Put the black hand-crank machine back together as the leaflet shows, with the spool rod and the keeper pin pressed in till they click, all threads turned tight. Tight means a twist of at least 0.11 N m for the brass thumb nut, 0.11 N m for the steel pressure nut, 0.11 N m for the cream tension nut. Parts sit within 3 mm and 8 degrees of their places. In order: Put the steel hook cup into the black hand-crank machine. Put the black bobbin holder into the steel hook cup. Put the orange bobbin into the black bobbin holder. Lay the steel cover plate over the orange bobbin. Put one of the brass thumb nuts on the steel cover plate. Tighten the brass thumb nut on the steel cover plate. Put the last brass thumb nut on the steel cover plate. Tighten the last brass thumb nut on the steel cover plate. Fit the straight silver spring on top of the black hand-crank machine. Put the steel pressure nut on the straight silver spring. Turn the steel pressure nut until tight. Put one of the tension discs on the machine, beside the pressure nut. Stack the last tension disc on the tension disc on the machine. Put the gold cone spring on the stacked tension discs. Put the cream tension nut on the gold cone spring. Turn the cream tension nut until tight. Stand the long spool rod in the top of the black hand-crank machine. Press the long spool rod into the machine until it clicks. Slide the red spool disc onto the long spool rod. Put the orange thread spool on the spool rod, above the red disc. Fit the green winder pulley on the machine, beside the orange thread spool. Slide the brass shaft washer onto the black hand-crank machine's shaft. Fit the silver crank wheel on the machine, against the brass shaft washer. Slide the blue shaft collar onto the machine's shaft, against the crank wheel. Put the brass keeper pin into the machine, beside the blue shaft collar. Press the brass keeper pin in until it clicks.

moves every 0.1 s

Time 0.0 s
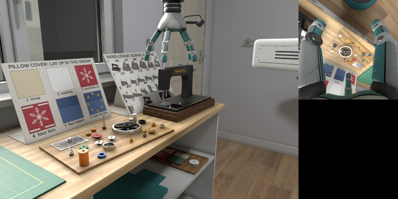C514 R519512461500600500416500446158t500410647i585472647m553573647r447573647l415472647e597390433

R502499500
Ri502499499l498499499
Ri510497495l490497495
Ri519494489l481494489
Ri518494489l482494489
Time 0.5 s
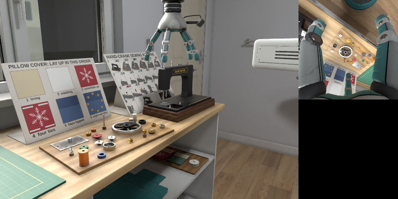C514 R519512461500600500416500446158t500410647i597468641m553573647r447573647l403468641e597390433

Ri516495489l484495489
Ri512496491l488496491
Ri507498494l493498494
Ri504499496l496499496
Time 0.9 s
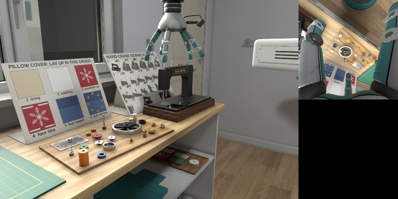C514 R519512461500600500416500446158t500410647i611464631m553573647r447573647l389464631e597390433

hold
R501498499t500504500m498497500r502497500
Rt500507500m496494500r504494500
R501497500t500510500m494492500r506492500
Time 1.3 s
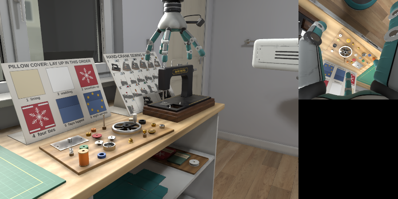C514 R519512461500600500416500446153t500415647i612464629m550568647r450568647l388464629e597390433

Rt500510500m494492500r506492500
Rt500509500m494491500r506491500
Rt500507500m494491500r506491500
Rt500505500m494491500r506491500
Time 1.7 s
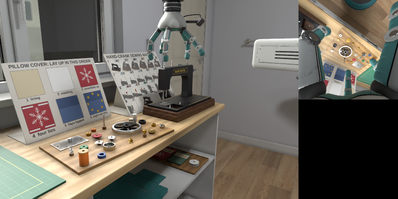C514 R519512461500600500416500446128t500427647i612464629m542558647r458558647l388464629e597390433

Rt500505500m493491500r507491500
Rt500506500m493491500r507491500
R503499499t500507500m493491500r507491500
Rt500508500m493491500r507491500
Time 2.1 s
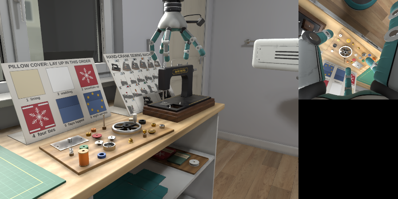C514 R519512461500600500416500446106t500434647i612464629m534547647r466547647l388464629e597390433

Rt500508500m493491500r507491500
Rt500509500m493491500r507491500
Rt500509500m493490497r507490497
Rt500508500m497495499r503495499
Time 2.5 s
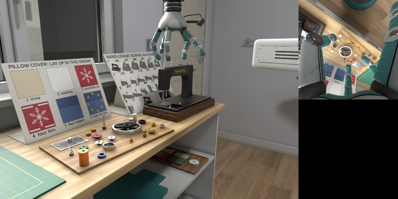C514 R519512461500600500416500446080t500445647i612464629m526536646r474536646l388464629e597390433

Rt500509500m497496498r503496498
Rt500510499m498497497r502497497
Rt500511496
Rt500505499m497495498r503495498 B498504500
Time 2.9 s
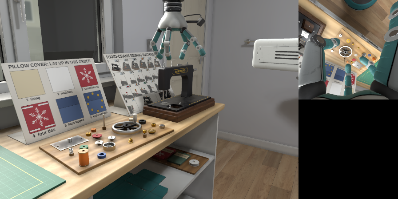C514 R519512461500600500416500446066t500457645i612464629m524533643r476533643l388464629e597390433

Rt500499501m500500499r500500499 B495512500
Rt500501500 B492521500
Rt500505499m499499500r501499500 B489530500
R500499498t500513496i499500502m495494498r505494498l501500502 B486536500
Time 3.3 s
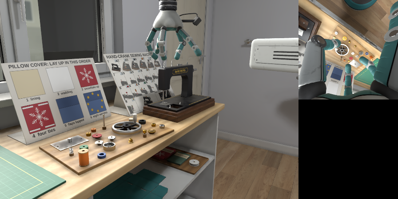C514 R513512452500600500416500446063t500459645i612464629m523532642r477532642l388464629e592390426

Rt500502497i501500500m500501500r500501500l499500500 B484541501
Rt500501499i499500501m499499499r501499499l501500501 B483544501
Rt500495500i500500499m503504501r497504501l500500499 B482545500
Ri500500499l500499500 B483543500
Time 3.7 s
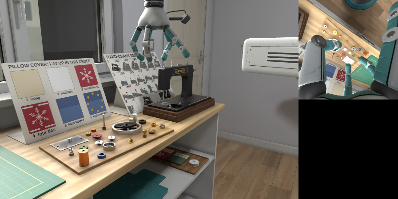C514 R500512435500600500416500446061t500461643i612464630m522531642r478531642l388464630e580390410

Ri501500499l499500499 B484540501
B486535501
Ri500500501 B489529500
Rl498499498 B492521500
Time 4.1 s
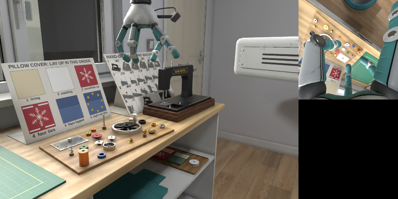C514 R492512423500600500416500446064t500460643i613463629m523533642r477533642l390465632e571389396

B496512500
Ri499500500
R502499502l498499498
Rl499500499
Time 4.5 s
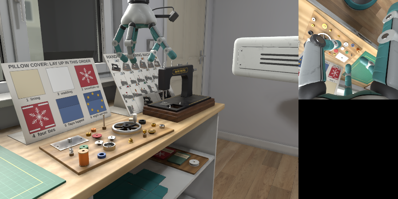C514 R491512422500600500416500446064t500460643i610464632m523533642r477533642l387463629e569389394

Ri504499496
Ri504499496
hold
Ri504499496
hold
Ri504499496
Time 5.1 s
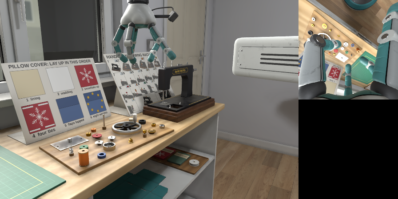C514 R491512422500600500416500446064t500460643i611464631m523533642r477533642l389464631e569390394

hold
R498503501i504498496
R490512503
R480525505i503499497
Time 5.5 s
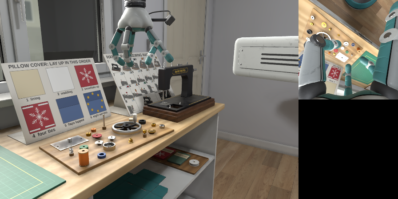C514 R487515423500600500416500446064t500460643i613463629m523533642r477533642l389464631e566391395

R473537507i500500499
R469546508i499500501
R470552508
R472556506
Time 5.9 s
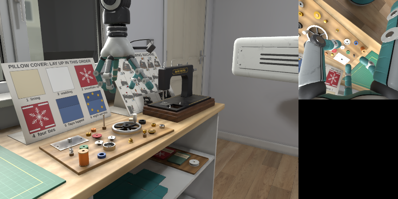C514 R474536426501600500416501446064t500460643i613463629m523533642r477533642l389464631e547403401

R475558505
R480557504
R486555502
R491549501
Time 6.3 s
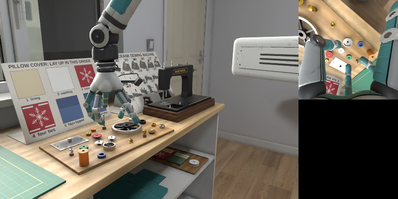C514 R465561427501600500416501446064t500460643i613463629m523533642r476533642l389464631e532421405

R496537500
R500523500
R502509500
hold
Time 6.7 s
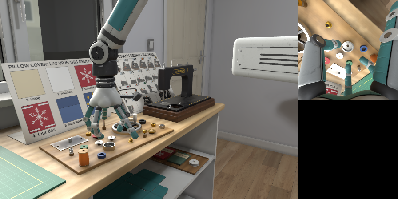C514 R464570427501600500416500446064t500460643i613463629m523533642r476533642l389464631e527429407

hold
hold
R501508500t500502496m498497496r502497496
R501517501500501501500t500504495m497496494r503496494
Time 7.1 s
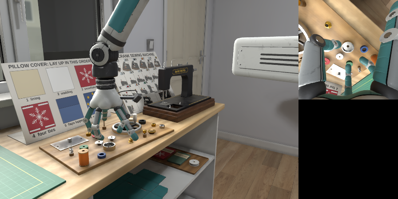C514 R465573428500600500416500446061t500461641i613463629m522531640r478531640l389464631e527430407

R501522501t500504494r503496494
R501521500t500504495m498496494r502496494
R502519500t500503496m498497495r502497495
R502514500t500503497
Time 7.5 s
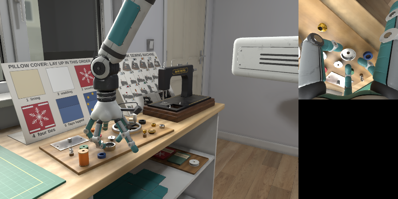C514 R465582428500600500416500446050t500466635i613463629m519526633r481526633l389464631e524437408

R501507500t500502498r501499499
Rt500502500m499499499r501499499
Rt500503501i498501502m497496498r503496498l501500500
Rt500501499i500501500m500500501r500500501l499499499
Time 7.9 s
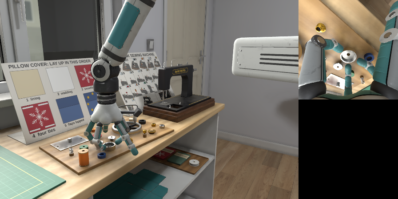C514 R464583428500600500416500446044t500469634i612463630m517524631r483524631l390464632e523438409

Rt500501499m499499500r501499500l499500499
R502499499500499500500t500499498i501500499m500500501r500500501l497499497
Rt500503499m498497500r502497500
Rm497496500r503496500
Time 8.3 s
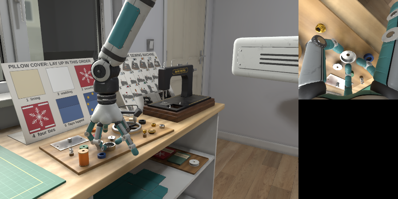C514 R465583428500600500416500446042t500470632i613464629m517523632r483523632l388464630e523438408

R501499500
Rt500503500m497496500r503496500
Rt500505500m497496500r503496500
Rt500500501m500501500r503496500
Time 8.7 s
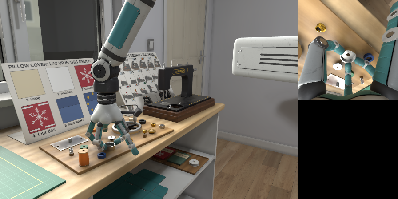C514 R465583428500600500416500446034t500473633i613464629m514520633r486519633l388463629e523438408

Rt500501499m499499499r500499499
R502498500t500503498i495501504m498497498r501498498l504501504
R503488501500501500500i494502505m498497498l506502505
R506476503500503500500i494502505l506502505
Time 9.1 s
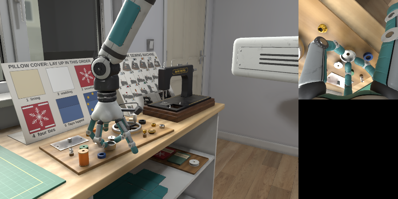C514 R465580428500600500415500447033t500473632i608465633m514520632r486519632l392465633e524437408

R519471514500512501500i494502505r502498499l506502505
R536474525500522502500i494502505m499497499l506502505
R547476531500529502500t500504498i494502504l506502505
R551477531500532502500i494502504m498497498l505502504
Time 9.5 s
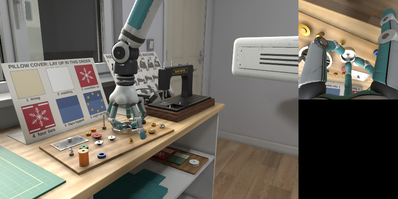C514 R481569439497600500402497478033t500474632i601467638m515520633r487519633l398467638e533424413

R551479532499534502500i493502504r502497498
R550481535499537502500i493502504
R547483540499540502500i493502504
R544484544499542502500i493502504l501500501
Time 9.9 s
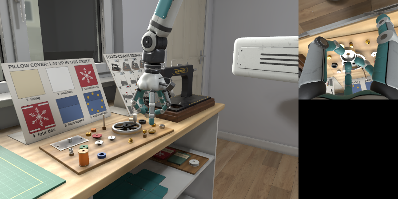C514 R501561455493600501407493535033t500474633i594470643m514520633r486519633l400468640e547413421

R541486547499543502500
R539487549499543503500
R538488550499543503500
R537489551499542503500
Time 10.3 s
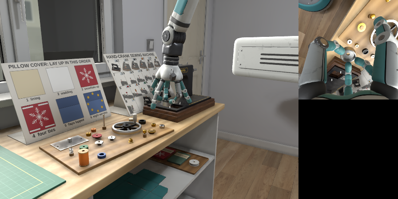C514 R518556476491599504448492585033t500474633i590471645m514520633r486519633l402468641e559409430

R535490552499541503500
R533492554498540503500
R529494556498538502500
R523497558498535501500
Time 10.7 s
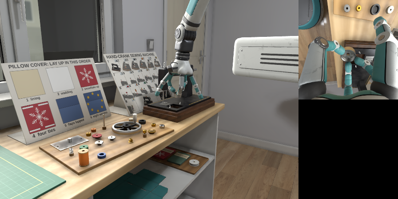C514 R531554500490599507504494600033t500474633i590471645m514520633r486519633l402468641e568411439

R515500560498530500500
R508506559497525500500
R501521545498517500500
R497535528500510499500
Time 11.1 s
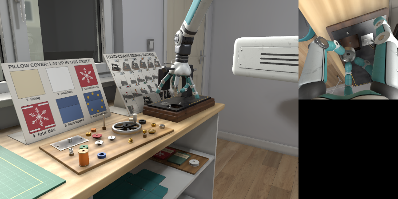C514 R533560523492600505536498593033t500474633i590471645m514520633r486519633l402468641e570425451

R496535512
R497526504
R499513500
R500504499
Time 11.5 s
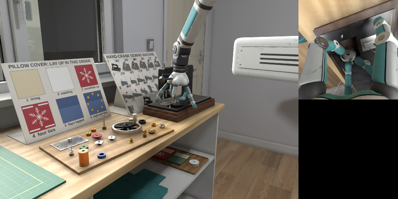C514 R532570525493600506538497593033t500474633i590470645m514520633r486519633l402468641e567435456

R500499499500500501500
hold
hold
R501499499
R501501499
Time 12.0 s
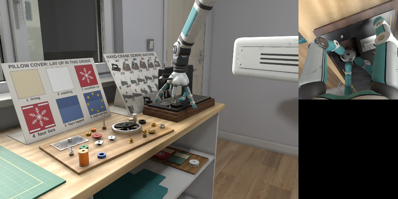C514 R532570525493600506538497593033t500474633i590470645m514520633r486519633l402468641e567435456

R501503498
R501504498
R501504498
R501504499
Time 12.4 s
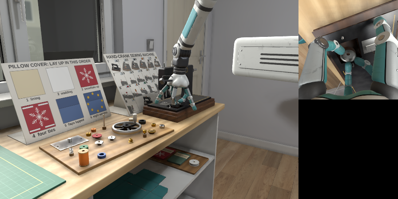C514 R532572524493600506538497593033t500474633i590470645m514520633r486519633l402468641e567436456

R501504499
R501504499
R501504500
R501504500
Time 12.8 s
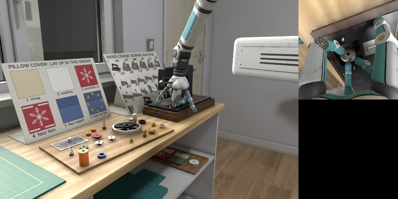C514 R532575524493600506538497593033t500474633i590470645m514520633r486519633l402468641e567438457

R501503500
R501502499
R501502499500500499500
hold
hold
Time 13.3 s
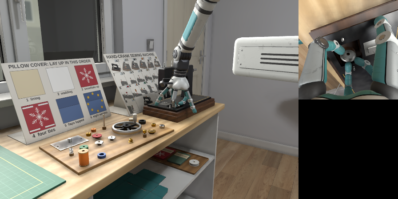C514 R532575525492599506537497593033t500474633i591470644m514520633r486519633l402468641e567438457

R501499500500500500500
hold
hold
hold
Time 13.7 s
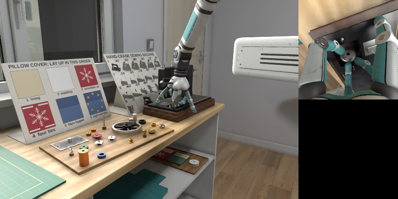C514 R532575525491599506537497593033t500474633i591470644m514520633r486519633l402468641e567438457

hold
R501499499500500500500
hold
R501499500
hold
Rm498498499r502498498
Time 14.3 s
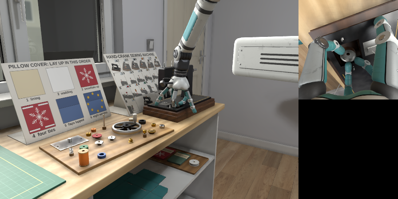C514 R532575525491599506537498593033t500474633i591470644m514520633r486519633l402468641e567438457

Rt500501499i499500500m499499499r501499499
Rt500499500i500501500m500501500r500501500l499500500
Ri500501500m501501500r499501500
Rt500498500i500501500
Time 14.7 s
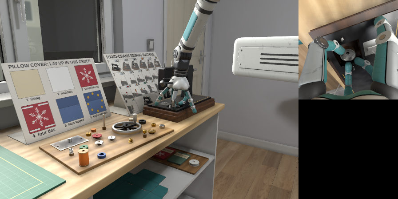C514 R532575525491599506537498593034t500473633i591470644m514520633r486519633l402468641e567438457

Ri500500501m501501500r499501500
Rt500496500m502503500r498503500l501500501
Rt500497500i499500500m502503500r498503500
Rt500499500i500500499l501500501
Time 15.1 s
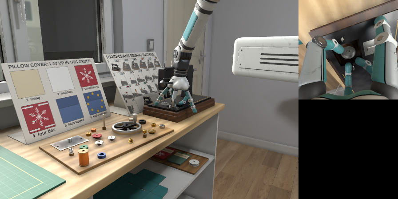C514 R532575525491599506537497593040t500469633i592470644m516522633r485522633l402468641e567438457

Ri501499499
Ri499500500
Rl499500500
hold
hold
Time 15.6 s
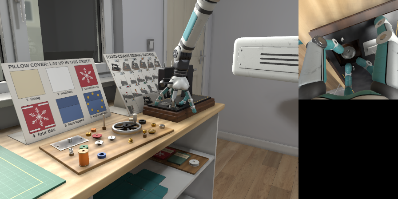C514 R532575525491599506537497593042t500470633i591470644m517523633r484523633l403468642e567438457

R501487497499501497500t500501500i499500501m499499500r500499500
R503474494499500496500l500500501
R510463488500495498500i507498497m500499500r499501500l495498497
R518463481500488499500i513496492m500501500l491497493
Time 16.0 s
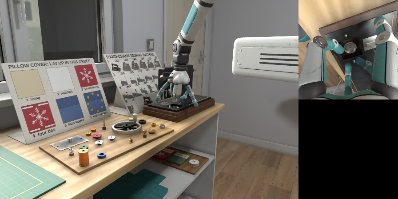C514 R534566522494600505535497594040t500471633i592470644m516523633r484522633l401468641e568430454

R526480473501474498500i516495489m500501500l494498495
R530502466501460498500i514496489l490497491
R522510463500454497500i510497492l490497492
R509507463500452497500i506498495
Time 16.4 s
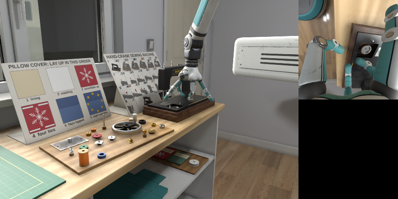C514 R545563509495600504483495599042t500471633i609465632m516523633r483524633l395466636e573420449

R494502464500452497500i504499497l494498495
R482499466500452498500l496499496
R472496468500452498500l497499497
R467495468499453498500l497499497
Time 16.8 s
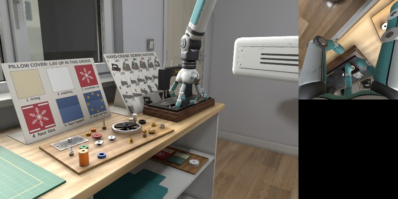C514 R538563494497600502422496562042t500471633i613464629m516523633r483524633l390465632e568416443

R463494470499453498500
R461495474499453499500
R459496481499453499500l497499497
R457498489499452499500
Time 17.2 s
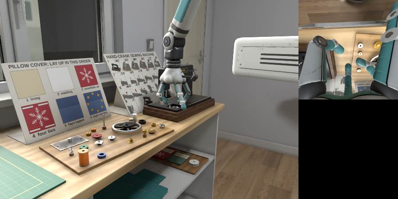C514 R520561483499600499400499496042t500471633i613464629m516524633r483524633l389464631e558416437

R452500502500452499500
R449503513500452500500
R450508520500455500500
R455512522500460500500
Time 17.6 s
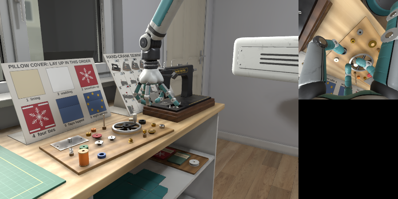C514 R499563487502600499427501432042t500471633i613464629m516524633r483524633l389464631e547427437

R472518514500474501500
R489521506500489501500
R500515501
hold
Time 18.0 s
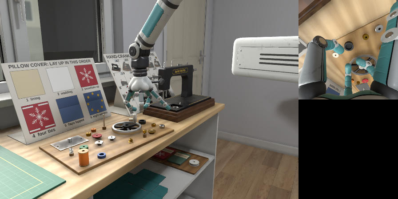C514 R491571491502600499446500416042t500471633i613464629m516524633r483524633l389464631e542438440

hold
hold
R501508499501500501500t500502500m500499500r501499500l498499498
R502516498501500502500t500502499i499500500m499498499r501498499l499499499
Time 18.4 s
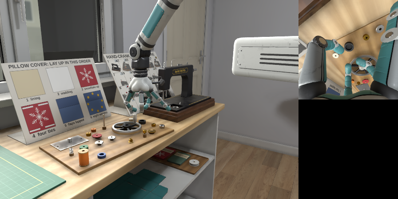C514 R491572491501600500445500416041t500471633i613464629m516523633r483524633l389464631e542439440

R502521498501500502500t500501500i500499500m500499500r501499500l498499498
R502521499
R501519499i501500499l499500499
R501514500
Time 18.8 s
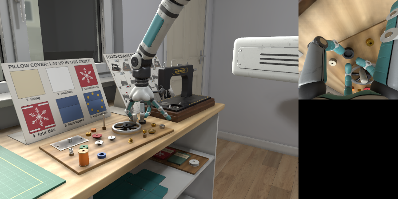C514 R491582491500600500445500416039t500472632i613463629m516522633r484523633l387463629e541444442

R501507500
hold
Ri502499498
Rl498499498
Rt500502500i504499496m499498500r501498500
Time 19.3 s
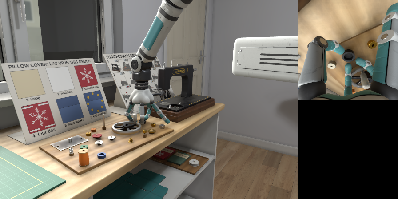C514 R491584491500600500445500416039t500472632i609464632m516522633r484523633l388464630e540446442

Rt500505500m497496500r503496500
Rm497496500r503496500l499500499
Rt500504500i503499497m497496500r503496500
Rt500504500m497496500r503496500
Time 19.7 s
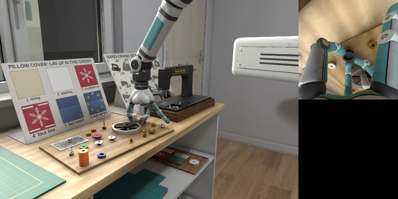C514 R491584491500600500445500416029t500477633i610465632m513518633r487518633l388464630e540446442

Rt500504500m497496500r503496500
Rt500499500m500500499r503496500
R502499499t500501499m499498498r501499499
R502500499499500500500t500503497i500499500m497496497r502498497l501500501
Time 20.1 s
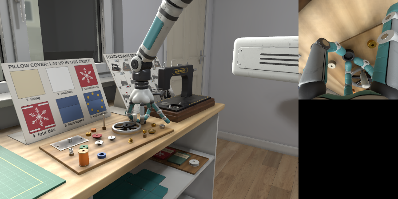C514 R491584491500600500445500416027t500477633i610465632m513518633r488516633l389464631e541446442

Rt500503498i498500502m498498499r500499498l504501503
Ri497501502m498498499l504501504
R501497500t500503499i497501503m498497499l504501503
R501486499500501500500t500504498i496501503r501499499l506502505
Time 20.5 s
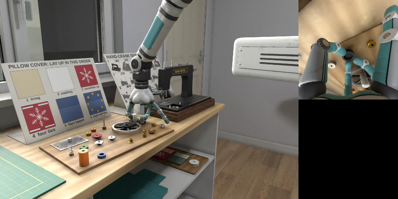C514 R491583491500600500445500416026t500478632i606465635m512517633r488516632l393465635e541446442

R504474498500505501500i494502505l506502505
R513465493500519502500r502498499l506502505
R523463487500534502500m499496498l502501502
R530464484499542502500i499500500
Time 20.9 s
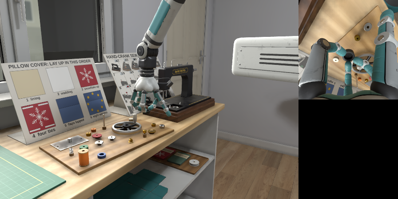C514 R497568487497600500419498441026t500478632i601467639m513517633r488516632l399467639e545432439

R535467484498545502500
R539473488498547502500
R541480494498548502500
R544486500498548502500
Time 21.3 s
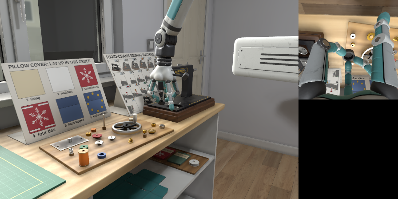C514 R514558483494600501401494508026t500478632i597468642m513517633r488516632l399467640e556416435

R545489504498547501500
R544492508498548501500
R541495512498548501500
R534497518498548501500
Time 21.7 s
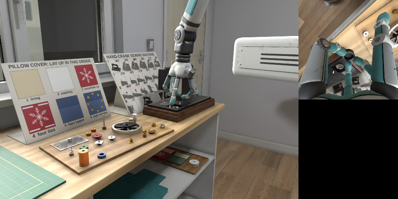C514 R532555487493600503431493572026t500478632i597468642m513517633r488516633l399467640e566409435

R526497527498548502500
R515498538498548502500m497497497r501498499
R506499548498547502500
R498501557498547502500
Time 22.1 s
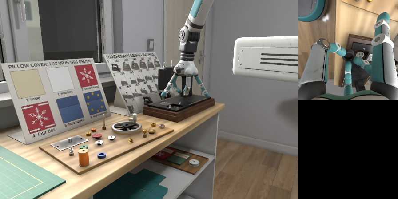C514 R537555505493600505495495600026t500478632i597468642m513517633r488516633l399467640e571413442

R494504559498544503500
R493518547499533502500
R493533530500520501500
R495535515500509501500
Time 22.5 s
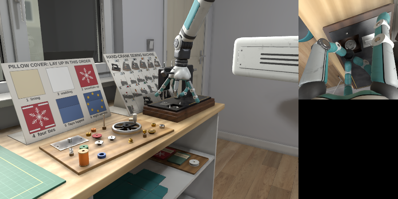C514 R533565523493600505538498593026t500478632i597468642m513517633r488516633l399467640e569429453

R497527505
R499514500
R500505499
hold
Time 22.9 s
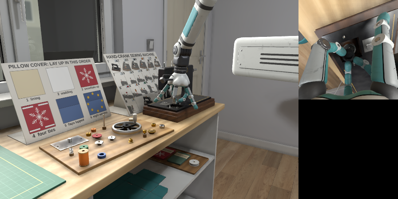C514 R533571524493600505538498592026t500478632i597468642m513517633r488516633l399467640e567435456

hold
hold
hold
R500498499
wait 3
R500500500
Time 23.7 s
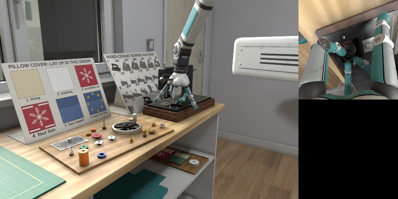C514 R533571524492600506538498593026t500478632i597468642m513517633r488516633l399467640e567435456

R499502501
R499503502
R500503501m498497498r503499498
R500503501501500500500
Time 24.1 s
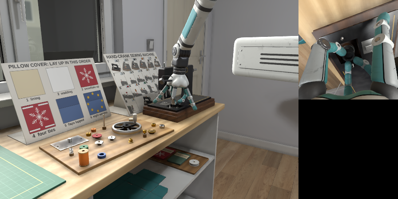C514 R532572525493600506538498593026t500478632i597468642m513517633r488516633l399467640e567436456

R500504500
R501504499
R501504500500500500500
R501504500
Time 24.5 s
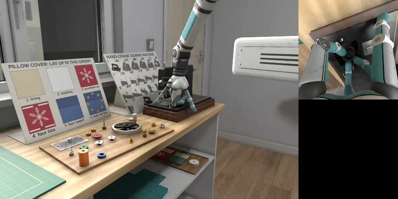C514 R532574525493600506538497592026t500478632i597468642m513517633r489517632l399467640e566438457

R501504500
R501503499
Rr501498499
hold
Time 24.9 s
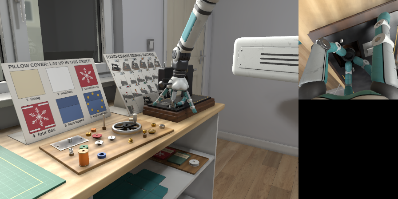C514 R532576525492600506538497592026t500478632i598468641m513517633r489517632l399467640e566439457

hold
Rt500502499i500501500m499498499r500499499
Rt500499500i501500500m501500500r501500500l499500500
Rr500501500
Rm501501500
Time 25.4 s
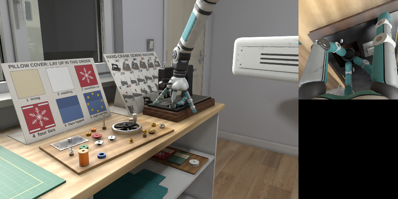C514 R532576525492599506538497593026t500478632i598468641m513517633r489517632l400468640e566439457

Rt500498500m501502500r499502500
Ri502499499m501502500r498502500
Rt500497500m502504500r497503500
Rm502503500
Ri499500501r498502500
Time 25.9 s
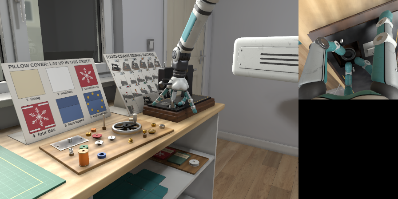C514 R532576525493600506538497592033t500475633i600467640m515520633r487519632l399468639e566439457

Ri499500501r499502500
hold
Ri498500501r499502501
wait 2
R503487499
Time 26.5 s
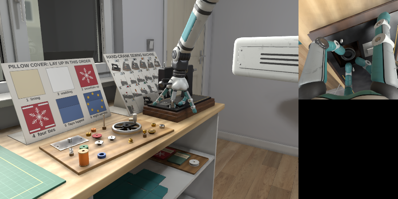C514 R532575525492600506538497592036t500474632i597468642m516521633r485522632l399468639e566439457

R504473497
R506459491i506498496r500499500l497499498
R506456480502498501500i509498494r500499500l493497494
R495470464506492503500i514496490l491497493
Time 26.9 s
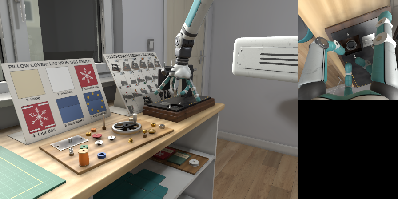C514 R533559519491599509536495593036t500474632i601467639m516521633r485521633l395466636e569425451

R480490451508484503500i509498493l492497493
R463502454508472500500
R450505464507461495500i504499497l497499497
R444508470505456492500
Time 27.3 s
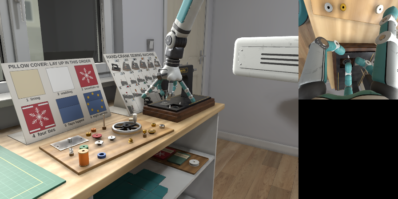C514 R515560501488598515489484598036t500474632i606466636m516521633r485521633l388464630e562418441

R444508472504455491500
R444507474504456491500i504499497l499500499
R444507474504457491500i504499497
R444507474504459491500i504499496
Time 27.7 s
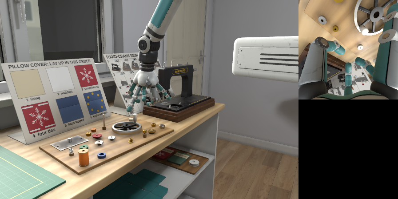C514 R491564490493599514429485569036t500474632i610465632m516521633r485521633l388464629e547425435

R443506474503462492500i503499497
R442504475501468492500i503498497
R441502476499474493500i502499498
R442499477497481495500i504499496
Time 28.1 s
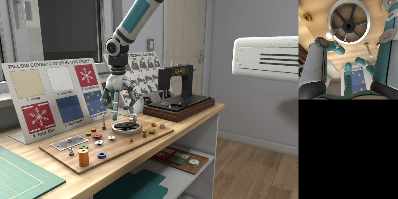C514 R465566479499599513405495530036t500474632i611464631m516521633r485521633l387464629e534437428

R444497478494487497500i502500498
R450496476491490499500
R457499474491492500500
R474508481494495500500m499500500
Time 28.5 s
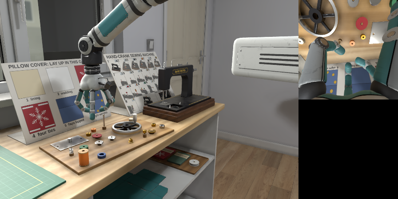C514 R444566469501600501401500517036t500474632i613464629m516521633r485521633l387464629e525455425

R491518491
R500514498499500501500
R502505500
hold
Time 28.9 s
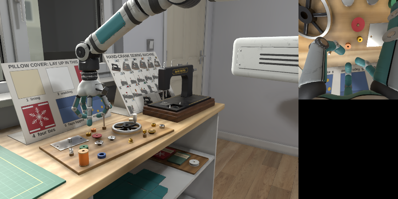C514 R443571468500600500401501516035t500474632i613464629m515521633r485521633l387464629e523462424

hold
R501507500t500501500m499498500r501499500
R501517499t500502500
R502523499t500502499i499500501m499498499r501498499l501500501
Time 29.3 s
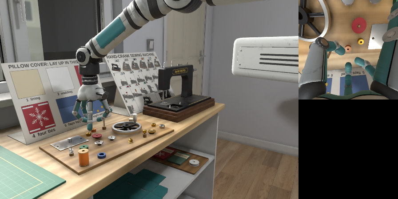C514 R443576467500600500401501516033t500475632i613464629m514520633r486520633l387464629e523466424

R502521499t500501500i500499500m499499500r500499500l500499500
R502519500
R502515500t500502499i498500502m498498499r501498499l501500501
R502508499t500501500i499500500m499499500r501499500l500501500
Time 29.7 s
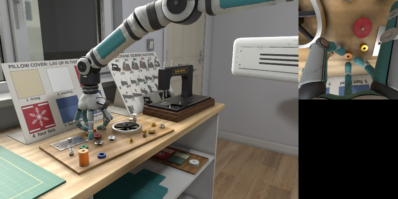C514 R443584468500600500401501516030t500477632i612463630m513519632r486519632l388463630e523474425

R501501499501499501500
Rt500502499i499501501m499497499r502498499l501501501
Rt500499500i503500498m500499500r500500501l499500499
Rt500502499i503499497m499498499r501498499l501500501
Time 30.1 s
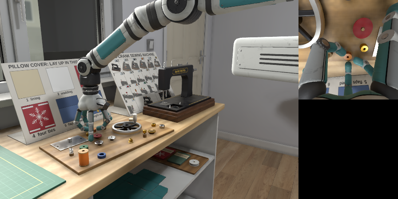C514 R443584467500600500401500515027t500477631i610464632m512517632r487518632l388464630e523474424

Rt500500501i504499496m500501500r500500501l499499499
Rt500501500i502499498m499499499r501499499l500499500
R503498500t500500501m501501500r500500501l499500499
Rm501501501
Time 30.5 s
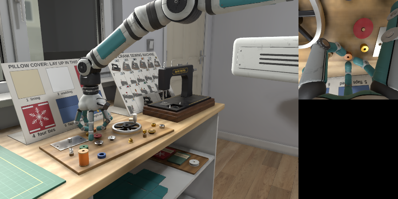C514 R443584468500600500401500515026t500478632i613463629m512517632r488517632l387463629e523473424

hold
hold
R501499499500501500500t500503500m498498500r502497499
R501499499499501500500t500505500m497496500r503495499
Rr503496500
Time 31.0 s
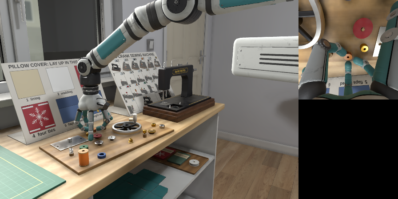C514 R443584467500600500401500516023t500481632i613463629m512516633r489515632l387464629e523474424

Rt500505500m497496500r503496500
Rt500504500m497496500r503496500
Rt500505500m497496500r503496500
Rt500501499m499499499r501499499l501500501
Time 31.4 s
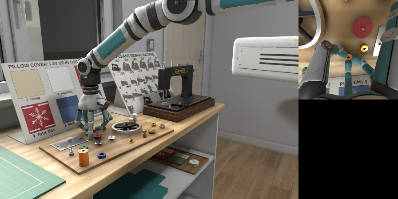C514 R443584467500600499401500516015t500484633i613463629m509513634r491512634l387464629e523474425

Rt500503497i497501503m498498497r502498497l505501504
R502498499i494502506l506502505
R503486499t500505497i493502506m497496497r503496497l506502505
R505474500500501500500t500504498i493502506l506502505
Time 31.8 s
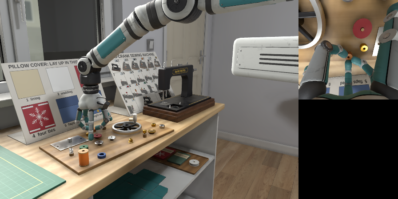C514 R443582467500600499401500516014t500485632i608465633m509513633r491512632l392465633e523471425

R515469503500503501500i494502505m498496498l506502505
R529474504500504501500i495502504l506502504
R536476504500505501500i497501502r502497498l506502504
R543477503500508501500l506502504
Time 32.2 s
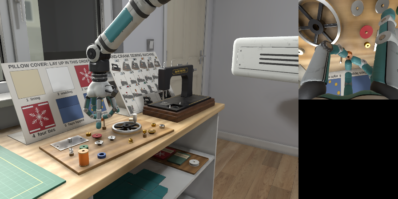C514 R453571469498600500402498522014t500484633i602467639m509513633r492512633l399467638e527450426

R550476503500511501500i499500501l506502504
R557478507499516501500i497501502l506502504
R561481512499523501500
R564485517499529501500t500505497i499500501
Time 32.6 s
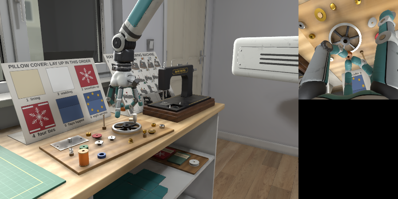C514 R476562472496600500411496545014t500485633i599468640m509513633r492512633l406470643e539428428

R564488521499534501500i499500500
R563491524499538501500
R562492526499541501500i500501500
R561493529499543501500i498501501
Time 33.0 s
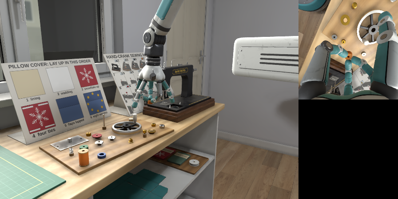C514 R503558482494600502448495586014t500485633i598468640m509513633r492512633l407470643e553417433

R560494531500544501500i496501502
R554496537499542501500i497501502r501496498
R547496545499539502500i497501502
R536497554499533502500
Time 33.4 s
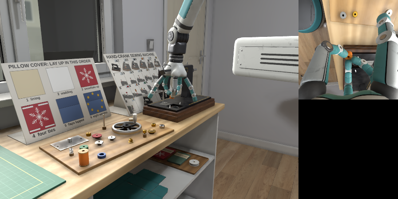C514 R526556498493600504509497600014t500485633i596469642m509513633r491512633l407470643e565415441

R525499560500525501500
R514510555500517500500
R506526540500510500500
R500534523501505500500
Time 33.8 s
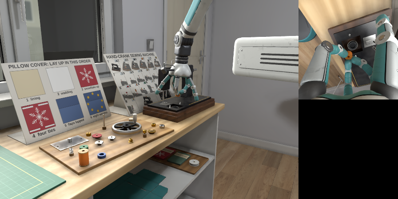C514 R534561521493600505537498593014t500485633i594469643m509513633r491512633l407470643e569427452

R498532510
R498520502
R499508499
hold
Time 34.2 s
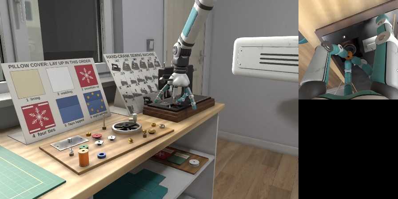C514 R533571524493600506538497592014t500485633i594469643m509513633r491512633l407470643e567435456

hold
hold
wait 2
R500499499
hold
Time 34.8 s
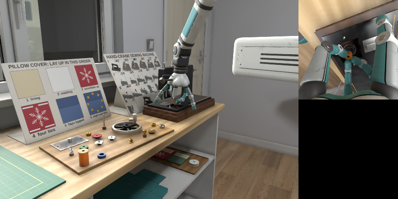C514 R532571524493600506538497592014t500485633i594469643m509513633r491512633l407470643e567435456

R500499500
hold
hold
hold
R500501500
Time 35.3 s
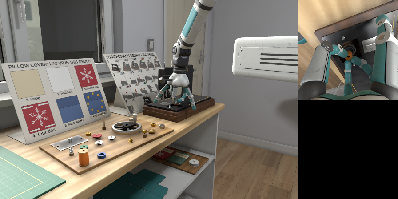C514 R532571524493600506538497592014t500485633i594469643m509513633r491512633l407470643e567435456

R500503501t500505496i500500499r502497498
R500503501499499501500
R500503501
R501504500500500500500i499500500
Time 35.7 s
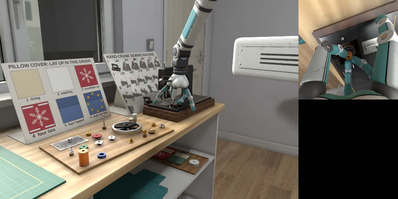C514 R532573524492600505538498593014t500485633i594470642m509513633r491512633l407470643e567437457

R501504500
R501504500i500500501m499496498r502498498l499500499
R501504500t500504497i503499499m499497498l497499498
R501504499i504499498l496498497
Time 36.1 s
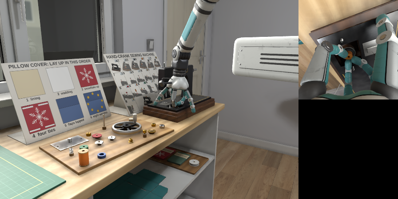C514 R532575525493600505538498593014t500485633i595469642m510513634r492512633l405469642e566439457

R501503499i504499498l496498497
R501502499i503499498l497499498
hold
hold
Rt500503498i501500500l499500499
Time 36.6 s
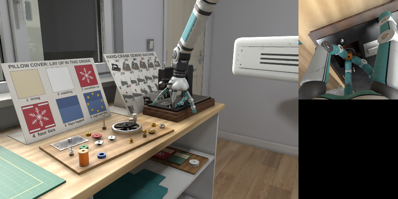C514 R532576525492600505538498593014t500485633i599468640m510513634r492512633l402468640e566439457

Rt500501499m499498499r501499499l499500500
Rt500499500i499500500m500501500r500501500l501500500
Rl501500500
Rt500499500m501501500r499501500
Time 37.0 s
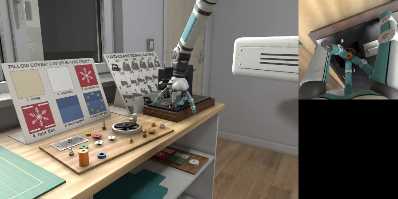C514 R532576525492600505538498593015t500484633i599468639m510513634r492513633l403468640e566439457

Rt500498500m501501500r499501500
Rt500498500i499500501m502502500r498502500
Rt500496500m503504500r497504500
Ri498501502
Ri499501501
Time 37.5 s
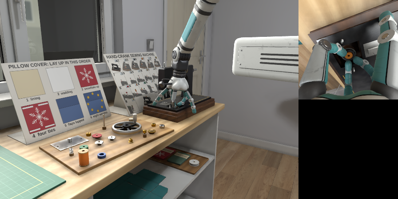C514 R532576525492600505538498593024t500480633i599468640m513517634r489516633l402468640e566439457

Ri499501501
Rr499502501
hold
Ri498500501
Rr499501501
hold
R502491499r498501501
R503478498
R506464495i504499497m499499500r499501500l496499498
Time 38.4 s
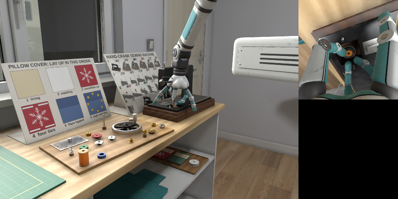C514 R532572524493600506538498593026t500480633i598468641m513518634r487517634l402468640e567436456

R511455491i510497493m499499499r501500499l493498496
R518453486i511496492r501499499l489496492
R525456480i510497493l489497492
R526463479i506498495l492497494
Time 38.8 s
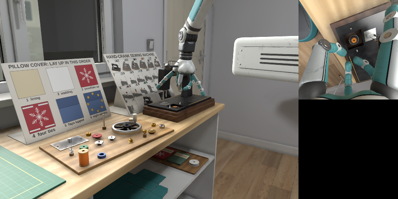C514 R539553518492600506538497592025t500480633i609465633m513517633r488517633l393465633e573419448

R523470482i504499496
R515481488l498499498
R506492494i504499497
Ri504499496
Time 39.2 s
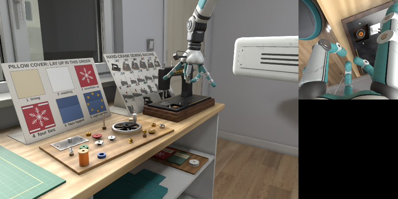C514 R546544513492600506538498593025t500480633i609464632m512517633r488517633l389464631e577410442

Rl497499497
Ri501499499
Rt500496503i499500501m502503503r498503503l498500498
Rt500481512i491503507m511516512r489516512l506502505
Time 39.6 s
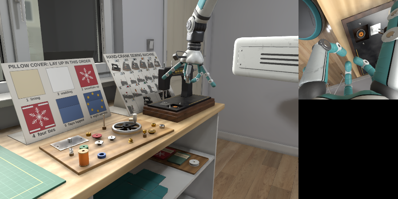C514 R546544513493600505538498593026t500479633i613463629m513517633r488517633l389464630e577410442

Rt500458516i482506513m526537517r473536517l516505511
Rt500442512i477508515m534547512r465547512l521507513
Rt500453503i480506511m530542502r469542502l517505509
Rt500469497l509503503
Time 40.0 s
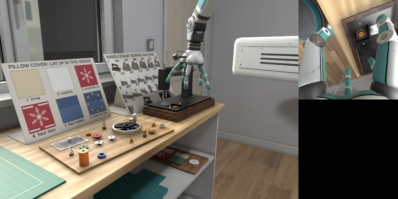C514 R546544513493600505538498593136t500424650i591470644m545561650r455561650l412471647e577410442

Ri494502503l502501500
Rl500500498
Rt500499499i498501500m501501499r500501499
R499498496500501500500t500508500i495502500m498497500r502497500l503501499
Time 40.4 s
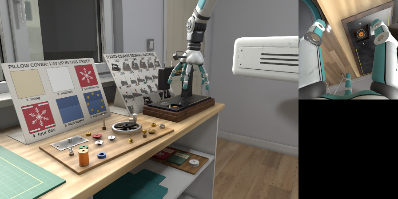C514 R546544513493600505538498593158t500411647i585472647m552572647r447572647l415472647e577410442

R495495491500504500500t500512500i493503500m496494500r504494500l506502500
R490492485499507500500t500512500i491503500m494492500r506492500l509503500
R486491479499508499500t500508500i490503500m494491500r506492500l510503500
R482492474498509498500t500505500i490503500m494491500r506492500l510503500
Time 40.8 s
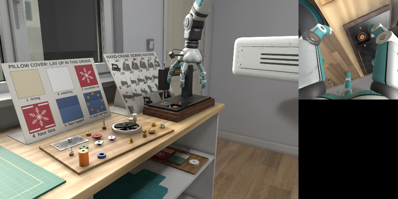C514 R541542507494600505546498589139t500424647i575476647m546564647r454564647l425475647e575407438

R477492471497510498500t500504500i490503500m494491500r506491500l510503500
R473493470497509497500t500504500i489503500m493491500r507491500l510503500
R470495471497507496500t500505500i489504500m493491500r507491500l510503500
R468499472498504494500t500506500i489504500m493491500r507491500l510503500
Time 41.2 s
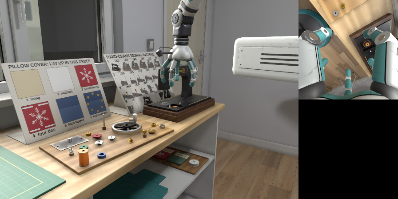C514 R530539495499600502557499582118t500430647i562480647m538553647r461553647l436479647e569405432

R466502475498501493500t500507500i489504500m493491500r507491500l510504500
R465505477498498492500t500508500i489503500m493491500r507491500l510504500
R464508480499495491500t500508500i489503500m493490500r507491500l510504500
R463510482500493490500t500509500i489504500m493490500r507490500l511503500
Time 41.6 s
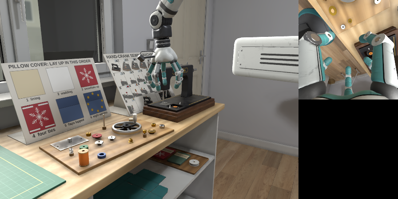C514 R514542485512599500555494583095t500439647i550484647m531543647r469543647l448483647e558410430

R463510483501492490500t500509500i489504500m493490500r507490500l511503500
R463511484502493492500t500509500i488504500m493490500r507490500l512504500
R462510485503494494500t500510500i488504500m493490500r507490500l512504500
R463510484503494496500t500511500i488504500m493490500r507490500l512504500
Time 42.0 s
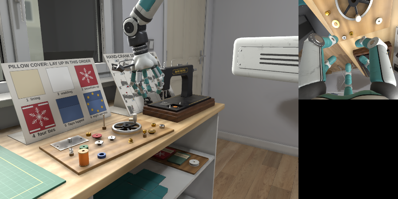C514 R498547478525597504544485588069t500450647i537488647m522531647r477532647l461487647e544420427

R463510483503495498500t500511500i493502500m497495500r506491500l512504500
R464509483502496500500t500511500i495502500m497495500r503495500l506502500
R464509483502497501500t500511500i496501500m497496500r503496500l506502500
R464509482502498503500t500511500l503501500
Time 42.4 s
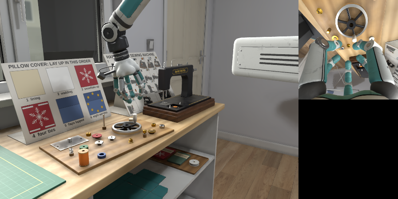C514 R481551471526596509538481590048t500463647i529491647m518524647r482524647l471491647e535429423

R464508481502498504500t500503499i495501498m497496498r503496498l506502498
R465507481501498505500t500506497i490503496m494492496r506492496l510503496
R465507481501499506500t500503500i499500500m500501500r500501500l500500499
R465507481500500508500t500504499i498501499m499498499r501498499l502501499
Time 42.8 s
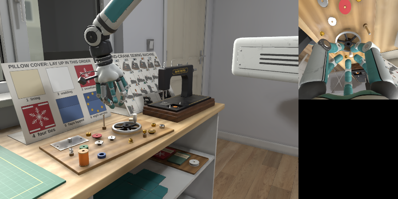C514 R465555463520597512537481591033t500471645i522493645m513519645r487518645l478493645e528436418

R465506480500500509500t500506499i495502498m497495498r503496498l505502498
R466505479500500508500t500500501i503499501m502502501r498503501l497499501
R466504479499500508500t500499501
R466504478499500509500
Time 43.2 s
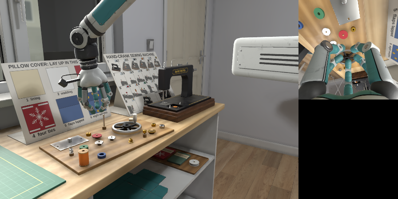C514 R449558454509599511540486591035t500473646i523492645m515520646r485520645l477493645e524441414

R466503477499500509500i503499501m502503501
R468503476498500509500
R470504477498500509500
R476508481499500507500
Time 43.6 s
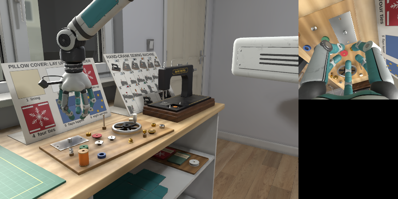C514 R434560444496599509541493591039t500472646i526492646m516522646r484523646l474492646e520447410

R483514485499500505500
R491516491499500503500
R497514496
R501509499
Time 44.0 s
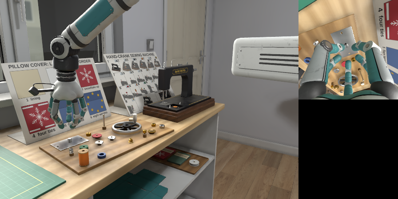C514 R428567440492599508541496591039t500472646i526492646m517522646r484523646l474492646e518453408

R502503500500500501500
hold
hold
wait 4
R502498500
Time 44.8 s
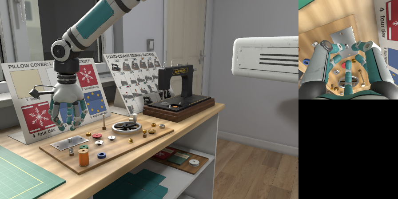C514 R428568440491599508542496591039t500472646i526492646m517522646r484523646l474492646e518454408

hold
hold
R502500500
R502508500t500503500i497501500m498497500r502497500l503501500
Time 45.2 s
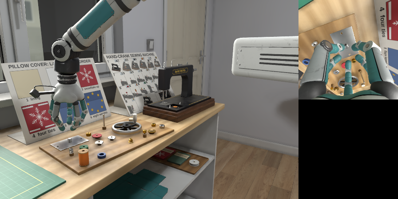C514 R428568440491599508542496591039t500472646i526492646m517522646r484523646l474492646e518453409

R502516500t500505500i496501500m497496500r503496500l504501500
R502521500500499501500
R502522500t500505500i496501500m497496500r503496500l504501500
R502520500t500504500i496501500m497496500r503496500l504501500
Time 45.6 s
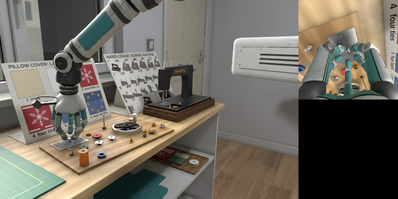C514 R429578440491599508541496591028t500478646i522493646m513518647r487518647l478493646e517460409

R501514500t500504500i496502500l504501500
R501507500t500502499i497501499m498497499r502497499l503501499
Rt500505497i492503496m495493496r505493496l508503496
R502499499t500499500i500499500m499500500r500499500l499500500
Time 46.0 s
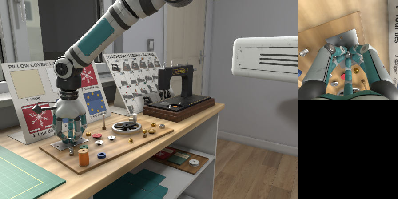C514 R429581441491599508541496591017t500483645i516495645m510513645r491513645l484495644e517464409

R502499499t500502499i496501498m497497498r502497498l503501498
Rt500497502i503499502m502502502r498502502l497499502
Rt500502502i499501502m499499502r501499502l501500502
R502498499t500502501m499499502r501499502
R502498498t500504500i497501500m498497500r502497500l503501501
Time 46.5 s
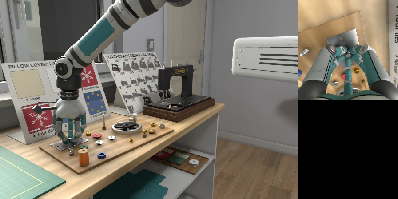C514 R429581440491599508541496591017t500483647i517495647m509513647r490513647l483495646e517463409

Rt500506500i495502500m497495500r503495500l504501501
Ri495502500m497495500r503496500l504501500
Rt500505500i495501500m500499499r503496500l505502500
Rt500500499i500500499r500500499l506502499
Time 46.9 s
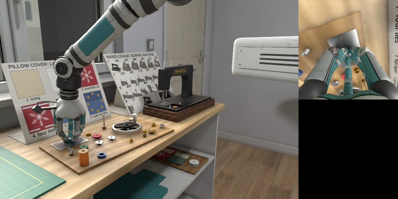C514 R429581440490599508541496591010t500487648i513496648m508511648r492510648l487496647e517463409

Rt500503498i497501498m497496498r503497498l502501499
R502498500t500508496i489504494m492489494r507490494l509503495
R502487501t500514493i481506489m487483489r512484489l515505490
R504476503500501501500t500517490i477508485m485479484r514480484l520507485
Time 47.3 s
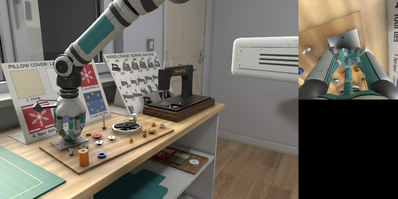C514 R429578440491599508541496591008t500488647i512496647m507510647r493509647l489496647e517461409

R514470514500505504500
R527472525501508507500m487480485
R538474534502508508500r514482485
R545477536502506507500l519506487
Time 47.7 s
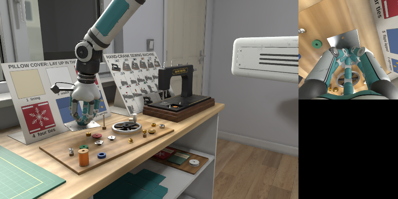C514 R441567452482598512550499587007t500488647i512496647m507510647r493509647l489496646e523442413

R549481537502503503500
R549484536502499500500
R550487536503497498500
R551488535503495496500
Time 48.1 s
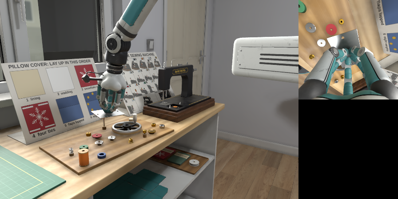C514 R462561468481597515549496587007t500488647i512496647m507510647r493509647l489496646e534428421

R553489534503494495500
R554490533502493495500
R554491531502492494500
R555491529501492494500
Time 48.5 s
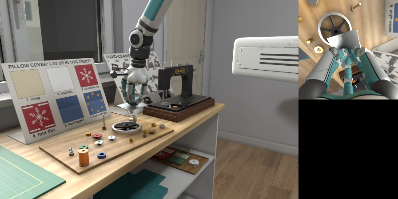C514 R485557482487598516538490592007t500488647i512496647m507510647r493509647l489496646e545420428

R556491528501493494500
R556492528500494494500m488479485r515482485
R555492529499494494500
R555492530498496495500
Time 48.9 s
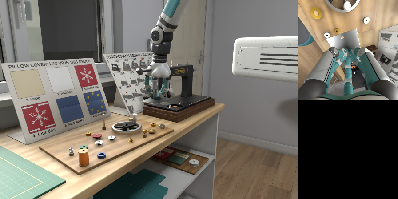C514 R509554494493599514528489595007t500488647i512496647m507510647r493509647l489496646e555415434

R551491535498499497500
R548491540497502499500
R542491547497505501500
R536493550497508503500
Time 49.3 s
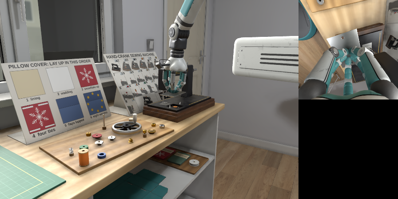C514 R529551512494599510532493594007t500488647i512496647m507510648r493509647l489496646e566416442

R524509541497507503500
R512527528498504503500
R502533515
R498527506
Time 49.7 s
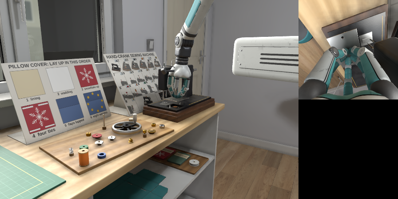C514 R533562524491599507538497593007t500488647i512496647m507510648r493509647l489496646e569427452

R498516500
hold
hold
hold
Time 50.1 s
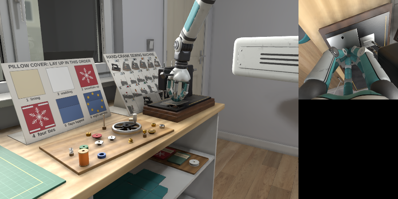C514 R533565523491599507538497593007t500488647i512496647m507510648r493509647l489496646e568430454

R500500501
R499502501501500500500
R499503501
R500504500
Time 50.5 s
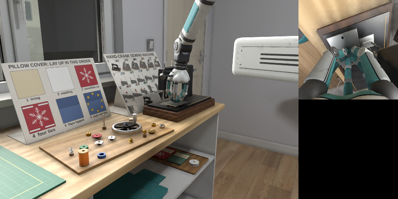C514 R532566524491599508537496593007t500488647i512496647m507510648r493509647l489496646e568431454

R501504500
R501504500
R501504499
R501504499
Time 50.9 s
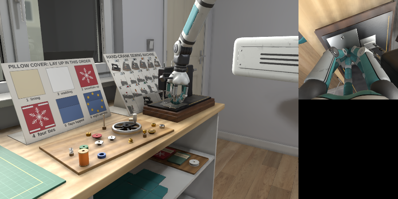C514 R532569524491599508537496593007t500488647i512496647m507510648r493509647l489496646e568433455

hold
Ri479509486m488479484
hold
hold
R501499500t500510495i487505492m492487491r509489492l511504493
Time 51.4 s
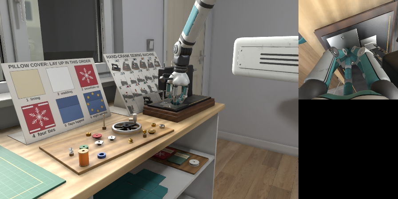C514 R532570524491599508537496593007t500488647i512496647m507510648r493509647l489496646e567433455

Rt500502499i498501499m499498499r502498499l502501499
R501499499t500499500i500499500m500501500r500501500l499500500
Ri501500500
Rt500499499i500500499m500500499r500500499l499500499
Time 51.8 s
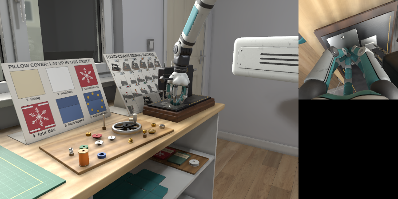C514 R532570524491599508538496593011t500486647i514495648m508512648r492511648l488496647e567433455

Ri501500499m500500499r499500499
Rt500496499i503499499m502503499r498503499l496498499
Rt500496500i504499499m503504499r496505499l496498500
Ri503499500m503503499r497504500l497499501
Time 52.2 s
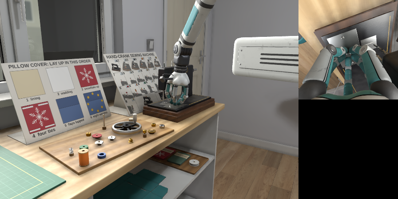C514 R532570524491599508537496593018t500483646i516495646m510514647r490514646l485495645e567433455

Ri501500500m501501499r499502500l498500501
Rl499500501
Rm500499500
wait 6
R501487499500499501500t500497500i503499500m501502500r498502500l497499500
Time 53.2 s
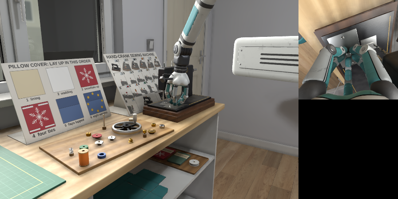C514 R532569524491599508537496593020t500482647i517495646m511514646r490515647l483495647e567433455

R503472497m502503500
R507458490499497500500l497499500
R508454481497494498500
R498466465493487493500
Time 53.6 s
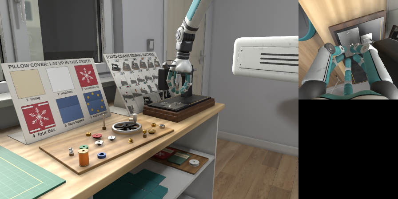C514 R534552518492600505531498595025t500479647i520494646m513517646r488517647l480494647e571421449

R486484450490481487500
R474499444491479484500
R467506446494479485500
R460514453496477493500
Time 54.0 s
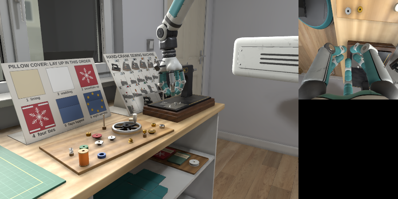C514 R522552495513599495500505600026t500479647i520494647m513517646r488517647l480494647e560419441

R455518461497475502500
R457523468498476507500
R463525474499479509500
R477526483500486506500
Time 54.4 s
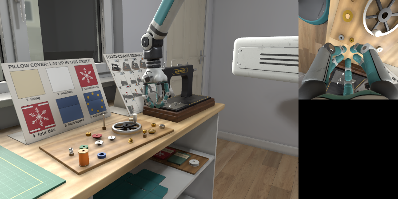C514 R504563483506600496467506594026t500479647i520494647m513517646r488517647l480494647e550423436

R491523492500494503500
R499514498
hold
hold
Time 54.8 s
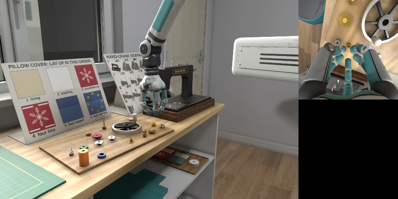C514 R503568482504600496464505593026t500479647i520494647m513517646r488517647l480494647e547428437

hold
R502508500
R502518501
R502523501
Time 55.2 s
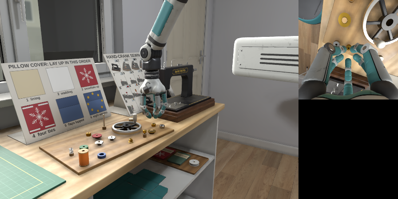C514 R503573482504600496464506593026t500479647i520494647m513517646r488517647l480494647e546430438

R501523500
R501520499
R502516499
R502508500
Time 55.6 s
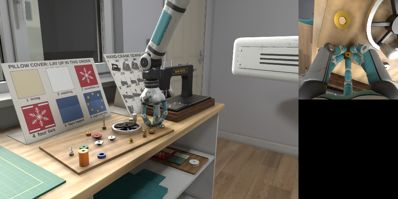C514 R503582482505600496464506593025t500479647i520494647m513517646r488517646l480494647e544437441

hold
R501499500
hold
Rt500502500i498500500m499500501r501499500l502501500
R501499499t500505500i495501500m497497500r503496500l505502500
Rt500505500
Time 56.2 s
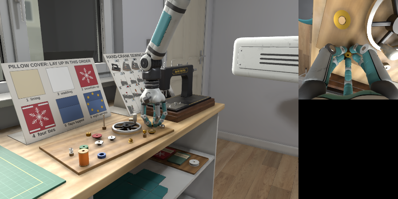C514 R503582482504600496464505593021t500482647i518494647m511516647r489515647l482494647e544437441

Rt500505500i495502500m497496500r503496500l505502500
Rt500505500i495502500m498496500r503496500l505502500
Ri495502500m498496500r503496500l505501500
Rt500502498i497501498m499498498r502498498l503501498
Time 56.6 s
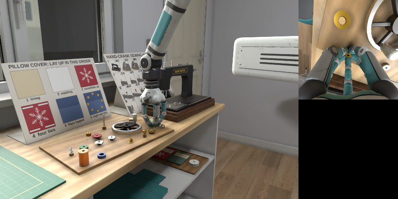C514 R503582482504600496464505593015t500485648i515495648m509513647r491512648l486496648e544437441

Rt500505496i492502495m496494496r505494495l508502495
Rt500507495i490503493m494492494r506492493l510503493
R501497500
R502487500500499500500t500506497r505493495l508503495
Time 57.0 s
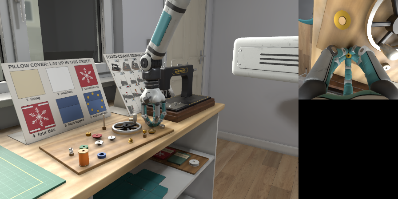C514 R503581482504600496464505593013t500486646i514495646m509513646r491512646l487496646e544437441

R503476502500495501500
R506476508500481502500r505493496
R509481514500467502500
R510485517500459502500
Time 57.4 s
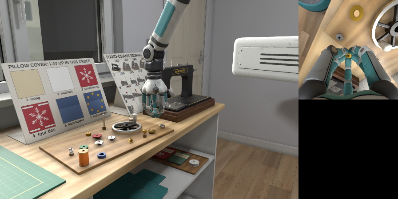C514 R506572486503600497434504575013t500486646i514495646m509513646r491512646l486496646e547431440

R511486518500456503500
R512486518501456503500
R513485518502455502500
R514486517502455501500
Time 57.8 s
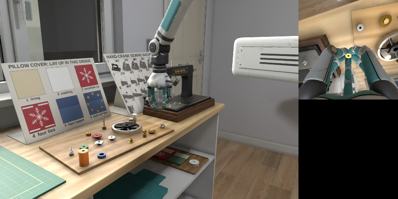C514 R510566494500600500402500518013t500486646i514495646m509513646r491512646l486496646e552427442

R513486518502455501500
R514486518502455500500
R514486517502455500500
R515486516503455500500
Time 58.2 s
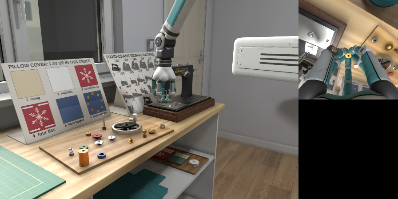C514 R516561502499600502412500453013t500486646i514495646m509513646r491512646l486496646e557424443

R515486516503455500500
R516485516503456499500i492504495
R516486516503456499500
R517487516504455499500
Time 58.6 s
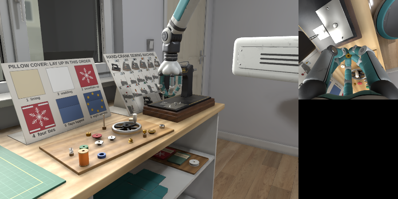C514 R522555509497600506460504409013t500486646i514496646m509513646r491512646l486496646e562421444

R515491515504457498500
R509508514503467498500
R503526511502479499500
R499531508501490500500
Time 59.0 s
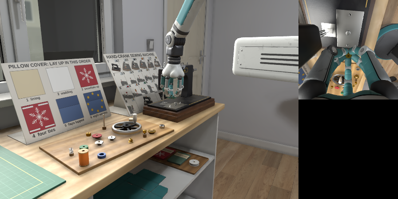C514 R525561515496600508502508400013t500486646i514496646m509513646r491512646l486496646e564424447

R498525504
R499513500
R500503499501500500500
hold
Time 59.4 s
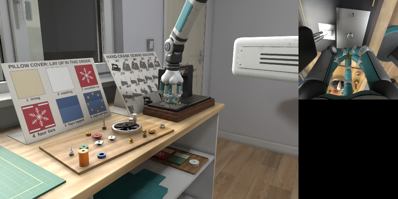C514 R524566515496600508503508400013t500486646i514496646m509513646r491512646l486496646e562429450

hold
hold
R501501500
R501503501
R501504501499499500500
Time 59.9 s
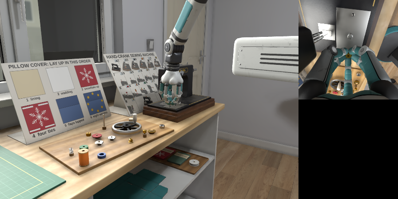C514 R524567515496600508503508400013t500486646i514496646m509513646r491512646l486496646e562430450

R501504500
R501504500
R501504500t500505498i491503496m495491495r506492495l508502496
R501505499
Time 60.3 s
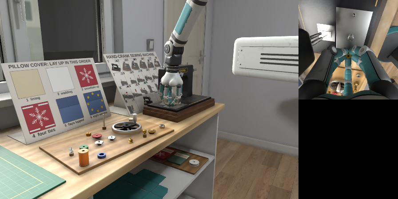C514 R524569516496600507504508400013t500486646i514496646m509513646r491512646l486496646e561432451

R501505499
hold
Rm496493495r506494495l509504495
hold
hold
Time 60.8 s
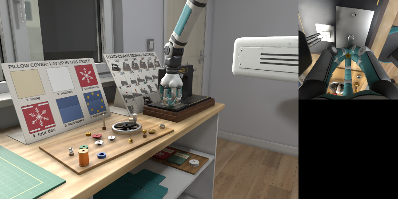C514 R524570516496600507504508400013t500485647i514495647m509512645r491511646l486495647e561432451

R502500499500514502500
R502500499500530503500
R502499499500541504500
R502499498500547505500
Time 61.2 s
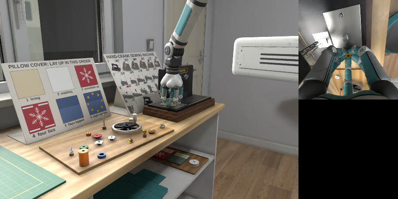C514 R524570516496599509467507406013t500486647i514495647m509512645r491512646l486496647e561432451

R502499498499550506500
R502499498498551506500t500506497i492504495m495494497l510502495
R502499499497552506500
R501499499497552506500
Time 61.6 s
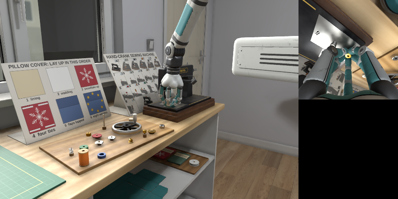C514 R524570516495599511411500455014t500486647i513495646m509512646r491513646l485496647e562431451

R501499499497552506500
R501499499497552506500i493504496m495493496r506491495l510501495
R501499499497553506500
R501499499498553506500
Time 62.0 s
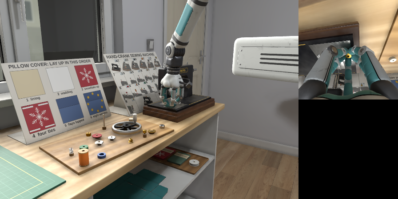C514 R524570516495599511405492531014t500486646i513496646m509513646r491513647l486496647e562431451

R501499499498552506500
R501498499497552506500
R501499500497552506500
R501499500497552506500m494491494
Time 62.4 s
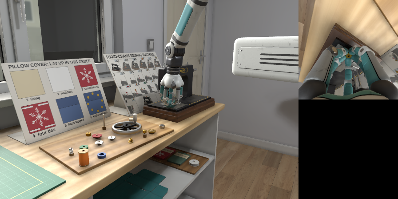C514 R524570516495599511456488589014t500487646i514496646m509513647r491513647l486496646e561431451

R501498500497552506500
R501499500497552506500
R501499500498552506500
R502498500498552506500
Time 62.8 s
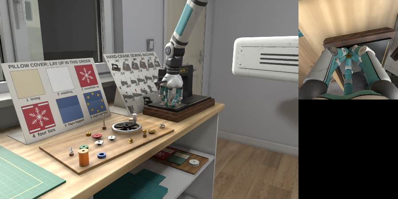C514 R524570516495599511532492594013t500486646i514495647m509513647r492512646l487496646e561431451

R502498499498552506500
R502499500497553506500i491505495m493492494r504492495l508501496
R501499500497552506500
R502498499498544505500
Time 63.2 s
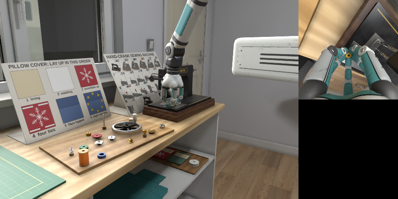C514 R524570516495599510590500544013t500486647i515495647m509512646r492511646l487496646e561431451

R502498499499533504500
R502499500499518502500
hold
hold
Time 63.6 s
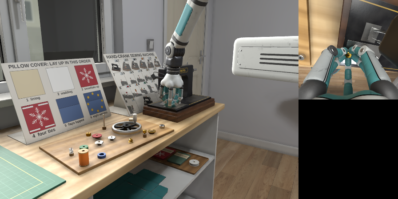C514 R524570516495599510599504514013t500485647i515495647m509512646r492511646l487495646e561431451

Rm495494495r504494496l507503496
R501498499t500503498i495503497m497497498r502497498l503501498
R502498499501498500500t500499500i501500500m500500501r500500501l501500500
Rm500501500r499500500l500499500
R502498499501497500500t500499500i501500500r499501500l499500500
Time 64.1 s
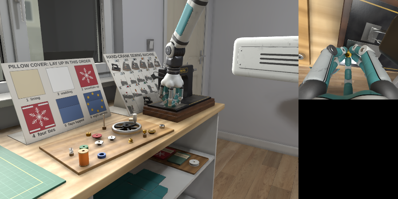C514 R524570515495599511599504516016t500483647i517494648m510513647r491512646l486494647e562431451

R501498499503489500500m501501499
R501498499506479499500t500499500i501500500r499502500l498500500
R501497499507466497500t500496500i504499499m503503500r498503500l496499500
R501497499506457495500t500496499
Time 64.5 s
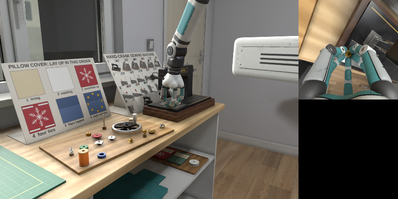C514 R524569515492598517585498553020t500481647i518494647m511515646r489514646l484494646e562429449

R501498500505452493500m501502500
R501499500505449491500i501500500l498500500
R501499500505448491500r499501500
R501499499504449491500i499500500
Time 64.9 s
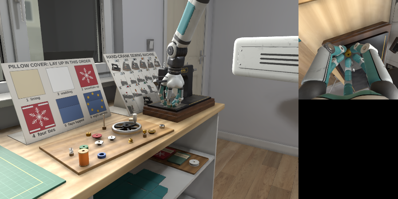C514 R524569515492598517525485596024t500479646i520494647m512516646r488515646l481494646e562428449

R502499499504449491500t500501500m500500501r500501501
R501499500504449491500r500501501
R501499500504449491500
R501499500504448491500
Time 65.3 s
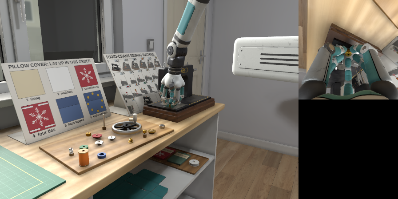C514 R524569515492598517449481584024t500480646i520493647m512516647r488516647l481494646e562428449

R501499499504448491500
R501499499504449491500
R501499499504449491500
R501499500505448492500
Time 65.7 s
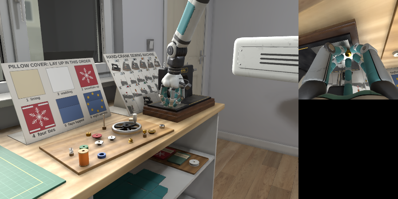C514 R524569515492598517403488523024t500480646i520493647m512516647r488516647l481494646e562428449

R501500500505448492500
R501499500504449491500
R501499499504449491500
R501499499505449491500
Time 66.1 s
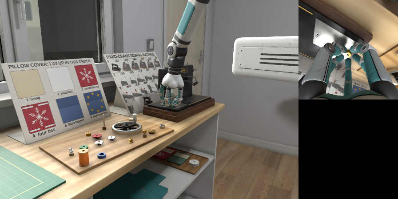C514 R524569515492598517414502449024t500480646i520493647m512516647r488516647l481494646e562428449

R501499500505449491500
R501499500504449491500
R501500500502450491500
R501501500501454492500
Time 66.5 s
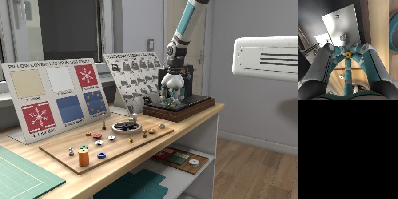C514 R524570515493599515473513405024t500480646i520493647m512516647r488516647l481494646e562429450

R501501500499463493500
R501501500498473494500
R501500500498485497500
hold
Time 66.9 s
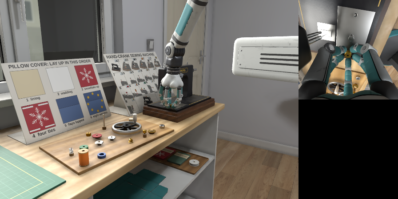C514 R524570516495599511507511401024t500480646i520493647m511516647r488516647l481494646e561431451

Rm501501500
hold
Rt500501500i498501500m499498500r501498500l501500500
Rt500504500i495502500m497496500r503495500l504501500
R500500499500501500500
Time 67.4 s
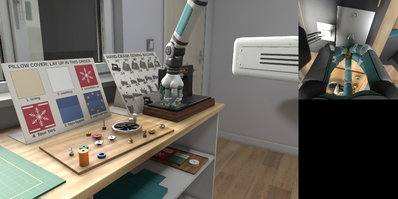C514 R524570515495599511507511401019t500482646i517494647m510514647r489514647l483494647e562431451

Rt500504500i495502500m497496500r504495500l505502500
Rt500499500i495502500m497496500r504495500l505502500
Rt500499500i499500500m497496500r504495500l503501500
Rt500503499i495501497m498497498r503496497l504501498
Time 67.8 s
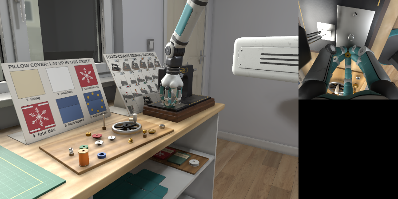C514 R524570515495599511506511401014t500482647i515495648m508511648r492511649l485495648e561431451

R501500500500502500500t500508497i489503494m495493494r506491493l510503494
R501500500500515502500t500512494i484506490m491488490r510488489l515505490
R501499500499530503500i484506490r510487490l515505490
R501499500498541505500t500511494
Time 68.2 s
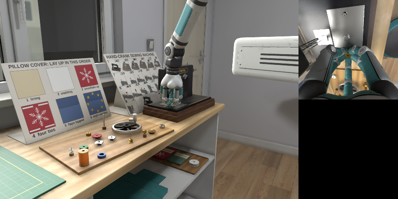C514 R524570515495599511476510403012t500484646i514495647m508510646r493511647l486496646e561431451

R501499500498548506500
R501498500498552506500
R501498500497552506500r508487490
R501499500497552506500
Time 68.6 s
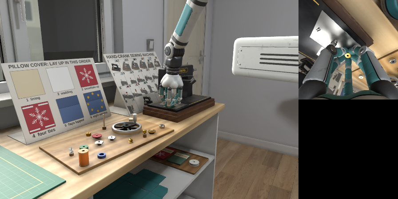C514 R524570516495599511415502447012t500485646i513495646m508511646r492511647l486497646e561431451

R502499499497552506500
R502498499498552506500i486506492m491489491r509485490l516502491
R502498499498553506500
R501498499497553506500
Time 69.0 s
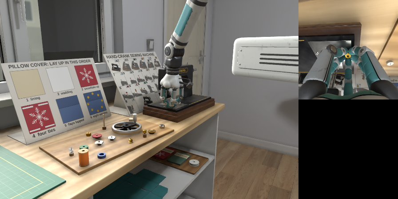C514 R524571516496599511403493523012t500486645i513497646m507512646r492512647l485497646e561431450

R501498499497552507500
R502498499498552507500
R502498499498552506500
R501498499497552506500t500508496i486505492m490487490
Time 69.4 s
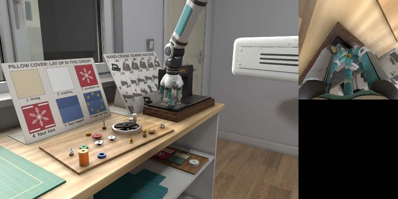C514 R524571516495599511448488584012t500486645i514497646m508512646r492512647l486497646e561431451

R501498499497552506500
R501498499498553506500
R501498499498553506500
R501498499498552507500i485504491r510485489l514503492
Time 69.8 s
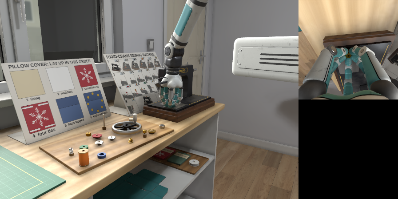C514 R524571516496599511524490597012t500486645i514497647m508512646r492512647l487496646e561431451

R501498499498552507500
R501498499498552506500
R501498499497553506500r509487491l513503493
R501498499498551506500
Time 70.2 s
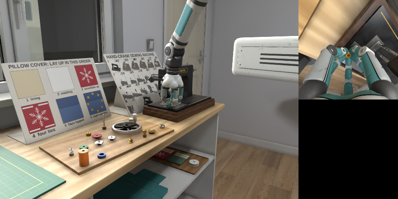C514 R524571516495599511586498551012t500485646i515497647m508512646r493511647l487497646e561431451

R501498499498544505500
R501498500499533504500
R501499500500518503500t500509495i484506490m489487490l512503493
hold
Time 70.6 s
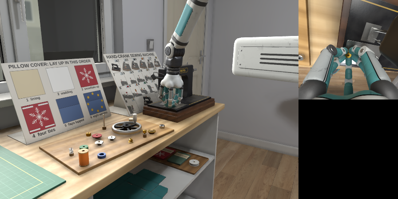C514 R524571516495599511599503514012t500485646i514496647m508511646r493511646l487497646e561431451

hold
Rt500507496i489505493m492491493r505491494l509502495
R500498500500499500500t500502499i497501498m498497498r502497499l503501499
R501498500500498500500t500499500i501500500m500501500r500501500l499500500
R501498499501497500500
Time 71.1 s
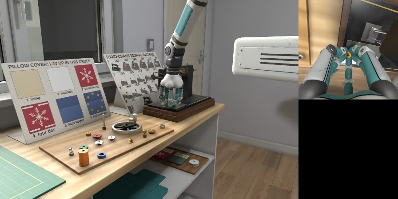C514 R524570516495599511599503515014t500484646i516496647m509512647r493512647l486496646e561431451

R501497499504489500500t500499500m500501500r500501500
R501497499506479499500i501499499m501500499r500501499l499500499
R501497499507467497500t500497499i503498499m502502499r498502499l497499499
R501497499506457495500i504498499m503502499r498503499l496499499
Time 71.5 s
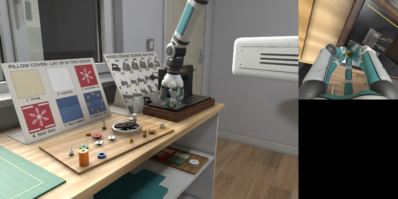C514 R524570516493598516590499544017t500483646i517495647m510513646r492514647l484496646e562429449

R501498499505451493500t500498500i503499500m502502500r498502500l497499500
R502499500504449491500m501502501r498502501
R501500500504449491500r498501500l499499501
R501500499504449491500t500499500r498501500
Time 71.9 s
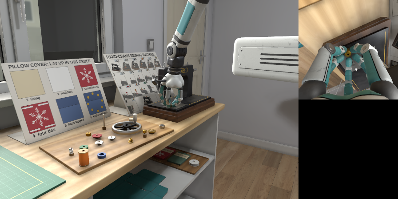C514 R524569516492598517535486593023t500480646i520494647m512516647r489516647l481495646e562428449

R501499499504449491500
R501498500504448491500l500499501
R501499500504448491500
R501499499504449491500
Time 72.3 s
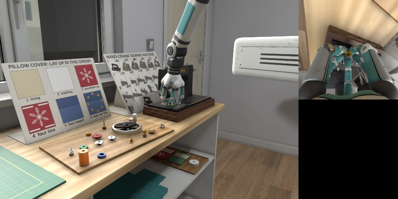C514 R524569516492598517458481589024t500479646i520494647m511516647r488517646l481494647e562428449

R501499499504449491500t500500501
R501499500504449491500
R501499500504449491500
R501499499504448491500
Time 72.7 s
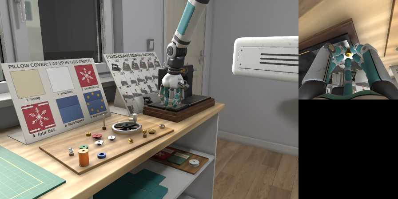C514 R524569516492598517407487534024t500479647i520494647m511516647r488516646l481494647e562428449

R501499499504448491500
R501499500504449491500
R501499500504449491500
R501499499504448491500
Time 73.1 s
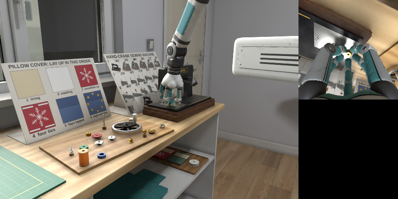C514 R524569516492598517409500458024t500479647i520494647m511516647r488517646l481494647e562428449

R501499499505448491500
R501499500504449491500
R501500500502451491500
R501501500501455492500
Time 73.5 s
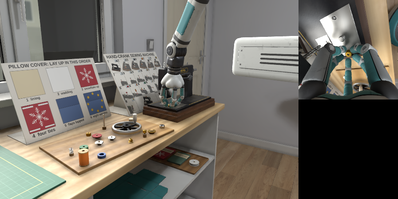C514 R524570516493598516464513408024t500479647i520494647m511516647r488517646l481494647e562429449

R501501500499463493500
R501501500497473494500
R501500500498485497500
Rm501501500
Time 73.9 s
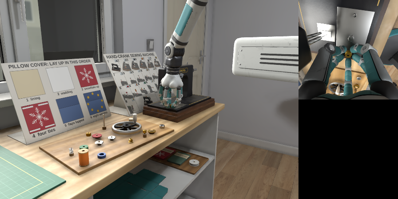C514 R524570516495599511506512401024t500479647i520494647m511516647r488517646l481494647e561431450

hold
hold
R501500500t500504500i496501500m498497500r502497500l504501500
Rt500506500i495501500m498496500r503496500l505502500
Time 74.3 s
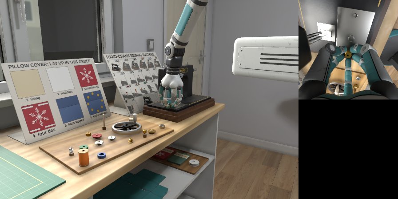C514 R524570516495599511506512401022t500481647i519495647m511515646r489516647l482494647e561431451

Ri495501500m498496500l505502500
Rt500506500i494501500m498496501r503496500l506502500
Rt500501499i495502500m497496500r503496500l501501499
Rt500502499i498501499m499499500r501499500l503501499
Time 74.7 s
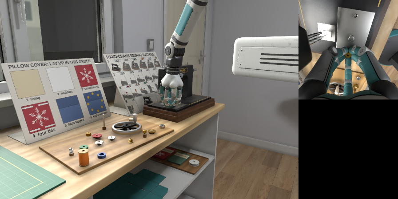C514 R524570516495599511506512401015t500484648i514495648m509512647r491513648l485495648e561431451

Rt500507496i493502495m496495496r504494496l509503495
R501500500t500511494i488504492m493491493r507490492l515505492
Rt500513493i485505490m491488490r509487490l517505489
hold
Rl516505490
Ri486504492m492489492r508488492
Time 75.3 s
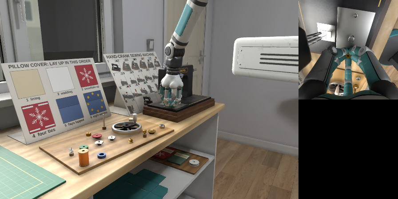C514 R524571516495599511506512401012t500486647i513496646m508511646r492512646l486496647e561431451

hold
hold
R501498500499515502500
R501499500498531503500
R502499499498542505500
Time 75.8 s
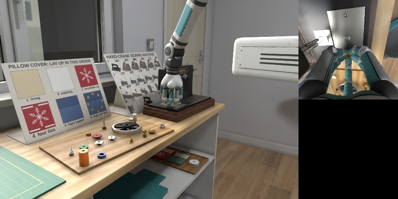C514 R524571516495599511476509403012t500486647i513496646m509511646r492512646l486496647e561431451

R501498499498548506500
R501498499497551506500
R501499500497552506500
R501499500497553506500
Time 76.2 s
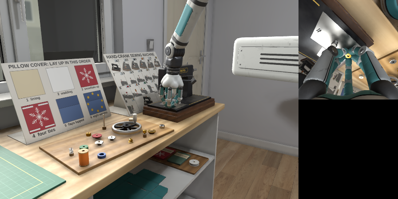C514 R524571516495599511415502447012t500486646i513496646m509512646r492513646l486496647e561431451

R501498499498553506500i487505492m491489492r507486491l516503491
R501498499498552506500
R501499500497552506500
R501498500497552506500
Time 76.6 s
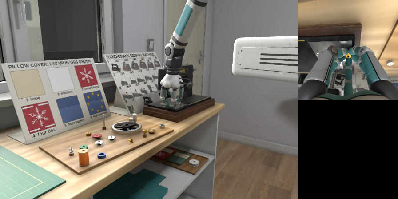C514 R524571516496599511403493523013t500487646i513496646m509512646r492513647l486496647e561431451

R501498500498552506500
R501499500498552507500t500510495m490488491r508485490
R501499500498553507500
R501499500498553506500
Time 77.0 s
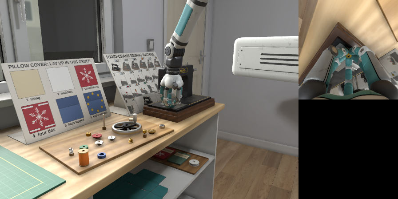C514 R524571516496599511448488585013t500487646i514496646m509512646r492513647l487496646e561431451

R501499500498552506500
R501499500498552507500
R501499501498552507500
R501499501498552506500t500509495m489487490r507484489
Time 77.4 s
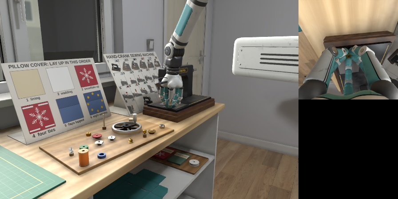C514 R524571515496599510523491597013t500487646i514496646m509512646r492513647l487496646e561431451

R501499501498553506500
R501498500498553507500
R501498500498553507500
R502498500498551506500
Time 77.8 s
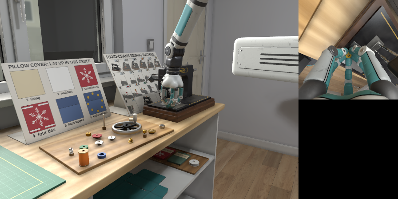C514 R524571516495599510586499551012t500486646i514496647m509512646r492512646l487496646e561431451

R502498500499543505500
R502498500499533504500i486506491r506486491l514504492
R501498500500518502500
hold
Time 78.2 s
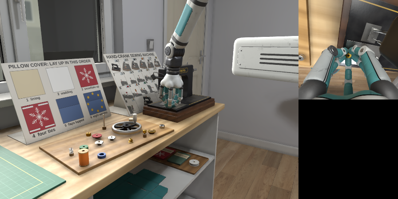C514 R524571516495599511599503514012t500486647i514496647m509512646r492512646l487496646e561431451

hold
Rt500510495m489489491r506487492l514503493
Rt500505498i493503497m495494496r503493497l507501497
R502498500500499500500t500499500i500499500m501500500r500499500l501500500
Ri501500500r500501500l499500500
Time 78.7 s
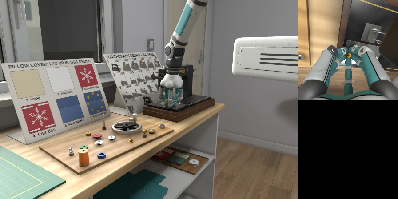C514 R524570516495599511599503515015t500484647i515495647m510512647r492513647l486495647e561431451

R501498500501497500500m500501499r500500499
R501498499504489500500t500500499i501500499m500501499r499501499l499500499
R502498499506479499500t500499499i501500499m501502500r499501499
R502497499507467497500t500496499i504499500m503503500r497503499l497499499
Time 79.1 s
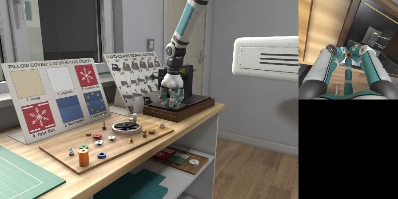C514 R524570516493599515593500537018t500483647i516495646m510514646r491514646l484495647e562430450

R501497499506457495500t500496499m502503500r498503500l496499499
R501498499505451493500t500497500i503499500m501502500r499501500
R501499499504449491500r500501501l498499500
R501500499504449491500r500500501
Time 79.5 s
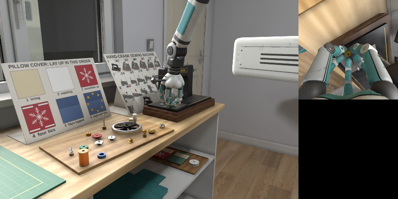C514 R524569516492598517544488589024t500479646i519494646m512516646r489516646l481494646e562428449

R501500499504449491500r499501501l500500501
R502499500504449491500
R501498500504448491500
R501499500504448491500
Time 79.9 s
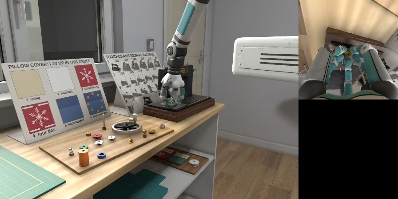C514 R524569516492598517468481593024t500479646i519494646m512516646r488517647l481494647e562428449

R501499499504449491500
R501499499504449491500m500501501
R501499500504449491500
R501499500504448491500
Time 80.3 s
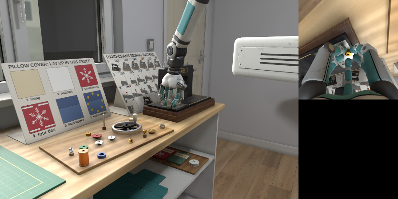C514 R524569516493598517411486542024t500479646i519494646m512517647r488516646l481494647e562428449

R501499500504448491500
R501499500505449491500
R501500499505449491500
R501499499504449491500
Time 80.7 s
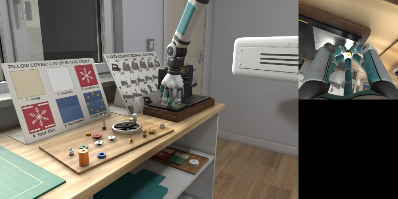C514 R524569516492598518406499467025t500479646i519494646m512517647r488517647l481494647e562428449

R501499499504449491500
R501499500504448491500
R501499500504449491500
R501499500502451491500
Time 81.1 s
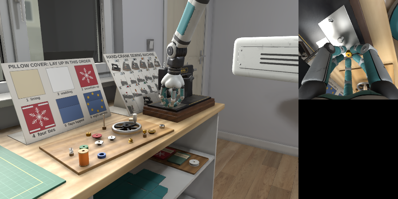C514 R524569516492598517455512411025t500479646i519494646m512517647r488517647l481494647e562428449

R501501500501454491500
R501501500499463493500
R501501500497473495500
R501500500498485497500m501500500
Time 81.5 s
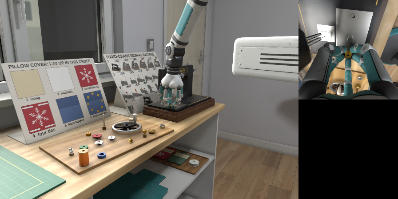C514 R524570516495599511505512401024t500479646i519494646m511517647r488517647l481494647e561431450

R501500500
hold
hold
Rt500503500i497501500m499497500r502497500l503501500
Rt500505500i496501500m498496500r503496500l505501500
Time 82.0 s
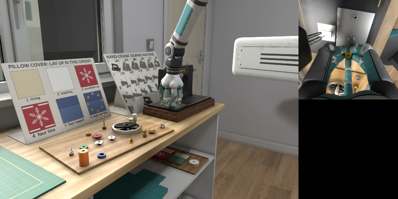C514 R524570516495599511506512401022t500481646i519494646m511515646r489516647l482494647e561431451

R501500499i496501500r503496500
Rt500505500i495501500m497496500r503496500l505501500
Rt500505500i495501500m497497500r503496500l503501500
Rt500499500i495501500m500501500r500499500l500500499
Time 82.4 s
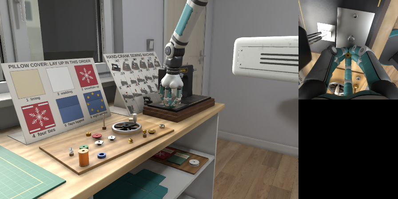C514 R524570516495599511506512401015t500485648i515495647m509512647r491513648l485495648e561431451

R501500500500502500500t500503498i496501498m497497498r503496497l505502497
R501500500499515502500t500507495i491503494m494492494r507491493l511504493
R501499499498530504500t500512493i486505490m491487491r510487490l516506490
R501499499498541505500t500511494m490488491r509486491l516505491
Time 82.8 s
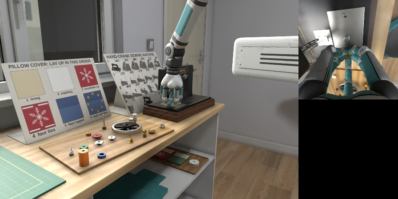C514 R524571516495599511476509403013t500485646i513495646m509511646r492512646l486496646e561431451

R501499499498548505500r509487491
R501498499498551506500
R501498500497552506500
R501498500497552506500
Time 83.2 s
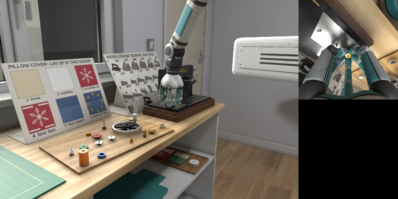C514 R524571516495599511415502447012t500486646i513496646m509511646r491512647l486496646e561431451

R501498500497552506500
R501498499498553506500
R501498500498553506500
R501498500497552506500i487505492m490488491r509485490l516503491
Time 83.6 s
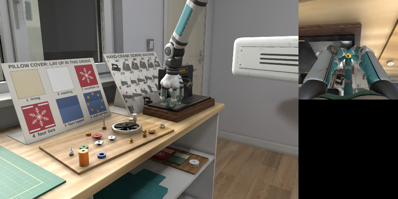C514 R524571516496599511403493522013t500486646i513496646m509511646r492512647l486496646e561431451

R501498500497552506500
R501498500498552506500
R501498500498552507500
R501498500498552507500
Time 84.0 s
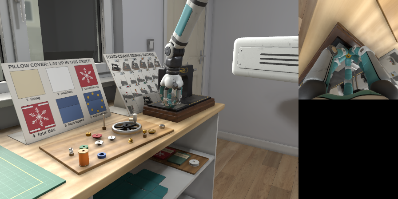C514 R524571516495599511448488584013t500487645i513496646m509512646r491512647l487496646e561431451

R501498500498553506500
R501498500498553506500t500508496i487506492m488488490r510486490l515503492
R501498500498552506500
R501498500498552507500
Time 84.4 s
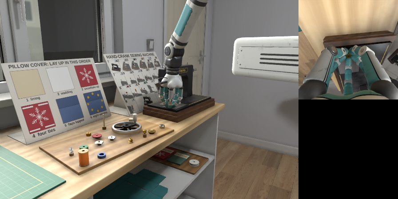C514 R524571516496599511523490597013t500486646i514496646m509512647r492512647l487496646e561431451

R501499500498552507500
R501499500498552506500
R501498500498553506500
R501498500498551506500
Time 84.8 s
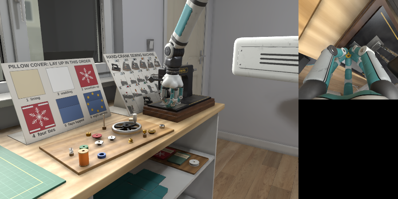C514 R524571516496599511586498552012t500486646i514496646m509512646r492512647l487495646e561431451

R501499500498544506500i486506491l513504493
R501499500499533504500
R501499500500518502500
hold
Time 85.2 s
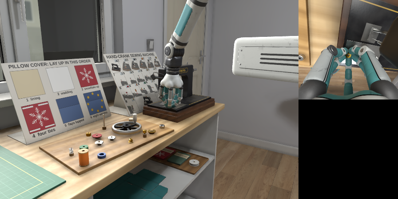C514 R524571516495599511599503514012t500486646i514496646m509511646r492512646l487496646e561431451

hold
Rm489488490r508487491
Rt500504498i493503496m494494496r504494496l506502497
R501498500500499500500t500499500i501500500m500501500r500500501l501500500
R501498499500498500500r500501500l499500500
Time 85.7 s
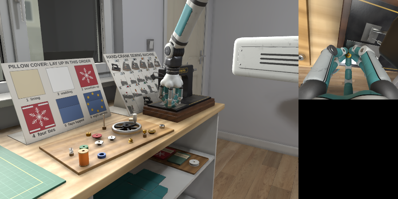C514 R524570516496599510599503515015t500485646i515496647m510513647r491513647l486495647e561431451

R502498499501496500500t500499500i501500500m500501500
R502498499504488500500m500500499r500500499l499500499
R502497499507477499500t500499499i501499499m501501499r499501499l499500499
R501497499507463497500t500496499i503499499m502503499r498503499l497499499
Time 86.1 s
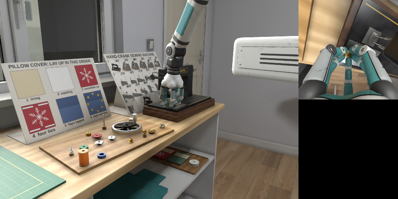C514 R524570516493599516592500540017t500483646i516495646m510513646r491514646l484495646e561429450

R501498499506453494500i503499500m502503500r498503500l497499500
R501499499504450492500
R501500500502451491500t500499501r498501501l498499501
R501501500499459492500i501499500
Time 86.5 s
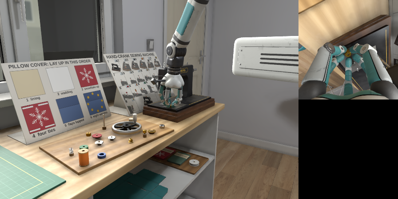C514 R524570516494599515542489590023t500480646i519494647m512516646r489516646l482494646e562429450

R501502500497469494500
R501501500497483496500l499500500
R501500500499494499500
Rm502501501
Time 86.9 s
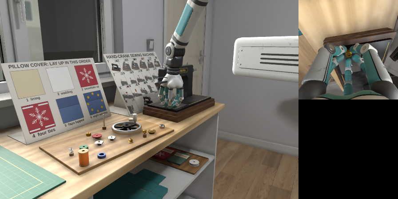C514 R524570515495599511520490597023t500480647i519494646m510516646r488516647l482494646e561431451

hold
Rt500501500i499500500m501500501r501499500l500501501
R500499501t500505500i496501500m498496500r503496500l503502501
R499499501
Rt500505500i496502500m498495500r503495500l504502500
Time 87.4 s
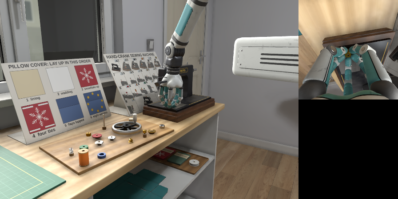C514 R524570516495599511521490597016t500484647i516494647m509513647r490513647l484495647e561431451

R500499500500500499500t500505500i495502500m498496500r503495500l505501500
Rt500500499i495502500m500499500r501499500l501500500
Rt500500499i495502500r500500499
R501500500500502501500t500506497i495502497m496494497r505493496l507502496
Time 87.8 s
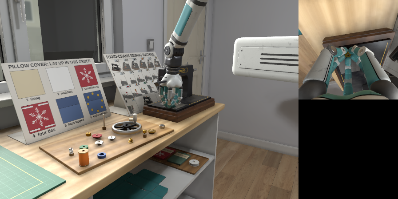C514 R524570516496599511521490597016t500483647i514496648m509512647r490513648l484495648e561431451

R501500499499513502500t500511495i490503493m493490493r509488492l513504492
R501500499499526503500t500513493i486505489m490486490r512484489l518505489
R501499500498538504500t500509496i490503494m493491494r508488493l513504494
R501499500498546505500l512503494
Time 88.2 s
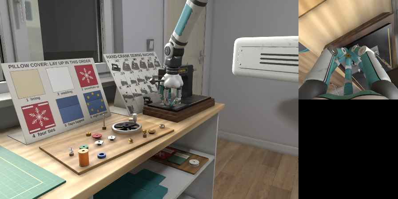C514 R524570516496599511561494579012t500485647i513495646m508511646r492512647l485496647e561431451

R501499500498550506500t500509495i489504493m491490493r507487492l513504493
R500499499498549506500t500511494i487505492m490489492r508486491l515504492
R500499499498542505500t500512494i486506491m489488491r509484490l516504491
R500499499499533504500
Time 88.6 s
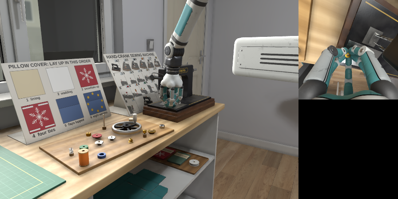C514 R524570516496599511597502525012t500486647i513495646m509510647r493512647l486496647e561431451

R500499500500519502500r508484490
R500499500500507501500t500512493m488489491
hold
Ri486507491m487489491l516501491
Rt500509495i489506493m490491493r506487492l513501493
Rt500504498i496502497m496497497r502495497l505500497
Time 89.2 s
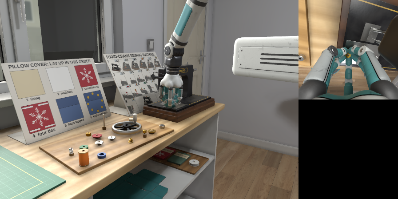C514 R524570516496599511599503513012t500485647i513495646m509510647r493512647l486497647e561431451

R500499500500498500500t500499500i501500500m501500500r499500500l499500500
hold
R500498500501497500500t500499500m500501500r499500500
R500498499503491500500t500499500i501500500m500501500r499500500l500499500
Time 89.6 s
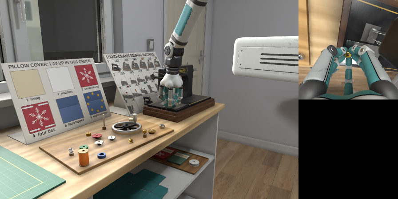C514 R524570516496599512598502517016t500484647i514495647m511512647r492514648l484497647e561431451

R501498499505483500500t500497500i503499500m501502500r498502500l498499500
R501497499506472498500t500495499i505498500m503505499r496504499l495497499
R501497499505464496500i504499500m502504499l495497499
R501499499502462496500t500498500m501503500r498502499l498498500
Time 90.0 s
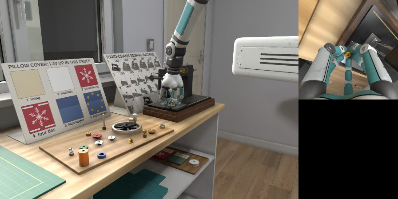C514 R524569516493598516582496558025t500479647i518493647m513516646r488517647l480494646e561429449

R502501500498465495500r499500500
R502501501495471495500
R501501501494478497500r500499500
R501501500496488499500m499500500
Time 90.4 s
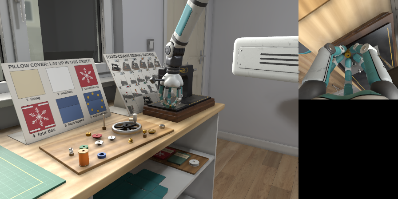C514 R524570516494600507553497585025t500479647i519493647m513516647r488517647l480494647e562432451

hold
R501499500500499500500t500500499
hold
hold
R501499499t500501500i499501500m499499500r501499500l501500500
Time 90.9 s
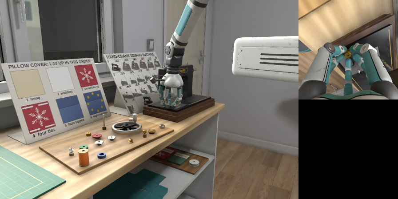C514 R524570516494600506552498586025t500479646i519493647m512516647r488517647l480494647e562433452

R501499498t500504500i495502500m497496500r503496500l505501500
Rr503496500
R501499499501500500500t500505500i495502500m497495500r503495500l505501500
Rt500504501i495502500m496495500r503495500l505502500
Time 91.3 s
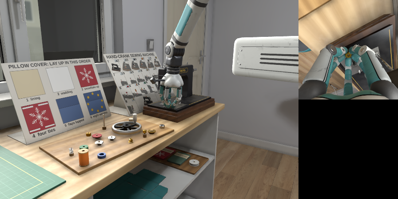C514 R524570516494600507552497586016t500484646i515495647m510513648r490513647l485495647e562432452

Rt500504501i499500500m499499500r500499500l505502500
Rt500501500i498501499m498498498r502498499l502501499
Rt500508495i487504492m491488491r509489492l512504492
R501500500500501500500t500515489i476508484m484479483r515479484l522507484
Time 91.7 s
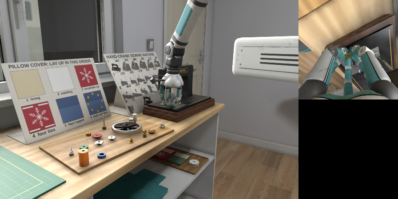C514 R524570516494600507552497585013t500486646i514495647m509512647r491512647l487496647e562432451

R501499500500505500500t500520486i470510478m481473477r519474477l529509478
R501498500500509500500r518475478l527509479
R501498500500512500500m481475478
R501498499500515501500i472511478m480476478
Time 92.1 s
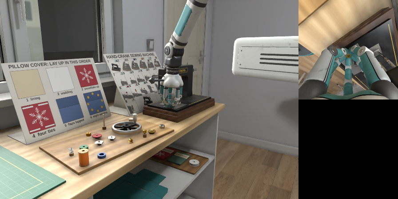C514 R524571516496600508564497577011t500487646i512495646m510510647r492512647l487496646e561432451

R501498499500516501500m480477478
R501498500500517500500
R501498500500517500500
R501498499500516500500
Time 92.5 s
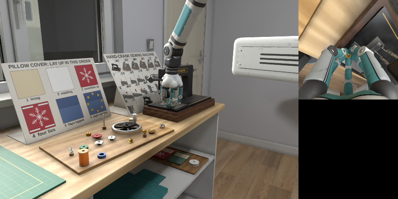C514 R524571516497600509581497559011t500487646i513495646m510511647r492512647l487496646e561432451

R501498499500516500500
R501498500501516500500i473512478m479477478l527507480
R501498500501513500500
R501498500500510501500
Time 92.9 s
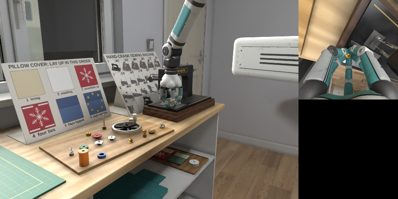C514 R524571516499600510591497541011t500487646i512494646m510511647r493513647l487497646e560432451

R501498500500506501500i473514479m479477478r515474479l528504481
R501498500500502500500
Ri474515479r514473478l528503480
hold
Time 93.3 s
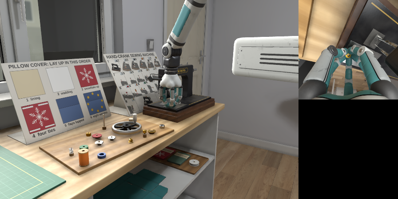C514 R524571516500600509593497538011t500487646i512494646m509511647r493512647l487497646e560433451

Rt500514491i479512485m483482485r511479485l522503486
Rt500505497i492504496m494494496r504493496l508501496
Rt500499500i500499500m501500500r500501500l500501500
Rl499500500
Ri501500499m500500499
Rt500500499m500501499r500500499l500500499
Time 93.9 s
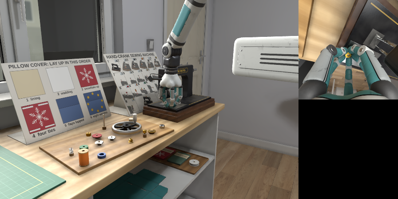C514 R524570516499600509593497538016t500485646i514493647m511512647r492514647l484497647e560433451

Rt500497499i503500499m501502499r499502499l498499499
Rt500496499i504499499m502504499r498503499l497498499
Rt500496500i504499500m502503500r498503499l496498499
Rt500499500m502503500r498502500l498499500
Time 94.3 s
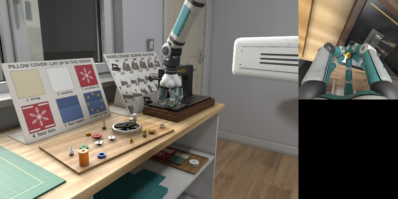C514 R524570516499600509593497538023t500481645i517492646m513515646r490517646l481495646e560433451

Rt500499501i502501501m500502501l499499501
Rr498500501
hold
Ri501501500m499500500l500499500
hold
R501499499500498500500
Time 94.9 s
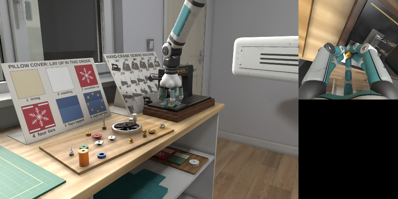C514 R524570516499600509592497538025t500480646i519493647m512517647r488517647l481494647e560433451

R502498499500490500500
R502497499500482500500
R501497500500474500500
R501499500500470500500
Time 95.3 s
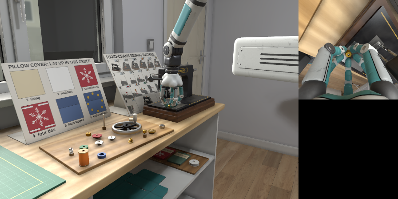C514 R524570516497600509577497564025t500480646i519494647m512517647r488517647l481494647e561432451

R502500500500473500500
R502501500500479501500
R501500500500488501500
R501500500500496500500
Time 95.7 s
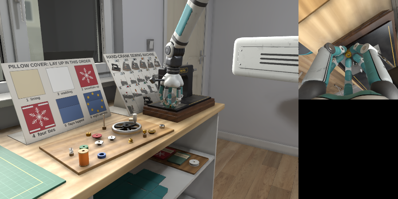C514 R524570516494600508558497582025t500480646i520494647m512517647r488517647l481494647e562432451

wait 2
Rt500501500i498501500m498498499r501498499l501500500
R501498500t500504500i495502500m497495499r503495499l504501500
hold
Rt500504500i495502500m497496500r503496500l504502500
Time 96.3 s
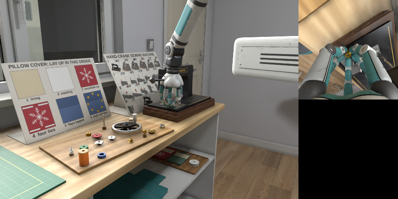C514 R524570516495600508558497582018t500483646i516495647m510514646r490514646l483494647e562432451

Rt500504500i495502500m497496500r503496500l505502500
Rt500504500i495502500m500501500r500501500l505502500
Rt500503498i493502496m496495496r504495496l506502496
Rt500511493i483505488m489485489r511485489l517505489
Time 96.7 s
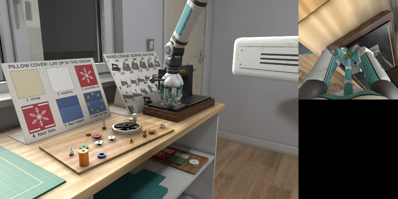C514 R524570516495600508558497582015t500485647i514496648m509513647r491513647l485495648e562432451

Rt500518488i473508479m484477481r516477481l526508480
R501499499500504501500t500519487i472509478m483476479r517476479l527509479
R501499499500508501500t500518488m484477480r517478480
R501499499500511500500i474510479m483478480l526508480
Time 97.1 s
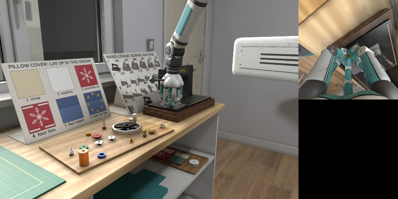C514 R524570516494600508562497578011t500486645i512495646m509511646r492512646l487496646e562432451

R501499499500513500500
R501498499499515500500i474511479r515477481
R501498499499515500500l526505481
R501499499500515500500
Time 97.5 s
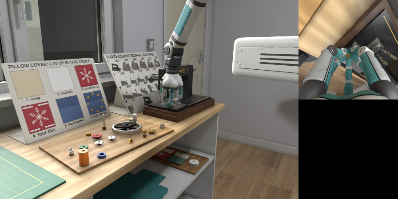C514 R524570516496600508577498563011t500487645i512495646m510510645r494513645l486498645e561432451

R501499499500515500500i474512480m481480481r513475481l527503481
R501499499500515500500m480481481r511475481l528501481
R501499499500513500500i475514479m479482481
R501499499500509500500
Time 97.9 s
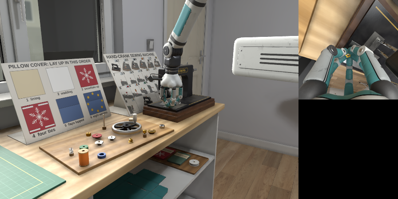C514 R524570516498600509589498546011t500487645i512493646m510509645r495513645l486498646e560432451

R501499499500505500500i476516479r509474481l528501480
R501499499500503500500
R501499499500503500500m478483481r509473481
R501500500500500500500i477508482m484482483r513477481l525509481
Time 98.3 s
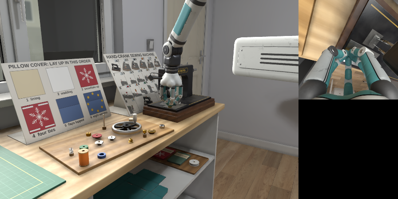C514 R524569516499600510592497540004t500491643i509498644m507508644r494509644l489495644e560432450

hold
hold
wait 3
R501499500
hold
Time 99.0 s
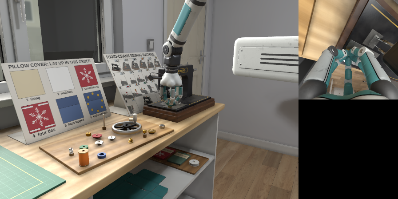C514 R524569516499600509591497541004t500491643i510498644m507508644r494509644l489495644e560432451

Ri477507482
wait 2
Rt500510493i480506485m487484485r512483485l520509485
Rt500500498i492502493m495494493r505493493l508505493
Rt500489503i509497501m503507501r496506501l493500501
Rt500485504i515495503m507512503r492511503l487498503
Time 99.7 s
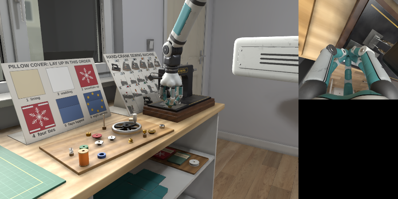C514 R524569516499600509591497541010t500486644i512496643m507510643r492510644l487495644e561432451

hold
hold
hold
Rt500499500i501500500m501501500r499501500
hold
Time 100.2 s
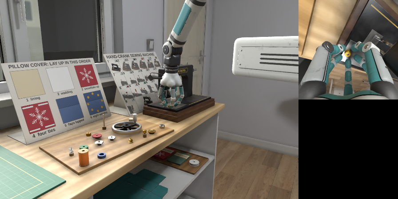C514 R524569516499600509591497541032t500475646i524493647m514519647r486520647l476493647e560432450

Ri499500500m501500500
hold
Rl500500499
hold
R501501499500495500500t500503500i496501500m498497500r502497500l504501500
R501503499500487500500t500502499i497501499m498498499r502498499l503501499
R501503499500479500500t500505498i492503497m495493497r505493497l508502497
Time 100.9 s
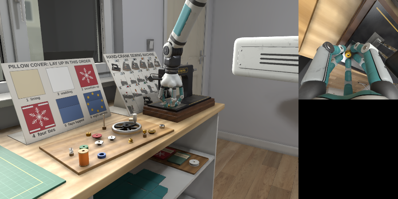C514 R524570516498600509585497553028t500477646i521493646m513518646r487518646l479493646e561432451

R501501500500473500500t500502500i498501500m499499500r501498500l502500500
R502501500500473500500t500502500i497501499m498497499r502497499l503501499
R502501500500477500500t500504498i493502497m496494497r504495497l507502497
R501500500500484500500t500500501i501499501m501501501r499501501l499500501
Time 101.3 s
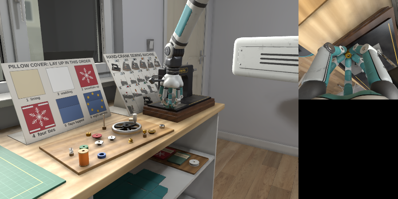C514 R524571516495600508560497580018t500481645i515495644m509513644r490513644l485495644e561433452

R501500500500492501500t500501499i497501499m499498499r501498499l501501499
Rt500504498i494502497m497495497r504495497l505502497
Rt500499501i503499501m502502501r498503502l496499502
Rm503504502
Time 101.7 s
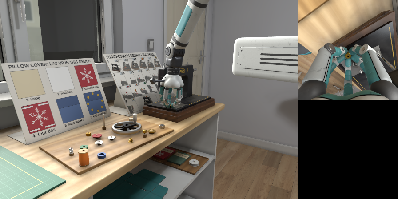C514 R524571516494600507557497582018t500482645i516495645m510513645r490513645l484495644e562433452

R501498499t500498502i504499502l494498503
R501497499500501499500t500503501m501502501
R501497499i501500501
Rt500505500m500501500
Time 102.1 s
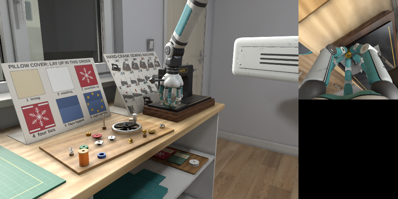C514 R524570516495600507558497582022t500483647i519494647m512516646r488516647l480493647e562432451

Rt500505500
Rt500505500
Rt500504498i494502497m497496498r504495497l506502497
Rt500511492i483505490m490486491r511486490l517505491
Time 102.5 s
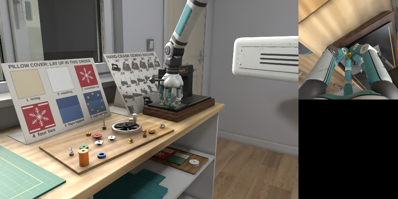C514 R524570515495600507558497582017t500486647i517495646m511515645r489515646l482494645e562432451

Rt500518487i474508483m485479484r516478483l525508484
Rt500519487i477507484m486480484r515479483l523508484
R502499500500502501500i480507486m487483486r515481484l519507487
R501500500500500500500i481506486m488484486l518507487
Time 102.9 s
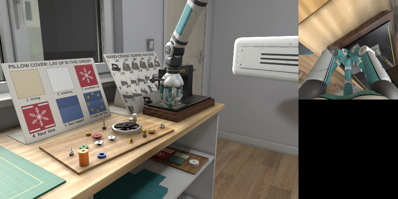C514 R524570515494600507559497581008t500489645i511497643m508510643r492510643l489496642e562432451

R501501500t500517489
Rt500516489
Rt500513492i484505488m489486488r512485488l515505490
hold
Rt500512492i482505487m489485487r513484487l516505489
R501499500t500513491i481505486m488484486r513483485l517506487
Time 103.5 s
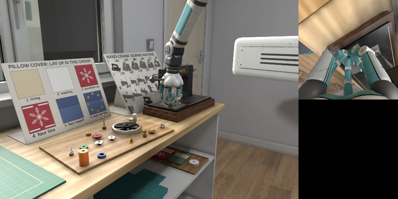C514 R524570515495600507558497582007t500491643i511497643m508510643r492510643l489496642e562432451

hold
hold
hold
R501499499500500500500
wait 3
Ri481506486
Rt500509493i486505489m490487489r511486488l513505490
Rt500497499i499501497m498497497r503497497l501501498
Rt500485503i511497503m505508503r495508503l489497504
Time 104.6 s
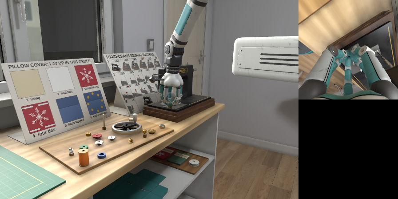C514 R524570515495600507558497582007t500491642i511497642m508510643r492510643l489496642e562432451

Rt500483504i515496504m507511504r493511504l485496505
Rm508511504r492513504
R501499500i507497502m505506502r495507502l493498502
Rm502502501r498502501
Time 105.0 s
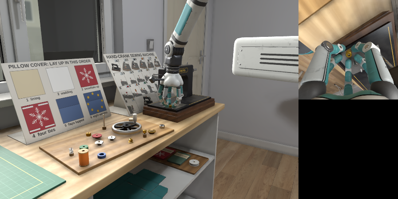C514 R524570515495600507557497582035t500474646i524493646m515520646r485521647l476493646e562432451

hold
Rr501499500
Rt500501500l501500500
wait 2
R501501500500512501500t500502500i498500500m498497499r502497499l502500500
R502502501500524501500t500505500i496501500m497496499r503496499l504501500
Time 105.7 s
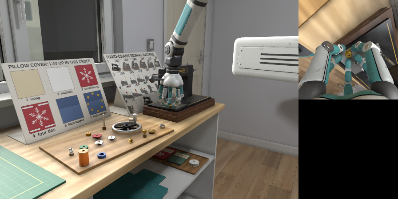C514 R524570515495600507567498574032t500476646i524492646m514520647r486520647l477493646e562432451

R502501501500531500500m497496500r503496500l504501500
R501499500501530500500t500501500i499500500m499499500r500499500l501500500
R501499500501505500500t500503499i495502498m496495498r503495498l505502498
R501500500500477500500t500501500i499500500m499499500r500499500l501500500
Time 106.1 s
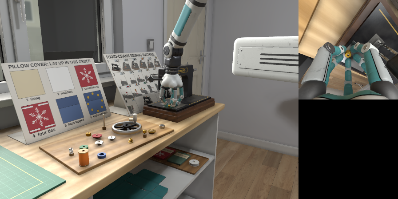C514 R524570516497600509580497559023t500480646i520494646m511516646r488516646l481494646e561432451

R502500500500468500500t500502499i498501499m498498499r502498499l502501499
R502501500500473501500t500504498i495502497m497495497r504495497l506502497
R501500500500485501500t500499501i500500501m501501501r499501501l499500501
Rt500498501
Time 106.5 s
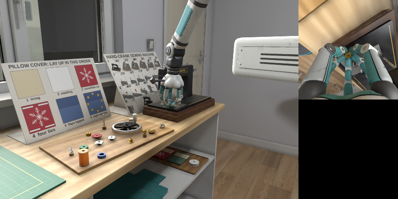C514 R524571516494600507558498582019t500481646i518495645m510514645r490514645l483495645e562433452

hold
R501499499500500500500
Rt500502500i499500500m499499500r500500501l499499501
R501499498t500505500i495501500m497496500r503497500l503501501
hold
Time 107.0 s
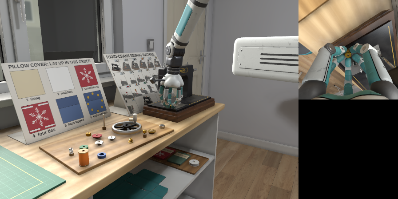C514 R524571516494600507558497582021t500481646i518494647m511515647r489515647l483495646e562432452

Rt500505500i495502500m497496500r503496500l504501501
Rt500505500i495502500m499499499r503496500l504501500
Rt500503500i499500500r500499500
Rt500507496i489504493m492489493r507491493l511503494
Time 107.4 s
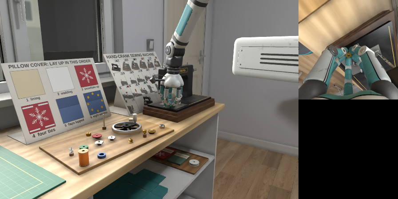C514 R524570516494600507558498582015t500485647i515495648m510514647r491513648l486496647e562432452

Rt500514490i478507485m486480485r513482485l520506486
Rt500517488i475508482m484477482r515479482l524507482
Rm484479483l522508483
R501498499500503500500t500516490r515481484l522508484
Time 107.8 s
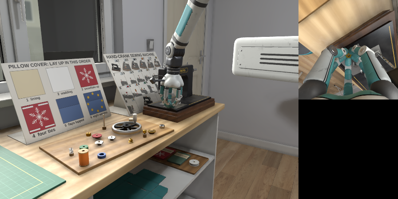C514 R524571516494600507558498582012t500487646i514495646m509512646r491511646l488496646e562432452

R501498499500508500500t500513492i480507486m486482486r513484487l518507487
R501498499500511500500i481507487m487483487r513485488l518506488
R501498499500513500500m486483487
R501498500500515500500r511484488
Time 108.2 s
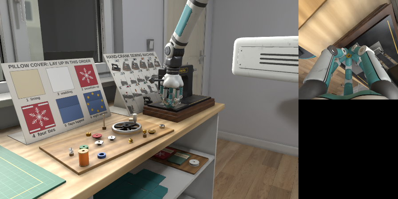C514 R524571515495600508569497572012t500487646i513494646m510511646r493512646l487497645e561432451

R501498500500515500500
R501498500500515500500i481510486m484483486r510482487l519503488
R501498500501515500500t500515491i478512484m482481484r511480485l522503486
R501498500501515500500t500517489i476513481m480480480r512477482l524503483
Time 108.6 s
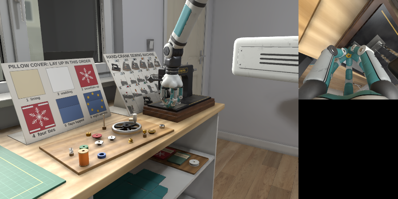C514 R524571515498600509584497555012t500487646i513493646m511510646r494513646l487499645e561432451

R501498500500514500500t500519488i475515480m478479479r512475481l527502481
R501498500500512500500i476516480l527501481
R501498499500509500500m477480479l527500481
R501498499500505500500i477517480m477481479r511474480l527499481
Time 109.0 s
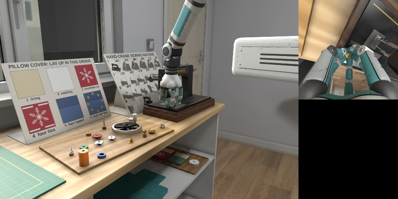C514 R524571516499600509592497539011t500487646i512492646m511510646r495513645l487499645e560433451

hold
Ri477518480r510474481l528498481
hold
Ri477519480m476481480r509473481l528497482
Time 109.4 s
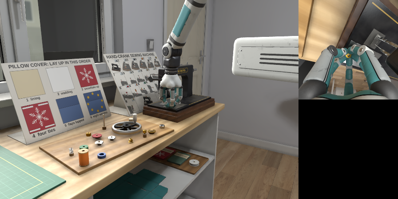C514 R524571516499600509592497538011t500487646i512493646m511510646r495513645l487499645e560433451

hold
hold
R502497499i477520480m476481479r510473480l528497481
hold
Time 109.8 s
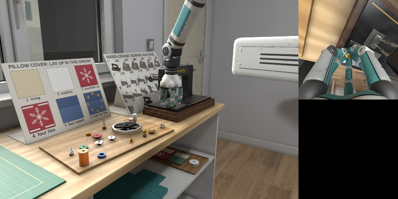C514 R524571516499600509592497539011t500487646i513494646m510510646r493512646l487498646e560432451

hold
R501499499500500500500
hold
Rt501519487i475511480m481479479l528501480
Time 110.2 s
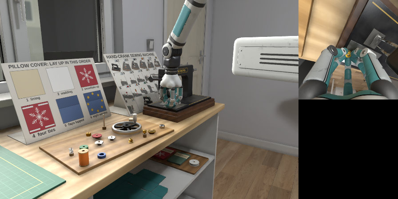C514 R525571515500600509592497539009t500486646i508511640m498512643r491506644l490494645e560433451

Rt501520487i480493488m494476483r512482485l524505483
Ri482491490m500481489r519492488l520515483
hold
Ri483492490m501481489r519492487l522515482
Rt500518489i486491492m503483491r517493489l521512485
Rt500507496i498492500m506495500r506500498l509507496
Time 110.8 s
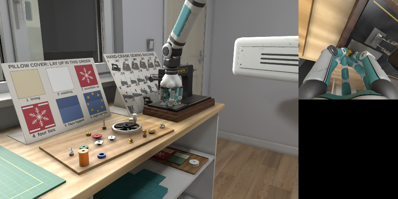C514 R524571515500600509592497538010t500485646i507512639m492509640r488499641l492490645e560433451

Rt500497500i509489506m513504506r498509505l498502502
Rt500494500i514488507m516508506r495512505l496501502
Rt500494499i514489506m516508505r494512504l494501501
R500501500r499511502
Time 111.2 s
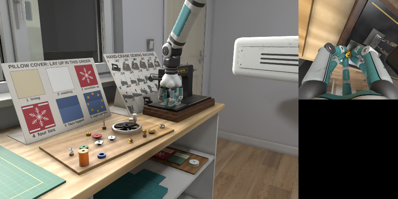C514 R524570516500600509592497538023t500479646i519501645m507517645r483510646l487491646e560433451

Rt500499500i504493502m508501502l496502500
Ri500495500m504499500r503504500l495502500
Rr502501500l494503500
Ri499499500m500499500l494502500
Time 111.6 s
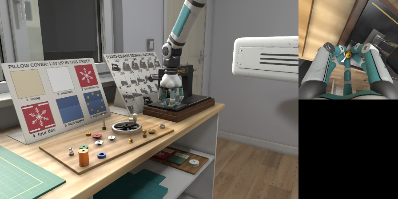C514 R524571516500600509592497539026t500479647i521495646m512516646r486516646l482494646e560433451

Ri499499500r501500500l497501500
Rm499500500r501500500l500499500
Rm499500500
Rt500501500i499500500r501500500
Rm499500500r501500500
hold
R501500500i499500500
hold
Rl499500501
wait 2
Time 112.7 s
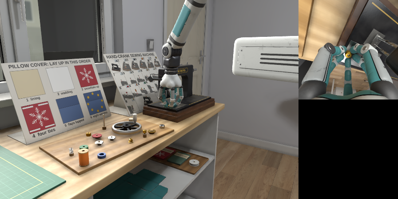C514 R524571516500600509592497539024t500480647i519495646m511517646r487516646l482493646e560433451

R501498500500491501500
R502497500500481501500
R502497499500474500500
R502499500500470500500
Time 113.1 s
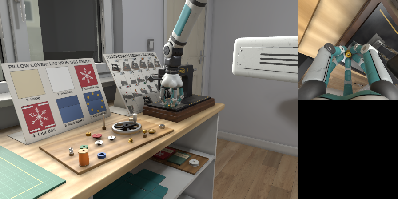C514 R524570516497600509580497560024t500480647i519495646m511517646r487516646l481493647e561432451

R502500500500473500500i500499500m501500500r501501500
R502501500500479500500i500499501
R501500500500488500500
hold
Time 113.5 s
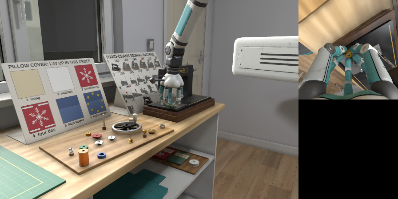C514 R524570516495600507558497582024t500480647i519494647m512516646r488516646l481493646e562432452

Rl499501500
hold
Rt500502500i498501500m500499500r500499500l501501500
R501499500501500501500t500505500i495502500m498497501r502497501l504502501
Rt500505500i495502500
R500499500t500505500i494502499m497496500r503496500l504502500
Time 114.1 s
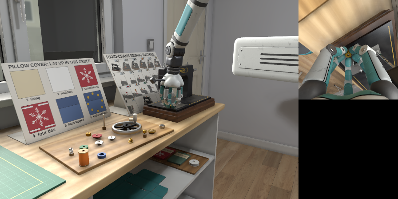C514 R524570516494600508558497582019t500483647i516495647m511515647r489515647l484495647e562432451

Rt500501500i498500500m496495500r504495500l505502500
Ri499500499m496495499r504495499l501500499
Rt500504498i494502497m497495497r503495497l506501497
Rt500513493i482506489m490487489r510487489l516505489
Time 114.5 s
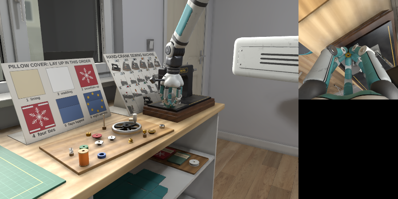C514 R524570516494600508558497582014t500484647i515495647m509512648r491512648l485495647e562432451

Rt500520487i473509481m485480481r515479481l526509481
R501499499t500522486i471509478m483477479r517477479l528510479
hold
R501498500500502501500t500520487m483478480l527509480
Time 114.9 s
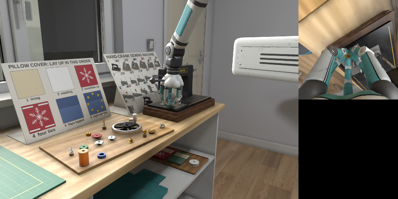C514 R524571516494600508558497582011t500487646i513496646m509511646r491511646l487496646e562432451

R501498500500505501500
R501498499500509500500
R501498499500513500500
R501498500500514500500
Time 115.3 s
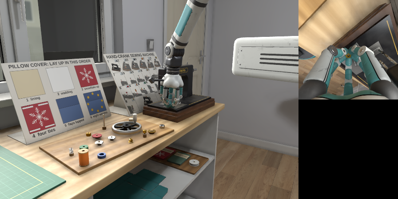C514 R524571516495600508569498572011t500487646i513495646m510510646r493512646l487498645e561432451

R501498500500515500500i472510479m481479480l527506481
R501498500500515500500
R501498500500515500500i473512479m479480480r513475480l527503481
R501498500500515500500
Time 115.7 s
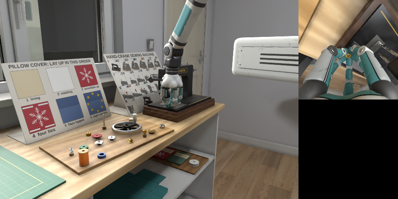C514 R524571516497600509584498555011t500487646i512494646m510509646r495513646l486499645e561432451

R501498499501514500500i474514479m479481480r512474480l528501481
R501498499501513500500r511474480l529499481
R501498499500511501500
R501498500500507501500i475516479m477483480r509473480l529496481
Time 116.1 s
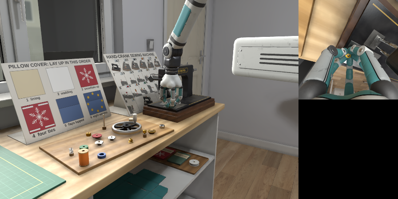C514 R524571516498600509592498540011t500487646i512493646m511508646r496513646l487500645e560432451

R501498500500503500500
Ri475518479m476484480r507472480l529494481
hold
Ri475519479m475484480r507471480l530493481
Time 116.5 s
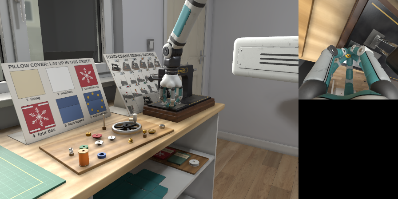C514 R524571516499600509592498539011t500487646i512493646m511509646r496513646l487499645e560433451

hold
Rt501515491i479511484m483485485r509478485l522502486
Rt500505497i495503496m496495496r504491495l504505497
Rt500499501i503497502m504500501r504500499l495508502
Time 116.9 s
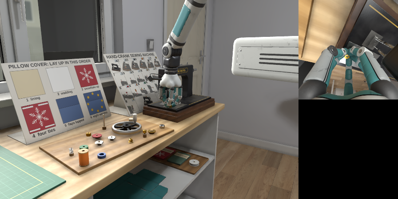C514 R524570517498600510592498538012t500487646i510495645m508509645r492515647l491487645e560432451

Rt500499500i504498501m504500501r503500499
Rt500499499m503500500l497507500
Rt500499499i502499500m501501500r501499499l499504499
Rt500497499i503498500m502503499r499501499l497503499
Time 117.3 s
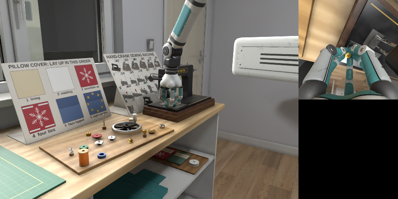C514 R524570516499600510592498538016t500484646i514493646m513510646r495516647l485493646e560432451

Rt500496500i504498500m502504499r498502499l495503499
Rr497502499l495504499
Rt500499500i503500500m500502500l497502500
Rt500499500i502501500m499502501r497500500l499499501
Rm498502501r497500501
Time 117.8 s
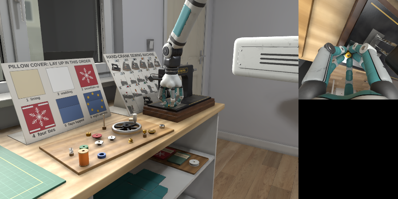C514 R524571516499600509592498538023t500481646i518492646m514514646r491517645l481496646e560432451

Rt500499501i501501500m498502501r497499501l500498501
hold
Rl500499500
R501497499t500499500i501501500m500501500r499500500l499498500
R502486499
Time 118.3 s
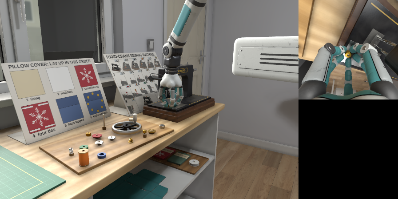C514 R524570516499600509592498538024t500479647i519493646m512516646r488516646l481494646e560432451

R504473498
R507460493500499500500
R507452487499495499500
R497453475497481498500
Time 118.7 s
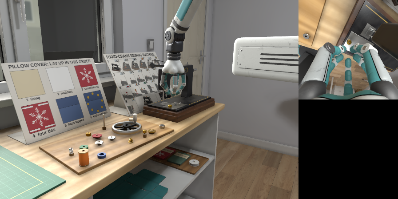C514 R526552512499600509590497544025t500479646i520494646m512517646r488517646l480493646e564420445

R483461465495467497500
R469473464495460496500
R460483468495457496500
R454490470495457496500
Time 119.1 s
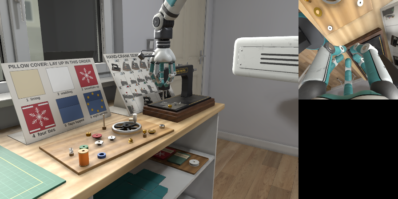C514 R511542497501600502548498587025t500479647i520494646m512517646r488517646l480493646e561413435

R452494470495457496500
R452496469496457497500
R451497468496458497500
R451499466496458497500
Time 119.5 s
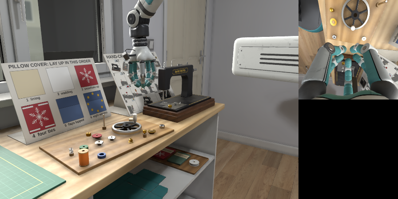C514 R489540483507600499486502599025t500479647i520494646m512517646r488517646l480493646e549417430

R452502465495457497500
R453504464496457497500
R453506464496456499500
R453511465497456500500
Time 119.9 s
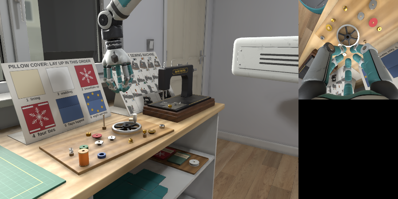C514 R468543468512599499429509570025t500479647i520494646m512517646r488517646l480493646e537426424

R453517469498457502500
R454525476499459504500
R457531483500461506500
R463534487501466507500
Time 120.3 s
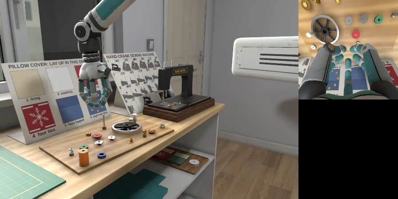C514 R448555459506600504402505516025t500479647i520494646m512517646r488517646l480493646e526440419

R470535490502472507500
R483531494502483505500
R495525498501493502500
R501513501
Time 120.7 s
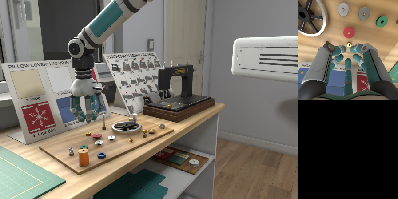C514 R441568456501600506400501495025t500479647i520494646m512517646r488517646l480493646e522452417

hold
hold
hold
hold
hold
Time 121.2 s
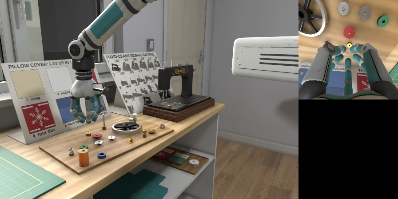C514 R441568457500600506400501495025t500479647i520494646m512517646r488517646l480493646e522453417

R500508500
R500518499
R500524499500500499500
R500523500
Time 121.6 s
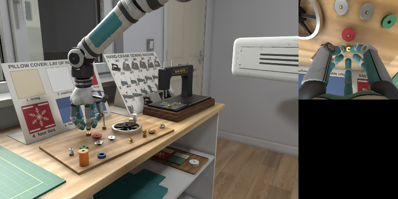C514 R441576457501600506400502495025t500479647i520494646m512517646r488517646l480493646e521459418

R501521500
R501515499
R501508499
hold
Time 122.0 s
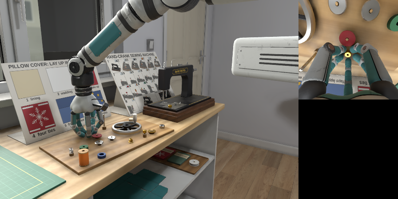C514 R440582457501600506400501495025t500479647i519494646m512516646r488517646l480493646e520466418

hold
R503500500t500502500i499500500m499499500r501499500l501501500
R504500500499501500500t500505500i496501500m497497500r503496500l504502500
hold
Rt500505500m498497500r503496500l504501500
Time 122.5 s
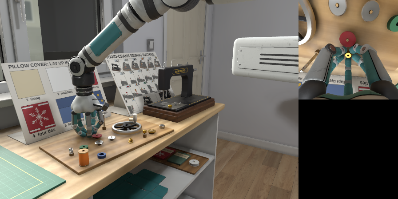C514 R441582457501600505400501496019t500483647i517495646m510514646r490514647l483494646e520466418

Rt500505500i496501500m498496500r503496500l504501500
Rt500505500r503496500l504501500
Rt500500499i498500500m501500500r500500499l504502500
Rt500503498m499498499r502497498l502501499
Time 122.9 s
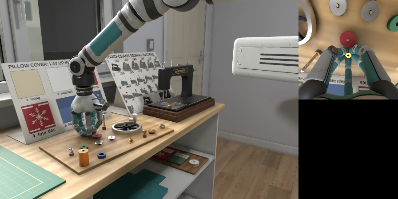C514 R441582457501600505400501496015t500484647i515495647m509513647r491513647l486495647e520466418

R502498500t500506496i494502496m496494496r505493495l506502496
R502487501t500509496i491503495m494491495r507490494l509502494
R506475503
R521471515501499502500l508502496
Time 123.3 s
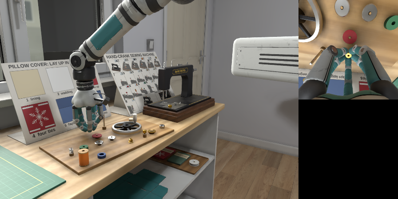C514 R443576458501600506400501496013t500486647i515496646m509512646r492512646l487495646e521460418

R539475526501498503500r506492495
R551478530500497503500
R556480529500494502500
R557481528501488501500
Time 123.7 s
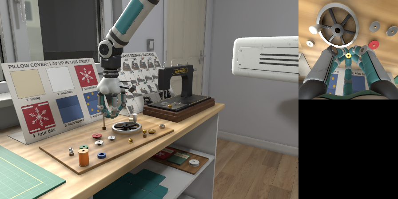C514 R464567471496600506401497488013t500486647i515496646m509512646r492512646l487495646e530439425

R557482528501482501500
R557483529501476500500
R558483530502471499500
R557484529502466498500
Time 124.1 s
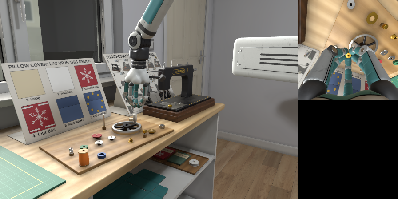C514 R489560483493600506413497452013t500486647i515496646m509512646r492512646l487495646e544425432

R555485528502464498500
R554486527502463498500
R554487526503463498500
R554488528503464498500
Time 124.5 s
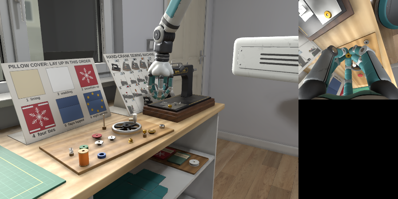C514 R512554495492600506451501413013t500486647i515496646m509512646r492512646l487495646e557417437

R554489532502465498500
R551491539501471498500
R546494546501480499500
R538497553500490500500
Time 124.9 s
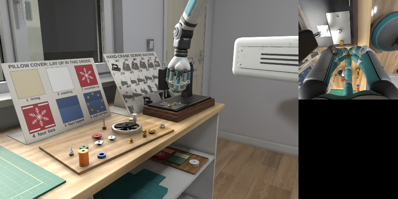C514 R533551513492600504486503401013t500486647i515496646m509512646r492512646l487495646e569416444

R531500556499500500500
R521513548499504500500
R511530533499503500500
R503535518i491502495r506493496l507503496
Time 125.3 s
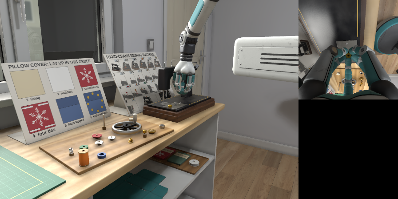C514 R540560531491600501483500402013t500486647i515496646m509512646r492512646l487495646e573430456

R499530507501501500500
R498518501
R499507499
hold
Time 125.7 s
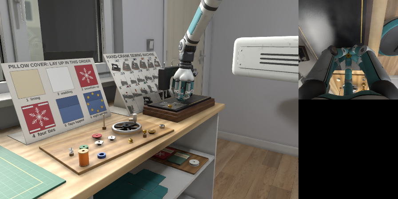C514 R540567533491600502482501402013t500486647i514496646m509512646r492512647l486496646e572437459

hold
R500499499
R499501500
R499502500
R499503500m494491495r505491495l508501496
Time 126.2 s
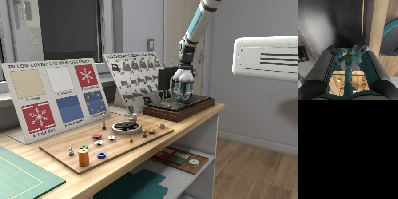C514 R539568533491600503482501402013t500486647i514495646m509512646r492512647l486496646e572438459

R499503500501500500500
R500503500
R500504500
R501504500
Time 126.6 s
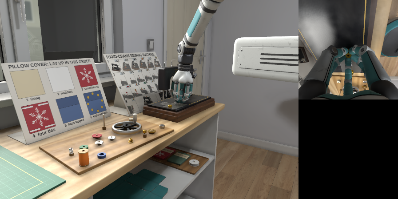C514 R539570533492600503482502402013t500486647i514496646m509512647r491512647l486495646e571439459

R501503499
hold
hold
R501500499499513501500i492502496m495492494r507493495l508503495
R501500499498528502500
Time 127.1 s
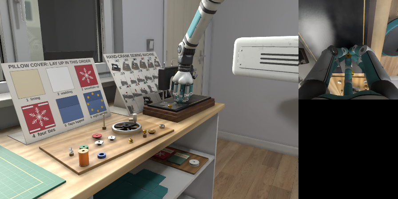C514 R539570533491600503475501403013t500486647i514495646m508512646r492512647l486495646e571440460

R501499499497539503500
R501499499496546504500
R501499499495549504500m494493495r505491495
R501498499495551503500
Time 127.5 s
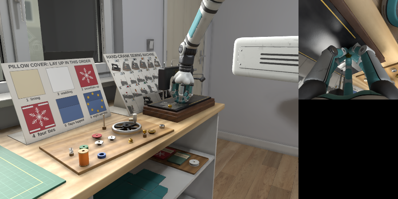C514 R539570533489599504421494439013t500486647i514495646m509512646r492513647l486496646e572439460

R501498499494552503500
R500498499494552503500i493504496m493492495r505490494l508500496
R500498499494552502500
R500498499494552502500
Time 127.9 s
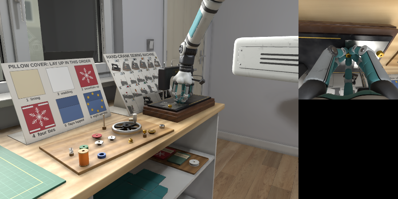C514 R539570533489599504401489512013t500486647i514495646m509512646r492512647l486496646e572439460

R500499499494552503500
R500499499494553503500
R500498499494553503500
R500498499494552503500
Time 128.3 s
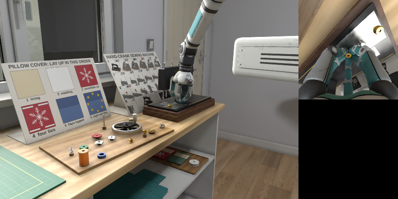C514 R539570533489599504440490579013t500486647i514496646m509512647r492512647l486495646e572439460

R500499499494551503500
R500499499494549502500
R500498499495542502500
R500498499497533502500
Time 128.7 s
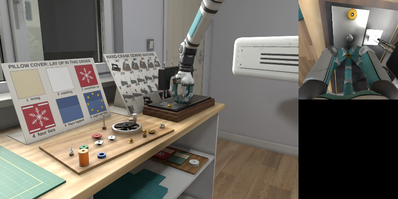C514 R539570533489599504506497600013t500486647i515496646m509512647r492512647l486495646e572439460

R500499499498519501500
hold
hold
hold
R500498499t500504498i496501498m497496497r503496497l503501498
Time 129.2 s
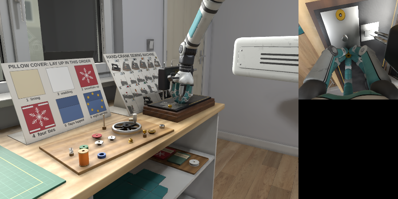C514 R539570533489599504523499597013t500486647i515496646m509512647r491512647l486495646e572439460

R500498499501498501500t500501500i499500500m500499500r500499500l501500500
Rt500499500i501500500m500501500r500501500l499500500
R501498499501496500500m501501500
R501498499502487502500t500499499i501500499r500501499l499499499
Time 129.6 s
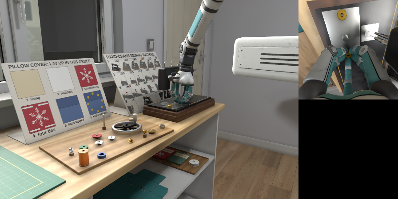C514 R539570533488599505518497598017t500484647i516496646m509514647r490513647l485495646e572438459

R501497499505477504500t500499499i501499499m501501499
R501497500507467503500t500496500i504498500m503503500r498503500l496498500
R501498499508458500500t500496500i503499500r498503499
R501499500509452498500m502502500
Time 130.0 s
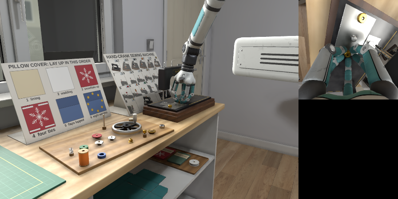C514 R539569533483598507465488593023t500481647i519495646m512516647r489516647l481493646e574437459

R501499500509450498500t500498500r499502500l499500500
R501499499509449497500i501499501
R500499498510448496500
R500499499510448496500
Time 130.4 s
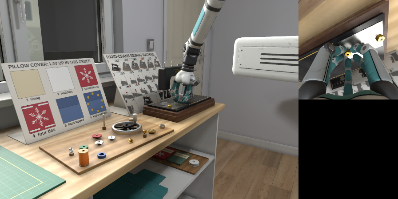C514 R539569533482598507411481540025t500479647i520494647m512517646r488517647l481493646e574436459

R501499499509449496500r500499500
R501499499509449497500l500500501
R501499499509449497500
R501499499510449496500
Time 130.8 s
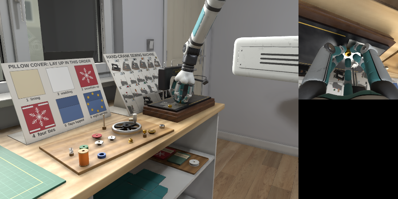C514 R539569533482598506408485465024t500479647i520494647m512517646r488515646l481493647e574437459

R501499499510448496500
R500499499509449496500r500501500
R501500500508450496500
R500501500507454495500
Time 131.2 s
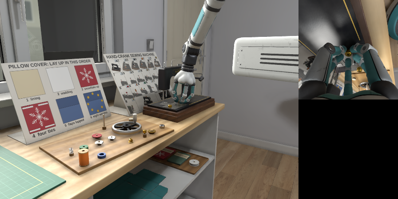C514 R539569533483598506457498410025t500479647i520494647m512517646r488516647l481493647e574437459

R500501500504463494500
R500501499502475494500
R500500499501488496500
hold
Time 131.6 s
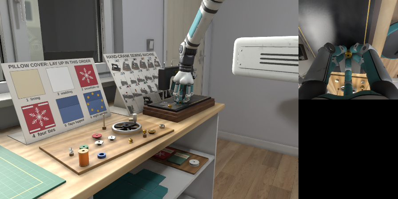C514 R539570533489599504487503401025t500479647i520494647m512517646r488516647l481493647e572439460

R501499499
hold
Rt500503500i497501500m499498500r502498500l503502500
Rt500505500i495502500m497496500r503496500l505502500
R501500500500500501500t500505500l506502500
Rt500506500i494502500m497496500r503496500l506502500
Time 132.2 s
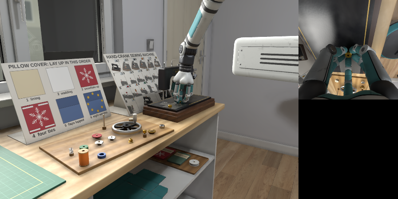C514 R539570533488599504487503401018t500483647i516495647m510514647r490514647l485495647e572439460

Rt500506500i494501500m497496500r503496500l506502499
Rt500501499i498500499m499499499r501498499l503501498
Rt500505496i492502495m495494495r505493495l509503494
R501500499499506500500t500509494i487504491m492489492r508489491l515505491
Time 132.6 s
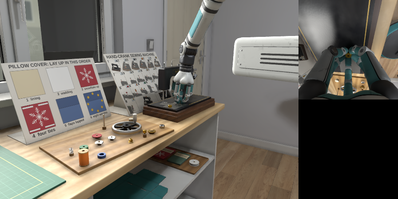C514 R539570533488599504487503401015t500485647i515496647m509513647r491512647l486495647e572439460

R501499499498519501500t500511493i484505490m491487491r510487490l517505489
R501499499497532502500t500510494i485505491l517505490
R501498499495543502500
R501498499494549502500i486505491r508488491
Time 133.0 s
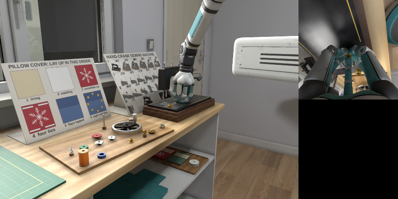C514 R539570533488599504446497416013t500486646i514496646m509512646r492512646l487496647e572439460

R501498499494551502500
R501498499494552503500
R501498499494553503500
R501498499493553503500
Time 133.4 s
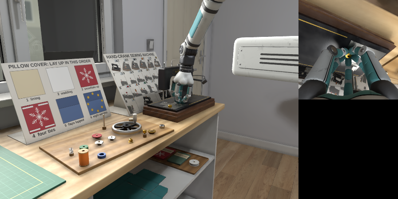C514 R539570533488599505403490479013t500487645i514496646m509512646r492512646l487496647e572439460

R500498499493552503500
R500498499494552502500
R500498499494553502500t500509496i485506491r508487492l515503491
R500498499494553503500
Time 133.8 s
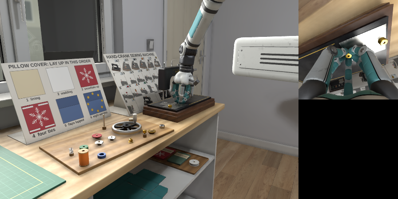C514 R539571533489599505417488555013t500487646i514496646m509512646r492512646l487496646e572439460

R500498499494552503500
R500498499494552503500
R500498500494552503500m490487490r507487491
R500498500494548503500
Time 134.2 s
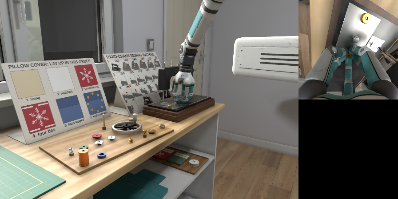C514 R539570533489599504480493598013t500486646i515496647m509512647r492512646l488496646e572439460

R500498500495539503500
R500498500497528502500i484507489r507488492l514503492
R500498500499515501500
hold
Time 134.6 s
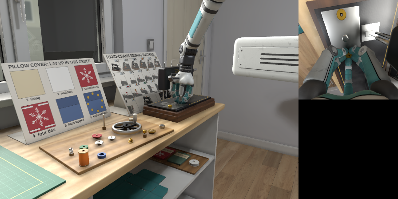C514 R539571533489599504523499597012t500486646i515496647m509512646r492512646l488496646e572439460

hold
Rt500508495i486506491m492489492r506490494l512502494
R501498500500498501500t500503498i494503497m496495497r502496498l505501498
R501497500501497501500t500499500i501500500m500501500r500501500l500501500
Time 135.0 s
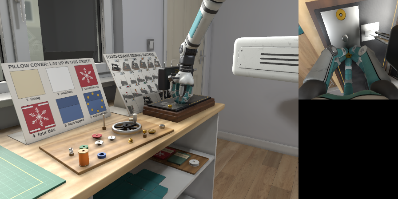C514 R539570533488599504522499597013t500485646i515496647m509512646r492512646l487495647e572439460

R501497499501496501500l499500500
R501497499503488502500m501501500r500501500
R501497499505478504500t500499499i500500499r500500499l500500499
R501497500507466503500t500498499i502499499m502501499r499501499l498500499
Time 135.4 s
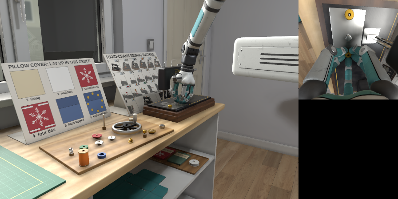C514 R539570533484598506499494600017t500484646i516496647m510514647r491514646l485495647e574437460

R502498500508458500500t500495500i504498500m502503500r498503499l496499499
R501498499509453498500t500497500m502502500
R501499499510450498500t500498500r499502500
R501499499510449497500t500499500r499501501
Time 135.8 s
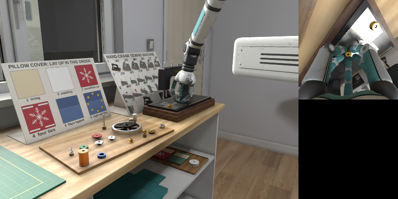C514 R539569533481598507434482573023t500480646i520494647m512516646r489516645l482494646e575436459

R501499499509448496500m500501500
R500499499509448496500m500501500r499500501
R501500499510449497500
R501499499510449497500
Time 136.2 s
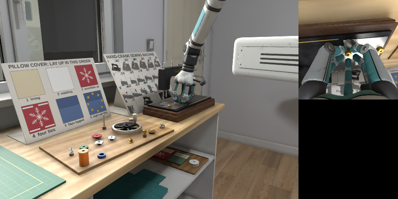C514 R539569533481598507402481503024t500480646i520494647m512516646r488516646l481494646e575437459

R501499499510449496500
R500499499510449496500
R500499499509448497500
R501499499509449496500
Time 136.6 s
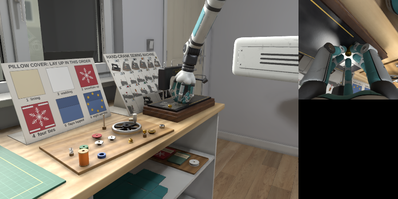C514 R539569533482598506428491432024t500480646i520494647m512517646r488516646l481494646e574437459

R501500500509450495500
R500500500507454494500
R500501500504463494500
R500501500502475495500
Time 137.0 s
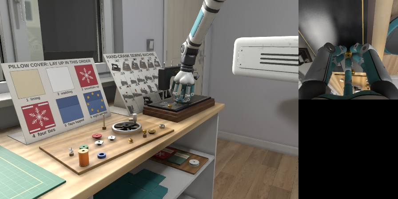C514 R539570533487599505481502402024t500480646i520494647m512517646r488516646l481494646e573438460

R500501499501488497500
hold
hold
hold
Rt500502500i497501499m499498500r502498500l501501500
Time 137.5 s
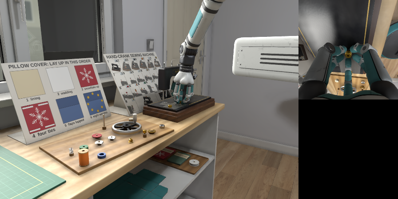C514 R539570533488599504487503401024t500480646i520494647m512516646r488516646l481494646e572439460

R501498499t500504500i495502499m497496500r503496500l504501500
R501498499500500499500t500504500i495501500
Rt500504500i496501500m497496500r503496500l504501500
Rt500504500i496501500m497496500r503496500l504502500
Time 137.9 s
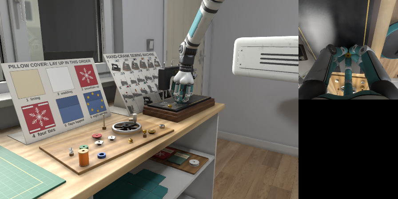C514 R539570533489599504487503401016t500484647i515495647m509513647r491513647l484495647e572439460

Rt500503500i495502500m497496500r500500499l499500500
R501500499499503501500t500502499i497501499m498498499r502497498l502501499
R501500499498514501500t500505496i492503495m495493494r506492494l508503495
R500500499497528501500t500509494i488504492m492489491r509487492l514505492
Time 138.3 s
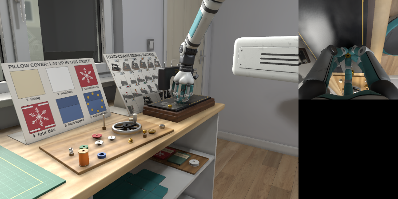C514 R539570533489599504472501404013t500485646i513495646m508511646r491513647l485495646e572439460

R500499499496540502500t500508495i489504493m493490493l513504493
R500499500495548502500t500507496i490504494m493492494r507489493l511503494
R501499500494551502500t500508496i489504493m492491493r508488492l512504493
R501498500494552502500t500509495i487505492m491489492r508487491l514504492
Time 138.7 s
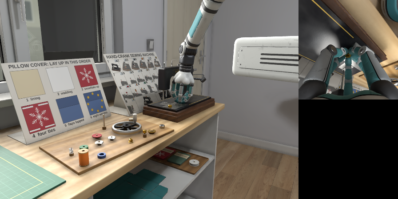C514 R539570533489599504416493446013t500486646i513495646m508511646r492512647l486495646e572439460

R501499500494553503500r509486491
R501498500494553503500
R501498500494553502500m490488491
R501499500494552502500r509485490
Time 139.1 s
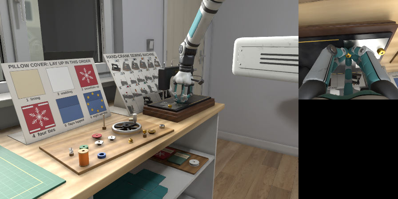C514 R539570533489599504403488522012t500486645i513496646m509511646r492512647l486496645e572439460

R501498499494552503500
R501498499494553503500
R501499500494553502500
R501498499494552502500t500508496i486506491m489488490
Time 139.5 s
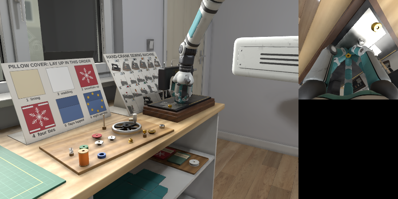C514 R539570533489599504448491585012t500486645i514495646m509511647r492512646l487496645e572439460

R501498499494551503500
R501498499494550503500
R501498499495543502500r508486491l512503494
R501498499496533502500
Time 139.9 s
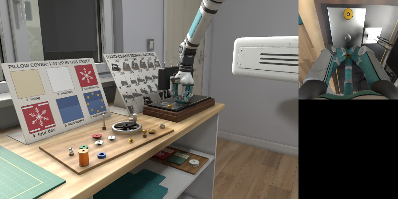C514 R539570533489599504513497599012t500486646i514495647m509511646r492512646l487496645e572439460

R501498499498518501500
hold
hold
R501498499500500501500
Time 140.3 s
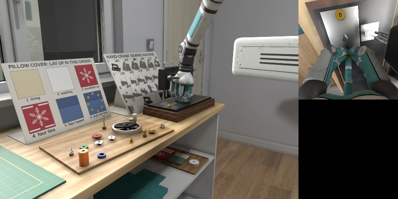C514 R539570533489599504523499597012t500485646i514495647m509511646r492512646l487495645e572439460

hold
hold
Rt500507497i489506493m491491493r505490494l509502496
R501498499501499500500t500502499i496502498m497497498r502496498l503501499
R501498499501498500500t500499500i501500500m500501500r500501500l499500500
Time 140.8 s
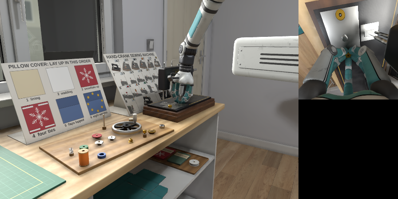C514 R539570533489599504523498597013t500485646i514495647m509511647r492512646l486495646e572439460

R501498499501496501500
R501498499502488503500t500499499m500500499r500500499
R501497499504478504500i500500499m501500499r499500499l499500499
R501497499507467503500t500497500i503499500m502502500r498502500l497499500
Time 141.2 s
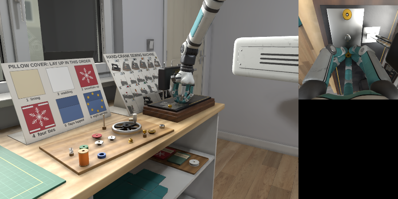C514 R539570533485599505505495600016t500484646i515495647m510513647r491514647l485495646e573438460

R501497499508458501500m502502500r498502500l497499500
R501498500509452499500r499502500
R501499500509450497500i502499500m501502500r499502500
R501499499510449496500t500499500r499501500
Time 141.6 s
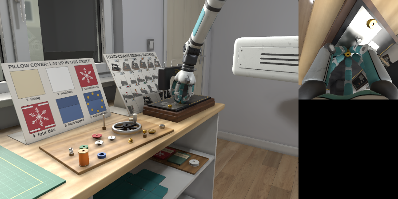C514 R539569533482598506441484579022t500481646i518494647m512515647r489516646l482494646e574437459

R501499499510449497500l499500500
R501499499509449497500m500501500l499500501
R501499499509448496500r499500500
R500499500510448496500
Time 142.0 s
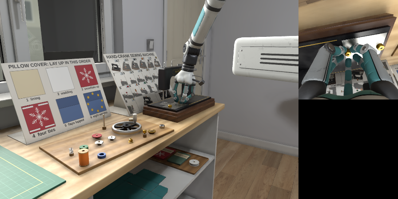C514 R539569533482598506403482513024t500480646i519494647m512516647r489516646l481494646e574437459

R501499500510449497500t500499501
R501499499509449497500
R501499499509449497500
R500499499509449496500r500501500
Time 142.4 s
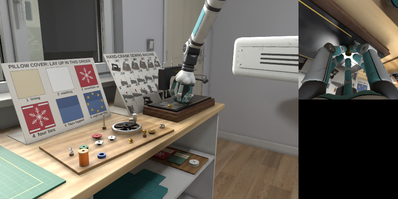C514 R539569533482598506421489439024t500479647i519494647m512516647r488516646l481494647e574437459

R500500499508450495500
R500501499507454494500
R500501500504463494500
R500501500502475495500
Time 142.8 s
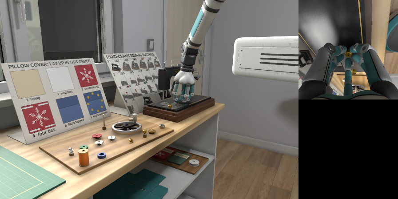C514 R539570533486599505476501403025t500479647i519494647m512516647r488517646l481494647e573438460

R500500500501488497500
hold
hold
R501499499t500502500i499501500m499499500r500499500l501500500
Rt500505500i495502500m497496500r502497500l505502500
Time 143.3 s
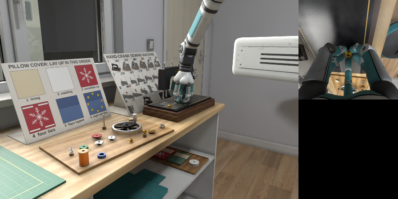C514 R539570533489599504486502401025t500479647i519494647m512516647r488517646l481494647e572439460

R501500499t500506500r503496500
Rt500506500i494502500m497496500r503496500l505502500
Rt500506500i494502500m497496500r503496500l506502500
Rt500501500i499500500m499499500r503496500l501500500
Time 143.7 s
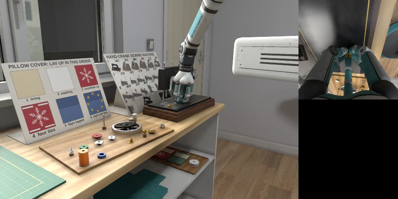C514 R539570533489599504486503401015t500485648i515496648m509513647r490513647l485495648e572439460

R501499498500502500500t500504497i495501497m497495497r503496497l506502497
R501500498499514501500t500508494i489503492m493491493r507491493l512504492
R501500499497528502500t500513492i484506489m490487490r509488490l517506489
R501499499495540502500l516505490
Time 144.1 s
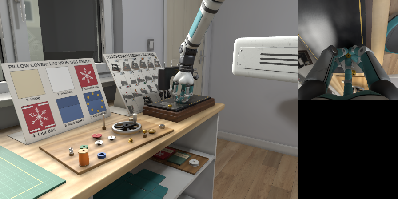C514 R539570533488599505466500406013t500486647i513495646m509511646r491512646l486496647e572439460

R501498499494548502500i485506491
R500498499494551502500t500511494
R500498499494552502500r508487491
R500498499494552503500
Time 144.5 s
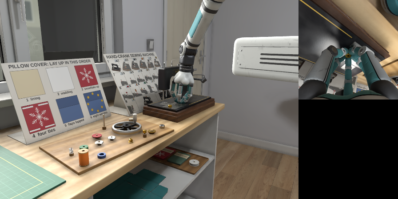C514 R539570533489599504411492454013t500486646i513496646m509511646r491512646l486496647e572439460

R501498499494553503500
R501498499494553503500
R500498499494552502500
R500498499494552503500
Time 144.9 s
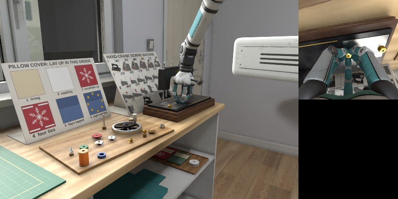C514 R539570533489599505406488531013t500487646i513496646m509512647r491512646l486496646e572439460

R500498499494553503500
R500498499494553503500
R500498499494552503500t500510495m489487490l515502492
R501498500494552503500
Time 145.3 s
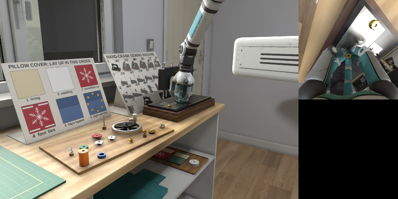C514 R539570533489599505456491589013t500487646i514496647m509512647r491512646l487497646e572439460

R501498500494550503500
R501498499495542503500
R501498499496532502500
R500498499498518501500
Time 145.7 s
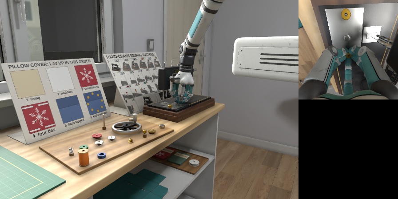C514 R539570533489599504518498598012t500486647i514496647m510512647r492512646l487496646e572439460

hold
R501498499500501501500
hold
hold
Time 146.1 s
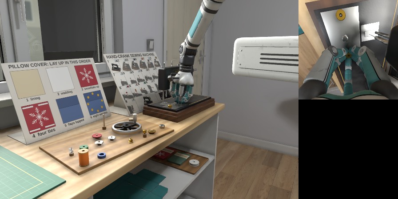C514 R539570533489599504523499597012t500486647i514496647m510512647r492512646l487496646e572439460

Ri484507489m488488489r507488492l514503492
hold
hold
R500497499
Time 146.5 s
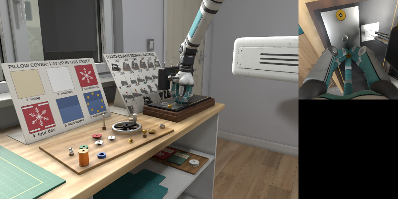C514 R539570533489599504523499597013t500487647i514496647m509512647r492512646l487496646e572439460

hold
hold
Rt500505497i492503495m494493495r504494496l507501496
R501497499501499500500t500499500i500499500m500499500r501500500l501500500
R501497499501498500500i501500500m501500500r500501500l499500500
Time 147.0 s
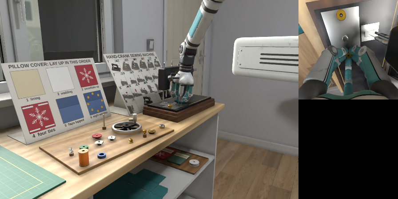C514 R539570533489599504522498598015t500485647i515496647m510513647r491513646l486496646e572439460

R501497499501496501500m500501500
R501497499502489502500t500500499i501500499m500501499r499500499l500500499
R501497499505478504500t500499499m500501499r499500499l499500499
R501497500507466503500t500495499i505498499m503504499r497503499l496498499
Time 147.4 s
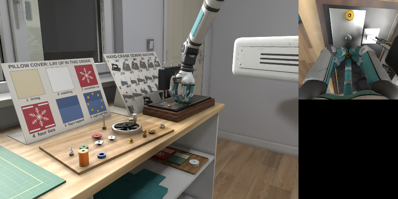C514 R539569533484599506498493600017t500484646i516496646m510514646r490514646l484495646e573437459

R502497499508458500500t500495500i504498500m502503500r497504500l495498500
R501499499509453498500
R501499499509450498500r499501501l498499501
R501499499509449497500
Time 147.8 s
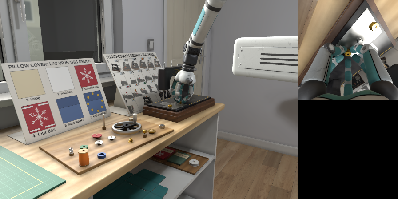C514 R539569533482598507434483573025t500480646i519494646m511516646r487517646l480493646e574436459

R501499499510449496500
R500500499510448496500r501499500
R501499499509448496500
R501499499509449496500
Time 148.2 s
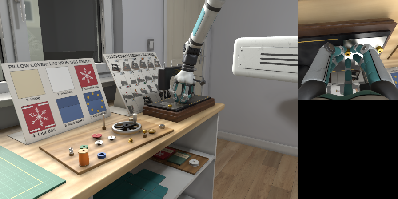C514 R539569533482598507402482503024t500480646i519494646m512516646r488517646l480493647e574436459

R501499499510449497500
R501499499510449497500
R501499500509449496500
R500499500509449496500
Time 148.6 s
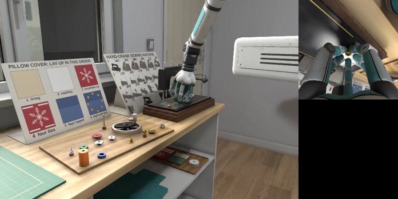C514 R539569533482598507427491432024t500480646i519494646m512516646r488516646l480493647e574436459

R500500499508449495500
R500501499507454494500
R500501500504463494500
R500501500502475495500
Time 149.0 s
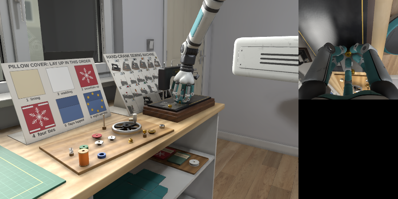C514 R539570533487599504481502402024t500480646i519494646m512516646r488516646l480493647e573438460

R500500499501488497500
hold
R501499499
Rl500501500
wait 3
R500500499
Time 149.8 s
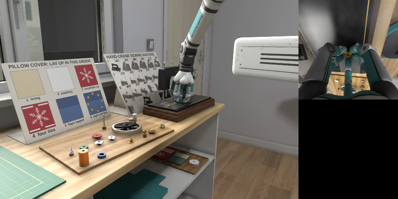C514 R539570533488599504486503401024t500480646i519494646m512517646r488516646l481494646e572438460

hold
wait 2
R501499500t500502500i498500500m499498500r501499500l502501500
Rt500504500i496501500m497496500r502497500l504501500
R501499500t500504500l505501500
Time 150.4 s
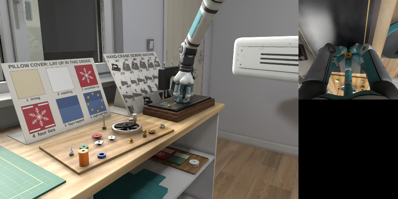C514 R539570533488599504486503401021t500481646i518494646m511515647r489515646l482494647e572439460

Rt500504500i496502500m497496500r502497500l505501500
Rt500504500i495502500m497496500r503496500l505502500
Rt500505500m500499500l501500500
R501499499500502500500t500501500i498500499m498498499r501499500l502501499
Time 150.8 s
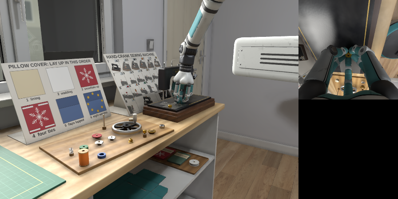C514 R539570533488599504486503401015t500485647i515495647m509513648r491513647l485495648e572439460

R500499499499514500500t500504497i493502495m495493495r504494496l508503495
R500500499497528501500t500508494i488504492m491488492r507489492l514505492
R501499500495540502500t500511493i485505490m490487490r509487490l516505490
R501498500494548503500i486506491r508488491
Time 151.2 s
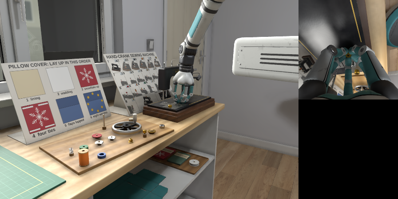C514 R539570533489599504451498413013t500486646i514495646m509511646r492512646l486496647e572439460

R501498500494551503500l515504491
R501498499494552502500t500509495i487506492
R500498499494552502500
R500498499494553502500
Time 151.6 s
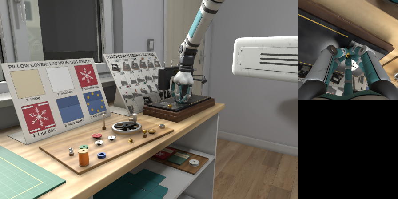C514 R539570533489599504404490472012t500486646i514495646m509511646r492512646l487496646e572439460

R500498499494553502500
R501498499494552503500
R501498499494552503500
R500498499494553503500m489488491r507487492l514503492
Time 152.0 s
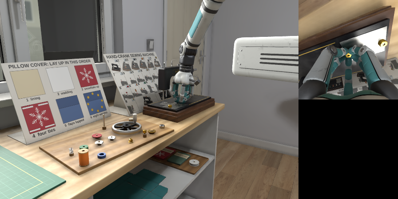C514 R539570533489599504414488549013t500486645i514495646m510511647r492512646l487496646e572439460

R500498499494553503500
R500498500494552503500
R500498500494551503500
R500498500494550503500
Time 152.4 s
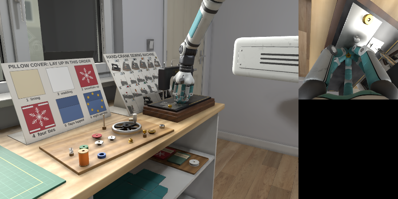C514 R539570533489599504474493596012t500486646i514495646m509512647r492512646l487496646e572439460

R500498500495543502500i486507491m488488490
R500498500496533502500
R500498500498518501500
R500498500500506501500
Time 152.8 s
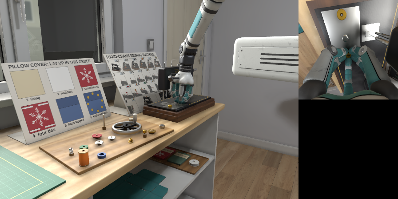C514 R539570533489599504522499597012t500486646i514496646m509512647r492512646l487495646e572439460

hold
hold
Rt500507497i489505494m491490493r505491494l510503495
R500498500500498500500t500502499i496502498m497497498r502497498l504501498
Rt500499500i501500500m500501500r500501500l499500500
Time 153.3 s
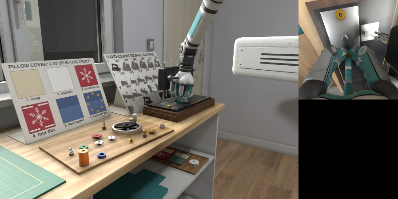C514 R539570533489599504523499597013t500485646i514496647m509512647r492512646l487495646e572439460

R501498500501496501500
R501497499503488503500m501501500r500501500
R501497499505477504500t500500499i501500499l500500499
R502497499507466503500t500497499i503499499m502502499r498502499l498499499
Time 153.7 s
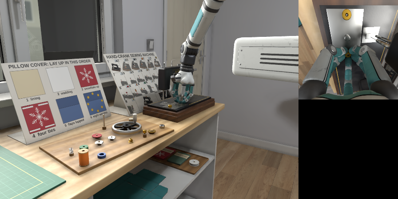C514 R539570533485599505504495600016t500484646i515496646m510513647r491514646l484494647e573438460

R502497499508458501500i503499500r498502499
R501498499509453499500m502502500
R501499500510450497500t500499501i502499501m502503501r499502501l498500501
R501499500510449496500t500499501r499501501l498500501
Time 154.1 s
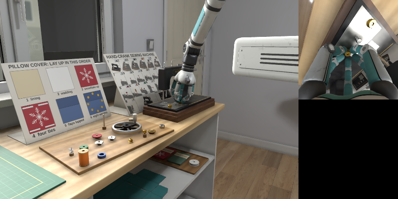C514 R539569533482598507441483579022t500481646i518495646m511515646r489515646l483494646e574436459

R501499499509448496500
R501499499509448496500
R501499499509449497500l499500500
R500499499510449497500
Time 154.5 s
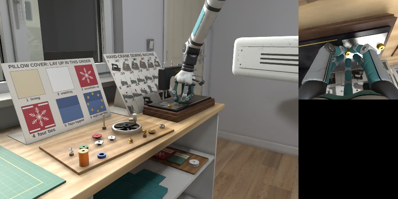C514 R539569533482598506403481513024t500480646i519494646m512517647r488516646l481494646e574437459

R501499499510449497500
R501499499509449496500
R501499499509448496500
R500500499509448496500
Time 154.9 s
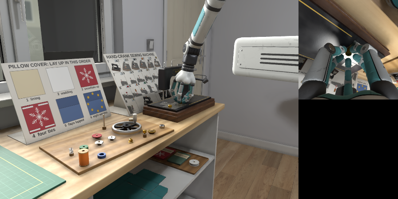C514 R539569533482598506422490439024t500480646i519494646m512517647r488516646l481494646e574437459

R500500500509450496500
R500500500507455495500
R500501500504464494500
R500501499502475494500
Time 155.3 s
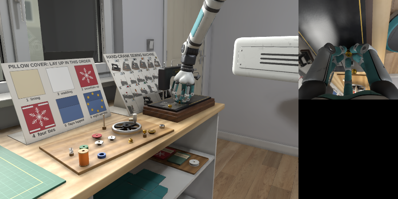C514 R539570533486599505476501403024t500480646i519494646m512517647r488516646l481494646e573438460

R500500499501487496500
hold
R501500499
hold
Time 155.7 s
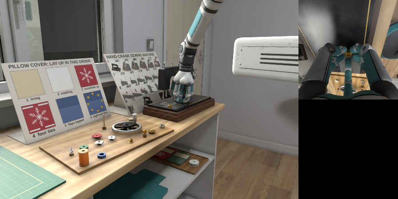C514 R539570533489599504487503401024t500480646i519494646m512517647r488516646l481494646e572439460

hold
Rt500501500i499500500m499498499
R500499499500501501500t500504500i496501500m497496499r502497500l504501500
Rt500505500
Rt500505500i495501500m497496500r503497500l504501500
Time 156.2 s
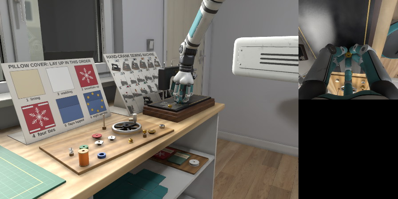C514 R539570533488599504486503401018t500483647i517495647m510514646r489514646l483494647e572439460

Rt500505500i495501500m497497500r503496500l505502500
Rt500499500i499500500m500501500
R501499499500502500500m501501500r500500499l505502500
R501500499498514500500t500505497i494502496m497495497r503496497l504501497
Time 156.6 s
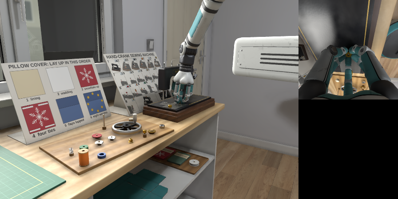C514 R539570533488599504485503401016t500484647i516495648m510514647r491513647l486495648e572439460

R501500499497528501500t500509496i488504494m493490495r506492494l509503494
R501499499495540502500t500511495i486505492m492489493r507490493l511503492
R501499499494548502500t500509496i487505493r507490494
R500499499494551502500t500510495i487505493m492489493r507489493l513503493
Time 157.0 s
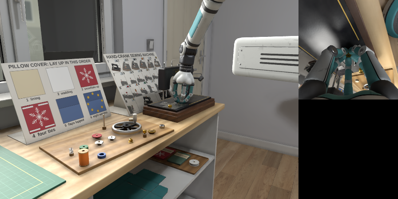C514 R539570533488599504435496424013t500486646i514495646m509512646r492512646l486496646e572439460

R500499499494552502500t500510495i485506492m490488492r508487492l514504492
R500499499494553503500t500511494i485506491m490488491r509487491
R500499499494553503500
R500499499494553502500
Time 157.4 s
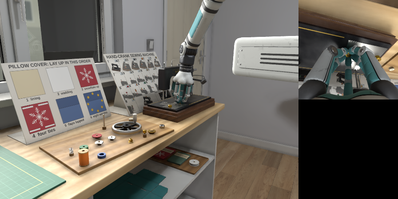C514 R539570533488599504401489493012t500486646i514495647m509512647r492512646l487496646e572439460

R500499499494552502500m489488490r508487491
R500499499494552503500
R500499499494553503500
R500499499494553503500
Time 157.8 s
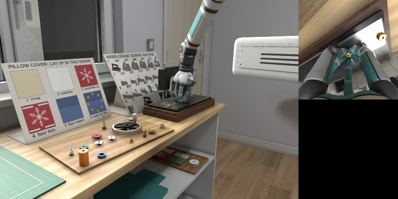C514 R539570533489599505426488566012t500486646i513495647m509512647r492512646l487496646e572439460

R500499500494552503500
R500499500494551503500i485507490l513503493
R500499500494550503500
R500499500495543502500
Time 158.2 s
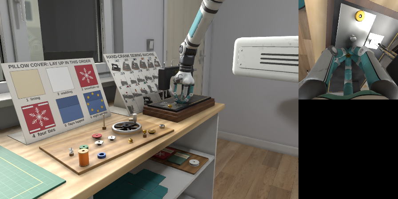C514 R539570533489599504493495600012t500486646i514495647m509512647r491512646l487496646e572439460

R500498500496533502500
R500498500498518502500
Rl512503494
hold
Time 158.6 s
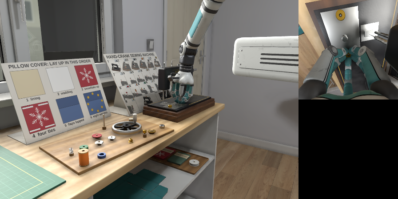C514 R539570533488599504524499597012t500486646i514495647m509512647r491511646l487496646e572439460

hold
Rt500506497i492503495m494494495r504494496l506502497
R500498500501499500500t500501500i500500501m501500500r501500500l501500500
R500498500501498500500t500499500i501500500r500501500l499500500
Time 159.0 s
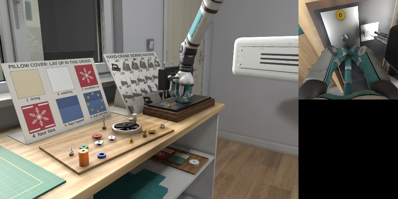C514 R539570533489599504523498597014t500485647i514495647m509512647r491512646l486496646e572439460

R500498500501496501500m501501500
R501498499503489503500t500499499i501500499r500500499l500500499
R502497499505482505500m501501500r500501499l500500499
R501498500503479501500t500496499i504498500m502504500r498503499l497499499
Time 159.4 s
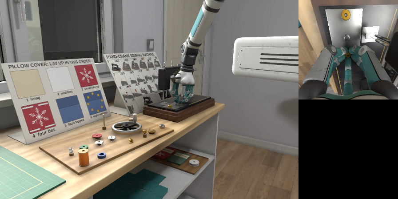C514 R539570533484599506508495600017t500484647i515495647m510513647r490513646l484495646e574437459

R500501500501480495500m502503500r497503500l496499499
R500502500500487495500t500497500i503499500r498502500l497499500
Ri502499500
Rr500500501
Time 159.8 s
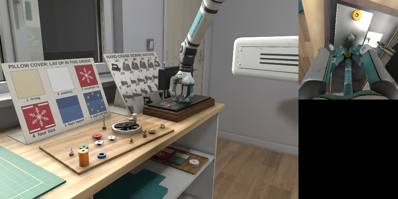C514 R539570533488599504488494599023t500480646i519494647m512516647r488516646l481494646e573439460

Ri501500500
Rt500501500i498501500m499499500l500500501
R500500499500500499500t500504500i495502500m497496500r502498500l503501501
R500500498r503496500l504501500
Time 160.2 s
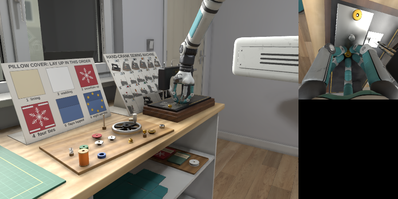C514 R539570533488599504488495599022t500481646i518494647m511515647r488516647l481494647e572439460

Rt500504500i494502500m497496500r503496500l505502500
R501499499t500504501i494502500m497495500r503496500l505501500
Rt500504500i494502499m500499499r501500499l503501500
Rt500501499i496502498m498497498r503497498l503501498
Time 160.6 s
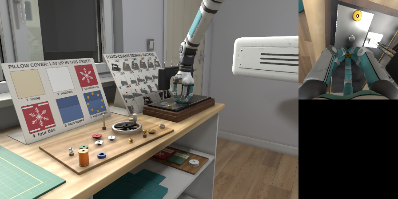C514 R539570533489599504488495599015t500485648i514495648m509512648r490513647l485495648e572439460

R501500499500501500500t500505496i490503493m494492494r506492494l509503494
R501499500499510500500t500507495i488504492m492489493r508489493l511504493
R501499500498520501500r507490494
R501498499498523501500
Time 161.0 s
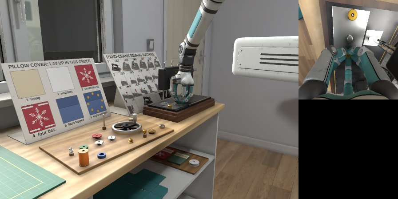C514 R539570533489599504503496600013t500486646i513495647m509511647r491513646l486496646e572439460

R501498499498521501500t500506497m492491494
R501499499499513501500t500507496i488505492m491491493r507490494l511503494
hold
Ri487506492l512503494
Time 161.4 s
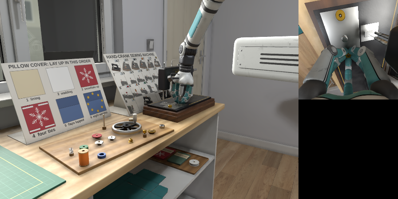C514 R539570533489599505523498597013t500486646i513495647m509511647r491513646l486496646e572439460

Rt500508496i486506492m490490492r507488493l513503493
Rt500506497i489505494m492492494r505491495l510502495
R501498499t500502499i496502498m497497498r502497498l503501498
R501498499500499500500t500499500i500500499m500501500r500501500l499500500
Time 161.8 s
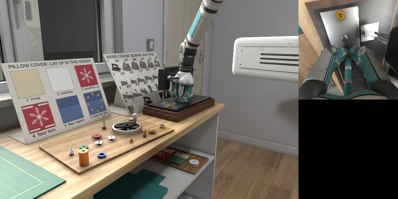C514 R539570533489599505523498597013t500486646i513495647m509512647r491512646l486496646e572439460

R501498499500498500500i501500500m500501500
R501498499500497500500t500499500m500501500r500501500l499500500
R501497499502491502500t500499500i501500500m500500499r499501500l499500500
R502497499504482504500t500497499i502499499m502502499r498502499l497499499
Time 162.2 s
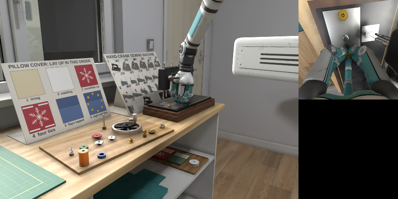C514 R539570533488599505516497599017t500484646i515495647m510513647r490515647l484495647e573438459

R502497500505471502500i503499499m502503499r498503499
R501499500504465498500t500497500i504499500r498502500l497499500
R499501501501470495500
R499502500498478493500t500498501
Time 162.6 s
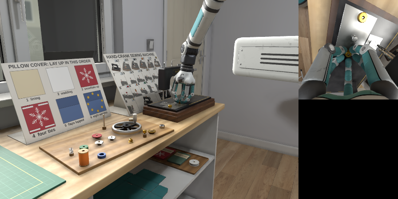C514 R539570533487599504472493596023t500481646i518494647m512516646r488517646l481494646e573439460

R500501499498488495500i501500500
hold
R501498499
hold
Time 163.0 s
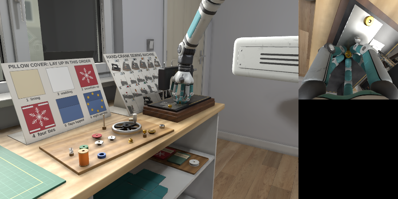C514 R539570533491600501461496592025t500480646i519494647m512516646r488517647l481494646e572441460

Rt500501500i498501500m499500500r501498500l501500500
R500499501t500504500i495502500m497497500r503496500l504501500
R500499501500500501500r503496500
Rt500504500i494502499m497497500r503496499l504501500
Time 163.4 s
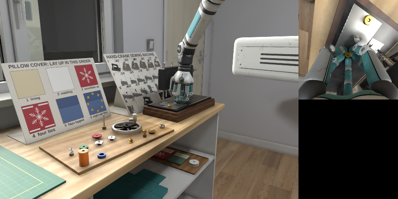C514 R539570533491600501461496592019t500483646i516495647m511515646r490514647l483495646e572441460

Rt500501500i494502499m497496500r503495499l504501500
Rt500499500i499500499r503496500l500499500
Rm498496500r500499500
Rt500504498i493502496m498496497r503496497l506502497
Rt500513494i482506490m491487491r510487490l517506491
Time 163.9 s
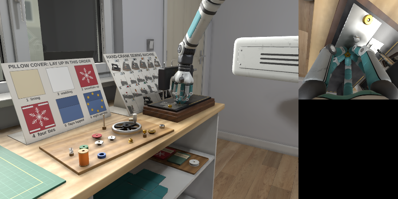C514 R539570533490600501462496592014t500483646i514496647m508511646r491511647l485495646e572441460

R501499499500501500500t500519489i473509482m485480482r515479482l526509483
R501499499500504500500l525508483
R501499499500509500500i474508482m486480483r515479482l525507483
R501499499500513500500l526507482
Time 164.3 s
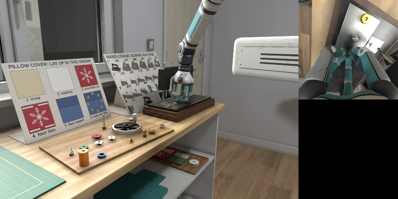C514 R538570533491600501470496595011t500485646i513496646m507510645r492511646l486497646e572441460

R501499499500515500500t500517489i474508481r515478481
R501499499500516500500t500518489i473509480m485481483l527506481
R501499499500516500500r515477481
R501499499500516500500t500518488i472510479m484480482r515477480l528506480
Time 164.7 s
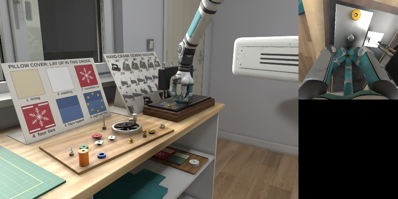C514 R539570533491600504494496600010t500485646i513496646m508510645r493511646l486497646e572440460

R501499499500517500500t500519488
R501499499500516500500i472510478r515476480l529506479
R501499499500515500500
R501500499500498500500i477508483m487486487r512480484l529505479
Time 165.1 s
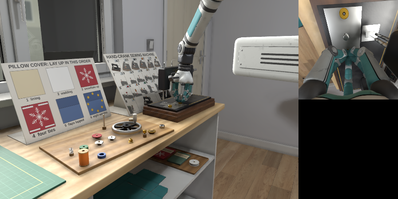C514 R539569533492600506514496599003t500490643i509497645m506506643r495508644l488498645e571438459

R500502499i475508481m486482483r514480482l526507481
Rr514480482
Rl526507481
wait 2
R501499499500500500500
hold
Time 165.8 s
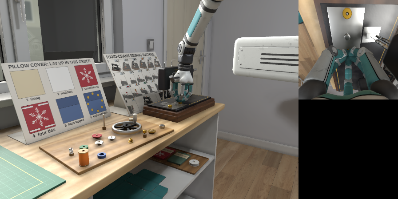C514 R539569533492600505508496600003t500490644i510497645m506507644r494508644l488497645e571439459

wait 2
Ri475508480m486482483
Rt500511493i480507485m489486487r511484486l521505485
Rt500499498i495502494m498498496r502496495l507501494
Rt500489502i511497500m506510502r493508501l493496500
Rt500486503i515496502m507513503r490511503l489495502
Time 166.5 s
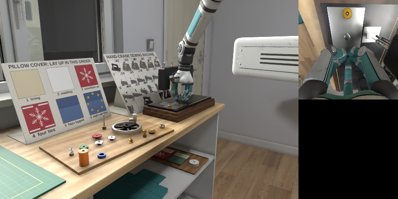C514 R539569533492600505508496600007t500487643i511496644m506508643r493509643l488497644e571438459

Rr491511503l488496503
R500499500i508497502r495507502l493498502
Rm502502501
hold
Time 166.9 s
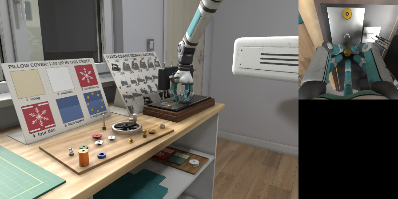C514 R539569533492600505508496600032t500476646i524492646m513519647r485520646l477493646e571439459

hold
R501501498500501500500t500502500i498501500m499498500r502499500l502501500
R501504498499500500500t500501500i499500500m500499500r501500500l501500500
R501504498499487500500t500504499i495502498m497495498r504496498l505502498
R501501499500474500500t500501500i499500500m499498500r501499500l501500500
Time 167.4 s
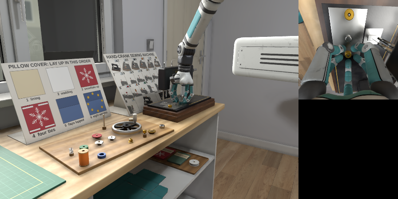C514 R539570533492600503501497600029t500477646i523493646m513518647r486519646l479493646e571440460

R501500500501472500500i499500500m500499500
R501500500500477500500t500503499i496501499m497496498r502496499l504501499
R501501499500486500500t500507497i489504495m494491494r506491495l510503495
Rt500510495i486505493m491488492r509488493l513505493
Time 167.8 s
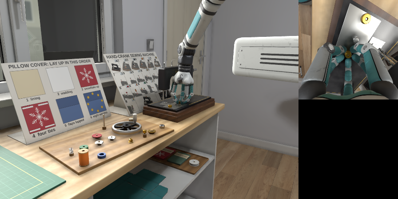C514 R539571533491600501468496595020t500481645i518494645m510513644r489515645l484494645e572441460

Rt500508496
Rm494492495r505493496l508503496
R501498499m494492495l509503495
R501496499t500510495i485505490m489485489r510486489l517506489
R501495499500501501500t500513492i480506486m486481484r513482485l521508485
hold
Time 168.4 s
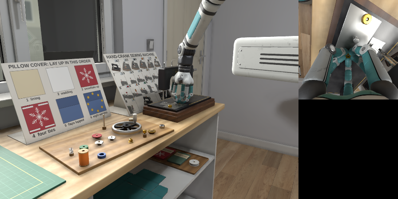C514 R539571533491600501468496595012t500486643i513496642m508511643r492512643l487495643e572441460

hold
Ri482506487
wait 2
R501495499500502500500r512482485
R501495499500506500500
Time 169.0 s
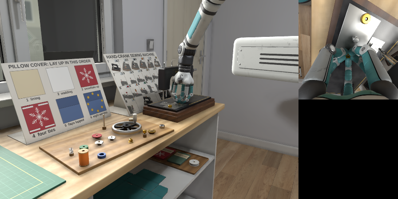C514 R539571533490600501470496595012t500486643i513496642m508511643r492512643l487495643e572441460

R501495499500510500500
R501495499500512500500
R501495499500514500500
R500495499500515500500
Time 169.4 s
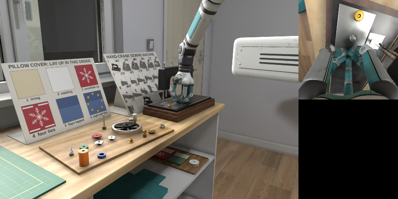C514 R539571533490600502489497599012t500486643i512494642m510510643r492512643l487497643e572440460

R500496499500515500500i483509487m483483484l521505486
R500496499501515500500
R500495499501515499500
R500496499500515500500t500511493m482484483r510481485l521503485
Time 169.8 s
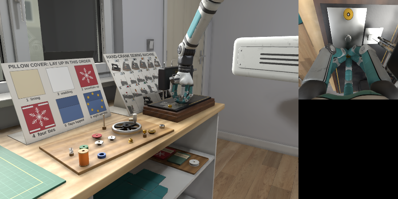C514 R539571533492600505510496599012t500486643i512495642m510510643r493512643l486497643e571439459

R501496499500514500500
R501498499500511500500i487509490m485488487r509483487
R500500498500507500500t500508495i483506488m488485487r510485488l518505487
R500500498500504500500
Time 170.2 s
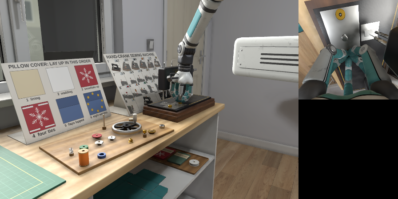C514 R539570533492600506524496597005t500490641i511495642m507508642r494510642l488497642e571438459

hold
hold
R500499499
hold
hold
hold
R501499499
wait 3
R500499499
Rt500506496i486506490m490488489r507489490l515504489
Rt500495501i499502498m498499497r500499498l502500497
Rt500485505i512498504m507511503r492510504l489496503
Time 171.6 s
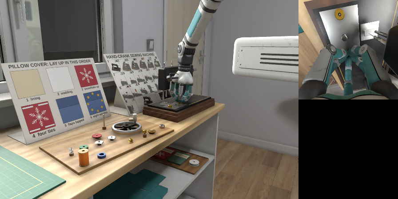C514 R539570533492600506524496597006t500489641i511495642m507508642r494509641l488497642e571438459

Rt500482506i517496505m509515504r489514505l484494505
Rt500483505i515496505m509514505l484495505
Rt500493502l491497503
hold
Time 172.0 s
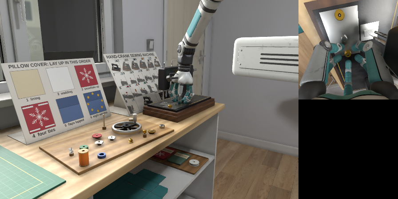C514 R539570533492600506524496597040t500470647i526492646m516522646r484522646l473491646e571438459

hold
hold
R501498499500490500500t500503500i498501500m499498500r501499500l502501500
R501498499500480500500t500506500i495501500m497496500r502496500l505502500
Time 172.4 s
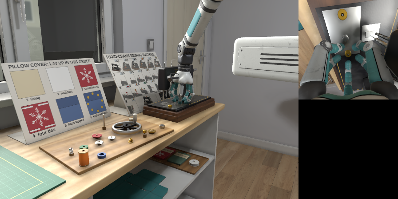C514 R539569533492600505515496599040t500472647i526492647m516522647r484523646l473491647e571438459

R501499499500473500500
R501500500500471500500t500506500i495501500m497496500r502496500l505502500
R501500500500473500500i496502500m497496500r503496500l505501500
R500500500500479500500t500502499i498501499m499498499r501499499l503501499
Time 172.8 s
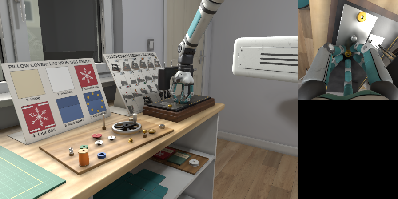C514 R539570533491600501475496597028t500479647i521493647m513518647r486518646l479493647e572440460

R500500499500488501500t500505498i493503497m495494497r505494497l508502497
Rt500501500i499500500m499499500r501499500l501500500
Rt500502499i497501499m498497499r502498499l504501499
Rt500505498i493502497m496494497r504495498l507502497
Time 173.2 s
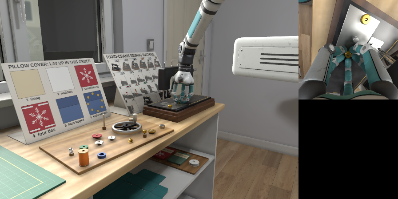C514 R539570533490599501468496595021t500481646i518494645m511515646r489516645l483494646e572440460

R501499500t500500501i500500501m500500501r500501501l500500501
R501499500501500499500t500502502i499500502m499499502r501499502l502501502
R501499500501499499500t500501501i500500502m502504502r500500502l497499501
Rt500505500i497501501r502497501
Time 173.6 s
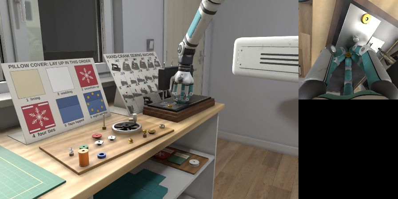C514 R539570533491600501468496594018t500484647i516495647m510514647r490514647l484495647e572440460

Rt500505500i495502500r503496500
Rt500499500i499500500r503496500
Rt500502499i498501499m499499500r501498499l501500500
Rt500510494i487504492m493489494r507490492l511504494
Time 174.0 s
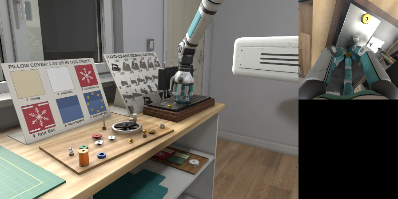C514 R539570533491600501468496595017t500484647i515495647m511516646r491512647l483494646e572440460

Rt500518489i477508484m487481486r513482484l521507487
R501499500500501500500t500522486i471509478m484477481r517477479l526509482
R501498500500504500500m486481484l522507484
R501498500500508500500t500518488i475508482m489484488r515480483l519506487
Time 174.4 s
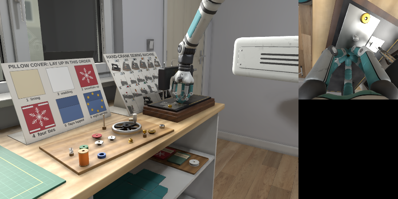C514 R539569533491600502472496596005t500491644i509496644m507509643r494509644l489497643e572440460

R501500500500500500500t500519487i476509482m489485488r514480483
Rt500514490i477509482m487483485r514481483l519506486
Rm487483484l520506485
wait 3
R501499500
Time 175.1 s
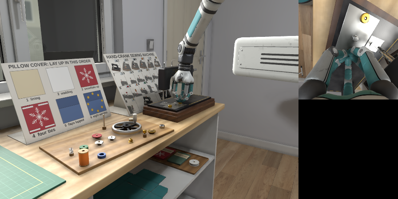C514 R539569533491600501470496595004t500491643i510496644m507509643r493509644l489497643e572440460

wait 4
R501499499
hold
Ri477509482
Rl519506486
Rt500512491i479509484m488484486r514482484l518506487
Rt500503496i491505492m494492493r507491492l508503494
Rt500490501i507500500m503504500r497504500l493499501
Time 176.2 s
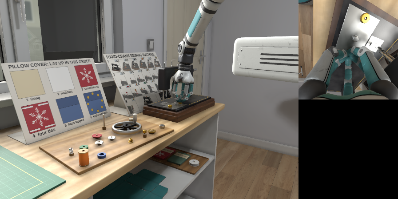C514 R539569533491600501470496595005t500491643i510496644m507510643r493509644l489497643e572440460

Rt500483503i516498503m507510503r492511503l486496504
Ri516497504m508511504
Ri511497503
Ri504498501
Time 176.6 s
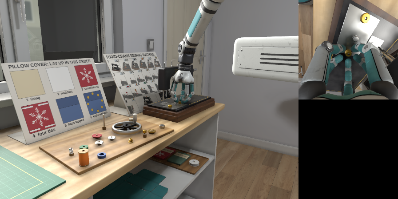C514 R539569533491600501470496595031t500475646i525494647m514519646r487518646l477493646e572440460

Rm501501500
Ri499500500
hold
Rt500501500l500499500
Ri499500499
Ri499499499l501500500
R501499500500504500500t500501501i496500500m498498500r502497500l502501500
R500501499500514500500t500504501i495501500m497497500l504501500
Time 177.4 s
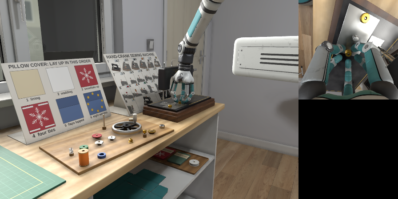C514 R539569533491600501472496596032t500475646i523493646m515520646r486519647l476493646e572440460

R500502499500524500500i496501500l504501500
R500501499500531500500t500504498i495501497m497496498r504495497l505501498
R500500499501522501500t500501500i499500500m500499500r500499500l502500500
R500500499501494501500
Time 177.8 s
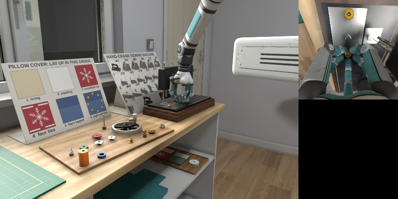C514 R539570533492600505508496600023t500480646i518494645m511516646r489515646l481494646e571439459

R501500500500472500500t500500501
R501501500500469500500r500501500
R501500500500477500500
R501500499500489500500l499501500
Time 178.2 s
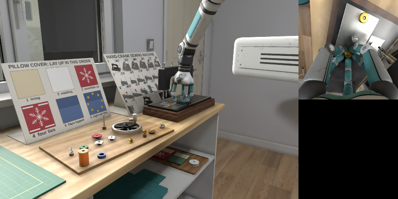C514 R539570533491600501470496595024t500480647i520494647m512517646r488516646l481493646e572441460

hold
hold
Rt500501500i499501500m499500500
R501499500t500504500i495502500m497497500r502497500l503501501
Rt500505500m497496500
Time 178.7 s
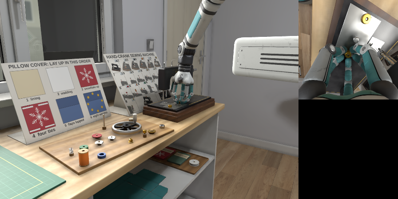C514 R539570533491600501468496595021t500482647i518494647m511516647r489515646l482494646e572441460

Rt500505500i495502500r502496500l504501500
Rt500505500i494502500m497496500r503496500l505502500
Rt500500499i499500499m497496500r503496500l505502500
Rt500499499m500499500r502498500l503501500
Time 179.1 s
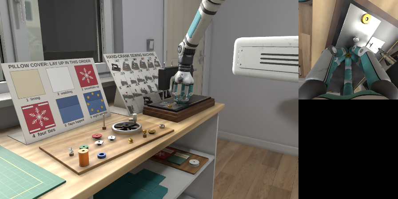C514 R539570533491600501468496595015t500484647i515495648m509513648r491512647l486495648e572441460

Rt500509495i487504492m494491493r506491493l510503493
Rt500518491i476508485m487482486r512483486l520507486
R500500499500504500500t500520489i473509482m485479483r514481483l523508483
R501499499500508500500t500516491i478507486m488483487r511485488l519506487
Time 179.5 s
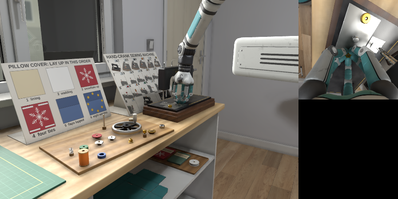C514 R539571533491600501472496596012t500487646i513496646m508512646r492511646l487496646e572441460

R501499500500511500500m489483487
R500498500500514500500t500517490i476508484m487481485r513482486l521505486
R500498499500515500500t500519488i474509481m485479482r514479483l524506483
R500499500501515501500t500521487i472511479m483477480r514477481l526505481
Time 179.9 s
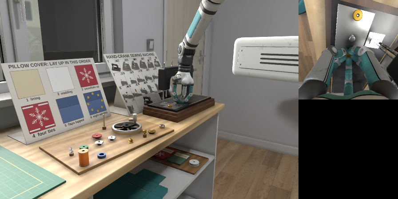C514 R539571533491600503491497600011t500486646i513495646m510511646r494512646l487498646e571440460

R500499500501515501500m482478480
R501498499500515500500r513476481l527503481
R501498500500514500500m481480480l527501481
R500498500500514500500i474513480m480480480r511475481l528500481
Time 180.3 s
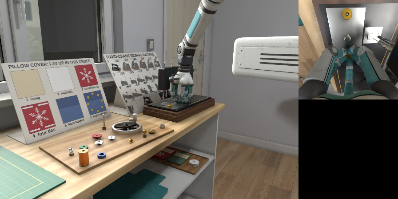C514 R539571533492600504513497599011t500487646i512493646m511509646r495513645l487499645e571439460

R500498500501512500500
R501498500501509500500i475516480m478481480r509473481l528498481
R501498500
R501498500500502500500i476517480m477483480r507472480l528498481
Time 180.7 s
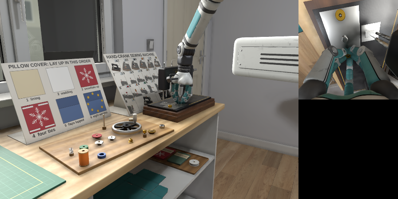C514 R539571533493600506523496597011t500487646i511493646m511509646r496514646l486498645e571439459

hold
Ri477518480r507471479l529497480
Rt500516490i480511486m485485486r509478485l522502486
Rt500506497i494505496m493495496r502492496l508500496
Rt500499500i500500499m500501500r500501500l500501500
Ri501500500m500501500l499500500
Rr499500500
Rt500500499i500501499m500501499r499500499l499500499
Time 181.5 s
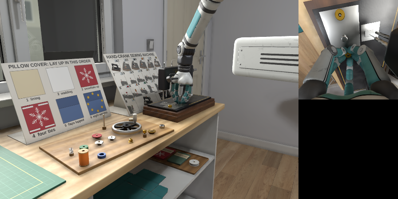C514 R539570533493600506524496597016t500484647i513492647m512510646r495515646l484497646e571439459

Rt500498499i502500499m501502499r498502499l498499499
Rt500496499i504500499m502504499r497504499l496499499
Rr498503500
Rm501502501r499501501l498499501
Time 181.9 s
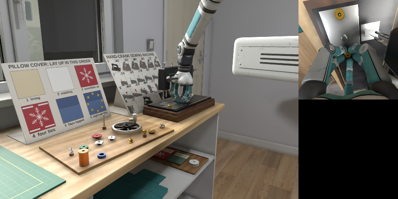C514 R539570533493600506524496597023t500480646i517492646m514513645r492518645l481496645e571439459

Ri502501501m499502501r498499501l500499501
Ri502501501m498502501r497499501l500498501
Ri502502501m498502501r497499501
hold
Rr498500500
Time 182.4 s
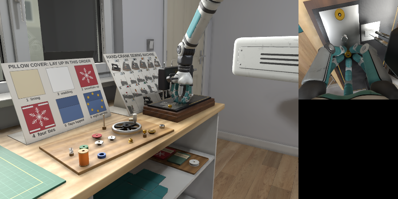C514 R539570533493600506524496597024t500480646i519494647m512516647r489517647l481494646e571439459

R501499499500499500500m500501500
R501498499500491500500
R501497500500481500500
R501498500500473500500
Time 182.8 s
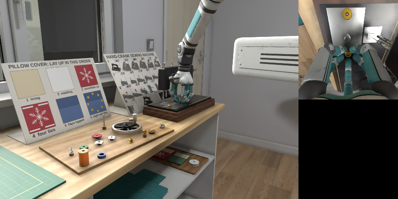C514 R539570533492600504505496600025t500480646i519494647m512517647r488517646l481494646e571439459

R501500500500470501500
R501500500500473501500
R501500500500479500500
R500500499500488500500
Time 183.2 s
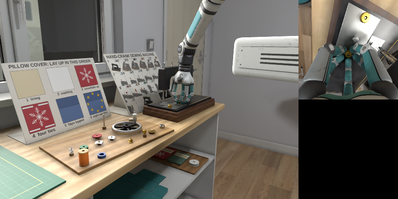C514 R539570533491600501469496595025t500480646i519494647m512517647r488517646l481494646e572441460

hold
hold
hold
Rt500502500i497501500m498497500r501498500l502500500
R501498500501500500500t500504500i495502500m497496500r502496500l504501500
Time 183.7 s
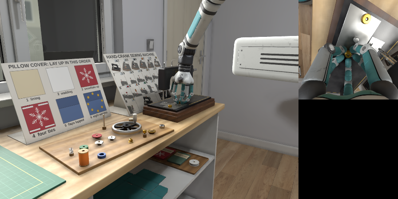C514 R539570533491600501468496595023t500481646i518494647m512516647r488516646l482494646e572441460

Rm497496500
R500498499t500504501i495502500m496496500r503496501l504501501
Rt500504500i499500499m497496499r503496500l504501500
Rt500503500m496495499r503496500l502500500
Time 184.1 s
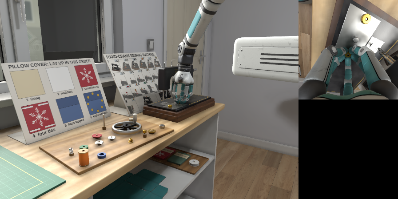C514 R539570533491600501468496595015t500485647i515495647m509513647r490513648l485495647e572440460

Rt500504498i493502497m496494497r504495497l506502497
Rt500512493i482506490m490485489r510486489l517505490
R501500499500501500500t500519487i473509482m484478480r516478481l526508481
R501499499500504500500t500521486i472510479m482476478r518477479l528509479
R501499499500508500500m483476478
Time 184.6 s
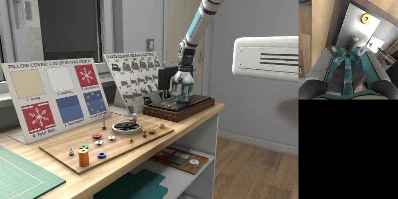C514 R539570533491600501470496595011t500486646i513495646m508511647r492511646l487496646e572440460

R501499499500511500500r517477479
R501498499500513500500l527507480
R501498499500515500500
R501498499500515500500
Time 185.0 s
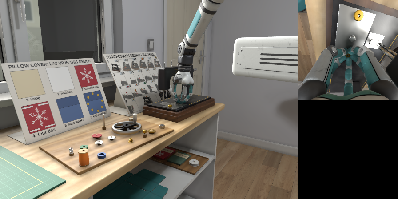C514 R539570533491600503489496599011t500486646i512494646m509510647r493512646l486498646e572440460

R501498499500515500500i473512479m481477478r514475479l527504480
R501498499500515500500
R501498499500515500500i474513480m479479479r512474480l528501481
R501498499501514500500
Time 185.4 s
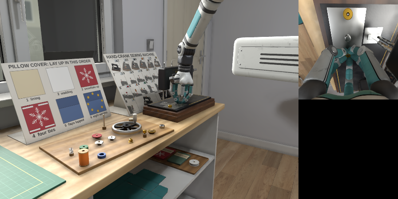C514 R539570533492600505511496599011t500486646i512493646m511509646r495513646l486500645e571439459

R501498499501511500500i475515479r510473480l528498481
R501498499500509500500i475516479m477480478l529498481
hold
R501498499500502500500i475517479m477481478r509473480l529497481
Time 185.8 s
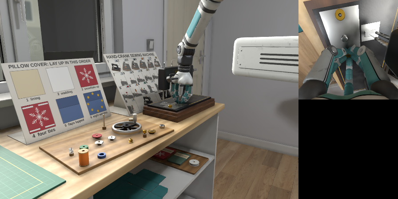C514 R539570533493600506524496597011t500486646i512494646m510509646r495513646l486499646e571439459

hold
Rl530496480
Rt500515491i480510486m482485485r510481486l522501486
Rt500505497i493505496m493495496r503492496l508500496
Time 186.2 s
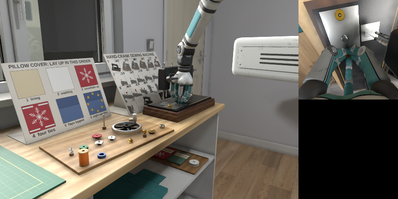C514 R539570533493600506524496597011t500486646i512494646m510510646r494513646l488493646e571439459

Rt500499500i500499500m501500500r501500500l499503500
R501499500i501500500r499500500l499503500
Rt500499500m500500499l499503500
Ri501500499m500500499r499500499l498503499
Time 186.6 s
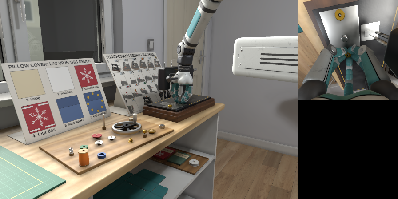C514 R539570533493600506524496597016t500484646i514493647m512511647r493515647l485496647e571439459

Rt500497499i502500499m501502499r498501499l497502499
Rt500496499i504500499m501503499r497503499l496501499
Rm501503500
Rm501503500r498502500l498499500
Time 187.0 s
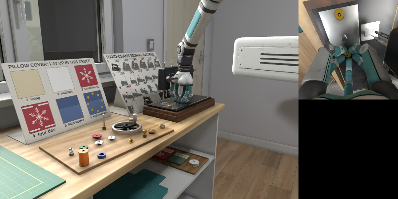C514 R539570533493600506524496597022t500480645i517493645m513513646r491517646l481497646e571439459

Rt500499501i502500501m500503501r498500501l499498501
Rr498500501l500497501
Ri501501501
hold
Rm500501500r499500500
R501499499500498500500
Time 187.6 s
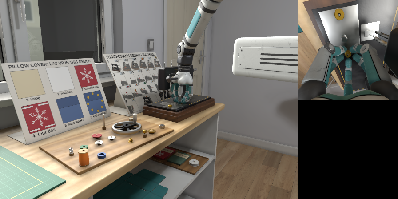C514 R539570533493600506524496597024t500480646i519493647m512516647r489517647l481494647e571439459

R502498499500490500500
R502497499500482500500
R502497500500474501500
R501499500500470501500
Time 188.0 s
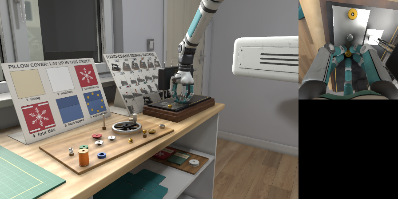C514 R539570533491600503494496600025t500480646i519494647m512516647r488517647l481494647e572439459

R501501500500472500500
R501501499500478500500
R501500499500488500500
hold
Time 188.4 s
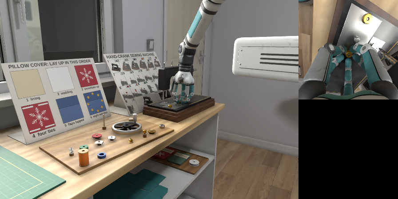C514 R539570533491600501467496594025t500480646i519494647m512516647r488517647l481494647e572440460

hold
Rt500501500i498501500m499499500r501498500l502500500
R500498499t500505500i495502500m497496500r503496500l505501500
Rl503500500
Rt500505500i495502500m497496500r503496500l500499500
Rt500505500i495502500r503495500l498499500
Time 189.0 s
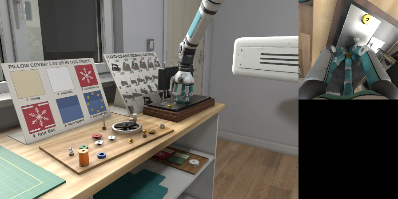C514 R539570533491600501468496595017t500484646i515495647m510514647r490514647l484494647e572440460

Rt500505500i499500499m500500499r500499499
Rt500503498i493502496m496494496r504495496l506502497
Rt500511493i482506489m489485490r511485489l517506491
Rt500514490i478507485m486481486r514481485l522508487
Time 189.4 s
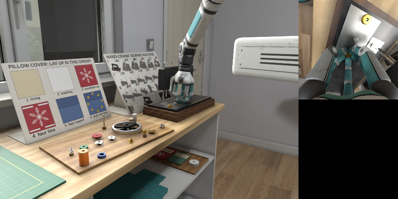C514 R539570533491600501468496595014t500486646i513495647m509513646r491513647l486495645e572440460

R501499500500504500500t500515491i478508485m486481486r514480485
R501499500500508500500t500513492i480508486m488483487r513482486l516506490
R501499499500511500500t500514491i479508485m487482486r514481485l517507489
R501499499500513500500t500513492i480508487m487484488r513482487l516506490
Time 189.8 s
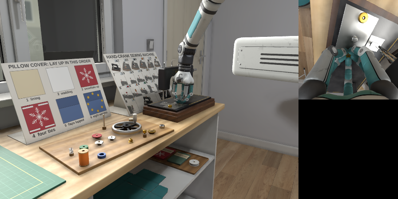C514 R539570533491600502478496597012t500487646i513495646m509511646r492512646l487496645e572440460

R501499499500515500500l516505490
R501499499500515500500i481509487
R501499500500515500500
R501499500500515500500t500514491i480511485m483485486r512480485l517502489
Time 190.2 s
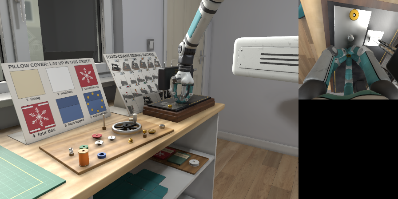C514 R539570533491600503500496600012t500487646i512493646m511510646r494513646l487498644e572439460

R501499500500515500500t500516490i477513483m480483484r512477483l520502488
R501499500500514500500t500518488i475515480m478482481r513475480l522502485
R501500500501511500500t500519487i475516479m477482480r513473479l524501484
R501502499500498500500t500515490i478510482m484483483r512480483l521506485
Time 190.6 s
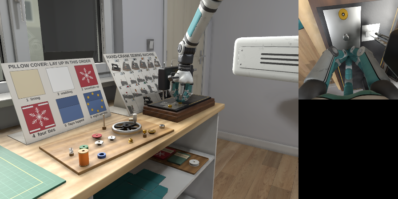C514 R539569533492600506519496598004t500491644i509495645m508507644r495509644l489497644e571438459

Rt500514490i476510481m484482482r513480482l522506483
Rm484481482
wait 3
R501499500
hold
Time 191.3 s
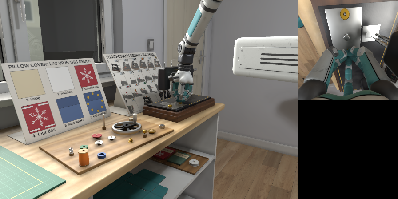C514 R539569533492600505514496599004t500491644i510495645m508507645r495509644l489497644e571438459

hold
Rr513480482l522507483
hold
Rt500510493i481508486m488486487r510484487l517505488
Rt500498499i496503495m496498496r501497496l503501497
Rt500487502i511499501m504510501r493508501l491497502
Rt500486503i514498502m506512502r491510502l488496503
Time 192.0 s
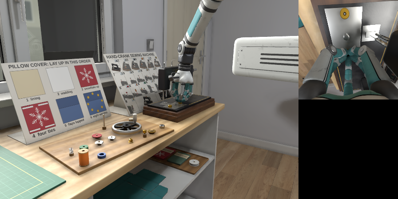C514 R539569533492600505514496599012t500484644i514495644m508511644r492511644l486496644e572438459

Rt500488503
Ri507498502
hold
hold
Ri499500500
Rt500501500
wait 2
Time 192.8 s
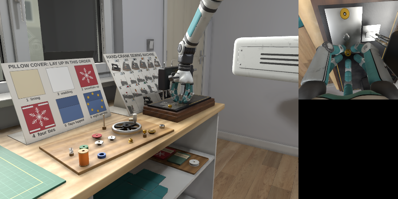C514 R539569533492600505514496599031t500476646i522493647m514519646r486519646l477493647e572438459

R502488497t500499500i500499500
R504476494t500499500
R504464487500501501500
R501461478500502502500
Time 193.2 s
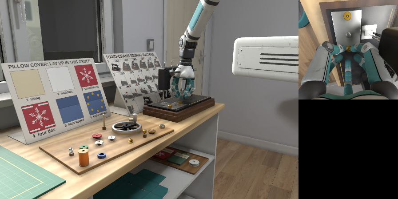C514 R540560530491599505515496599031t500476646i522492647m514519646r486519646l477493647e573430456

R487473464501504503500
R473491451502506503500
R466500445502503503500
R465500446502497502500
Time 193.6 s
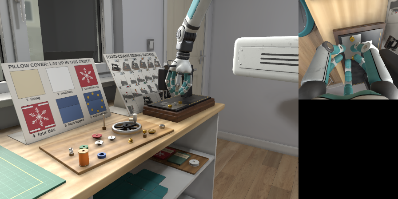C514 R530554512487599509521494598031t500476646i522492647m514519646r486519646l477493647e569417445

R463500448503489500500
R460501451503482499500
R457501453503476497500
R455501455504472496500
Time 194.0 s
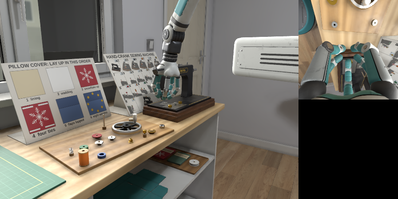C514 R512554490487599510496489599031t500476646i522492647m514519646r486519646l477493647e560413434

R455502455504468496500
R455502455504466495500
R455502455504467495500
R455502455504469495500
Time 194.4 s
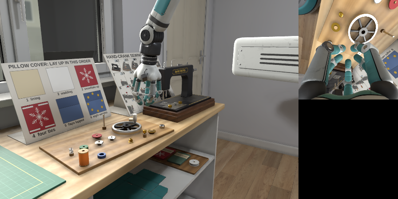C514 R492556471490599511449485585031t500476646i522492647m514519646r486519646l477493647e548414424

R455502456503473496500
R455502457502476496500
R454502457501481497500
R453502457499485497500
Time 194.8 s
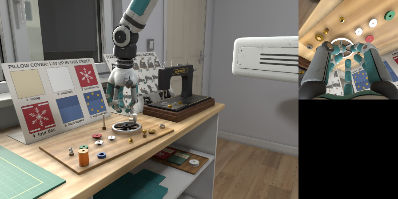C514 R471557452492599512421487560031t500476646i522492647m514519646r486519646l477493647e537419414

R454502457498491497500
R454502457497496497500
R456501455495499498500
R458501454494500498500
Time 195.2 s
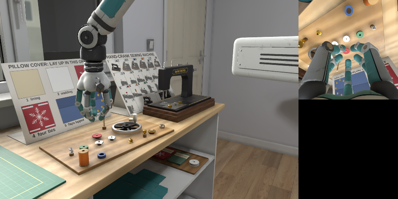C514 R451558433497600507416494554031t500476646i522492647m514519646r486519646l477493647e527429406

R464504455495501498500
R472509459495501498500
R484516474
R495519490
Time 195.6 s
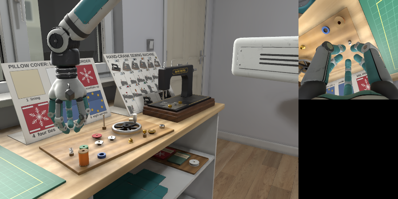C514 R438563417500600500416500555031t500476646i522492647m514519646r486519646l477493647e520440399

R501513498499500500500
hold
R501499500
hold
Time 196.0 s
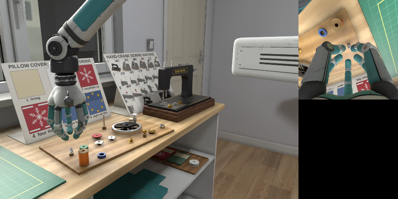C514 R438567416500600500416500555031t500476646i522492647m514519646r486519646l477493647e519443400

R501500500t500501500i498501500m499499500r501499500l502500500
R500507501500500501500t500505500i495502500m497496500r503497500l505501500
R499516502l505502500
R499522502t500505500m497496500r503496500l504502500
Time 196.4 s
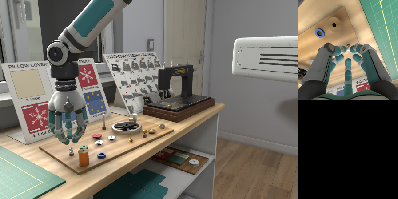C514 R437572417500600499416500555024t500480646i518494647m512516647r488517646l481494647e518446400

R500522501t500502499i496502498m498497499r502497499l504502498
R501519500t500505497i491503495m495493496r505493496l509503495
R502515500t500501500i499500500m500499500r500499500l501500500
R501508500t500503499i496501498m497496498r502496498l504501498
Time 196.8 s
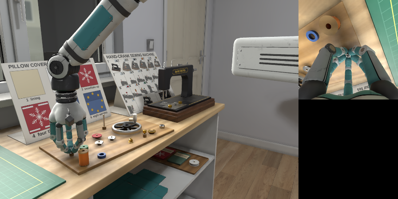C514 R437580417500600499416500555015t500483645i513496645m509512645r491512645l486496645e516453401

Rt500505498i493502496m496494496r504494496l507502496
Rt500499501i503499501m502502501r499502501l497499501
R502498499i505498503r498504503l495498503
Ri507498504m504506504r497505504l494498504
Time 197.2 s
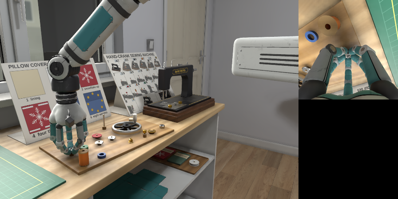C514 R437580417500600500416500555016t500483646i515495646m510513645r491513646l484495646e516454401

Ri503499502m502503502l497499502
Rt500501500i499501500m500500501r500499500l501500500
R502498500501500500500t500504501i495502500m497496500r503496500l505502500
R503498499i494502500r503495500
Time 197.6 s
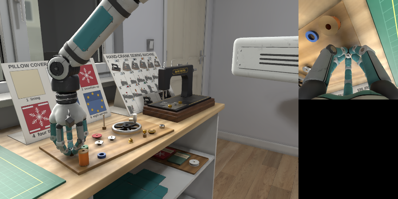C514 R437580417500600500416500554015t500485647i515495647m510513647r491513647l485495647e516453400

Rt500505500i495502500m496495500r503496500l505502500
Rt500506499i494502499m496495499r504495499l506502499
Rt500506499i494502499m496495499r504495499l506502499
Rt500501499i498501499m498498499r501498499l503501499
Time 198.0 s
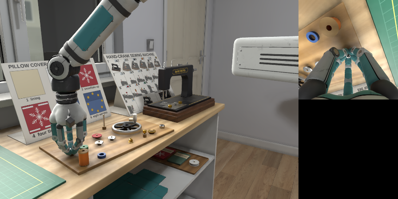C514 R437580417500600500416500555008t500489648i511496648m507510648r493510648l488497648e516453400

Rt500504497i493502496m496494496r504494496l506502496
R501499500t500505497i492503495m495493495r505493495l507502495
R501497500t500505497r505494495
R501486501
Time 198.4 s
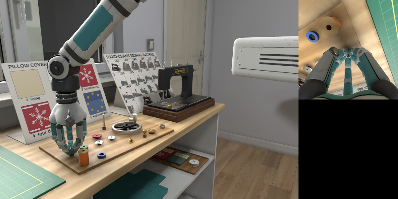C514 R437579417500600500416500555007t500489647i511496647m507510647r493509647l489496647e516453400

R502475506
R505471523500499500500
R508472540500497500500
R509473551500496500500
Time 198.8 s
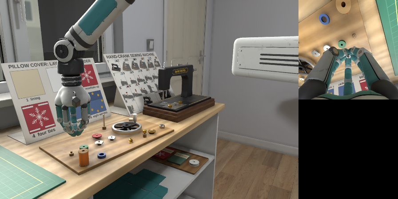C514 R439567429499600500415499552007t500489646i511496647m507510647r493509647l489496647e519445405

R512474555500496500500
R515474556500495500500
R518474555500495500500
R520473554501496500500
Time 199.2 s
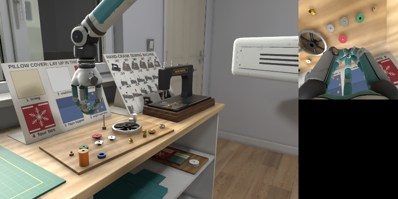C514 R445557453499600500411499546007t500489646i511496647m507510647r493509647l489496647e525441416

R522474553501496500500
R524473552500495500500
R527474551500495499500
R529474550501496500500
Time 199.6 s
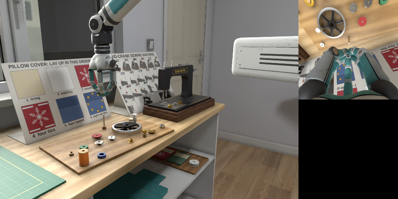C514 R456546476499600500408499540007t500489646i511496647m507510647r493509647l489496647e532436425

R531474548501496500500
R533473547500496500500
R535474545500496499500r505495497l506502497
R537474544500495500500
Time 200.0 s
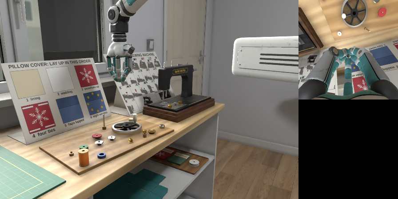C514 R470535496499600500406499534007t500489646i511496647m507510647r493510647l489496647e540432433

R538474543501495500500
R541474541501496500500
R542473539500496500500
R545474537500496499500
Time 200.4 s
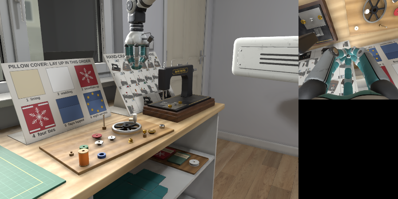C514 R488524514499600500404499527007t500489646i511496647m507510647r493510647l489496647e550427440

R546474536501496499500
R547474534500495500500
R548474532500495500500
R548477528500496500500
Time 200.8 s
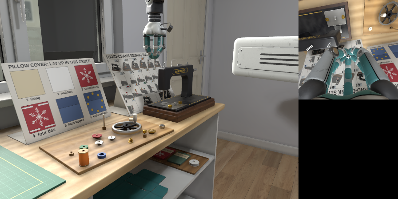C514 R508513529499600501402499521007t500489646i511496647m507510647r493510647l489496647e560423445

R544483524500497500500
R531497516501497500500
R518510508
R508510503
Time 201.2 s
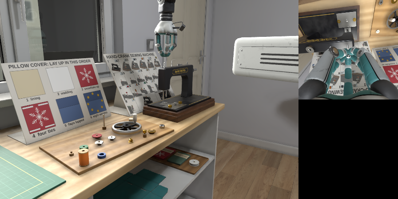C514 R519513535499600501402499517007t500489646i511496647m507510647r493510647l489496647e566422447

R503503500500500499500
hold
hold
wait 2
R501500500
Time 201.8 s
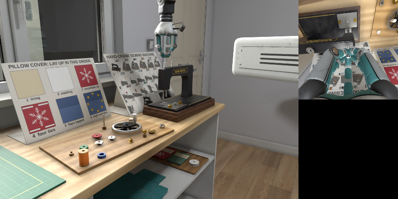C514 R519513535499600501401499517007t500489646i511496647m507510647r493510647l489496647e566422447

R501503500
R500504500
R500504500
R500504501
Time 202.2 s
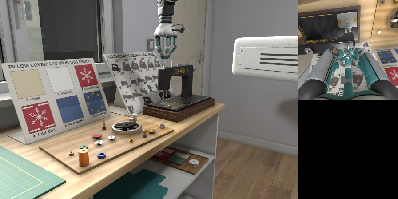C514 R519515535500600501401499517007t500489646i511496647m507510647r493510647l489496647e566423448

R500505501499500500500
R500505501
R501505500t500504498i492503495m495493495r506495496
R501504500
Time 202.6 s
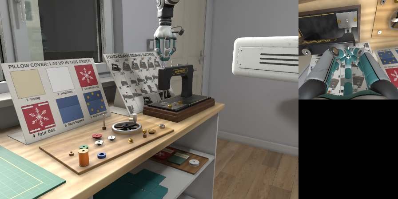C514 R518518536500600500401500517007t500489646i511496647m507510647r493510647l489496647e565425449

R501504500
R501505500
R501505499
R501504499
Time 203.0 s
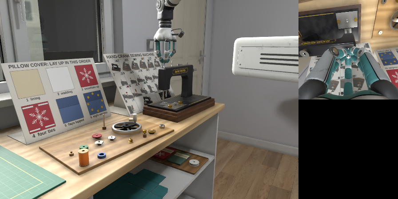C514 R518520536500600500401500517007t500488647i511496647m507509647r493510647l489496647e565427450

hold
hold
hold
hold
R501504499
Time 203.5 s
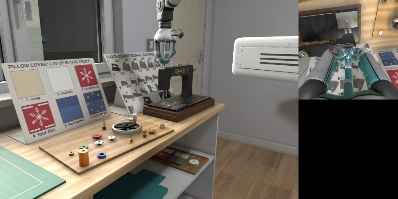C514 R518521536500600500401500517007t500488647i511496647m507509647r493510647l489496647e565427450

R501509499
R501511499
R501509500
R501505499
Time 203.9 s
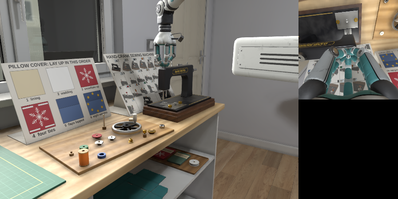C514 R518525536500600500401500517007t500488647i511496647m507509647r493510647l489496647e564428451

R502501499
hold
hold
Rt500503499i494503497m497495497r504496497l504502498
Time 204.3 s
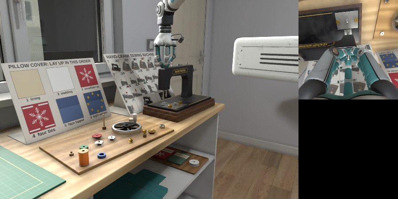C514 R518526536500600500401500517007t500488647i511496647m507509647r493510647l489496647e564428451

Rt500501500i498501499m499498499r501499499l502501499
Rt500499500i501500500m500501500r500501500l499500500
Rr500501500
Rm500501500r500501500
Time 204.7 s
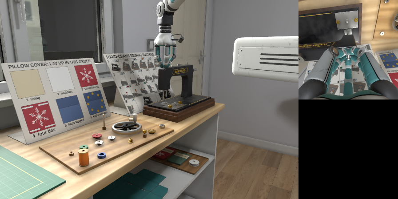C514 R518526536500600500401500517010t500487647i512496647m508511647r492511647l487496647e564428451

Rt500499500i501500500m501501500r499501500l499499500
Rt500497500i503499500m502502500r498502500l497499500
Rt500496499i505498499m503503499r497504499l496498499
Rt500497500
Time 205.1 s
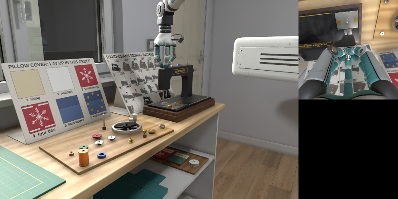C514 R518526536500600500401500517015t500485647i514495647m509512647r491512647l485495647e564428451

Rt500498500i502499500r499502500l498499500
Rm500501500
hold
hold
R501486500t500497500i503499500m502503500r498502500l497499500
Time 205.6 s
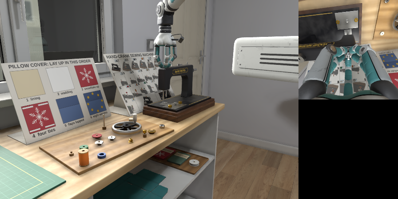C514 R518525536500600500401500517019t500483647i516494647m510514647r489515647l483494647e564428451

R501475497500501500500t500494500i505499500m503504500r497504500l495499500
R501478481502504496500m503504500
R501491462504506492500
R498509451504504492500i502499500
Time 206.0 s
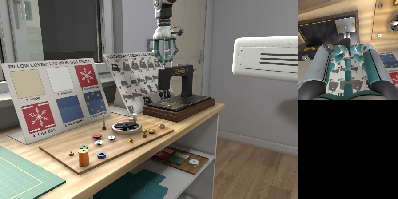C514 R518519525507600504403506523029t500477647i521493647m513518647r487518647l479493647e564419444

R496525447503501494500
R493537449501497498500
R491541453499493501500
R491543455497490503500
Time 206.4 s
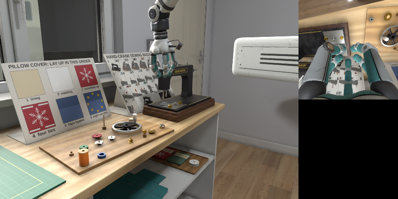C514 R515535504509599505402508517029t500477647i522493647m513518647r487518647l478493647e561413436

R492543455496489504500
R494543454496490505500
R497542454497490505500
R500540457498491504500
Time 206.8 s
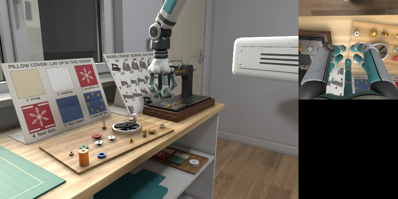C514 R512554484502600501400502501029t500477647i522493647m513518647r486518647l478493647e556415433

R502538463498492503500
R502533477
R502526491499498501500
R502514498
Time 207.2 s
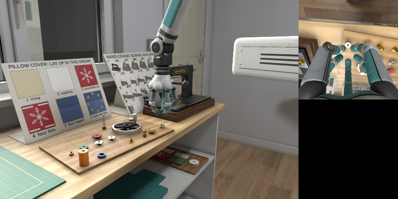C514 R512568476500600500400500495029t500477647i522493647m513518647r486518647l478493647e551420435

R502504500500500501500
hold
hold
hold
hold
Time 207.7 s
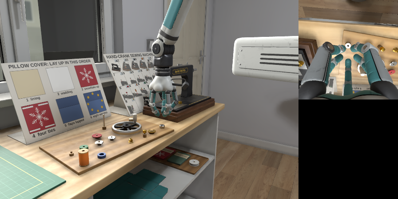C514 R512568476500600500400500495029t500477647i522493647m513518647r486518647l478493647e551420435

hold
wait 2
R501508501
R502518501
R502523500
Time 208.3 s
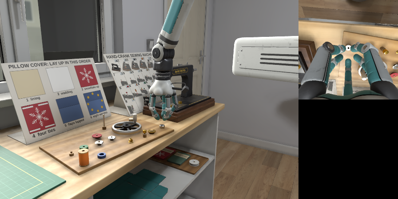C514 R512573476500600500400500495029t500477647i522493647m513518647r486518647l478493647e550423437

R501523500
R501520500
R502516499
R501508499
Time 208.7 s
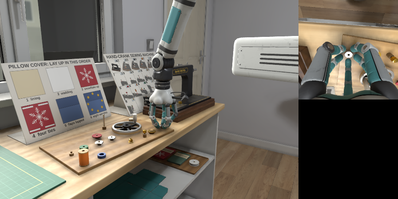C514 R512582476500600500400500495029t500477647i522493647m513518647r486518647l478493647e547430439

R501502500
R501499500
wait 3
Rt500504500i496501500m498497500r503496500l504501500
R501499499500501499500t500505500i495502500m497496500r504495500l505501500
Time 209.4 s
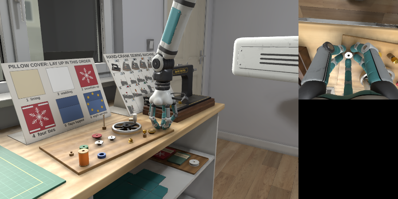C514 R512582476500600500400500495028t500478647i521493647m513518647r487518647l479493647e547430440

Rt500505500i495502500m497496500l505501500
Rt500505500i494502500m497496500r504495500l506502500
Rt500505500i494502500m497496500r504495500l506502500
Rt500501499i498501499m499499499r501498499l502501499
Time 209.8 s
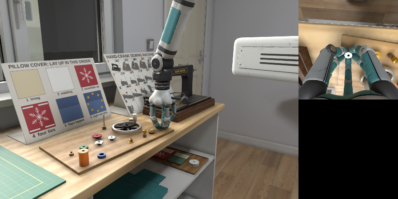C514 R512582476500600500400500496019t500482648i517494648m510515647r490514648l484495648e547430439

Rt500504497i493502495m497495496r504494495l506502496
Rt500507495i489504492m494491493r507490492l510503493
R502500500i489503494m494492495r507491494
Ri490503495
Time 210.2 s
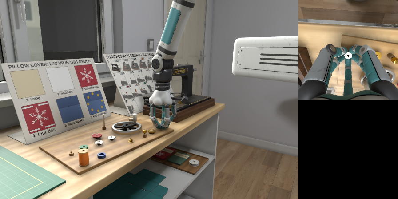C514 R512582476501600500400501496017t500483646i516495646m510514646r491513647l485495647e547431440

Rt500506497m495493496l509503495
R502499499r506491495
hold
hold
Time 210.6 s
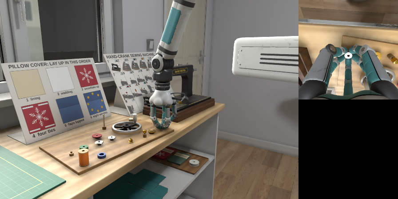C514 R512582476501600500400501496017t500483646i516495647m510514646r491513647l485495646e547431440

hold
R501487500
R499474501
R493460503
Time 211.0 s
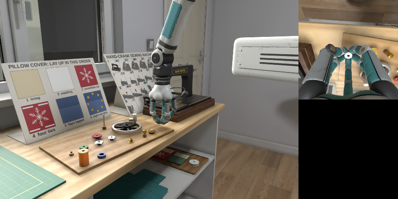C514 R512575476501600500400501496017t500483646i516495647m510514646r491513647l485495646e548427438

R487452504
R483446505
R482443504
R484441502500501500500
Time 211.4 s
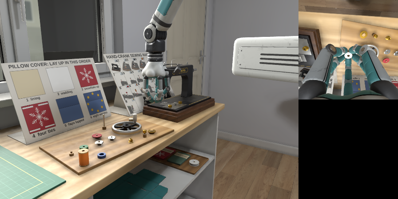C514 R504551478500600500400500496017t500483646i516495647m510514646r491513647l485495646e552415431

R486440500
R488440498
R490440496
R492442494
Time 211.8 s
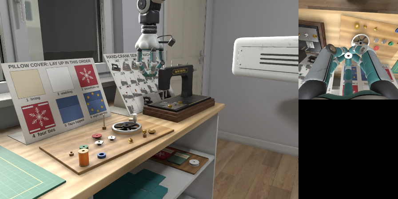C514 R498526477500600500400500497017t500483646i516495647m510514646r491513647l485495646e559404422

R494445492
R497455493499501500500
R499467494
R500482497
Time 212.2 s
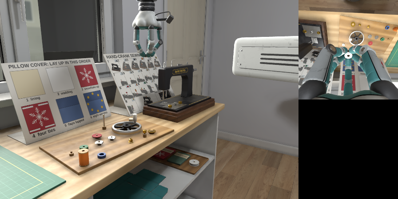C514 R497508474500600500400500498017t500483646i516495647m510514646r491513647l485495646e564398415

hold
hold
hold
hold
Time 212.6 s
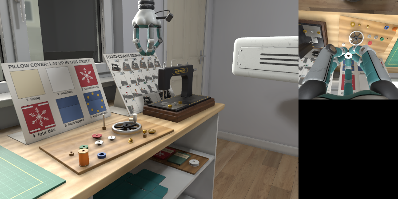C514 R496508474500600500400500498017t500483646i516495647m510514646r491513647l485495646e564398415

B504495500
B511486500
R503499502500500500500i490504495m494493496r506491494l509502496 B519475500
B526466500
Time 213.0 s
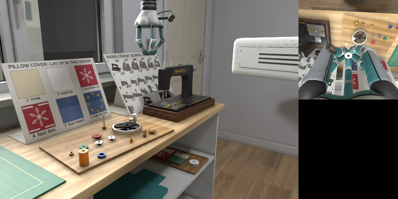C514 R500508483501600500400501497017t500483646i516495647m510514646r491513647l485495647e567398422

B532459500
B536454500
B538451500
B539450500
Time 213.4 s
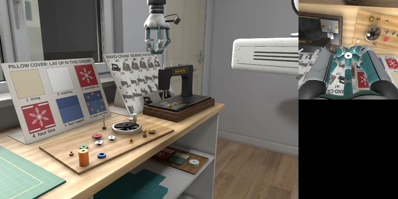C514 R508508508501600500400501498017t500483646i516495647m509514646r490513647l485494647e575398445

B538452500
B536455500
B532460500
B526467500
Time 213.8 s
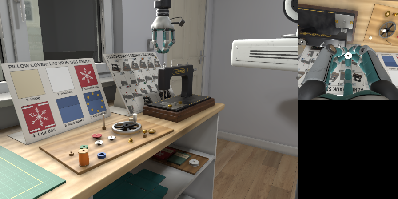C514 R516508530501600500400501497017t500483646i516495647m509514646r490513647l485494647e583397468

B519475500
B511485500
Ri490502495m496492496l509503495
hold
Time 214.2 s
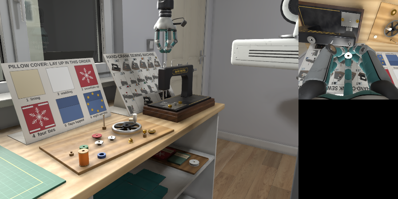C514 R519508536500600500400500497017t500483646i516495647m510514646r490513647l485495647e586397477

hold
hold
hold
hold
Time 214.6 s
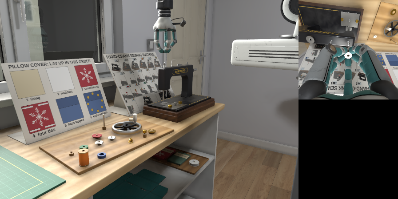C514 R518508536501600500400501497017t500483646i516494647m510513646r491513647l485495647e586397477

hold
hold
R501505499
R501512499
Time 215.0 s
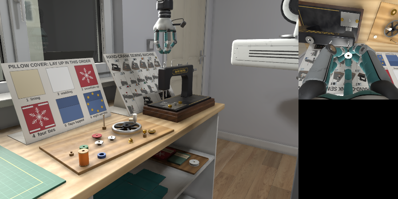C514 R518510536501600500400501497017t500483646i516494647m510513646r491513647l485495647e585398477

R502514499
R502512499m494493496
R502506499
hold
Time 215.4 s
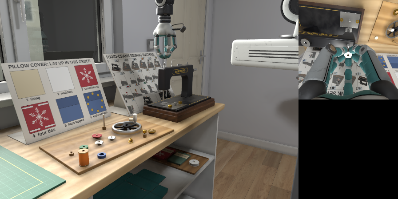C514 R518514536501600500400501497017t500483646i516494647m510513646r491513647l484495647e584399478

Ri491504495m494494495r505491495l510502494
hold
hold
R501501500
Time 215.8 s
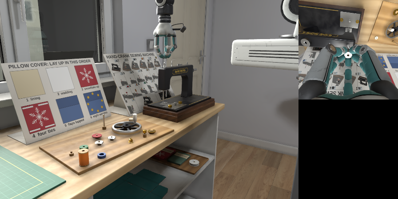C514 R518514536501600500400501497017t500483646i516495647m510513646r491513647l484495646e584399478

R501503500
R501504500
R502504499
R502505499500500501500i490502495m494494496l510502495
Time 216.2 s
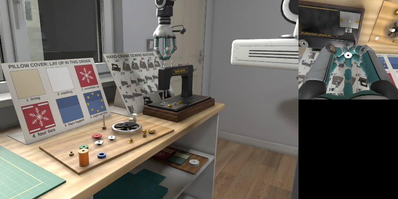C514 R518516536501600500400501497017t500483646i516495647m510513646r491513647l484495646e583400479

R501504500
R501504500
R501504500
R502504499
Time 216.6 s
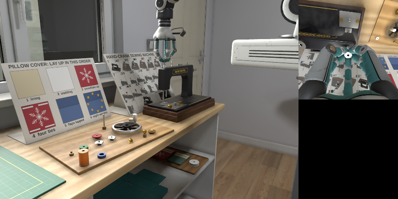C514 R518519536500600500400500497017t500483646i516495647m509513646r491513647l484495646e582400479

R502504499
R502504500
R501504500
hold
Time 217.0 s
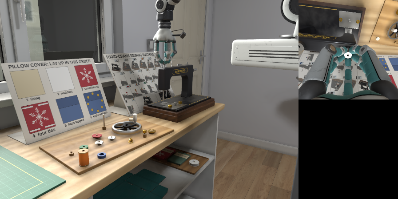C514 R518521536500600500400500497016t500482646i516494647m509513646r491512647l484494646e582401480

hold
R501500500500513500500
R501500500500529500500
R501500500500541500500
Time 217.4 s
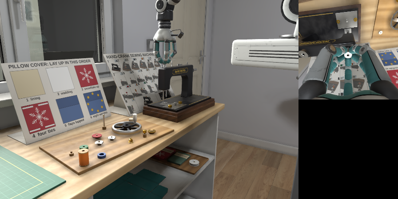C514 R518521536500600500403500525016t500482646i516494647m509513646r491512647l484494646e582401480

R502500500500548500500
R502500500500552500500
R502500500500553501500
R501500500500553501500
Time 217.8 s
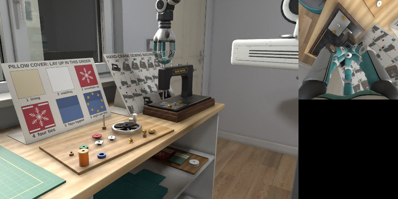C514 R518521536500600500447500585016t500482646i516494647m509513646r491512647l484494646e582401480

R501500500500553500500
R501500500500553500500i490502495m495495497r505492495l511502495
R501500499500553500500
R502500499500553501500
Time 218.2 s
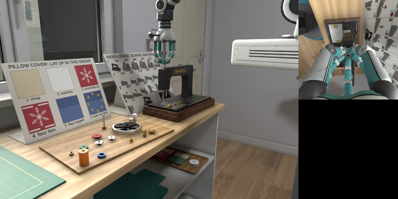C514 R518521536500600500523500597017t500483646i516494646m509513646r490513647l484494647e582401480

R501500499500553501500
R501500499500553500500
R501500499499553500500
R501500499500553501500
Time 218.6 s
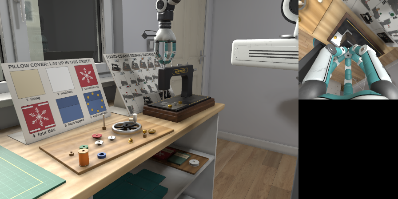C514 R518521536500600500585500553017t500483646i516494646m509513646r490513647l484495647e582401480

R501500499500553500500
R501500499500552500500
R501500500500550500500
R501500500500542501500
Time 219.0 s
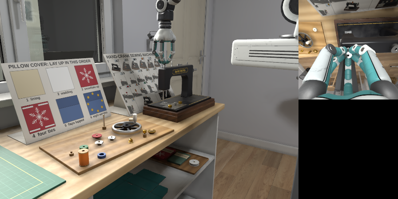C514 R518521536500600500598500481017t500483646i516494646m509513646r491513647l484495647e582401480

R501500500500533501500
R501500500500519500500
hold
hold
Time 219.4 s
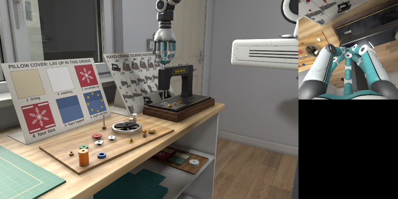C514 R518521536500600500591500459017t500483646i516494646m509513646r491513647l484495647e582401480

R502499500
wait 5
Ri491502496r504491496l512501494
hold
Ri492502496r504492496l511501494
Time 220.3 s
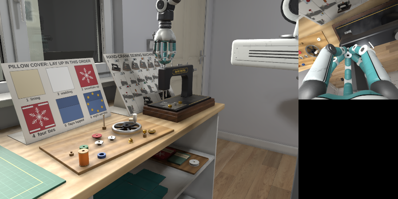C514 R518521536500600500591500459017t500483646i516494647m509513646r490512647l484494647e582401480

Rt500503499i496501498m498498499r502496498l505501498
R501500500500499500500t500500499i500500499m501500500r501500500l500501500
Rt500499500i501500500r500501500l499500500
R501500500500499500500m501501500
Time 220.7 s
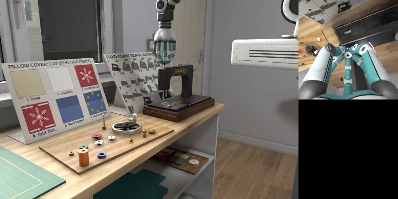C514 R518521536500600500592500460019t500481646i517494647m510514647r489514647l483494647e582401480

R501500500500490500500t500499500i501499500r499501499l499500500
R501500499500478500500t500498500i502499500m501502500r499501499l499499500
R501500499500465501500t500496500i504498500m502503500r498503499l496499500
R501499500500454501500t500498500i503499500
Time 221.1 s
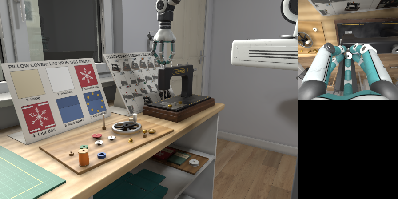C514 R518521536499600500600501498024t500479647i519493647m512516647r488516646l481493647e582401480

R502499500501449500500t500499500
R502499500501448500500i501500500r499502501
R501499499500448500500t500499500i501500500m501501500r499501500
R501499500500449500500l500500499
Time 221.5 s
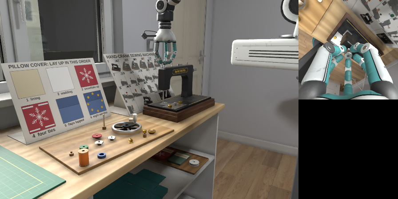C514 R518521536500600500572500569028t500478646i521493647m513518647r487518647l478493647e582401480

R501499500500449500500r500501500
R502499500500449500500
R502499499500448500500
R502499499500448500500
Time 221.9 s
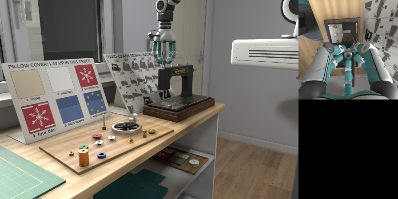C514 R518521536500600500504500600029t500477647i521493647m513518647r487518647l479493646e582401480

R501499500500449500500
R501499500500449500500
R501499500500448500500
R502499500500448500500
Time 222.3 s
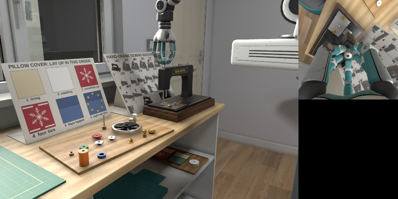C514 R518521536500600500433500574029t500477646i521493647m513518647r487518647l479493646e582401480

R502499500500449500500
R502500499500449500500
R501500499500449500500
R501499500500449500500
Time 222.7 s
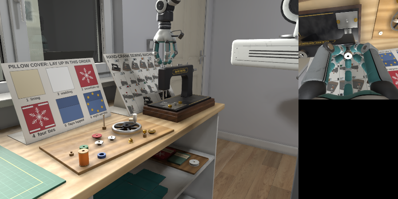C514 R518521536500600500400500507029t500477646i521493647m513518647r487518647l479493646e582401480

R501499500500448501500
R502499500500448501500
R502499500501449500500
R502499500501449500500
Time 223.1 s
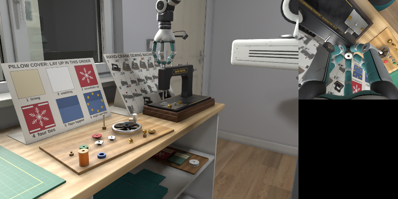C514 R518521536500600500424500435029t500477647i521493647m513518647r487518647l479493646e582401480

R501499499500448500500
R501499499500448500500
R501499500500449500500
R502499500500449500500
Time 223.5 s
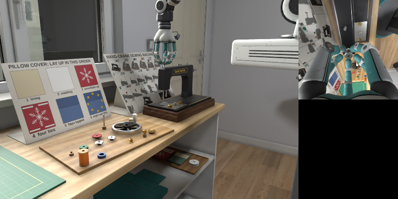C514 R518521536500600500491500400029t500477647i521493647m513518647r487518647l479493646e582401480

R502499500500448501500
R502499499501452501500
R502499499501461500500
R501499500500474500500
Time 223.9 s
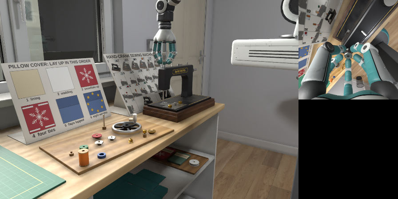C514 R518521536500600500553500415029t500477646i521493647m513518647r487518647l479493646e582401480

R501499500500488500500
hold
hold
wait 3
R501499499
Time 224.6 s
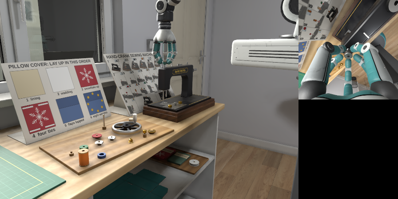C514 R518521536500600500557500418029t500477647i521493647m513518647r487518647l479493646e582401480

hold
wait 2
R502498500t500503500i496501500m498497500r502497500l503501500
Rt500505500i495502500m497496500r503496500l504501500
Ri495502500m497496500r503496500
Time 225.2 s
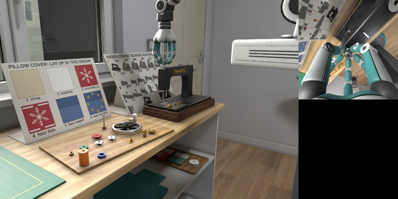C514 R518521536500600500557500418024t500480647i519494647m512516647r488517647l480494646e582401480

Rt500505500i495502500m497495500r503495500l504501500
Rt500505500i494502500m497495500r503495500l504501500
Rt500501500i499500499m500499499r500499499l504501500
R501500500500502500500t500502499i496501498m498497498r502497498l501501499
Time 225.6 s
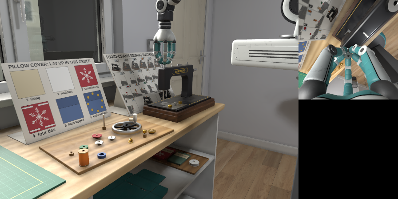C514 R518521536500600500557500418019t500483648i516494648m510514648r490514648l483494647e582401480

R501500500499515500500t500506497i491503495m494492495r506492495l507502496
R502499500500529500500t500510495i485505492m490487492r509488492l512504493
R502499500500541500500t500512494i483506490m488485490r510485491l515504492
R501499499500548500500m489486490r511486490
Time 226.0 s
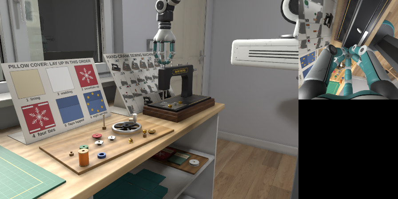C514 R518521536500600500522500402016t500484647i515494647m510513647r490513647l484495646e582401480

R501499499500551500500t500511494l514504492
R501499500500552500500
R501499500500552500500i484507491r510487491
R501499500500552500500
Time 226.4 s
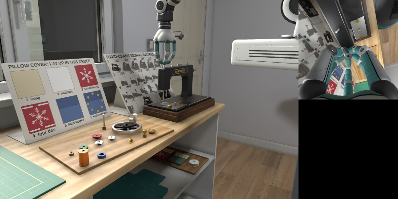C514 R518521536500600500448500415016t500484647i515494647m510513647r490513647l485495646e582401480

R501499500500552500500
R501499500500552500500
R501499500500552500500
R501499500500552500500
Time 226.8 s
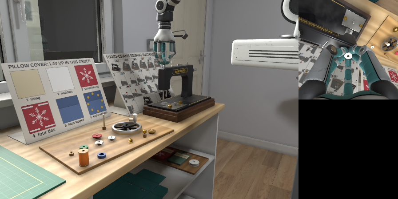C514 R518521536500600500403500476016t500484647i515494647m510513647r490513647l485495646e582401480

R501499500500553500500
R501499500500553500500
R501499500500552501500
R501499500500552500500
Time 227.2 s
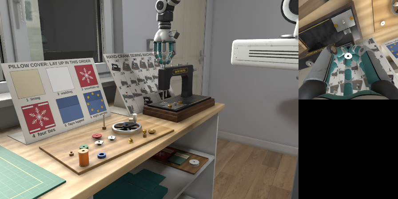C514 R518521536500600499414500552016t500484647i515494647m510513647r490513647l485495646e582401480

R501499500500552500500
R501499500500552500500
R501499500500552500500
R501499500500552500500m489488491r511488491
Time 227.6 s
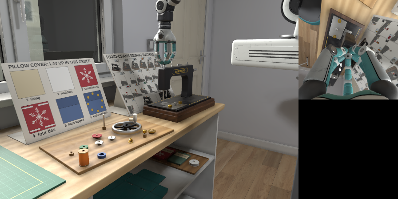C514 R518521536500600499476501597016t500484647i515495647m510513647r490513647l485495646e582401480

R501499500501552500500
R501499500500552500500
R501499500500552500500
R501499500500552500500
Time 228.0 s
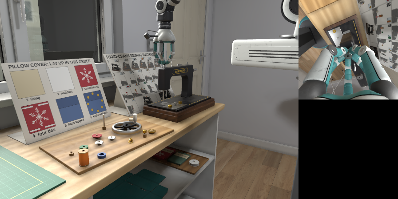C514 R518521536500600499551500586016t500484647i515495647m509513647r490513647l484495646e581401480

R502499500500552500500
R502499500500552500500
R501499500500552500500
R501499499500552500500
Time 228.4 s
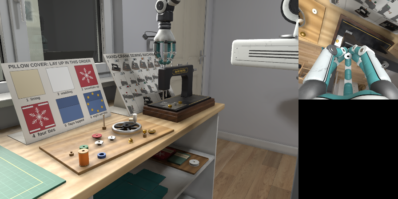C514 R518522536500600499597500526016t500484647i515495647m509513647r490513647l484495646e582401480

R501499499500552500500
R501499499500546500500
R501499499500537500500
R501499499500523500500
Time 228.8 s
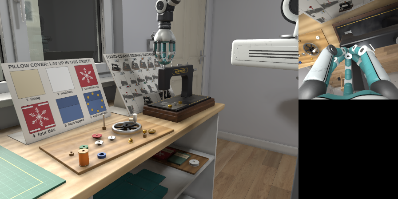C514 R518522536500600499591500459016t500484647i515495647m510513647r490513647l485495646e582401480

hold
hold
Rt500509495i487506492m491489493r510489493l512504493
R501498499500498500500t500504498i494503497m496495497r504495497l505502497
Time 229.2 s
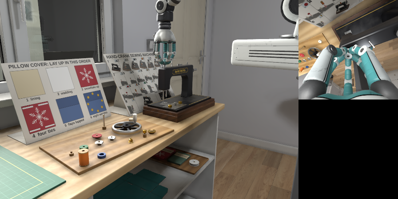C514 R518522536500600499588500452017t500484646i515495647m510514647r490514647l484495646e582401480

Rt500499500i500499500m500500499r499500500l499500500
R502498499500496500500m500500499
R502499499500485501500t500499500i500499500m500500499r500501500
R501500500500472501500t500499500i500500499m500501500r500501500l499500500
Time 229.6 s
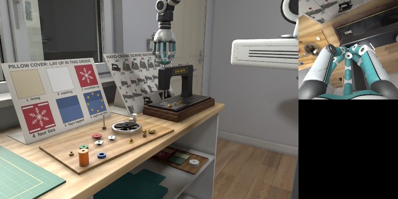C514 R518521536500600500594500467020t500482647i517494648m511515647r489515648l483495646e582401480

R501499500500460500500t500498500i502500499m501502500r499502500l498499500
R502499500500453500500t500495500i506498499m503504500r497504499l495498500
R502499500500449500500r498503499
R502499500500448501500i503499499m502502499l497499500
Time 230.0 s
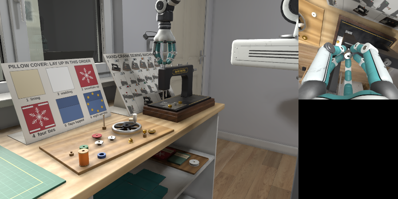C514 R518521536500600500593500537028t500478647i522493647m513519647r487518647l479493646e582401480

R501499499500448501500i501500500m501500500
R502499500500448500500
R502499500501448500500
R501499500500448500500
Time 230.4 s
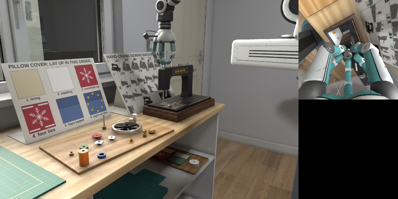C514 R518521536500600500540500591029t500477647i522493647m514518647r487518647l479493646e582401480

R501499499500448500500i499500500
R501499499500448500500
R502499500500448501500
R502499500500448501500
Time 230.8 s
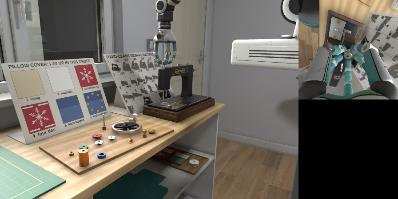C514 R518522536499600500464500593029t500477647i521493647m514518647r487518647l479493646e582401480

R502499500500448500500
R501499500500448500500
R501499500500448500500
R502499499500448500500
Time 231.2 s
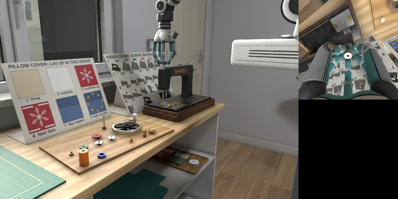C514 R518522536500600500409500541029t500477647i521493647m514518647r487518647l479493646e582401480

R502499499500448500500
R502499500500448500500
R501499500501448500500
R501499500501448501500
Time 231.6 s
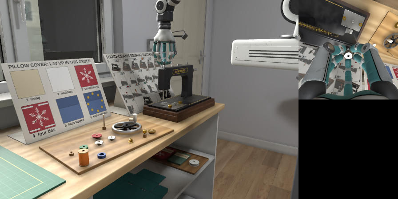C514 R518522536500600500406500465029t500477647i521493647m514518647r487518647l479493646e582401480

R501499499500448501500
R502499499500448500500
R502499500500448500500
R502499500500448500500
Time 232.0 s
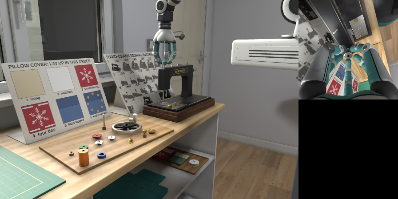C514 R518522536500600499458499409029t500477647i521493647m514518647r487518647l479493646e582401480

R501499500500448500500
R501499499501448500500
R502499499501448501500
R502498500500454501500
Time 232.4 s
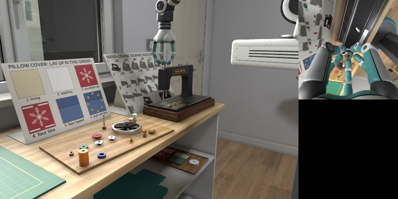C514 R518522536500600500533500406029t500477647i521493647m514518647r487518647l479493646e582401480

R502498500500463500500
R501499500500478500500
R501499499500492500500
hold
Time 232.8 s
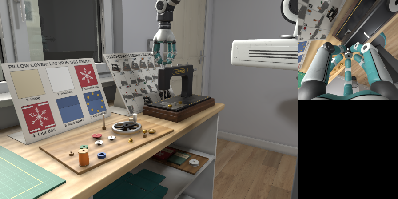C514 R518521536500600500557500418029t500477647i521493647m514518647r487518647l479493646e582401480

R502499500500500500500
hold
Rt500502500i499500500m499499500r501499500l501500500
Rt500505500i496502500m497496500r503496500l504501500
Rt500506500i495502500m496495500
Rt500506500i495502500r503496500l504502500
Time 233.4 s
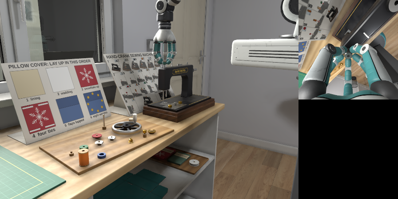C514 R518521536500600500557500418021t500482647i518494647m511515647r489515647l481494647e582401480

Rt500506500i495502500m496495500r503496500l505502500
Rt500501499i497501500m499499499r503495500
Ri499500499r501500499l505502500
R502500499500501500500t500506497i493502496m495493496r504495496l505502497
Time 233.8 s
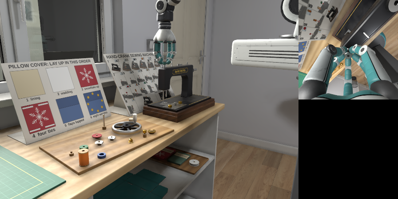C514 R518521536500600500557500418019t500483647i517495648m511515647r490514648l484495648e582401480

R502500500500512500500t500511495i488504493m492488493r507490493l510503494
R502500500500527500500i487504493m491488493r508489493l511503493
R502499500500539500500r507490494
R502499499500547500500t500511495i487505493m491487492r508489493l512503493
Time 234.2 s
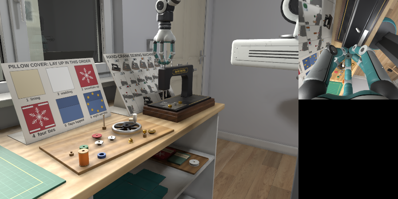C514 R518522536500600500516500401017t500484647i515495647m510514647r490514647l484495647e582401480

R501499499500551500500t500512494i485505492m490486491r509487492l514504492
R501499499500552500500i485506491m490485490r510487491l515504491
R501499500500552500500
R501499500500552500500
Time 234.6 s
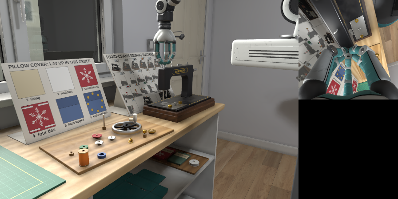C514 R518522536500600500443500418016t500484647i515495647m510514647r490513647l485495646e582401480

R501499500500552500500l514504491
R501499500500552500500
R501499500500552500500
R501499500500552501500
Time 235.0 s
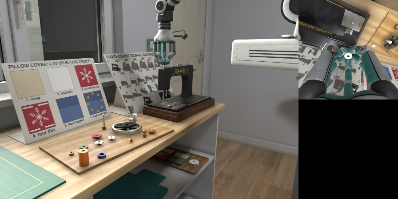C514 R518522536500600500402500482016t500484647i515495647m510513647r490513647l485495646e581401480

R501499500500552501500
R501499500500552500500
R501499500500552500500
R501499500500552500500
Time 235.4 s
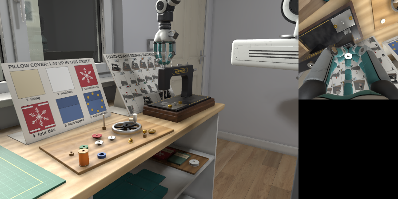C514 R518522536500600500417500556016t500484647i515495647m510513647r490513647l485495646e582401480

R501499500500552500500
R501499500500552500500
R501499500501552500500
R501499500501552500500
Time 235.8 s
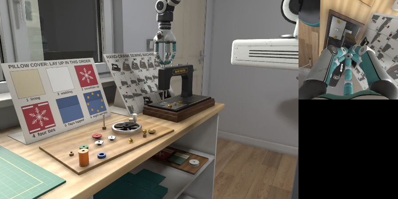C514 R518522536500600500481500598016t500484647i515495647m510513647r490513647l485495646e581401480

R501499500500552500500
R501499500500552501500
R502499500500552500500
R502499500500553500500
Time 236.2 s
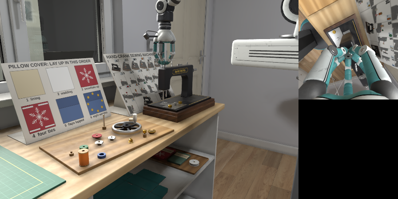C514 R518522536500600500556500583016t500484647i515495647m510513647r490513647l485495646e582401480

R502499500500553500500
R502499500500552500500
R502499500500552500500
R502499500500552500500
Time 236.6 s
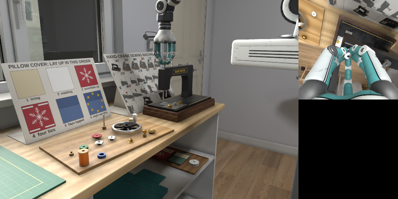C514 R518522536500600500598500519016t500484647i515495647m510513647r490513647l485495646e582401480

R502499500500552500500t500513493i485507491m491485491
R502499500500547500500
R502499500500539500500
R502499500500526500500
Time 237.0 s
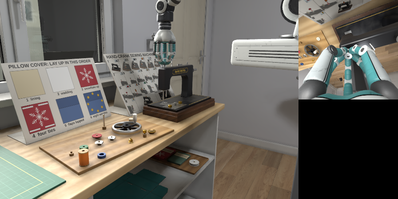C514 R518522536500600500590500457016t500484647i515495647m510513647r490513647l485495646e582401480

R502499500500511500500
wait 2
Rt500509495i489504494m494490494r508491494l511503494
R502499500500499500500t500503499i497501499m498497499r502497499l503501499
R502498500500498500500t500499500i501500500m500501500r500501500l499500500
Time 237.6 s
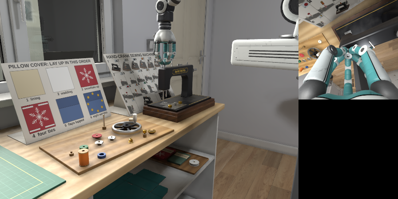C514 R518522536500600500588500453018t500484647i516495647m510514648r489514647l484495647e582401480

R502499500500495500500
R501500500500485500500t500499499i501500499m501500499r500501499l500500499
R501500499500473500500m501500499r500501499l500500499
R502499499500460500500t500497500i503499500m503502500r499502500l497499500
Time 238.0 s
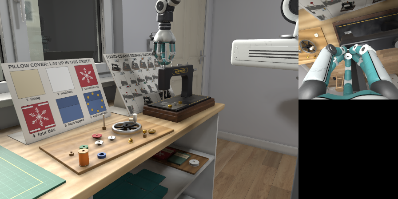C514 R518522536500600500598500480021t500482647i517495646m511515647r488515647l482494646e582401480

R502499499500452500500t500494500i505498501m504505500r497504500l494499500
R501499500500449500500i505498500m503504500r498504500
R501499500500448501500t500497500i503499500m501502500r499502500l497499500
R501499500500448501500l501500500
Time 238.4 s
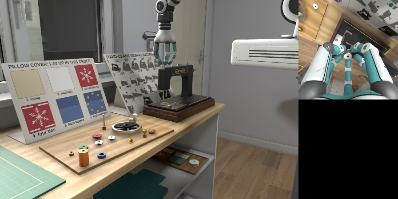C514 R518522536500600500584500554030t500477647i522493647m514519647r486519647l477493646e582401480

R502499499500448500500t500501500l501500500
R502499499500448500500
R501499500500448500500
R501499500500448500500
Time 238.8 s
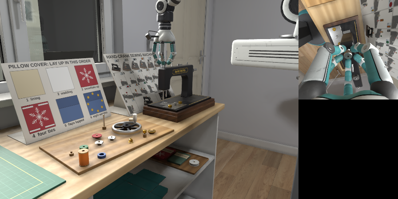C514 R518522536500600500522500598029t500478647i522493647m513518647r486518647l478493646e582401480

R501499500500448500500
R502499500500448500500
R502498500500448500500
R502498499500448500500
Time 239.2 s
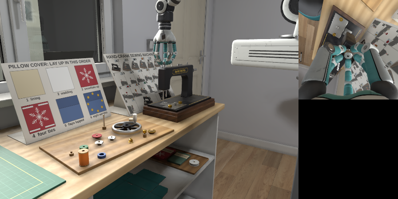C514 R518522536500600500447500585029t500478647i522493647m513518647r486518647l478493646e582401480

R501499499500448500500
R501500500500448500500
R501499500500448500500
R502499500500448500500
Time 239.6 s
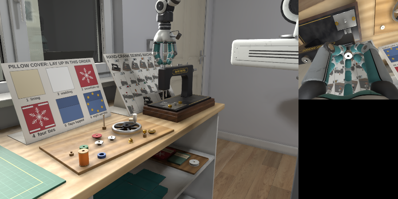C514 R518522536500600500403500523029t500478647i522493647m513518647r486518647l478493646e581401480

R502499499500448500500
R502499499500448500500
R501499500500448500500
R501499500500448500500
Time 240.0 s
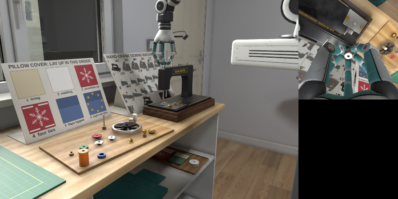C514 R518522536500600500415500448029t500478647i522493647m513518647r486518647l478493646e582401480

R501499500500448500500
R502498499500448500500
R502499499500448500500
R502499500500448501500
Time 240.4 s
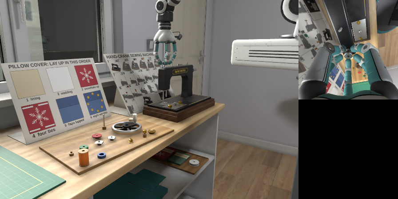C514 R518522536500600500477500403029t500478647i522493647m513518647r486518647l478493646e581401480

R501499500500448501500
R501499500500448500500
R501499500500454500500
R502499500500463500500
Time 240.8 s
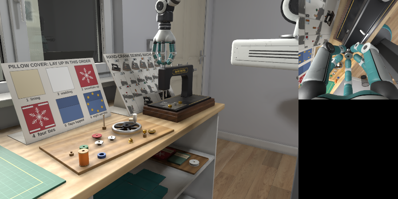C514 R518522536500600500546500411029t500478647i522493647m513518647r486518647l478493646e581402480

R502499499500478500500
R502499499
hold
hold
R501498500500500501500t500504500i497501500m498497500r502497500l502501500
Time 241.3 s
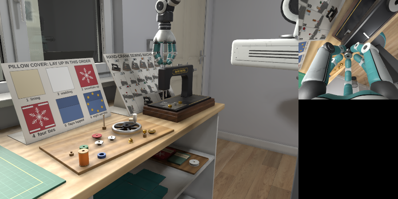C514 R518522536500600500557500418029t500478647i522493647m513518647r487518647l478493646e581401480

Rt500506500i495501500m496495500r503496500l504501500
Rt500506500r503495500l504501500
Rt500506499i495502500m496495499r504495499l505502500
Rt500502500i495502500m499498499r504495500l505502500
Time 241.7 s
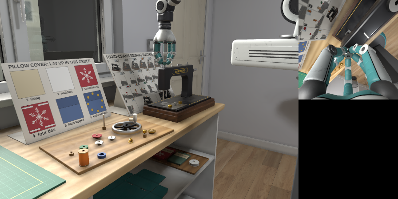C514 R518522536500600500557500418019t500483647i517494647m511515648r489514647l483494647e582401480

Rt500501499i495502500r501499499l505502500
R502499500500502500500t500503499i498501499m498497499r502498499l501500500
R502500500500514500500t500507496i492503495m494492495r505493495l506502496
R502500499500529500500t500511494i487504491m491487492r509488492l512504492
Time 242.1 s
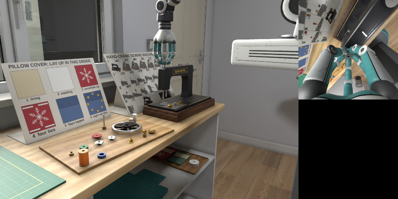C514 R518522536500600500545500411018t500484647i516495647m510514647r490514647l484495647e582401480

R502499499500542500500t500513493i484505490m489485490r511485490l516505490
R501499499500549500500l515504491
R501499499500551500500t500512494
R501498500500552500500i485506491r510486491l514504492
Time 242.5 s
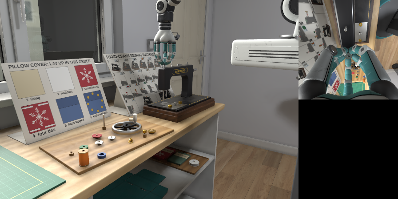C514 R518522536500600500474500403016t500484647i515494646m510513647r490513647l485495646e582401480

R501498500500552500500
R501499500500551500500
R501499500500551501500
R501498500500551501500
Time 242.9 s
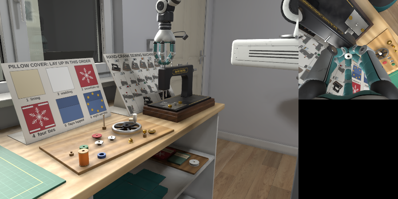C514 R518522536499600500414500449016t500484647i515494647m510513647r490513647l485495646e582401480

R501498500500551500500
R501499500500552500500
R501499500500552500500
R501498500500551501500
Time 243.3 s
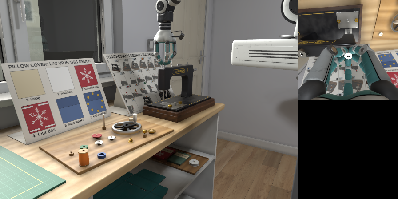C514 R518522536500600500403500523016t500484647i515494647m510513647r490513647l485495646e582401480

R501499500500551501500
R501499500499551500500
R501498500499551500500
R501498500500551500500
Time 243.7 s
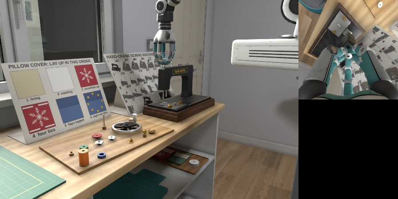C514 R518522536500600500446500584016t500484647i515494647m510513647r490513647l485495646e582401480

R501499500500552501500
R501499500500552501500
R501498500500549500500i486507491m490487491
R501499500500541500500
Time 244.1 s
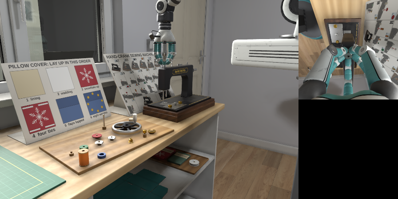C514 R518522536500600500516500599016t500484647i515495646m510513647r490513647l485495646e582401480

R501499500500529500500
R502498500500515500500
hold
hold
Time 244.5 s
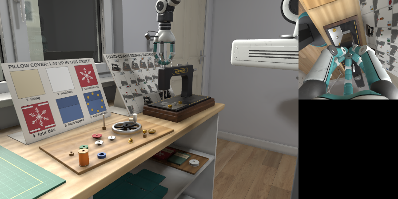C514 R518522536500600500535500594016t500484647i515495646m510513647r491513647l484495646e582401480

R501498500500499501500t500511494i488506493m491489493r508487492l513502493
Rt500504498i495503497m496495497r503495497l505501497
R501498500500498500500t500499500i501500500m501500500r500501500l499500500
R501498500501496500500
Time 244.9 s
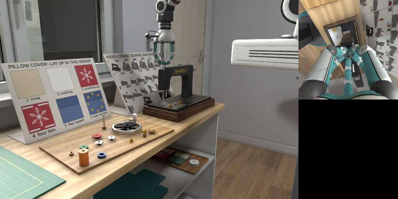C514 R518522536500600500533500594019t500483647i516494647m511514647r490514647l483495647e582401480

R502499500501489500500t500499500m500501500r500501500
R502499500500480500500i501500499m500501499l500500499
R502500500500470500500t500498499i502499499m501502499r499502499l498500499
R502499500500464500500t500495499i505498499m503504499r497504499l495498499
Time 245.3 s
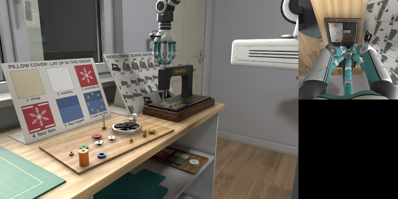C514 R518522536500600500498500600022t500481647i518494646m511515646r489516647l482495646e582401480

R501499499500467500500t500494499i505498500l494498500
R501499499500474500500t500497500i503499501r498502500l497499501
R502499500500485500500l500500501
R502499500t500501500
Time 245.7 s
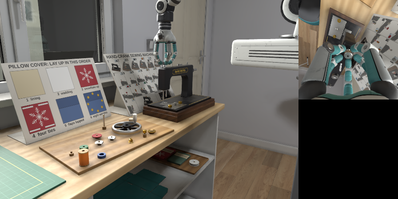C514 R518522536500600500467500594030t500477647i522493647m513519646r487518647l478493647e582401480

Rl501500500
hold
Rt500502500i498501500m499499500r501498500l502500500
Rt500505500i495502500m497496500r503496500l505501500
R501499499t500505500i495502500r503496500
Rt500505500i494502500m497496500r503496500l505502500
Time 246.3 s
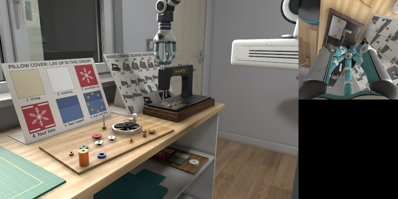C514 R518522536500600500467500595021t500482647i518494647m511516646r489515647l482494647e582401480

Rt500505500i494502500m497496500r503496500l505502500
Rt500501500i494502500m497496500r500499500l501500500
Rt500502499i497501499m500499500r501498499l502501499
Rt500508495i489504493m494492494r507490493l512504493
Rt500515491i481506486m489485488r513483487l521507487
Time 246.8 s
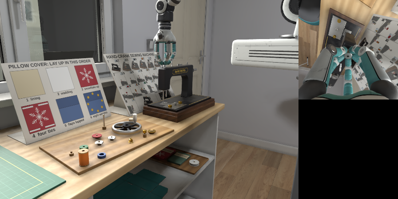C514 R518522536500600500467500595018t500483647i515495648m510514647r490514647l483495647e582401480

R502499500500502500500t500514492i481506487r512483488
R502499500500508500500t500513493m490486490
R502498500500515500500i482506489l519506489
R502498500500521500500m489487490
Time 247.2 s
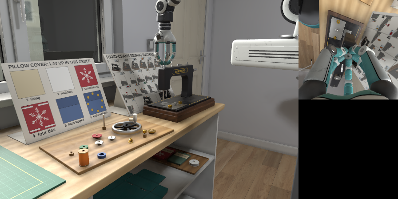C514 R518522536500600500479500598016t500484646i515495647m510512646r491514646l484495647e582401480

R501499500500525500500r509483489
R501499500500527500500
R501498500500528501500
R501498500500528501500t500514492i481509487m486487489r509482488l520504487
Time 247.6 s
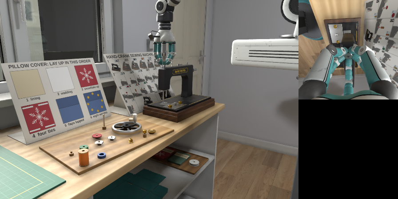C514 R518522536500600500518500598016t500484646i514494647m511512646r492514646l484496647e581401480

R501498500500528500500t500515491i479510485m484486487r511480486l523504486
R501498500500528500500t500517490i477512483m482484485r512478484l525504484
R502498500500527500500i476512482m481484484r512476483l526503483
R502498499500527500500t500517490i478514483r510475483l527500483
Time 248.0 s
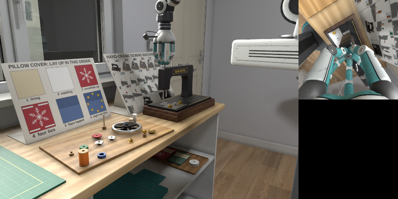C514 R518522536500600500556500583015t500485646i513492646m512510646r494515646l484499646e581401480

R502498499500528500500i478515483m480486485r508475484l528498483
R502498499500528500500i479517483r507474484l528496483
R502498499500528500500
R502498499500528500500i479518483m478487485r506474484l528494483
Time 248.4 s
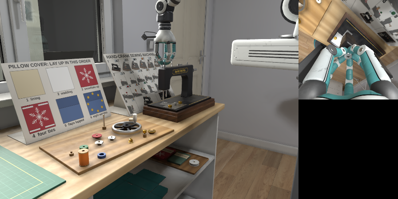C514 R518522536500600500584500554015t500484646i513492646m512510645r495515646l484499646e581401480

R502498499500527500500
R501498499501521500500i479519483m478488485r504473484l529492483
R501498499501514500500
R502498499500510500500
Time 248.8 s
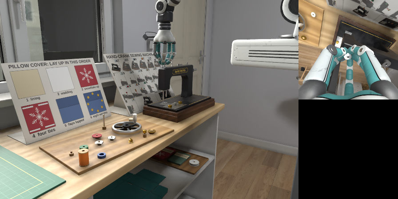C514 R518522536500600501596500526015t500485646i512496646m510510645r494516647l489487645e581401480

R503499497499509500500i482514485r504470482l521512484
R503499495499509500500t501516490i484510487m483488486l516521486
R503499495500510500500
R503499495500512500500i486510489
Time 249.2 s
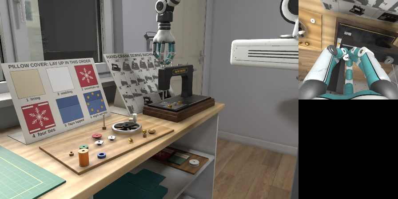C514 R518522537500600501599500513013t500487645i510499644m507510645r492517647l490486645e582401480

R504499494499514500500t501515491m483488487r505468481l518519485
R503499494499510500500i488510490m484488487
Ri487509490m484488487r503467481
Rt501516490i488509491
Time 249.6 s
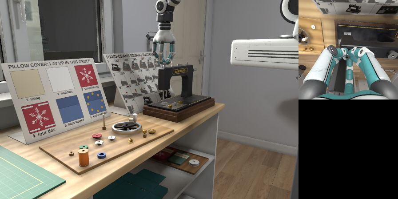C514 R518522537499600501600501500013t500487645i510499644m507511645r494517647l489486645e582401480

hold
R501499499500500500500m484489488
hold
Rt500515490i490508492m485488488r504467480
Ri491507493
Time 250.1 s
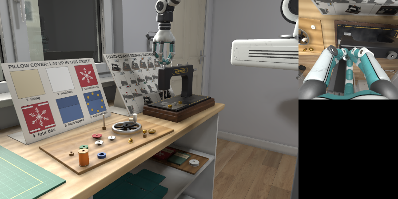C514 R518522537499600501600501500013t500487645i509500644m506512645r493517647l489486645e581402480

R501499500500500500500
Rl520518485
Rt500514491i482503487m489491491r506467480
Rm489490491r506467480l519519485
R501499500i487503490l518520484
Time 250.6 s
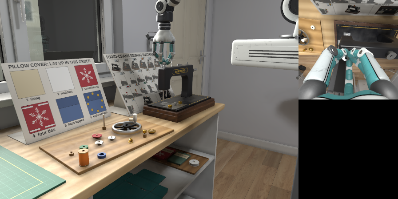C514 R518522538500600501600500499012t500488645i507500643m504512644r492517647l489486645e581402481

Ri488504490
Rt500513491r506467479l518521484
Rm491489492l517521485
hold
Rt500507496i494502496m494494496r508482490l510511493
Rt500500499i501500500m498499499r501498499l498502500
Rt500499500i502500500m499500500r500501500l497500501
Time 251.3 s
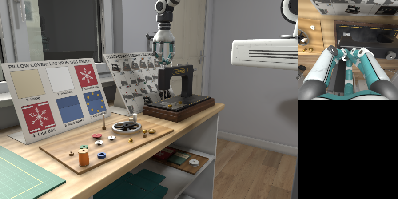C514 R518522538500600501600500499013t500489644i507500642m503512645r491518648l488486645e581402481

Rt500499499i502500500m499501499l497500500
Rt500499499i502500500r499499499l497501500
Rt500499500m500501499r499499500l498501500
R502499499t500496500i504499500m502503499r497502499l496500500
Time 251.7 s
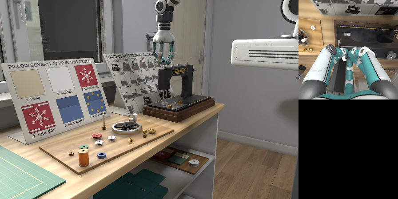C514 R518522538500600501600500500017t500487644i509499642m504514645r491520648l484485645e581402481

Rt500493502i509496503m506505501r495501499l494503501
Rt500493501i510495503m508505501r495499498l493505501
Rt500495502i509495504m506503502r497498499l495506501
Rt500497502m504501502r500498500
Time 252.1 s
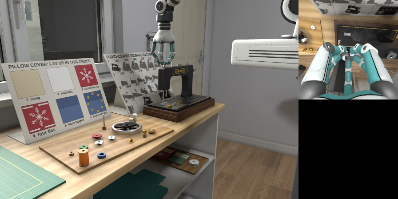C514 R518522538500600501600500500028t500479646i519495645m511518646r486520646l477490646e581402481

Rt500498501m502500501l500503500
Ri502499501
Rr501498500l501502500
Rl502502500
R502499496499497500500l502503500
R504500489498492500500r501498499
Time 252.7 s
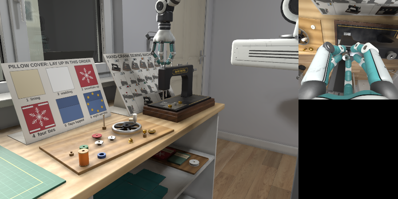C514 R518522537500600500600500501029t500478646i521493647m513518646r487519647l477492647e581402481

R505500486498490500500l502502499
R504500491
R502499497500498500500r499500500l500499500
Ri497500499
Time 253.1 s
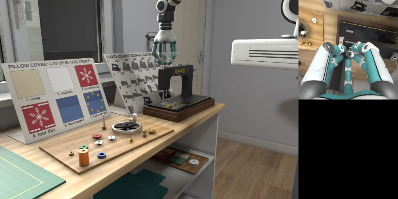C514 R519522534500600499599500510028t500478646i524493647m513518646r487518646l479494646e582401479

hold
R502499501t500502500i498500499m499498500r502498500l503500500
R501499504501500500500t500504500m498496500r503496500l505501500
R500499506
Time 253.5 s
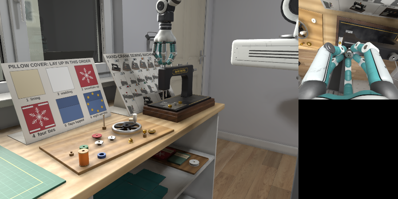C514 R518522535500600500599500511023t500480646i522493647m512516646r488516647l481494647e582401480

Rt500504500m497496500r503496500l505502500
R501499501500501500500t500504500m497496500r503496500l505502500
Rt500501500m497496500r503496500l501500500
Rt500504498i493502497m496494496r505494496l507502496
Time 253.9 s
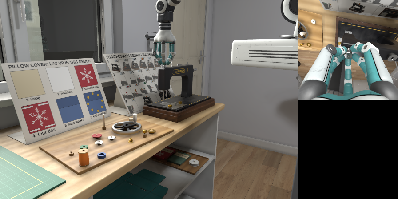C514 R518522536500600500600500510018t500482647i522493646m510514648r490513648l484494648e582401480

R501499500500503500500t500510494i485505492m491488490r509487490l515505490
R501499500500511500500t500516490i479507487m486482484r514482484l522508484
R501499500500519500500i483505490m487483486r512483486l521507486
R501498501501525500500i485505491l520506487
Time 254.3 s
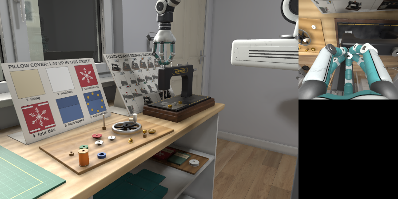C514 R518522535501600499599499490015t500483646i517493644m511512646r493513646l486497645e581402480

R501498501501526500500t500514492i485506491m486484487l520504488
R501498501500523500500i485507491m484485487r508482487l520502488
R501498501500517501500i486509491m483487487r507480487l521500488
Rm482488487r505480487l521498488
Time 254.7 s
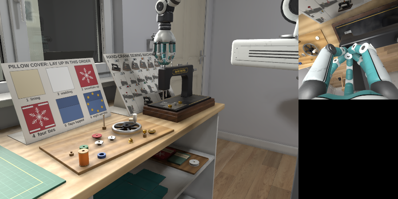C514 R518522535500600500593500462015t500483646i515491643m513510645r495514645l485499645e581402480

Ri488511492m481488487r505479487l522496488
R501497501500501500500
Ri489513492m480489488r504478488l522494488
hold
Rt500508496i493506496m490493494r504488494l513499494
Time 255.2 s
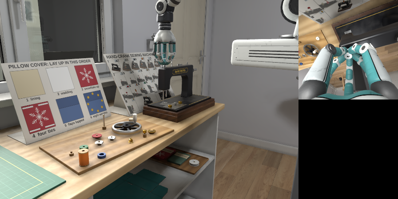C514 R518522535500600499592499462015t500483646i515493644m512510646r494514646l485499645e581402480

Rt500501499i499500499m499499499r501499499l501500499
Rt500499500i500499500m501500500r500500499l500500499
R501498500m500501500r499500500l500499500
Rt500499500i501499500r499500500l500499500
Rm500501499r499500499
Rt500496500i504498500m502503499r498502499l497498499
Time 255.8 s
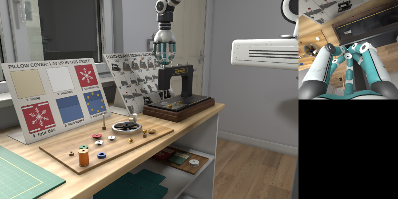C514 R518522536500600500592500461020t500481646i516491644m514511646r494517646l482499646e581401480

Ri503499500m502504499r498502499l497497499
Rt500498500i502500500m502503500r498502499
Rt500499500i501501501m501503501r497502501l497498501
Rt500499500i502502502m499503501r496501501l498497501
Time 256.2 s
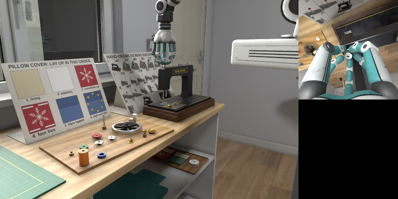C514 R518522536500600500592500461026t500478646i519490644m516515645r491519645l479497645e581401480

Ri502502502m499504501r495501501l498497501
Ri502501502l499497501
Rt500499501i502501501
hold
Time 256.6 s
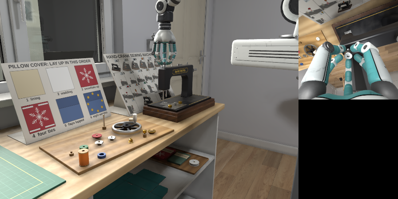C514 R518522536500600500592500461031t500477647i522492647m515518646r487520646l477493647e581401480

R502496500t500499500m500501500
R502489500
R502482501
R502480501
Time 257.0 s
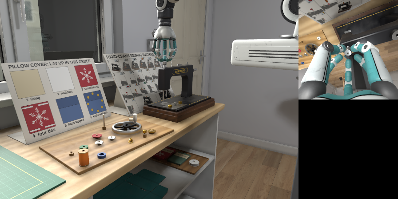C514 R518517536500600500592500461032t500476646i523493647m515519646r487520646l477493647e583400479

R502483500
R501491500
R501497500
hold
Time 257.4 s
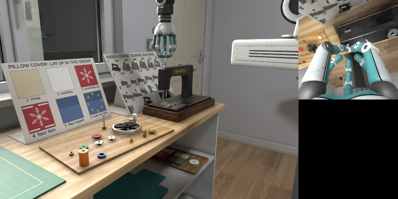C514 R518514536500600500592500461032t500476646i523493647m515519646r487520646l477493647e584399478

hold
Rt500498501i504499501m501502501r498502501l496498501
Rt500483505i520494505m509514505r489513505l481493505
Rt500462506i556482502m523533506r476532506l444481502
Rt500449502i574476490m532544501r468544501l426476490
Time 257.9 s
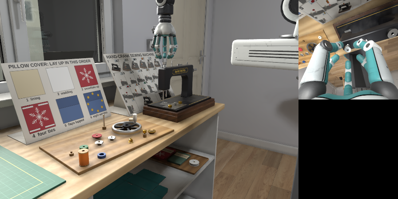C514 R518514536500600500592500461062t500460651i542487652m523531651r477531651l459486652e584399478

Rt500454497i569478479m528538497r473538497l431478479
Rt500470495m519527494r481527494
Rt500483495i519494487l481494487
Ri509497493l491497493
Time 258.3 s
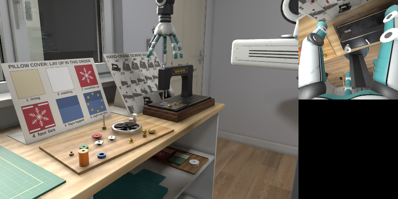C514 R518514536500600500592500461158t500413648i608465633m551571648r449570648l392465633e584399478

Rt500496498m502502499
hold
R500500497500499500500t500509500m499498499r501498499
R498503492500498499500t500513501m496495500r503495500
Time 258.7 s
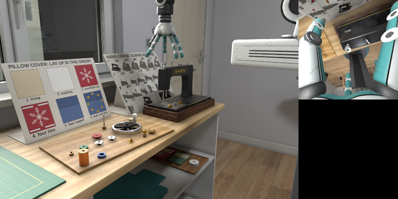C514 R518514536500600500592500462158t500411646i613464629m552572647r448572647l387463629e584399478

R495507486500497498500t500513501m495493500r505493500
R492510481499495497500t500509500m494492500r506492500
R489512477499494497500t500506500m494491500r506491500
R486514473499492496500t500505499m494492499r506491499
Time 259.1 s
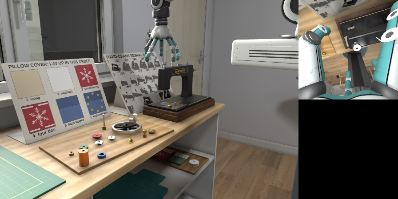C514 R514519528504600499595495468136t500425647i613464629m545562647r455562647l387463629e580401477

R485516470499491496500t500504500m494492500r506491500
R484517469499489496500t500505500m494491500r507491500
R483516469499488497500t500506500m493491500r507491500
R483517469499488498500t500507500m493491500r507491500
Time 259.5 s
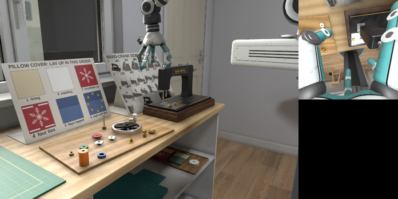C514 R507526515511599499598489483115t500431647i613464629m538552647r462552647l387463629e572405474

R482517469498487498500t500507500m493491500r507491500
R482516469498486499500t500508500m493491500r507490500
R481516469499486500500t500508500m493490500r507490500
R481516469499485500500t500508500m493490499r507490498
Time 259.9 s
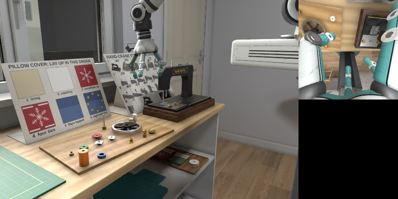C514 R498534502514599500599487504091t500441647i613464629m530542647r470541647l387463629e564409470

R481517470499485500500t500508500m493490495r507490494
R480516470499484501500t500509500m493490491r507491490
R481516470498483502500t500510500m497495494r503495494
R480515470498483502500t500511496m498497494r502497495
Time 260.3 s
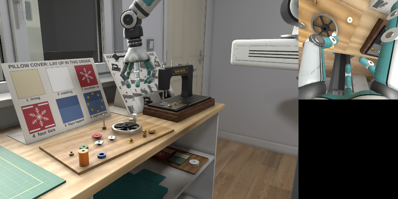C514 R489541489513599501595487528065t500451647i613464629m522530640r479529638l387463629e557415464

R480515470498483503500t500512492m499499497
R480515470498483503500m499500500r501500500
R481515470498483503500t500503501i498500501m497497498r502497498l501500501
R481515469499482504500t500501498i500499500m500499499r500500499l500500499
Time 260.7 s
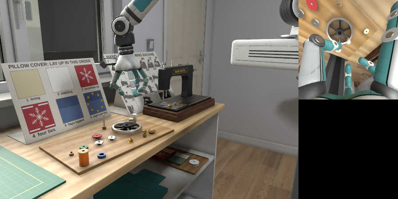C514 R479548476510600501585491552056t500463640i612464630m521529638r480528637l387463629e551421459

R482515468499482504500t500502498m500499500r500499500
R483515468498482503500t500505496i498501502m499498499r502498499l501500501
R485515468498483503500t500502496i500501500m500501499r500501500l498499498
R486516467499483503500t500502499i499501500m499499499r501499499l498499498
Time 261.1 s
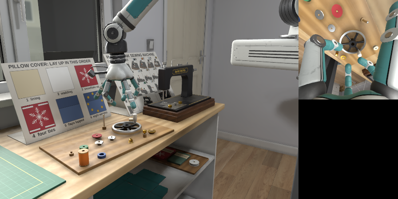C514 R471556462505600501568496573050t500466638i611464631m520527636r481527636l390464632e546427453

R487516467499483503500t500499499i502499498m501501500r499502500l497499497
R489516468499484503500
R491517474499487503500t500499499
R495519483499491502500
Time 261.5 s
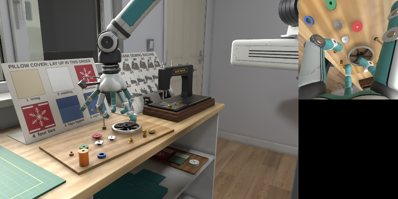C514 R466563449501600501549498587053t500466637i613463629m520528636r480528636l389464631e542433446

R498518491499495502500
R500516496
R501510499
R501504500
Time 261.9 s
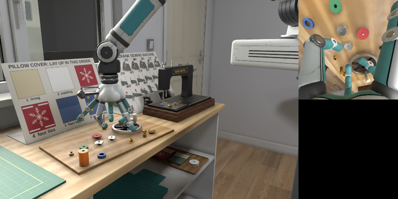C514 R464571446500600500545500589053t500465636i613463629m520528636r480528636l389464631e540438445

R502500500
hold
hold
R501508500t500504497m498498497r502497497
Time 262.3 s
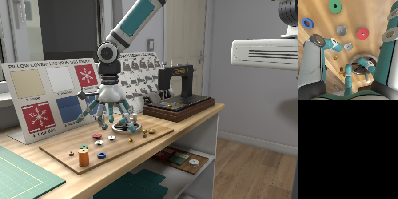C514 R464571446499600500546500589053t500465636i613463629m520528636r480528636l389464631e540438445

R501517500t500505497m497497497r503496497
R501522501t500505497m497497497r503496497
R501522501500500500500m498497499r502496499
R501519500m498496499r502496499
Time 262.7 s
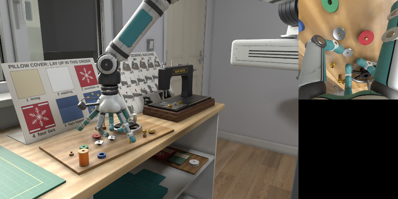C514 R465581447500600500546500589043t500471633i613463629m517524633r483524633l389464631e538445445

R501515499m498496500r502497500
R501508499t500501500
R502502500m499499500
Rt500501500
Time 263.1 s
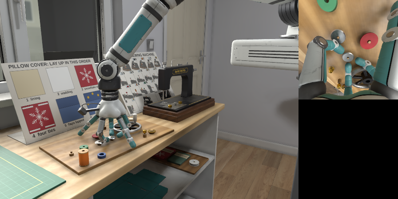C514 R464584446500600500546500589038t500472633i613463629m516521633r485521633l389464631e537449445

Rt500503499i498501502m498498499r501498499l499500499
Rt500502500i500500501m499500500r500499500l498500498
Rt500502499i499501501m499499499r501499499
R501498499t500501500i500500499m500499500r501499500
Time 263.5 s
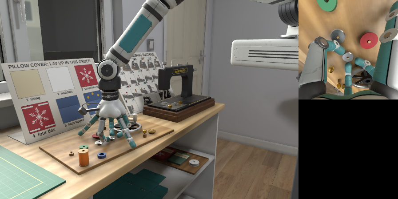C514 R464584446500600500546500589035t500474632i612464630m514520632r485520632l390465632e537449445

Rt500504500m498496500r503497500l497499497
Rt500504501
Rt500504500m497496500r503496500
Rt500504500m497496500r503496500
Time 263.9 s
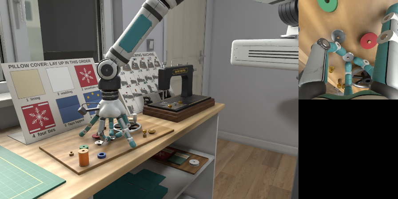C514 R464584446500600500546500589026t500478632i609465633m512516632r488517632l390464632e537449445

Rt500504500m497496500r503496500
Rt500502500m499500500r499500500
Rt500501498i503499497m499499498r501498498l498499498
R502498500t500502497i501500500m498498497r502497497l502500501
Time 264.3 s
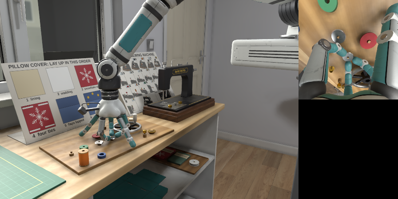C514 R464584446500600500546500589023t500480632i608465633m511515632r489516632l390464632e537449445

R502487501500499500500t500501498i498501502m499498498l504501504
R501473506500496500500t500502499i496501503r502497499l505502504
R502463521500486500500i495502504r502498499l504501503
R503460538501476499500t500503499m498498499l503501503
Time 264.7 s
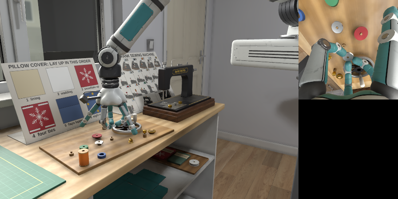C514 R465572453500600500532500595022t500479632i605466636m511515632r489515632l396466637e539441447

R505460548501470498500i495502504l505502504
R508460551501467498500i495501503l504501503
R511459552501466498500l501500501
R514459551501466498500
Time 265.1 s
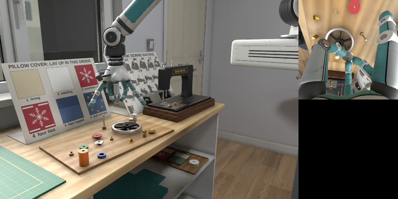C514 R468555475502600502483498599022t500480632i599468640m511515632r489515632l400467640e545430458

R517460550501467497500i497501502m499498499
R520461550501467497500i496502502
R523462550501466497500
R527463550500466497500
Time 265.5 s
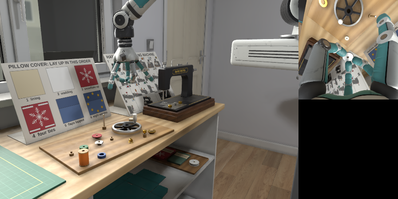C514 R477539497504600504438499578022t500480632i595469642m511515632r490516632l398467638e554420466

R530465549499466497500i498501501
R533467548499465497500
R536470547498464497500
R539472546498463498500
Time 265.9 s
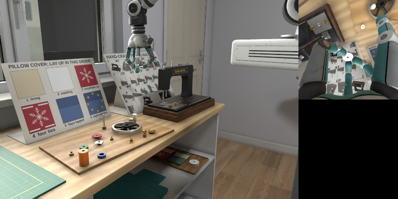C514 R492526518505600504407503536022t500480632i594470643m511515632r490516632l398467638e565411474

R542474545497463499500
R545476543497463499500r500497499
R547479541497462500500
R548482539497462501500
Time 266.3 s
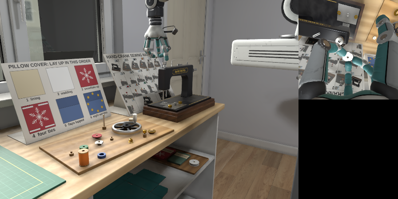C514 R511516536503600501402503480022t500480632i594470643m511515632r489515632l398467638e577404479

R549484535498463502500
R548487530498465502500
R535500520499475501500
R519514510500487500500
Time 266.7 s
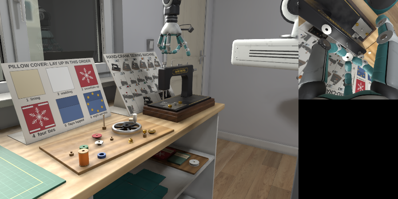C514 R528514547500600499419499441022t500480632i594470643m511515632r489515632l398467638e587400482

R507514503500494500500
hold
hold
hold
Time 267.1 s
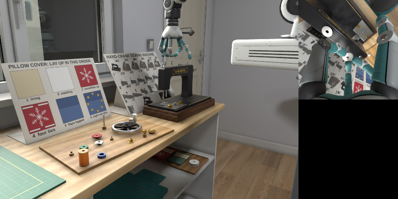C514 R528517548500600499421499438022t500480632i594470643m511515632r489515632l398467638e587400484

R501499500
R501501500501501500500
R502504500501501501500
R502505500501500501500
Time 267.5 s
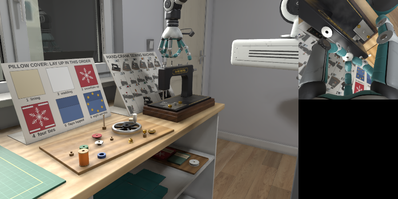C514 R528518548499600500421500439022t500480632i594470643m511515632r489515632l398467638e587401484

R502504500501500501500
R502504499501500501500
R502504499501500502500
R502505499
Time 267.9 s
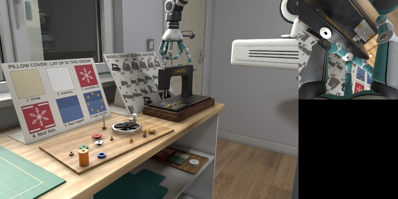C514 R529520548498600501421499439022t500480632i594470643m511515632r489515632l398467638e587401484

R501505500501500501500
R501505500
R501504499
R502502499
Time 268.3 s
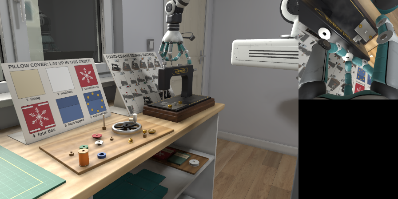C514 R528522548497600502421499439022t500480632i594470643m511515632r489515632l398467638e586401484

hold
hold
hold
hold
R501506500
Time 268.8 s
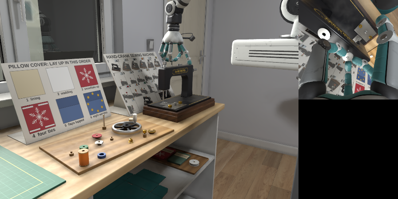C514 R528523548497600502421499439022t500480632i594470643m511515632r489515632l398467638e586401484

R501512500
R501515500
R502512500
R502507499
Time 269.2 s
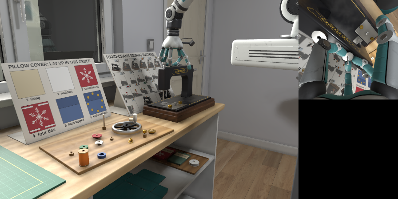C514 R528529548497600502421499439022t500480632i594470643m511514632r489515632l398467638e584403487

hold
hold
hold
Rt500502499m500499500r501499499
Rt500499500m500499500r500499500
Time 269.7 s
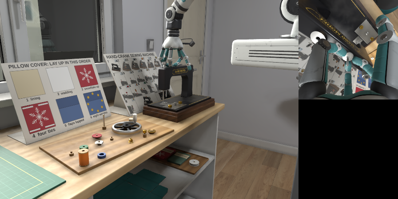C514 R529529548497600502421499439022t500480632i594470643m511515632r489515632l398467638e584404487

R501499500m500501500r500501500
Rm501501500r499501500
Rt500499500m501502500r499502500
Rt500498500r498502500
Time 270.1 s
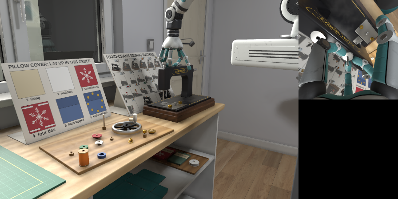C514 R528529548497600502421499439024t500479632i594470643m512515633r488516633l398467638e584404487

Rt500495500i502499499m503505500r496505500l499500499
Ri510496494m504505500l494498495
Ri514495490m503505500l493498494
Ri514495490r499502500l492497493
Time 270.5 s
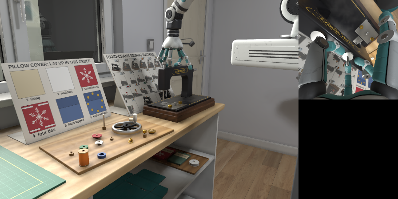C514 R528529548497600502421499439035t500474632i601467638m515520632r485520632l394465635e584404487

Ri510497492l494498495
Ri506498495l496499496
Ri504499497
Rl499500499
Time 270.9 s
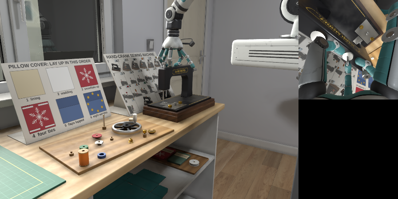C514 R528529548497600502421499439036t500473632i611464630m515521633r485521632l389464630e584404487

hold
hold
R501486500
R499473499
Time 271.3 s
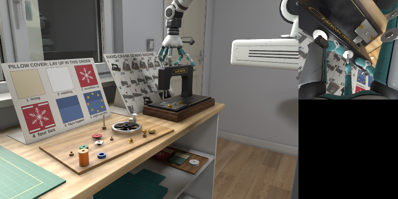C514 R528526548497600502421499439036t500473632i613464629m515521633r485521632l387463629e585403486

R490468493500497500500
R477474485500494499500
R462491476500491499500
R452507468499488499500
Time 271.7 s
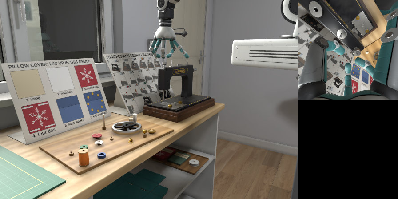C514 R516519540498600502428500431036t500473632i613464629m515521633r485521632l387463629e583401481

R450515463499487499500
R452516460500487499500
R456516457500488499500
R458516455500488500500
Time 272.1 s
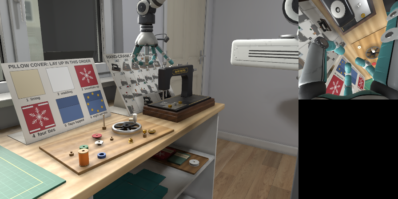C514 R494526523501600501442502418036t500473632i613464629m515521633r485521632l387463629e570408478

R460517453500487500500
R462518451500487500500
R464519450500487500500
R467520449500486500500
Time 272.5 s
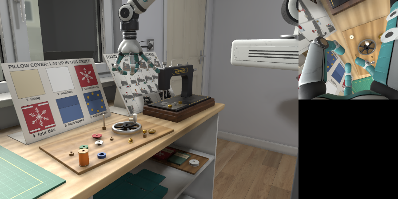C514 R477535501502600502460503409036t500473632i613464629m515521633r485521632l387463629e558416470

R470521447500486500500
R472522446500486500500
R475522445500486501500
R477523444501486501500
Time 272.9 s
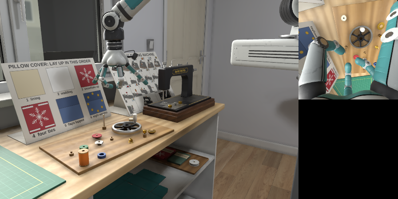C514 R465545478502600503480503402036t500473632i613464629m515521633r485521632l387463629e549425461

R481524443501486501500
R484525442501486501500
R486525442500486501500
R489525442500486501500
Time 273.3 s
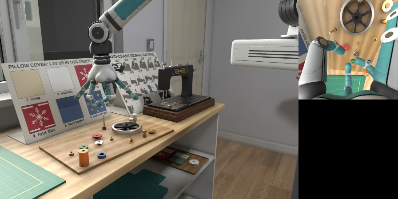C514 R457556453501600505501505400036t500473632i613464629m515521633r485521632l387463629e542434449

R493526447501487501500
R496527454501489501500
R499527471500493500500
R500524488
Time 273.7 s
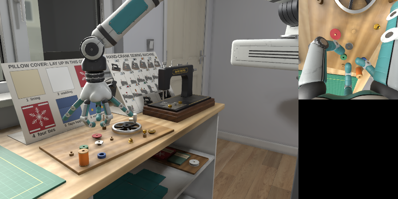C514 R455568436500600506515506401036t500473632i613464629m515521633r485521632l387463629e538444439

R501514498
hold
R502499500
hold
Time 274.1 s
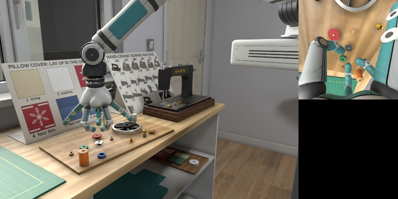C514 R455571436500600506515506401036t500473632i613464629m515521633r485521632l387463629e537447438

R501500500
R501508499500499501500
R501517499
R501521499
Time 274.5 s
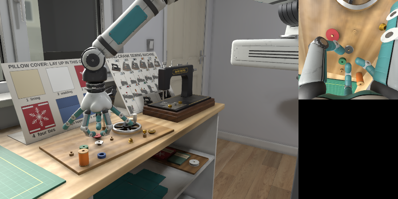C514 R455576436499600506516506401036t500473632i613464629m515521633r485521632l387463629e537450438

R502522499499500500500
R502520499
R501515500
R501508500
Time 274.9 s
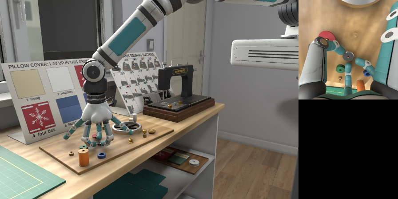C514 R455584436499600505516505401036t500473632i613464629m515521633r485521632l387463629e535457438

hold
hold
hold
Rt500503500m498497500r502497500
R502498500501500500500t500505500m497496500r503496500
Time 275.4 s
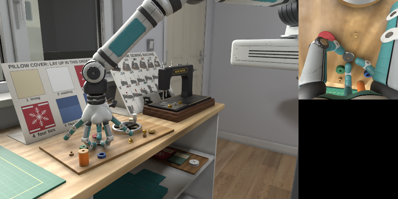C514 R455584436499600505516505401034t500475632i613464629m515520633r485520633l387463629e535457438

Rm497496500
R501498499t500504500m497496500r503496500
Rt500504500m497496500r503496500
Rt500504500m497496500r503496500
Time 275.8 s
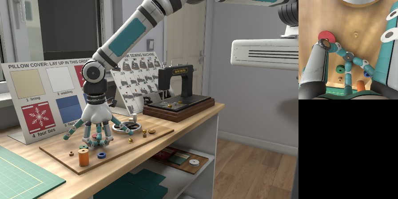C514 R455584436499600506516506401024t500480633i613464629m512516633r488516633l387463629e535457438

Rt500499500m500499500r503496500
Rt500501498m499498498r501499498
R502498501t500503497i497501503m498497497r502498497l505502505
R502487502500501500500i494502505m498498498r501499498l506502505
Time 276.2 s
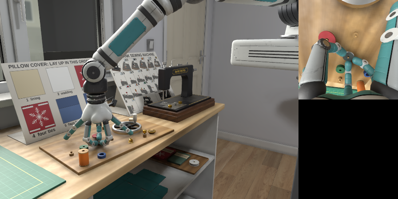C514 R455584436499600506516506401022t500480632i612464630m511516632r489515632l389464631e535457438

R501474506500502500500t500503499i494502505l506502505
R502467524500505501500i495501504l505501504
R504468543500509500500i494502505l506502505
R506468554500511500500i494502505l506502505
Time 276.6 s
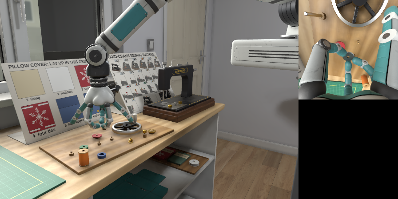C514 R456571449499600506506506400022t500480632i605466636m511516632r489515632l396466637e537447443

R508469557500512500500i495501503m500498499l504501503
R511469557500512500500i499500501l501500500
R514469556500512500500t500503498i499500500m499497499
R517469555500512500500i498501501l501501501
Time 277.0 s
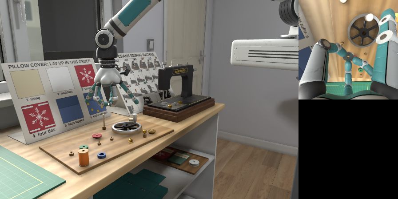C514 R461558474500600505488505401022t500480632i601467639m511516633r490515632l399467638e542436456

R520469555501512499500i499501501l504502503
R524470554501512499500i496501502r500498499l505502503
R526470553500512500500i496501502m499497498l502501501
R529470552500513500500i498501501l502500501
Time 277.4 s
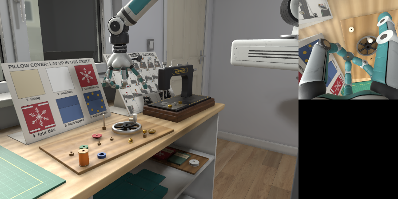C514 R471545497501600505470505405022t500480632i597468641m511516633r489515632l403469641e550426467

R532470550500513500500i497501502l503501501
R535471548501512499500
R537471546501512499500
R540472544500513500500
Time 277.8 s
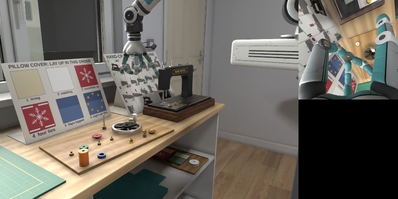C514 R486533518502600505452505412022t500480632i595469643m511516633r489514632l406470642e560416475

R543472543500513500500
R545472540500513499500
R547472538500513499500
R549473535500513500500
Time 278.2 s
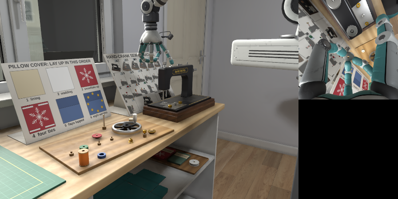C514 R505521535503600504436505423022t500480632i595469643m511516633r489514632l406470642e573407480

R551474532501513500500
R551477528501513499500
R548482524500512499500
R534497516500509499500
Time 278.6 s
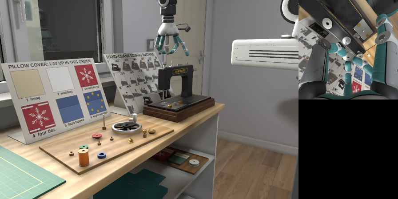C514 R526513547503600504423505437022t500480632i595469643m511516633r489514632l406470642e585400481

R518511508
R507512502500501499500
hold
hold
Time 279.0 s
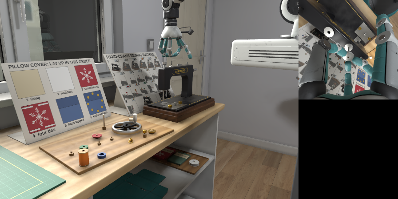C514 R529517548505600503421506438022t500480632i595469643m511516633r489514632l406470642e586400483

hold
R502499500
hold
R501502500500500501500
R501504500499500503500
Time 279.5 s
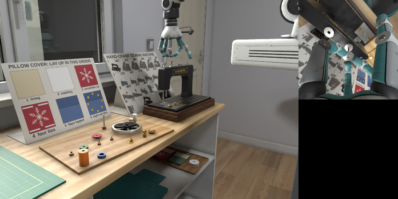C514 R529517548504600504421505438022t500480632i595469643m511516633r489514632l406470642e586400483

R502505500
R502504500499501502500
R501504500499501503500
R501505500499500503500
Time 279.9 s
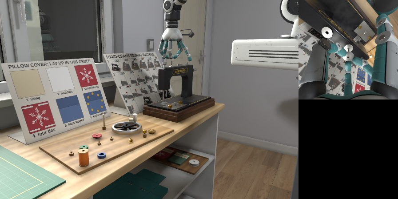C514 R528519548500600502421501439022t500480632i595469643m511516633r489514632l406470642e586401484

R502505500499500502500
R502505500499500502500
R501505500
R501505499
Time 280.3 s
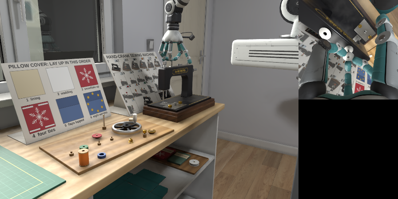C514 R528522548498600501421499439022t500480632i595469643m511516633r489514632l406470642e586402485

hold
Rt500504497m500496498l501500501
hold
R502499500
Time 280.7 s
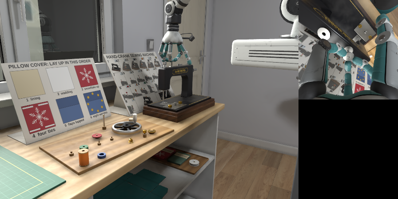C514 R528523548498600501421499439022t500480632i595469643m512515633r489514632l406470643e586402485

R502500500
R502505500r501500500
R501510500
R501512500
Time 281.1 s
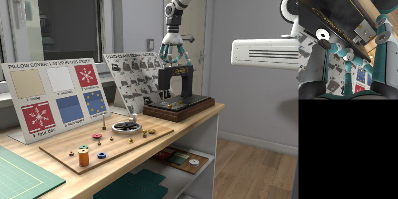C514 R528525548498600501421499439022t500480632i595469643m512515633r489515632l407470643e585403486

R501511500t500503498m499497498l499500500
R502506499t500502498i502499499l497499498
Ri504499497l495498497
Rt500502499i505499497l494498496
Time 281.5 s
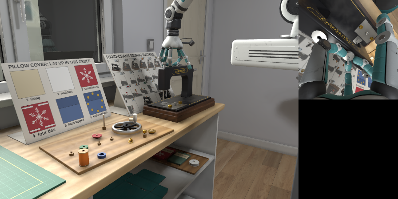C514 R528529548498600501421499439022t500480632i596469642m512515633r489515632l405469642e584404487

Ri504499497
Rt500501499m499498499
Rt500501500i499500501m500499500l501500501
Rt500500499i497501502m500501500r500501500l503501502
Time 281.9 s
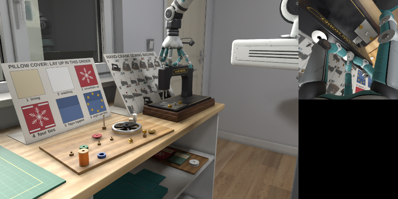C514 R528529548498600501421499439022t500480632i600468639m512515633r489515632l400468639e584404487

Rt500499500r499501500
Rt500498500m501501500
Rt500498500m501501500r499502500
Rt500496500i501499499m503503500r498503500l499500500
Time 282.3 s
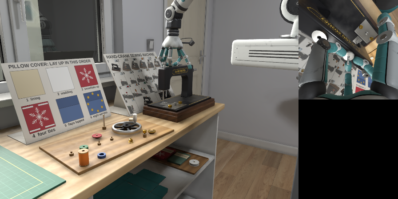C514 R528529548498600501421499439025t500479632i597469641m513516633r489516632l403468641e584404487

Rt500495500i508497494m503505500r496506500l492497495
Ri512496491l488496492
Ri512496492l490497492
Ri508497494l493498494
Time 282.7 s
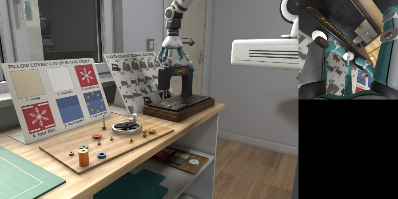C514 R528529548498600501421499439036t500474632i606465634m516521633r485521632l393465634e584404487

Ri506498495
Rt500500501
hold
hold
R501486500l496499497
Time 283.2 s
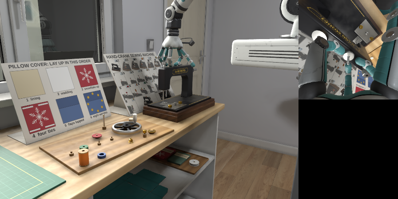C514 R528529548498600501421499439037t500474633i612463630m516521633r485522633l393465634e584404487

R501474500
R502467499
R502469499l497499497
R501480500500499499500
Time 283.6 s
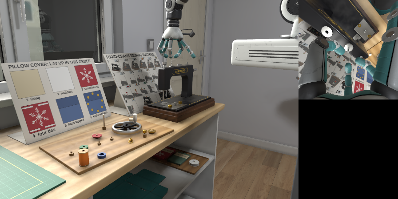C514 R528517548497600501421499439037t500474633i612463629m516521633r485522633l389464631e588399483

Rl498499498
R501500500500500500500
hold
hold
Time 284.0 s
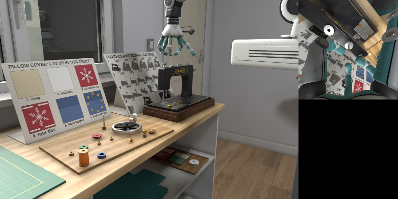C514 R528515548498600501421499438037t500474633i612463629m516521633r485522633l387463629e588399483

hold
hold
Rt500497502i499501501m501502502r498502502l501501501
Rt500484511i493503506m509513511r491513511l508503506
Rt500462516i483506512m523532516r477531516l517506512
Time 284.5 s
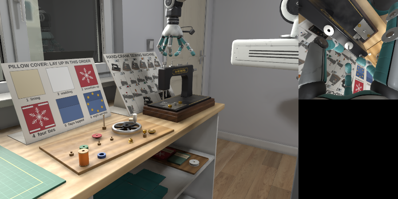C514 R528515548498600501421499438053t500465640i609465632m520528640r480528639l392465633e588399483

Rt500447512i477507515m532545512r468544512l523507515
Rt500457504i479506512m529540503r471539504l520506512
Rt500471497i487504507
Rt500487497m507510497
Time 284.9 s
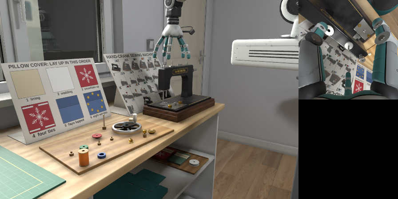C514 R528515548498600501421499438158t500414647i587472646m552571647r448571648l413472646e588399483

hold
Rr499501499
R501499497500501499500t500508500i496501500m498498500r502498499l504501500
R498500492500503498500t500512500i493502500m496495500r504495499l507502500
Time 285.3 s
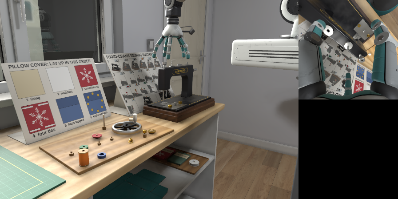C514 R528515547499600501421500439158t500414647i583473647m551571647r449571647l416473647e588399482

R495502486500504497500t500512500i491503500m494492500r505493500l509503500
R493504481500505496500t500509500i490503500m494491500r506492500l510503500
R491505477501506495500t500506500i490503500m494491500r506491500l510504500
R488506474501506495500t500505500i490504500m494491500r507491500l510504500
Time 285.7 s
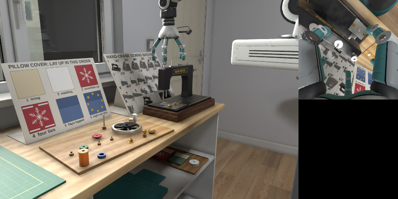C514 R524517539506600502416506446133t500426647i571477647m544561647r456561647l429477647e585400480

R486507471501504495500t500504500i490504500m494491500r507491500l510503500
R484508470501503495500t500505500i490504500m494491500r507491500l510503500
R483508469501502496500t500506500i490503500m494491500r507491500l510503500
R483509470502500498500t500507500i490503500m493491500r507490500l510503500
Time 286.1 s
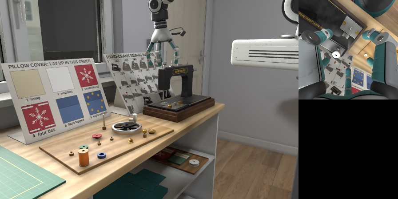C514 R516521526513599503415513449111t500433647i560481647m537550647r464550647l440481647e579401476

R484511470501498498500t500507500i489503500m493491500r507490500l511503500
R483511470501497499500t500508500i489503500m493491500r507490500l511504500
R483511471501496500500t500508500i489504500m493491500r507490500l511504500
R484512470500495500500t500509500i489504500m493491500r507490500l511504500
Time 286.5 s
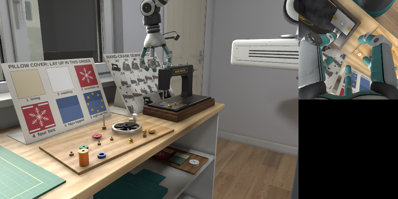C514 R509527513514599506418515445087t500442647i547485647m529540647r472539647l453485647e573403471

R484512470499495500500t500509500i489504500m493490500r507490500l511504500
R484512471499494501500t500510500i488504500m493490500r507490500l511504500
R484513471499493501500t500510500i488504500m493490500r507490500l512504500
R485513470499492501500t500511500i488504500m493490500r506491500l512504500
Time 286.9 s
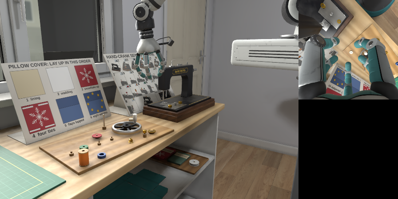C514 R501533500513599506423514438060t500454647i534489647m521529647r480527647l465489647e567406467

R485513470499492502500t500511500i494502500m496495500r503495500l506502500
R487514470499491502500t500512499i494502499m497496499r503497499l506502499
R487514470498491502500t500511499m498498499
R487513469498491502500t500502499i495501498m497496498r503496498l505501498
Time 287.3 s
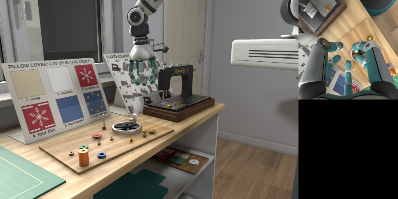C514 R494539487510599506432511428043t500468646i527491647m517524647r483523646l472491647e562409463

R488514469498490502500t500503499i491503497m494492497r505493497l509503497
R489514469498490502500t500501500i500500501m500499500r500500501l501500500
R490514469498490502500t500503501i502499501m501502501
R490513468498490502500t500503501
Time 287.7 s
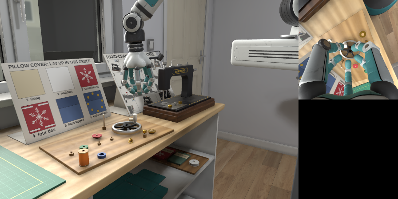C514 R488546474507600505443508418039t500469646i525492646m515521646r484522646l475492646e558412458

R491513468498490502500t500499500i501500500m500501500r499500500l499500500
R493514468498490502500t500504498i494502497m496495498r504494497l506502498
R494514468498491503500t500502500i501500500m501500500r499500500l499500500
R495514467498491502500l498499501
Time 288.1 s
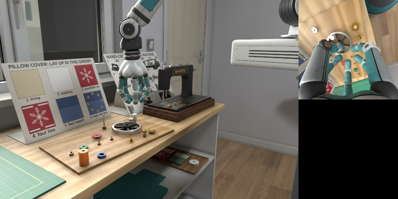C514 R485552460504600503456504411035t500472646i524492645m514520645r485520646l476493645e554416452

R495514467498490502500
R496514467498490502500
R498514469498491502500r500501500
R499515472499492502500
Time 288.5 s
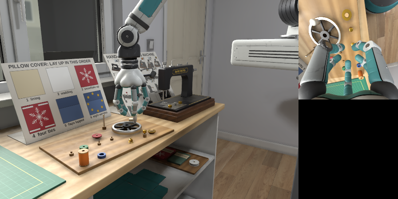C514 R482559446501600501469501405039t500472646i527491646m516522646r483522647l474491647e550420446

R500517478499494502500
R500518486499496501500
R501516494
R501513498
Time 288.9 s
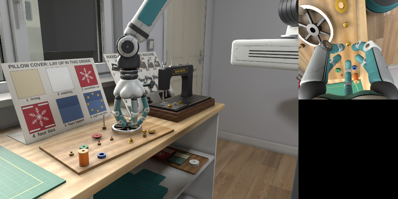C514 R482567441501600500474501404039t500472646i527491646m516522646r484522646l474491647e547424442

R502508500
R502503500
hold
hold
hold
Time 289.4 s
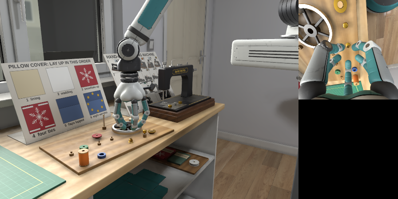C514 R482568441501600500473500404039t500472646i527491646m516522646r484522646l474491647e546426442

R500508500500500501500t500503500i497501500m498498500r502497500l503501500
R500517499t500505500i496501500m497497500r503496500l505502500
R500522499i496501500
R500522499499499501500t500505500i496501500m497497500r503496500l505502500
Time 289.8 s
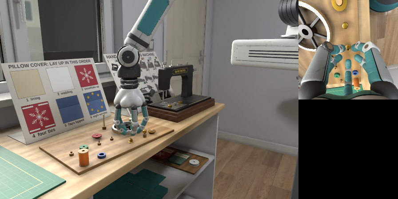C514 R482575440500600500473500404032t500476646i524492646m514520646r486519647l477493647e544431442

R501520500t500505500i496501500m498497500r503496500l505501500
R502515500i496502500m498497500
R501507500t500502499i497501499m499498499r502497499l503501499
R501501500t500505498i492503497m496493497r505493496l508503496
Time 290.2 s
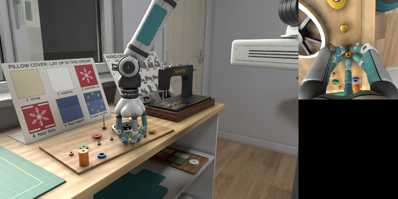C514 R482582440499600499474499403023t500481646i520494646m512517646r489516647l482494647e541435442

Rt500500501i499500500m499498500r500499500l500501500
Rt500502499i498501499m499498499r502498499l503501499
Rt500499501i502499502m501502502r499502502l498499502
R501499500501500499500t500503500i498501501m499499501r501499501l502500501
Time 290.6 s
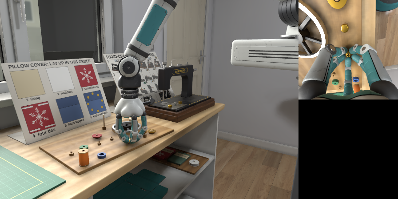C514 R482582440499600499474499403017t500483646i517495645m511514645r491513645l485495645e541435442

R501499500501501499500t500503501r501498501l503501501
Rt500504500i496501500m498497500r502497500l504501500
Rt500504500i495501500m497496500r503496500l505502500
Rt500505500i495501500r503496500l505502500
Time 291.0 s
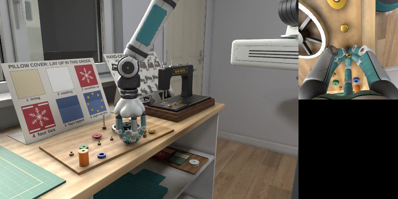C514 R482582441500600500473500404012t500487646i514495647m509512646r492511647l487496647e541436442

Ri495502500m497496500r502498500l505502500
Rt500502499i497501498m498498498r502497498l503501498
Rt500502498i496501497m498497498l504501497
R502498500m498497497r502496497
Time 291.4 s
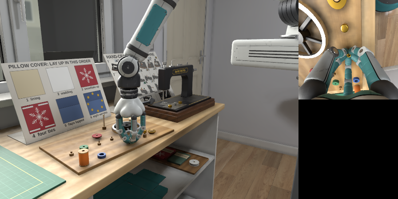C514 R482582441500600500473500404010t500488647i513496647m508512647r492511647l489496647e541436442

R502487500
R503475504500501500500r502497498l503501498
R510469519500505499500
R518469536500509498500
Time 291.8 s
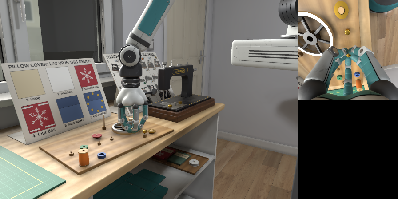C514 R484572446501600500469501405010t500488647i513496647m508511646r492510647l489496647e545429444

R520469547499512497500
R519469551499515496500
R518468552500518496500
R518468552500519495500
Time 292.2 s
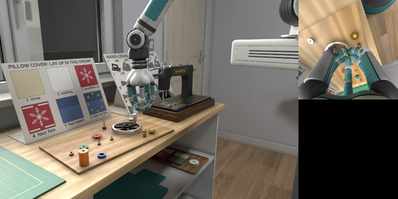C514 R493558468506600498447501415010t500488647i513496647m508511646r492510647l489496647e552418456

R520468551500519494500m499498499l503502498
R521467550500519494500
R523466549499520495500
R525466548499520495500
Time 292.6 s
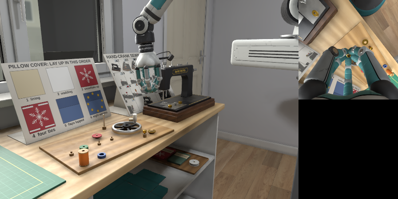C514 R502544490512599493425505434010t500488647i513496647m508511646r492510647l489496646e561411466

R528466547500520494500
R529466545500519495500
R530466544500519496500
R531465544500519496500
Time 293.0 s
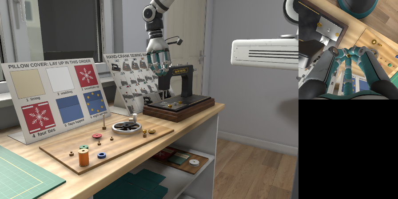C514 R515530509516598488409510459010t500488647i513496647m508511646r492511647l489496646e571405474

R531465544501519498500
R529466545502518499500
R525467547504516502500
R520469550506514505500
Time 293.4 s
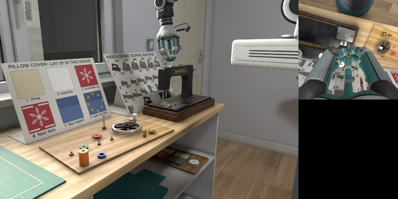C514 R526515529511599488402509484010t500488647i513496647m508511646r492511647l489496646e582400479

R514473550509512507500
R509479546510509507500
R505493533507505506500
R504508519504503504500
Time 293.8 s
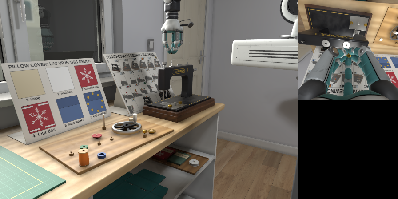C514 R529510547501600498400501496010t500488647i513496647m508511646r492511647l489496646e588398481

R503510508
hold
R501499499501500500500
hold
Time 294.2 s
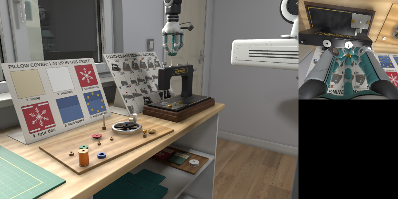C514 R529512548501600500400501497010t500488647i513496647m508511646r492511647l489496646e588399482

R502499499
hold
R502501500
R501503500
R501504500
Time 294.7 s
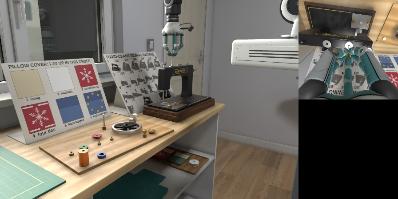C514 R529513548501600500400501497010t500488647i513496647m508511646r492511647l489496646e588399482

R501504500
R501505499
R502505499
R502504500
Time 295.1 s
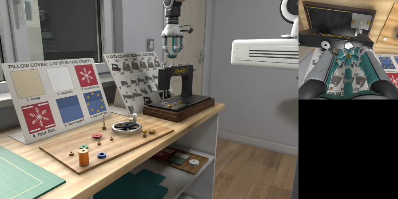C514 R529515548501600500400501497010t500488647i513496647m508511646r492511647l489496646e587400483

R502504500
R501504500t500503498i497502498l503500499
R501504500
R501504500
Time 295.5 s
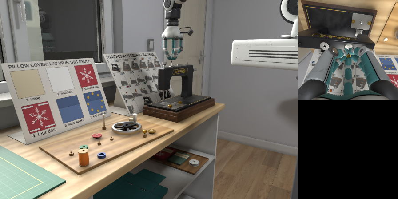C514 R529517548501600500400501497010t500488646i513496647m508511646r492510647l489496647e587401484

R502504499
hold
hold
R501499500
Rt500502499i496501498l502502498
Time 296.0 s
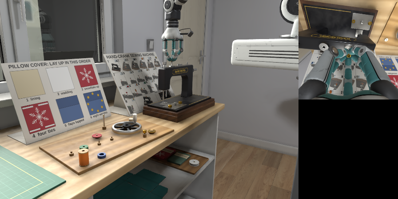C514 R529519548501600500400501497010t500488646i513496647m508512646r492510647l489496647e586401484

R502500500
R502504500
R502509500
R501511499
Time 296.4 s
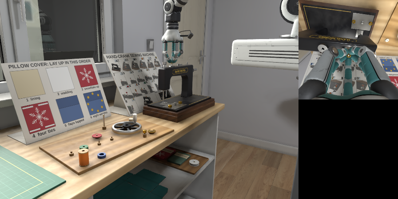C514 R529522548501600500400501497010t500488646i513496647m508512646r492511647l489497646e586402485

R501509499
R501504500
R502501500
hold
hold
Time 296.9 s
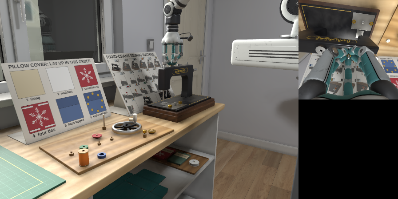C514 R529524548501600500400501497010t500488646i513496647m508512646r492511647l489497646e585403486

Ri497501498m499498499l502500499
Rt500501500i499500500m500499500r501499500l501500500
Rt500499500i501500500m500501500r500501500l499500500
hold
Rt500499500i501500500m501501500r499501500l499500500
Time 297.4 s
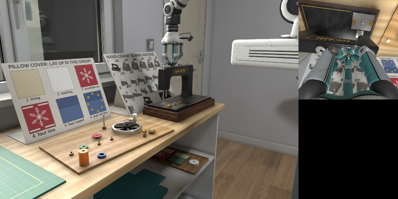C514 R529524548501600500400501497012t500487646i514496647m509512647r492512647l488496646e585403486

Rt500499500i501500500m501501500l499500500
Rt500497500i503499500m502503500r498503500l497499500
Rt500496500i503499500r497503500l496498500
Rt500496500m501501500l496498500
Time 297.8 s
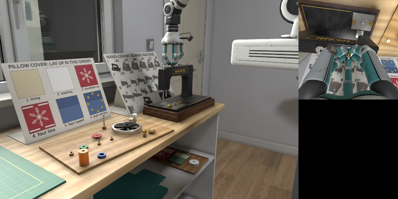C514 R529524548501600500400501497018t500484646i516495647m510515646r490514647l485495646e585403486

hold
hold
hold
R501486500t500498500i502499500m501501500r499501500l498499500
R499473498500500501500t500495500i505498500m503504500r497504500l495498500
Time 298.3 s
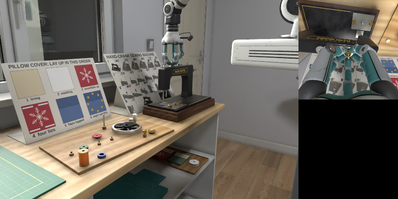C514 R529522548501600500400501497020t500482646i518495647m511515647r489515647l483494646e585402485

R488466487500501502500t500494500i505498500m503505500r497505500l494498500
R475470474500502502500
R466487463499501500500r499502500
R463507457497499498500m501501500
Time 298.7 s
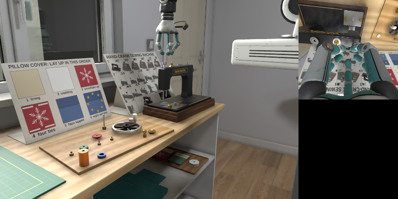C514 R519511538499600500400499499031t500476646i522493647m514519646r486519647l477492646e585398478

R465524456496496497500
R469534457496493496500
R472540460497491496500
R471542462499490497500
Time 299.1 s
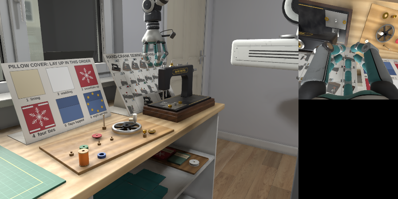C514 R504525520506600495401505489032t500476646i522493647m514519646r486519647l477492646e572406477

R469544467500488500500
R468546470500487502500
R467547474501486504500
R467547476502485505500
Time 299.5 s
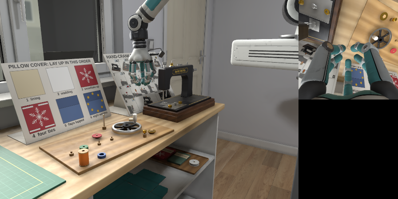C514 R490545507506600497405505471032t500476646i522493647m514519646r486519647l477492646e558418475

R471546478502486506500
R477544481502489505500
R487536489502493504500
R496527496
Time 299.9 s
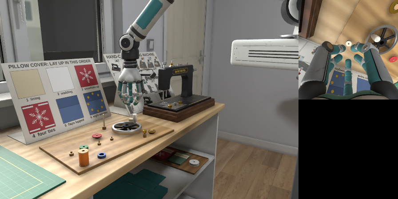C514 R479564499501600500411501455032t500476646i522493647m514519646r486519647l477492646e548431472

R500514500
hold
hold
hold
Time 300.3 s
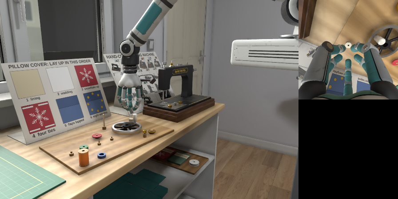C514 R479568499500600501411500455032t500476646i522493647m514519646r486519647l477492646e547434473

R502508500
R502518499499500500500
R502523499
R501522500
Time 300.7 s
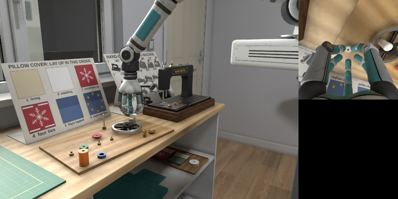C514 R479576499500600500411500455032t500476646i522493647m514519646r486519647l477492646e546439474

R501519500
R501515500
R502508500
hold
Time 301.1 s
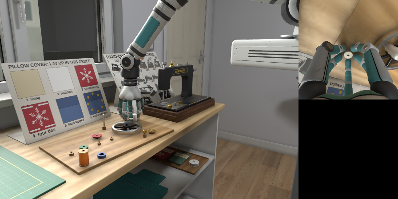C514 R479582499500600500411500455032t500476646i522493647m514519646r486519647l477492646e544444474

hold
R501499499
hold
hold
Rt500503500i496501500m498497500r503497500l503501500
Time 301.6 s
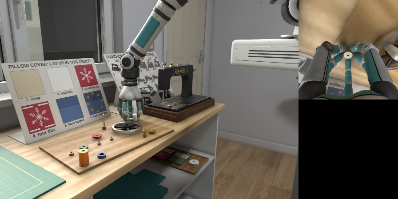C514 R479582499500600500411500455032t500476646i522493647m514519646r486519647l477492646e544444474

R501499500t500505500i495502500m497496500r503495500l504502500
Ri495502500r503495500
Rt500505500i494502499m497496500r504495499l504502500
Rt500504500i494502499m497496500r504495499l504501500
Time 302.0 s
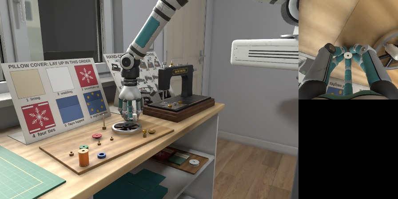C514 R479582499500600500411500455021t500481647i518494647m511515647r489515647l481494647e544444474

Rt500499500i499500499m497496500r501499499l504501500
Rt500501499i497501498m499498499r502497498l502500499
Rt500505497i493502496m496495496r505494496l506502497
R501497500t500509497i489504495m495493495r507491495l509503495
R501485501t500508497
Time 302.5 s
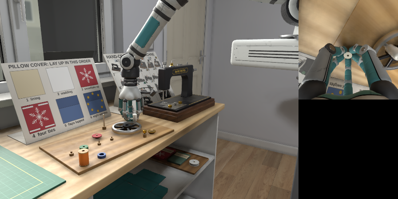C514 R479582499500600500411500455019t500482646i517494647m510514646r489514647l482494647e544444474

R502472505t500507497
R506460518501501500500i490503495
R509453531502503499500
R513449539502504499500
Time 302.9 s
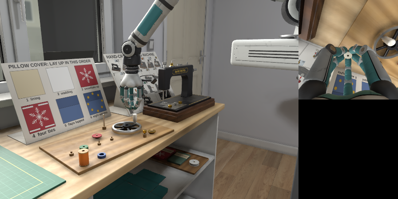C514 R481566506500600501410501457019t500482647i516495647m510514646r489514647l482494646e549433476

R515449541503504499500
R519449540503504498500
R522449539503505498500
R526450538502506498500
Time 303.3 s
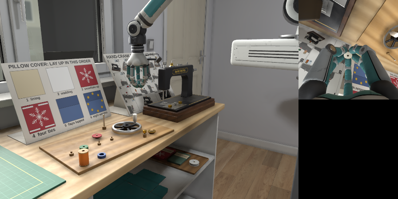C514 R488545524502600505407504463019t500482647i516495647m510514646r489514647l483494646e559421480

R530451536502507499500
R534453534502508499500
R538454531501510499500
R544457527499513500500
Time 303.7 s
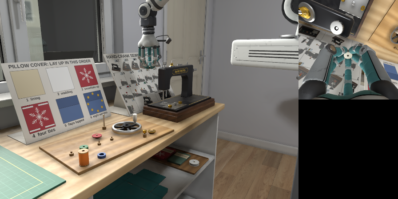C514 R502524539504600507403505475019t500482647i516495647m510514646r489514647l483494646e571410482

R549460524498515502500
R552465519497518503500
R550473514496519503500
R536492508496513502500
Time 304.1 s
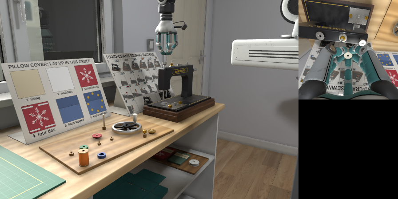C514 R524510547500600502400500500019t500482647i516495647m510514646r489514647l483494646e586399481

R519510503498507501500
R507512501499503500500
R503504500
hold
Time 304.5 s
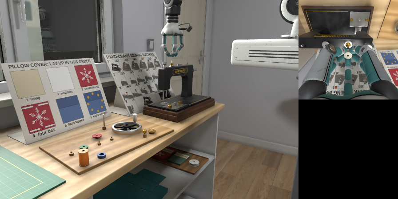C514 R528513548500600499400500507019t500482647i516495647m510514646r489514647l483494646e588399483

hold
hold
hold
R501501500
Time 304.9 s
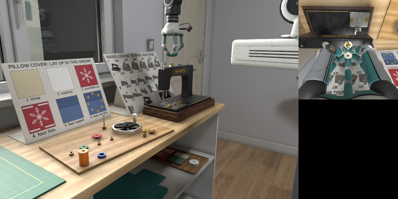C514 R528513548500600500400500506019t500482647i516495647m510514646r489514647l483494646e588399483

R502504499
R502505499
R502504499501501500500l508504496
R502504499
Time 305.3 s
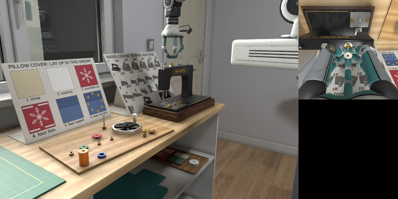C514 R528515548500600500400500507019t500482647i516495647m510514646r489514647l482495646e587400483

R502504499
R502505499500500501500
R502505500
R502504500
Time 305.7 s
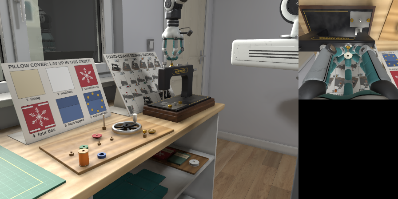C514 R529518548499600500400499507019t500482647i516495647m510514646r490514647l482495646e587400484

R502504499
hold
hold
hold
R501502500
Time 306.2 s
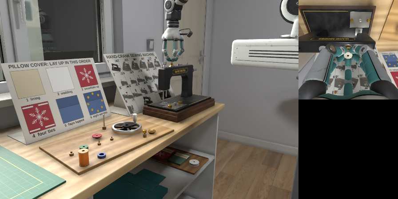C514 R529519548499600500400499507019t500482647i516495647m510514646r490514647l482495646e587401484

R501505500
hold
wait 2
Rr507491494l509502495
hold
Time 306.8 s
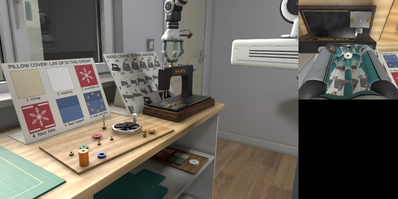C514 R529520548499600500400499507019t500482647i516495647m510514646r490514647l483495646e586401484

R502500500500508500500
R502500500500521500500
R501500499500534500500
R501500499500544500500
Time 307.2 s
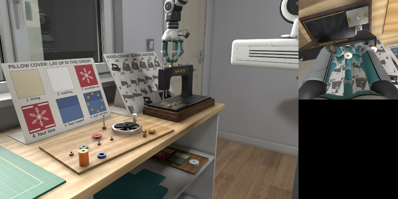C514 R529520548500600501406499535019t500482647i516495647m510514646r490514647l483495646e586401484

R501500499500550500500
R501500499500552501500
R501500500500552501500
R501500500500553500500
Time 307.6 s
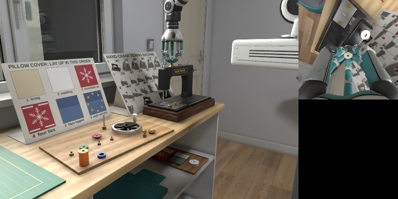C514 R529520548500600501457499590019t500482647i516495647m510514646r490514647l483495646e586401484

R500500500500553500500
R500500500500552500500
R500500500500552501500
R500500500500552501500
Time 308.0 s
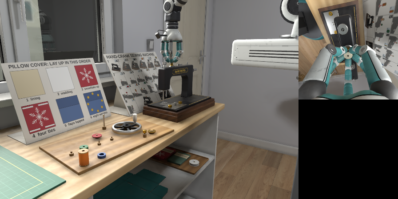C514 R528520548501600501533499594019t500482646i516495647m510514646r489514647l482495646e586402485

R500500501500553500500
R500500501500553500500
R501499501501552501500
R501499501501552501500
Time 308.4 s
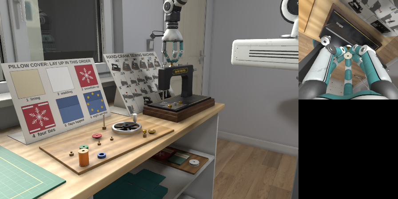C514 R529520548501600500590499543019t500483646i516495647m510514646r489515647l482495646e586402485

R501500501500552500500
R501500501500551500500
R501499501500546501500
R501499501500538501500
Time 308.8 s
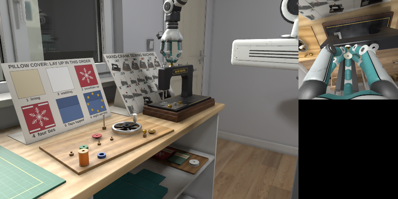C514 R529520548501600499596499471019t500483646i516495647m510514646r489515647l482495646e586402485

R501500501501526500500
R501500501501512500500
hold
hold
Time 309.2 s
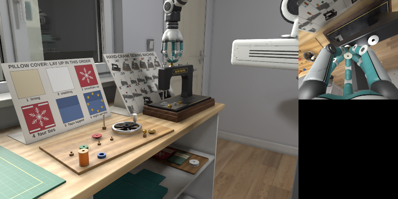C514 R529520548501600500586499449019t500483646i516495647m510514646r489515647l483495646e586402485

R502499500500500500500
Ri491504495r506490494l508502496
hold
hold
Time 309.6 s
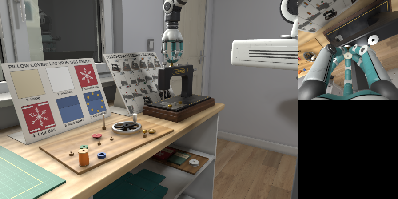C514 R529520548501600500586499449019t500483646i516495647m510514646r489514647l482495646e586402485

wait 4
Ri492503496r507491495
R501499500500499500500t500503498i496501498m498497498r503496497l504501498
R501499501500498501500t500499500i500501500m501500500r500499500l500500501
R501499501500498501500i501500500r499500500l499500500
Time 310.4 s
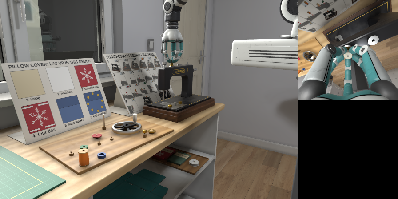C514 R529520548501600499587499450020t500482646i517495647m510515647r488515647l482495646e586402485

R501499500500496500500t500499500m501500500r500501500
R501500500500486500500t500499500i501499500m500501500r500501499l499500499
R501500500500473500500t500498500i502499500m501502500r500501499l499499499
R501500500500460501500t500496500i504498500m502504500r498503499l496499500
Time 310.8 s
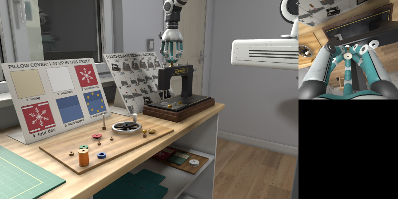C514 R529520549501600499595499470024t500480646i518495647m511516647r487516647l480494646e586402485

R501499499500451501500m502503500l496499500
R502499499500449500500r498503500l498499500
R502499499500449500500i502499500m501501500
R501499500500448501500r500501500l501500500
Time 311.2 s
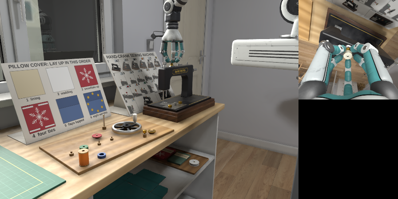C514 R529521548501600500591500542030t500477646i521493647m513519647r485519647l477493646e586402485

R501499500500448501500r501500500
R502499500500449500500
R502499499500449500500
R501499499500449500500
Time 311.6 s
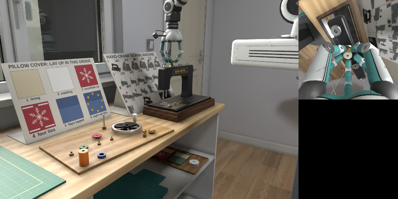C514 R529521548500600500535500594030t500477646i522493647m513519647r486520647l478493646e586402485

R501499500500449500500
R501499500500449500500
R502499500500449500500
R502499499500449500500
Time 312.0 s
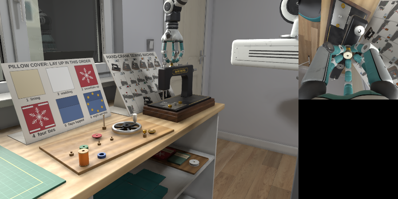C514 R528521548500600500460500592030t500477646i522493647m513519647r486519647l478493646e586402485

R502499499500448500500
R501499500500448500500
R501499500500449500500
R502500500500449500500
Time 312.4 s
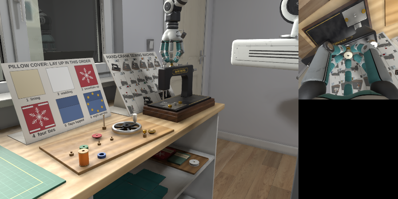C514 R528521548500600500408500538030t500477646i522493647m513519647r486519647l478493646e586402485

R502499499500449500500
R502499499500449500500
R501499499500449500500
R501499500500449500500
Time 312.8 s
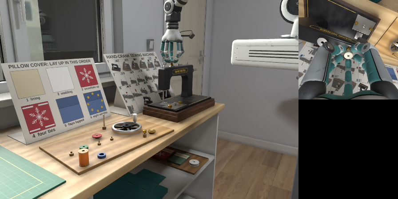C514 R529521548500600500407500463030t500477646i522493647m513519647r486519647l478493646e586402485

R501499500500448500500
R502499500500448500500
R502499499500449500500
R502499499500449500500
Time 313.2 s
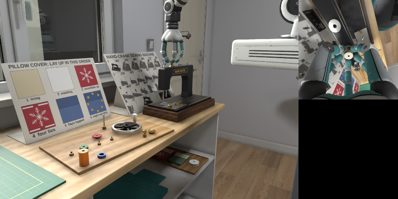C514 R529521548500600500459500409030t500477646i522493647m513519647r486519647l478493646e586402485

R501499499500449500500
R501499500500449500500
R501499500500456501500
R502499500500465501500
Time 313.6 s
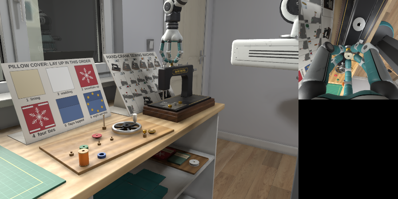C514 R528521548500600500530500405030t500477646i522493647m513519647r486519647l478493646e586402485

R502499500500479500500
hold
hold
hold
R502499499t500503500i497501500m498497500r502497500l502500500
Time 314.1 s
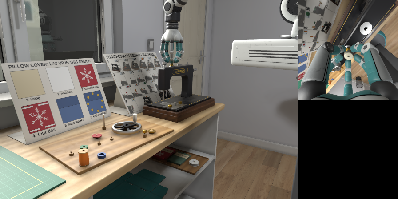C514 R528521548500600500547500412030t500477646i522493647m513519647r486519647l478493646e586402485

R502499499501501501500t500504500i495502500m497495500r503496500l504501500
Rt500504500i495502500r503496500
Rt500505501i494502500m497495500r503495500l504501501
Rt500504500i494502499m499499499r503495499l504501500
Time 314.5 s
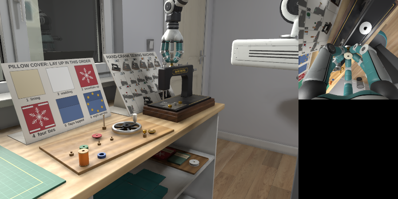C514 R529521548499600501546501411022t500481647i518494647m511515647r489516647l481494646e586401485

Rt500500499i499500499r501499500l505502500
R502499499500502500500t500503499i496501498m498496498r502497499l502501499
R502499499500515500500t500507497i491503495m494491496r505493496l507502496
R502499500499529500500t500511495i485505492m491487493r508488492l512504493
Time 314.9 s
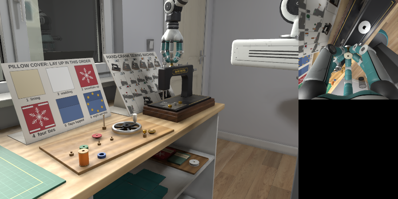C514 R529521548500600501538501408020t500482647i517494647m511515647r489515647l483495647e586401484

R502499500499541500500m491489493r508489493
R501499499500548500500t500511494i485506492m490488492r509487492l514504492
R501499499500551500500t500512494i484506491m490486491r510486491l515504491
R501499499500552501500
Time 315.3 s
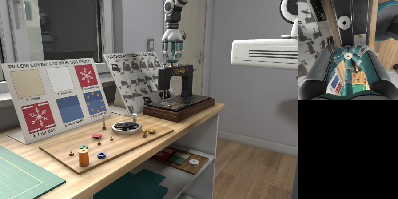C514 R529521548500600500472500404018t500483647i516495647m510514647r490514647l483495646e586401485

R501499500500552501500
R501499500500552500500m490487491
R501499500500552500500
R501499500500552501500
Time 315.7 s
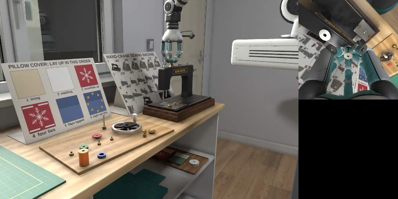C514 R529521548500600501412500452018t500483647i516495647m510514647r490514647l483495646e586401485

R501499500500552501500
R501499500499552500500
R501499500499552500500
R501499500500552501500r509486491l515503492
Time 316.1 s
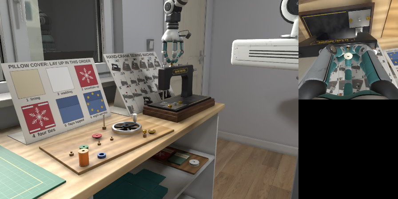C514 R529521548500600500404500527018t500483647i516495647m510514647r490514647l483495646e586402485

R501499500501552501500
R501499500500552500500
R501499500500552500500
R501499500500553501500
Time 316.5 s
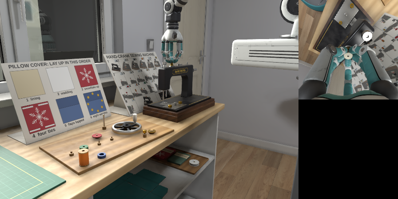C514 R529521548500600500451500587018t500483647i516495647m510514647r490514647l483494646e586402485

R501499500500553501500
R502499500500552501500
R502499500500552500500
R501499500500552500500
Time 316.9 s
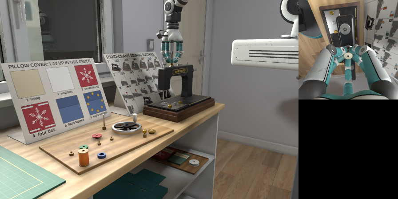C514 R529521548500600500527500596018t500483647i516495647m510514647r490514647l483494646e586401485

R501499500500552501500
R502499500500552501500
R502499500500552500500
R501499500500552500500
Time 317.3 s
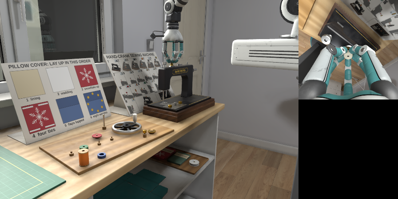C514 R529521548500600500587500550018t500483647i516495647m510514647r489514647l483494646e586402485

R501499499500552501500
R501499499500552501500
R501499499500552500500
R501499499500546500500
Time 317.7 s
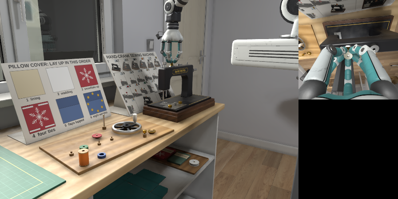C514 R529521548500600501597500474018t500483647i516495647m510514647r489514647l483494646e586401485

R501499500500537500500
R501499500500522500500
R501499499500509500500
hold
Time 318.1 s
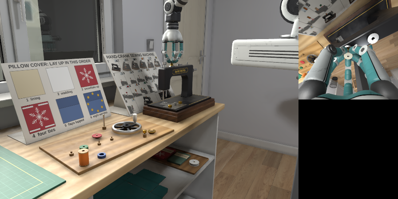C514 R529521548500600501581500441018t500483647i516495647m510514647r490514647l484494646e586402485

Ri484505491m492486492
Rt500511494i486504492m493488493r509488492l513503493
R501499500500499501500t500504498i494502497m497495497r504495497l506501497
R501499500500498501500t500499500i500501500m499500500r499500500l499500500
R501498500500498500500i501500500m500501500
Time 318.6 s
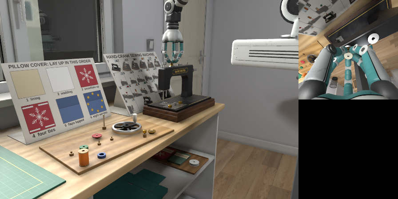C514 R529521548499600501582501443021t500482647i518495648m511515648r489515647l482494647e586401485

R501498499500497500500t500499500r499500500l499500500
R502499499500488500500i500499499m501500499r500500499
R502500500500475500500t500498500i501499499m501501499r499502499l498499500
R502500500500463500500t500495500i505497499m503504499r497504500l495498500
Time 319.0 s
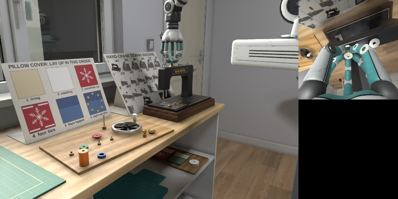C514 R529521548500600501594500466024t500480647i519494647m511517647r488516647l481494647e586401485

R501499500500454500500r497504500
R502499499500449500500i503499500m502502500r499503500l497499500
R502499499500448500500r500501500
R502499500500448500500t500500499
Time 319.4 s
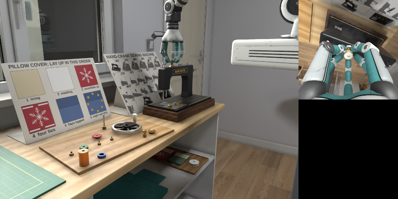C514 R529521548500600500592500540031t500476647i523493647m514519647r486519647l478492647e586401485

R501499500500448500500
R501499500500448500500
R501499500500448500500
R502499500500448500500
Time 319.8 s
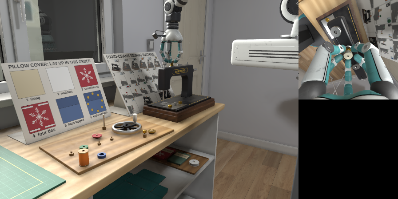C514 R528521548500600500537500593031t500476646i523493647m514519647r486519647l478492647e586402485

R502499499500448500500
R502499499501448500500
R501499500501448500500
R501499500500448500500
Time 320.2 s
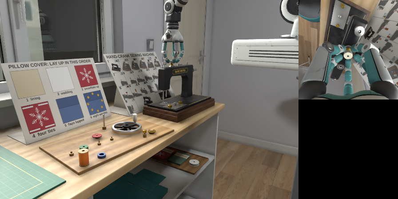C514 R528521548500600501461499592031t500476646i523493647m514519647r486519647l478492647e586401485

R502499500500448500500
R502499500500448500500
R502499499500448500500
R501499499500448500500
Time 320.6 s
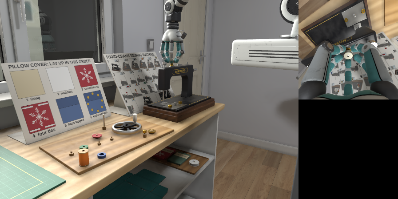C514 R529521548499600500408499538031t500476646i523493647m514519647r486519647l478492647e586401485

R501499500501448500500
R501499500501448500500
R502499499500448499500
R502499499500448499500
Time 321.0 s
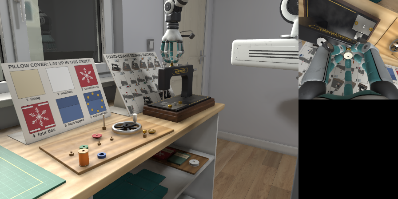C514 R529521548500600500407500462031t500476646i523493647m514519647r486519647l478492647e586401485

R501499500500448500500
R501499500500448500500
R502499500501448500500
R502499500501448501500
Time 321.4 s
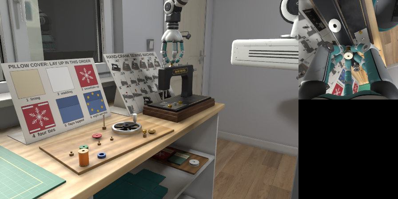C514 R529521548500600501461500408031t500476646i523493647m514519647r486519647l478492647e586402485

R501499499500448500500
R502499499500448500500
R501499500500453500500
R502499500500461500500
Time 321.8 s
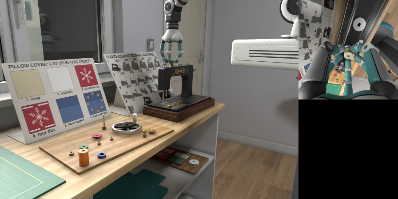C514 R529521548500600500532500405031t500476646i523493647m514519647r486519647l478492647e586401485

R502499499500474500500
hold
hold
R501499500500500500500r501499500
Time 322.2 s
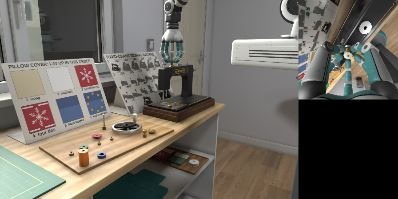C514 R529521548500600500547500412031t500476646i523493647m514519647r486519647l478492647e586401485

R501499501t500503500i496501500m498497500r503496500l504502500
Rt500504500i495501500m497496500r503495500l505502500
Rt500504501m497496500r503495500l505502500
Rt500504501i495502500m497495500r504495500l505502500
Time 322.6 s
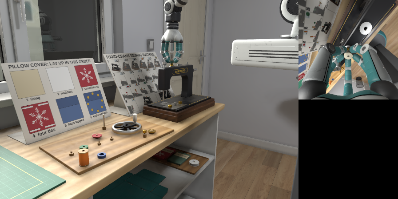C514 R529521548500600500547500412023t500480647i518494647m511516647r489515648l482494647e586402485

Rt500505500i495502500m497495500r501499499l505502500
Rt500506500i499501500m499499500l501500500
R501500500500502500500t500504498i495502497m497496497r504494497l505502497
R501500500500515500500t500507496i489503494m493490494r508488494l511503494
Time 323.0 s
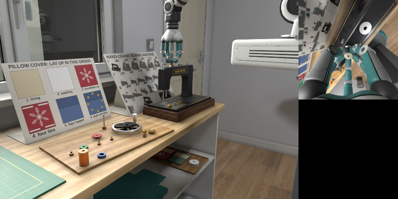C514 R529521548500600500543500410020t500483648i517495647m511515648r489515648l483495647e586402485

R501500500500529500500t500510493i484505491m489485490r512484490l516505490
R502499500500541500500t500511493i484505490m489485489r511484489l516505490
R501499500500548500500m489486490r511484490l516505491
R501499500501551501500i485506491m489487490r510485490l515505491
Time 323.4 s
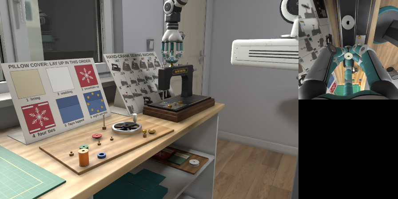C514 R529521548500600500482500402018t500483646i516494647m511514647r491514647l484495646e586402485

R501499500501552501500
R501499500500552500500
R501499500499552500500
R501499500500552500500
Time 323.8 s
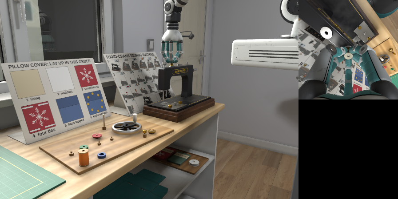C514 R529521548500600500418500443018t500483646i516494647m511514647r491514647l484495646e586402485

R501499500500552500500
R501499500500552501500i485507491m488488491r509485491
R501499500500552501500
R501499500500552500500
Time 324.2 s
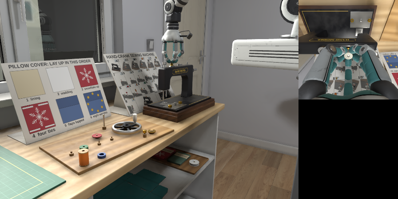C514 R529521548500600500402500517018t500483646i516494647m511514647r490514647l484495646e586402485

R501499500500552500500
R501499500500552500500
R501499500500552500500
R501499500500552501500
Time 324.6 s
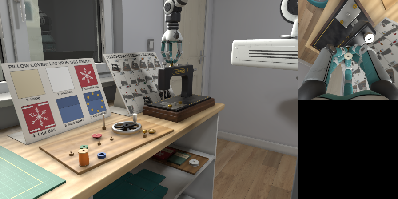C514 R529521548500600500442500582018t500483646i516494646m510514647r490514647l484495647e586402485

R501499501500552501500
R501499501500552500500
R500499501500552500500
R500499500500553501500
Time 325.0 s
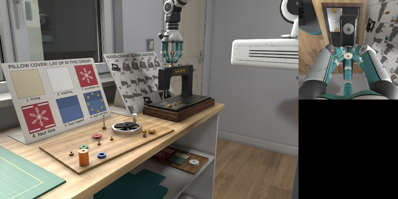C514 R529521548500600500516500599018t500483646i516494646m510514646r489514647l483494647e585402485

R501499500500553501500
R501499501500552500500
R501499501500552500500
R501499500501552501500
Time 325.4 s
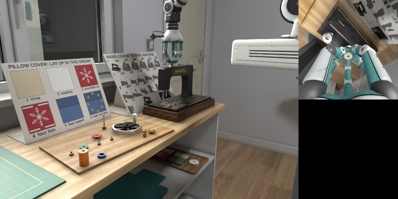C514 R529521548500600500581500558018t500483646i516494646m510514646r489514647l483494647e585402485

R501499500501552501500
R501499500500552500500
R501499501500552500500
R501499500500552501500
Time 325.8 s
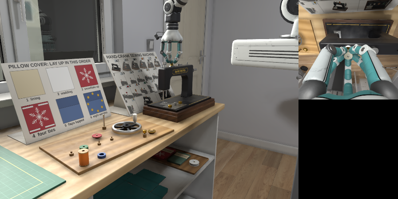C514 R529521548500600500599500484018t500483646i516495646m510514647r489514647l484494647e585402485

R501499500501546501500
R501499500501537500500
R501499500500522500500
R501499500500509500500
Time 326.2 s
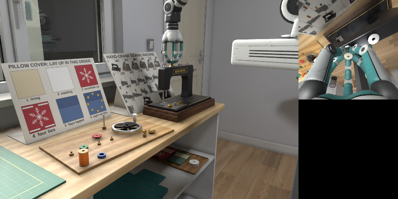C514 R529521548500600500582500442018t500483646i516495646m510514647r489514647l484495647e586402485

hold
hold
R501498500500498501500t500509496i488505493m491489493r509487492l513506493
Rt500504498i495502497m496495497r504494497l506502497
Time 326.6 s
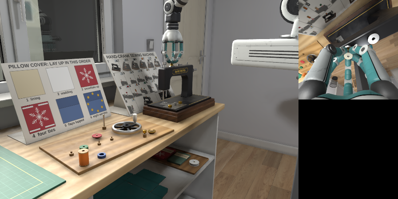C514 R529521548500600500582500443018t500483646i516495646m510515647r489514648l483495647e586402485

R501498500500498500500t500499500i500499500m500500499r500501500l500499500
R501498500501496500500m501500500
R501499500501485500500i501500500m500500499r500501500l499500500
R502499500500473500500t500499499m500500499r500500499
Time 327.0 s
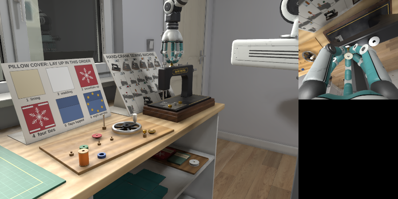C514 R528521548500600501590500456022t500482646i518494647m511517647r488516648l482494647e586402485

R502500500500461500500t500498499i502499499m501501499r499501499l498500499
R502500500500453500500t500495500i504498499m503503499r497504499l495499499
R502499500500449500500i504498500m503503500r497505499
R502499500500448500500r498503499
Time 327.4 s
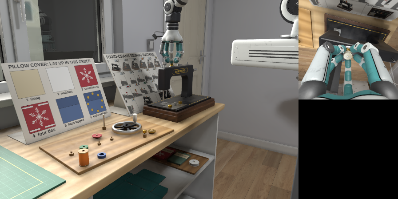C514 R529521548500600500597500525030t500477646i521493646m513519646r486519647l478493646e586402485

R501499499500448500500r500501500
R501499499500448500500
R502499499500448500500r501499500
R502499500500448500500
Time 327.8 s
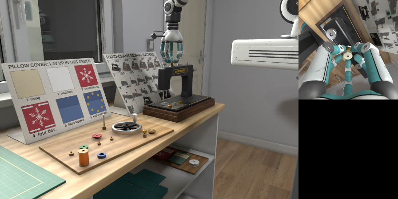C514 R529521548500600501551500586031t500477646i522493646m514519646r486519647l477493646e586402485

R502499500500448500500l501500500
R501499500500448500500
R501499499500448500500
R501499499500448500500
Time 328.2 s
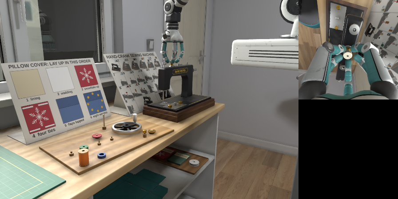C514 R528521548500600500476500597031t500477646i522493646m514519646r486519647l478493646e586402485

R502499500500448500500
R502499500500448500500
R502499500500448500500
R501499500500448500500
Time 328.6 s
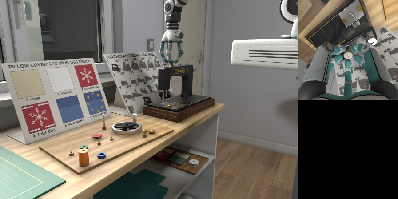C514 R529521548499600500415500552031t500477646i522493646m514519646r486519647l478493646e586402485

R501499500501448500500
R501499499501448500500
R502499499500448500500
R502499499500448499500
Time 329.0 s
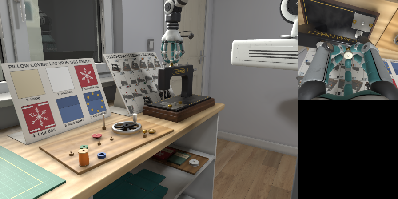C514 R529521548500600500403500477031t500477646i522493646m514519646r486519647l478493646e586402485

R502499500500448500500
R501499500500448500500
R501499500501448500500
R501499499501448500500
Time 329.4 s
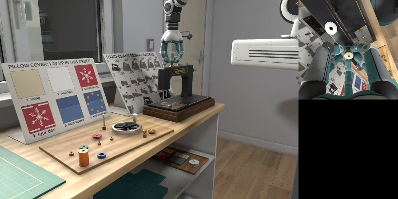C514 R528521548500600501447500415031t500477646i522493646m514519646r486519647l478493646e586402485

R502499499500448500500
R502499500500448500500
R502499500500448500500
R501499500500454500500
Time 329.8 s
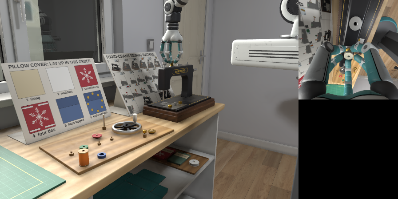C514 R529521548500600500521500402031t500477646i522493646m514519646r486519647l478493646e586402485

R501499500500463500500
R501499500500478500500
R502498500500491500500
hold
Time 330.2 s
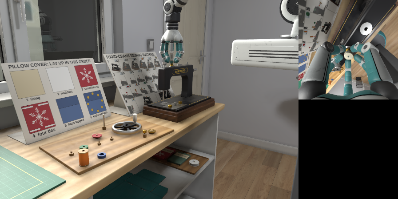C514 R528521548500600500548500412031t500477646i522493646m514519646r486519647l478493646e586402485

R502499499
Ri499500500m500499500r501499500
R501499499500501501500t500504500i496502500m498497500r503496500l503501500
Rm497496500l504501500
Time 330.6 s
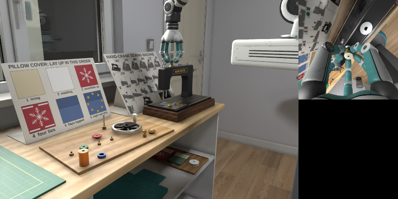C514 R528521548500600500547500412027t500478646i520493647m513518646r487517647l479493646e586402485

R502500499t500504500i496502500r503496500
R502500499500501500500t500504500i495501500m497496500r503496500l504501500
Rt500504500i495501500m497496500r503495500l504502500
Rt500501500i500500499m500500499r500500499l504502500
Rt500502499i497501498m498498498r502497498l501501499
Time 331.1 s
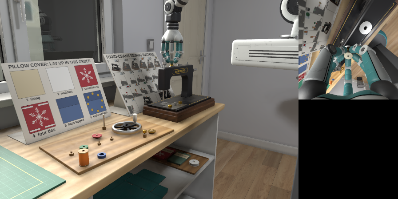C514 R529521548500600500546500411021t500482647i518494648m511515647r489515648l483494647e586402485

R501500500500511500500t500506497i491503495m495493495r506492495l507502496
R502499500500526500500t500508496i487504494m492489494r509489494l510503494
R502499500500540500500r508489494
R501499500500548501500t500508496i487505493m492490494r508488493l511503494
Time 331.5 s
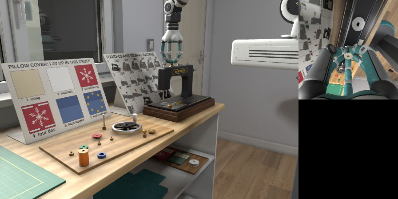C514 R529521548500600500513500401019t500483646i517494647m511514646r490514647l484495646e586402485

R501499500500551501500t500509495i486506492m491489493r509487492l512503493
R501499500500552500500t500511494i484507491m490488491r510486490l513504492
R501499499499552500500
R501499499499551500500m490488492
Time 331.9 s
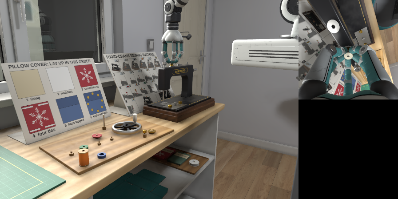C514 R529521548500600500440500420018t500483646i517494647m511514646r490513647l484494646e586402485

R501499499500551500500r510487491
R501498499500551500500
R501498499500551501500
R501499500500552501500
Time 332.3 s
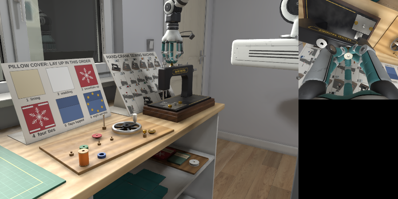C514 R529521548500600500401500484018t500483646i516494647m511514646r489513647l484494646e586402485

R501499500500552500500
R501499500499551500500
R501499499499551501500
R501498499500551501500r511488491
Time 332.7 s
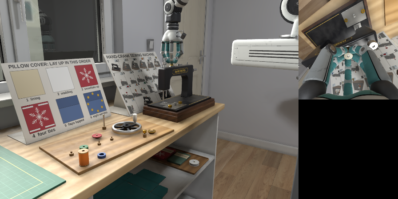C514 R529521548499600500418500557018t500483646i516494647m510514646r489513647l484494646e586402485

R501498500500551500500
R501499500500551500500
R501499500500552500500
R501498500500552500500
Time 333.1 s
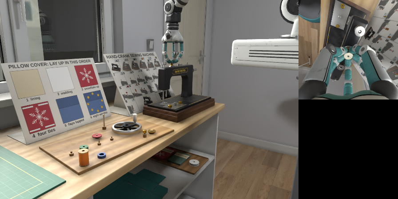C514 R529521548500600500481500598018t500483646i516494647m510514646r489514647l484494646e586402485

R501499500500550501500
R501499500500543501500
R501498500500532500500
R501499500500517500500r512488491l514503493
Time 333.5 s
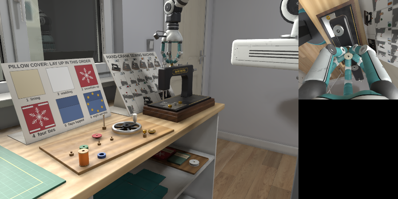C514 R529521548500600500542500591018t500483646i516494647m510514646r490514647l484495646e586402485

hold
R501498500500501501500
hold
hold
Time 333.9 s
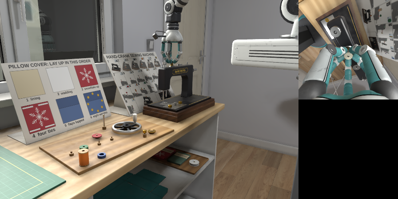C514 R529521548499600500547500588018t500483646i516494647m511514646r490514647l484495646e586402485

R501498500500499500500t500507496i489505494m493492495r508491494l510502495
R501498500500498500500t500502499i497501499m498498499r502497499l503501499
Rt500499500i501500500m500501500r500501500l499500500
R501498500500496500500
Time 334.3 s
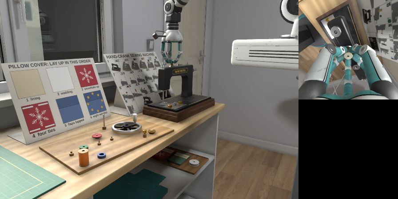C514 R529521548500600500546500589021t500482647i517494647m511515647r488515648l482494647e586402485

R501499500500488500500m501500499r500501499
R501500500500478500500t500499499i501500499m501500499l500500499
R502499499500469501500t500497499i503499499m502502499r499502499l497499499
R502499499500463501500t500495500i504498500m502503500r498503500l496499499
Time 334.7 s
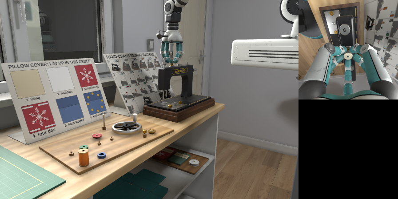C514 R528521548499600500510500599025t500480646i519494646m512516646r488517647l480493646e586402485

R502499500500466500500t500497500r498504499
R502500500500473500500i503499501r498503500l498500501
R501499500500485500500i502500500r499501500
Rt500499501
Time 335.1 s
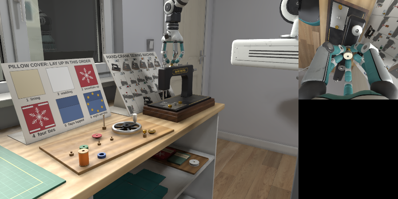C514 R528521548499600500478500598030t500477646i522492647m513518646r486519647l478493647e586402485

Rm500501500
hold
Rt500502500i498501500m499499500r501498500l502500500
R502499499501499500500t500505500i495502500m498497500r503496500l505501500
Rt500506500
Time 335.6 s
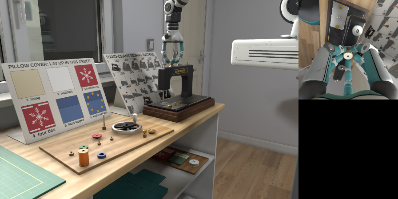C514 R529521548500600501477499597026t500479647i520494647m512517646r487517647l480493647e586402485

Rt500505500i495502500m497496500r504496500l505502500
R502499500t500506500i495502500m497496500r504496500l505502500
Rt500501500i495502500r502497500l501500500
Rt500504498i495502497m497496498r503495497l506502497
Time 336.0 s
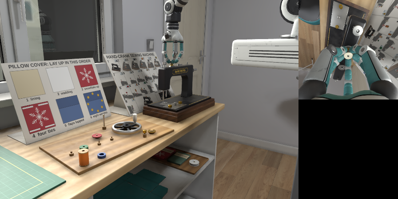C514 R529521548500600501477499597021t500482648i517495648m511515647r489515648l482494648e586401485

R501500500500501500500t500511493i486504491m492489492r508488491l514505491
R502500500500507500500t500516491i481506487m489484488r512483487l520507487
R502499500500515500500t500512493i484505490m491488491r510487490l516505490
R501498500500521500500r509487491
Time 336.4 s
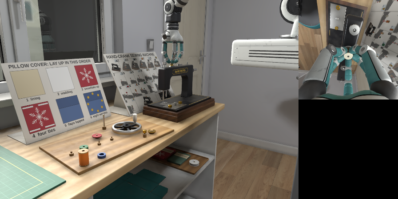C514 R529521548500600500492500600018t500483647i516494646m511514646r490514646l484495646e586402485

R501498500500525500500
R501498500500527500500
R502498500500528500500
R502498500500528501500
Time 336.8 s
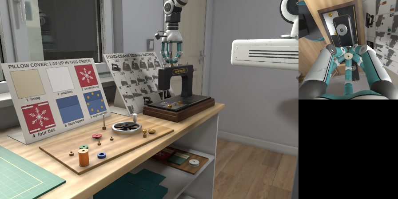C514 R529521548500600500532500595018t500483647i516494646m511513646r491515646l483496646e586402485

R502498500500528501500i485507490m490489491r508486491l516503491
R502498500500527500500
R501498500500527500500i485507491m489490492r506486492l516501492
R501498500500528500500t500513493i484507490m489489491r507485491l517501491
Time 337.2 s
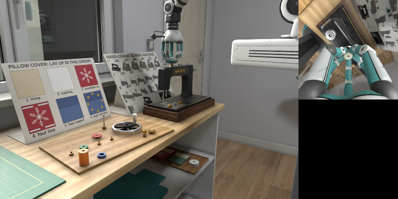C514 R529521548500600500567500574018t500483647i516494646m511513646r491515646l483496646e586402485

R502498500501528500500t500512493i486507491m489490492r506486491l516500491
R502498500501527500500i485508490r507485491l517501490
R502498499500528500500t500514492i483509489m487488490r508483489l520501489
R502498500500528501500t500516491i481509487m486486488r509481488l522502488
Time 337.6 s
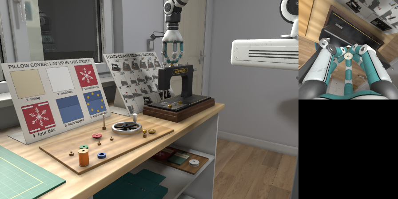C514 R529521548500600500592500540018t500483646i516494646m511513646r491515646l483496646e586402485

R502498500500528501500i480510486m485485487r509480487l522502487
R502498499500527500500l523501487
R502498500500526500500
R501498500500522500500
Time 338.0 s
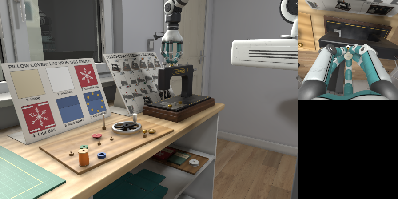C514 R529522548500600500600500503018t500483646i516494646m511513645r491515646l483496646e586402485

R502498500500517500500m484486488l523500487
R502498500500510500500
Ri481512487m483487488r507479488
hold
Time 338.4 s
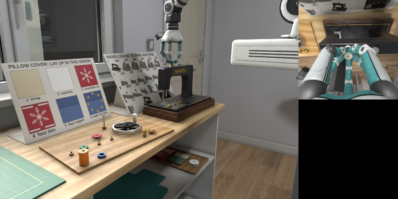C514 R529522548500600500600500491017t500483646i515493646m512512645r492515646l484495646e586402485

Ri481513486r506478487l523500486
Rt500512493i485508490m488489491r505483490l517501490
Rt500504498i495503497m495497497r502494497l506500497
Rt500499500i501500500m500501500r500501500l499500500
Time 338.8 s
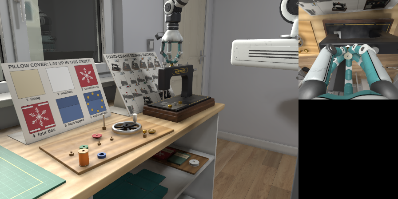C514 R529521548500600500600500491019t500482647i516492646m512512646r491515646l482496646e586402485

Rm500501500
Rm500501500r499501500l500499500
R501499499t500500499i501500500m500501500l500499500
Rt500498499i503499499m502503499r498502499l498498499
Rt500496499i504499499m503504499r497503499l497498499
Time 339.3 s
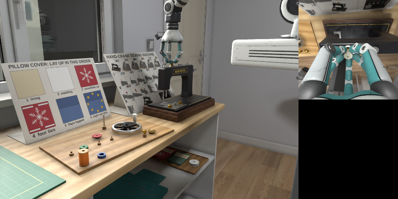C514 R529521548500600500600500491024t500480646i518492646m513515645r490517646l480494646e586402485

Ri503499500m502503500
Ri502500501m500502501r498501501
Rt500499501i502501501m499501501r498500501
Rm499501501
hold
Rm500501500r499500500
Rm500501500
R501497500l500499501
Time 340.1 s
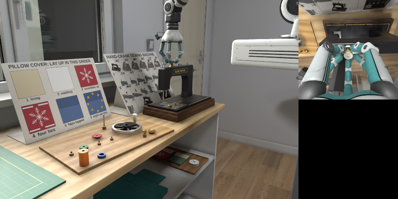C514 R529521548500600500600500491030t500477647i522493646m514518646r486519647l478493646e586402485

R501486500
R497477499500496500500
R479482493500482501500
R458493487500467501500
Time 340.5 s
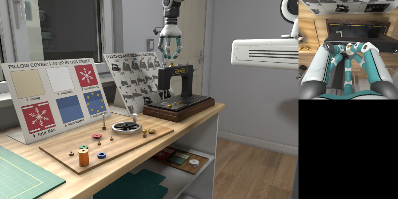C514 R525515547499600500600501502031t500477647i522493646m514519646r486519647l478492647e586401483

R447503481500458500500
R445508477500454500500
R447512473500453500500
R449515471500453501500
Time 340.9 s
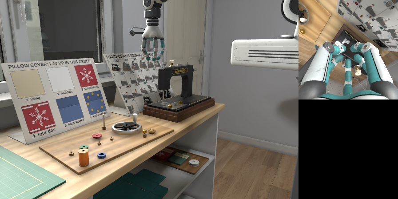C514 R501518538500600500577500564031t500477647i522493646m514519646r486519647l478492647e573408482

R452518469500453501500
R454521467500453500500
R457524465500453500500
R460526463499454500500
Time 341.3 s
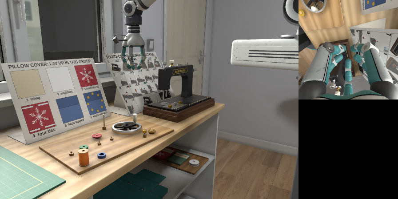C514 R480528524501600500517500599031t500477647i522493646m514519646r486519647l478492647e560419479

R463527461499454500500
R465528459499453500500
R467529457499453501500
R470530456499454501500
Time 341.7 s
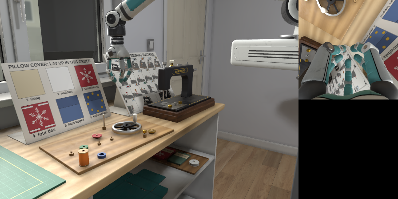C514 R464540506502600500449502586031t500477647i522493646m514519646r486519647l478492647e548432473

R473530454499454501500
R474529454499454501500
R475526459500457502500
R478523467500464502500
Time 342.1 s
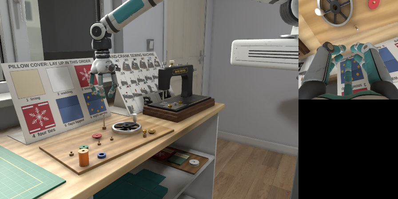C514 R451553487502600500407502536031t500477647i522493646m514519646r486519647l478492647e540446465

R487522481500478502500
R496521494500492502500
R500512500
hold
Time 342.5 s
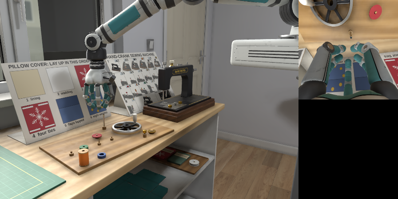C514 R447562482500600500401500516031t500477647i522493646m514519646r486519647l478492647e537454463

hold
R502499499
R502499499500498500500
R503496497500491500500
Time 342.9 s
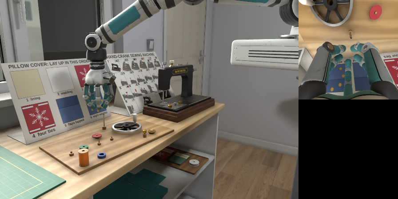C514 R447562482500600500401500514031t500477647i522493646m514519646r486519647l478492647e537454463

R505492493500483500500
R508488489500473500500
R511487486500465500500
R512490486500463500500
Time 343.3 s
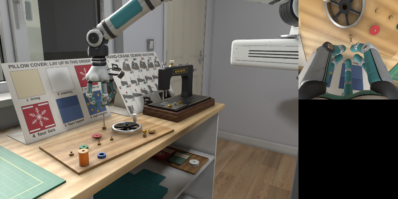C514 R450558477500600500404500471031t500477647i522493646m514519646r486519647l478492647e539447460

R511496487500466500500
R508507491500478500500
R504516496500490500500
R502513499
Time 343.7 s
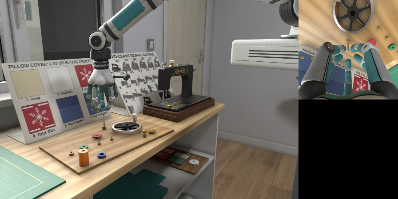C514 R453562474500600500416500445031t500477647i522493646m514519646r486519647l478492647e539445459

hold
hold
hold
R502508500t500502500i499501500m499499500r501499500l502501500
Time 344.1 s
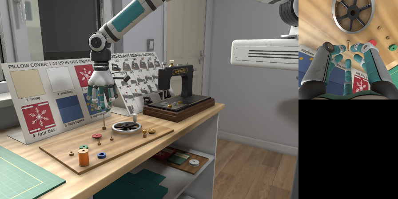C514 R452563474500600500416500446031t500477647i522493646m514519646r486519647l478492647e539446459

R502517500t500505500i496502500m497496500r503496500l505502500
R502523500t500505500l505502500
R501522499499500500500t500505500i495501500m497496500r503496500l505502500
R502519499t500502499i498500499m499499499r501498499l503501498
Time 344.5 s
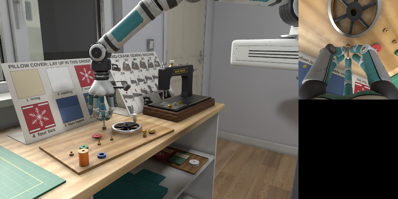C514 R453573474500600499416500446020t500482647i518494647m511515647r489515647l483494647e537453459

R502515500t500505498i493502497m496494497r504494497l508503496
R501507500t500501500i498501500m499498500r501498500l501500500
Rt500503499i496501499m497497499r503497499l504501499
Rt500506497i493502496m495494496r505494496l507503496
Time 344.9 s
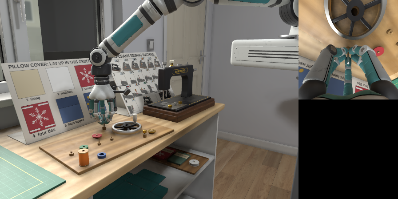C514 R453576474500600499416500446013t500485646i514495645m509512645r491512646l487495645e536456460

Rt500499501i501500501m500501501r499501501l498500501
R502499500t500499502i502500502m501502502r499501502l498500502
R502499500501500500500t500501502i500500503m500500503r500500503l500500503
R501499500t500504500i497501501m499498501r502497501l503501501
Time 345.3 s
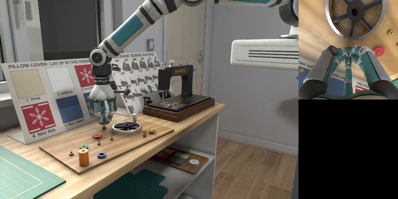C514 R453576474500600500416500446012t500487647i514496647m508512647r492512647l487496647e536456459

Rt500506500i495501500m497496500r503496500l505501500
Rt500505500i495502500m497495500r504495500l506502500
R501498500500501501500t500506500i494502500m497495500r504495500l506502500
Rt500507499i493502501m496494500r505493501l508502501
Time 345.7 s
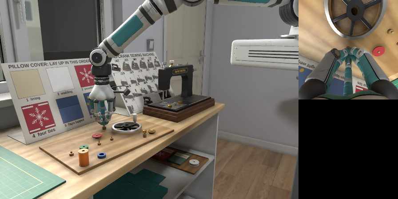C514 R452576474500600500416500446006t500490648i511497649m507510649r494509649l489497649e536456459

Rt500504498i491502500m495493500r505492500l508502500
R502499499t500508496i489503494m494491495r507489495l513504496
Rt500510494i486504490m492488490r509486490l516505491
Rt500512493i485506488m490487488r511485488l519507489
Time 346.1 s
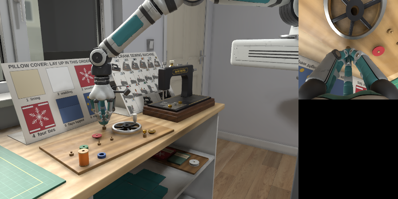C514 R453576474500600500416500446001t500492648i508497649m505507648r496507650l493498651e536455459

R502497500l518506489
R502485500l517506490
R503472504m490487490
R508465521500503500500
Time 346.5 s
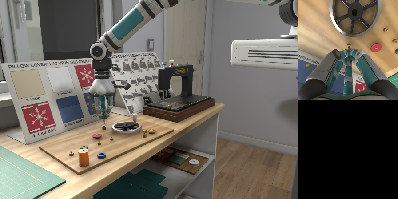C514 R453568476499600500415500447001t500493647i508497648m505508648r496508650l493498650e538451459

R514465539500507500500
R519467551500509500500
R522468554500509499500
R525468554500509499500
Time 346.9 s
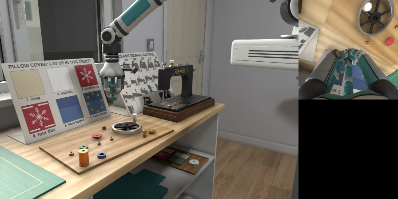C514 R461555498500600500409500458001t500493647i508497648m505508648r496507650l493498650e543439469

R529468552500510500500t500510495i486505491
R532469551500510500500
R534469549500510500500
R537470547501510500500
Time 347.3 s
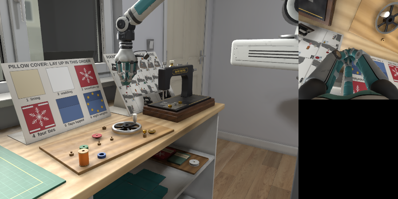C514 R475542520499600500404499472001t500493648i508497648m505508648r496507650l493498650e553428478

R540470546501509499500i487506491l518506489
R543470544500509499500
R545470541500510500500
R547471539500510500500
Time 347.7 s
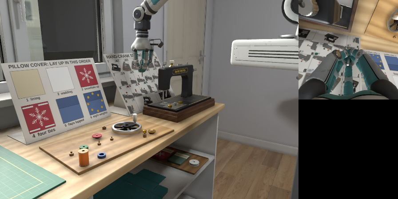C514 R493529538499600500401499486001t500493648i509498648m506508648r496508650l493498650e565418485

R549471536500510499500
R551472534500510499500
R553472531500511500500
R556473528500511500500
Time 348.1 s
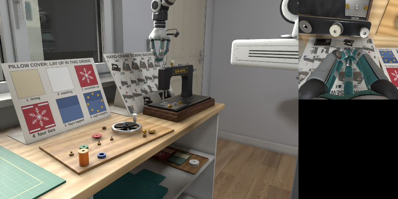C514 R516517553499600500400499502001t500493648i509498648m506508648r496508650l493498650e578408488

R557474525501510499500
R556476521501510499500
R552481516500509500500
R537497510500507500500
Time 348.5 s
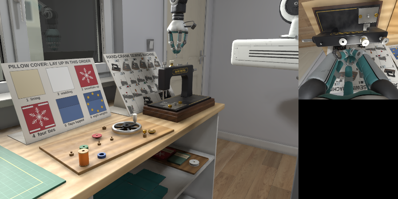C514 R538509561498600501401498516001t500493648i509498648m506508648r496508650l493498650e591400487

R521511505500504499500t501510494i487505492l518506489
R508512502
hold
hold
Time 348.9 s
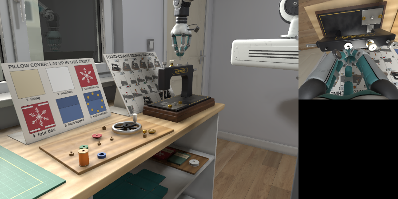C514 R541513562500600501402500519001t500493647i509498648m506508648r496508650l493498650e592400488

hold
Rt501509495i488505493r510484489l519506489
R501501500501500499500
R501503500
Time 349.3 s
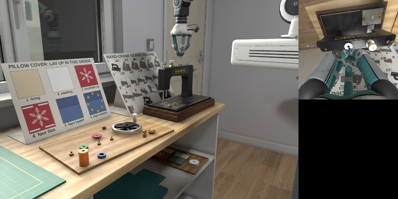C514 R541513562501600501402500518001t500493648i509498648m506508648r496508650l493498650e592400488

R500504500501500498500
R501504501501500498500
R501504501501500498500
R501504500501500498500
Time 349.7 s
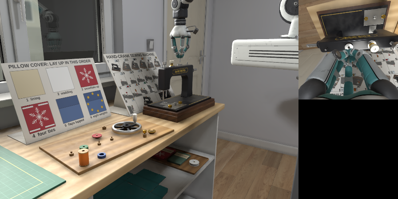C514 R541515562504600503402503518001t500493648i509498648m506508648r497508650l493498650e591401489

R501503500
R501503500501500499500t501509495m489488490l519506488
R501504500t501509495
R501504499t501509495
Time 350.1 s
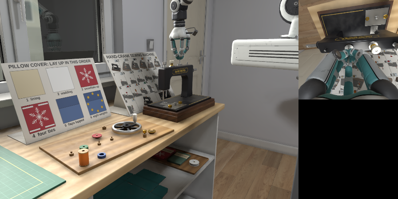C514 R541517562505600504402504519001t500493648i509498648m506508648r496508650l493498650e590402489

Rt501509495
Rt502509495
Rt502509495m489487490
Rt502509495r511484489
Rt502510494i486506491m487485488r512482487l522507486
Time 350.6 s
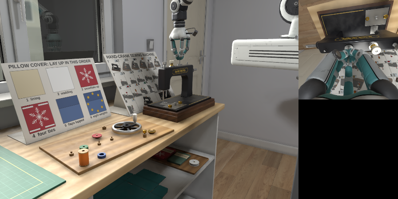C514 R541517562505600504402504518001t500493648i509498648m506508648r496508650l493498650e589402489

R502502500t502515491i481508487m484481483r516477482l528509480
R502505500t502515491i480508486m484480482r516477481
R502507499t502515491l529509479
R502509499t502515491r516477481
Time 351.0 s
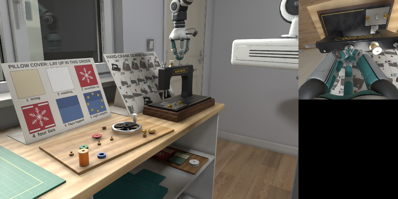C514 R541518563505600504402504518000t500493647i508498648m505507648r497507650l494498650e589403490

R502511499t502515491i481508487m484481483
R502513498t500517489i476507483m486480483r515477482l526508482
R502513497
hold
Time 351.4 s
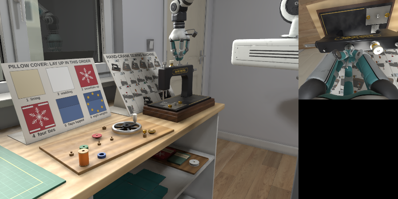C514 R540519563505600505402504518000t500494647i507499646m504508647r495508650l493498650e589403490

hold
hold
R504506496
R504502496
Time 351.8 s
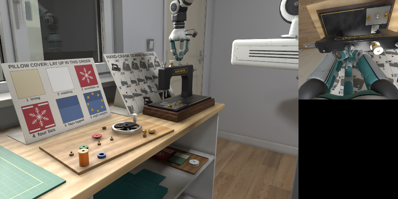C514 R540519563505600504402504518000t500494647i506499646m503508647r495508650l493498650e589403490

R503498496
R503495497
hold
hold
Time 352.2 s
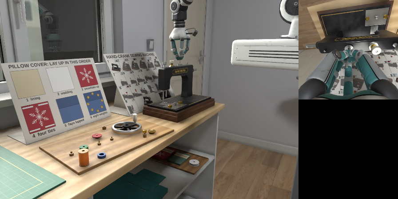C514 R541518562505600504402504518000t500494647i507499646m504508647r495508650l493498650e589403489

hold
hold
R501499499505499503500
R502499498511499505500
R502499497513500506500
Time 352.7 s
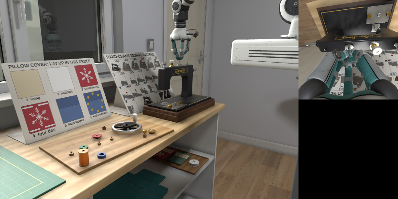C514 R541518562502599511402500518000t500494647i507499646m504508647r495508650l493498650e591400486

R502499497512500506500
R502499499508500504500
hold
R501500500
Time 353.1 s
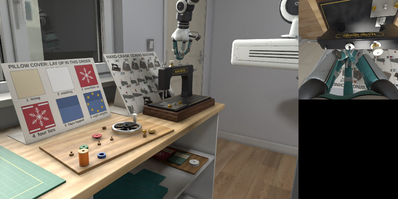C514 R541518562496597523402492517000t500494647i507499646m504508647r495508650l493498650e594397482

hold
hold
hold
R502500500
R502502500
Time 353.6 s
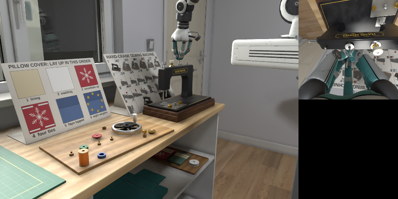C514 R541518562496597523402492517000t500494647i507499646m504508647r495508650l493498650e593397482

R502503500
R502503500
R502502499
hold
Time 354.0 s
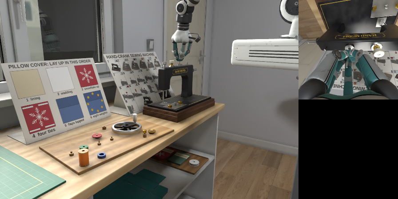C514 R541520562496597523402492517000t500494647i507499646m504508647r495508650l493498650e593397483

hold
hold
hold
hold
R501502500
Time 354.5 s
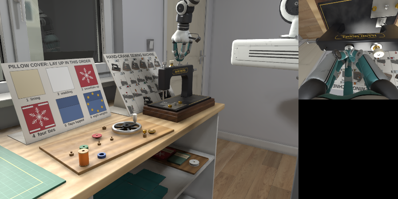C514 R541520562496597523402492517000t500494647i507499646m504508647r495508650l493498650e593397483

R501504500
R502505500i477506483m487480484r517478482l527508482
R502506500
R502508499
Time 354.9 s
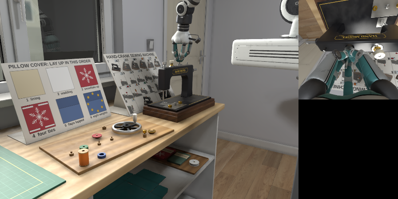C514 R541521562496597523402492517000t500494647i506500646m503508647r494508650l493497650e593398483

R502510499
R502510499
Ri479505486m488479484r517477481l527509482
R501509500499501499500
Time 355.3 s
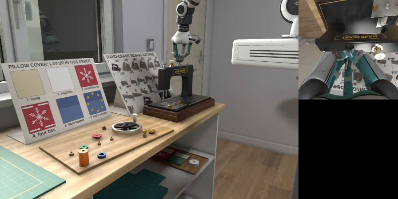C514 R541521562496597524402491517000t500494647i506500646m503509647r494507650l492498650e592398484

hold
hold
R502511500
R502513500
hold
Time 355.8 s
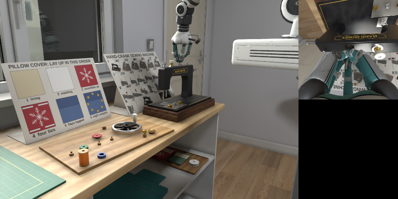C514 R541521562496597524402492518000t500494647i506500646m502509647r494507650l492497650e592398484

hold
R502514500t500518489i478506484m487477482r519475479l530509479
R502515500t500519487i476506482m487476480r520474477l531510477
R502516500l532510477
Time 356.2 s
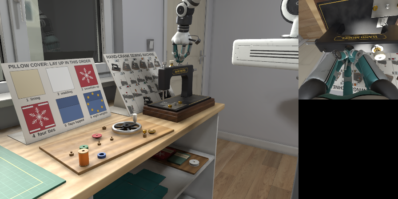C514 R541522562496597524402492518000t500494647i505500645m501509647r493507650l493497650e592398484

R501516500m487476480
R501516501
hold
hold
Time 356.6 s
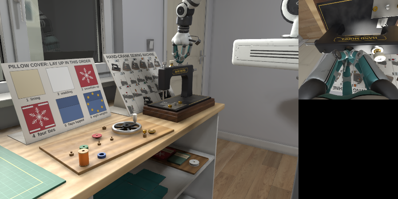C514 R541522562496597524402492518001t500494646i504501644m499509646r490504650l493496650e592398484

R501515502
R501517502
hold
hold
R500513502t500515490i482503489m493478486r523482482l527511481
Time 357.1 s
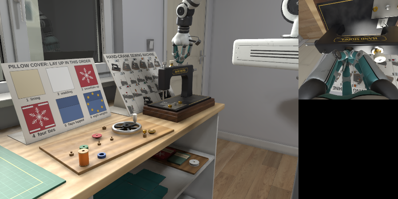C514 R541523562497597524402492518002t500494646i504502643m498510645r489503650l493495651e591399484

R500510502t500513492i485502491m495481489r521484485l524510484
R500508502t500511493i488501493m497483491r519486487l521510487
R500505502t500510494i489501494m497484492r518488488l519509488
R501502502i490500494m498485492r517489489l518509489
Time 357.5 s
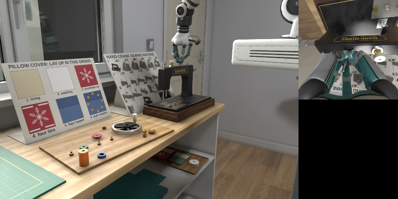C514 R541523562497597523402493518002t500494647i504502644m499509646r489503650l492495651e592398484

R501500501t500509495i491500495m498486493r516490490l517508490
Rm497487493r516490491l516508490
Rt500509495i491500495r515491491l515508491
R501500501m497488494r515491492
Ri491500496
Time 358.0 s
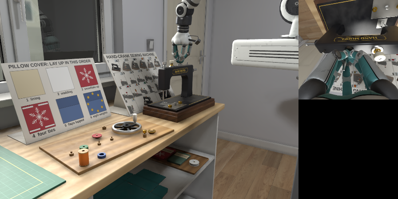C514 R541522562497597523402493518002t500493647i505501645m500509646r489503650l492495651e592398484

R501499500t500509495r514491492l514508492
hold
hold
hold
Rt500507496i492500495m497490494r511491493l513506493
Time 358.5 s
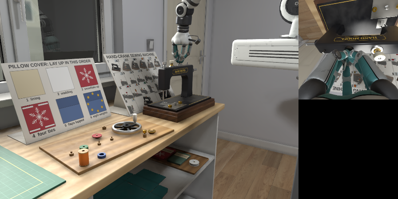C514 R541522562497597523402493518002t500493647i505501645m500509647r489504650l492495651e592398484

Rt500503498i497500498m499496498r505497497l505503497
Rt500499500i501500500m499500500r499500500l499500500
Ri502500500m499501500r498501498l498500498
Rt500499499i503500500r498501498l497501498
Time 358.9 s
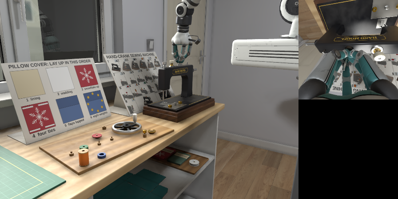C514 R541522562497597523402493518005t500492647i506501645m500511647r487504650l491494651e592398484

R502500500t500498499i503500500m499501500r498502498l496501499
Rt500497499i504499500m500502499r497503499l496501499
Rt500494500i507498501m504504500r498505499l493500499
Rt500491499i510495501m508505499r498505498l493501498
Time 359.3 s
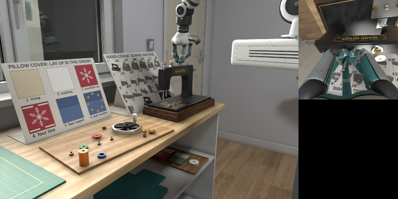C514 R541522562497597523402493518011t500489646i510501645m499512646r484508649l486494649e592398484

Rt500492500i509495501m509504500r501506498l494501498
Ri506496501m507501500r503505499
Ri502497501l499500500
Rr503502500l501500500
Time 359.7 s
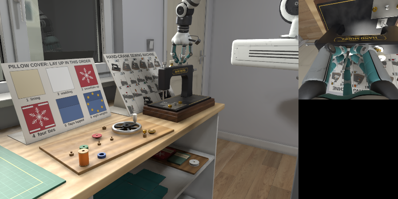C514 R541522562497597523402493518021t500481646i518496646m508515646r486514647l480495647e592398484

Rt500501500m501500500
Rm501500500r502500500l501500499
Rl501500499
hold
Ri499500500m501500500r501500500
R501497502495500499500l501500500
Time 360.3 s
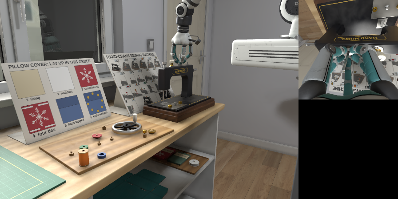C514 R541522562497597522402493518020t500482646i518495647m510514646r489515647l482495647e592398484

R500495504488500498500
R499494505485500498500
R499494504485500499500
R500495502490500499500
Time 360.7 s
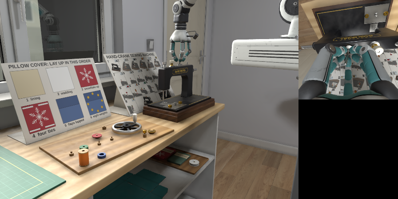C514 R540520563500600502402499519020t500482646i517495647m510514646r489515647l483495647e590403490

hold
hold
R501499499
Ri499500500r501499500l501500500
R502499499t500504500i496501500m498497500r503496500l504501500
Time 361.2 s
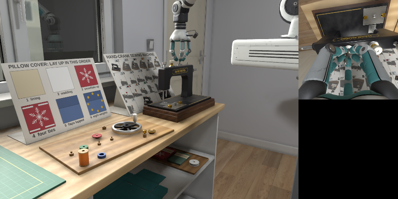C514 R540520563500600500402500519020t500482646i517495647m510514646r489515647l483495647e590404491

R502498499500500501500i495501500l505501500
R502498499t500504500m498496500r503495500l505501500
Rt500504501i495502500m497496501r504495500l505501500
R502499499t500504501i495502500m497496501r504495500l505502500
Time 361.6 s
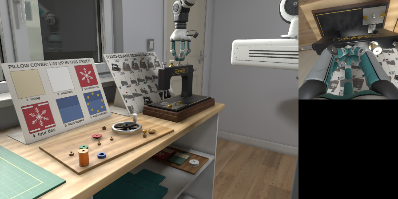C514 R541520563499600500402499519010t500486647i512496647m508511647r492510647l488496647e590403491

Rt500505500i495502500m497496500r504495499l506502500
Rt500506499i493502500m495494500r505493501l507503501
Rt500507499i492502501m494493501l508503501
Rt500505498i492502500m494492500
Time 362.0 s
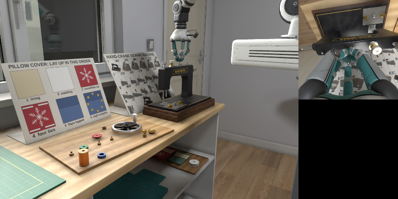C514 R541520563499600500402499519003t500491647i509497650m506509650r494507651l491498650e590403491

Rt500504497i492503494m495493493r507491493l509503493
Rt500507495i487505489m492488488r510487489l514504489
R501499500t500509494i485506487m491487487r511486488l516505487
R501496500m492488489r509487489l515505489
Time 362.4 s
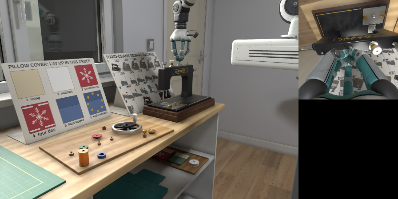C514 R541519563499600500402499519001t500492647i509497648m505508648r495506649l493498648e590403491

R502494499r509487490l514505490
R502493499l514505491
R501494500
R501494500
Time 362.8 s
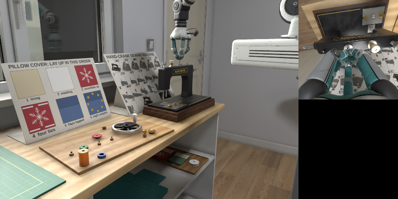C514 R541517563499600500402499519001t500492646i508497648m505508648r495507649l493498648e591402490

hold
hold
hold
R502493499501500501500
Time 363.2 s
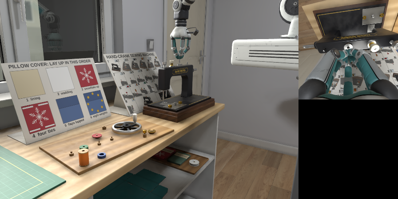C514 R541517563499600500402499519001t500492646i508497648m505508648r495507649l493498648e591402490

R503489499502500502500
R503492499502499502500
R502500500
R501506501501500501500
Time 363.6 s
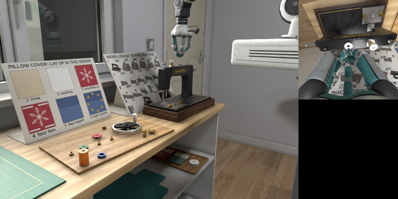C514 R541514563497600502402497518001t500492646i508497648m505508648r495507649l493498648e593400488

R501509500m493487491r508486491
R502506499
hold
hold
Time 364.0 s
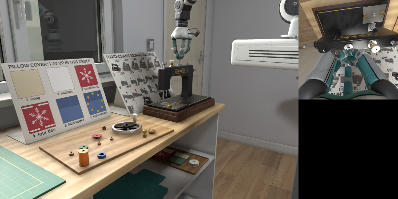C514 R541517563497600503402496518001t500492646i508497648m505508648r495507649l493498648e592401489

hold
hold
R501501499
R501503499
R501504499
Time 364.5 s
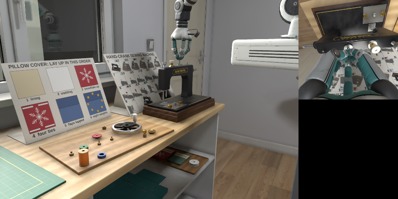C514 R541518563497600503402496519001t500492646i508497648m505508648r495507649l493498648e592401489

R502503500500501500500
R502502500
hold
hold
hold
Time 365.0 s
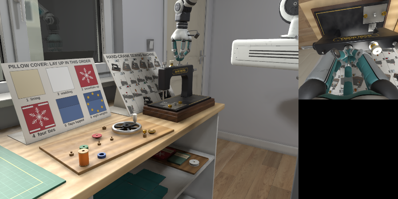C514 R541519563497600503402496519001t500493646i508497648m505508648r495507649l493498648e592402489

R501501499t500511493i479507485m490482487r512481486l519506487
R501504499t500513492i477508483m488480485r514478484l521507485
R501505500i477508482m488480484r514478483l522507484
R502505500
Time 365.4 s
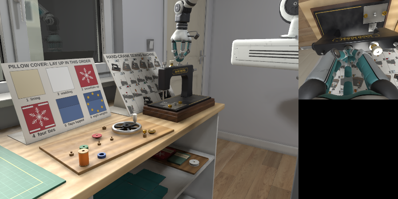C514 R541520563497600503402496519000t500493646i508497647m505508647r495506649l493498648e591402490

R502507499i477508483r514479483
R502509499
R502509499500500500500
Rt500514491i478508484m487481484r516480482l522508483
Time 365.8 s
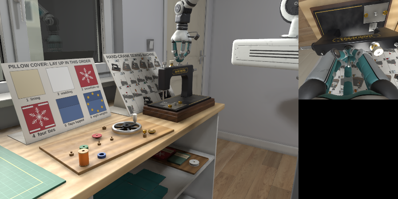C514 R541521563496600504402495519000t500493646i508497647m505508647r495506649l493498647e591402490

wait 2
R501504499t500511493i482506487m489484487r514483486l519506487
R501501499t500509495i484505490m491486490r512485489l516505490
R501498499t500508496i486505491m492487491r511486490l514505491
R502495499t500507496i487505492m493488492r510488491l513504492
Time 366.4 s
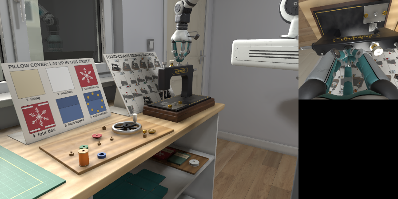C514 R541520563497600504402496519001t500492646i508497647m505508647r495506649l493498647e591402490

R502495499t500507496i488505493m493490493r509489492l512504493
Rt500506496
Ri489504493m493491493r508490492l511504493
Rm494491494r508490493
R502499499t500506497r508491493l510504494
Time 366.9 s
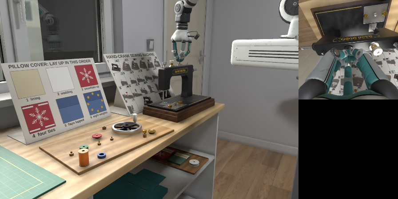C514 R541520563497600504402496519001t500492646i509497648m505508648r495506649l493497648e592402489

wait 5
Rr509491493l509504494
Rt500505496i490505494r509490493l510503493
Ri491505494m495492494r509490494l509502494
Rt500501498i497503497m499496497r506495497l502501497
Rt500498500i502501500m502500500r503500499l496500500
Rt500497500i503501500m503500500r503501498l495500500
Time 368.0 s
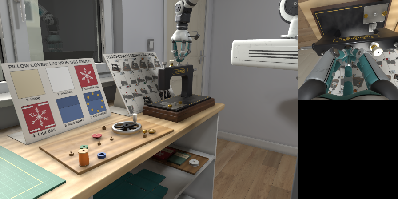C514 R541520563497600504402496519003t500491646i510497647m506509647r495507650l492497647e592402490

Rt500497500i503501501m503501500r503501498l495500501
Rt500497500i503501500l496500501
Rt500497500i503500500m502502500r501500499l496500500
Rt500495500i506499500m503504500r498503498l494499500
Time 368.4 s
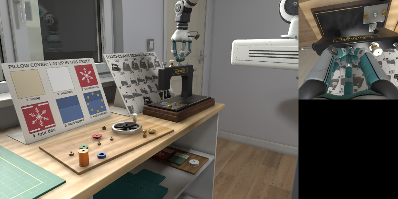C514 R541520562497600504402496519008t500487646i513498648m509510648r496510649l487497648e592402489

Rt500494501i507499500m504505500r495507497l493497500
Rt500496501m503503500r494507497l495497500
Ri502499499m501502499r497504499l498498499
Rr499501500l501500499
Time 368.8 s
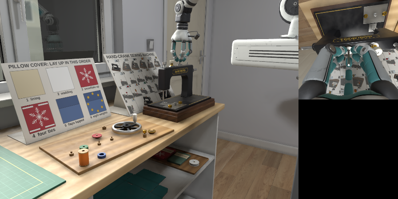C514 R541520562497600504402496519020t500482646i519497647m512514647r492515646l481495647e592402490

Ri499499500m499500500r501499501l501500500
Ri499499500m499500500r500499501l501500500
Rt500501500l501500500
Ri499499500r499499500
R501489500i499500500m499500500l501500500
R500474501i499500500l501500500
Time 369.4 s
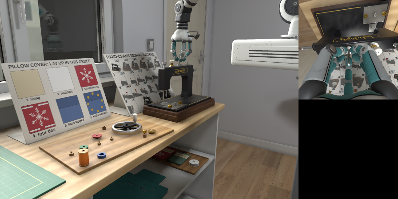C514 R541519562497600503402496519018t500483647i518495647m511514647r491514647l482495647e592401489

R500464501
R501462500500499500500i499500500
R501472499r499500500l501500500
R501487500
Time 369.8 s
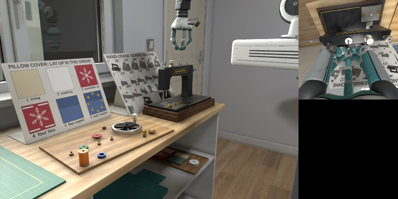C514 R541504563497600504402496518018t500483647i517495647m511514647r491514647l483495647e595397485

hold
hold
hold
Rt500496502i506497502m502503502r497504502l494498503
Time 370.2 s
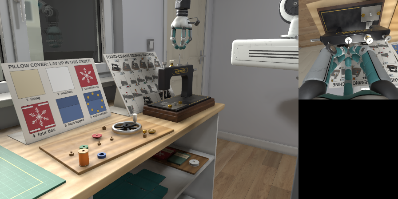C514 R541504563497600504402496519018t500483647i517495647m511514647r490514647l484495647e595397485

Rt500477506i523492507m513519506r486519506l477492507
Rt500451506i567478500m525535506r474535507l433478501
Rt500441501i585472484m535548501r465548501l414472484
Rt500454496i572477477m528539497r472539497l428476477
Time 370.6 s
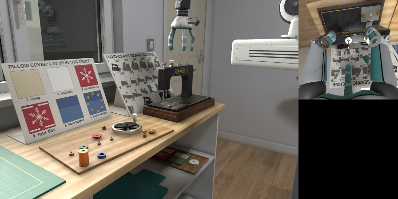C514 R541504563497600504402496519116t500430653i585472648m538552654r462552654l414472648e595397485

Rt500470493m521529493r479529493l463488480
Rt500485495i516495488r489515494l485495488
Ri506498494l493498494
Rt500499499
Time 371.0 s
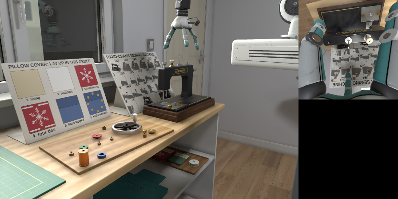C514 R541504563497600504402496519158t500409647i611464631m552572647r448572647l391465633e595397485

R497499495499503500500t500510500m498498499r501498499
R489499488499507500500t500513500m496494499r504494500
R480501480499510500500t500512500m494492500r506492500
R473503472498511500500t500508499m494492499r506491499
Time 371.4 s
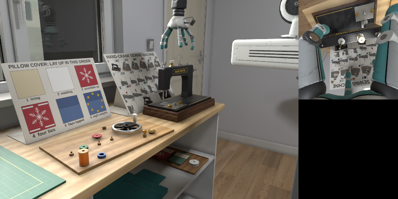C514 R534505557497600502405497530143t500423647i608465633m547565647r452566647l388464630e593397483

R467507467498509499500t500506500m494492500r506491500
R464511464498506499500t500504500m494492500r506491500
R463514463497501499500t500504500m494491500r507491500
R465517462497497498500t500505500m494491500r507491500
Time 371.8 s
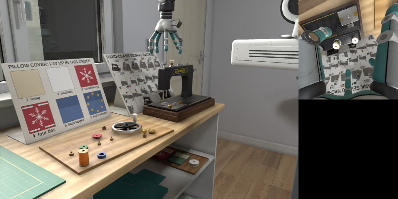C514 R518510541500600499406500535122t500429647i608465633m540555647r460555647l388464630e585399480

R467519462497493498500t500506500m494491500r507491500
R468521461497490499500t500507500m494491500r507491500
R470523461497487499500t500508500m493491500r507491500
R472525461498485498500t500508500m493491500r507490500
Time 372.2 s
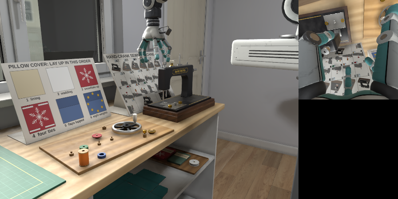C514 R504520524504600495402505520099t500437647i608465633m533545647r468544647l388464630e575404478

R473525461498484499500t500508500m493491500r507490500
R474525460498483499500t500508500m493490500r507490500
R474525459498483499500t500508500m493490500r506492500
R474525459498483500500t500510500m497495500r503496500
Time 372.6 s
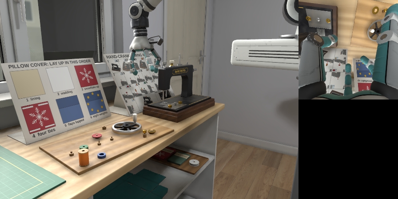C514 R491532507508600494400507494075t500447647i608465633m525534647r475534647l388464630e564411474

R474524459498484500500t500511500m497496500r502497500
R473523459498484500500t500511500
R472523459499484501500t500502499m497497499r502497499
R472522459500484502500t500505498i503499497m496495498r504495498l501500501
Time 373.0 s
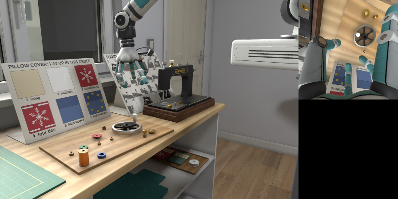C514 R479542489509599495405507470064t500457647i608465633m522531647r477531646l388464630e554420468

R471521459500484502500t500503500i504498496m500500499r501500500l500500499
R469520460500485503500t500504500m499499500r501499500
R468518461500485504500t500506499i502499498m498497499r502497499l502501502
R468517460501485504500t500501501i504499496m501502501r498501501l498499498
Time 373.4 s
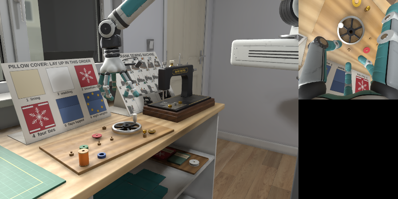C514 R464551472507600497414504449056t500463646i609464633m521529646r479529645l391465633e545430460

R468517459501486505500t500500501m502502501r498502501l496499496
R470516458501486505500t500498501i504499496l496499496
R475518461501488505500
R481521467501490504500
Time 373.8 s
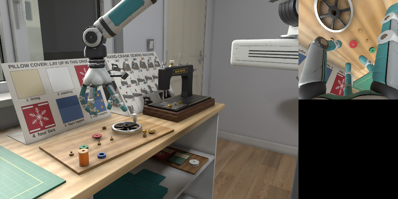C514 R452560455501600500426501433061t500461647i609465633m523531647r477531647l390465632e539442451

R489522478500493503500l498499498
R496521490
R500515498
Rl496499496
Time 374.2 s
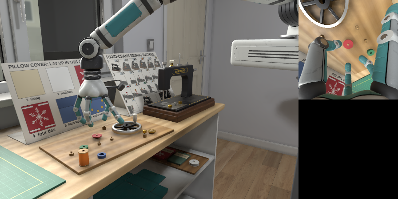C514 R449568451500600500429500430061t500461647i609465633m523531647r477531647l390464632e536450448

hold
hold
R502500500t500501500m499500500r501500500l498499498
R503508500t500504500m497497500r503497500
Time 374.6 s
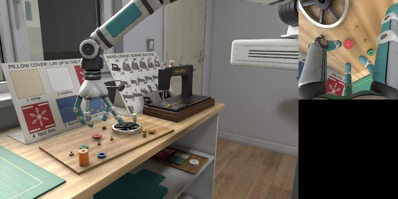C514 R449568451499600500429499430061t500462647i609465633m523531647r477531647l389464631e536450448

R503518500t500505500m497496500r503496500
R503523500501499500500t500505500m497495500r503496500l498499498
R502524499t500505500m497495500r503495500
R502521499500500500500t500502499m499498499r501498499
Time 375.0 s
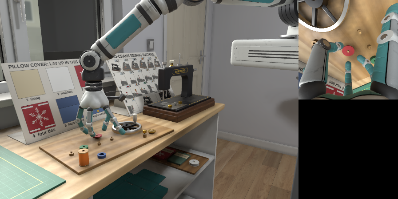C514 R450579451500600500429500429048t500468647i609465633m519526647r481526647l388464630e535457447

R502516500t500506498i502499498m497496498r503495498l501500500
R502508500t500501500i504499496m499500500r500499500l499500499
Rt500504499i503499497m498497499r502497499l500500499
Rt500506498i501500499m496495498r504495498l501500500
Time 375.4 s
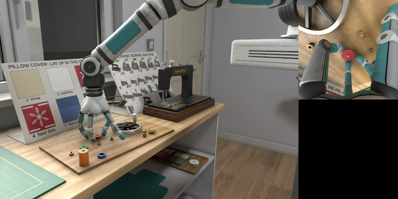C514 R450582451500600500429500429042t500471646i609465633m517524646r482524646l391464633e534461448

Rt500499501i504499496m500500501r500500501l497499497
Rt500499501i504499496m500500501r500500501
Rt500497502i505498495m502502502r499502502
R501498500t500503501m499498501r502498501
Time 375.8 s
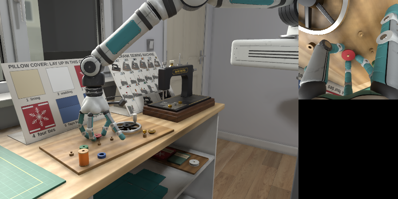C514 R450582451500600500429500429041t500472646i608465633m517523646r483523646l391464632e534461448

Rm498496500r503497500
R501499500t500505500m497496500r503496500
Rt500505500m497496500r503495500
Rt500501500m497496500r503496500
Rt500502499m499498499r501498499
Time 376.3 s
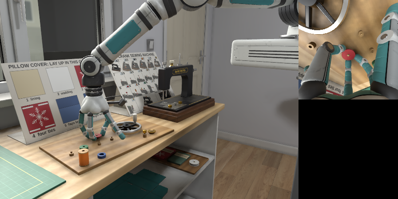C514 R450582451500600500429500429032t500475648i609465633m515519648r486519648l390464632e534461448

Rt500504498i502500498m498497498r502498498l499500499
R502497500i500500499m498498498l501500501
R502486502i499500501l502501501
R501474506500501500500t500504498r501498499l501501501
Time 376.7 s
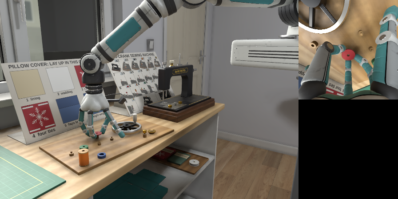C514 R450578452500600500429500430032t500476647i606465635m514519647r486520647l393465634e535459448

R503468523500504500500
R506468542500507500500l504501503
R509467553500509500500i499500500l503501502
R512468556500510500500
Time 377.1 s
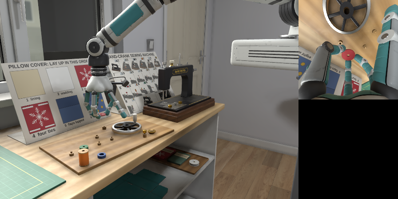C514 R452565470500600500422500438032t500476647i606465635m514520647r486520647l396466636e538448456

R515468556500510500500l503501502
R518468555500510500500i496502503
R521468554501510500500
R523469553501510499500
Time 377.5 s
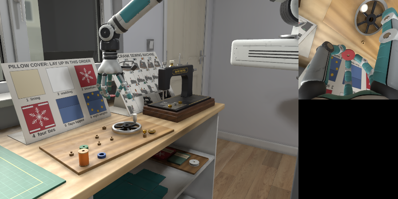C514 R460552494499600500413500450032t500476647i603467637m514520647r486520647l398467638e544437467

R526469552500510499500
R528469551500510500500
R532469549500510500500
R534469548500511500500
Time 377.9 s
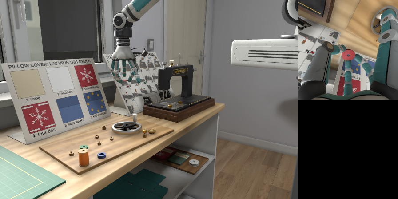C514 R472539516499600500407499464032t500476647i602467638m514520647r486520647l398467638e552427476

R537469546501511499500
R539470544501510499500
R541471542500510500500
R544471540500511500500
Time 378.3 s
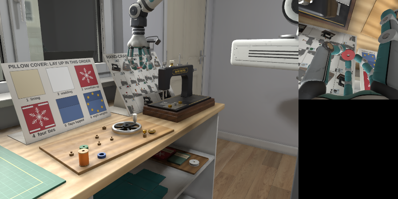C514 R489526535499600500402499480032t500476647i602467638m514520647r486520647l398467638e563418483

R547471538500511499500
R548471536500510499500
R550471533500510500500t500503499r502497499
R552472530500511500500
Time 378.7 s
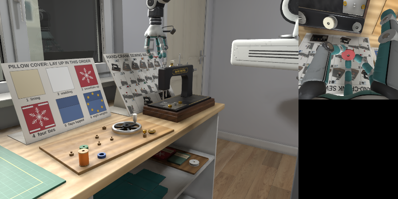C514 R510514550499600500400499496032t500476647i602467638m514520647r486520647l398467638e576409486

R554472527500511499500
R555473525500511499500
R554476521501511500500
R550481517501510500500
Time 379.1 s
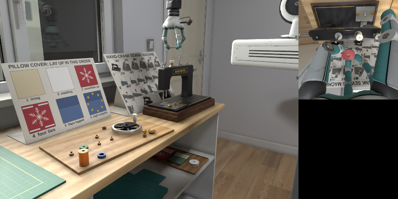C514 R533503560499600501401499512032t500476647i602467638m514520647r486519647l398467638e589400486

R536496510500507499500
R520511505500504499500
R508512502
hold
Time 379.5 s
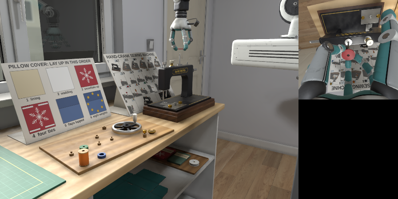C514 R541506563500600501402500517032t500476647i602467638m514520647r486519647l398467638e593399486

hold
hold
hold
R501500500
R501502500
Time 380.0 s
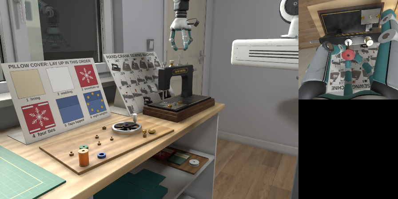C514 R541506563500600501402500517032t500476647i602467638m514520647r486519647l398467638e593399486

R502503499
R502504499
R502504499m499497499r503498498
R502505499
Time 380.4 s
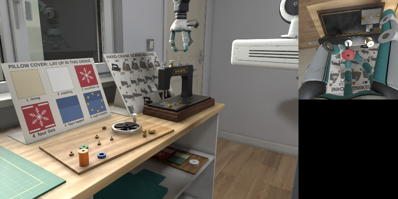C514 R541508562500600501402500517032t500476647i602467638m514520647r486519647l398467638e593399487

R502505500
R501504500500500501500
R501503500
R502504499
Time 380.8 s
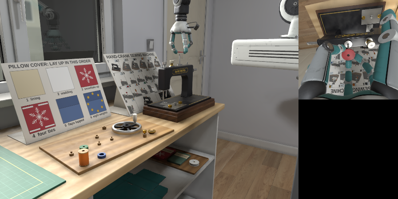C514 R541510562499600501402499517032t500476647i602467638m515519647r487520646l398467638e593400488

R502504499r501497499
R501504499
R501504500
hold
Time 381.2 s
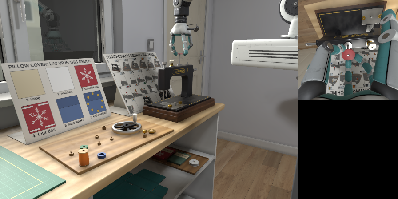C514 R541513562499600501402499517032t500476647i602467638m515519647r486519646l398467638e592401488

hold
hold
R502507499
R502515499
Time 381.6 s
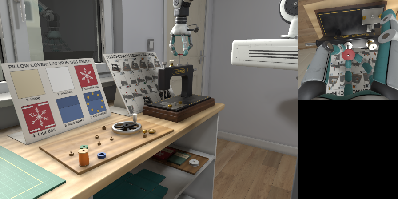C514 R541514562499600501402499517032t500476647i602467638m515519647r486519646l398467638e592401489

R501520499
R501520499
R501518500
R502515500
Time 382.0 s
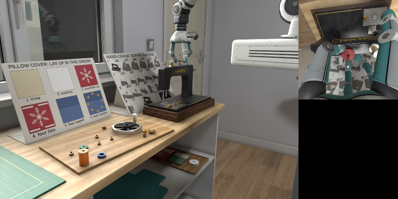C514 R541523562499600501402499517032t500476647i602467638m515519647r486519646l398467638e590404492

R502508500
R502502499
hold
hold
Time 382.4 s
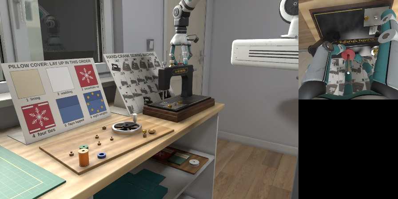C514 R541525562499600501402499517032t500476647i602467638m515519647r486519646l398467638e589405492

Rt500503499m498499499r501498499
Rt500501500m499499500r500499500
Rt500499500m501500500r500501500
Rm501500500r500501500
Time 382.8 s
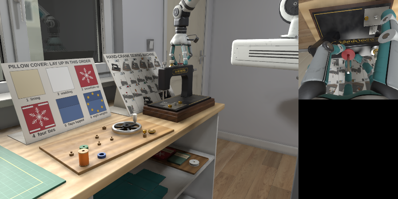C514 R541525562499600501402499517034t500474647i602467638m515520647r486520647l398467638e589405492

Rt500499500m501501500r499501500
Rt500499500r499501500
Rt500497500m502503500r498503500
Rt500496500i501500499m502503500r498503500l499500499
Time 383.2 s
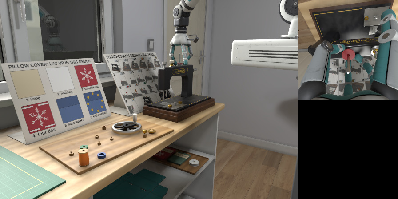C514 R541525562499600501402499517038t500472647i602467638m517521647r485522647l398467638e589405492

Ri506498496l494498496
Ri508497494l492497494
Ri508497493r499501500l492497494
Ri505498495l495498496
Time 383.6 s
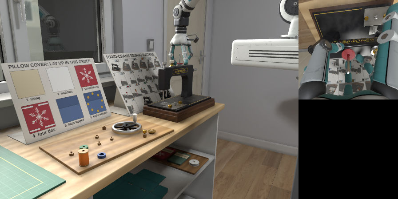C514 R541525562499600501402499517043t500470647i609465633m518523647r483524647l390464632e589405492

Rl497499497
hold
hold
R501486500t500501499m499500499r500499500
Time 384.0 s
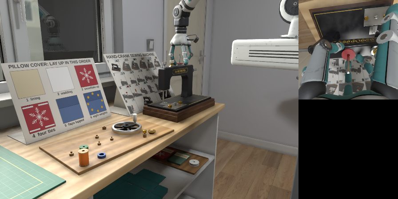C514 R541525562499600501402499517043t500470647i608465633m518523647r483524647l388464630e589405492

R500470500
R497454498501499500500m499500500
R490451495501497500500
R470472486500493500500
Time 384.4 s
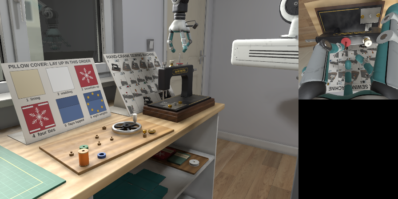C514 R537506561499600502401498514041t500471646i608465633m517523647r483523647l388463629e592399486

R451499478499489500500
R442513471499487500500
R443514467500487500500
R446513463500487500500
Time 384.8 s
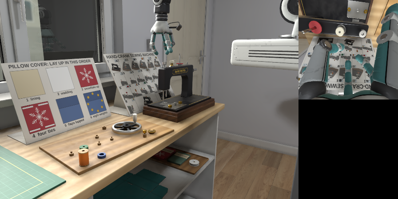C514 R512512548500600501400500495041t500471646i608465633m517523647r483523647l387463629e581404485

R449514461500488501500
R451514459500488501500
R453514457500488501500
R455514454500487501500
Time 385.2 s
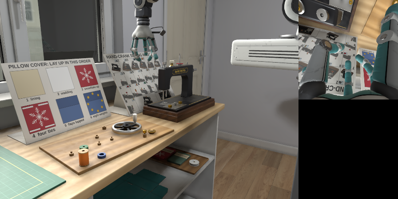C514 R490518530499600501403500477041t500471646i608465633m517523647r483523647l387463629e569410480

R457515452500487501500
R460515450499488500500
R463515448499488500500
R466515446500488501500
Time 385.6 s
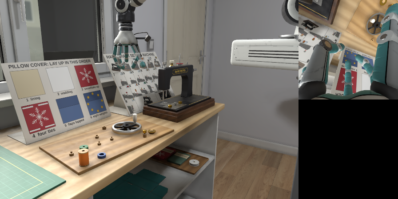C514 R472525508500600501409500459041t500471646i608465633m517523647r483523647l387463629e558417473

R468515444500488501500
R471515443500489501500
R474515442500489500500
R477515440499488500500
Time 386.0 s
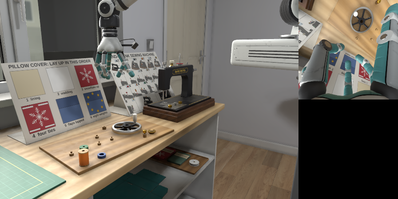C514 R459532483500600501417501444041t500471646i608465633m517523647r483523647l387463629e550424463

R480516439499488501500
R483516438500489501500
R486516437500489501500
R489516436499489500500
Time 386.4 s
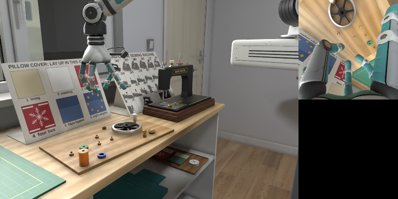C514 R451540456500600501428500431041t500471646i608465633m517523647r483523647l387463629e544431451

R491516436499488500500
R494516436500488500500
R498516435500489501500
R502517435499489501500
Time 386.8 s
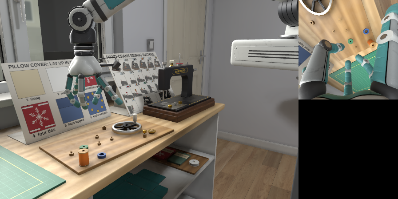C514 R448548428500600501441500419041t500471646i608465633m517523647r483523647l387463629e540438438

R504517436499489500500
R506519441500490500500
R507522449500491500500
R506524467499494500500
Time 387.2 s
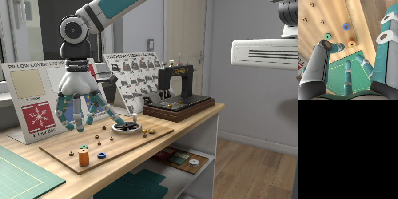C514 R450557404501600501454501411041t500471646i608465633m517523647r483523647l387463629e539447426

R503523486
R502514497
R502504500500500501500
hold
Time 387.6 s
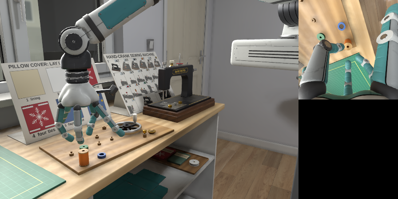C514 R451562402500600500454500411041t500471646i608465633m517523647r483523647l387463629e539451424

hold
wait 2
R501499501
R501498501
R501498501
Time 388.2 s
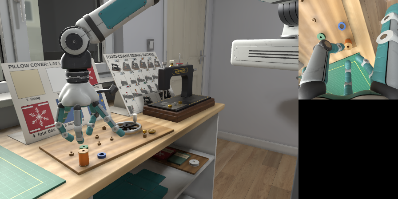C514 R450562402500600500454500411041t500471646i608465633m517523647r483523647l387463629e539451424

hold
hold
R501508500t500501500i504499496m499499500r501499500
R502518500t500502499m498498499r502498499
R502524500t500505498i502499498m496495498r503496498l504501503
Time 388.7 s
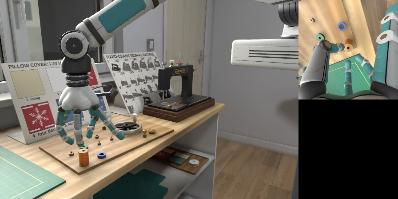C514 R450566403500600500454500411040t500472646i608465633m516522647r484522646l387463629e538454424

R501523500499500500500t500499500i504499496m500499500r501500500l500500499
R502520500t500502499i504499497m499498499r501498499l501500500
R502515501t500498502i502499498m502502501r499502501l497499498
R502508500i504499496l499500500
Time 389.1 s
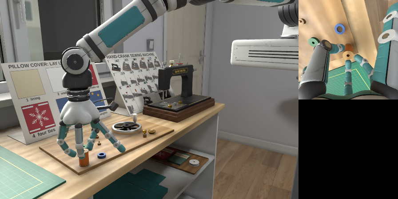C514 R450575402500600499454500411035t500474645i610464632m515520646r485521646l388464630e537461424

Ri503499497l499500499
hold
R501498500l499499499
Rl496499496
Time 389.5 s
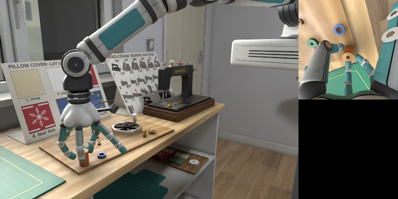C514 R451576402500600499454500411039t500472647i613464629m516522647r484522646l390464632e537461424

Rt500503500m499499500r500499500l497499497
Rt500506500m497496500r502496500
R501498501501500500500
Rt500506500m497496500r503496500
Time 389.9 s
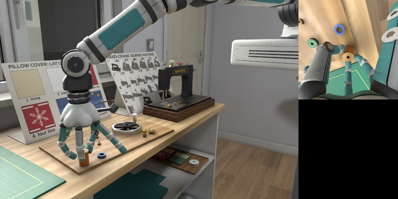C514 R450576403500600500454500411032t500477647i613463629m514519647r485520646l390464632e537462423

Rt500506500m497496500r503496500
Rt500506500m497496500
Rt500501499m499499499r503496500
Rt500505497i499500501m497497498r502497498
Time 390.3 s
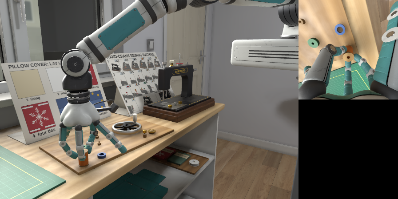C514 R450576403500600500454500411026t500480648i613463629m513517648r487517647l390464632e537462423

Rt500509494i495502504m495494495r504495496l501500500
Rt500512494i494502505m494492495r505494495l504501503
Rt500509496i494502505m496494497r504495497l506502505
R501491501i494502505l505502504
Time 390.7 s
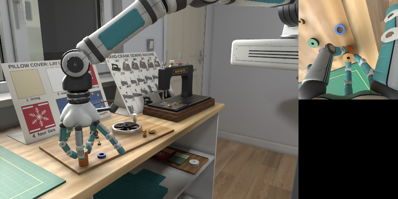C514 R450576403500600500454500411024t500481646i608465634m512517646r487517646l396466637e537462423

R501479503i494502505l503501502
R498471515500502500500i494502504m495493496r504494497
R496471535500506500500i494502504
R494472552500509500500i493502504r505493496l498499499
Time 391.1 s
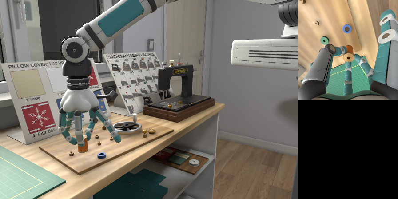C514 R449566410500600500451500413025t500481647i600468639m512517647r487517646l403468642e537453427

R495473559500509500500t500509496i493502504
R497474561500509500500i493502504
R500474561500510500500t500509495i493502504m495492496l499500499
R503473560501510500500
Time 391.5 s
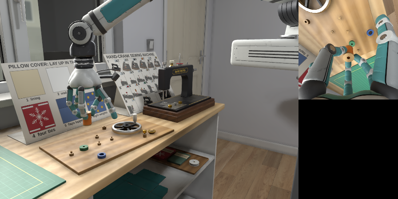C514 R447555436500600500439500421024t500481647i593470643m512517647r487517646l401468640e538444440

R505473560501510500500t500510495i496501502l501501501
R509473560500510500500l503501502
R512474560500509500500
R515474559501509499500m494492495r506492496l501500500
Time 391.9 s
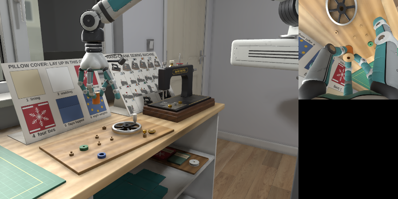C514 R450544462499600500428499431024t500482647i589471645m512517647r488517646l403469642e542435453

R517474558501510499500t500510495
R520474558500510500500m494491495r506492495l501500500
R523474557500510500500l503501502
R526474556501510500500l505502502
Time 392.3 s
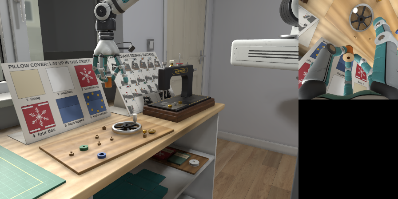C514 R458533488500600500418500442024t500481647i589471645m512517646r488517646l404469642e548427464

R528475554501510500500
R531475553500510500500
R534475552500510499500l503501502
R536475550500510499500
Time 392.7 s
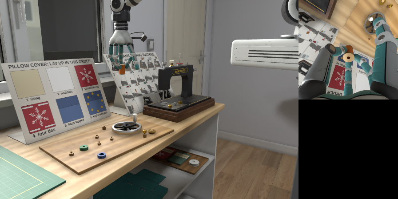C514 R471523511500600500411500455024t500481647i589471645m513517646r488517646l408470644e557419473

R539476548501510500500
R542476546501510500500
R544475544500511500500
R546476542500511499500
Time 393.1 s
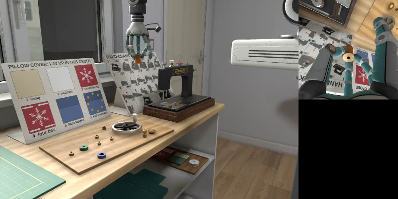C514 R489513531500600500405500470024t500481647i589471645m513517646r488517646l411471646e568411480

R547477540500511499500
R550477538500511500500
R552477535500511500500
R555477532501510499500
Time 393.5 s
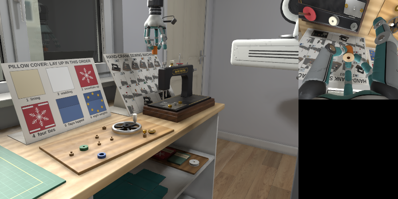C514 R510503548500600500401500486024t500481647i589471645m513517646r488517646l411471646e580404483

R556478529501511499500
R556479526500511500500
R555482522500510500500
R545492516500508499500
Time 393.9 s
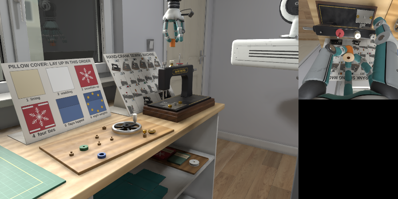C514 R533495560499600500400499502024t500481647i589471645m513517646r488517646l411471646e593397483

R528508509500505499500
R513514504500503499500
hold
hold
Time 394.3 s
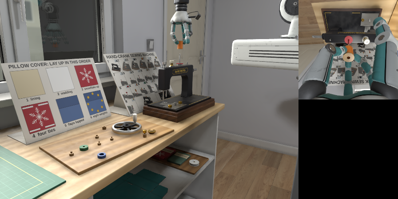C514 R541498562500600500400500507024t500481647i589471645m513517646r488517646l411471646e595397484

hold
hold
hold
Rm493492496l500500499
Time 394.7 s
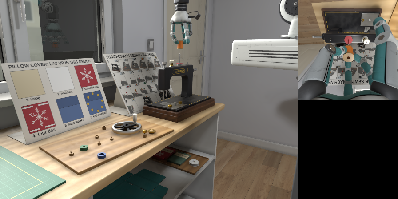C514 R541498562501600500400501507024t500481647i589471645m513517646r488517646l411471646e595397484

R502500499
hold
hold
hold
R501500500
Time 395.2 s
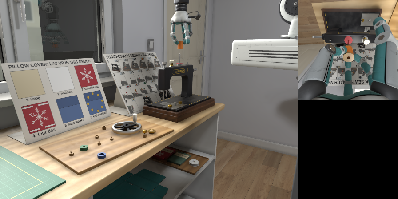C514 R541498562501600500400501507024t500481647i589471645m512517647r488517646l411471645e595397484

R501502500
R501504500499500501500
R502505500
R502505500
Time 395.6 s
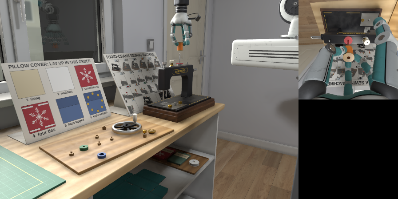C514 R541500562500600499400500507024t500481647i589471645m512517647r488517646l411471645e594398485

R502504499499499500500
R501504500
R501504500499500501500
R501504500
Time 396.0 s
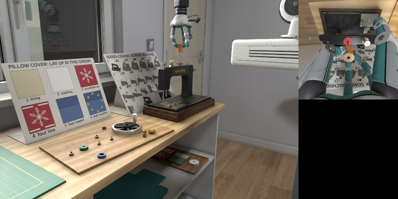C514 R541502562499600498400500507024t500481647i589471645m512517647r488517646l411471645e594399486

R502504500
R502504500
R502504500m493491494
R502503500
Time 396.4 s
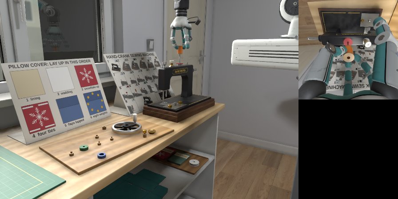C514 R541505562499600498400499507024t500481647i589471645m512517647r488517646l411471645e594399487

hold
R501500499
hold
hold
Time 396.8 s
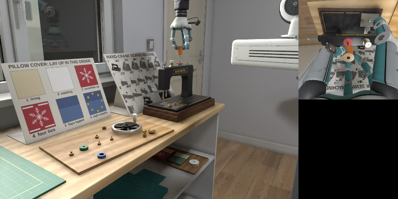C514 R541505562499600498400499507024t500481647i589471645m512517646r488517646l411471645e593399487

R502506500
R502513500
R501518500
R501519499
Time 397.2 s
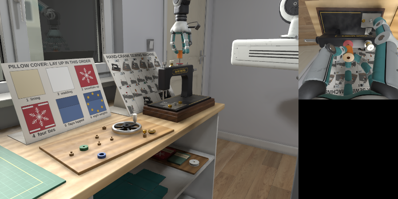C514 R541511562499600498400500507024t500481647i589471645m512517646r488517646l411471645e592401489

R501518499
R502515499
R502508500
hold
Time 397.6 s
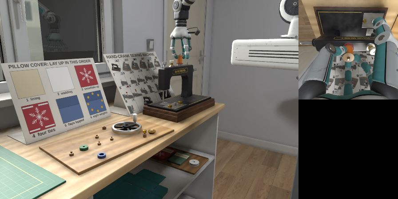C514 R541517562499600498400500507024t500481647i589471645m512517646r488517646l411471645e591403491

hold
Rt500508496m495493496r504494497
Rt500503499m498498499r501498499
Rt500499500m500501500r500501500
R501499499r500501500
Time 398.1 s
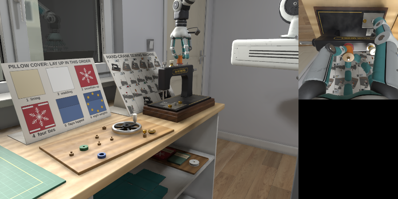C514 R541517562499600498400499507026t500480647i589471645m512517647r487517646l411471645e591403491

Rt500499500m501500500r500501500
Rm501501500r500501500
Rt500497500i502500499m502502500r498502500l498499499
Rt500495499m503504499r497503499
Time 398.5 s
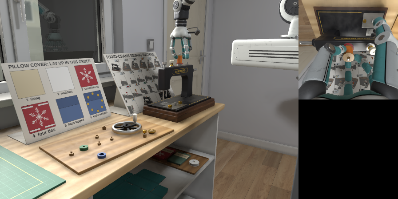C514 R541517562499600498400499507030t500478647i590471645m514519647r486519646l410471644e591403491

Ri504499498m502503500r498503500l496499498
Ri512496493r499502500l487496493
Ri515495491l484495491
Ri515495490l487496492
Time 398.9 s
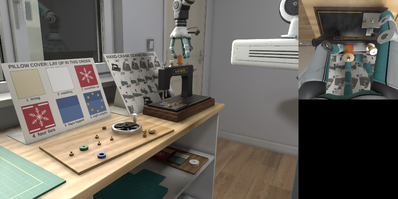C514 R541517562499600498400499507036t500474646i602467638m516521647r484521646l396466637e591403491

Ri512496491r500500501l489496492
Ri508497493l495498495
hold
R502497500t500499501l496499496
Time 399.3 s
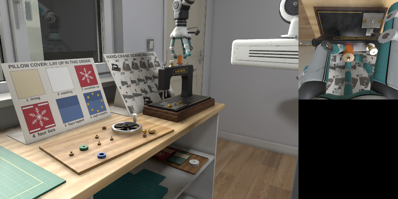C514 R541517562499600498400499507036t500474646i611464631m516522647r484521647l390464631e591403491

R502486500i503499497
R499475499499500500500i503499497
R483477491498500499500
R466488481498500498500
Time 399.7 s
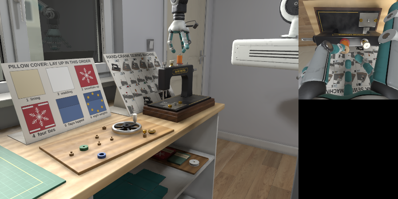C514 R536509560500600496400500507037t500473647i611464631m516522647r484521647l388464629e591401488

R453503473498500497500
R448512468498500497500
R448516464498500497500
R451517461498499498500
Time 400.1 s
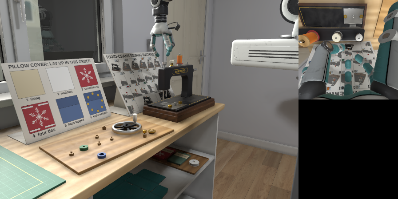C514 R513514546506600493400506507037t500473647i611464631m516522647r484521647l387464629e579407487

R454517458498499498500
R455517456499498498500
R456518455499496498500
R458518454500495498500
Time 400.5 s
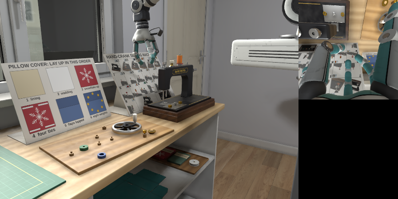C514 R493522527510599492401510502037t500473647i611464631m516522647r484521647l387464629e566414482

R460518453500493499500
R461518451500491500500
R463519450500489501500
R465520449500488502500
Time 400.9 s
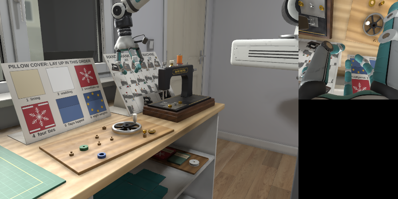C514 R476531506512599494401511488037t500473647i611464631m516522647r484521647l387464629e555423475

R466520448500486502500
R468520447500485502500
R470520446500484503500
R472520445499482504500
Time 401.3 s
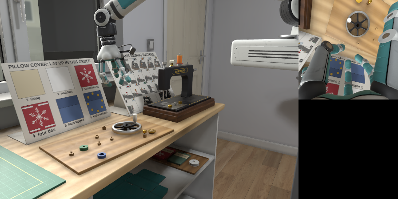C514 R461540483510599497407509465037t500473647i611464631m516522647r484521647l387464629e546432464

R474520443499481504500
R477520442500481504500
R479520442500480504500
R482520441499480504500
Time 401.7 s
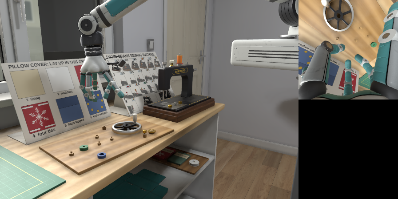C514 R450549458506600499421504439037t500473647i611464631m516522647r484521647l387464629e539441452

R485520440499480504500
R488520440500481504500
R491522444500483504500
R495524451499485503500
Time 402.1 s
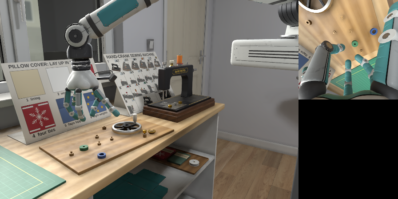C514 R445559433501600500440501420037t500473647i611464631m516522647r484521647l387464629e536451440

R498525469499490502500
R500524487
R501515498500499501500
R502504500
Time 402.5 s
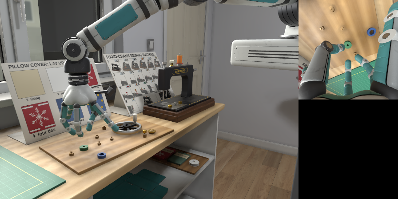C514 R444568427500600500446500416037t500473647i611464631m516522647r484521647l387464629e535459436

hold
hold
hold
hold
R501508500
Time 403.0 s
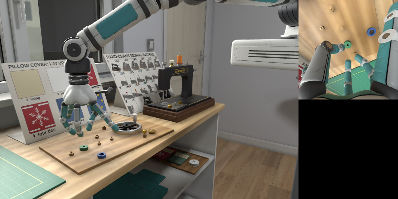C514 R444568427500600500446500416037t500473647i611464631m516522647r484521647l387464629e535458436

R501518501
R501524501
R501524500
R502521500
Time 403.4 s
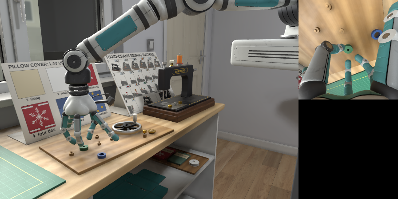C514 R444577427500600500446500416037t500473647i611464631m516522647r484521647l387464629e534467436

R502516500
R501508500
R502502500
R502500500
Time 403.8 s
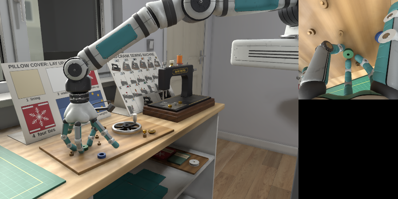C514 R444582427500600500446500416037t500474647i611464631m516522647r484521647l387464629e534472436

hold
Rt500500499
Rt500503500m499498500r501498500
R502500500t500506500m497496500r503496500
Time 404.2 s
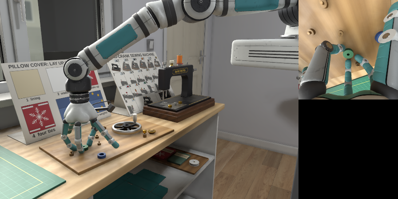C514 R443582427500600500446500416035t500475647i611464631m515521647r485520647l387464629e534472436

R503501500500501500500t500505500m497496500r503496500
Rt500505500m496496500r504496500
Rt500505500m497496500r503495500
Rt500505500m497495500r503496500
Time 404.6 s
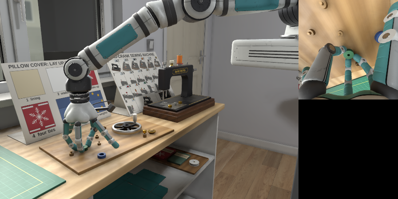C514 R444582427500600500445500417025t500480647i611464631m513517647r488517647l387464629e534471436

Rt500502499m499498499r501498499
Rt500505497i499500500m497496497r503496497l503501503
Ri497501503l504501504
R502499501i496501504l506502505
R502488502i497501502r502497498l506502505
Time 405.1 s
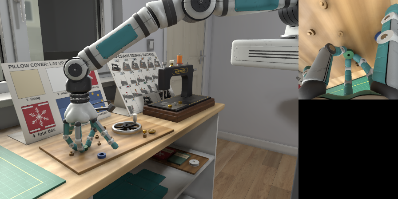C514 R444582427500600500445500417024t500481647i607465634m512517647r488516647l391465632e534472436

R501475507500501500500i498501502l506502505
R500468525500504500500i497501502l506502505
R501469544500507500500i496502503r503497498l506502504
R502470555500509500500i497501502
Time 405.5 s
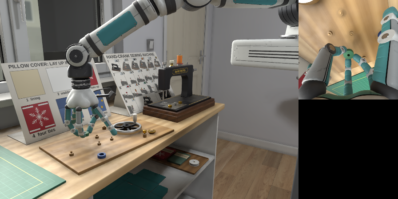C514 R443571438500600500440500420024t500481647i604466637m512517647r488516646l398467638e534461441

R503471559500510500500i497501502
R506471559501510499500i497501502l503501501
R509471559501509499500
R512471558501509499500i497501502r502498499
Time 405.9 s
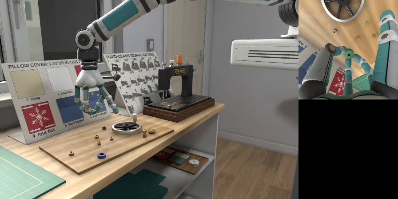C514 R445559463500600500429500429024t500481647i600468639m512517647r489516646l402469640e537451453

R515472558500510499500
R517471557500510499500
R520471557501510499500
R523472556501510500500
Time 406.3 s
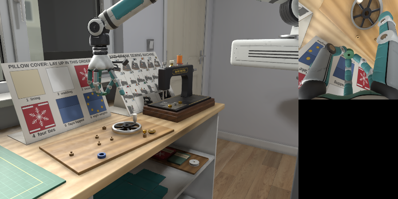C514 R452547489502600500420501441024t500481647i599468640m512517647r489516646l403469640e542442465

R525473555501510500500
R528474554501510499500
R531475553500510499500i499500500m498495498r501498499
R534477552500510499500
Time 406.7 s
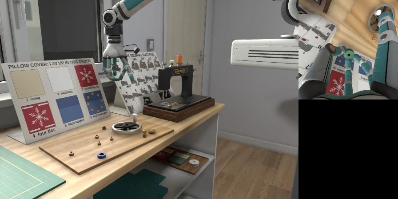C514 R464536512502600500411502454024t500481647i598468640m512517647r489516646l403469640e549432475

R536477551500510499500
R539478549500510500500
R542479548501510500500
R545480546501510500500
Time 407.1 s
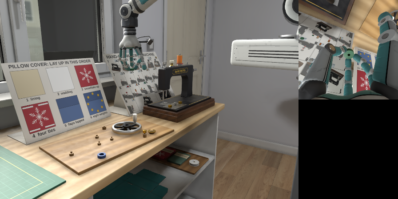C514 R480527534502600500405502467024t500481647i598468640m513517647r489516646l403469640e559424484

R546482544500510500500
R548483542500510500500
R551485541500511500500
R553486538500511500500
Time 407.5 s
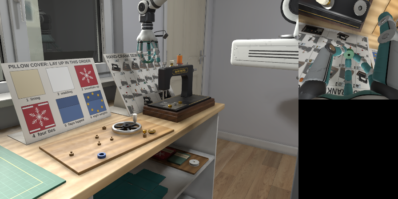C514 R501520553501600499402501483024t500481647i598468640m513517647r489516646l403469640e570417491

R555487536500511500500
R557488533500511500500
R559490530500511500500
R560490527501511500500
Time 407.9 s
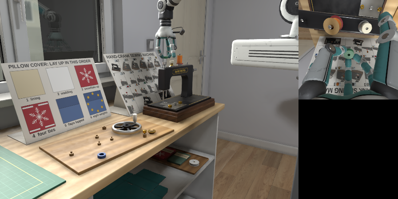C514 R525516567501600499400501499024t500481647i598468640m513517647r489516646l403469640e582411495

R561490525501511500500
R559492520500510501500
R554497516500509501500
R538507510500507500500
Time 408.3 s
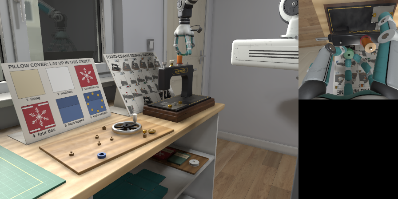C514 R550513576499600499401499515024t500481647i598468640m513517647r489516646l403469640e594405496

R520516505
R507513501500501499500
hold
R501499499
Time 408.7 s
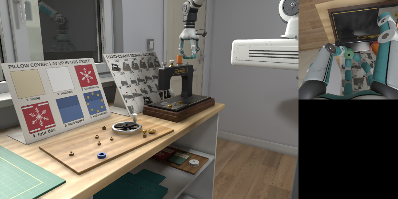C514 R555518578499600499402500518024t500481647i598468640m513517647r489516646l403469640e596406498

hold
hold
R500501500
R499504499t500505497m498494497r500499500
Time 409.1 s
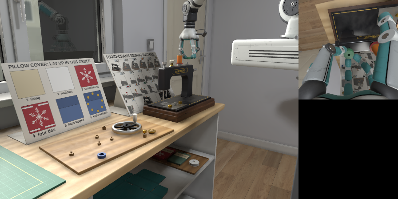C514 R555518578499600499402500518024t500481647i598468640m513517647r489516646l403469640e595406498

R499505499
R500505500
R500504500
R500504499500500499500
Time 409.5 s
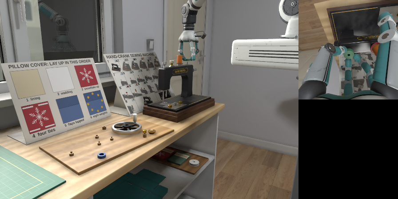C514 R554521578500600499402500518024t500481646i598468640m513517647r488516647l403469640e595408499

R501504499
R501505499
hold
R501501499
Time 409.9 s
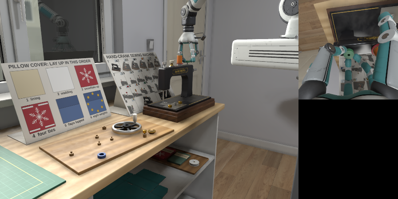C514 R554523578501600499402501518024t500481646i598468640m513517647r488516647l403469640e594408500

hold
hold
R501504500
R501508500
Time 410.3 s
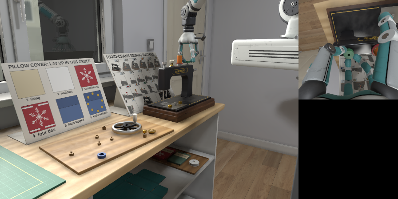C514 R554523578501600499402501518024t500481646i598468640m513517647r488516647l403469640e594409500

R501506500
hold
R501499499
hold
Rt500503498m498496498
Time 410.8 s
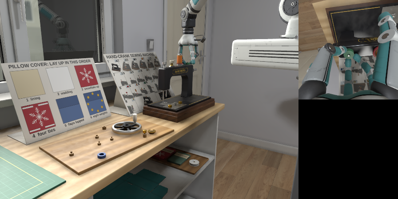C514 R554525578501600499402501518024t500481646i598468640m513517647r488516647l403469640e593410501

Rt500501500m499499500r500499500
Rt500499500m500501500r500501500
Rm501501500
Rr499501500
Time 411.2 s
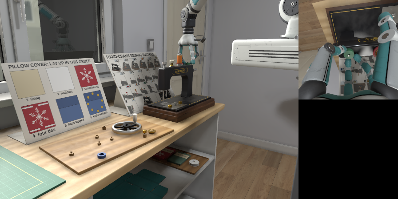C514 R554525578501600499402501518026t500479646i598468640m513518647r488517647l403469640e593410501

Rt500499500m501501500r499501500
Rt500497500m502502500r498503500
Rt500496500m502503500r498503500
Ri506498496m501502500r498503500l494498497
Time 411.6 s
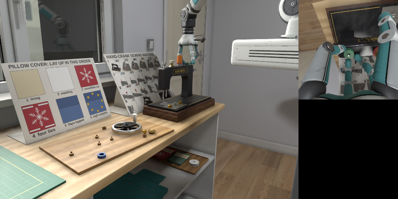C514 R554525578501600499402501518032t500476646i598468640m515520647r486519647l403469640e593410501

Ri510497494l489496493
Rt500499500i510497493r499501500l488496492
Ri509497493l491497493
Ri506498495l494498495
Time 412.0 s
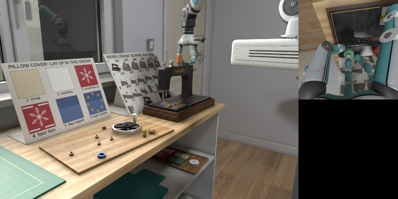C514 R554525578501600499402501518034t500475646i609465633m515521647r485520647l390464632e593410501

hold
Ri502499498l498499498
R501497499t500498500i501500499m501501500r499501500
R501486499499500501500t500497500m501502500r498502500
R497473498499499501500i502499498
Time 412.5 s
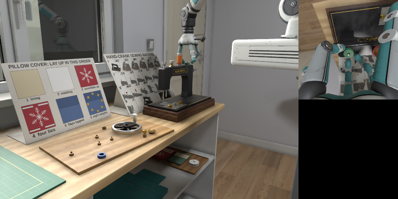C514 R554523578500600499402500518037t500473646i611464631m515522647r485521647l388463630e594409500

R483465491501495502500
R468464481501491503500i502499498
R459468471501490503500
R457475463500491501500
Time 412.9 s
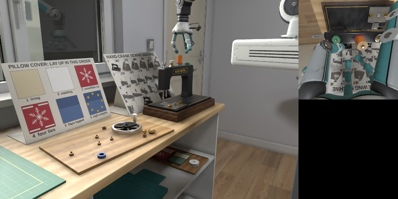C514 R541509571497600500400497507040t500472646i613463629m516523647r483522647l388463629e593403492

R462487453498494497500
R469499445497498494500
R477508440497501491500
R485513438498502488500
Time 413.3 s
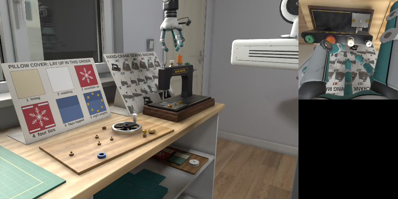C514 R527507548505600497400505503040t500472646i613463629m516523647r483522647l388463629e586400483

R492516437500504486500
R497519437502505485500
R498522438504504487500
R497525439505504489500
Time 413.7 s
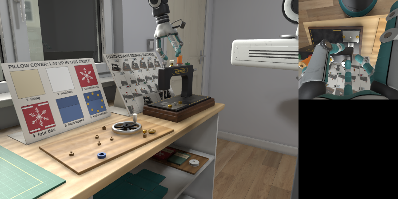C514 R524516521526597499404526509040t500472646i613463629m516523647r483522647l388463629e579400473

R494528441505504493500
R490532444504503497500
R486535448503503502500
R483537451502502506500
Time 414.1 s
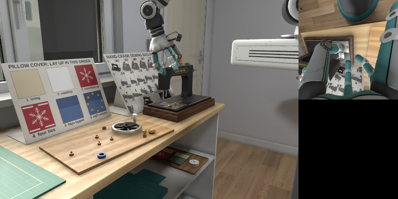C514 R520530497532595505406531516040t500472646i613463629m516523647r483522647l388463629e571402465

R480538453500502510500
R477539454498503512500
R476539455497504514500
R476539456497504515500
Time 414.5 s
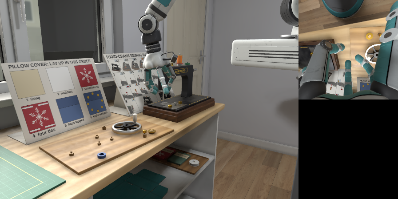C514 R509547476517599503403516521040t500472646i613463629m516523647r483522647l388463629e563407459

R480538459498504514500
R484537465498504513500
R490533478498503509500
R496526492
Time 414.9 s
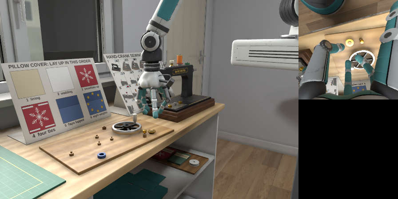C514 R501564462501600500403501526040t500472646i613463629m516523647r483522647l388463629e555415454

R499514499
hold
hold
R502499500
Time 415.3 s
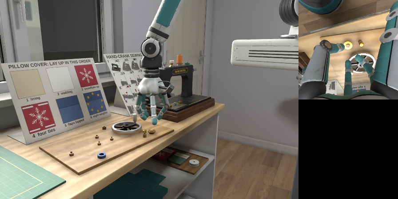C514 R501567461500600500403500526040t500472646i613463629m516523647r483522647l388463629e553417454

R502501500
R501509501
R500517501
R501523501
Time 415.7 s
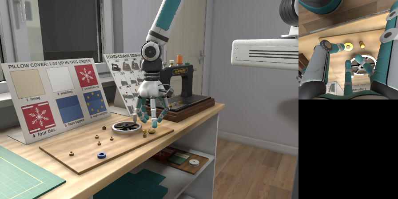C514 R501572462500600500403500526040t500472646i613463629m516523647r483522647l388463629e551420455

R501524500
R501521500
R501516500
R501508500
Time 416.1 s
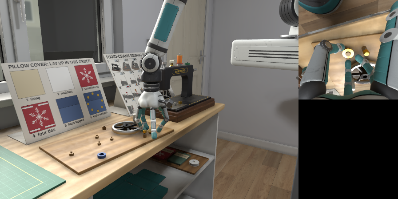C514 R501581462500600500403500526040t500472646i613463629m516523647r483522647l388463629e546427455

hold
hold
R502499499500501500500t500501500m499498500r502498500
R502499499t500505500m497495500r503496500
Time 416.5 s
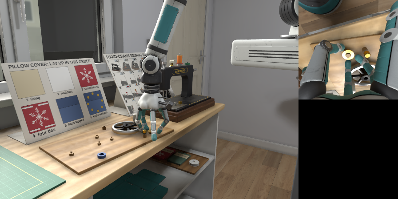C514 R501582462500600500404500527038t500472646i613463629m516522647r484522647l388463629e546428455

Rr503496500
Rt500505500m497495500r503495500
Rt500505500m496495499r504495499
Rt500503500m496495499
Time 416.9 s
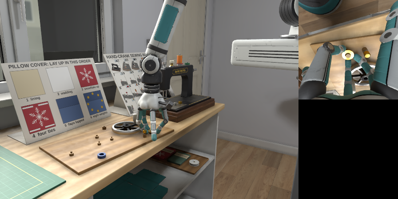C514 R501582462500600500404500527028t500477647i613463629m513518647r487518647l388463629e546428455

Rt500503498m498497498r502498498
Rt500506496i497501503m497495497r503496497l504501503
R501497500t500508495i493502506m496494496r504495496l506502505
R501486500i493503507l506502505
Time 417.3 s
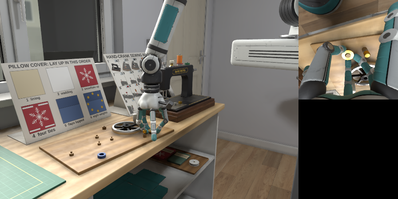C514 R501581462500600500404500527027t500478646i609464633m513517647r487517646l392465633e546427455

R500474499499503500500t500507497i493502506m496495497l506502505
R495467494493512498500i494502505l506502505
R489465488487520496500i494502504l506502504
R481463483482523495500i496502503l506502504
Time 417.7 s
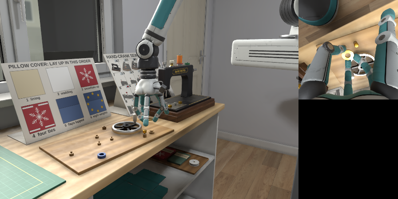C514 R497567458502599487411508545027t500478646i601467639m513517647r487517646l399467638e551420456

R477461479479522496500r504495498l506502504
R479465481481517498500i496501503l506502504
R484473485486511500500l507502504
R492485492492506501500i498501501l506502503
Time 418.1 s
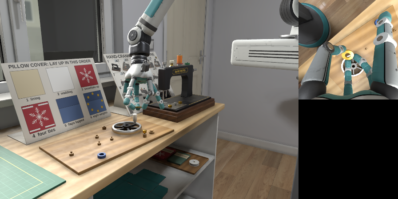C514 R489554450499593464423522560027t500478646i598468641m512517647r487517647l406469643e554417459

R498494497i501500499l505502502
Rl504502502
hold
hold
B501497500
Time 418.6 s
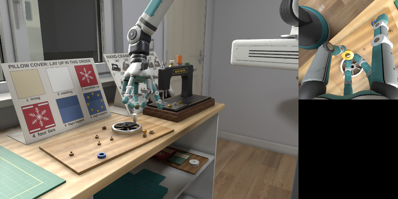C514 R488554450498593463424523561027t500478646i595469643m512517647r487517647l410471645e554417459

B502492500
B503487500
B504482500
B506476500
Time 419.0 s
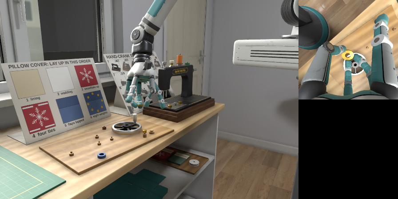C514 R492554454499593463424523561027t500478646i595469643m512517647r487517647l411471645e558417463

B507471500
B508466500
B510461500
B511456500
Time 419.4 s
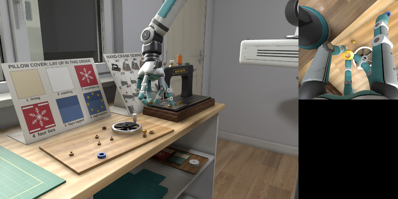C514 R502554464499593463424523561027t500478646i595469643m512517647r487517647l411471645e568417474

B512452500
B512448500
B513445501
B514441501
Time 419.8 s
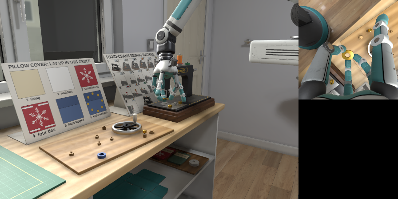C514 R518554481499593463424523561027t500478646i595469643m512517647r487517647l411471645e583417490

B515438500
B516435500
B517433500
B517431500
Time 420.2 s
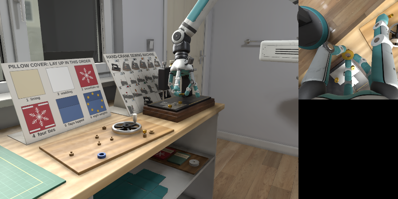C514 R538554502499593463424523560027t500478646i595469643m512517647r487517647l411471645e603417511

B517430500
B517429500
B517428500
B518427500
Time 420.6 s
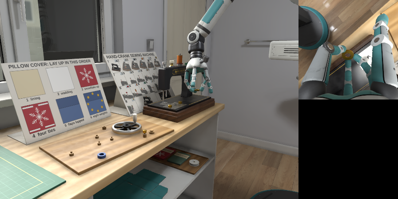C514 R559554525499593463424523560027t500478646i595469643m512517647r487517647l411471645e625417534

B518427500
Rm495495497r503494497 B517428501
B517430501
B517431500
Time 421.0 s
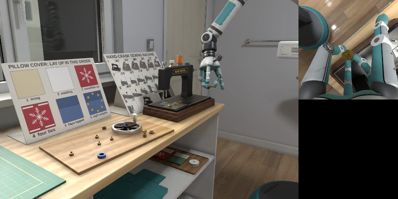C514 R582554548499593463424523560027t500478646i595469643m512517647r486517647l411471645e647417557

B517432500
B516435500
B515437500
B514440500
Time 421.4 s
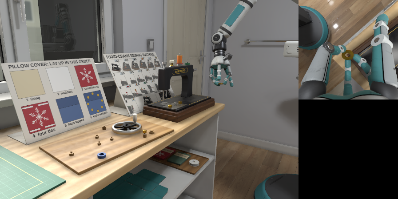C514 R602554569499593463424523560027t500478646i595469643m512517647r486517647l411471645e667417579

B514443500
B513447500
B512451500
Rm497495497r505495497 B511456500
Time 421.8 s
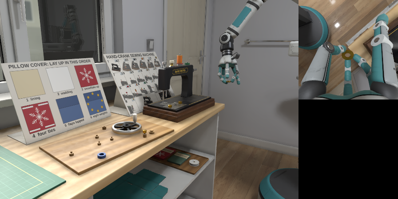C514 R618554587499593463424523560027t500478646i595469643m512517647r486517647l411471645e683417596

B510460500
B508464500
B507469500
B506475500
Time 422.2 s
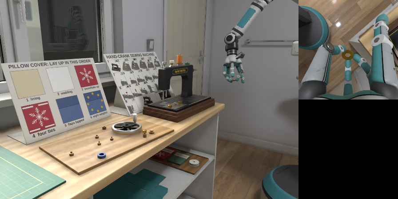C514 R629554599499593463424523560027t500478646i595469643m512517646r487517647l411471645e694417608

B505480501
B504485501
B502491500
B501496499
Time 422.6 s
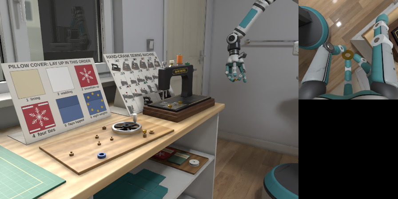C514 R634554604499593463424523560027t500478646i595469643m512517646r487517647l411471645e699417613

hold
hold
hold
hold
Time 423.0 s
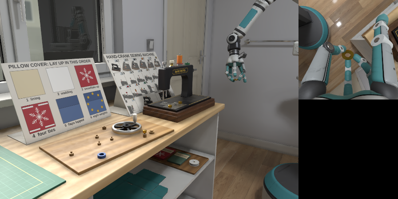C514 R634554604499593463424523560027t500478646i595469643m512517646r487517647l411471645e699417614

R502500500
R501504500e499506500
R501510500e499512499
R501516499e500518499
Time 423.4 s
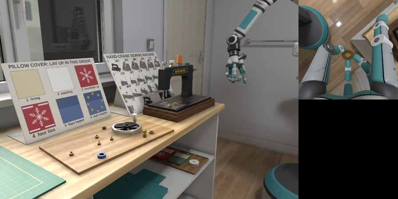C514 R634556604499593463424523560027t500478646i595469643m512517646r487517647l411471645e699420614

R501520499e499522499
R502525500e497525500
R502524500e497524500
R501521500e498522500
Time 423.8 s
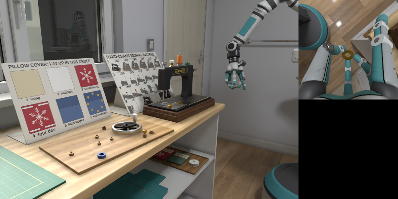C514 R634567604499593463424523560027t500478646i595469643m512517646r487517647l411471645e699429614

R501517500e500520499
R501518500e500521499
R502519500e500522499
R501521499e499523500
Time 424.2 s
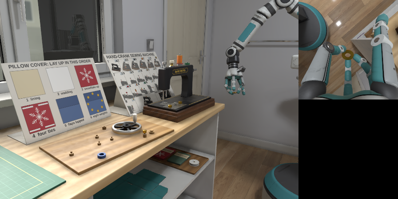C514 R634575604499593463424523560027t500478646i595469643m512517646r487517647l411471645e699438614

R501521499e499523500
R501520500e499522500
R502518500e500521500
R502520500e499522500
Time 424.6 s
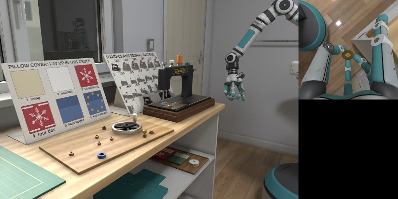C514 R634585604499593463424523560027t500478646i595469643m512517646r487517647l411471645e699448614

R501520500e499522500
R501518500e500521500
R501517500e501520499
R501515500e502519499
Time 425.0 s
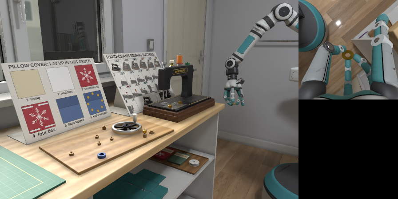C514 R634594604499593463424523560027t500478646i595469643m512517646r487517647l411471645e699456614

R501510499e501514499
hold
hold
R501500500
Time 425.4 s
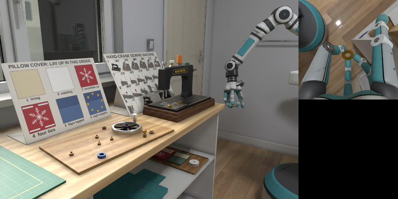C514 R634596604499593463424523560027t500478646i595469643m512517646r487517647l411471645e699460614

hold
hold
R494495495495504501500
R485489490489507501500
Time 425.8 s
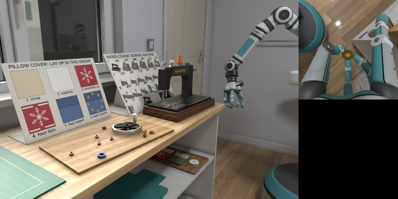C514 R633596603497592460425525561027t500478646i595469643m512517646r487517647l411471645e699460614

R475482486483510502500
R467476484479513504500
R461470486476514507500
R458465489476513509500
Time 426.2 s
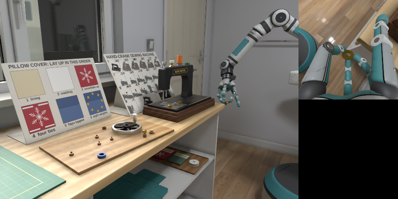C514 R619586596484576437434539564027t500478646i595469643m512517646r487517647l411471645e697464618

R457461495476513510500
R458458499477512512500
R459456505478512514500
R461455510479511514500
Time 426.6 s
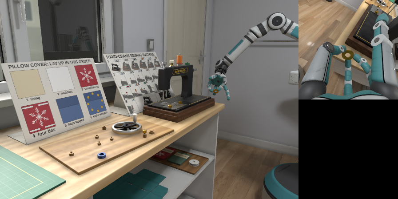C514 R599568595461548421438550561027t500478646i595469643m512517646r487517647l411471645e696468622

R464453515480511515500
R467453518481511516500
R471454520483510516500
R474459519485509515500
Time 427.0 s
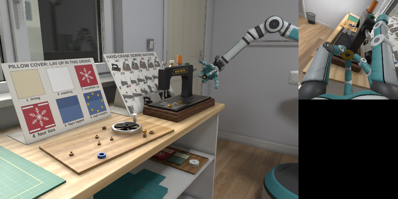C514 R584547602442515420436552556027t500478646i595469643m512517646r487517647l411471645e694472626

R478470509489507511500
R483482498494504507500
R491491495497502504500
hold
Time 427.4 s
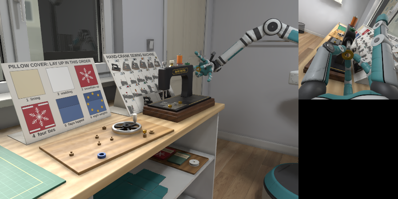C514 R576538604436500423434550555027t500478646i595469643m512517646r487517647l411471645e693476625

hold
hold
R501499499
R499499498t499507497m498495498
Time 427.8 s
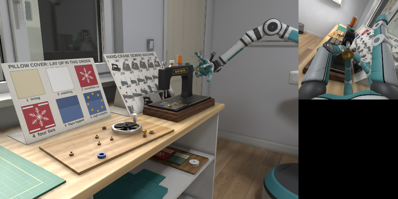C514 R576538604436499423434550555027t500478646i595469643m512517646r487517647l411471645e692476625

R498498496
R498498495501500500500
R498498495
R498498496501501499500
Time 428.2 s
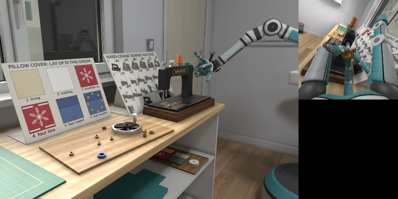C514 R574538602436500423434550556027t500478646i595469643m513517647r487518647l411471645e692476624

R498499496
R498499496t499507497m496496498
R498499496
R498498496
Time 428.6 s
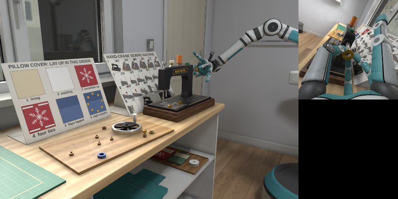C514 R572538600435501424435551556027t500478646i595469643m513517647r487518647l411471645e692476623

R498498495
R498498495
R498498495
R498499496
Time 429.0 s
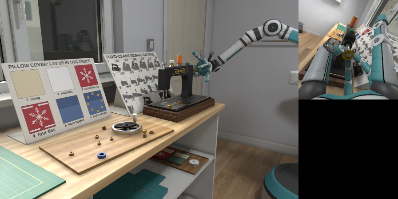C514 R571538598435501424435550556027t500478646i595469643m513517647r487518647l411471645e691477622

R498499496
hold
R501498499
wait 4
R502498500
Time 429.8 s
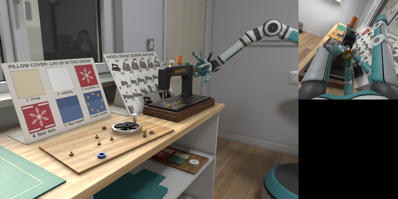C514 R570538598435501424435550556027t500478646i595469643m513517647r487518647l411471645e691477622

hold
hold
Rt500505498i504499498m497496498r503495498
Rt500502499i501500499m499499499r501498499
Rt500499500i499500500m500501500r500501500
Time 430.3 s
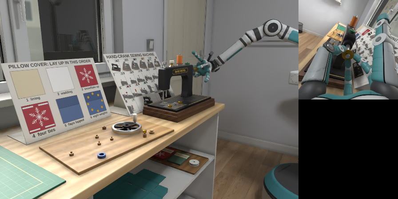C514 R570538598435501424435550556028t500478646i597469642m513517647r487518647l411471645e691477622

Ri499500501m501501500r500501500
Rt500499500r500501500
Rt500499500m501501500r499501500
Rt500497500i502499499m502503500r498503500l496499498
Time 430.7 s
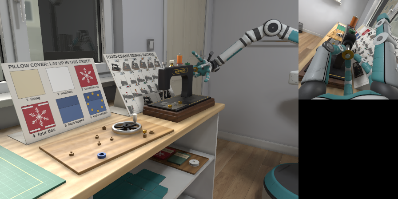C514 R570538598435501424435550556031t500476646i596469643m514518647r486519647l411471645e691477622

Rt500496500i503499498m503504500
Rt500497500i504499497l494498497
Rt500499500i507498495l488496493
Ri511496491l487495492
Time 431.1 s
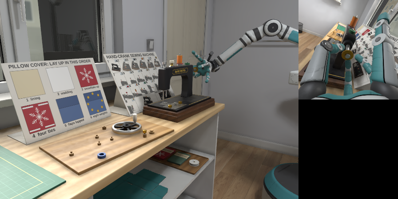C514 R570538598435501424435550556038t500472647i598468642m516522647r484522647l404469642e691477622

Ri510496492l488496491
Ri506498495l490496492
Ri505499496l492497493
Ri509497492
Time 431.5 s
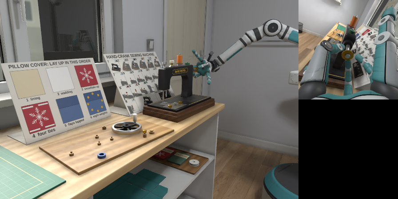C514 R570538598435501424435550556038t500473647i604466637m516522647r484522647l390464632e691477622

R502498500i509497492
R504499503497500503500
R507500506494500506500i504499496
R508502507492500507500i503499497
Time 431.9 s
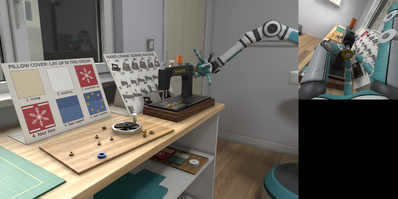C514 R572538599435495424433550554038t500473647i611464631m517522647r484522647l388463629e690479623

R507501506493500506500
R505500503495500504500
hold
hold
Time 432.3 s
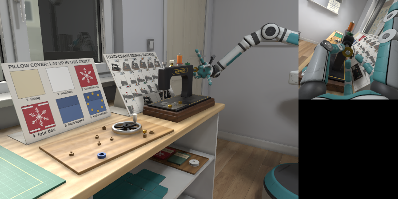C514 R573539601436486425430550551038t500473647i611464631m517522647r484522647l388463629e689482624

hold
Rt500503500m497496499r503496499
Rt500507500m495493499r504495499
Rt500510500m493491499
R502498500t500505500m497496500r503496500
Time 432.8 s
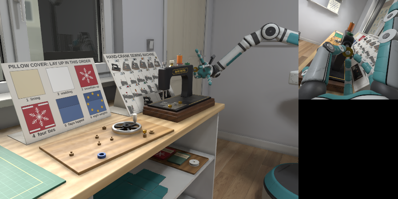C514 R573538601436486425430550551027t500479647i611464631m513517647r487518646l388463629e689482624

Rt500505500m497496500r503496500
hold
Rt500503499i501500499m499498499r501499499
Rt500506497i499500500m497495498r503496498l503501502
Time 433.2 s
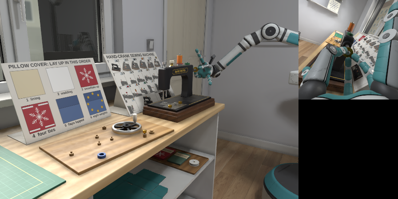C514 R573538601436486425430550551018t500483647i611464631m510513646r490514646l388463629e689482624

Rt500501500i501500498m499500500r500499500l500500499
Rt500503499i502499498m498498499r502497499l501500501
Rt500505498i501500500m497496498r503496498l503501503
Rt500498501i504499496m501501501r500500501l499500499
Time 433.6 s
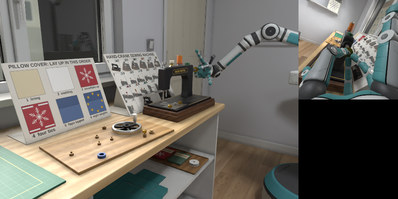C514 R573538601436486425430550551010t500488645i609464633m508511645r492512645l389464630e689482624

hold
R500499499l497499497
R499499497i502499498
R498498495
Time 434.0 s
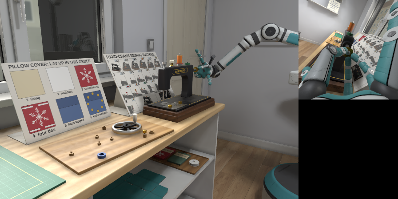C514 R573538600436486425430550551015t500484646i612464629m509512647r491512646l388463629e689483624

R498498495
R498499495
R497499495
R497498495501500500500
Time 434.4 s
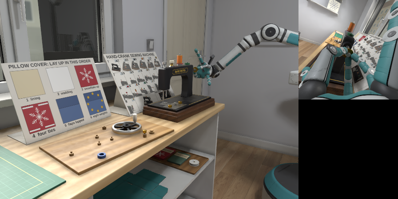C514 R571538598436486425430550551015t500484647i613463629m509513647r491512647l387463629e688483623

R498498496502500499500
R499498496502500498500
R498498496503500498500
R498498495503500497500
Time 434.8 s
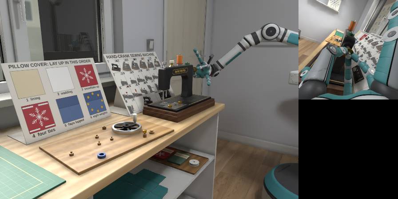C514 R570538597436490424431550552015t500484647i613463629m509513647r491512647l387463629e688483622

R498497495503500497500
R498498495503500498500
R498498495503500498500
R497498495503500497500
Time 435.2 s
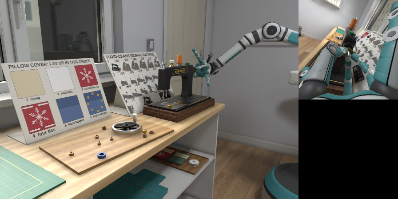C514 R568538595435496424433550554015t500484647i613463629m509513647r491512647l387463629e689481621

R498497495503500498500
R498498496503500499500
R498498496501500499500
R498499495
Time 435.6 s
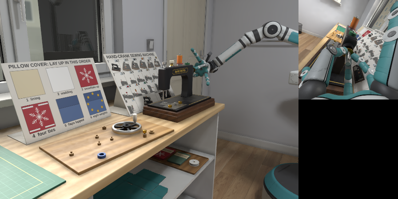C514 R566538593435500424434550556015t500484647i613463629m509513647r491512647l387463629e689480619

R498499495
R498499495
R498498495
R498498496
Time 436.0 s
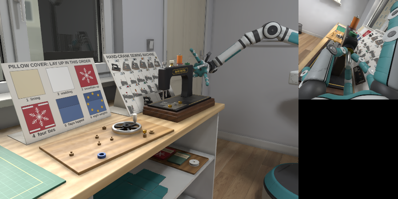C514 R565538591435500424434550556015t500484647i613463629m509513647r491512647l387463629e688481618

hold
hold
R504499502t500499500m501502500r499503500
R507499505t500497500m503504500r498505500
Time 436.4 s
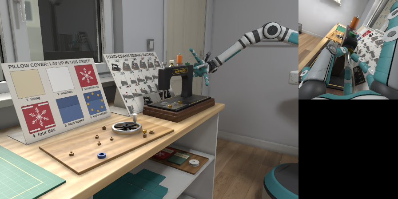C514 R565538591435500424434550556015t500484647i613463629m509513646r491513646l387463629e688481619

R506499505m502503500r498503500
R503498502
hold
hold
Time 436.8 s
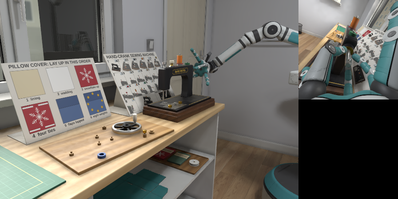C514 R566538592435500424434550556022t500481647i613463629m511515646r489515646l387463629e688480619

R510499509
R517499518
R521498523
R520498521
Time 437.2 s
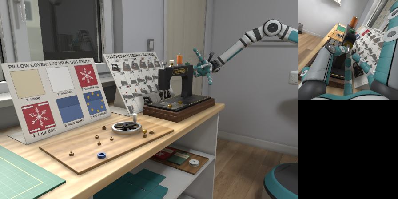C514 R572538600435500424434550556022t500481647i613463629m511515646r489515646l387463629e691477622

R513498513
R505499504
hold
hold
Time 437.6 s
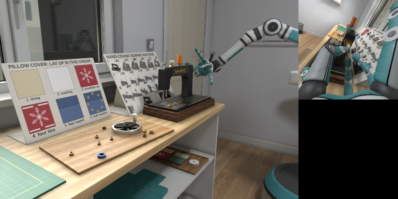C514 R574538602435500424434550556022t500481647i613463629m511515646r489515646l387463629e692476624

hold
Rt500490504i496501504m506508504r494508504l504501504
Rt500467507i488504510m520527507r480527507l512504510
Rt500452506i479507515m533546504r467546504l521507515
Rt500448499i476508514m535549497r465549497l523508514
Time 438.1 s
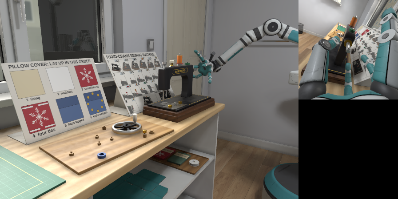C514 R574538602435500424434550556098t500444654i599468640m534546654r466546654l401468640e692476624

Rt500458493i483506509m526535493r474535493l517506509
Rt500474493
hold
Rm502503499r498503499
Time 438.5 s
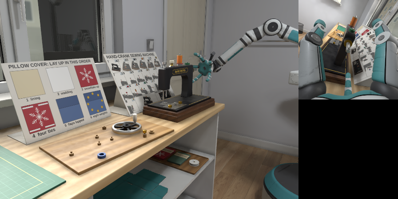C514 R574538602435500424434550556158t500410647i586472646m553572647r447572647l414472646e692476624

hold
R501497500501500501500t500505500i497501501m499499500r501499500l503501501
R500488503506501506500t500504500l502501501
R498477505512500510500t500505501i493502502m496495502r504494502l507502502
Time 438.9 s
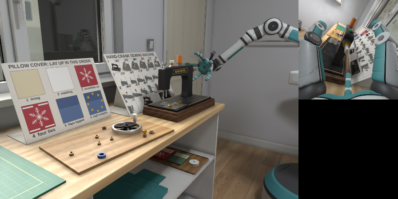C514 R574535603435501424432543559158t500414647i584473647m552571647r448571647l416473647e693475624

R498461503515498511500t500500499i499500500m499500500r501500500l501500500
R498450497514495508500t500499500r501500500
R501446487507491496500t500503501i495502502m496495502r504495502l505502502
R505447477499488483500t500501500i500500499m501500499r499500499l500500499
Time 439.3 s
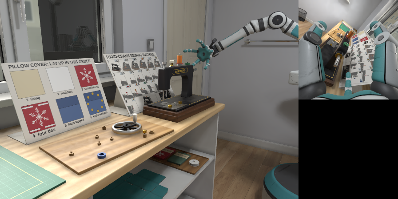C514 R573515600443511419425534557153t500415647i581474648m549569648r451568648l419474648e697466622

R510451469496489473500t500501500i499500500m500499500r500499500l501500500
R514457464497490468500t500504501i494502501m497495501r503495501l506502501
R519460462501493468500t500499499i502499499m501502499r499502499l499500499
R520463464505496471500t500503501i495501501m497496501r503497501l505502501
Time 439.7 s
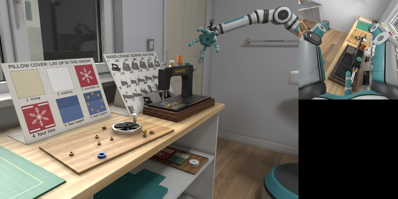C514 R580498584463531413442566548150t500417647i579474648m549567648r451567648l422475648e700460616

R519468470507498478500t500497499i504499498m502503498r498503498l496499498
R515478477507499486500l497499499
R509488488504500493500
R504495496
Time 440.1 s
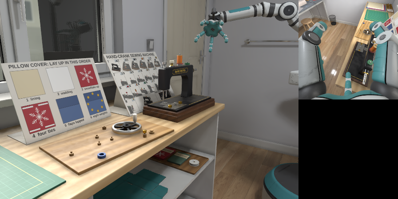C514 R585491576471544415455571553154t500415647i581474646m550569647r450569647l419474647e703454611

hold
hold
B500501500
B499504500
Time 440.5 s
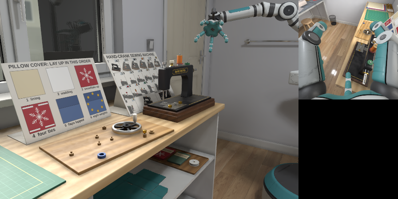C514 R585491576471544415454572553155t500415647i582474646m550569646r450569646l419474647e703454611

B498508500
B497512500
B497516500
B496521500
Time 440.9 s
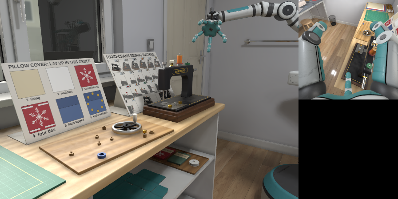C514 R580491572471544415454572553155t500415647i582474646m550569646r450569646l419474647e700454607

B495525501
B494528501
B493532500
B493536500
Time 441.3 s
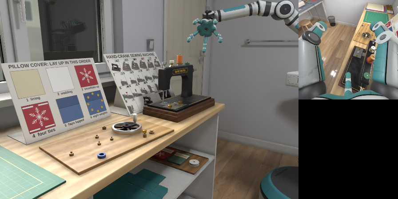C514 R571491562471544415454572553155t500415647i582474646m550569646r450569646l419474647e691454598

B492539500
B491541501
B491544501
B490547501
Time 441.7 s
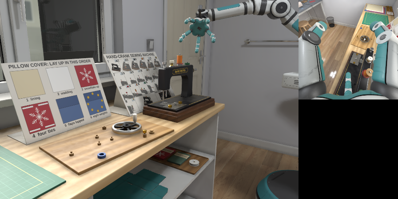C514 R558491549471544415454571553155t500415647i582474646m550569646r450569646l419474647e678454586

B490550500
B489551500
B489553501
B489554501
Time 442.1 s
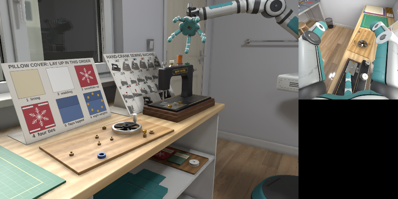C514 R542491532471544415454572553155t500415647i582474646m550569646r450569646l419474647e662454569

B489555501
B488556501
B488557500
B488557500
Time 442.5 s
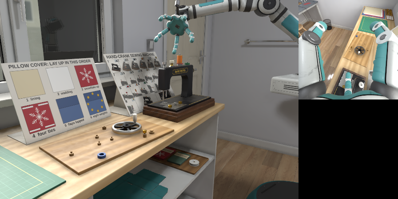C514 R524491514471544415454572553155t500415647i582474646m550569646r450569646l419474647e645454552

B488557501
B488556501
B489555501
B489554501
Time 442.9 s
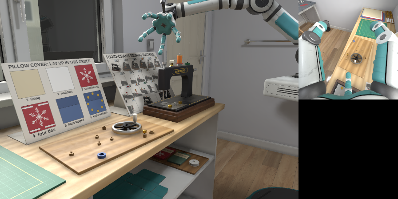C514 R507491496472544415454572552155t500415647i582474646m550569646r450569646l419474647e627454534

B489553500
B489551500
B490548501
B491546501
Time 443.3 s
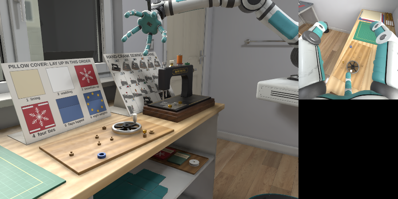C514 R491491479472544415454572552155t500415647i582474646m550569646r450569646l419474647e611454518

B491544500
B491541500
B492538501
B493534501
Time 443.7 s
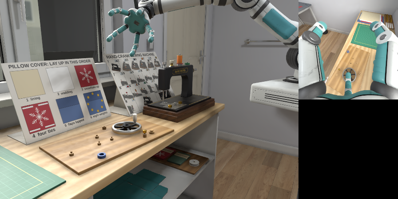C514 R479491467472544415453571552155t500415647i582474646m550569646r450569646l419474647e598454504

B494531500
B494527500
B495523500
B496519500
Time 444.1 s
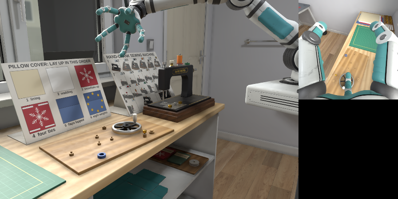C514 R471491458472544415454572552155t500415647i582474646m550569646r450569646l419474647e590454496

B497515500
B498511500
B499507500
hold
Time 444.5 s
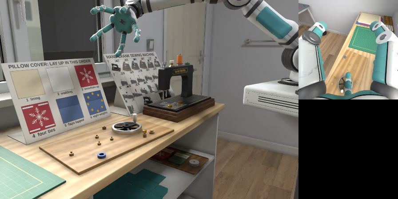C514 R467491456472544415454572552155t500415647i582474646m550569646r450569646l419474647e586454492

hold
hold
R502510498503500497500
R503523496507501492500
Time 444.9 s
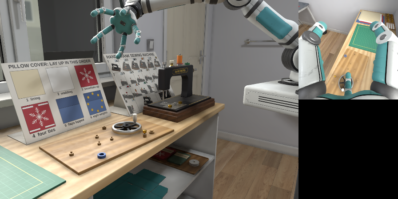C514 R468494455473547416456571554155t500415647i582474646m550569646r450569646l419474647e586455492

R505537496510502488500
R507546497513503485500
R508552499516504484500
R509554501519505484500
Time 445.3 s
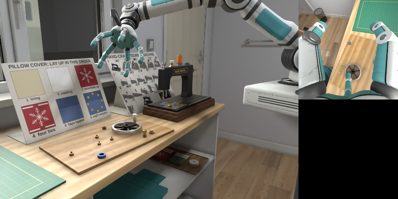C514 R470515455482568429475566570155t500415647i582474646m550569646r450569646l419474647e583457489

R510555504521506484500
R510554507522506485500
R510553511524507487500
R509551513525508489500
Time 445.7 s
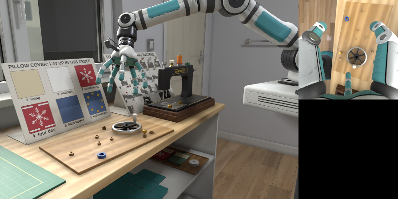C514 R474540460494590457495543590155t500415647i582474646m550569646r450569646l419474647e579462484

R508546515526508491500
R506542516526507493500
R504538515524506497500
R502536514520505499500
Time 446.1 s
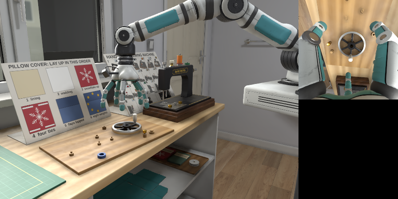C514 R476559467500600492508508599155t500415647i582474646m550569646r450569646l419474647e575467478

R502530509513504500500
R502524503
R501512500
hold
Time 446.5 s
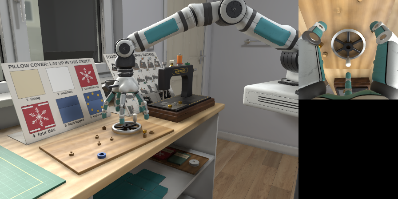C514 R476568469500600499510501599155t500415647i582474646m550569646r450569646l419474647e573471476

R502499500
hold
hold
R501508500501499500500t500503500i497501500m499498500r501498500l502500500
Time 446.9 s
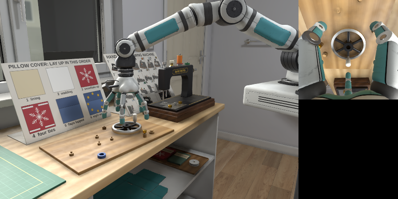C514 R476568469500600500510500599155t500415647i582474646m550569646r450569646l419474647e573471476

R501518500501498500500t500506500i494502500m496495500r503495500l505501500
R501523500m495493500l508502500
R501522500i495501500m497496500r503496500l504502500
R501520500t500502500i495501500m497496500r503496500l504502500
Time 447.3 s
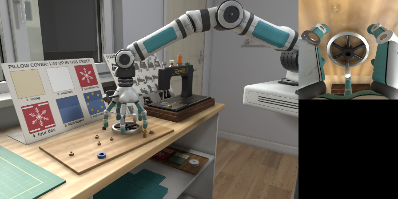C514 R476578469500600500508500600141t500421647i575476646m546563647r453564647l426476647e571476475

R502515500r503496500l503501500
R502508500t500502500i497501500
Rt500503500
Rt500499500i498501500m499498500r502498500
Rt500504501i492503501m495493501r505494501l507502501
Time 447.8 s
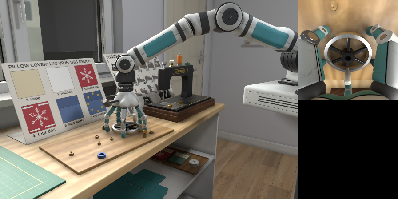C514 R476582469500600500508500600134t500423647i571477646m544561646r456560646l428477647e570477475

Rt500501500i498501500m499499500r501499500l501500500
Rt500505500i496501500m498497500r502497500l503501500
R501498499t500504499i496501500m498497500r502497500l503501499
hold
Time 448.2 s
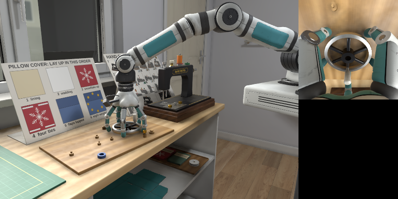C514 R476581469500600500508500600124t500428647i565479647m541556647r459556647l433478647e570477475

Rt500503500i495502500m497496500r503496500l504501500
Rt500504500i495502500m497497500r503496500l505502500
Rt500504500m497497500r500501500l505502500
Rt500504500i501500500m500501500r500501500
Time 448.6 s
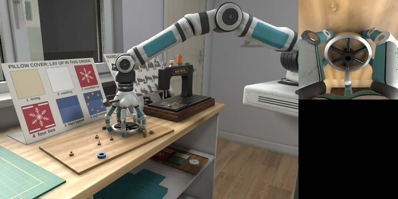C514 R476582469500600500508500600118t500433647i563480647m539554647r460555647l437479646e570478475

Rt500504500i501500500l499500500
Rt500504500l499500500
R501497500t500499500i499500500m500499500r500499500l501500500
R502487500499500500500t500507500i487504500m492489500r507489500l513504500
R502475499497499500500t500517499i474508498m484478498r516478498l527509498
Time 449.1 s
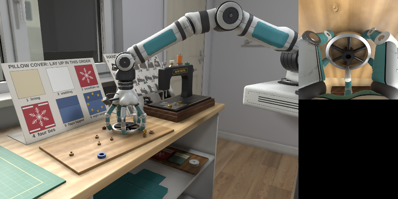C514 R476578469500600499508501600111t500437647i560481647m537552647r462552647l440481647e570477475

R503463496490497500500t500527497i462512493m477468494r523468494l538512493
R503457492482495500500t500522496m482474493r519473493l530510493
R502450490477494502500t500526493i471509489m482475489r520472488l529509489
R500447489475493505500t500523493i478507491m486481491r515479490l522507491
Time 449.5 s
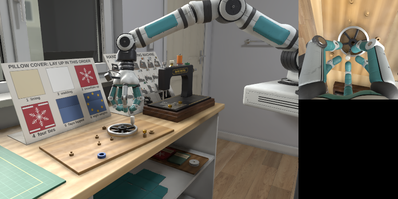C514 R477559465499596473501527596036t500468641i521493638m514518638r486519638l479493638e574468480

R498443491474492508500t500519494i483506493m489486493r511485493l517506493
R497441492475492511500t500488507i516495510m509513510r491513510l484495510
R497439494477492513500t500486508i517495512m511514512r489515512l483494512
R497439496478493514500t500490507i513496510m508511510r492511510l487496510
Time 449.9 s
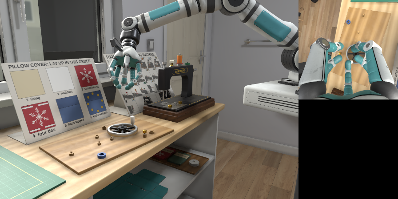C514 R474534461489580441482557581045t500466646i526491645m517523645r483523645l474491645e580460487

R496440499480493515500t500501502m501501503r499501503
R496441501481494516500t500504501i497501501m498497501l502501501
R498442503483495517500t500505500i496501500m497496500r503496500l504501500
R499446505485496516500t500506500i496501500m497496500r503496500l504501500
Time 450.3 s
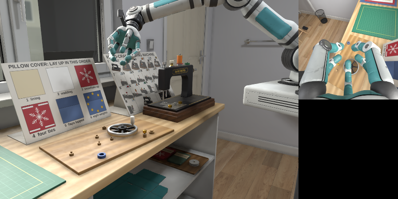C514 R472508461478558422461568562038t500470647i524492646m515521647r484521647l475492646e585455492

R500455504488497514500t500506500i496501500m497495500r503496500l504501500
R501467504491498511500t500505500i496501500m497496500r503496500l504501500
R501482502t500505500i496502500m497496500r503496500l504501500
Rt500505500i496502500m496495500r503496500l504502500
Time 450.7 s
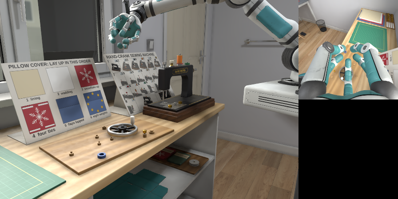C514 R472496463473547416451569554026t500477647i520493646m512516647r488517647l480493646e588453494

Rt500505500i496502500r503496500l504502500
Rt500505500i495501500m496495500r503496500l504502500
Rt500505500i495501500m496495499r503496500l505501500
Rt500505500i495501500m496495500r503496500l505501500
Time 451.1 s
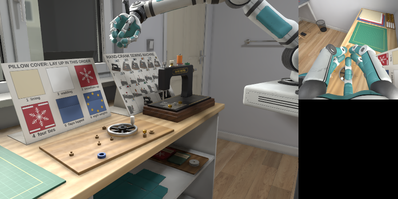C514 R472497463473547416451569554014t500483647i515495647m508511647r491513647l484495647e588453494

Rt500505500i495502500m496495500r503495500l505501500
Rt500505500i495502500m497495500r504495500l505502500
Rt500505500i495502500m495494502r504495500l505502500
Rt500506500i494502499m496494501r505494500l505502500
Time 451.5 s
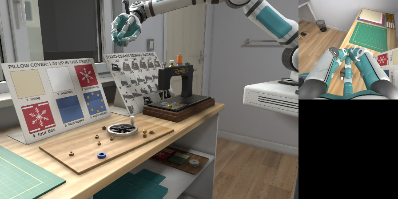C514 R472497463473547416451569554006t500488647i512496648m506508651r493509649l488496648e588453494

Rt500500499i499501499m497497500r504495501l501500499
R502501499501500500500t500496499i503499499m503505496r498503498l497499499
R502505498502500498500t500492499i507498498m506509497r494509498l494498498
R502509496503500497500t500491499i509498499m504506494r494510496l491498499
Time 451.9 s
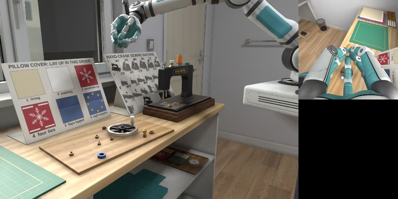C514 R472498462474549417453569555013t500483647i515495647m508510648r491512648l486495646e588453494

R502511496503500496500t500489500i511497500m511515500r493511498l489497500
R503513496504500496500t500489500i512496500m509512499r493510499l488496500
R502515496505500495500t500488500i512496500m509513500r493510500l488496500
R502517495506500494500t500489500i512496500m507510499r493510500l488496500
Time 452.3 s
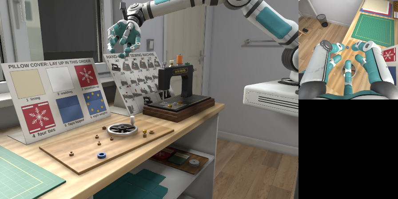C514 R472505461478556420458568559043t500470647i528491646m517524647r483524646l473491646e586454493

R502519495507500494500t500489500i512496500m507510500r493510500l488496500
R503521496508501494500t500489500i512496500m507510500r493510500l488496500
R503523496508501493500t500488500i512496500m507510500r493510500l488496500
R504523496508501493500t500488500i511496500m507510500r493510500l488496500
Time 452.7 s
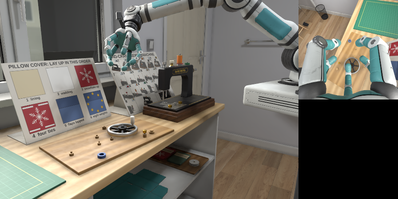C514 R473516459483566427465565567071t500456647i542486647m525535647r475535646l459486646e584457491

R503523497509501493500t500488500i511496500m507510500r493510500l488496500
R503523497510501493500t500489500i511496500m507510500r493510500l489496500
R503523497510501493500t500489500i512496500m508510500r493510500l489496500
R503523499510501494500t500489500i512496500m508510500r493510500l489496500
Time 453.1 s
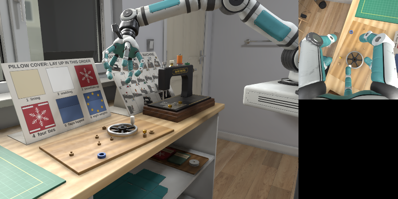C514 R474527458490577437473558576099t500442647i554482647m534546647r466546647l446482646e581460488

R503523499510502495500t500489500i512497500m507510500r493510500l488497500
R502521499511502495500t500489500i511497500m507510500r493510500l488497500
R502521500511502495500t500489500i511497500m507510500r493510500l488497500
R502521500511502495500l492497500
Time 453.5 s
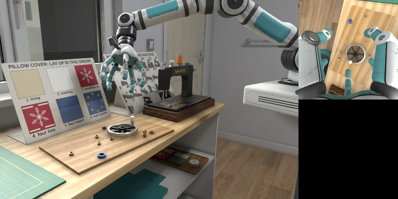C514 R474537459495587450479548585127t500428647i568478647m542558647r458558647l432478647e578463485

R502520501511502496500
R502519501511502497500
R502519501511502497500
R501517502511503497500
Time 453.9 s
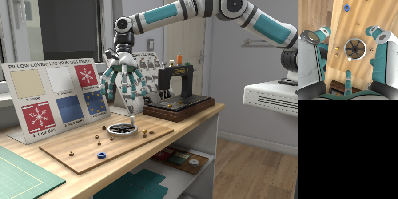C514 R474546460499594465485534593132t500426647i570477647m544560647r457560647l429477647e576466481

R500517502511503498500
R500516502511502499500
R500515502511502499500
R499515502512503499500
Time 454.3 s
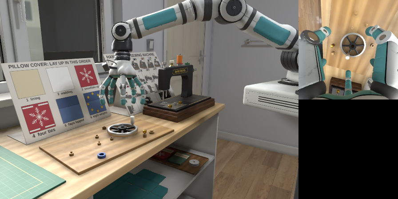C514 R474554461500598481489519598132t500426647i570477647m544560647r457560647l429477647e574470478

R498514502512503500500
R498513502510502500500
R499514502509502501500
R499514502507501501500
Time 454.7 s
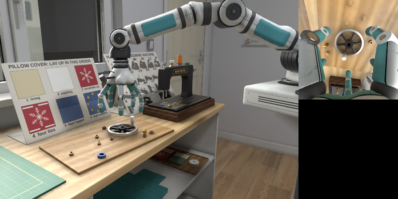C514 R472560463500600496492504600132t500426647i570477647m544560647r457560647l429477647e572473474

R500514501505501501500
R500513500
R501511499502500500500
R501509500
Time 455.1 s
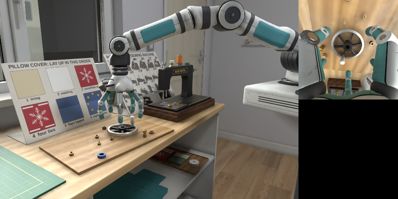C514 R472566463500600500493500600132t500426647i570477647m544560647r457560647l429477647e571476473

R501507500
hold
R502500500
hold
hold
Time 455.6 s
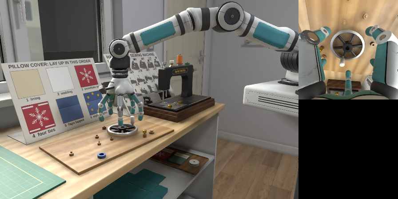C514 R472568463500600500493500600132t500426647i570477647m544560647r457560647l429477647e570477473

R503507501500503500500
R505517501500505500500
R504523501500504500500
R502523500
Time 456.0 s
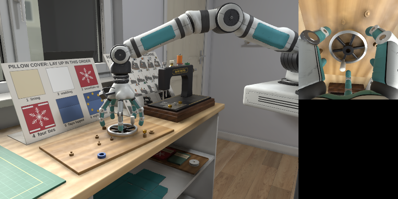C514 R472574463500600500498500600132t500426647i570477647m544560647r457560647l429477647e569479473

R502520500
R502515500
R502508500
R501502500
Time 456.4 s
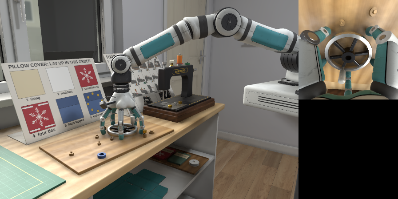C514 R473582464500600500498500600132t500426647i570477647m544560647r457560647l429477647e568482473

hold
hold
R502498499t500503500i499500500m500499500r501499500l501501500
Rt500506500i496501500m498497500r503496500l505502500
hold
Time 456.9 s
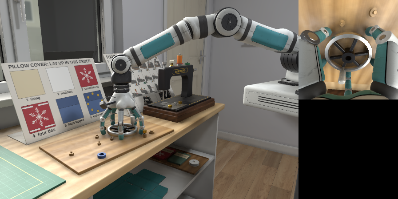C514 R473582463500600500498500600129t500428647i569478647m544560647r457559647l430478647e568482473

Rt500503500i496501500m498497500r503496500l505501500
Ri496501500m498497500r503496500l505501500
Ri496501500m498497500r503496500l505501500
Rt500501500i496501500m498497500r503496500l505502500
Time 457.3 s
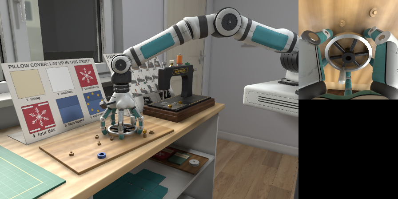C514 R473582463500600500498500600120t500431647i564479647m541556647r461554647l437479647e568482473

Rt500503500i496502500m497497500r503496500l505502500
Ri500501500m497497500r499500500l500501500
Rt500504500i501500500m497497500r499500500
Rt500499500i499500500m500499500r501499500l501501500
Rt500506500i488504500m494491500r508489500l513504500
Rt500515499i477507498m487481498r515479498l524508498
Rt500522498i468510496m481474496r520473495l532510495
Rm481475496
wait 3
Rm481476496
R501498499
hold
hold
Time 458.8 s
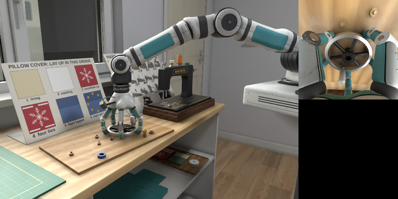C514 R473582463500600500498500600113t500435647i562480646m538552647r462552646l439480646e568482473

hold
R501484499499500501500t500524497i465511494m477472494r521470493l536512493
R501469499497499501500t500525497i463511494m477471494r522469493l537512493
R499451498489497502500
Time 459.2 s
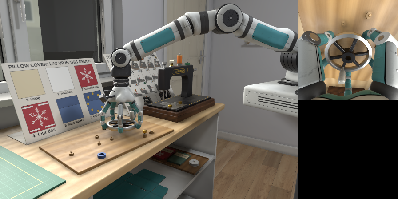C514 R472574463499600496497504600113t500436647i562480647m538552647r462552646l439480646e569479473

R499441497480494502500m477471494r523469493l537512492
R496433497475492505500
R495431497474492508500
R495431498476492511500
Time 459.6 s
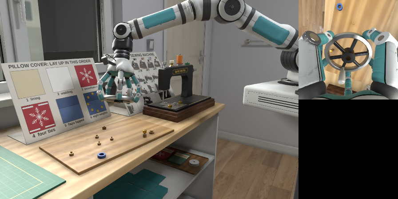C514 R470547460492592461484537591113t500436647i562480647m538552647r462552646l439480646e574469481

R495431500478492513500
R495431502479492514500
R496432503481493515500
R498432505482494517500
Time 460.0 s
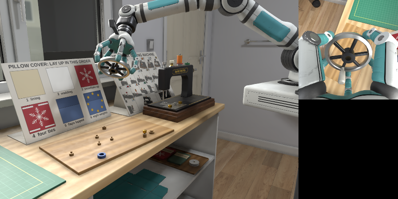C514 R467518460480574435464556575113t500436647i562480647m538552647r462552646l439480646e580461488

R500432506484494518500
R501434509485495518500m477471494r523468493
R502439509487495517500
R503449508490496515500
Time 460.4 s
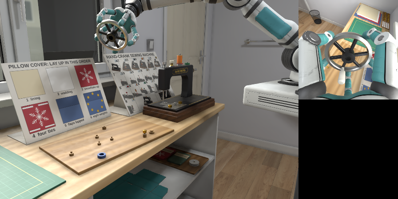C514 R466491463469552420444557559113t500436647i562481647m538553647r462552646l439480646e586455493

R503462506492498511500l538513492
R503478503496499506500
hold
hold
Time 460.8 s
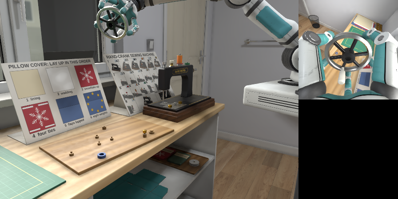C514 R467483465466545417438556556113t500436647i562481647m538553647r462552646l439480646e588453494

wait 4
R503498500
hold
hold
hold
Ri463509494m477470494r524469493l537513493 B500499500
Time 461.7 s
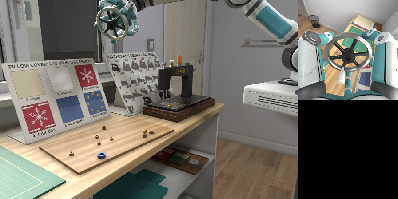C514 R467484465467545417439556556113t500436647i562481647m538553647r462552646l439480646e588453494

B501494500
B503488500
B504481500
B505474500
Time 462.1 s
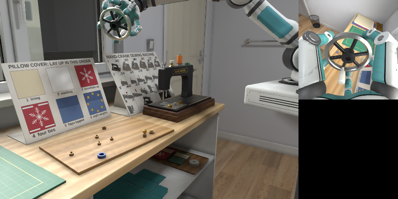C514 R470484468467546417439556556113t500436647i561480647m538553647r462552646l439480646e592452498

B506467500
B508461500
B509456500
B510451501
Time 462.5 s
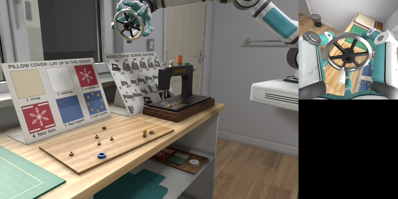C514 R482483480467545417439556556113t500436647i561480647m538553647r462552646l439480646e603452510

B510446501
B511442500
B512438500
B513435500
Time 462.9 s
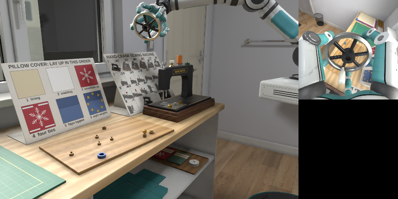C514 R500483497467546417438556556113t500436647i561480647m538553647r462552646l439480646e621452527

B513432500
B513431500
B514429501
B514428501
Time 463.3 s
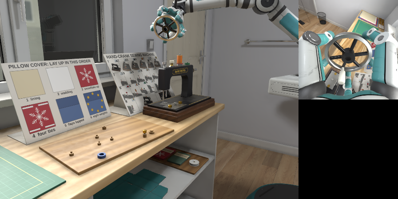C514 R521483519467546417438556556113t500436647i561480647m538553647r462552646l439480646e643453549

B514428500
B514429500
B514430500
B514432500
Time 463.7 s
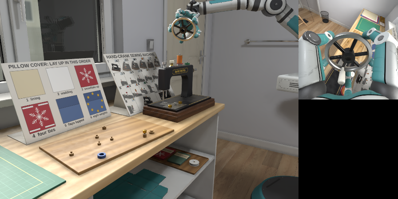C514 R544483541467545417438556555113t500436647i561480647m538553647r462552646l439480646e665453571

B513435500
B512438501
B511441501
Rm476471494l538513492 B511445500
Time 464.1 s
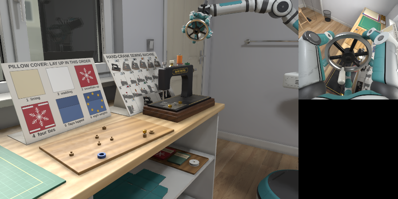C514 R563484560467545417438556555113t500436647i561480647m538553647r462552646l439480646e684453591

B510450500
B509455500
B507460500
B506466500
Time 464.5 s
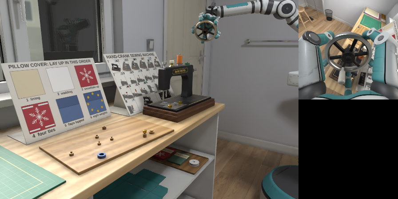C514 R578484575467545417438556555113t500436647i561480647m537553647r462552646l439480646e699453605

B505473500
B504479500
B503486500
B502493500
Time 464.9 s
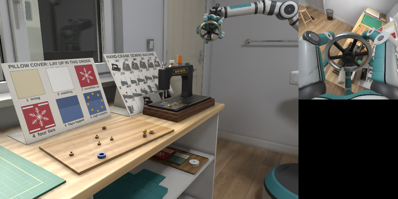C514 R585484582467545417438556555113t500436647i561480647m537553647r462552646l439480646e705453612

hold
hold
Rt499525497i464510494l537512493
hold
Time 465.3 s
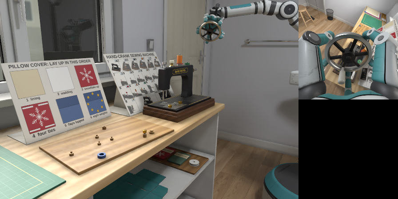C514 R585484582467546417438556555113t500436647i561480647m537553647r462552646l439480646e706453612

hold
Rt499525497l538513492
hold
hold
R501510505497499504500
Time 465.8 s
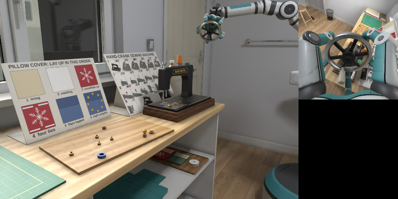C514 R585484582467545417438556555113t500436647i561480647m537553647r462552646l439480646e706453613

R499524511494497508500
R496539518492497513500
R495547523490499517500
R496554527490503520500
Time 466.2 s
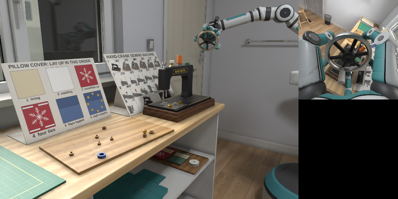C514 R583499589463529412427549547113t500436647i561481647m537553647r462552646l439480646e702458618

R497556529491506521500
R498556528494509520500
R499556527496511518500
R499553523499513516500
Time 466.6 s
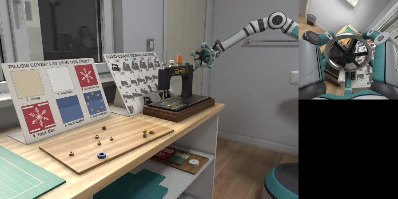C514 R580524601447507416421532552113t500436647i561481647m537553647r462552646l439480646e697468625

R498548518501513513500t499525497i465509494m477471494l537513493
R493529503501509508500
R489512490500504504500
R491501488
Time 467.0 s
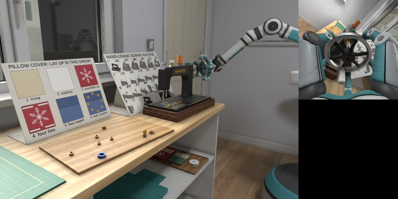C514 R577538604436499424425521563113t500436647i561480647m537553647r462552646l439480646e693475626

hold
hold
hold
hold
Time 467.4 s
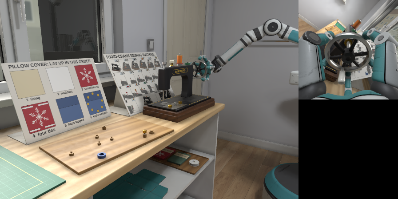C514 R576539603435500424425521563113t500436647i561480647m537553647r462552646l439480646e693476625

hold
R501497499
R500496497501500500500
R499496496
R498496496
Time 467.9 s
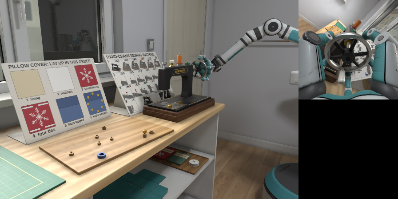C514 R575538602436500424425521563113t500436647i561480647m537553647r462552646l439480646e693476624

R498497496
R498497496
R499497496
R499497496
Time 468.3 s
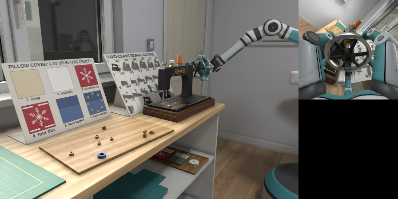C514 R573538601436500424425521563113t500436647i561480647m537553647r462552646l439480646e692476624

R498498495t499525497i466508494m478471494r525470493l537513492
R498498496
R499497497
R501497499500501500500t499525497r525469492l538513492
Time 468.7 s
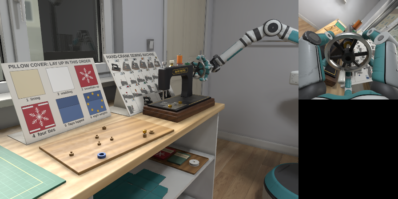C514 R572538599435500424425521563113t500436647i561480647m538553647r462552646l439481646e692477623

hold
hold
R501497500
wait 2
R501497500
Rt499525497
Rt499525497l537513492
Rt499525497i467509494
Rt499525497
Rt499525497l538513492
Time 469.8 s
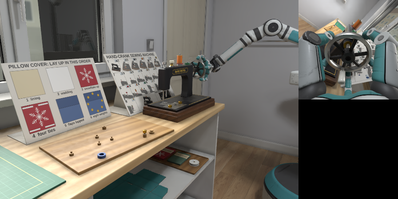C514 R572538599435501424426521564113t500436647i561480647m538553647r462552646l439480646e692477623

R499497497t499525497
R496497493t499525497
R494497491t499525497l537512492
R494497492t499525497
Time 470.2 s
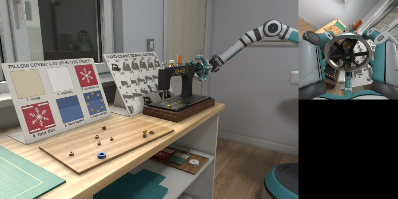C514 R570538596435501424426521564113t500436647i561480647m538553647r462552646l439480646e691478622

R495497492t499525497r525468492
R495497492t499525497
R495497492t499525497r524469492
R495497492t499525497
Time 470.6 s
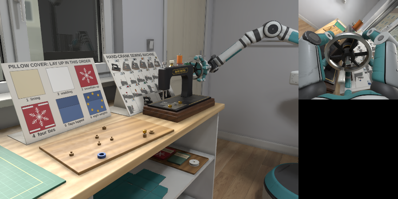C514 R567538593435501424426521564113t500436647i561480647m537553647r462552646l439480646e690479620

R495497492t499525497r525469492
R495497493t499525497
R498497496t499525497
Rt499525497
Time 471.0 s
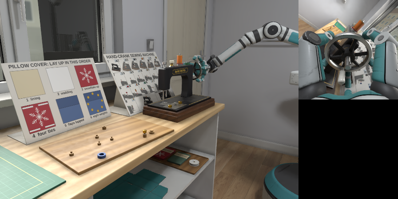C514 R565538591435501424426521564113t500436647i561480647m537553647r462552646l439480646e689481619

R501497499t499525497
Rt499525497
R501498500t499519498i475507497m483479497r519476496l529510496
Rt499506500i492502500m494493500r507492500l510503500
Rt500499500i500500501m500500501r500501500l499500500
Ri501500500m501500500
R501498499i501500500m501500500r500501500
Rt500499500m501501500l501500500
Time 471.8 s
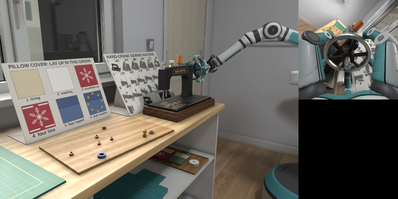C514 R565538591435500424426521564117t500434646i562480647m538553647r460555646l435479646e689481618

Rt500498500i503499500m502503500r500501500l500500501
Rt500493500i506498500m504505500r498504501l496498501
Rt500491500i509497500m505507500r495508501l493497501
Rt500493500i507498500m504505500r496506500
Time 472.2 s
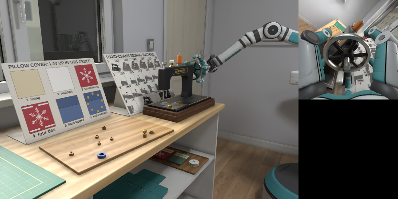C514 R565538591435500424426521564128t500428647i568478647m542558647r457559647l431477647e689481618

Rt500497500r498502500l497499500
hold
Rl501500500
Rr501499500
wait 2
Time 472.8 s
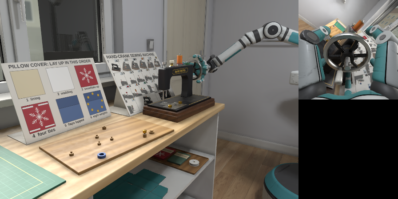C514 R565538591435500424426521564134t500425647i571477647m544560647r456561647l428476647e689481618

R508499507
R515499516
R521498524
R524498527
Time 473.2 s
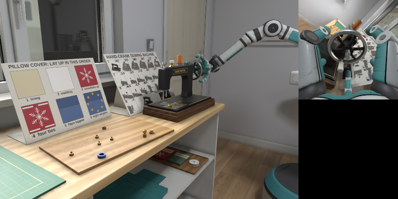C514 R571538599435500424426521564134t500425647i571477647m544560647r456560647l428476647e691478621

R522498525
R518498519500499500500
R511499510
hold
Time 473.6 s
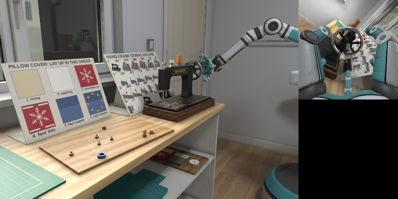C514 R577538606435501424426521563134t500425647i571477647m544560647r456560647l428476647e694475626

hold
hold
R501492503506501499500t500502500i499500500m500499500r501499500
R500483504513502497500t500505500i496501500m498497500r503496500l503501500
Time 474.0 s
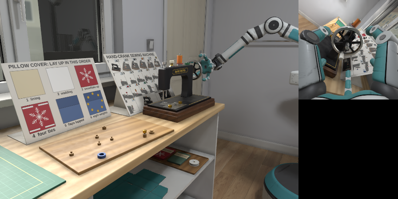C514 R577536606435506425426518565132t500426647i571477647m544560647r456560647l428476647e695473626

R497469499521500495500t500509500i492502500m496494500r505494500l507503500
R494459490526497495500t500511500i490503500m494492500r506492500l509503500
R489452476527493496500i489503500m494491500r506491500l510503500
R486451463525489496500t500506500i489503500m494491500r507491500l510503500
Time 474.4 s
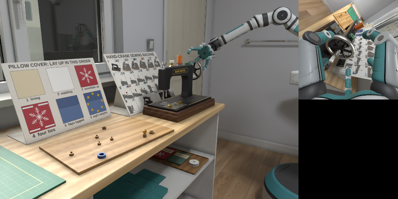C514 R573520599441537428422499563110t500437647i560480647m538551647r463551647l438480647e701460620

R485456452522487495500t500504500i489504500m493491500r507491500l510503500
R488463447520487495500t500505500i489504500m493491500r507491500l510504500
R493473445520488495500t500506500i489504500m493491500r507490500l511504500
R498481446522489496500t500507500i489504500m493491500r507490500l511504500
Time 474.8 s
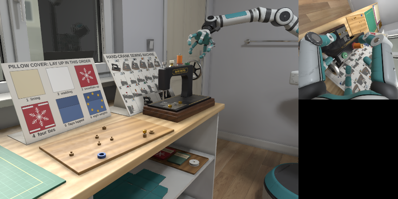C514 R568507577458563434411488545089t500443647i547485647m530541647r471540647l450484647e697463609

R503498449525487498500t500508500i488504500m493490500r507490500l511504500
R508516453528484500500t500510500i488504500m493490500r507490500l511504500
R512532461529481501500t500511500i493502500m493490500r504494500l512504500
R515540468527478502500t500511500i495501500m497495500r503495500l506502500
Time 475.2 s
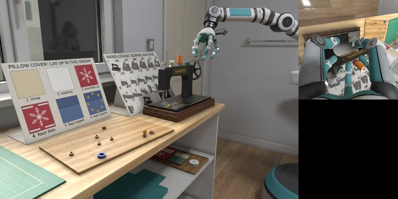C514 R571516559472586457404476513064t500455647i536489647m522530647r478531647l463488647e691471595

R518546475525475501500t500511500i496501500m497496500r502496500l506502500
R520548480524473501500t500501500i497501499m498497499r502497499l504501499
R522550484522471499500t500504498i491503497m495493497r506493497l510503497
R525550487520470498500t500502500i499500500m499500500r501500500l502500500
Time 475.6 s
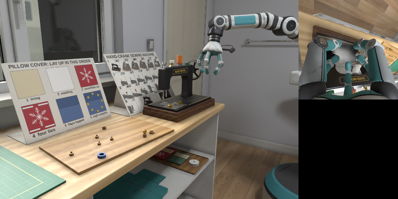C514 R580538551486597479409479465051t500461646i530490645m518525646r482525645l470490646e689477585

R526551490518469496500t500504500
R527547492516469495500t500503501m502503501l497499501
R525541494512473495500t500501500i499501500m499499500r501499500l501500500
R521530496509479495500t500501500i501500500m501501500r499501500l498500500
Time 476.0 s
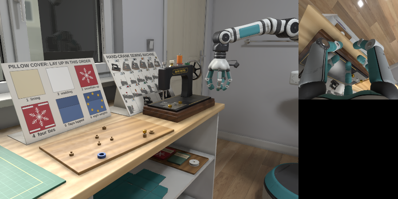C514 R590558548498600497432496427051t500464646i531490647m519527647r481527646l469490647e689480578

R513516499505487497500t500501500m501500500r499500500l499500500
R506506500502495499500m501501500
Rt500501500
hold
hold
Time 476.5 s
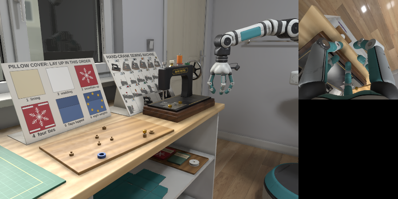C514 R592561548500600500437500422052t500466646i533489647m520527647r480527647l468490647e689481576

hold
hold
R502500501
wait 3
B500501500
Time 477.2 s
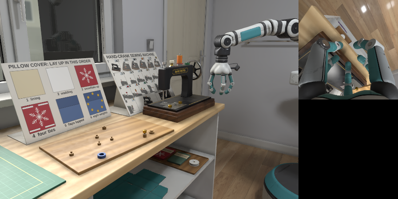C514 R592561548500600500437500422052t500466646i533489647m520527647r480527647l468490647e689481576

B499503500
B498507500
B498511500
R501499499 B498514500
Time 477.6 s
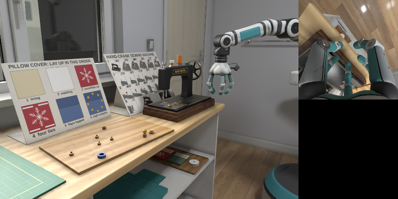C514 R590561546500600500437500422052t500466646i533489647m520527647r480527647l468490647e687481574

B497516500
B496519500
B495523500
B494526500
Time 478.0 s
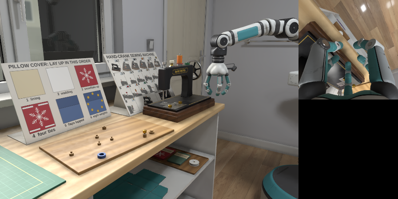C514 R585561540500600500437500422052t500466646i533489647m520527647r480527647l468490647e682481568

B494529500
B494531500
B493534500
B492536500
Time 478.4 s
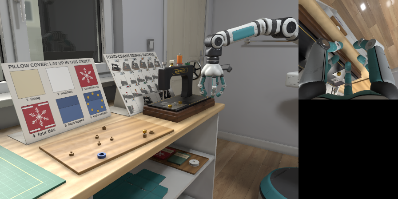C514 R575561530500600500437500422052t500466646i533489647m520527647r480527647l468490647e672481558

B492538500
B492541500
B491543500
B490545501
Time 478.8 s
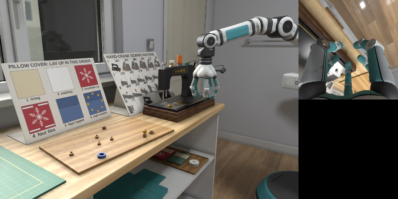C514 R562561518500600500437500422052t500466646i533489647m520527647r480527647l468490647e660481545

B490546501
B490548500
B490549500
B490550500
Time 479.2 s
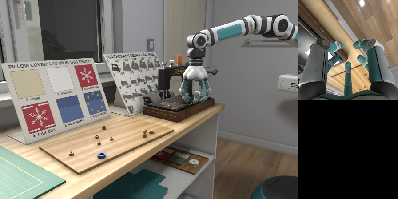C514 R548561502500600500437500422052t500466646i533489647m520527647r480527647l468490647e645481530

B489551500
B489552500
B489552500
B489553500
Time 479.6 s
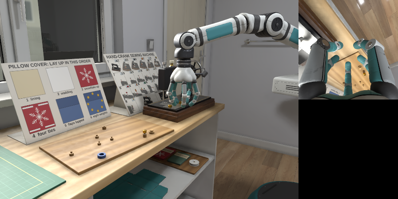C514 R532561485500600500437500422052t500466646i533489647m520527647r480527647l468490647e629481514

B489553500
B489553500
B489552500
B489552500
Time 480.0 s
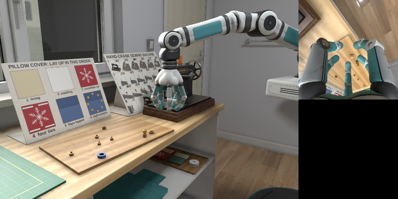C514 R516561469500600500437500422052t500466646i533489647m520527647r480527647l468490647e613481497

B490551501
B490550501
B490549500
B490548500
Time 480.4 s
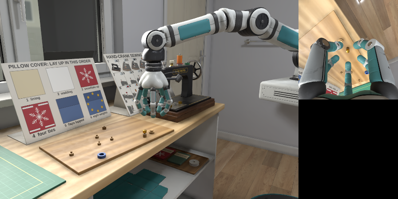C514 R500561452500600500437500422052t500466646i533489647m520527647r480527647l468490647e597481481

B490547500
B490545500
B491543500
B492540500
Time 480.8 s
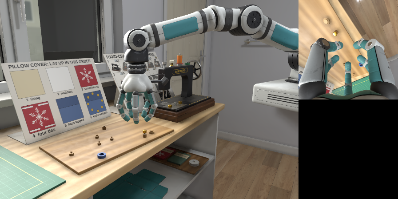C514 R486561438500600500437500422052t500466646i533489647m520527647r480527647l468490647e584481466

B492538500
B492536500
B493534500
B494532500
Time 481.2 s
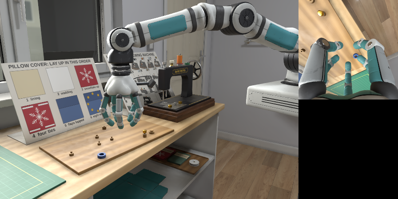C514 R475561426500600500437500422052t500466646i533489647m520527647r480527647l468490647e572481455

B494529500
B494525500
B495522500
B496520500
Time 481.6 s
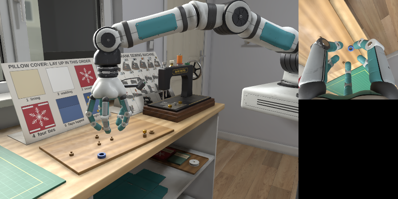C514 R467561418500600500437500422052t500466646i533489647m520527647r480527647l468490647e564480446

B497517500
B497513500
B498510500
B499507500
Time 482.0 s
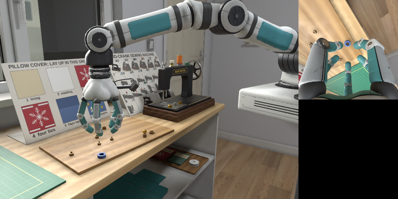C514 R463561413500600500437500422052t500466646i533489647m520527647r480527647l468490647e560480442

B499504500
hold
hold
hold
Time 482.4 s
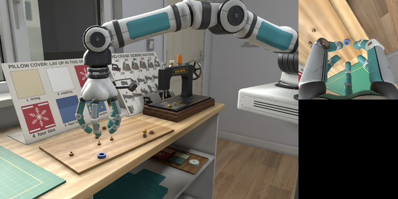C514 R462561413500600500437500422052t500466646i533489647m520527647r480527647l468490647e559480441

hold
R499507502
R497514504500501500500
R498517504
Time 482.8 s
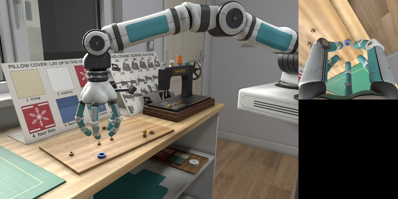C514 R461564413500600500437500422052t500466646i533489647m520527647r480527647l468490647e558483441

R500514502
R502509501
hold
hold
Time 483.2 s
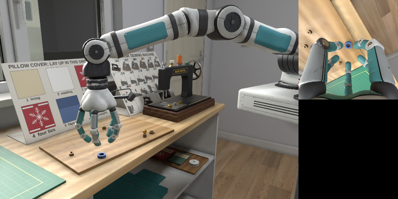C514 R461569414500600500437500423052t500466646i533489647m520527647r480527647l468490647e558485441

hold
hold
R501508500t500501500i498501500m499499500r501499500l502501500
R501518500t500504500i495502500m497496500r503496500l505502500
R501523500t500504500
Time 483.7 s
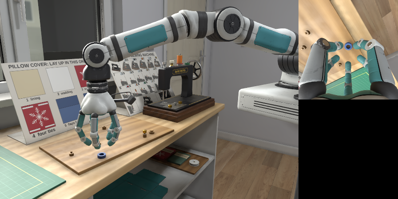C514 R461573414500600500437500423049t500467646i531490647m519527647r481526647l469490647e557487441

R502523500t500504500i495501500m497496500r503496500l505501500
R502520500t500504500i495501500m497496500r503496500l505501500
R502516500t500504500i496501500m497496500
R501507500t500502500i499500500m499499500r501499500l501500500
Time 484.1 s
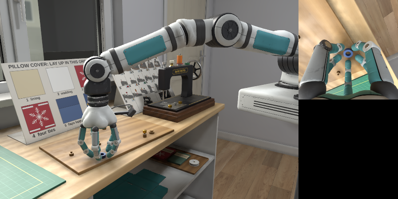C514 R461582414500600500437500423038t500472646i525492647m516522647r484522647l475492647e556491441

R501501500t500503499i495502498m497496498r504496498l506502498
Rt500507497i489504495m494491495r507491495l511504495
Rt500510496i484505493m491487493r509487493l516505493
Rt500506498i491503496m495493496r505493496l509503496
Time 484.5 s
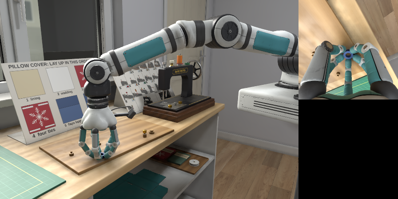C514 R461582414500600500437500423023t500479644i518494644m511515643r489515643l482494644e556492441

Rt500500501i497501499m499499500r501499500l503501499
R502499501t500499500i497502498r501499499l504502498
Rm499499499l504502498
Rm498498499
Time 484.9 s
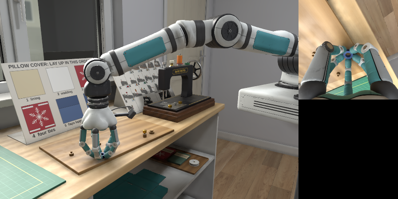C514 R461582414500600500437500423023t500479644i519494644m511515644r489515643l482494644e556491441

Rt500501500
hold
hold
R502489500499500500500
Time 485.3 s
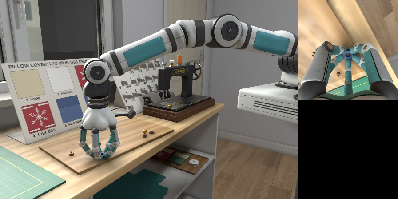C514 R461582414500600500437500423023t500479644i519494644m511515644r489515643l482494644e556491441

R503478501498501500500
R506470505492506497500
R510469508486511493500
R511467511482515490500
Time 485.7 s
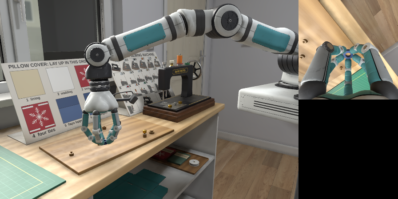C514 R464570415506599485428494431023t500479644i519494644m511515644r489515643l482494644e557484445

R511465510479516490500
R510463509478515491500
R508463508480513492500
R505468507484510494500
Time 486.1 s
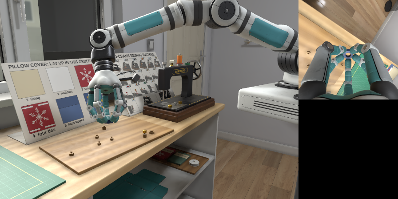C514 R467555418511589455414486451023t500479644i519494644m511515644r489515643l482494644e559475455

R504476505487508495500
R503486503r502498499
R502495501497501499500
R501498499
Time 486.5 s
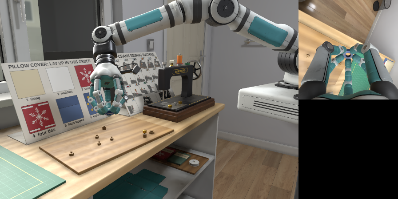C514 R467550419511584447411484457023t500479644i519494644m511515644r489515644l482494644e560473459

hold
Ri496501499
B501497500
B502492500
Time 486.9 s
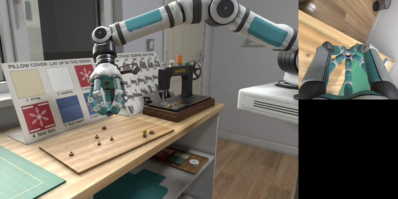C514 R468550420511584447411484457023t500479644i519494645m511515644r489515644l482494644e560473459

B503485500
B504479500
B505474500
B506468501
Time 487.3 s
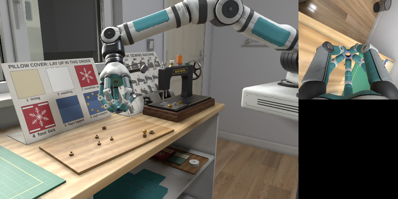C514 R475550427511584447411484457023t500479644i519494645m511515644r489515644l482494644e566473465

B507463501
B508458500
B510453500
B511448501
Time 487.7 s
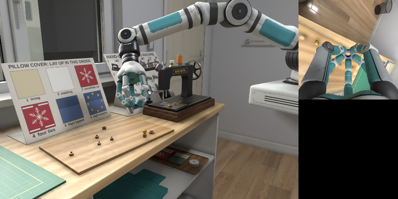C514 R488550440511584447411484456023t500479644i519494645m511515644r489515644l482494644e579473478

B511444501
B511440500
B512437500
B513435501
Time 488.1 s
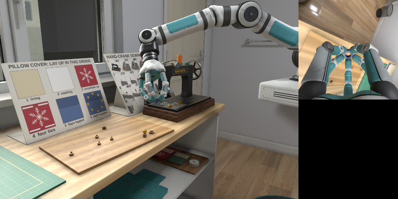C514 R507550459511584447411484456023t500479644i519494645m511515644r489515644l482494644e597473497

B514432501
B514430500
B514429500
B514428501
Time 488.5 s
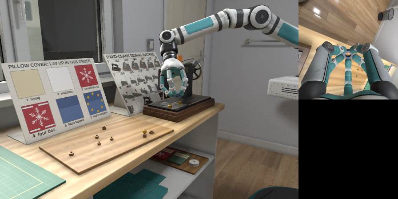C514 R529550481512584447411484456023t500479644i519494645m511515644r489515644l482494644e618473519

B514427501
B515428501
B515429501
B514430501
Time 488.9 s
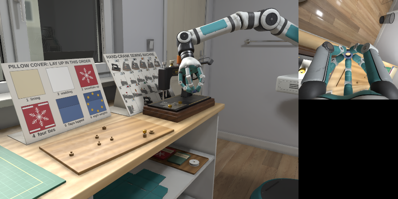C514 R551550504512584447412484456023t500479644i519494645m511515644r489515644l482494644e640473541

B513431500
B513433500
B513436501
B512439501
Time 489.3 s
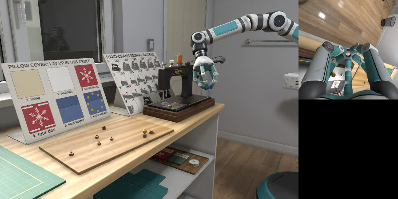C514 R572550524512584447412484456023t500479644i519494645m511515644r489515644l482494644e661473562

B511443500
B511447500
B510451501
B509455501
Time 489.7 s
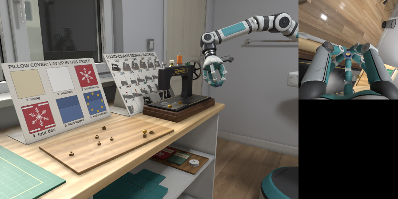C514 R587550541512584447412484456023t500479644i519494645m511515644r489515644l482494644e678473580

B507460500
B506466500
B506472500
B505477500
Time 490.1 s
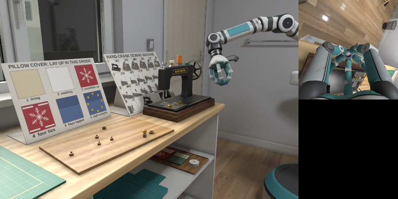C514 R597550551512584447412484456023t500479644i519494645m511515644r489515644l482494644e688473591

B503483500
B502489500
hold
hold
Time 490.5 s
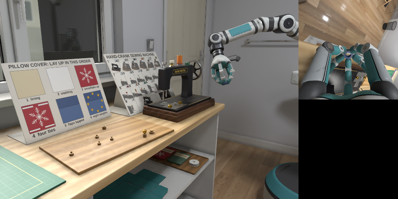C514 R600550554512584447412484456023t500479644i519494645m511515644r489515644l482494644e692473594

hold
hold
hold
R497489506497505500500
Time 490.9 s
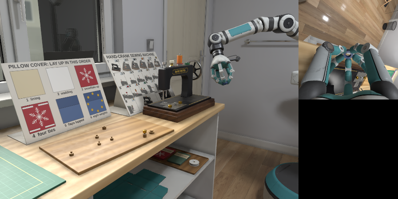C514 R600550554512584446411484456023t500479644i519494645m511515644r489515644l482494644e692473594

R490478511494510500500
R484466519490515501500
R481459525486519501500
R480456531483521500500
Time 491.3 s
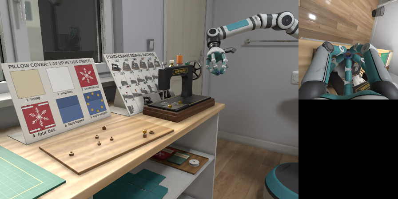C514 R592534562496573432404479482023t500479644i519494645m511515644r489515644l482494644e694469601

R481457534480521499500
R483463537479520499500
R485470538478519499500
R488482538476518500500
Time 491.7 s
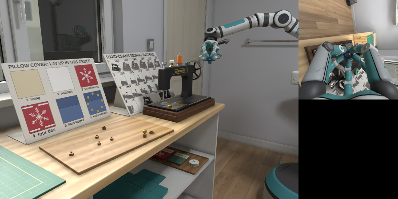C514 R584519578475549417404481518023t500479644i519494645m511515644r489515643l482494644e697465612

R490495537476517500500
R494512536476515501500
R497525535477515502500
R499533535479515502500
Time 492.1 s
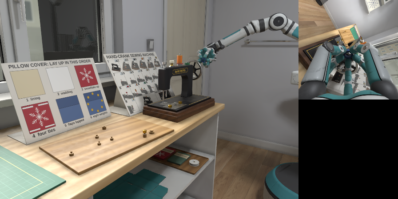C514 R580525594454519413411490545023t500479644i519494645m511515644r489515643l482494644e698468621

R500533534482515502500
R500530530486515502500
R498525523489513501500
R493516506493509501500
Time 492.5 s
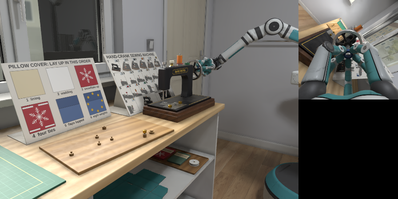C514 R578537606437501422422500563023t500479644i519494645m511515644r489515643l482494644e696475627

R488508492
R492501489
R498499496500501500500
hold
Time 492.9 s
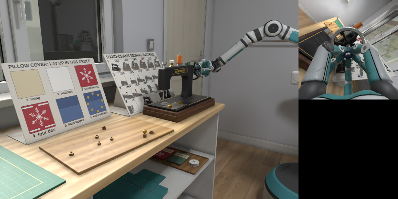C514 R575539603435500424424500565023t500479644i519494645m511515644r489515643l482494644e694478625

hold
hold
R500498498
R499498496499500501500
R498499495
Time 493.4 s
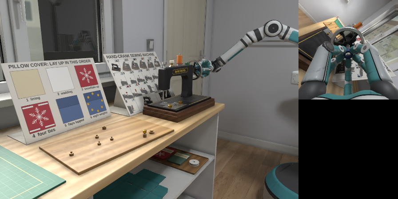C514 R574538602435499424424500565023t500479644i519494645m511515644r489515643l482494644e693478625

R498500495499500501500
R498499495
R499498495
R498498495
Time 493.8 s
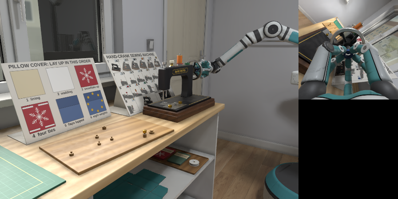C514 R573539600435498424424500565023t500479644i519494645m511515644r489515643l482494644e693479624

R498498495
R498499496
R498499496
R498499496
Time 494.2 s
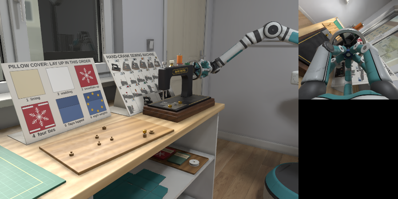C514 R571539599435498424424500565023t500479644i519494645m511515644r489515643l482494644e692480623

R498498496
R498498495
R498499495
R498499495
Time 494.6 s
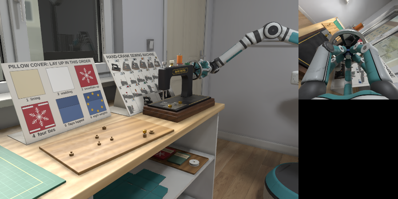C514 R570538597435498424424500565023t500479644i519494645m511515644r489515643l482494644e691481622

R498499496
R498499496
R498498496
hold
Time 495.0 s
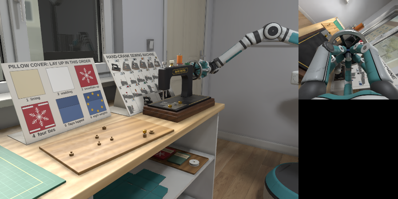C514 R568538595435498424424500565023t500479644i519494645m511515644r489515643l482494644e691482621

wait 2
R501499499
hold
Ri498501499m499499499r501499500l502501499
Ri499500500m499500500r500500501l500500501
Rt500499500i501500500m500501500r500501500l499500500
Rm501501500r499501500
Rt500498500i501500500m501501500l499500499
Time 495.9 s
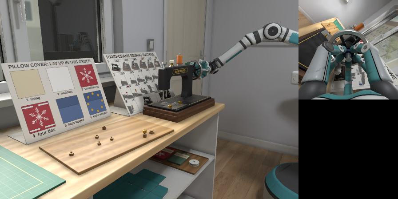C514 R568539595435498424424500565025t500478644i520494645m512516644r489516644l481494645e691482621

Rt500498500i501499500m501501500r499501500l498499500
Ri502499500m501502500r499502500
Rl498499500
Rt500499500i503499500m502502500r499502500l497499500
Rt500497501i504499501m503503501r497503501l496499501
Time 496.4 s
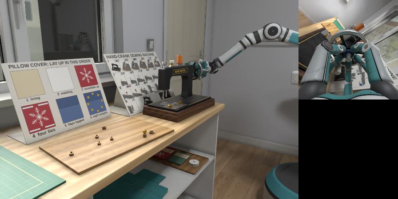C514 R568539595435498424424500565029t500476644i522493645m513518644r488518644l479493644e691482621

Rt500496502i504499501m503504502r497504502l495499502
Ri503499501r497504502
Rt500498501
R506498505
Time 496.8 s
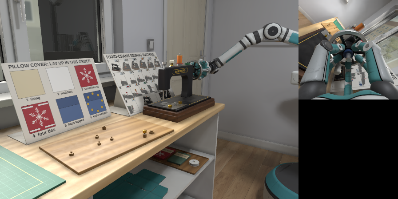C514 R568539595435498424424500565038t500473646i526492646m516522646r484522646l474492646e691482621

R513498514i501500501m501501501r499501501
R519498522t500499500l499500500
R521498524
R517498518500499501500
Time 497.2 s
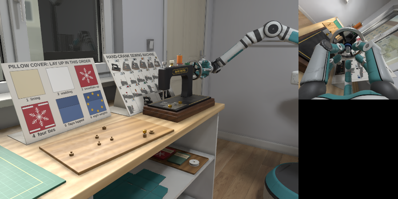C514 R575538603435498424424500565040t500472646i527491647m517523647r483523647l474492646e693478625

R509499508
hold
hold
hold
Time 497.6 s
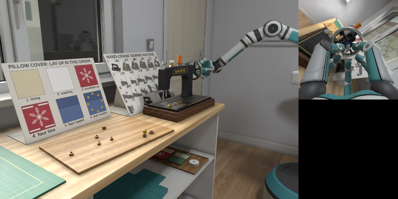C514 R577538605436497423423499564040t500472646i527491647m517523647r483523647l473492646e694478627

hold
Rt500497502i505498501m502503501r498503501l495498502
Rt500482505i523492505m510515504r489514504l481493505
Rt500465506i548484503m523532505r478530505l442481500
Rt500448500i567478491m530542500r469543500l424475485
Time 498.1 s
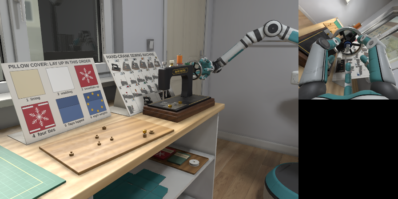C514 R577538605436497423423499564088t500447652i557481653m531542652r470541652l440480652e694478627

Rt500458496i557482484m525534496r475535496l435479479
Rt500473494i542487479m517523494r483524494
Rt500487496i522493485l485495489
Ri513496490l494498495
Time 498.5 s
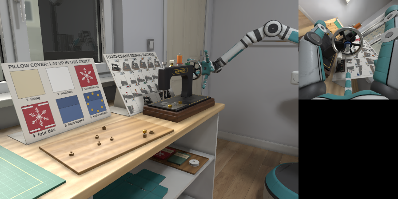C514 R577538605436497423423499564158t500410647i609465633m552572647r448571647l389464631e694478627

hold
Rt500501500
R501492501500500499500t500508500m498497500r502497500
R501480503501500498500t500511500m496494500r504494500
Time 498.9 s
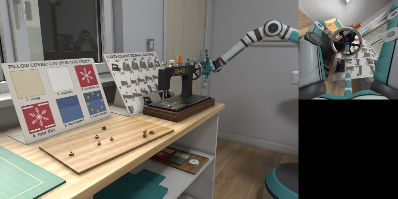C514 R576536605436498423423500564158t500414647i612464629m551571647r449571647l387463629e694477627

R502464501503498497500t500512500m494492500r506492500
R503451495506495496500t500510500m494492500r506491500
R504447484510492496500t500507500m494492500r506491500
R506450472515488496500t500505500m494491500r506491500
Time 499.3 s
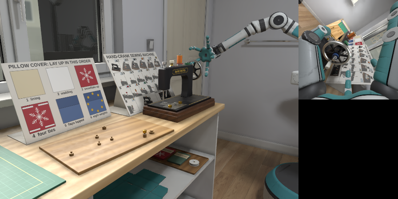C514 R577517601443511418418498557132t500426647i612464629m544561647r456560647l387463629e700466624

R507461463518486496500t500504500m494491500r507491500
R507473459520485497500t500505500m494491500r507491500
R507484456521484498500t500506500m493491500r507491500
R507492456522483499500t500508500m493491500r507491500
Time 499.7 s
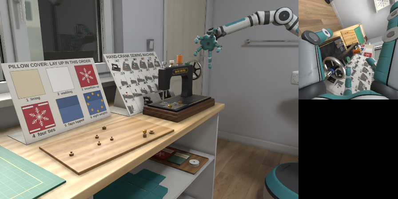C514 R580508583464538415407488534111t500432647i613464629m536550647r464549647l387463629e701461616

R507500457524484500500t500508500m493491500r507491500
R508508459526485500500t500508500m493491500r507490500
R510517462528485500500t500508500m493491500r507490500
R512525467529485501500t500508500m493490500r507490500
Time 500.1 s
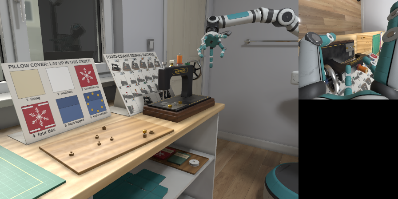C514 R584515566482570431402480505086t500442647i613464629m528540647r472538647l387463629e698464606

R515533472529485502500t500509500m493490500r507490500
R517539477529485502500t500510500m493490500r507490500
R520544481528483502500t500510500m493490500r507490500
R524548485528481501500t500511500m493490500r505494500
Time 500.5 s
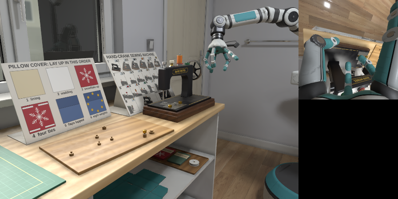C514 R591533558493592462406481472060t500454647i613464629m520528647r480527647l387463629e697465594

R527549489527480501500t500511500m496495500r504495500
R529547493524479501500t500511500m497496500r503497500
R528540496520480500500t500511500
R524532498516483499500t500502499m498497499r502497499
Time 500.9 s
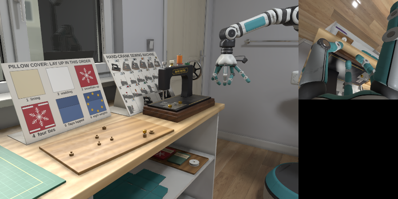C514 R603553556499600493419495441044t500468647i613464629m517523647r484523647l387463629e699464584

R517520499510489499500t500504498i498500502m497495498r503495498l502501502
R508508500t500503500i500499500m500500499r500499500l500500499
R503500501501499500500t500502500m500499500r500499500l500501500
Rt500504499i499501501m498498499r502498499l502501502
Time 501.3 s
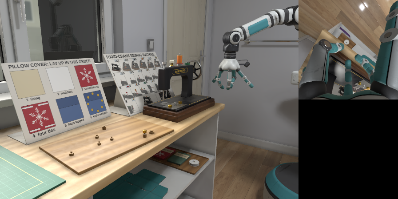C514 R606557556500600500423500436039t500470646i613463629m516521646r485521646l388464630e700463581

R501499500t500500501i500500499m501501500r499502500l499500499
Rt500501500i501500499m500501500r500501500 B500501500
Rt500503499i499500501m499499499r501499499l501500501 B499504500
Rt500501500i501500499m501502501r499501501l499499499 B499508500
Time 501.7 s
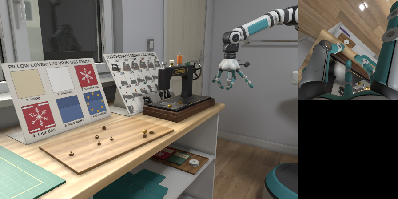C514 R605557555500600500423500436036t500472646i612463630m515521645r485521646l388464630e700463581

B498512500
Rr498502501 B498516500
B497520500
B496524500
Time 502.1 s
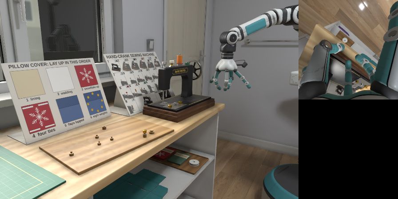C514 R599557550500600500423500436040t500472646i612463629m516523647r484522647l387463629e695464576

B496528500
B495531500
B495535499
B494538499
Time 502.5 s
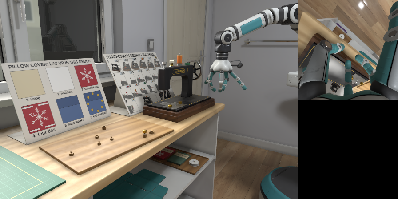C514 R589557540500600500423500436040t500472646i613463629m516523647r484523647l387463629e685464567

B494541500
B493543500
B493546500
B493548500
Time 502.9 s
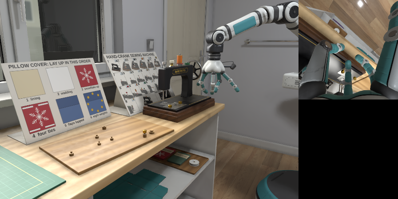C514 R575557527500600500423500436040t500472646i613463629m516523647r484523647l387463629e671464554

B492550500
B492551500
B492552500
B492554499
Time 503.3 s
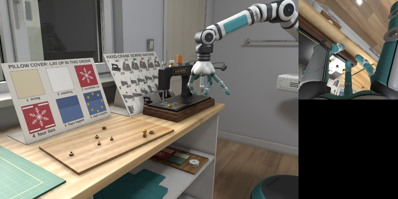C514 R558557511500600500423500436040t500472646i613463629m516523647r484523647l387463629e655463539

B492555499
B492554500
B491554500
B491554500
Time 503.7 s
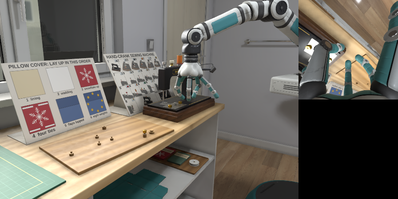C514 R541557495500600500423500436040t500472646i613463629m516523647r484523647l387463629e638463522

B492554500
B492552500
B492551499
B493550499
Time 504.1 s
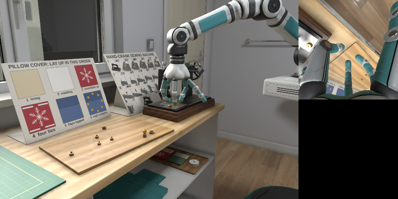C514 R524557480500600500423500436040t500472646i613463629m516523647r484523647l387463629e621463507

B493548500
B493545500
B493543500
B494540500
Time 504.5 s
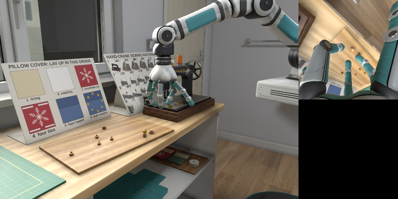C514 R510557466500600500423500436040t500472646i613463629m516523647r484523647l387463629e607463493

B495537500
B495534500
B495531500
B496527500
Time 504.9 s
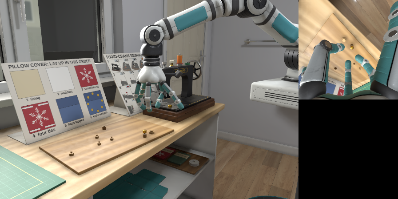C514 R499557456500600500423500436040t500472646i613463629m516523647r484523647l387463629e596463482

B496523500
B497519500
B498515499
B498511500
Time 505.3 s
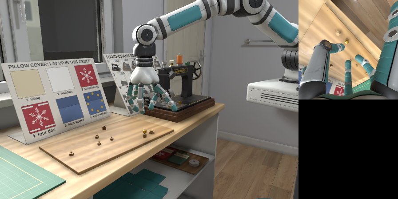C514 R494557451500600500423500436040t500472646i613463629m516523647r484523647l387463629e589463476

B499507500
B500504500
hold
hold
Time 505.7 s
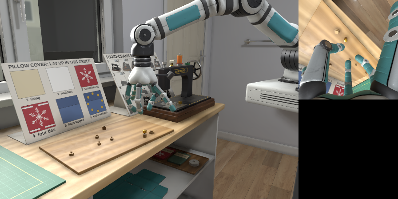C514 R493557450500600500423500436040t500472646i613463629m516523647r484523647l387463629e588463475

hold
R504507504500501500500
R506514508
R505518507500501500500
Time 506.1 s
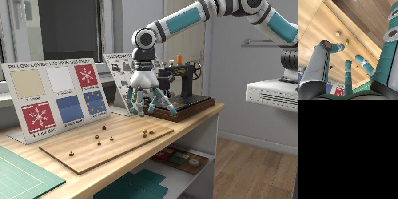C514 R494561452500600500422500437040t500472646i613463629m516523647r484523647l387463629e588463476

R502516503
R502510501
R502503501
hold
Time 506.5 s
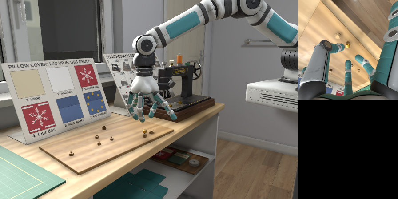C514 R494565453500600500422500437040t500472646i613463629m516523647r484523647l387463629e587464476

hold
R500508500t500501500m499498500r501499500
R500518500t500505500m497496500r503496500
R500523501
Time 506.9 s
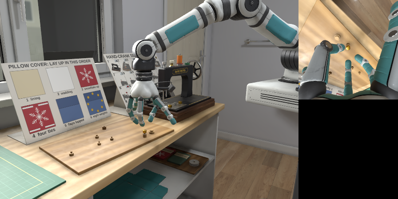C514 R494570453500600500422500437035t500474646i613463629m515521647r485521647l387463629e586466475

R501522501t500505500m497496500r503496500
R501520500t500505500m497495500r503496500
R501516500t500505500r503496500
R501508500t500503499i499500501m498497499r502497499l501500501
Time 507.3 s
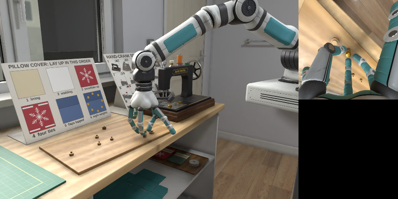C514 R494579453500600500422500437024t500480646i613463629m512516647r488516647l387463629e583470475

Rt500501500i501500500m499499500r501499500l499500500
R501499500
Rt500500501
R501499500501500500500t500501500m499498500r501499500
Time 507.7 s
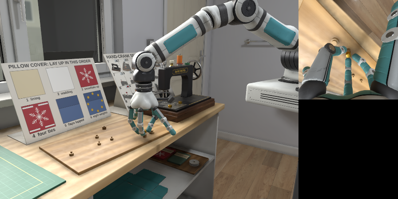C514 R494579453500600500422500437023t500481647i614463628m511516647r488516647l388464630e583470475

R502499500t500504500i499500501m497496500r503496500
Rt500505500m497495500r503495500
Rt500505500m496495500r503495500
Rt500505500m496495499r504495499
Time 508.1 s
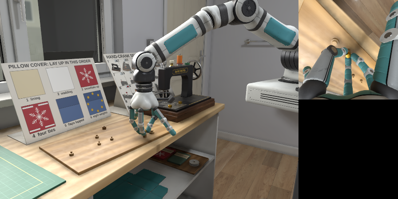C514 R494579453500600501422500437012t500485647i613463629m508511647r491511647l388464630e583470475

Rt500505500m496495499r504495499
Rt500500499m499499499r502497500
Rt500505497m497496497r503497498l500500499
Rt500509494i497501503m495493495r505494495l502501502
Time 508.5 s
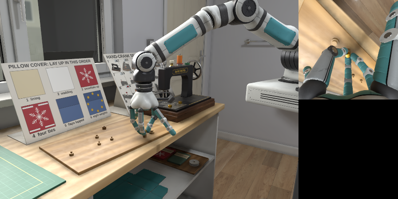C514 R494579453500600501422500437010t500486647i613463629m507510647r493510647l389464631e583470475

R501497500i493502506l506502505
R501486501i493502506r504495496l506502505
R500473504500503501500t500508496i493502506l507502505
R496462516499513501500i494502505l506502505
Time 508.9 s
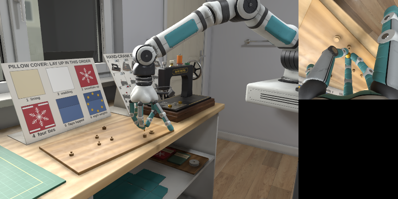C514 R494571454499600500420500441009t500487646i605466636m507510647r493510647l397467637e585468475

R491456530499524501500t500507496i494502505l506502504
R489454540498532501500t500508496r504494496l506502504
R490455545497535501500t500509495m494492495r505493495l504501502
R492455547497536502500t500510494m494491494l504501502
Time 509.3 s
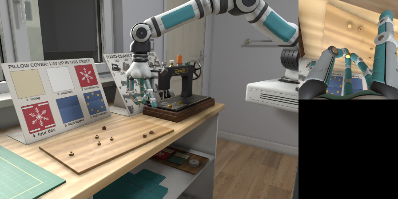C514 R489552472497600498401497485008t500487646i600467640m507510647r493510647l403469641e588461484

R495455547498536502500m493491494r506492495l504501502
R499455548498536501500l505502502
R502457549497536500500l505502502
R506461551496536500500m494491494l504501502
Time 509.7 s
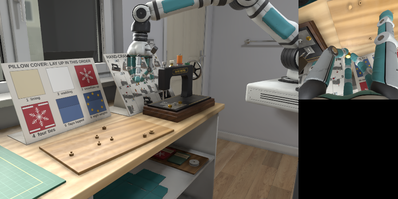C514 R488534493494600496408496538008t500487646i600467640m507510647r493509647l409471644e592454493

R510464553497536500500
R514467555497536500500
R518470555496536499500
R523474555496535498500
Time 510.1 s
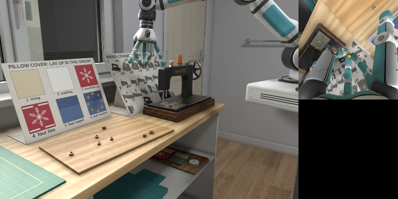C514 R494520517492599493441501581008t500487646i600467640m507509647r493509647l410470645e599448502

R526478556496535498500
R529481555496535498500
R533483554496535498500
R536485552496534498500
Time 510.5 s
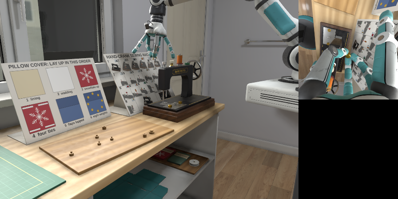C514 R507513540491599491490508599008t500487646i600467640m507509647r493509647l410470645e608443510

R540487551496534498500
R543490549495534497500
R545492546495534497500
R548495544495535497500
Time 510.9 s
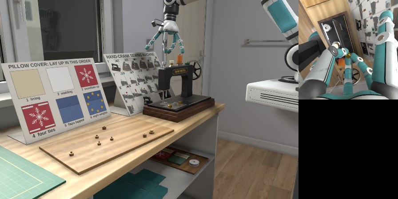C514 R525509561489599489541515590008t500487646i600467640m507509647r493509647l410470645e618438516

R550495542495535497500
R553496539494535496500
R555498536494536496500
R556500534494537497500
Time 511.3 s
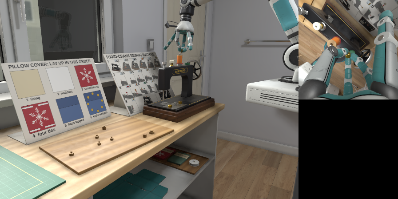C514 R548508578487598486582519554008t500487646i600467640m507509647r493509647l410470645e630434518

R558501532494538497500
R559504530493540497500
R554509528494540497500
R533523527496531498500
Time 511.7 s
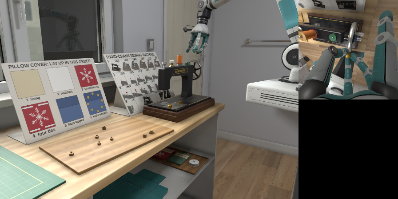C514 R571512591482597486598518497008t500487646i600467640m507509647r493509647l410470645e640431518

R511535524499520499500
R499536516500510499500
R498527507501504500500
R500514501
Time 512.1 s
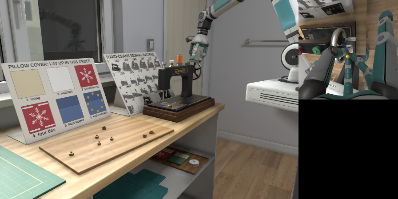C514 R571526597480597488597517483008t500487646i600467640m507509647r493509647l410470645e638433524

hold
R501499499
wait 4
R501499499
hold
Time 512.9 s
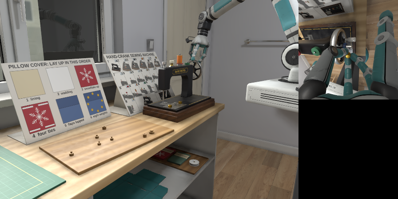C514 R571526597480597488597518484008t500487646i600467640m507509647r493509647l410470645e638433524

hold
Rr507492494l501501500
hold
R501500500
R501502500
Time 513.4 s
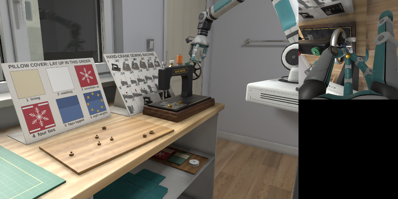C514 R571526597480597488597518484008t500487646i600467640m507509647r493509647l411471645e638433524

R501504499
R502505499
R502505499
R501505500499500500500
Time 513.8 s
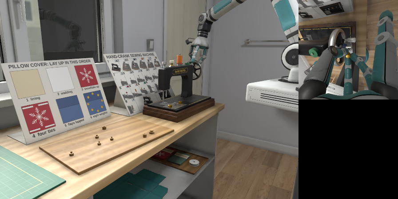C514 R571528596480597488597518484008t500487646i600467640m507509647r493509647l411471645e637433524

R501505500
R501505500
R501504499
R499503498
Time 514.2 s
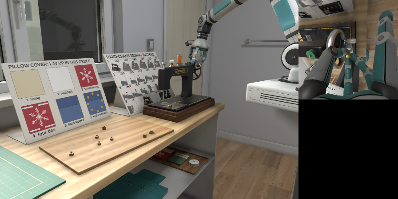C514 R571531596480597487597517484008t500487646i600467640m507509647r493509647l411471645e637434525

R498503498
R499503498
R499503498
hold
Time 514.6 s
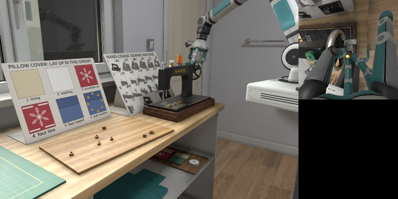C514 R570532596480597487597517484008t500487646i600467640m507509647r493509646l410472644e636434526

hold
hold
R501499499
hold
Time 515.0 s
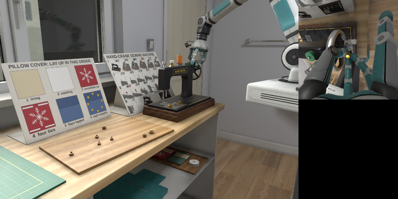C514 R570532596480597487597517484008t500487646i600467640m507509647r493509646l410472644e636434526

hold
hold
R501499499
hold
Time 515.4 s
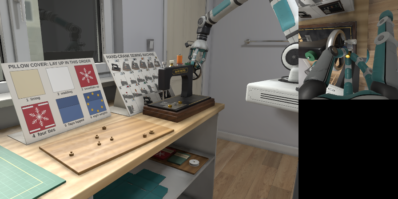C514 R570532596480597487597517484008t500487646i600467640m507509647r493509646l410472644e636434525

hold
hold
Rt501508496m495494496r504494496
R500500500t500503499m498498499r501498499l501500500
Rt500499500m500501500r500501500l499500500
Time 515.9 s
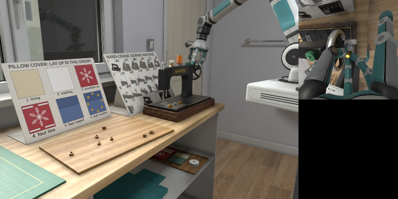C514 R570532596480597487597517484009t500486647i600467640m508510647r493510647l409472644e636434526

R500500499r500501500l500499500
R500500499t500499499m501501499l501500500
Rr499501499
Rt500498500i501500499m502502500r498503500l500499500
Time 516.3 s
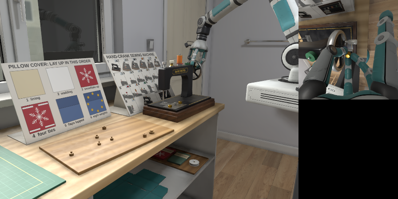C514 R570532596480597487597517484012t500484646i600467640m509511646r492511646l409472643e636434526

Rt500498500m502503500
Rm501502500r499502500
Rt500500499l500499500
Rt500501500
hold
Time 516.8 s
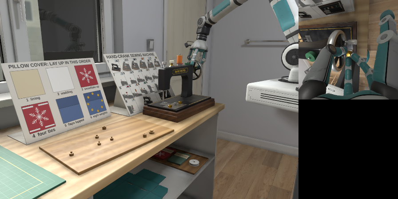C514 R570532596480597487597517484016t500483646i601467639m510513646r491513646l407471643e636434526

R501497500l501499500
R501494500
R501491500
R501489499i505498497r499500500l492497496
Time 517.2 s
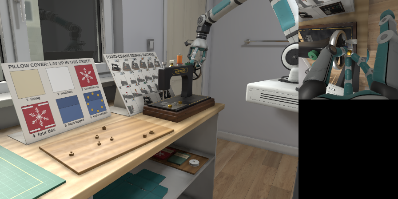C514 R570530596480597487597517484016t500484646i601467639m510513646r491513646l408471643e636434525

R501490499t500499500i508497494l489496494
R502494500i509497493l484495490
Ri507498494l487495490
Ri505499496m500501500l490497492
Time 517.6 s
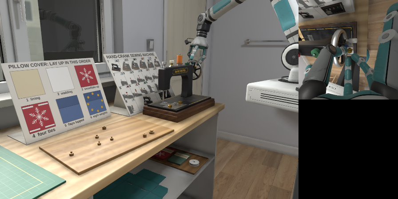C514 R570528596480597487597517484017t500483646i610464632m510513646r490513646l392465633e637434524

R501499499i503499497l494498495
Rt500501500m499499500r501499500l496499497
Rt500505500m497496500r503497500
hold
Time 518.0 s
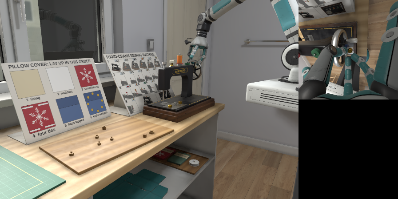C514 R570528596480597487597517484013t500485647i612464630m509512647r491512647l387463629e637433524

Rt500505500m497496500r503496500
Rt500505500m497496500r503496500
Rt500505500m497496500r503496500
Rt500505500m496495500r504496500
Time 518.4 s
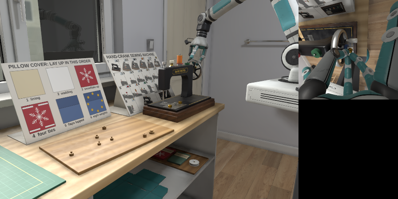C514 R570528596480597487597517484003t500491647i613463629m507508648r493508647l387463629e637433524

Rt500505500m495494502r505494502
Rt500501499m495495501r505495501
Rt500506497i498501502m494494495r506494495l501500501
Rt500510494i494502505m490489492r509490491l504501504
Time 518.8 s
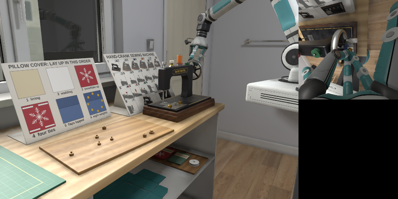C514 R570528596480597487597517484000t500494646i612464630m506504650r494504650l387464629e637433524

Rt500510495m491491493r508492492l507502506
R501500500t500503499i494502505m494496497r505496496l507502506
R501502500i494502505l506502505
R501503500i494502505r505496497l504501503
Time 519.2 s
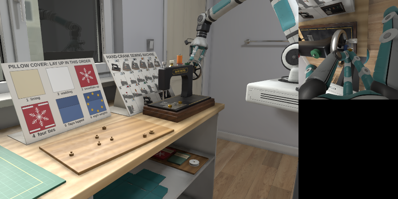C514 R570529596480597487597517484000t500496646i605466636m506506650r493506650l395466636e637434525

R502504499
R502504499i498501501l501500500
R501505499i500500499m495496497l501500500
R501507499t500502498i501500499l501501501
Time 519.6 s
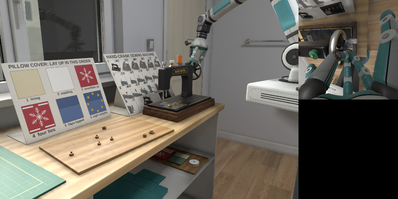C514 R570530596480597488597518484000t500495646i601467638m506505650r493506650l397466637e637434525

R501508499i501500500l502501501
R501509499t500502498m496498498
hold
Rt500502498i501499499
R499508498i502499498m497499499l499500500
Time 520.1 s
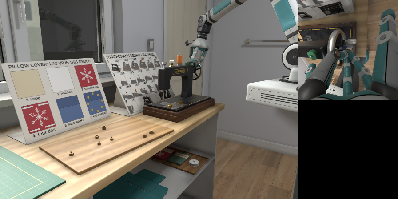C514 R570530596480597488597518484000t500493646i603467638m505503649r493505649l399467638e636434525

Rm497500499r505497497
R499506498t500502499i500500499r505497497
R499502498i498501501
R499496498m497501499
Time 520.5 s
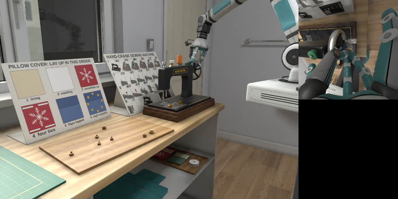C514 R570530596481597488597517484000t500494646i602467637m506504649r493505649l398467638e636434525

R499492499t500501499
R500489499
R502491499t500501499
hold
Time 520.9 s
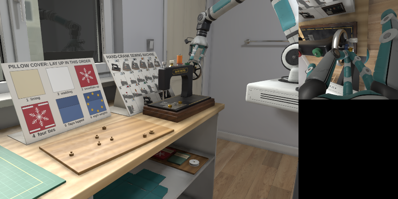C514 R570527596480597487597517484000t500494645i602467638m506505649r493505649l398467638e637433524

hold
hold
hold
R504487499
R509474498501500499500t500493502i503499498m501506501r499504500l497499498
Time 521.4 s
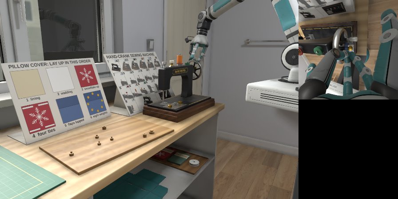C514 R571524596481597487597517484000t500494645i602467638m506506649r493505649l398467638e638433524

R522467496502500498500t500479502i507497495m511520502r491515501l492497494
R535467493503500496500t500471501i509497493m515525499r485523499l490496491
R542468492503500495500t500474500i508497493m516523498r484523498l492497493
R542470491503500495500m510514497r489516498
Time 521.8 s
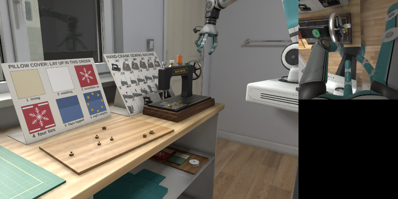C514 R585510593486599492598513484052t500465646i611464631m520528648r480526647l390464632e645429514

R537475493502500496500l496499496
R529480494501500496500m502502499l498500498
R517489497r500501500l499500499
Rl497499497
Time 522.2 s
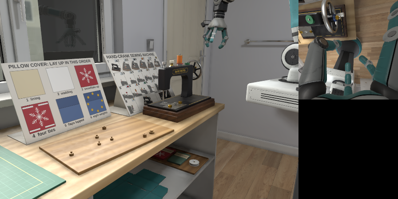C514 R595503591490599494598509484062t500461646i612463629m523532647r477531647l390464631e651426507

R501500500500500500500t500501500
Rm500499500l497499497
hold
Rm499499499
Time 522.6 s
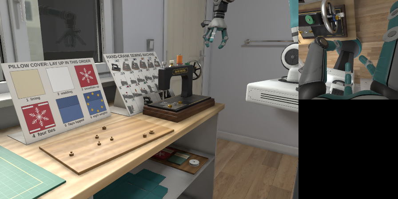C514 R595503591490599494598509484061t500462646i612463629m523531647r477531647l388464630e651426507

hold
hold
hold
hold
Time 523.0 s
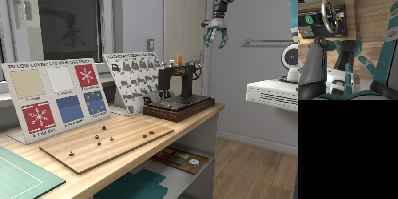C514 R595503591490599494598509484060t500462646i612463629m522531646r477531647l388464630e651426507

done
